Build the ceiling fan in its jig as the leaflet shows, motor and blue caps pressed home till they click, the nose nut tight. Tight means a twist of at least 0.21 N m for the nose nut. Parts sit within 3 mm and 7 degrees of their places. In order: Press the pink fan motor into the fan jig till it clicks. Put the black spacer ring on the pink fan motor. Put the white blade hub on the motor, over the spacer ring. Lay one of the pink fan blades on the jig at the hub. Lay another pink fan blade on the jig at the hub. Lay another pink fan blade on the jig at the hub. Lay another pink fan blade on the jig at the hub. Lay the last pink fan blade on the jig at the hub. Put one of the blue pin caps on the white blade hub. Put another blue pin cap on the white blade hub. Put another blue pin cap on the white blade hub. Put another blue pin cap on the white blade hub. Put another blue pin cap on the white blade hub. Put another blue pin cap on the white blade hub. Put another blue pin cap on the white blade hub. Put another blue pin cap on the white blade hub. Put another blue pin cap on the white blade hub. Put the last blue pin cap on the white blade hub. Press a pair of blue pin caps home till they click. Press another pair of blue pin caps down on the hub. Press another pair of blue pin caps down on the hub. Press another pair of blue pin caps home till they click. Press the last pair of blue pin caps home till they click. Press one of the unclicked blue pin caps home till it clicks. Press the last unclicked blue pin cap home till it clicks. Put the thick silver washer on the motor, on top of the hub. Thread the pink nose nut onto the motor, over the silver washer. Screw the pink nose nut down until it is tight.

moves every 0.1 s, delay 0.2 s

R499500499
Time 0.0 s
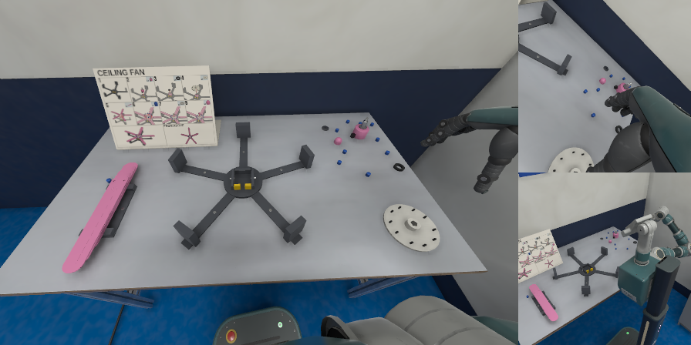C550 R592562310500600501483499598096t515488623i521606624m504606625r487607622l472604602e623571233

hold
Ri501500500r500489501l500498501
R499499500i502500500m501500500r500458494l502476507
Rm502500500r502436467l506446496
Rm502500500r503448447l507438468
Ri501500500r502476454l504461454
Rr501496475l502487462
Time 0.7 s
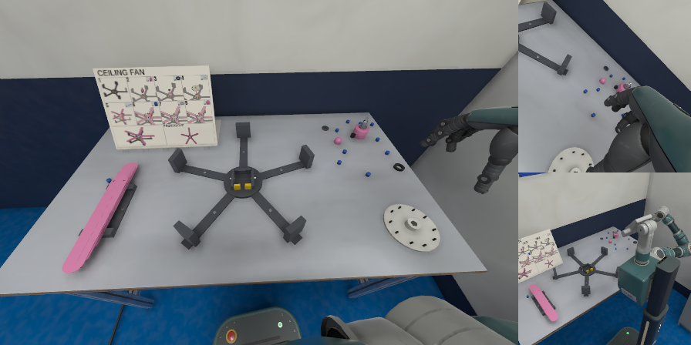C550 R592562310500600501483499598096t515488623i523605624m505606625r488552604l476565606e623571233

Rr500500493l500501484
Rl501500495
R498497499r500500498
R498490499l500500498e500492499
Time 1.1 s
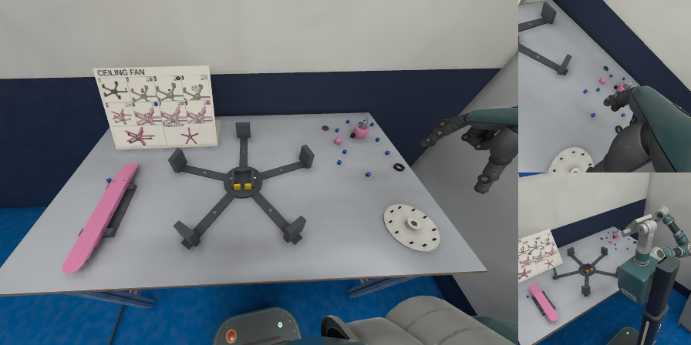C550 R592562310500600501483499598096t515488623i524605624m506606625r490540568l478539562e623571233

R499482500l500500499e500484499
R499476500l500500499e500479501
R499476499e500479501
R499479499e500481499
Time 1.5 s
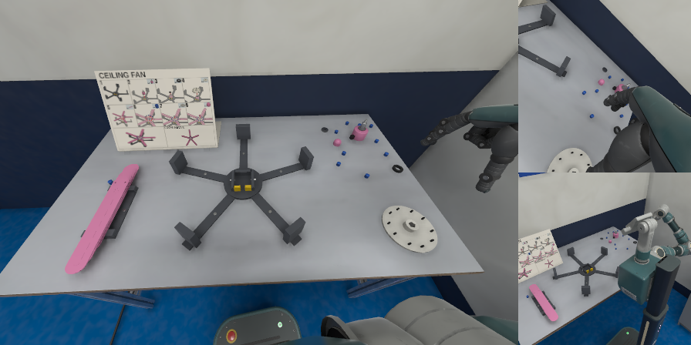C550 R592561311500600501483499598096t515488623i524605624m506606625r490540566l478539560e623569234

R499483500e499484498
R499483500e499483497
R499486499e499484494
hold
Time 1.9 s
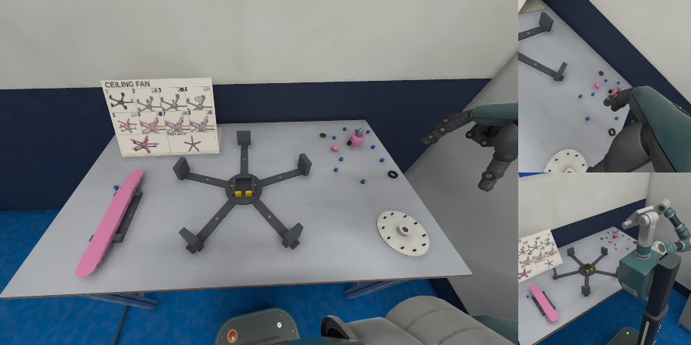C550 R592561311500600501483499598096t515488623i524605624m506606625r490540566l478539560e623569234

hold
hold
hold
R498499500
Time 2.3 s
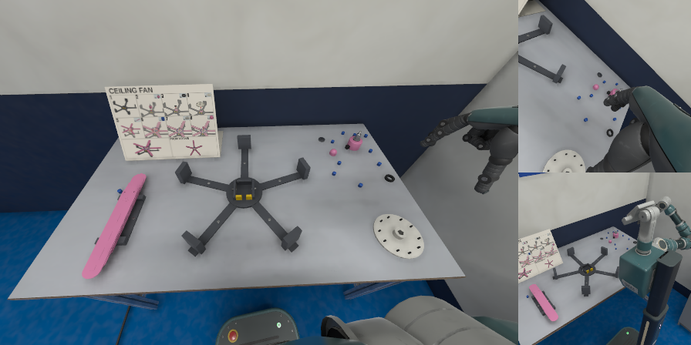C550 R592562310500600501483499598096t515488623i524605624m506606625r490540566l478539560e623570233

B501500499
B509501493
B523503484
B537504474
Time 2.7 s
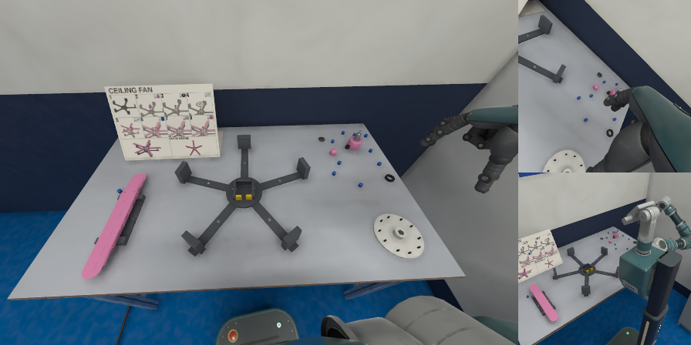C550 R592562311500600501483499598096t515488623i524605624m506606625r490540566l478539560e623570234

B545504469
B546504468
B540504472
B528503480
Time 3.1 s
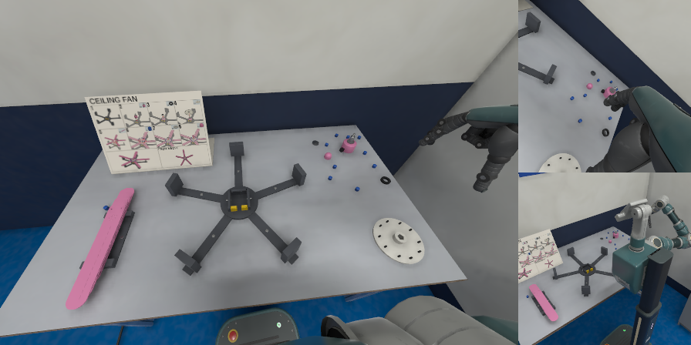C550 R592562311500600501482499598096t515488623i524605624m506606625r490540566l478539560e623570235

B512501490
hold
hold
hold
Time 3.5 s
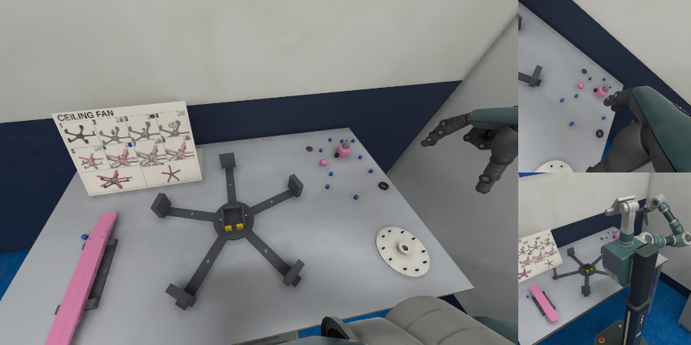C550 R593562310500600500483500598096t515488623i524605624m506606625r490540566l478539560e624570231

hold
hold
hold
hold
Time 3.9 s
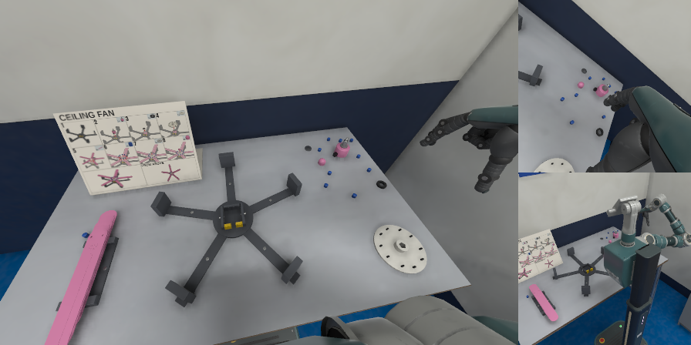C550 R592562311500600501483499598096t515488623i524605624m506606625r490540566l478539560e623570234

hold
hold
R499500500
R498500501
R497501502500499501500
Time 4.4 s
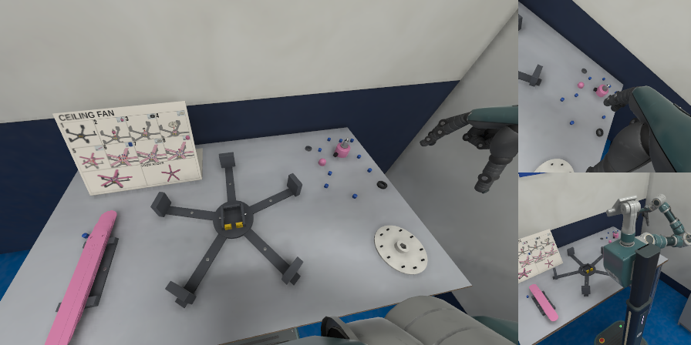C550 R592562311500600501483499598096t515488623i524605624m506606625r490540566l478539560e623570234

R497502504500499502500e499505503
R497503505500499503500e499506504
R496503507500499503500e499505505
R496504508500498503500e499505504
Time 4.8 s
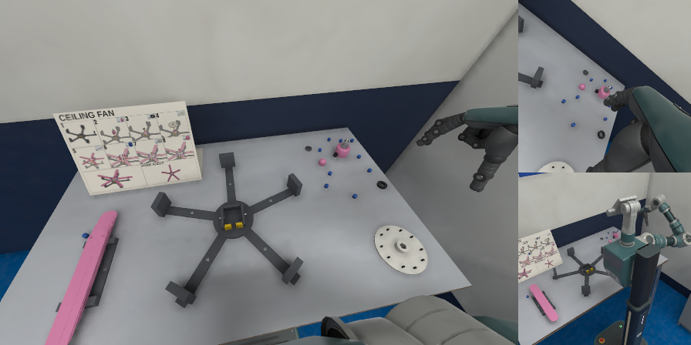C550 R591563312497600501481499598096t515488623i524605624m506606625r490540566l478539560e623571235

R495504509500498503500e499506505
R494505509500498504500e499507506
R493506511500498505500e499507506
R492506513500498505500e498508510
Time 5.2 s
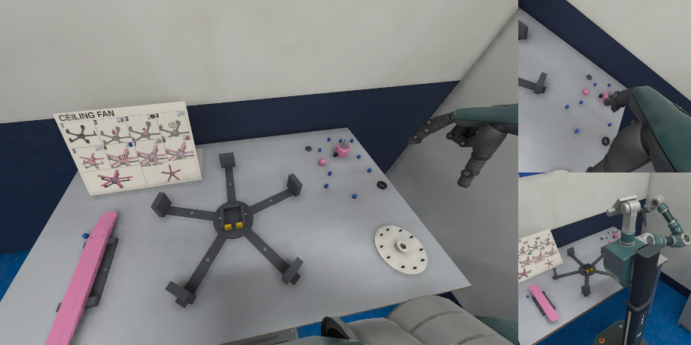C550 R589565317491600500478498598096t515488623i524605624m506606625r490540566l478539560e623573238

R491506514500497504500e498508511
R491507515500497505500e498507510
R490507516500497505500e498507510
R489507516500497505500e498507511
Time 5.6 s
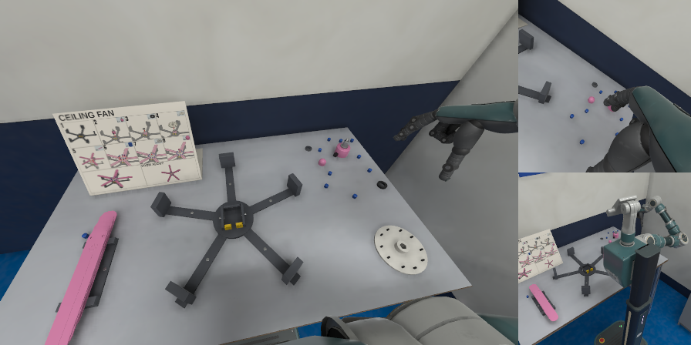C550 R586569324484599499474497597096t515488623i524605624m506606625r490540566l478539560e622575243

R488508517500496505500e497507513
R487508518500496505500e497507514
R486507519500497504500e497505515
R485508519500497504500e497504515
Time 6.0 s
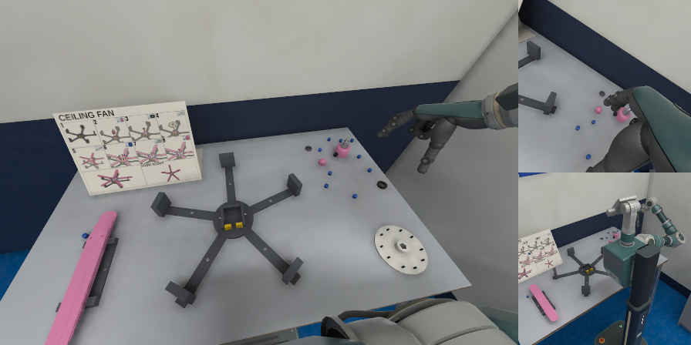C550 R581572331477597497470496595096t515488623i524605624m506606625r490540566l478539560e621577249

R485508519500497504500e496504516
R485508519500497503500e496503516
R485508519500497503500e496502516
R485508519500497503500e496501516
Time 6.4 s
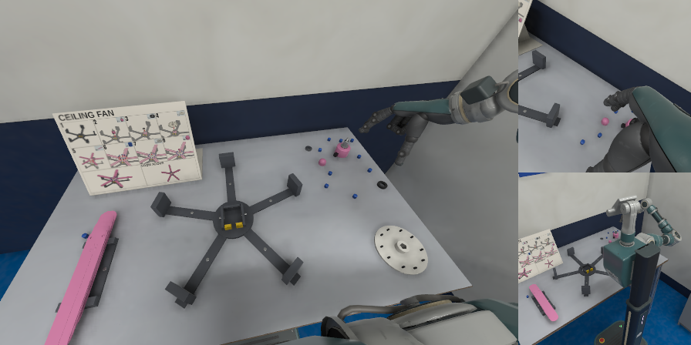C550 R575576339473596495465495594096t515488623i524605624m506606625r490540566l478539560e620578256

R485508519500497502500e496500516
R485508519500498501500e496498516
R486508519500498501500e496498516
R488508519500498500500e496496516
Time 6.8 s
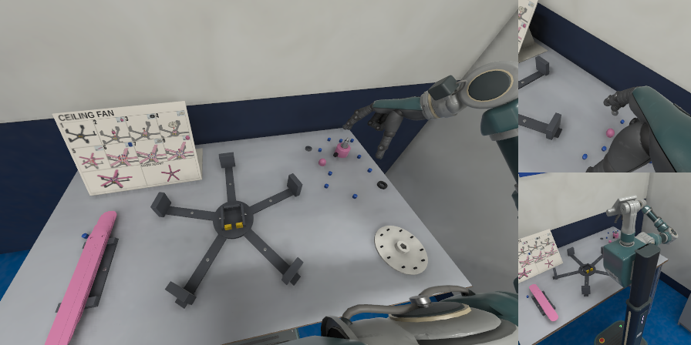C550 R569580348470595493462495592096t515488623i524605624m506606625r490540566l478539560e619576263

R489509518e497494513
R491509517500500499500e497494512
R493509517500500498500e498491511
R495508517501500498500e499488510
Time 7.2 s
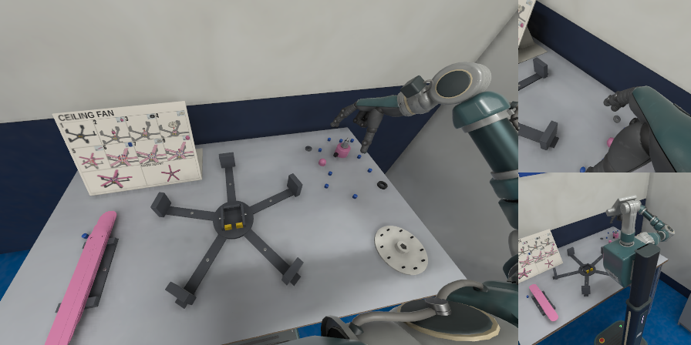C550 R565584356471595491460496591096t515488623i524605624m506606625r490540566l478539560e617573270

R498508516501501497500e499489508
R500509515500501497500e499488508
R502509514501502497500e499487508
R505508513501502497500e500490504
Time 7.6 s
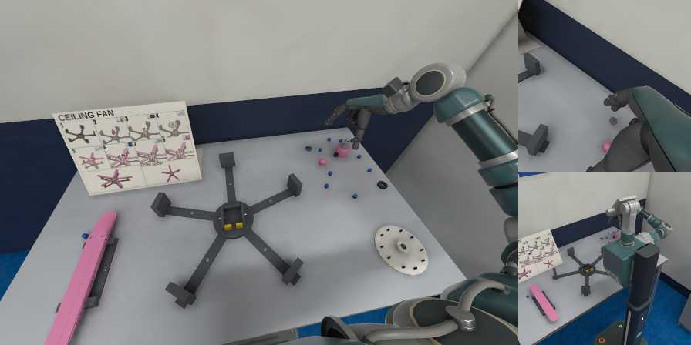C550 R565589365475597492460498592096t515488623i524605624m506606625r490540566l478539560e616568275

R508508512501502496500e500488504
R510507512501503496500e500487504
R512507512501504496500e500488503
R513507510501503495500e500488503
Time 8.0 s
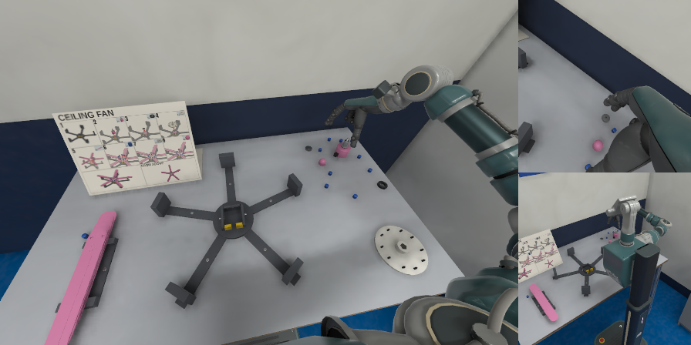C550 R568592370480598493463499593096t515488623i524605624m506606625r490540566l478539560e616563277

R514506509501503495500e500490502
R516505508501504496500e500492502
R517505507501504496500e501491500
R518504506502504496500e502490498
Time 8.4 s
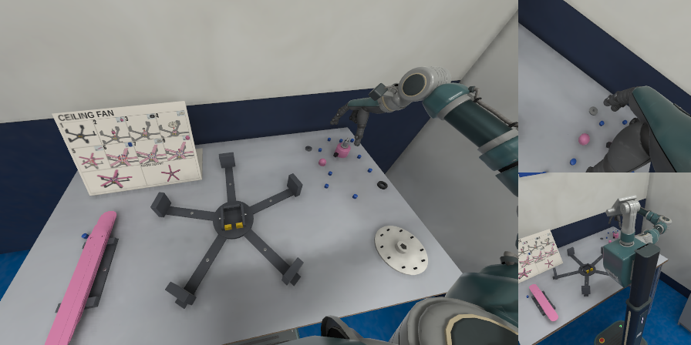C550 R576595375486599495468500595096t515488623i524605624m506606625r490540566l478539560e616559278

R518504506502504496500e501492500
R518504505501503496500e501493500
R518503504501503496500e501494500
R517502503501503496500e501494498
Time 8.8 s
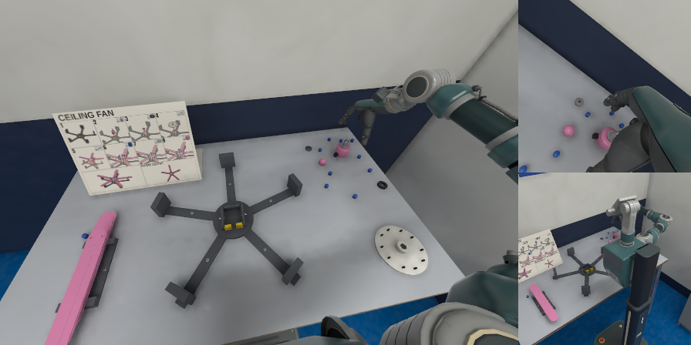C550 R584598378491600497473501596096t515488623i524605624m506606625r490540566l478539560e616555277

R516502501501503497500
R515502501501503497500
R514502501501503497500
R513501500501503498500
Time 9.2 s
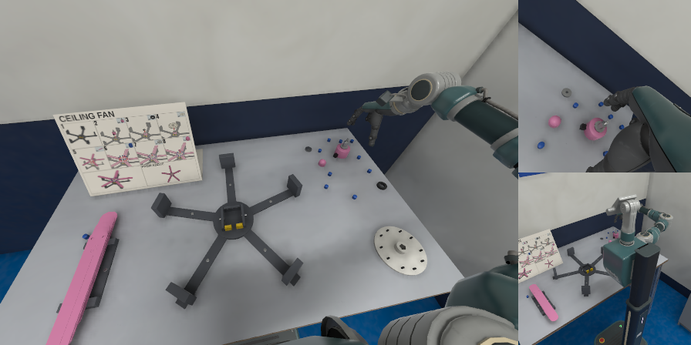C550 R592600380496600499478500598096t515488623i524605624m506606625r490540566l478539560e617554277

R511501500501502498500
R509500499501502498500
R507500499
R506500499500501499500
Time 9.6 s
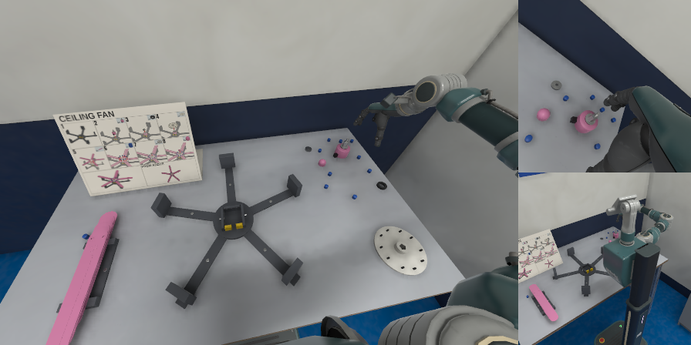C550 R598600380499600500482500598096t515488623i524605624m506606625r490540566l478539560e617554276

R503499499
R501499499
hold
hold
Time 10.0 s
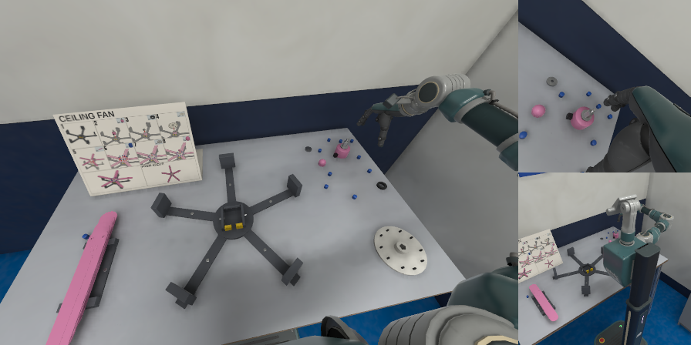C550 R600601380500600500482500598096t515488623i524605624m506606625r490540566l478539560e617554275

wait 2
R498499498
R498498497
R498498497
hold
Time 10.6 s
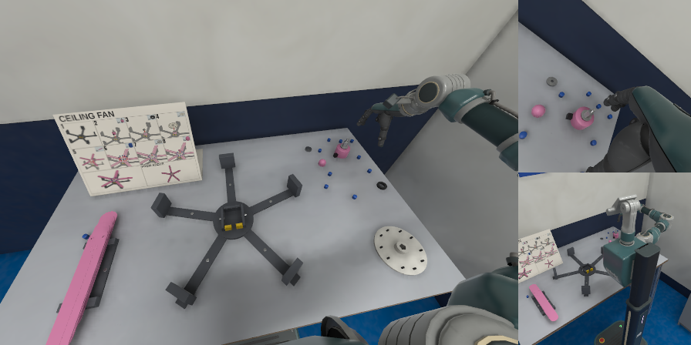C550 R599601380500600500482500598096t515488623i524605624m506606625r490540566l478539560e617554275

hold
R499501500i500498501
R498506508500500499500t500506501i500492501m500494500
R496513518t500511501m500488500
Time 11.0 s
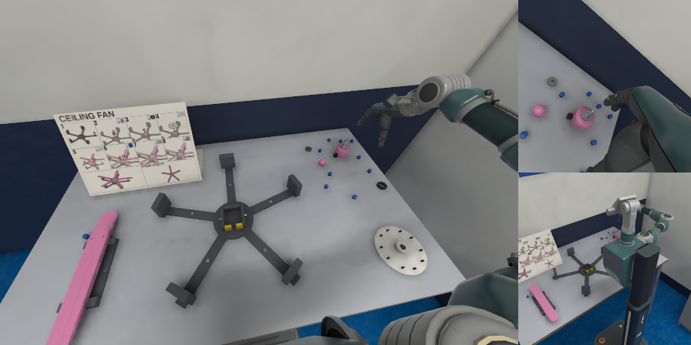C550 R599601380500600500482500598096t515488623i524605624m506606625r490540566l478539560e617554275

R494520527t500508501
R494525532t500506500i500496500m500495500
R494525533t500504501i500498500m500499500
R494524532501501499500t500511501i500494501m500496500r500501498l501500498
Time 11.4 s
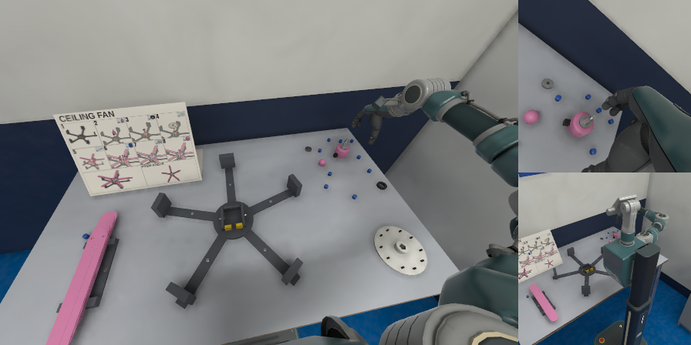C550 R598609391500600499482501598084t515497624i524597625m506595625r490540566l478539560e611557286

R495520526t500502500i501500500m500499500r500501500l501500500
R496514519t500498500i500500499
R497507509t500495499i500501499r500500501l500500501
hold
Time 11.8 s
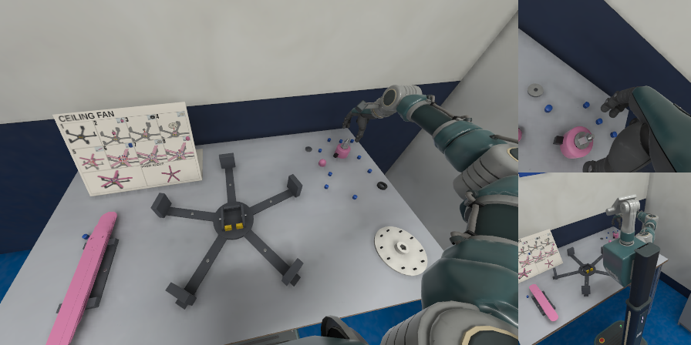C550 R596618403501600499483501599077t515502625i524594626m506594625r490541566l479539559e601562298

hold
hold
hold
R499499499
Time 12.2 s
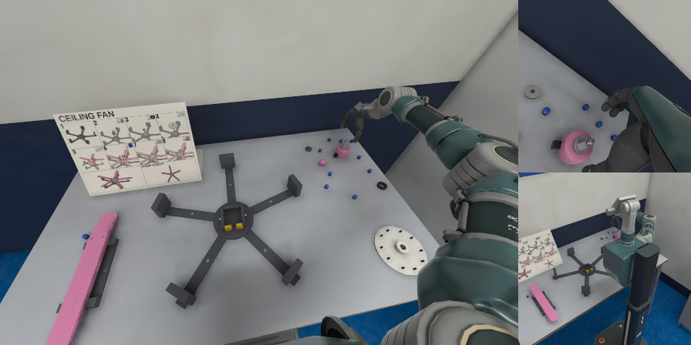C550 R596619404501600500483501599080t515500624i524594625m506594625r490540566l479539560e600562299

R500506499500501500500
R502520499
R503531498
R502534498500500500500e491514506
R500531498e490513507
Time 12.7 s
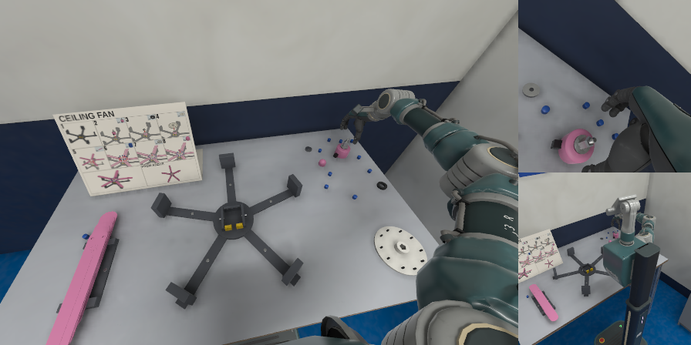C550 R597625404501600499484501599080t515500624i524594625m506594625r490540566l479539560e599566300

R499527498e490514505
R498520498e491512505
R499509498
hold
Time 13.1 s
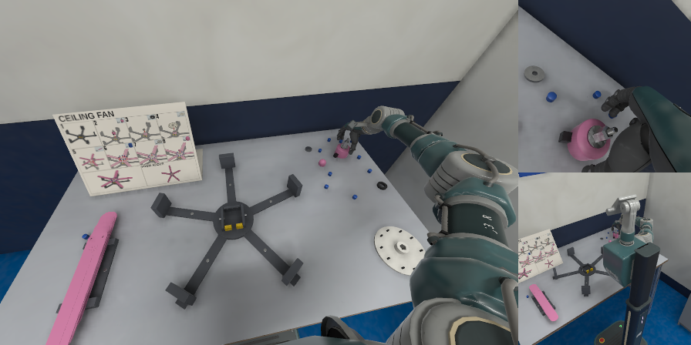C550 R598639404501600499484501599080t515500624i524594625m506594625r490540566l479539560e596570301

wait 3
R499498498
hold
hold
R499498498
hold
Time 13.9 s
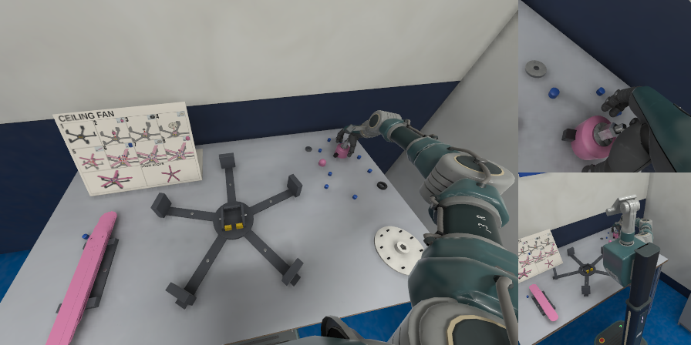C550 R598640404501600499484501599080t515500624i524594625m506594625r490540566l479539560e596570301

hold
Rt500504500i500496500m500497500
Rt500506500i500493500m500495500
Rt500506500
Rt500506500i500494500m500495500
Rt500506500i500494500m500495500
Rt500505500i500494500m500495500
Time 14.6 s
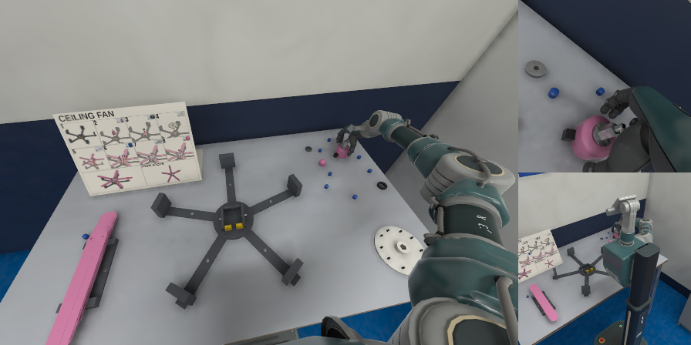C550 R598640404501600499484501599069t515505624i524587625m506590625r490540566l479539560e596570301

Rt500505500i500494500m500495500
Rt500505500i500495500m500495500
Ri500495500m500495500
Rt500499500i500500501m500495500
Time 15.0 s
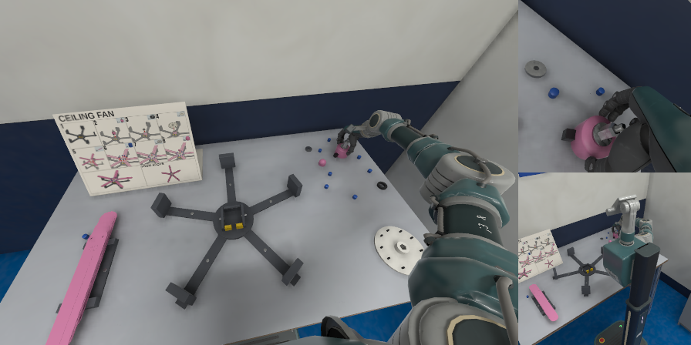C550 R598640404501600499484501599056t515511624i524581625m506583625r490540566l479539560e596570301

Ri500501500m500495500
Rm500498500
Rt501515499i499493499m500494498r500500499l500500499
Rt502530495i499485498m500488496r500500497l500500497
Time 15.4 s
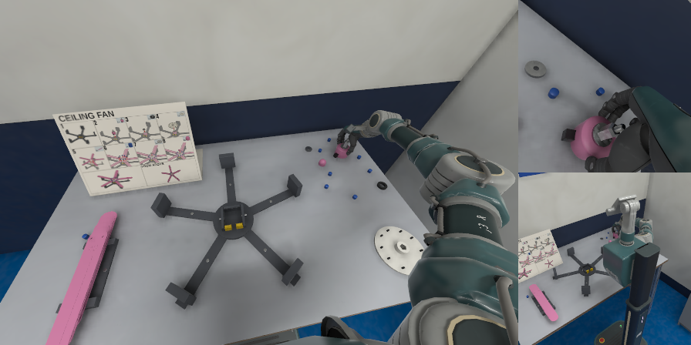C550 R598639404501600499484501599055t515510624i524581625m506579626r490540566l479539560e596570301

R497496497t503540489i498480496m500482494l501500497
R491486493500498500500r500500497
R483475487500495500500t503539489i498479496m500480494r500500497l501501497
R472472478500492500500
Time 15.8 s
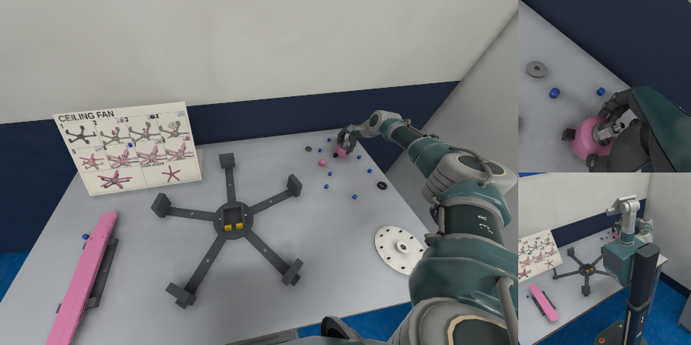C550 R596638403501600499483501598049t515515624i524579625m506578625r490540563l479539557e597569299

R461476471500489500500r500500497
R456481469500487500500r500500497l500500498
R455484468500486501500
R454485468500486501500r500501497l500500498e510492488
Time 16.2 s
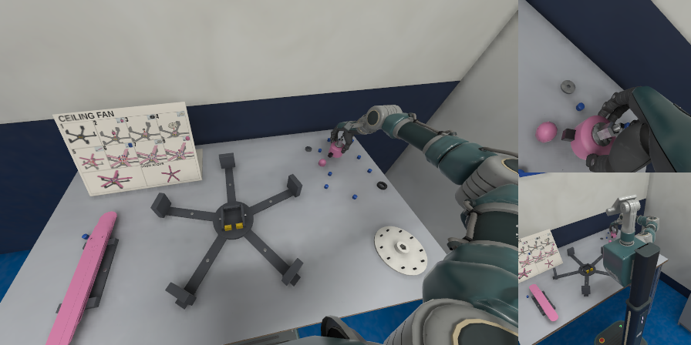C550 R579627391501600500465501594049t515514624i524578625m506577625r490540559l479540554e606564291

R454486468499486500500e507492491
R454486468499486500500e505496493
R455487468500486500500r499501499l500501499e503498496
R455488468500486501500e501497499
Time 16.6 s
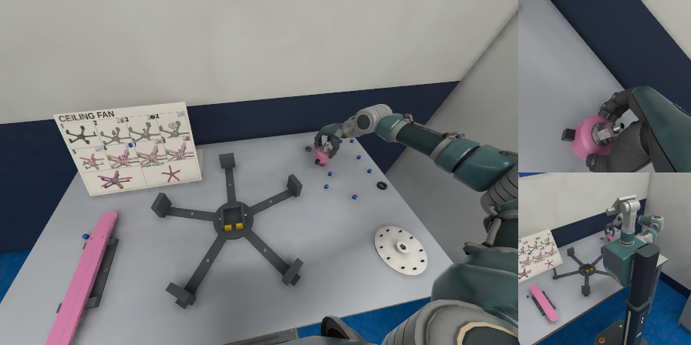C550 R562622379502600500449501586049t515514624i524578625m506577625r490541557l479540552e610561287

R455490467499486501500
R454493467499486500500r500502499l500501499
R453495468500486500500
R454497468500486500500
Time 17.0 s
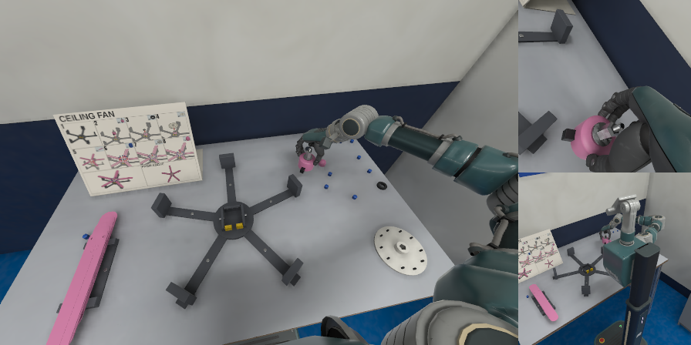C550 R542619366502600500432501573049t515514624i524578625m506577625r490542556l478541551e610560287

R454500467500486500500
R454502467499487501500e490502513
R454503467499487501500e488502515
R455504468500486500500e485505517
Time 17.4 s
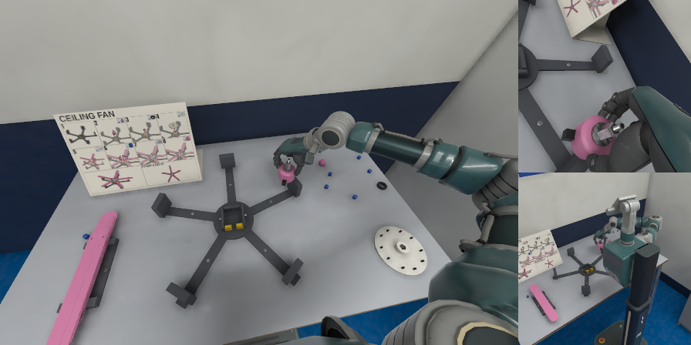C550 R522619352501600500418501557049t515514624i524578625m506577625r490543556l478542551e607562292

R455507468500486500500e483508518
R455509468500486500500e479509520
R455510468500486500500e476509521
R455509468500487500500
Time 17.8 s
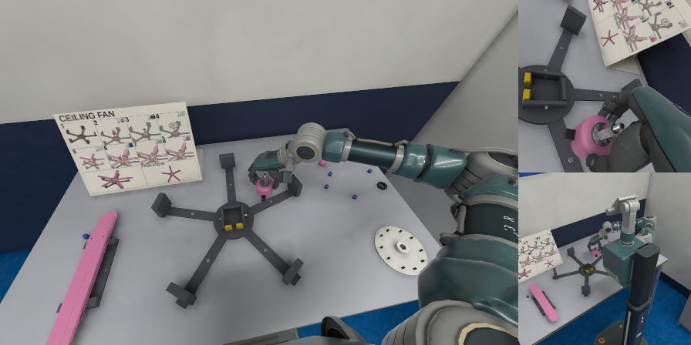C550 R502622339501600500408501539049t515514624i524578625m506577625r490543556l478542551e599564300

R457509469500487501500
R463508473500489501500
R471506479500491500500
R484502488
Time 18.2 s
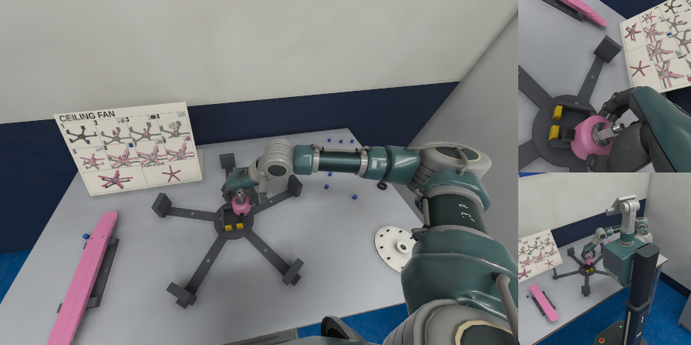C550 R484627327501600501402501521049t515514625i524578625m506577625r490543556l478542551e587569309

R495500496t504539488m500481495
hold
hold
hold
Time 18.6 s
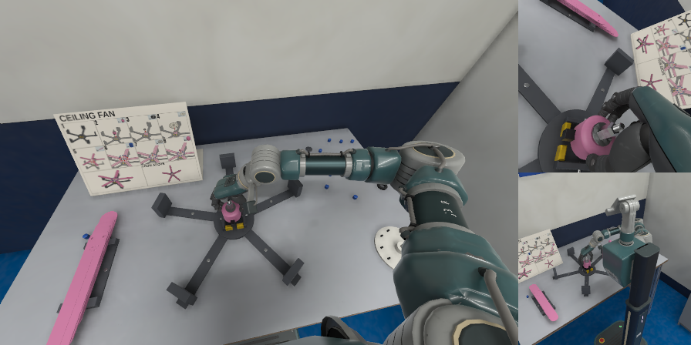C550 R480628324501600501401501517049t515514624i524579625m506577625r490543556l478542551e583571311

hold
R499500499
hold
R500500499
hold
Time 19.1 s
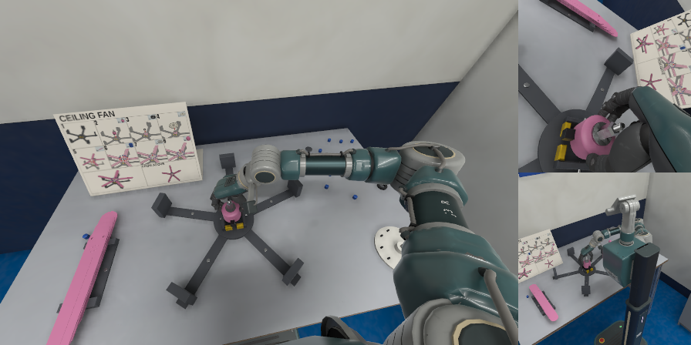C550 R480628324501600501401501517049t515515624i524579625m506578625r490543556l478542551e583571311

hold
R499499499
R499503501
R499510504501499501500
R499515504
R499515501
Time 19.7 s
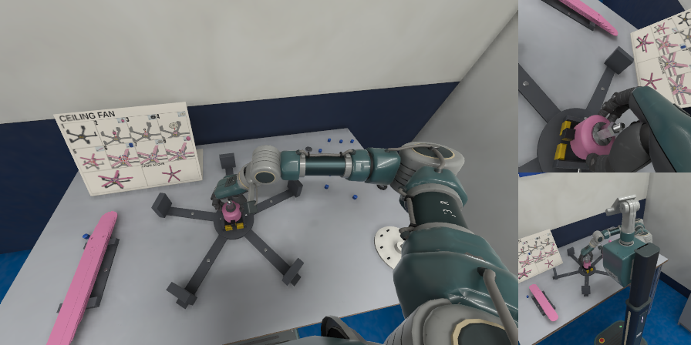C550 R480630325501600501401500516049t515515624i524579625m506578625r490543556l478542551e583572310

R498514499
R499513499e498503500
R499511499
R499510499
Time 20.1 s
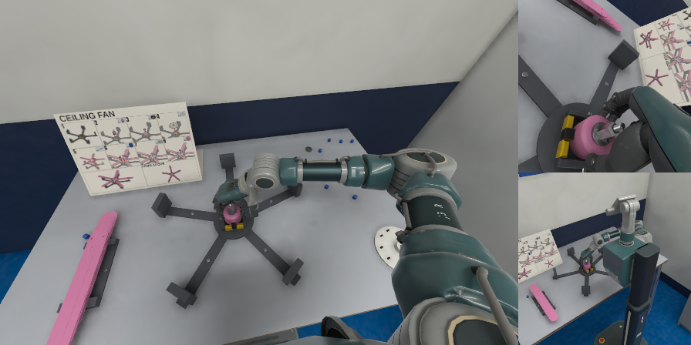C550 R480637326501600501401500516049t516514624i525579625m507577625r490543556l478542551e583575310

R499512499
R500515498t505539488m499484495
R500517498t504540488m499484494
R500516498
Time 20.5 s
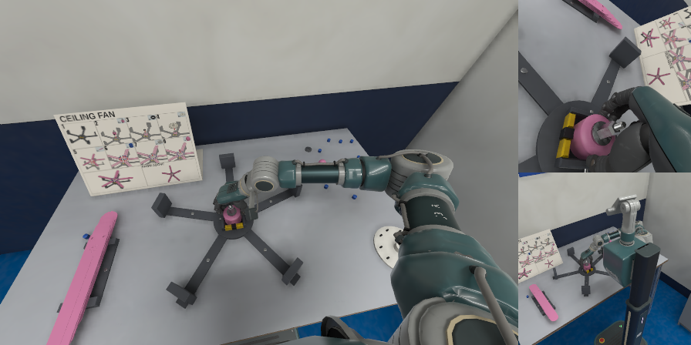C550 R479639327500600502401499516048t515513624i525577625m506574625r490543556l478542551e582576311

R501512498
R501506498
R501500498
R501494498
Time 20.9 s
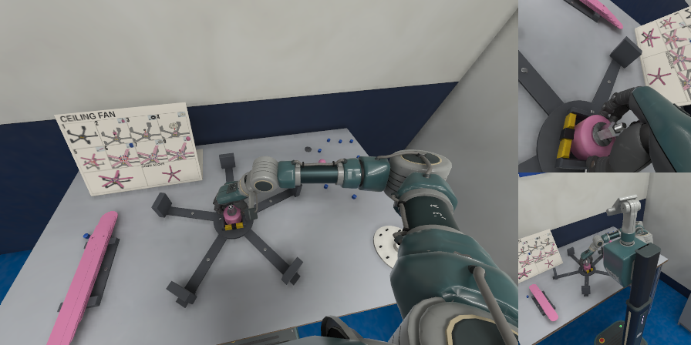C550 R479639327500600502401500516048t514513624i524577625m505574624r490543556l478542551e582576311

R500491498
hold
Rt504539489m500483495
hold
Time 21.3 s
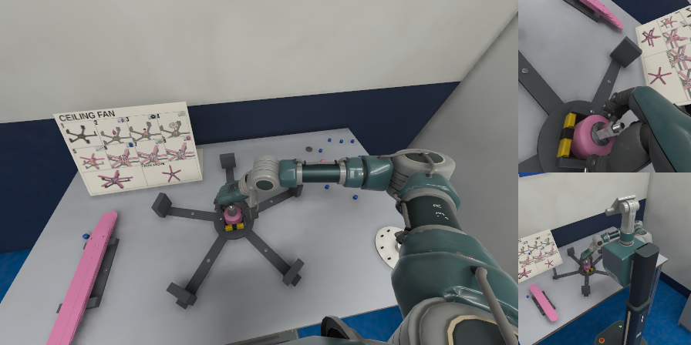C550 R480638325501600501401500516048t514514624i524578625m505575625r490543556l478542551e583575309

hold
Rt502520496i499489498m500491497
Rt500499500i500499500m500500499
Ri500501500m500501500
Rt500499500i500502500m500502500
Rt500499500i500503500m500503500
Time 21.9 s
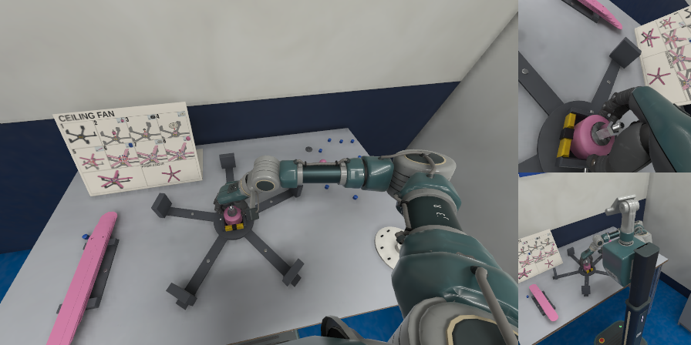C550 R479636326499600502401499516051t514512624i525578625m505576625r490543556l478542551e583575310

Rt500494500i500506500m500506500r500499502l500499501
Rt501491500i499511500m501511500r500498506l501498506
Rt501488500i499515500m501515500r500499504l500499504
Rm501512500r500498506l500499503
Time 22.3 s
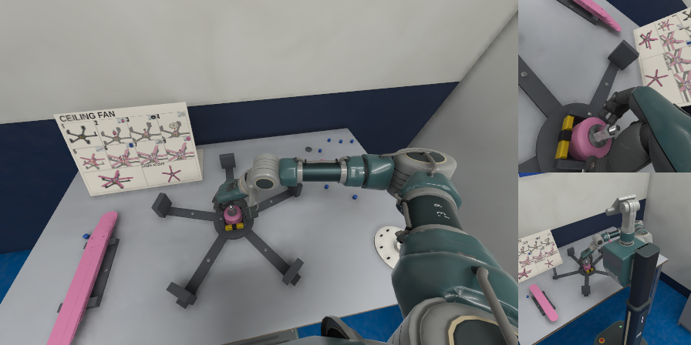C550 R480636326500600501401500516061t514508624i524585626m505582625r490542558l478541552e583574310

Ri500504500r500499505l501498503
Rl501498503
hold
Rr500500501l500500501
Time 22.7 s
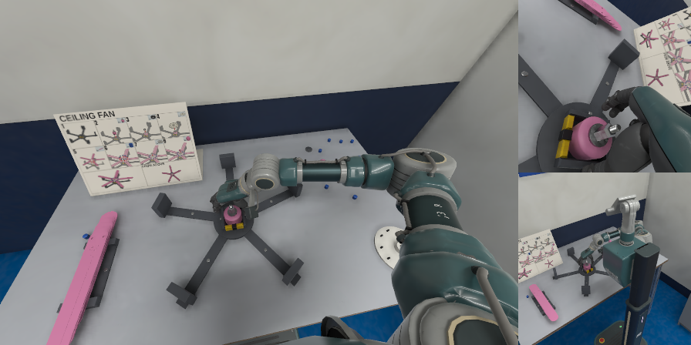C550 R480636326500600501401500516081t515499624i524595626m506594625r490540564l479539557e583574310

Rl500501501
hold
Rl500501501
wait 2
R499490499
R500475499
R500465499
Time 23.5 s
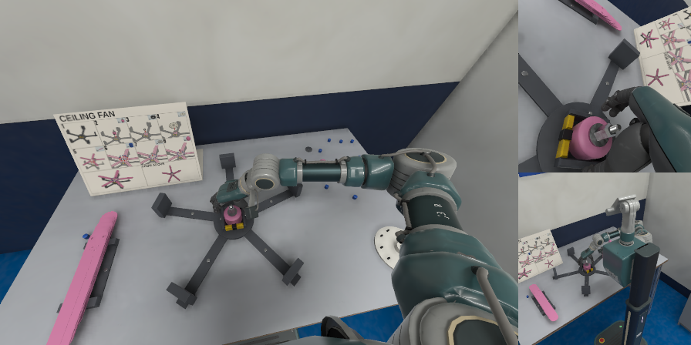C550 R480636326500600501401500516081t515499624i524595626m506594625r490540566l478539559e583574310

R499464498
R499474498e500484503
R499488499e500490502
Re500499500
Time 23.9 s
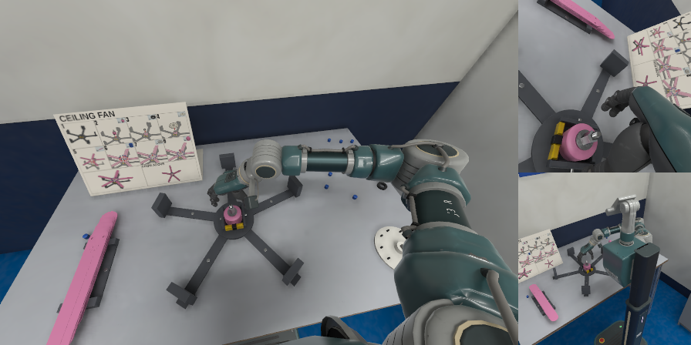C550 R480622326500600502401500516081t515499624i524595626m506594625r490540566l478539559e584567311

hold
hold
Rm500499500
Rt500498500i498503500m499488499
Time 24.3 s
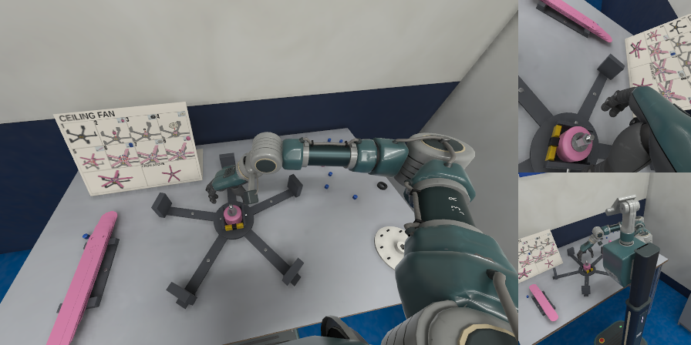C550 R480620326500600501401500516081t515499624i524595626m506594625r490540566l478539559e584566311

Rt500494500i495507500m499462482
Rt500491499i493510498m499454463
Rt500491499i493507498m501466456
Rm501485470
Rm501496488
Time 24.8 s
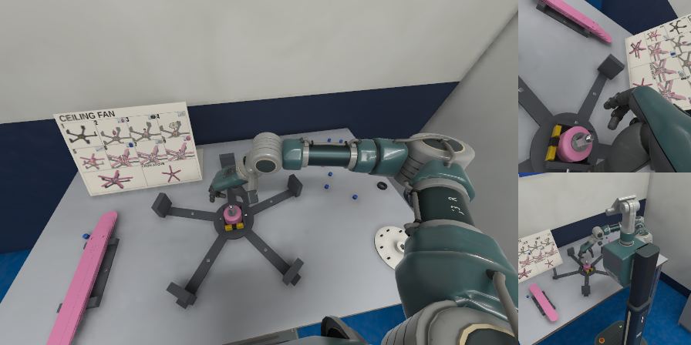C550 R480620326500600501401500516071t515492624i518603625m505551599r490540566l478539559e584566311

Rm500498493
hold
R507499501500501500500t500508501i500494501m500500496
R521500504499504500500t500513501i500489501
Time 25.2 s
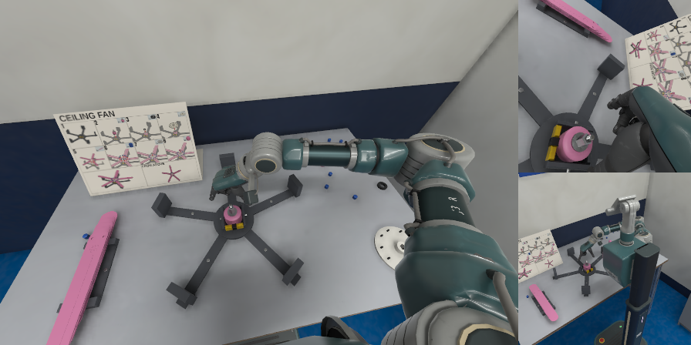C550 R480620326500600501401500516071t515488623i515605624m506543577r490540566l478539559e584566311

R535500507499507500500t500515500i500488501
R544501509498509500500t500512495i500492500
R548503510498509500500t500512488i500491491
R548504511498509501500t501512484i500490486
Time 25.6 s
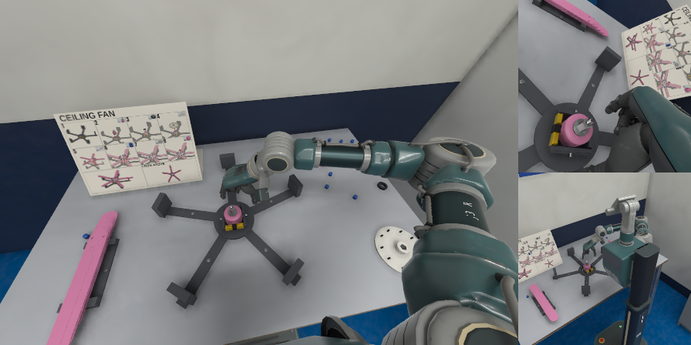C550 R494620329500600499403500525049t515504623i515591626m506544574r490540566l478539559e596565303

R548504511498510501500t500505491i501489483e530492467
R548505511498510500500t500504493i500498492e528490467
R548504511498509500500t500502497i501497495
R549505511498509501500t500505498i500497501m500500499
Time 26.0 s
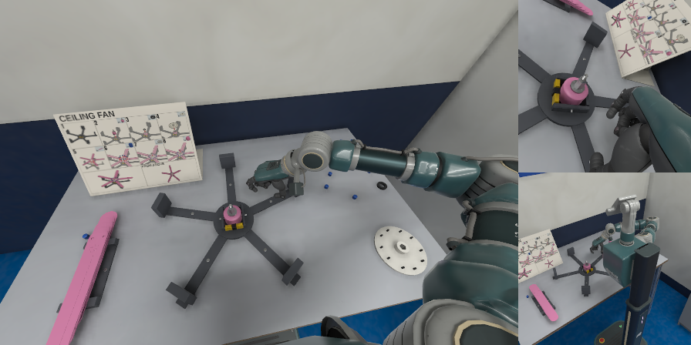C550 R513622333498600497407500537032t516514610i516579610m506544574r490540566l478539559e609562289

R549506512499510501500t500501499i500498498m501500500
R548506511498510500500t500503499i500497499m500500499
R548506511498510500500t500507498i501493496m500500497r500500497l501500498
R548507511499510501500t500499500i500501499m499500500r500500501l501500500
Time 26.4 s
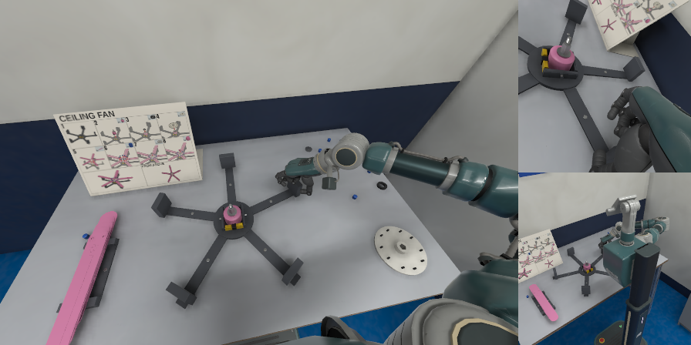C550 R535624338496600495414500550028t516517607i516577609m507544574r490540566l478539559e617560275

R549508511499509501500m500500501r500500501
R549508511498509501500
R548509511498510501500l500500501
R548510511499510501500
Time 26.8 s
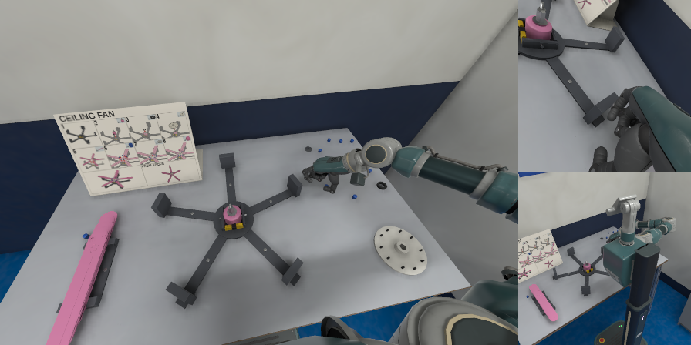C550 R557628343494600493422500562028t516518607i516576607m506543574r490540566l479539559e621558266

R548510511499509501500
R548511511499509501500
R548511511499510501500
R548510511499510501500
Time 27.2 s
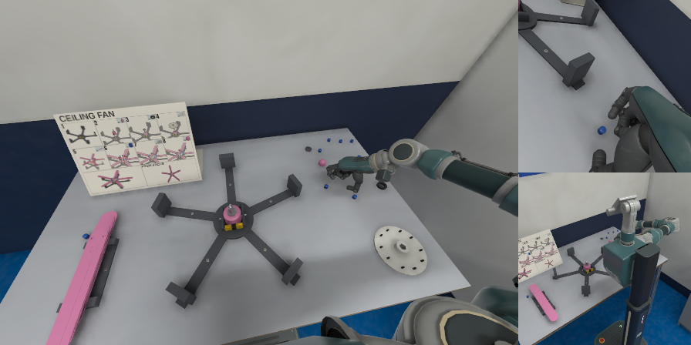C550 R578632348490599491432500573029t516517607i516577607m506544574r490540566l479539560e622557263

R548510511499509501500
R548511511499509501500
R548511511499510501500
R548510511499510501500e494507517
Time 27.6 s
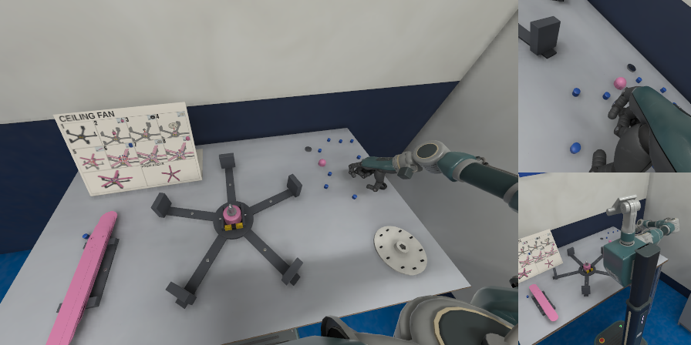C550 R600637353487599491443500582029t516517607i516577607m506544574r490540566l479539560e621559265

R543509510500508501500
R535506509500507501500
R522505503499505500500
R509501501
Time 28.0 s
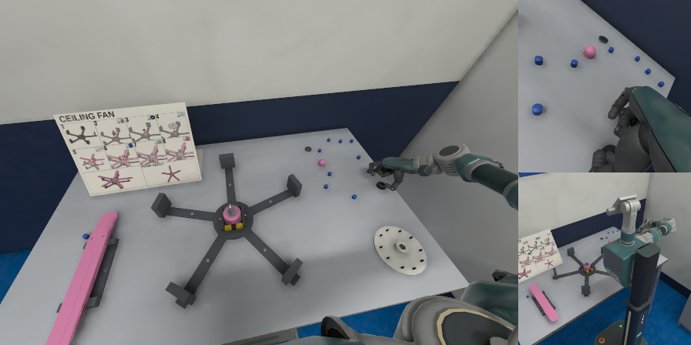C550 R620642358483598492454499589029t516517607i516577607m506544574r490540566l479539560e618562272

hold
hold
hold
hold
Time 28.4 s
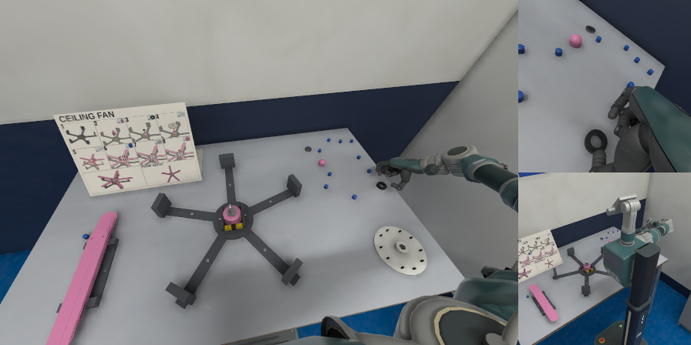C550 R624643359483598492457500590029t516517607i516577607m506544574r490540566l479539560e618563273

R499512498
R500523497
R499523498
R499515499
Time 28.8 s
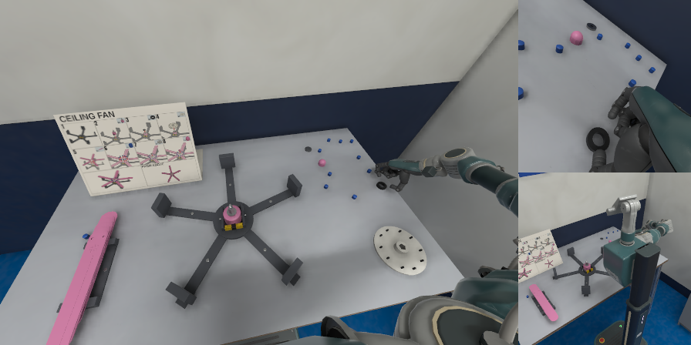C550 R625648358483598492457500590029t516517607i516577607m506544574r490540566l479539560e616566274

R499507498
hold
hold
Rt500499500
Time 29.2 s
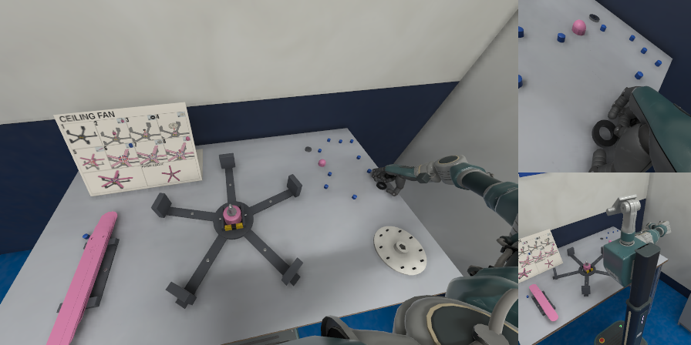C550 R625652359483598492457500590029t516517607i516577607m506544574r490540566l479539560e616568276

Rt500503500i500497500
Rt501505500i501495500
hold
Ri500495500
Rt500503500i500495500
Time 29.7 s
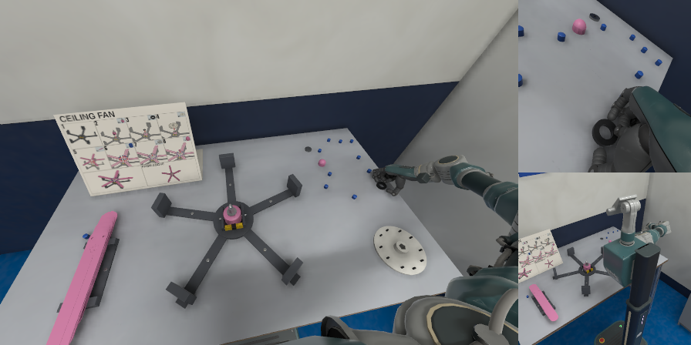C550 R625652359483598492457501590024t517520606i517573607m506544574r490540566l479539560e615568276

hold
Rt499497500i501495500
Ri501495500
Rt499501500i500499500
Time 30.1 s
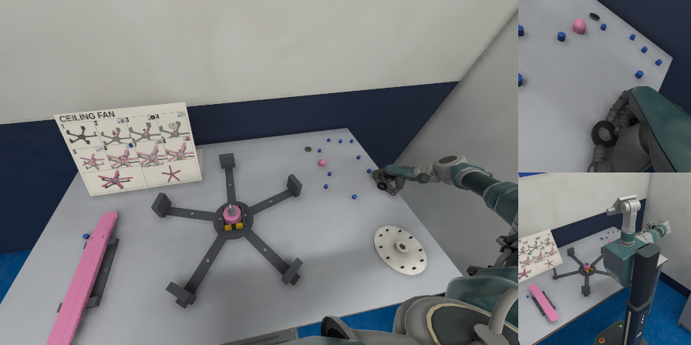C550 R625652359483598492457501590020t517521606i517568607m506544574r490540566l479539560e615568276

Rt500505500i500499499m500500498r500500497l500500498
R499500498t501507500i500499499m500500497
R498497499i501496499m500500497r500500497l501500497
R497493499m500500497r500500497l501501497
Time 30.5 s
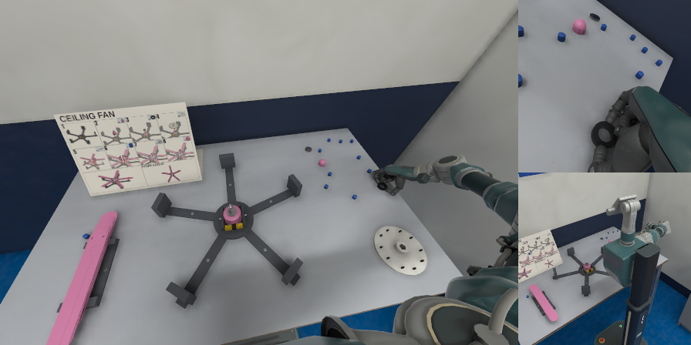C550 R625652359483598492457501590018t517523606i517568607m506544572r490540564l479539558e615568276

R491487497m500500497r500500497
R480484493t500502499i500497499m500500497r500500497l500500498
R466483489m500500497r500501498l500500498
R455484487t499501499
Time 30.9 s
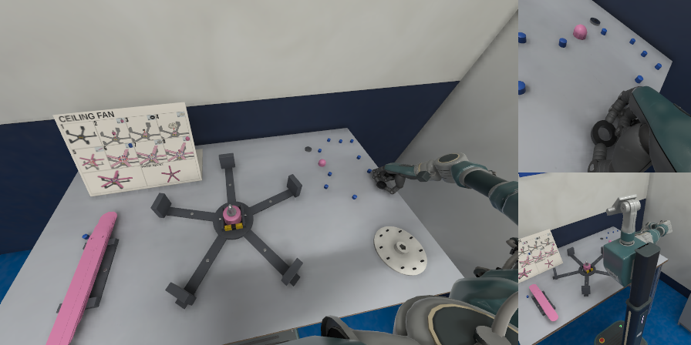C550 R621648357483598492457500590018t518524607i518568608m506544569r490540561l479540555e618564272

R450486487500500501500l500501500
R449488487t499502499i500495498
R448488487i501495498l500501500
R448488486t500503499m500501499r500501499l500500499
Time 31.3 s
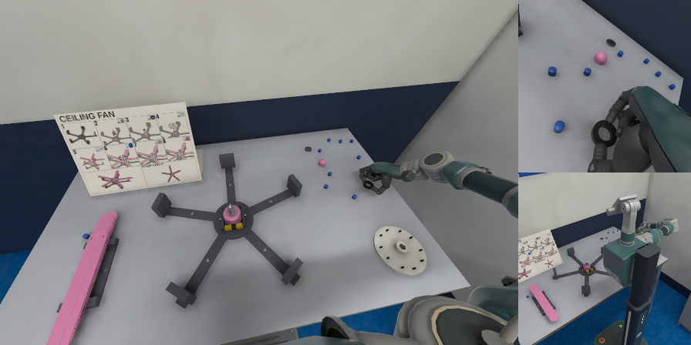C550 R600643353483598492457500590018t517524606i517568608m506544567r490541560l479540554e622558263

R449488486i501494498m500501498r500501498l500500498
R448488487t500504499l500501498
R448488487m500500498r499501498l500501498
R449488486m500500498r499501498
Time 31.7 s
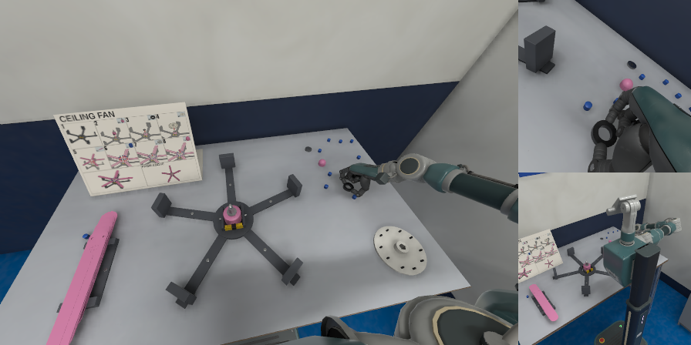C550 R578638348483598492457499590018t518524607i517568608m506545565r490542558l478541553e622556261

R449488486
R448489487499500500500
R448490487
R449490487
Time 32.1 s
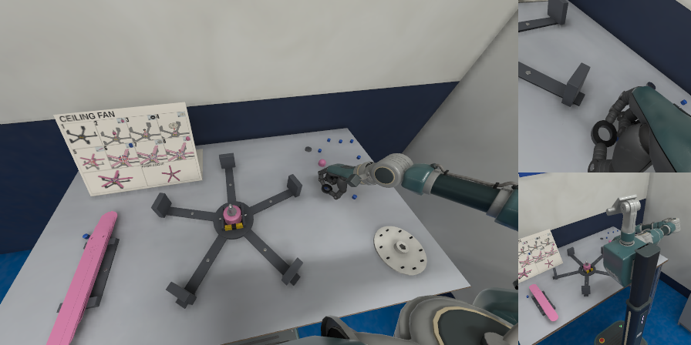C550 R555633343482598492457500590018t518524607i517568608m506545563r490543556l478542551e622558264

R449491486
R448491486
R448492486
R448493486e482514532
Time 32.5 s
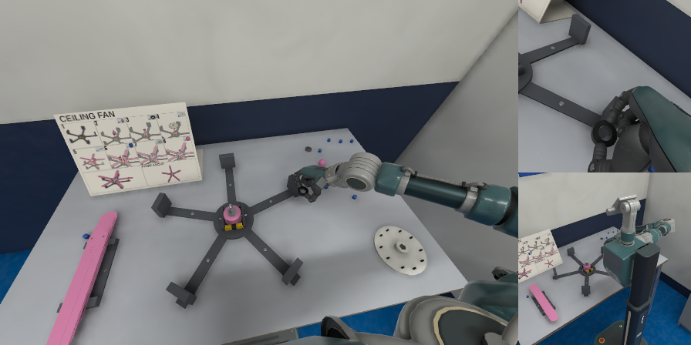C550 R530628337482598492457500590018t518524607i517568608m506545563r490543556l478542551e618563273

R448493486
R448493487
R449493487t499503499i501495498
R449493486t499501499i500496499m500500501r500500501
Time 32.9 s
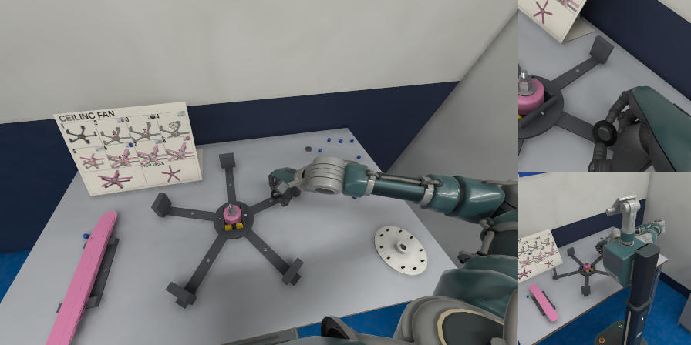C550 R510626332482598492457500590018t518524607i517568608m506545563r490543556l478542551e608570288

R448494486m500500502r500499502l501499502
R450495487m500499503r500499503e456513533
R458498489501500500500i501496498m500499503l501499502
R469501491
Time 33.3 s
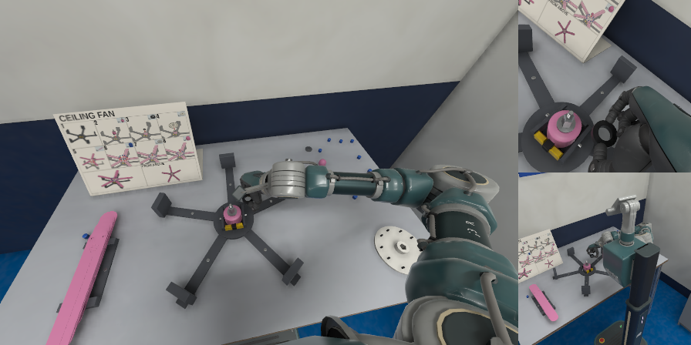C550 R488623327481598491457500590018t517524607i517568608m506544565r490542558l479541553e590578304

R483502494
hold
hold
hold
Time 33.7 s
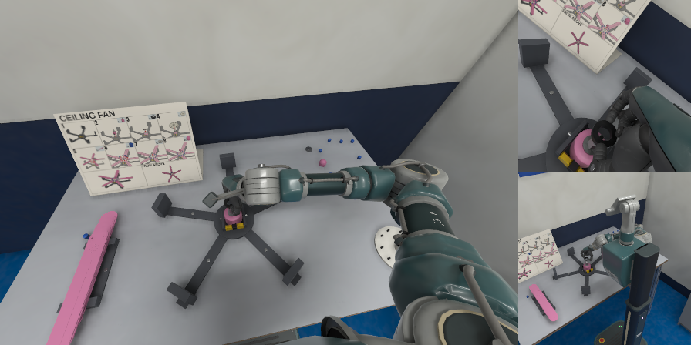C550 R480624324481598492457499590018t517524607i517568608m506544567r490542559l479540554e582581308

R499509500
R500517501
R500520500
R500520499
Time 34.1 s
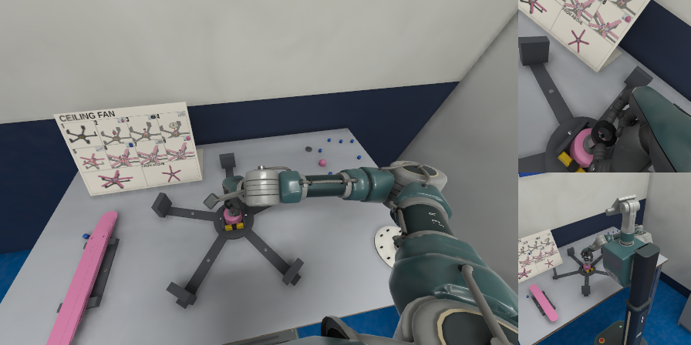C550 R480628325481598492457499590018t517524607i517568608m506544567r490542559l479540554e582583307

R500519498
R500517499
R499510499
R499504499
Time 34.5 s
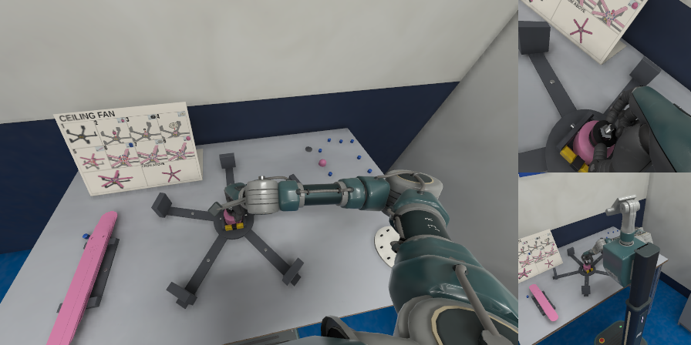C550 R480636325482598492457499590018t517524607i517568608m506544567r490542559l479540554e583587305

hold
hold
Rt500501499i500497499m500500501r500500501l500500501
Rt500501500i500499500r500500501
Rt500499500i500501500m500500499r500500499l500500499
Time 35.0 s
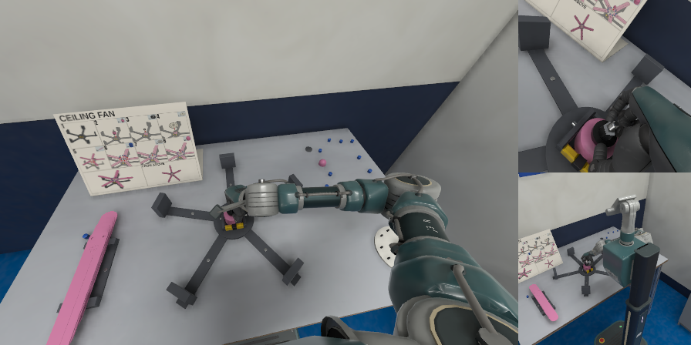C550 R480637325482598492457499590018t517524607i517568608m506544567r490542559l479540554e583588305

Rt500498500i500501500m500500499r500500499l500500499
Rt500497500i500502500
Rt500497500i500502500
Rt499495500i500506499m500500501r500500501l501500501
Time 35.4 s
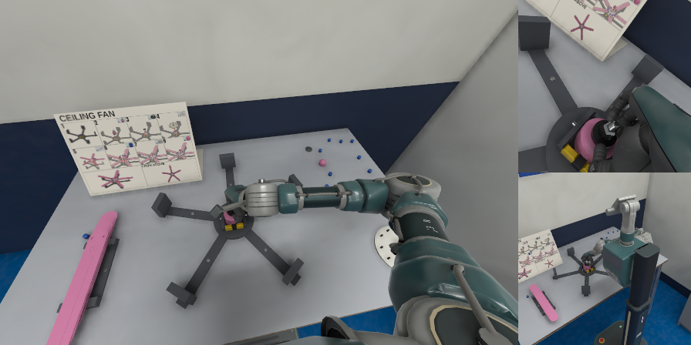C550 R480637325482598492457499590020t517522607i517570608m506544567r490542559l478540553e583588305

Ri499507499m500500504r500500502l501499502
Rt499497500m500500506l501498503
Rr500500502l501498503
Rm500500504r500500502
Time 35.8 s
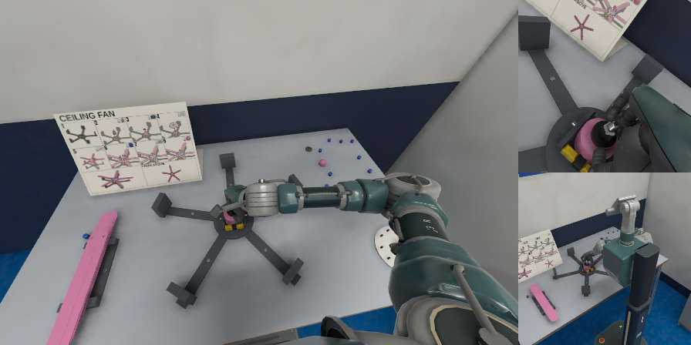C550 R480637325482598492457499590028t516517607i517576607m506543569r490542561l479540555e583588305

Rr500500502l500500502
Rr500500502
R499499499r500500502
R499496499l500500501
R500486499r500499501e501490504
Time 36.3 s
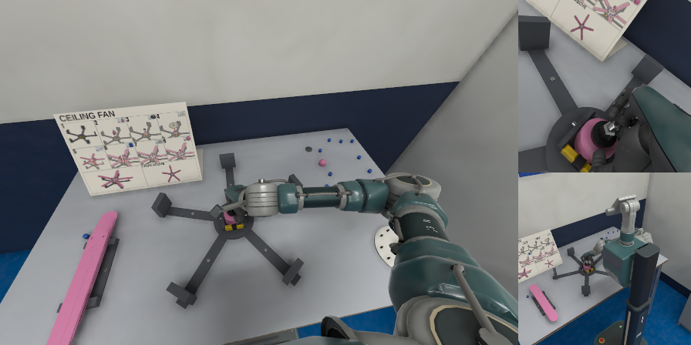C550 R480637325482598492457499590029t516517607i516578607m506543574r490542564l479538558e583588305

R500475499r500499501l500501501
R500465498
R500459499r500499501
R499463499
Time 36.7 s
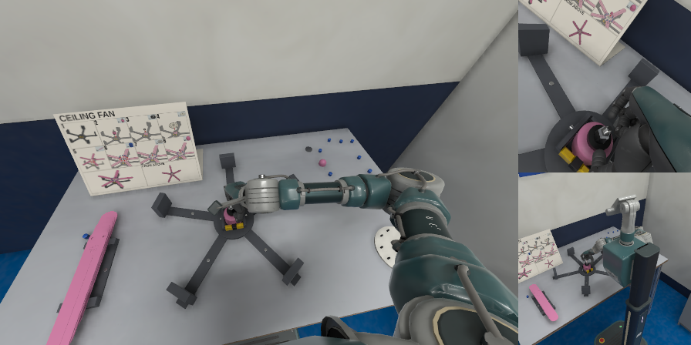C550 R480629325481598492457499590029t516517607i516578607m506543574r490541565l478539559e583583307

R499472499
R499485499
R499496499500500499500
hold
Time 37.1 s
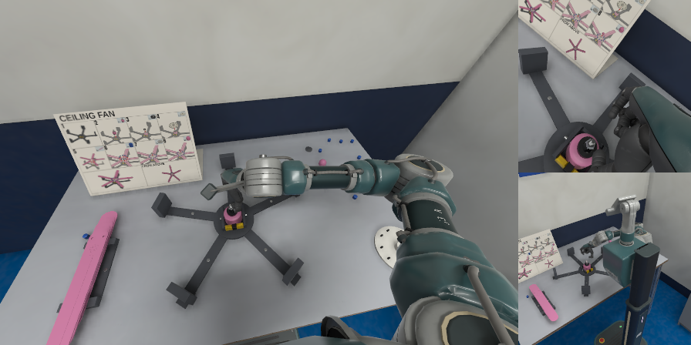C550 R480615325481598492457499590029t516517607i516578607m506543574r490540566l478539559e582577310

hold
hold
Rt501498504i500503506m500500504
Rt503491512i501512514m499505522
Rt500482516i503521516m498527543
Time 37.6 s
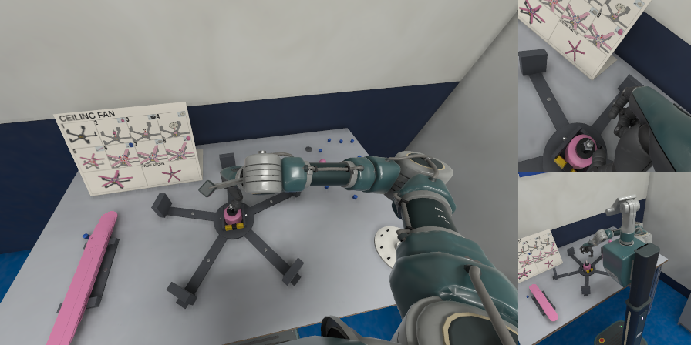C550 R480615325482598492457499590030t516516607i516578609m506543575r490540566l478539559e582577310

Rt497476512i505522510m499552545
Rt498481505i505512504m499553528
Rt500489500i505503501m502539509
Rt500495499i503503500m502519500
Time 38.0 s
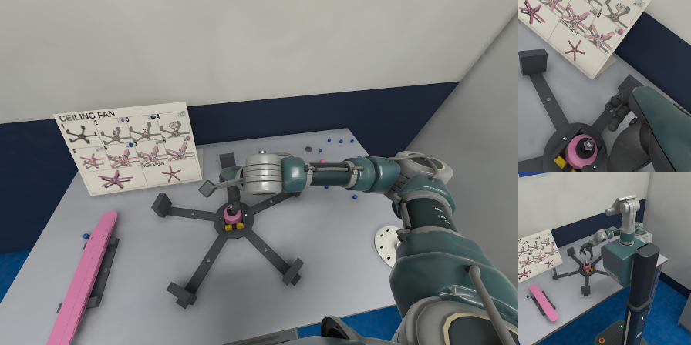C550 R480615325482598492457499590088t515492624i520603624m504588625r490540566l478539559e582577310

Rm502508500
B499500500
B495505500
R500499498 B486513500
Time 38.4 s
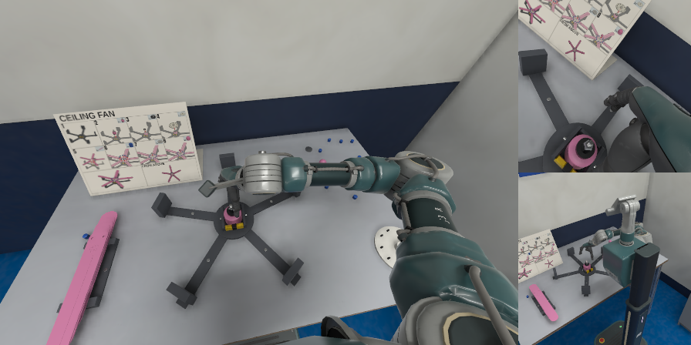C550 R480615325482598492457499590096t515488623i523606624m506606625r490540566l478539559e582577310

B476524500
B467532500
B461538500
B458541500
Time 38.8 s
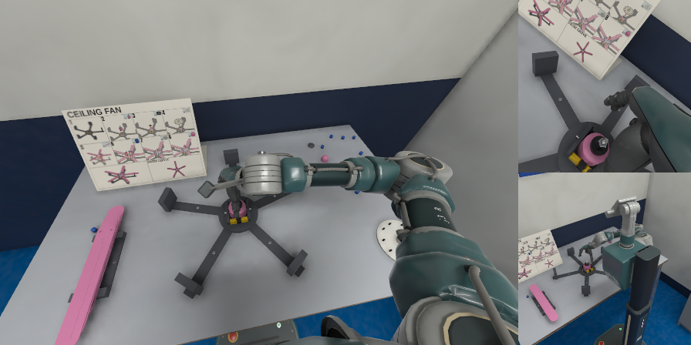C550 R479615324482598492457499590096t515488623i523606624m507606625r490540566l478539559e581577309

B458541499
B461538499
B467533500
B475525500
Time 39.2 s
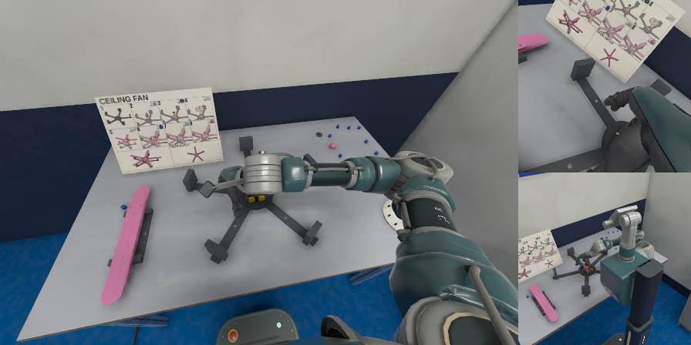C550 R480615325482598492457499590096t515488623i523606624m507606625r490540566l478539559e582577310

B484515500
hold
hold
hold
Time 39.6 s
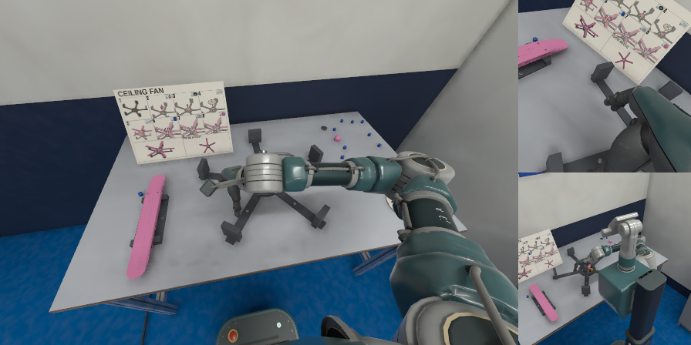C550 R481615326482598492457499590096t515488623i523606624m507606625r490540566l478539559e583577311

hold
hold
hold
hold
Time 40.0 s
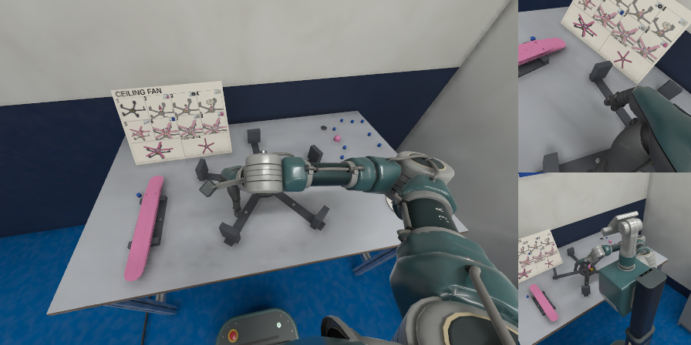C550 R480615325482598492457499590096t515488623i523606624m507606625r490540566l478539559e582577310

hold
R502500499t500502501i500499500
R515502500t500512502i500494501m500494500
R530504501501501499500t500517502i500489501m500488500
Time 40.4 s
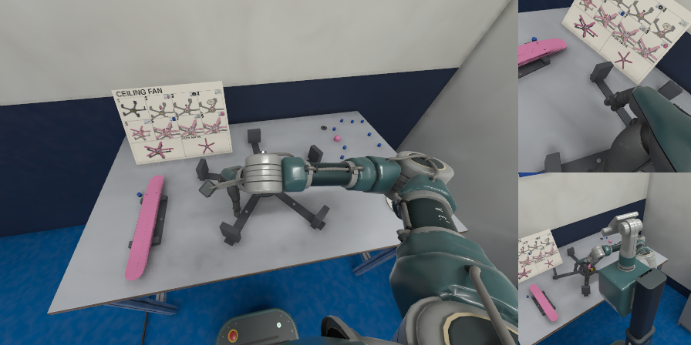C550 R481615325482598492457499590096t515488623i523606624m507606625r490540566l478539559e583577309

R544506502501501498500i501485501m500488500
R550507503500501498500t500510499i501487500m500488500
R553507503500501498500t500509499i500488500m500488500
R552507503501501498500i500488500m500488500
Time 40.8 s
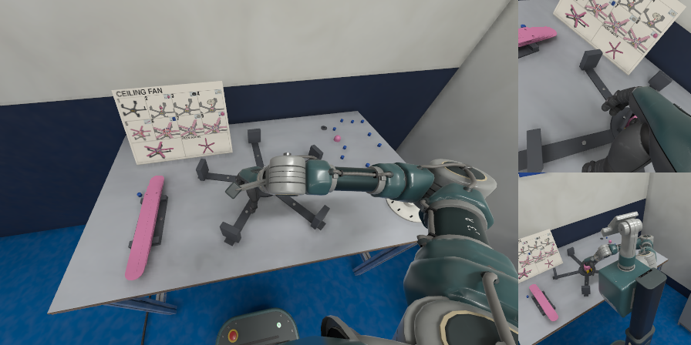C550 R498617326484598493459500591072t515505625i524590625m507593625r490540566l478539559e599574298

R552508504501501498500t500508500i500495500m500489500
R552508504500501498500i500495500m500495500
R553507504500501498500t500501500i500499500m500499500
R553507504501501498500t500505500i500496500m500499500r500500499l501500499
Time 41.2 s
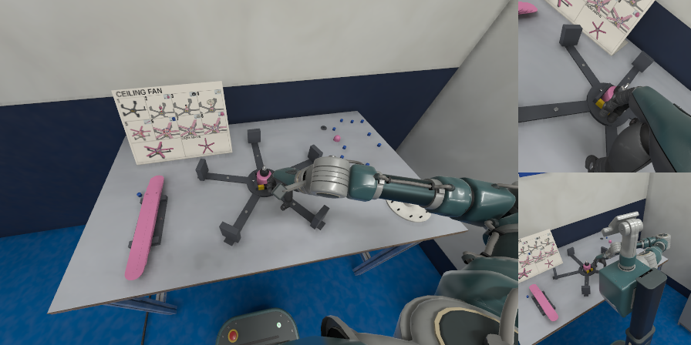C550 R522621328487599494460500592052t515514624i524581625m507580625r490540566l478539559e615565278

R553508504501501498500t499500500i500499500r500501500l501500500
R552508504500501498500t500505500i500497500m500496500r500500499l500500499
R552507504501501498500t500499500i500501500m500499500r500500501l500500501
R553507504501501498500
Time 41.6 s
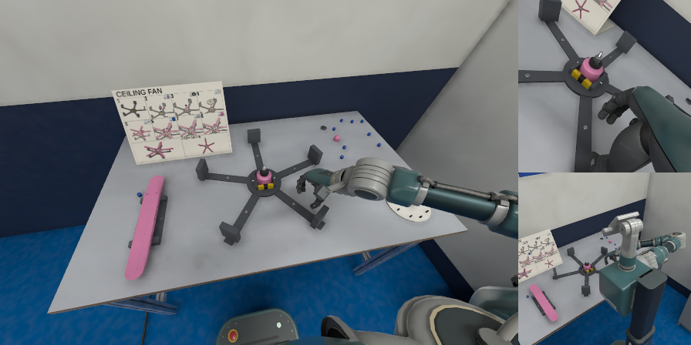C550 R549625331490599495461500592046t515517624i524577625m506578625r490540565l479539559e623555260

R553507504501501498500i500501500e505486472
R553508504501501498500
R553508505501501498500
R553508504500501498500
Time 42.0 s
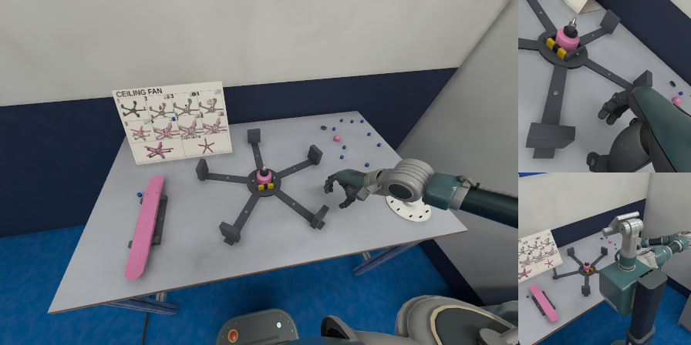C550 R570627333492600497462500593048t515515624i524578625m507578625r490540566l479539560e625549248

R552507504500501498500
R552507504501501497500
R553507504
R553507504501501498500
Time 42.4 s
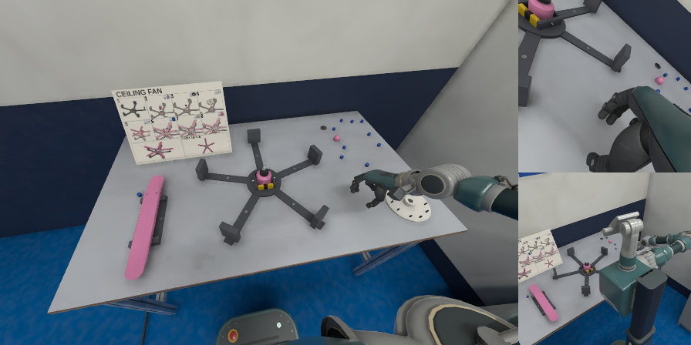C550 R594631334496600497464501593048t515515624i524578625m507578625r490540566l479539560e625545243

R552507505501501498500
R552507505501500497500
R552508505501500497500
R551507504501501497500
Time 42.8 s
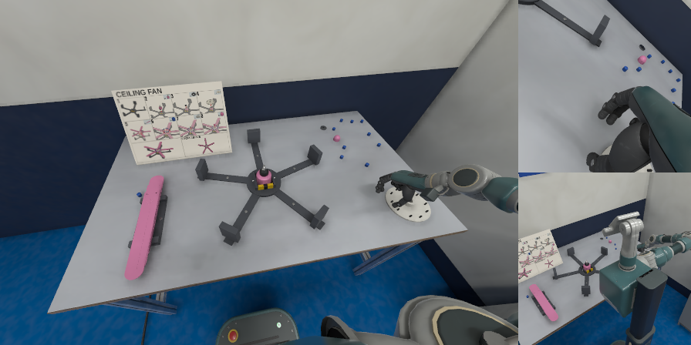C550 R618634336498600498465501594048t515515624i524578625m507578625r490540566l479539560e625547244

R544505503
R534504502501501498500
R518502501
hold
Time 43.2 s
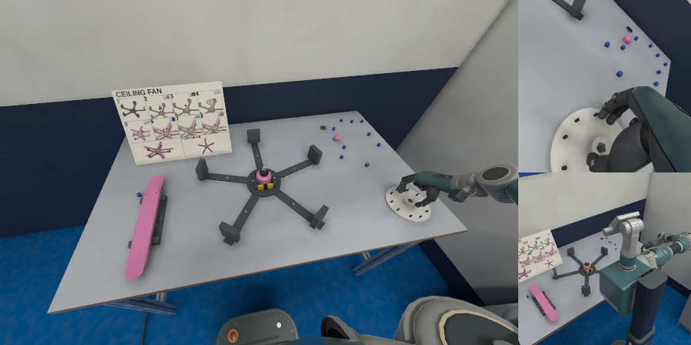C550 R638637338501600499466501594048t515515624i524578625m507578625r490540566l479539560e624551248

R499498500
hold
R499500499
R500507500
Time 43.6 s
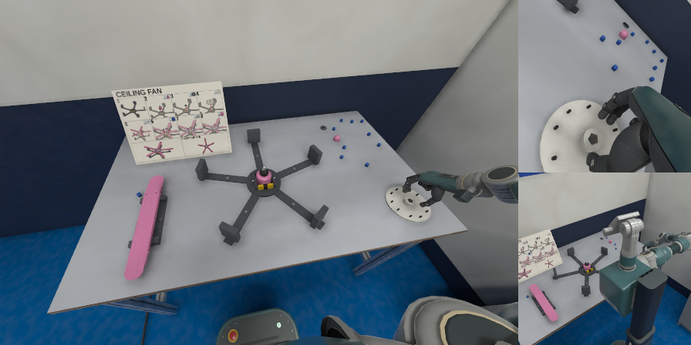C550 R640637338502600499467501594048t515515624i524578625m507578625r490540566l479539560e624551249

R501514500
R500517500500499499500
R499515499
R498509499
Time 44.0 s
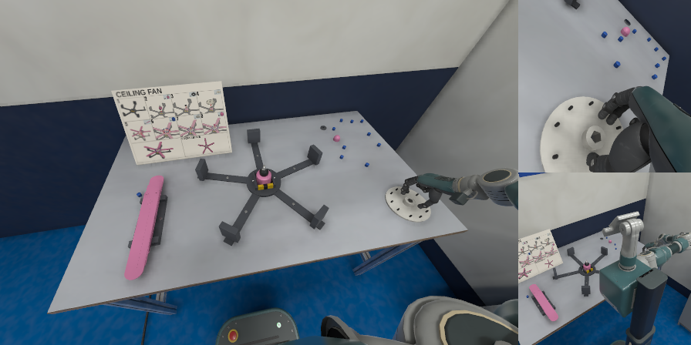C550 R640643338502600499466501594048t515515624i524578625m507578625r490540566l479539560e624553252

hold
R499499498
hold
hold
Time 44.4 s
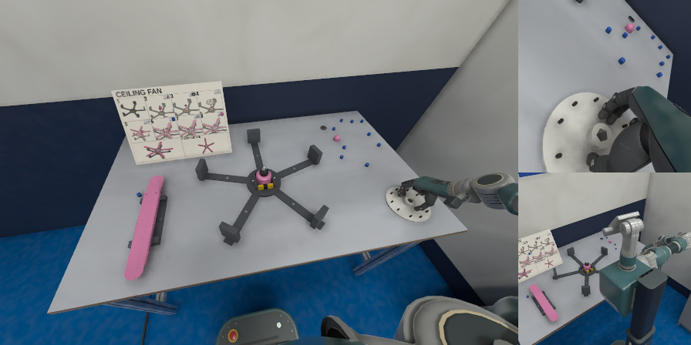C550 R640645338503600499466501594048t515515624i524578625m507578625r490540566l479539560e624553253

hold
hold
R499498499
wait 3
Rt500505500i500495500m500495500
hold
Ri500495500m500495500
Rt500504500i500495500m500495500
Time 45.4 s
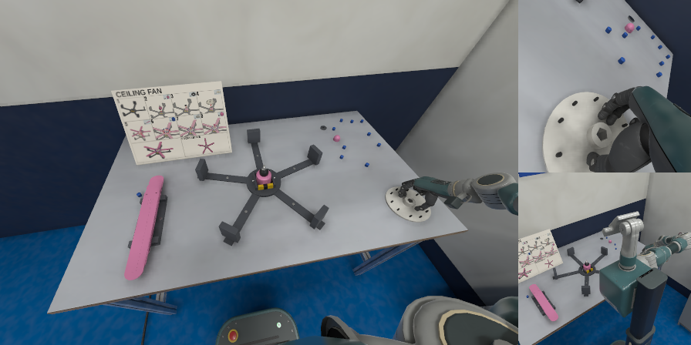C550 R640645338503600499466501594042t515518624i524575625m506575625r490540566l479539560e624553253

Rt500504500i500495500m500495500
Ri500495500m500495500
Rt500504500i500495500m500495500
Rt500504500i500494500m500495500
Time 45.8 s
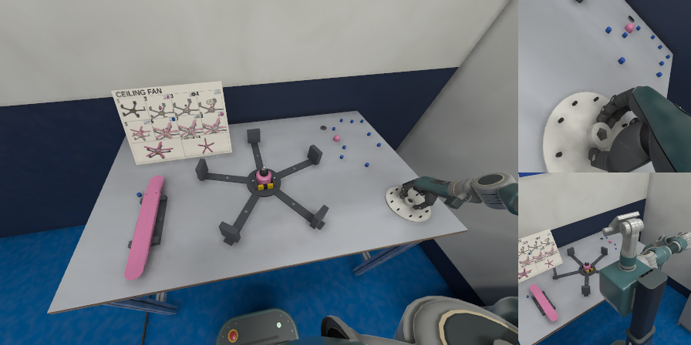C550 R640645338503600499466501594032t515523624i524569626m506569625r490540566l479539560e624553253

Rt500499500i500499500m500497500
Rt500508499i499496499m500497499r500500499l500500499
Rt501516496i499493498m499494497r500500497l500500497
Rt502523494i498490497m499491496l501500497
R493494501500501500500r500500497
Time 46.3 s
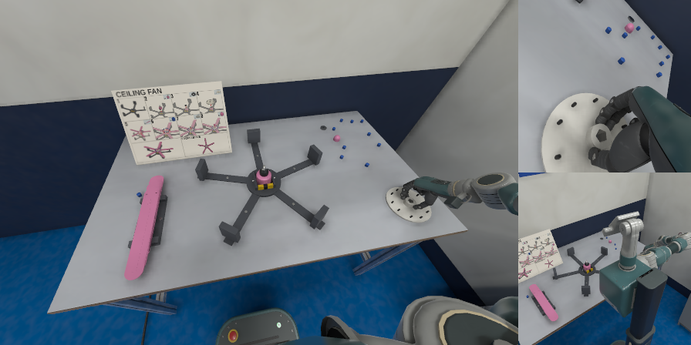C550 R640645338503600499466501594028t515524625i524567626m506566625r490540565l478539559e624553253

R483485502t502522493i498488496m500489496r500500497l501501498
R470480504500502500500t502522494l501500498
R458481506500503500500r500500497l500500498
R450485508500504500500i499488497r500500497l500500498
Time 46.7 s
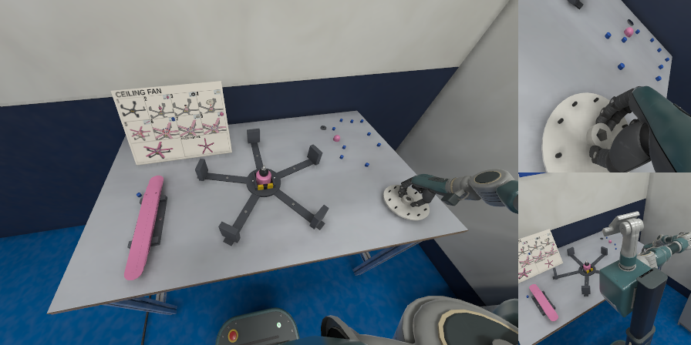C550 R633641340502600499468501595027t515525624i523567625m506566625r490540562l479540556e624551249

R448487508500504501500
R449487508500504501500r500501497l500501498
R449487509500504500500
R448488509500504500500
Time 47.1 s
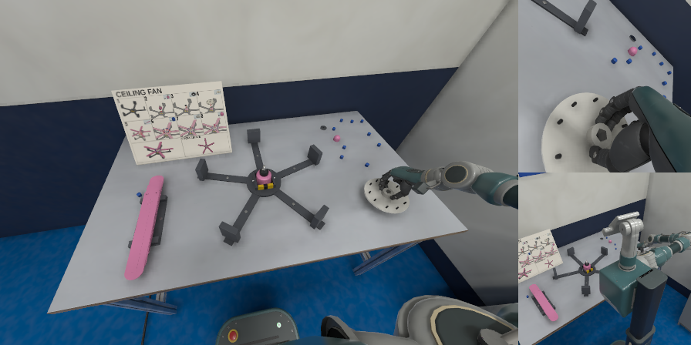C550 R612635344502600500473501596027t515525624i524566626m506566625r490540559l479540553e624549249

R448488509500504500500r500501499l500501498
R449488508500504500500
R449488508500504501500
R449488508500504501500r499501499
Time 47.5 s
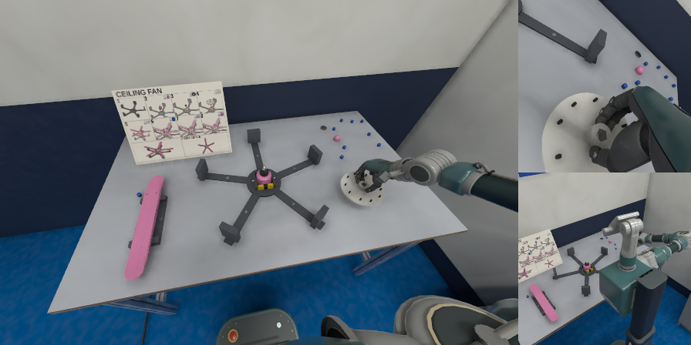C550 R590630349502600499478501598027t515525624i524566626m506566625r490541557l478541551e624552254

R449488508500504500500
R449487508500504500500e491514531
R449487508500504500500e488511534
R450487509500503500500
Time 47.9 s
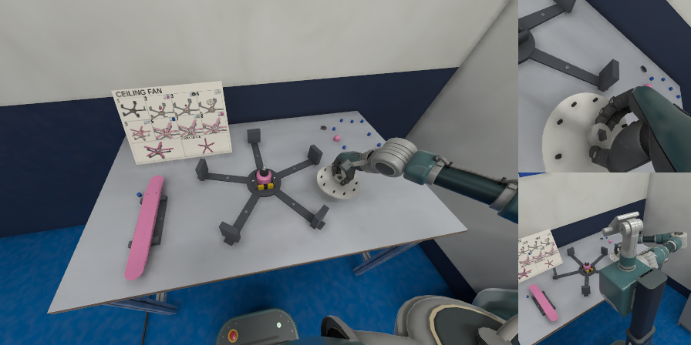C550 R568625353501600499484501599027t515525624i524566626m506566625r490542556l478542551e621558266

R450489508500503500500
R449489508500504500500
R449489508501504500500
R449489509501503500500
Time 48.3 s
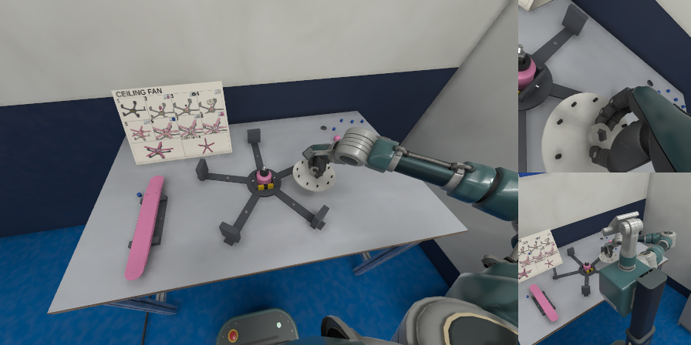C550 R545620357500600499490501600027t515525624i524566626m506566625r490542556l478542551e613563282

R449490509500503500500
R449493508500504499500e463508539
R449496508500504500500e461505536
R453498508501503500500
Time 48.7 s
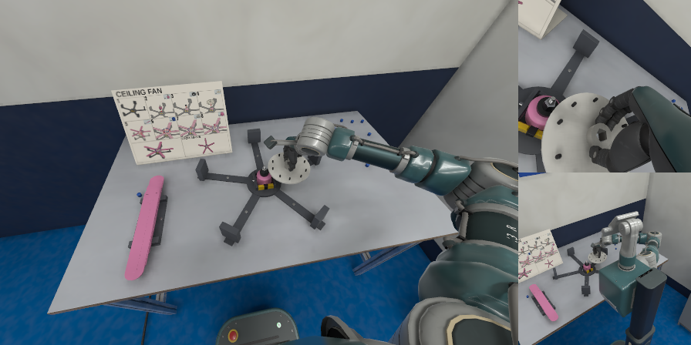C550 R523617361500600499496501600027t515525624i524566626m506566625r490542556l478542551e599568299

R462501506501503500500
R475502503
R490501500
hold
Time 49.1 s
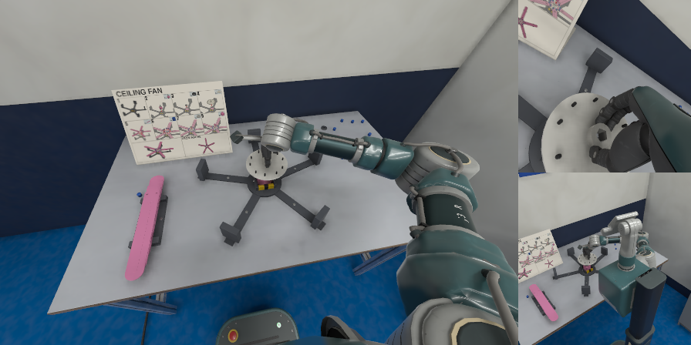C550 R507617365500600500500500600027t515525624i524566626m506566625r490542556l478542551e585571309

hold
R499499499
R499502499500501500500
R502507500
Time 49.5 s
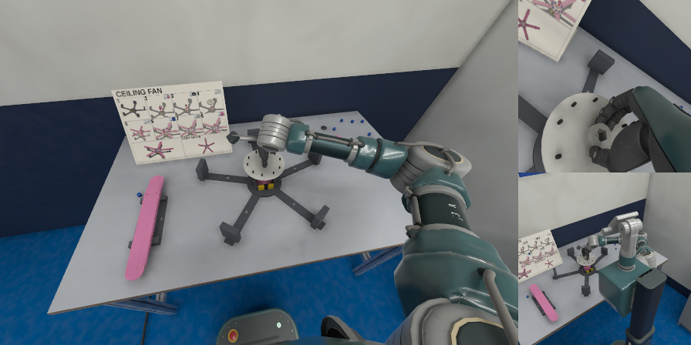C550 R507617365500600500500500600027t515525624i524566626m506566625r490542556l478542551e585571310

R503511500499501499500
R502512499
R499512499
R498511499
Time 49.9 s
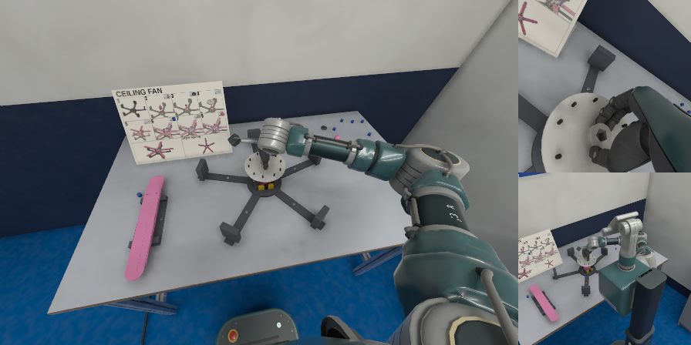C550 R508622365501600499502501600027t515525624i524566626m506566625r490542556l478542551e585573309

R499511499m500491497r500501499
R500512499
R499509499
R499504499
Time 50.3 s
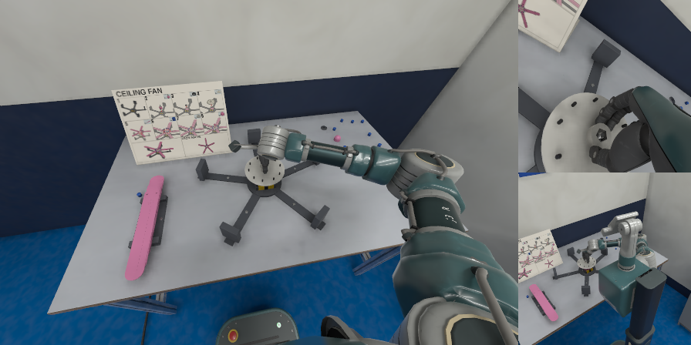C550 R508627365501600499501501600027t515525624i524566626m506566625r490543556l478542551e584575309

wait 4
R500499499
hold
hold
Rt501511497i499494498m500495498
Rt499500500i500499500m500499500
Rt500499500i500501500m500501500
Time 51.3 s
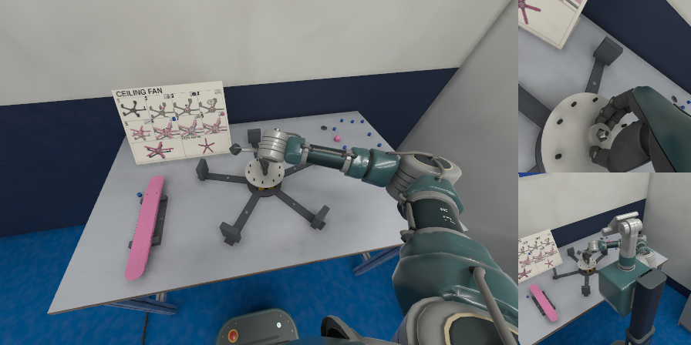C550 R508629365501600499501501600027t515525624i524566626m506566625r490543556l478542551e584576309

Rt500499500i500502500m500502500
Rt500499500i500502500m500503500
Rt500498500i500503500m500503500
Rt500492500i500509500m500509500r500499504l500499503
Rt500488500i499513500m500513500
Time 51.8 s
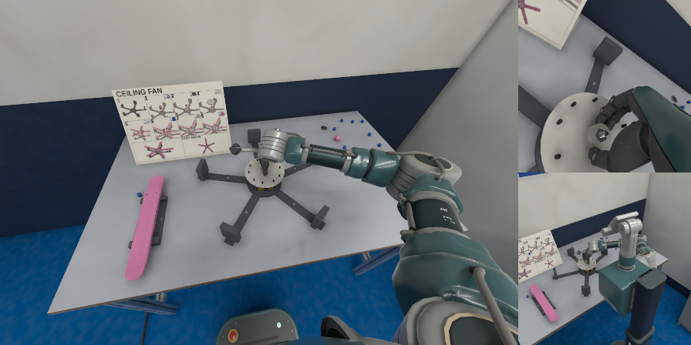C550 R508629365501600499501501600032t515522625i525569626m506569626r490543556l478542551e584576309

Rt500485500i499516500m500516500r500498507l501498506
Rt500490500l500499504
Rr500500504l500500503
Rr500500502l500500502
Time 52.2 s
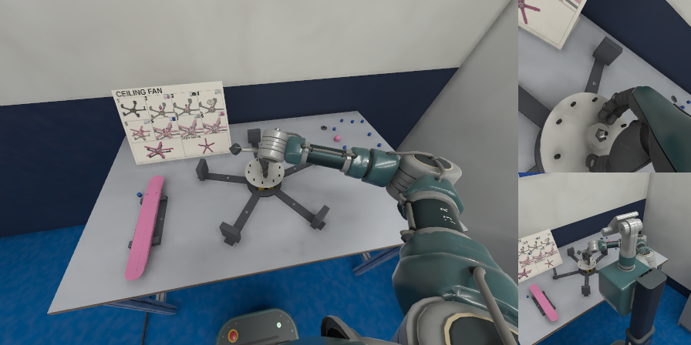C550 R508629365501600499501501600060t515509625i524584626m507584626r490541561l478540555e584576309

Rr500500502
hold
Rr500500502l501500501
Rr500499501
hold
Rl500499501
R499491499
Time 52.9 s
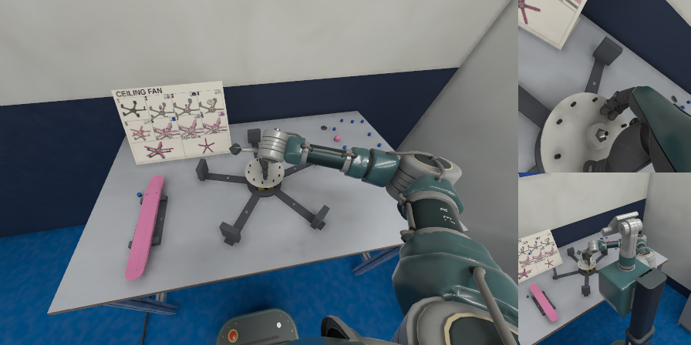C550 R508629365501600499501501600067t515506625i524587626m507587626r490540566l479540559e584576309

R498477498e502487503
R490473494501495500500e500487504
R477481487501488500500e494494505
R467493482500484500500e490500506
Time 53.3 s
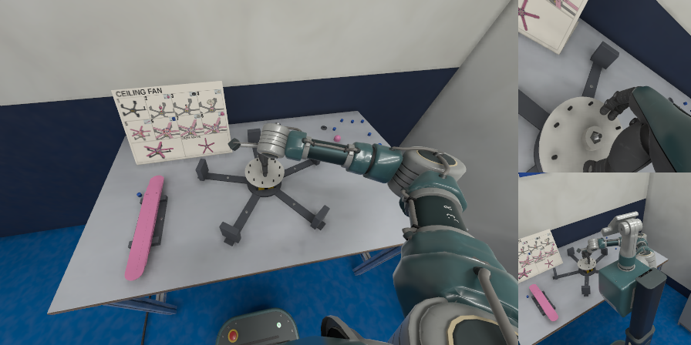C550 R506621364500600500498500600067t515506625i524587626m507587626r490540566l478539560e584572310

R464500481500482500500e486503507
R464504481500482501500e487504506
R464506480500482501500e486505506
R464506480501482501500e485505506
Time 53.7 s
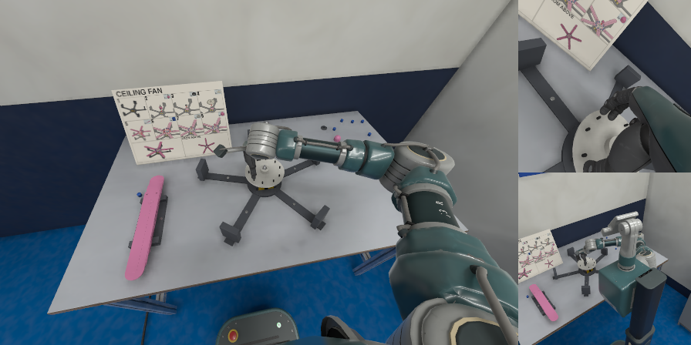C550 R491620357500600500473500596067t515506625i524587626m507587626r490540566l478539560e579573313

R464505480501482501500
R464505481500482501500
R464506481500482501500
R464506481501482501500
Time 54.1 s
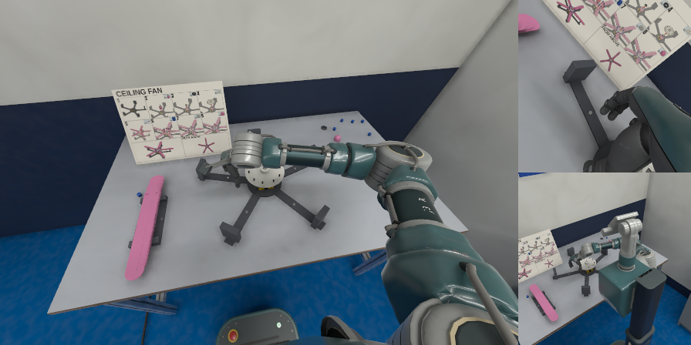C550 R474623348499600500445499583067t515506625i524587626m507587626r490540566l478539560e571575316

R464506480501482501500e479502506
R464505480500482501500
R464505481500482501500
R464506481500482501500
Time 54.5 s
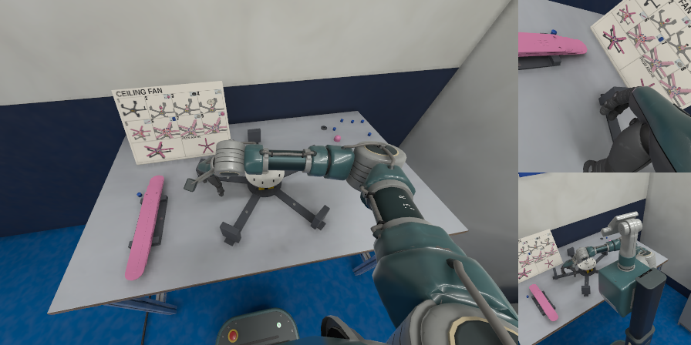C550 R460626341499600501426498567067t515506625i524587626m507587626r490540566l478539560e561577318

R464506481501482501500
R464505480501482501500
R464505480500482501500e471500503
R464505481500482501500e470497503
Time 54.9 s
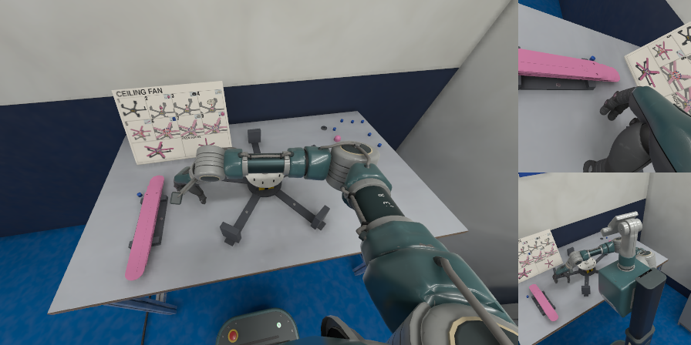C550 R444629333498600501411497545067t515506625i524587626m507587626r490540566l478539560e550578320

R465506481501482501500
R464506481501482501500
R464505481500482501500
R464505481500482501500
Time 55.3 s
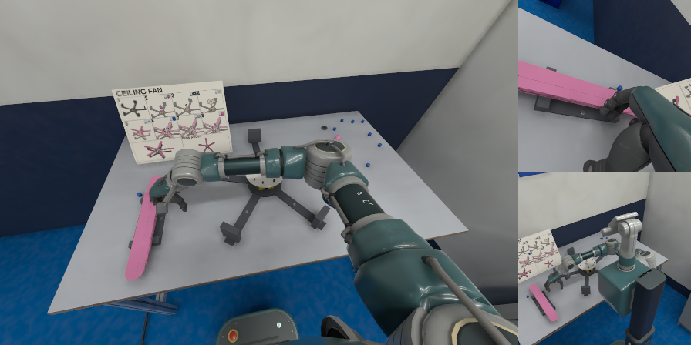C550 R426631324497600500401497515067t515506625i524587626m507587626r490540566l478539560e536578320

R464506481501482501500
R468505482501484501500
R474504485500487501500
R483502490500491501500
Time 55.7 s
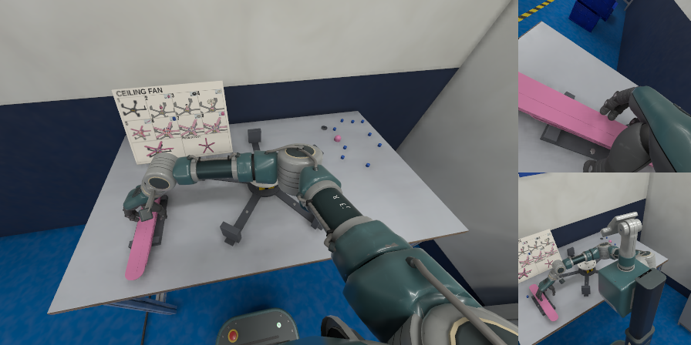C550 R413634317496600500400496492067t515506625i524587626m507587626r490540566l478539560e520579317

hold
R499499499
hold
hold
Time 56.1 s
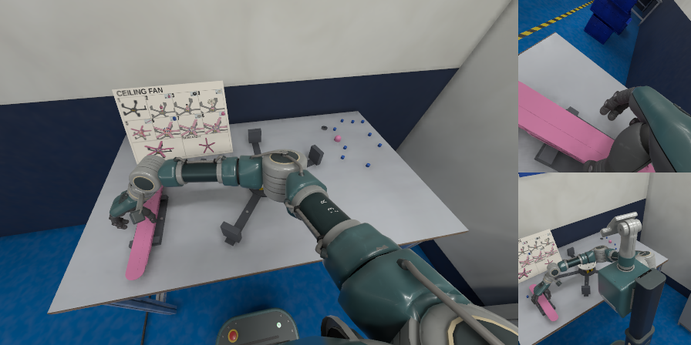C550 R409634315495600500401495484067t515506625i524587626m507587626r490540566l478539560e515580315

hold
R501500499
hold
R501501499
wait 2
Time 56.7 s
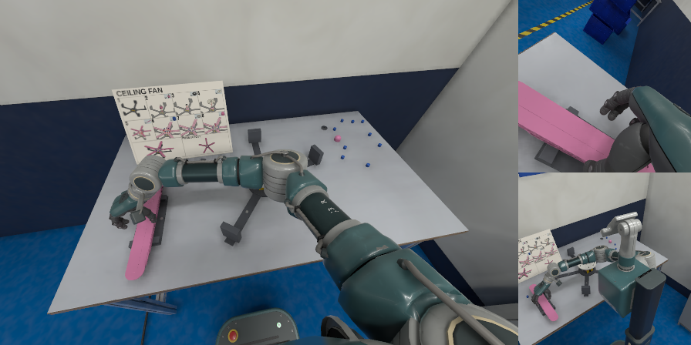C550 R409634315495600500401495484067t515506625i524587626m507587626r490540566l478539560e516581315

hold
R501506499501500499500e499498500
R502513499
R501515499
R501514499
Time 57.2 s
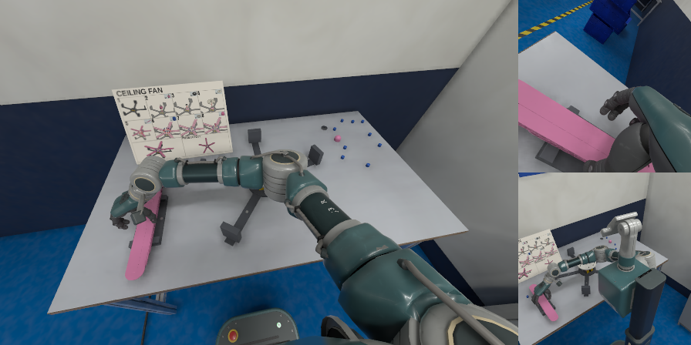C550 R409637315496600500401496484067t515506625i524587626m507587626r490540566l478539560e515581315

R500508499
R500502499
hold
hold
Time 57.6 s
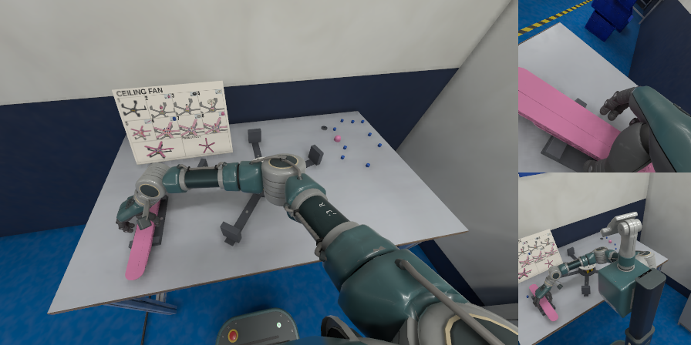C550 R410641315496600500401496484067t515506625i524587626m507587626r490540566l478539560e515583314

Rt500502500i500499500m500497500
R500499499500499500500t500504500i500497500m500495500
hold
R500500499t500504500i500496500m500495500
Rt500504500i500496500m500495500
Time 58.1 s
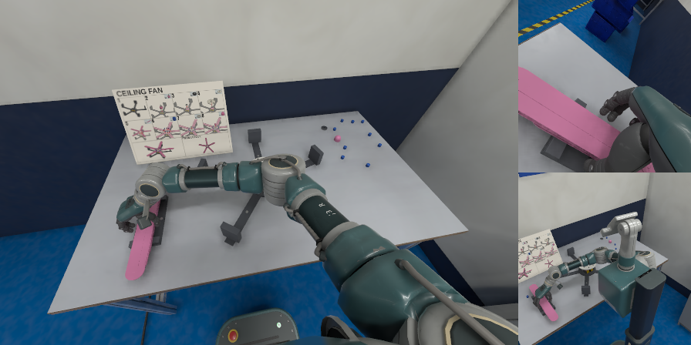C550 R410641315496600500402496483061t515509625i524585626m506583626r490540566l478539560e515583314

Rt500504500i500496500m500494500
Rt500504500i500496500m500494500
Rt500504500i500495500m500494500
Rt500499500i500495500m500500499
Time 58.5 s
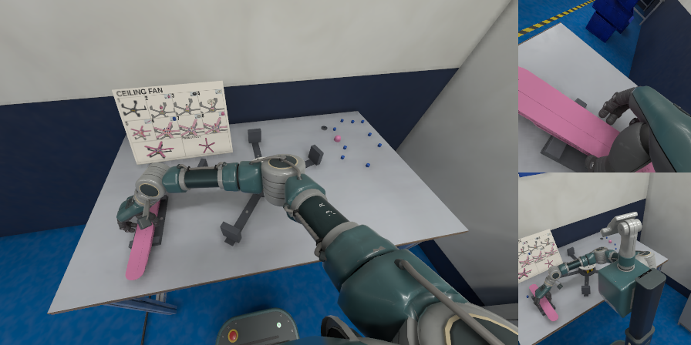C550 R410641315496600500402496483052t515512625i524580626m506577626r490540566l478539560e515583314

Ri500495500
Ri500494500
Rt500504500i500498500m500497500
R500499499t500509499i500498499m500496499r500501498l501501498
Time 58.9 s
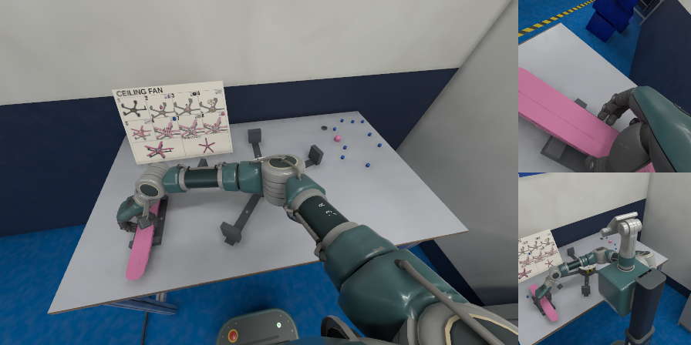C550 R409641315496600500402496483051t515511625i524575626m506577625r490540566l478539560e515583314

R500494499i500499499m500496500r500500497
R501489499i500497499l501500497
R501486500500501500500t500506500m500496500r500500497l500500498
R502484502500503500500r500500497l500500498
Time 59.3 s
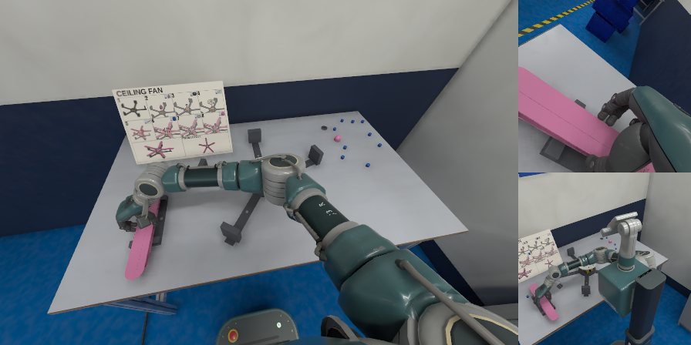C550 R410639315496600500402496483049t515513624i524576625m507576625r490540563l479539557e516582315

R507483507500507500500l500500498
R513483512500512500500
R517484516500516500500r500501498l500501498
R518486517500518500500
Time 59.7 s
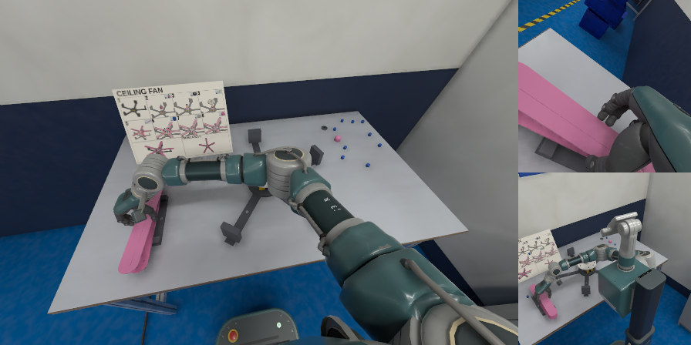C550 R413632318496600501400496494049t515512625i524576625m507575626r490540561l479539555e520578318

R518488518500519500500
R518490518500519500500e517490506
R517491518500519499500t501507500i499497500r500501499e515493504
R517493518500518499500e513498502
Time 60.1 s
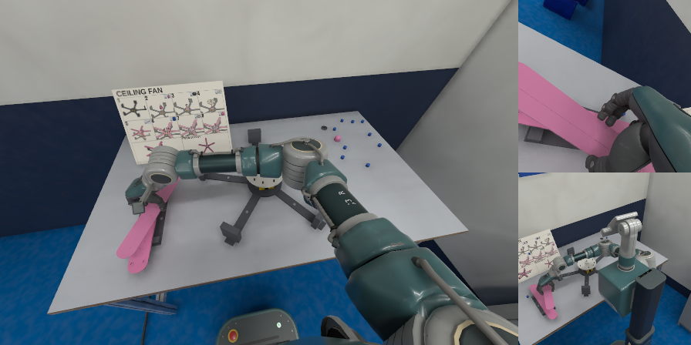C550 R420626327495600502403495522049t515512625i524576625m507575626r490541559l478540554e528574321

R517495518500518500500e513498502
R517495518500519500500
R517496518501519500500
R517497518501518500500
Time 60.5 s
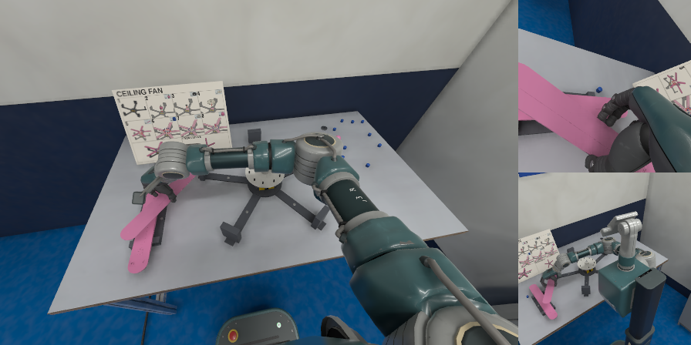C550 R428624335496600502413496548048t516512625i523576626m507575626r490542559l478540553e534573322

R517497518500518499500
R517498518500519499500
R517498518500519500500
R517498518500518500500
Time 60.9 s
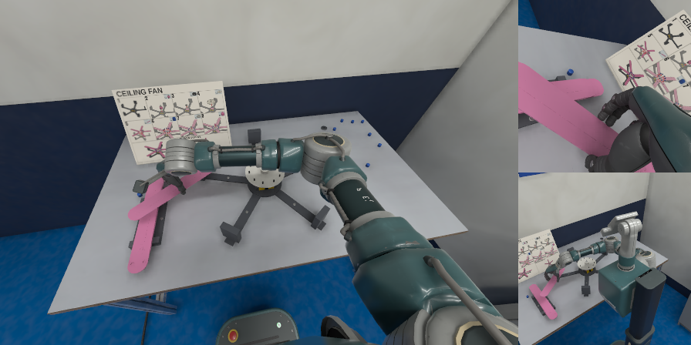C550 R436623344497600504430495571048t516512625i523576626m507575626r490542559l478540553e538574322

R517498518501518499500
R517498518501518499500e502497501
R516498518500519500500e501497501
R517498519500519500500
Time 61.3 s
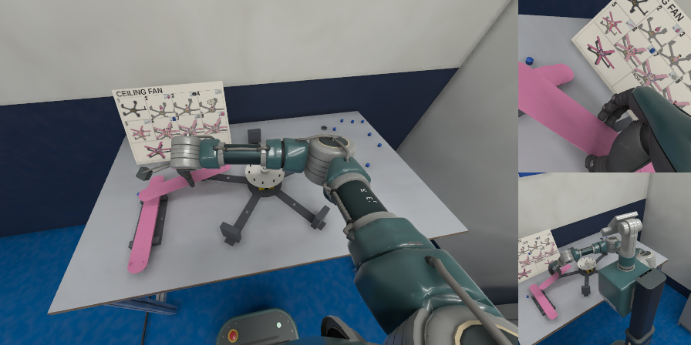C550 R444622352498600504452495588048t516512625i523576626m507575626r490542559l478540553e540574322

R517499518500518500500
R516499518500518499500
R516499518501518499500
R516499518501518500500
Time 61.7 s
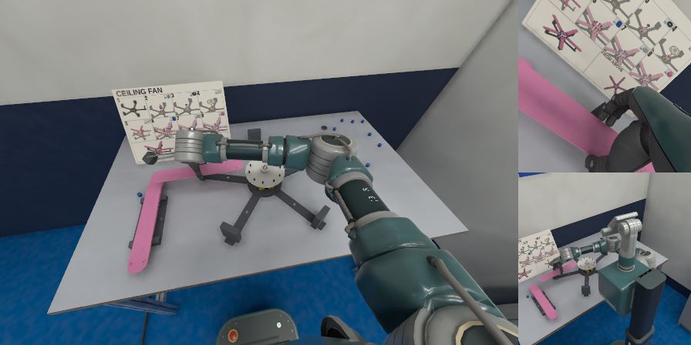C550 R452621361499600504479496598048t516512625i523576626m507575626r490542559l478540553e540574322

R517501518500519500500
R516504517500518499500
R512510513501514499500e494502499
R508515509501509500500e496504499
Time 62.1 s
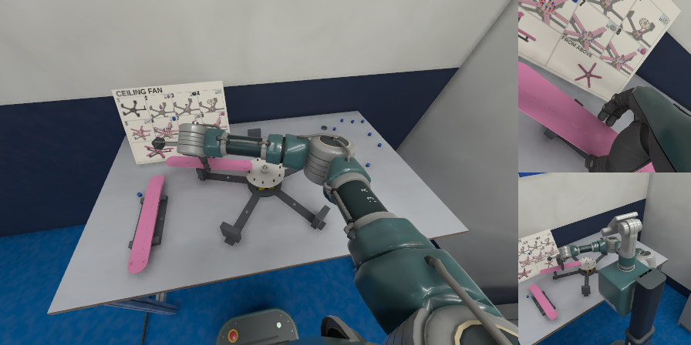C550 R460622369500600505507495600048t516512625i523576626m507575626r490542559l478540553e539574321

R504511504500505500500
hold
hold
Rt499506499i500496499m500496499
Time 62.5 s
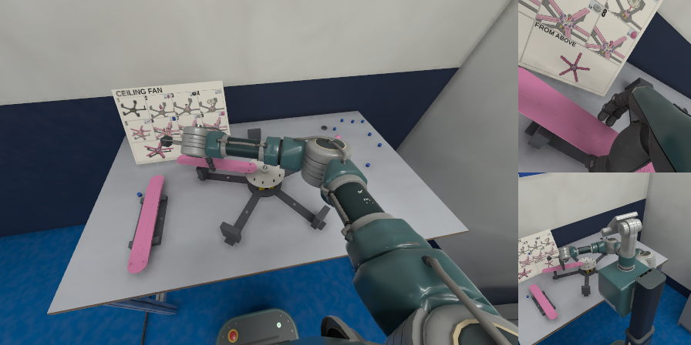C550 R462626371501600505516495599043t516516625i523574625m507573625r490542559l478540553e538576321

Rt499505499i500495499m500496499
Rt499504500i501496500m500496500r500499508l500499506
Rt500503500m500497501
Rt500503500i500498501m500497501r500499506
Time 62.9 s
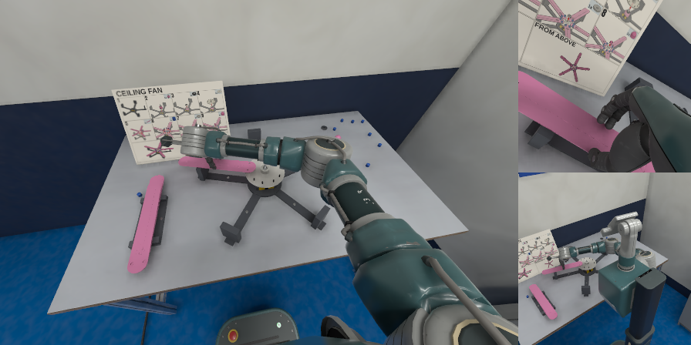C550 R462626371501600505516495599032t515522624i523569625m507569624r490541560l478540554e538576321

Rt500504500i500496500m500496500
Rt500504500i500496500m500495500
Rt500504500i500495500m500495500
Rt500504500i500496500m500495500
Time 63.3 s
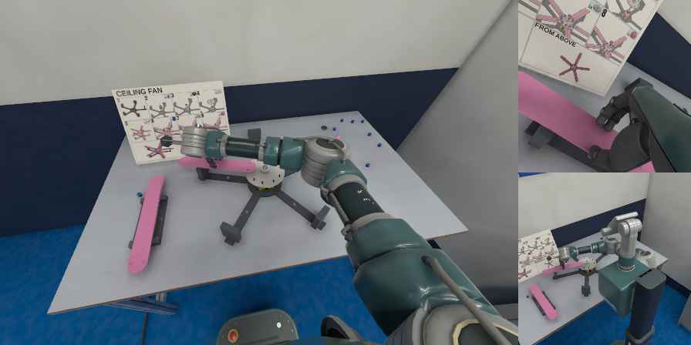C550 R462626371501600505516495599024t515526624i524565625m506564625r490540566l478539559e538576321

Rt500504500i500495500m500495500
Rt500504500i500495500m500495500
Rt500504500i500495500m500495500
Rt500504500i500495500m500495500
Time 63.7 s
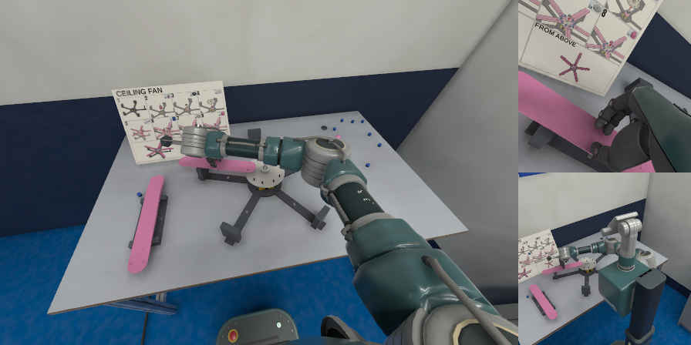C550 R462626371501600505516495599014t515531624i524560625m507558625r490540566l478539559e538576321

Rt499504500i500495500m500495500
Rt499504500i500495500m500495500
Rt500504500i500495500
R499499499t500499500i500504500m500507500
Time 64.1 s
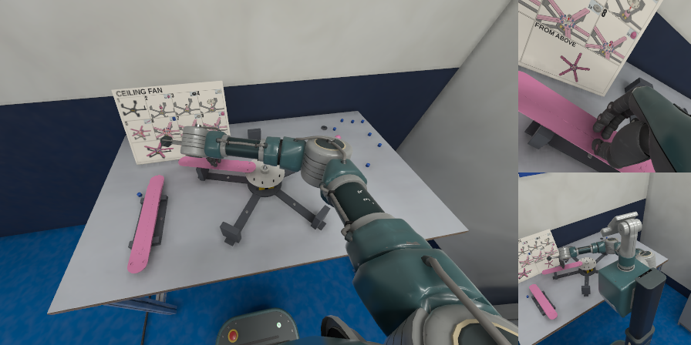C550 R462626371501600505516495599003t515535624i524554626m507552625r490540566l478539559e538576321

R497497501500501500500t500492500i500514501m500514500
R496494503501502500500t500486500i500514500m500518500
R496495502501502500500t500483500i499516500m500519500
Rt500482500i500518499m500518500
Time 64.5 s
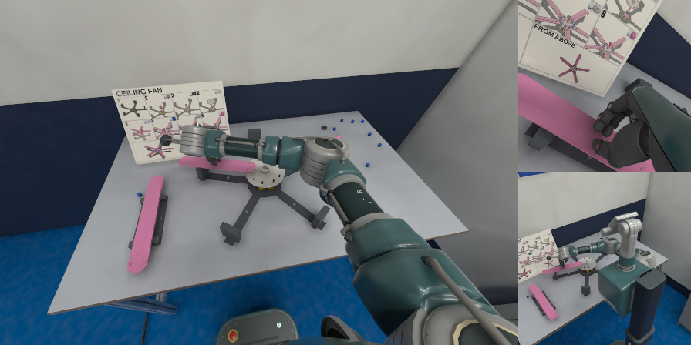C550 R461625372501600505517495598018t515530624i524563626m507563625r490540566l478539559e537575321

Rt500482500i500521500m500518500
Rt500487500
Rt500492500i500508500m500507500
hold
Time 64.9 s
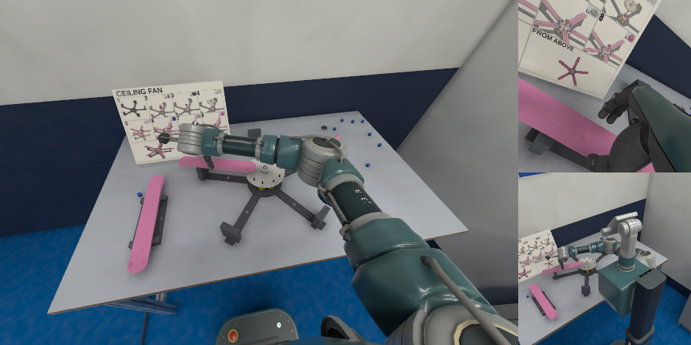C550 R461625373501600505518495598061t515509624i524585626m507585625r490540566l478539559e536575321

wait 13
R499499498
hold
hold
hold
R499503499
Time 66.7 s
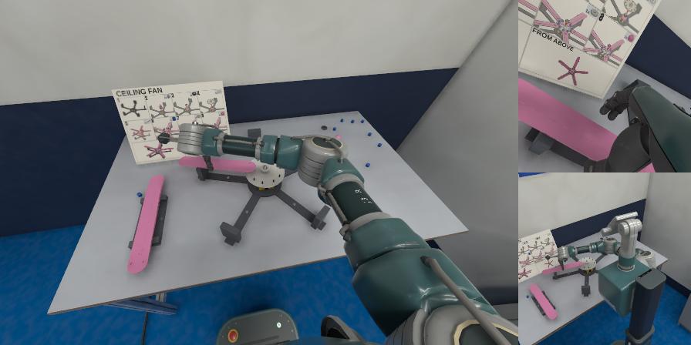C550 R461625372501600505518494598067t515506624i524587626m507587625r490540566l478539559e536575321

R500506499
R500510499
R500511499
R500507499
R500502499
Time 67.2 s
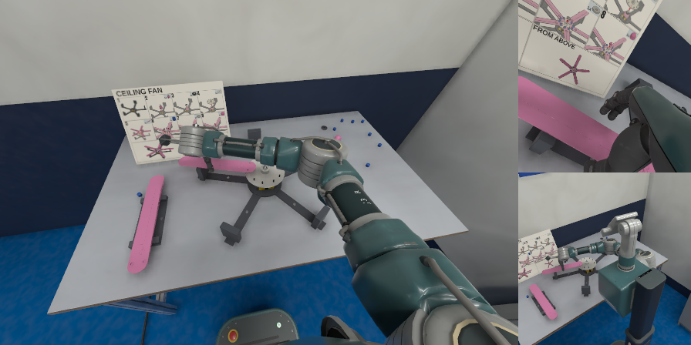C550 R461628372501600505518494598067t515506624i524587626m507587625r490540566l478539559e536577321

hold
hold
hold
R500499499499500499500
hold
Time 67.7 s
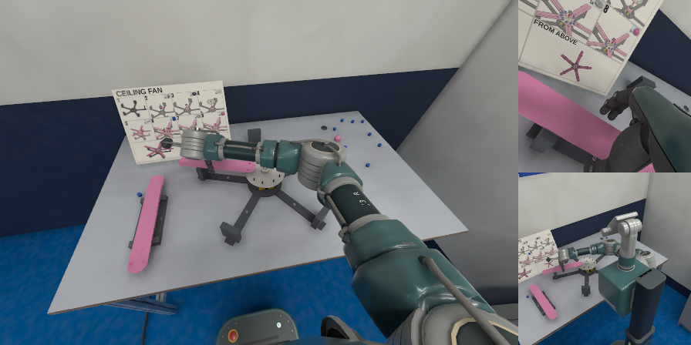C550 R461629372501600505518494598067t515506624i524587626m507587625r490540566l478539559e536577320

R499499499500500500500
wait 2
Rt500503500i500499500m500497500
Rt500505500i500496500m500495500
Rt500505500
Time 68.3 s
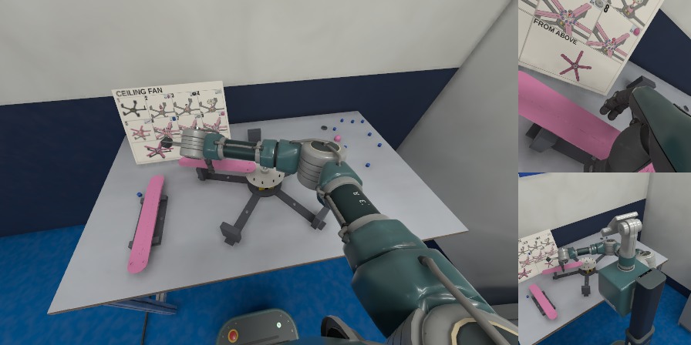C550 R461629373501600505518495598066t515506624i524587626m507587625r490540566l478539559e536577320

Rt500505500i500496500m500495500
Rt500504500i500496500m500495500
Rt500504500i500495500m500495500
Rt500504500i500495500m500495500
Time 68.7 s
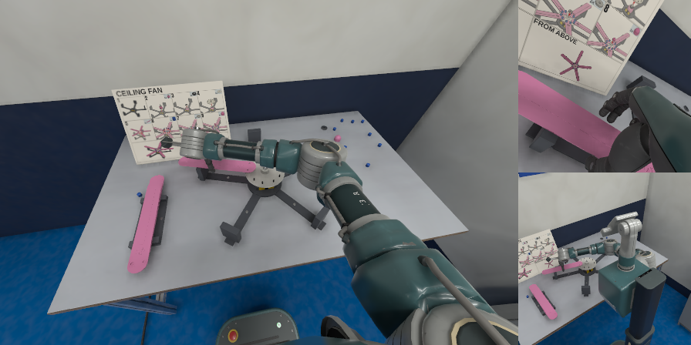C550 R461629373501600505518495598053t515513624i524582626m507579626r490540566l478539559e536577320

Rt500499500i500495500m500499500
Ri500495500
Rt500501500i500499500m500499500
Rt500507499i500499499m500497499r500500499l501500499
Rt501509499m500496499r500500497l501500497
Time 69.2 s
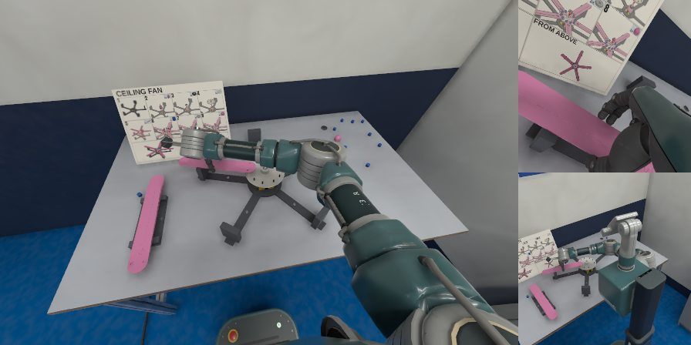C550 R461629373501600505518495598051t515512624i524577626m507578626r490540566l478539559e536577320

R500499498i500498499
R500495498t500506500i499497500r500500497
R500489499i499496500r500500497l500500498
R500483498501499501500l500500498
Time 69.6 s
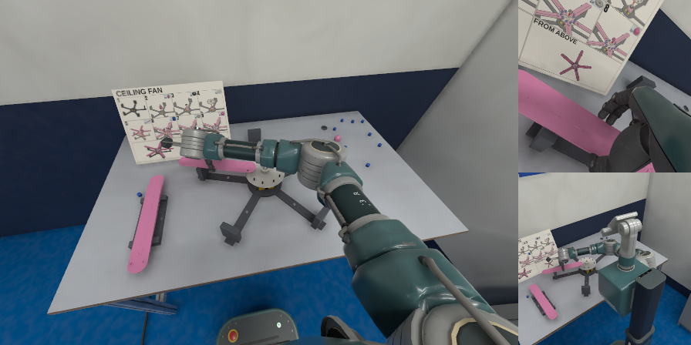C550 R462629372501600505518495598049t515514624i524578625m507577625r490540563l479539557e536577320

R500482496501499503500i500497500r500501498
R500495495501498504500r500501498l500501498
R499510496500498503500e506504499
R499512497500499502500
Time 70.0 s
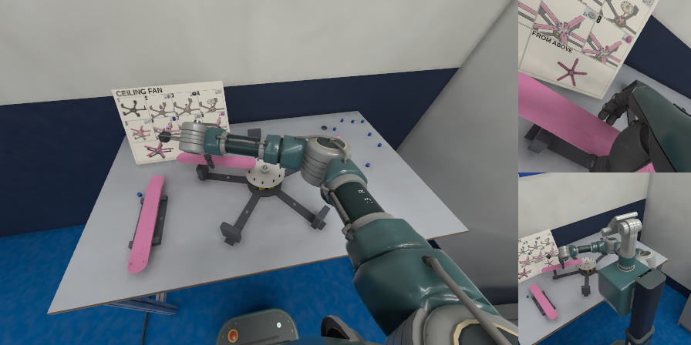C550 R462623372497600506516494599049t515514624i524577625m507577625r491541560l479540554e539576321

hold
hold
hold
R501501500500500501500
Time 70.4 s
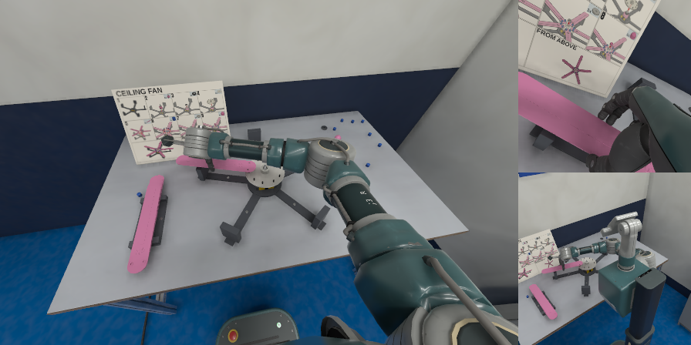C550 R461626371496600506515495599049t515514624i524577625m507577625r491541559l479540553e540577321

R502502500501500502500
R501504499
R500505499500500501500
R499506499
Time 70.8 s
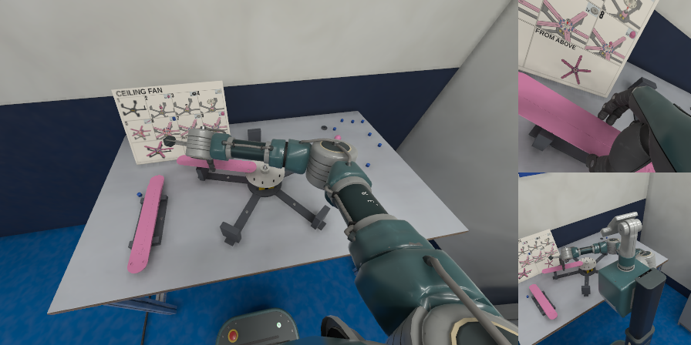C550 R462627371494600507515494599049t515514624i524577625m507577625r491541559l479540553e541578321

R500506499
R500504499
hold
R499500499
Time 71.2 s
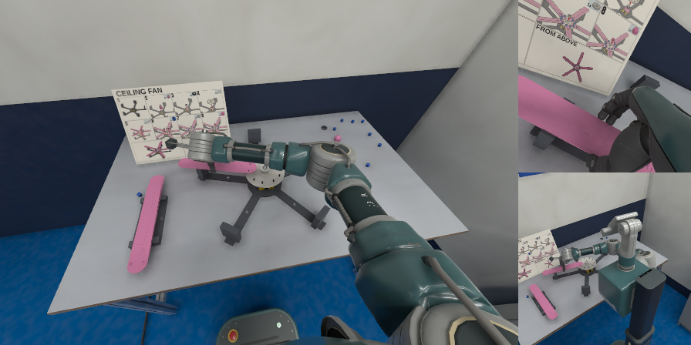C550 R462630371493600506515495599049t515514624i524577625m507577625r491541559l479540553e542579320

hold
Rt500505500i500498500m500497500
Rt500502500i500499500m500499500
Rt500499500i500501500m500501500
Rt500499500m500501500
Rt500498500i500502500m500502500
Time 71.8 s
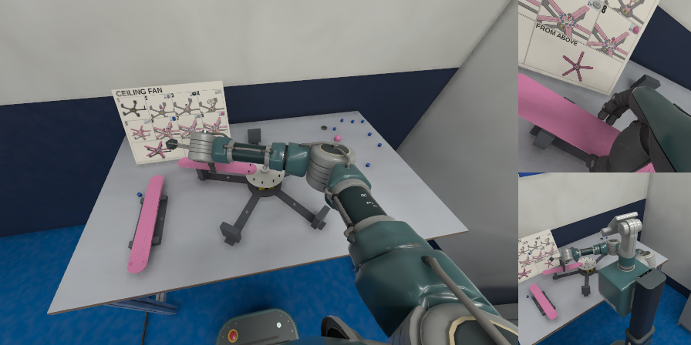C550 R462630371493600506515495599050t515513625i524577626m507578626r491541559l479540553e542579320

Rt500497500i500503500m500503500
Rt500494500i500507500m500507500r500500501l500500501
Ri500508500m500508500r500499503l500500502
Rr500498503
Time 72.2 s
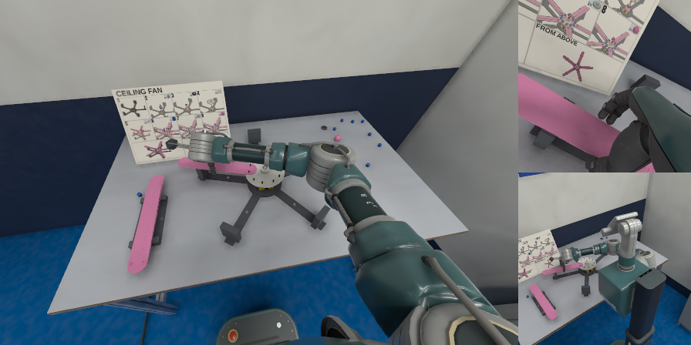C550 R462630371493600506515495599055t515511625i524580626m507580626r491541559l479540553e542579320

Rr500498503
Rr500500502l500500502
Rr500500502
hold
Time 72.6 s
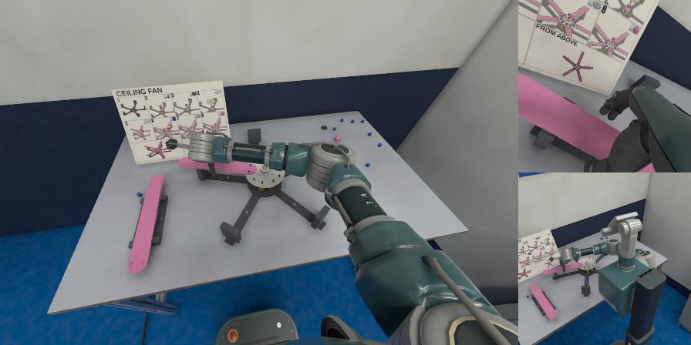C550 R462630371493600506515495599067t515506625i524587626m507587626r491539564l478540557e542579320

Rr500500502l500500502
R499497498500499500500r499501502l501499503
R495491495500496500500
R491486490501492499500l500499501
R486488485501487499500
R483494482500483499500
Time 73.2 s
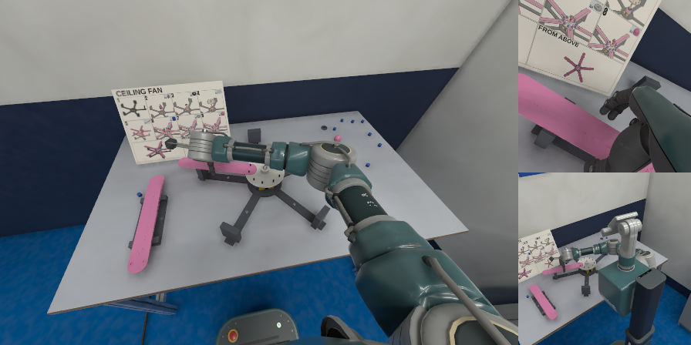C550 R461627370493600506511495599067t515506625i524587626m507587626r490540566l479540560e542578320

R482498481500481499500
R481500481500481500500e501497501
R481501481500481500500
R481501481500481499500
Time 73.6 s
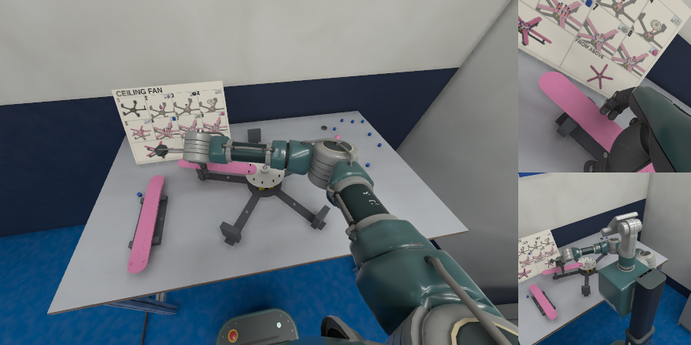C550 R454625363493600505485494599067t515506625i524587626m507587626r490540566l478539560e543576321

R480503480500481499500
R480503480500481500500
R481503480500481500500
R482503481500481500500e495497501
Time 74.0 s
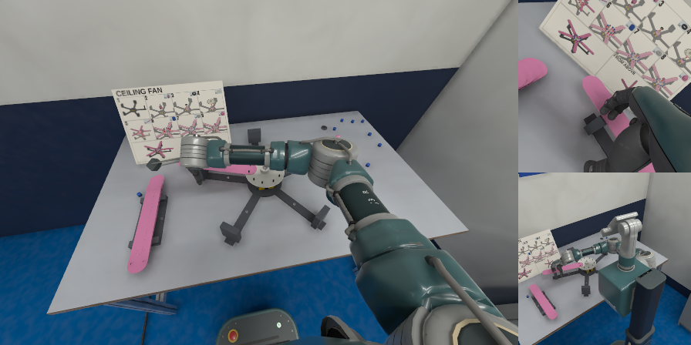C550 R445626355493600503458495590067t515506625i524587626m507587626r490540566l478539560e541576321

R482503481501482500500
R481503481501482500500
R481504480500481499500
R481504481500481499500
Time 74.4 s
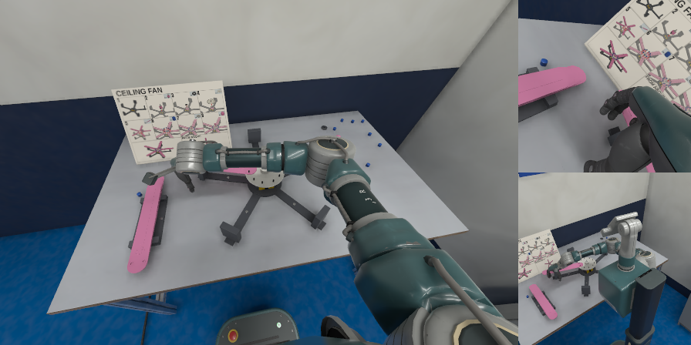C550 R437628347493600502434494575067t515506625i524587626m507587626r490540566l478539560e539576321

R481504481501481500500
R481505481501481500500
R481505480501482500500
R481504480501482500500e485496499
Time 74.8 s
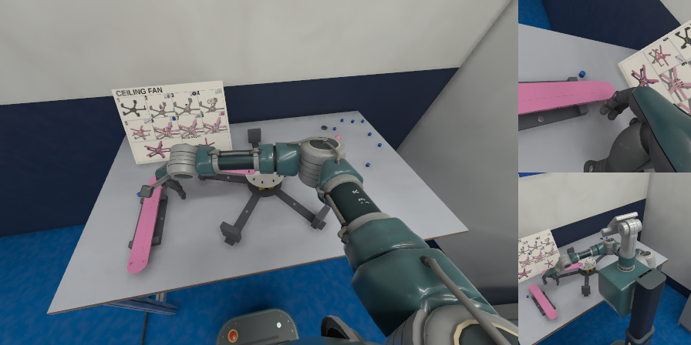C550 R429630339494600501415495553067t515506625i524587626m507587626r490540566l478539560e534576321

R481504480500481500500
R481504481500481500500
R481504481501481500500
R482504481501481500500
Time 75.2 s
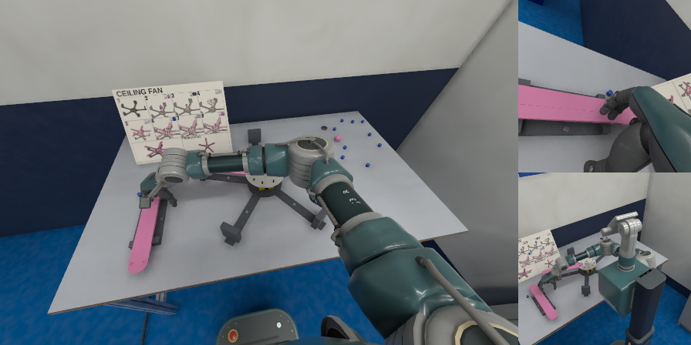C550 R420632331495600500404495526067t515506625i524587626m507587626r490540566l478539560e527575320

R482504481501481500500
R482504481501482500500
R484503483500485500500
R488503487500488500500
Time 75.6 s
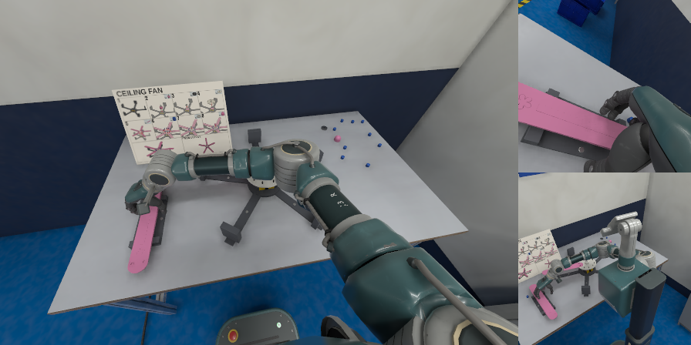C550 R412634323495600500400495498067t515506625i524587626m507587626r490540566l478539560e518577317

R494501493501493500500
hold
hold
hold
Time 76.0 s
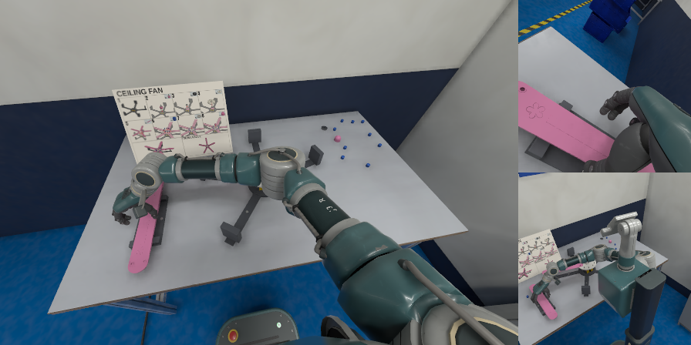C550 R408635319496600500402496483067t515506625i524587626m507587626r490540566l478539560e514578316

hold
hold
R501500499
hold
hold
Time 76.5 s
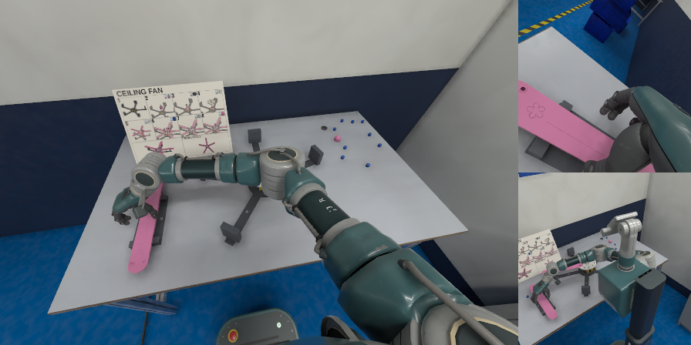C550 R408635319496600500401496483067t515506625i524587626m507587626r490540566l478539560e514578316

hold
R501506500
R502513501
R502516501
R501514500
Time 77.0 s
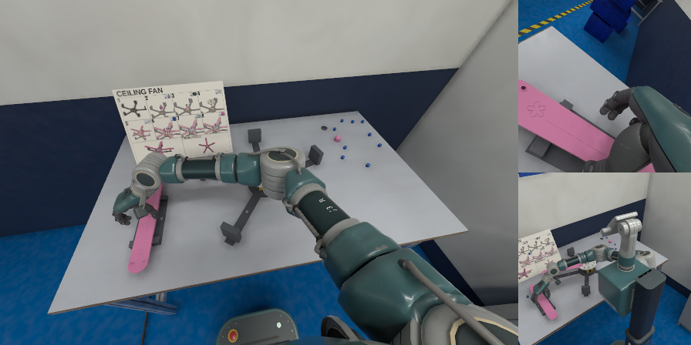C550 R409637319496600500401496483067t515506625i524587626m507587626r490540566l478539560e514580315

R500508499
hold
R500500499
hold
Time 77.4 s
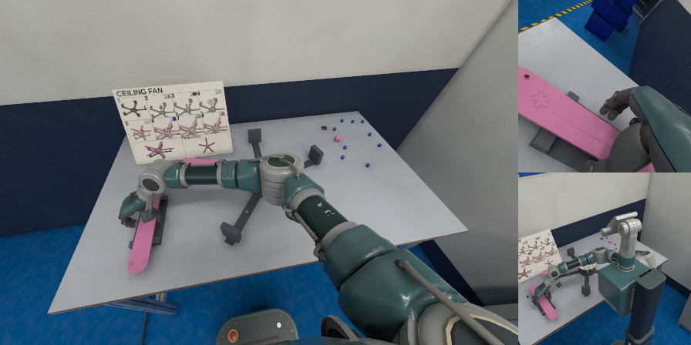C550 R409642319496600500401496483067t515506625i524587626m507587626r490540566l478539560e514582314

Rt500502500i500498500m500497500
Rt500504500i500496500m500495500
Ri500496500
Rt500504500i500495500m500495500
Rt500504500i500495500m500495500
Rt500504500i500495500m500494500
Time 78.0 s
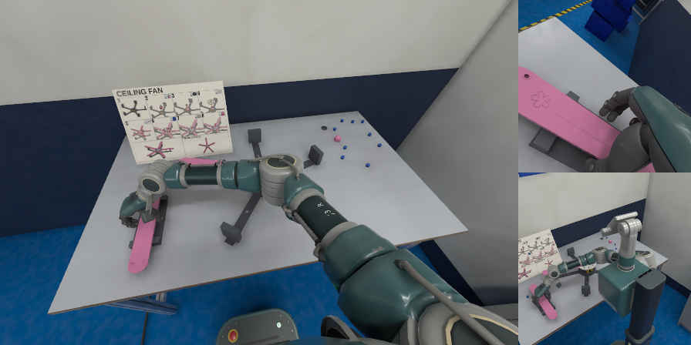C550 R409642319496600500401496483059t515509625i524583626m507583626r490540566l478539560e514583314

Rt500504500i500495500m500494500
Rt500504500i500495500m500494500
Rt500499500i500494500m500500499
Rt500502500i500499500m500498499
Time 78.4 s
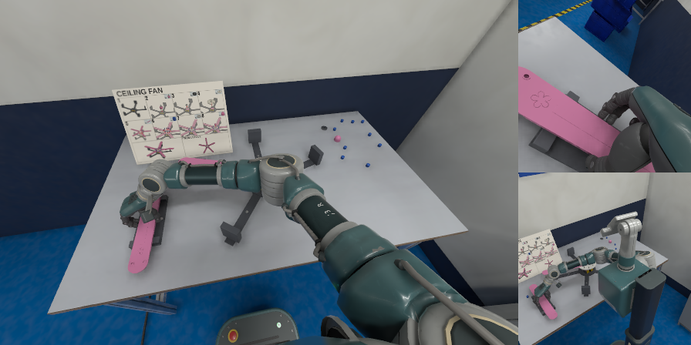C550 R409642319496600500401496483050t515512625i524578626m507577626r490540566l478539560e514583314

Rt501507499i500499499m499497499r500500498l501500498
Rr500500497
R500499499i499498499l501500497
R500494499t500506500i499497500m500496499r500500497e500494502
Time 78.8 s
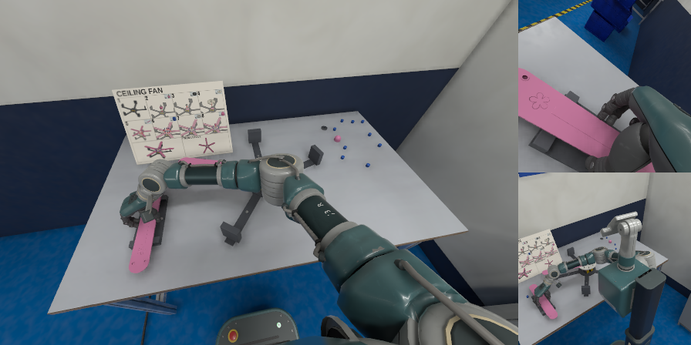C550 R409642319496600500401496483049t515513624i524577625m506576625r490540565l479539559e514583314

R500488499r500500497l500500498
R501486499l500501498
R503485500
R512480504500503500500r500501498l500501498
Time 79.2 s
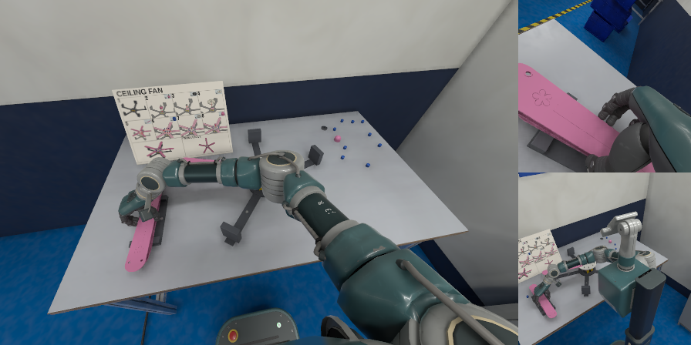C550 R409639320496600500401496483049t515513625i523577625m506576625r490540562l479539556e515580315

R522476509499506500500
R533475515500508500500
R540477518500510500500e540482513
R544481520500511500500
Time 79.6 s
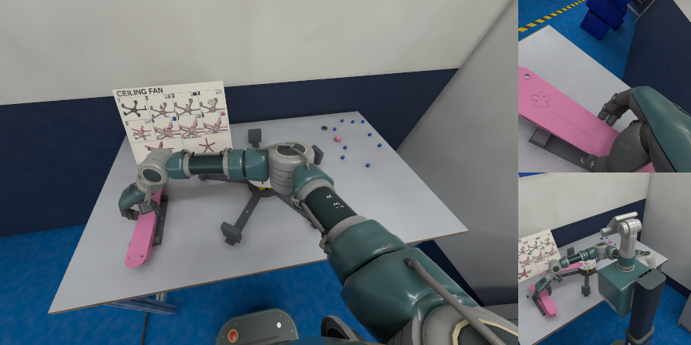C550 R416630323495600500401495489049t515513625i523576625m506576625r490541560l478541554e525575320

R546487521500512499500
R546492521499512499500t499506499r500501499
R546494521500512500500
R546496522500512500500
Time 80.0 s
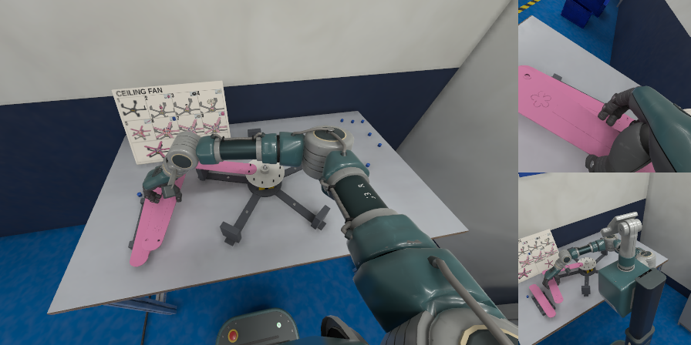C550 R435622332495600501400495507049t515513625i523576625m506576625r490541559l478541554e545569323

R546497522500512499500e542493494
R546498521500512499500e540492492
R545497521500512499500
R546497522500512500500
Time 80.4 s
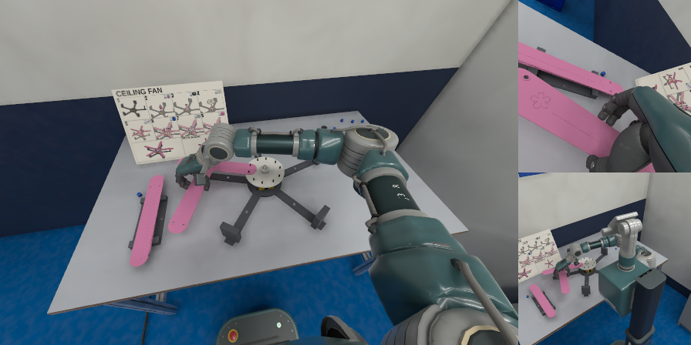C550 R456621342495600502403495525049t514513624i523576625m506576625r490542559l478540553e564567320

R546496522500512500500
R546496522500512499500
R545496521500512499500e531492485
R545497522500513500500
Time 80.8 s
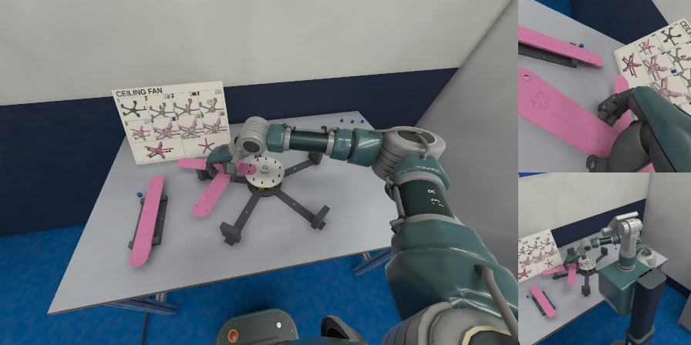C550 R477619352496600503410495543049t514513624i523576625m506576625r490542559l478540553e580566314

R545496522500513500500
R546496522500512499500
R546497522500512499500
R546497522500512500500
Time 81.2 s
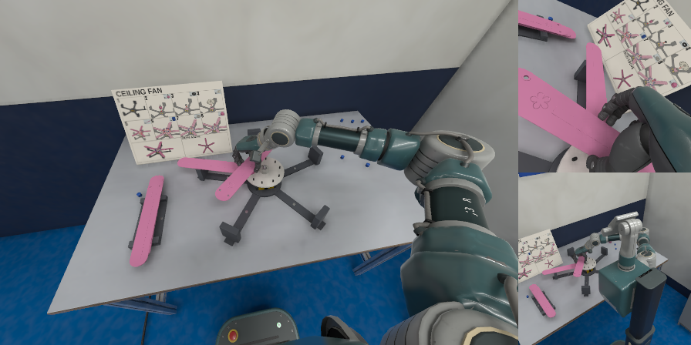C550 R497618362496600503420495559049t514513624i523576625m506576625r490542559l478540553e592563306

R545496522500512500500e518494485
R546496522501512499500
R545496522501512499500
R546497522500513500500
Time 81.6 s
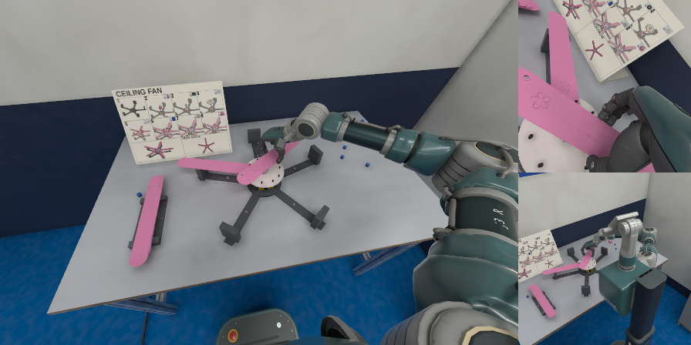C550 R518617372497600504432495573049t514513624i523576625m506576625r490542559l478540553e600561300

R546498522500513500500
R543506521500511499500
R537514518500510499500e504502495
R524522511501507500500e502504497
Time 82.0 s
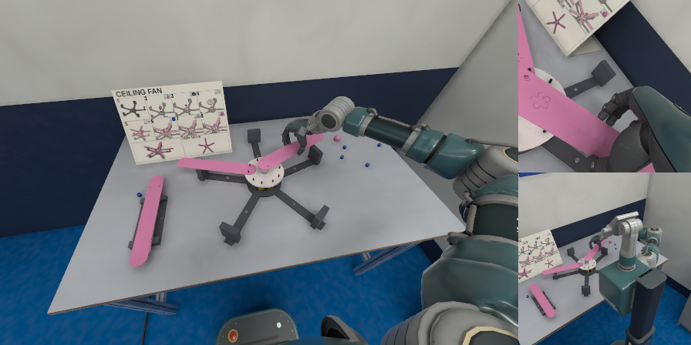C550 R539616382498600505447495584049t514513624i523576625m506576625r490542559l478540553e604561295

R510525504501503500500
R502517500
R499505499
hold
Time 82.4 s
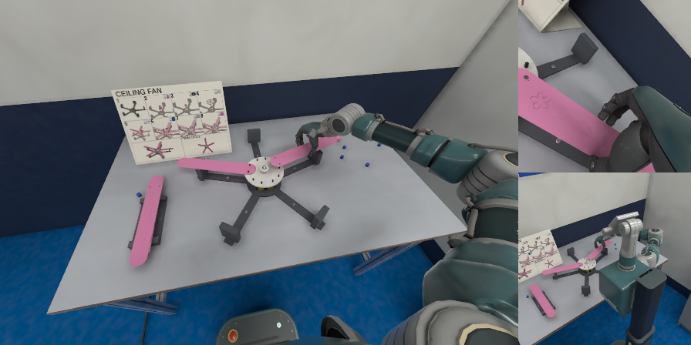C550 R548626386498600505454495588049t514513624i523576625m506576625r490542559l478540553e604563295

hold
hold
hold
hold
R498498499
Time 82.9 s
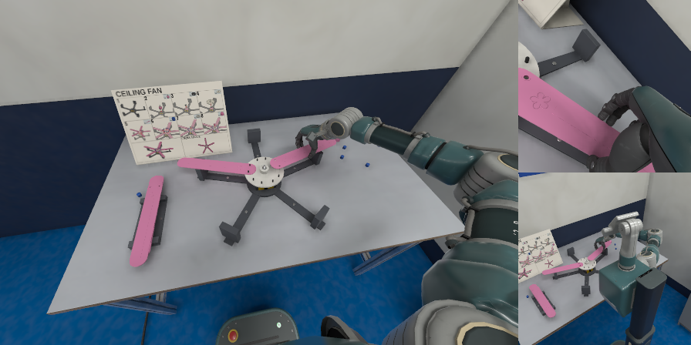C550 R548626386499600505454495588049t514513624i523576625m506576625r490542559l478540553e604563295

hold
R498499498
hold
hold
R500503499
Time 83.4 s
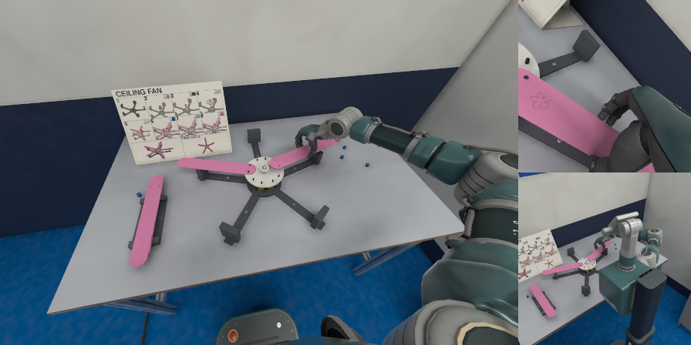C550 R548626386499600505454495588049t514513624i523576625m506576625r490542559l478540553e604563295

R500507500500500501500
R500508500
R499507499
hold
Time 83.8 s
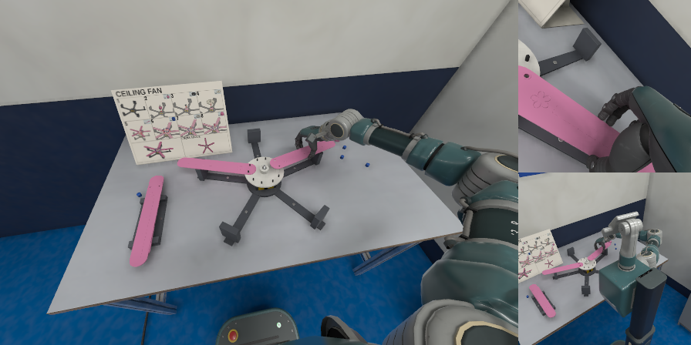C550 R548629387498600505454495588049t514513624i523576625m506576625r490542559l478540553e604564295

hold
hold
R499500499t500503500i500499500m500498500
Rt501500500i501500500m500499500
Rt500499500i500501500m500501500
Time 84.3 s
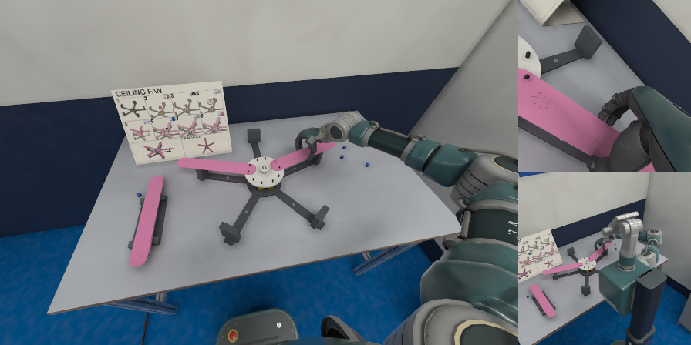C550 R548630387498600505454495588049t514513624i523576625m506576625r490542559l478540553e603565295

Rt500498500i500502500m500502500
Rt500498500i499503500m500503500
Rt500497500i500503500m500503500
Rt500494500i500509500m500509500r500500502l500500502
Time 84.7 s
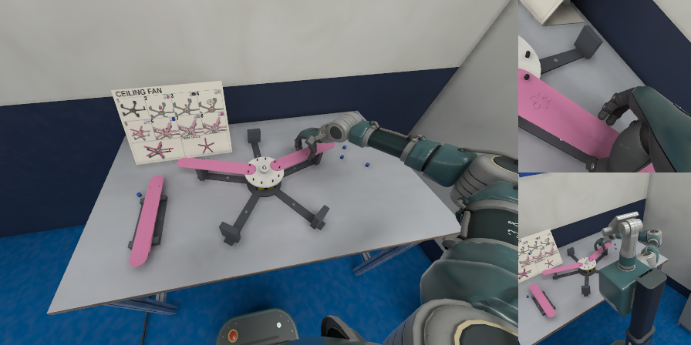C550 R548630387498600505454495588053t514511624i523578625m506578625r490542559l478540553e603565295

Rt501496500r500498503l500499504
Rr500497504
Rt501500500r500498503l501499503
Rm500501500r500500502l501499502
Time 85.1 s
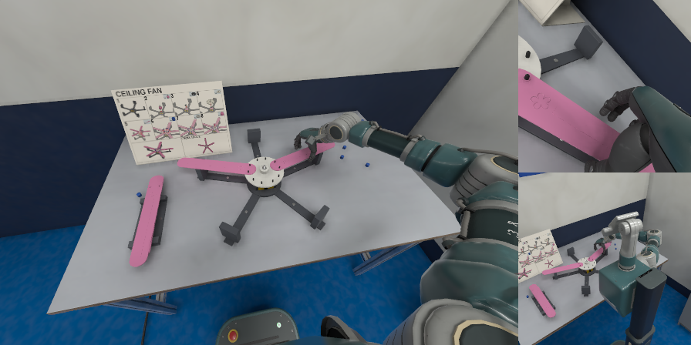C550 R548630387498600505454495588066t514506624i523587625m506586625r490540562l478540557e603565295

Rr500500502l501500502
Rr500500502
R499498499r500500502l500500501
R494493496500499500500r500501501
R485484492500496500500r500501501
R473481486500493500500
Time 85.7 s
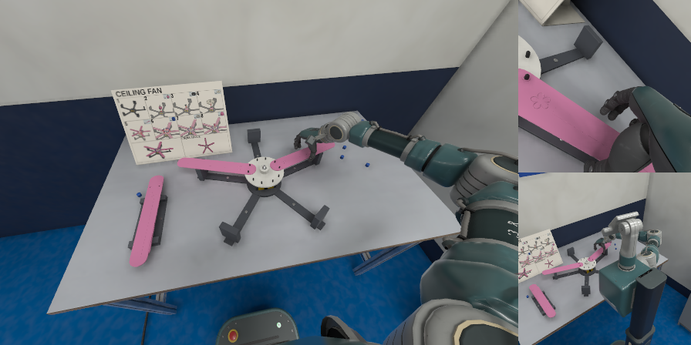C550 R547629386498600505453495588066t515506624i523587625m506587625r490539565l479539559e603564295

R460485481500490500500
R452489477500488499500e491498510
R450491476500488499500e489497512
R451493476500488500500e487499513
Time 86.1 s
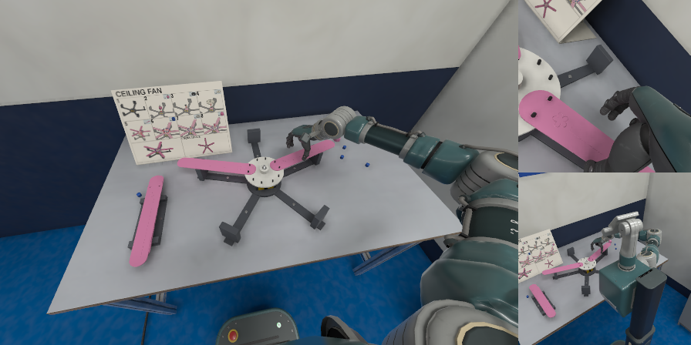C550 R534623381497600505443495582066t515506624i523587625m506587625r490540566l479539560e601563298

R451494476500487500500e485501514
R451495476500487500500e483502515
R450496476499487500500e481501516
R450498476499487500500
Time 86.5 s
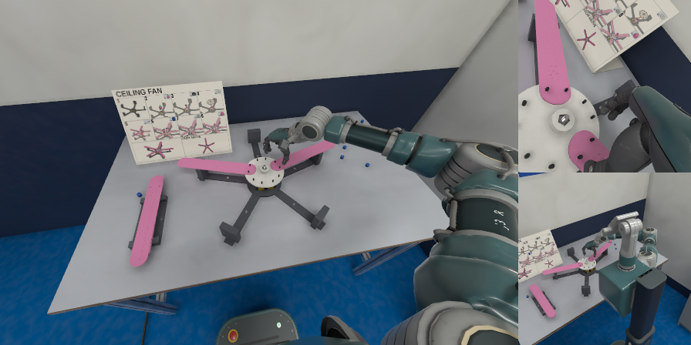C550 R512620371497600504428495570066t515506624i523587625m506587625r490540566l479539560e595563304

R450500476500488500500
R451503476500488501500
R451506477500488501500
R451508477500488500500e468506516
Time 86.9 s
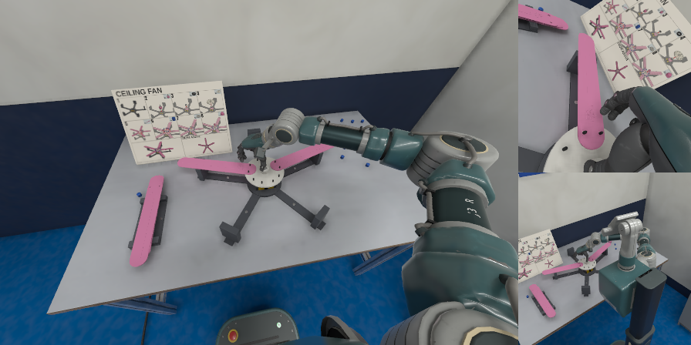C550 R491620361497600503417496555066t515506624i523587625m506587625r490540566l479539560e584565311

R451509476500487500500e464505516
R451508477501487500500e463507514
R451509477501488500500e461509512
R451509476500488501500e460509510
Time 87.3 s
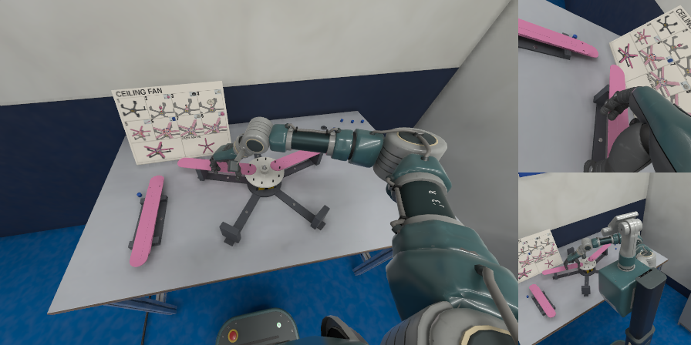C550 R469624351496600502408496538066t515506624i523587625m506587625r490540566l479539560e569568318

R451509476500488501500e459508508
R452508477500488500500
R451508477500488500500
R451509477500487501500
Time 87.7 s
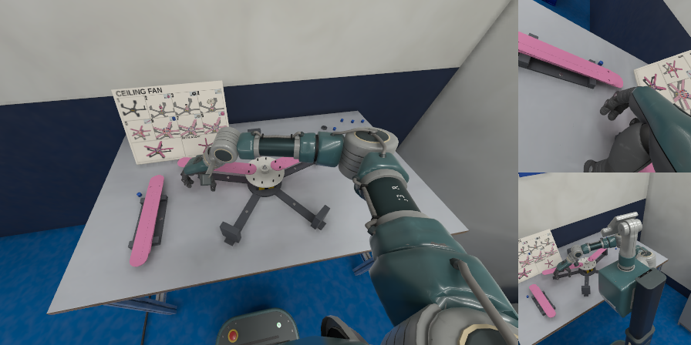C550 R448628342496600501402495520066t515506624i523587625m506587625r490540566l479539560e551571322

R451509477501487501500
R451508477501488500500e451507494
R451508476500488500500e449507490
R455508479500489501500e454509487
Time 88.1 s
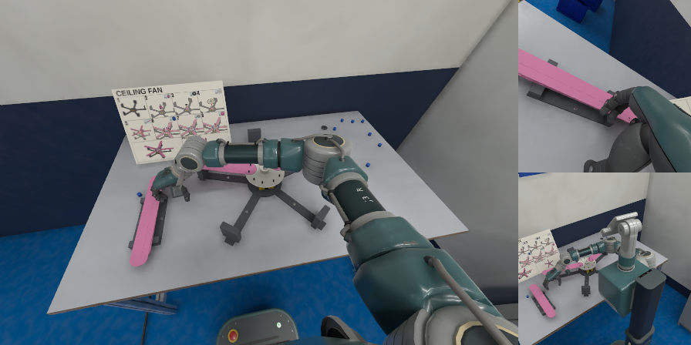C550 R426632332496600501400496501066t515506624i523587625m506587625r490540566l479539560e530575320

R463507483501491501500e461507487
R476504488501494500500
hold
R499499498500500501500
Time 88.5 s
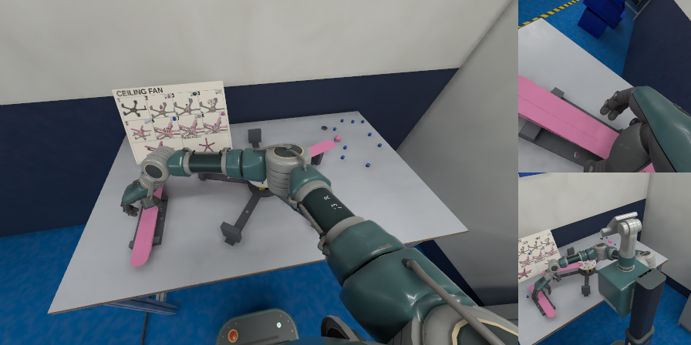C550 R409635324496600500401496485066t515506624i523587625m506587625r490540566l479539560e513578315

hold
hold
hold
hold
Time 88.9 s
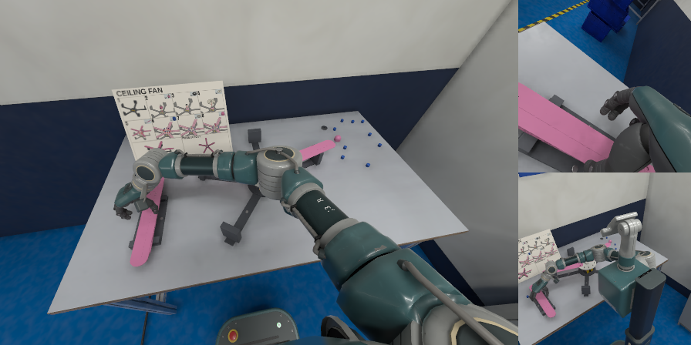C550 R407635323495600500401495485066t515506624i523587625m506587625r490540566l479539560e513578315

R502501500
hold
hold
hold
R501506500
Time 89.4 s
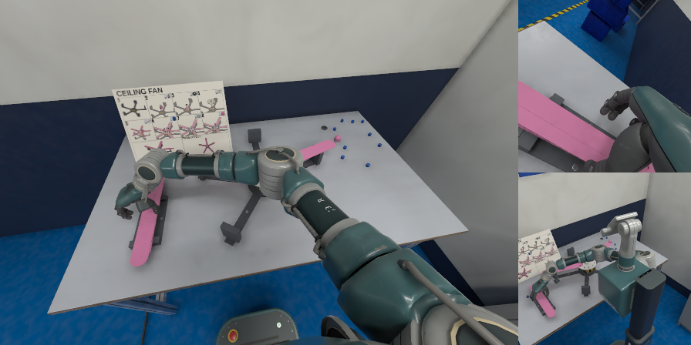C550 R408636324495600500401495485066t515506624i523587625m506587625r490540566l479539560e513578315

R503513501
R502516500500500499500
R501514499
R500508499
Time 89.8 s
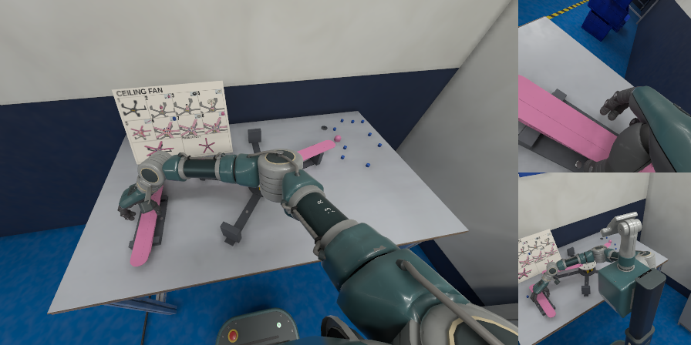C550 R409640324496600500401496485066t515506624i523587625m506587625r490540566l479539560e513581314

R500503499
hold
hold
Rt500504500i500497500m500497500
Rt500506500i500495500m500495500
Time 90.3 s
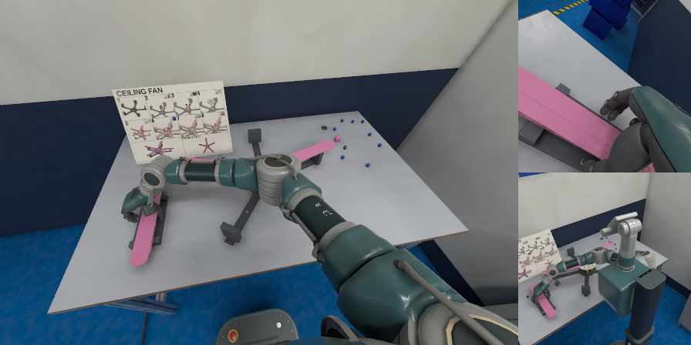C550 R409643324496600500401496485066t515506624i523587625m506587625r490540566l479539560e513582314

Rm500495500
Rt500505500i500495500m500495500
Rt500505500i500495500m500495500
Ri500495500m500495500
Rt500504500i500495500m500495500
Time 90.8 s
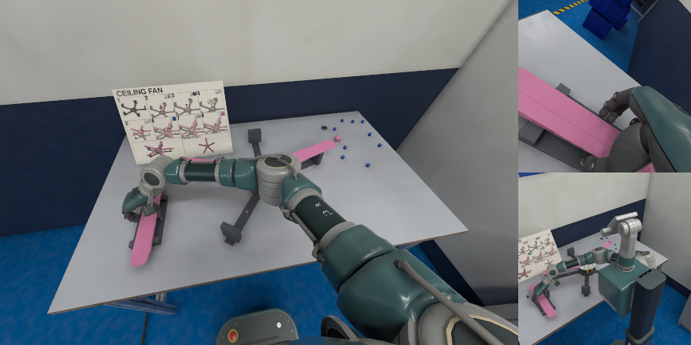C550 R409643324496600500401496485054t515513624i523581625m506581625r490540566l479539560e513582314

Rt500500501i500499500m500499500
Rt500505500i500499500m500498500r500500499l500500499
Rt500507499m500499499r500500497l501500497
R500499499t500508499i500497500m500497499
R500494499m500496499r500500497
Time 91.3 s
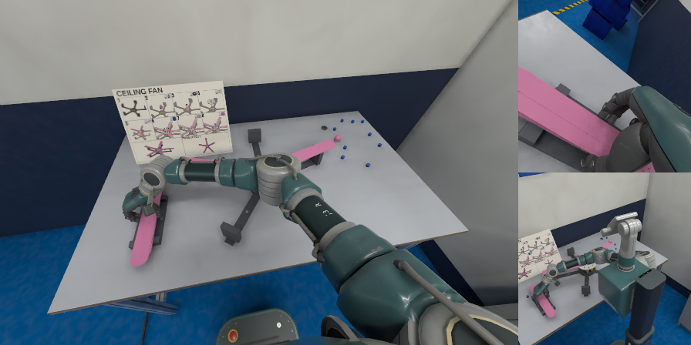C550 R409643324496600500401496485050t515514625i523578626m506578626r490540565l478539559e513582314

R501489499i500496499r500500497l500500498
R502487499l500501498
R506486499500501500500r500501498
R519484499500504500500
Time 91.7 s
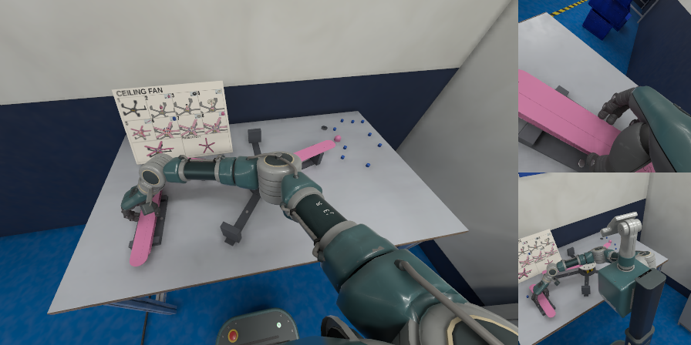C550 R409640324496600500401496485049t515515624i524578625m506578625r490540562l479539556e513580315

R532483499500507500500t501506499r500501499l500501499e537485515
R543483499500510500500
R548484499500511500500
R549486499500511500500r499501499l500500499
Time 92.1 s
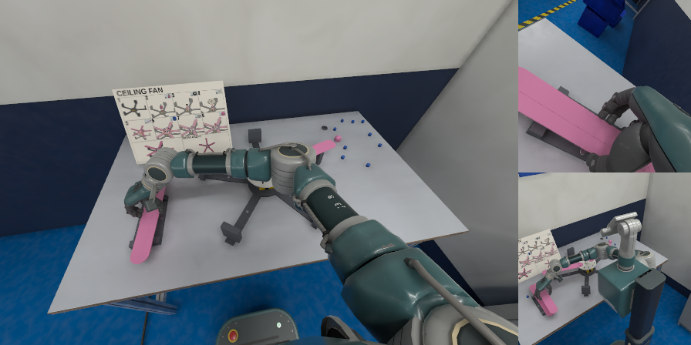C550 R418633324496600501400496492049t515515624i524578625m506578625r490541560l479540554e528574320

R549487498499511499500
R549488498499511499500
R549489499500511499500
R550490499500511499500e550493492
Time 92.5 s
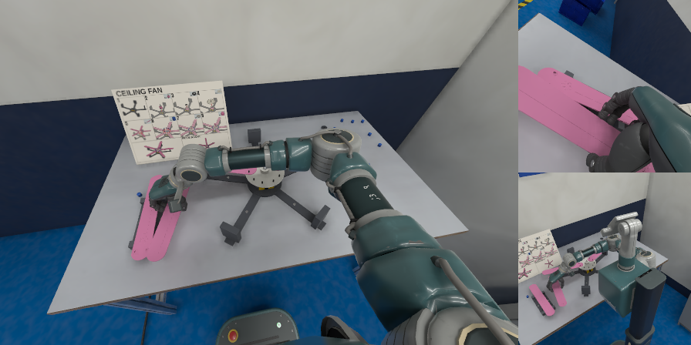C550 R440626324495600501401495509049t515514624i524578625m506578625r490542559l478541553e550570322

R550492499499511500500e548491489
R549494499499511500500e548494485
R549495499500511499500
R549498498500511499500
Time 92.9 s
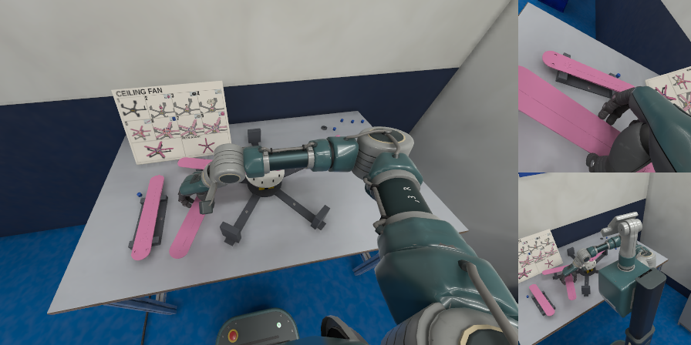C550 R462622324495600502404495526049t515514624i524578625m506578625r490542559l478541553e572567317

R547502498500511499500
R534510499500508499500
R519516499500504500500
R507513499499502500500
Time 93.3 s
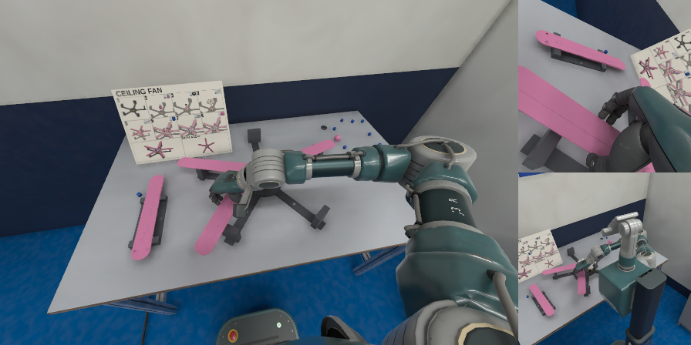C550 R483622324496600503409495542049t515514624i524578625m506578625r490542559l478541553e590568307

hold
R499500499500500499500
hold
hold
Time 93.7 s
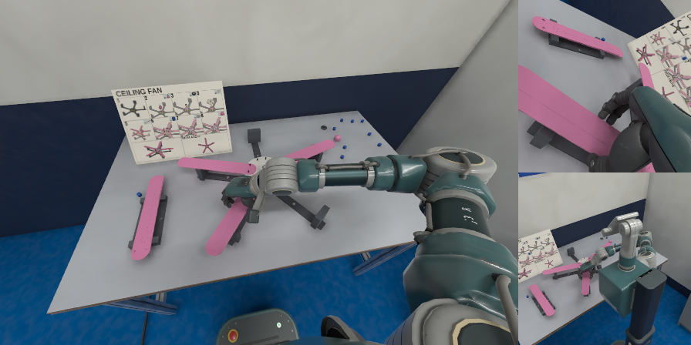C550 R486626323495600502411495544049t515514624i524578625m506578625r490542559l478541553e592569305

hold
hold
hold
R498500499
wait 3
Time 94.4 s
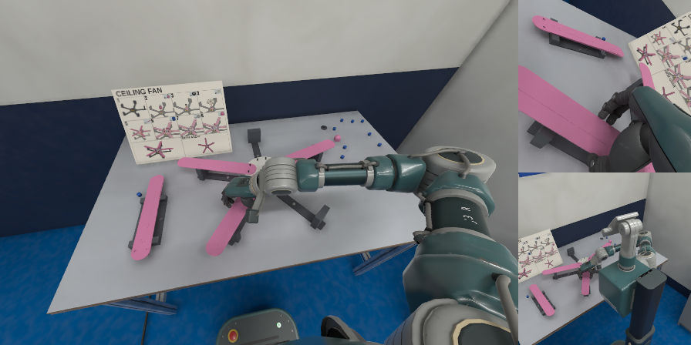C550 R486626323496600502410496544049t515514624i524578625m506578625r490542559l478541553e591569306

R500500499502500500500
R500502500503500500500
R500504500502500499500
R499506499
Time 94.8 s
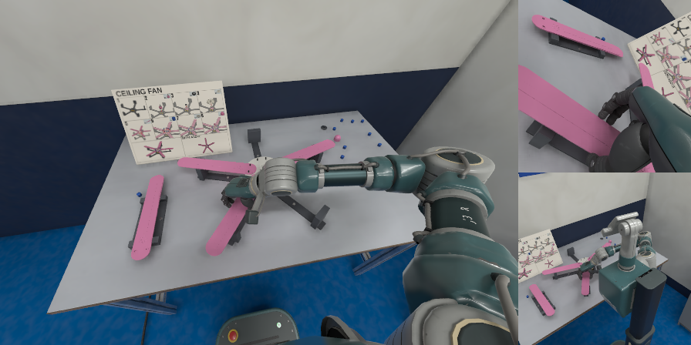C550 R486627324496600504410495544049t515514624i524578625m506578625r490542559l478541553e592570305

R499506499
R499505499
R500503499
hold
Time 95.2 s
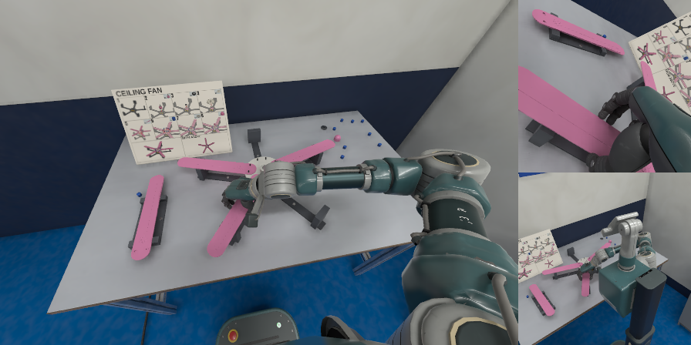C550 R486629324497600505410495544049t515514624i524578625m506578625r490542559l478541553e591571305

hold
hold
Rt500503500i500499500m500498500
Rt501500500i500499500m500499500
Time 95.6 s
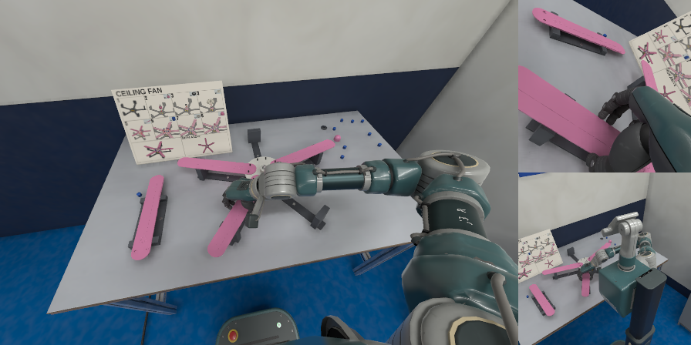C550 R487630324497600505410495544049t515514624i524578625m506578625r490542559l478541553e591571305

Rt500499500i500501500m500501500
Rt500498500i500502500m500502500
Rt500498500i500503500m500503500
Rt500497500i500503500m500503500
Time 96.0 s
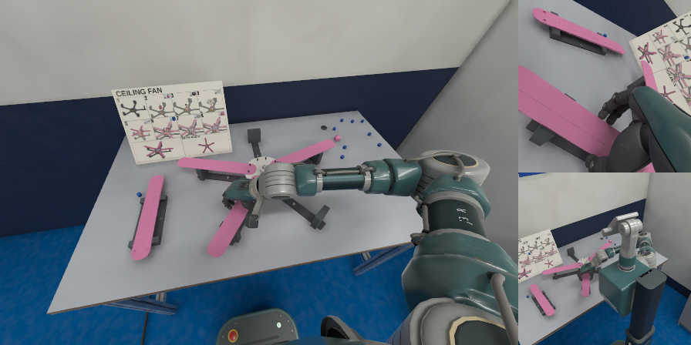C550 R487630324497600505410495544052t516513624i524579625m506579626r490542559l478541553e591571305

Rt500494500i500507500m500508500r500500502l500500502
Rr500499505
Ri500505500m500505500
Rr500499504l500500502
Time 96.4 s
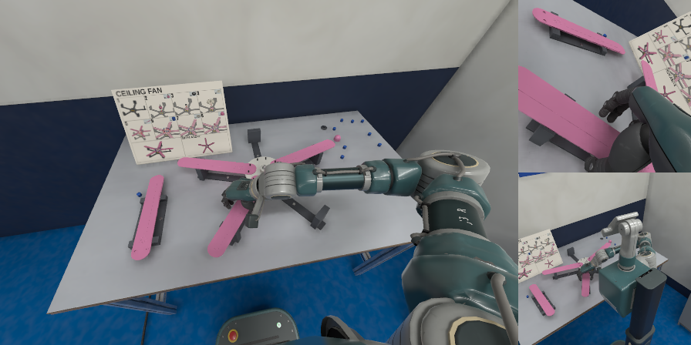C550 R487630324497600505410495544063t515508624i524585625m506586626r490541561l478541555e591571305

hold
Rr500500502
Rl500500502
hold
Rl501500501
Rl501499501
R499495499
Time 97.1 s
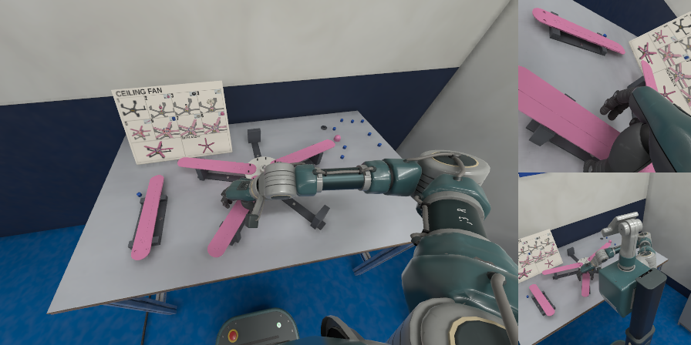C550 R487630324497600505410495544066t515506624i524587625m506587626r490540566l478540558e591571305

R499488499
R499484499e502490501
R499485498l500499501e502487502
R499489498e502491501
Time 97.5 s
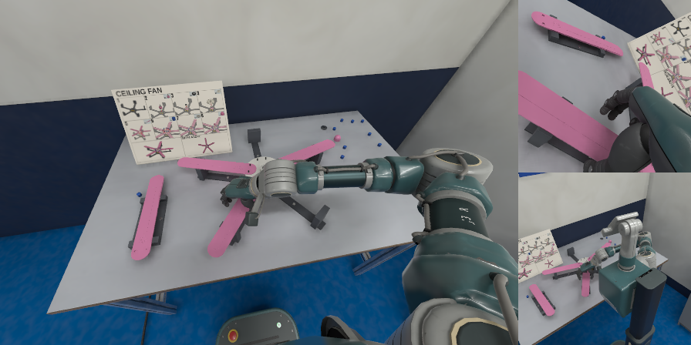C550 R486626324497600505410495544066t515506624i524587625m506587626r490540566l478540559e591569306

hold
hold
hold
R499499499 B502500505
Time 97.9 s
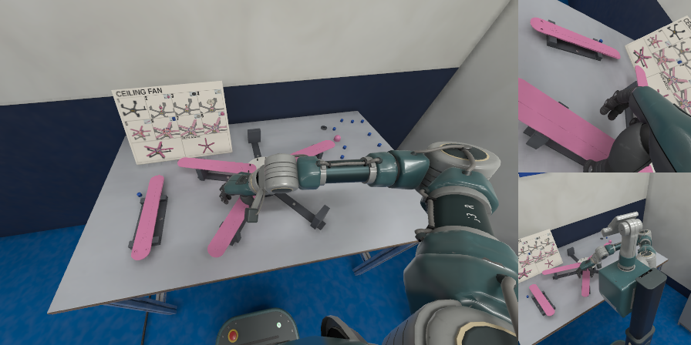C550 R486623324497600505410495544066t515506624i524587625m506587626r490540566l478539560e592567306

B508499518
R499500500 B517499536
B524499551
R498501501500499500500 B528499559
B528498560
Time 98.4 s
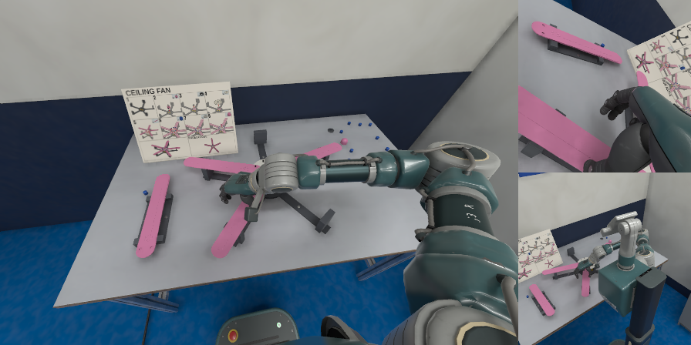C550 R486623325497600505410495544066t515506624i524587625m506587626r490540566l478539560e589567311

B524499553
B517499538
B508500519
hold
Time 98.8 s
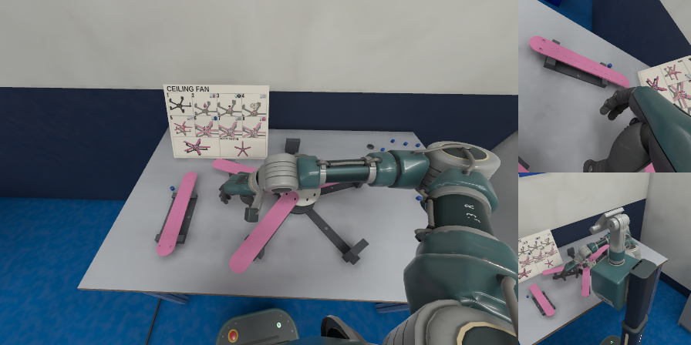C550 R486623323496600505410495543066t515506624i524587625m506587626r490540566l478539560e591567307

hold
hold
hold
hold
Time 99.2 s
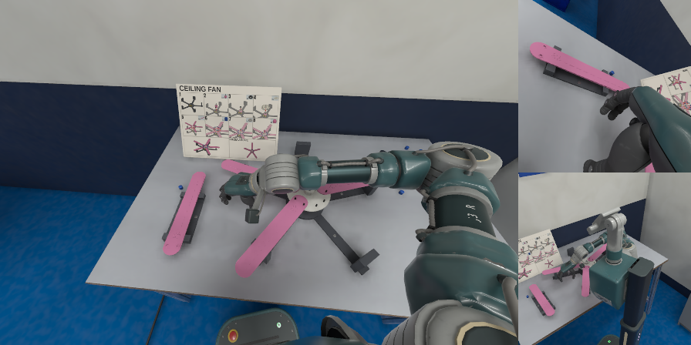C550 R486622324496600505410494543066t515506624i524587625m506587626r490540566l478539560e592567306

hold
hold
R497500499
R484504502500497500500
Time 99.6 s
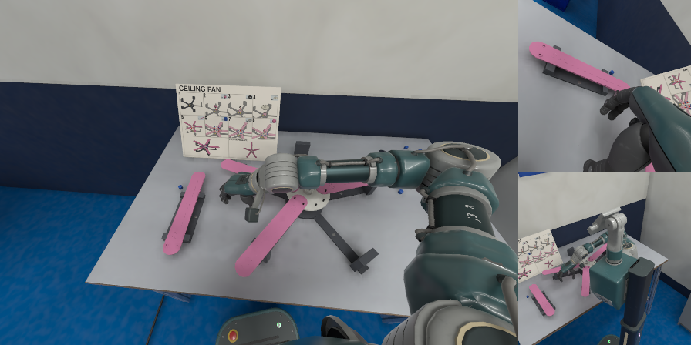C550 R486623324496600505410495543066t515506624i524587625m506587626r490540566l478539560e592567306

R469508504500494500500
R457511506499491500500
R450513507499490500500
R447513507500489500500e451505521
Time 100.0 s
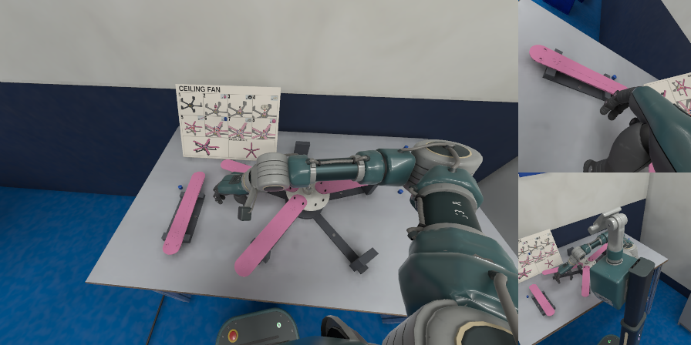C550 R477625325496600504408495538066t515506624i524587625m506587626r490540566l478539560e580570313

R448514507500489500500e450505517
R448513508500490500500e449505513
R449513507500490501500e450505509
R456511506500491501500
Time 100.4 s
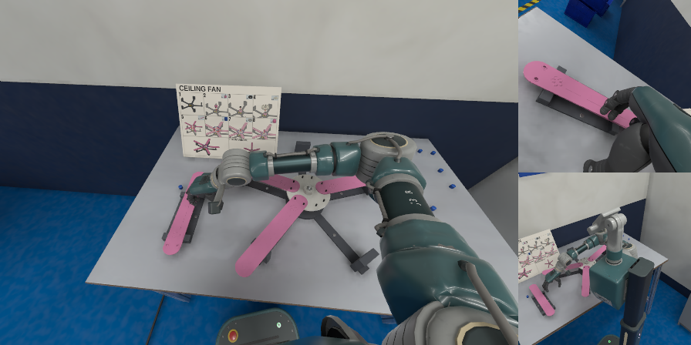C550 R455632329496600502403496522066t515506624i524587625m506587626r490540566l478539560e558572320

R467508505500493501500
R482504502
R494501500501499500500
hold
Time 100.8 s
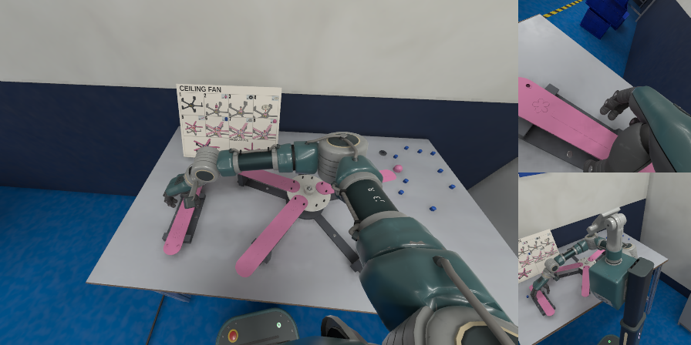C550 R438636332496600501401496510066t515506624i524587625m506587626r490540566l478539560e544574321

hold
hold
hold
hold
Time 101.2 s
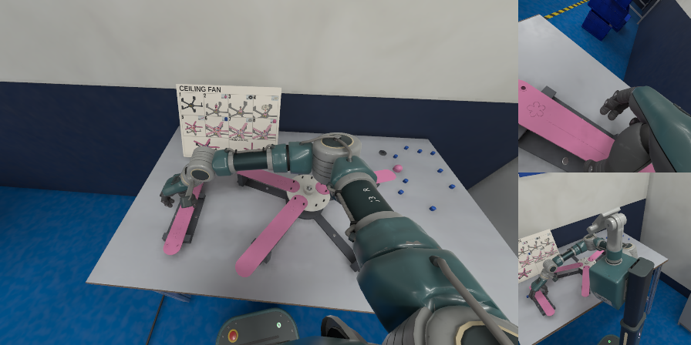C550 R438636332496600502401496510066t515506624i524587625m506587626r490540566l478539560e543574322

R500500498
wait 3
R500508499
R500515500
R500517500
R499514500
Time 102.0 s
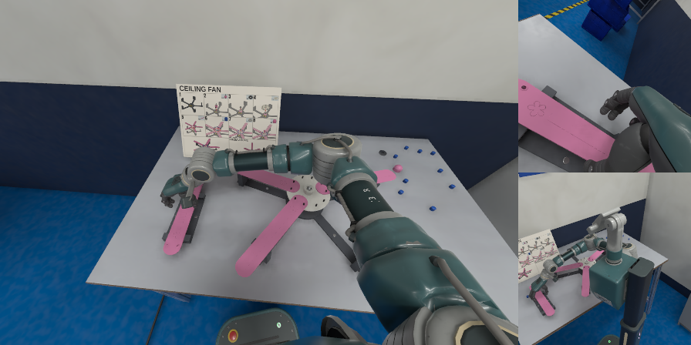C550 R438639332496600501401496510066t515506624i524587625m506587626r490540566l478539560e543576321

R499509499500500501500
hold
R500499499500500500500
hold
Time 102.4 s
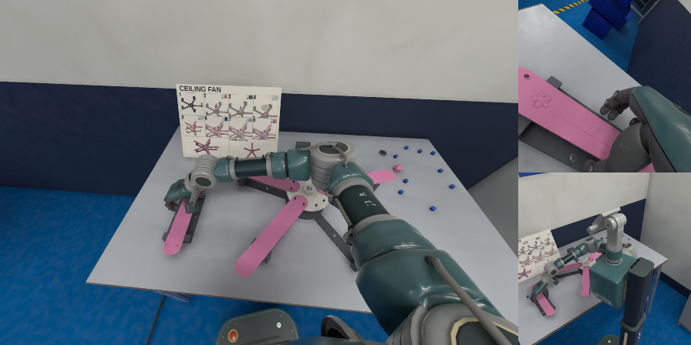C550 R438644332495600501401495510066t515506624i524587625m506587626r490540566l478539560e543579320

hold
hold
R499499499500500499500
hold
R499499498
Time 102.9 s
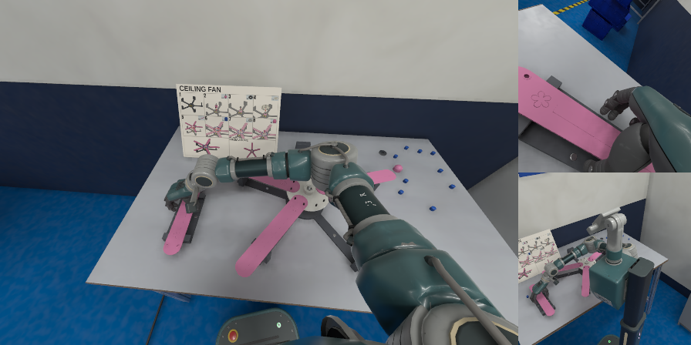C550 R438644332495600501401495510066t515506624i524587625m506587626r490540566l478539560e543578320

hold
hold
Rt500504500i500496500m500497500
Rt500506500i500494500m500495500
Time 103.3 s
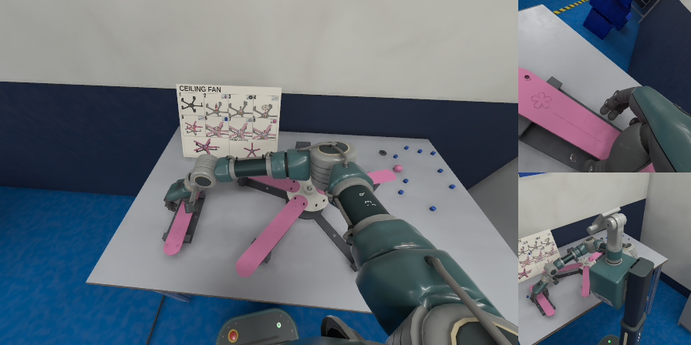C550 R438643332496600501401496510066t515506624i524587625m506587626r490540566l478539560e543578320

hold
Rt499505500i500495500m500495500
Rt499505500i500495500m500495500
Ri500495500m500495500
Rt500504500i500495500m500494499
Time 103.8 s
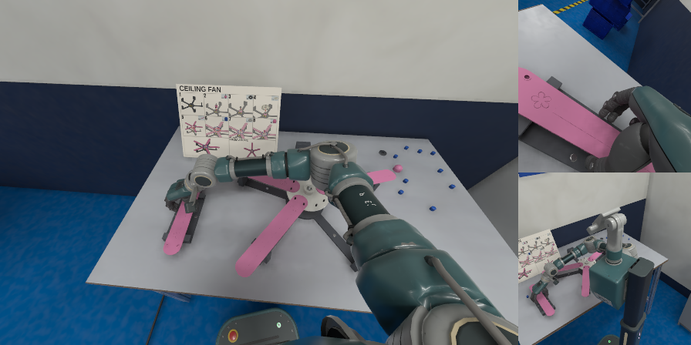C550 R438643332496600501401496510054t515513624i524580625m506582626r490540566l478539560e543578320

Rt500499500i500501500m500494500
Rt501503500i500499500m500499500
Rt501507500i499498500m500499500r500500497l501501498
R500499499m500499499
R500494499i500497500m500497499l501501497
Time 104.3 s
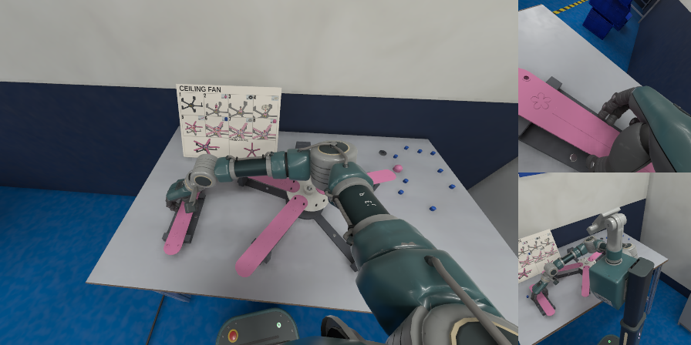C550 R438643332496600501401496510050t515513624i524578625m506577626r490540566l478539560e543578320

R499489499t500506499i500496500m500496499r500500497l500500498
R499486499l500500498
R502484500r500500497l500500498
R512478505e514486503
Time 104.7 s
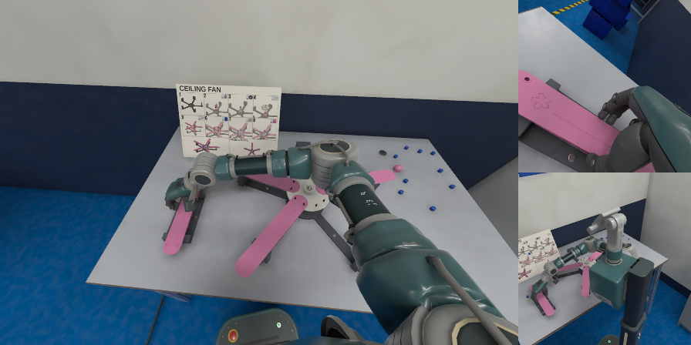C550 R438640332496600501401496510049t515515624i524578626m507578625r490540562l479540557e543576321

R523472510r500501498l500501498e523481503
R531469514e530481501
R537470517
R540473520
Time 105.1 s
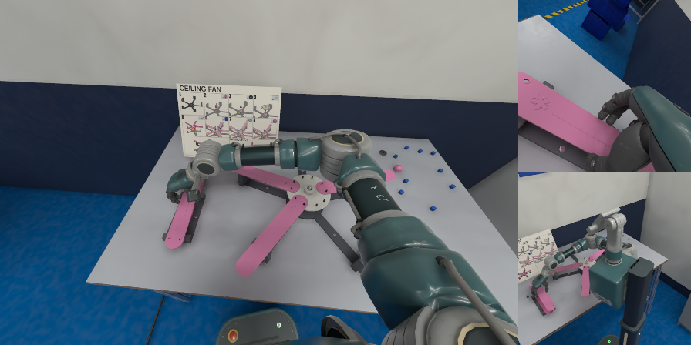C550 R447628337496600501401496510048t515514624i524577626m507578625r490541560l478541554e553569322

R541475520
R542477520
R543479521e532491490
R543480521e528491490
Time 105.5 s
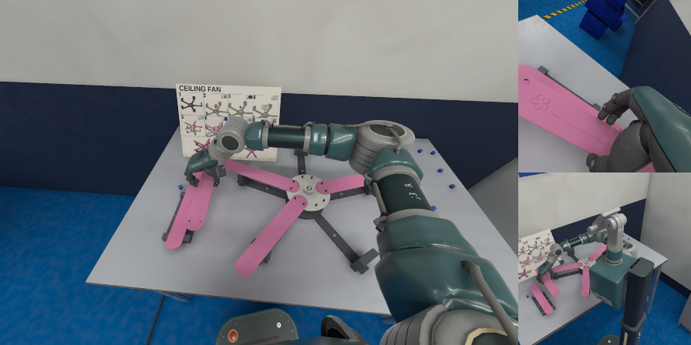C550 R465617346496600501401495510048t515514624i524577626m507578625r490541559l478541554e568564319

R543479521e527491489
R542479522e524493489
R542480521e523494488
R543480521t500504500i500497500m500497500e520493489
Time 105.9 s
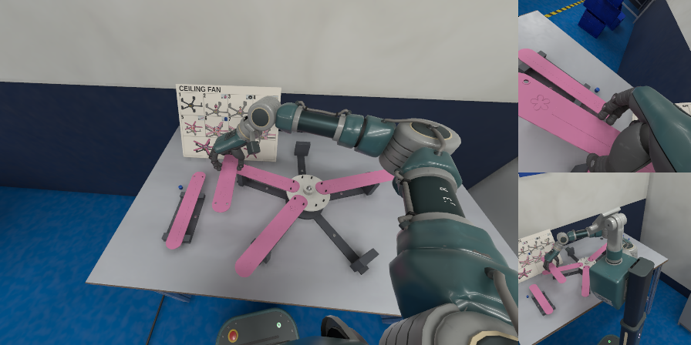C550 R482609354496600501401496510045t515517624i524576626m507576625r490541559l478541554e581560314

R543479521t500504500m500497500
R540480520t500502501i500495500m500496501r500499507l501498506
R523489512t500503501i500495500m500496501
R506496503t500503500i500495500m500495500
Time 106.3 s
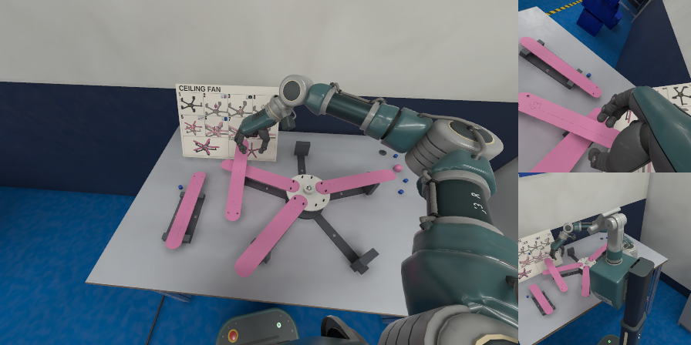C550 R502600364496600501401496510035t515522624i523572625m506572625r490541559l478541554e589557309

Rt500504500i500495500m500494500
Rt500505500i500495500m500494500
Ri500495500m500495500
Rt500504500i500495500m500494500
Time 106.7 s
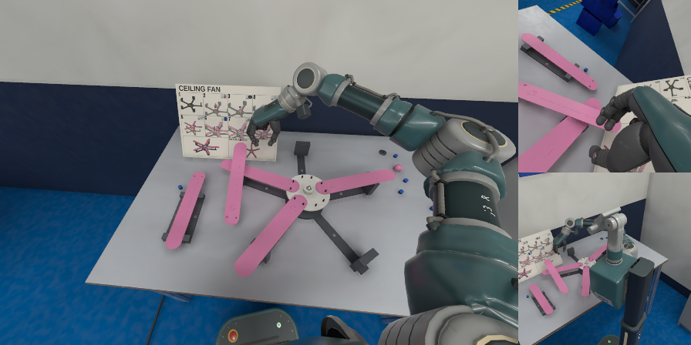C550 R506598366496600501401496510026t515526624i523566625m506566626r490540566l479539560e589557309

Rt500505500i500495500m500494500
Ri500495500m500494500
Rt500505500i500494500m500494500
Rt499505500i500494500m500494500
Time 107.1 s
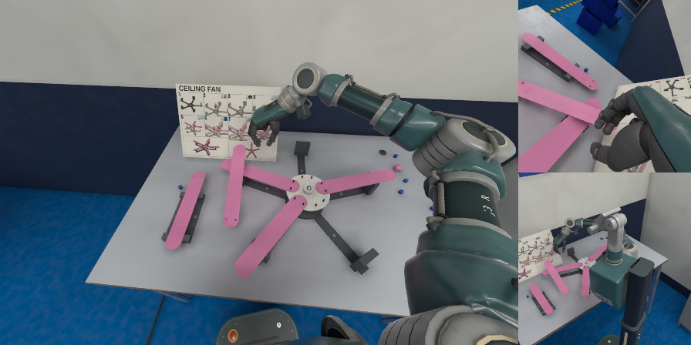C550 R506598366496600501401496510014t516531624i524560626m506559626r490540566l479539560e589557309

Rt499505500i500494500m500494500
Rt500505500i500495500
Rt500505500
Rt500505500
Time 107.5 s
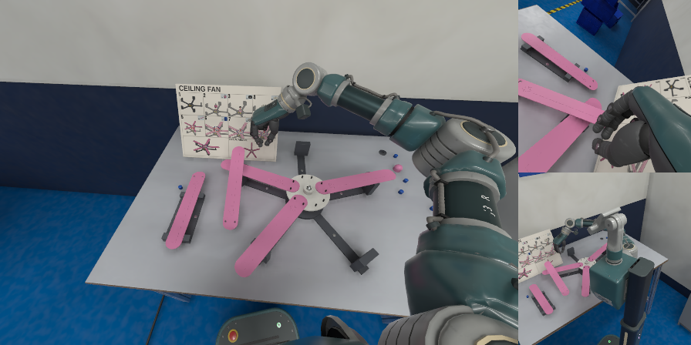C550 R506598366496600501401496510000t515537625i524553626m506551626r490540566l479539560e589557309

Rt500502499i500498499m500499499
Rt500506498i499497498m500497498r500500498l500501498
Ri499497499r500500497
Rt500504499r500500497l501500497
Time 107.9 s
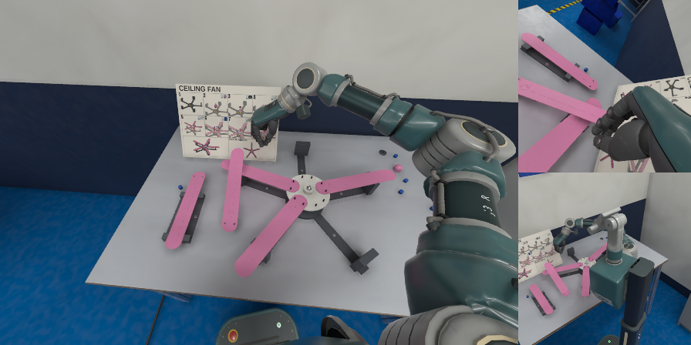C550 R506598366496600501401496510000t515540624i524550626m506551626r490540566l479539560e589557309

Rr500500497l500500497
hold
Rr500501498
Rl500501499
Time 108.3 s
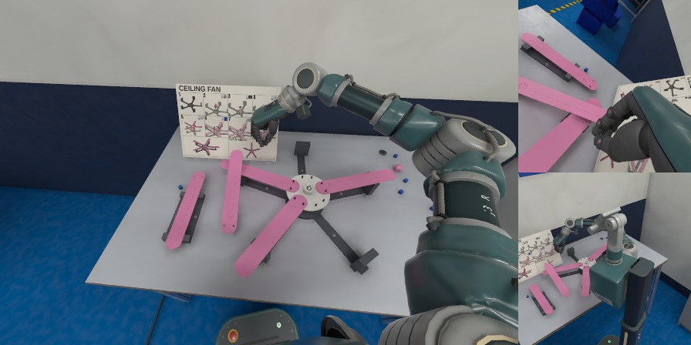C550 R506598366496600501401496510000t515541624i523550625m507550625r490540562l479539556e589557309

Rr500501499
hold
hold
hold
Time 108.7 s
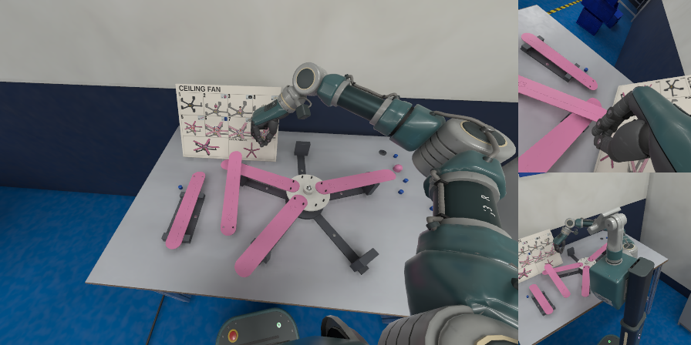C550 R506598366496600501401496510000t515541624i523550625m507550625r490541561l478540555e589557309

hold
hold
hold
hold
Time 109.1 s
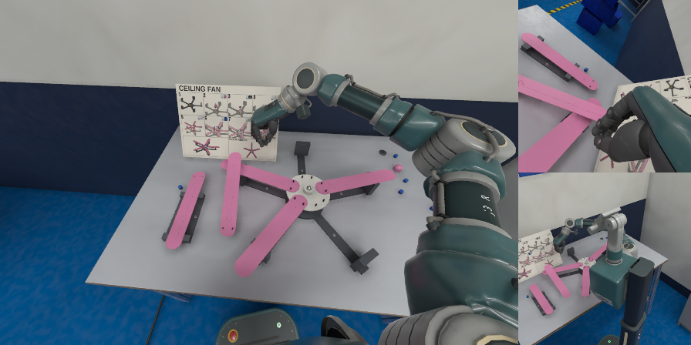C550 R506598366496600501401496510000t515541624i523550625m507550625r490541561l478540555e589557309

hold
hold
hold
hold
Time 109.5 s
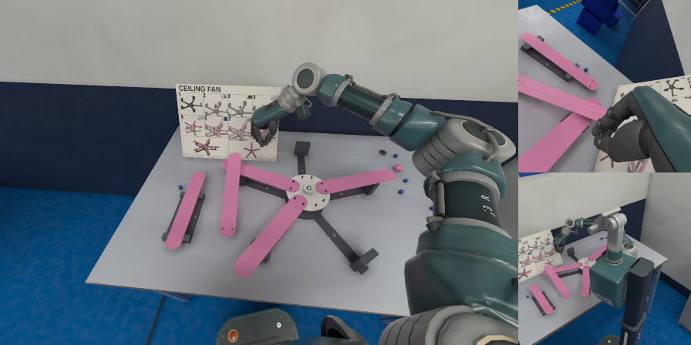C550 R506598366496600501401496510000t515541624i523550625m507550625r490541561l478540555e589557309

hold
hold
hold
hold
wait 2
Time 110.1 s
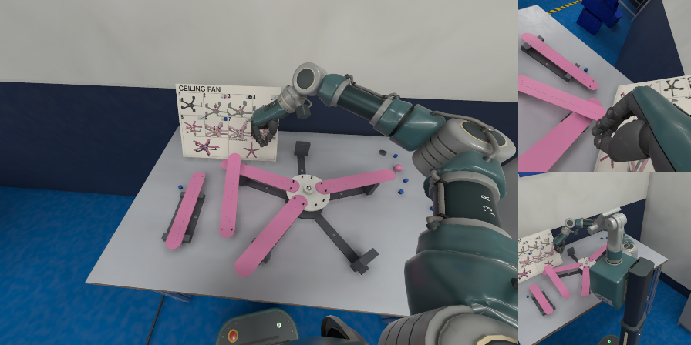C550 R506598366496600501401496510000t515541624i523550625m507550625r490541561l478540555e589557309

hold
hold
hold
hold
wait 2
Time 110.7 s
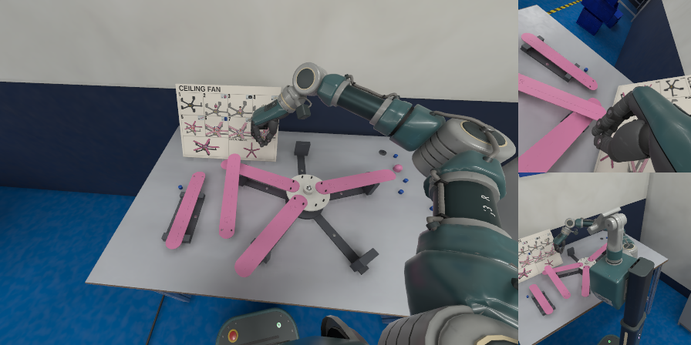C550 R506598366496600501401496510000t515541624i523550625m507550625r490541561l478540555e589557309

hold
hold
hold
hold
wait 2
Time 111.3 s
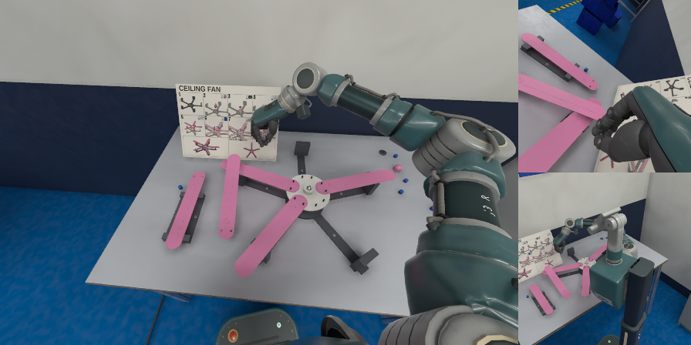C550 R506598366496600501401496510000t515541624i523550625m507550625r490541561l478540555e589557309

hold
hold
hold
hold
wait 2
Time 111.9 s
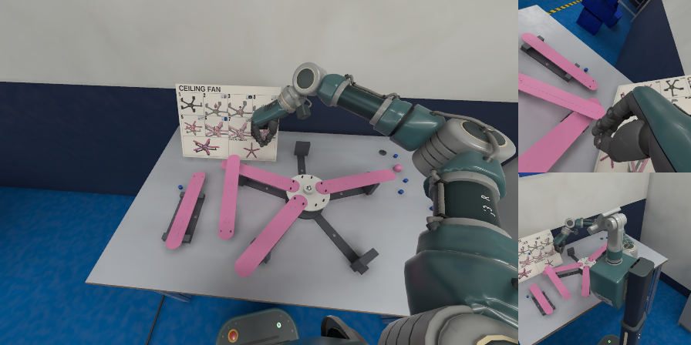C550 R506598366496600501401496510000t515541624i523550625m507550625r490541561l478540555e589557309

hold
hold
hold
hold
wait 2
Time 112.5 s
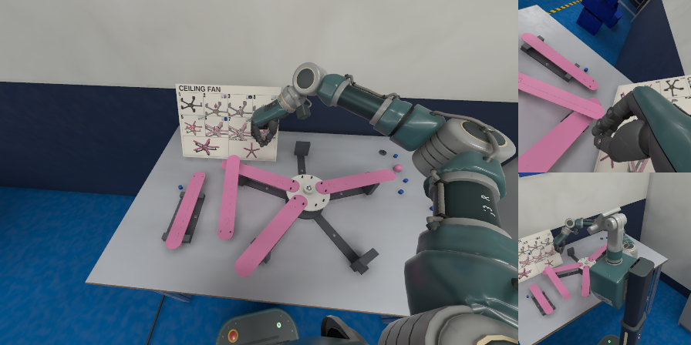C550 R506598366496600501401496510000t515541624i523550625m507550625r490541561l478540555e589557309

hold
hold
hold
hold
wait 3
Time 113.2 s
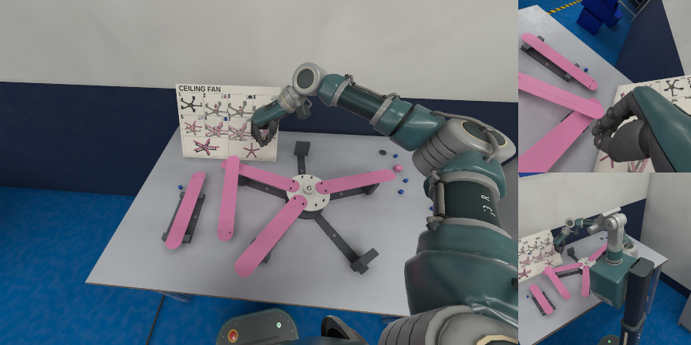C550 R506598366496600501401496510000t515541624i523550625m507550625r490541561l478540555e589557309

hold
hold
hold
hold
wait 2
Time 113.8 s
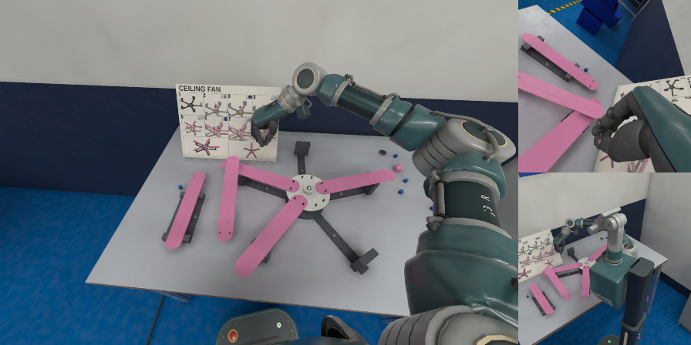C550 R506598366496600501401496510000t515541624i523550625m507550625r490541561l478540555e589557309

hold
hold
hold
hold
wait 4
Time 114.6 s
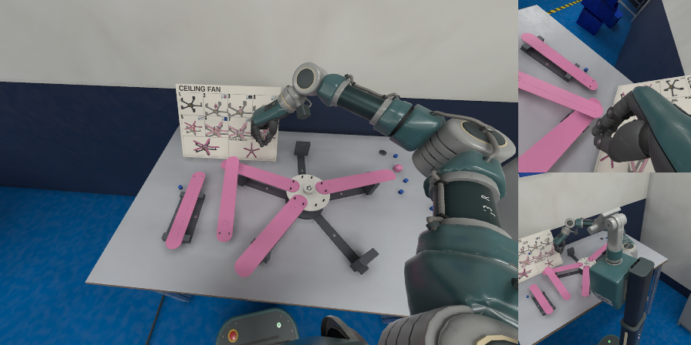C550 R506598366496600501401496510000t515541624i523550625m507550625r490541561l478540555e589557309

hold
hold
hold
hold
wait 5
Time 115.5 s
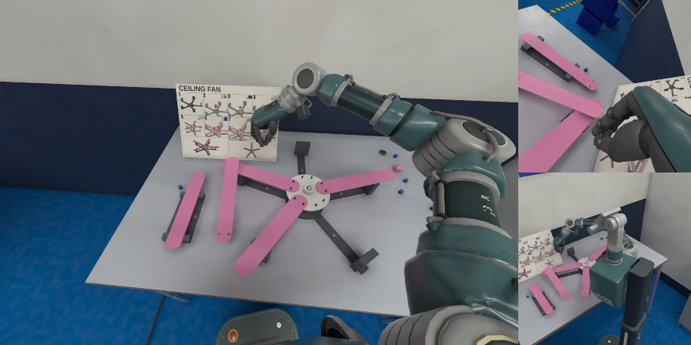C550 R506598366496600501401496510000t515541624i523550625m507550625r490541561l478540555e589557309

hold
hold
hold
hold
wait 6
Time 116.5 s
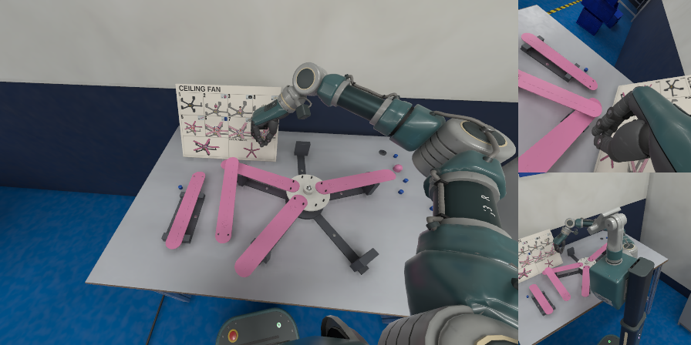C550 R506598366496600501401496510000t515541624i523550625m507550625r490541561l478540555e589557309

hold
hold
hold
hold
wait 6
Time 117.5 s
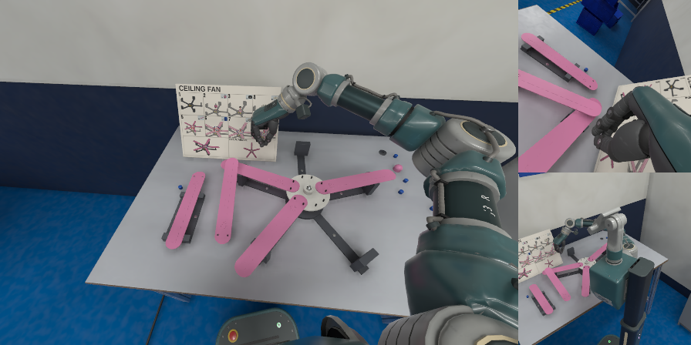C550 R506598366496600501401496510000t515541624i523550625m507550625r490541561l478540555e589557309

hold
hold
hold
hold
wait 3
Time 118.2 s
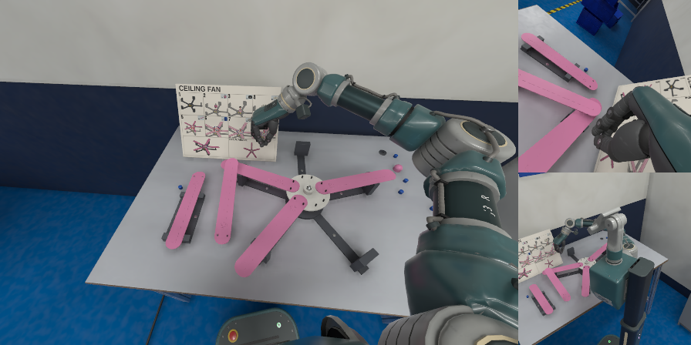C550 R506598366496600501401496510000t515541624i523550625m507550625r490541561l478540555e589557309

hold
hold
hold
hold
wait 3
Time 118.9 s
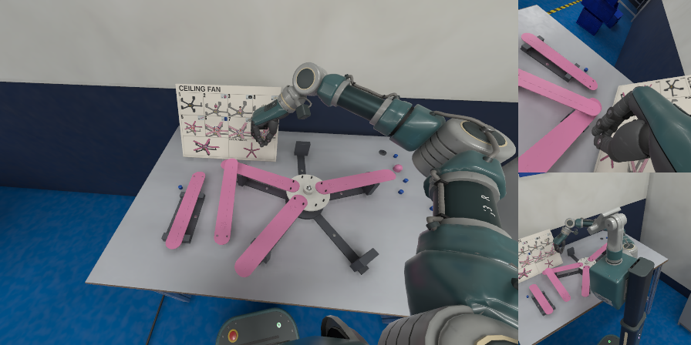C550 R506598366496600501401496510000t515541624i523550625m507550625r490541561l478540555e589557309

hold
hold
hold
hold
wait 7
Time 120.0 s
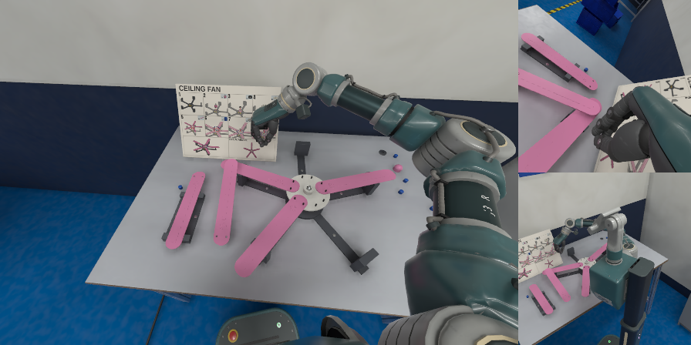C550 R506598366496600501401496510000t515541624i523550625m507550625r490541561l478540555e589557309

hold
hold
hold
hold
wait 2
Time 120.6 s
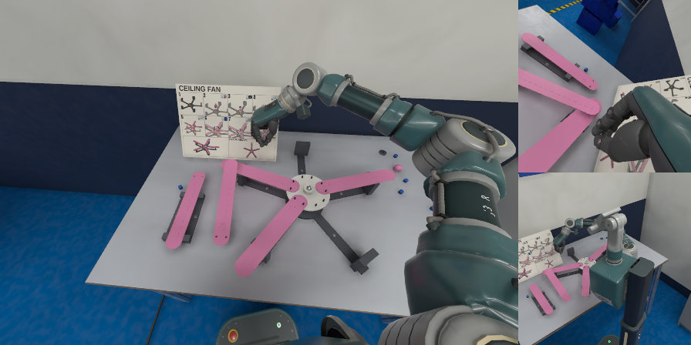C550 R506598366496600501401496510000t515541624i523550625m507550625r490541561l478540555e589557309

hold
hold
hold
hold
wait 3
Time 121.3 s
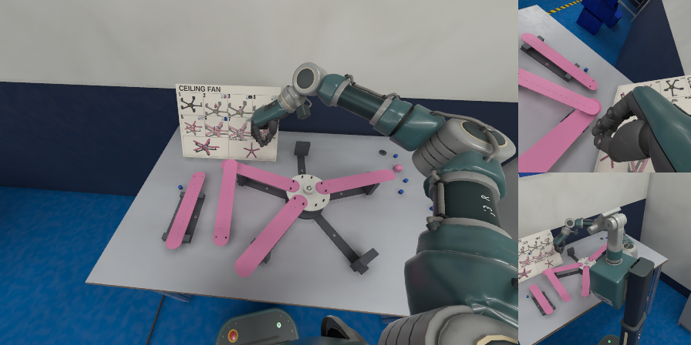C550 R506598366496600501401496510000t515541624i523550625m507550625r490541561l478540555e589557309

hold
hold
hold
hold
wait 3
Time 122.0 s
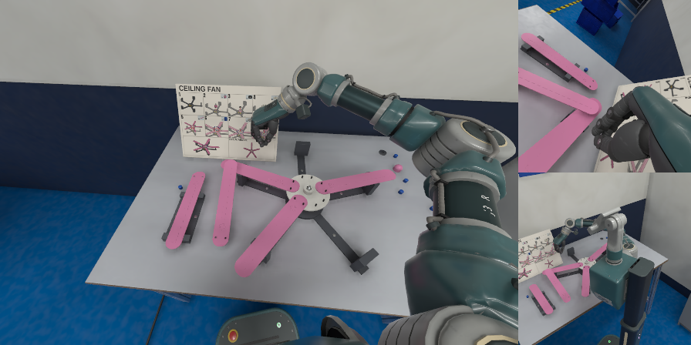C550 R506598366496600501401496510000t515541624i523550625m507550625r490541561l478540555e589557309

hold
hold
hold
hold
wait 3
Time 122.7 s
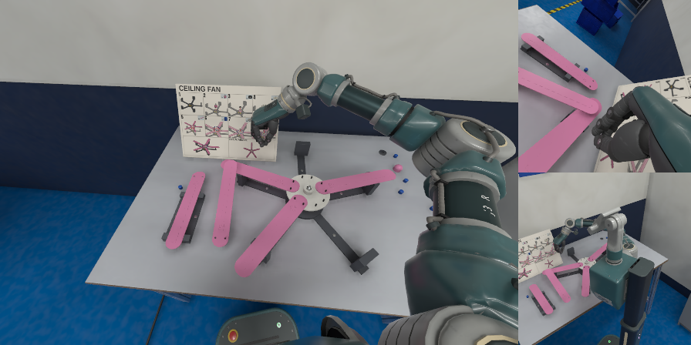C550 R506598366496600501401496510000t515541624i523550625m507550625r490541561l478540555e589557309

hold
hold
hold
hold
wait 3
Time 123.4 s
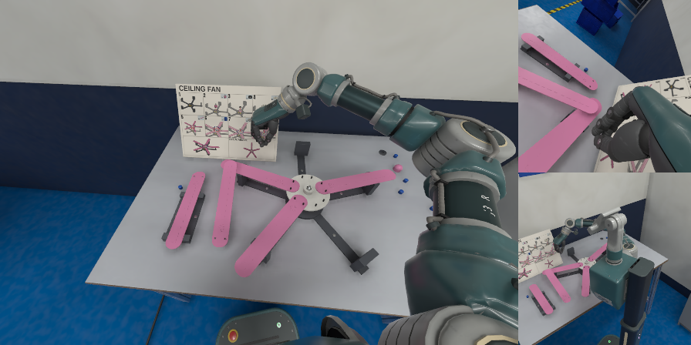C550 R506598366496600501401496510000t515541624i523550625m507550625r490541561l478540555e589557309

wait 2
Rt500500499i501503500m500503500l501500501
Rt500485501i502516502m501518502r500500502l501499502
Rt500471501i503529501m501532501r500498503l501499504
Rt500468500i500533500m499531500r500498504l500499504
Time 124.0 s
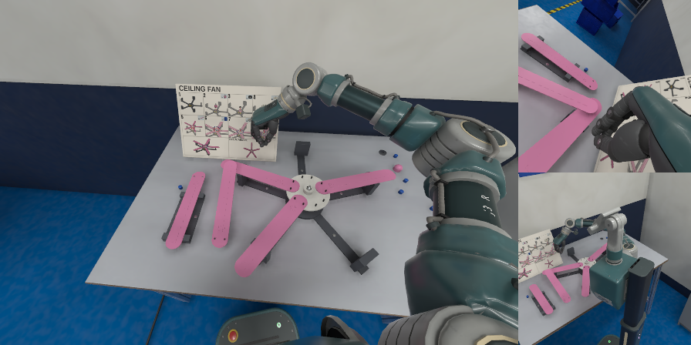C550 R506598366496600501401496510000t515540624i524551625m507552625r490541561l479540555e589557309

Rm499521498r500499503l500500502
Ri498512499m499510499l500500501
Ri499504499r500501501
hold
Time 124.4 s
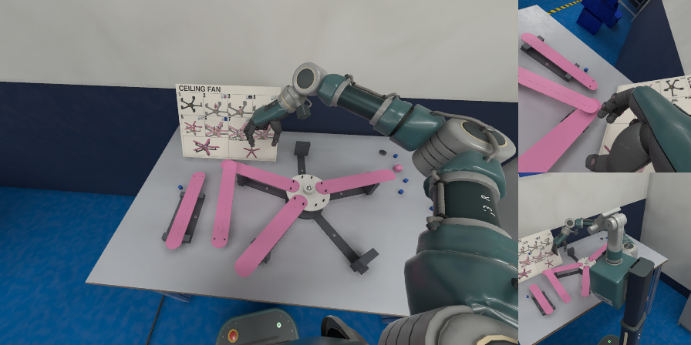C550 R506598366496600501401496510062t515509624i524585626m507585625r490539565l479539559e589557309

hold
hold
hold
hold
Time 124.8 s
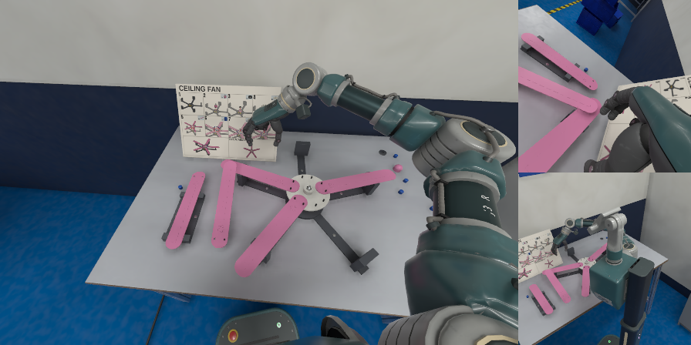C550 R506598366496600501401496510066t515506624i524587625m507587625r490540566l479539559e589557309

R499499499
R499498499
R493502492502500499500
R482510482504500499500
R473517473506500498500
R466521468507500497500
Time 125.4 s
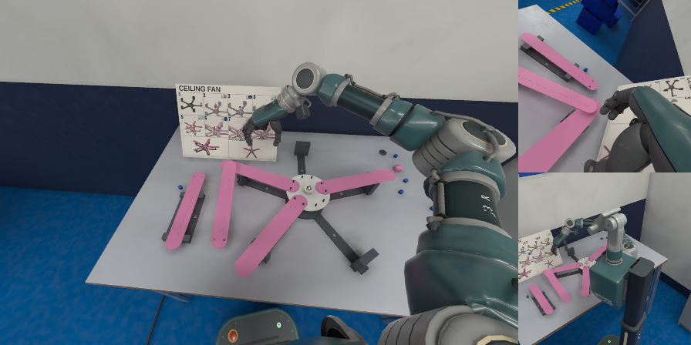C550 R502600363497600504401497510066t515506624i524587625m507587625r490540566l479539559e589558309

R463522466508500496500
R463523465508500496500e486500509
R463522464508500497500
R464522465508500497500
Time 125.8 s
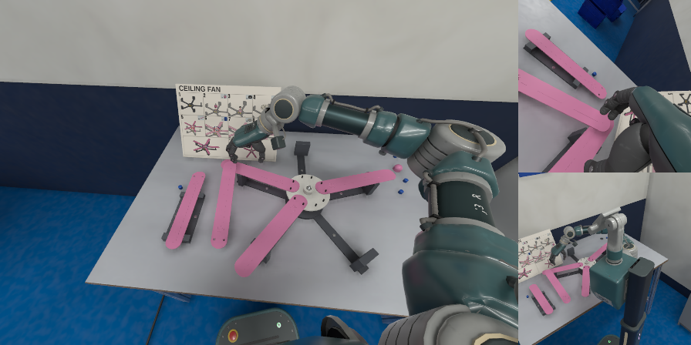C550 R489608351502599514400501510066t515506624i524587625m507588625r490540566l479539559e585559312

R465525466508500497500
R466529468507500497500
R474531476505500498500
R486531488503500499500
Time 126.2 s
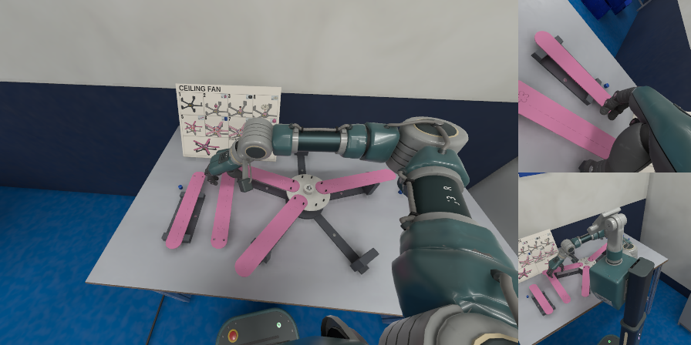C550 R474619337507597525401504510066t515506624i524587625m507588625r490540566l479539559e573563317

R496522495
R500509498
hold
R499500499
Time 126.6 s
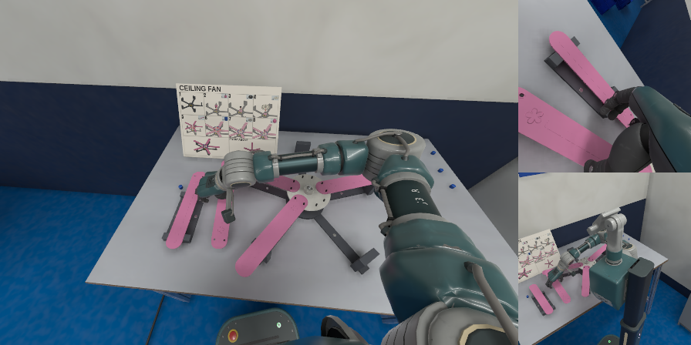C550 R469630333508596528401506510066t515506624i524587625m507588625r490540566l479539559e569569318

hold
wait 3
R500501500
R503509503
R505518505500500501500
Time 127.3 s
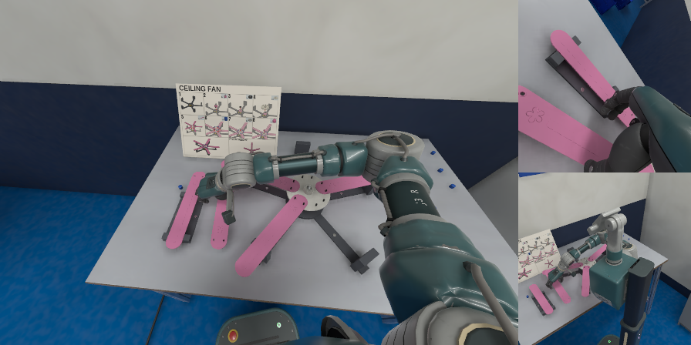C550 R469630333508596528401506510066t515506624i524587625m507588625r490540566l479539559e569570318

R504520504
R501516501
R499508499
hold
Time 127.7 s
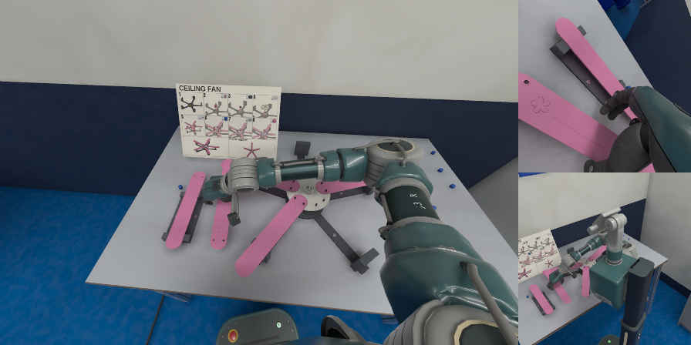C550 R470638335508596528401505510066t515506624i524587625m507588625r490540566l479539559e571574316

R499500499
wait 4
Rt500507500i500495500m500495500
hold
Ri500495500m500495500
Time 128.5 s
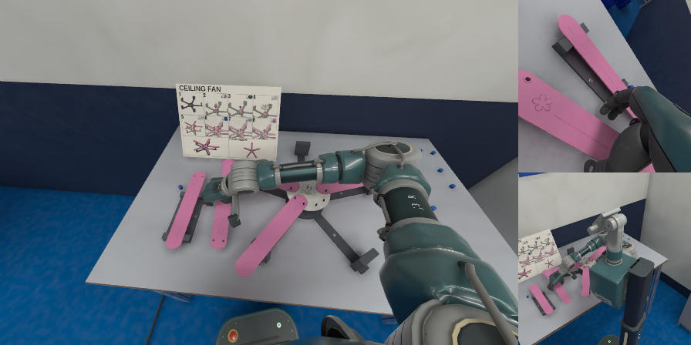C550 R470639335508596528401505510066t515507624i524587625m507587625r490540566l479539559e571574316

Rt500505500i500495500m500495500
Ri500495500m500495500
Rt500504500i500495500m500495500
Rt500499500i499500500m500495500
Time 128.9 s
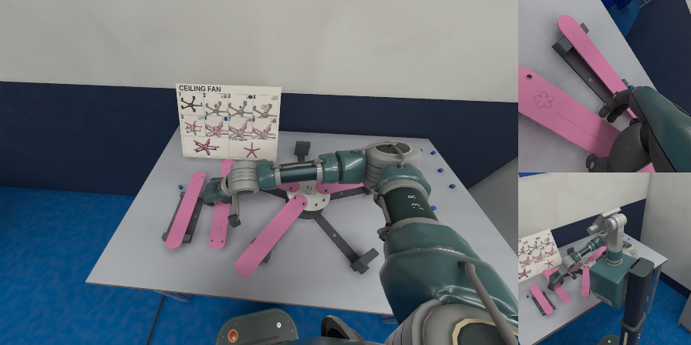C550 R470639335508596528401505510052t515514624i524580625m506581625r490540566l479539559e571574316

Rt500503500i500499500m500499500
Rt500506500i500498500m500499500r500500498l500500498
Rt501507500r500500497
Rt501507500i500497500m500497499l501500497
Ri500496500r500500497
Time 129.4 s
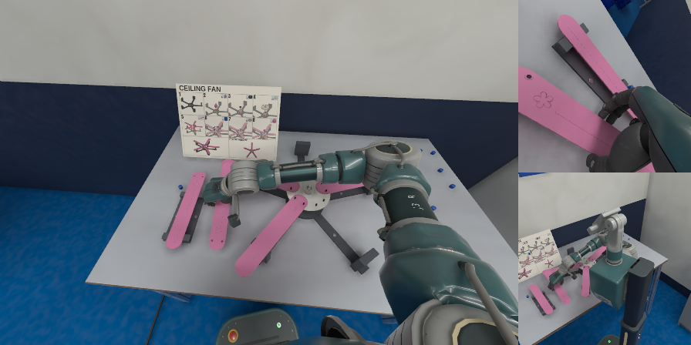C550 R470638335508596528401505510049t515515624i524579625m507579626r490540564l479539558e571574316

Rr500500497l501501498
Rt500506499l500501498
hold
Rr500501499l500501498
hold
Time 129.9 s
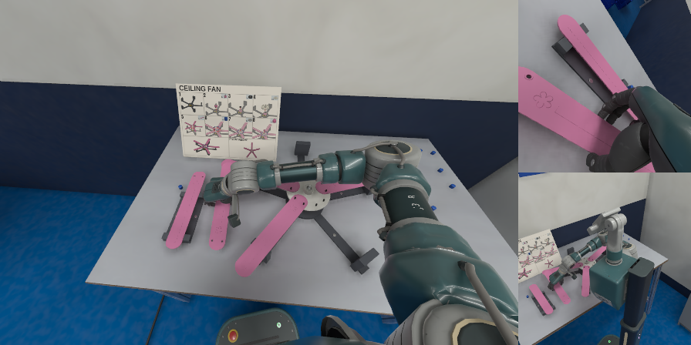C550 R470638335508596528401505510049t515515624i524578626m507579625r490540560l479540555e571574316

R499497499
R499491498r499501499
R500486499e502489502
R501485500
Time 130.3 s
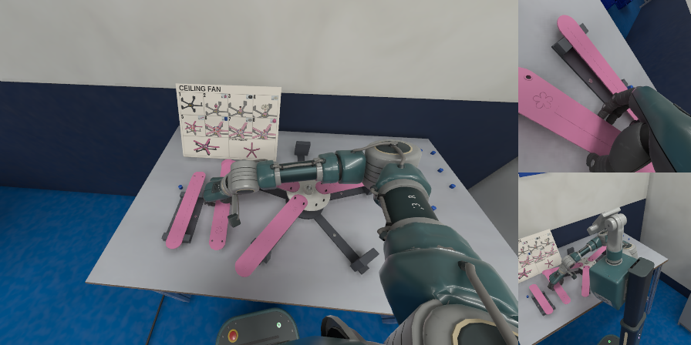C550 R470637335508596528401505510049t515515624i524578626m507578625r490541560l479541553e571573316

R508482505
R520478513498500501500
R531476521497500501500
R537476525496500502500
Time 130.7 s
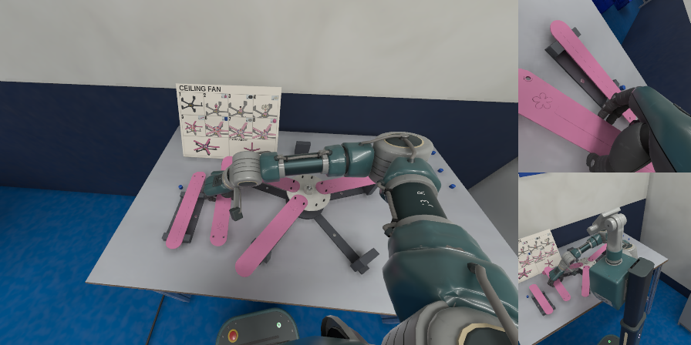C550 R475629338507596527401504510049t515515624i524578626m507578625r490542559l479541553e576567316

R539476526495500502500
R540476527495500501500
R540476527496500501500e525487484
R540477527496500501500e520490486
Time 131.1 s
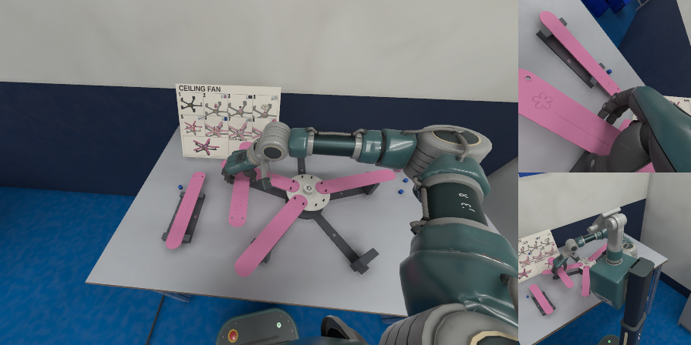C550 R492619349504598521401502510049t515515624i524578626m507578625r490542559l479541553e589560309

R540477527496500502500e517494487
R540477527496500502500e511496491
R540476528496500501500e508497493
R540478527496500501500e504496497
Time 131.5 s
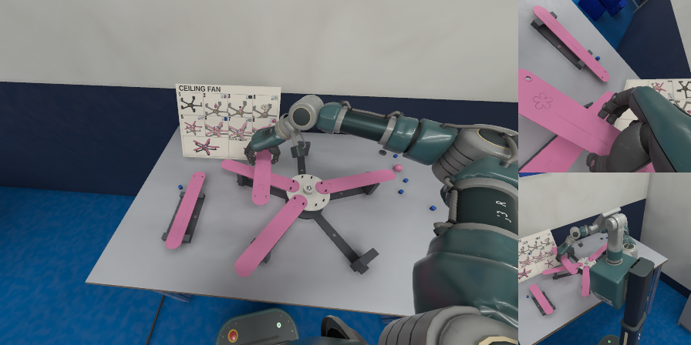C550 R512608363501599514400500510049t515515624i524578626m507578625r490542559l479541553e596557303

R540485527496500501500t502506500e501497500
R539496527496500501500
R537511526496500501500
R535524525496500501500
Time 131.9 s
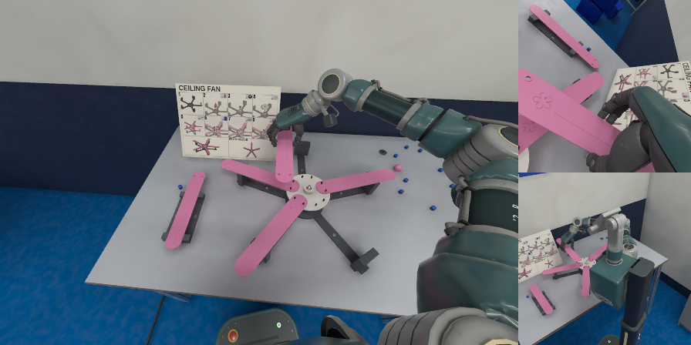C550 R528602373499600509401498510049t516515625i524578626m507578625r490542559l479541553e597555302

R533533523497500501500
R531538521497500501500t499507499i499497499
R525537516498500501500
R515533509e486513508
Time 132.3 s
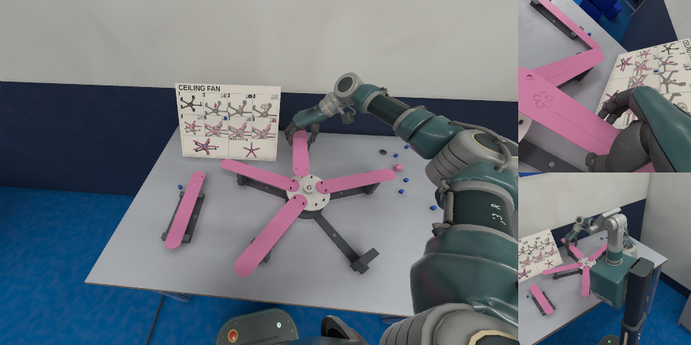C550 R544616383497600503401496510049t516515625i524578626m507578625r490542559l479541553e592562306

R506523503500500500500
R501510500
hold
hold
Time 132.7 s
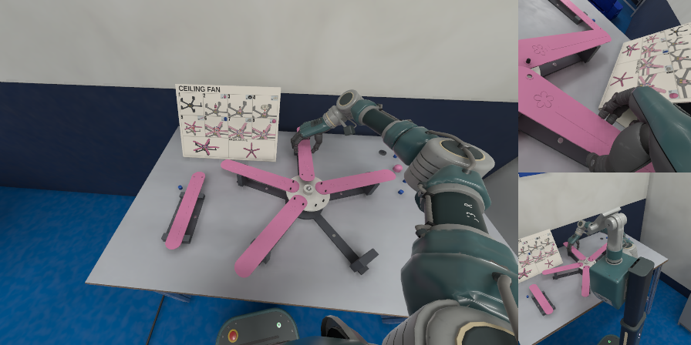C550 R548627386496600501401496510049t515515624i523578625m507578625r490542559l479541553e589567308

hold
hold
hold
R499498499
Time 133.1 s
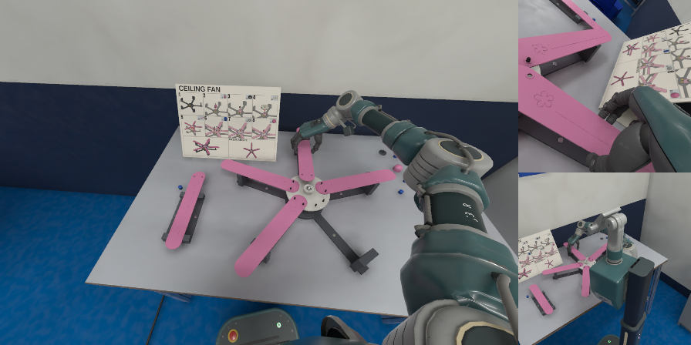C550 R548627386496600502401496510049t515515624i523578625m507578625r490542559l479541553e589567308

hold
hold
hold
R500501498501500499500
R501503498
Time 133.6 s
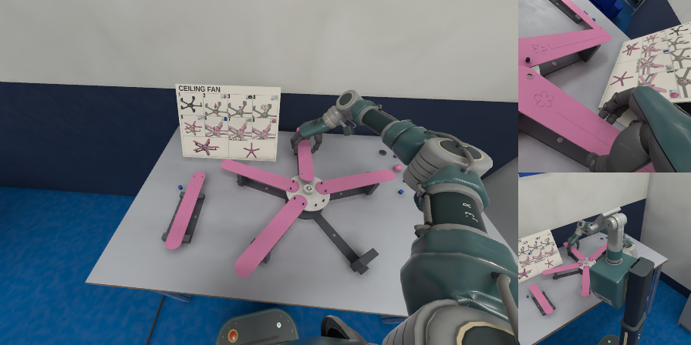C550 R548627386496600502401496510049t515515624i523578625m507578625r490542559l479541553e589567308

R501505498501500500500
R500506499
R499506499
R498504499
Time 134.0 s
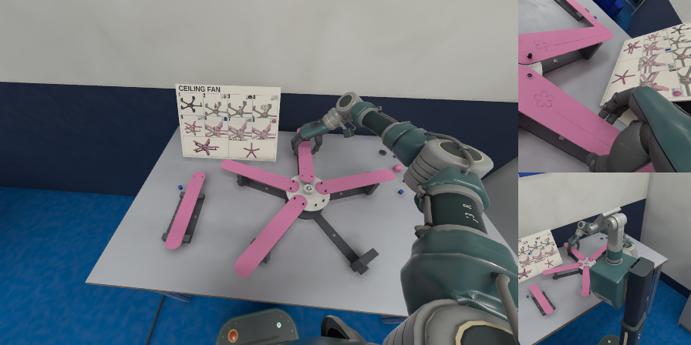C550 R549629386497600503401496510049t515515624i523578625m507578625r490542559l479541553e589568307

R499502498
hold
hold
hold
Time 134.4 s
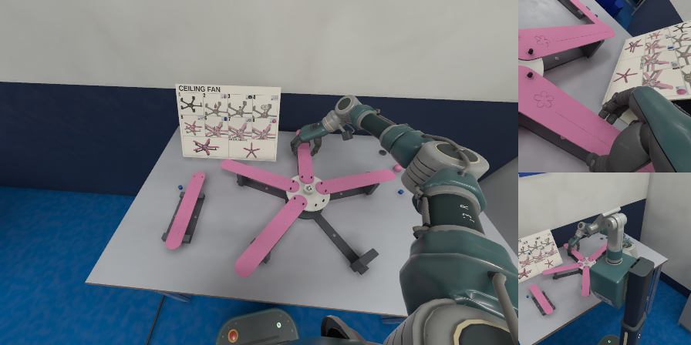C550 R549631386497600503401496510049t515515624i523578625m507578625r490542559l479541553e589569307

Rt500505500m500498500
Rt500502500i500499500m500499500
Rt500499500i500501500m500501500
Rt500499500i500502500m500501500
Rt500498500i500502500m500502500
Rt500498500i500503500m500503500
Rt500494500i500506500m500506500r500500501l500500501
Rt500493500i500506500m500507500r500499503l500498503
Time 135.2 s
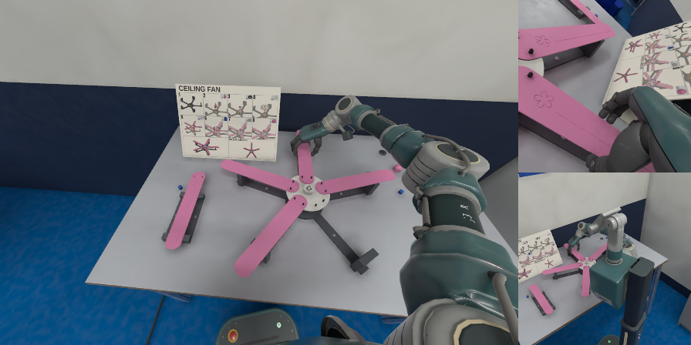C550 R549631386497600503401496510053t515513625i523580625m507580625r490542559l479541553e589569307

R499499499t500495500r500499505
Rr500499505l500499502
Rr500499503l500500502
Rr500500502
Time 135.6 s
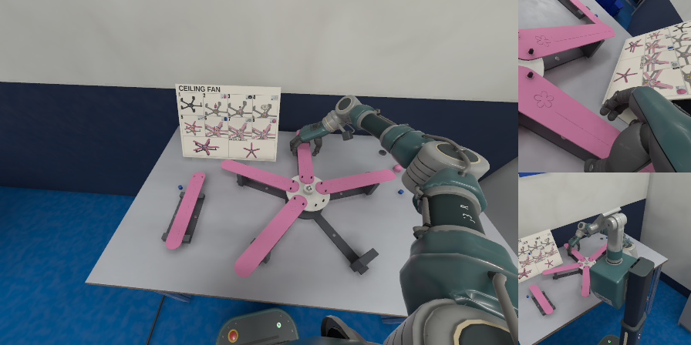C550 R549631386497600503401496510065t515507625i523586625m507587625r490540563l478539556e588569307

Rl501499502
Rl501500502
R498497498r500500501
R492489495
R484482491
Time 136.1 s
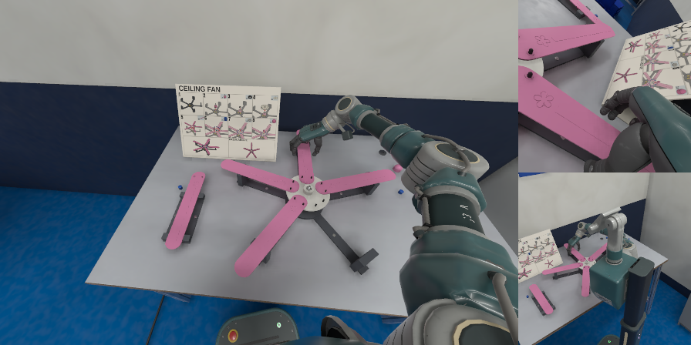C550 R548630386497600503401496510066t515506624i523587625m507588625r490540566l479539559e589569307

R470485484
R458492479e504494499
R453497477
R452498477499500500500
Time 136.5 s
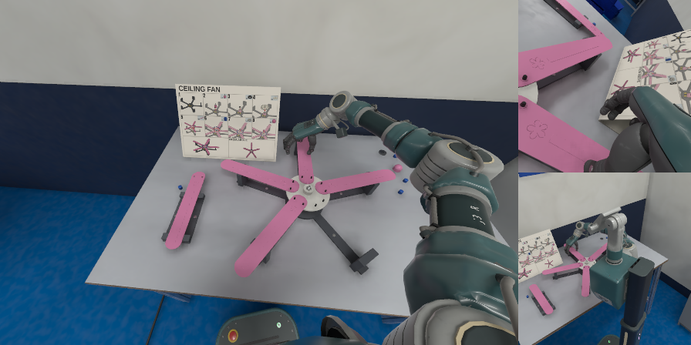C550 R536625381497600503401496510066t515506624i523587625m507588625r490540566l479539559e592566306

R453500477
R453500477
R454500477e491497507
R454499477
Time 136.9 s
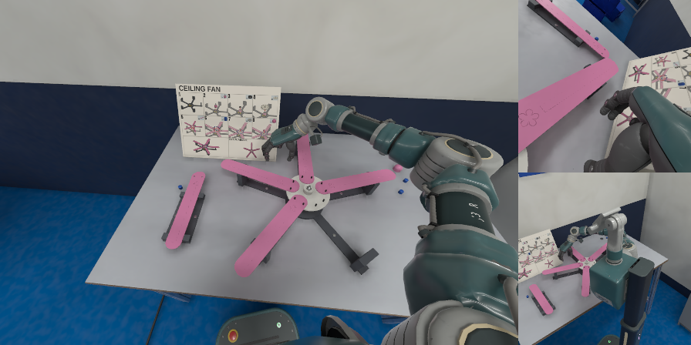C550 R516625372497600502401497510066t515506624i523587625m507588625r490540566l479539559e590565307

R453499477
R453500477
R453500478
R454501478500501500500e478497512
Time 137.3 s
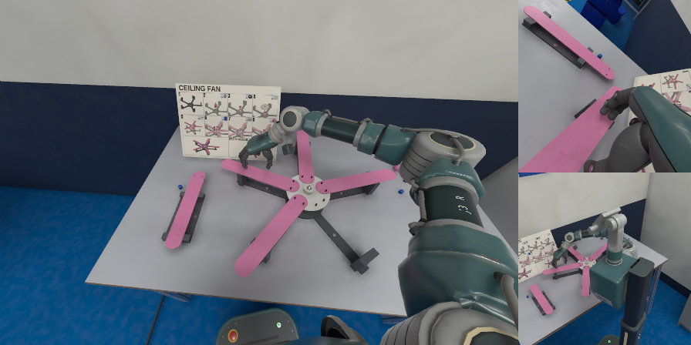C550 R495624362497600502401496510066t515506624i523587625m507588625r490540566l479539559e584564312

R454504478e474497513
R454506478e471499513
R454509478e469503512
R455510478e469505510
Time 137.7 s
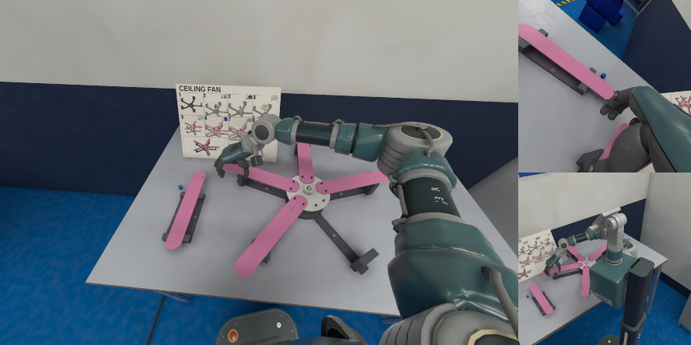C550 R475627353497600502401496510066t515506624i523587625m507588625r490540566l479539559e572563317

R455512478500500501500e466507509
R455513478e463507508
R455513478500500500500e462507506
R457513479e462508504
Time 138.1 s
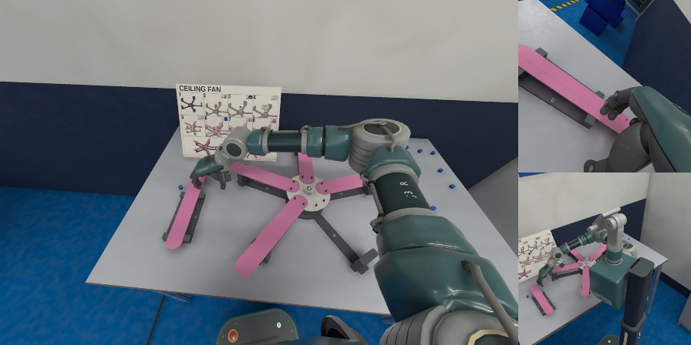C550 R455632344496600502401496510066t515506624i523587625m507588625r490540566l479539559e557565322

R463510482e467506502
R472508486e473504501
R485504492e485504500
Re495502500
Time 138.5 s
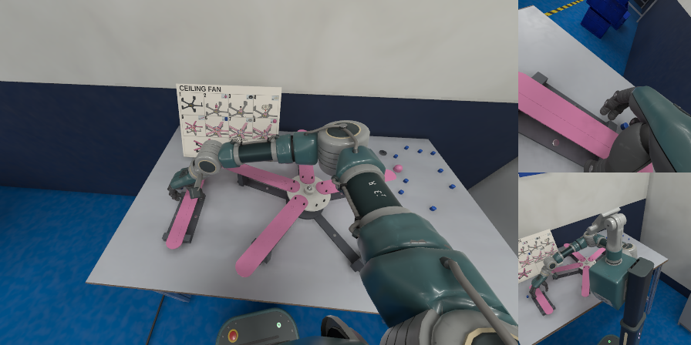C550 R439637337496600501401496510066t515506625i523587625m507588625r490540566l479539559e543568323

hold
hold
R499500499
hold
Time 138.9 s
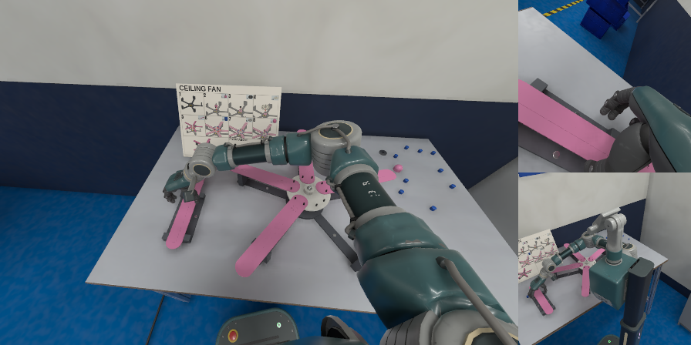C550 R438637337496600502401496510066t515506624i523587625m507588625r490540566l479539559e542568323

R499504499
R500511500500500501500
R500515500
R500515500
R499511499
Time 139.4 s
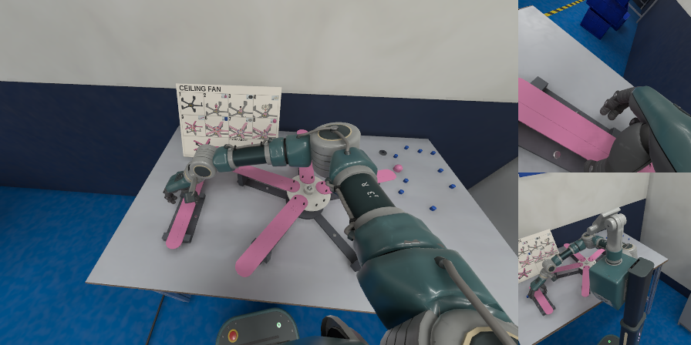C550 R438640337495600501401495510066t515506624i523587625m507588625r490540566l479539559e542571322

hold
R500501498
hold
hold
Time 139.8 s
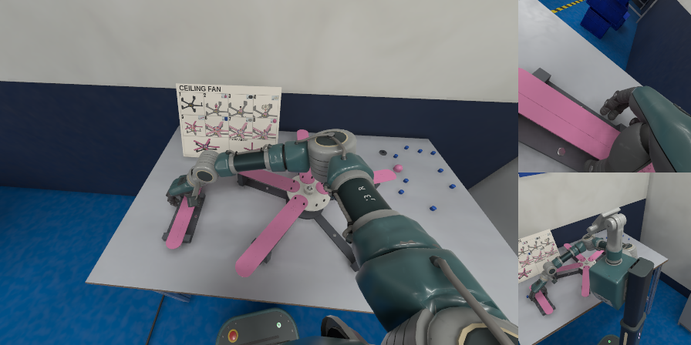C550 R438644337495600501401495510066t515506624i523587625m507588625r490540566l479539559e541572322

hold
hold
R500501499
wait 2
R499500499
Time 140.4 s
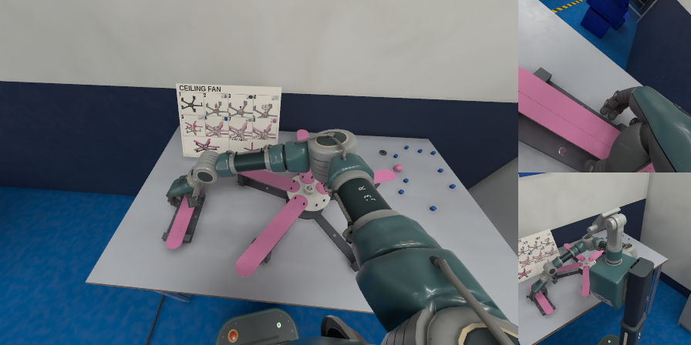C550 R438644337495600501401495510066t515506624i523587625m507588625r490540566l479539559e541573322

hold
Rt500502500i500496500m500497500
Rt500505500i500494500m500495500
hold
Rt500504500i500495500m500495500
Rt500504500i500495500m500495500
Rt500504500i500495500m500495500
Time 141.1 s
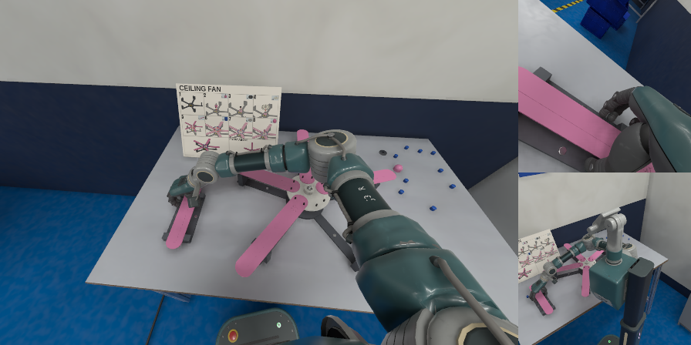C550 R438644337495600501401495510057t515510625i523581625m507583625r490540566l479539559e541573322

Rt500504500i500495500m500495500
Rt500499500i500501500m500495500
Ri500501500m500495500
Rt500504500i500499500m500499500r500500499
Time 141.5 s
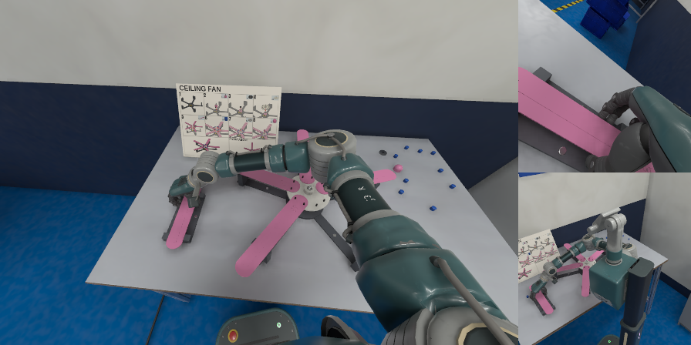C550 R438644337495600501401495510050t515513625i524577625m507578626r490540566l479539559e541573322

R499499499t501509499i500497500m500499499r500500497l500500498
R500494499
R500488499t500507499i500496500m500497499r500500497l500500497
R501485498m499496499r500500497
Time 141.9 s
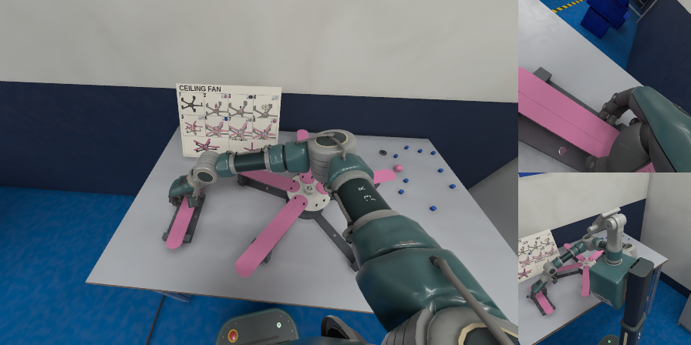C550 R438643337495600501401495510049t515514624i524577625m507578625r490540564l479539558e542572322

R504482497500499500500r500500497l501501498
R515474495500497500500l501501498
R526469492499496499500e529481501
R536469489500495499500r500501498l500501498e536478499
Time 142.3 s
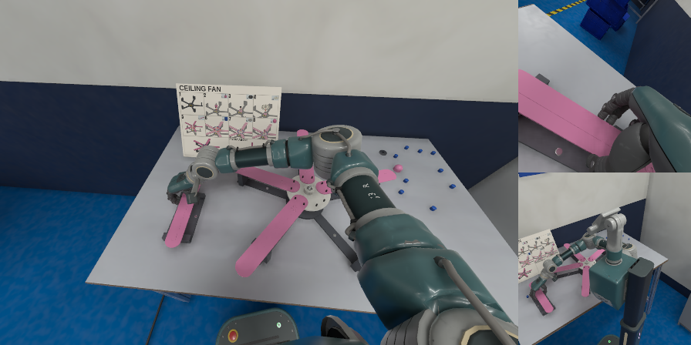C550 R440637336495600501401495509049t515514624i524577626m506577625r490540561l479540555e546568323

R542474487500494500500e542483495
R547481486499493500500
R549487485499493499500
R550492485500493499500
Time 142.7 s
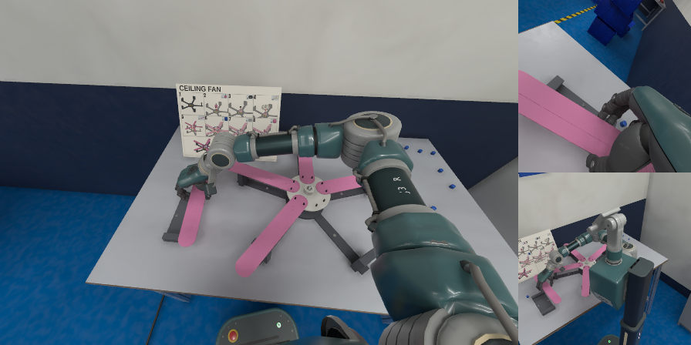C550 R456624332495600501400495501049t515513624i524577626m506577625r490541559l479541553e564560321

R550496485499493499500
R550497485499492500500e546499476
R550497485499492500500e544499473
R551497485500493499500e542498470
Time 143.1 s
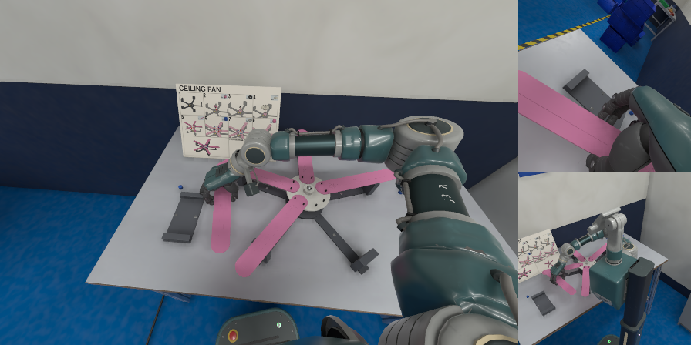C550 R478621326495600500401495491049t515513624i524576626m506577625r490541559l479541553e585560312

R551497485500493499500e540498467
R550497485499492500500e537498465
R550498485499492500500
R550498485499492499500
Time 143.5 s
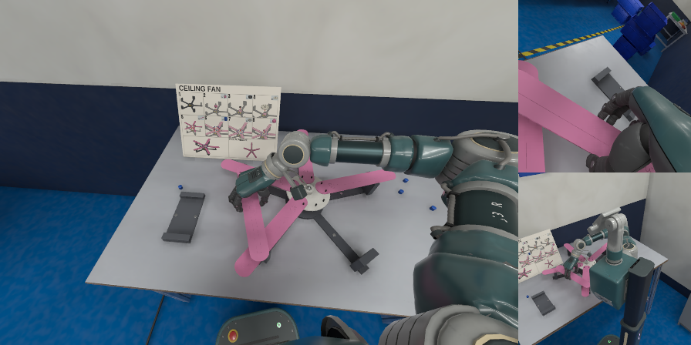C550 R501620320495600501402496480049t515513624i524576626m506577625r490541559l479541553e602558298

R550497485499493499500
R550497485500493499500
R551497486500492499500
R551497486499492500500
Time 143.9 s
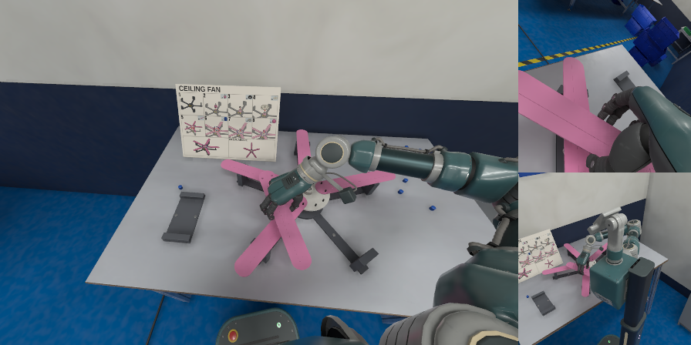C550 R526618313496600500405496468049t515513624i524576626m506577625r490541559l479541553e615557280

R551497486499493500500
R550498486500493499500
R550499486500493499500
R549504487499493499500
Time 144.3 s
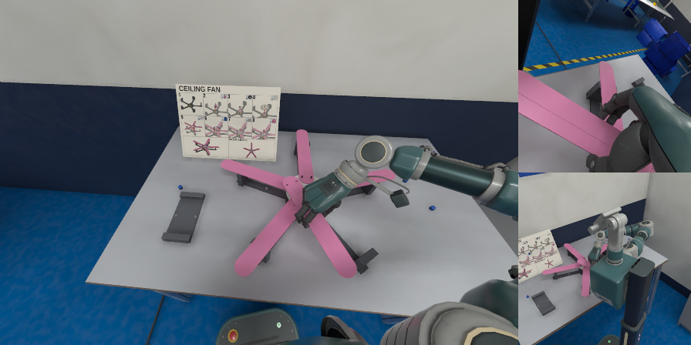C550 R545617308496600499409496459049t515513624i524576626m506577625r490541559l479541553e622555262

R545511488499493499500
R529521491
R513526495500498500500
R503517499
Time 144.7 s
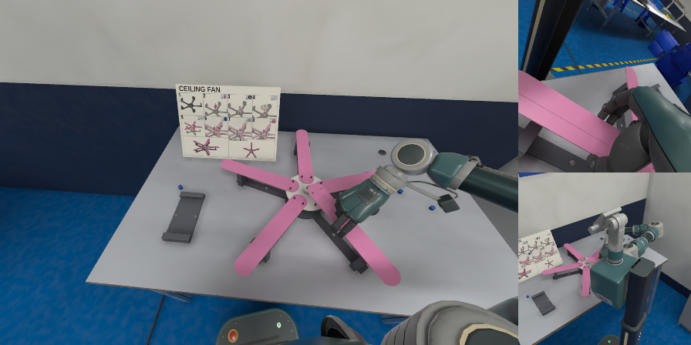C550 R565620303497600499413496450049t515513624i524576626m506577625r490541559l479541553e624553252

R500506500
R499500499500500499500
hold
hold
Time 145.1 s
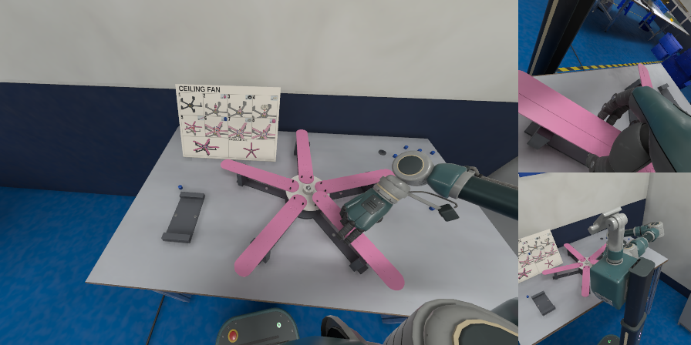C550 R567627302497600499414496449049t515513624i524576626m506577625r490541559l479541553e624553252

R499503500498500498500
R499506500496500497500
R499507500
R498506499
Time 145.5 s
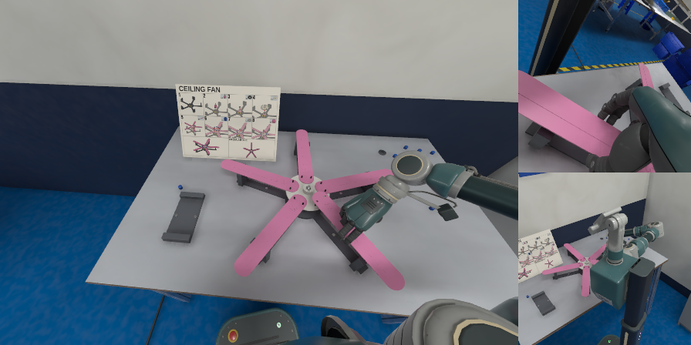C550 R567628302499600496414497449049t515513624i524576626m506577625r490541559l479541553e624554255

R498506498500500500500
R499506498
hold
hold
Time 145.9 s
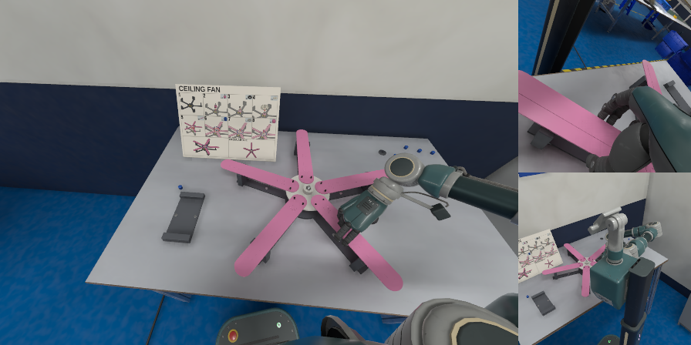C550 R567631302500600495414497449049t515513624i524576626m506577625r490541559l479541553e624554256

hold
R499500499t500503500i500498500m500499500
Rt501500500i500499500m500499500
Rt500499500i500501500m500501500
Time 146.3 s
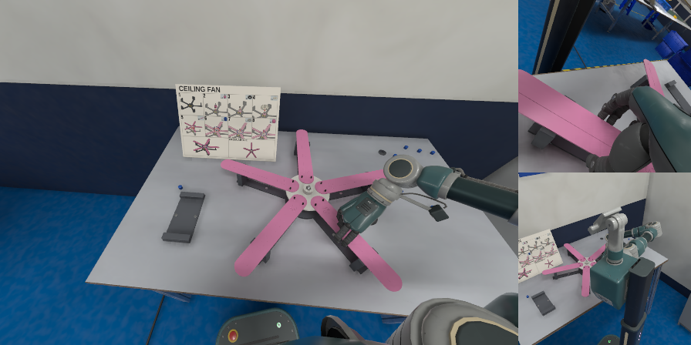C550 R567631302499600495414497449049t515513624i524577626m506577625r490541559l479541553e624554256

Rt500498500i500502500m500502500
Rt500498500i500503500m500503500
Rt500497500i500503500m500503500
Rt500493500i500509500m500508500r500500502l500500502
Rt500496500l500500503
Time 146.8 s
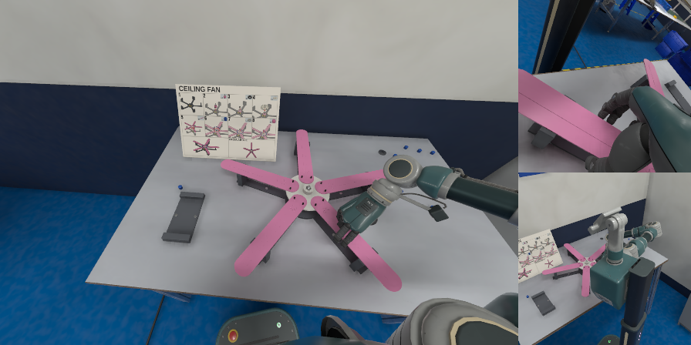C550 R567631302499600495414497449055t515510624i524579626m506580625r490541559l479541553e624554256

Rm500506500l501498505
Rr500500502l501498503
Rr500500502l500499503
Rr500500502
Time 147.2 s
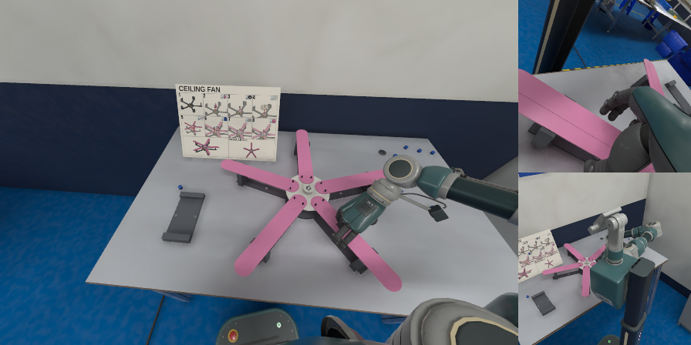C550 R567631302500600495414497449066t515506624i524587626m506587625r490541563l479539558e624554256

R499499499r500500502
Rr500500502
R499493499r500500502
R499483499l501499501
R500482499r500500501
hold
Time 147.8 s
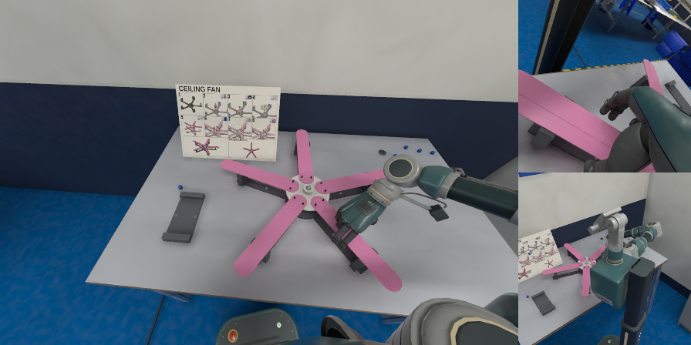C550 R567629302500600495414497449066t515506624i524587626m506587625r490541565l478540559e624554255

R499498499
hold
hold
hold
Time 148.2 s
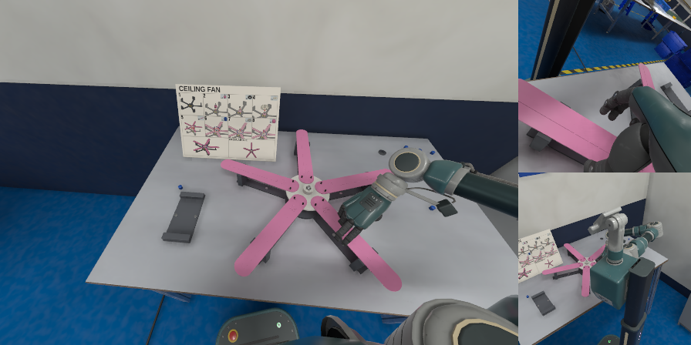C550 R567626302499600495414497449066t515506624i524587626m506587625r490541566l479539560e624553254

hold
Rt500498500i499503500m500495499
Rt500492501i496509501m499478490
Rt500486500i494514499m499463472
Rt500485499i494514498m500463459
Rt500489498i495509497m501478461
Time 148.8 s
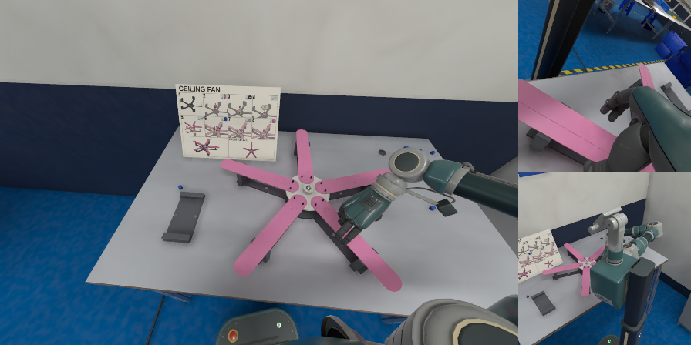C550 R567626302499600495414497449067t515501625i522594626m505573620r490541566l479539560e624553254

Ri498505499m501492476
Ri498501499
Ri499501500m500500497
hold
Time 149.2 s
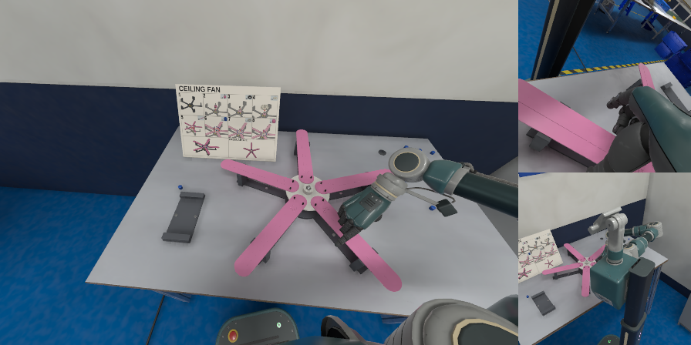C550 R567626302499600495414497449071t515488623i516605624m506543576r490541566l479539560e624553254

R497499500t500507502i499491502
R485498504500501500500t500513501i500488502
R471496510500503500500t500515501i500489501
R460496514500505499500t500511500i500490500
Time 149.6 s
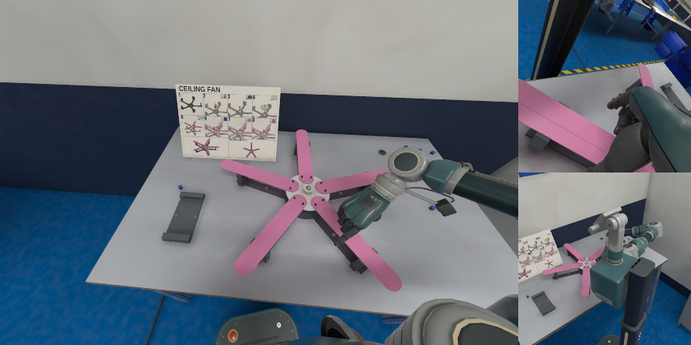C550 R563625304499600494413497450058t515497625i515596626m506543575r490541566l479539560e623554256

R453497517501505499500t500510500i500489500
R450497518501505500500t500512500i500488500e488505537
R450497518501505500500t500512500i500488500e485501539
R451497518501506500500t500510500i500488500e482503538
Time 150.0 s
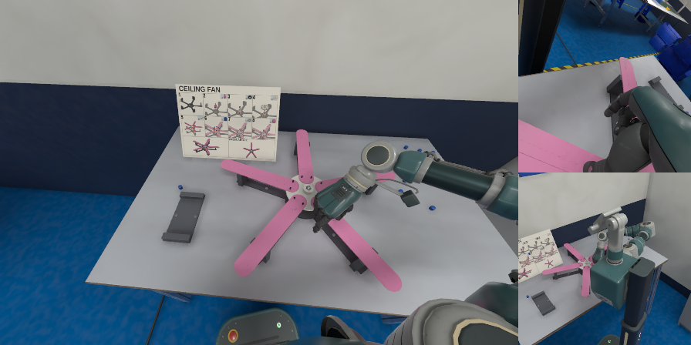C550 R545625311500600495410497456041t515508625i515584626m506543575r490541566l479539560e619557271

R451498517501506500500t500509500i500488500e480506536
R451499517501505500500t500509500i500488500e477504537
R450501518502505501500t500509500i500494500
R450503519502506500500t500499500
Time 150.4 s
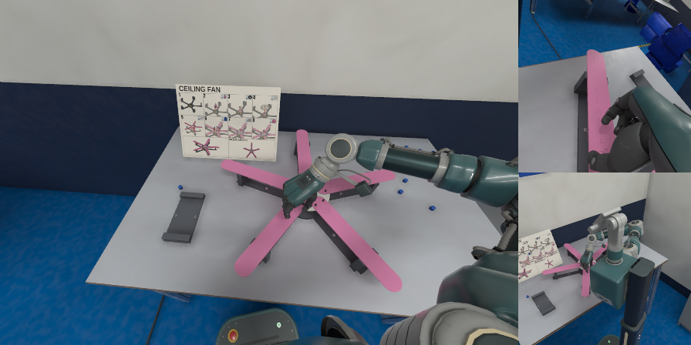C550 R524624319500600495407498464021t515521625i515570626m506543575r490541566l479539560e610559289

R451505517501506500500t501504499i501493499m500500498r500500499l500501498
R451508517501505500500t500502500i500498500m500500499r500500501l500500499
R451509518501505500500t500503499i500498499r500499500e463506530
R451509518501506500500t500506499i500496499m500500498r500500498l500500499e461503528
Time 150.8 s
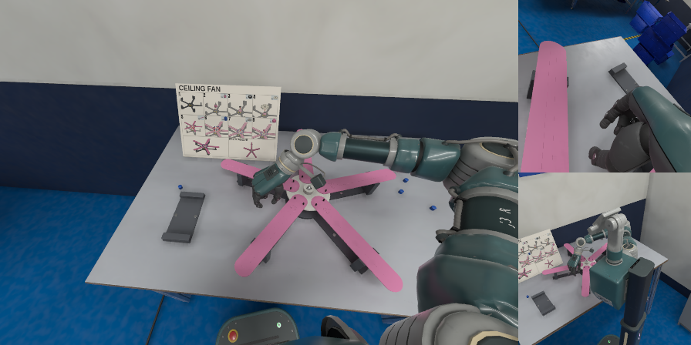C550 R502625328499600497404499471014t515525624i516564625m506543573r490541565l479539559e595561304

R451509518502506500500t500501500i499500500m500500501r499500500l500500501
R451509518502506500500t500504500i500497500m500500499r500500499l500501500
R451509518501506500500t500499501i500504501m500500502r500500502l500500501
R451509518501505500500i500503500r500500501e454507517
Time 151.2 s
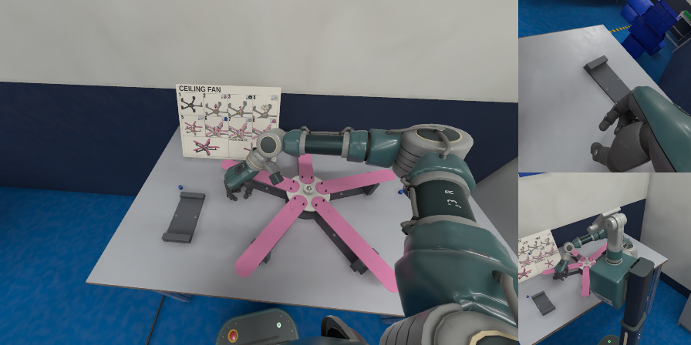C550 R481630336500600498402499480010t515528624i515563625m506543573r490540565l479539559e577563315

R451509518502505500500e454504514
R451509519502506500500e452506511
R451509519502506500500e452508507
R451509518501505500500e448510504
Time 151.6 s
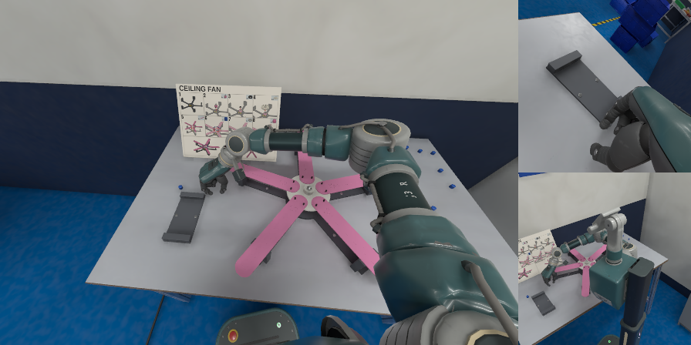C550 R459634344500600499401500488012t515528625i516566625m506543574r490540566l478539559e556566322

R451510518501505500500e447510500
R451510519502506500500
R453509518502506500500
R460507515502504500500
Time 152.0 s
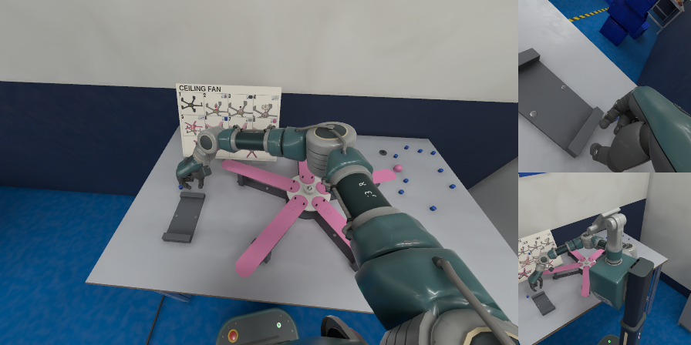C550 R438638353500600500400500496012t515528625i516566625m506543574r490540566l478539559e533569322

R469505512502503500500
R484503506e476511490
R496502501e492508495
hold
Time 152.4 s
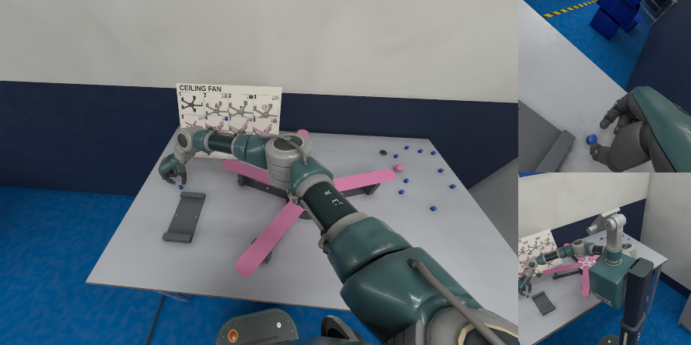C550 R425641358501600501400501500012t515528625i516566625m506543574r490540566l478539559e516574317

hold
hold
hold
R502507500500501500500t500506500i500497500
R503515500
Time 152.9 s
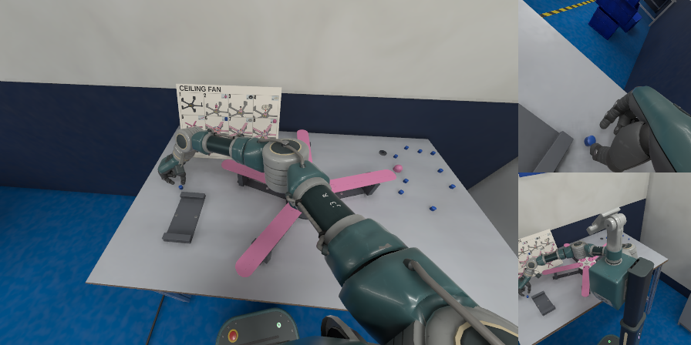C550 R425641358501600501400501500012t515528625i516566625m506543574r490540566l478539559e516574317

R502517500t500506500i500496501
R500514499500500501500t500505500i500496501
R500509498t500505500i500495500
R500503499500500500500t500503500i501493500
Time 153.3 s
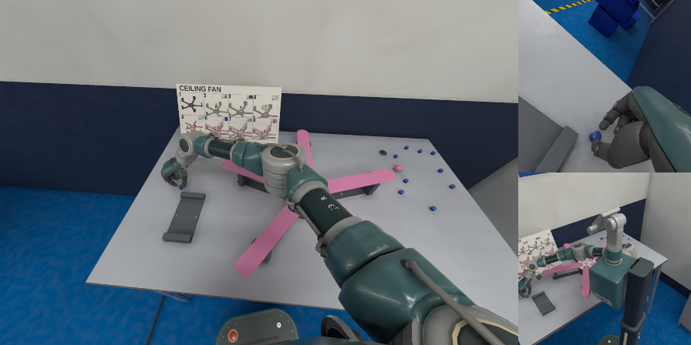C550 R426647359500600501400500501005t515534625i516563626m506543574r490540566l478539559e515579316

Rt500504498i501494498m500500499
Rt500508497i501490497m500500497r500500498l501500498
Rt501513495i502488495r500500497
R502502498m500500497l501500497
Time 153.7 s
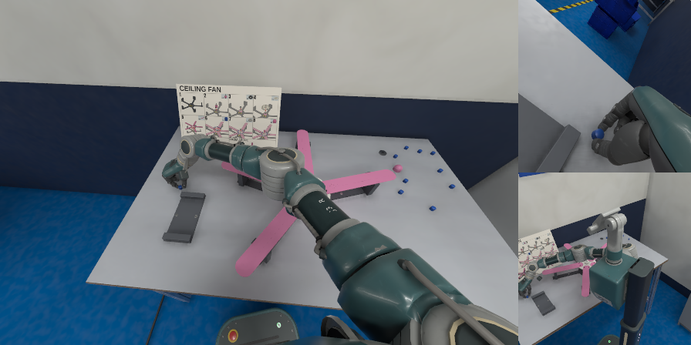C550 R425648359500600501400500501002t515535625i516560626m506543573r490540566l479539559e514579316

Ri502488496m500500497r500500497
R502500498m500500497r500500497l501500497
R504494498m500500497
R510487498m500500497r500500497l500500498
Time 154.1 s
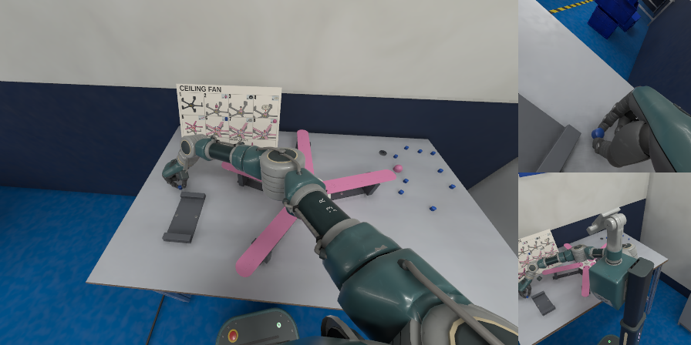C550 R425648359499600501400499501000t515536624i516560626m506544570r490540562l479539556e515579316

R524481498t501508498i502491497m500500497l500500498
R539479498t501505499i501494498m500500497r500501498l500501498e547484515
R549479498m500501498
R551480498t501508498i501493498
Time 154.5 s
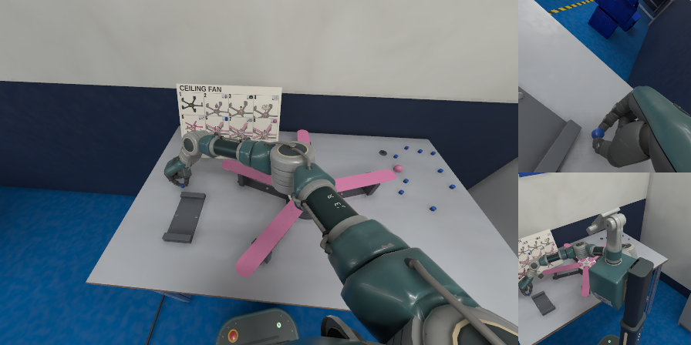C550 R433642358500600501400500501001t515536624i516560626m506544567r490540559l479539554e529574320

R551480497499500499500t501510497i501492498r500501499l500501499
R551481497i501490497m500500499e549488499
R552482498t501511497i502489497m500500498r500501498l500501499e548486496
R552483498t501512496i502487496l500501499
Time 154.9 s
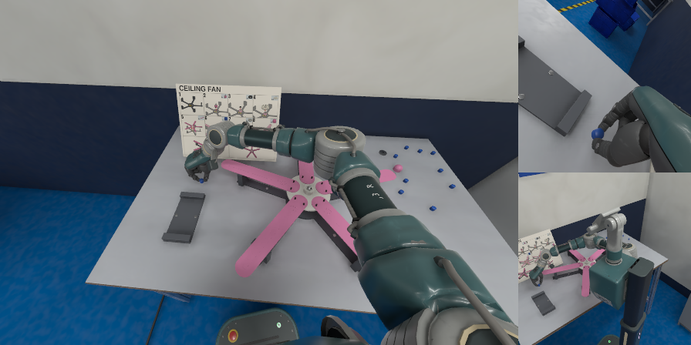C550 R455633358500600501400500501002t516536624i516560626m506545565r490541558l479541552e552568322

R552485498i502488496r499501499
R553488498r499501499
R553491498e542496483
R553493497e540496481
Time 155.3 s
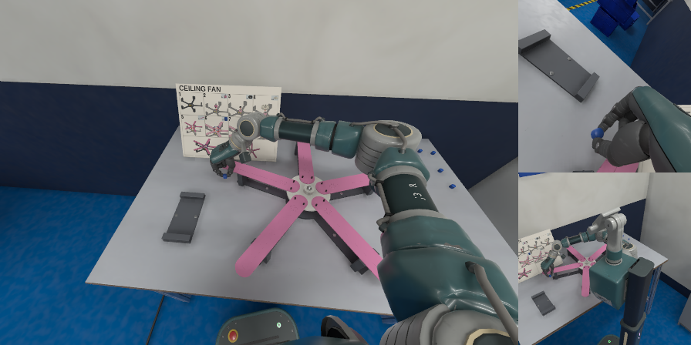C550 R478626357500600501400500502000t516536624i516559626m506545563r490542557l478542551e573565317

R553496497e538497479
R553498498e536497477
R553498498
R553497498t500508498i501492498r500501499
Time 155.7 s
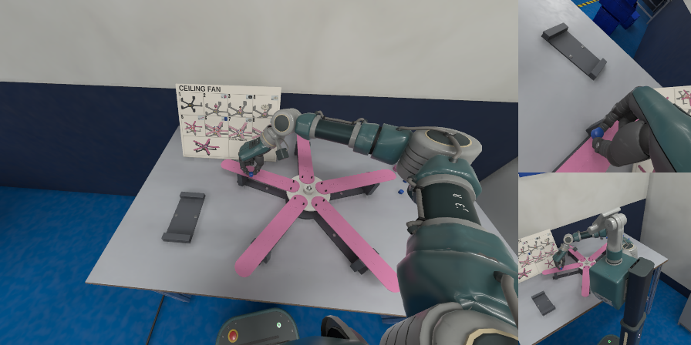C550 R502624356500600501400500501000t516537624i516559626m506545563r490542556l478542551e590562308

R553497498500499500500t500507498i501493498r500501500
R553498498t500505498i501494498m500500501r500500501
R553499498i501494498m500500502r500499502l501499501e523496475
R552499499r500499502l501499502e519495478
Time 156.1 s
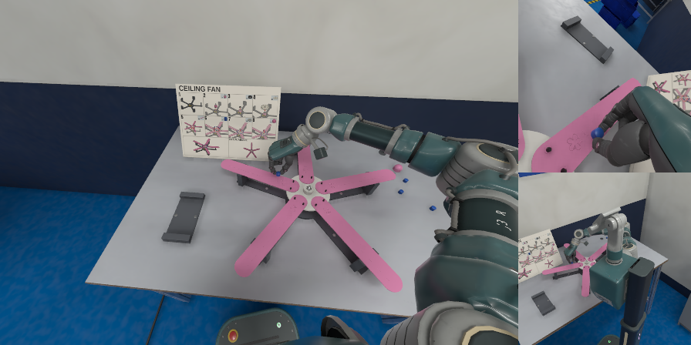C550 R525623356500600501400500501001t516536624i516560626m506545563r490543556l478542551e603562296

R544501499m500499502e515497481
R533502498e510498487
R517501498
R505500499
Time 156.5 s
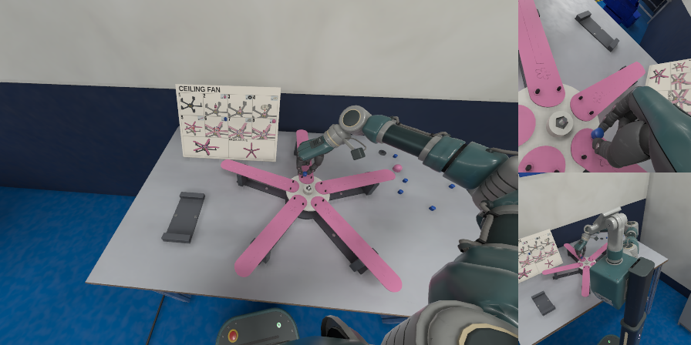C550 R546623355500600501400500501001t515536624i516559626m507544565r490542558l479541553e609561288

hold
hold
R499504501
R500508503501500499500
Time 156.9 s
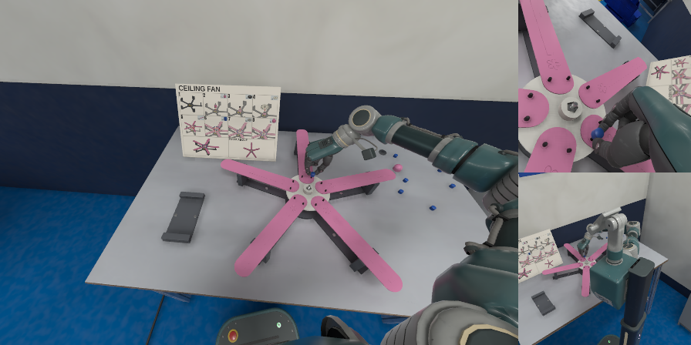C550 R550623355501600501400501501001t515536624i516560626m507544566r490542558l479541553e610560288

R500509502
R500507500
hold
R499500499
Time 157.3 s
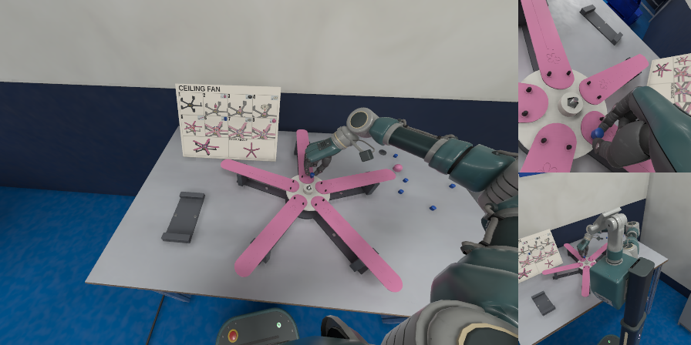C550 R550627356501600501400501500001t515536624i516560626m507544566r490542558l479541553e609562289

hold
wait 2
Rt500504499i500496499m500500501r500500501l500500501
Rt500501500i500499500r500500501l500500501
Rt500499500i500501500m500500499r500500499l500500499
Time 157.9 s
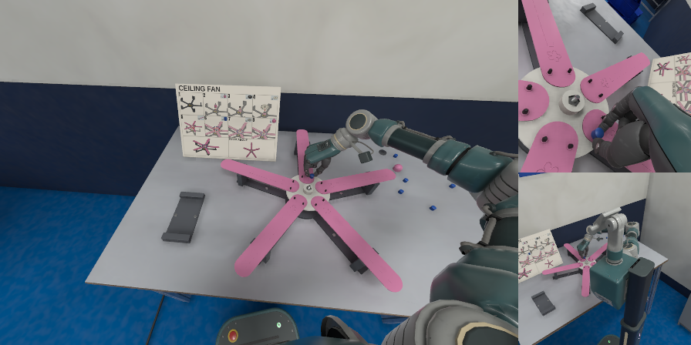C550 R550627356501600501400501501001t515536624i516560626m507544566r490542559l479541553e609562289

Rt500499500i500501500m500500499r500500499l500500499
Rt500498500i500502500
Rt500498500i500502500
Rt500495500i499505500m500500502r500500501l501500501
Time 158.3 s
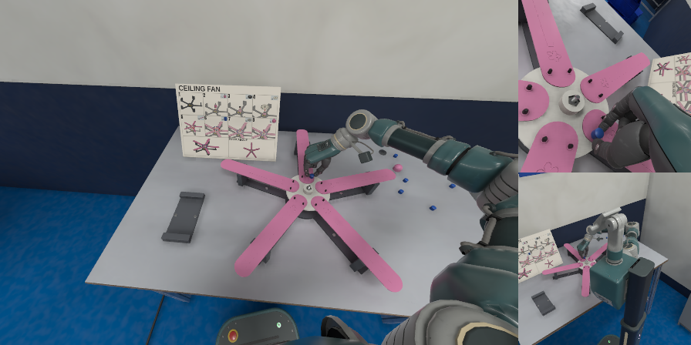C550 R550627356501600501400501501004t515534624i516561626m507544566r490542558l478541553e609562289

Rm500501504r500500502l500500503
Rt500496500m500500504
Rm500501504r500500502l500500503
Rm500500502r500500502
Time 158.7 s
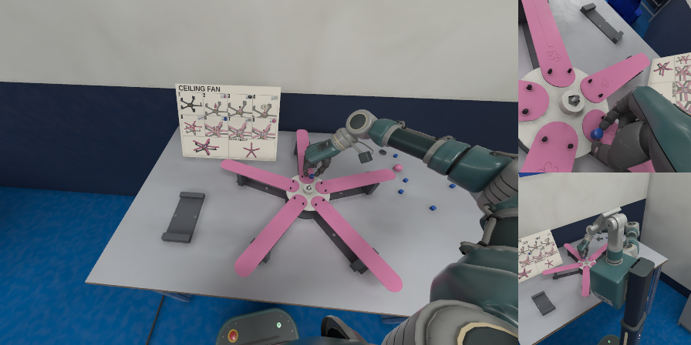C550 R550627356501600501400501501011t515530624i515566626m507544568r490542560l478541554e609562289

Ri500499499m500500502l500500502
Rm499500502r500500502
Rr500500502
Rm500500502r500500502
Rm500500502r500500502l501499501
R499497499
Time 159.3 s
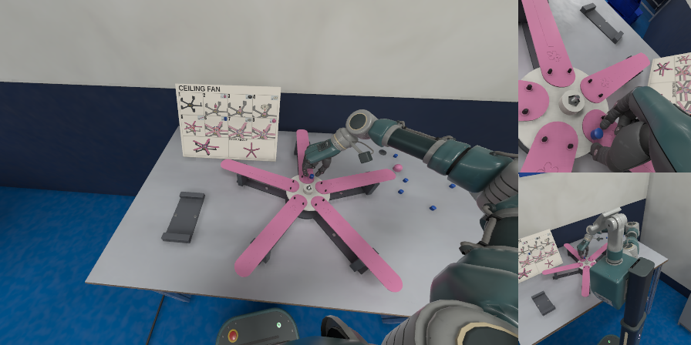C550 R550627356501600501400501501012t515528624i515566625m506544573r490542564l478541558e609562289

R499490499m500500501r500499501
R499483499r500499501l500499501
R500481499
R500483498r500499501
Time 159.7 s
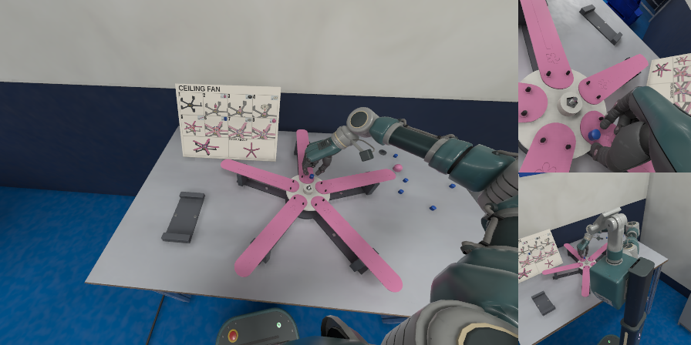C550 R550624357501600501400501501012t515528624i515566625m506544574r490541565l479540559e609561288

R499489499
Rl501500500
hold
hold
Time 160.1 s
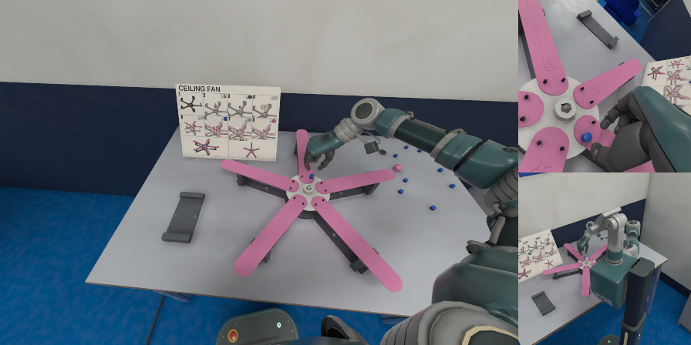C550 R550619357501600501400501501012t515528624i515566625m506544574r490540566l478539559e610559288

hold
B500496500
B500490500
B500483500
B499477500
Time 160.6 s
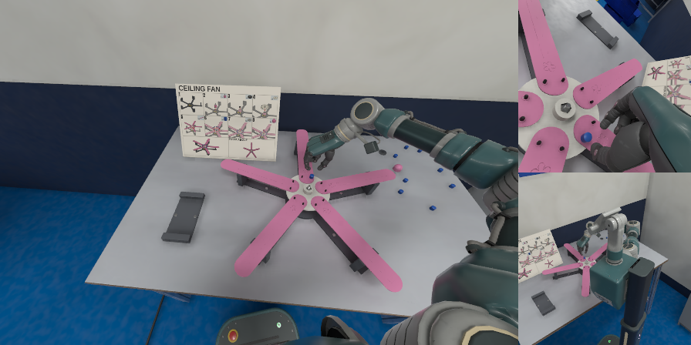C550 R550619357502600501400502501012t515528624i515566625m506544574r490540566l479539559e611560288

B499470500
B499465500
B499461500
B499457500
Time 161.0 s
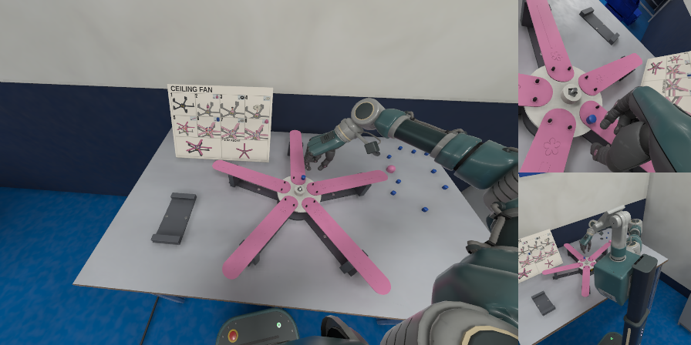C550 R551619357501600501400501501012t515528624i515566625m506544574r490540566l479539559e612560288

B499454499
B499453499
B499452500
B499452500
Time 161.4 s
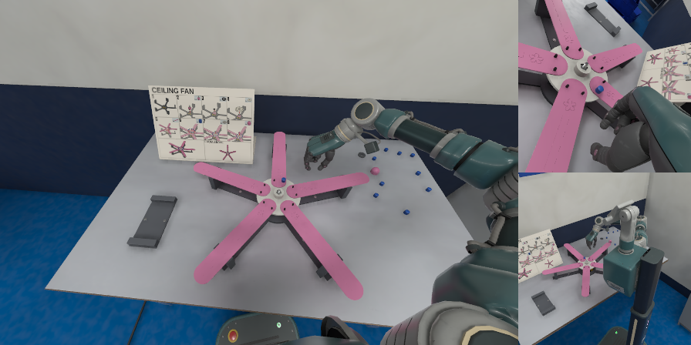C550 R550619357501600501400501501012t515528624i515566625m506544574r490540566l479539559e613560288

B499454500
B500456500
B500459500
B499463500
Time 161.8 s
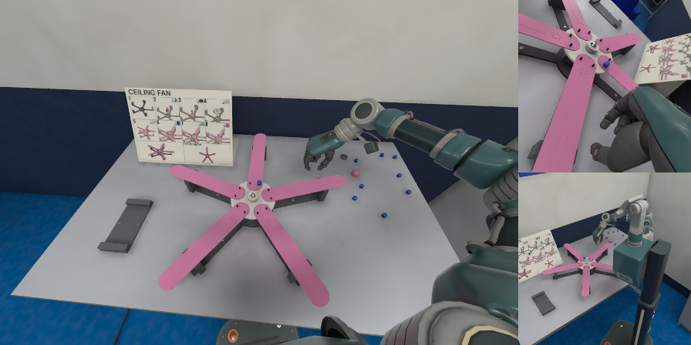C550 R550619357501600501400501501012t515528624i515566625m506544574r490540566l479539559e612560288

B499468500
B499474500
B500480500
B500486500
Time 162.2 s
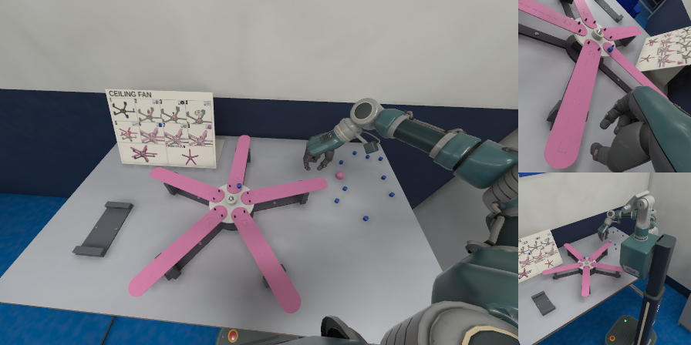C550 R549619356501600501400501501012t515528624i515566625m506544574r490540566l479539559e610559288

B500493500
hold
hold
R509504490
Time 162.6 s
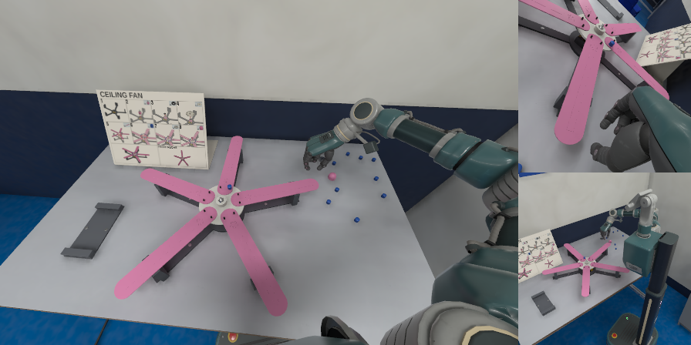C550 R549619356501600501400501501012t515528624i515566625m506544574r490540566l479539559e609559288

R520510480
R528515472500501501500
R529518470
R525526473500501500500
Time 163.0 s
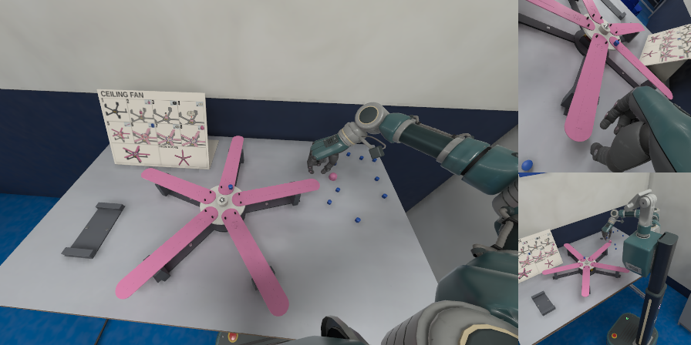C550 R556622351501600501400501501012t515528624i515566625m506544574r490540566l479539559e615559280

R519533479
R511533487
R504527494
R500516498
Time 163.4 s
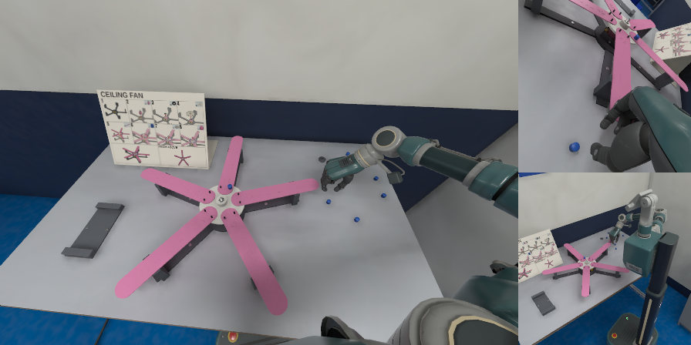C550 R566635341501600501400501502012t515528624i515566625m506544574r490540566l479539559e618560273

hold
R499500499500500500500
hold
R499500499t500502500i500498500
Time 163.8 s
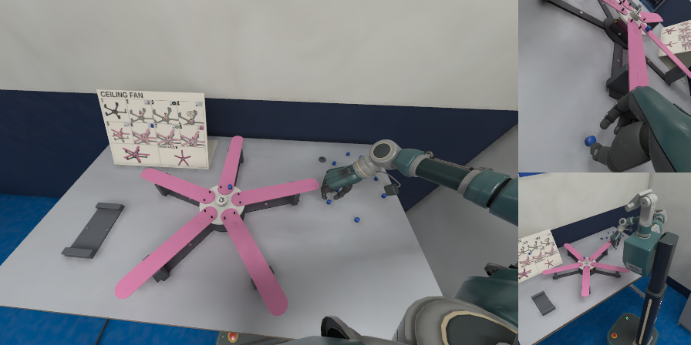C550 R567641340501600501400501502012t515528624i515566625m506544574r490540566l479539559e618562273

R500506499t500504500i500496500
R501513500500501500500t500504500
R501515500t500504500i501496500
R500514499t500504500i501496500
R499508499500500500500t500504500i501496500
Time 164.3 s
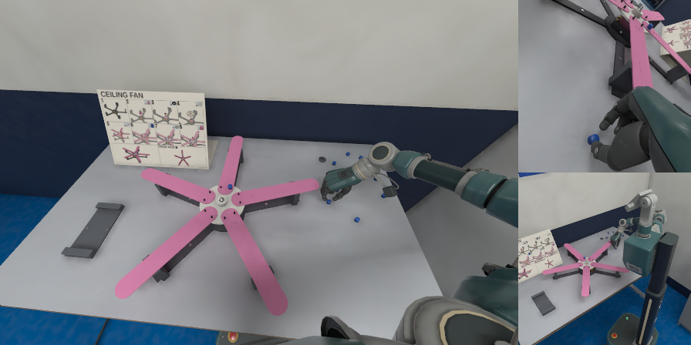C550 R567644341501600501400501503006t515532624i515562625m506544574r490540566l479539559e617563275

Rt500501500i500499500
Rt500505498i500496498m500500499r500500499l500500499
Rt501509497i501492497m500500497r500500497l500500497
Rt501511496i501490496
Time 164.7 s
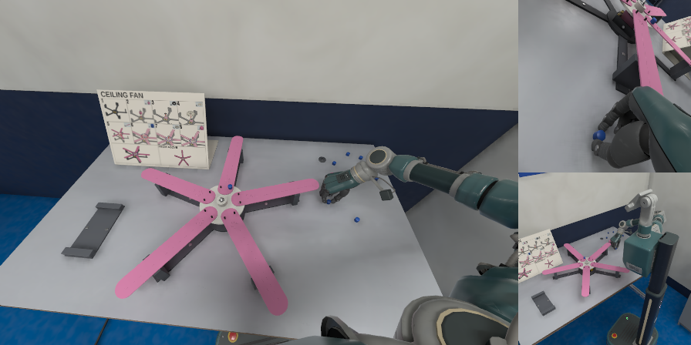C550 R567647341501600501400501503004t515533625i516561626m506544574r490540566l479539559e617564275

R499500498i501491497m500500497r500500497
Rm500500497r500500497l501501498
R499498498m500500497l501501498
R499490498m500500497r500500497l501501498
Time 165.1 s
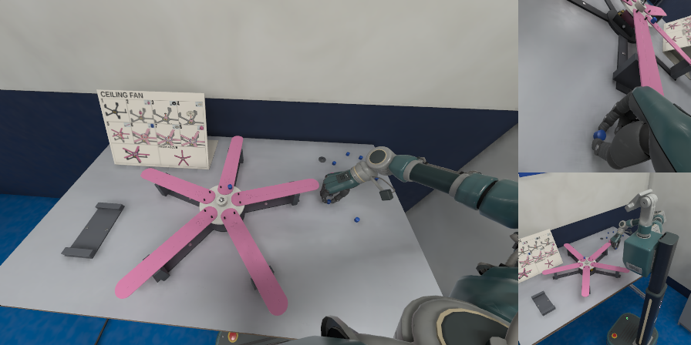C550 R567647341501600501400501503002t515535624i516559624m507544571r490540563l479539556e617564275

R498480499m500500497r500500497l500500498
R493467499
R487457498m500500497r500501497l500500498
R476458497e501489501
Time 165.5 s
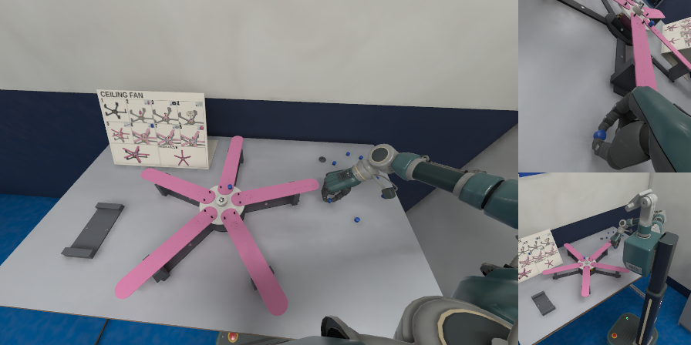C550 R566642340501600501400501503002t515535624i516559625m507544567r490540559l479540554e618561273

R465465496m500500497l500501498
R455477496
R449489494m500501498r499501499l500501499
R446494494500499500500
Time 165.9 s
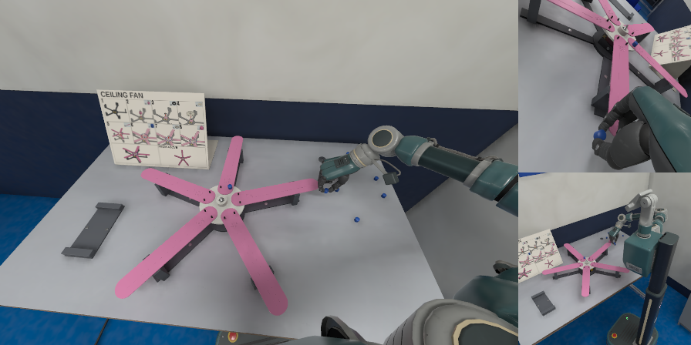C550 R554625340501600501400501503002t515535624i516559625m507544564r490541557l479541552e617559275

R446495494
R447495494500500500500r500502499l500501500
R447495494e480502529
R446495494e478499530
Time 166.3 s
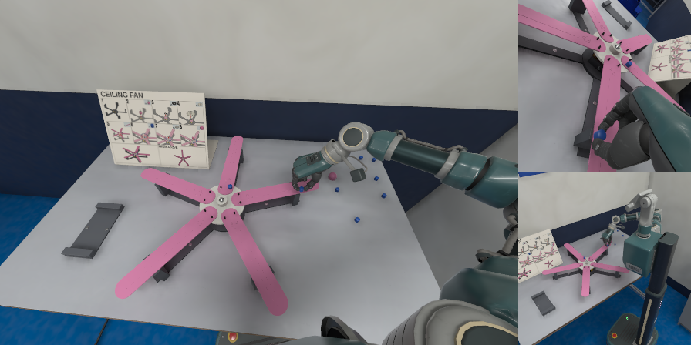C550 R531623338501600501400501502003t515535624i516559625m507545563r490541556l478541551e611561286

R446495495
R447495494
R447495494
R447495494
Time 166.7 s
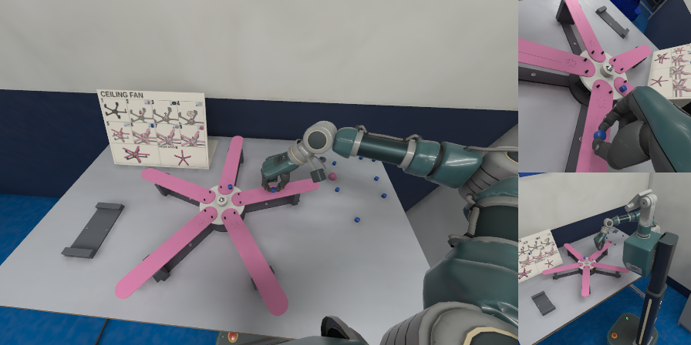C550 R508621336501600500400501502003t515535624i516559625m507545563r490543556l478542551e599561300

R446495495e463499528
R446496495e458499527
R447497495e456501524
R447501494e455501521
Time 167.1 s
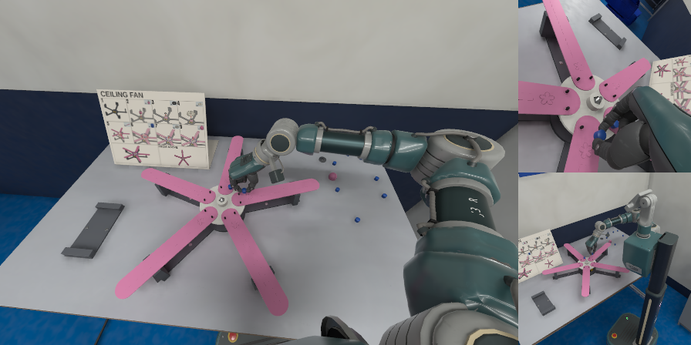C550 R484618334500600500400500502003t515535624i516559625m507545563r490543556l478542551e582561313

R449505494
R459511495
R471514496
R485510498
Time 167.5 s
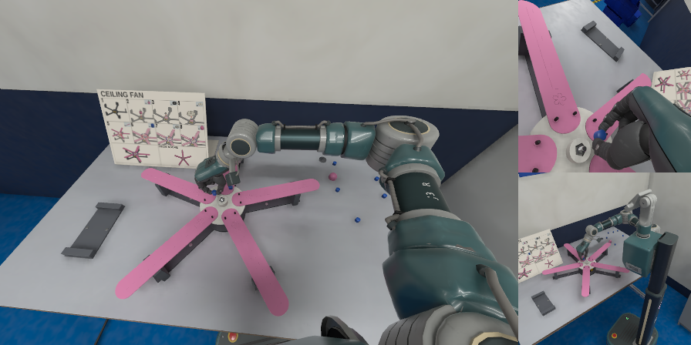C550 R462620333500600500400500502003t515535624i516559625m507545563r490543556l478542551e564563320

hold
hold
hold
R502504499
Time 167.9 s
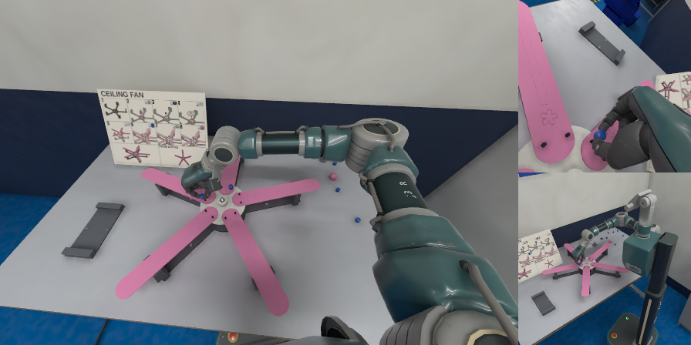C550 R457623332500600500400500502003t515535624i516559625m507545563r490543556l478542551e560565321

R504508499501500501500
R503510499
R501508499
R499504499
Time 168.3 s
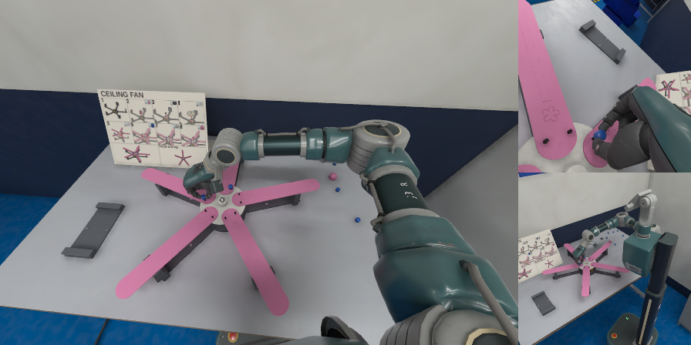C550 R458626332499600501400499502003t515535624i516559625m507545563r490543556l478542551e562567320

hold
R500502499
hold
Rt500506498i501493498
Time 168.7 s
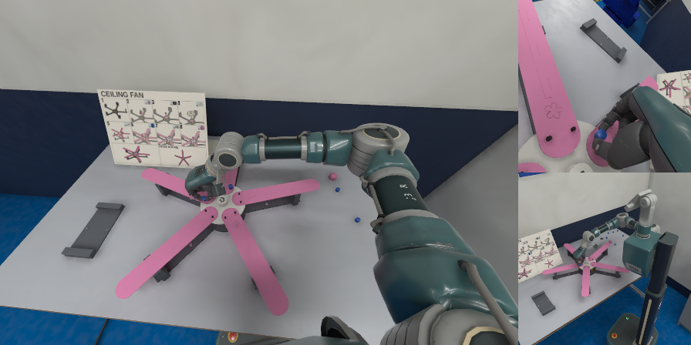C550 R458627332499600501400499502002t515535623i516560625m507545563r490543556l478542551e562567321

Rt500502499i500497499
Rt500499500i500501500
Rt500498500i500501500
Rt500498500i500501500
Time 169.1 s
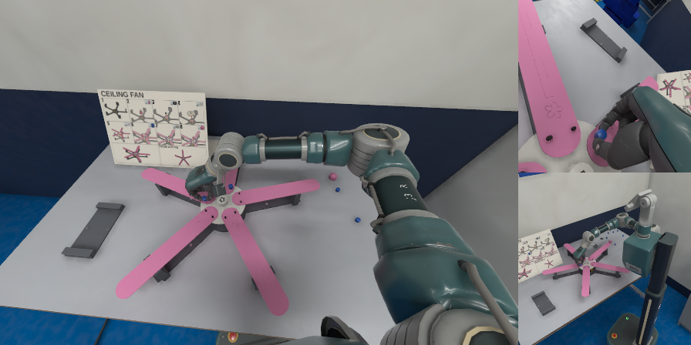C550 R458627332499600501400499502003t515535623i516560625m507545563r490543556l478542551e562567320

Rt500497500i500501500
Ri500501500
hold
hold
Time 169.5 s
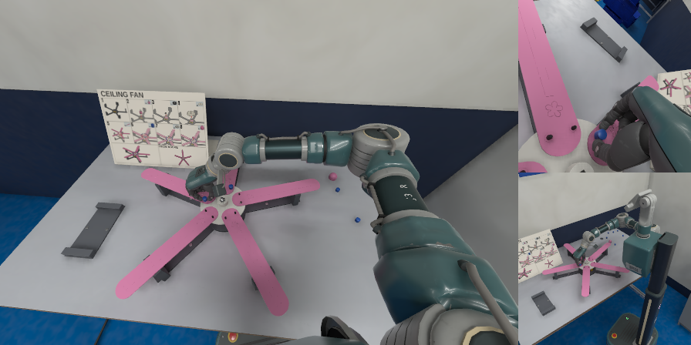C550 R458628332499600501400499502007t515532623i515563625m507545563r490543556l478542551e562567320

hold
Rm500500501
R499499499t500498501i500501500m500501504r500499502l500500503
R500496499t500497501i499502500m500499507r500498506l501498505
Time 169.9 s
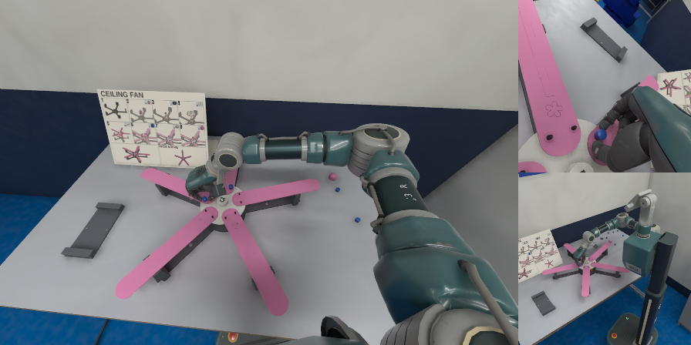C550 R458628332499600501400499502008t515531623i516563625m507545563r490543556l478542551e562567320

R504485500m500497506r500498504l501497506
R511475501m499499506r500498506l500498503
R528478504500500499500m499500502r500499505l500500502e526485494
R544488506t500499500m500500502l500500502
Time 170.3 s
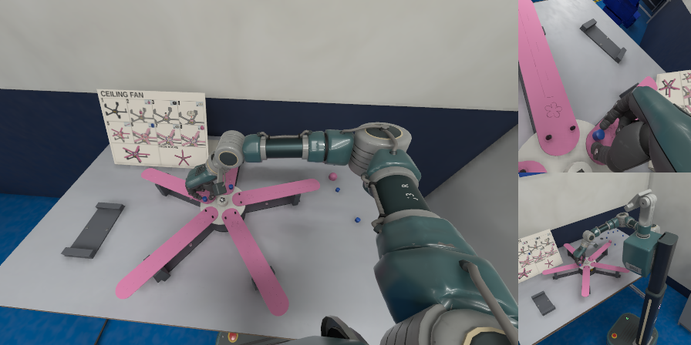C550 R460623333499600501400499502011t515529624i515565625m507543569r490541561l479540556e565564320

R552496508m500500502l501499503
R553501509r500500501l501499502
R552504509m500500502r500500501
R551504508m500500502e538498475
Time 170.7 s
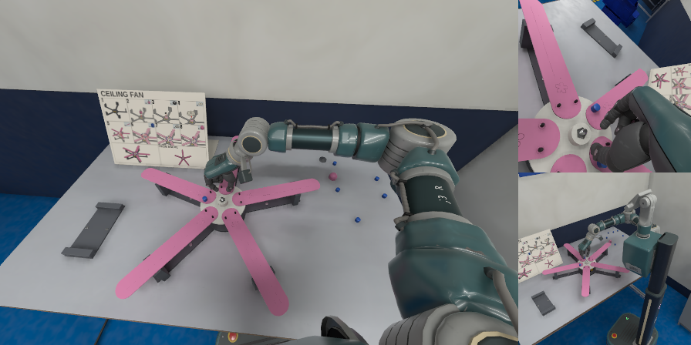C550 R479618336499600502400499502012t515528624i515566625m506543572r490540565l478539559e583562313

R551504508
R552504509
R552504509
R552503509
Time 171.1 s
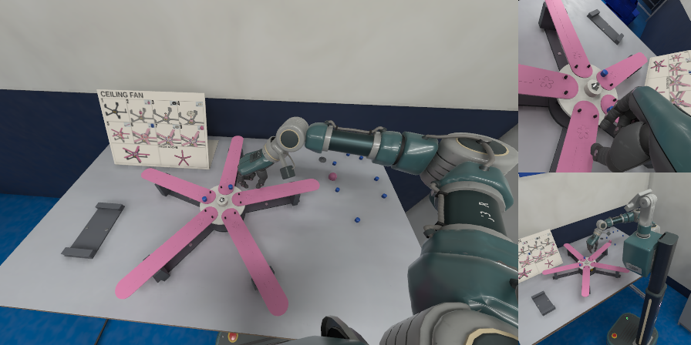C550 R502620340500600502400500502012t515528624i515566625m506543574r490540566l479539559e598562301

R551504509
R551504509499501500500e519495477
R552504509
R552503509
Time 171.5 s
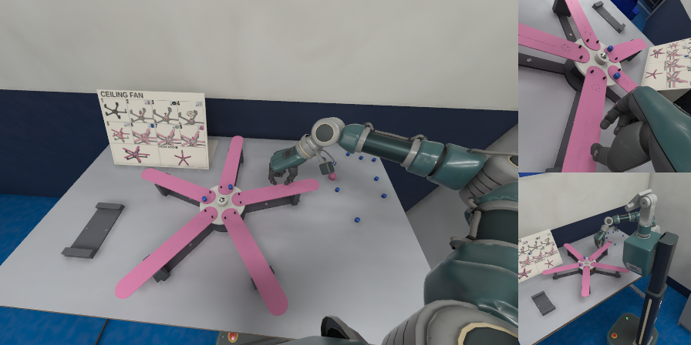C550 R528623345500600501400500503012t515528624i515566625m506543574r490540566l479539559e608562290

R552504509500500499500
R552504509
R551506509
R549511509
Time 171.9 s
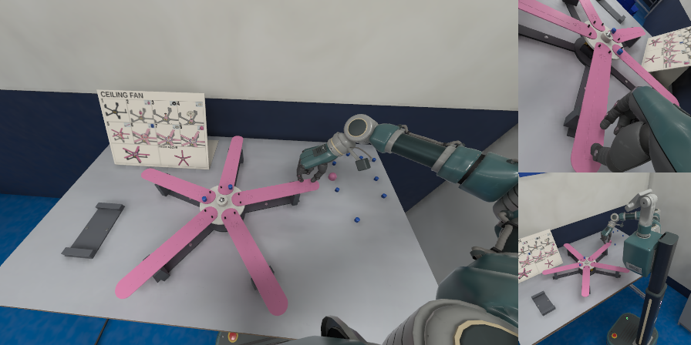C550 R549624348500600501400500503012t515528624i515566625m506543574r490540566l479539559e614561281

R543522508
R537532507e498504502
R530532505e496506505
R522524504
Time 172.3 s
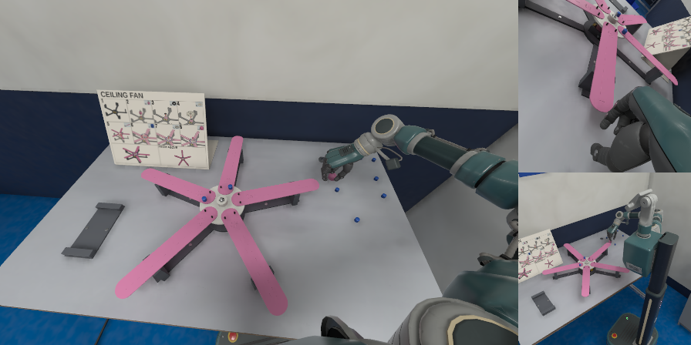C550 R570632352500600500400500503012t515528624i515566625m506543574r490540566l479539559e614562280

R511514500
R503503499
hold
hold
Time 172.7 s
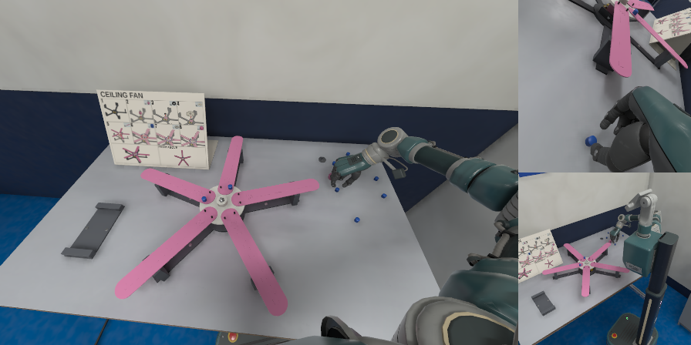C550 R578641353501600500400501503012t515528624i515566625m506543574r490540566l479539559e613565281

hold
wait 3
R499499500
hold
R499499499
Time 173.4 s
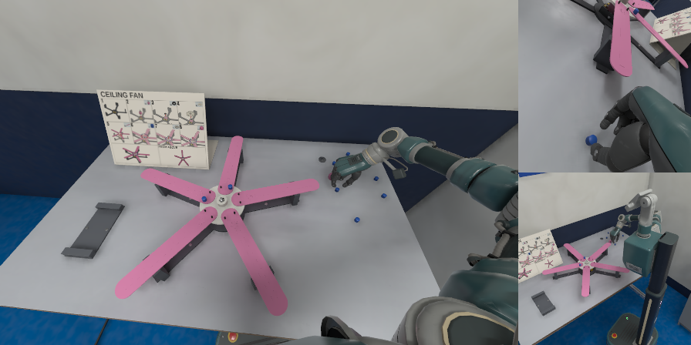C550 R578641354501600500400501503012t515528624i515566625m506543574r490540566l479539559e613565281

hold
R500503499501501500500t500504500i500496500
R500510499
R500514499t500504500i500496500
R499515499t500504500i500496500
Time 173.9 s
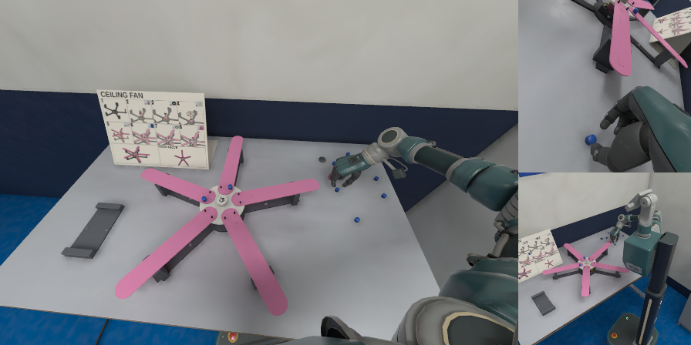C550 R579642354501600501400501504009t515529624i515564625m506543574r490540566l479539559e613565281

R499511499t500504500i500496500
Rt500504500i500496500
Rt500502499i500498499
Rt501506498i501494498m500500498r500500498l500500499
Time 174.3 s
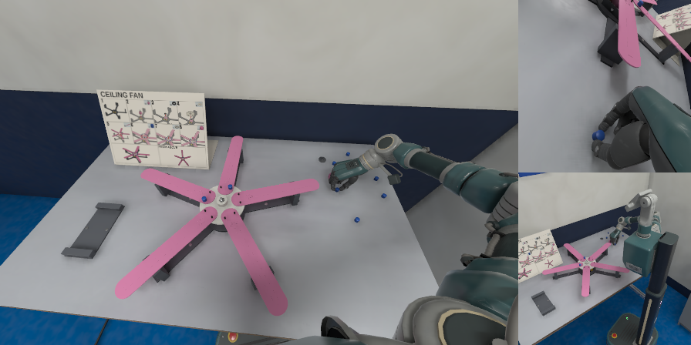C550 R579647354501600501400501504004t515533624i515560626m506543574r490540566l479539559e612567282

Rt501510496i502489496m500500497r500500497l501500497
hold
Rt501510497m500500497r500500497
Rm500500497r500500497l501500497
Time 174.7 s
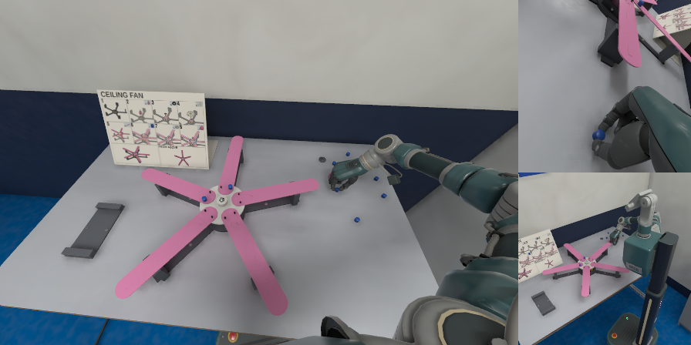C550 R579647354501600501400501504002t515534624i516559625m507543572r490540564l479539558e612567283

R499495498m500500497
R496486498m500500497r500500497
R487475497m500500497r500500497l500500498
R476465495
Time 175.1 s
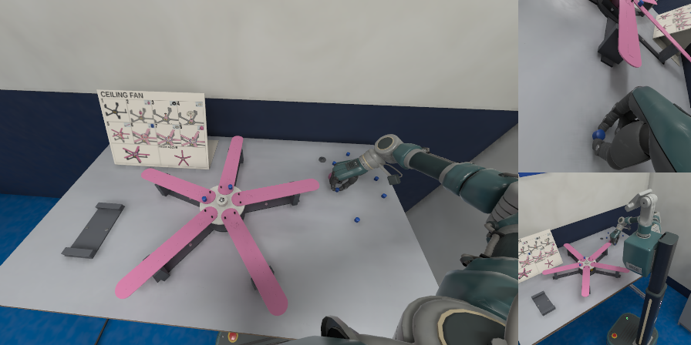C550 R578646354501600501400501504002t515534624i516559625m507544569r490540561l480539555e613566282

R467460495m500500497r500501498l500501498
R463460494
R458469494e498490506
R451482493m500501498r499501499l500501499e494494512
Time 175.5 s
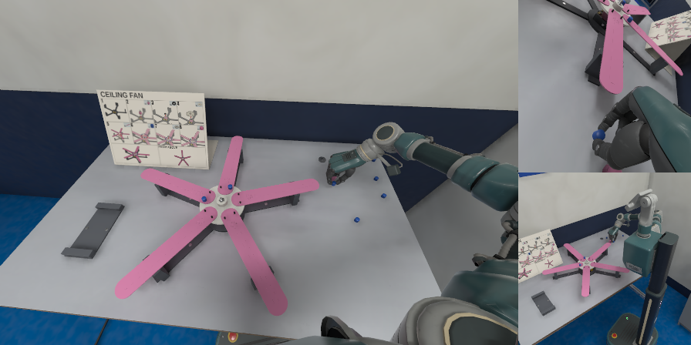C550 R567631353501600501400501504002t515534624i516559625m507544566r491540558l479540552e614562280

R447492492e491501515
R446496491
R446497492m500501499r500501499l500501499
R445497492
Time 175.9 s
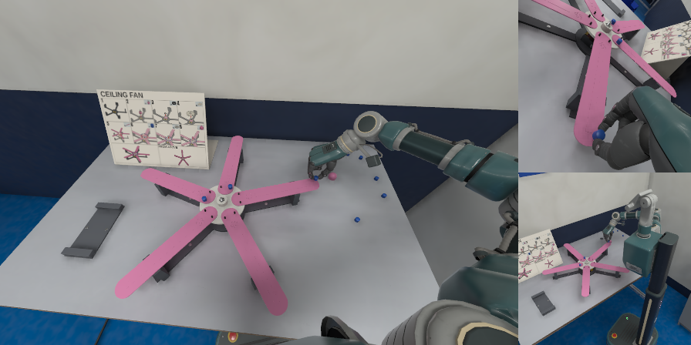C550 R546624350501600501400501504003t515534624i516559625m507545564r490541557l479541551e611561286

R445496492500500500500
R446496492r500502499e479501525
R446497492e476500526
R446497492e473502526
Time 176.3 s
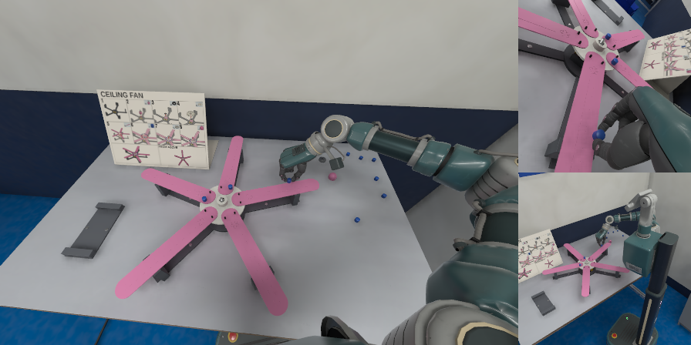C550 R522623347501600501400501504003t515534624i516559625m507546563r490542556l478542551e603562296

R446497491e472501525
R446497492e469500525
R446497492e464502525
R446498492e463501523
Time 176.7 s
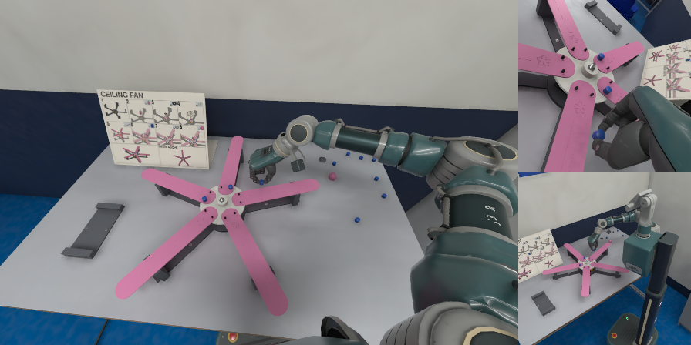C550 R498622345501600501400501504003t515534624i516559625m507546563r490543556l478542550e590562308

R446499492e460499522
R446500492
R452503493
R462507494
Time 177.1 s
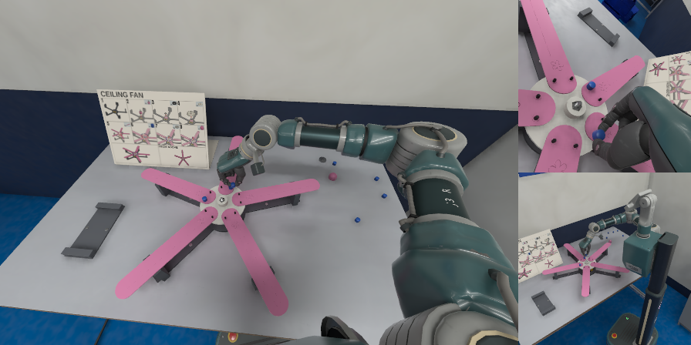C550 R474621342500600501400500504003t515534624i516559625m507546563r490543556l478542550e572562318

R475506496500500501500
R489503497
hold
hold
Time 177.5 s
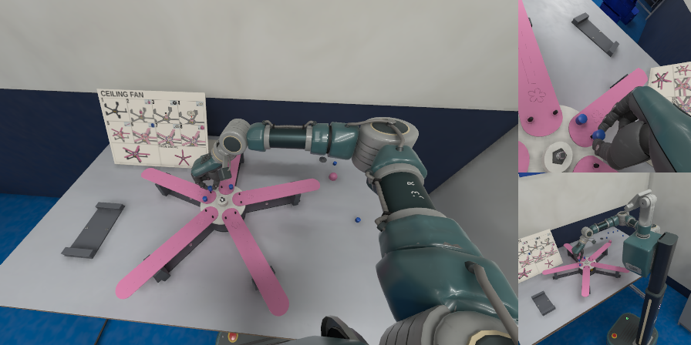C550 R460623340500600500400500504003t515534624i516559625m507546563r490543556l478542550e563564321

Rt502510498
R500502500
R501506500
R502508500
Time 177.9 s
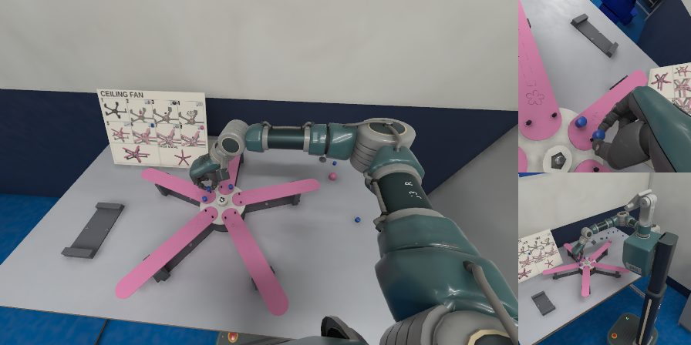C550 R460624340499600501400499504003t515534624i516559625m507546563r490543556l478542550e563564321

R501508499
R500506499
hold
Rt502508497i501491497
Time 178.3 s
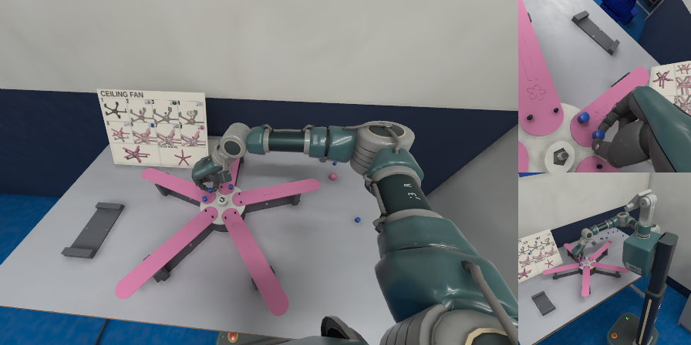C550 R461627341499600501400499504003t515535624i516559625m507546563r490543556l478542550e563566320

Rt501504498i500495498l500500501
Rt501503499i500496499m500499502r500499502l500500502
Rt500502500i500498500m500499501r500500501l500500501
Rt500501500i500499500m500500499r500500499l500500499
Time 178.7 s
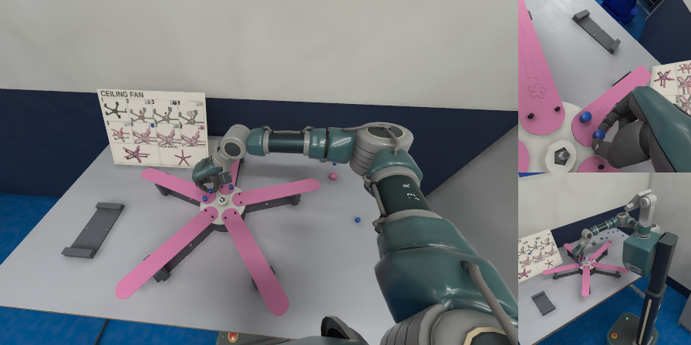C550 R461627341500600501400499504004t516534624i516560625m507546563r490543556l478542551e563566320

Rt500499500i500500499m500501499l500500499
Rt500498500i500501499r500500499
Rt500498500i500502500
Rt500497500i500502500
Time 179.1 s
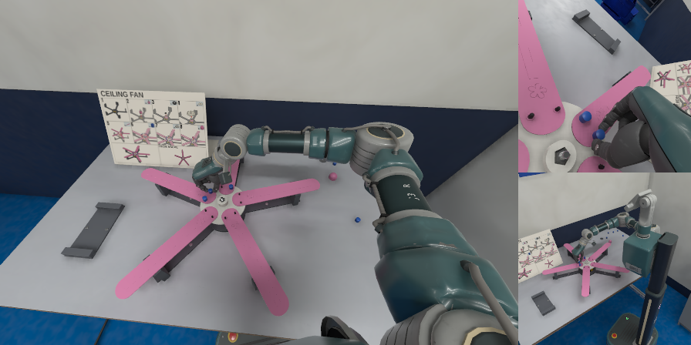C550 R461627341500600501400499504005t516533624i515561625m507545563r490543556l478542551e563566320

Rt500496500i500503500
Rm500500502r500498502l500500501
Rm500497505r500498506l500500503
Ri500501500m500499504r500500505l501497505
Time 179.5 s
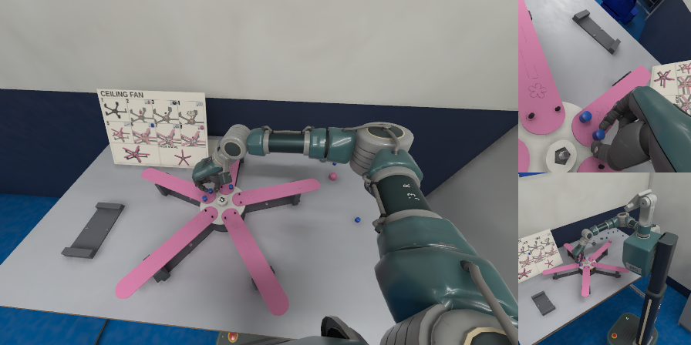C550 R461627341500600501400500504010t515530624i516564625m507546563r490543556l478542551e563566320

Rm499499507r500499503l501498506
Rr500500502l501499503
Rm499501504r499500503l500500502
R499499498m500500502r500500502l500500502
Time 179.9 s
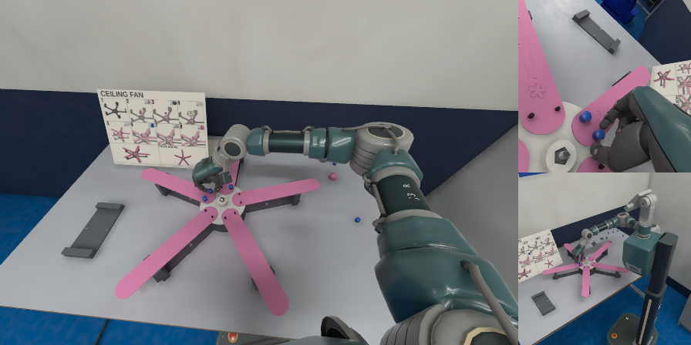C550 R461627341500600501400499504011t515528624i516565625m506544569r490541561l478539556e563566320

R502493500i499500500m500500502r500500502
R509483503500502500500r500500502e509488499
R521482507500505500500m500500502r500500502l501500501
R536489513500508499500
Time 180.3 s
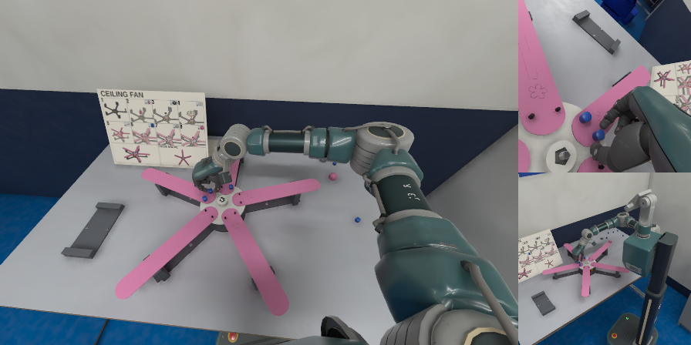C550 R462625341499600501400499504012t515528624i515566625m506544573r490541564l478539559e565564320

R545497517500509499500r500499501
R547502518500510500500r500499501
R546505517500510500500e535499482
R545505517500510500500e531499482
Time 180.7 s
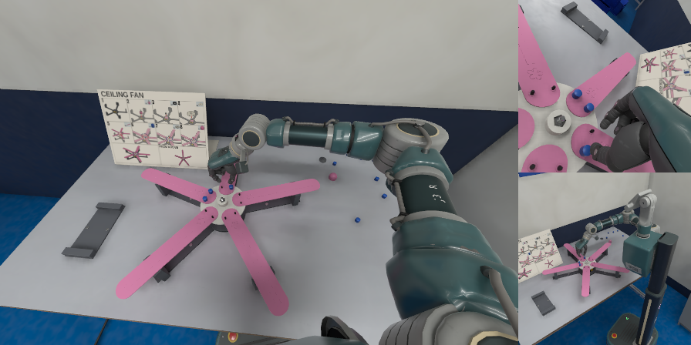C550 R479621347500600501401500516012t515528624i515566625m506544574r490541566l479539559e580563314

R545506517500509500500e528499482
R546508518500509499500
R546508518500510499500
R546509518500510500500
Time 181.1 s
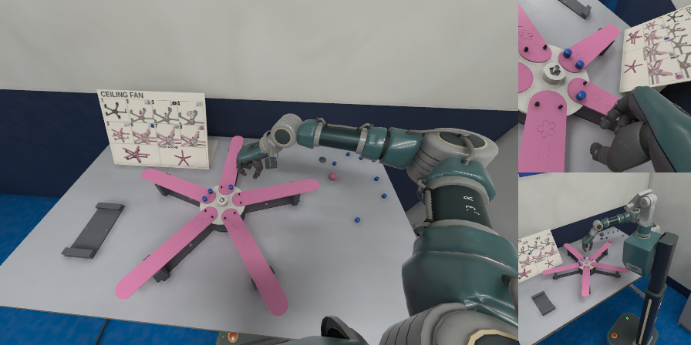C550 R499624355500600501405499530012t515528624i515566625m506544574r490540566l479539559e592562306

R546509517500510500500
R545508518500510500500
R545508518500509499500e513499487
R546508518501509499500e513499486
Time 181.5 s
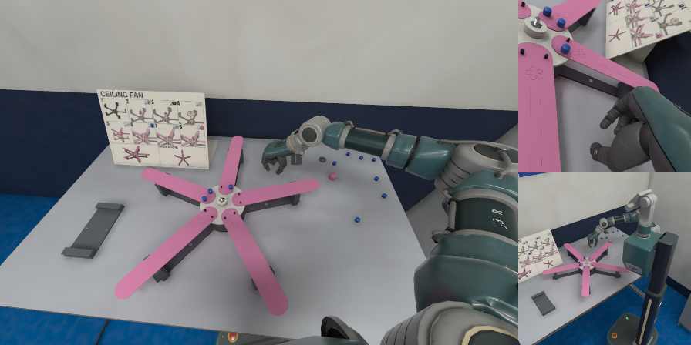C550 R520628363500600501411500545012t515528624i515566625m506544574r490540566l479539559e601563298

R546508518501510500500e510501489
R546509518500510500500
R546509518500510499500
R545508518500510499500
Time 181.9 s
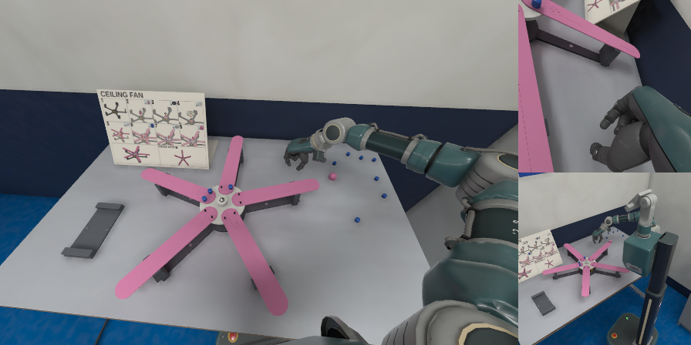C550 R541632372500600501418500557012t515528624i515566625m506544574r490540566l479539559e605563293

R545508517500510500500
R546508517501509500500
R546508518501509500500e499503500
R545508518500510500500
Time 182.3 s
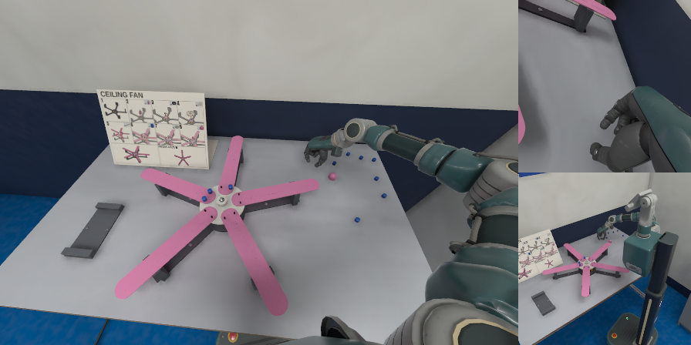C550 R562636379500600500427500569012t515528624i515566625m506544574r490540566l479539559e607565291

R541507517500509499500
R533506513501507499500
R521503507501505499500
R508500502
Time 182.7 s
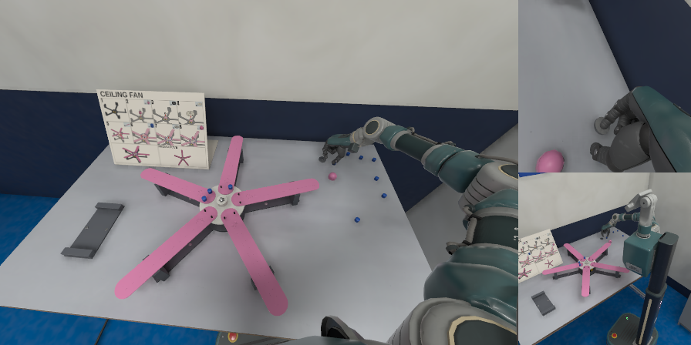C550 R581640387501600500437500578012t515528624i515566625m506544574r490540566l479539559e605567292

R501499500
R499499499
hold
R499503498t499505500i500496500
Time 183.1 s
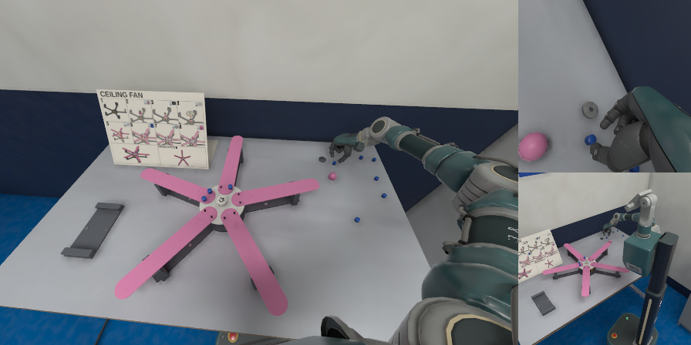C550 R585640389501600501440500580012t515528624i515566625m506544574r490540566l479539559e605568293

R500509498
R500514498t500505500
R499515499t500504500i500496500
R498510499t500504500i500496500
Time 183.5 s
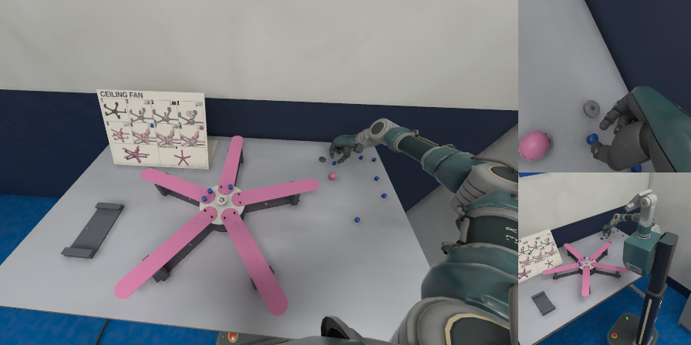C550 R585643389501600501440500580006t515532624i515563625m506544574r490540566l479539559e604570293

Rt500499500i500496500
R499501498t500504499i500498499
Rt501508497i501493497m500500498r500500498l500500498
Rt502512496i502490496m500500497r500500497
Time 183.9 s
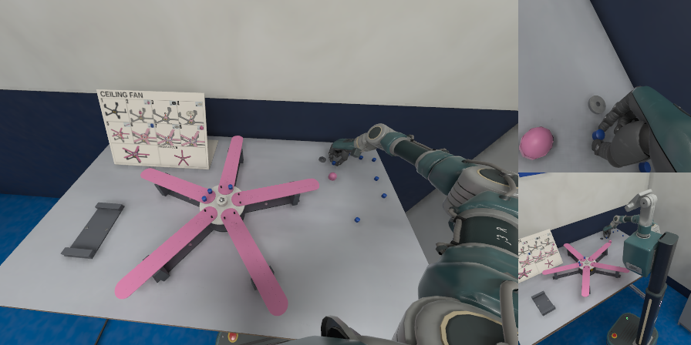C550 R585647389501600501440500580004t515533625i515561626m506544574r490540566l479539559e603571294

Rl501500497
R499500498t501511497m500500497r500500497
Rm500500497r500500497l501501498
R496496497m500500497l500500498
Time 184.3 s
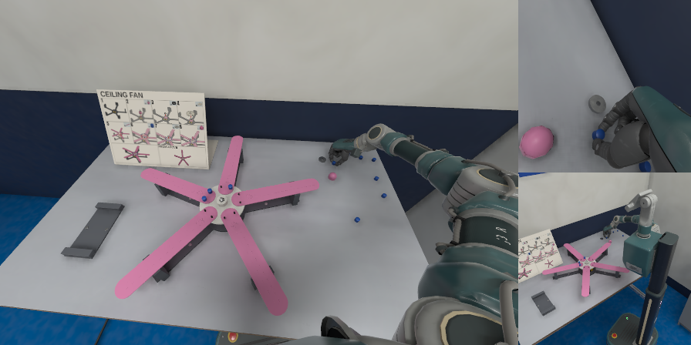C550 R585647389501600501440500580002t515535624i516559625m506544572r490540563l479539557e603571294

R492490495m500500497r500500497l500500498
R481484492t502509497i501493498m500500497l500500498
R466483486t501505498i500496499m500500497r500501497l500501498e508485494
R455484481i500497499m500500497
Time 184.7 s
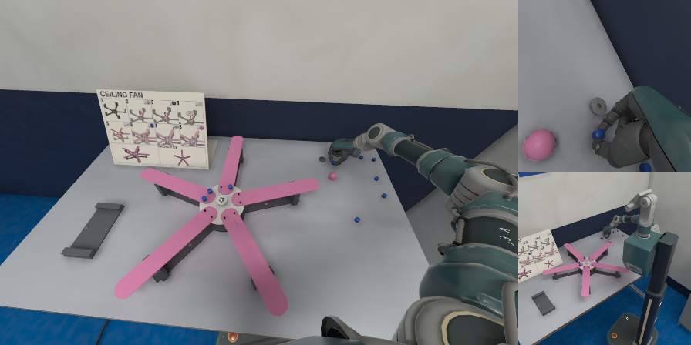C550 R581644387501600501440500580002t515535624i516560625m506544567r490540560l479540554e605569292

R451486479499500500500i501495499l500501499
R450488479t501507498i501494498r499501499
R450489480t501508498i501492498m500501499l500501499
R450489480t501509498i501491497m500501499r500501499
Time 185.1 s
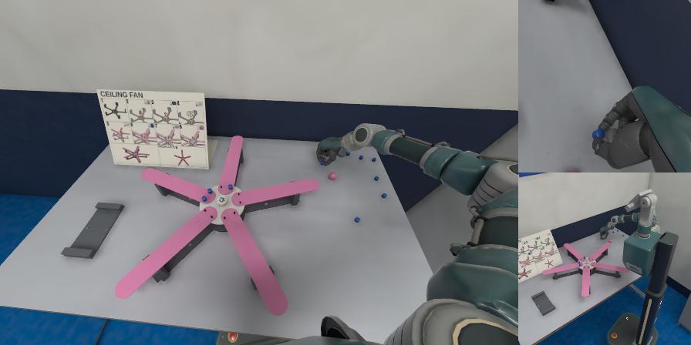C550 R564638380501600501440500580002t515535624i516561625m506544565r490541558l479541553e608563290

R450488480t501510497i501490497r500501499l500501499e495495507
R450489479m500500499r500501499e492494511
R450489480r500501499
R451489480
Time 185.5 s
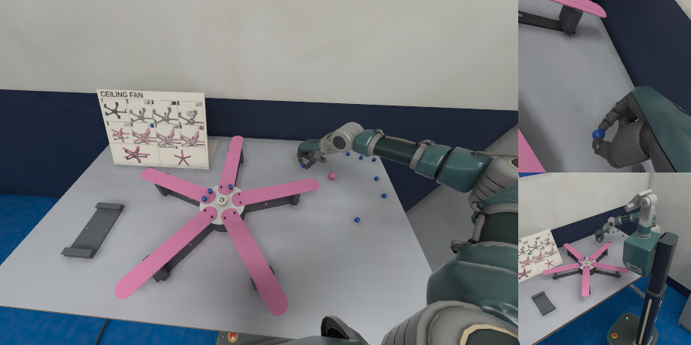C550 R542634373501600501440500580002t515536624i516560625m506545564r490542557l478542552e605561293

R450488480
R450488480
R450489480
R450490480
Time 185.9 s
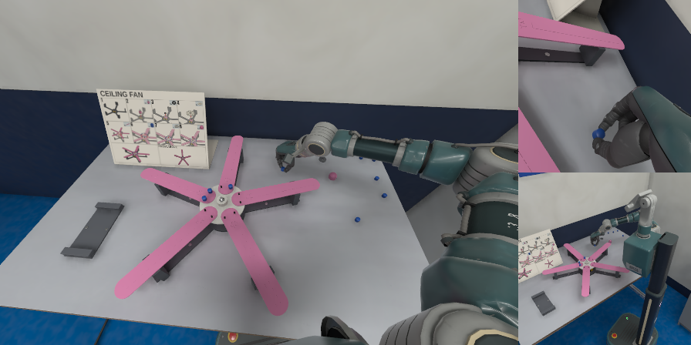C550 R520628364501600501440500580002t515536624i516560625m507545563r490543556l478542551e599561300

R450489480e474500521
R451489480e469499522
R451490480e468501521
R450492480e463503521
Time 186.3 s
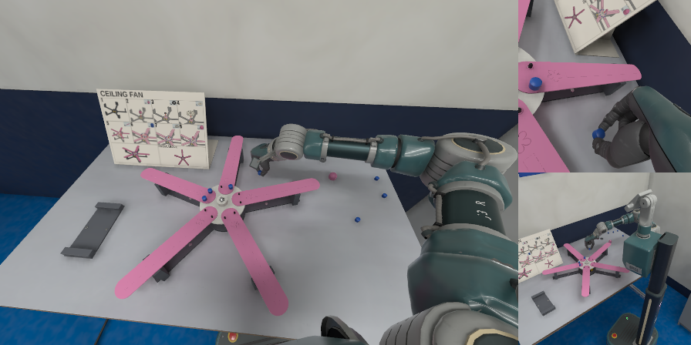C550 R498624356500600500440500580002t515536624i516560625m507545563r490543556l478542551e588562309

R450493480e459503520
R455498482e463504516
R466505486
R480508491
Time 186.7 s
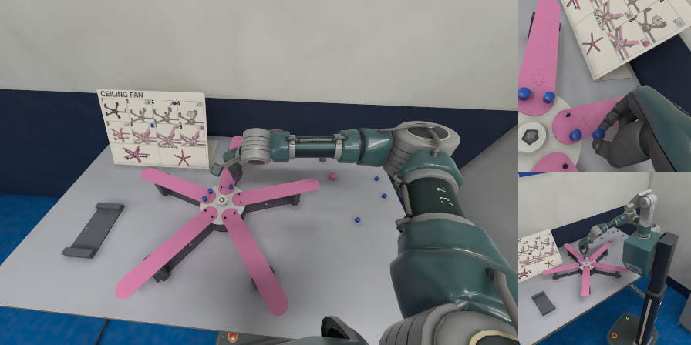C550 R477621348500600500440500580002t515536624i516560625m507545563r490543556l478542551e571563318

R492504496
R498501498
hold
R499500499501500500500
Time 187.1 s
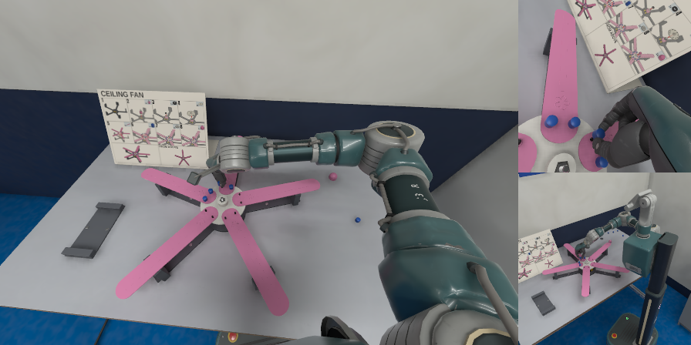C550 R469624345500600500440500580002t515536624i516560625m507545563r490543556l478542551e567565319

hold
hold
R501503498
R502507498
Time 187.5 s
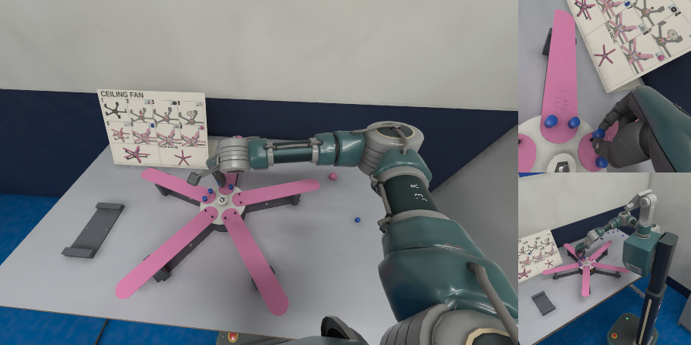C550 R469624346500600501440499580002t515536624i516560625m507545563r490543556l478542551e566565319

R501508498
R500506499
R499504499
hold
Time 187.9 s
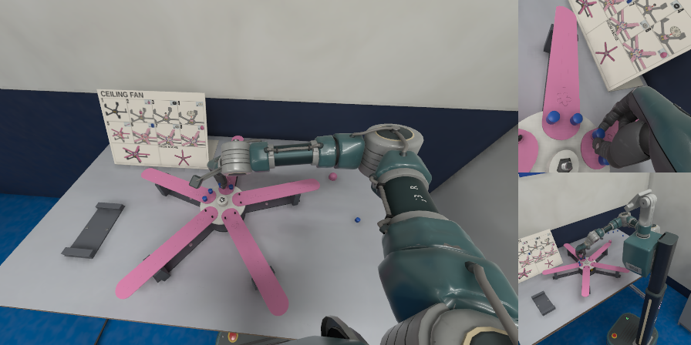C550 R470626345500600501440499580002t515536624i516560625m507545563r490543556l478542551e567567319

hold
hold
Rt500505499i501495499
Rt500499500i500499500
Ri500501500
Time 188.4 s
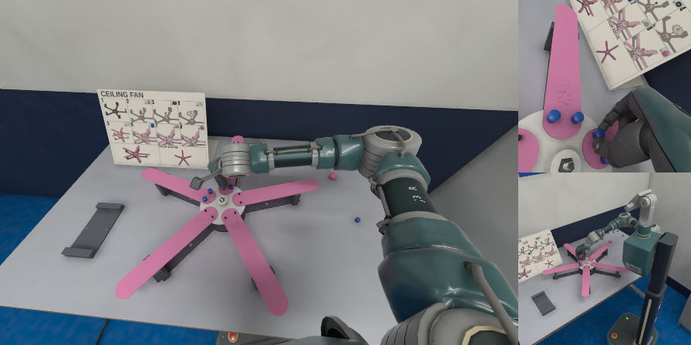C550 R470627345500600501440499580002t515536624i516560625m507545563r490543556l478542551e567567319

Rt500498500i500502500
Ri500502500
Rt500498500i499503500
Rt500497500m500500501
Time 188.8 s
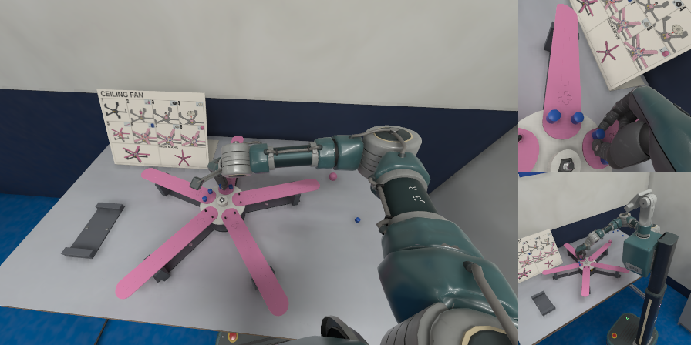C550 R470627345500600501440499580006t515533624i516563625m507545563r490543556l478542551e567567319

Rt500496500i500502500m500501503r500499504l500499501
Rt500496500i500501500m500500505l501497504
Rm500497506r500497504l501498506
Rm500498507r500499505l500500504
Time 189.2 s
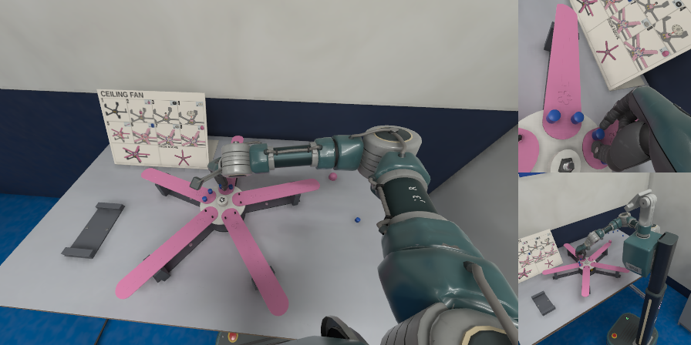C550 R470627345500600501440499580011t515530624i515565626m507545566r490542559l478541553e567567319

R500499499m500501504r500499505l500500503
Rm500501504
R499499499l500500502
R502493498r500500501l500500501
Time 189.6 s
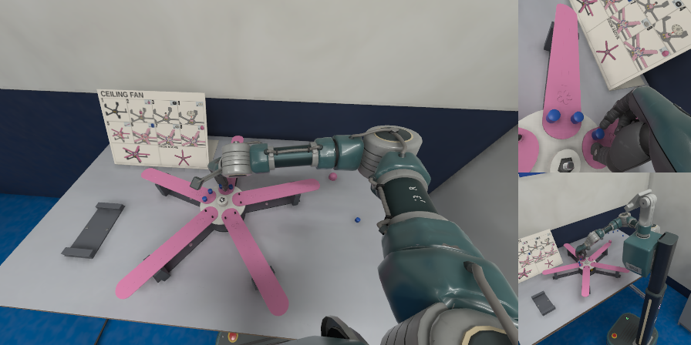C550 R470627345500600501440499580012t515528624i515566626m507544572r490540565l478540558e567567319

R509483497r500500501l500500501
R522481495
R536489492e537490486
R546498490l501499501e545494479
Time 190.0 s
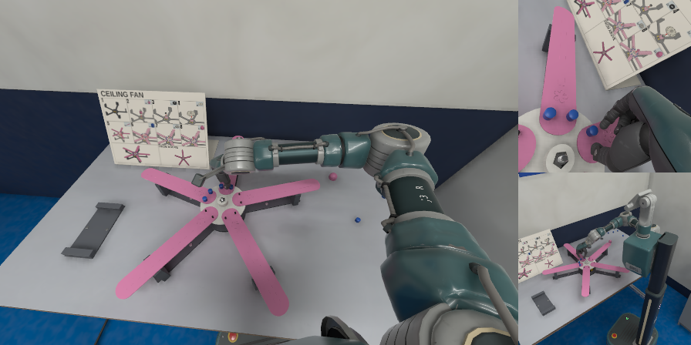C550 R475622344500600501440499580011t515528624i515565626m507544574r490540566l478540559e573564317

R549502489e547495474
R549503489e546495470
R548503489e545495466
R548503489e541495463
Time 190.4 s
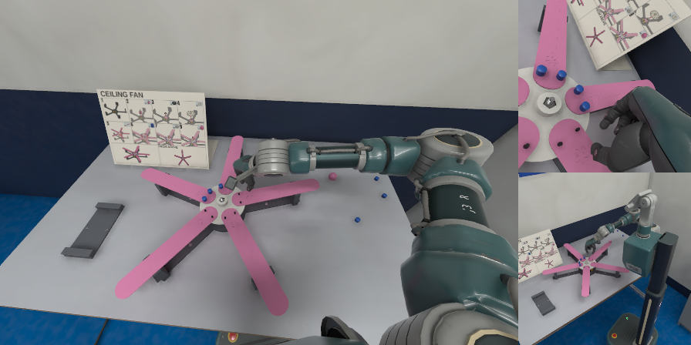C550 R496622340500600501440499580011t515528624i515565626m507544574r490540566l479539560e592562306

R548503490e540495459
R549503490e536494456
R549504490499501500500e533491454
R548504490
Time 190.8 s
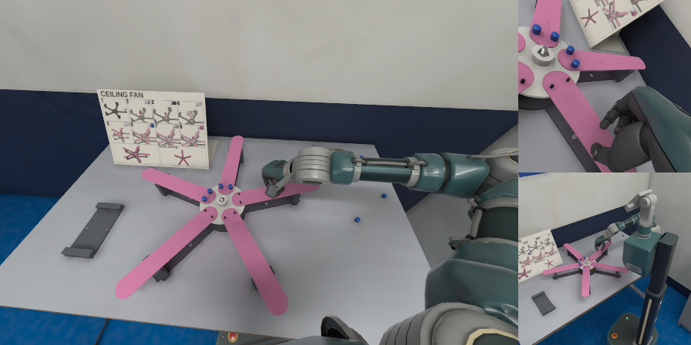C550 R518623336500600501440499580011t515528624i515565626m507544574r490540566l479539560e609559289

R547505490
R548508490
R548510490
R547511490
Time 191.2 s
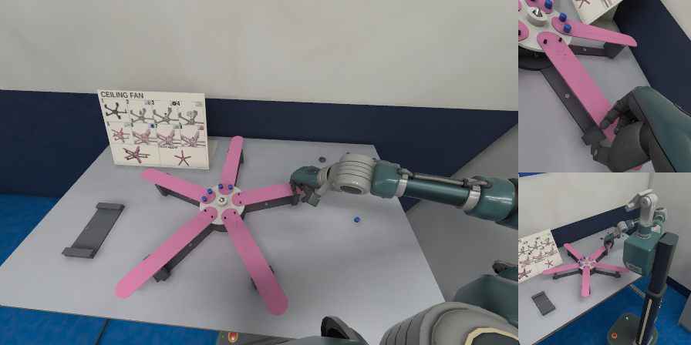C550 R540626332500600501440499580011t515528624i515565626m507544574r490540566l479539560e620556268

R546513490
R546514491
R546515491
R546516491e503495472
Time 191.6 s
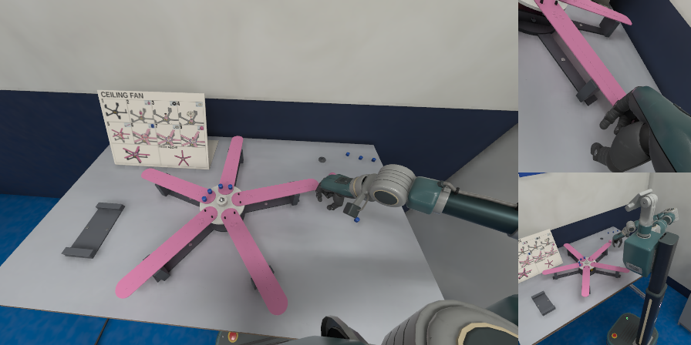C550 R561632328500600501440500580011t515528624i515565626m507544574r490540566l479539560e625553251

R546516491e502496474
R541514492501501500500
R533511493
R521507495
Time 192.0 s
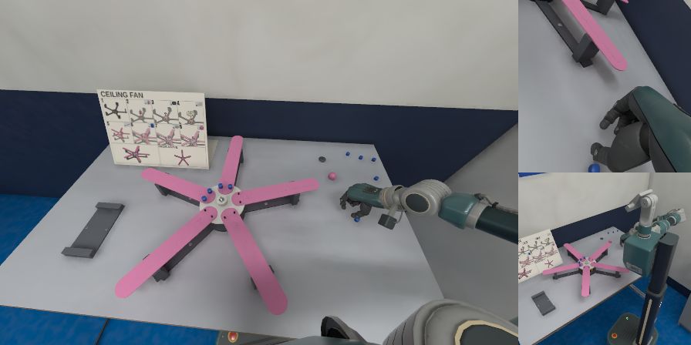C550 R581638324500600501441499581011t515528624i515565626m507544574r490540566l479539560e625551240

R508503497
R500500499
hold
hold
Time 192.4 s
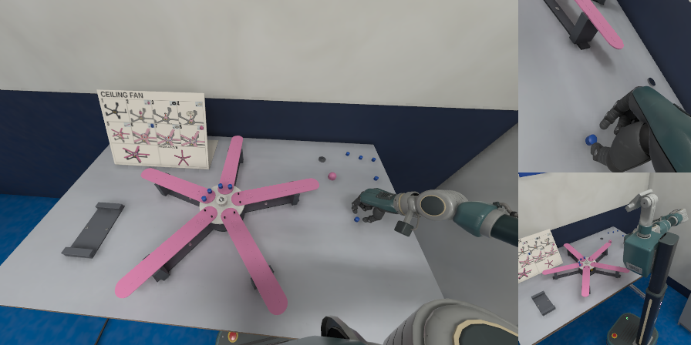C550 R587640323501600501441499581011t515528624i515565626m507544574r490540566l479539560e625550238

hold
hold
hold
R498500500
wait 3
R499506499t500504500i500495500
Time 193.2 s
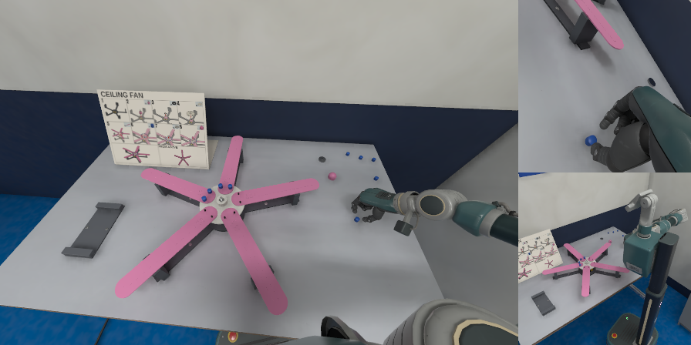C550 R587641323501600501441500581011t515528624i515565626m507544574r490540566l479539560e625550238

R500513498499499500500
R500516499i500494500
R499514499500500499500t500503500i501494500
R499508499t500503500i501494500
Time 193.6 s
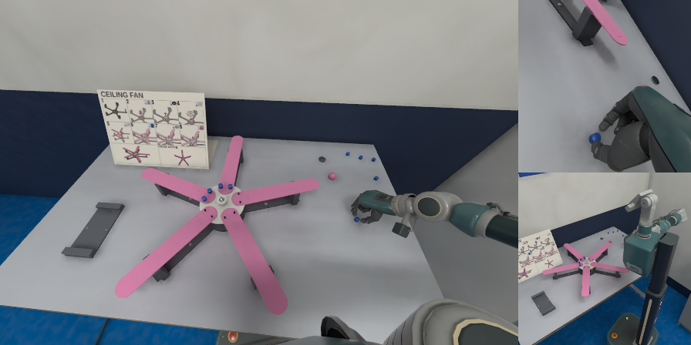C550 R587645323501600500440500580006t515532624i515561626m507544574r490540566l479539560e625551241

Rt500501500i500497499
R499502498t501506498i501495498m500500499r500500499l500500499
Rt501510497i502490496m500500497r500500497l500500497
Rt501511497i502489496l501500497
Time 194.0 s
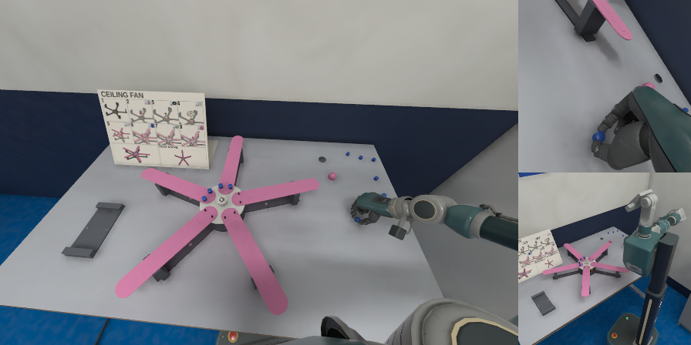C550 R587647323501600501441500580005t515532624i516559626m507544574r490540566l479539560e625551242

Ri502488496m500500497r500500497
R499501498m500500497r500500497l501501497
R498500498m500500497
R495494498t501511497m500500497r500500497
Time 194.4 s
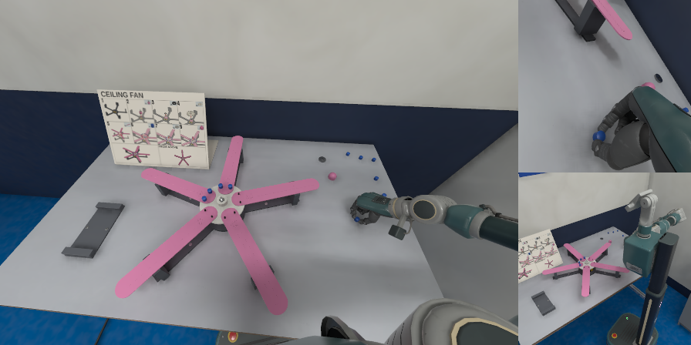C550 R587647323501600501441500580003t515533624i516558625m507544570r490540562l480539556e625551242

R488488498i502490497m500500497r500500497l500500498
R474484499
R460484499m500500497r500501497l500500498
R452486499
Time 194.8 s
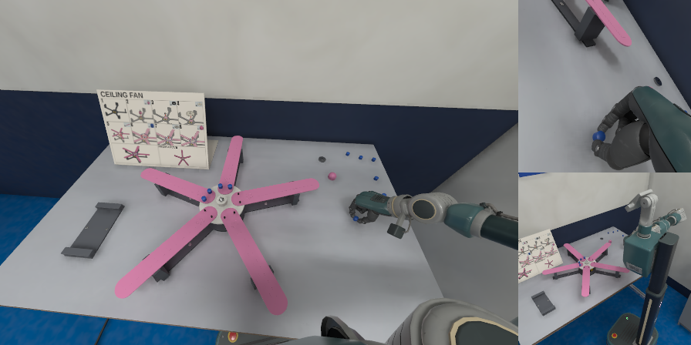C550 R582643323501600501441500580003t515533624i517558626m507544566r491540559l479540553e625550242

R449488499
R448488499t502510497i501489496m500501498r499501499l500501499
R449488499
R450489499
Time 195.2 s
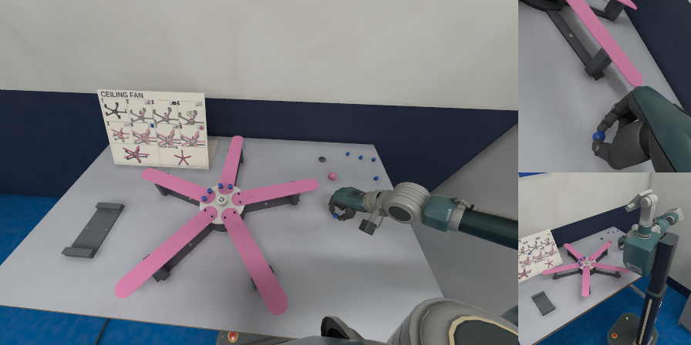C550 R558637323501600501440500580003t515533624i516558626m507545564r490541557l479540552e625553250

R449489499r500502499l500501499
R449489499e489508542
R450489498e484506545
R450489498
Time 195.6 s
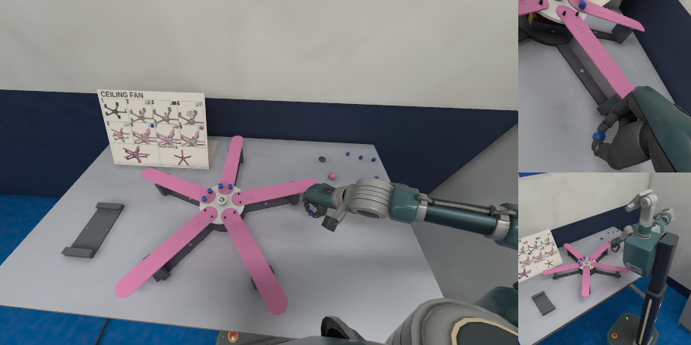C550 R538633323501600501441500580004t515533624i516558625m507545563r490543556l478541551e621557266

R450489498
R450489498
R450489499
R450489499
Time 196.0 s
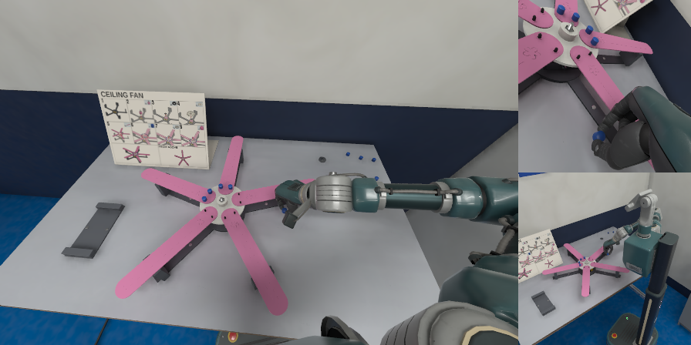C550 R516628323500600501441500581004t515533624i516558625m507545563r490543556l478542551e610561288

R449489499e458504543
R449489499e454501540
R450490499e452501535
R450491498e450502530
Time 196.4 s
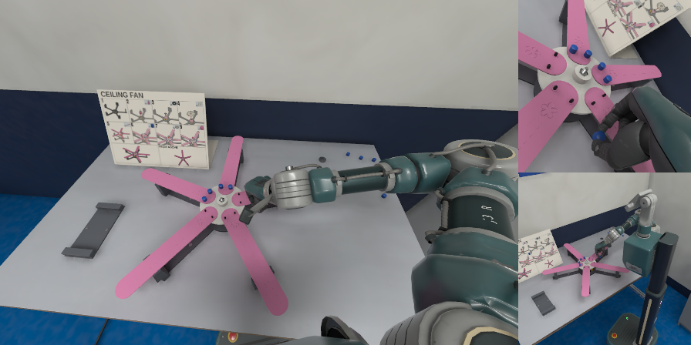C550 R494623323500600500441500581004t515533624i516558625m507545563r490543556l478542551e591563307

R449492498e448501526
R449496499
R451501499501500501500
R460507499
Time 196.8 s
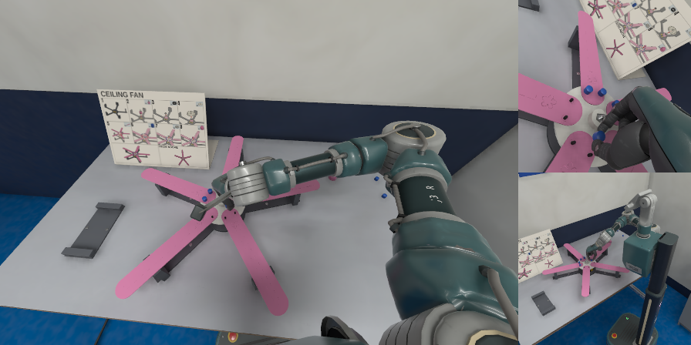C550 R472620323500600500441500581004t515533624i516558625m507545563r490543556l478542551e568564319

R471510499
R485508498
hold
hold
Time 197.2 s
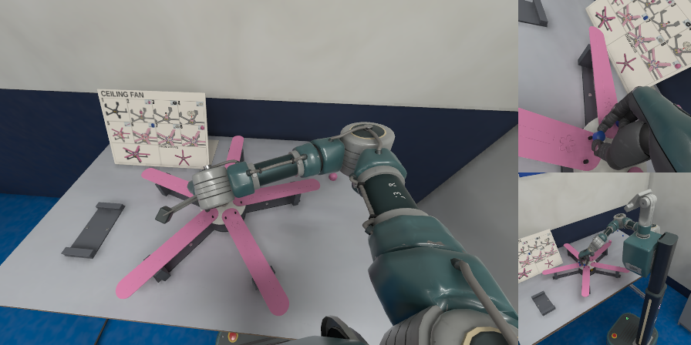C550 R459624323499600501441499581004t515533624i516558625m507545563r490543556l478542551e555568322

hold
hold
hold
hold
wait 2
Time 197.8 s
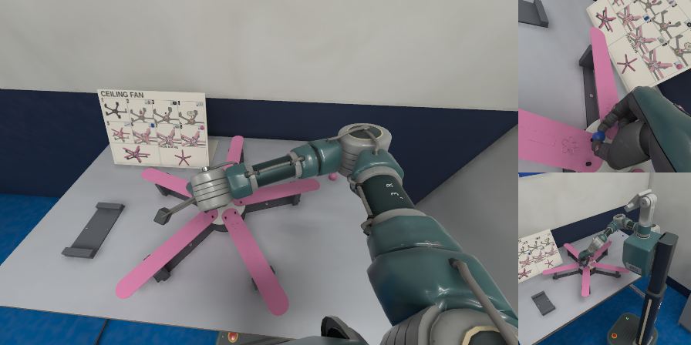C550 R459624323499600501441499581004t515533624i516558625m507545563r490543556l478542551e555568322

R500504499
R500508499500500499500e500501500
R500508499t502511497i501490497e499500500
R499505499
R500504499
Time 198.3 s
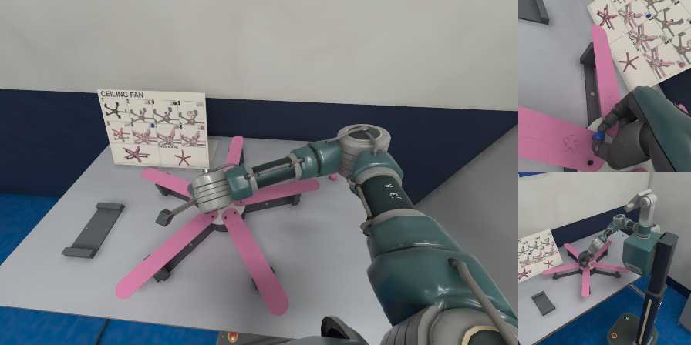C550 R459626323500600501441499581004t515533624i516558625m507545563r490543556l478542551e555569322

hold
hold
R499499499
Rt501508497i501492497
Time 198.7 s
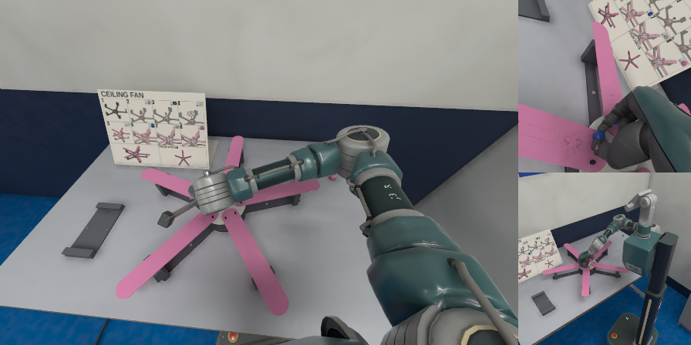C550 R460627323500600501441499581003t516534624i516558626m507545563r490543556l478542551e555569322

Rt500503499i500497499
Rt500499500i500501500
Rt500499500
Rt500498500i500502500
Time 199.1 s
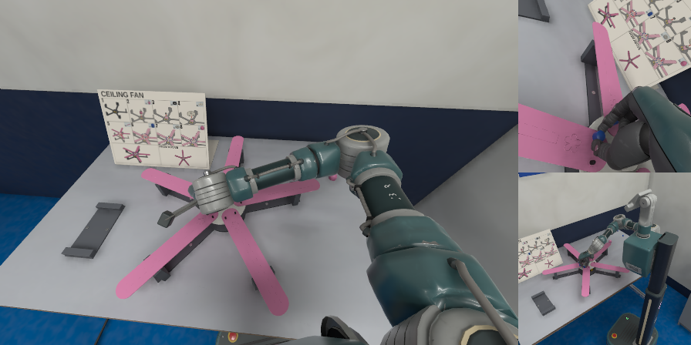C550 R460627323500600501441499581005t516533624i516559626m507545563r490543556l478542551e555569322

Rt500498500i499502500
Rt500495500i499507500m500500502r500499501l500499501
Rm500501504r500499502
Rt500498500i500504499m499500505r500498506l500499504
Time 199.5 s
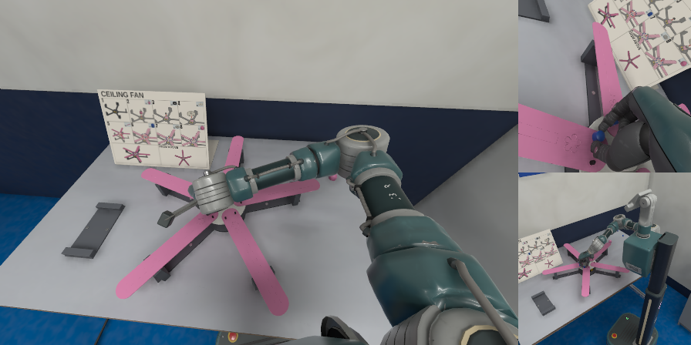C550 R460627323500600501441499581009t516530624i515562626m507545563r490543556l478541551e555569322

Rt499500500m499499505r500499504l500499504
Rr500497504l501499506
Rm500500502r500498503
Rm500499504r500499503l500500503
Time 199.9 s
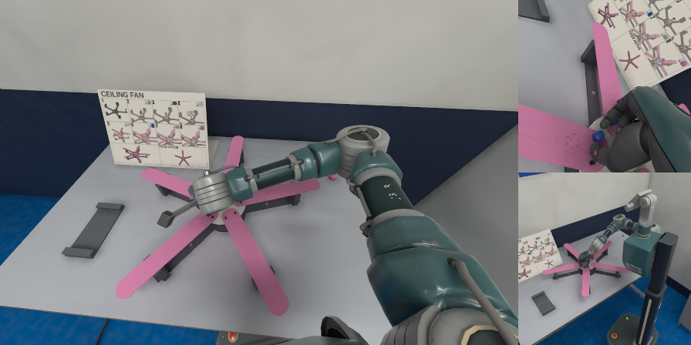C550 R460627323500600501441499581013t515528624i515566625m506544569r490540561l478540555e555569322

Rr500500502l500500502
R500497499m500499504
R505486502500501500500r500501502
R513477507500502500500
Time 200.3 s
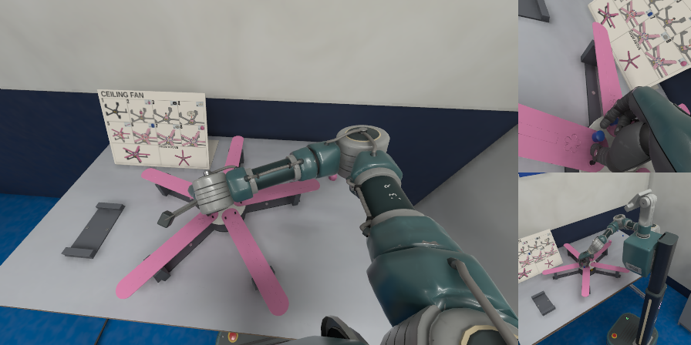C550 R460627323500600501441499581012t515528624i515566625m506543573r490539564l478539559e555569322

R528481514500504500500
R541490522500506500500e543488490
R546498525500507500500
R546502525500507500500
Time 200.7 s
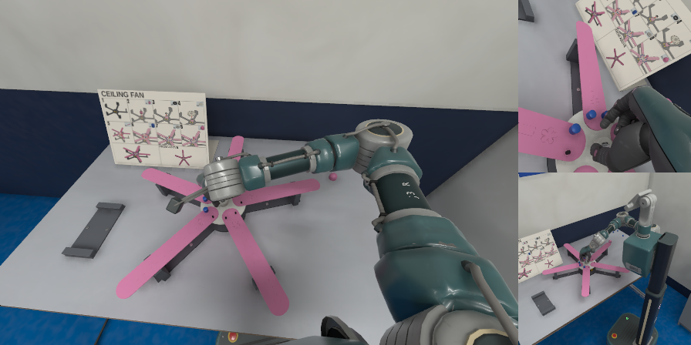C550 R472620330500600501446499584012t515528624i515566625m506543574r490540566l478539559e567564319

R546505525500506499500
R546505525500506499500e538495479
R546505525500507500500e537495477
R546505526500507500500e532496477
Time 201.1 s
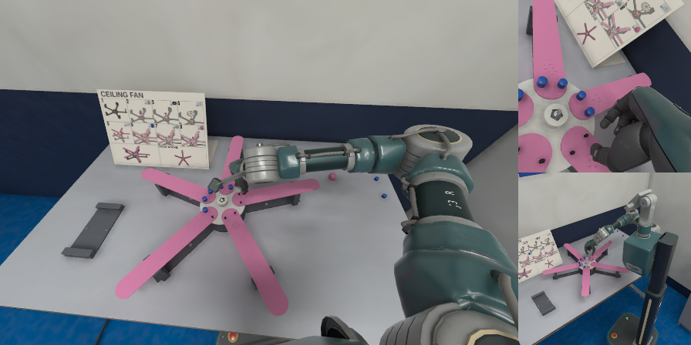C550 R492621341500600501454500589012t515528624i515566625m506543574r490540566l478539559e586562311

R546506525500507500500e531497476
R546506525501507500500e526498477
R546506525501507500500e523498478
R545507526500507500500e520498480
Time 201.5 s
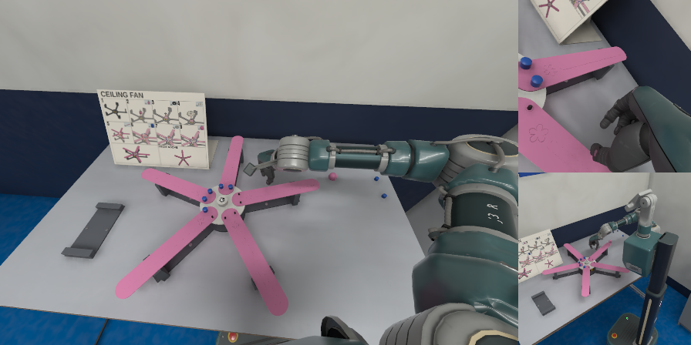C550 R513624352500600501464499593012t515528624i515566625m506543574r490540566l478539559e599561301

R545507526500507499500e516498483
R546507526500507499500e513498485
R546508525500507500500
R546509525500507500500
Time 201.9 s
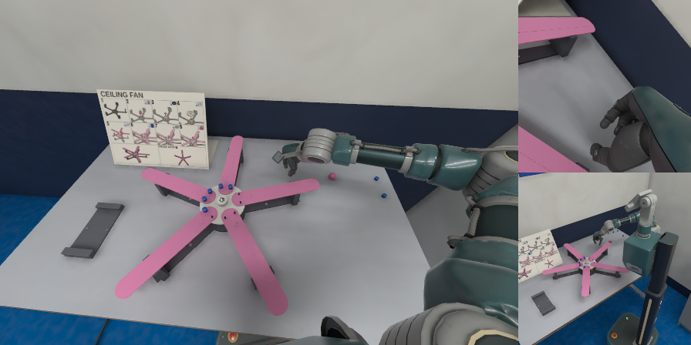C550 R534627364501600500474500597012t515528624i515566625m506543574r490540566l478539559e606560293

R546508525501506500500
R546508525501506500500
R545508525501507500500
R546508526500507499500e500499500
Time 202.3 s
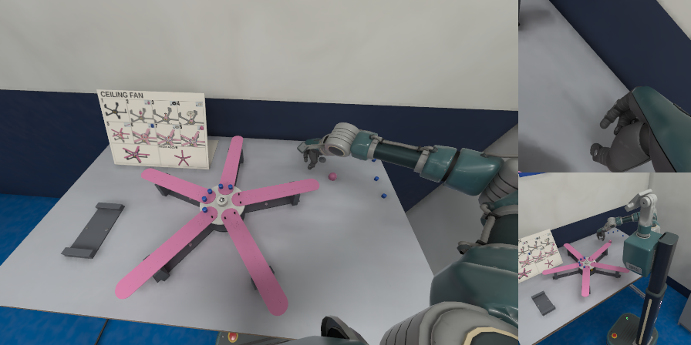C550 R555631375500600500483500599012t515528624i515566625m506543574r490540566l478539559e609560289

R546508526500507499500e497499504
R545508526501507500500
R545509525501507500500
R546508525501507499500
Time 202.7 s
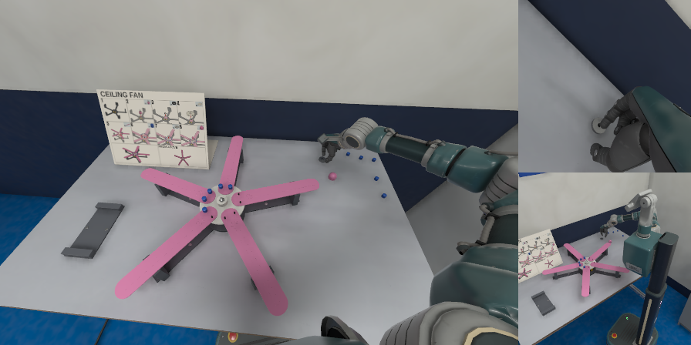C550 R575635387500600500494500600012t515528624i515566625m506543574r490540566l478539559e608561290

R546507525501507499500
R544507525500506500500
R538507521500505500500
R529505516501504499500
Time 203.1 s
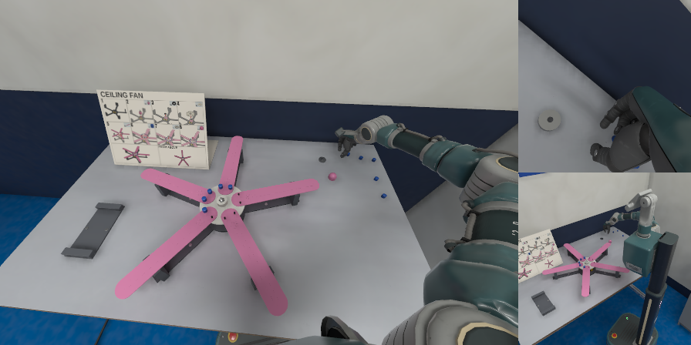C550 R596639398500600500504500600012t515528624i515566625m506543574r490540566l478539559e603565295

R515502508501503499500
hold
hold
hold
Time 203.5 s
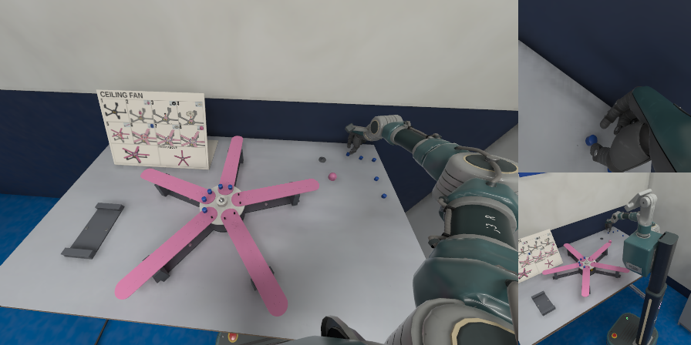C550 R604641402501600500508500600012t515528624i515566625m506543574r490540566l478539559e598568299

hold
hold
R498498498
R498497498
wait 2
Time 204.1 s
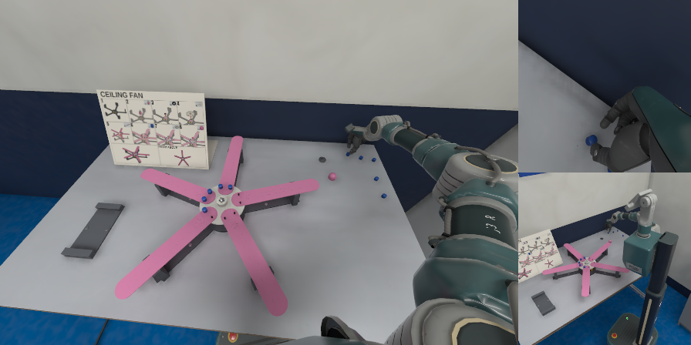C550 R604641403501600500508500600012t515528624i515566625m506543574r490540566l478539559e599568299

hold
R500506497t500504500i500497500
R500513496e495505503
R499515497t500504500i500497500
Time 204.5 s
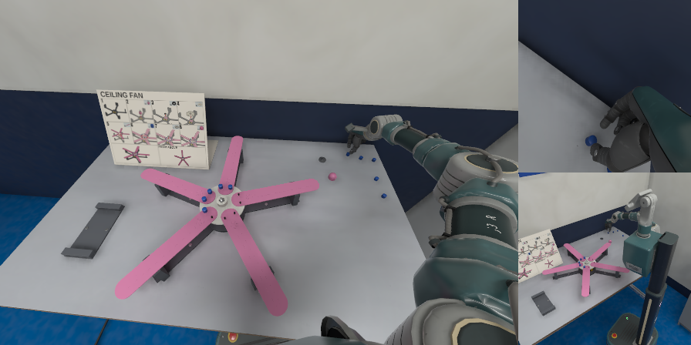C550 R605642402501600500508500600012t515528624i515566625m506543574r490540566l478539559e599568299

R499511498t500504500i500496500
R498507498
Rt500504500i500496500
Rt500504500i500496500
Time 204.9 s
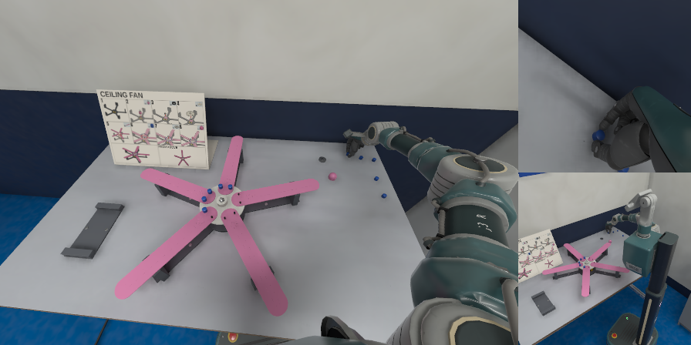C550 R605647402501600501508499600005t515533624i515562625m506543574r490540566l478539559e597570300

Rt500501500i500499500
Rt501504499i501496499
Rt501508497i502492497m500500497r500500498l501500498
R499500497t501511496i502489496r500500497
R498499497m500500497l501500497
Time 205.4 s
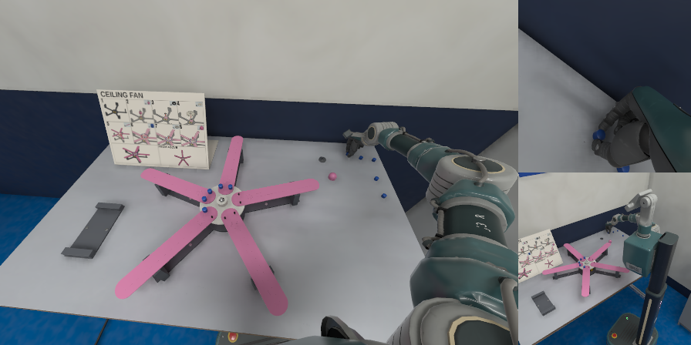C550 R605647402501600501508499600003t515534625i516561625m506543574r490540566l478539559e597570300

R494492495t501511497i501490497m500500497r500500497
R488486491m500500497r500500497l500500498
R475482482m500500497l500500498
R463483474t501510497m500500497r500500497l500500498
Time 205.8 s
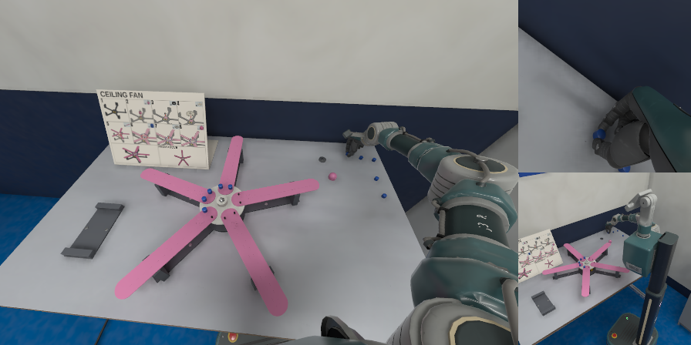C550 R602644401501600500508499600001t515536624i516560625m506543569r491540562l479540556e600567298

R455484470
R453487470i502489497m500500497r500501497l500501498
R453488470
R453488470m500500497l500501498e506494493
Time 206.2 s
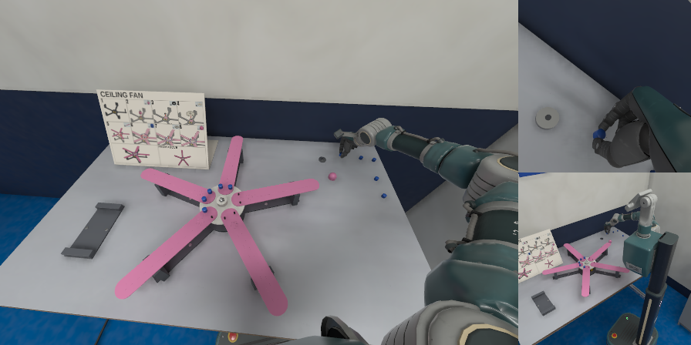C550 R584638390501600501508499600001t515536624i516560625m506544566r491540559l479540554e607561291

R453488470m500501498r499501499l500501498e503493497
R453488470
R453488470
R454489470m500501499r500501499
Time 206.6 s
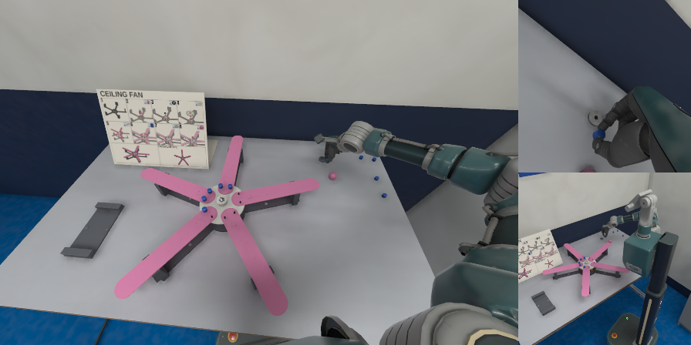C550 R567633379501600501508499600002t515536624i516560625m507544564r490541557l478541552e609559289

R454489471
R453489471
R453489470e488499515
R454489470e484499518
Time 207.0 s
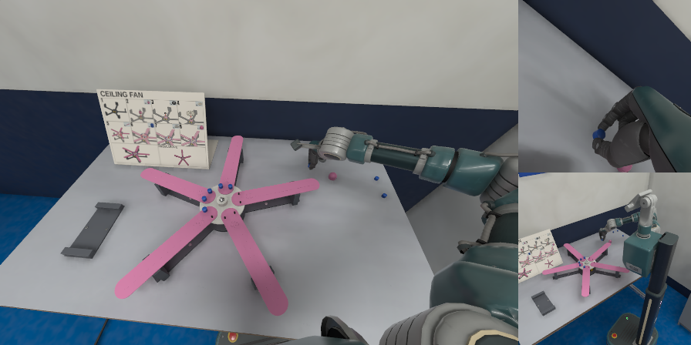C550 R546628367500600501508499600002t515536624i516560625m507545563r490542556l478541551e607560292

R454491471e482500520
R454493471
R453493470
R453494470
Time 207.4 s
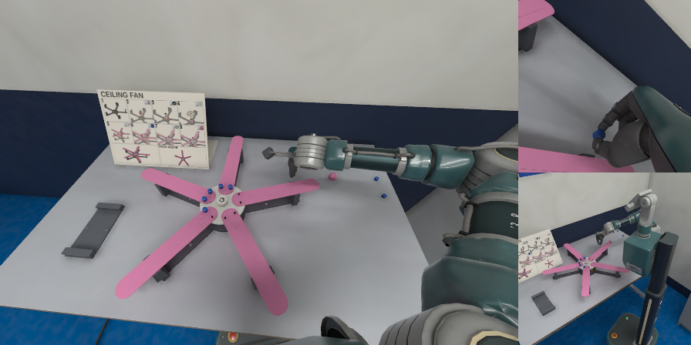C550 R526624354500600501508499600002t515536624i516560625m507545563r490542556l478541551e599560301

R453494470e465504526
R453494470e460503526
R453494471e455503525
R453495471
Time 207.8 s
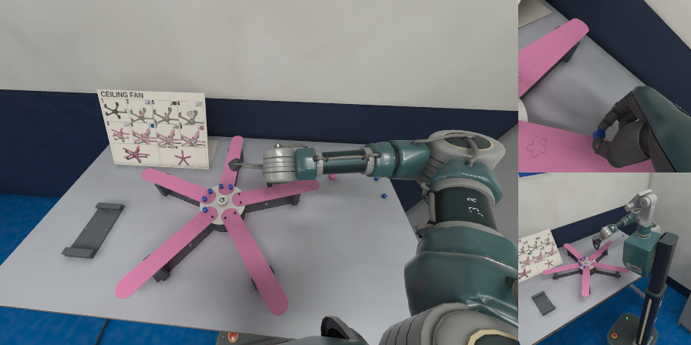C550 R505622342500600501508499600002t515536624i516560625m507545563r490542556l478541551e583562312

R454495471
R454495470
R453498470e443504512
R454502471e443491510
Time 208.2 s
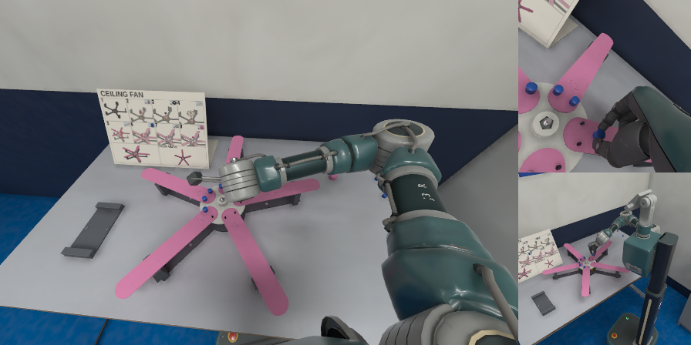C550 R485619329499600501508499600002t515536624i516560625m507545563r490542556l478541551e561565321

R463509476e450482506
R474512483e464489502
R487508491
R496503497
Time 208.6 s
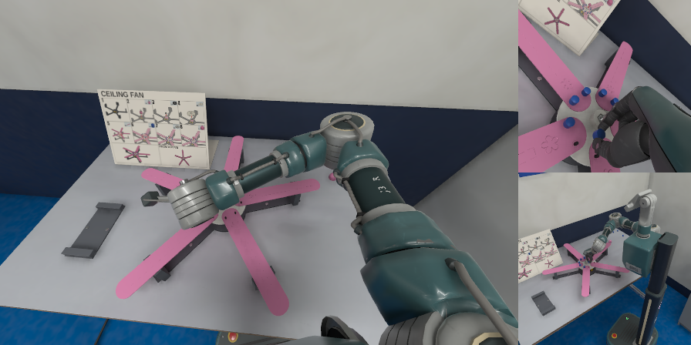C550 R468622318500600501508499600002t515536624i516560625m507545563r490542556l478541551e539561324

hold
hold
hold
hold
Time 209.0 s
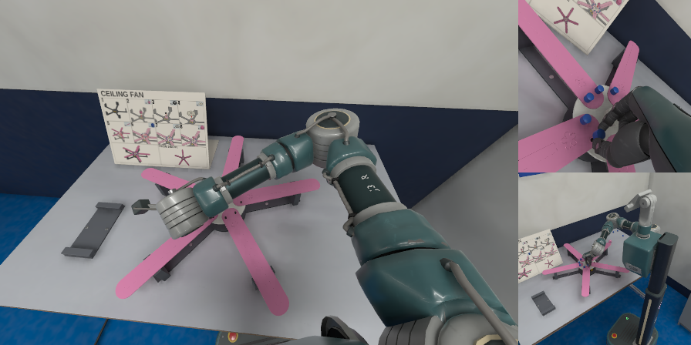C550 R465623317499600500508500600002t515536624i516560625m507545563r490542556l478541551e538561324

hold
R500501499
hold
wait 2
R500504498
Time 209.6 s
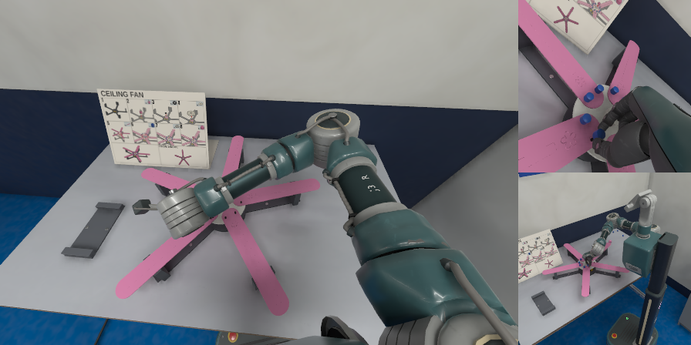C550 R465623317499600500508500600002t515536624i516560625m507545563r490542556l478541551e538562324

R501507497501500500500
R500508497
R499507498
R499504499
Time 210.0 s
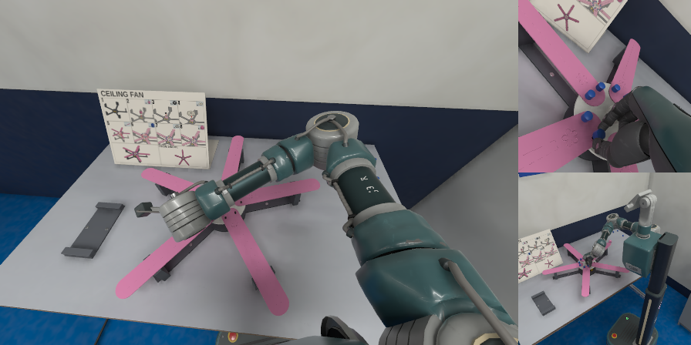C550 R466626317499600501508499600002t515536624i516560625m507545563r490542556l478541551e538563324

Rt502509497i501489496r500501499
hold
hold
Rt501505499i501495499
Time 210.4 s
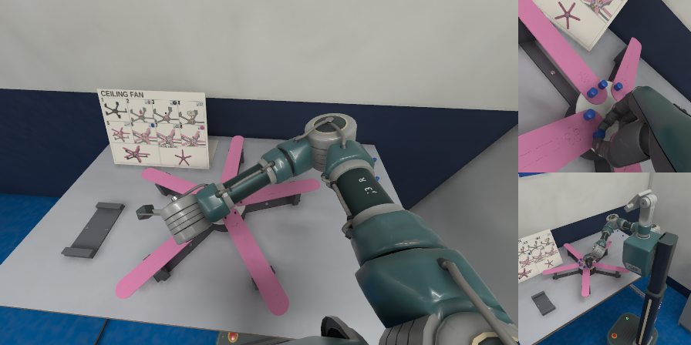C550 R466627317499600501508499600003t516535624i516559625m507545563r490543556l478541551e538564324

Rt499501500i500501500r500499500
Rt499500500i500502500
Rt499499500i500502500
Rt500498500i500502500
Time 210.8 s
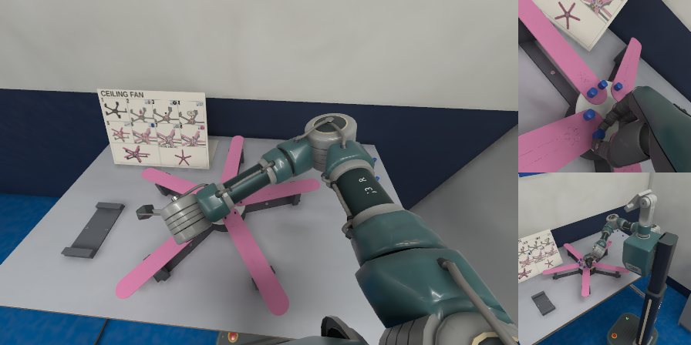C550 R466627317499600501508499600004t516534624i516562625m507545563r490542556l478541551e538564324

Rt500497500i500502500
Rt500495500i500504500m500499504r500498502l500500502
Ri500503500r500499506l500499503
Rm500499508r500499505l501498506
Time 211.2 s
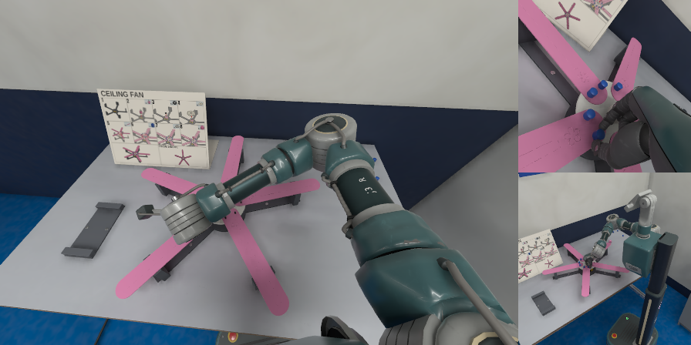C550 R466627317499600501508499600009t515531624i516564625m507545563r490541556l478541551e538564324

Rm500500505l500499503
Rt500499500m500500504r500501504
Ri499499500m500500502l500500502
Rm500500502
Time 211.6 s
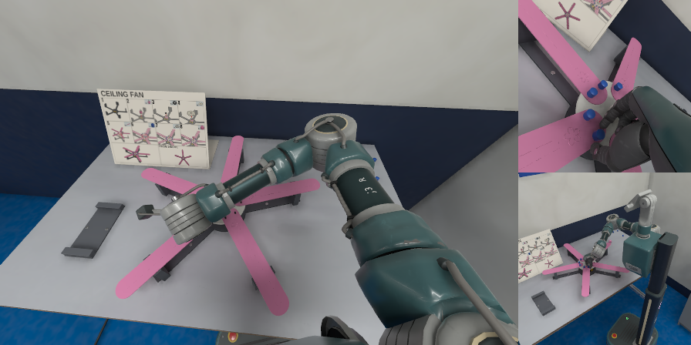C550 R466627317499600501508499600012t515529624i516566625m507544570r490541562l478540556e538564324

Rm500500502r500500502
R502492500m499500502l500500502
R506479502
R518477509m500500502r500499501
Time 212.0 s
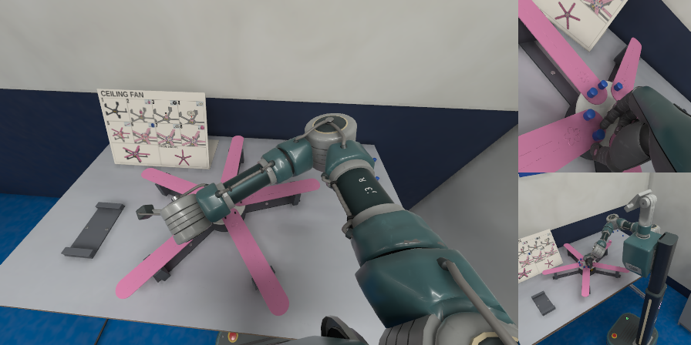C550 R466626317499600501508499600012t515528624i515566626m507544573r490541565l478540558e539563324

R533486516e541484499
R544495522m500500501l501499501
R546500524
R546502524500500499500
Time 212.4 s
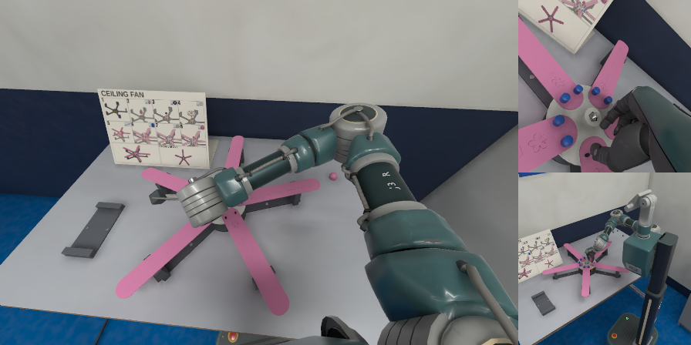C550 R479619324499600501508499600012t515528624i515566626m506544574r490540566l478539559e555557323

R545503523e553494482
R544503523e551492479
R545504523e550496475
R546504523500501500500e548497472
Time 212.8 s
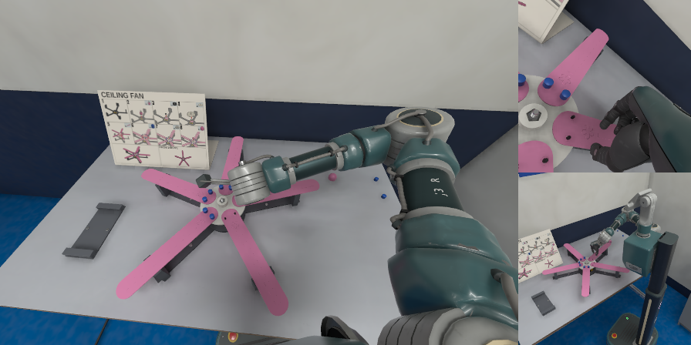C550 R502621336500600501508499600012t515528624i515566626m506544574r490540566l479539560e578555316

R545502524
R544503524
R545504524500500500500
R546504524
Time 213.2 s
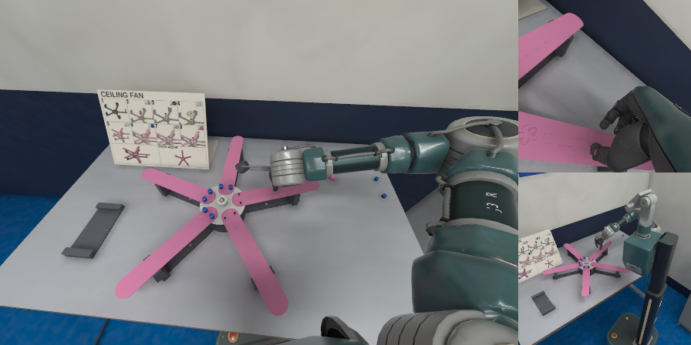C550 R520622345500600501509499600012t515528624i515566626m506544574r490540566l479539560e597554303

R545503524e526498472
R545503524e521497475
R544504524e517499478
R545506524e514500481
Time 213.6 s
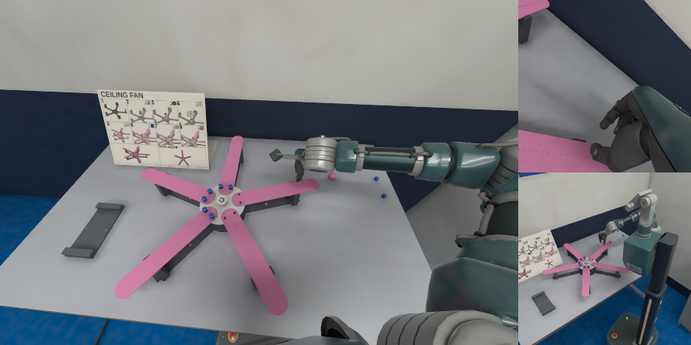C550 R541624356500600501509499600012t515528624i515566626m506544574r490540566l479539560e608553291

R545507524
R545508524
R545509523
R545509523500501500500
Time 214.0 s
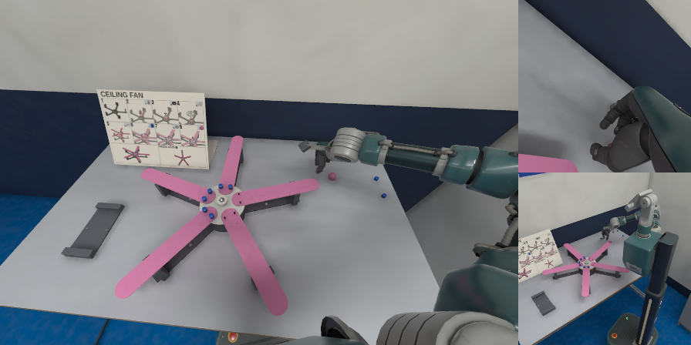C550 R561627367501600501508499600012t515528624i515566626m506544574r490540566l479539560e613554284

R544509524
R544510524e499500502
R544510524e496499507
R544509524
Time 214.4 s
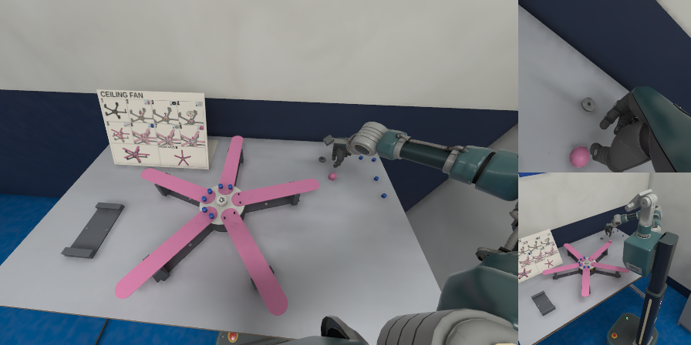C550 R581632378500600500509500600012t515528624i515566626m506544574r490540566l479539560e613555283

R544509524
R545510523
R544510524
R540509521
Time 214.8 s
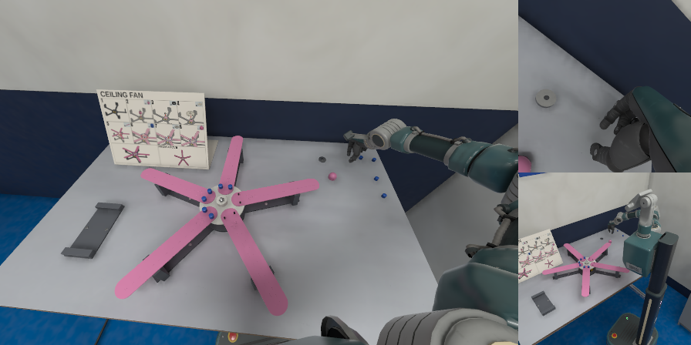C550 R602637389500600500509500600012t515528624i515566626m506544574r490540566l479539560e610557288

R533506517
R521504511
hold
R500499499
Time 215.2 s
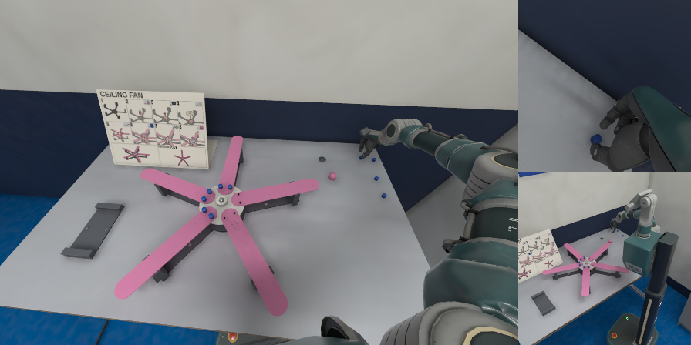C550 R617640396501600500509500600012t515528624i515566626m506544574r490540566l479539560e603563295

hold
hold
R499506497501500500500t500505500i501495500
R499512496
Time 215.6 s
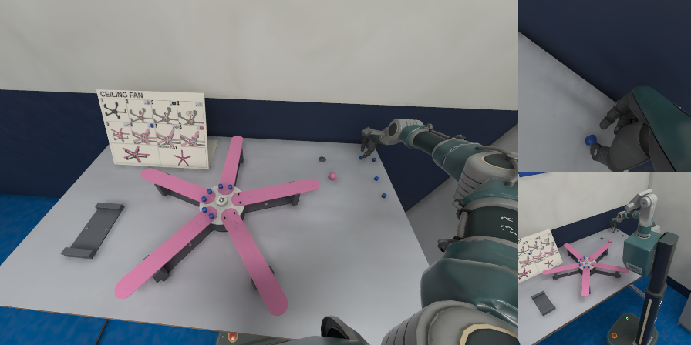C550 R617640397501600500509500600012t515528624i515566626m506544574r490540566l479539560e603564296

R499514496t500505500i501494500
R499511498501501500500t500505500i500494500
R498506498t500504500i500495500
R498501498t500503499i500497499l500500499
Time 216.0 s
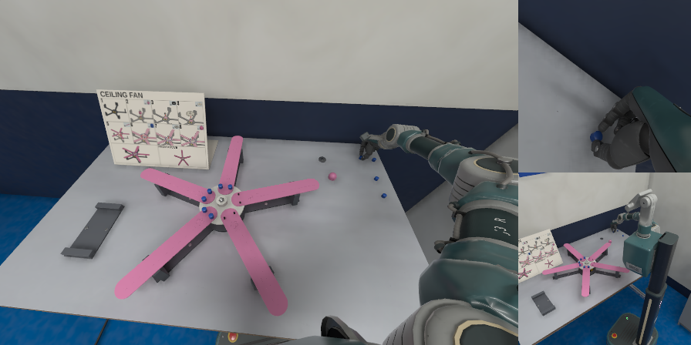C550 R617646396501600501510499600005t515533625i516560626m506544574r490540566l479539560e602567296

Rt501508497i501493497m500500498r500500498l500501498
Rt501512496i502489495m500500497r500500497l501500497
Rt501511496l501500497
Rt501512496i502489496m500500497r500500497l501500497
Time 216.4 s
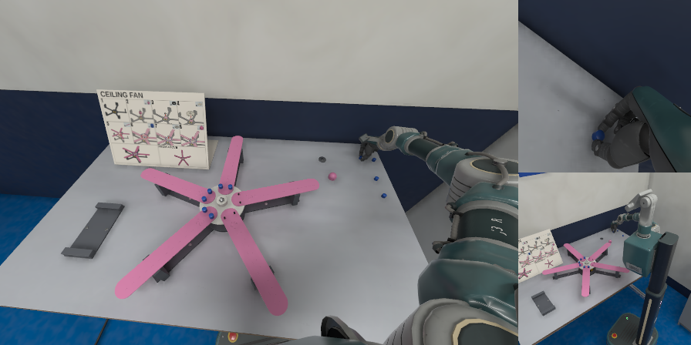C550 R618646396501600502510498599003t515534624i516559625m506544573r490540565l479539558e602567296

Rt501511497i502490497m500500497r500500497
R498498497m500500497l500500498
R494492495m500500497r499500497l500500498
R488485492e508484495
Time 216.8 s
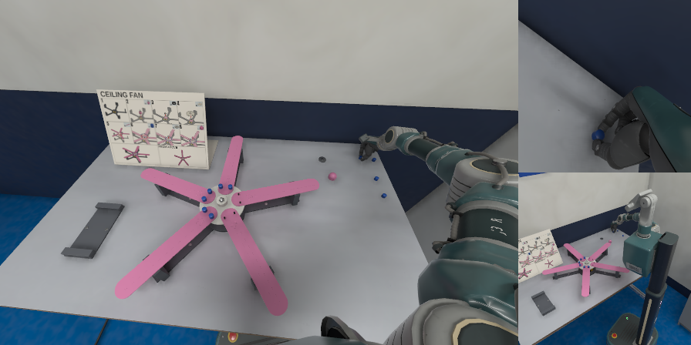C550 R617646396501600501510499599002t515534624i516559625m506544569r491540561l479539555e602567296

R475481484t501508498i500492498m500500497r500500497l500501498e514476488
R462481476t501505499i500495499m500500497r500501498e518478481
R455483472499500500500l500501499e516484480
R453485472t501507498i501493498r500502500l500501500e512489483
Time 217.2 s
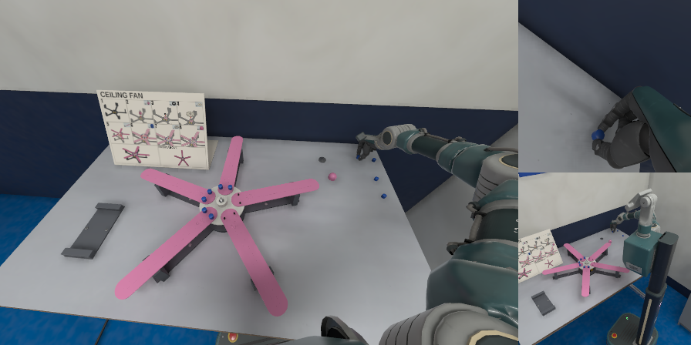C550 R607640390501600502510498599003t515534624i516559626m506544566r490540558l479540553e608558290

R452486472t501508497i501492497r500502500l500501500
R453487472t501510497i501491497m500501499r500501499l500501499
R453487472t501511497i502490497m500501498r499501498
R453486472i502489496
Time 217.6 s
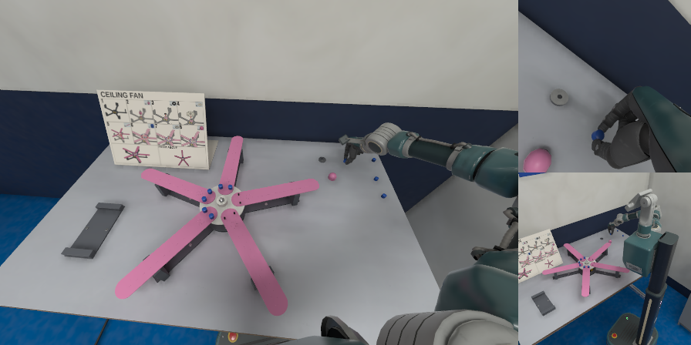C550 R587634379501600501510498599003t515534624i516558625m506544565r490542558l478541552e613555283

R453486472t501511497
R453487473r500501499e499497503
R453489473e497497507
R453490472e494498510
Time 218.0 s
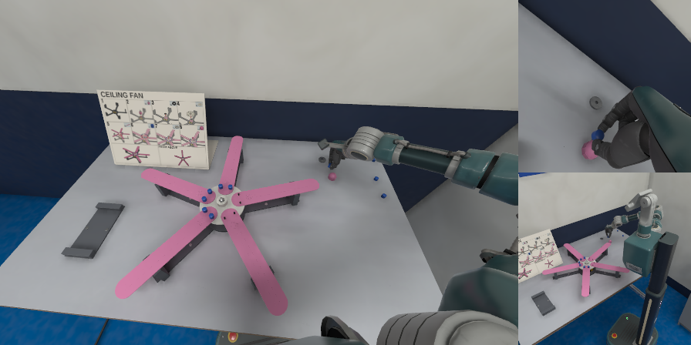C550 R566629368500600502510498599003t515534624i516558625m506545563r490542556l478542551e614554282

R453492471e492498513
R453493472e488498518
R453495472e484500522
R452497472e481500525
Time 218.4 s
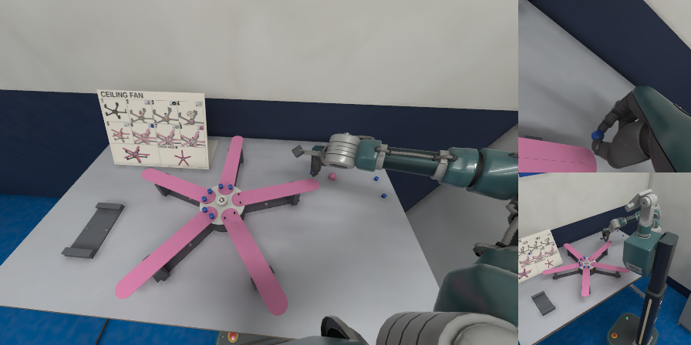C550 R546625356500600502510498599003t515534624i516558625m506545563r490543556l478542551e610553288

R452498472e477501528
R453499472e473502530
R453499472e468502531
R452498472
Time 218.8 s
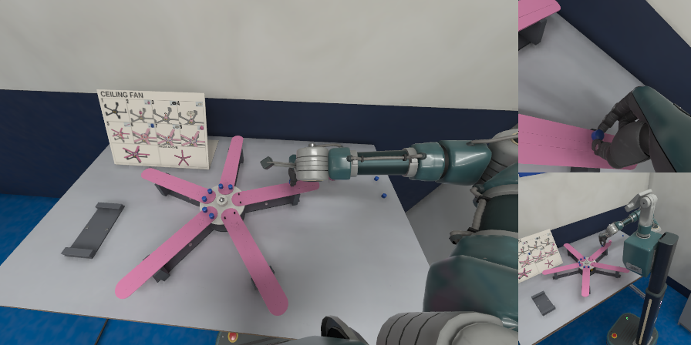C550 R525624344500600501510499599003t515534624i516558625m506545563r490543556l478542551e600553300

R452498472
R453499472e455505529
R453499472e451504527
R452499472
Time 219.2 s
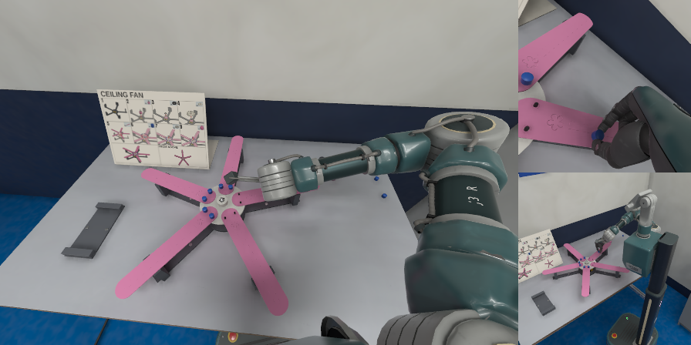C550 R504623333499600501510499599003t515534624i516558625m506545563r490543556l478542551e581555314

R452499473500499499500
R454499474
R461500477e454508509
R470501482i501491497l500500499e464503505
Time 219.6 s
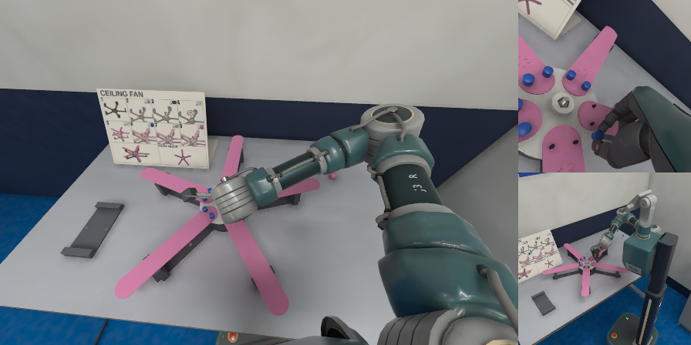C550 R483622321500600501510499600003t515534624i516558625m506545563r490543556l478542551e557559323

R483501489t501510497i501492498
R494501496500500501500t501506498i501496499l501500500
Rt501505499i501496499m500499502r500499502l501500502
Ri501495498l501499502
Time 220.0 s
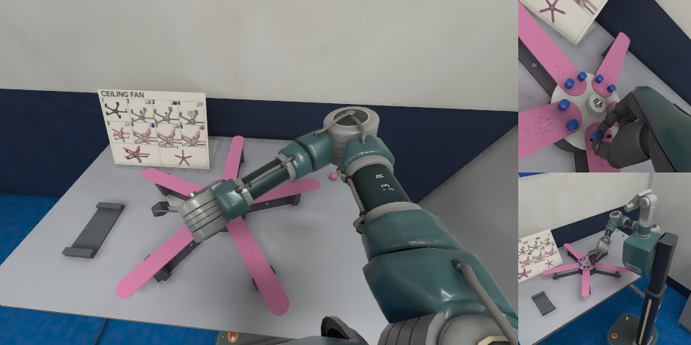C550 R475624316499600501510499600003t515534624i516559626m506545563r490543556l478542551e547560324

R500500499m500499503r500499502l500499502
R501503499
R502506498
R502508498
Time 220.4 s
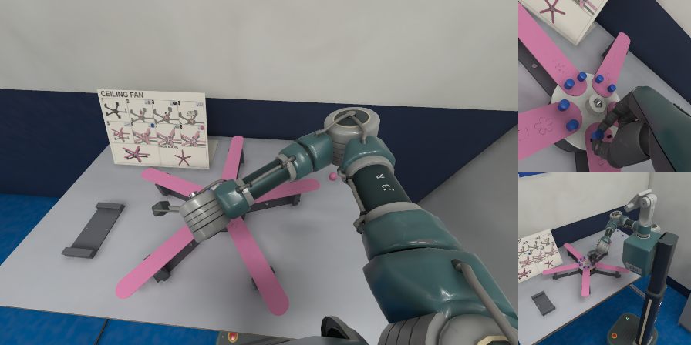C550 R476624316499600501509499600003t516534625i516559625m506544566r490542558l478541553e547561324

R501507499
R499504499
hold
R499500499
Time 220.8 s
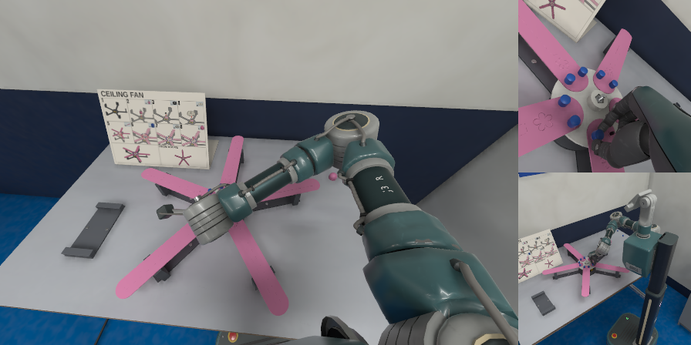C550 R476627316499600501509499600003t516534625i516559625m506544566r490542558l478541553e548563324

hold
Rt500504499i500496499r500500501
Rt500501500i500499500
Rt500499500i500501500r500500499
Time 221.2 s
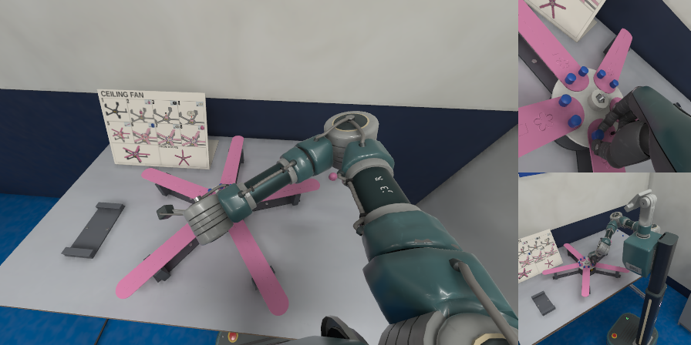C550 R476627316499600501509499600003t516534625i516559625m506544566r490542558l478541553e548563324

Rt500499500i500501500r500500499
Rt500498500i500502500
Rt500498500i500503500
Rt500495500i500505500m500500501r500500501l500500501
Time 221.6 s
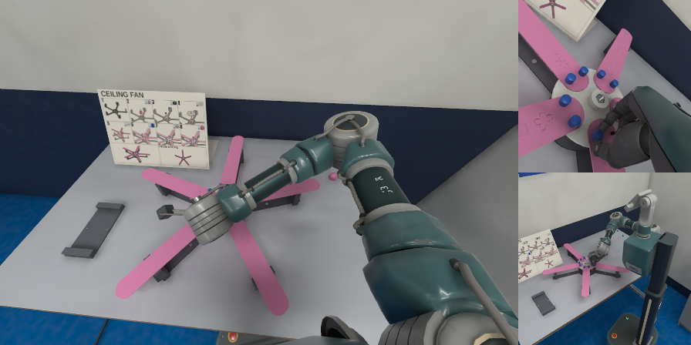C550 R476627316499600501509499600006t515532625i516561625m506544566r490542558l478540553e548563324

Rt500496500i499504500m500500502r500498503l500500503
Rm500501504r500497504
Rm500501504r500498504l500500503
Rr500500502
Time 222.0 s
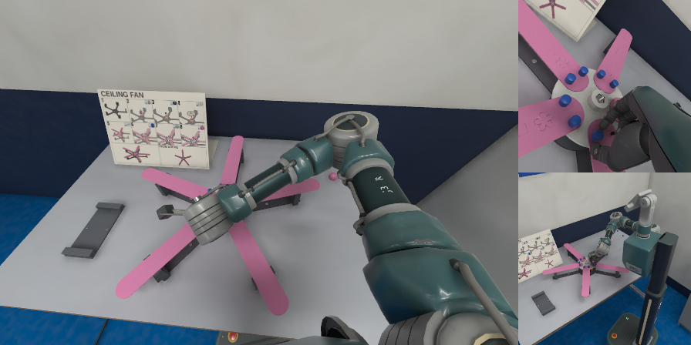C550 R476627316499600501509499600012t515528625i515565625m506544568r490540561l478540555e548563324

Rm500500502r500500502l500500502
Rm500500502r500500502
Rr500500502
R501497499m500500502r500501502l501499502
R508489502
R518483506m500499501l501499501
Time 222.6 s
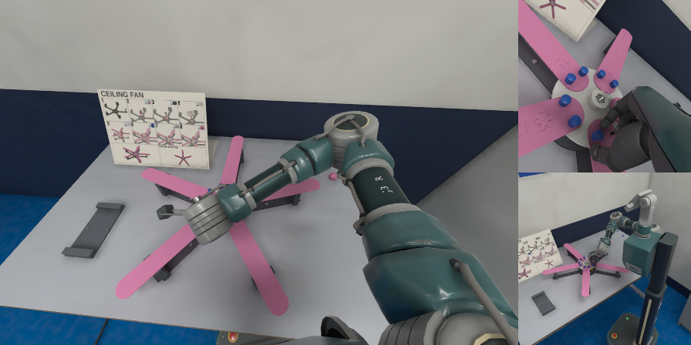C550 R476627316499600501509499600013t515527625i515566625m507545572r490539565l478540558e548562324

R533488511m500499501
R545495515e556488488
R551500516e561489481
R551501517e562491475
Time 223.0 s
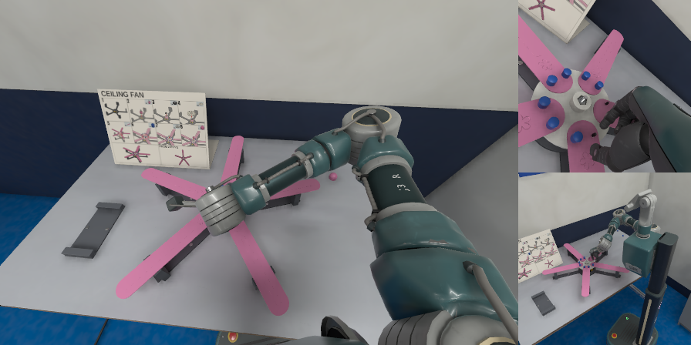C550 R487622320499600501509499600013t515527625i515566625m507544574r490540566l479539559e565557321

R549502517e560493470
R549502517e557496464
R550502517e553495460
R550502516500501500500e549496457
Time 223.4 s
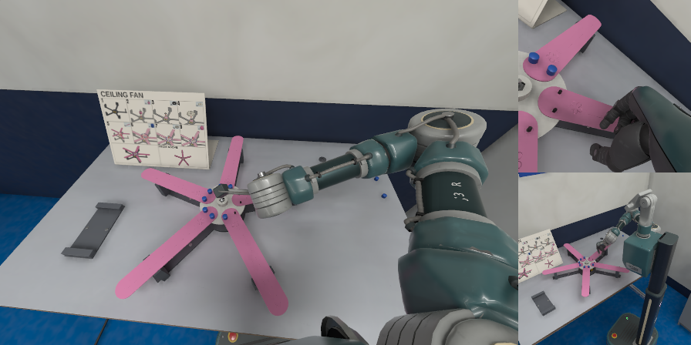C550 R510623328499600501509499600013t515527625i515566625m507543574r490540566l479539559e591554308

R549502517e543498455
R549502517
R550502518
R550503518
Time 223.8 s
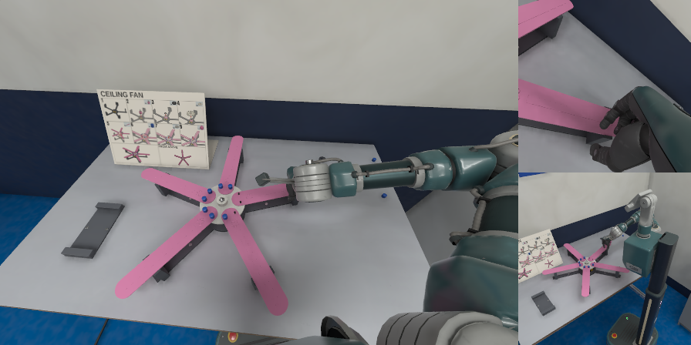C550 R532624336499600501510499599013t515527625i515566625m507543574r490540566l479539559e610553289

R549504518
R549505517
R549507517
R549509517
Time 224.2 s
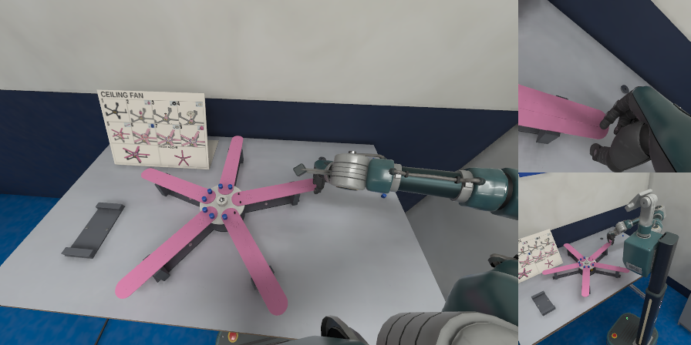C550 R555626344500600501510499600013t515527625i515566625m507543574r490540566l479539559e619554272

R549510517
R549510517
R549510518
R549511518
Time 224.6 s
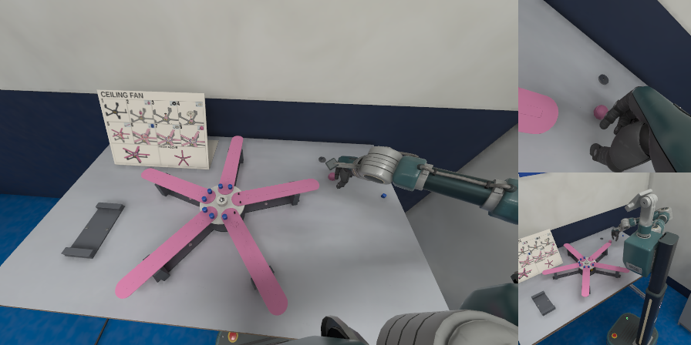C550 R577630352500600500510500600013t515527625i515566625m507543574r490540566l479539559e622555263

R549511517
R549511517
R549511517501501499500
R548510516
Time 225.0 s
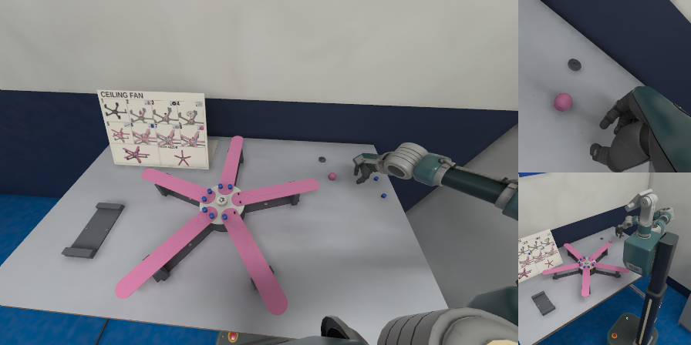C550 R599635360500600500510500600013t515527625i515566625m507543574r490540566l479539559e622555263

R541508514e496500514
R531506511e495499515
R516503505
R504500500
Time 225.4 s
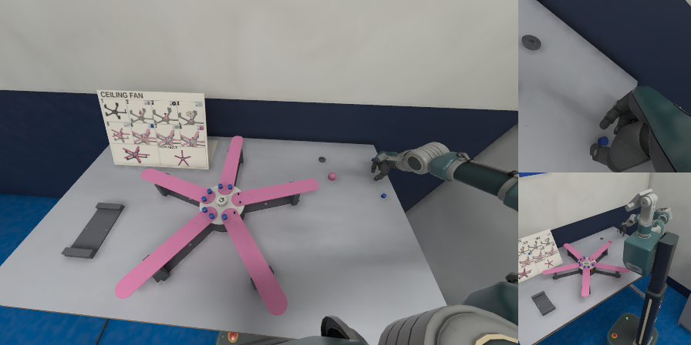C550 R619640366500600501511499599013t515527625i515566625m507543574r490540566l479539559e620556268

hold
hold
hold
hold
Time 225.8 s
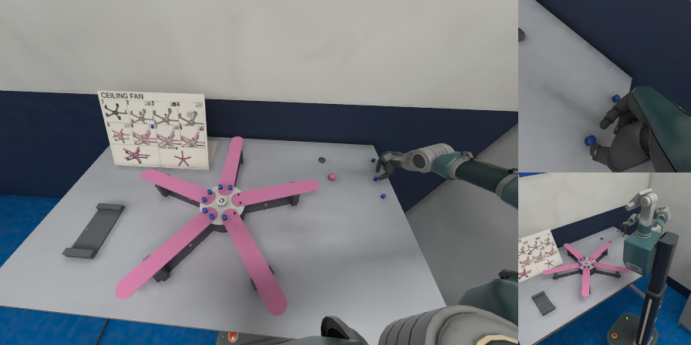C550 R622641367501600501511499599013t515527625i515566625m507543574r490540566l479539559e620556269

hold
R497499498
hold
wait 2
R499507498t500506500i500495500
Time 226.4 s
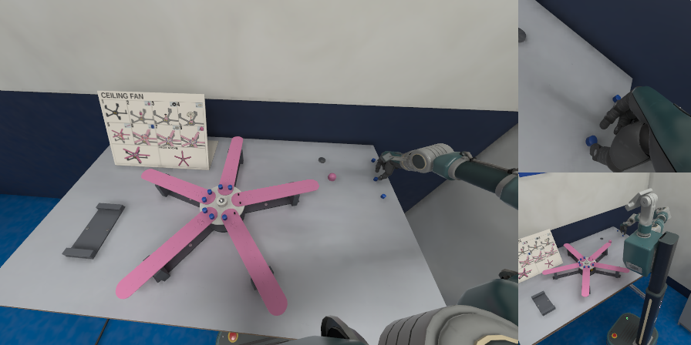C550 R622641367501600501511499599013t515527625i515566625m507543574r490540566l479539559e620556268

R500514497
R499516497t500506500i501494500
R499513498t500506500i501494500
R499508498t500506500i501494500
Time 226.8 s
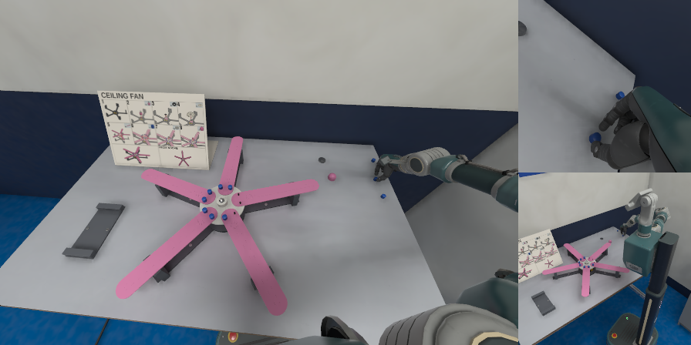C550 R622646367501600501511499599005t515533625i515561626m507543574r490540566l479539559e619557270

Rt500505498i500496498
Rt501509497i501492497m500500498r500500498l500500498
Rt501512495i502488495m500500497r500500497
Ri502489496l501500497
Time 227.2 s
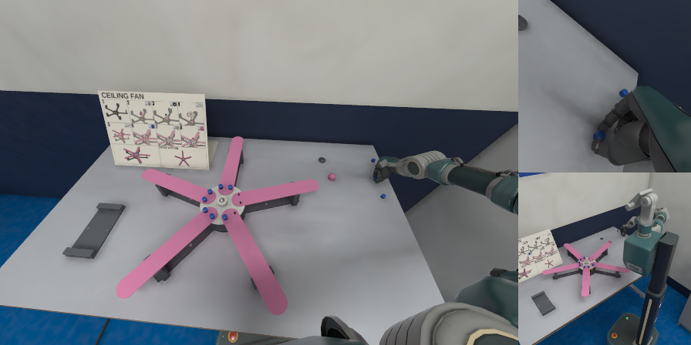C550 R622647367501600501511499599003t515534625i516559625m507544574r490540565l479539559e619558271

Rt501513496i502489496m500500497r500500497
Rm500500497r500500497l501501498
R498500498m500500497l500500498
R494494497m500500497r500500497l500500498
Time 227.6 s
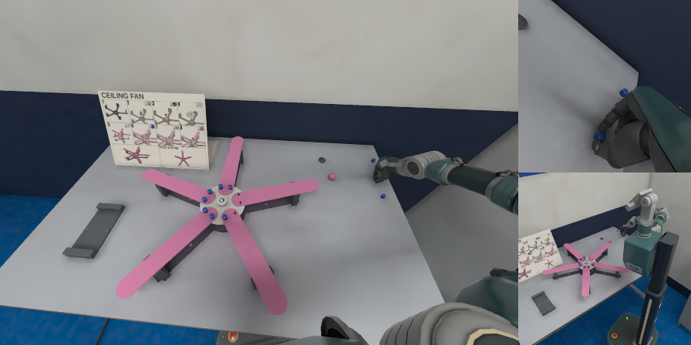C550 R622648367501600501511499599002t515534624i516558625m507544570r490540562l479540556e619558272

R487487495
R473481490500500500500m500500497r500501497l500501498
R460479485
R453481482m500500497l500501498
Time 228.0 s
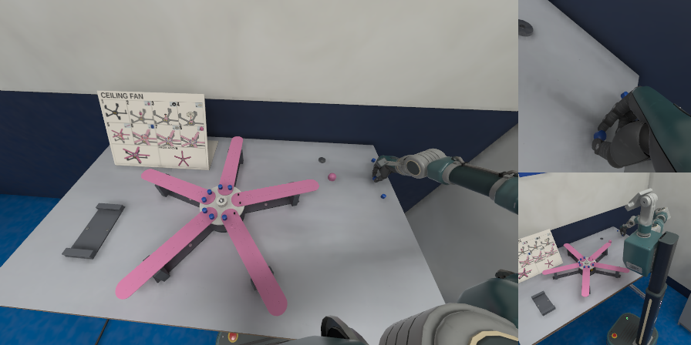C550 R616643365501600501511499599002t515535624i516559625m507544567r490540559l479540554e620556267

R450484482m500500497r499501498l500501498
R450486483
R450486483
R450486482m500501499r500502499
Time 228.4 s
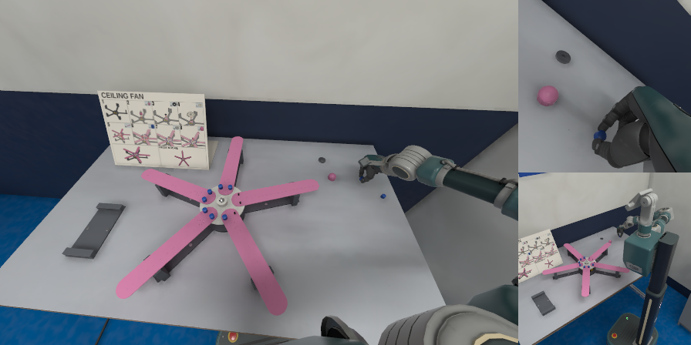C550 R595636358501600501511499599002t515535624i516559625m507544563r490541556l478541551e622556263

R450485482
R451486482
R450486482
R450488482
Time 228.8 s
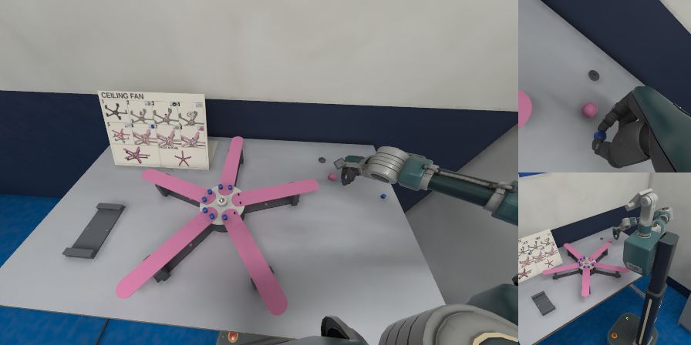C550 R574630351501600501511499599002t515535624i516559625m507545562r490543556l478541551e621556265

R450490482
R450493481
R449495482e483492538
R449497482e477487544
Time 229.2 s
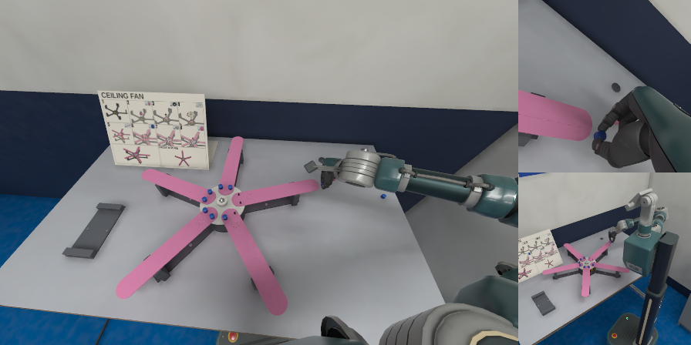C550 R552626344500600501511499599003t515535624i516559625m507545562r490543556l478541551e617557276

R450496483e472491542
R449498481
R449498481
R449498481
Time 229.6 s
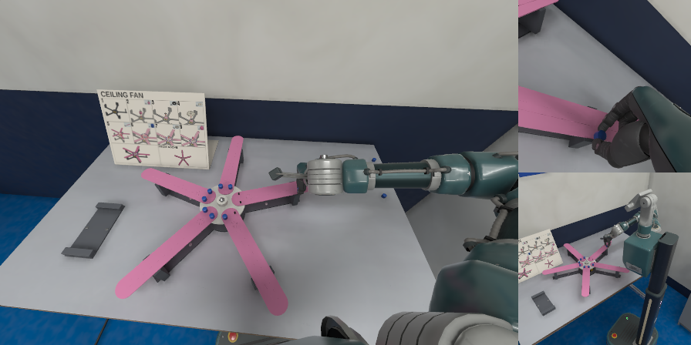C550 R529623336500600501511499599003t515535624i516559625m507545562r490543556l478541551e605552295

R449498482e452504539
R449498482e448502536
R449498482e445505531
R449499482e443508526
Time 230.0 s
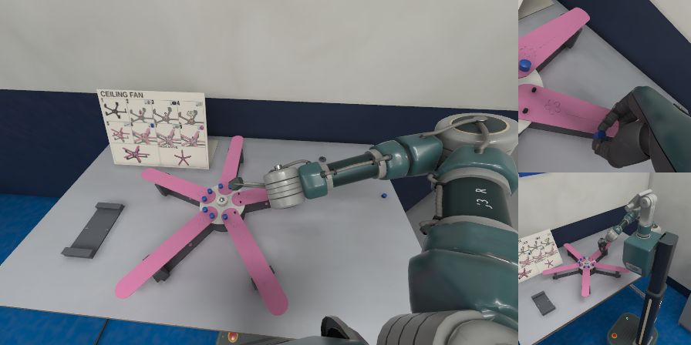C550 R507623329499600501511499599003t515535624i516559625m507545562r490543556l478541551e584554313

R451500483t502512496e445506521
R458501485
R468502488
R483502493
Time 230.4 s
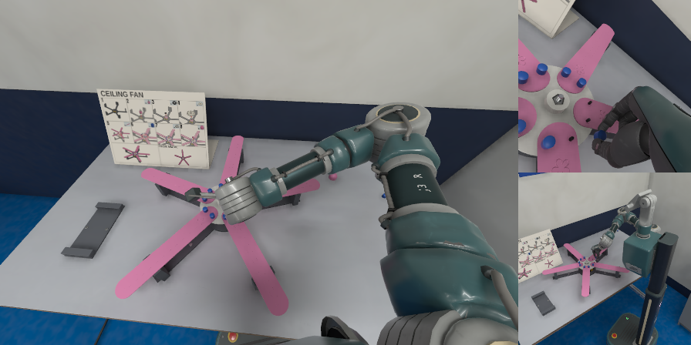C550 R486622322499600501511499599002t516535624i516559625m507545562r490543556l478541551e560557322

hold
R500500499
hold
hold
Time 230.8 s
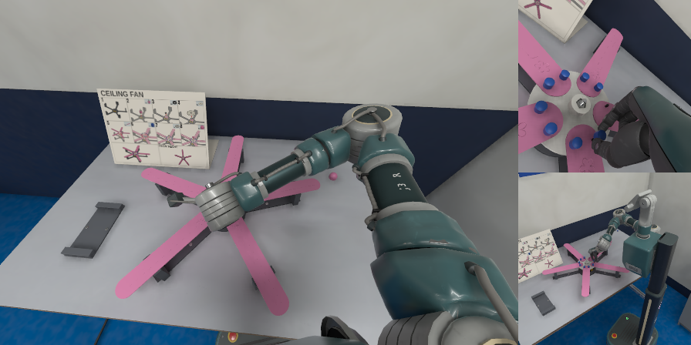C550 R482623321499600501511499599002t516535624i516559625m507545562r490543556l478541551e555558323

hold
hold
R500500500
hold
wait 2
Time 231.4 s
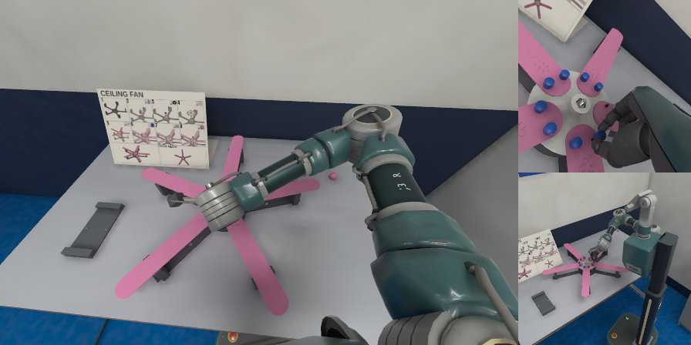C550 R482623321499600501511499599002t516535624i516559625m507545562r490543556l478541551e555558323

R499504497
R500507496
R500508497
R499507498
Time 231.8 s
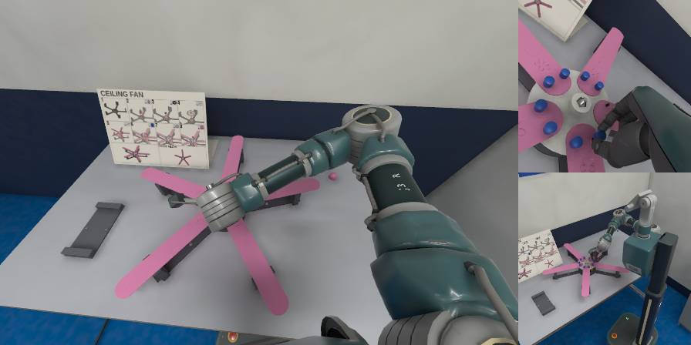C550 R482625320499600501511499599002t516535624i516559625m507545562r490543556l478541551e555559323

R499504499
hold
hold
hold
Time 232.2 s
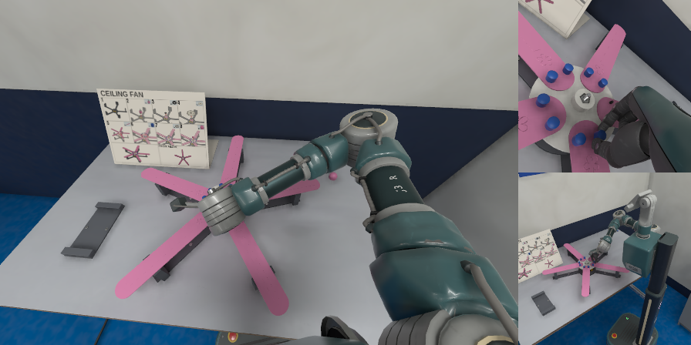C550 R482627320499600501511499599002t516535624i516559625m507545562r490543556l478541551e555561323

Rt501506498i501494498
Rt499500500i500499500
Rt500499500i500501500
Rt500499500i500502500
Rt501498500i500502500
Rt500498500i499503500
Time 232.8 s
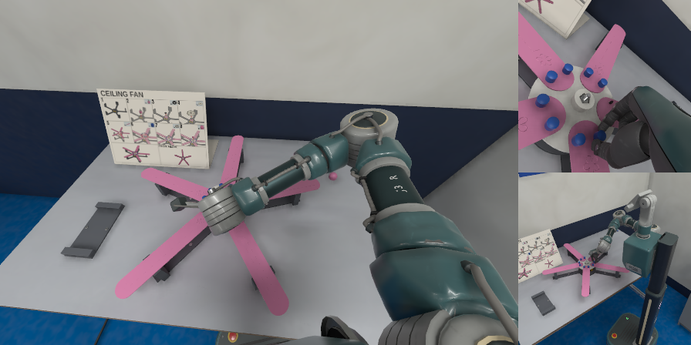C550 R482627320499600501511499599005t516533624i516561625m507545562r490543556l478541551e555561323

Rt499495500i499504500m500499504r500498504l500500502
Rt499496500l500499503
Rm499499508r500498507l501498506
Rr500499505
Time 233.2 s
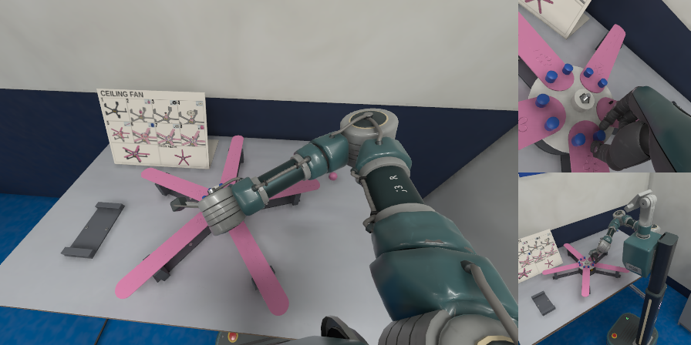C550 R482627320499600501511499599011t515528624i515565625m507544566r490541559l478541553e555561323

Rr500500504l500500503
Rm500501503r500500502l500500502
Rm500500502r500500502l500500502
R499499499m500500502r500500502
R504494500m500500502
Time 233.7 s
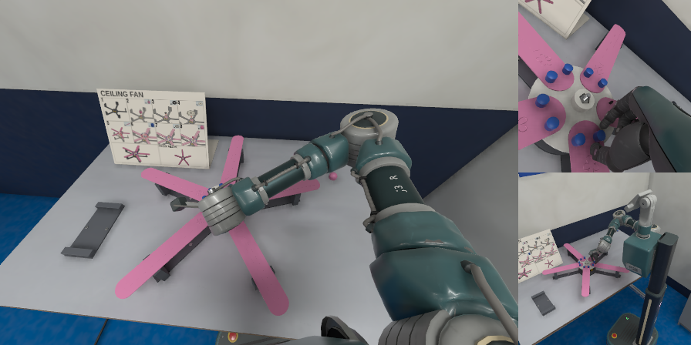C550 R482627320499600501511499599012t515528624i515566626m506544572r490541564l478540558e555561323

R512485501m500500502r500500501
R526484504500501499500e529485494
R541491507500502499500e546486488
R550498509500502500500e558491480
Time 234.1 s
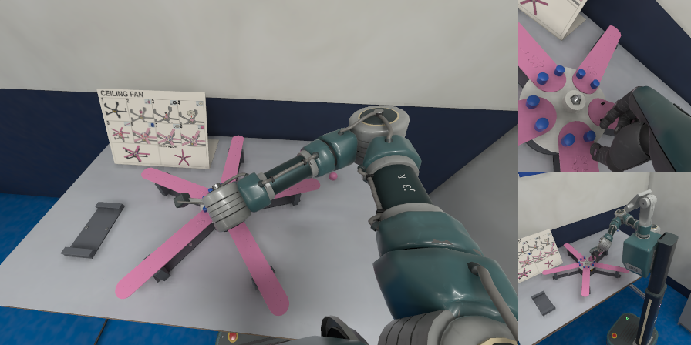C550 R489622321500600501511499599012t515528624i515566626m506543574r490541566l478539559e562557322

R553502509500502500500e561495473
R552502509500502500500e558497467
R551503508500502500500e555496462
R550503509500502500500e553497457
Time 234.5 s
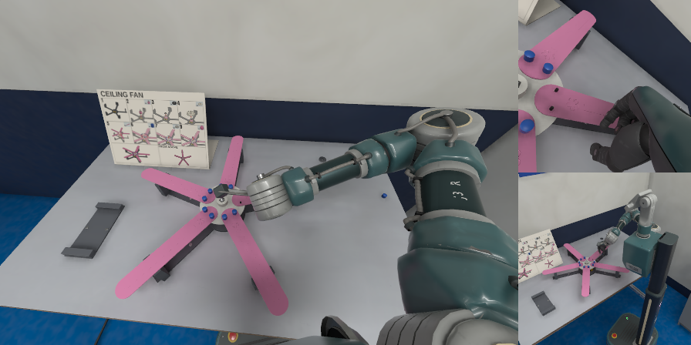C550 R511623326499600501515499599012t515528624i515566626m506543574r490541566l478540559e587555310

R551502509500502500500e549498453
R551503509500502499500e545499449
R551504509501502500500e539501447
R551505510501502500500
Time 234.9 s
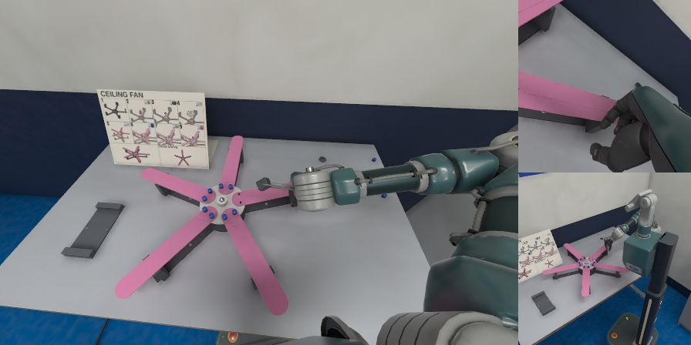C550 R534624330500600500517500598012t515528624i515566626m506543574r490541566l478540559e608553291

R551506510500503500500
R551507510
R550508510500502500500
R550509510501502500500
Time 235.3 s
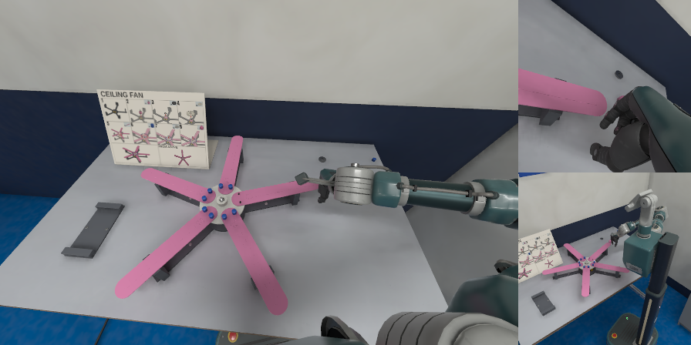C550 R557627335500600501521499598012t515528624i515566626m506543574r490541566l478540559e620554269

R550510510501502499500
R551511509500502499500
R551510510500503500500
R551510510501503500500
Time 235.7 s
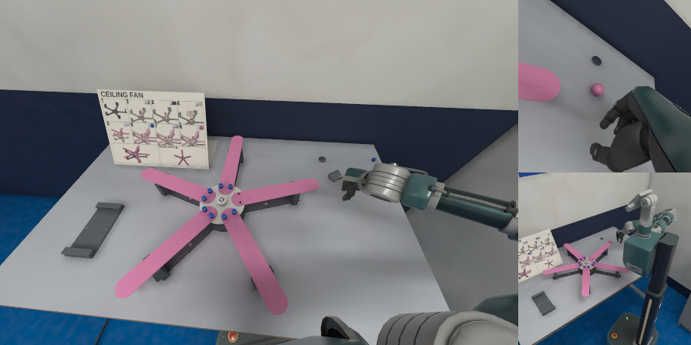C550 R580632339501600500523500597012t515528624i515566626m506543574r490541566l478540559e624555254

R550511509501502500500
R550510510501502500500
R551510510
R546509509500502499500e499502500
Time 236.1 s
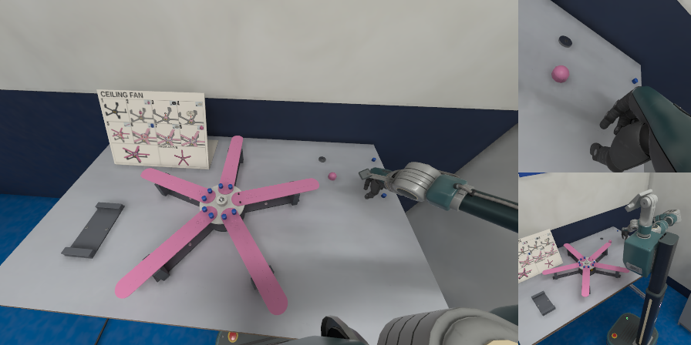C550 R603636344500600501527499596012t515528624i515566626m506543574r490541566l478540559e625555249

R537507507500502499500
R524504504
R510501501
hold
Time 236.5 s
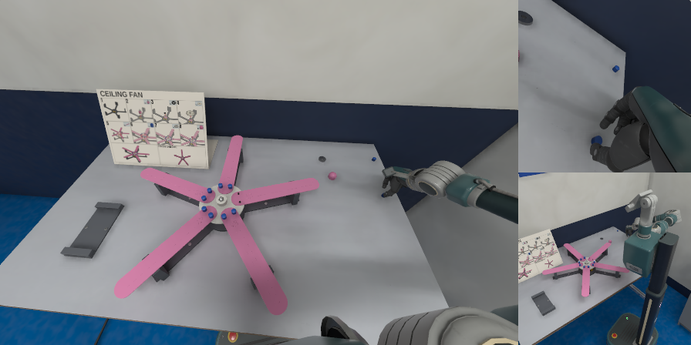C550 R620639347501600500528499596012t515528624i515566626m506543574r490541566l478540559e624555249

hold
hold
R499507498500501500500t500505500i501495500
R500515497
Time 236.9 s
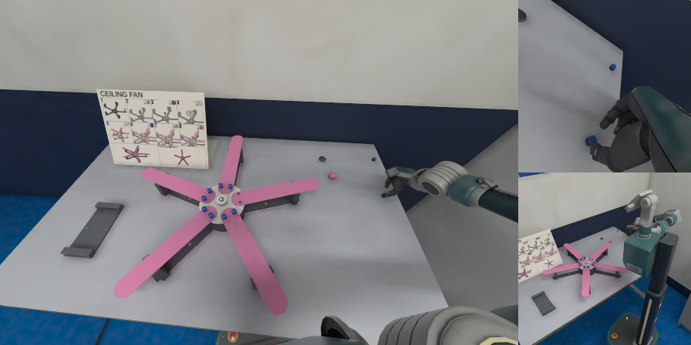C550 R620639347501600501529499596012t515528624i515566626m506543574r490541566l478540559e625555249

R500517497t500505500i500495500
R499514498501500500500t500505500i500495500
R498508499t500504500i500495500
Rt500501499i500498499
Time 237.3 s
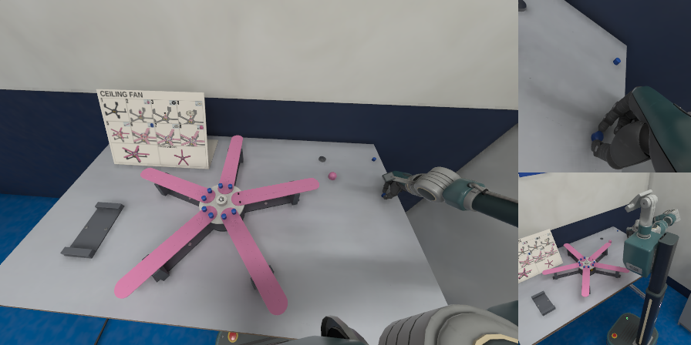C550 R621646347501600501529499596004t515533625i516561626m506543574r490541566l478540559e624555252

Rt501505498i501494498m500500499r500500499
Rt501510496i502490496m500500497r500500497l500500497
Rt501512496i502489496l501500497
Rt501511497m500500497r500500497
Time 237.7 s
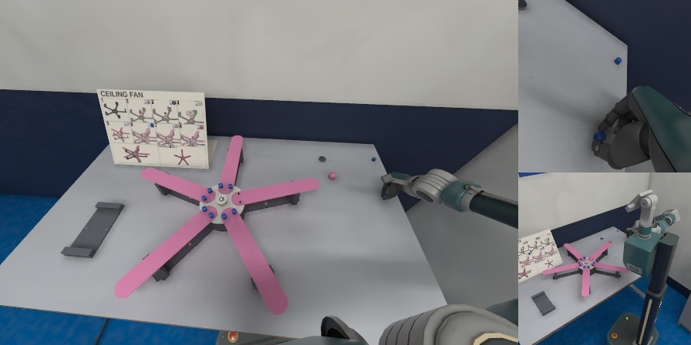C550 R621646347501600502529498596003t515534624i516559625m506544573r490541565l478540559e624555253

R499501497m500500497r500500497l501501498
R498500497m500500497l501501498
R495494498
R489487498m500500497r500500497l500500498
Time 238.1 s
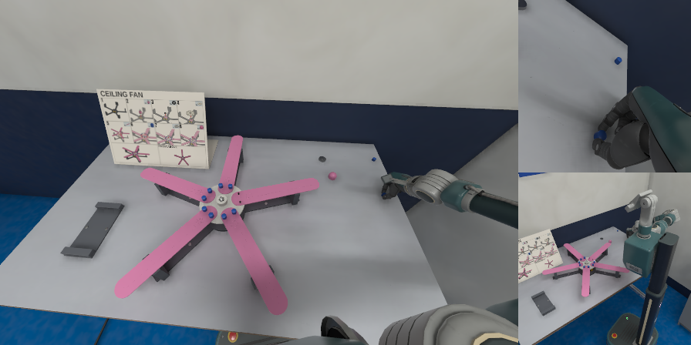C550 R621646347501600502529498596002t515535624i516559625m506544570r490541561l479540555e624555252

R474481497
R459480496
R450482495t502510497m500500497r500501498l500501498
R448483496
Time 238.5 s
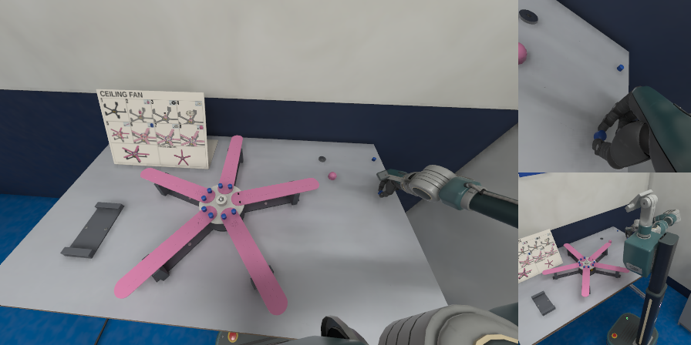C550 R607639346501600502529498596002t515535624i516559625m506544567r490540559l479540553e624555250

R448484496
R447484495m500501498r499501499l500501499
R447485495
R448485495e494498526
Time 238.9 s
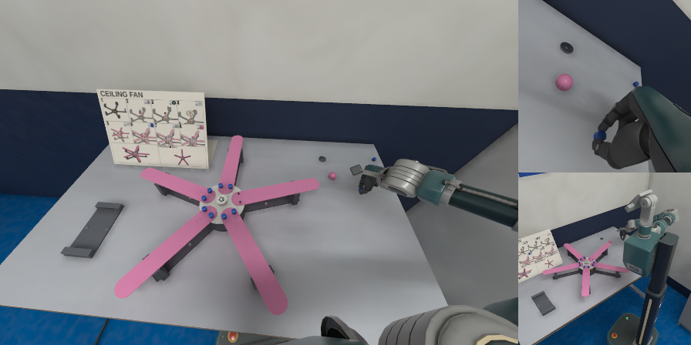C550 R584632344501600502530498596003t515535624i516559625m507545564r490542557l478542551e624555256

R448486495r500501499
R447486495
R447489495499500500500
R447491496
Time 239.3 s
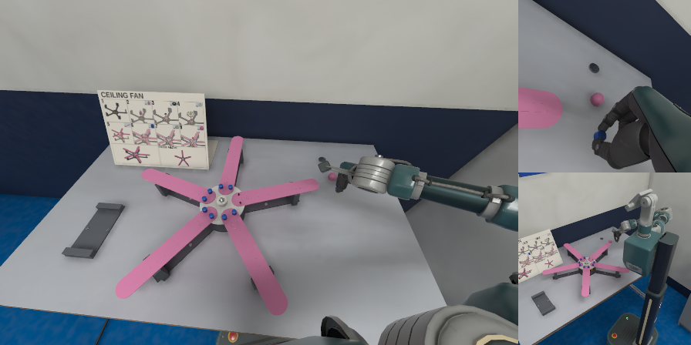C550 R564627343500600502530498596003t515535624i516559625m507545563r490542556l478542551e620556269

R446494495
R446496495
R446497495
R446498496
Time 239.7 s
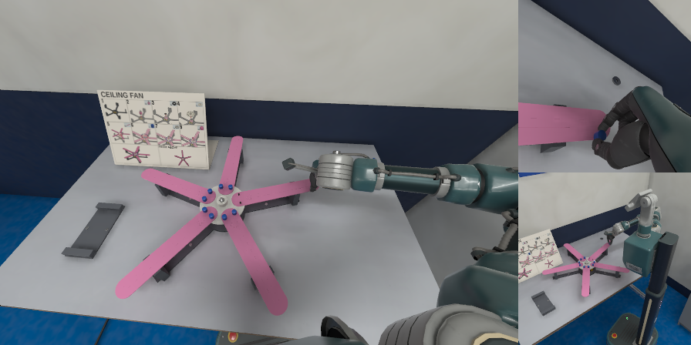C550 R541625341500600501530499595003t515535624i516559625m507545563r490543556l478542551e609558289

R446498496
R446498495e448471546
R446498495e444467542
R446496497e447488532
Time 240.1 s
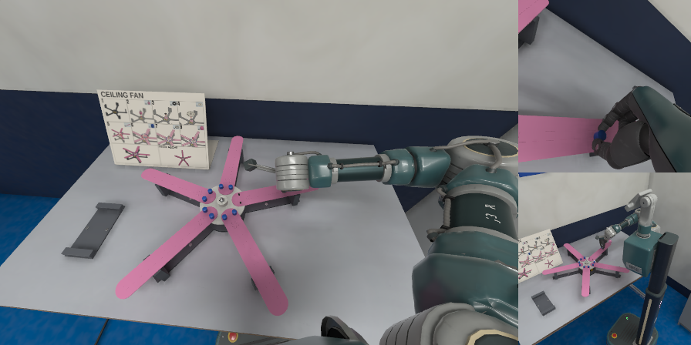C550 R514624340500600502530499596003t515535624i516559625m507545563r490543556l478542551e589556309

R446499495e450506524
R448499496e450504520
R455500496
R465500496
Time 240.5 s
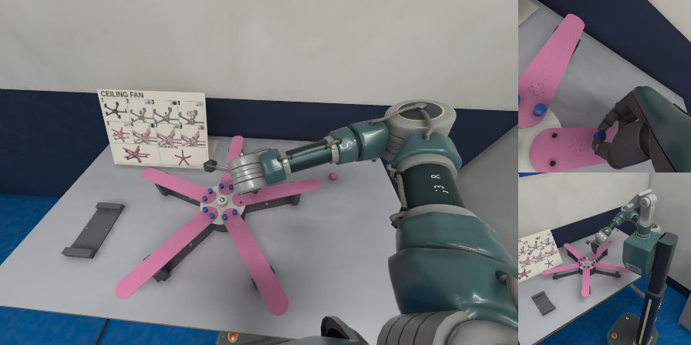C550 R494623339500600501530499595003t515535624i516559625m507545563r490543556l478542551e566553320

R481501497
R494501499500499501500
hold
R500499499
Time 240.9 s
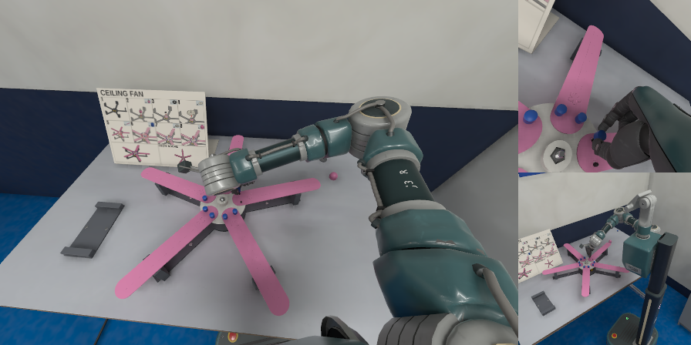C550 R485623338499600501529500596003t515535624i516559625m507545563r490543556l478542551e557555323

hold
hold
R499504498
R499508497501500499500
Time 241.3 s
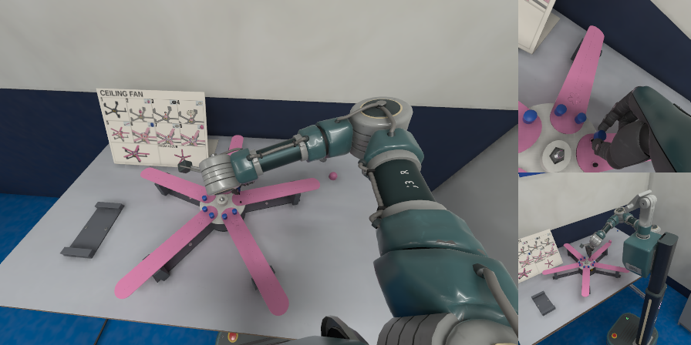C550 R484623338499600501529500596003t515535624i516559625m507545563r490543556l478542551e557555323

R500508497
R499506498
R499504499
hold
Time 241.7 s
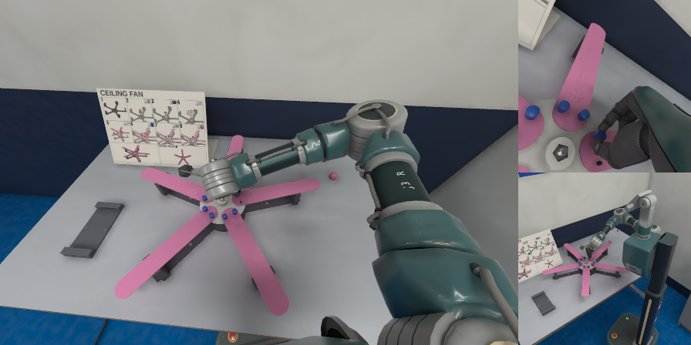C550 R484626337500600501529499596003t515535624i516559625m507545563r490543556l478542551e556557323

hold
hold
Rt501505499i500495499
Rt500499500i500499500
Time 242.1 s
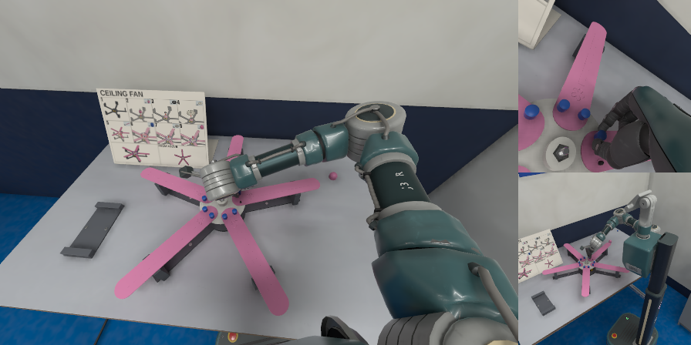C550 R484626338500600501529499596003t515535624i516559625m507545563r490543556l478542551e556557323

Ri500501500
Rt500498500i500501500
Rt500498500i500502500
Rt500497500i500503500
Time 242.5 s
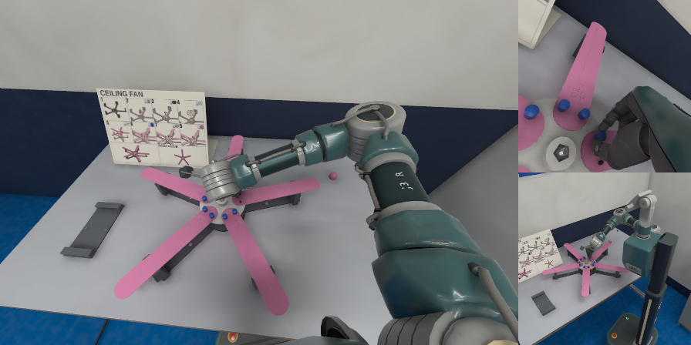C550 R484626338500600501529499596006t515533624i516561625m507545563r490543556l478542551e556557323

hold
Rt500497500i499503500m500501503r500498503l500500502
Rm500500505r500498506l501498505
Rm500499504r500498506l501497505
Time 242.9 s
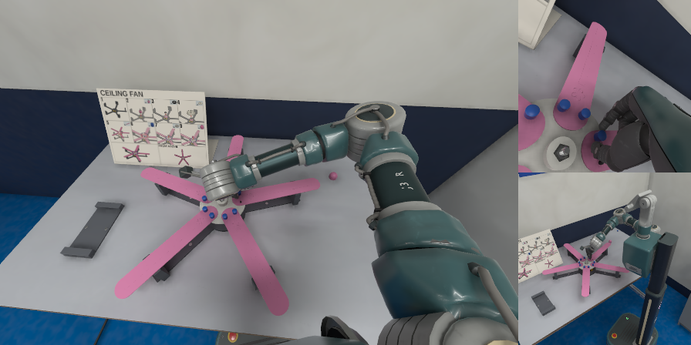C550 R484626338500600501529499596010t515530624i516564625m507545563r490542556l478542551e556557323

Rt500499500i500501500m500498507r500500503l501498505
Rr500500502l500500503
R500499499m500501504r500500502l500500503
Rm500500502
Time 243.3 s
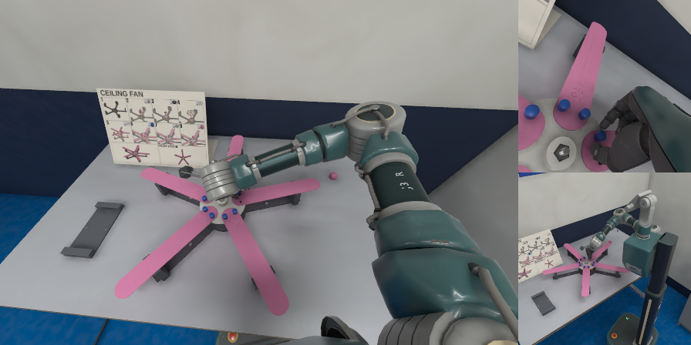C550 R484626338500600501529499596012t515528624i515566625m507543571r490541562l479540557e556557323

R504494501m499500502r500500502
R512485504500501500500r500500502
R526483509r500500502e528485494
R540491514500501500500m500500501
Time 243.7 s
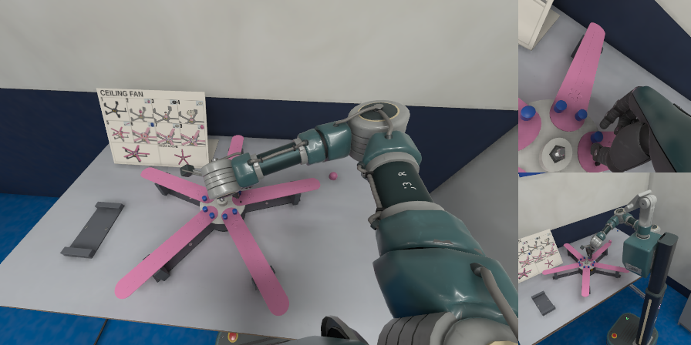C550 R487623339500600501530499596012t515528624i515566626m506543573r490540565l479539559e560555322

R548498518500502500500
R550501519500502500500
R550502519500502500500e544496477
R549503518500502500500e542496475
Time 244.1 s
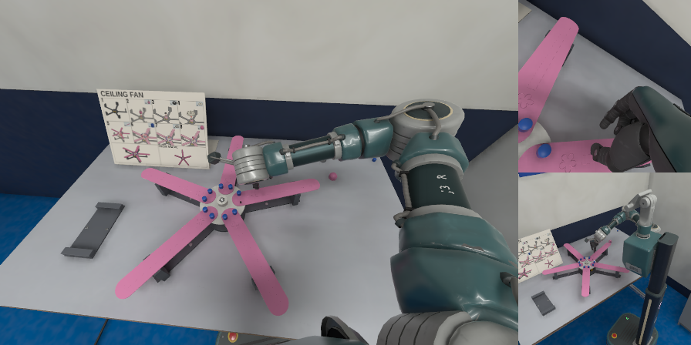C550 R507622346500600501532499595012t515528624i515566626m506543574r490540566l479539559e579553315

R549502518500502500500e540498473
R550502519500502499500e535500473
R550503519500502499500e531501473
R549503519501502500500e528502473
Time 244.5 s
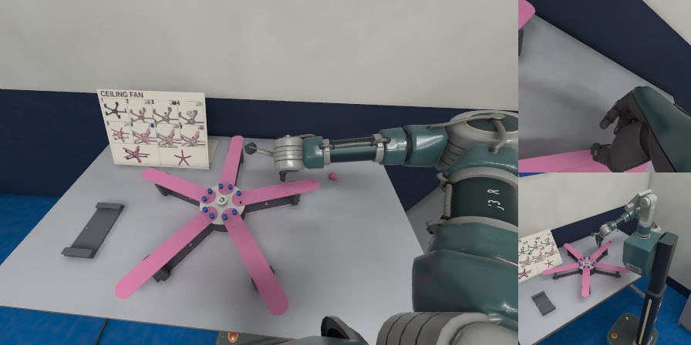C550 R529623355500600501535499594012t515528624i515566626m506543574r490540566l479539559e596552304

R549503519501502500500e525501474
R550505519500502500500e521500476
R550507519500502500500e517502479
R549507519501502500500e514503481
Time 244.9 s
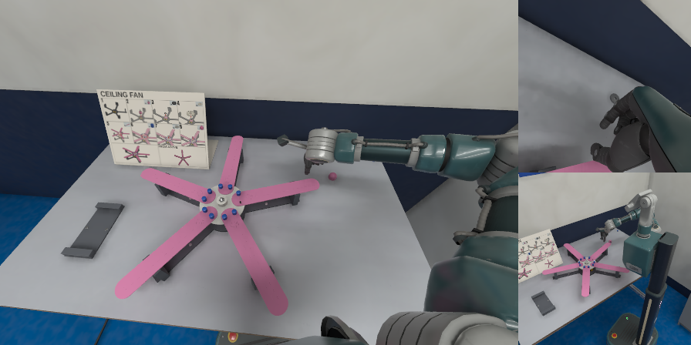C550 R552626364500600501537499593012t515528624i515566626m506543574r490540566l479539559e606552293

R549508519501502500500e511503484
R549508519500502500500e509502488
R549508519500502500500
R549509519501502499500
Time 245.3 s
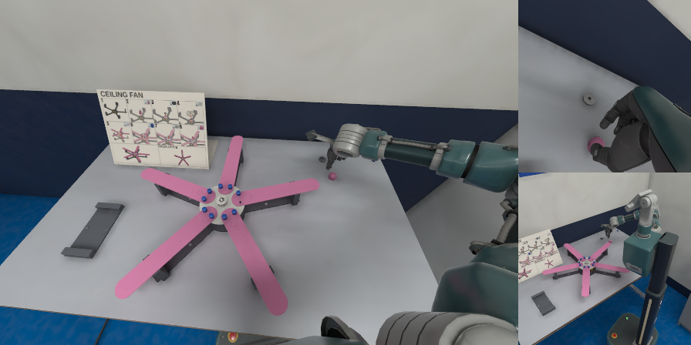C550 R574629372500600500540500592012t515528624i515566626m506543574r490540566l479539559e611553286

R549509519501502499500
R549508519501502500500
R549508518501502500500
R549509518501502500500e494503510
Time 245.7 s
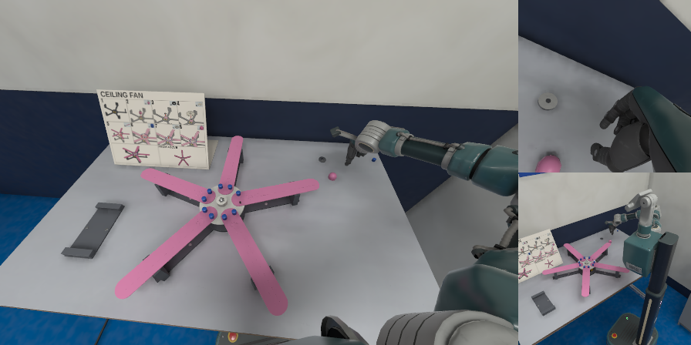C550 R596634381501600500542499591012t515528624i515566626m506543574r490540566l479539559e612555285

R549509519500503500500e489504516
R549508520e486509519
R544508517501502499500e485513519
R536506514e484514518
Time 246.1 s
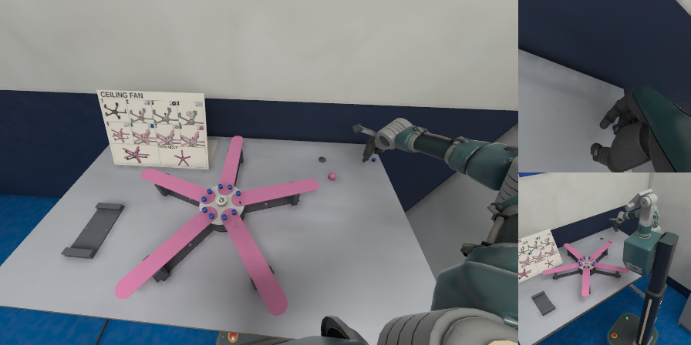C550 R621639390500600500545500589012t515528624i515566626m506543574r490540566l479539559e608557290

R523503509
R509501503
hold
hold
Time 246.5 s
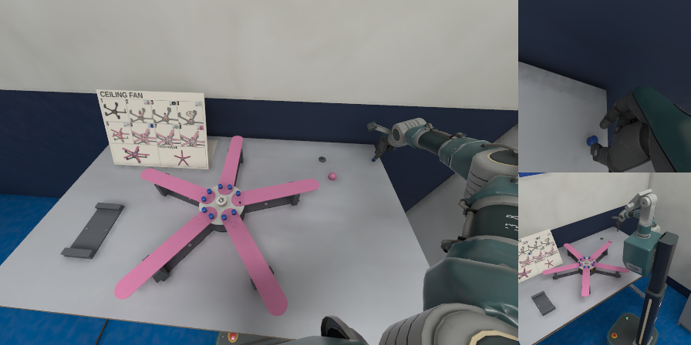C550 R630640393501600500546499589012t515528624i515566626m506543574r490540566l479539559e603561295

hold
hold
R498498498
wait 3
R499505496500501500500t500504500i500495500
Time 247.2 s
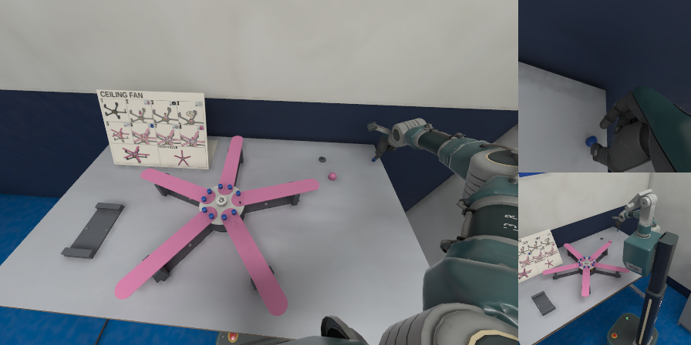C550 R630640394501600501546499589012t515528624i515566626m506543574r490540566l479539559e604561295

R499512495
R499515496t500504500i500494500
R499514497t500504500i500494500
R498507498i501494500
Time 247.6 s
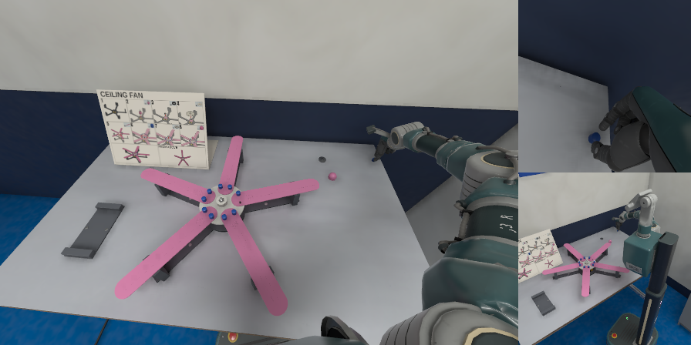C550 R630645393501600500547499588006t515532624i515561626m506543574r490540566l479539559e603563296

Rt500499500i500498499
R498501497t501504499i501495498m500500499r500500499
Rt501509497i501491496m500500497r500500497l500500498
Rt502512496i502490496
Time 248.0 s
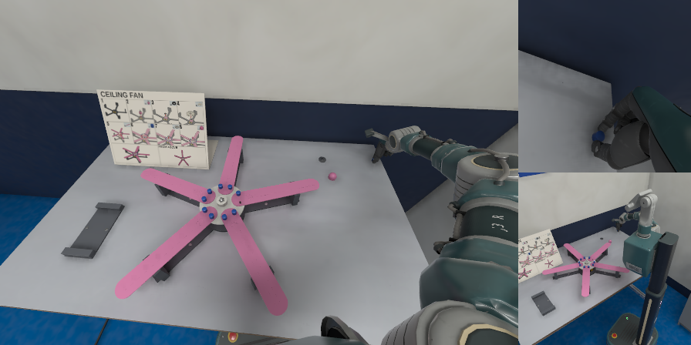C550 R630646393501600501547499588005t515532624i516559625m506543574r490540566l479539559e602565296

Rm500500497r500500497l501500497
Rt501511497m500500497r500500497
R498498498m500500497l501501498
R494492496m500500497r500500497l500500498
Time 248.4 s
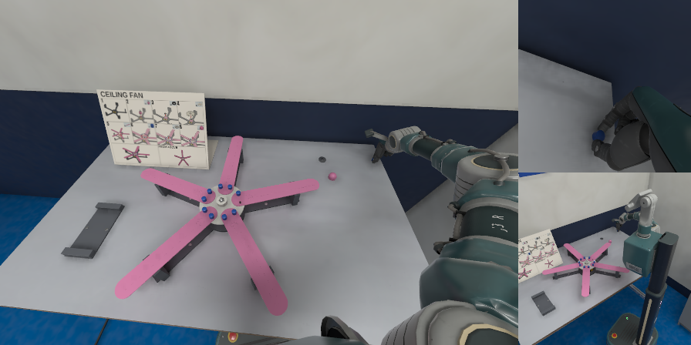C550 R630646393501600501547499588003t515533624i516558625m506544571r490540562l479540556e602565296

R488486493t501509498i501492498m500500497l500500498
R474482486t501505498i500496499m500500497r500501497l500500498
R461482480t501504499i500497500m500500497l500501498
R454484477i501495499l500501499
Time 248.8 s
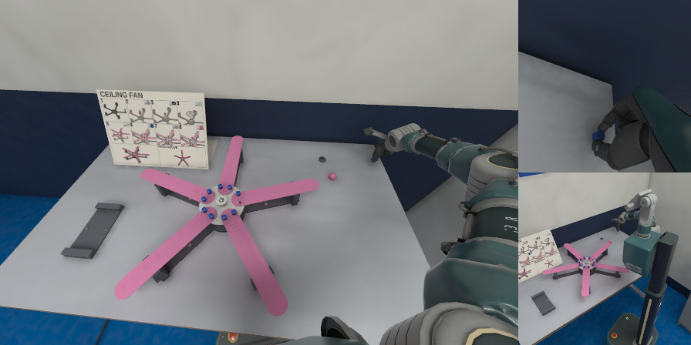C550 R625642390501600501547499588003t515533624i516558625m506544567r490540559l479540554e606560292

R452487477t501506498i501494498r500501500
R451488478t501507498i501492497m500501499r500501499e507491491
R451488477t501509497i501492497m500501499l500501499
R451488477t501510497i501491497m500501498
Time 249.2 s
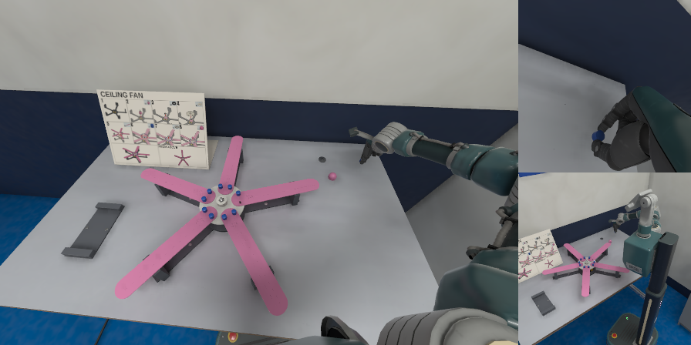C550 R604636381501600501547498588004t515533624i516558625m506544565r490542558l478541553e612555285

R452488477t501511497i501490497r499501499
R452488477r499501499l500500499
R452489477
R451489478r500501499e495496509
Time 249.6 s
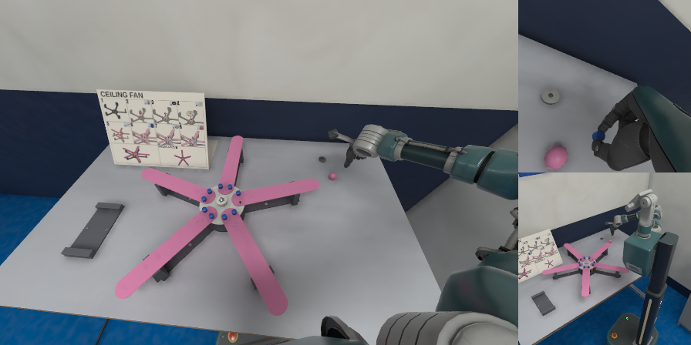C550 R584631372501600502547498588003t515534624i516558625m506545563r490542557l478542552e613554283

R451489478e493495512
R452489477
R452490477
R452491478
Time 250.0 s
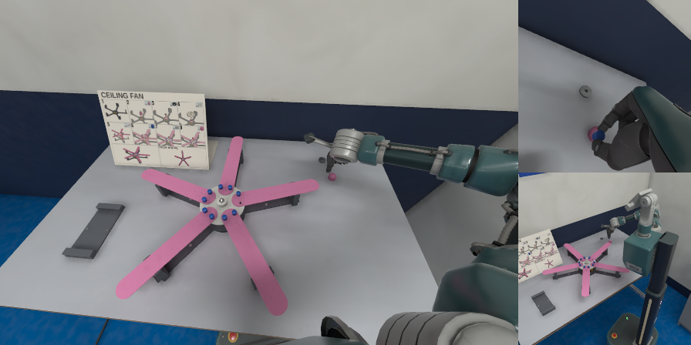C550 R562627363500600501547498588003t515534624i516558625m506545563r490543556l478542551e610553288

R452493478
R452495477
R451496477
R451496477
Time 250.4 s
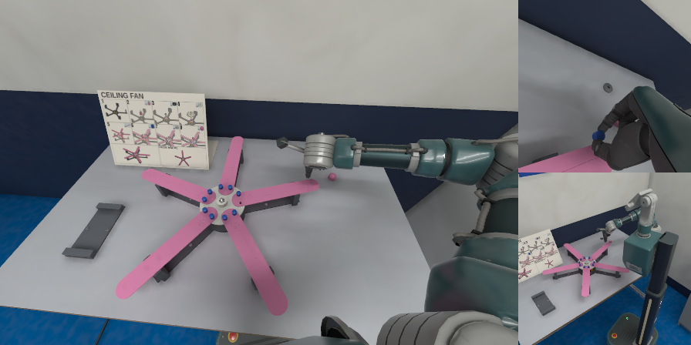C550 R541624354500600501547499588003t515534624i516558625m506545563r490543556l478542551e602554298

R452497477
R452497477
R451497478
R451497478
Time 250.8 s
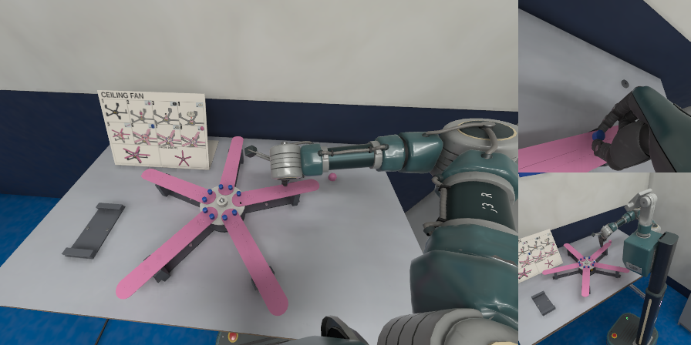C550 R520623344500600501547499588003t515534624i516558625m506545563r490543556l478542551e588556310

R451497478e450485525
R452498478e447483522
R453498479e451497516
R461503481e460507510
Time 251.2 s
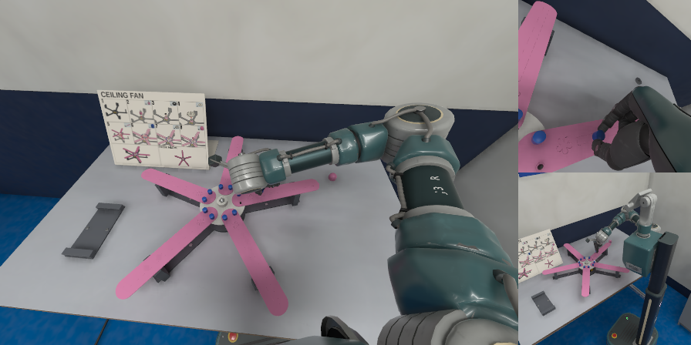C550 R499621335500600501547499588003t515534624i516558625m506545563r490543556l478542551e566553321

R472506486e469503506
R485505492e484500503
Re496498501
hold
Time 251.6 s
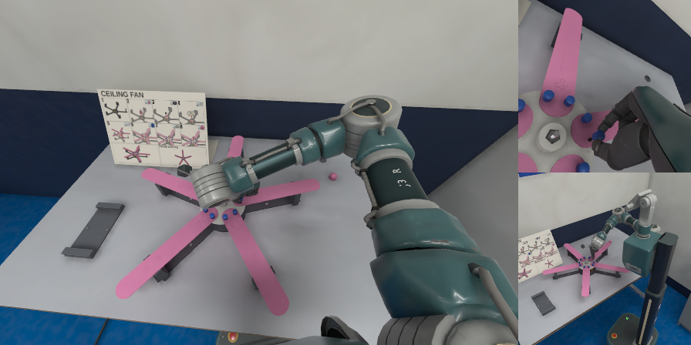C550 R486623329499600501547500588003t515534624i516558625m506545563r490543556l478542551e552554324

hold
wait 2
R499500499
hold
R500500499
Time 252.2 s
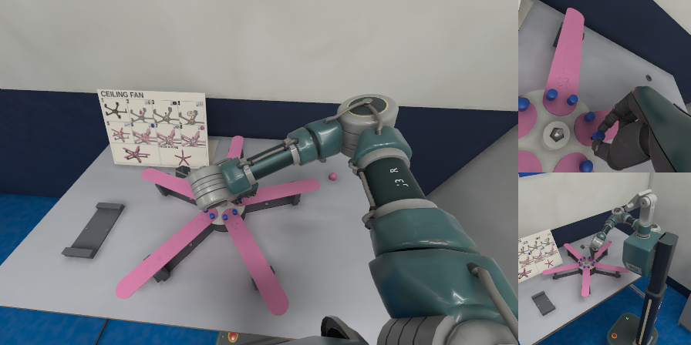C550 R486623329499600501547500588003t515534624i516558625m506545563r490543556l478542551e551554324

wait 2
R499500499
R500502499
R501507500
R501509500
R500508499
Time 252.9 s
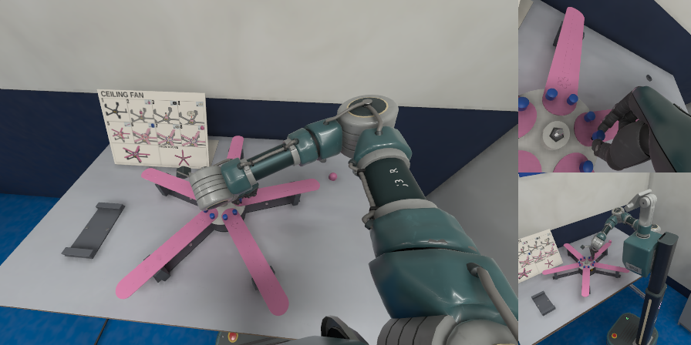C550 R487625329499600501547500588003t515534624i516558625m506545563r490543556l478542551e552555324

R499505499
R499502499
hold
hold
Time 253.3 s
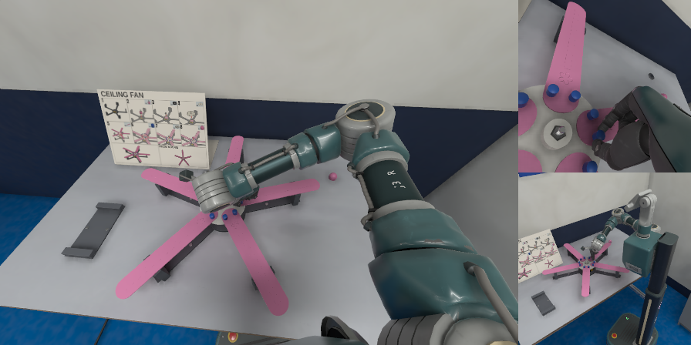C550 R487627330499600501547500588003t515534624i516558625m506545563r490543556l478542551e552557324

Rt501505499i501495499
Rt499500500i500499500
Rt500499500i500501500
Rt500498500i500501500
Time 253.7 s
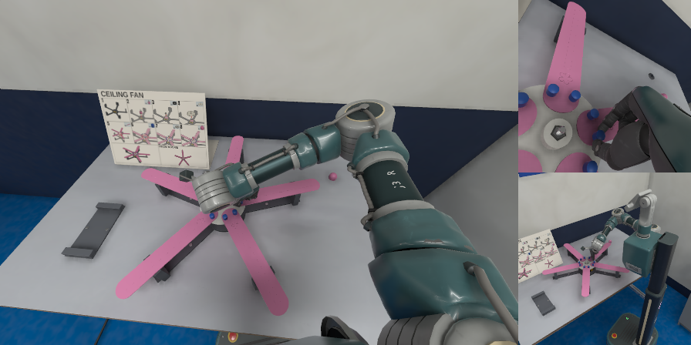C550 R487627330499600501547500588004t515533624i516559626m506545563r490543556l478542551e552557324

Rt501498500i500502500
Rt500497500i499503500
Rt500497500i499504500
Rt500498500i499505500m500500502r500499502l500499501
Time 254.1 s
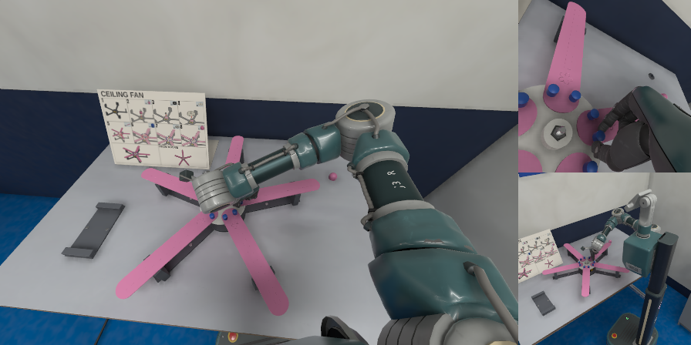C550 R487627330499600501547500588008t515530624i516561626m506545563r490543556l478542551e552557324

Rm500499506r500498506l500499503
Rm500499505r500499504l501497504
Rm500497505r500498506l501499505
Rm500499504r500499505
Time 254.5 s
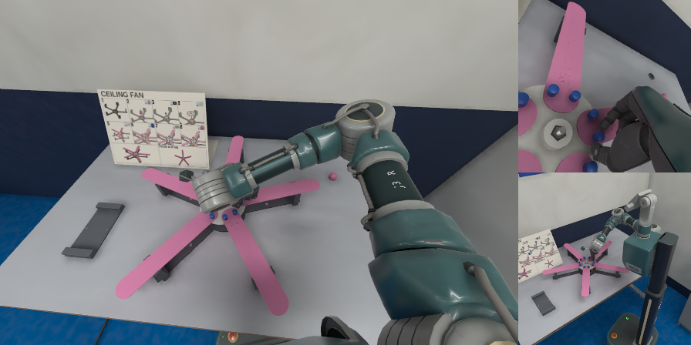C550 R487627330499600501547500588012t515529624i515566626m506544568r490542560l478540554e552556324

Rm500499504l500500503
hold
Rm500500502r500500501l500500502
Rm500501502
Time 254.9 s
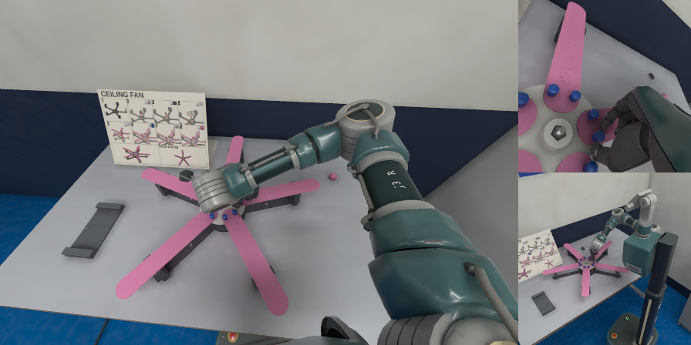C550 R487627330499600501547500588011t515528624i515566626m507542572r490540565l478539558e552556324

R499495499
R499487499l501500501
R500486499
R500492498
hold
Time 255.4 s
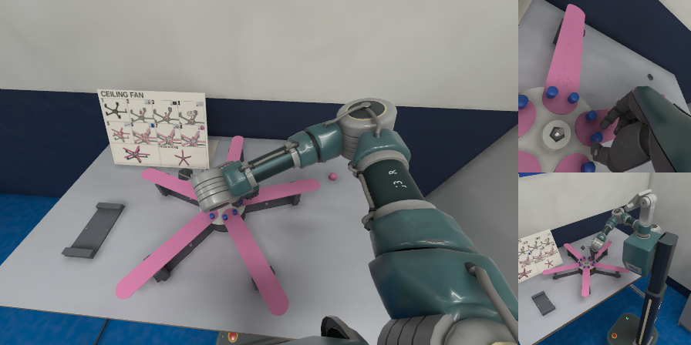C550 R487624330499600501547500588012t515528624i515566626m507543574r490540566l479539559e552555323

hold
hold
R499500499t500494500i500505499
Rt500488500i500511499
Rt500483501i500516500
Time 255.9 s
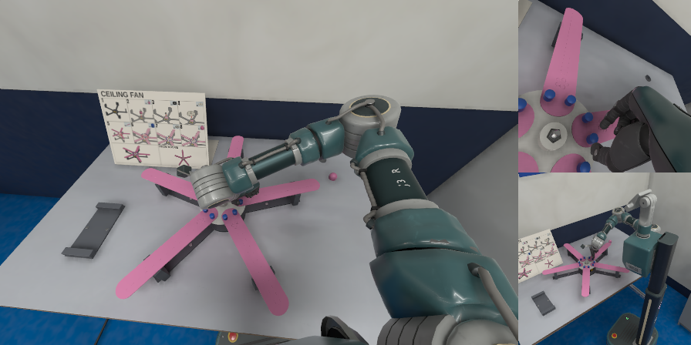C550 R487623329499600501547500588012t515528624i515566626m507543574r490540566l479539560e552554324

Rt500482500i500518500
Rt500482500i500518500
Rt500482500i500518500
Rt500483499i500514499
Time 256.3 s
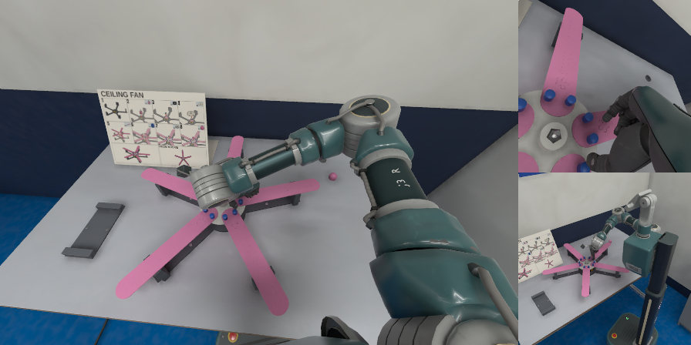C550 R487623329499600501547500588039t515510625i515584626m507543574r490540566l479539560e552554324

Rt500486498i500512498
hold
hold
R491496499501499500500
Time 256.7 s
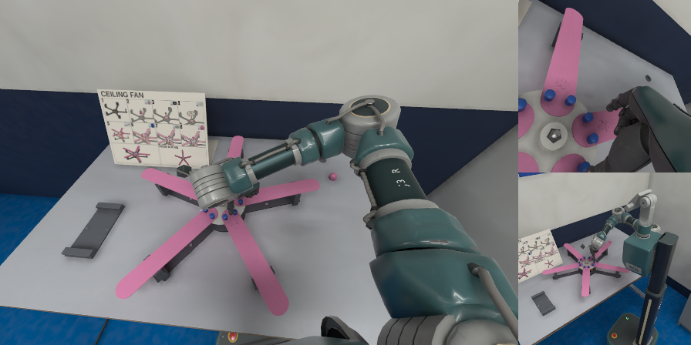C550 R487623329499600501547500588070t515489623i515605624m507543574r490540566l479539560e552554324

R482493500501497500500
R473494500500496500500i501500500e478496503
R468498500500496500500e473497502
R471501500500497500500
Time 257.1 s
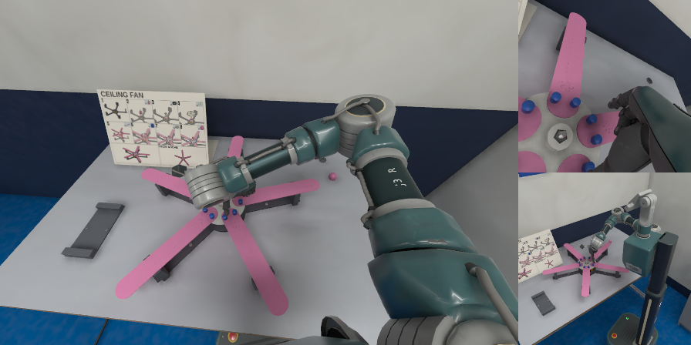C550 R482621330499600501544499590072t515487623i515606624m507543574r490540566l479539560e546553324

R479502500500498500500
R489501500
hold
hold
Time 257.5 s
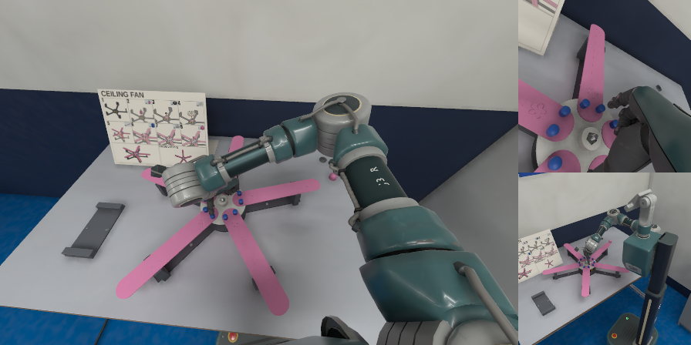C550 R471621330500600501541499591072t515487623i516606624m507543574r490540566l479539560e539554324

hold
R500500499500499500500
hold
R499500499
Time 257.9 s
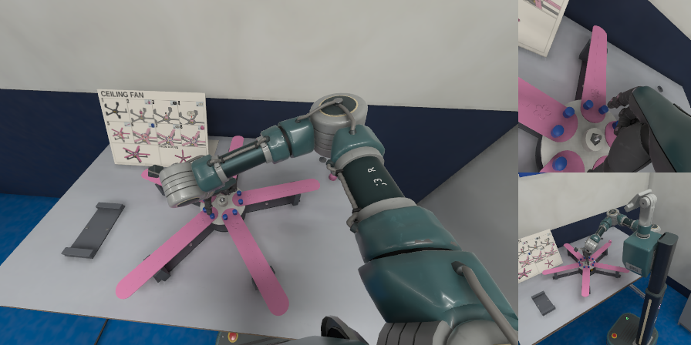C550 R471621330499600501541499591072t515487623i516606624m507543574r490540566l479539560e539554324

hold
hold
hold
hold
hold
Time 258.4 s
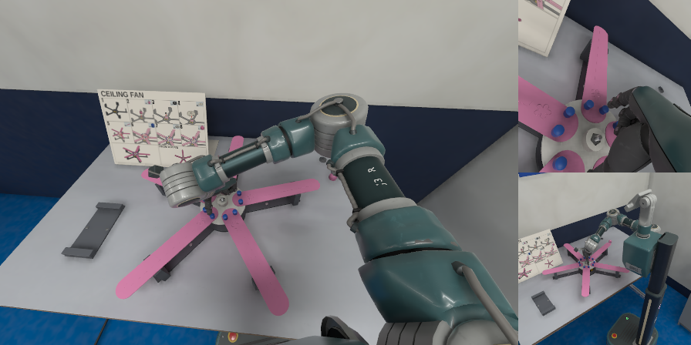C550 R471622330499600501540500592072t515487623i516606624m507543574r490540566l479539560e539554324

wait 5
R501505499501500500500
R501510499501499500500
R501513499
R500514499
R499514499499500500500
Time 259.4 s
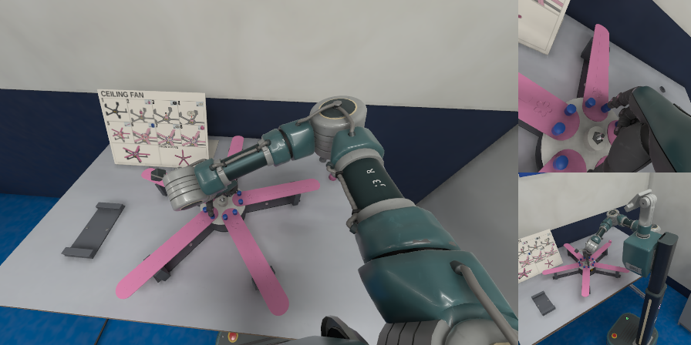C550 R471625331499600502539499592073t515487622i515606624m507543574r490540566l479539560e539556324

R500516499498499500500t501503501
R500517498497498500500t502504502i500497501
Rt503505502
Rt503506502i502495502
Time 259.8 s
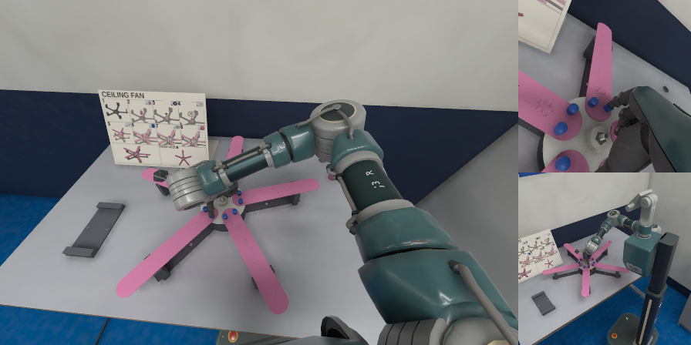C550 R471626332498600501538500592077t513484622i514609622m507543574r490540566l479539560e539557326

Rt504506502
Rt504507503i503494503
Ri503493503
Rt504508503i504492503
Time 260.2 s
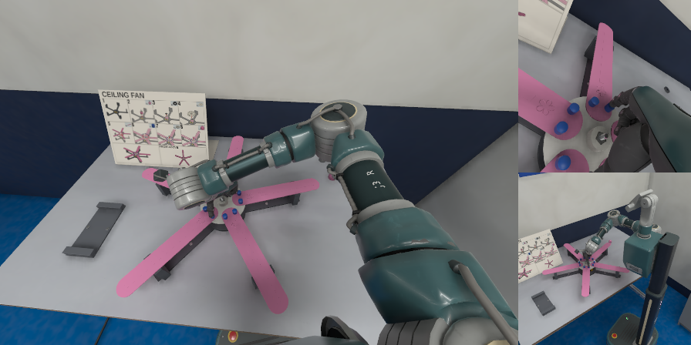C550 R471626332498600501538500593076t514485622i514609622m507543574r490540566l479539560e539557326

R501519498t504508502
R500521498t504508502i504492503e500507500
Ri503492503
R500521498t504509503i503491503
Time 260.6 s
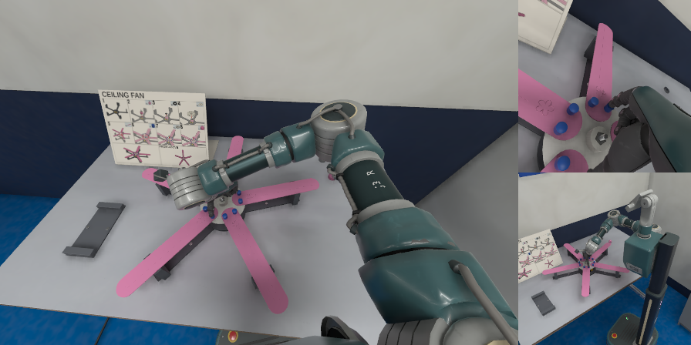C550 R471626332498600501538500593076t514485622i515608622m507543574r490540566l479539560e539557326

Ri503489504
Rt504507502i503488504
Rt504507501i504487504
R500521497499499499500t504506501i504486504
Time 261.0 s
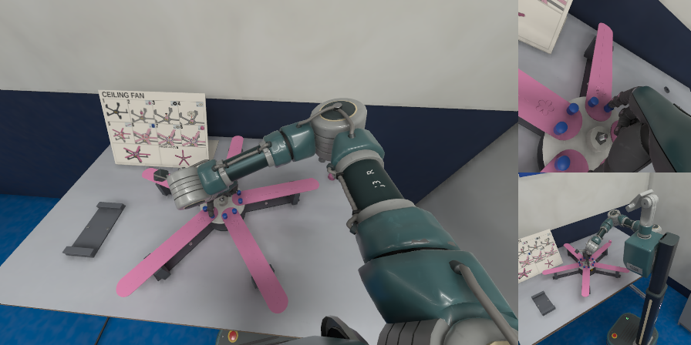C550 R471626333498600501538500593075t514485622i515607623m507543574r490540566l479539560e539557326

R500521497501499498500i504485504
R500521498501500498500t505505501
R499521498501500498500t504506502
hold
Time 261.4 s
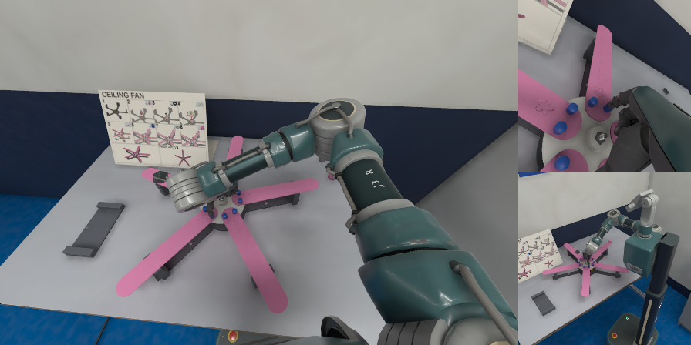C550 R470626332498600503538498593074t515485622i515605623m507543574r490540566l479539560e538556326

Rt504507502
hold
hold
R500516497
R500509497499499498500
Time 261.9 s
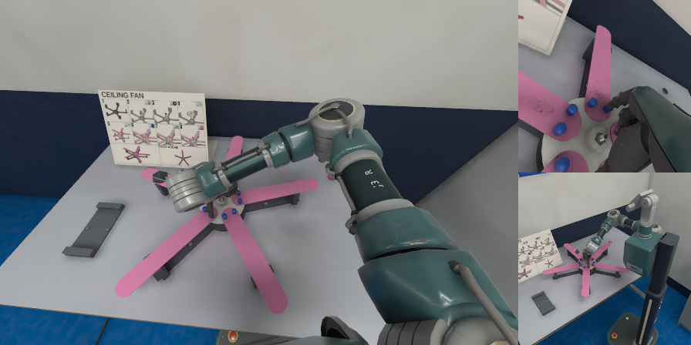C550 R470626332498600503538498592074t515485622i515605624m507543574r490540566l479539560e538557326

R499503498
R499497498500500499500
R499493498500500500500i501487503
R499491498500499500500
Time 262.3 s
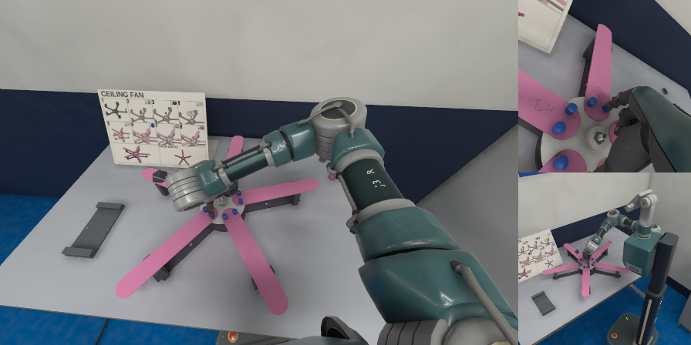C550 R471625331499600502538499593067t517489623i518598626m507543574r490540566l479539560e539556324

R499493498500486500500t498498500i498506499e510488500
R500497498500470500500t497497500i498512497e522485499
R501500498500462500500t497497500i498512497
R500500498500462500500i499508498e535488497
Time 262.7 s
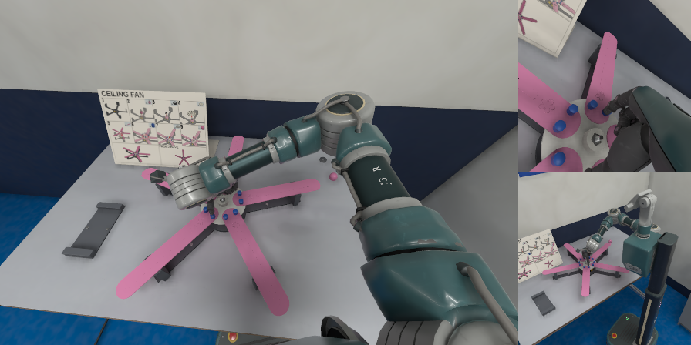C550 R471622331499600501509499600068t516489623i516600625m507543574r490540566l479539560e545551324

R499500499501474500500
R498500499501489500500
hold
hold
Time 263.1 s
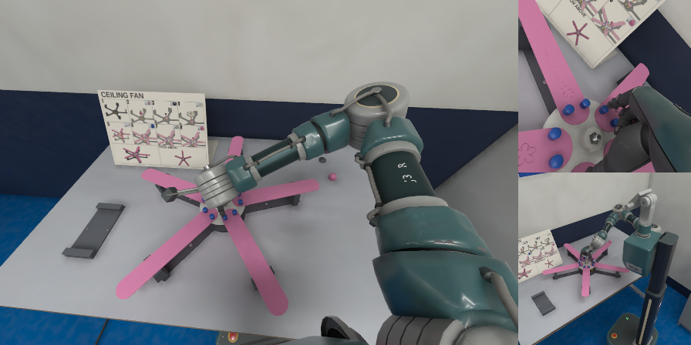C550 R471623331500600502478498597071t516488623i516605624m507543574r490540566l479539560e553548323

R501503499
R502506499499500501500
R501511499
R500514499
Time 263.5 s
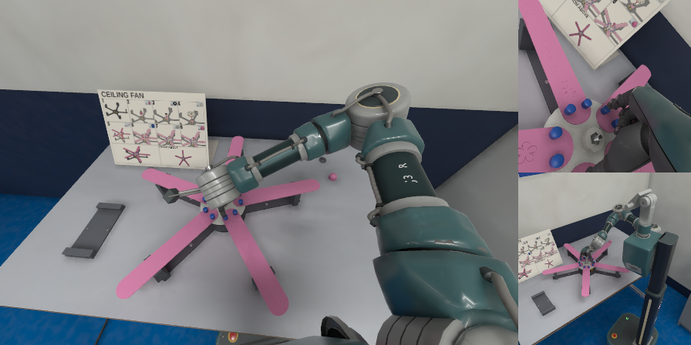C550 R472624331499600501477499597071t516488623i516604624m507543574r490540566l479539560e554549323

R499516499499500500500
R500521499498499499500i500501500
R501521499497499498500
R502521498
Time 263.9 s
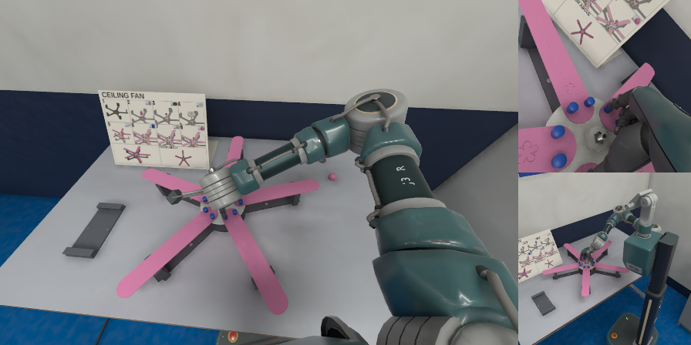C550 R471626332498600501477498597075t514485622i514606623m507543574r490540566l479539560e554552324

Rt502504502
Rt502505502i503499501
Rt503505502
Rt503506502i504498501
hold
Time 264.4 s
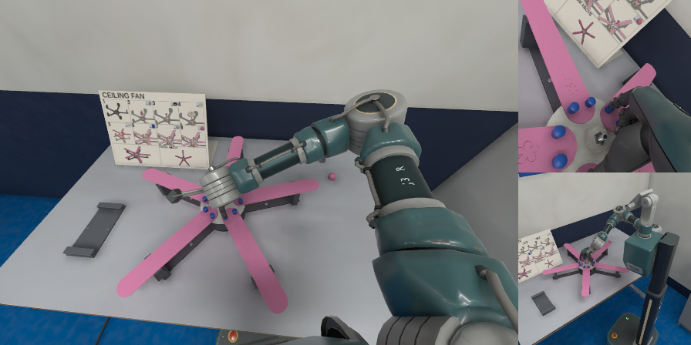C550 R470626333498600501476499597075t514485622i513607623m507543574r490540566l479539560e554552325

R502521498499500499500t503506502
R502521498501500500500t504507503i505497502
R502521497502500500500
R502522497502500499500t504509503
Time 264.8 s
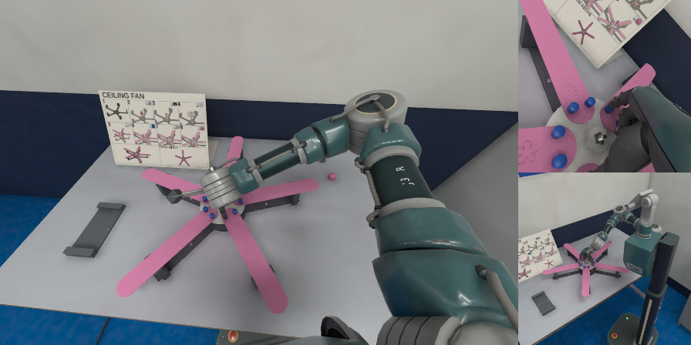C550 R471626333497600502476497597076t514484622i514606623m507543574r490540566l479539560e554552325

Rt504510504
Rt504511504
hold
R502521497t505512504
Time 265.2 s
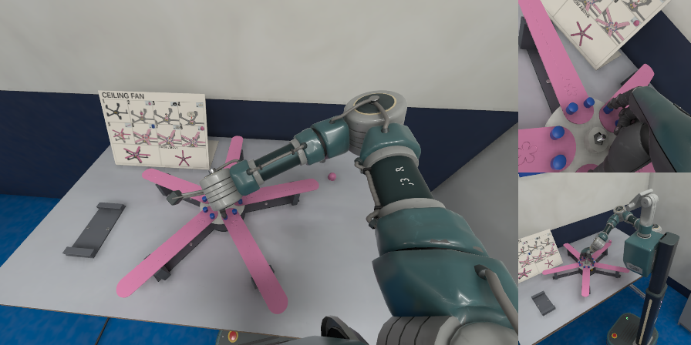C550 R471626333497600503477497597075t514485622i516605624m507543574r490540566l479539560e554552325

R502515497500499499500e500505501
R501508498t505512504
R501502499500500499500i502498501
R500496499t504510503
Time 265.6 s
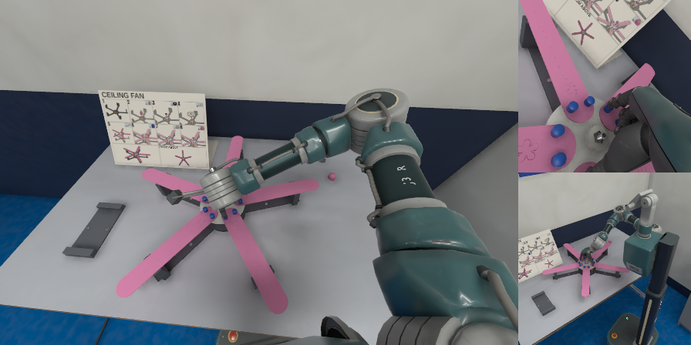C550 R471625331498600501476499597072t516488623i517606624m507543574r490540566l479539560e554551324

R499492499
R499491498501497500500t501504501i500499500
R500494498500483500500t497494498i498501499e515491496
R500498498500468500500t496491497i497502499e527488493
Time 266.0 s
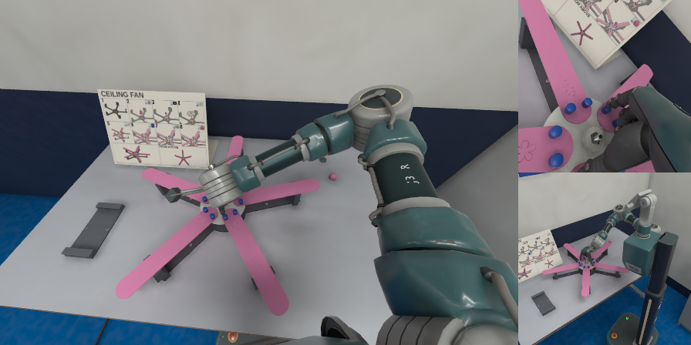C550 R472623331499600501475499597062t519497626i518604625m507543574r490540566l479539560e556549323

R500500499501461500500
R500500499501462500500
R499499499500476501500e514491494
Rt500499500
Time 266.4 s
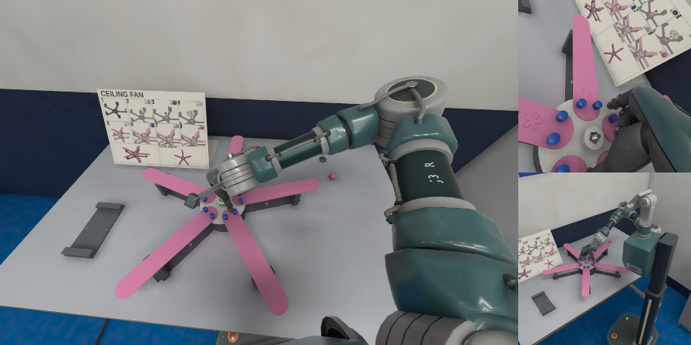C550 R472622331499600501430499571071t515489623i515605624m507543574r490540566l479539560e566544320

hold
R499500499500500500500
hold
R498504499
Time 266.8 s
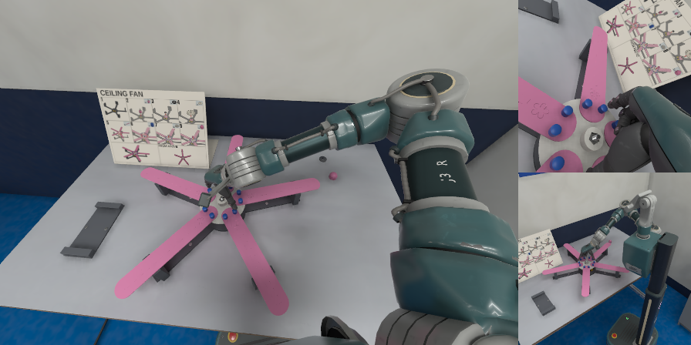C550 R472621331498600501425498566072t515488623i515606624m507543574r490540566l479539560e568542319

R497508498500499499500
R497512498
R498515499
R500517499
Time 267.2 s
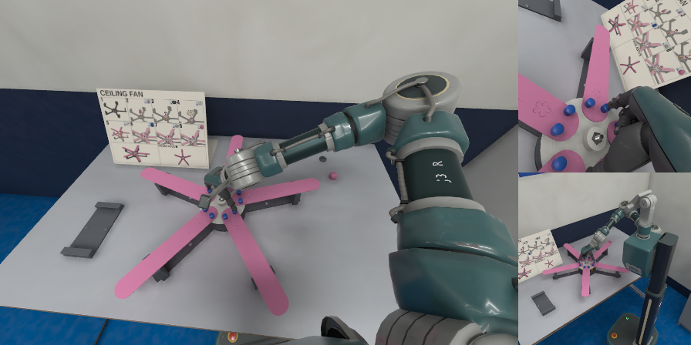C550 R471624330499600501424499565073t515487623i515606624m507543574r490540566l479539560e566544320

R501522498499500498500t500503501
R501522498498499497500i501498501
R502522499t502506502
Ri504497501
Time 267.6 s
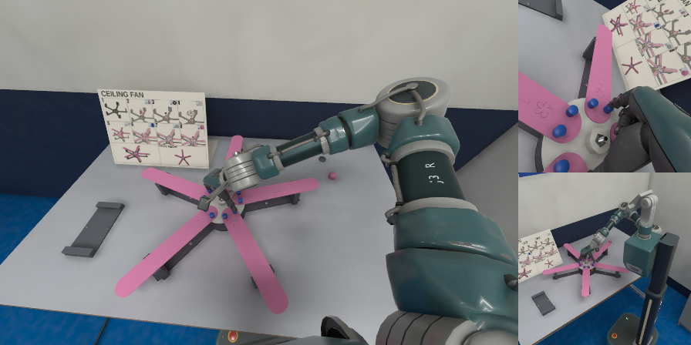C550 R469625332500600502423499564077t513484621i513608623m507543574r490540566l479539560e564545322

Rt503508503i504497502
hold
Rt503510503i504496502
Ri505496502
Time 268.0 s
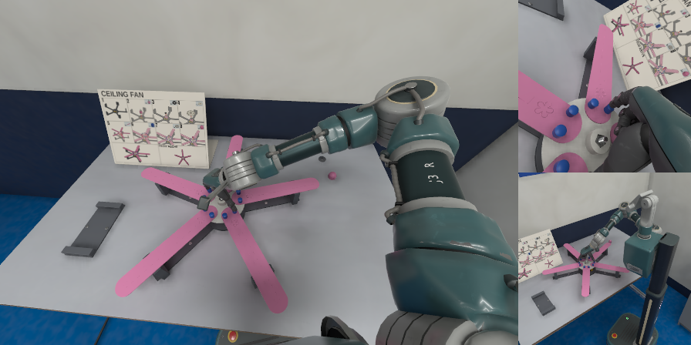C550 R469625332499600502423498564077t514483621i513607623m507543574r490540566l479539560e564545322

R503522498498500499500t503511504i505495503
R503521498500500501500t504512504
R503521498500500502500t504513504
R503522498500500501500i504495502
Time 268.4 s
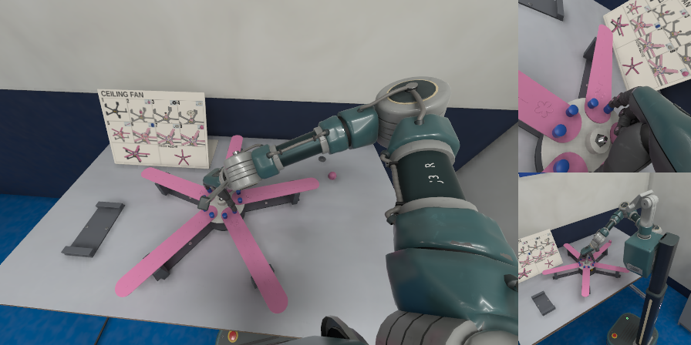C550 R470625332498600503423497564077t514483621i515606623m507543574r490540566l479539560e565546322

Rt504515505
Rt504516505i503497501
R502522497500500501500t504517505
Rt504518505
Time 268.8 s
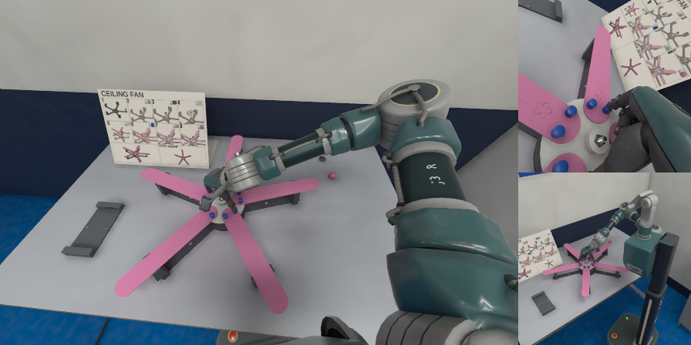C550 R470625332498600503423496564076t514483621i516604624m507543574r490540566l479539560e566546321

R503517498500500500500
R502510498499500499500t505519506i502499501e503503500
R501503498499500499500t505518505e501496500
R500497498
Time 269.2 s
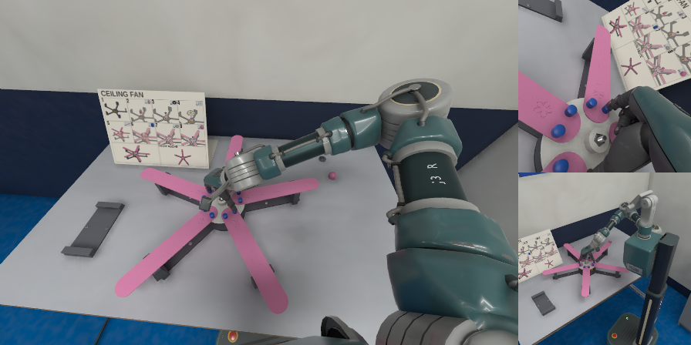C550 R470625332499600502424498564073t515487623i517605624m507543574r490540566l479539560e566545321

R500494498500500500500i500498501
R500492498500499500500t500504501
R500493497500486500500t497490497i498502499
R500498497500470500500t496486497i498503499e503475495
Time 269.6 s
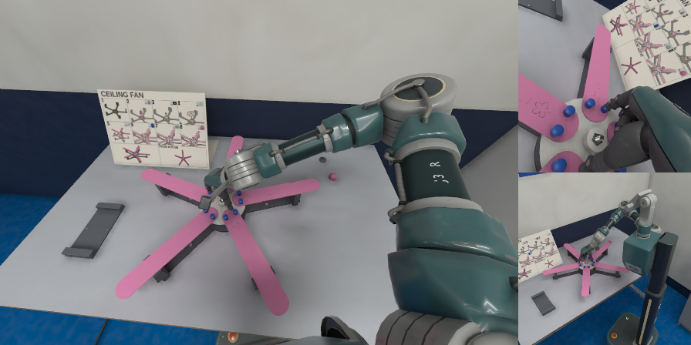C550 R471623331499600501423499564056t519502627i517603625m507543574r490540566l479539560e567543320

R500500499500469500500e491467496
R499499500500477500500t498493498e486468497
R499499500500482500500
R499500500500483501500e496493499
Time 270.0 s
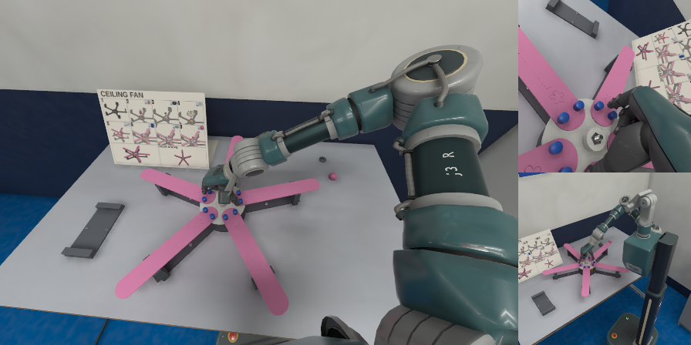C550 R471622330500600501404500529071t515489623i515605624m507543574r490540566l479539560e564531318

R499500500500484501500
R500500499500491500500
R500500498
hold
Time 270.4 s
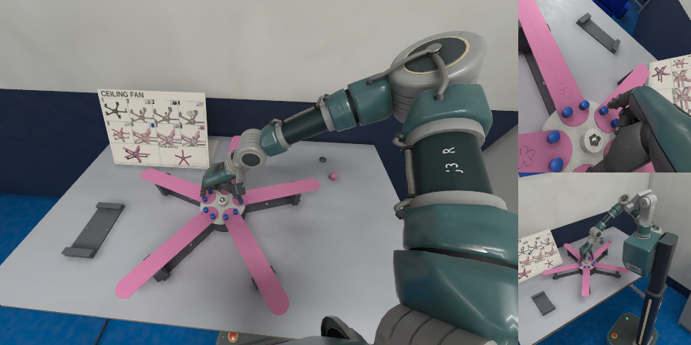C550 R471622331499600501400499509071t515488623i515605624m507543574r490540566l479539560e564531318

hold
hold
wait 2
R500501498
hold
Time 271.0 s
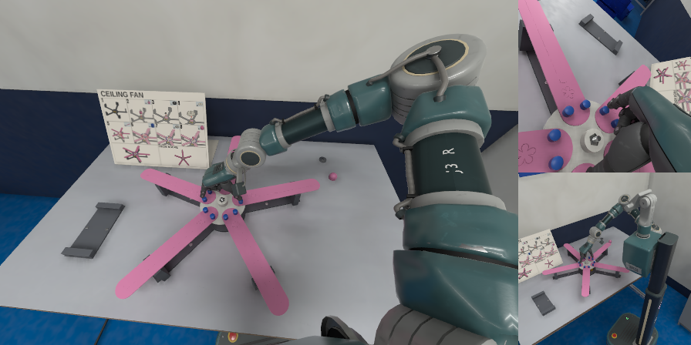C550 R471622330499600501400499509072t515488623i515605624m507543574r490540566l479539560e564531318

hold
R500503500500498501500
R501507502
R501511501500499500500
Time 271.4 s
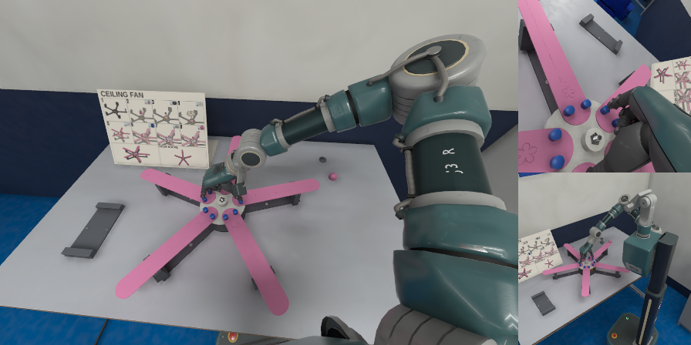C550 R471623331499600501400499507072t515488623i515605624m507543574r490540566l479539560e565532318

R499514499e501514503
R498517498501500499500e500520504
R500522499500500497500e498517504
R501523499t501505502
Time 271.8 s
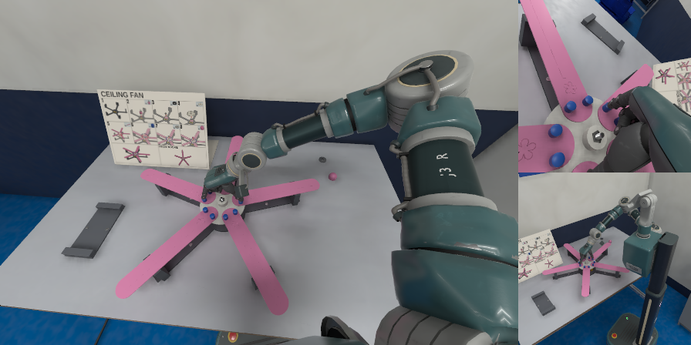C550 R470626332498600502400498507076t514483621i515604624m507543574r490540566l479539560e565538320

Ri501502499
Rt502507503
R503523500498500496500t502509503
Rt503510504i502504499
R503523499t503510504
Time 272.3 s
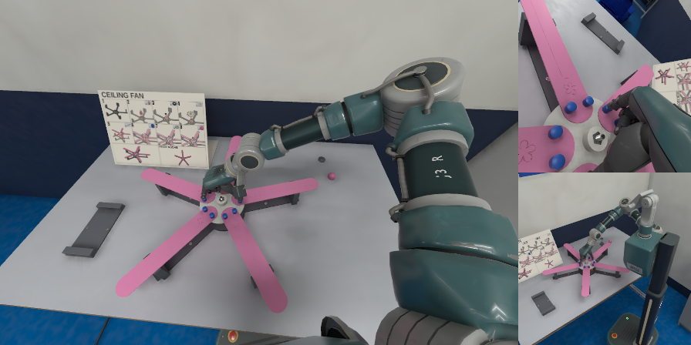C550 R470626333498600502400498507076t514483621i514603624m507543574r490540566l479539560e564538321

R503523499499500497500t502511504i502504499
R502523499499500499500t502512504
R503523499499500501500i502503499
R503523499499500501500t503513504
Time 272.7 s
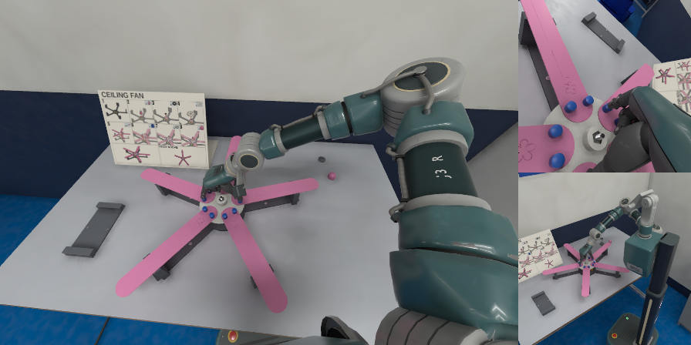C550 R470626333498600503400498507076t515484621i515605624m507543574r490540566l479539560e564538321

R503523499498500501500t503514504
R502523499498500501500t503515504i502505498
Rt503517504
R502524498t502517505
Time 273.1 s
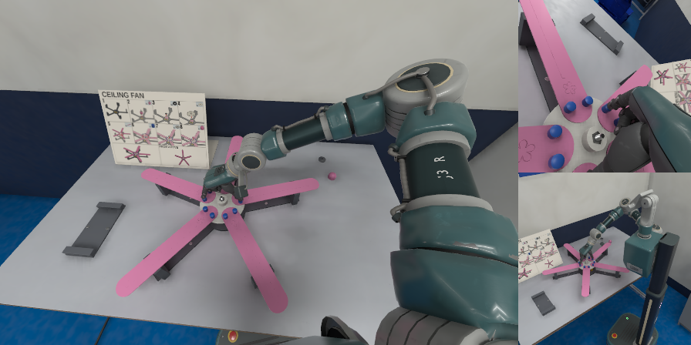C550 R470626333497600502400497507076t515483621i515604624m507543574r490540566l479539560e565539321

R502522498t502518505i501506498
R502516498t502518505
R501509498499500500500t503519505
R500502498499500500500
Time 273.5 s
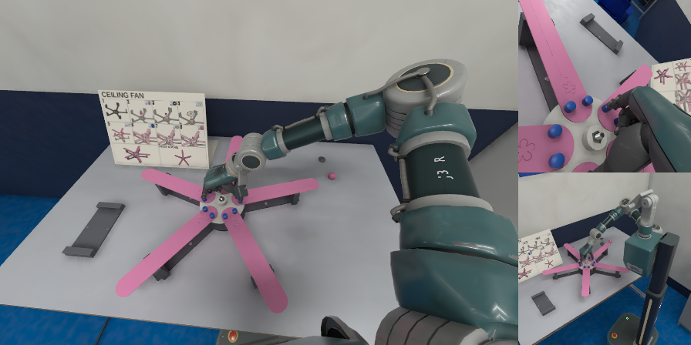C550 R471625333498600502400498507074t515486622i516606623m507543574r490540566l479539560e566539320

R499496498499499501500i500502499
R498492498500499501500
R498491498501498501500t501507502i499498501
R499494497501488501500t499492498i499497501e510520500
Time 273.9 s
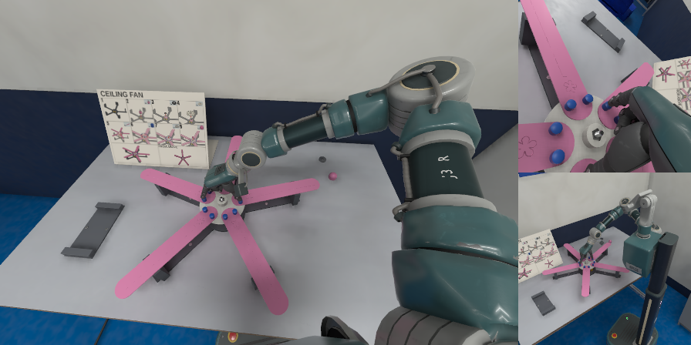C550 R472624331499600501400499507063t517499626i516609622m507543574r490540566l479539560e567537319

R499498498500477501500t498487497e511544502
R500499499500471501500t498488497
R499500499500465500500
R498500498500464500500t499496499
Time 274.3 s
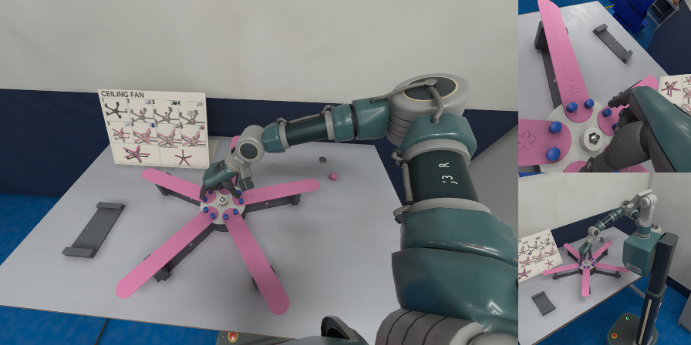C550 R472622331499600501401499484067t516493625i515606623m507543574r490540566l479539560e570550319

R498499498500477501500i500499500
hold
R500500499
hold
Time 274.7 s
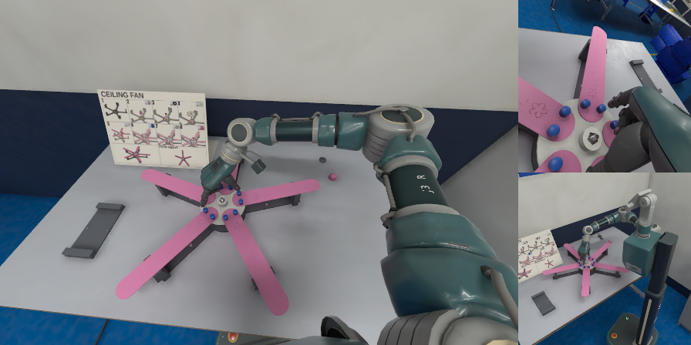C550 R472622331498600501416499446072t515488623i515605623m507543574r490540566l479539560e566557320

hold
hold
hold
R499500499
hold
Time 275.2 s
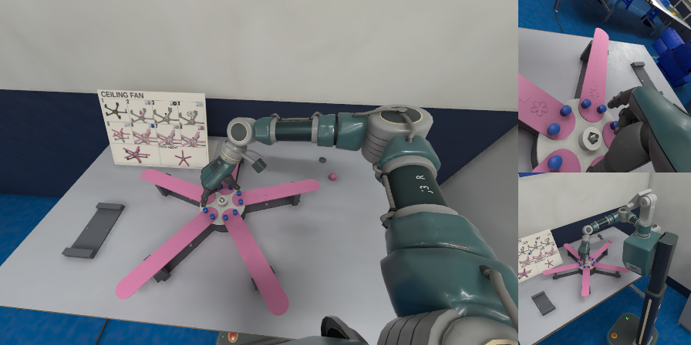C550 R471622331498600501415499447072t515488623i515605623m507543574r490540566l479539560e566557320

hold
hold
R499500499
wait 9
R500504497500500499500
R500509496500500498500
R500513497
R500515499
R500517499501501499500
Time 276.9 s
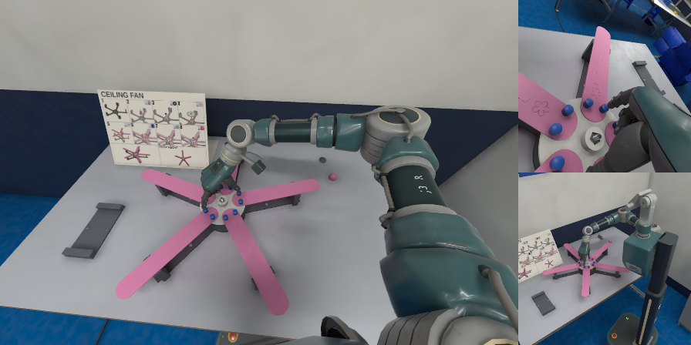C550 R472625330500600501415500447072t515488623i515605623m507543574r490540566l479539560e565558321

R500523498501501498500i500499501e495507501
R501523499t500503501
R502523500500499497500t501505502
Ri501497501
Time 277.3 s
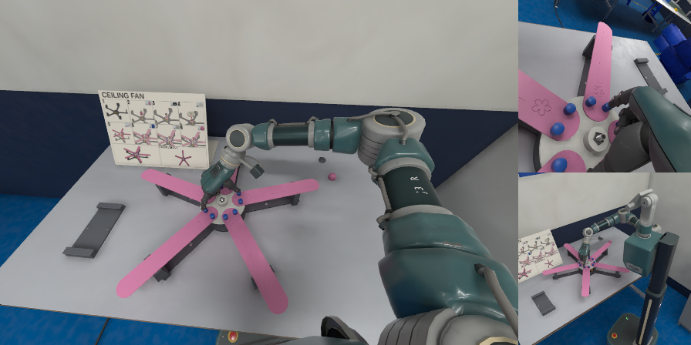C550 R470627332499600502415500448076t514485622i514607623m507543574r490540566l479539560e563559323

Rt501505502
Rt501506502
Ri502496501
Rt501507502
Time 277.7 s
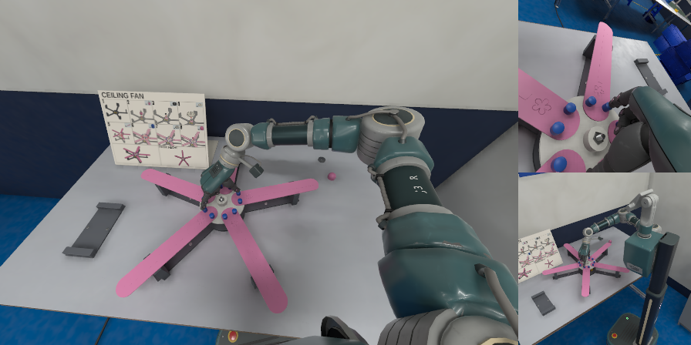C550 R470627332499600502415501447076t515485622i514607623m507543574r490540566l479539560e563559323

Rt500508503i502495502
R502523499t500509503i502493503
Rt500510503i502491503
Ri502489504
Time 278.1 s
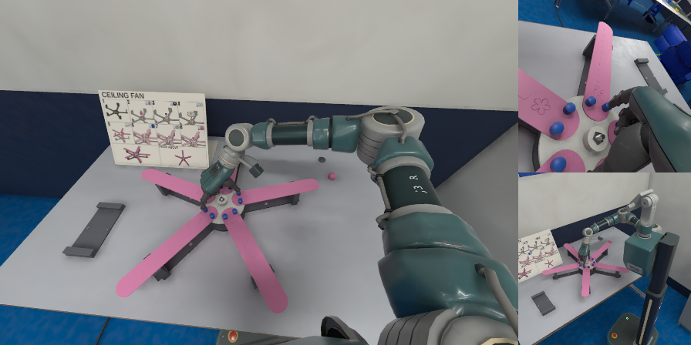C550 R470627332500600503415501447076t516484622i515607622m507543574r490540566l479539560e563558322

R502523499499500498500t500511503i502488504
R503523499498500500500i502486504
R503523499498500500500t499513504i501486504
R503523500498500500500
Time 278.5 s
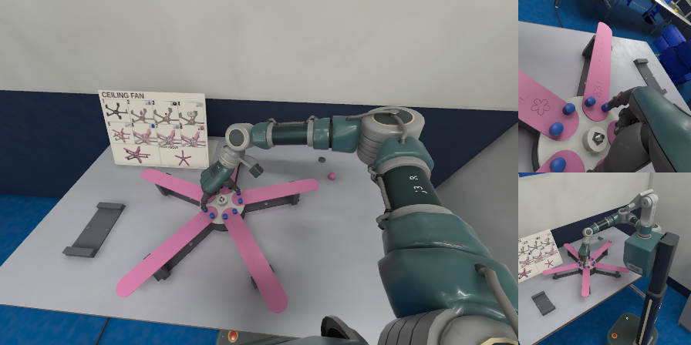C550 R470626332498600502415499447075t515484622i516604624m507543574r490540566l479539560e564559322

Rt500516505
Rt500517505i501489502
Rt501518505
Rt501518505i501489502
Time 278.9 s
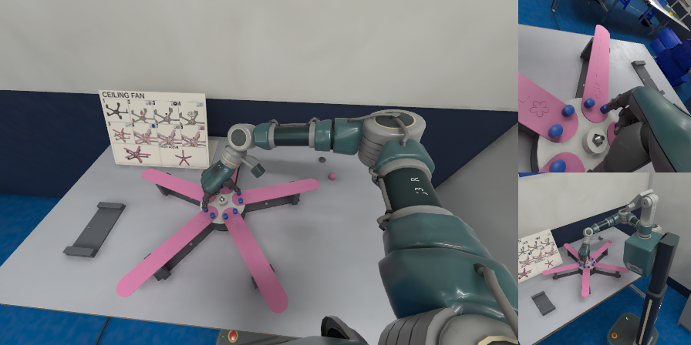C550 R470626332497600501415498448075t515483621i516602625m507543574r490540566l479539560e564560322

R503517500499499499500t501519505
R503509500499499498500t501520505
R502501500i500488503
R501494500500500499500t501517504
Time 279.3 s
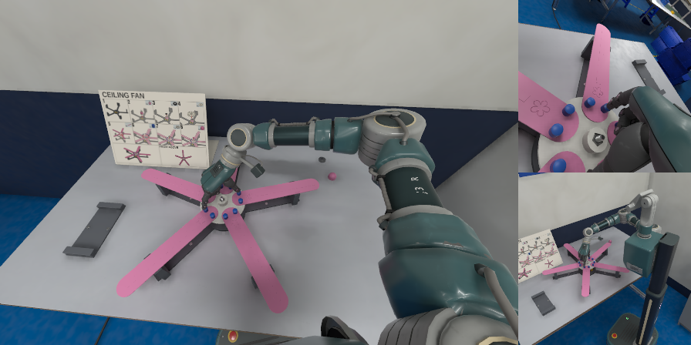C550 R471626332498600501415499447073t515486622i516604624m507543574r490540566l479539560e564559322

R503489507t500514503
R505487517t500498500i500498501e501493500
R508490529500501500500t499488497i499510498e497497501
R510495538t499486497i499512497e495503501
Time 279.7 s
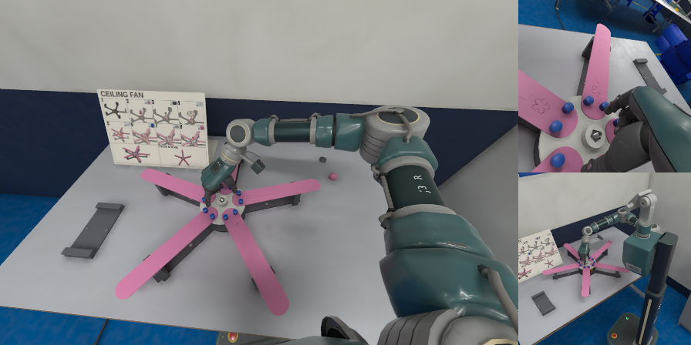C550 R473622333500600501415501447050t516503627i516592627m507543574r490540566l479539560e565556321

R511498542500501500500i499510497e490505503
R510499541500502500500e488503503
R508498534t500498499
R506499526
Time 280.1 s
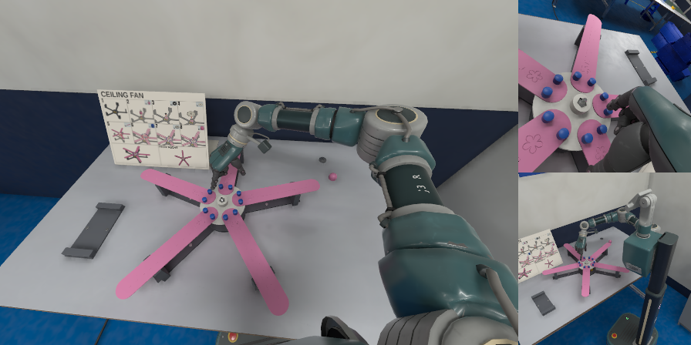C550 R478620350500600500414500449070t515489623i515604624m507543574r490540566l479539560e562557321

R503500514i500501500
hold
R500500499
hold
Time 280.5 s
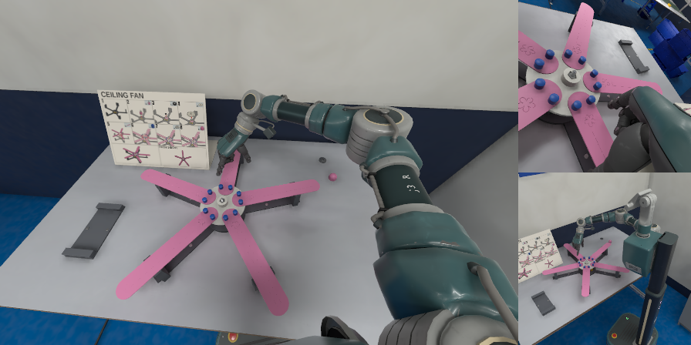C550 R480621360500600500414500450072t515488623i515605624m507543574r490540566l479539560e559559322

hold
hold
R498500497501500500500t500502501i500499500
R493500489503498502500t500512502i500494501
R487501480506495504500t500517502i500489501
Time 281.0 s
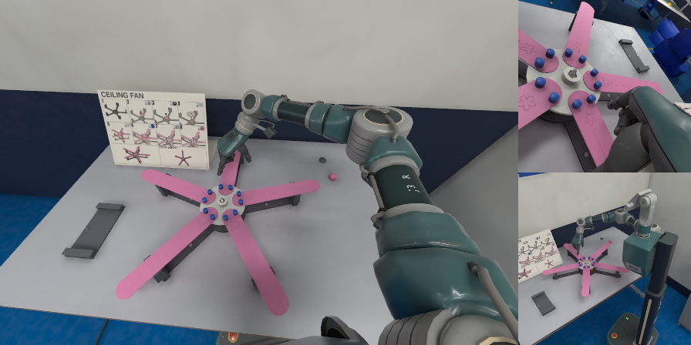C550 R480621360500600501414501450071t515488623i515603624m507543574r490540566l479539560e559559322

R482501472508493506500i500490500
R479501468509492507500t500510500i500494499e508502498
R481501472508492506500t500510499i500493499e504501499
R485501479506494504500t500511500i500490500e503500499
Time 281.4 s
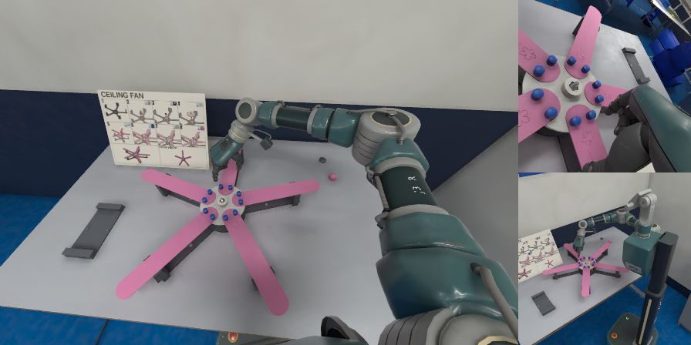C550 R473621350492599512419500442047t515505625i515590626m507543574r490540566l479539560e563559321

R492501488503497503500t500511500i500489500
R497500495501499501500t500510500i500488500
Rt500509500i500488500
Rt500508500i500488500
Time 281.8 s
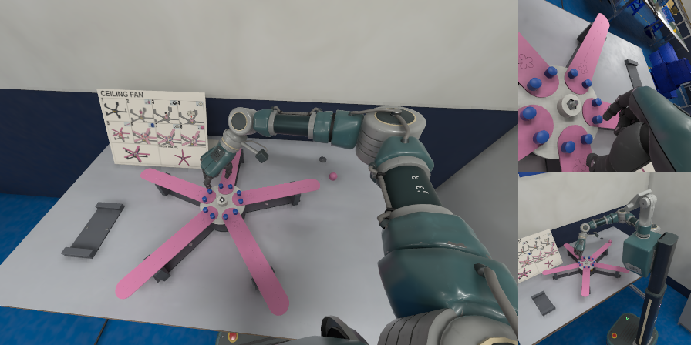C550 R468620345487598517422500437029t515517625i515578626m507543574r490540566l479539560e564558321

Rt500508500i500494500
Rt500503500i500495500
Rt500500499
R500501499t501504499i501493499m500500499r500500499l500500499
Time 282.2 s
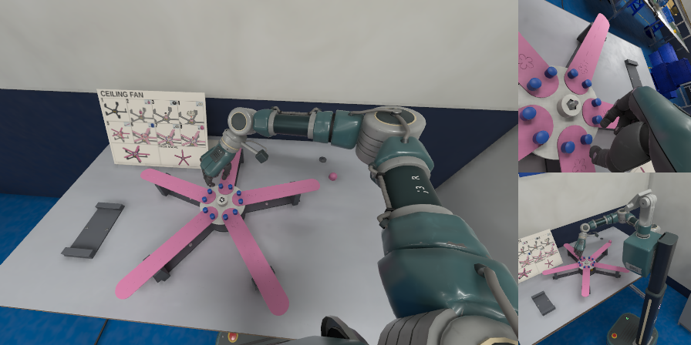C550 R468621345487598517422500437015t515526625i515568626m507543574r490540566l479539560e563558321

R501507500t500502500i500499500m500500501r500500501l500499500
R502514501
R501516500r500500501
R500513499
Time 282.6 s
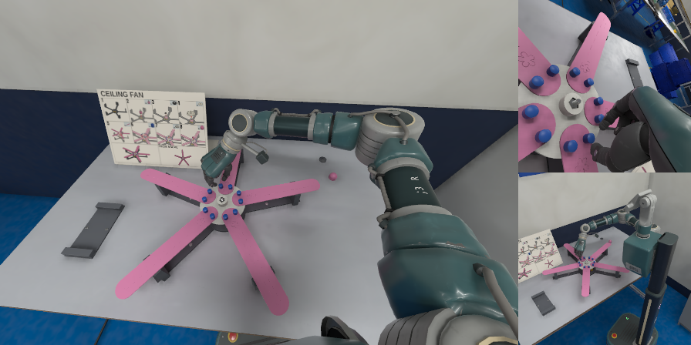C550 R469624345487598517422500437011t515528624i515565626m507543574r490540566l479539560e564560321

R499507498l500501500
R499502499
hold
hold
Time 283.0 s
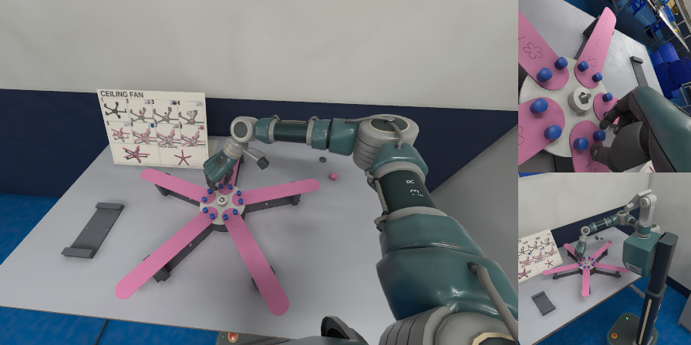C550 R469628345487598517422500437012t515528624i515566626m507543575r490540566l478539560e563562321

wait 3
R500499498
hold
R499499499
hold
hold
Rt500505500i500494500
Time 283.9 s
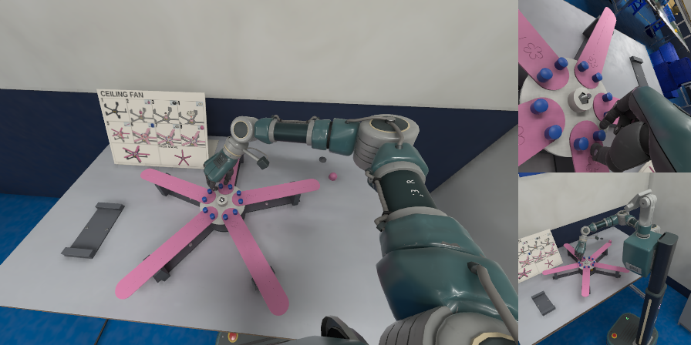C550 R469627345487598517422500437012t515528624i515566626m507543575r490540566l478539560e563562321

hold
Rt500505500i500493500
Rt500505500i501493500
Rt500505500i500498500
Rt500503499i501495498m500500499r500500499
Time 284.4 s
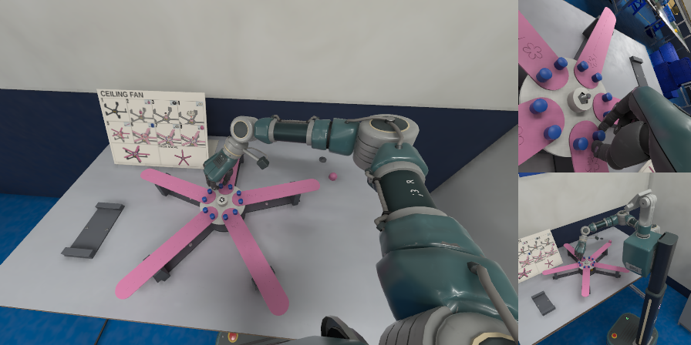C550 R469627345487598517422500437005t515532625i515560626m507543575r490540566l478539560e563562321

Rt501507497i502491496m500500498r500500498l501500498
Rt501511496i502486495m500500497r500500497
Ri502488496m500500497r500500497l501500497
R500499499m500500497r500500497
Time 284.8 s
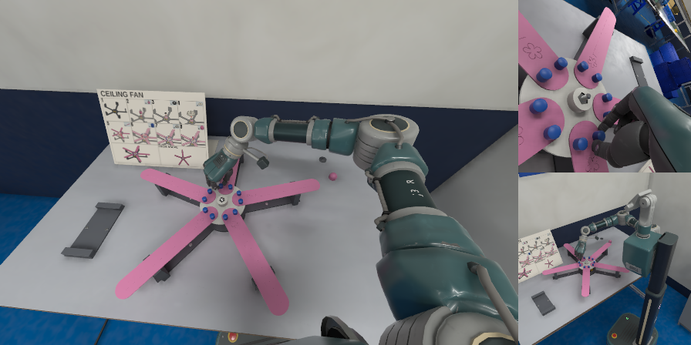C550 R469627345487598517422500437003t515533624i516558625m507543573r490540565l479539559e563562321

R500498499t502512496m500500497r500500497l501500497
R499497499m500500497r500500497
Rm500500497r500500497l500500498
Rt502511497m500500497r500500497l500500498
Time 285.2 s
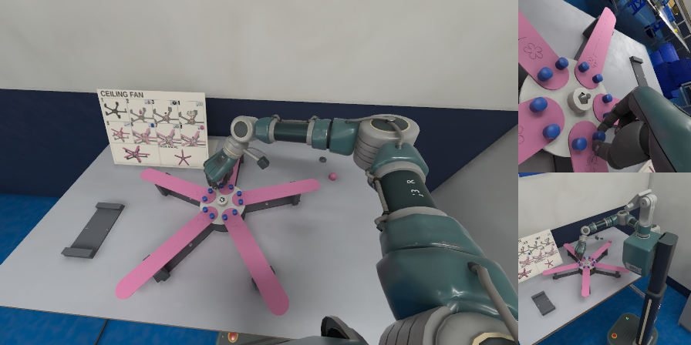C550 R469627345487598517422500437002t515534624i516558625m507543570r490540562l479539556e563562321

hold
Rm500500497r500501497l500501498
hold
R499498498
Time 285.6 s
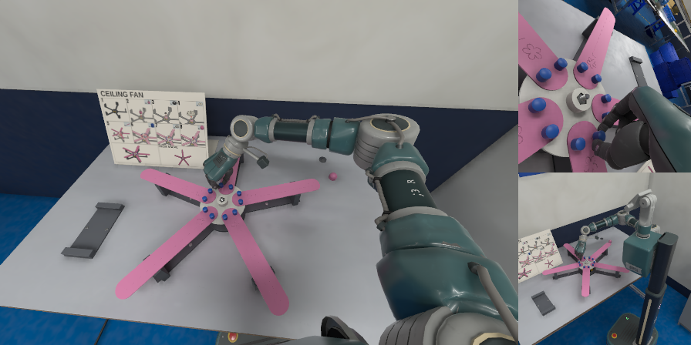C550 R469627345487598517422500437002t515534624i516558625m507544567r490540559l479540553e563562321

R500495498m500501498r499501499l500501499
R500492499
R499491499
R499493499m500501499r500502499l500501499e499493501
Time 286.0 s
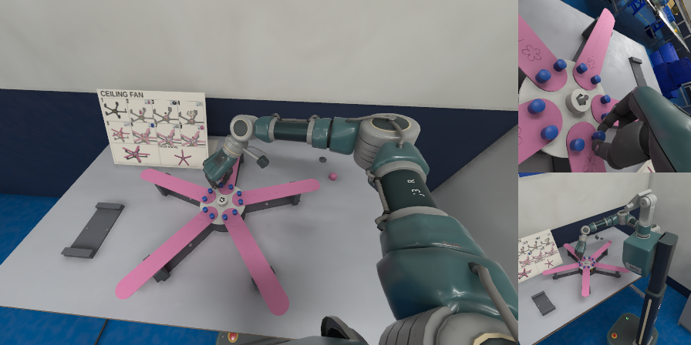C550 R469625345487598517422500437003t515534624i516558625m507544564r490541557l478541552e564561321

Re498497501
hold
hold
hold
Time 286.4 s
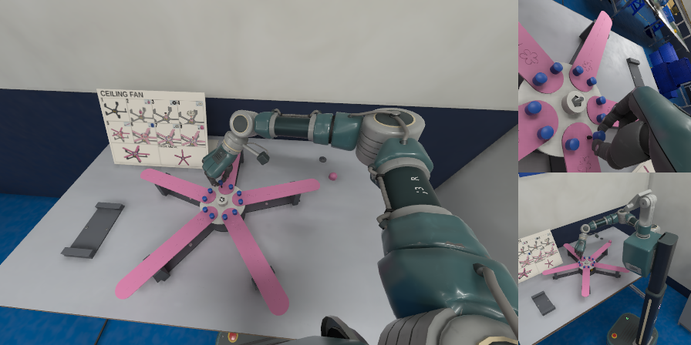C550 R469623345487598517422500437003t515534624i516558625m507545563r490543556l478542551e564560321

R499505498
R499510498
R499511498
R499508498
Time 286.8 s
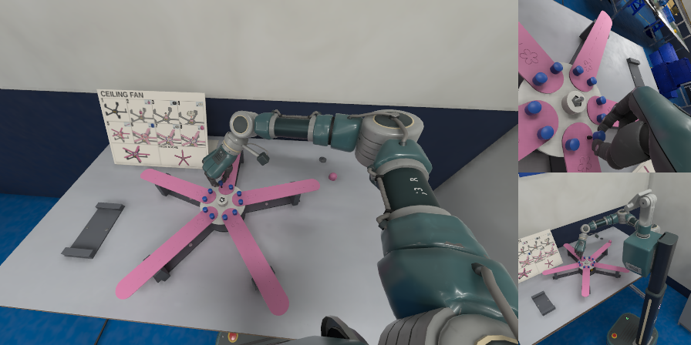C550 R469625345487598517422500437003t515534624i516558625m507545563r490543556l478542551e563561321

hold
hold
hold
Rt501506498i500495498
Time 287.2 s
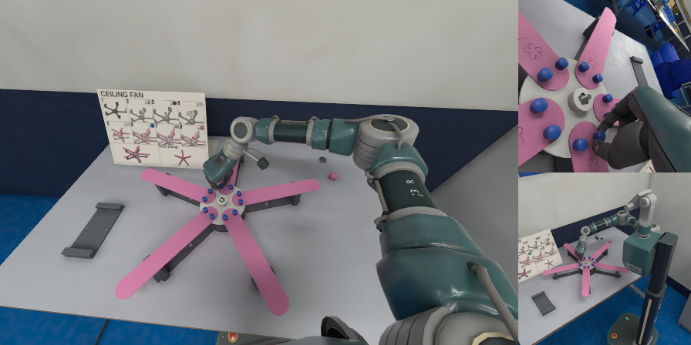C550 R469628345487598517422500437003t515534624i516558625m507545563r490543556l478542551e563562321

Rt500501500i500499500
Rt500499500i500501500
Rt500498500i500501500
R499500499t500498500i500502500
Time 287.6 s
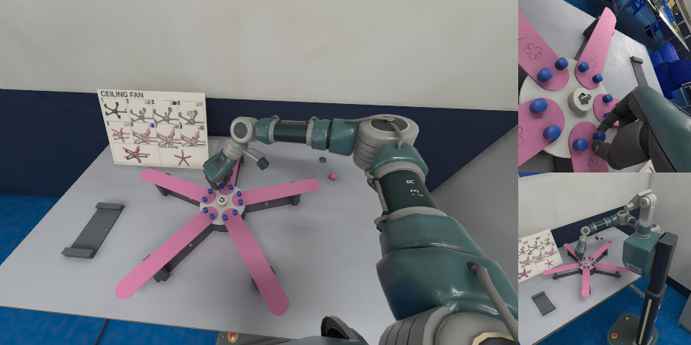C550 R469628345487598517422500437005t515533624i516559626m507545563r490543556l478542551e563562321

Rt500497500i500503500
Rt500496500i499506500m500498503r500498504l500498503
Rt500497500m500499504r500499504
Rt500499500m499499507r500498507l501498506
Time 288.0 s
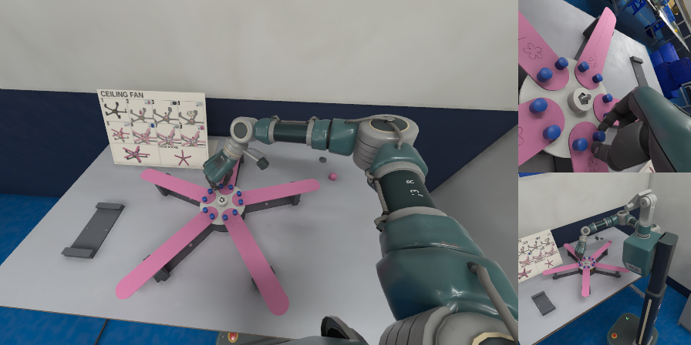C550 R469628345487598517422500437009t515530624i516561626m507545563r490543556l478542551e563562321

Rm499500504l501500504
Rr500500504l501500502
Rm500500502r500500502l500500502
Rr500500502
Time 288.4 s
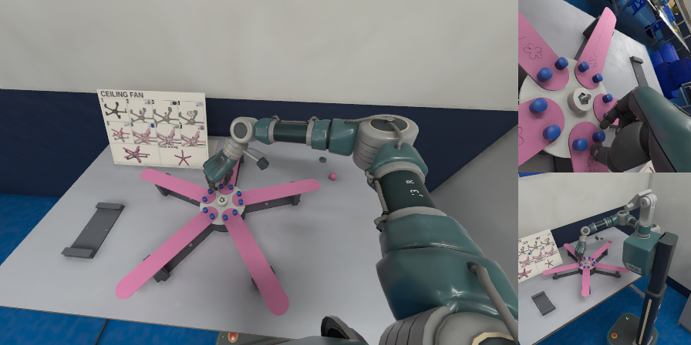C550 R469628345487598517422500437012t515528624i515566626m506544569r490541563l479540556e563562321

R499499499m500500502
R497493498499501499500m500500502r500500502l500500501
R494483496498503498500m500500502r500499501l500500501
R489481493495506496500m500500502e489486504
R482487490491509494500m500500502e479487506
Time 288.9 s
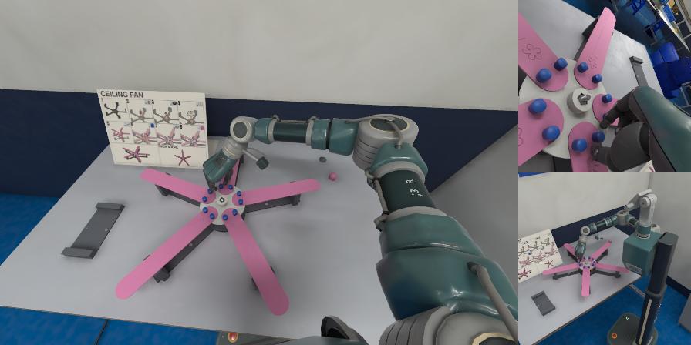C550 R468626344488598516422500438012t515528624i515566626m506543571r490541566l478540558e562560321

R480494490490510493500m500500502
R483498491491510494500l501499501
R489498494495507496500
R495499496
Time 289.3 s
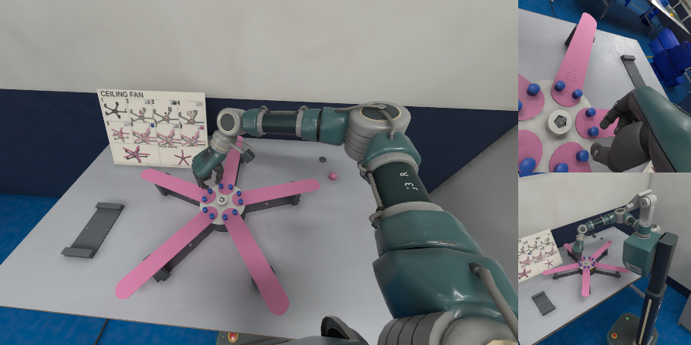C550 R462621341498600504414500449012t515528624i515566626m506543574r490540566l478540559e554556323

hold
R499500498500500500500
R499500499
R500504500
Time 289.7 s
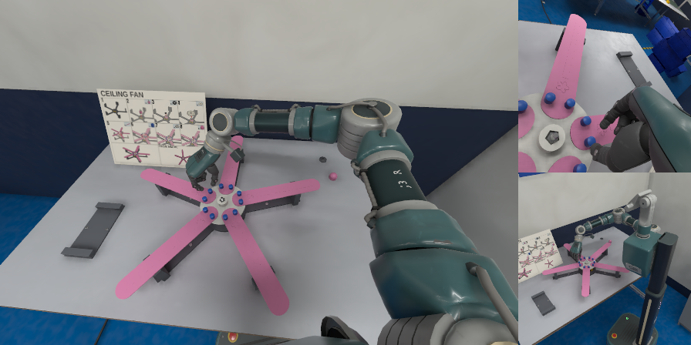C550 R460620339500600501412501453012t515528624i515566626m506543574r490540566l479539560e553556323

R501511501
R502515501499500500500
R501515500
R499510499
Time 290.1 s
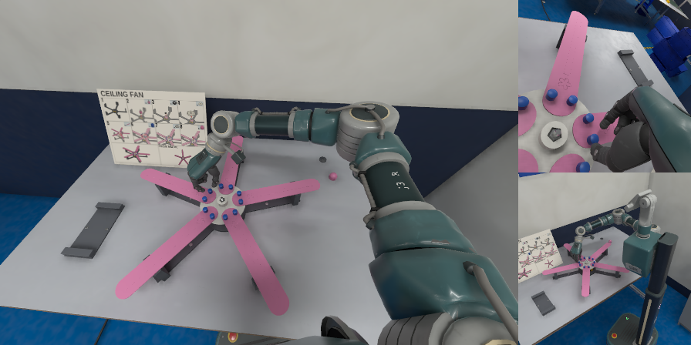C550 R461625340500600500412500453012t515528624i515566626m506543574r490540566l479539560e553558323

R499505498
hold
hold
hold
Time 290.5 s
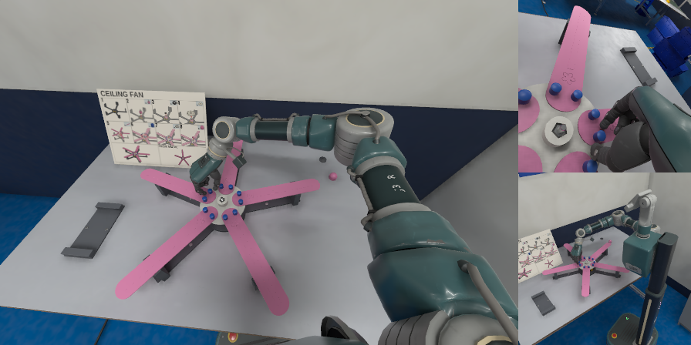C550 R461627340500600500412500453012t515528624i515566626m506543574r490540566l479539560e553560323

Rt500505500i500494500
hold
Rt500505500i501493500
Rt500504500i501493500
Rt500504500i501493500
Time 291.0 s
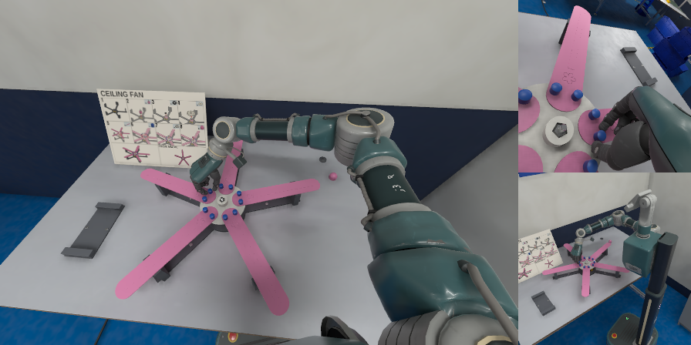C550 R461627340500600500412500453005t515532624i515561626m506543574r490540566l479539560e553560323

Rt500503499i500495498
Rt501508497i501492496m500500498r500501498l500501498
Rt501512496i502489495m500500497r500500497l501500497
R499499499
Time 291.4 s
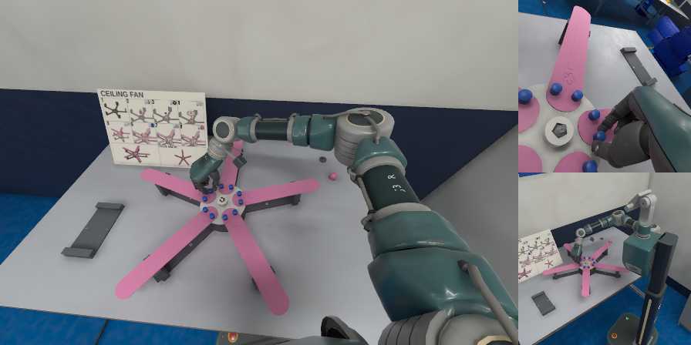C550 R461627340500600500412500453003t515533624i516558625m506544573r490540565l479539559e553560323

R499498499m500500497r500500497l501500497
Rm500500497r500500497
R499498499m500500497l500500498
R499498499m500500497r500500497l500500498
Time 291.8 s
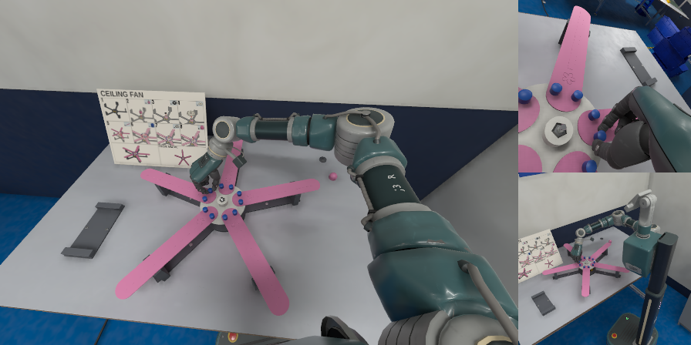C550 R461627340500600500412500453002t515534624i516558625m506544570r490540562l479539556e553560323

hold
Rm500500497r500501497l500501498
hold
Rm500500497l500501498
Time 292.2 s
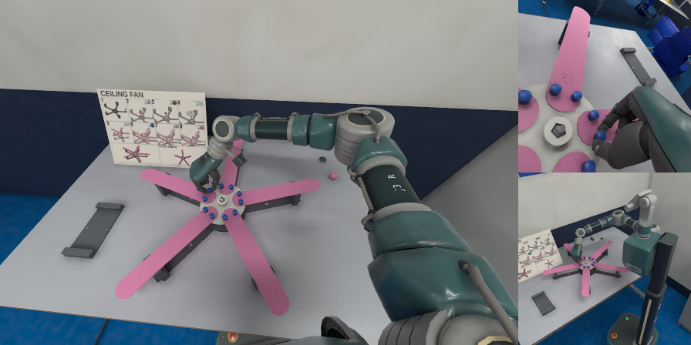C550 R461627340500600500412500453003t515534624i516558625m507544566r491540558l479540553e553560323

R499498499m500500497r499501498
R500495499
R500492498
R499491498m500501499r500502499l500501499e501493500
R499493499
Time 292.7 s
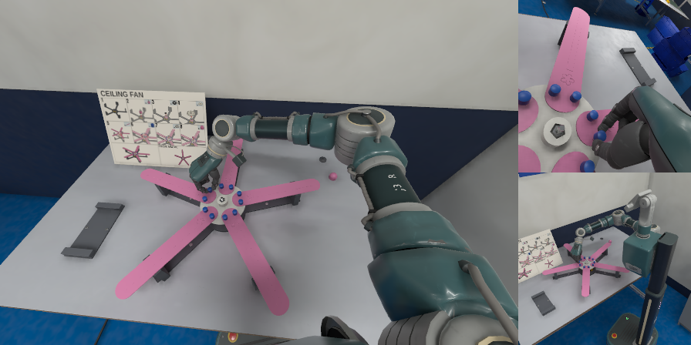C550 R461625340500600500412500453003t515534624i516558625m507544563r490541557l479541552e553559323

hold
hold
hold
R499505497501500500500
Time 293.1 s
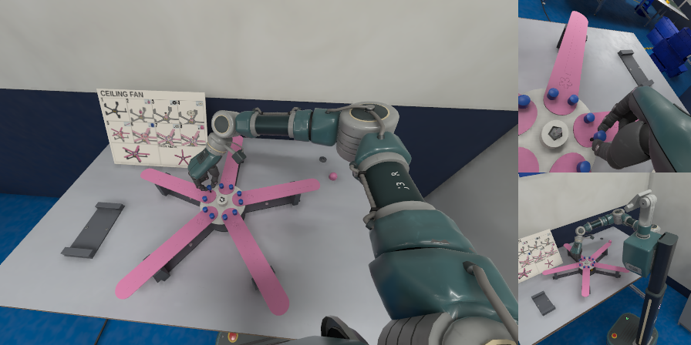C550 R461623340500600500412500453003t515534624i516558625m507545563r490543556l478542551e553557323

R499510496
R499510497
R500507499
R500504499
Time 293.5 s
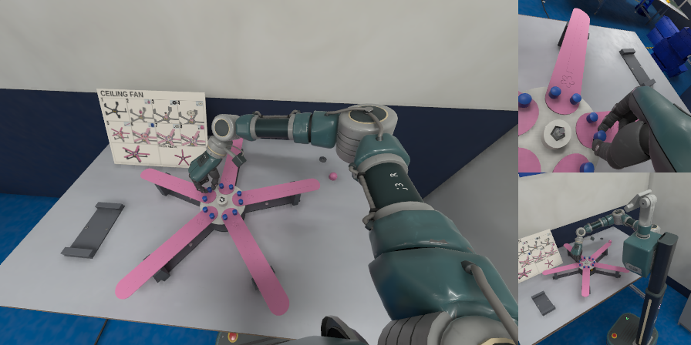C550 R460626339500600501412500453003t515534624i516558625m507545563r490543556l478542551e553559323

hold
R499501499
hold
Rt501509498i501492498
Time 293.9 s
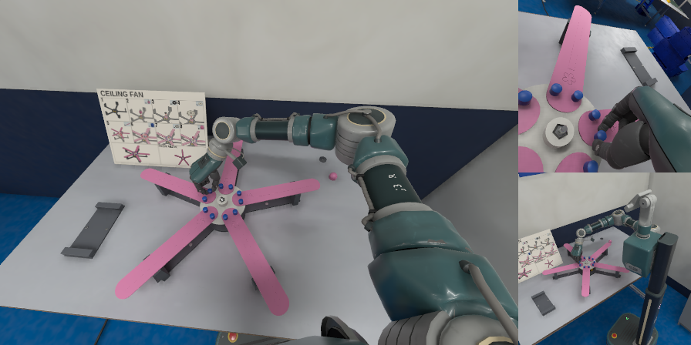C550 R461627340500600501412500453003t515534624i516558625m507545563r490543556l478542551e553560323

Rt500503499i500497499
Rt500499500i500501500
Rt500498500
Rt500498500i500502500
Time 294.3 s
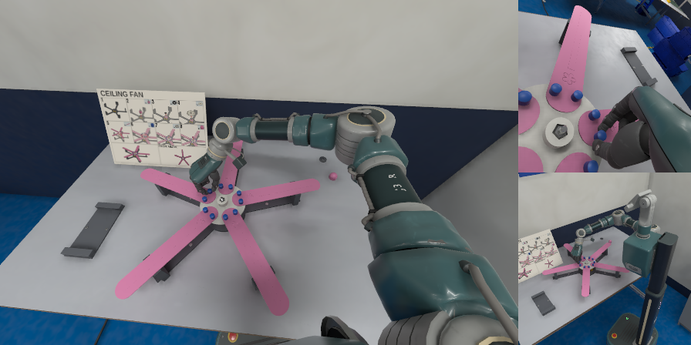C550 R461627340500600501412500453005t514533624i516559626m507545563r490543556l478542551e553560323

Rt501498500i500502500
Rt500496500i499506500m500500502r500499501l500499501
Rt500497500r500499502
Rm500499507r500498506l500499504
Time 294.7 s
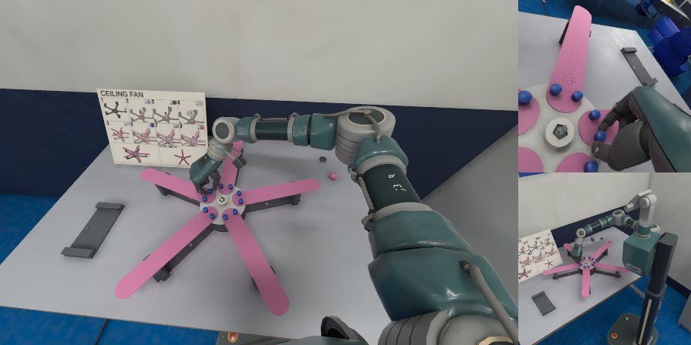C550 R461627340500600501412500453008t515530624i516562626m507545563r490543556l478541551e553560323

Rm500499504r500499504l501499503
Rm500499507l501499506
Rm499500505r500499505
Rm499500505l500499504
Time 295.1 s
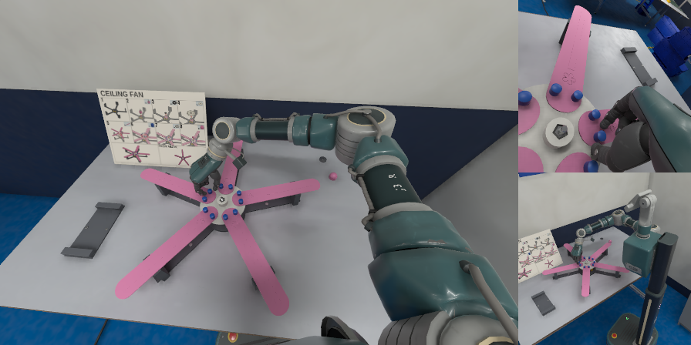C550 R461627340500600501412500453012t514528624i515566626m507544569r490541561l478540555e553560323

R499499499r500500504l500500502
R499497499m500500502
R499490499
R500485498
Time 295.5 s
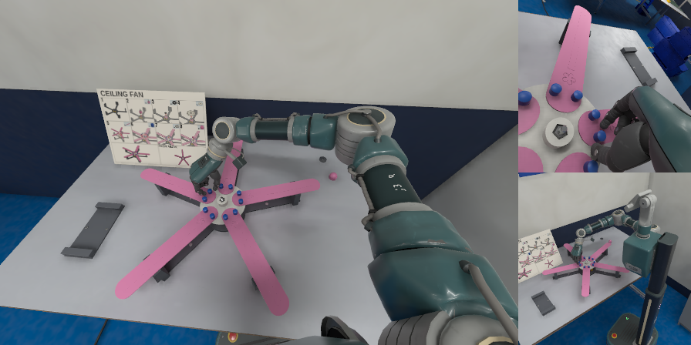C550 R460627340500600501412500453012t514528624i515566626m506543573r490540565l478539559e553559323

R500489498
hold
hold
hold
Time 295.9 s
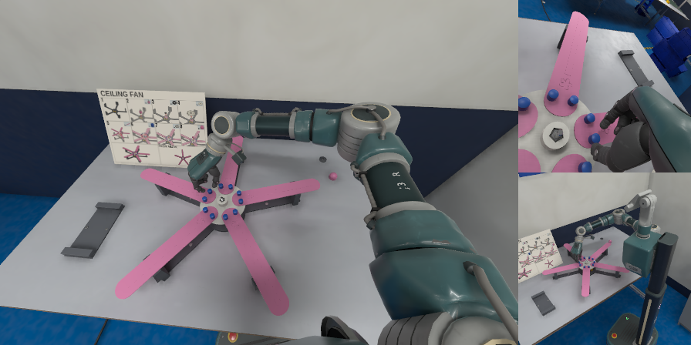C550 R461623339500600501412500453012t514528624i515566626m506543574r490540566l478539559e553557323

R499499499t500497500i500502500
Rt500491500i500508500
Rt500486500i500513500
Rt501483500i500517500
Rt501482500i500518500
Rt500481500i500518500
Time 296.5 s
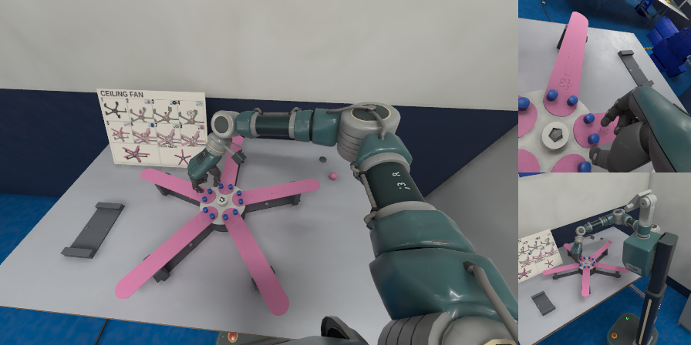C550 R461622340500600501412500453027t514518624i515576626m506543574r490540566l478539559e553557323

Rt500482500i500515500
Rt500483499i500515498
Rt500490498
hold
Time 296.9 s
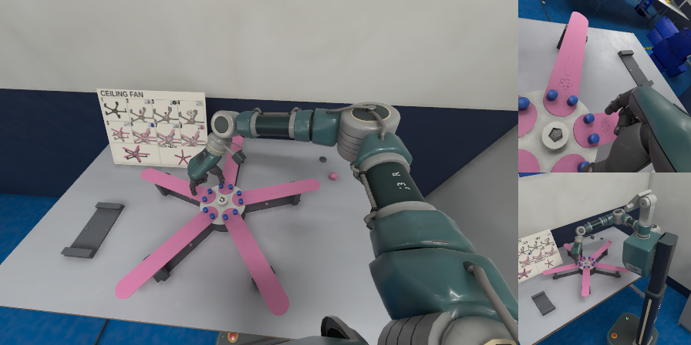C550 R461622340500600501412500453061t515495625i515598626m506543574r490540566l478539559e553557323

hold
R501497497500505500500
R503493496500511500500e510488499
R505493495500515500500
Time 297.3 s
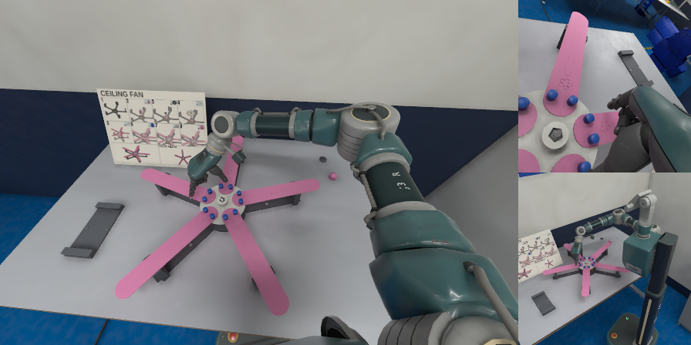C550 R461622339500600501412500453071t515488623i515604624m506543574r490540566l478539559e554557323

R505495493500517500500
R506498493500519500500
R506498494500519500500
R506499494500519500500
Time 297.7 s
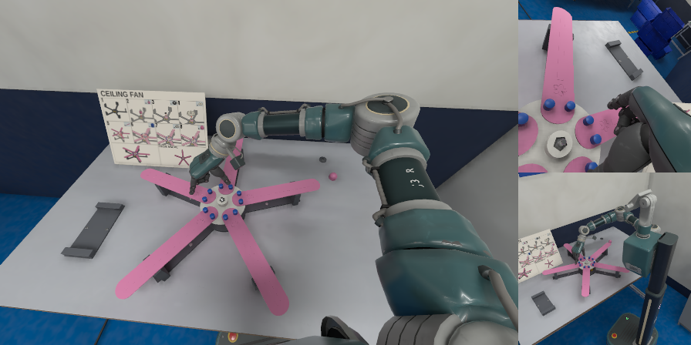C550 R463620338500600501403500475071t515488623i515604624m506543574r490540566l478539559e561550322

R505499494500519499500e506474496
R505500493500519499500
R505500493500520500500
R506501493500520500500
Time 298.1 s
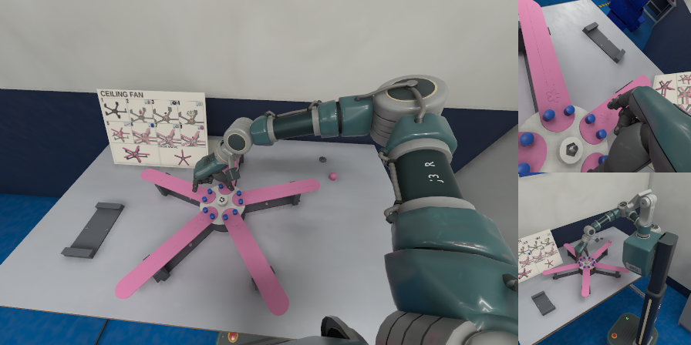C550 R465619336500600501400500504071t515488623i515604624m506543574r490540566l478539559e563539320

R506501493500519499500
R505502493500519499500
R505502494500520500500
R505501494500520501500
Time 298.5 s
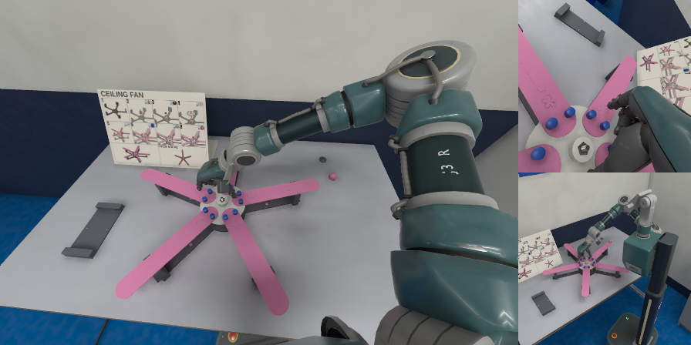C550 R468620333500600501405500532071t515488623i515604624m506543574r490540566l478539559e563533319

R505501494501519500500
R504502495501516500500
R502503496500513500500l500500501
R501502497500508500500
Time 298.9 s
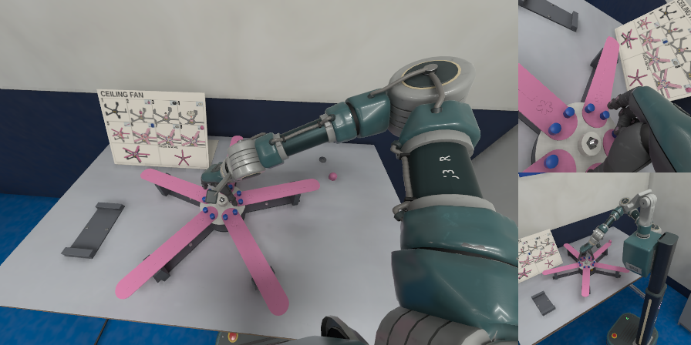C550 R470621331499600501418499558071t515488623i515604624m506543574r490540566l478539559e567540319

R500501498
hold
hold
hold
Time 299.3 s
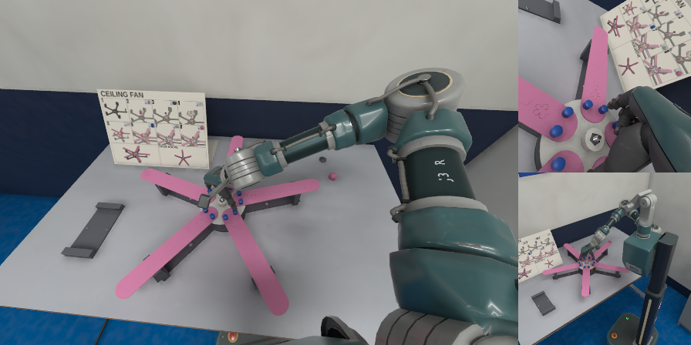C550 R471622330499600501424499565071t515488623i515604624m506543574r490540566l478539560e567542319

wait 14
R499504499500499500500
R499508499
R499512499
R499515499
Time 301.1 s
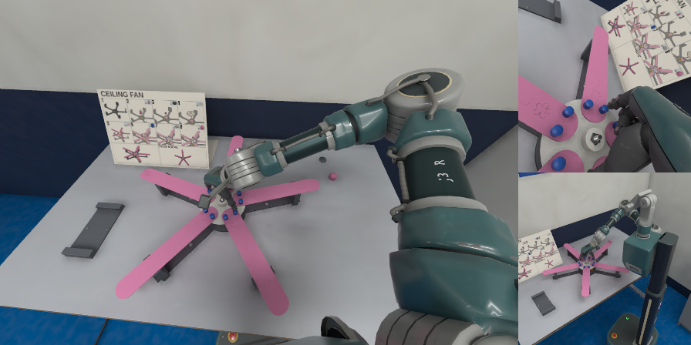C550 R471623330499600501424499565071t515488623i515604624m506543574r490540566l478539560e567543320

R500517499499499499500
R501522499498499497500
R501523499t502503501i502501500
R502523499i503501500
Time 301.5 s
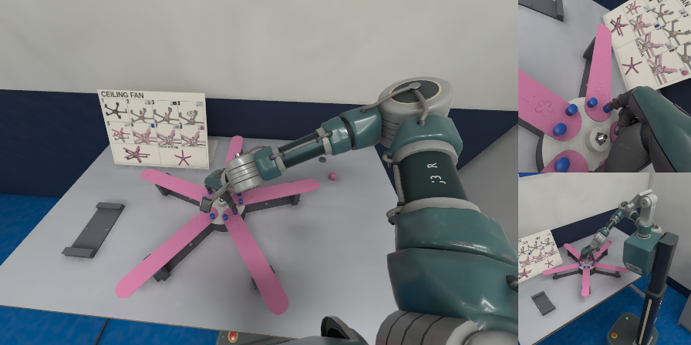C550 R470626331499600501423498564074t514485622i513605624m506543574r490540566l478539560e565545321

Rt503504502i504501500
Rt503505502
Ri505501500
Rt503507502i505502500
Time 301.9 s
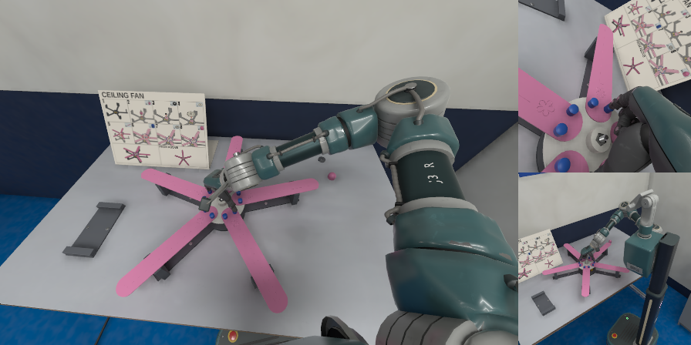C550 R470626332499600502423498564075t513485622i513605624m506543574r490540566l478539560e564545322

Rt504507502i506502500
R503523498498500499500t504508503i506503500
R503523498499500500500t504508503
R502523498500500501500t504509502e503515500
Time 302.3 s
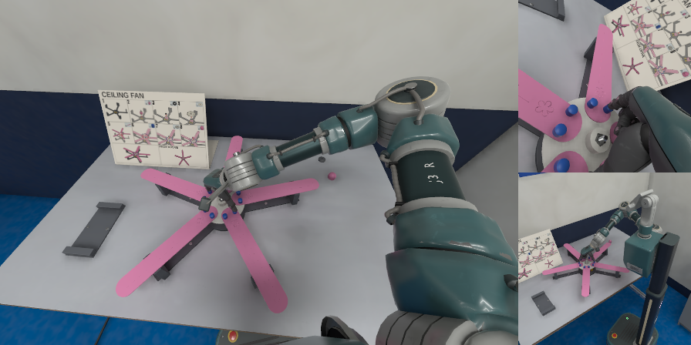C550 R470626332499600502423498564075t514485622i514605624m506543574r490540566l478539560e565546322

R502523497500500501500
R502523497500500501500
Rt505508502
Rt505506501
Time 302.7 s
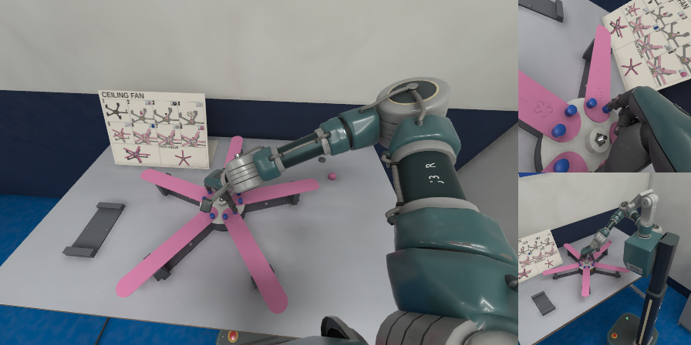C550 R470626332498600503423497564074t514486622i515605624m506543574r490540566l478539560e565545322

Rt505505501i504502500
R501517499500500501500
R501510499499500500500t507505501
R500503499t506504501
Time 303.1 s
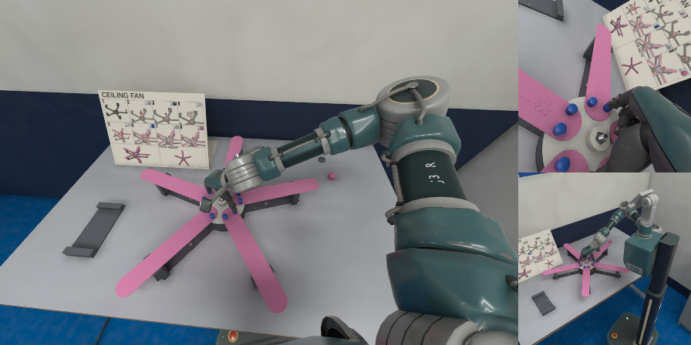C550 R470626332499600502423498564074t514487622i516607623m506543574r490540566l478539560e565545322

R499497498500500500500i503499501
R499493498t503503501i502499501
R499490498
R500492498501514500500t496498500i497499500e496499501
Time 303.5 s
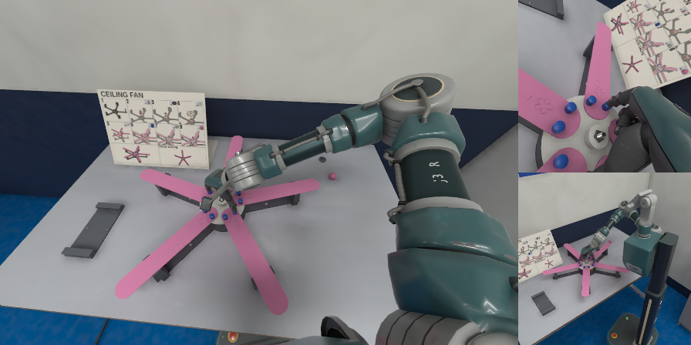C550 R471624330500600501423500564071t519490623i519607623m506543574r490540566l478539560e566543320

R500497498500531500500t496497500e485507506
R499500499500540500500t496497500i497499500
R499500500501541500500e468512508
R499500499501528500500i499500500
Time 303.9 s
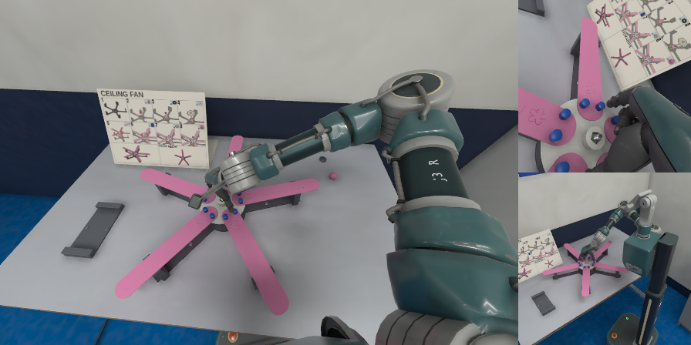C550 R471622330499600500446499584072t516488623i517606624m506543574r490540566l478539560e560546322

hold
hold
hold
hold
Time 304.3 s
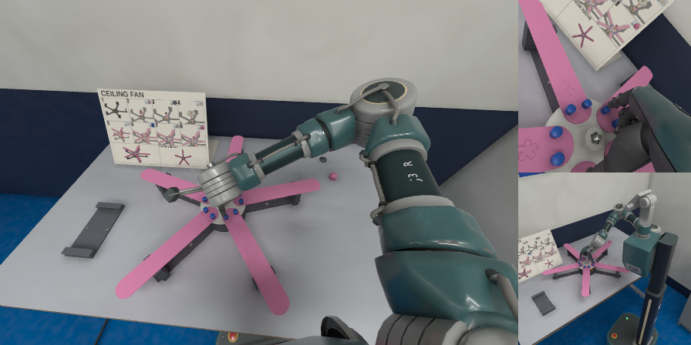C550 R472622330499600501475499597072t515488623i515606624m506543574r490540566l478539560e555547323

hold
R499501499
R499501499500501500500
hold
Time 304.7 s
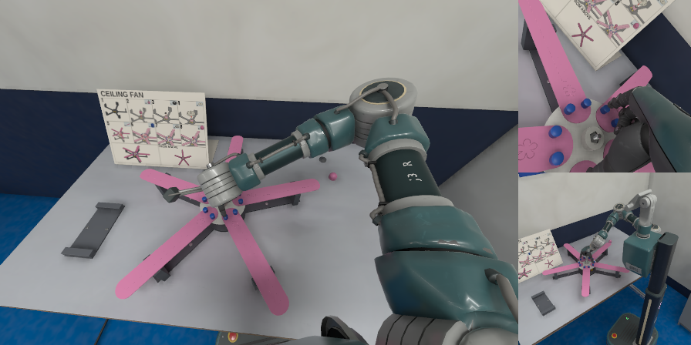C550 R471622330499600501475499597072t515488623i515606624m506543574r490540566l478539560e555547323

hold
R500504499
R501508500500501499500
R501511500
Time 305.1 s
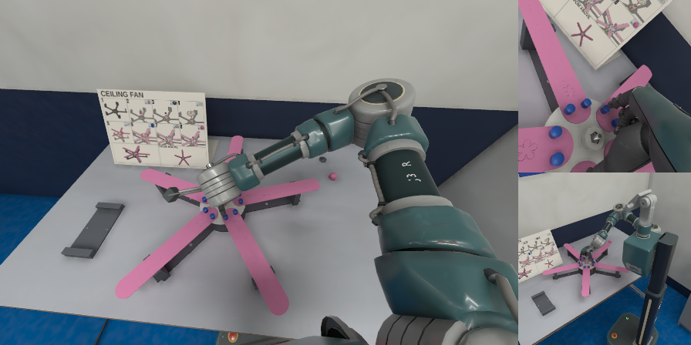C550 R471622330499600501476499597072t515488623i515606624m506543574r490540566l478539560e554547323

R499514499
R499518499
R500523499498500499500e498511501
R501524498i501498501
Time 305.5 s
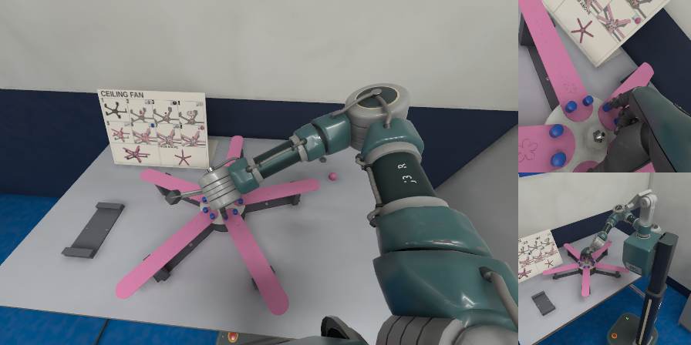C550 R471625331499600502477498597075t514486622i514607623m506543574r490540566l478539560e553550324

R502524498497500498500t504505502i503498501
Rt504506502
Rt505506503i504497502
Rt506507503i505497502
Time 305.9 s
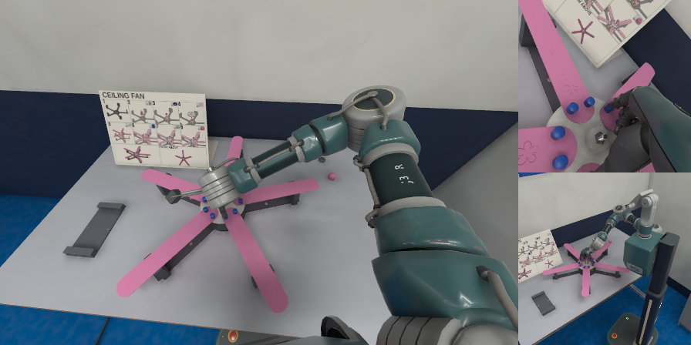C550 R470626333499600501477499597076t512484621i512607623m506543574r490540566l478539560e553550325

Rt506508503
Rt506509503i505496502
Rt507509503i506495502
R502523497499500499500t507510503
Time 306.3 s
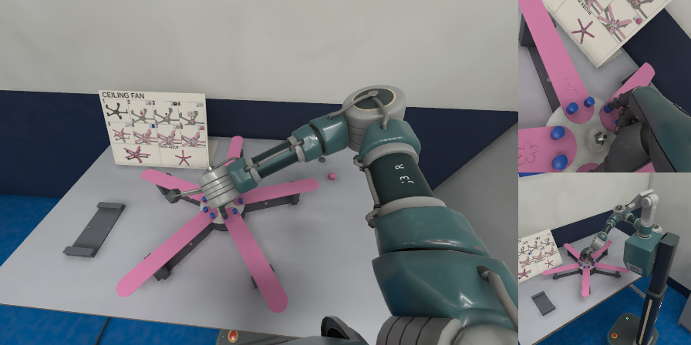C550 R470626333499600501477499597076t513484622i513607623m506543574r490540566l478539560e552550325

R502522497501500500500t507510504
R502522496501500500500t507512504i505494503
R501522496501500499500
R501523496t507514504
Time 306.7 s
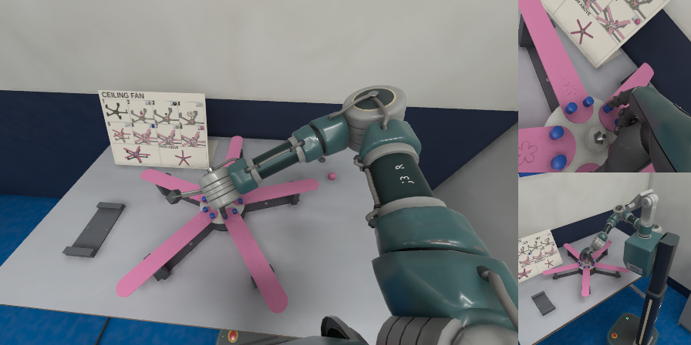C550 R471626333498600503477497597077t514483621i516606623m506543574r490540566l478539560e553550325

Rt507514504i503495502
Rt507515505i503495502
R501522497
R501516497t508516505
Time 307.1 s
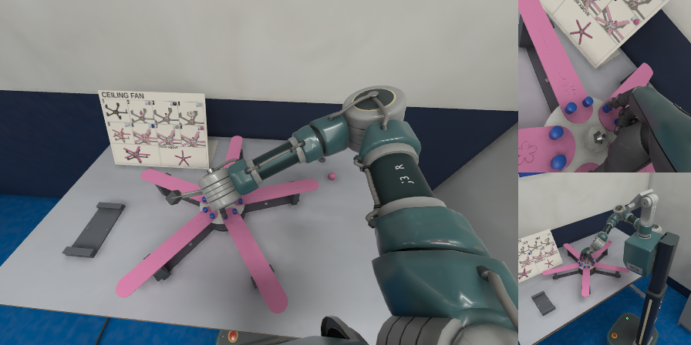C550 R471626332499600503477497597076t514484622i516606624m506543574r490540566l478539560e553550325

R501509497500499499500
R500501498t507515504i502494502
R501494499500499500500i501494502e504491499
R506490500500496500500e512487497
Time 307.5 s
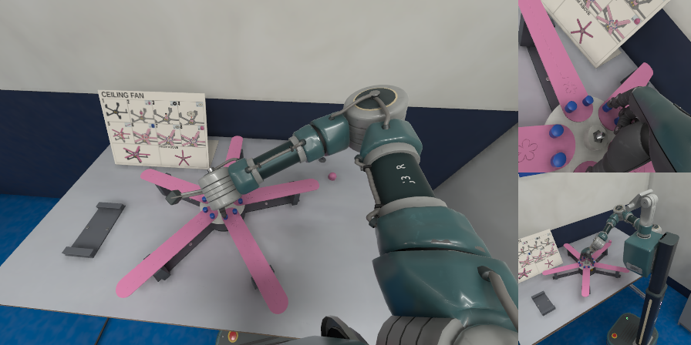C550 R472625331500600501476499597070t517490624i517606624m506543574r490540566l478539560e554549324

R514488500501491500500t499498500e525489494
R521491500501486500500t495490498i498504499
R524494501500484500500t494488497i497505498
R525497502499483500500
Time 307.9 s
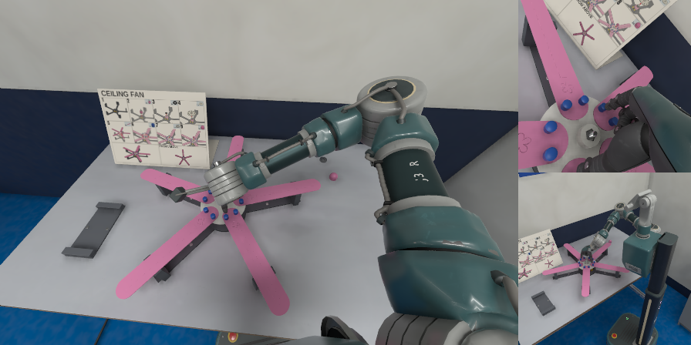C550 R476621331500600501467499594059t520498626i518600626m506543574r490540566l478539560e564544321

R525498503500482500500
R525500502500482500500e540493480
R525500502500482500500e535492479
R525499502500483500500e534492478
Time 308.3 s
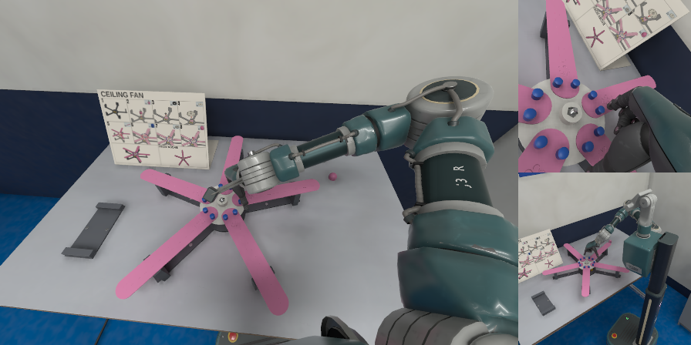C550 R487620333500600501443499582070t515488623i515603625m506543574r490540566l478539560e581542313

R524499502499483500500
R520500502499486500500e524498482
R515500502500489500500e518505486
R508500500500494500500
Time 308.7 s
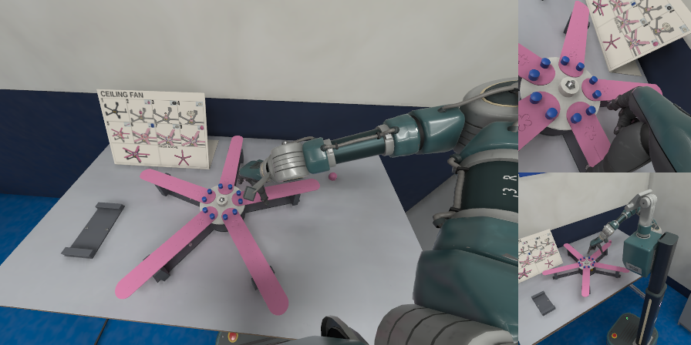C550 R498619334500600501424499565071t515488623i515603625m506543574r490540566l478539560e593539305

R502500499500498500500
R499500499
hold
R498500499500501500500t500502501i500497501
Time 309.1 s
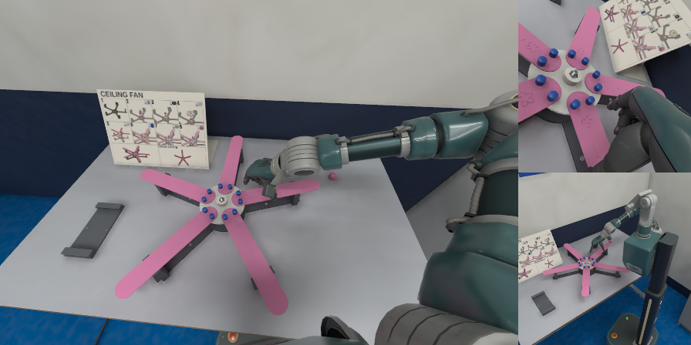C550 R502619334499600501419499559071t515488623i515603625m506543574r490540566l478539560e596540303

R496500500500506500500t500508501i500492501
R493500501500511500500t500511501i500488500
R489500501500515500500t500514501i500490500
R487500502501518500500i500490499
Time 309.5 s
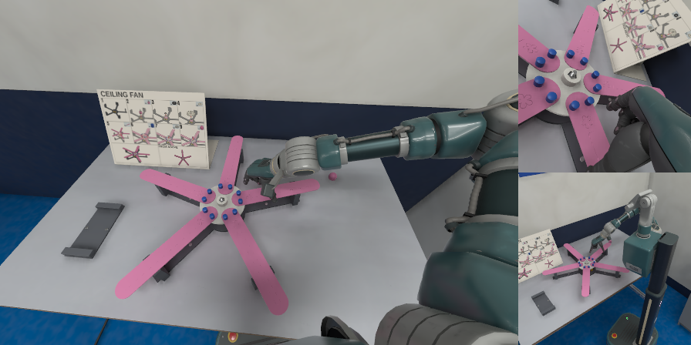C550 R501619335499600501423499564064t515491624i515597626m506543574r490540566l478539560e594541304

R488501502501519500500t500505499i500488500
R488501502500519500500t500502498i500488500
R488500502500519500500t500507499i500488500
R487500503500519499500t500511500i500488500e477502515
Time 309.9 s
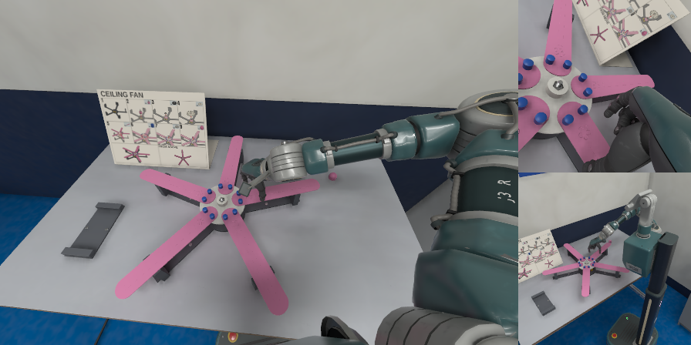C550 R496620336499600501443499582044t515504625i515582625m506543574r490540566l478539560e588545310

R487500502500519499500t500511500i500488500e474500515
R487500502500519500500t500511500i500495500e473500514
R488500502500518500500t500510500i500496500e474503512
R488500503501518499500t500510500
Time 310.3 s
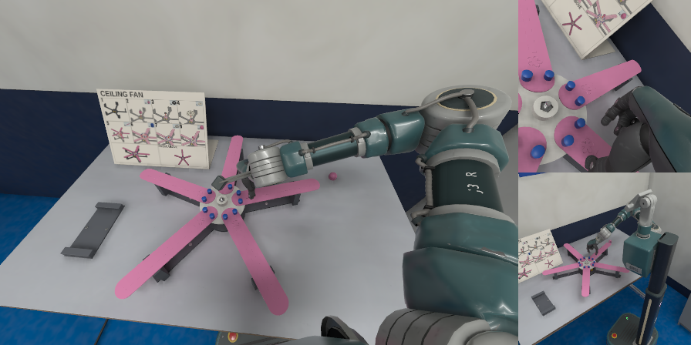C550 R491620338499600500469499595026t515515624i515568626m506543574r490540566l478539560e576545316

R488500502500519499500t500500499i500497500
R487499502500519500500t500504499i501492498m500500498r500500499l501500498
R487500502500519500500t500503500i500499500m500501500r500500501l501500500
R488500502500519500500t500504500m500500501
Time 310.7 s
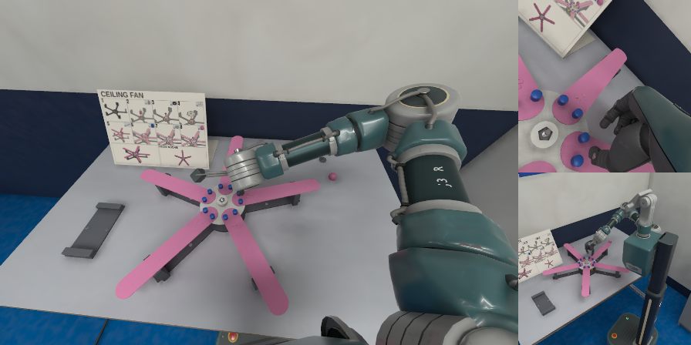C550 R486620339499600500497500600017t515523624i515566626m506543574r490540566l478539560e565548321

R488500503500519499500t499503501m500500501r500500501e472503506
R488500502501518499500t500502500i500498500e472502505
R487500502501518500500t500506499i500493498m500500498r500500498l500500498e474506504
R487500502500519500500t500501500i500501500m499500500r500500499l500499500e474508503
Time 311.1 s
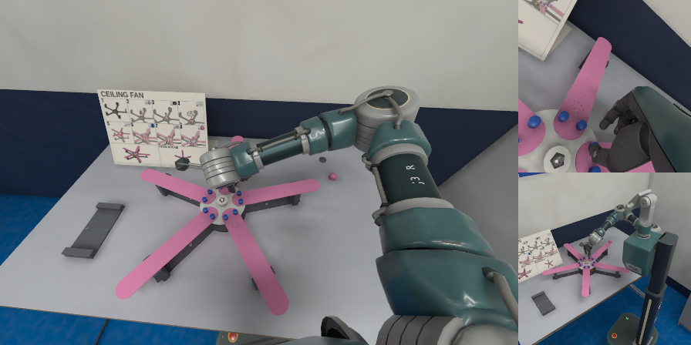C550 R481620341499600500526500597013t515527624i516565626m506544574r490540566l479539560e552550323

R487500503500519500500m500500501r499500500e474507502
R487500503500519500500i499505501m500500501r500500501l500500501e475507501
R488499502500519500500e476506500
R488499502500518500500
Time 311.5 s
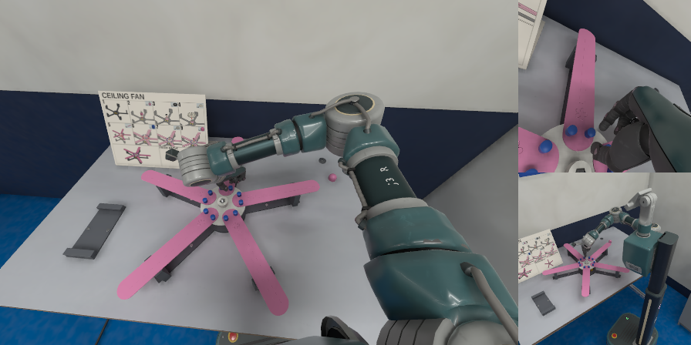C550 R476621342499600501553500585011t515529624i516564625m506544574r490540566l479539560e541554324

R487500502500518499500e475503499
R487501502500518499500e473496498
R489500502500516500500e478495498
R492499501501512500500e485500498
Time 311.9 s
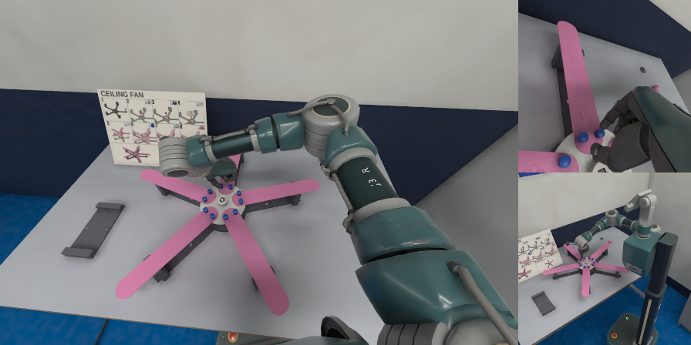C550 R470619343499600500574501567012t515528624i515565625m506544574r490540566l479539560e530553323

R496500500500507500500
hold
hold
hold
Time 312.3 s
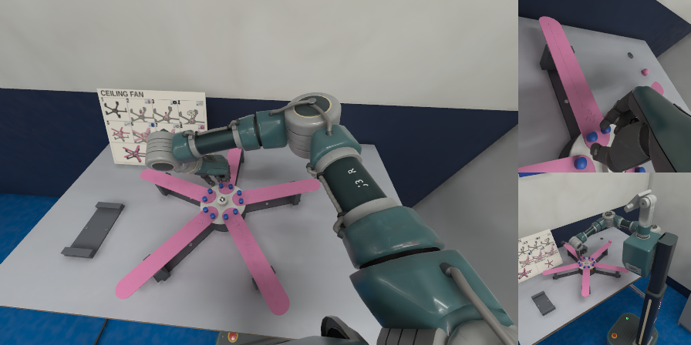C550 R468620344499600500584501554012t515528624i515565625m506544574r490540566l479539560e526553323

hold
hold
R500499499
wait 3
R502507500501500500500
R504515500
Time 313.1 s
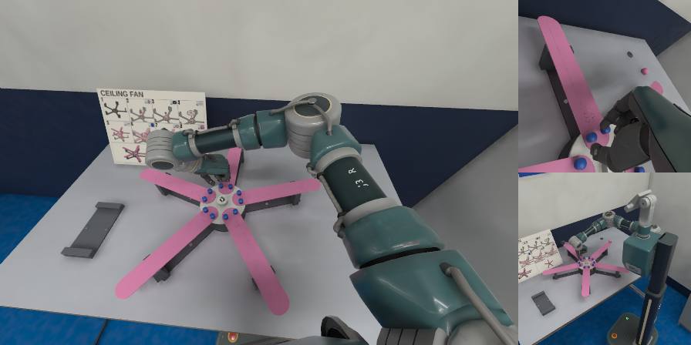C550 R468620344499600500584501555012t515528624i515565625m506544574r490540566l479539560e526553323

R503517500
R500513499
R499507498
hold
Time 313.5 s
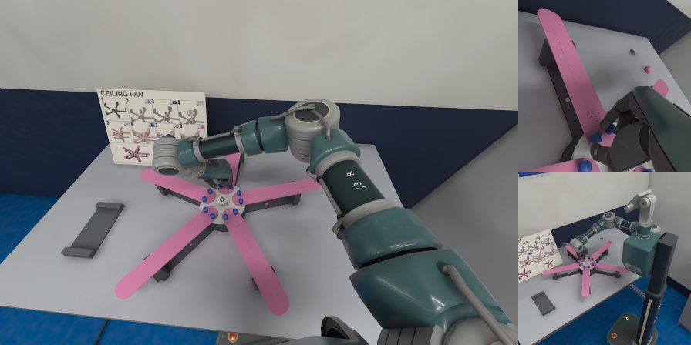C550 R469626345499600501584500555012t515528624i515565625m506544574r490540566l479539560e527557323

hold
Rt500504500i500497500
R500500499500500499500t500506500i501495500
hold
R499499499t500505500i501495500
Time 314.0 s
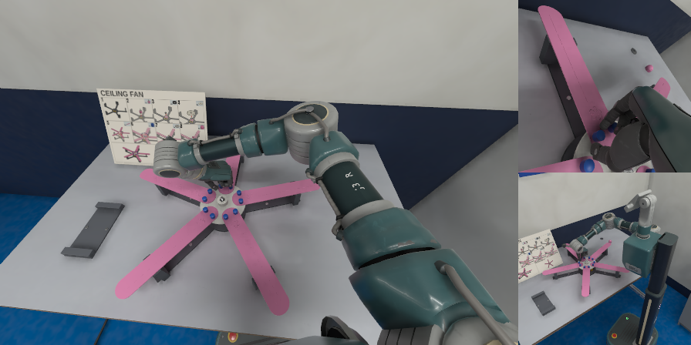C550 R469627345499600501584500555008t515531625i515563625m506544574r490540566l479539560e527557323

Rt500503500i500495500
Rt500502499i500498499
Rt501506498i501494498m500500499r500500499l500500499
Rt501511496i502491496m500500497r500500497l501500497
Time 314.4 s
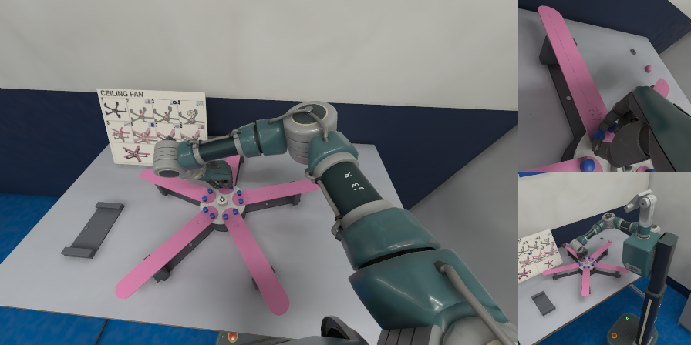C550 R469627345500600501584500555004t515533625i516560626m506544574r490540566l479539560e526557323

Rt501512496i502490496
Ri501489497m500500497r500500497
R500499499m500500497r500500497l501500497
R500498499i501489497m500500497
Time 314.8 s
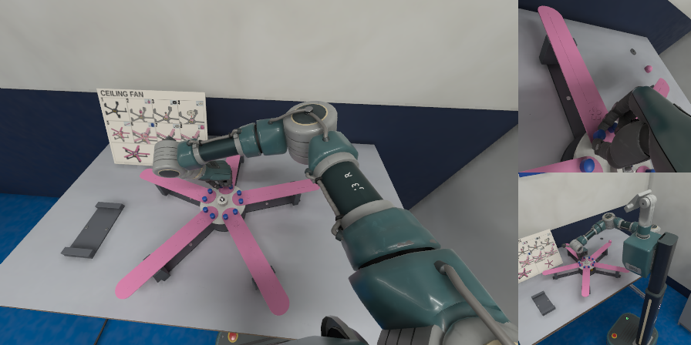C550 R469627345500600501584500555002t515535624i516559625m506544571r490540563l479539557e526557323

R499497499m500500497r500500497
R499498499m500500497r500500497l500500498
hold
R500500499i502489496m500500497r500501497l500500498
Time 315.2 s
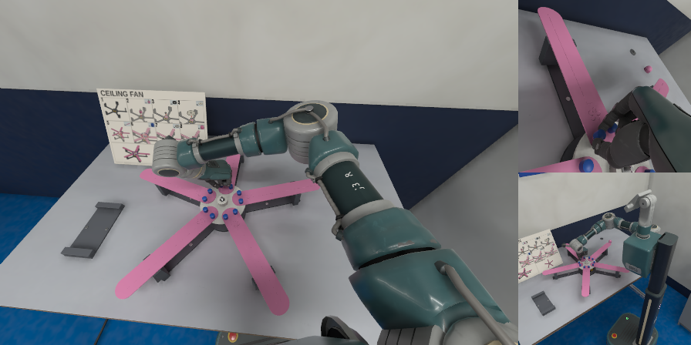C550 R469626345500600501584500555002t515535624i516559626m506544568r491540560l480539554e526557323

hold
Rm500500497r499501498l500501499
R500496499
R500493499
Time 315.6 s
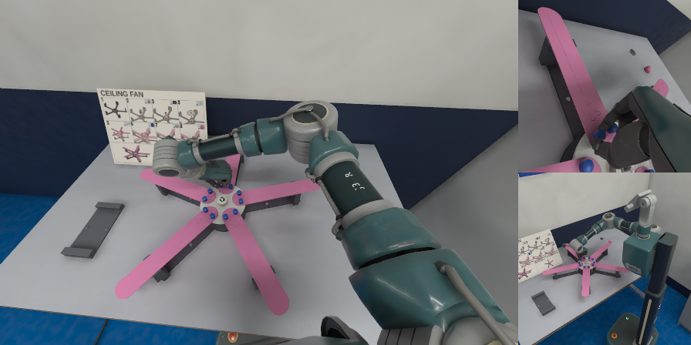C550 R469626345500600501584500555002t515535624i516559625m506544565r491541557l479539552e527557323

R499491499m500501499r500502499l500501499
R499492499
R499495499
hold
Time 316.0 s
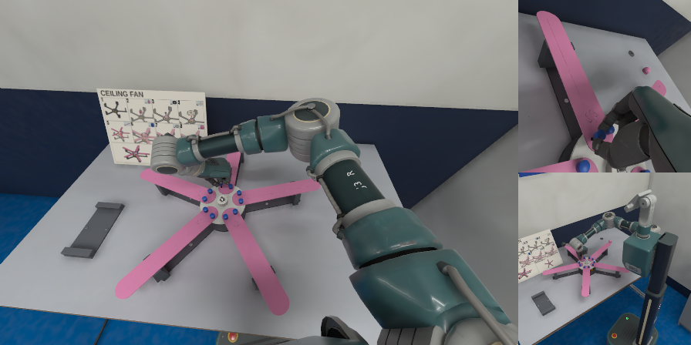C550 R469623345500600501584500555002t515535624i516559625m507545563r490542556l478541551e527555323

hold
R499505499
R498509498
R498509498
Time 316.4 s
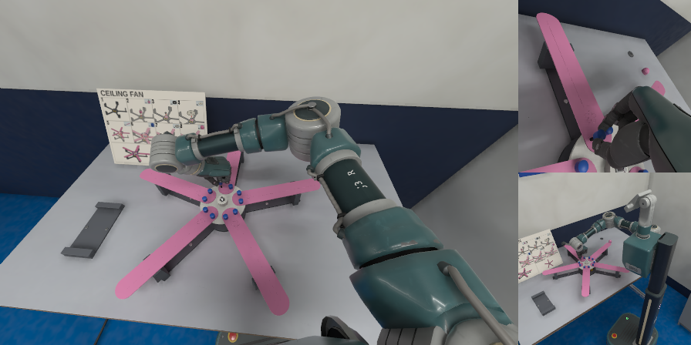C550 R469623345500600501584500555002t515535624i516559625m507545563r490543556l478541551e527556323

R499507499
R500504499
hold
hold
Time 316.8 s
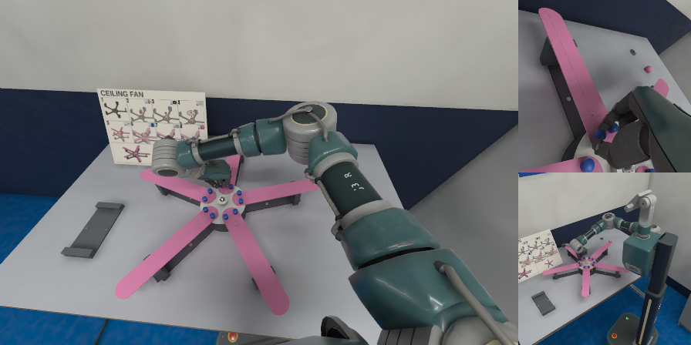C550 R469626345500600501584500555002t515535624i516559625m507545563r490543556l478541551e526557323

R500494498e501494500
R500488498e501489502
R500490499
hold
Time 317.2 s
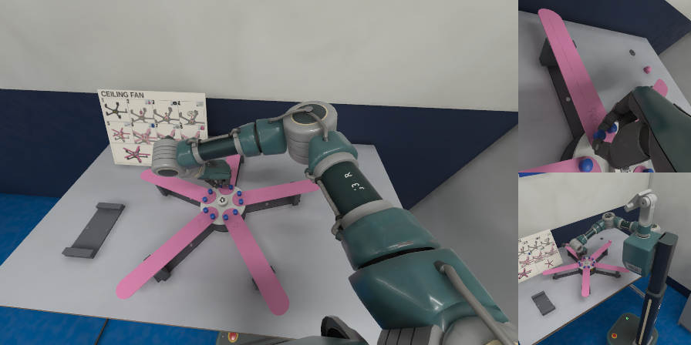C550 R469624345499600501584500555002t515535624i516559625m507545563r490543556l478541551e526555323

hold
hold
R499505499
R499509498
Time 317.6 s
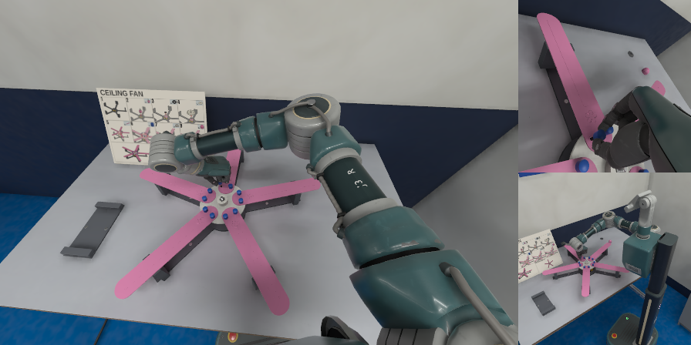C550 R469622345500600501584500555002t515535624i516559625m507545563r490543556l478541551e526554323

R499509498500500501500
R499506499
R500503500
hold
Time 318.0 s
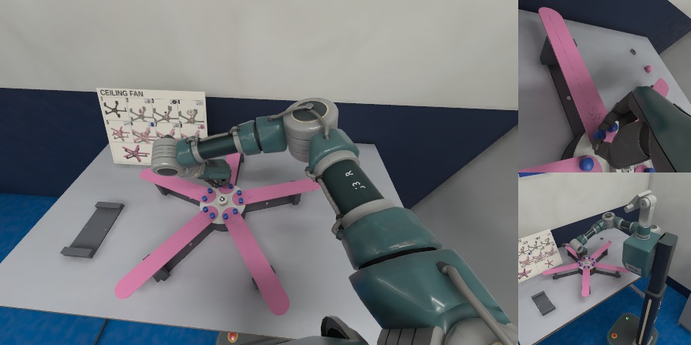C550 R469625345499600501584501555002t515535624i516559625m507545563r490543556l478541551e526556323

hold
R500495499
R500488499
R500489499
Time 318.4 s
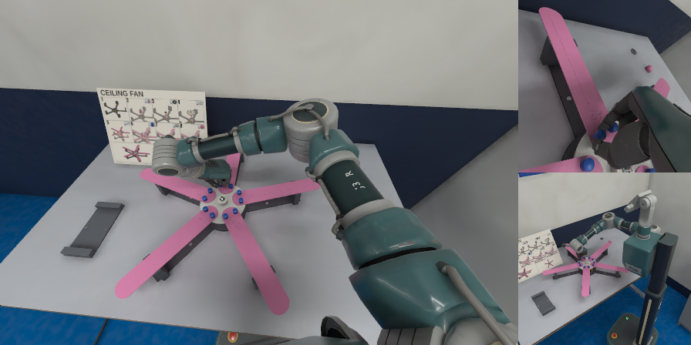C550 R469624345499600501584501555003t515535624i516559625m507545563r490543556l478541551e527556323

hold
hold
hold
R499504499500500499500
R499509498
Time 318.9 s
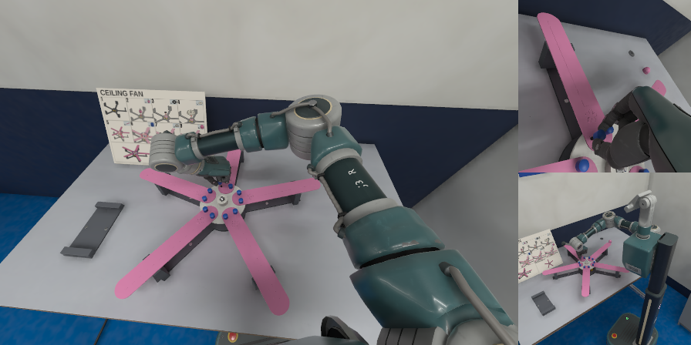C550 R469622345499600501584501555003t515535624i516559625m507545563r490543556l478541551e527554323

R499510498
R500507499
hold
hold
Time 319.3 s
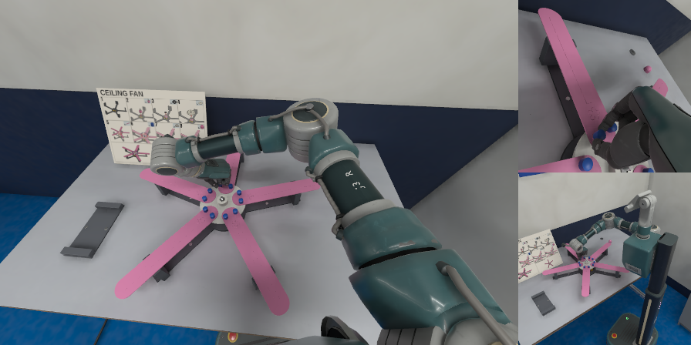C550 R469625345499600501584500555002t515535624i516559625m507545563r490543556l478541551e526556323

hold
R500494499
R500488499t500510497l500501500
R500490499
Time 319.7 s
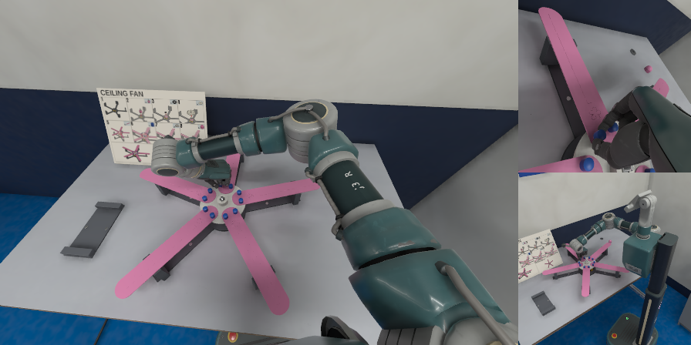C550 R469625345499600501584500555002t515535624i516559625m507545563r490543556l478541551e526556323

hold
hold
R499499499
hold
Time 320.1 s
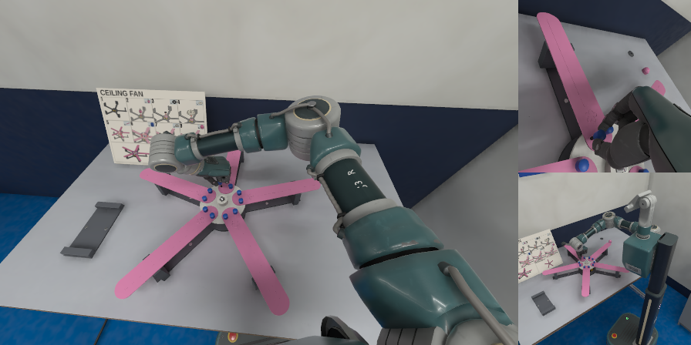C550 R469622345499600501584500555003t515535624i516559625m507545563r490543556l478542551e527555323

hold
R500505499
R500509499e497501500
R499510499e497503499
R499506499
R499504499
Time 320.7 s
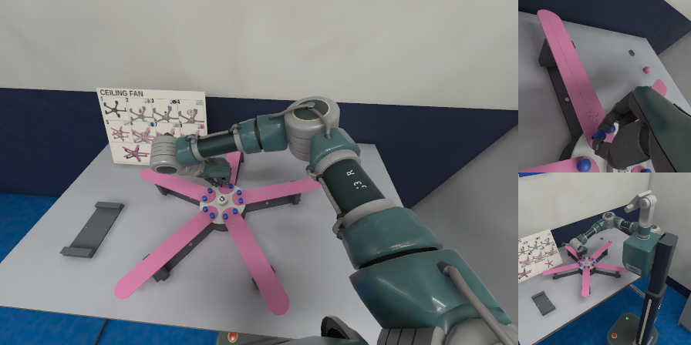C550 R469623345499600501584500555003t515535624i516559625m507545563r490543556l478542551e526554323

hold
hold
R500494498
R500487498
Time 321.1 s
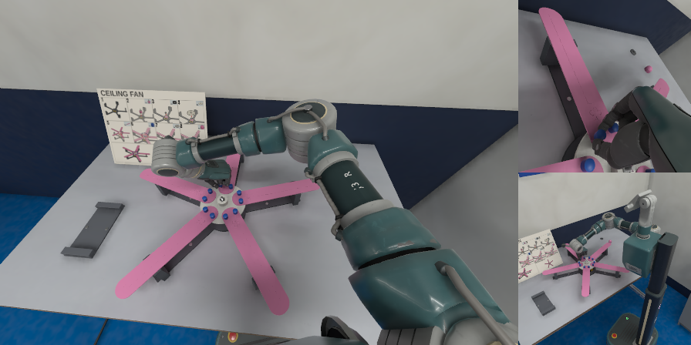C550 R469626345499600501584500555002t515535624i516559625m507545563r490543556l478542551e526556323

R500489499
hold
hold
hold
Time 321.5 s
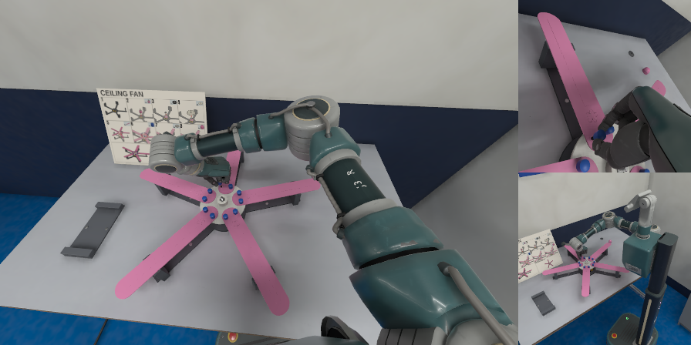C550 R469622345499600501584500555003t515535624i516559625m507545563r490543556l478542551e526554323

R501503499
R501507499
R501507499
R500505499
R500505499
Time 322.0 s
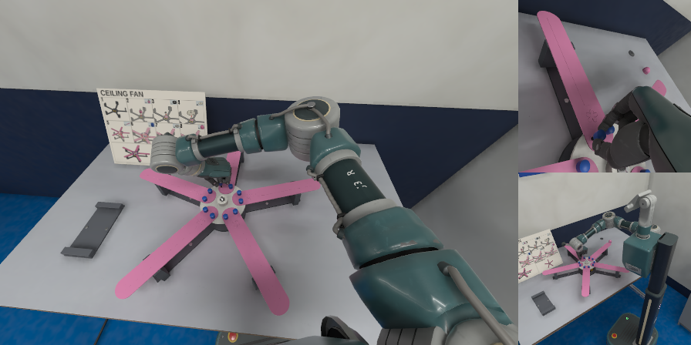C550 R469624345499600501584500555003t515535624i516559625m507545563r490543556l478542551e527556323

R499504499
R499502498
hold
R500500499
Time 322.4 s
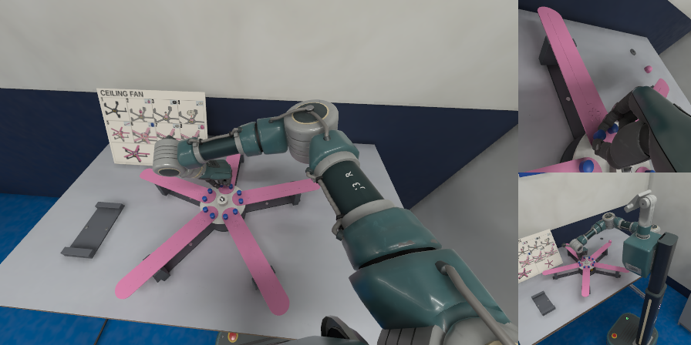C550 R469626345499600501584500555003t515535624i516559625m507545563r490543556l478542551e526557323

hold
Rt501508498i501492497
Rt500503499i500497499
Rt500499500i500501500
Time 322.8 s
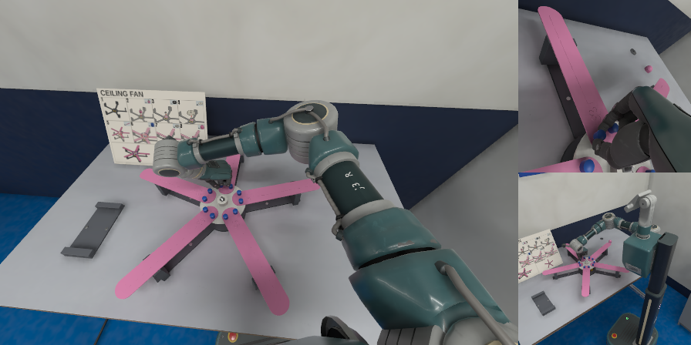C550 R469626345499600501584500555003t515535624i516559625m507545563r490543556l478542551e527557323

Rt500499500i500501500
Rt500498500i500502500
Rt500498500i500502500
Rt500496500i500504500
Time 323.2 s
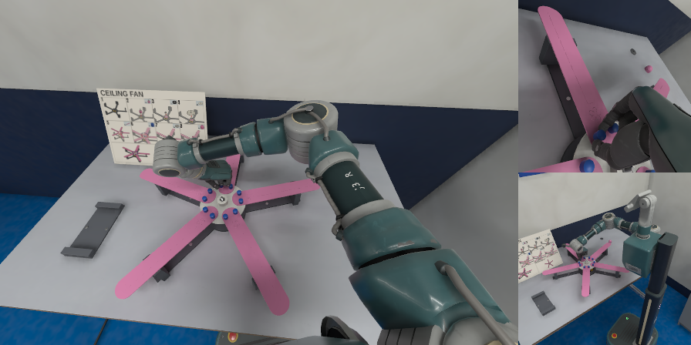C550 R469626345499600501584500555006t515532624i516561625m507545563r490543556l478542551e527557323

Rm500500502r500499502l500499501
Rm500500504r500497503l500500503
Rm500499504r500498506l500499504
Rt500499500i499501500m500499507r500499504l501497504
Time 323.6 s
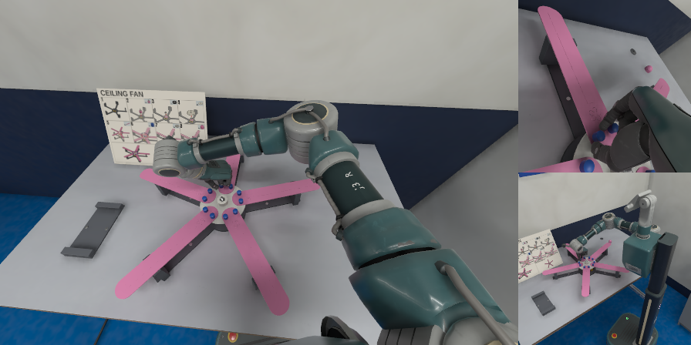C550 R469626345499600501584500555011t515529624i516564625m507545564r490542557l478541552e527557323

Rr500500503l501498505
Rm500501504r500500502
Rm500500502r500500502
R499498499m500500502r500500502l500500502
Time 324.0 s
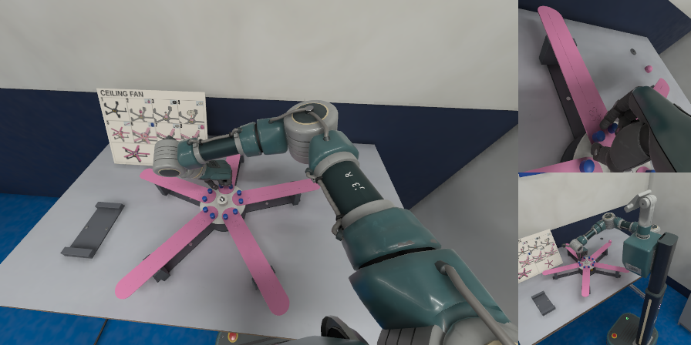C550 R469626345499600501584500555012t515528624i515566625m507544571r490540562l478539557e527557323

R499492499r500500502
R500487499m499500502r500500502
R500490498r500500502
hold
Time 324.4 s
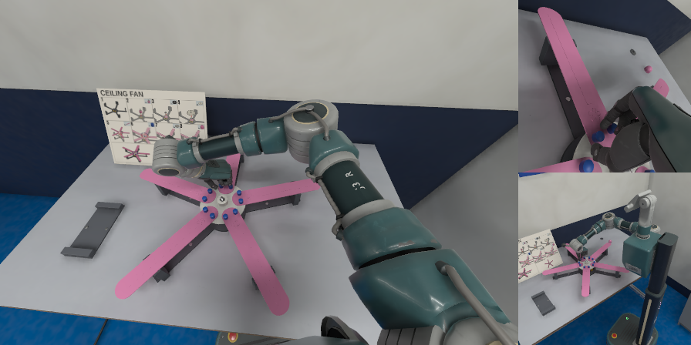C550 R469624345499600501584500555012t515528624i515566625m507544573r490540564l478539560e527555323

Rm500500501
hold
Rt500497500i500503500
Rt500491500i500508500
Rt500486500i500513500
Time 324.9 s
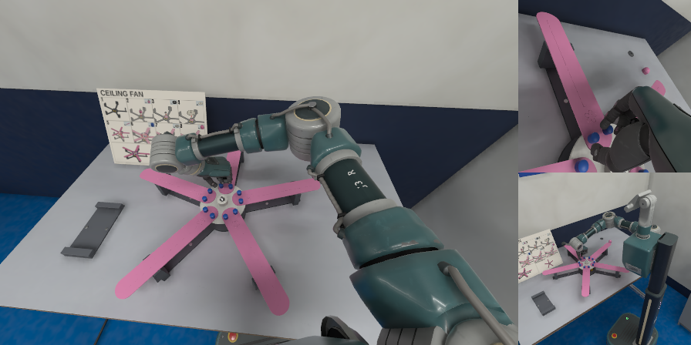C550 R469622345499600501584500555013t515528624i515566625m506543574r490540566l478539560e527555323

Rt501483500i500517500
Rt501482500i500518500
Rt500482500i500518500
Rt500484501i500518500
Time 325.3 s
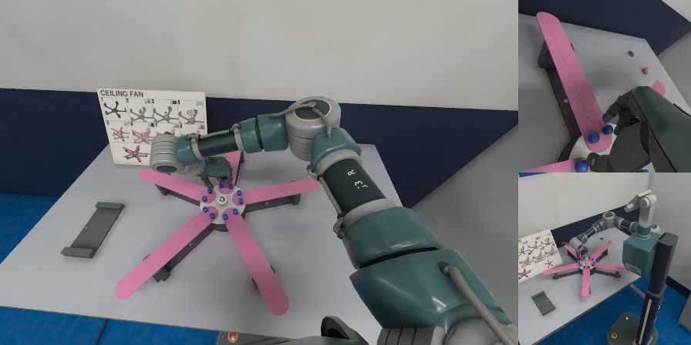C550 R469622345499600501584500555039t515510624i515584625m506544575r490540566l478539560e527555323

Rt500483498i500515498
Rt500489498
hold
R500499499500499500500
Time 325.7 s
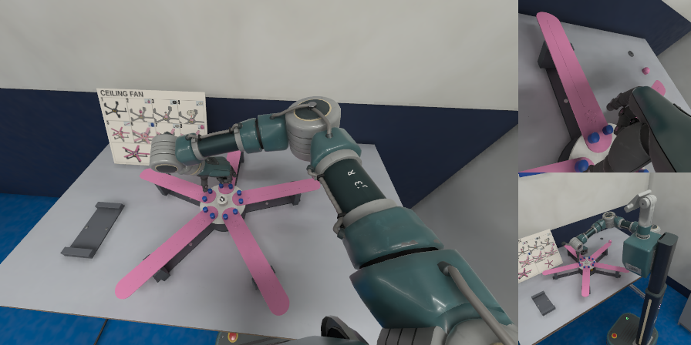C550 R469622345499600501584500555069t515490623i515604624m506544575r490540566l478539560e527555323

R500497497500495500500i500501500
R501495495501490500500
R501496493501486500500
R501497492500483499500e509489501
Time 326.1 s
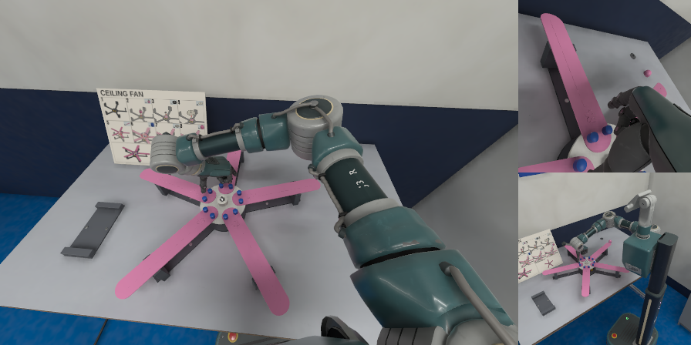C550 R469621344499600501579500561072t515488623i515606623m506544575r490540566l478539560e529554323

R501498492500482500500e510489501
R502499492500483500500e512493501
R502499492500483500500e513494501
R501499492500483500500
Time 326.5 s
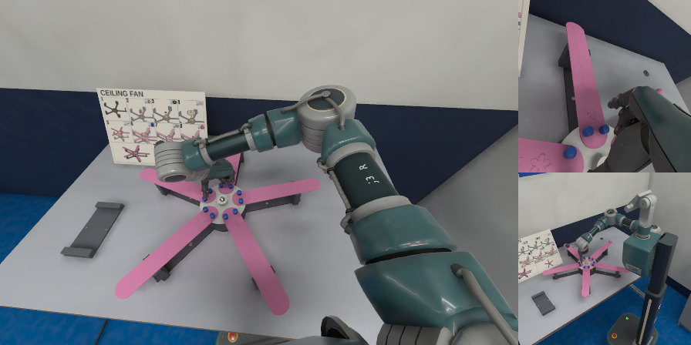C550 R470620341499600501561499580072t515488623i515606624m506544575r490540566l478539560e533549324

R500499491500483500500
R501500491500483500500
R501499492500482500500
R501499493500482500500
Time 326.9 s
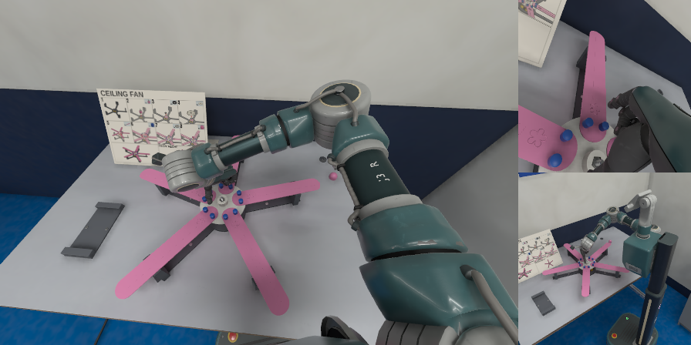C550 R471621337499600501535499594072t515488623i515606624m506544575r490540566l478539560e539548324

R501500492500483500500e513494499
R501500491500483500500e515493499
R500499491500483500500e516495499
R500500492500483501500e515496498
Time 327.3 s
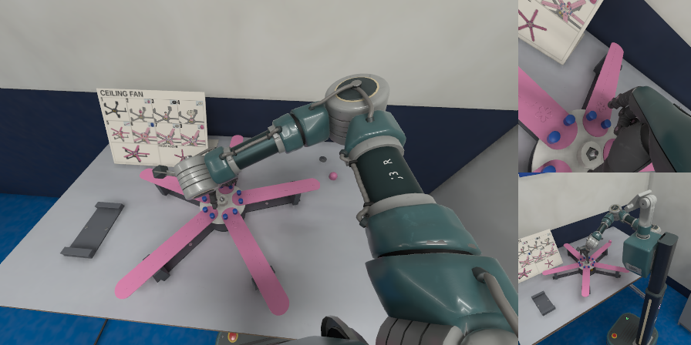C550 R471620335499600501512499599072t515488623i515606624m506544575r490540566l478539560e545545324

R501501492500483501500
R501500492500483500500
R501500494500486500500
R500501495500490500500
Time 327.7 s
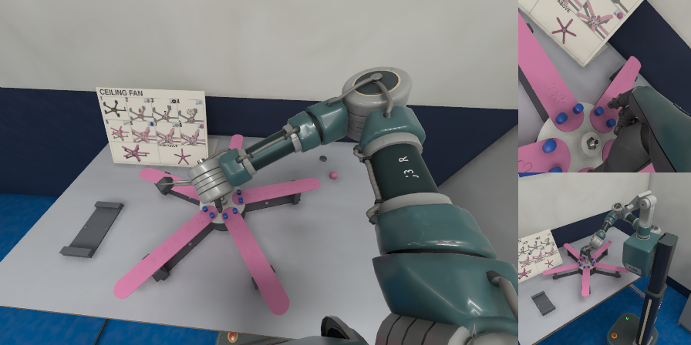C550 R472619332499600501485498599072t515488623i515606624m506544575r490540566l478539560e552542323

R499501497500495500500
hold
hold
hold
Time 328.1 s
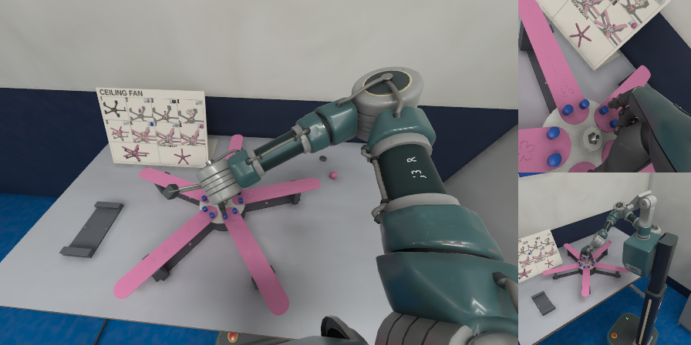C550 R472620331498600501476498597072t515488623i515606624m506544575r490540566l478539560e554542323

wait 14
R500504498
R500509498
R500513498e498505502
R500515499
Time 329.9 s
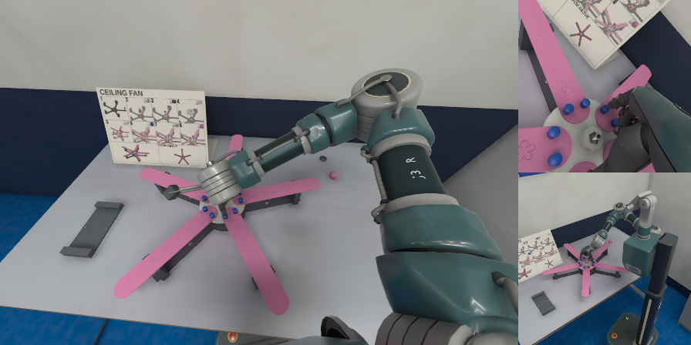C550 R472622331498600501476498597072t515488623i515606624m506544575r490540566l478539560e554544323

R499517499499500499500
R500522498497500498500
R501522499t502502501
R502522499497500498500t503503501i503498501
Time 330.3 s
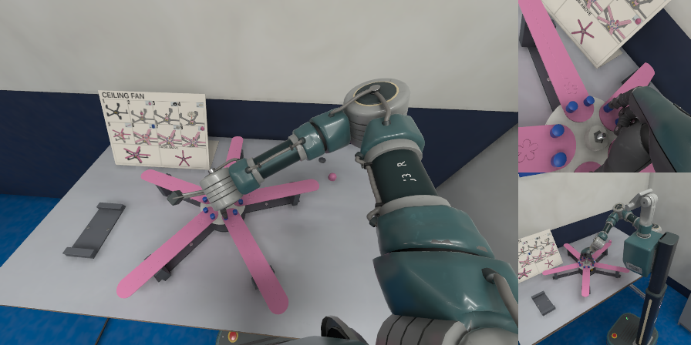C550 R471627332498600501476499597075t513486622i513607623m506544575r490540566l478539560e552548325

Rt504504501
Rt504504502i504498502
R502522498497500499500t505504502
Rt505505502i505496502
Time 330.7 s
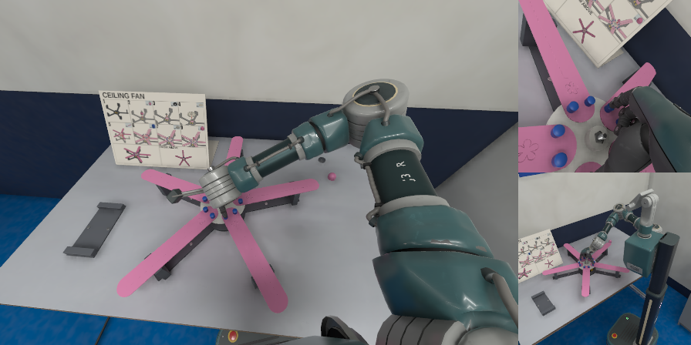C550 R471626333499600501476499597075t513486622i513608623m506544575r490540566l478539560e552548325

hold
R502522497500500499500t505506502
R502522497502500499500t506507502i505498502
R502522496501500500500t506509502
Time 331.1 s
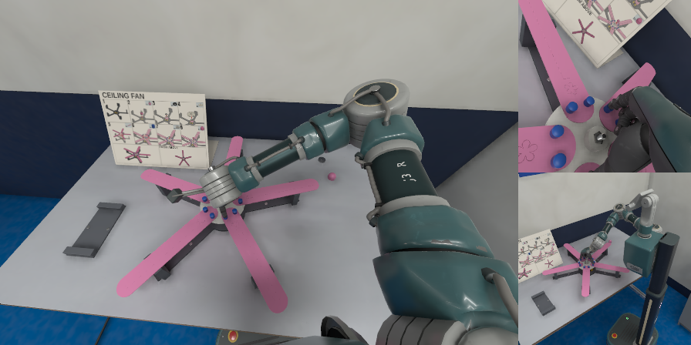C550 R471626333498600502476497597075t514484622i514605624m506544575r490540566l478539560e552548325

R502522496502500500500t506510503
Rt506508502
hold
Rt505506501
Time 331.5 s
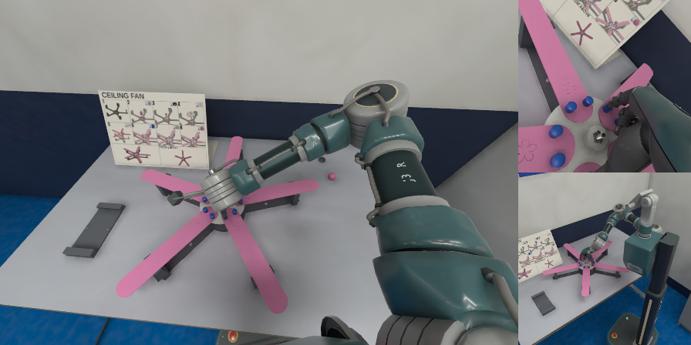C550 R471626332498600503476497597075t514485622i516606623m506544575r490540566l478539560e552548325

R501521498
R501515498502500499500t506505501
R500507498501500499500t507505502i503496502e498502500
R500499499501500499500t507504501i502495502e501495500
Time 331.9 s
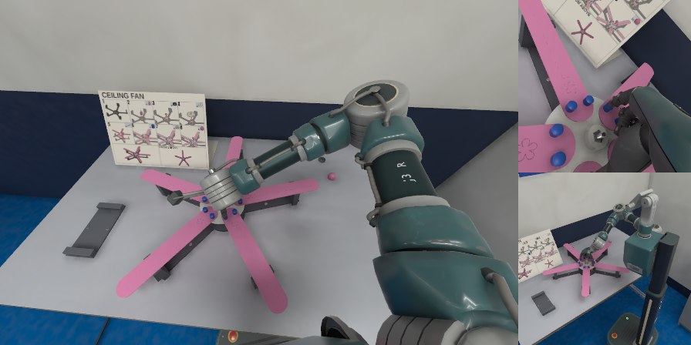C550 R471626332498600502476498597074t515487622i516608623m506544575r490540566l478539560e553548324

R500492499500499500500i501494502e505491499
R506489499501495500500t503504500e515491497
R514489499501490500500t496499501i499500500e527491494
R521492501501486500500t494497500i498503499e537491491
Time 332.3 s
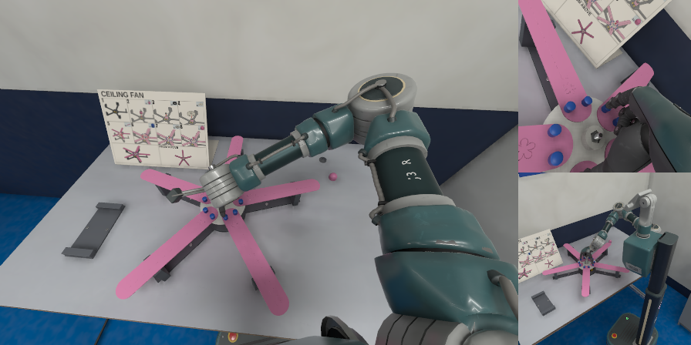C550 R473623331499600501473499596067t522491623i518602625m506544575r490540566l478539560e556544322

R524495503500484500500t495497500i498503499e541493487
R525498503500483500500e542494485
R525498503500482501500e541494482
R525498502500482500500
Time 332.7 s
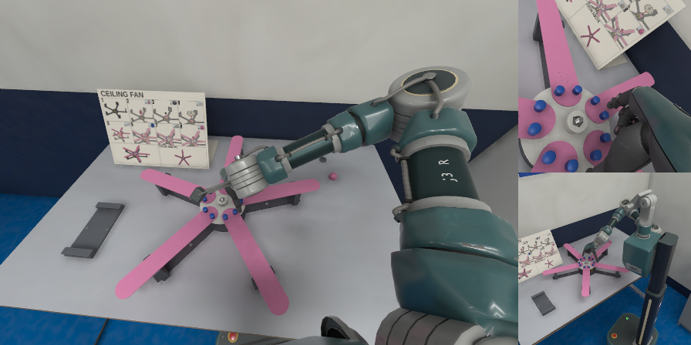C550 R483620332499600501452499587071t516488623i516605624m506544575r490540566l478539560e572540317

R525500502500482500500
R524499503500482500500e533498479
R524499503499483500500e533502478
R520498502500486501500e528505480
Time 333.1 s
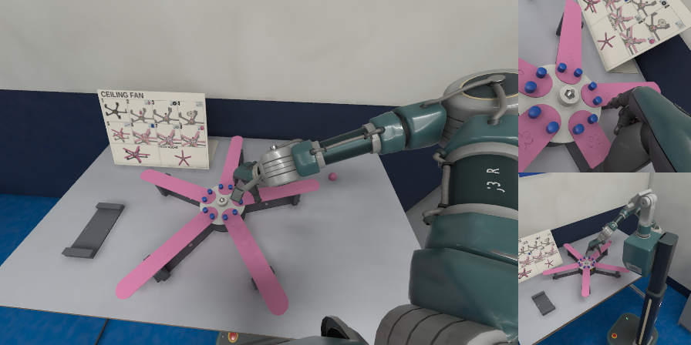C550 R495620334499600501429498571072t516488623i516605624m506544575r490540566l478539560e588538309

R515499501500489500500e518506486
R507500500500494500500
R501500500500498500500
hold
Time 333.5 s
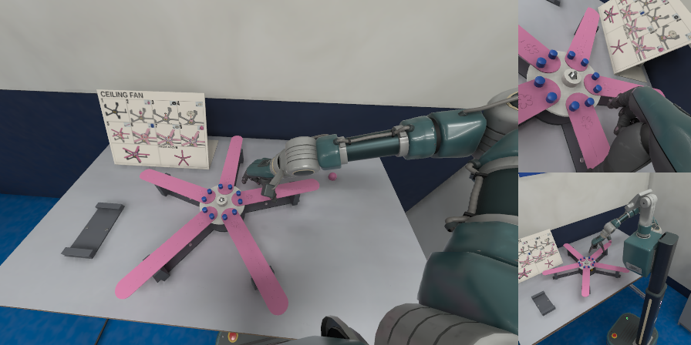C550 R501619335498600501419498558072t516488623i516605624m506544575r490540566l478539560e596540303

hold
hold
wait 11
R511502509500501500500t499509501i499492501e509509493
R523504519500502500500t499515501i499486501e516511487
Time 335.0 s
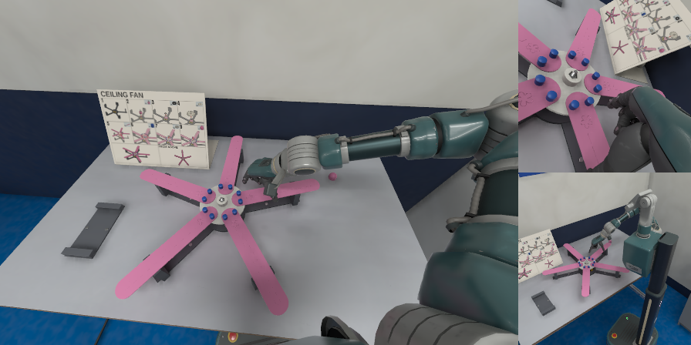C550 R502620335499600501419498558072t516488623i516605624m506544575r490540566l478539560e596540302

R533505527500503500500t500515499i500484497e518508484
R536505531500503500500t500512493i500487491e517510484
R538505533500503500500t501512486i501487483e514511486
R539506533500503500500t501511485i501489486
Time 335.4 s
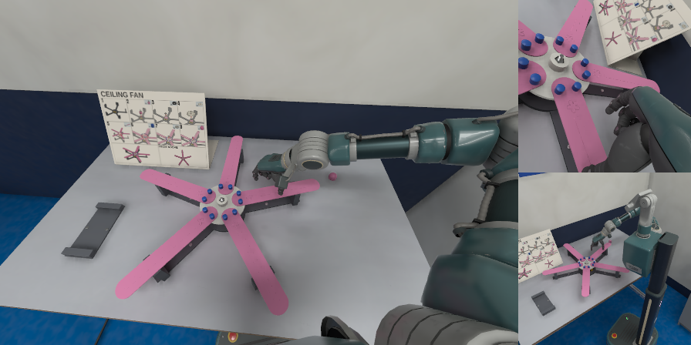C550 R513621344499600501421499561048t515503623i515589623m506544575r490540566l478539560e603544296

R538507533501503500500t501510489i500497493
R538509533501503499500i500497498
R538510533500503499500
R538512533t500502499i500500499
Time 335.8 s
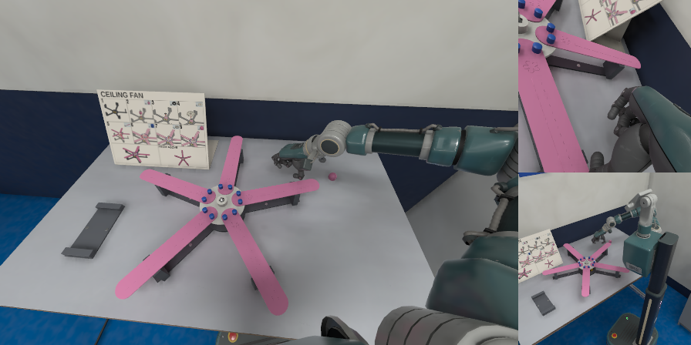C550 R531625359499600501424499565029t516517608i516578609m506544575r490540566l478539560e606548293

R538514532501502500500t500505499i500497499m500500498r500500498l501500498e496509505
R537516532501503500500t500500499i500499500m500500499r499500500l501500500e495511508
R536516532501503499500t500499500m501500500r500500501
R536518531500503499500m500500501r500500501l500500501
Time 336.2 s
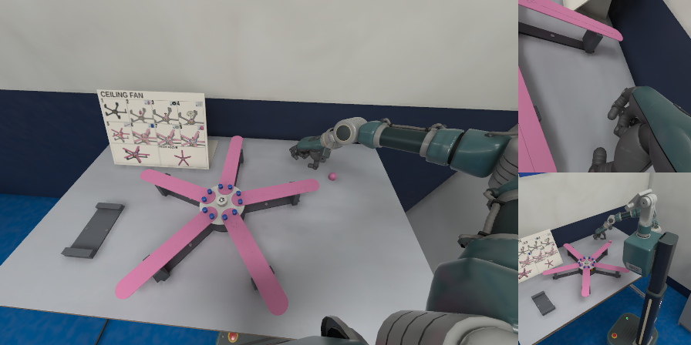C550 R548631374499600500426499568024t516521606i516575608m506544574r490540565l479539559e605552294

R536517532501503500500
R535517531501503500500
R531514526501503499500
R523511519
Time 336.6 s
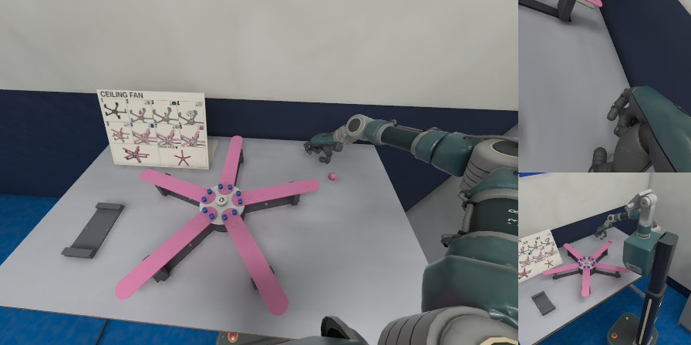C550 R565639388499600500429500571026t516519606i516575608m506544574r490540566l479539560e599561300

R512505510
hold
hold
hold
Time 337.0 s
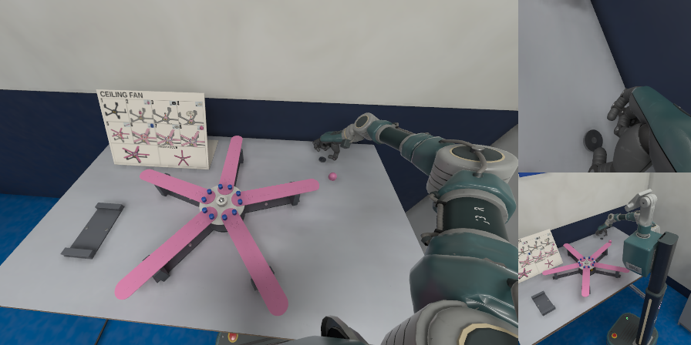C550 R573643395500600500431500572026t516519606i516575608m506544574r490540566l479539560e595566303

hold
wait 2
R499498498
hold
hold
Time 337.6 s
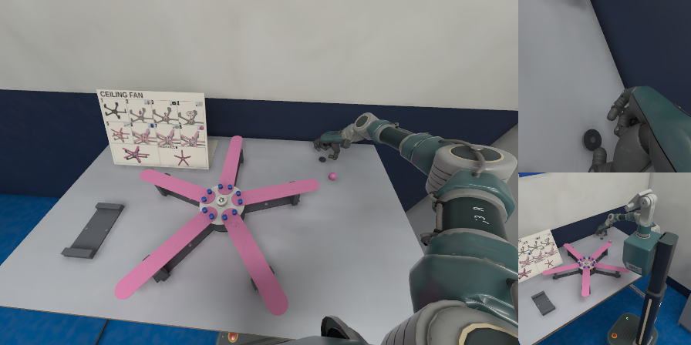C550 R573643395500600500431500572026t516519606i516575608m506544574r490540566l479539560e595566303

hold
R500511498
R501523498500501499500e490512506
R500523499
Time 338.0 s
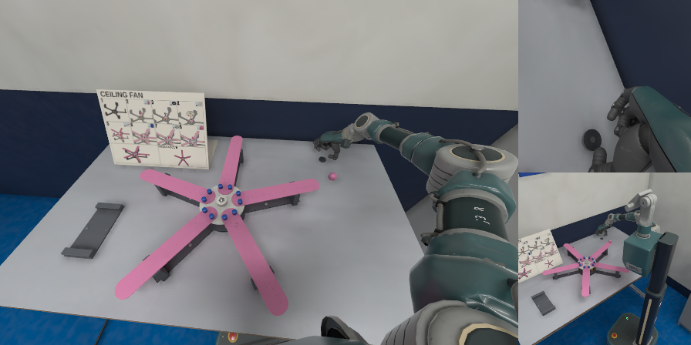C550 R574644395500600501431500572026t516519606i516575608m506544574r490540566l479539560e595567303

R499515499
R499507498
hold
hold
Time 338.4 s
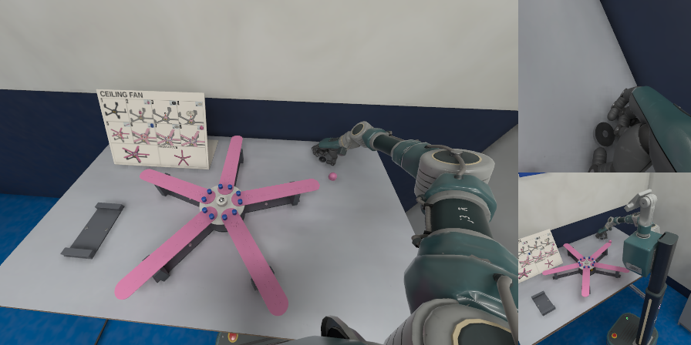C550 R574651395501600501432500573026t516519606i516574607m506544574r490540566l479539560e592570304

Rt501505500i501495501
hold
hold
Ri500495500
Ri500495500
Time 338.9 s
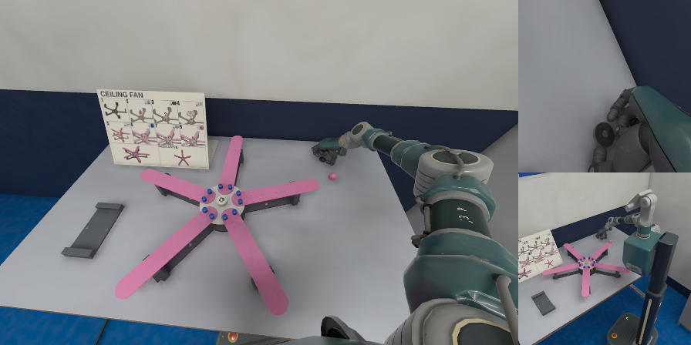C550 R574651395501600501432500573020t517523607i517571607m506544574r490540566l479539560e592570305

Rt500502500i500495500
R499501497t500503500i500498501
Rt499500500i500499500
Rt500503499i501497499m500500498r500500498l500500498
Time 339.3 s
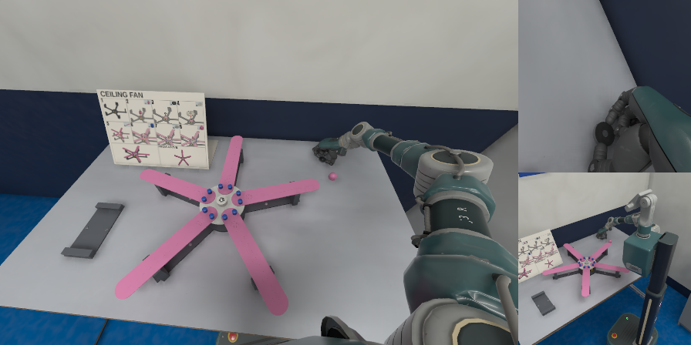C550 R574652395501600501432500573016t517524607i517566607m506544574r490540566l479539560e592570305

Rt500504498i501495498m500500497r500500497l501500497
R499499498m500500497
R499495498t500505499i500494499m500500497r500500497l501501497
R496490496i501494498m500500497r500500497
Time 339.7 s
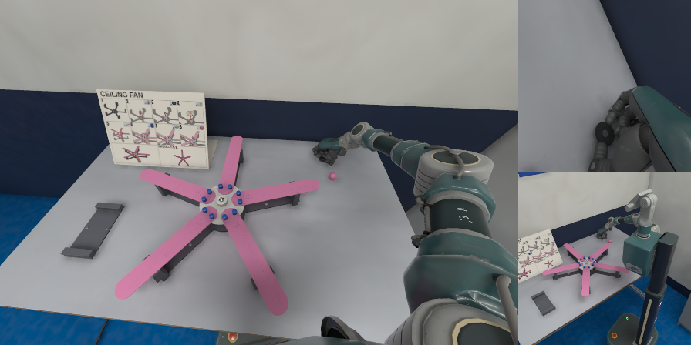C550 R574652395501600501432500573015t517526606i518567607m506544572r490540563l479539557e592570305

R490486492m500500497l500500498
R480483485i501494497m500500497r500500497l500500498
R468483478
R461484473m500500497r500501497l500501498e512479493
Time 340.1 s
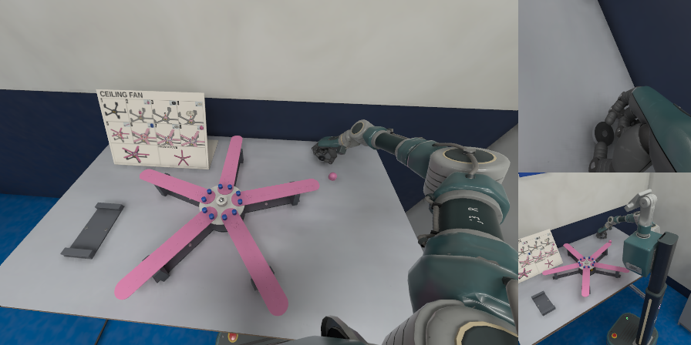C550 R570647392501600501432500573015t517526607i518566608m506544568r490540560l479540555e596565302

R458486471e508477495
R457486471t500506498i501493498m500500497r500501498l500501498e504478498
R457487471499500500500
R457487471e500486500
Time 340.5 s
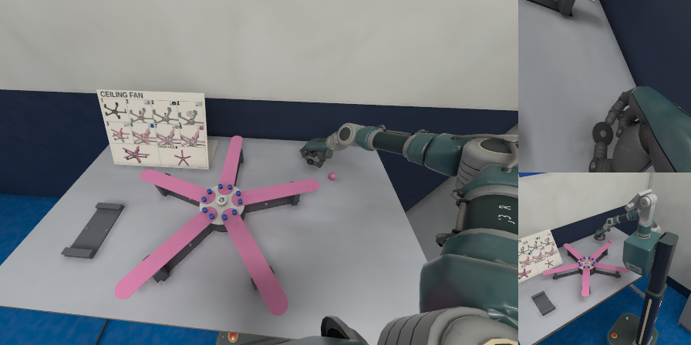C550 R552641381501600501431500573014t517526607i517566608m506544565r490541558l479541553e601555299

R457488471t500506497m500501499r499501499l500501499e500494500
R458487472e499498501
R457487472
R457487472r500502499
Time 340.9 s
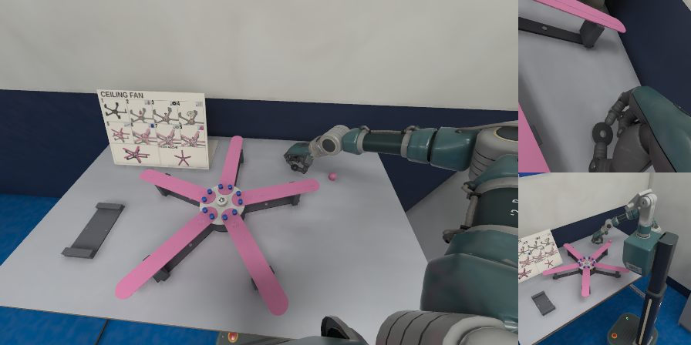C550 R533636369501600501431500573015t517526607i517566608m506544563r490542556l478542551e601550299

R456487472
R457488471
R457489471
R457489472e484498514
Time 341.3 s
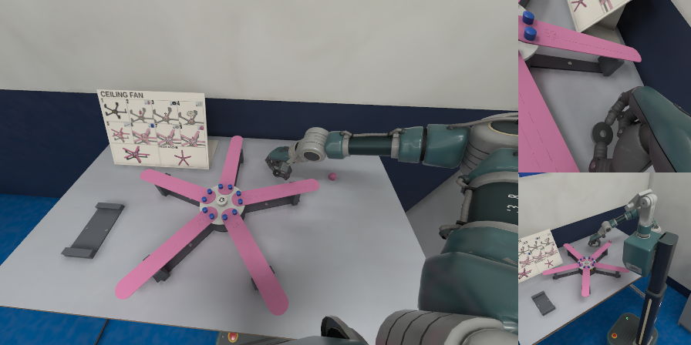C550 R514630358500600501431500573015t517526607i517566608m506545563r490543556l478542551e597549303

R457490472e480497516
R457490472
R457490471
R457490471
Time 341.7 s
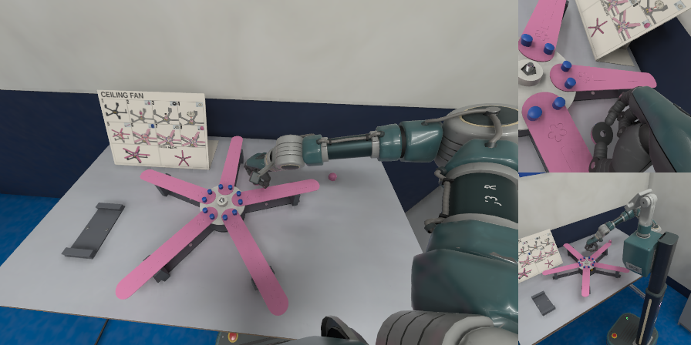C550 R495626346500600500431500573015t517526607i517566608m506545563r490543556l478542551e588549310

R457492472e467501518
R461495474500499501500e468501515
R468500479e470503512
R479502486500500500500e479505508
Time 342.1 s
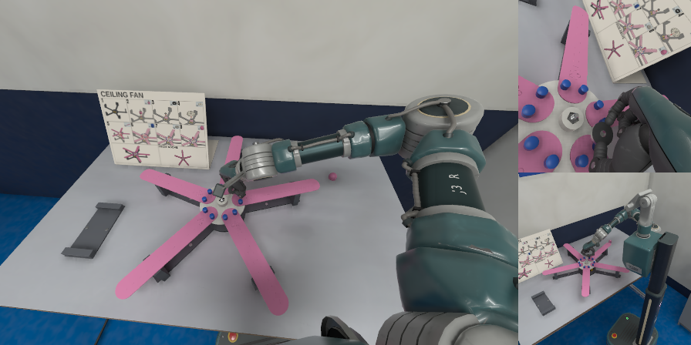C550 R477622334499600500431499572015t517526607i517566608m506545563r490543556l478542551e574549318

hold
hold
R500499499
hold
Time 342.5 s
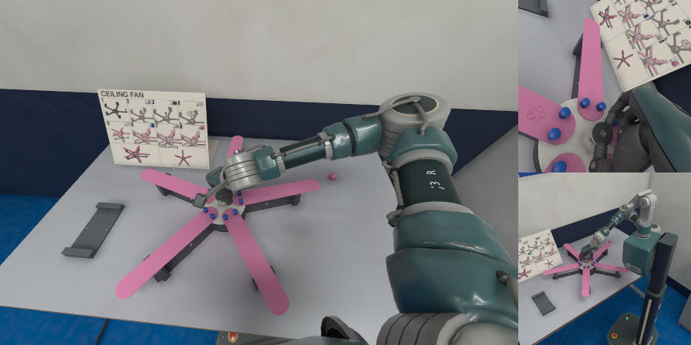C550 R472623331499600500431499573015t517526607i517566608m506545563r490543556l478542551e569551320

R499501499500500501500
R501504500499500502500
R502507501498500502500
R501508501
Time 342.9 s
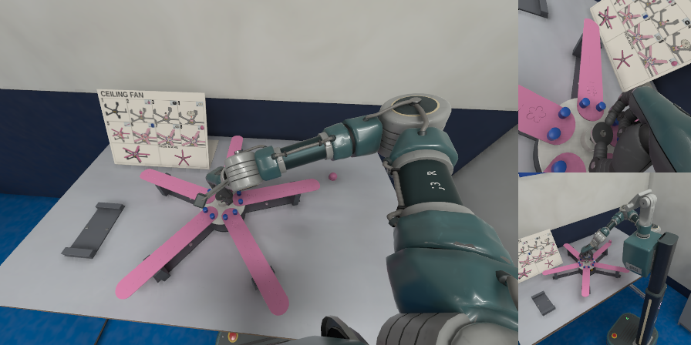C550 R472624331498600500431499572015t517526607i517566608m506545563r490543556l478542551e570552319

R499508499
R499507499
R499506499
hold
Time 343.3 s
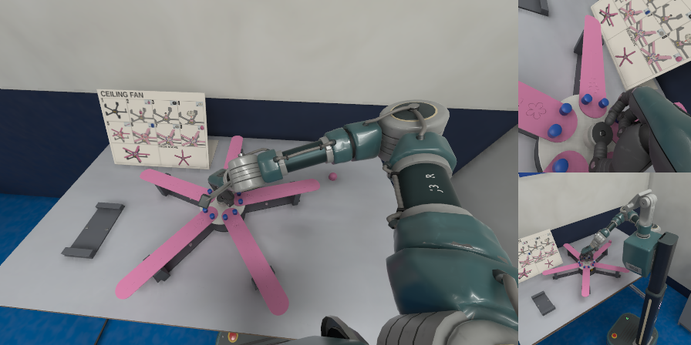C550 R472627332497600498431499572015t518526607i517566608m506545563r490543556l478542551e570555319

hold
hold
hold
hold
hold
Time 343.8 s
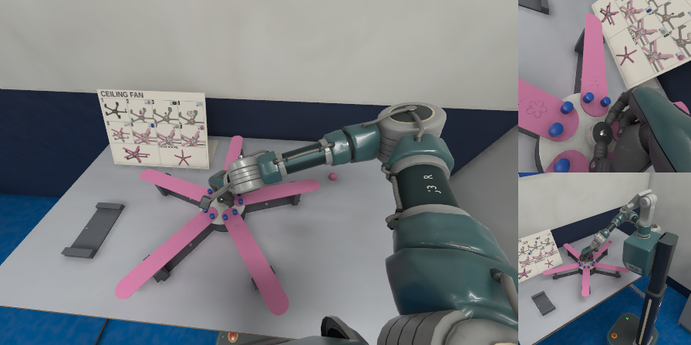C550 R472628332497600498431499572015t517526607i517566609m506545563r490543556l478542551e570555319

R499501499
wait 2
Rt500504498i501494497
Rt500501499i500498499
Rt500499500i500501500
Rt500498500
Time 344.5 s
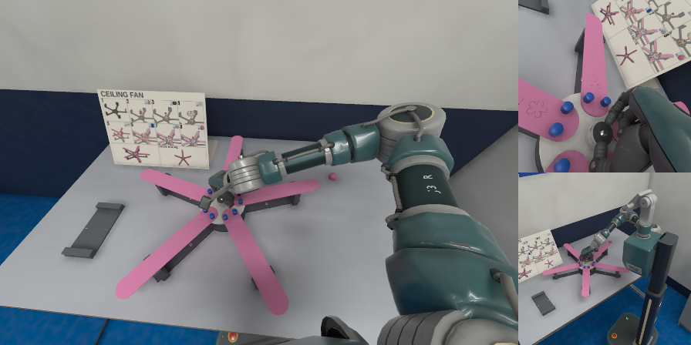C550 R472628332497600498431499572015t517526607i517566609m506545563r490543556l478542551e570555319

Rt500497500i500502500
Rt500497500i500503500
Rt499495500i499507500m500500502r500499501l500499501
Rt499495500i499507499m500499506r500499502l500500503
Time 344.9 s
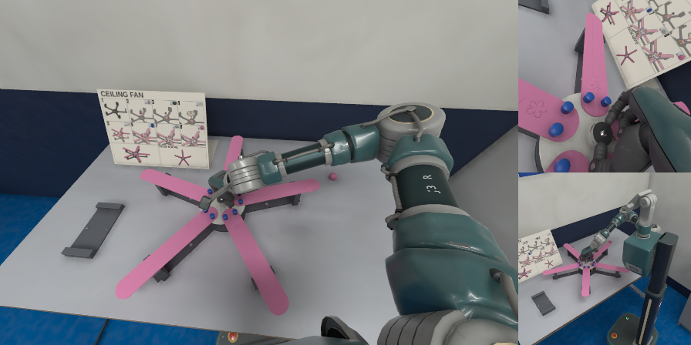C550 R472628332497600498431499572018t517524606i517568609m506545563r490543556l478542551e570555319

Rm500500506r500498506l500499504
Rm500500506r500499504l501497504
Rm500500506r500498506l501498505
Rr500499505l500500503
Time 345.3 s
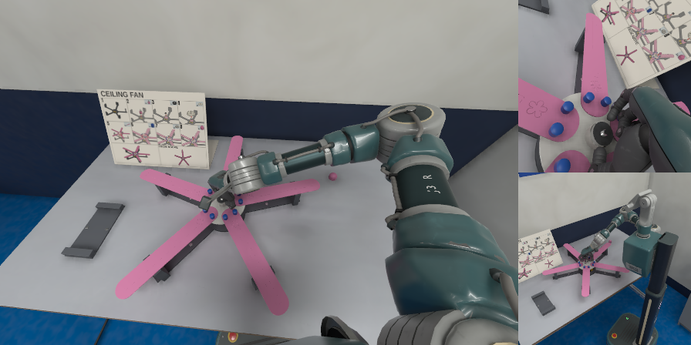C550 R472628332497600498431499572026t516519606i516575608m506544569r490542560l478541554e570555319

R500499499l500500503
hold
R499497499r500500501
R499490498l501500501
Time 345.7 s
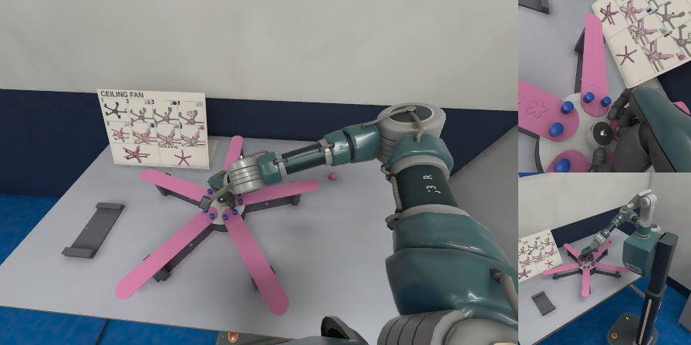C550 R472628332497600498431499572026t516518606i516575608m506544574r490540565l478540558e570555319

R499482498
R500480499
R500482499e500484499
R499489499e500488500
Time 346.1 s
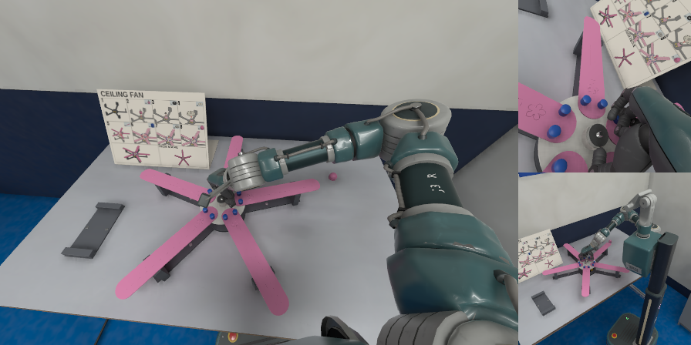C550 R472623332497600499431499572026t516518606i516575608m506544574r490540566l479539559e571552319

Re499496500
hold
hold
hold
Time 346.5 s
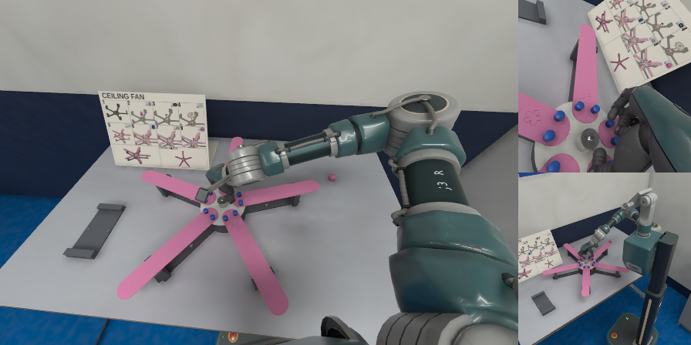C550 R472620332497600498431499572026t516518606i516575608m506544574r490540566l479539560e571549319

hold
Rt500500501i500501502m500500501
Rt501496508i500507510m499501512
Rt502486516i501519517m499514535
Rt498476516i505526514m499536547
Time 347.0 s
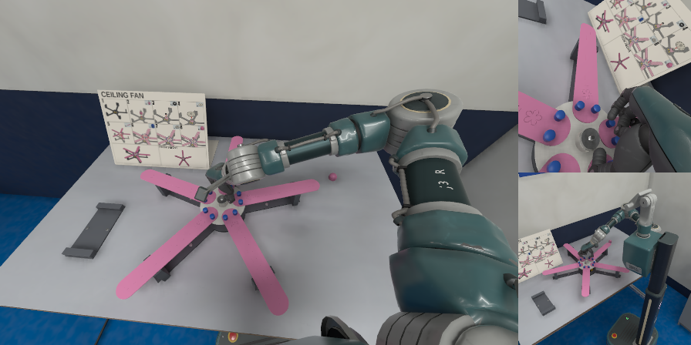C550 R472620332497600498431499572028t517518608i516577611m506544577r490540566l479539560e571549319

Rt498475509i506519507m501557538
Rt500483502i504508501m501544518
Rt499492499i504503499m501527502
Rm501513499
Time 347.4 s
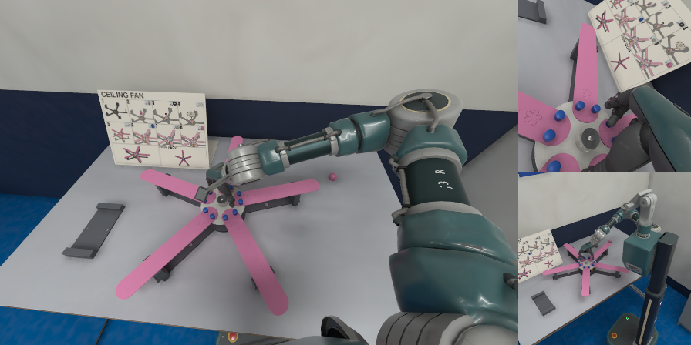C550 R472620332497600498431499572093t516491624i521603625m506594626r490540566l479539560e571549319

Ri502503499
hold
R506500501500498500500t500509501i500497500m500491500
R519501506500495500500t500515501i500490500m500488500
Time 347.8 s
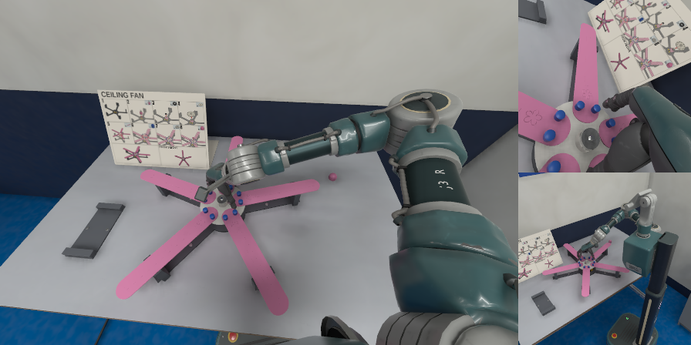C550 R472620332497600498431499572096t515488623i524603625m507606625r490540566l479539560e571549319

R533502511501491499500t500515501i500490500m500488500
R541503514501488500500t500512500m500488500
R545504515500487500500t500512500i500494499m500488500
R546503516500487500500t500507500i500490500m500488500
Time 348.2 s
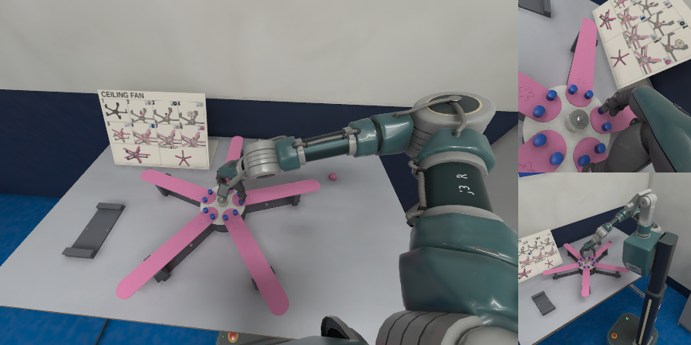C550 R485621336498600499422499563073t515504624i523592626m507592625r490540566l479539560e584548312

R545503517500487499500t500506500i500489500m500495500
R545503517500486499500t500503500i500496500m500495500
R545503517500486500500i500496500
R546503516500486500500t500502500i500499500
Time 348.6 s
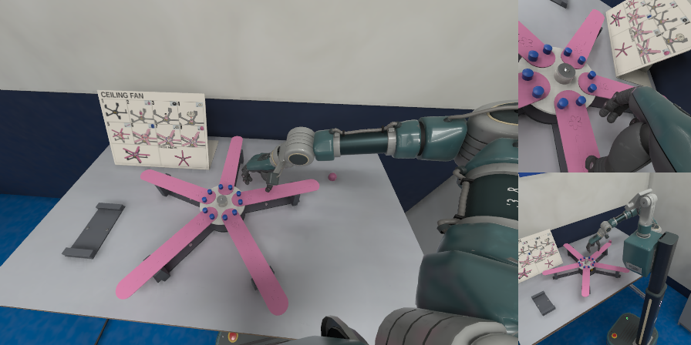C550 R509623345499600498410500544054t515513624i523582626m507581625r490540566l479539560e598546302

R546504516500486499500t500501500i500498500
R545504516500486499500t500503500i500499500m500498500e512511487
R545504516501486500500t500501500m499500500e509508489
R545503516501486500500t500499500m500501500
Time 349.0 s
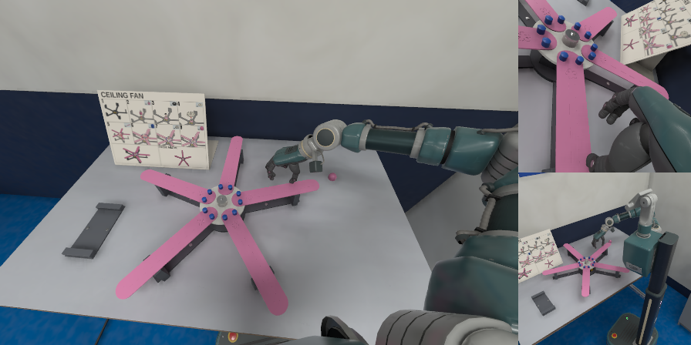C550 R529625352500600498403500526050t515515624i523580626m506579625r490540566l479539560e605551294

R546504516500486499500t500499500m500501500
R545506517500486499500
R545509517501486499500e494506508
R544512516501486500500
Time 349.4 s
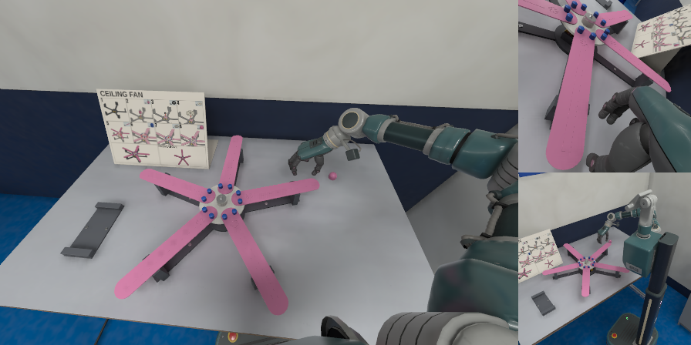C550 R548626359501600498400501508051t515514624i523580626m506580625r490540566l479539560e607554292

R544514516501487500500
R544516516501488499500
R539515514501489499500
R530513511501491499500
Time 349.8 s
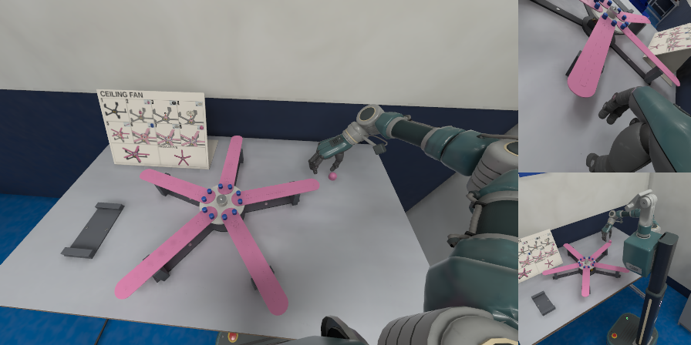C550 R568632366501600499401501488051t515514624i523580626m506580625r490540566l479539560e602558297

R519508507501494499500
R508503502500497499500
hold
hold
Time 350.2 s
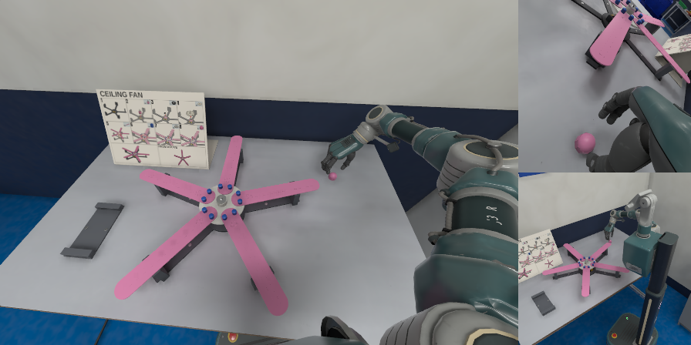C550 R577636369501600500402501479051t515514624i523580626m506580625r490540566l479539560e597562302

hold
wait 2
R499498499
hold
hold
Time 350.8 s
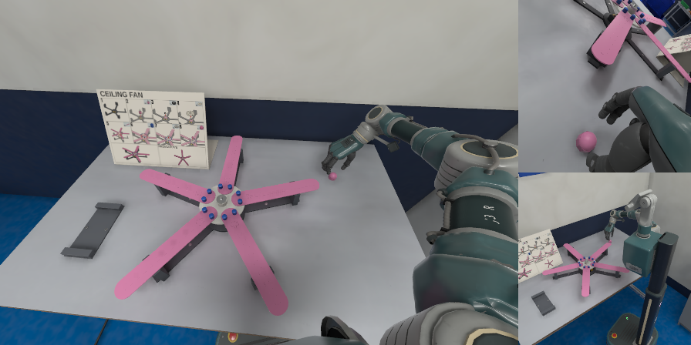C550 R577636370502600500402502478051t515514624i523580626m506580625r490540566l479539560e597562302

hold
R500511498501500499500e495504504
R501522498502500499500e493509506
R500524499
R499520499
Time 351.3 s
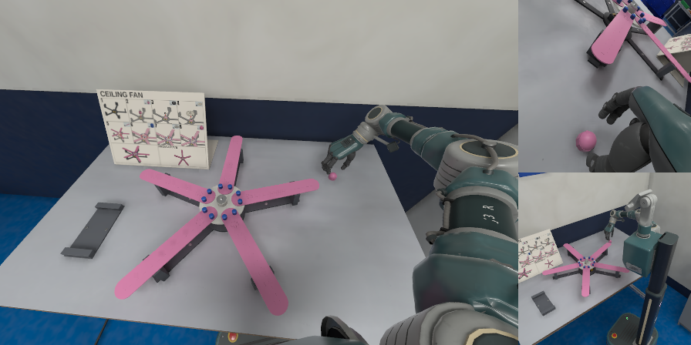C550 R578640370503600500402503478051t515514624i523580626m506580625r490540566l479539560e596564303

R498511499
R499503498
hold
hold
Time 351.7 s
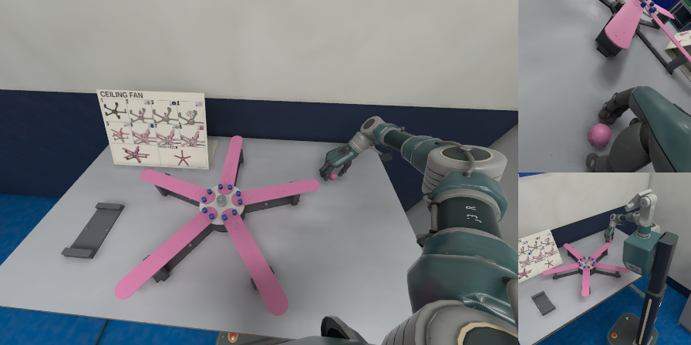C550 R578647370502600501402503478050t515514624i523579626m506579625r490540566l479539560e594567304

Rt500503500i501497500m500497500
Rt500505500i500495500m500495500
Rm500495500
Rt500505500i500494500m500495500
Rt500504500i500494500m500495500
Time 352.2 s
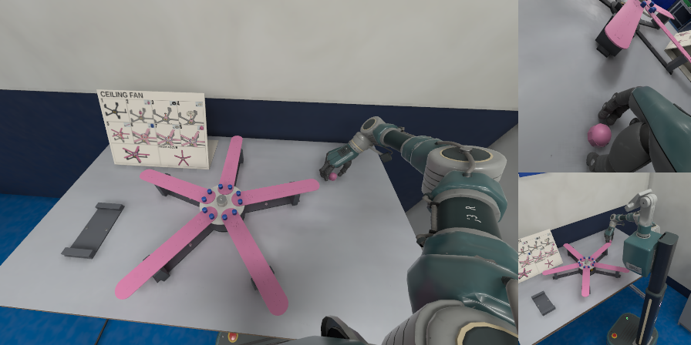C550 R578647370502600501402503478044t515517624i524577626m506576625r490540566l479539560e594567304

Rt500504500i500494500m500495500
Rt500504500i500494500m500495500
Rt500504500i500494500m500495500
Rt500504500i500494500m500495500
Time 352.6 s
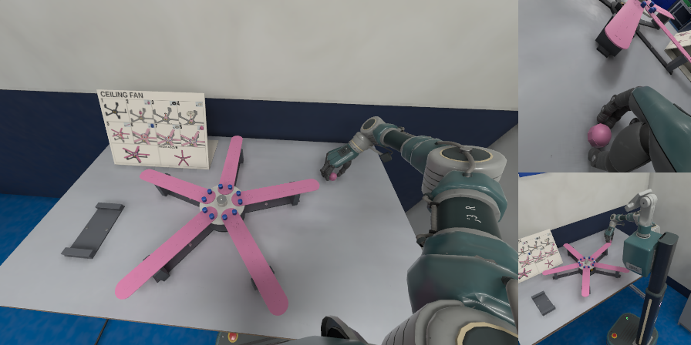C550 R578647370502600501402503478034t515522624i524571626m506570625r490540566l479539560e594567304

Rt500505500i500493500m500495500
Rt499500500i500493500m500495500
Rt500510497i499494498m500496498r500500499l500500499
Rt502522493i498490496m500492496r500500497l500500497
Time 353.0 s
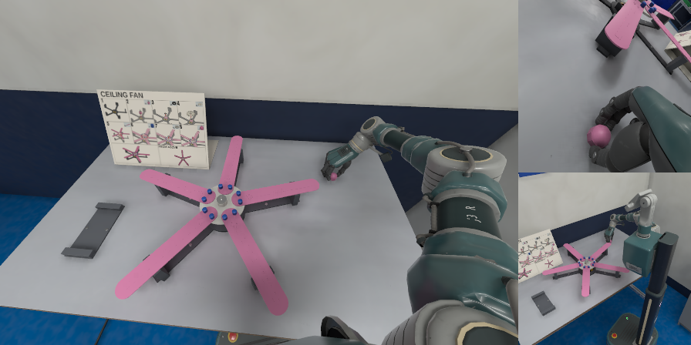C550 R578647370502600501402503478026t515525625i524566626m506565626r490540566l479539560e594567304

Rt504532489i498488495m499489495
R498497498500499500500t504529490i498486495m499489495r500500497
R492487496500496500500i498485495m499488495r500500497l501501498
R486476494500491500500i497484495l501501498
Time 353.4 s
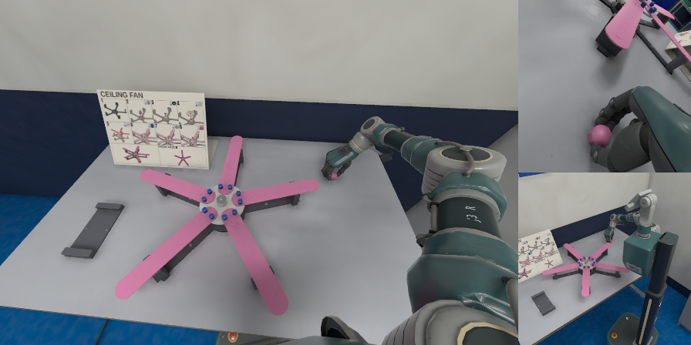C550 R578647370502600501403503478023t515527624i524566626m506564625r490540563l479539557e594567304

R479471490500486500500r500500497l501501498
R474471488500483500500r500500497l500500498
R471473488500482500500e496484505
R471475488500481500500r500501497l500500498
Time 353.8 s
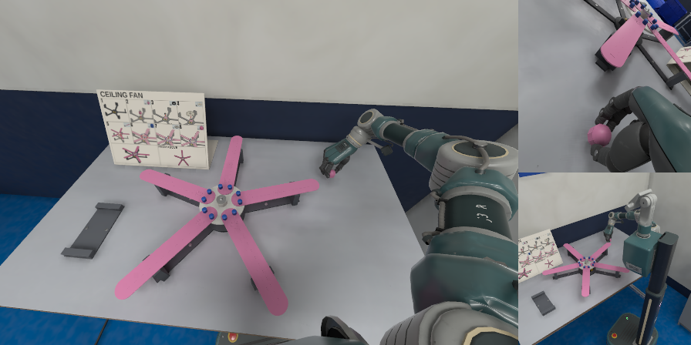C550 R571637367502600501407502463022t515528624i524566626m505564625r490540560l479540555e596561303

R471477487500481500500
R471480487500482500500
R471486488499482500500r499501499l500501499
R471492488499481500500
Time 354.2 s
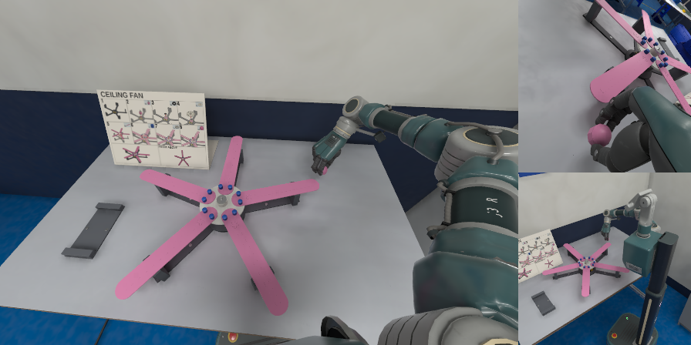C550 R559627362502600503421503438022t515528624i524566626m505564625r490541557l479540552e594556305

R471495488500481500500
R472496488500482500500r500502499l500501499e485496511
R472497488500482500500e482495513
R471497488499481500500
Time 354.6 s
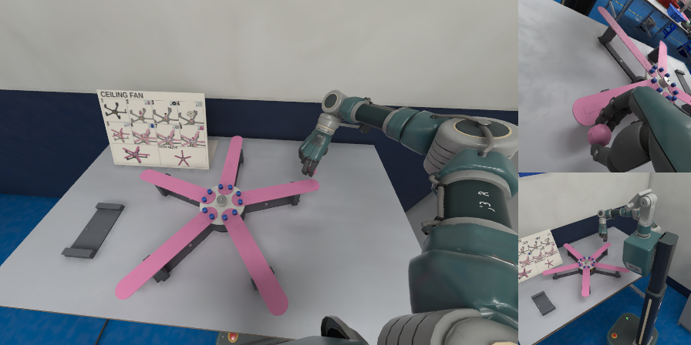C550 R546624358501600502442503419022t515528624i524566626m505564625r490542557l478541552e588554309

R471497488499481500500
R471497488500482500500
R471497488500482500500
R472497488500482500500
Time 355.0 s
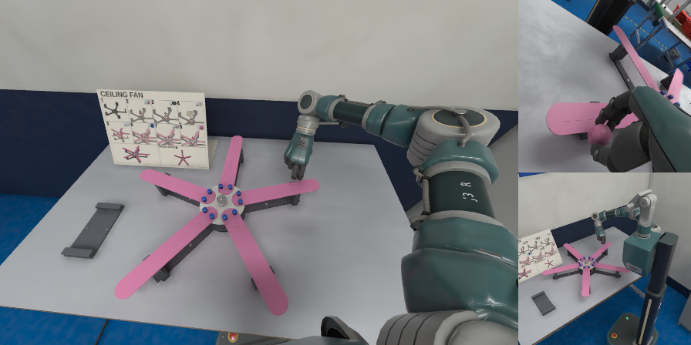C550 R534623353501600502467502405022t515528624i524566626m505564625r490543556l478542551e581553314

R472497488500481500500e478497511
R471497488500481500500e475495510
R471497488500482500500
R472498488500482500500
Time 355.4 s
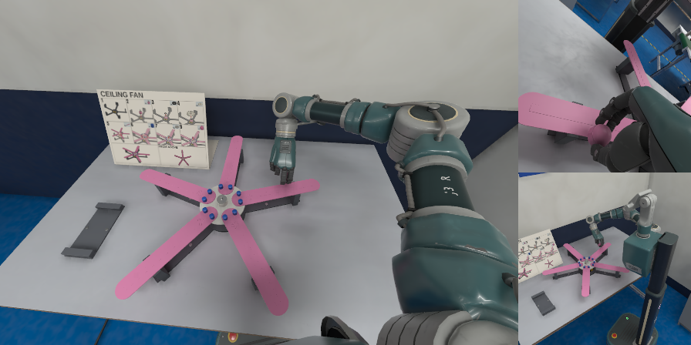C550 R519622348500600502499502400022t515528624i524566626m505564625r490543556l478542551e571552318

R472497488500482500500
R471497488500481500500
R471497488500481500500e470497507
R471498488500482500500e471494505
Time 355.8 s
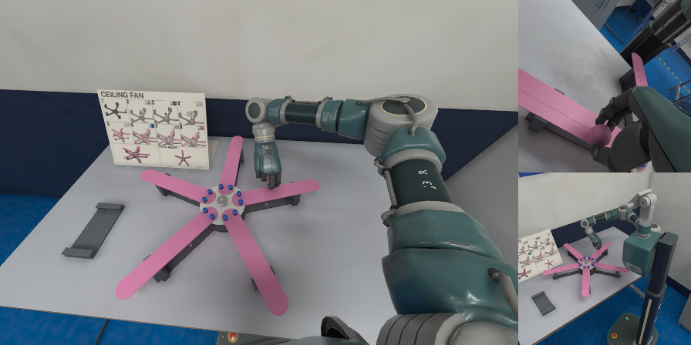C550 R509621344500600502523502403022t515528624i524566626m505564625r490543556l478542551e560552322

R471497488501482500500e469497505
R472497488500481500500e471499503
R472496489500481500500
R471498489501482500500
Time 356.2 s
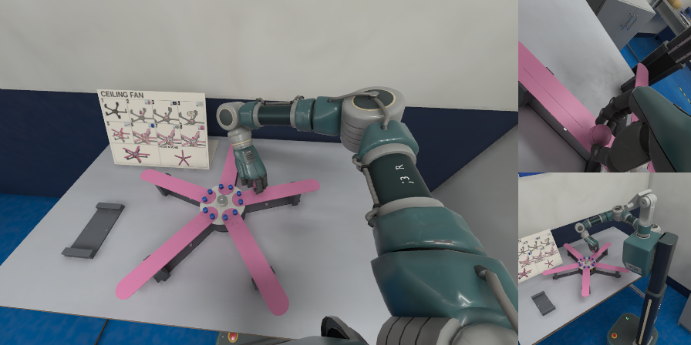C550 R496620339499600502550502413022t515528624i524566626m505564625r490543556l478542551e548550324

R471498488500482500500
R472498488500482499500
R472498488500482500500e469496497
R472498488500482500500
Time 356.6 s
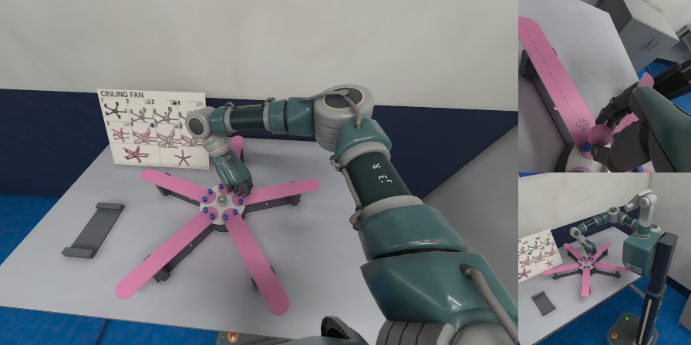C550 R484619335499600502572502431022t515528624i524566626m505564625r490543556l478542551e535550324

R476499490501484500500
R481500492501488500500i498483494
R490501495500494500500
R497500498
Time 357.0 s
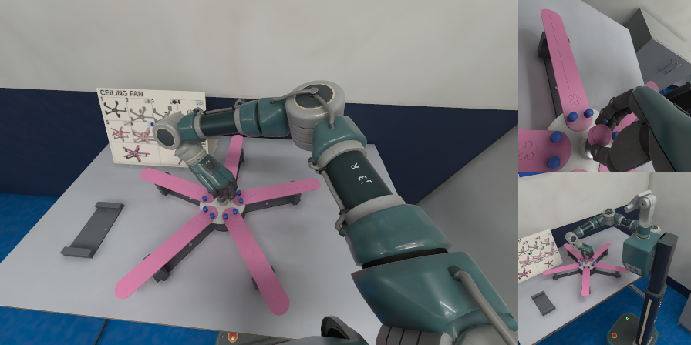C550 R473617331499600502587502451022t515528624i524566626m505564625r490543556l478542551e524548322

hold
hold
hold
hold
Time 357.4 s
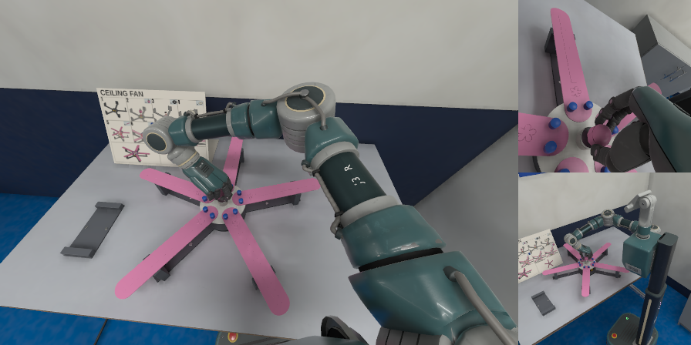C550 R471618330499600502589502454022t515528624i525565625m505564625r490543556l478542551e523548322

R501504499
R502508499
R501509499
R500507499
R499504498
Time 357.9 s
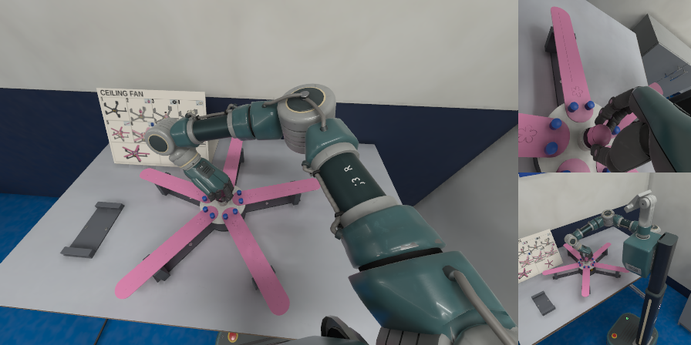C550 R472620330499600502589502454022t515528624i525565625m505564625r490543556l478542551e523550322

hold
Rt505527490i496483494
hold
Rt505526491m501490496
R499501500t505524492i498484495
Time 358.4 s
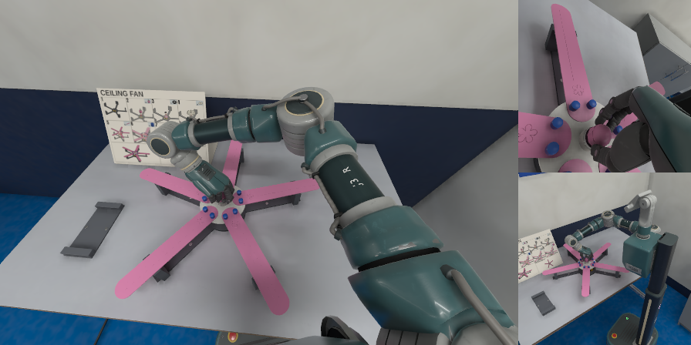C550 R472621330499600502589502454022t514528624i523565625m505563624r490543556l478542551e523551322

R499501501500503500500t505523492i498485495m501491496
R499501501500521501500t504522493m500491497e505505501
R499501501500542501500t504521494
R499501501499551501500e520510504
R499500500499552501500i498486496
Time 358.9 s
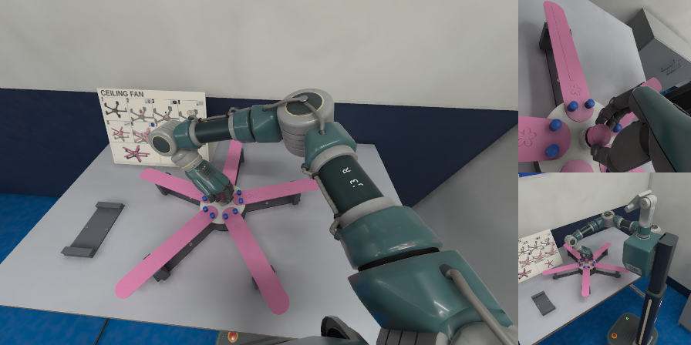C550 R472622330499600502577502436023t515528624i523566625m506564625r490543556l478542551e526554323

R499500500500553500500t505520494e536506503
R499500500499553500500
R499501499499553501500e545503500
R499501499499553501500
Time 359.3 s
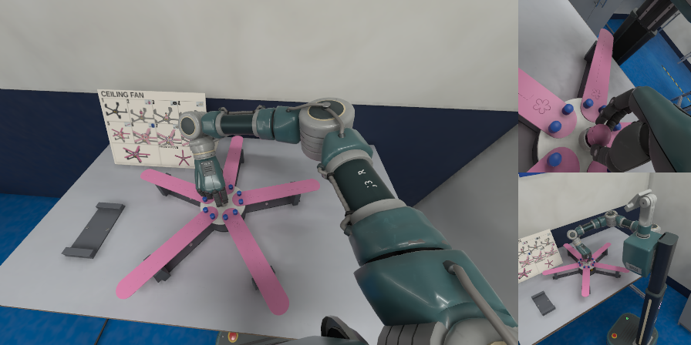C550 R472622330499600501509501400023t515528624i524566626m506564625r490543556l478542551e540557324

R500500498499553501500e548497495
R500501498499553501500
R500501498499553500500e542488491
R499501497499551500500
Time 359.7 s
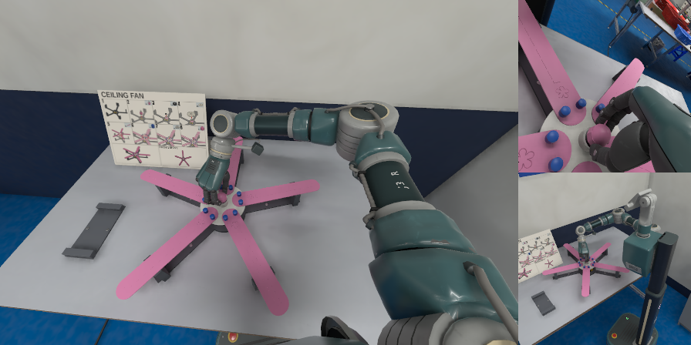C550 R471622331499600501436500424023t516527624i524566626m506563625r490543556l478542551e560554322

R499501497499542501500e518472493
R500502497499532501500m500493497e505465495
R500502497500528500500
R500502497500526500500
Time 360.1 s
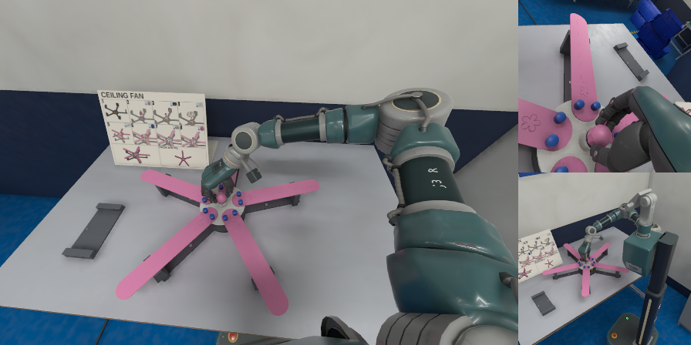C550 R471622331498600501401498486023t515527624i523565626m506563625r490543556l478542551e568542319

R500502498499522500500e482463496
R500502497499518500500e487478497
R500503497499516500500e501501500
R500502496500516500500
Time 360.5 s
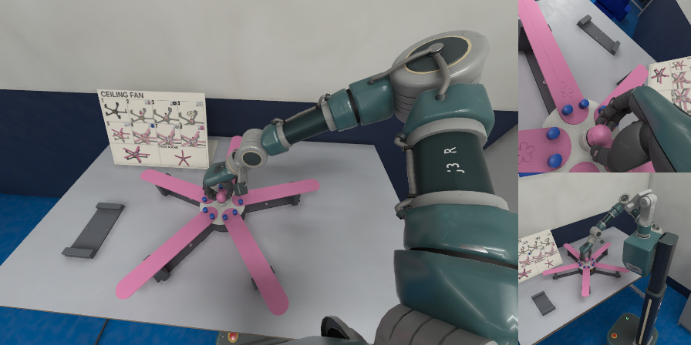C550 R471622331498600501401498516023t515527624i523565626m506564625r490543556l478542551e562527317

R499502497500517500500e518531503
R499502497500517500500t506522493m500491496e516535503
R499502497499523500500e512540503
R498502497499535500500
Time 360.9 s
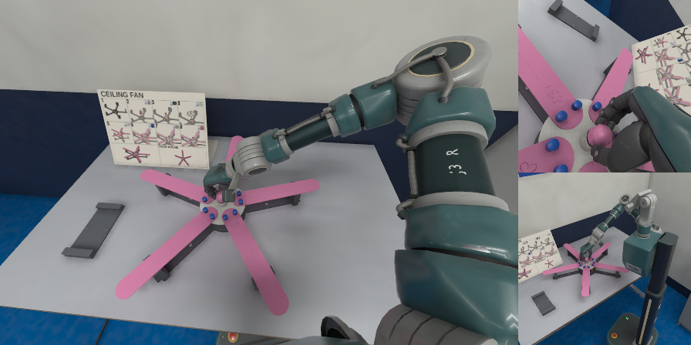C550 R471621331498600501408497539023t514527624i523565626m506564625r490543556l478542551e568537318

R499502497500545500500t507523492i498485495
R498502497500550500500e470523510
R498501498500552500500t506524492m499490496
R498501498500553500500t506525492e454514511
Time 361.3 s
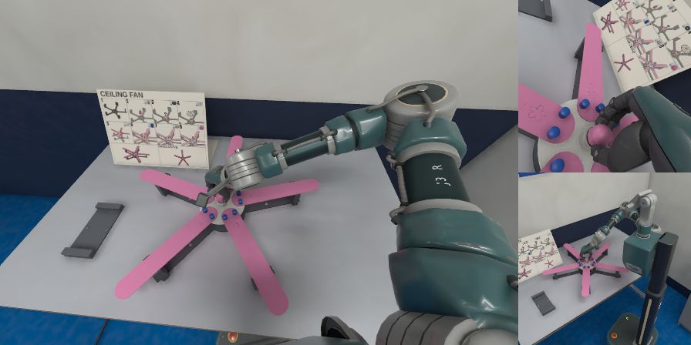C550 R471621331498600501443498582023t514527624i524565626m507564625r490543556l478542551e563549321

R498501499499553500500t507526491i497484494m499489496e450508508
R498501499500553500500
R498500499500552500500t507525492i498485495m500491497e457513501
R498501499499552500500e458496499
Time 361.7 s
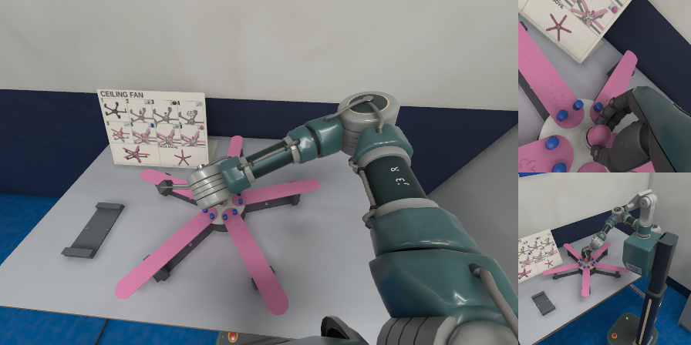C550 R472622331497600501518499598023t514527624i523565625m506563624r490543556l478542551e544555324

R498501499499553499500
R498501500500553499500
R498500500500544500500t507523493i498486496m500492497
R498500500500524500500
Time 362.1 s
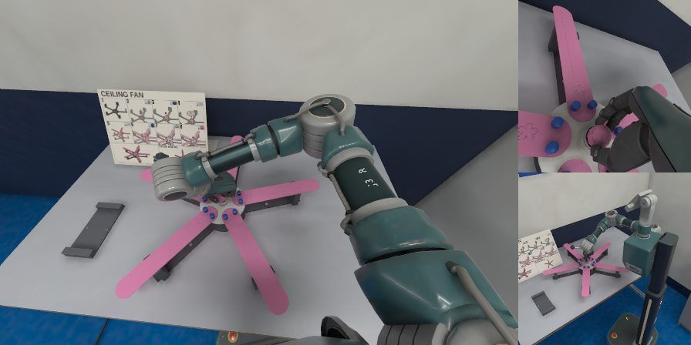C550 R472622331498600502582500557023t514527624i524565625m506564625r490543556l478542551e529558324

R498500500500508500500t507522494
Rt507520494
Ri497486495m500492497
Rt504512497i498492497m500495498e497493500
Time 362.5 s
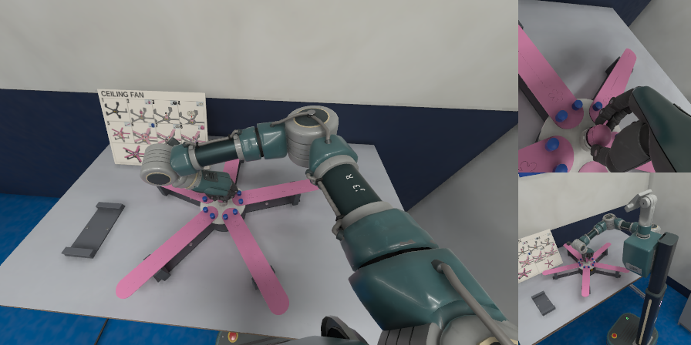C550 R472622330499600501596501529023t515527624i524565626m506564625r490543556l478542551e527559323

R498501501t501502500i500499500m500499500
R498502501t500499500i501501500m500501500e498493500
R499502500t500499500i501501500m500501500
R499503500t500498500i500502500m500502500
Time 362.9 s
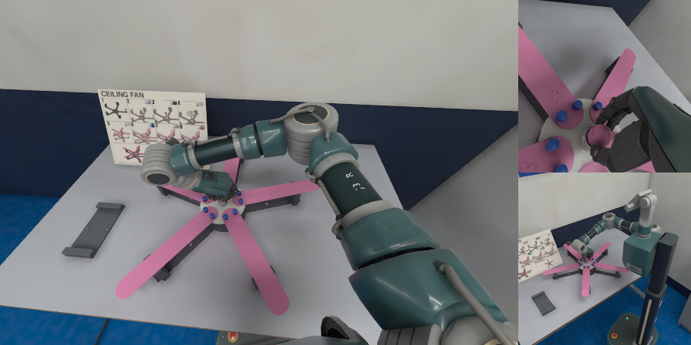C550 R472622331499600502596501529025t514526624i524566626m506564625r490543556l478542551e526557323

Rt501498500i500503500m500503500
R499502499500492500500t501494500i500506500m500507500r500498502l500499502
R499501499501472500500t501495500i500505500m501507500r500499504l500499503
R500500498501455500500t500498500m501506500r500498507l501498506e518482503
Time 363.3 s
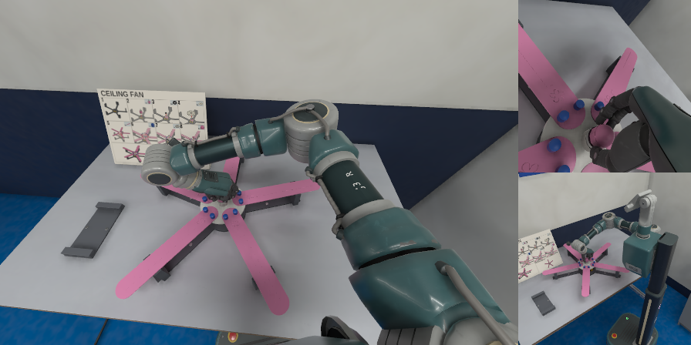C550 R472623331499600502595501530030t514524624i524569626m505568625r490543556l478542551e527556323

R501499498501448500500m501502500l500499503
R501500498501447500500m500499500r500500504l501498504e530479502
R500500499501448499500r500500502l501499503
R500499499501448499500r500500502l501499503e537481498
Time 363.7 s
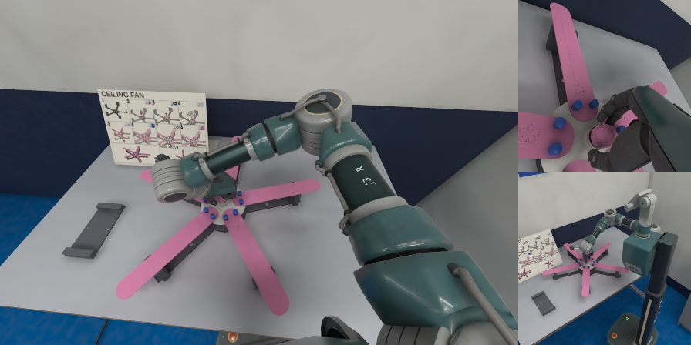C550 R472624331498600502547499588038t515521624i524573626m506574625r490541563l478540556e536548324

R499500498500448500500
R499500498500448500500r500500502l500500501e548486494
R500500499500448500500r500499501
R499499499500448501500r500499501e538484489
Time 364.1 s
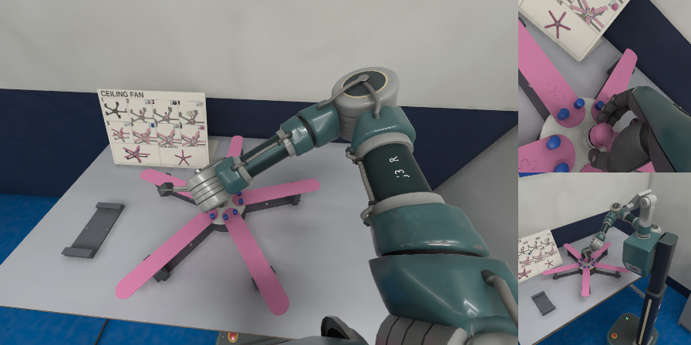C550 R472623330498600502470498595038t515521624i524573626m506573625r490541565l479539559e553541323

R499500499500449501500
R499500500500453500500e504467491
R499499500500461501500e481455491
R499499500500469501500
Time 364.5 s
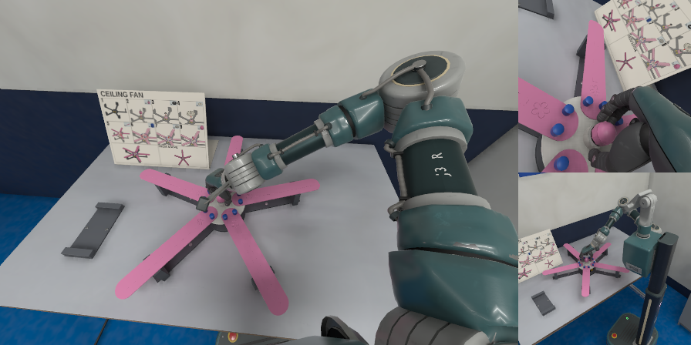C550 R472624330499600501416498555038t515521624i524573626m506573625r490540566l479539559e563531318

R500498502500481501500
R499497503
R500499501500499500500
hold
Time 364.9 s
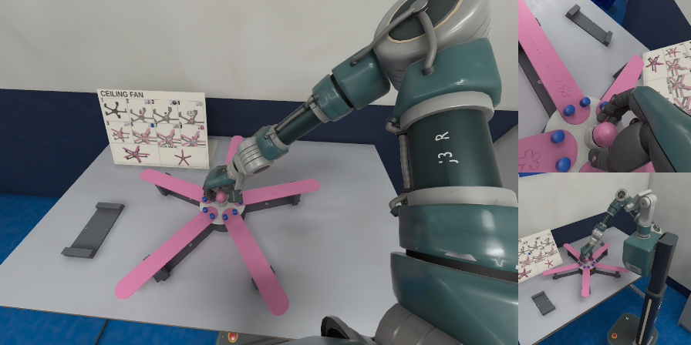C550 R472623330497600501402497518038t515521624i524573626m506573625r490540566l479539559e550514314

R499500499
hold
hold
hold
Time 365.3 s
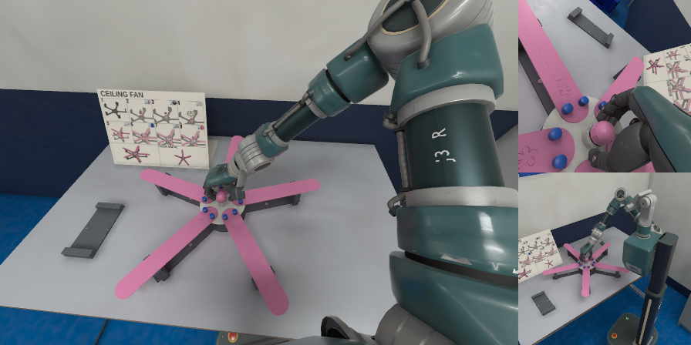C550 R472623331497600501402497518038t515521624i524573626m506573625r490540566l479539559e549514314

R498501498e503505502
hold
hold
hold
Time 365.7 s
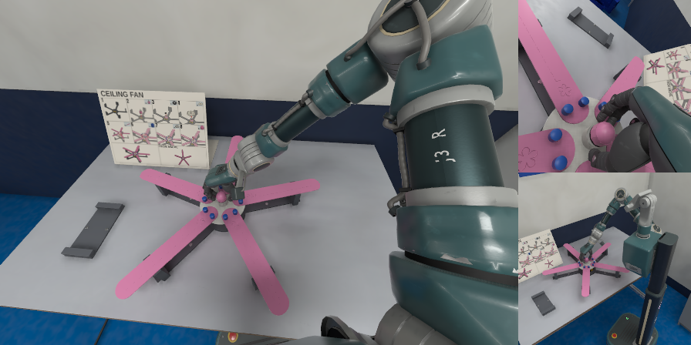C550 R471623330497600501402497518038t515521624i524573626m506573625r490540566l479539559e550515315

hold
hold
Re505505502
R499500498e515514505
Re524523506
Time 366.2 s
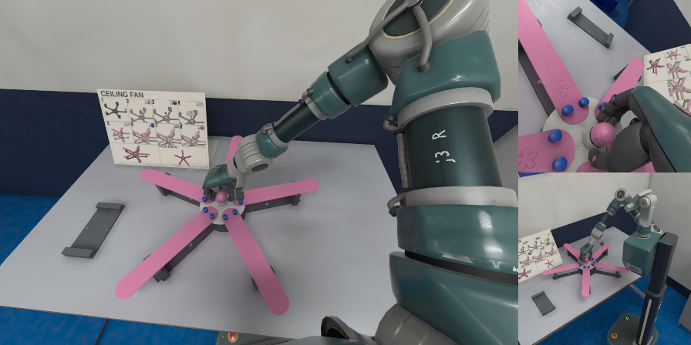C550 R472623331497600501402497518038t515521624i524573626m506573625r490540566l479539559e551516315

R499500497e530533507
Re530538506
R498499498e528539504
Re525540502
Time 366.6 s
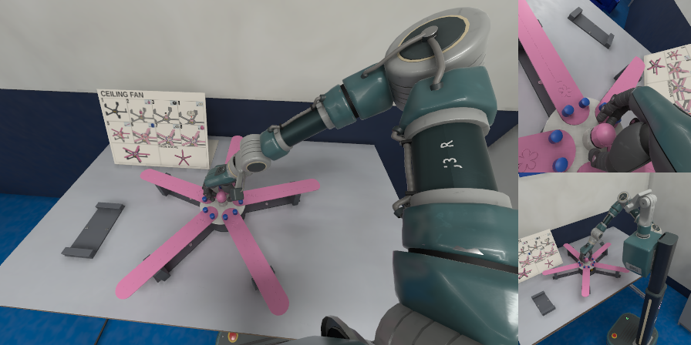C550 R471623330498600501402497519038t515521624i524573626m506573625r490540566l479539559e563529318

R498500498500499501500e523540500
R499500498e520541498
R499499499e516541497
hold
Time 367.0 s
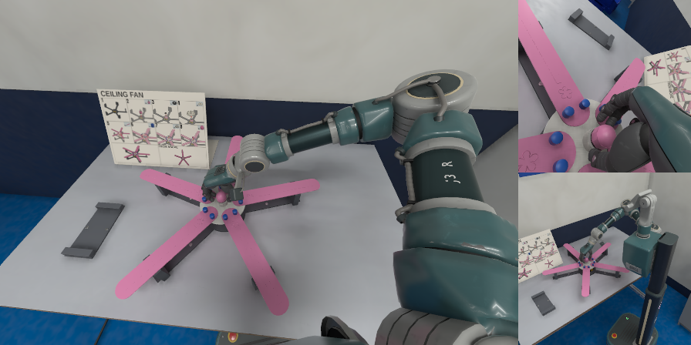C550 R471623330497600501402497518038t515521624i524573626m506573625r490540566l479539559e572546318

R498499499
hold
hold
hold
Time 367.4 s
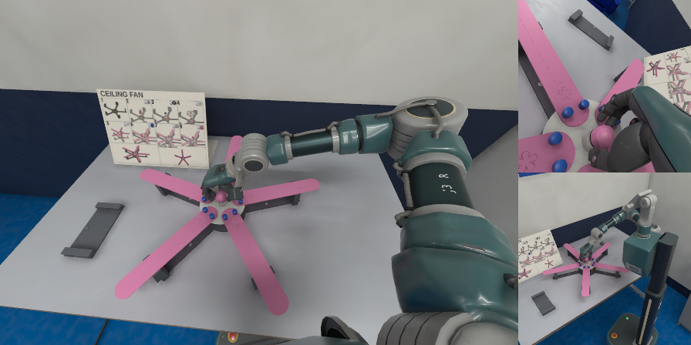C550 R471623330497600501402497518038t515521624i524573626m506573625r490540566l479539559e574552318

hold
R499499499
R499498499
hold
R499499498
R499499498
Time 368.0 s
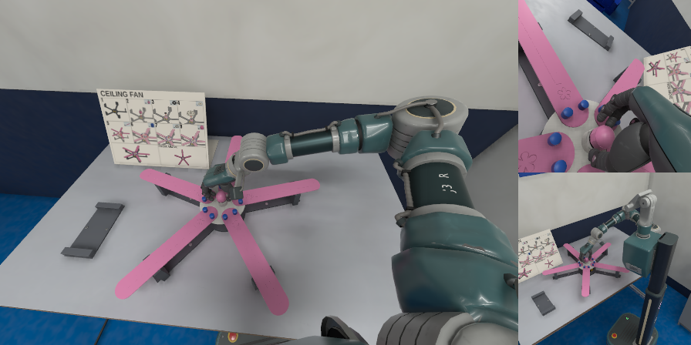C550 R471623330497600501402497518038t515521624i524573626m506573625r490540566l479539559e574551318

R499499499501498500500
R500499499501487500500
R499499499501476500500e498511501
R498498499501470500500e498532500
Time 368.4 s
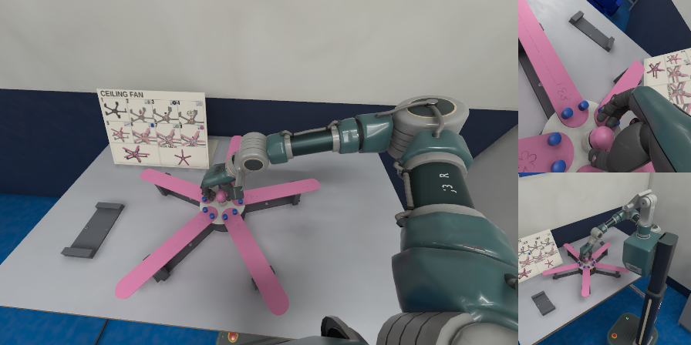C550 R471622330497600502401497510038t515521624i524573626m506573625r490540566l479539559e574551318

R498499498501463500500
R499500499501456500500
R499499499502453500500
R499499499502452501500
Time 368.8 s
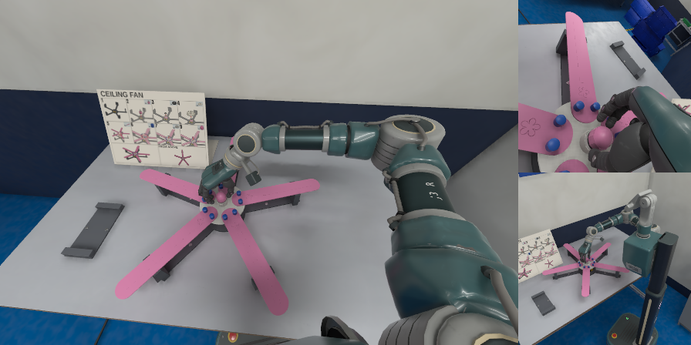C550 R471622330497600501410498457038t515521624i524573626m506573625r490540566l479539559e569563319

R499500500501452500500
R499500500502452499500e456500508
R499500499502453499500e454493507
R500500500502453499500e455487505
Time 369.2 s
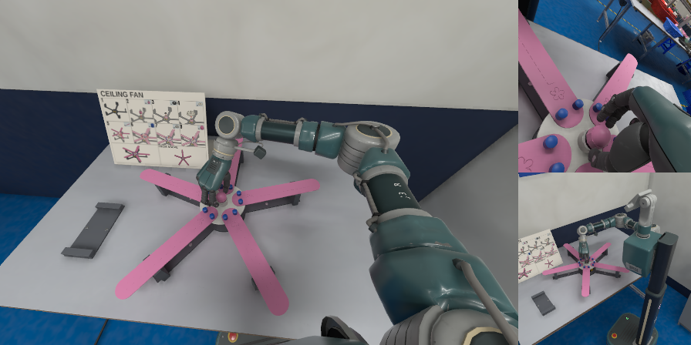C550 R471622330496600501469500405038t515521624i524573626m506573625r490540566l479539559e552566322

R500500500502453499500
R500499500503453499500
R500500500503453499500e466491498
R500500500503455499500e471485498
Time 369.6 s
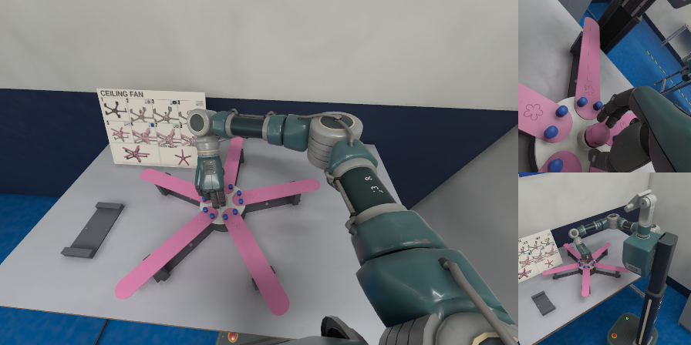C550 R471622330495600500530501405038t515521624i524573626m506573625r490540566l479539559e535562323

R501500500502470497500e479485498
R503500501500489496500e486489499
R502500501500498497500
R501500500
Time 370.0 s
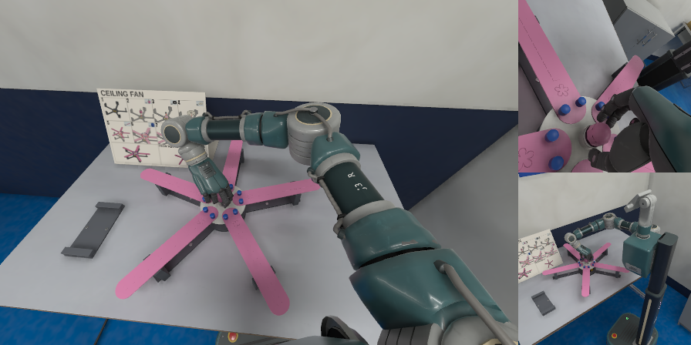C550 R472622330498600499568501427038t515521624i524573626m506573625r490540566l479539559e527557323

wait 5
R500500499
hold
R500500499
hold
hold
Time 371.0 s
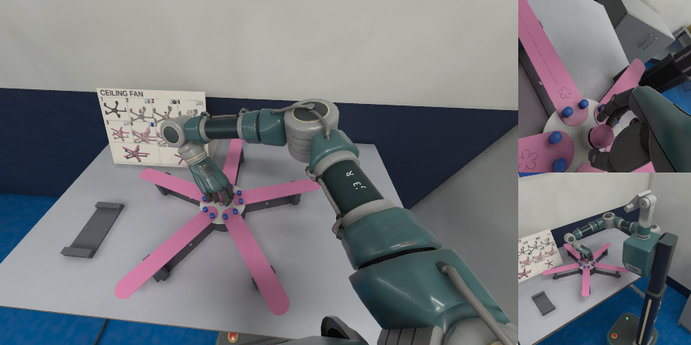C550 R472622331499600500568500427038t515521624i524573626m506573625r490540566l479539559e526556323

Rt500505500i499494500m500495500
Rt500510500m500490500
Rt500505500i500494500m500495500
Rt500505500i500494500m500495500
Rt501508498i500495499m500496499r500500499
Rt502519494i499491497m500491496r500500497l500500498
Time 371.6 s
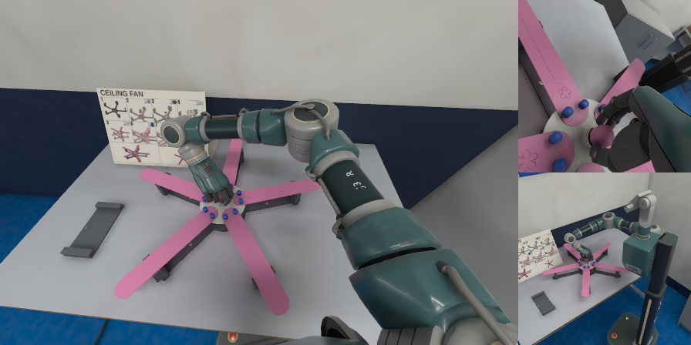C550 R472622331499600500568500427027t515525625i524567626m506567626r490540566l479539559e526556323

Rt503528490i498488495m499487494l501500497
Rt501520494i499492497m500491496r500500497
Rt501517495i499493498r500500497l501501497
R499499498r500500497
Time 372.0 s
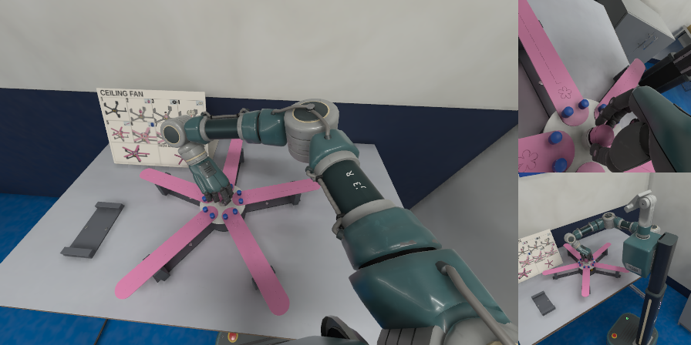C550 R472622331499600500568500427023t516528624i524564625m506566625r490540563l479539557e526556323

Rr500500497l500500498
Rr500500497l500500498
R499499498500510500500
R499499498500530500500r500501497l500501498
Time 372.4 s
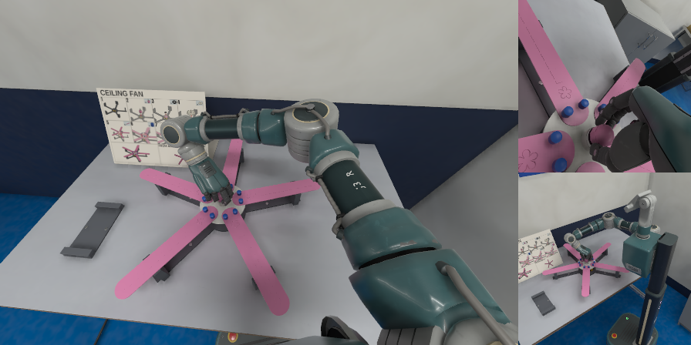C550 R472622331499600500568500427023t516528624i524565625m507566625r490540560l479540554e526556323

R499499498500545500500e525506503
R499499498500550500500
R498499498500550500500t500518495r499501499l500501499
R498499498500551500500e541503500
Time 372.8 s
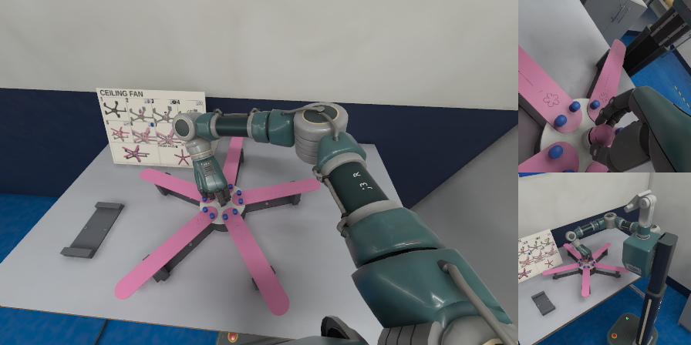C550 R472622330500600500526500403023t516528624i524565625m507567625r490541557l479540552e536559324

R498499498500551500500
R498499498500551500500r500502499l500501499e547498494
R498499498500551500500t500519494i498492498m499490496
R498500499500551500500t500518494i498493498m499491496e540489491
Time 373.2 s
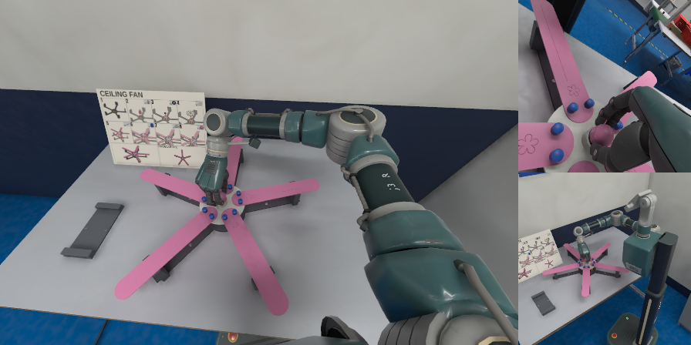C550 R472623330500600501451500413023t516528624i524565625m507566625r490541556l478541551e556559322

R498500499500547500500
R498500499500541500500t501518494m499491497
R498500500500537500500i499494498e511466495
R499500500500533500500t502521493i499493497m500490496
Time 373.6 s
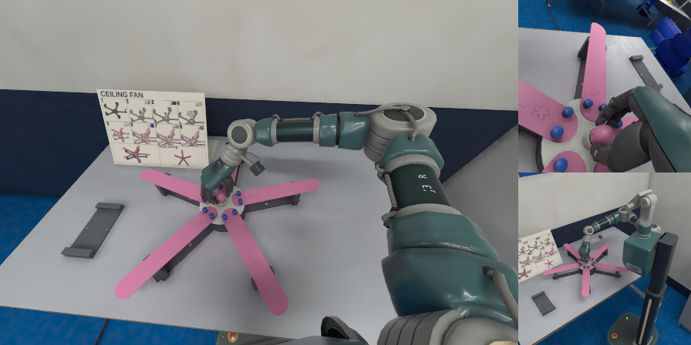C550 R472623330501600500406501467023t514527624i523564625m506566624r490543556l478542551e569553319

R499500501501528500500t502524492i499491497m500489496
R500501501500525499500t502526491i499490497m500487495e492468498
R500501500500524499500
R500501500500525499500
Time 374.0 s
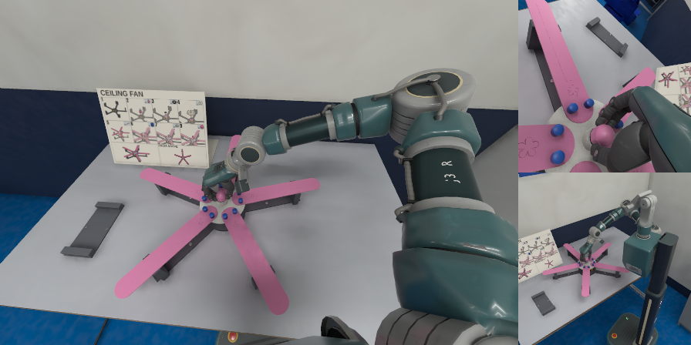C550 R472622331500600501401500512023t515528624i524564624m506566625r490543556l478542551e568536318

R500501500500530499500
R500501500501536499500t502521493i498492498m499489496
R500500501501541499500t503525491i498490497m499487495
R500500501501546499500
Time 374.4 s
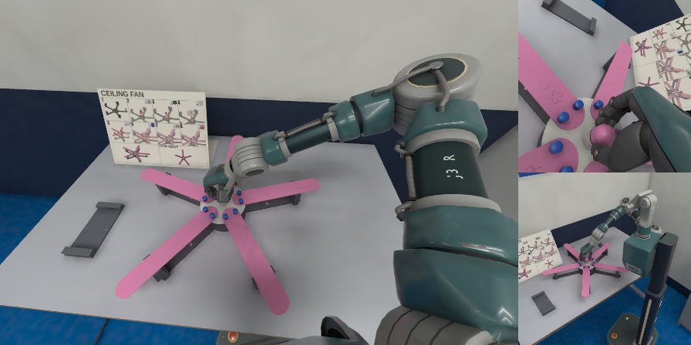C550 R472622330500600500414501551022t514528624i524564625m507567625r490543556l478542551e568540319

R501500501501550499500e466514510
R501500501501552499500
R501500501501552499500e456511508
R501500501500551498500
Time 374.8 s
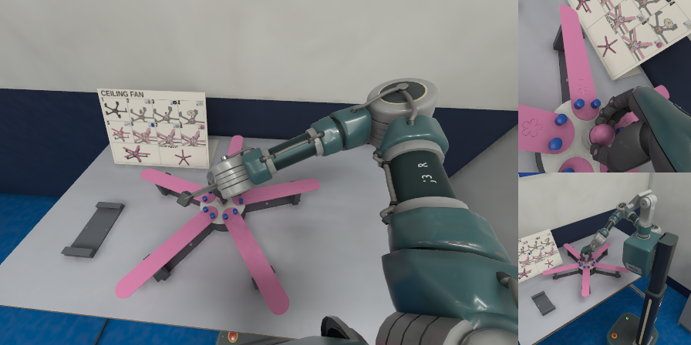C550 R472622330500600500467500594023t516528624i524564625m506566625r490543556l478542551e555548323

R501500500500541498500
R502499500500521499500
R502499499500506499500
hold
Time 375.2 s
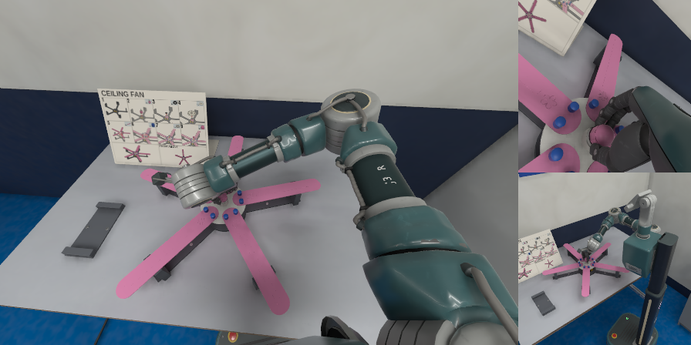C550 R472622331500600500531500595022t516528624i524564625m506566625r490543556l478542551e542553324

hold
Rt500514496i499495499m500493498
R502500500t500501500i500499500m500499500
Rt500499500i500501500m500501500
Rt500499500i500502500m500502500
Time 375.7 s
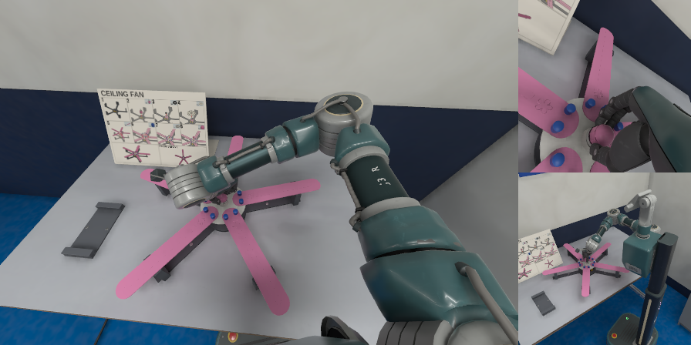C550 R472622331500600500533500594024t516527624i524564625m507566625r490543556l478542551e541553324

Rt500500499i500503500m500503500
Rt499499500i500503500m500503500
Rt498496500i500505500m500505500r500499502l500499501
Rt497496500i500505500r500498506l501497503
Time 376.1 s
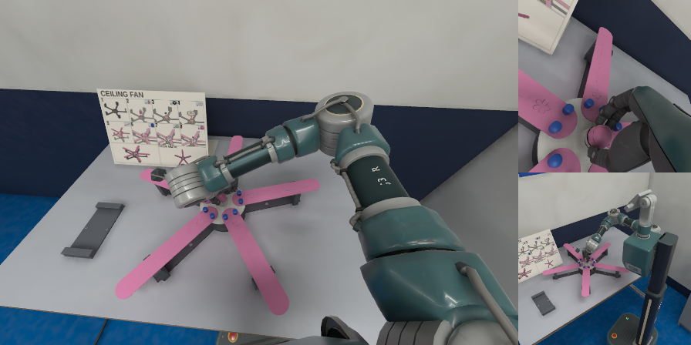C550 R472622331500600500533500594030t517523624i524567625m507569625r490543556l478542551e541553324

Rr500499504l501498506
Rt499499500i499502500r500497505l501499504
Rr500498504l500500502
Rt500501500l500500502
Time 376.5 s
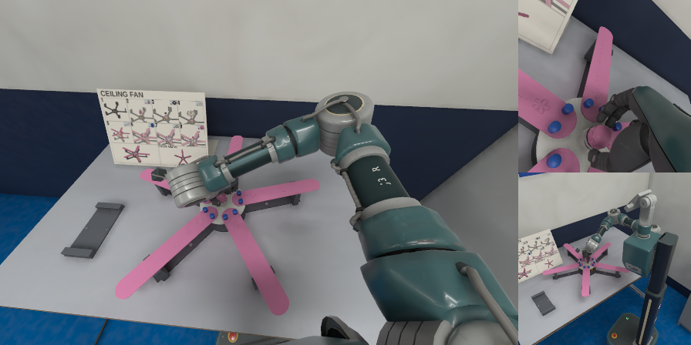C550 R472622331501600500533500594038t515520624i524572625m507573625r490541561l479540556e541553324

Rr500500502
Rr500500502
R499501499500491500500l500500502e506495500
R499501499500470500500r500501501
R500500498499454501500r500501501e541485497
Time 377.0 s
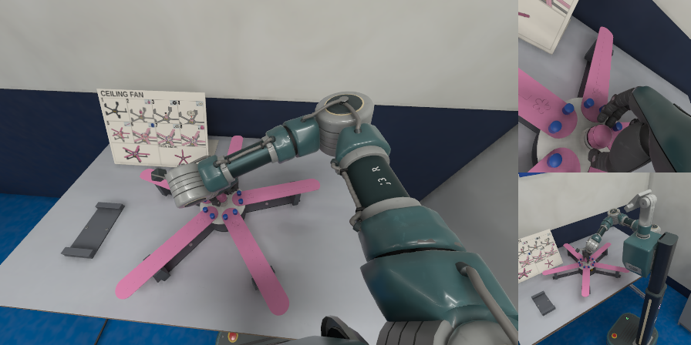C550 R472623331501600500531500595037t515520624i523572625m507573625r490539565l478540557e542552324

R501500498499449501500
R500500498500448501500l501499501e545489491
R499500498500447501500
R499499498499450501500e532484489
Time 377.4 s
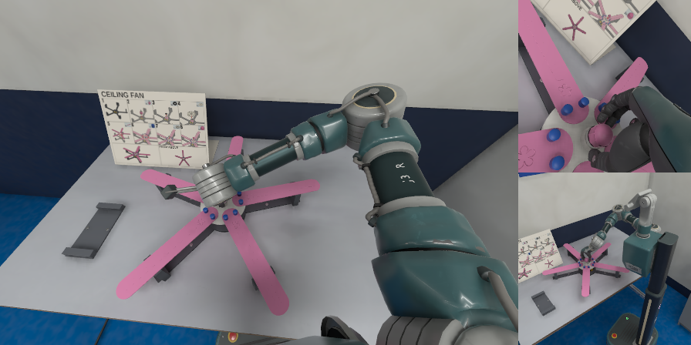C550 R472624331501600500466501594037t515520624i523572625m507573625r490540566l478540559e559547322

R499499498499457501500
R499499498499462501500e504470494
R500499499499467501500e491465496
R499499500500474501500
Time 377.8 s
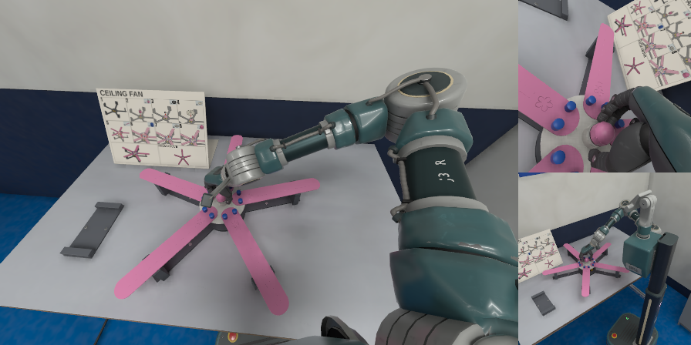C550 R472622330501600500413501549037t515521624i523572625m507573625r490540566l479539560e567537319

R499499500500479501500
R499499500500480501500e507518502
R499499499500479501500
R500500498500476500500
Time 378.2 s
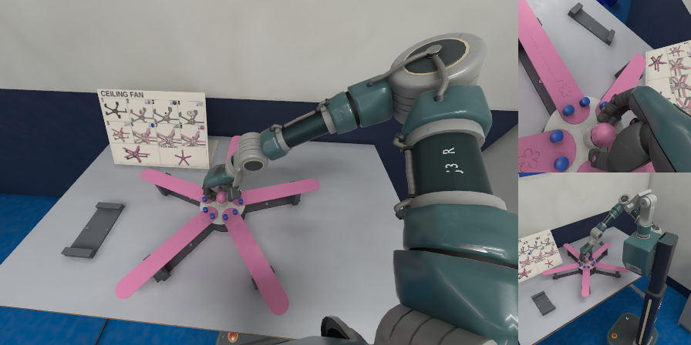C550 R472623331501600501401501513037t515521624i523572625m507573625r490540566l479539560e566533318

R498499498500469501500
R498499498500464501500e495537505
R499499499500459501500
R499499499500452501500e469523509
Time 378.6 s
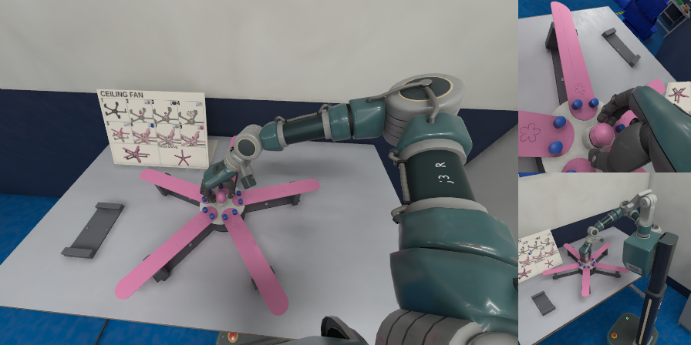C550 R472623331500600500404500473037t515521624i523572625m507573625r490540566l479539560e567549320

R499500499500448500500
R498500500500448500500e453509508
R499500500500448500500
R500500499501448500500e452501503
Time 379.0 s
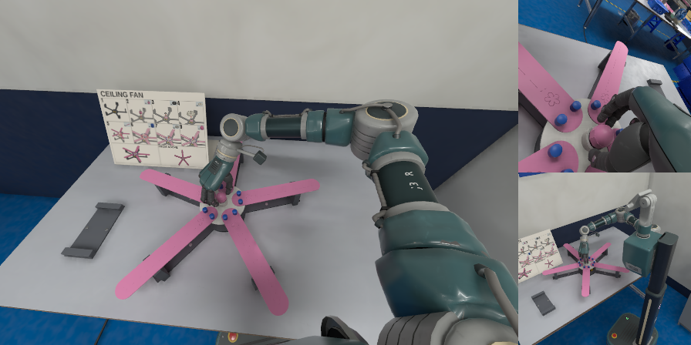C550 R472623330499600500445500416037t515521624i523572625m507573625r490540566l479539560e552557323

R500500499501448500500
R500499500501448499500e454494498
R500500500501447499500
R499500500502448500500e466491496
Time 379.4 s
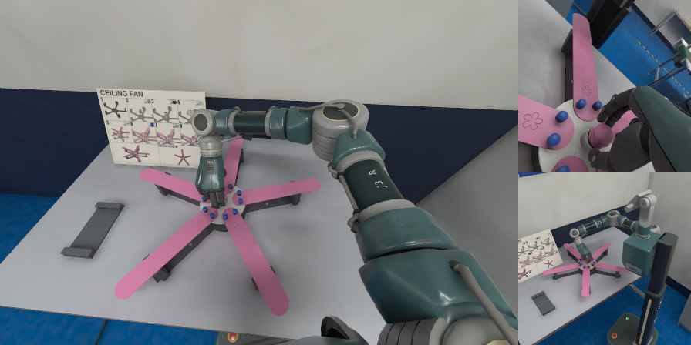C550 R472622330498600499520499402037t515521624i523572625m507573625r490540566l479539560e533556324

R500501500502462499500
R500499500502482499500
hold
R500500500
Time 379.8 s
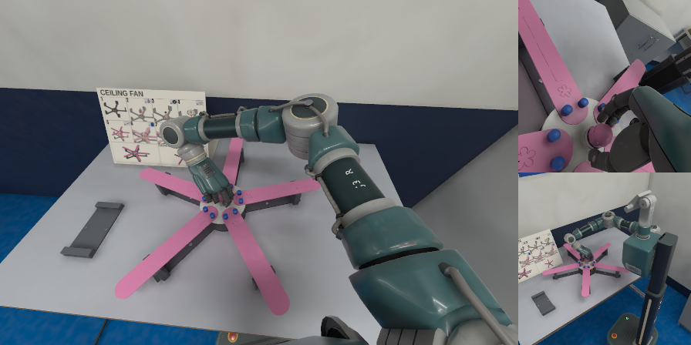C550 R472622330499600499575500433037t515521624i523572625m507573625r490540566l479539560e525553323

hold
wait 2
Rt500506500i500495500m500494500
Rt500508500i500493500m500493500
Rt501508499i500497500m500497500r500500499l500500499
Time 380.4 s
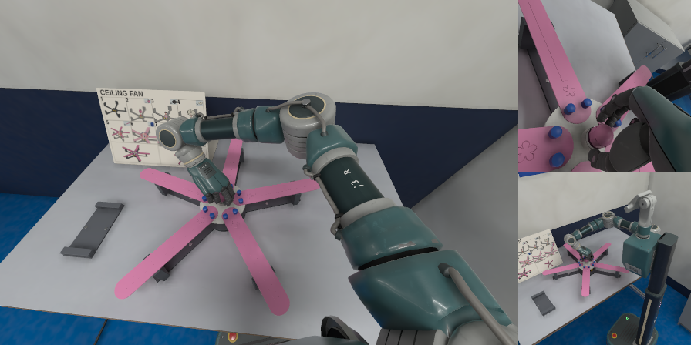C550 R472622330499600500576500434037t515521624i523572625m507573625r490540566l479539560e524553322

Rt500501500i500499500r499500500l500501500
Rt500506499i500497500m500496499r500500499l500500499
Rt501516496i499491498m499490497r500500498l500501498
Rt503526491i498486496m499486495r500500497
Rt503527491m499487495r500500497l501500497
Rt503527490i498486496m500486495r500500497l501501498
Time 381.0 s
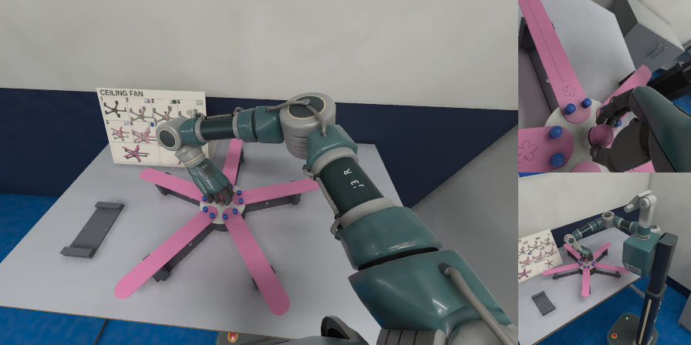C550 R472622330499600500576500434024t515528624i523566625m506567625r490540564l479540557e524553322

Rr500500497l501501498
Rr500500497l500500498
Rr500500497l500500498
R499499499500513500500
R499499499500534500500r500501497l500501498e515505502
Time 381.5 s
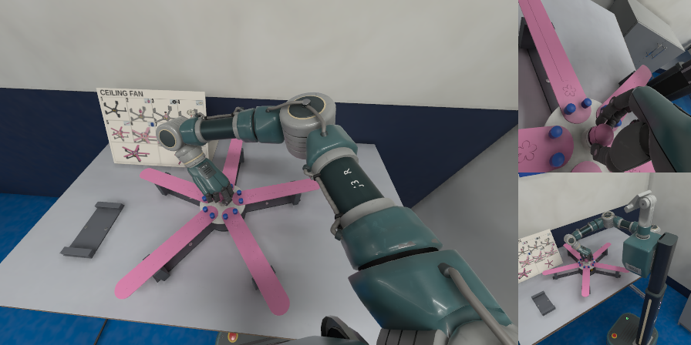C550 R472622330499600500576500434023t515528624i524566625m506567625r490540560l479540555e524553322

R500499499500547500500t502525491l500501498
R500499499500550500500
R499499498500551500500t503524492i498487496r500501499l500501498e537504503
R499499498500551500500
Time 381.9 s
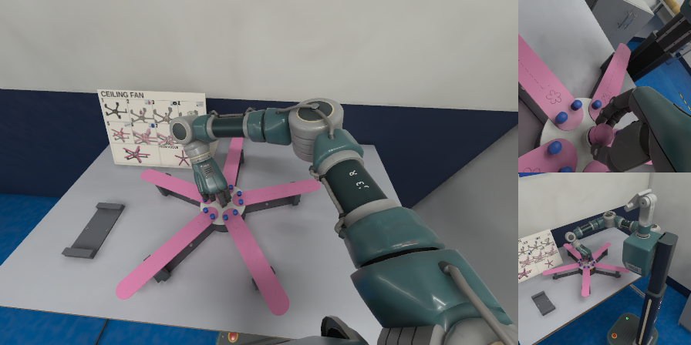C550 R472624330500600500533500405023t515529624i524566625m507567625r490541557l478541552e534558324

R499499498500550500500t503523492m499487495r500501499e544501499
R499499498500550500500t502523492i498488496m499488495r499501499
R499499498500551499500r499502499e546492493
R499499498500551500500
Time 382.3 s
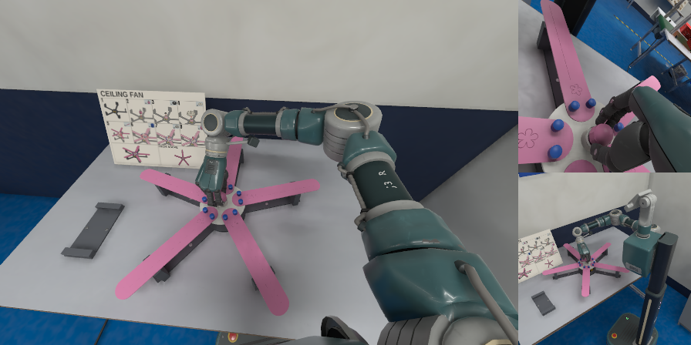C550 R472622330500600500458500409023t515528624i524566625m506566625r490542556l478542551e553556323

R499500498500549500500e534481491
R499500498500547500500t502525491
R499500499501541499500e509462494
R499500499501530499500
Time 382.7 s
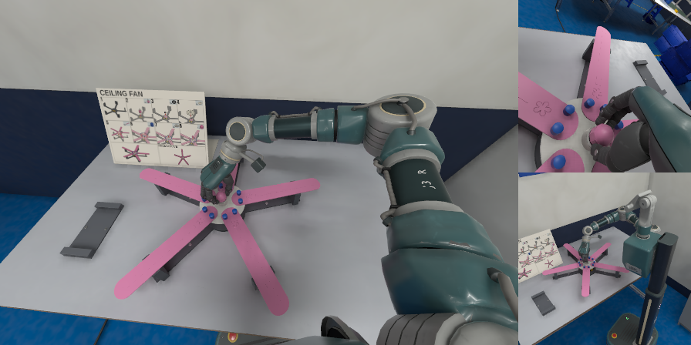C550 R472622330500600500407500463023t514528624i524566625m506566625r490543556l478542551e567548320

R499501499500522500500t504526491i498488496m500487495e491466497
R500501500500519500500
R500501500500518499500e483467496
R501501499500518499500e490482497
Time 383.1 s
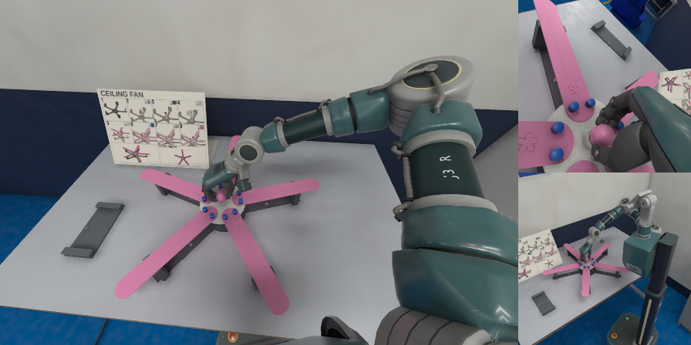C550 R471622331499600500400499505023t514528624i524565625m506566625r490543556l478542551e564531318

R500501498500522499500i498487496e509512501
R500501498500527499500e520541505
R500501499501530500500e520549505
R500501499501534499500
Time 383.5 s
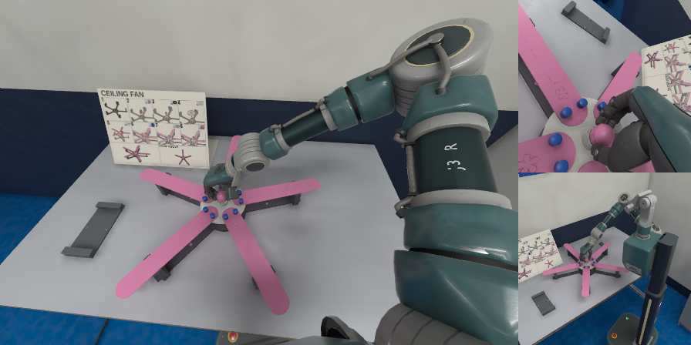C550 R472622330500600500408500540023t514528624i524566625m506566625r490543556l478542551e566534318

R500500499500542499500
R499500500500549499500
R500500500501551499500
R500500500501551498500e455514509
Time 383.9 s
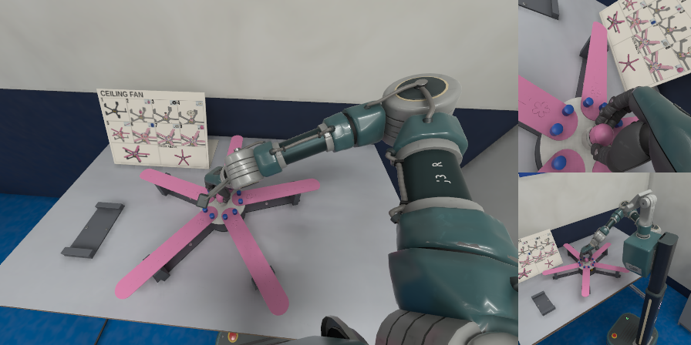C550 R472622330500600500439500579023t515528624i524566625m506566625r490543556l478542551e563547321

R500500500500552498500e451506507
R500500500500544499500
R501500500501524499500e477502501
hold
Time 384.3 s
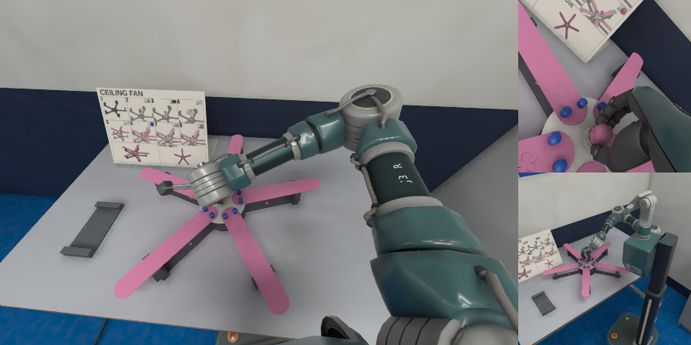C550 R472622331500600500510500599023t515528624i524565625m506566625r490543556l478542551e545551324

Rt504525491i498488496m500489495
R501499500499500499500
hold
hold
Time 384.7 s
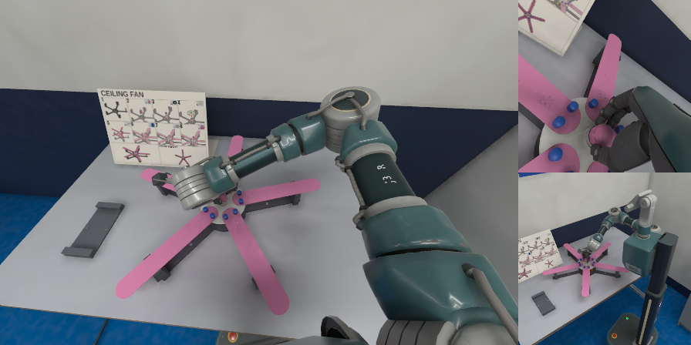C550 R472623331500600501523500597023t515528624i524565625m506566625r490543556l478542551e543551324

Rt502516496i498493498m500493498
Rt500503500i500499500m500499500
R500500500t500499500i500501500m500501500
Rt500499500i500502500m500502500
Rt500499500i500502500m500502500
Rt500499499i500503500m500503500
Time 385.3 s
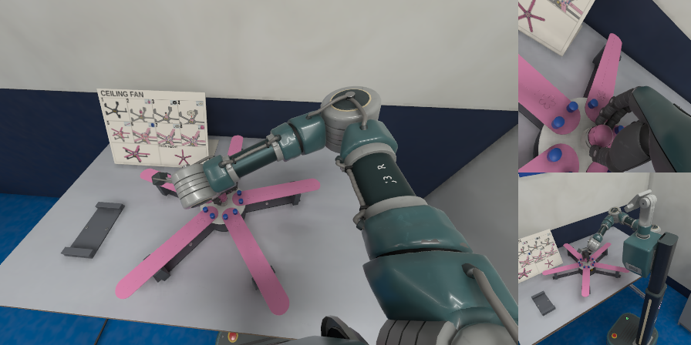C550 R472622331500600500523500597027t515525625i524566625m506567625r490543556l478542551e543551324

Rt500495499i500505500m500505500r500498502l500499502
Rr500499504l500499503
Rr500498507l501498506
Rt500500501l501499503
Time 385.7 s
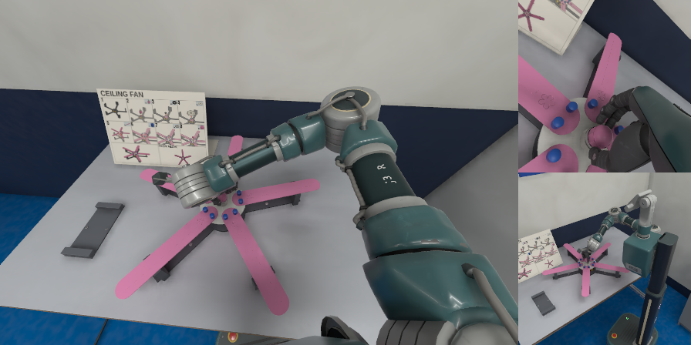C550 R472623331500600500523500597036t515521624i524571625m507572625r490542558l478541552e543551324

Rr500500504
R499500498r500500502l501499503
Rt500501500r500500502
Rr500500502
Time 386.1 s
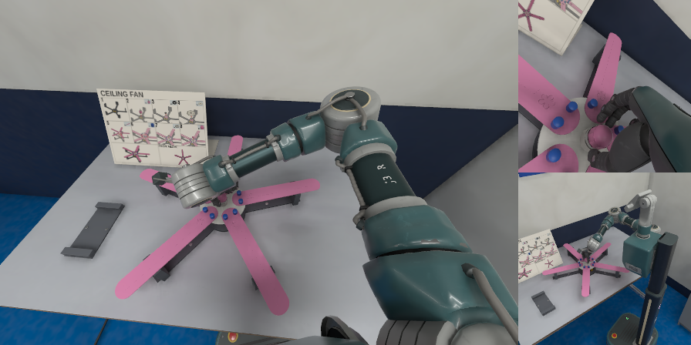C550 R472623331500600500523500597037t515520625i524572625m507573625r490541563l479540556e543551324

R500500499500492500500r500500502l500500502
R500501499500473500500r500499501
R500500499500457500500r500499501e537490496
R500499498500451501500
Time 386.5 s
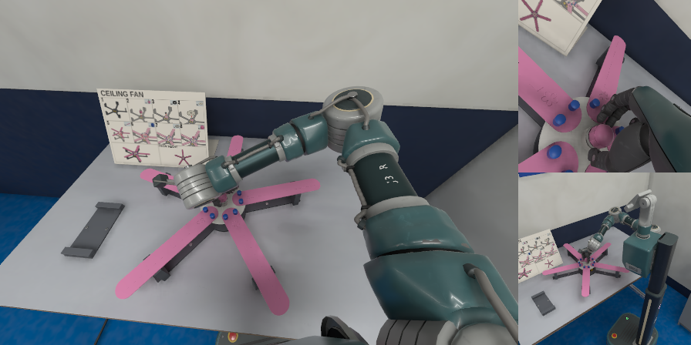C550 R472623331501600500505500600037t515521625i524572625m507573625r490541566l479539559e548550324

R499499498499449501500e545487491
R499500498499449501500
R499500499500452501500e527483490
R500500499500460501500
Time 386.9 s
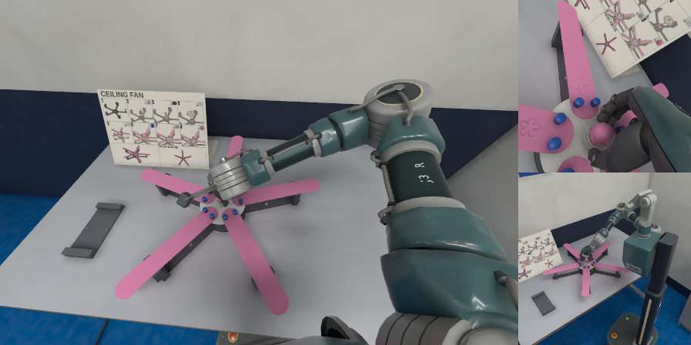C550 R472624330501600500435501576037t515521625i524572625m506573625r490540566l479539560e564546321

R499499499499467501500e500471495
R499499499499470501500
R499499500500474501500
R499499500500479501500e497497500
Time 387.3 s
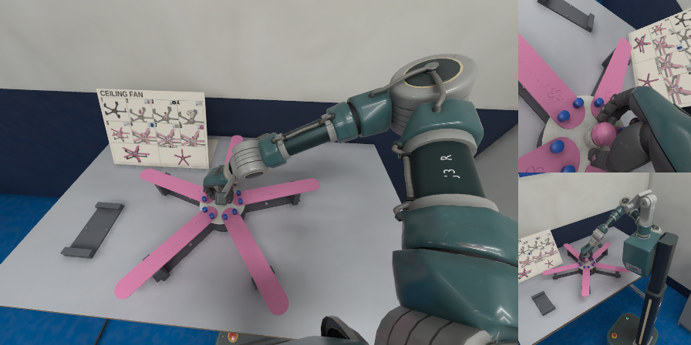C550 R472623330501600500405501531037t515521625i524572625m507573625r490540566l479539560e565533318

R499499500500480501500
R500499499500480500500
R500499498500479500500
R498499497500472501500
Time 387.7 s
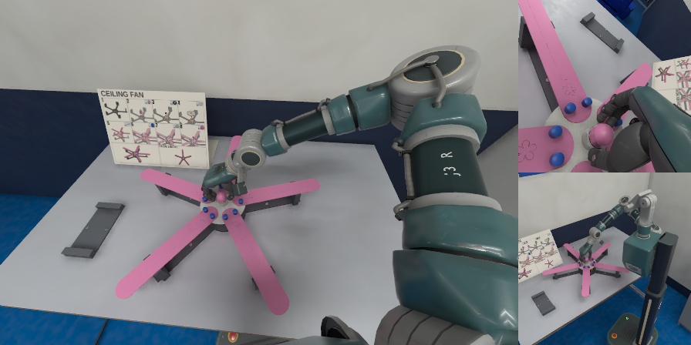C550 R472623331500600501400500501037t515521625i524572625m507573625r490540566l479539560e567537319

R498499498500465501500
R499499499500460501500e484528506
R499500499500455500500
R499500499500451500500
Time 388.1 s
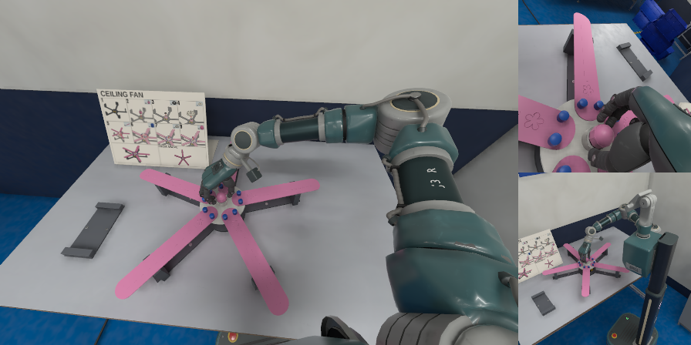C550 R472623331500600500416500446037t515521625i524572625m507573625r490540566l479539560e565552321

R499500499500449501500e457511508
R499499500500449501500
R499499500501449500500e450503504
R499500499501450499500
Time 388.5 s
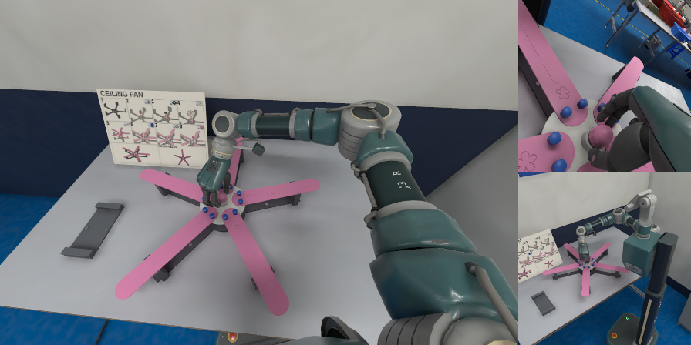C550 R472623330498600499467499406037t515521625i524572625m507573625r490540566l479539560e548557324

R500501500501450499500e456495498
R500501500501449500500
R500500500502449500500e466492496
R500500500502457499500
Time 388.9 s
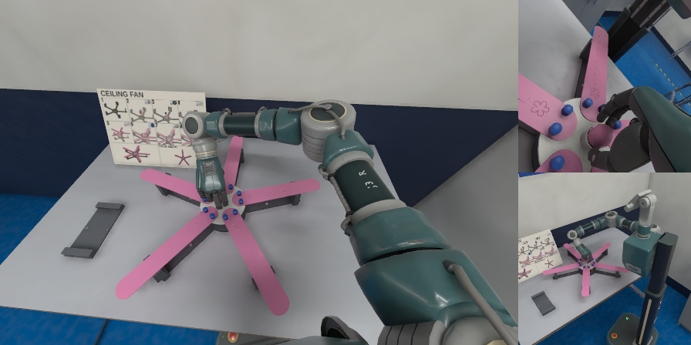C550 R472623330498600498541499409037t515521625i524572625m507573625r490540566l479539560e531556323

R500500500502477499500
hold
hold
hold
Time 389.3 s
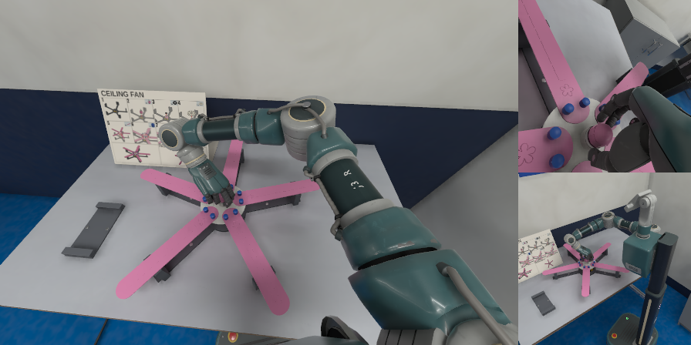C550 R472623330499600499573500432037t515521625i524572625m507573625r490540566l479539560e525555323

R499499499
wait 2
Rt500502499i500499500m500499500
Rt500506499i500494500m500493500
Rt500505500i500491500m500490500
Ri499496500m500495500
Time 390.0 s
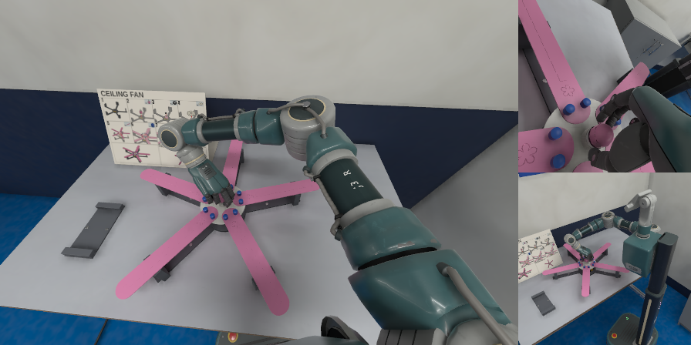C550 R472623330499600500573500432033t515523624i524571625m506571625r490540566l479539560e525554323

Rt500503500i499496500m500501500
Rt500506498i499497499m500496498r500500499
Rt501516496i499492498m499491497r500500497l500500497
Rt501518495i499491497m499488496l501500497
Rt501518495i499490497r500500497
Rr500500497l501501497
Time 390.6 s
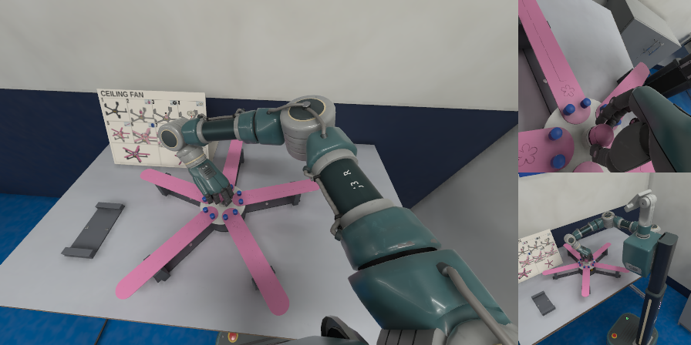C550 R472623330499600500573500432024t515527624i524565625m506566625r490540564l478539558e525554323

hold
R499499499r500500497
R499499499500501500500r500501497l500500498
R499499499500517500500
R499499499500537500500e516505503
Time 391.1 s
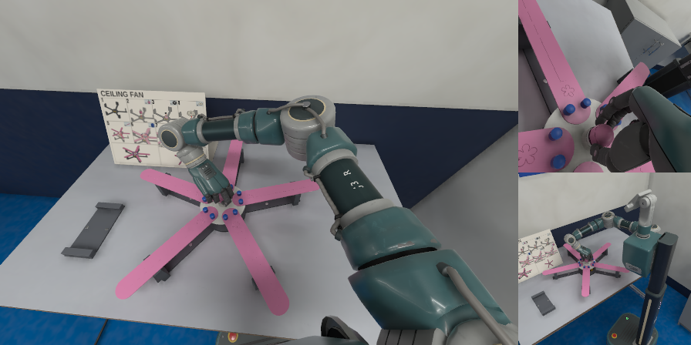C550 R472623330499600500573500431023t515528624i524565625m506566625r490540560l479540554e525554323

R499499498500548500500t501520493i498490497m500488495r500501498l500501498
R499499498500550500500t501519494m500488496r500501498
R498499498500550500500m500489496e538503502
R498498498500550500500t501518495i498491498r500501499l500501499
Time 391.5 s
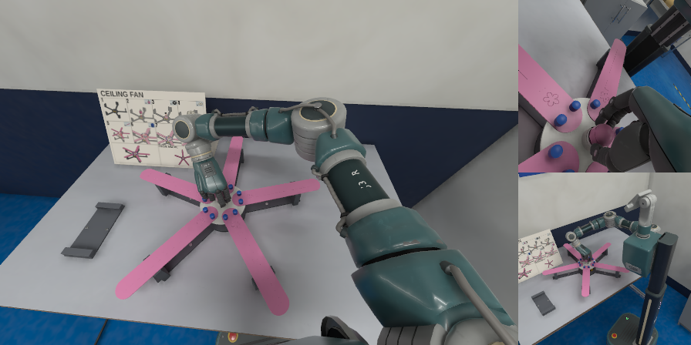C550 R472623330500600500526500403023t515528624i524565625m506566625r490541558l478541552e536557324

R498499498500550500500e544499498
R498499498500551500500
R498499499500551500500
R499499499500550500500e539486492
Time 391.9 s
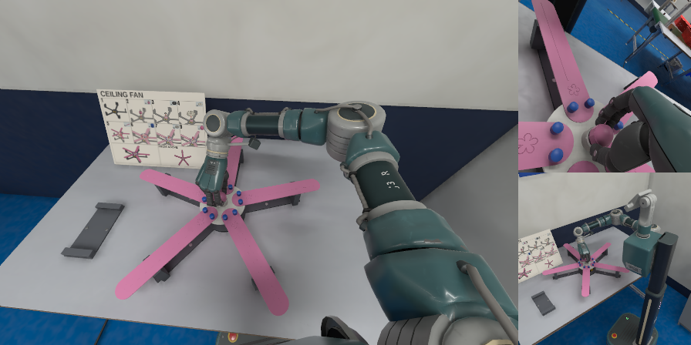C550 R472623330500600500452500412023t515527624i524564625m507565625r490542557l478542551e555556323

R499499499500546500500
R499500499500541500500e520475493
R499500499500536500500i499493498m499491497r499501499
R499500499500528500500t502520494i499492497e498463496
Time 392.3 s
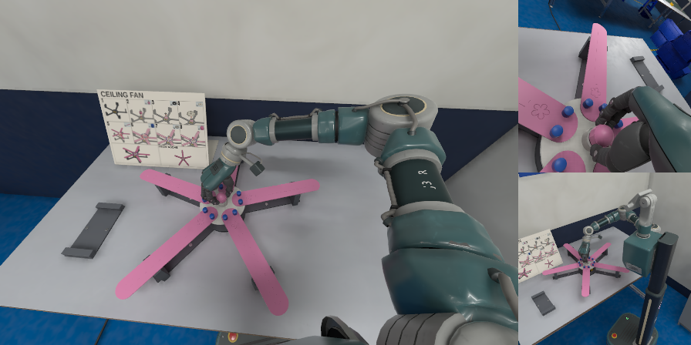C550 R472623330500600500406500465023t515527624i523564625m507565625r490542556l478542551e568548320

R500501499500521499500t502518495i499493498
R500501500501518499500
R500501500501518499500
R501501499500518499500t501520494i499492497m500490496e486477497
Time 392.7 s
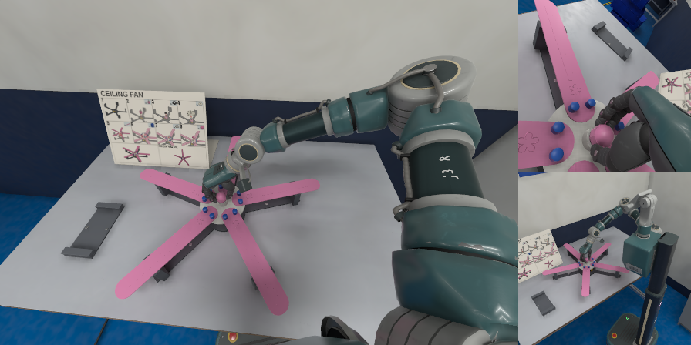C550 R472623331500600500400500504023t515527624i524564625m506565625r489543556l478542551e564532318

R500501498499519499500t501523492i499489496m500488495e504504500
R500501498500525500500t501520494i499491497m500489496e519532504
R500501499501530500500t503522492i498491497m499488495
R500500500501535500500t504526491i498489497m499485495
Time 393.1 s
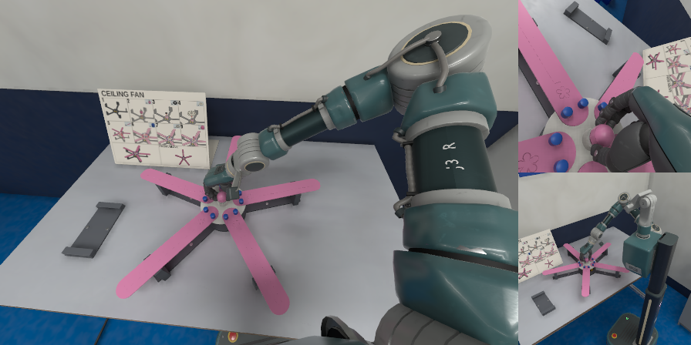C550 R472622330501600500405501531022t514528624i524564625m507566625r489543556l478542551e565531318

R500500500500542499500i498488496m499485494
R500500500500548499500i498487496e476519509
R500500500501550499500
R500500500501551499500t502524491i498488496e457512509
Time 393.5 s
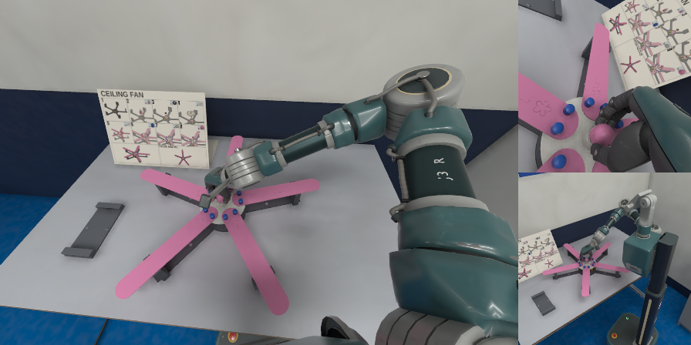C550 R472623330500600500437500578022t515528624i524564625m506566625r489543556l478542551e562543321

R500500500500551499500
R501500500500546498500t502523492i498489497m499487495e459511504
R501499499500527498500i498490497
R501499499501509499500t501519494i498492498m499490497
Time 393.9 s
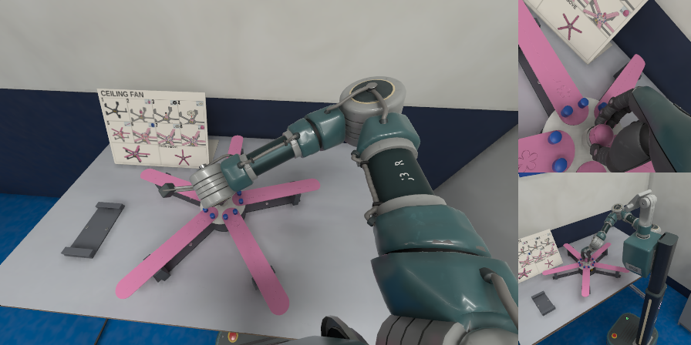C550 R472623331499600499508501600022t515528624i525564625m506565625r489543556l478542551e544548324

Rt501517495i498493498m500491497
Rt501519494
Rt500514496i499494498m500493497
Rt500504499i500498499m499498499
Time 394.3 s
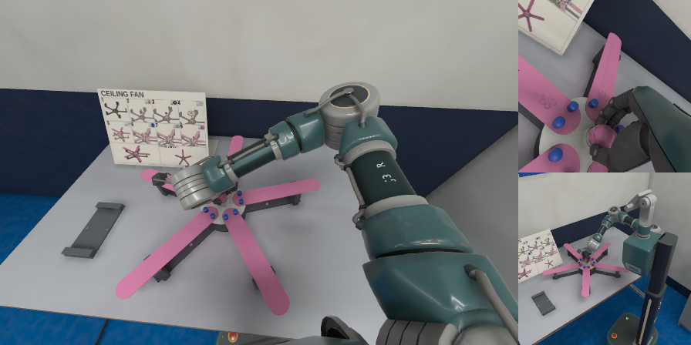C550 R472623330500600500524500597023t516527624i524564625m506565625r489543556l478542551e542549324

R501500499t500499500i501500500m499500500
Rt500499500i500501500m500501500
R500500499t499499500i500502500m500502500
Rt499498500i499503500m500503500
Rt499495500i500507500m500506500r500499502l500499501
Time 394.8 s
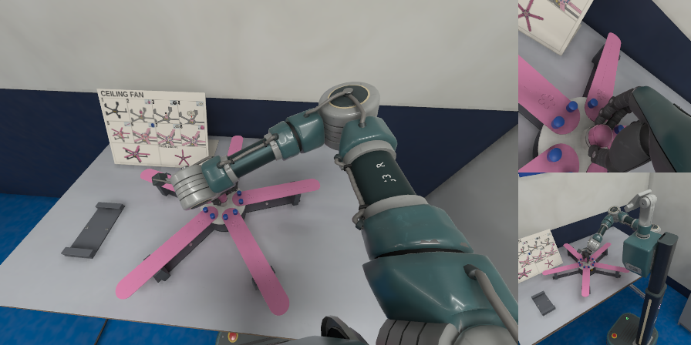C550 R472623331500600500523500597027t517525624i525566625m506567625r489543556l478542551e542549324

Rt498495500i500506500r500498504l501498503
Rt499497500i500504500r501497505l501498506
Rt499500500r500499506l500500504
Rl500499503
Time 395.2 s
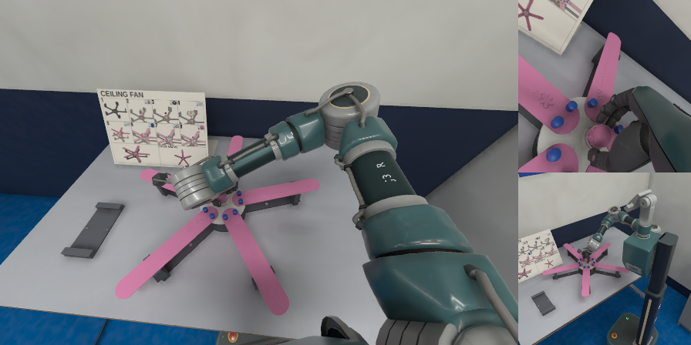C550 R472623331500600500523500597038t515520624i524572625m506572625r490541559l478540554e542549324

R499500499r500500504l500500502
Rr500500502
Rr500500502l501500502
R499500499500495500500
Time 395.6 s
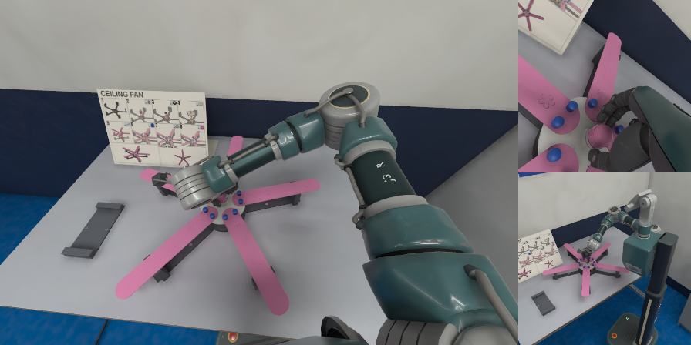C550 R472623331500600500523500597037t515521624i524572625m506573626r490540565l478540558e542549324

R499501499499477500500r500500501
R500500499499459500500l500499501e537488497
R501499498500451501500
R500499498500449501500l500500501e543489491
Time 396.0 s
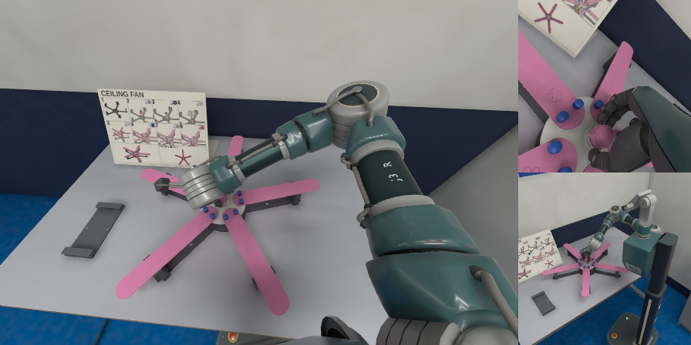C550 R472624331501600499491501600037t515521624i524572625m506573626r490540566l479539559e550547324

R499500498500449501500
R499499498499451501500e529483490
R500499499499457501500
R499499499499462501500e501472494
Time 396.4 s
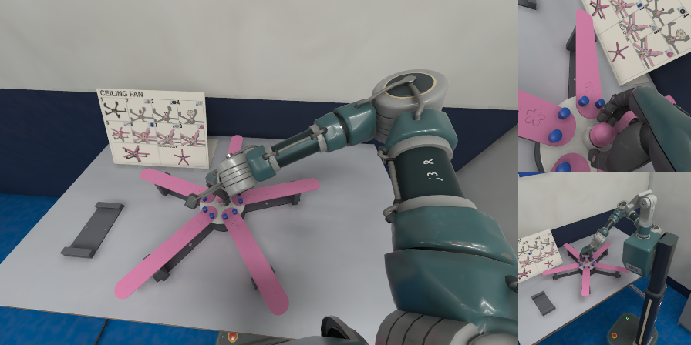C550 R472623330502600500425501566037t515521624i524572625m506573626r490540566l478539560e565541320

R499500498499467501500e484461495
R499498500500475502500
R499498502501481501500e494488498
R499499500500484501500
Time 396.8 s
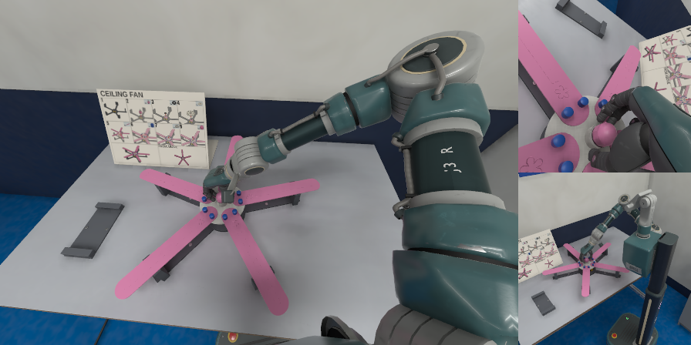C550 R472623330501600500403501523037t515521624i524572625m506573626r490540566l478539560e561527318

R499499498500483501500e522536504
R500499498500483500500
R499500499500481500500
R498500498500473500500
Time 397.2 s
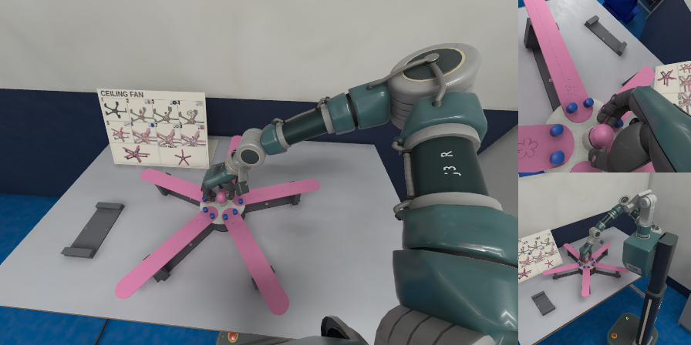C550 R472623331500600501400500498037t515521624i524572625m506573626r490540566l478539560e566537319

R498499498500465501500
R499499499500459501500
R499500500500453501500e472522508
R499500499500450500500
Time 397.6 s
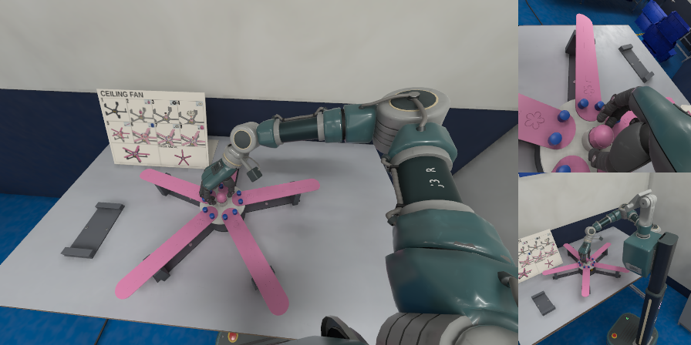C550 R472623331500600500413500451037t515521624i524572625m506573626r490540566l478539560e565553321

R498499499500450500500e455508508
R499499499500450500500
R500500500501449500500e452502503
R500500500501449500500
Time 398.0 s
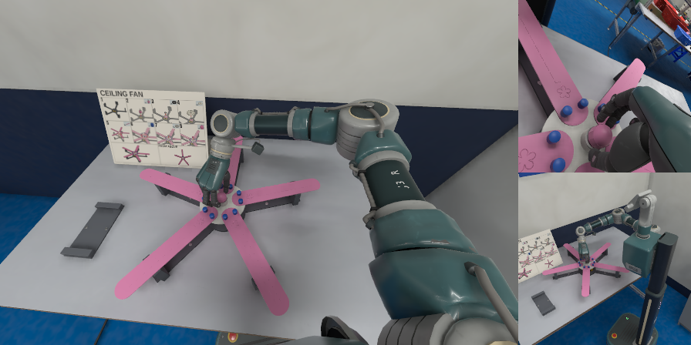C550 R472622330499600500469499405037t515521624i524572625m506573626r490540566l478539560e548557324

R499500500501450499500e455497498
R499501499501450499500
R500500500502449499500e468492495
R500500500502461499500
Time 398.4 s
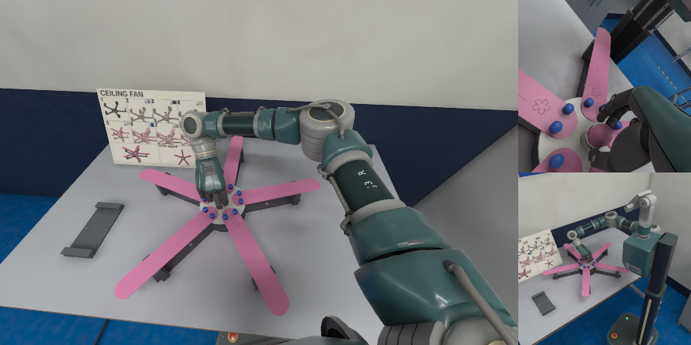C550 R472622330499600498544499410037t515521624i524572625m506573626r490540566l478539560e530556323

R500500500501481499500
hold
hold
hold
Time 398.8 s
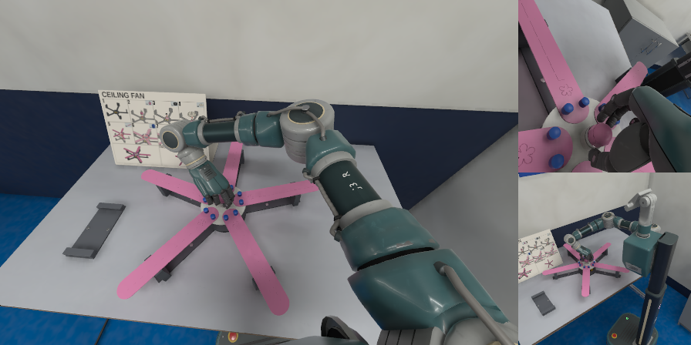C550 R472624330500600498573499431037t515521624i524572625m506573626r490540566l478539560e525556323

R499499499501500500500
hold
Rt500505500i500495500m500495500
Rt500510500i500490500
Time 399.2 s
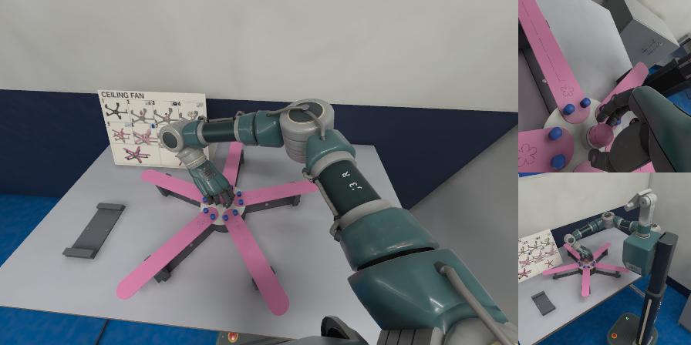C550 R472624330500600499572500431037t515521624i524572625m506573626r490540566l478539560e525556322

Rt500505500i500496500m500495500
Rt500504500i499495500m500495500
Rt501504499i499497499m500497499
Rt501516496i499491498m500493497r500500498l500500498
Rt503525491i498487496m500489495r500500497l501500497
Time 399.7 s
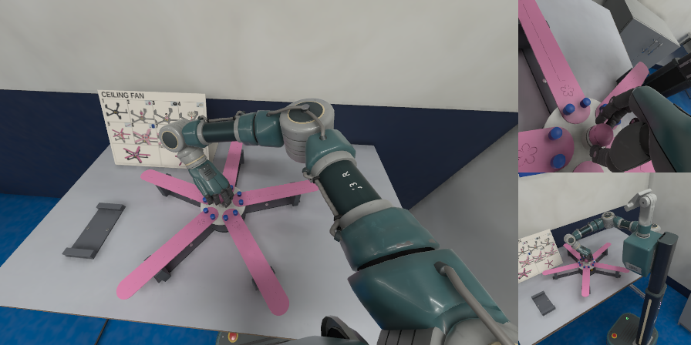C550 R472624330500600499572500431025t515527624i524566625m506566625r490540566l478539560e525556322

Rt502520494i498490497m500492497
Rt502520494i498489497m500491497r500500497l501501497
Rr500500497
Rl501500498
Rr500500497l500500498
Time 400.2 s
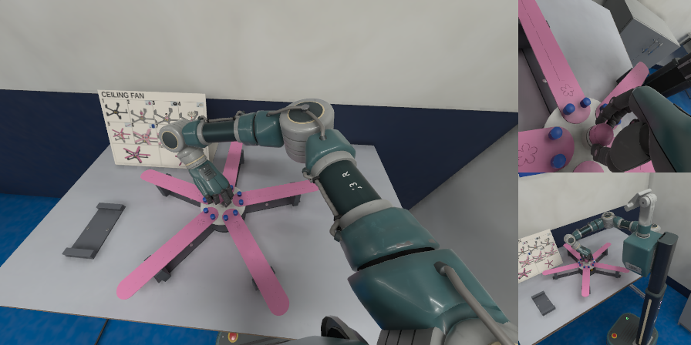C550 R472624330500600499572500431023t514528624i524566625m506566625r490540562l479540556e525556322

R499499499500511500500
R499499498501531500500r500501497l500500498
R499499498501546500500e524508504
R499499498500550500500r500501498l500501498
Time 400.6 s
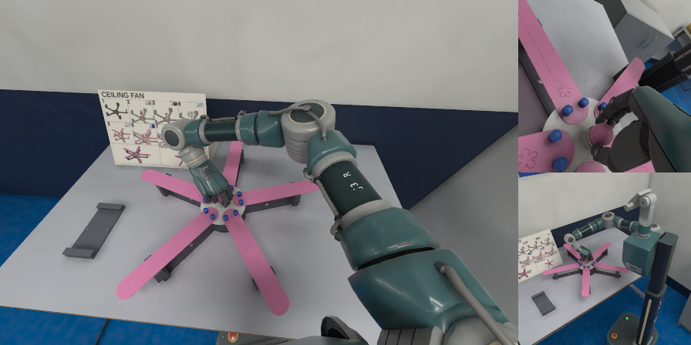C550 R472624330500600500556500417023t514528624i524566625m506566625r490540559l479540554e528557323

R499498498500550500500e539504502
R499499498500550500500
R499499498500550500500t503519494r500501499l500501499e545500498
R499499497500550500500
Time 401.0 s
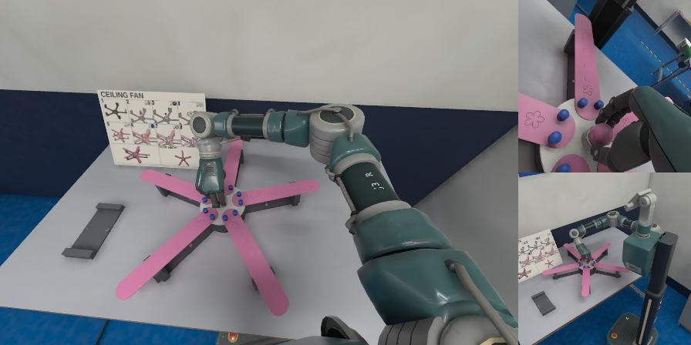C550 R472624330500600500483500401023t515528624i524566625m506566625r490541557l478541552e544559324

R498499497500550500500e543493494
R498499498500550500500t503522493r499501499
R499499498500547500500t503525492i498489497m499491497
R499499498500542500500t503528490i498487496m499490496
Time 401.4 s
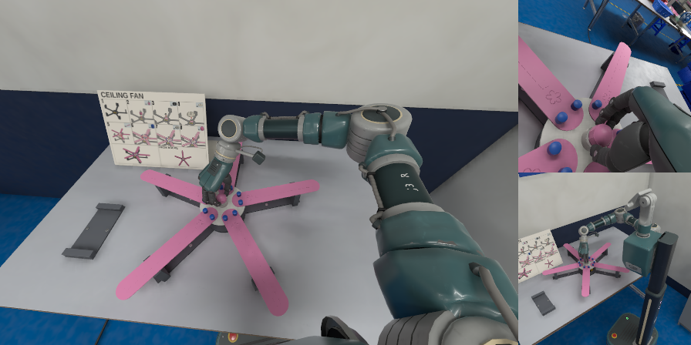C550 R472624330500600500420500440024t515527624i524565625m506565625r490542556l478542551e562556321

R499500498501538499500e511462495
R499500498501533499500t504527491
R499500499501526499500t505525491i498488496m500491496
R500500499501523499500e491471498
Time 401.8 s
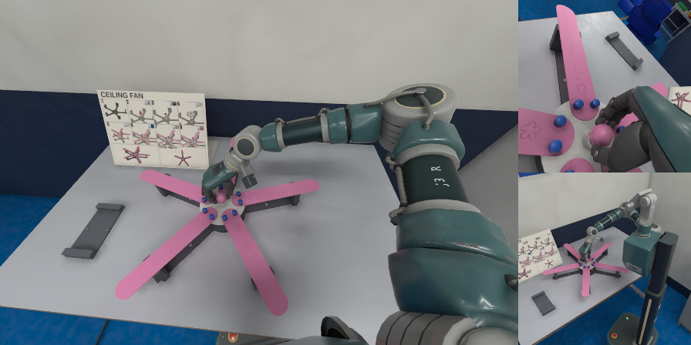C550 R471624330500600500400500494023t513527624i524564625m506565625r490543556l478542551e568542319

R500501499501522499500t505523493i499490497m500492497e494485499
R500501498500523499500
R499501498500527499500t504522493m500492497
R499501498501529499500
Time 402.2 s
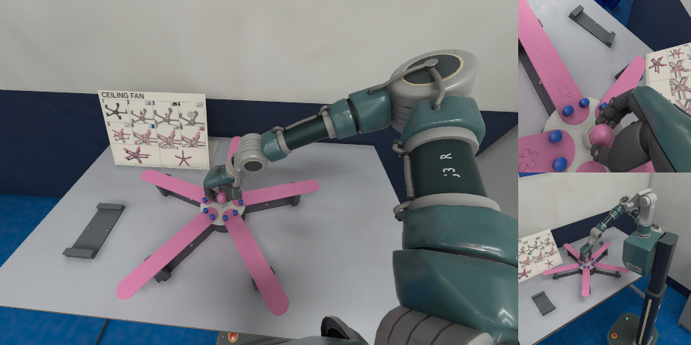C550 R472624330500600499404500528023t514527624i524565625m506566625r490543556l478542551e567536318

R499500499502532499500
R499500499501539498500
R499500500501547498500e475520509
R499500500501550498500t506522493i498488496m500490496
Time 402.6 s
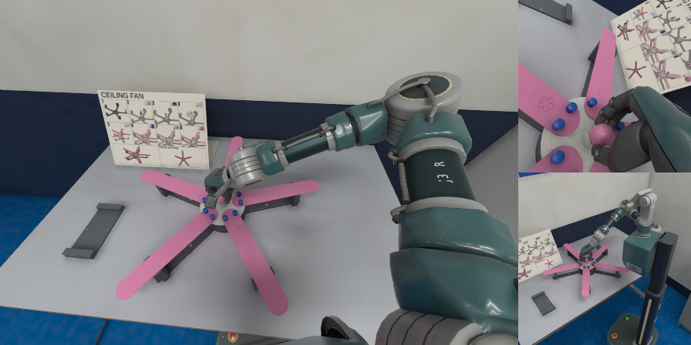C550 R472624330500600499429500570023t513528624i525565625m506566625r490543556l478542551e566545320

R499500500502550498500e456514509
R499500500501551498500
R499499500501547498500t504524492e456512505
R499499500501529498500
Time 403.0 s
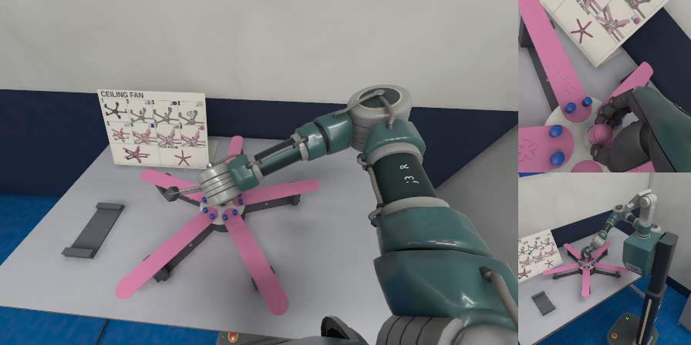C550 R472623330499600499497501600023t515527624i525565625m506565625r490543556l478542551e550551324

R499499500501511498500
R500499500
Rt505522493m500492497
Rt504518495i498491497m500494498
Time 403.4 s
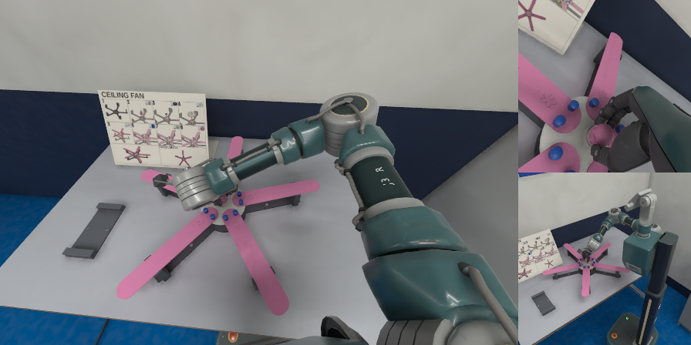C550 R472624330500600500523500597023t514527624i525565625m506565625r490543556l478542551e543554324

hold
Rt502509498i499495499m500497499
Rt500501500i501500500m500499500
Rt500499500i500501500m500501500
Ri500502500m500502500
Rt500499500i500502500m500503500
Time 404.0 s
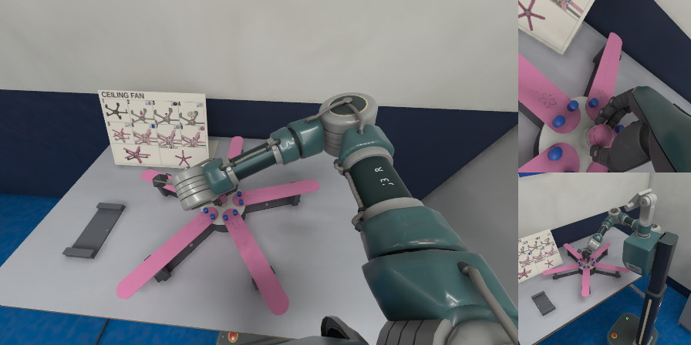C550 R472624331501600500523500597026t515525625i525566625m506566625r490543556l478542551e543554324

Rt500499499i500503500m500503500
Rt500495499i500506500m500505500r500500503l501498502
Ri499505500r500499503l501498503
Rt500497500r500498507l501498506
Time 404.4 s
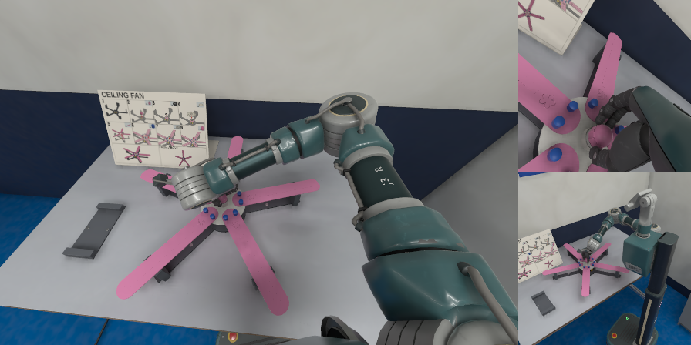C550 R472624331501600500523500597032t514523624i525569625m506570625r490543556l478541551e543554324

Rr500499504
Rt501501501m500501500
Rr500500502l500500502
R499501499l500500502
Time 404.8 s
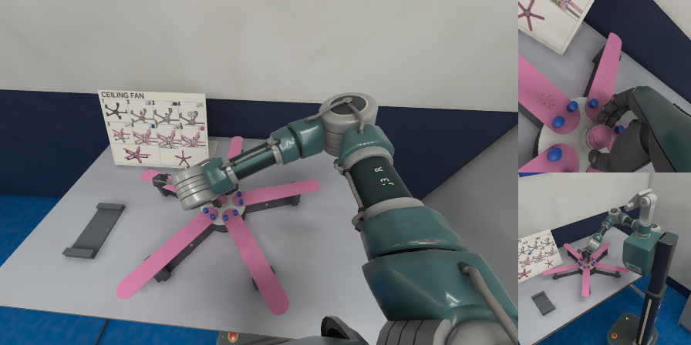C550 R472624331501600500523500597038t515520624i524573625m506573625r490541562l479539557e543554324

Rr500500502
R499501499500489500500r500500502
R499500498500469501500l501500501
R501499498500455501500e542486496
R501499498500450501500r500499501
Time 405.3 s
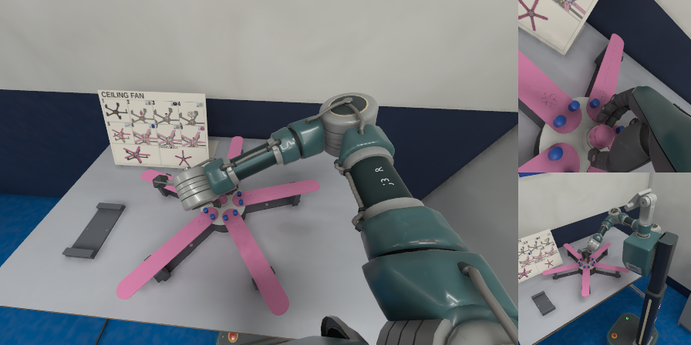C550 R472625331501600500510500599037t515521625i524573625m506573625r490541565l478539559e548553324

R499500499499450501500
R498500499499450501500e535484490
R499499499500453501500
R499498499500460501500
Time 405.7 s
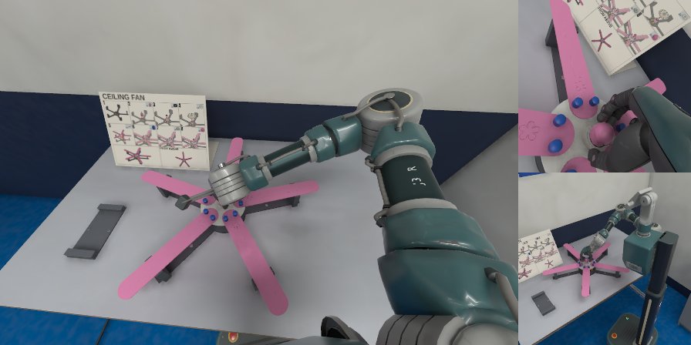C550 R472626330501600499440501580038t515521625i524573625m506573625r490540566l479539560e564547321

R499499498499466501500e496470496
R500500499499470501500e487461496
R499498501500476501500e488476498
R498498501500480501500e502501500
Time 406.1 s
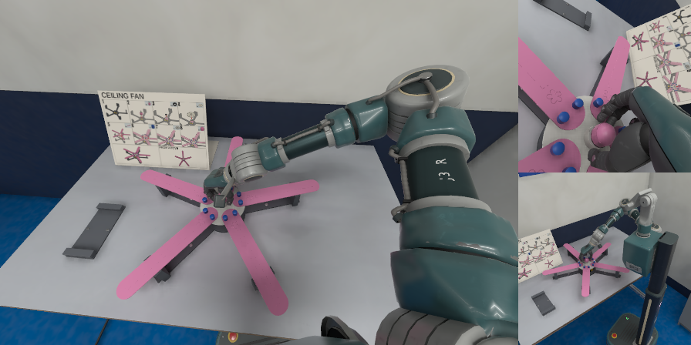C550 R472625330501600500406501533038t515521625i524573625m506573625r490540566l479539560e564534319

R499499499500480501500
R500500499500480501500
R499499499500477500500
R498499498500470500500
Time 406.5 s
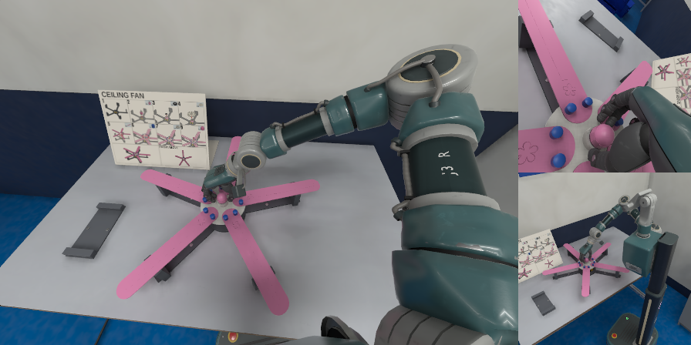C550 R472624331500600501400500503038t515521625i524573625m506573625r490540566l479539560e567539319

R498499498500463501500e493535505
R499499499500458501500
R499499499500453501500e470521508
R499500499500450501500
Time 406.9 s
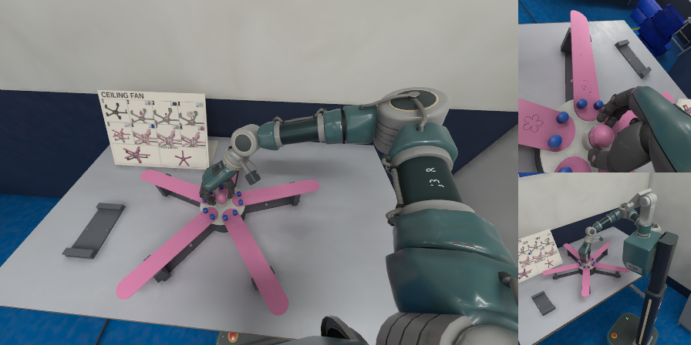C550 R472625331500600500410500456037t515521625i524573625m506573625r490540566l479539560e564554321

R499499500500449500500e455508507
R499500499501450500500
R499500499501450500500e451500503
R500500500501450499500
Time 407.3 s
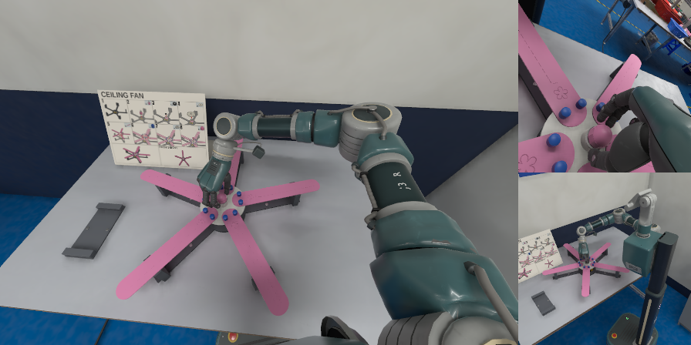C550 R472624330499600500463499407037t515521625i524573625m506573625r490540566l479539560e547558324

R500500500501450499500e455495498
R500500500501449500500
R500500500502450500500
R500500500502465499500e477493497
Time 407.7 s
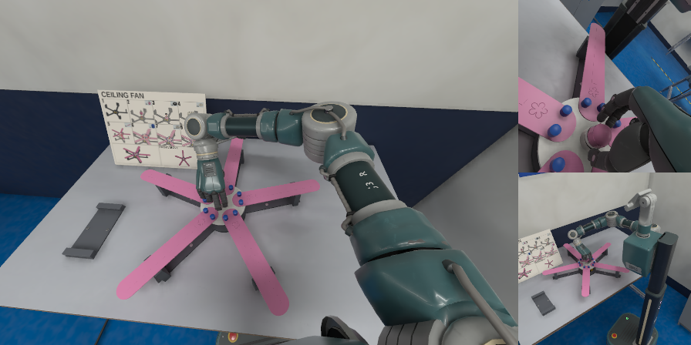C550 R472625330499600498537499407037t515521625i524573625m506573625r490540566l479539560e530557323

R499500500502485499500
R500500500
hold
hold
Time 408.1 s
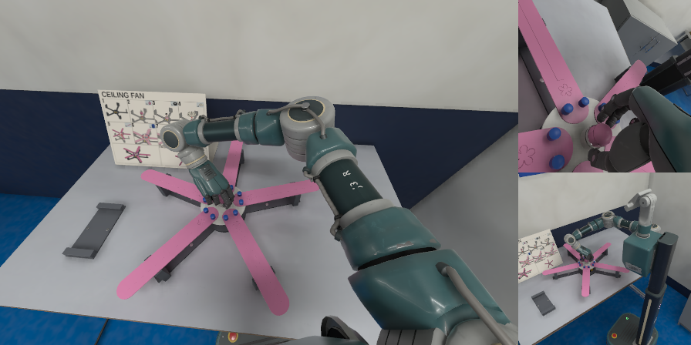C550 R472624330499600499571500430037t515521625i524573625m506573625r490540566l479539560e525555323

R499500499500500499500
hold
hold
R500499499500505500500t500502500i500499500m500499500
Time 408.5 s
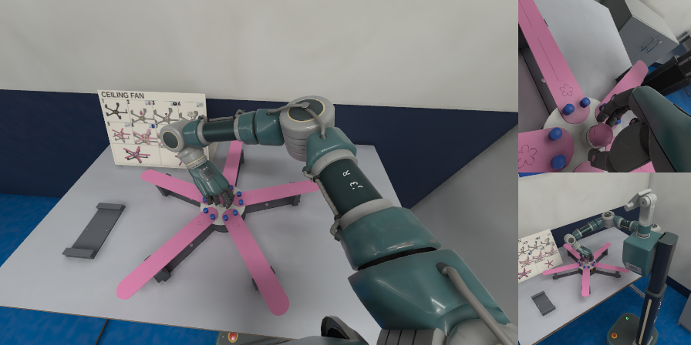C550 R472624330500600499571500430037t515521625i524573625m506573625r490540566l479539560e524555322

R500499499500509500500t500507500i500493500m500494500
R500499500t500511500i500489500m500488500
R500499500501502500500t500507499i499497500m500498500
R499499500t501514496i499494498m500495498r500501498l500500498
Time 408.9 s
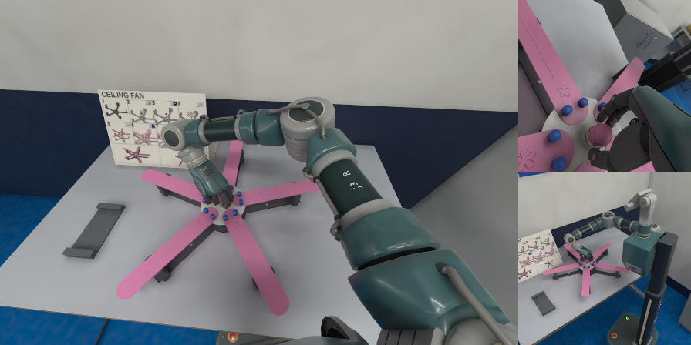C550 R472624330500600499566499425027t515526625i524568626m506568625r490540566l479539560e525555323

R499499500500504500500t502523491i498490496m499491495r500500497
R499499499500520500500t502524491i498488496m499489495l501500497
R500499499501538500500t503523492i498486496m499487495r500500497e523506503
R500498498500547500500m500488496r500500497l501501497e532504503
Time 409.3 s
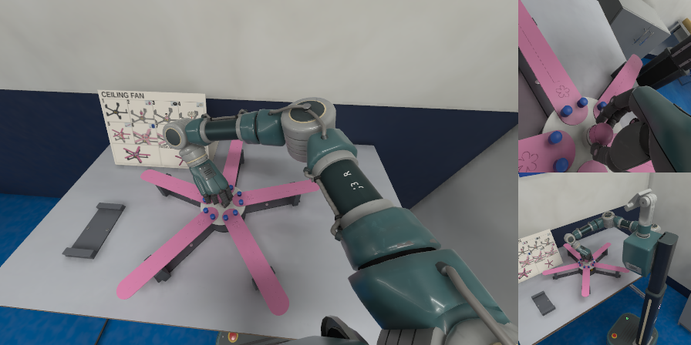C550 R472624331500600500560500420023t515530624i524568625m506567625r490540564l479539558e527556323

R499498498500549500500
R499498498500549500500r500500497l500500498e541503501
R499498498500549500500l500500498
R499499498500549500500e543496497
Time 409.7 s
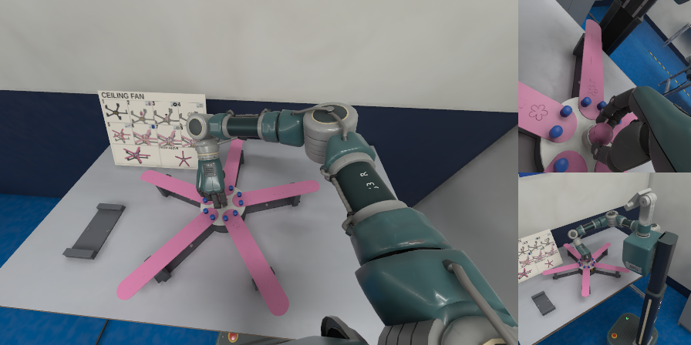C550 R472625331500600500494500400023t515529624i524567625m506566625r490540561l479540555e543559324

R499499498500548500500m500490496r500501498l500501498
R498499498500548500500
R498499498500548500500
R498499498500544500500t502524492r500501498l500501499
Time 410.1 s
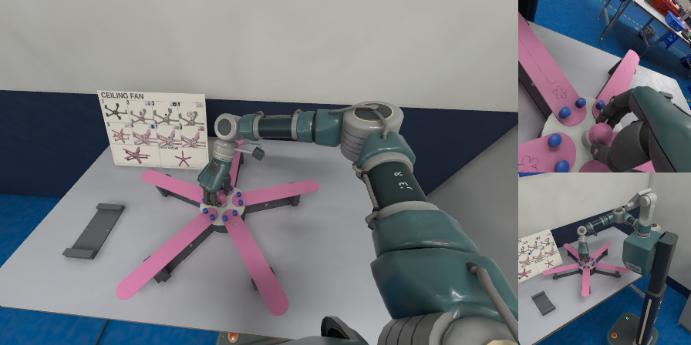C550 R472625331500600500429500430023t515529624i524567625m506566624r490541558l479540553e561556321

R498499498500538500500e512468495
R498500498501533499500
R498500499501527499500i498489497r499502499e490456497
R499500499501521500500t504525491
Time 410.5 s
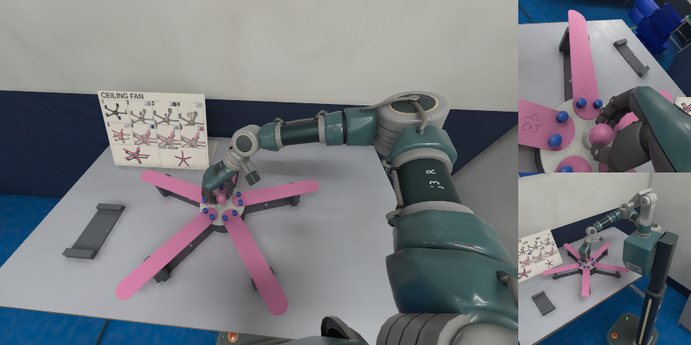C550 R471624331500600500401500485023t514528624i524566625m506566624r490542556l478541551e567543319

R500500500501519499500
R500501500500518499500e487480498
R499501499500518499500e505507501
R499501498500525499500e521539504
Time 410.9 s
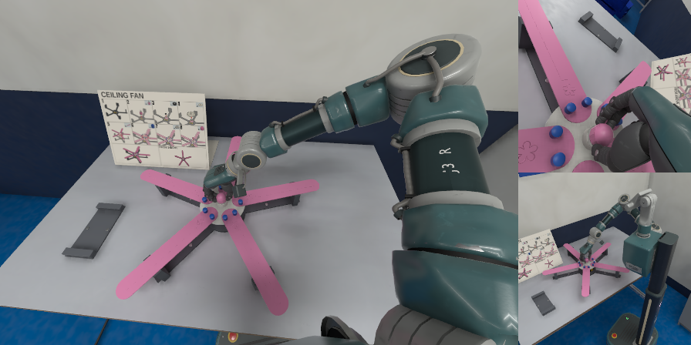C550 R472624331500600500401500517023t514528624i524566625m506566624r490543556l478542551e561528318

R498501499501534499500t506525492e521554505
R499500500501534500500
R500500501501524500500
R500501501501516500500
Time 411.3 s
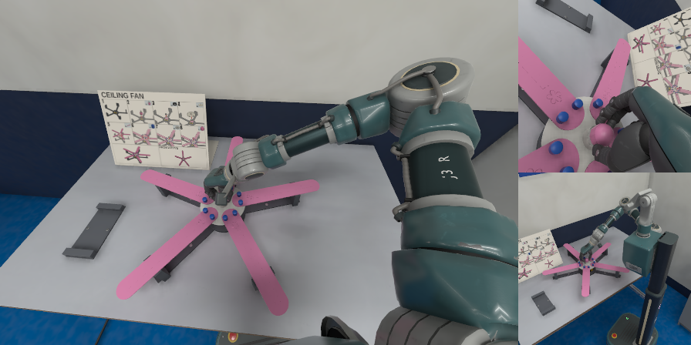C550 R471624330500600499416500555023t512528624i524566625m506566624r490543556l478542551e567544319

R500501500501515500500
R501500500501517499500
R500500500501518499500
R500500500500515499500
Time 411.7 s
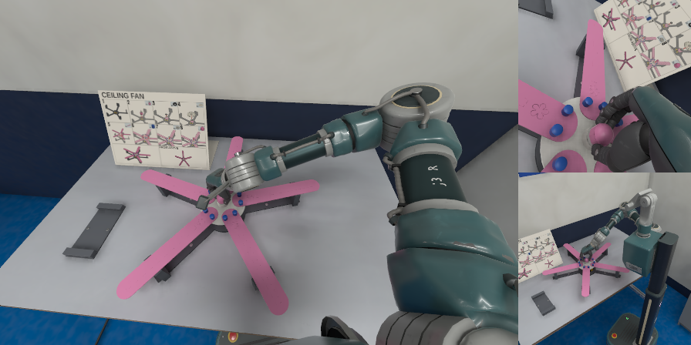C550 R472624331499600500433499575023t514529624i524566625m506566624r490543556l478542551e566549320

R500500500500508499500
Rt506525491i498488496
hold
hold
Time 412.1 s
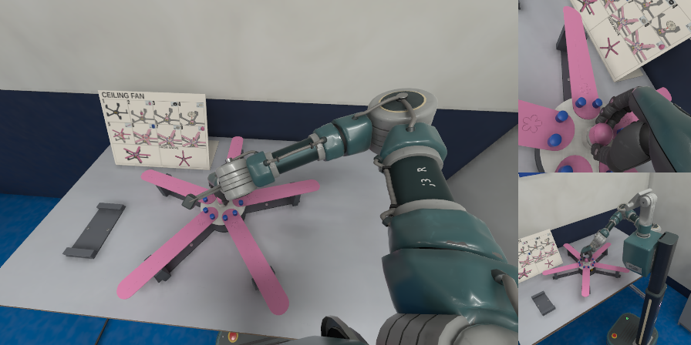C550 R472624331499600500447500585023t514529624i524566625m506566624r490543556l478542551e564550321

R500500500500508500500t506529489i498485496m499488496
R500501500500515500500t507535485i497482494m499485494
R500501500501518499500t507535484
R500501500501518499500t508537483i497480493m499483493
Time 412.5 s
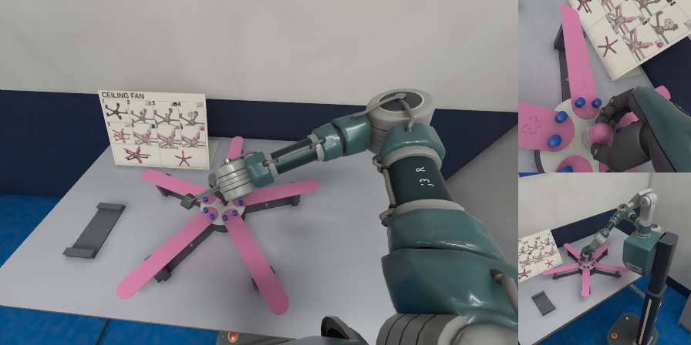C550 R472624331499600500454500589023t514529624i524566625m506566625r490543556l478542551e562552322

R500501500500518499500e484504504
R501501501500518499500
R501501500500519499500t510535485i496482494m500484494
R500501500500519499500t510533486i496483494m501486494
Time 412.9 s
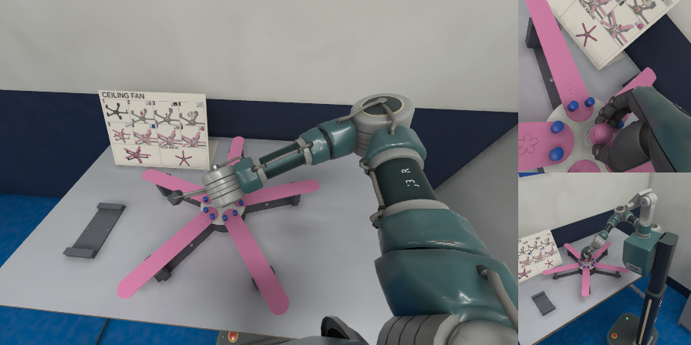C550 R472624331499600501479499598021t513529624i525565625m505565625r490543556l478542551e555554323

R500501500500518500500t510532487i496484494m501487495e485504502
R500500500500518500500t510530488i496485495m501488495
R500500500500518499500t510529489
R500500500500517499500t510528489i496486495m499488495
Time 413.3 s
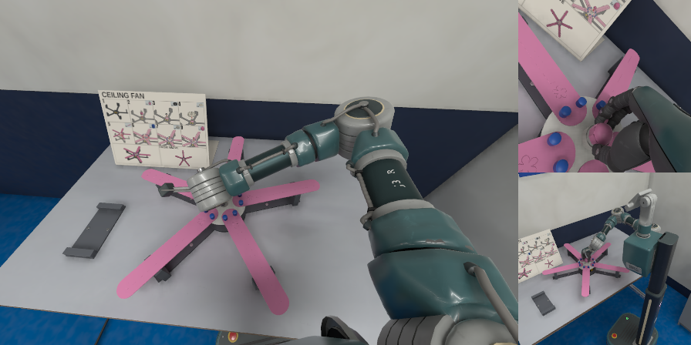C550 R472624330498600501505499600021t513529624i525565625m506565625r490543556l478542551e548555324

R500500500500511500500t511528490
Ri497486496m499489496
R500500500500502499500
hold
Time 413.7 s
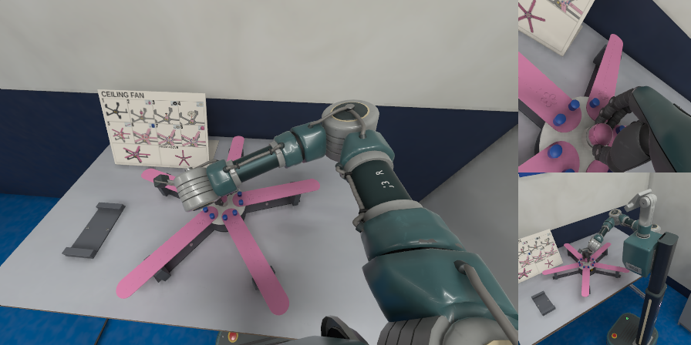C550 R472624330498600501524500597022t512529624i524565625m506565625r490543556l478542551e545557324

hold
R500500500500485500500t510521494i498490497m500492497e512493499
R500501500500472500500t504507498i499497499m500497499
R500501499500479500500t499500500i500501500m500501500
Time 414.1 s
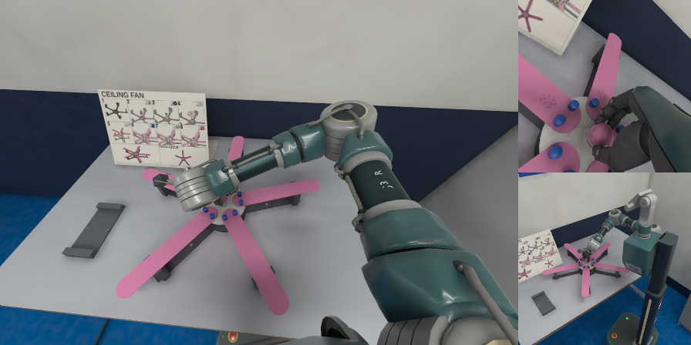C550 R472624330499600501522500598022t512528624i524565625m506565625r490543556l478542551e547556324

Rt496499500i500501500m500503501
Rt496499500i500501500m500504501
R499500499t498498500i500502500m500504500
Rt500494500i500505500m500506500r500499501l500499501
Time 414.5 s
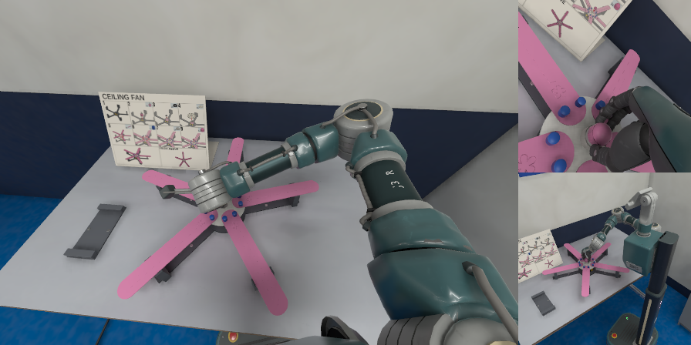C550 R472626330499600501498499600026t513526625i524567626m505566625r490543556l478542551e550556324

R500494499t501489500i500510500m500510500r500499502l500498504
R499480499t502489500i499510500m501510500r500498506l500499503
R505469501500497500500t502493500r500499504l501498504
R521467507500491500500r501497504l501499504
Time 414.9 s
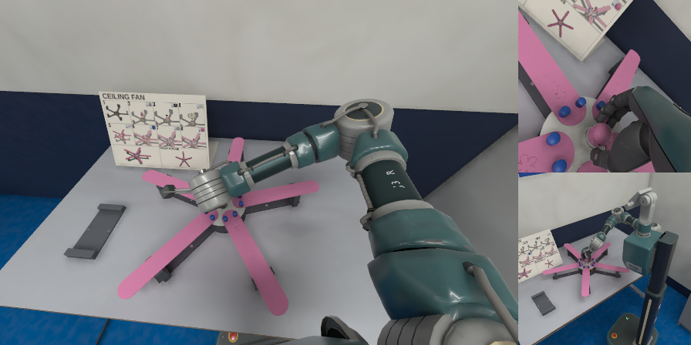C550 R472624330499600500497500600041t513519625i524575626m506575626r490542557l478540553e551554324

R536471513500487500500r500499505l501499504
R543476516500484500500l500501503
R542480516500483499500r500501503l501500502
R535484513501485500500
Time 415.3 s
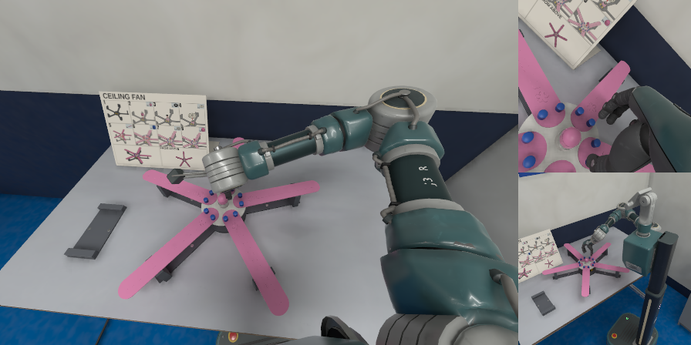C550 R483611335499600501483499599051t514514625i524579626m506579625r490539564l478539558e573547318

R524488509500490500500r500500501
R511494504500495500500
hold
hold
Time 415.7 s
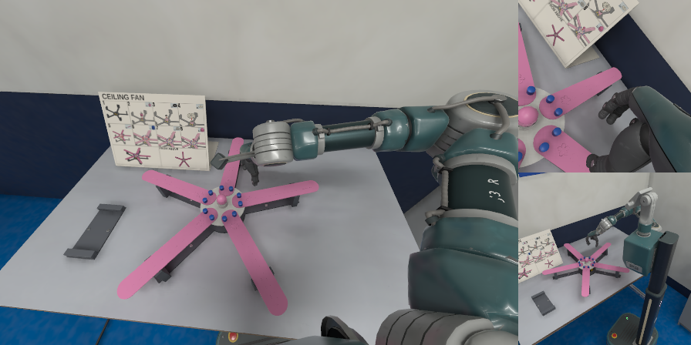C550 R497604340499600501465499594051t514514625i524579626m506579625r490540566l479539560e588545309

hold
R500500499
hold
hold
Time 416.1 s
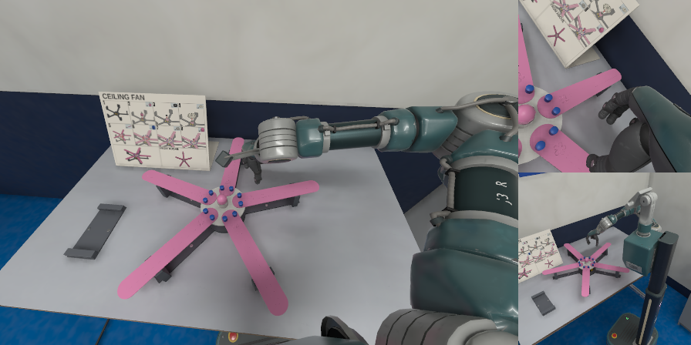C550 R497604340499600501464499593051t514514625i524579626m506579625r490540566l479539560e589545309

hold
hold
hold
hold
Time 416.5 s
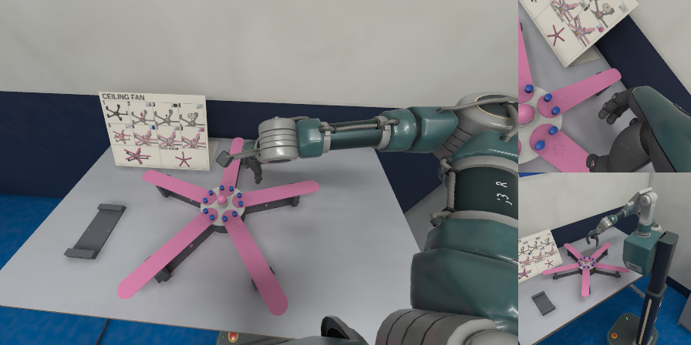C550 R497605340499600501464499593051t514514625i524579626m506579625r490540566l479539560e588545309

hold
hold
hold
hold
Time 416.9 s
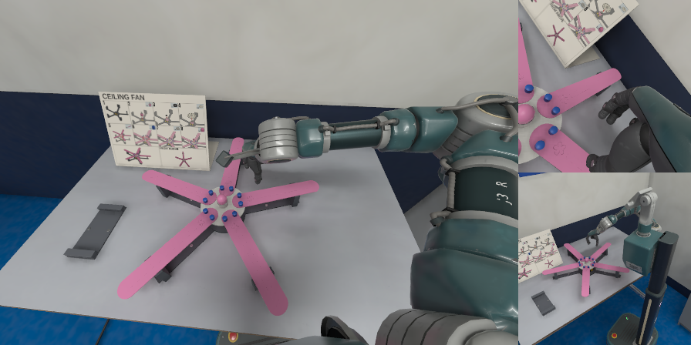C550 R497605340499600501464499593051t514514625i524579626m506579625r490540566l479539560e588545309

done
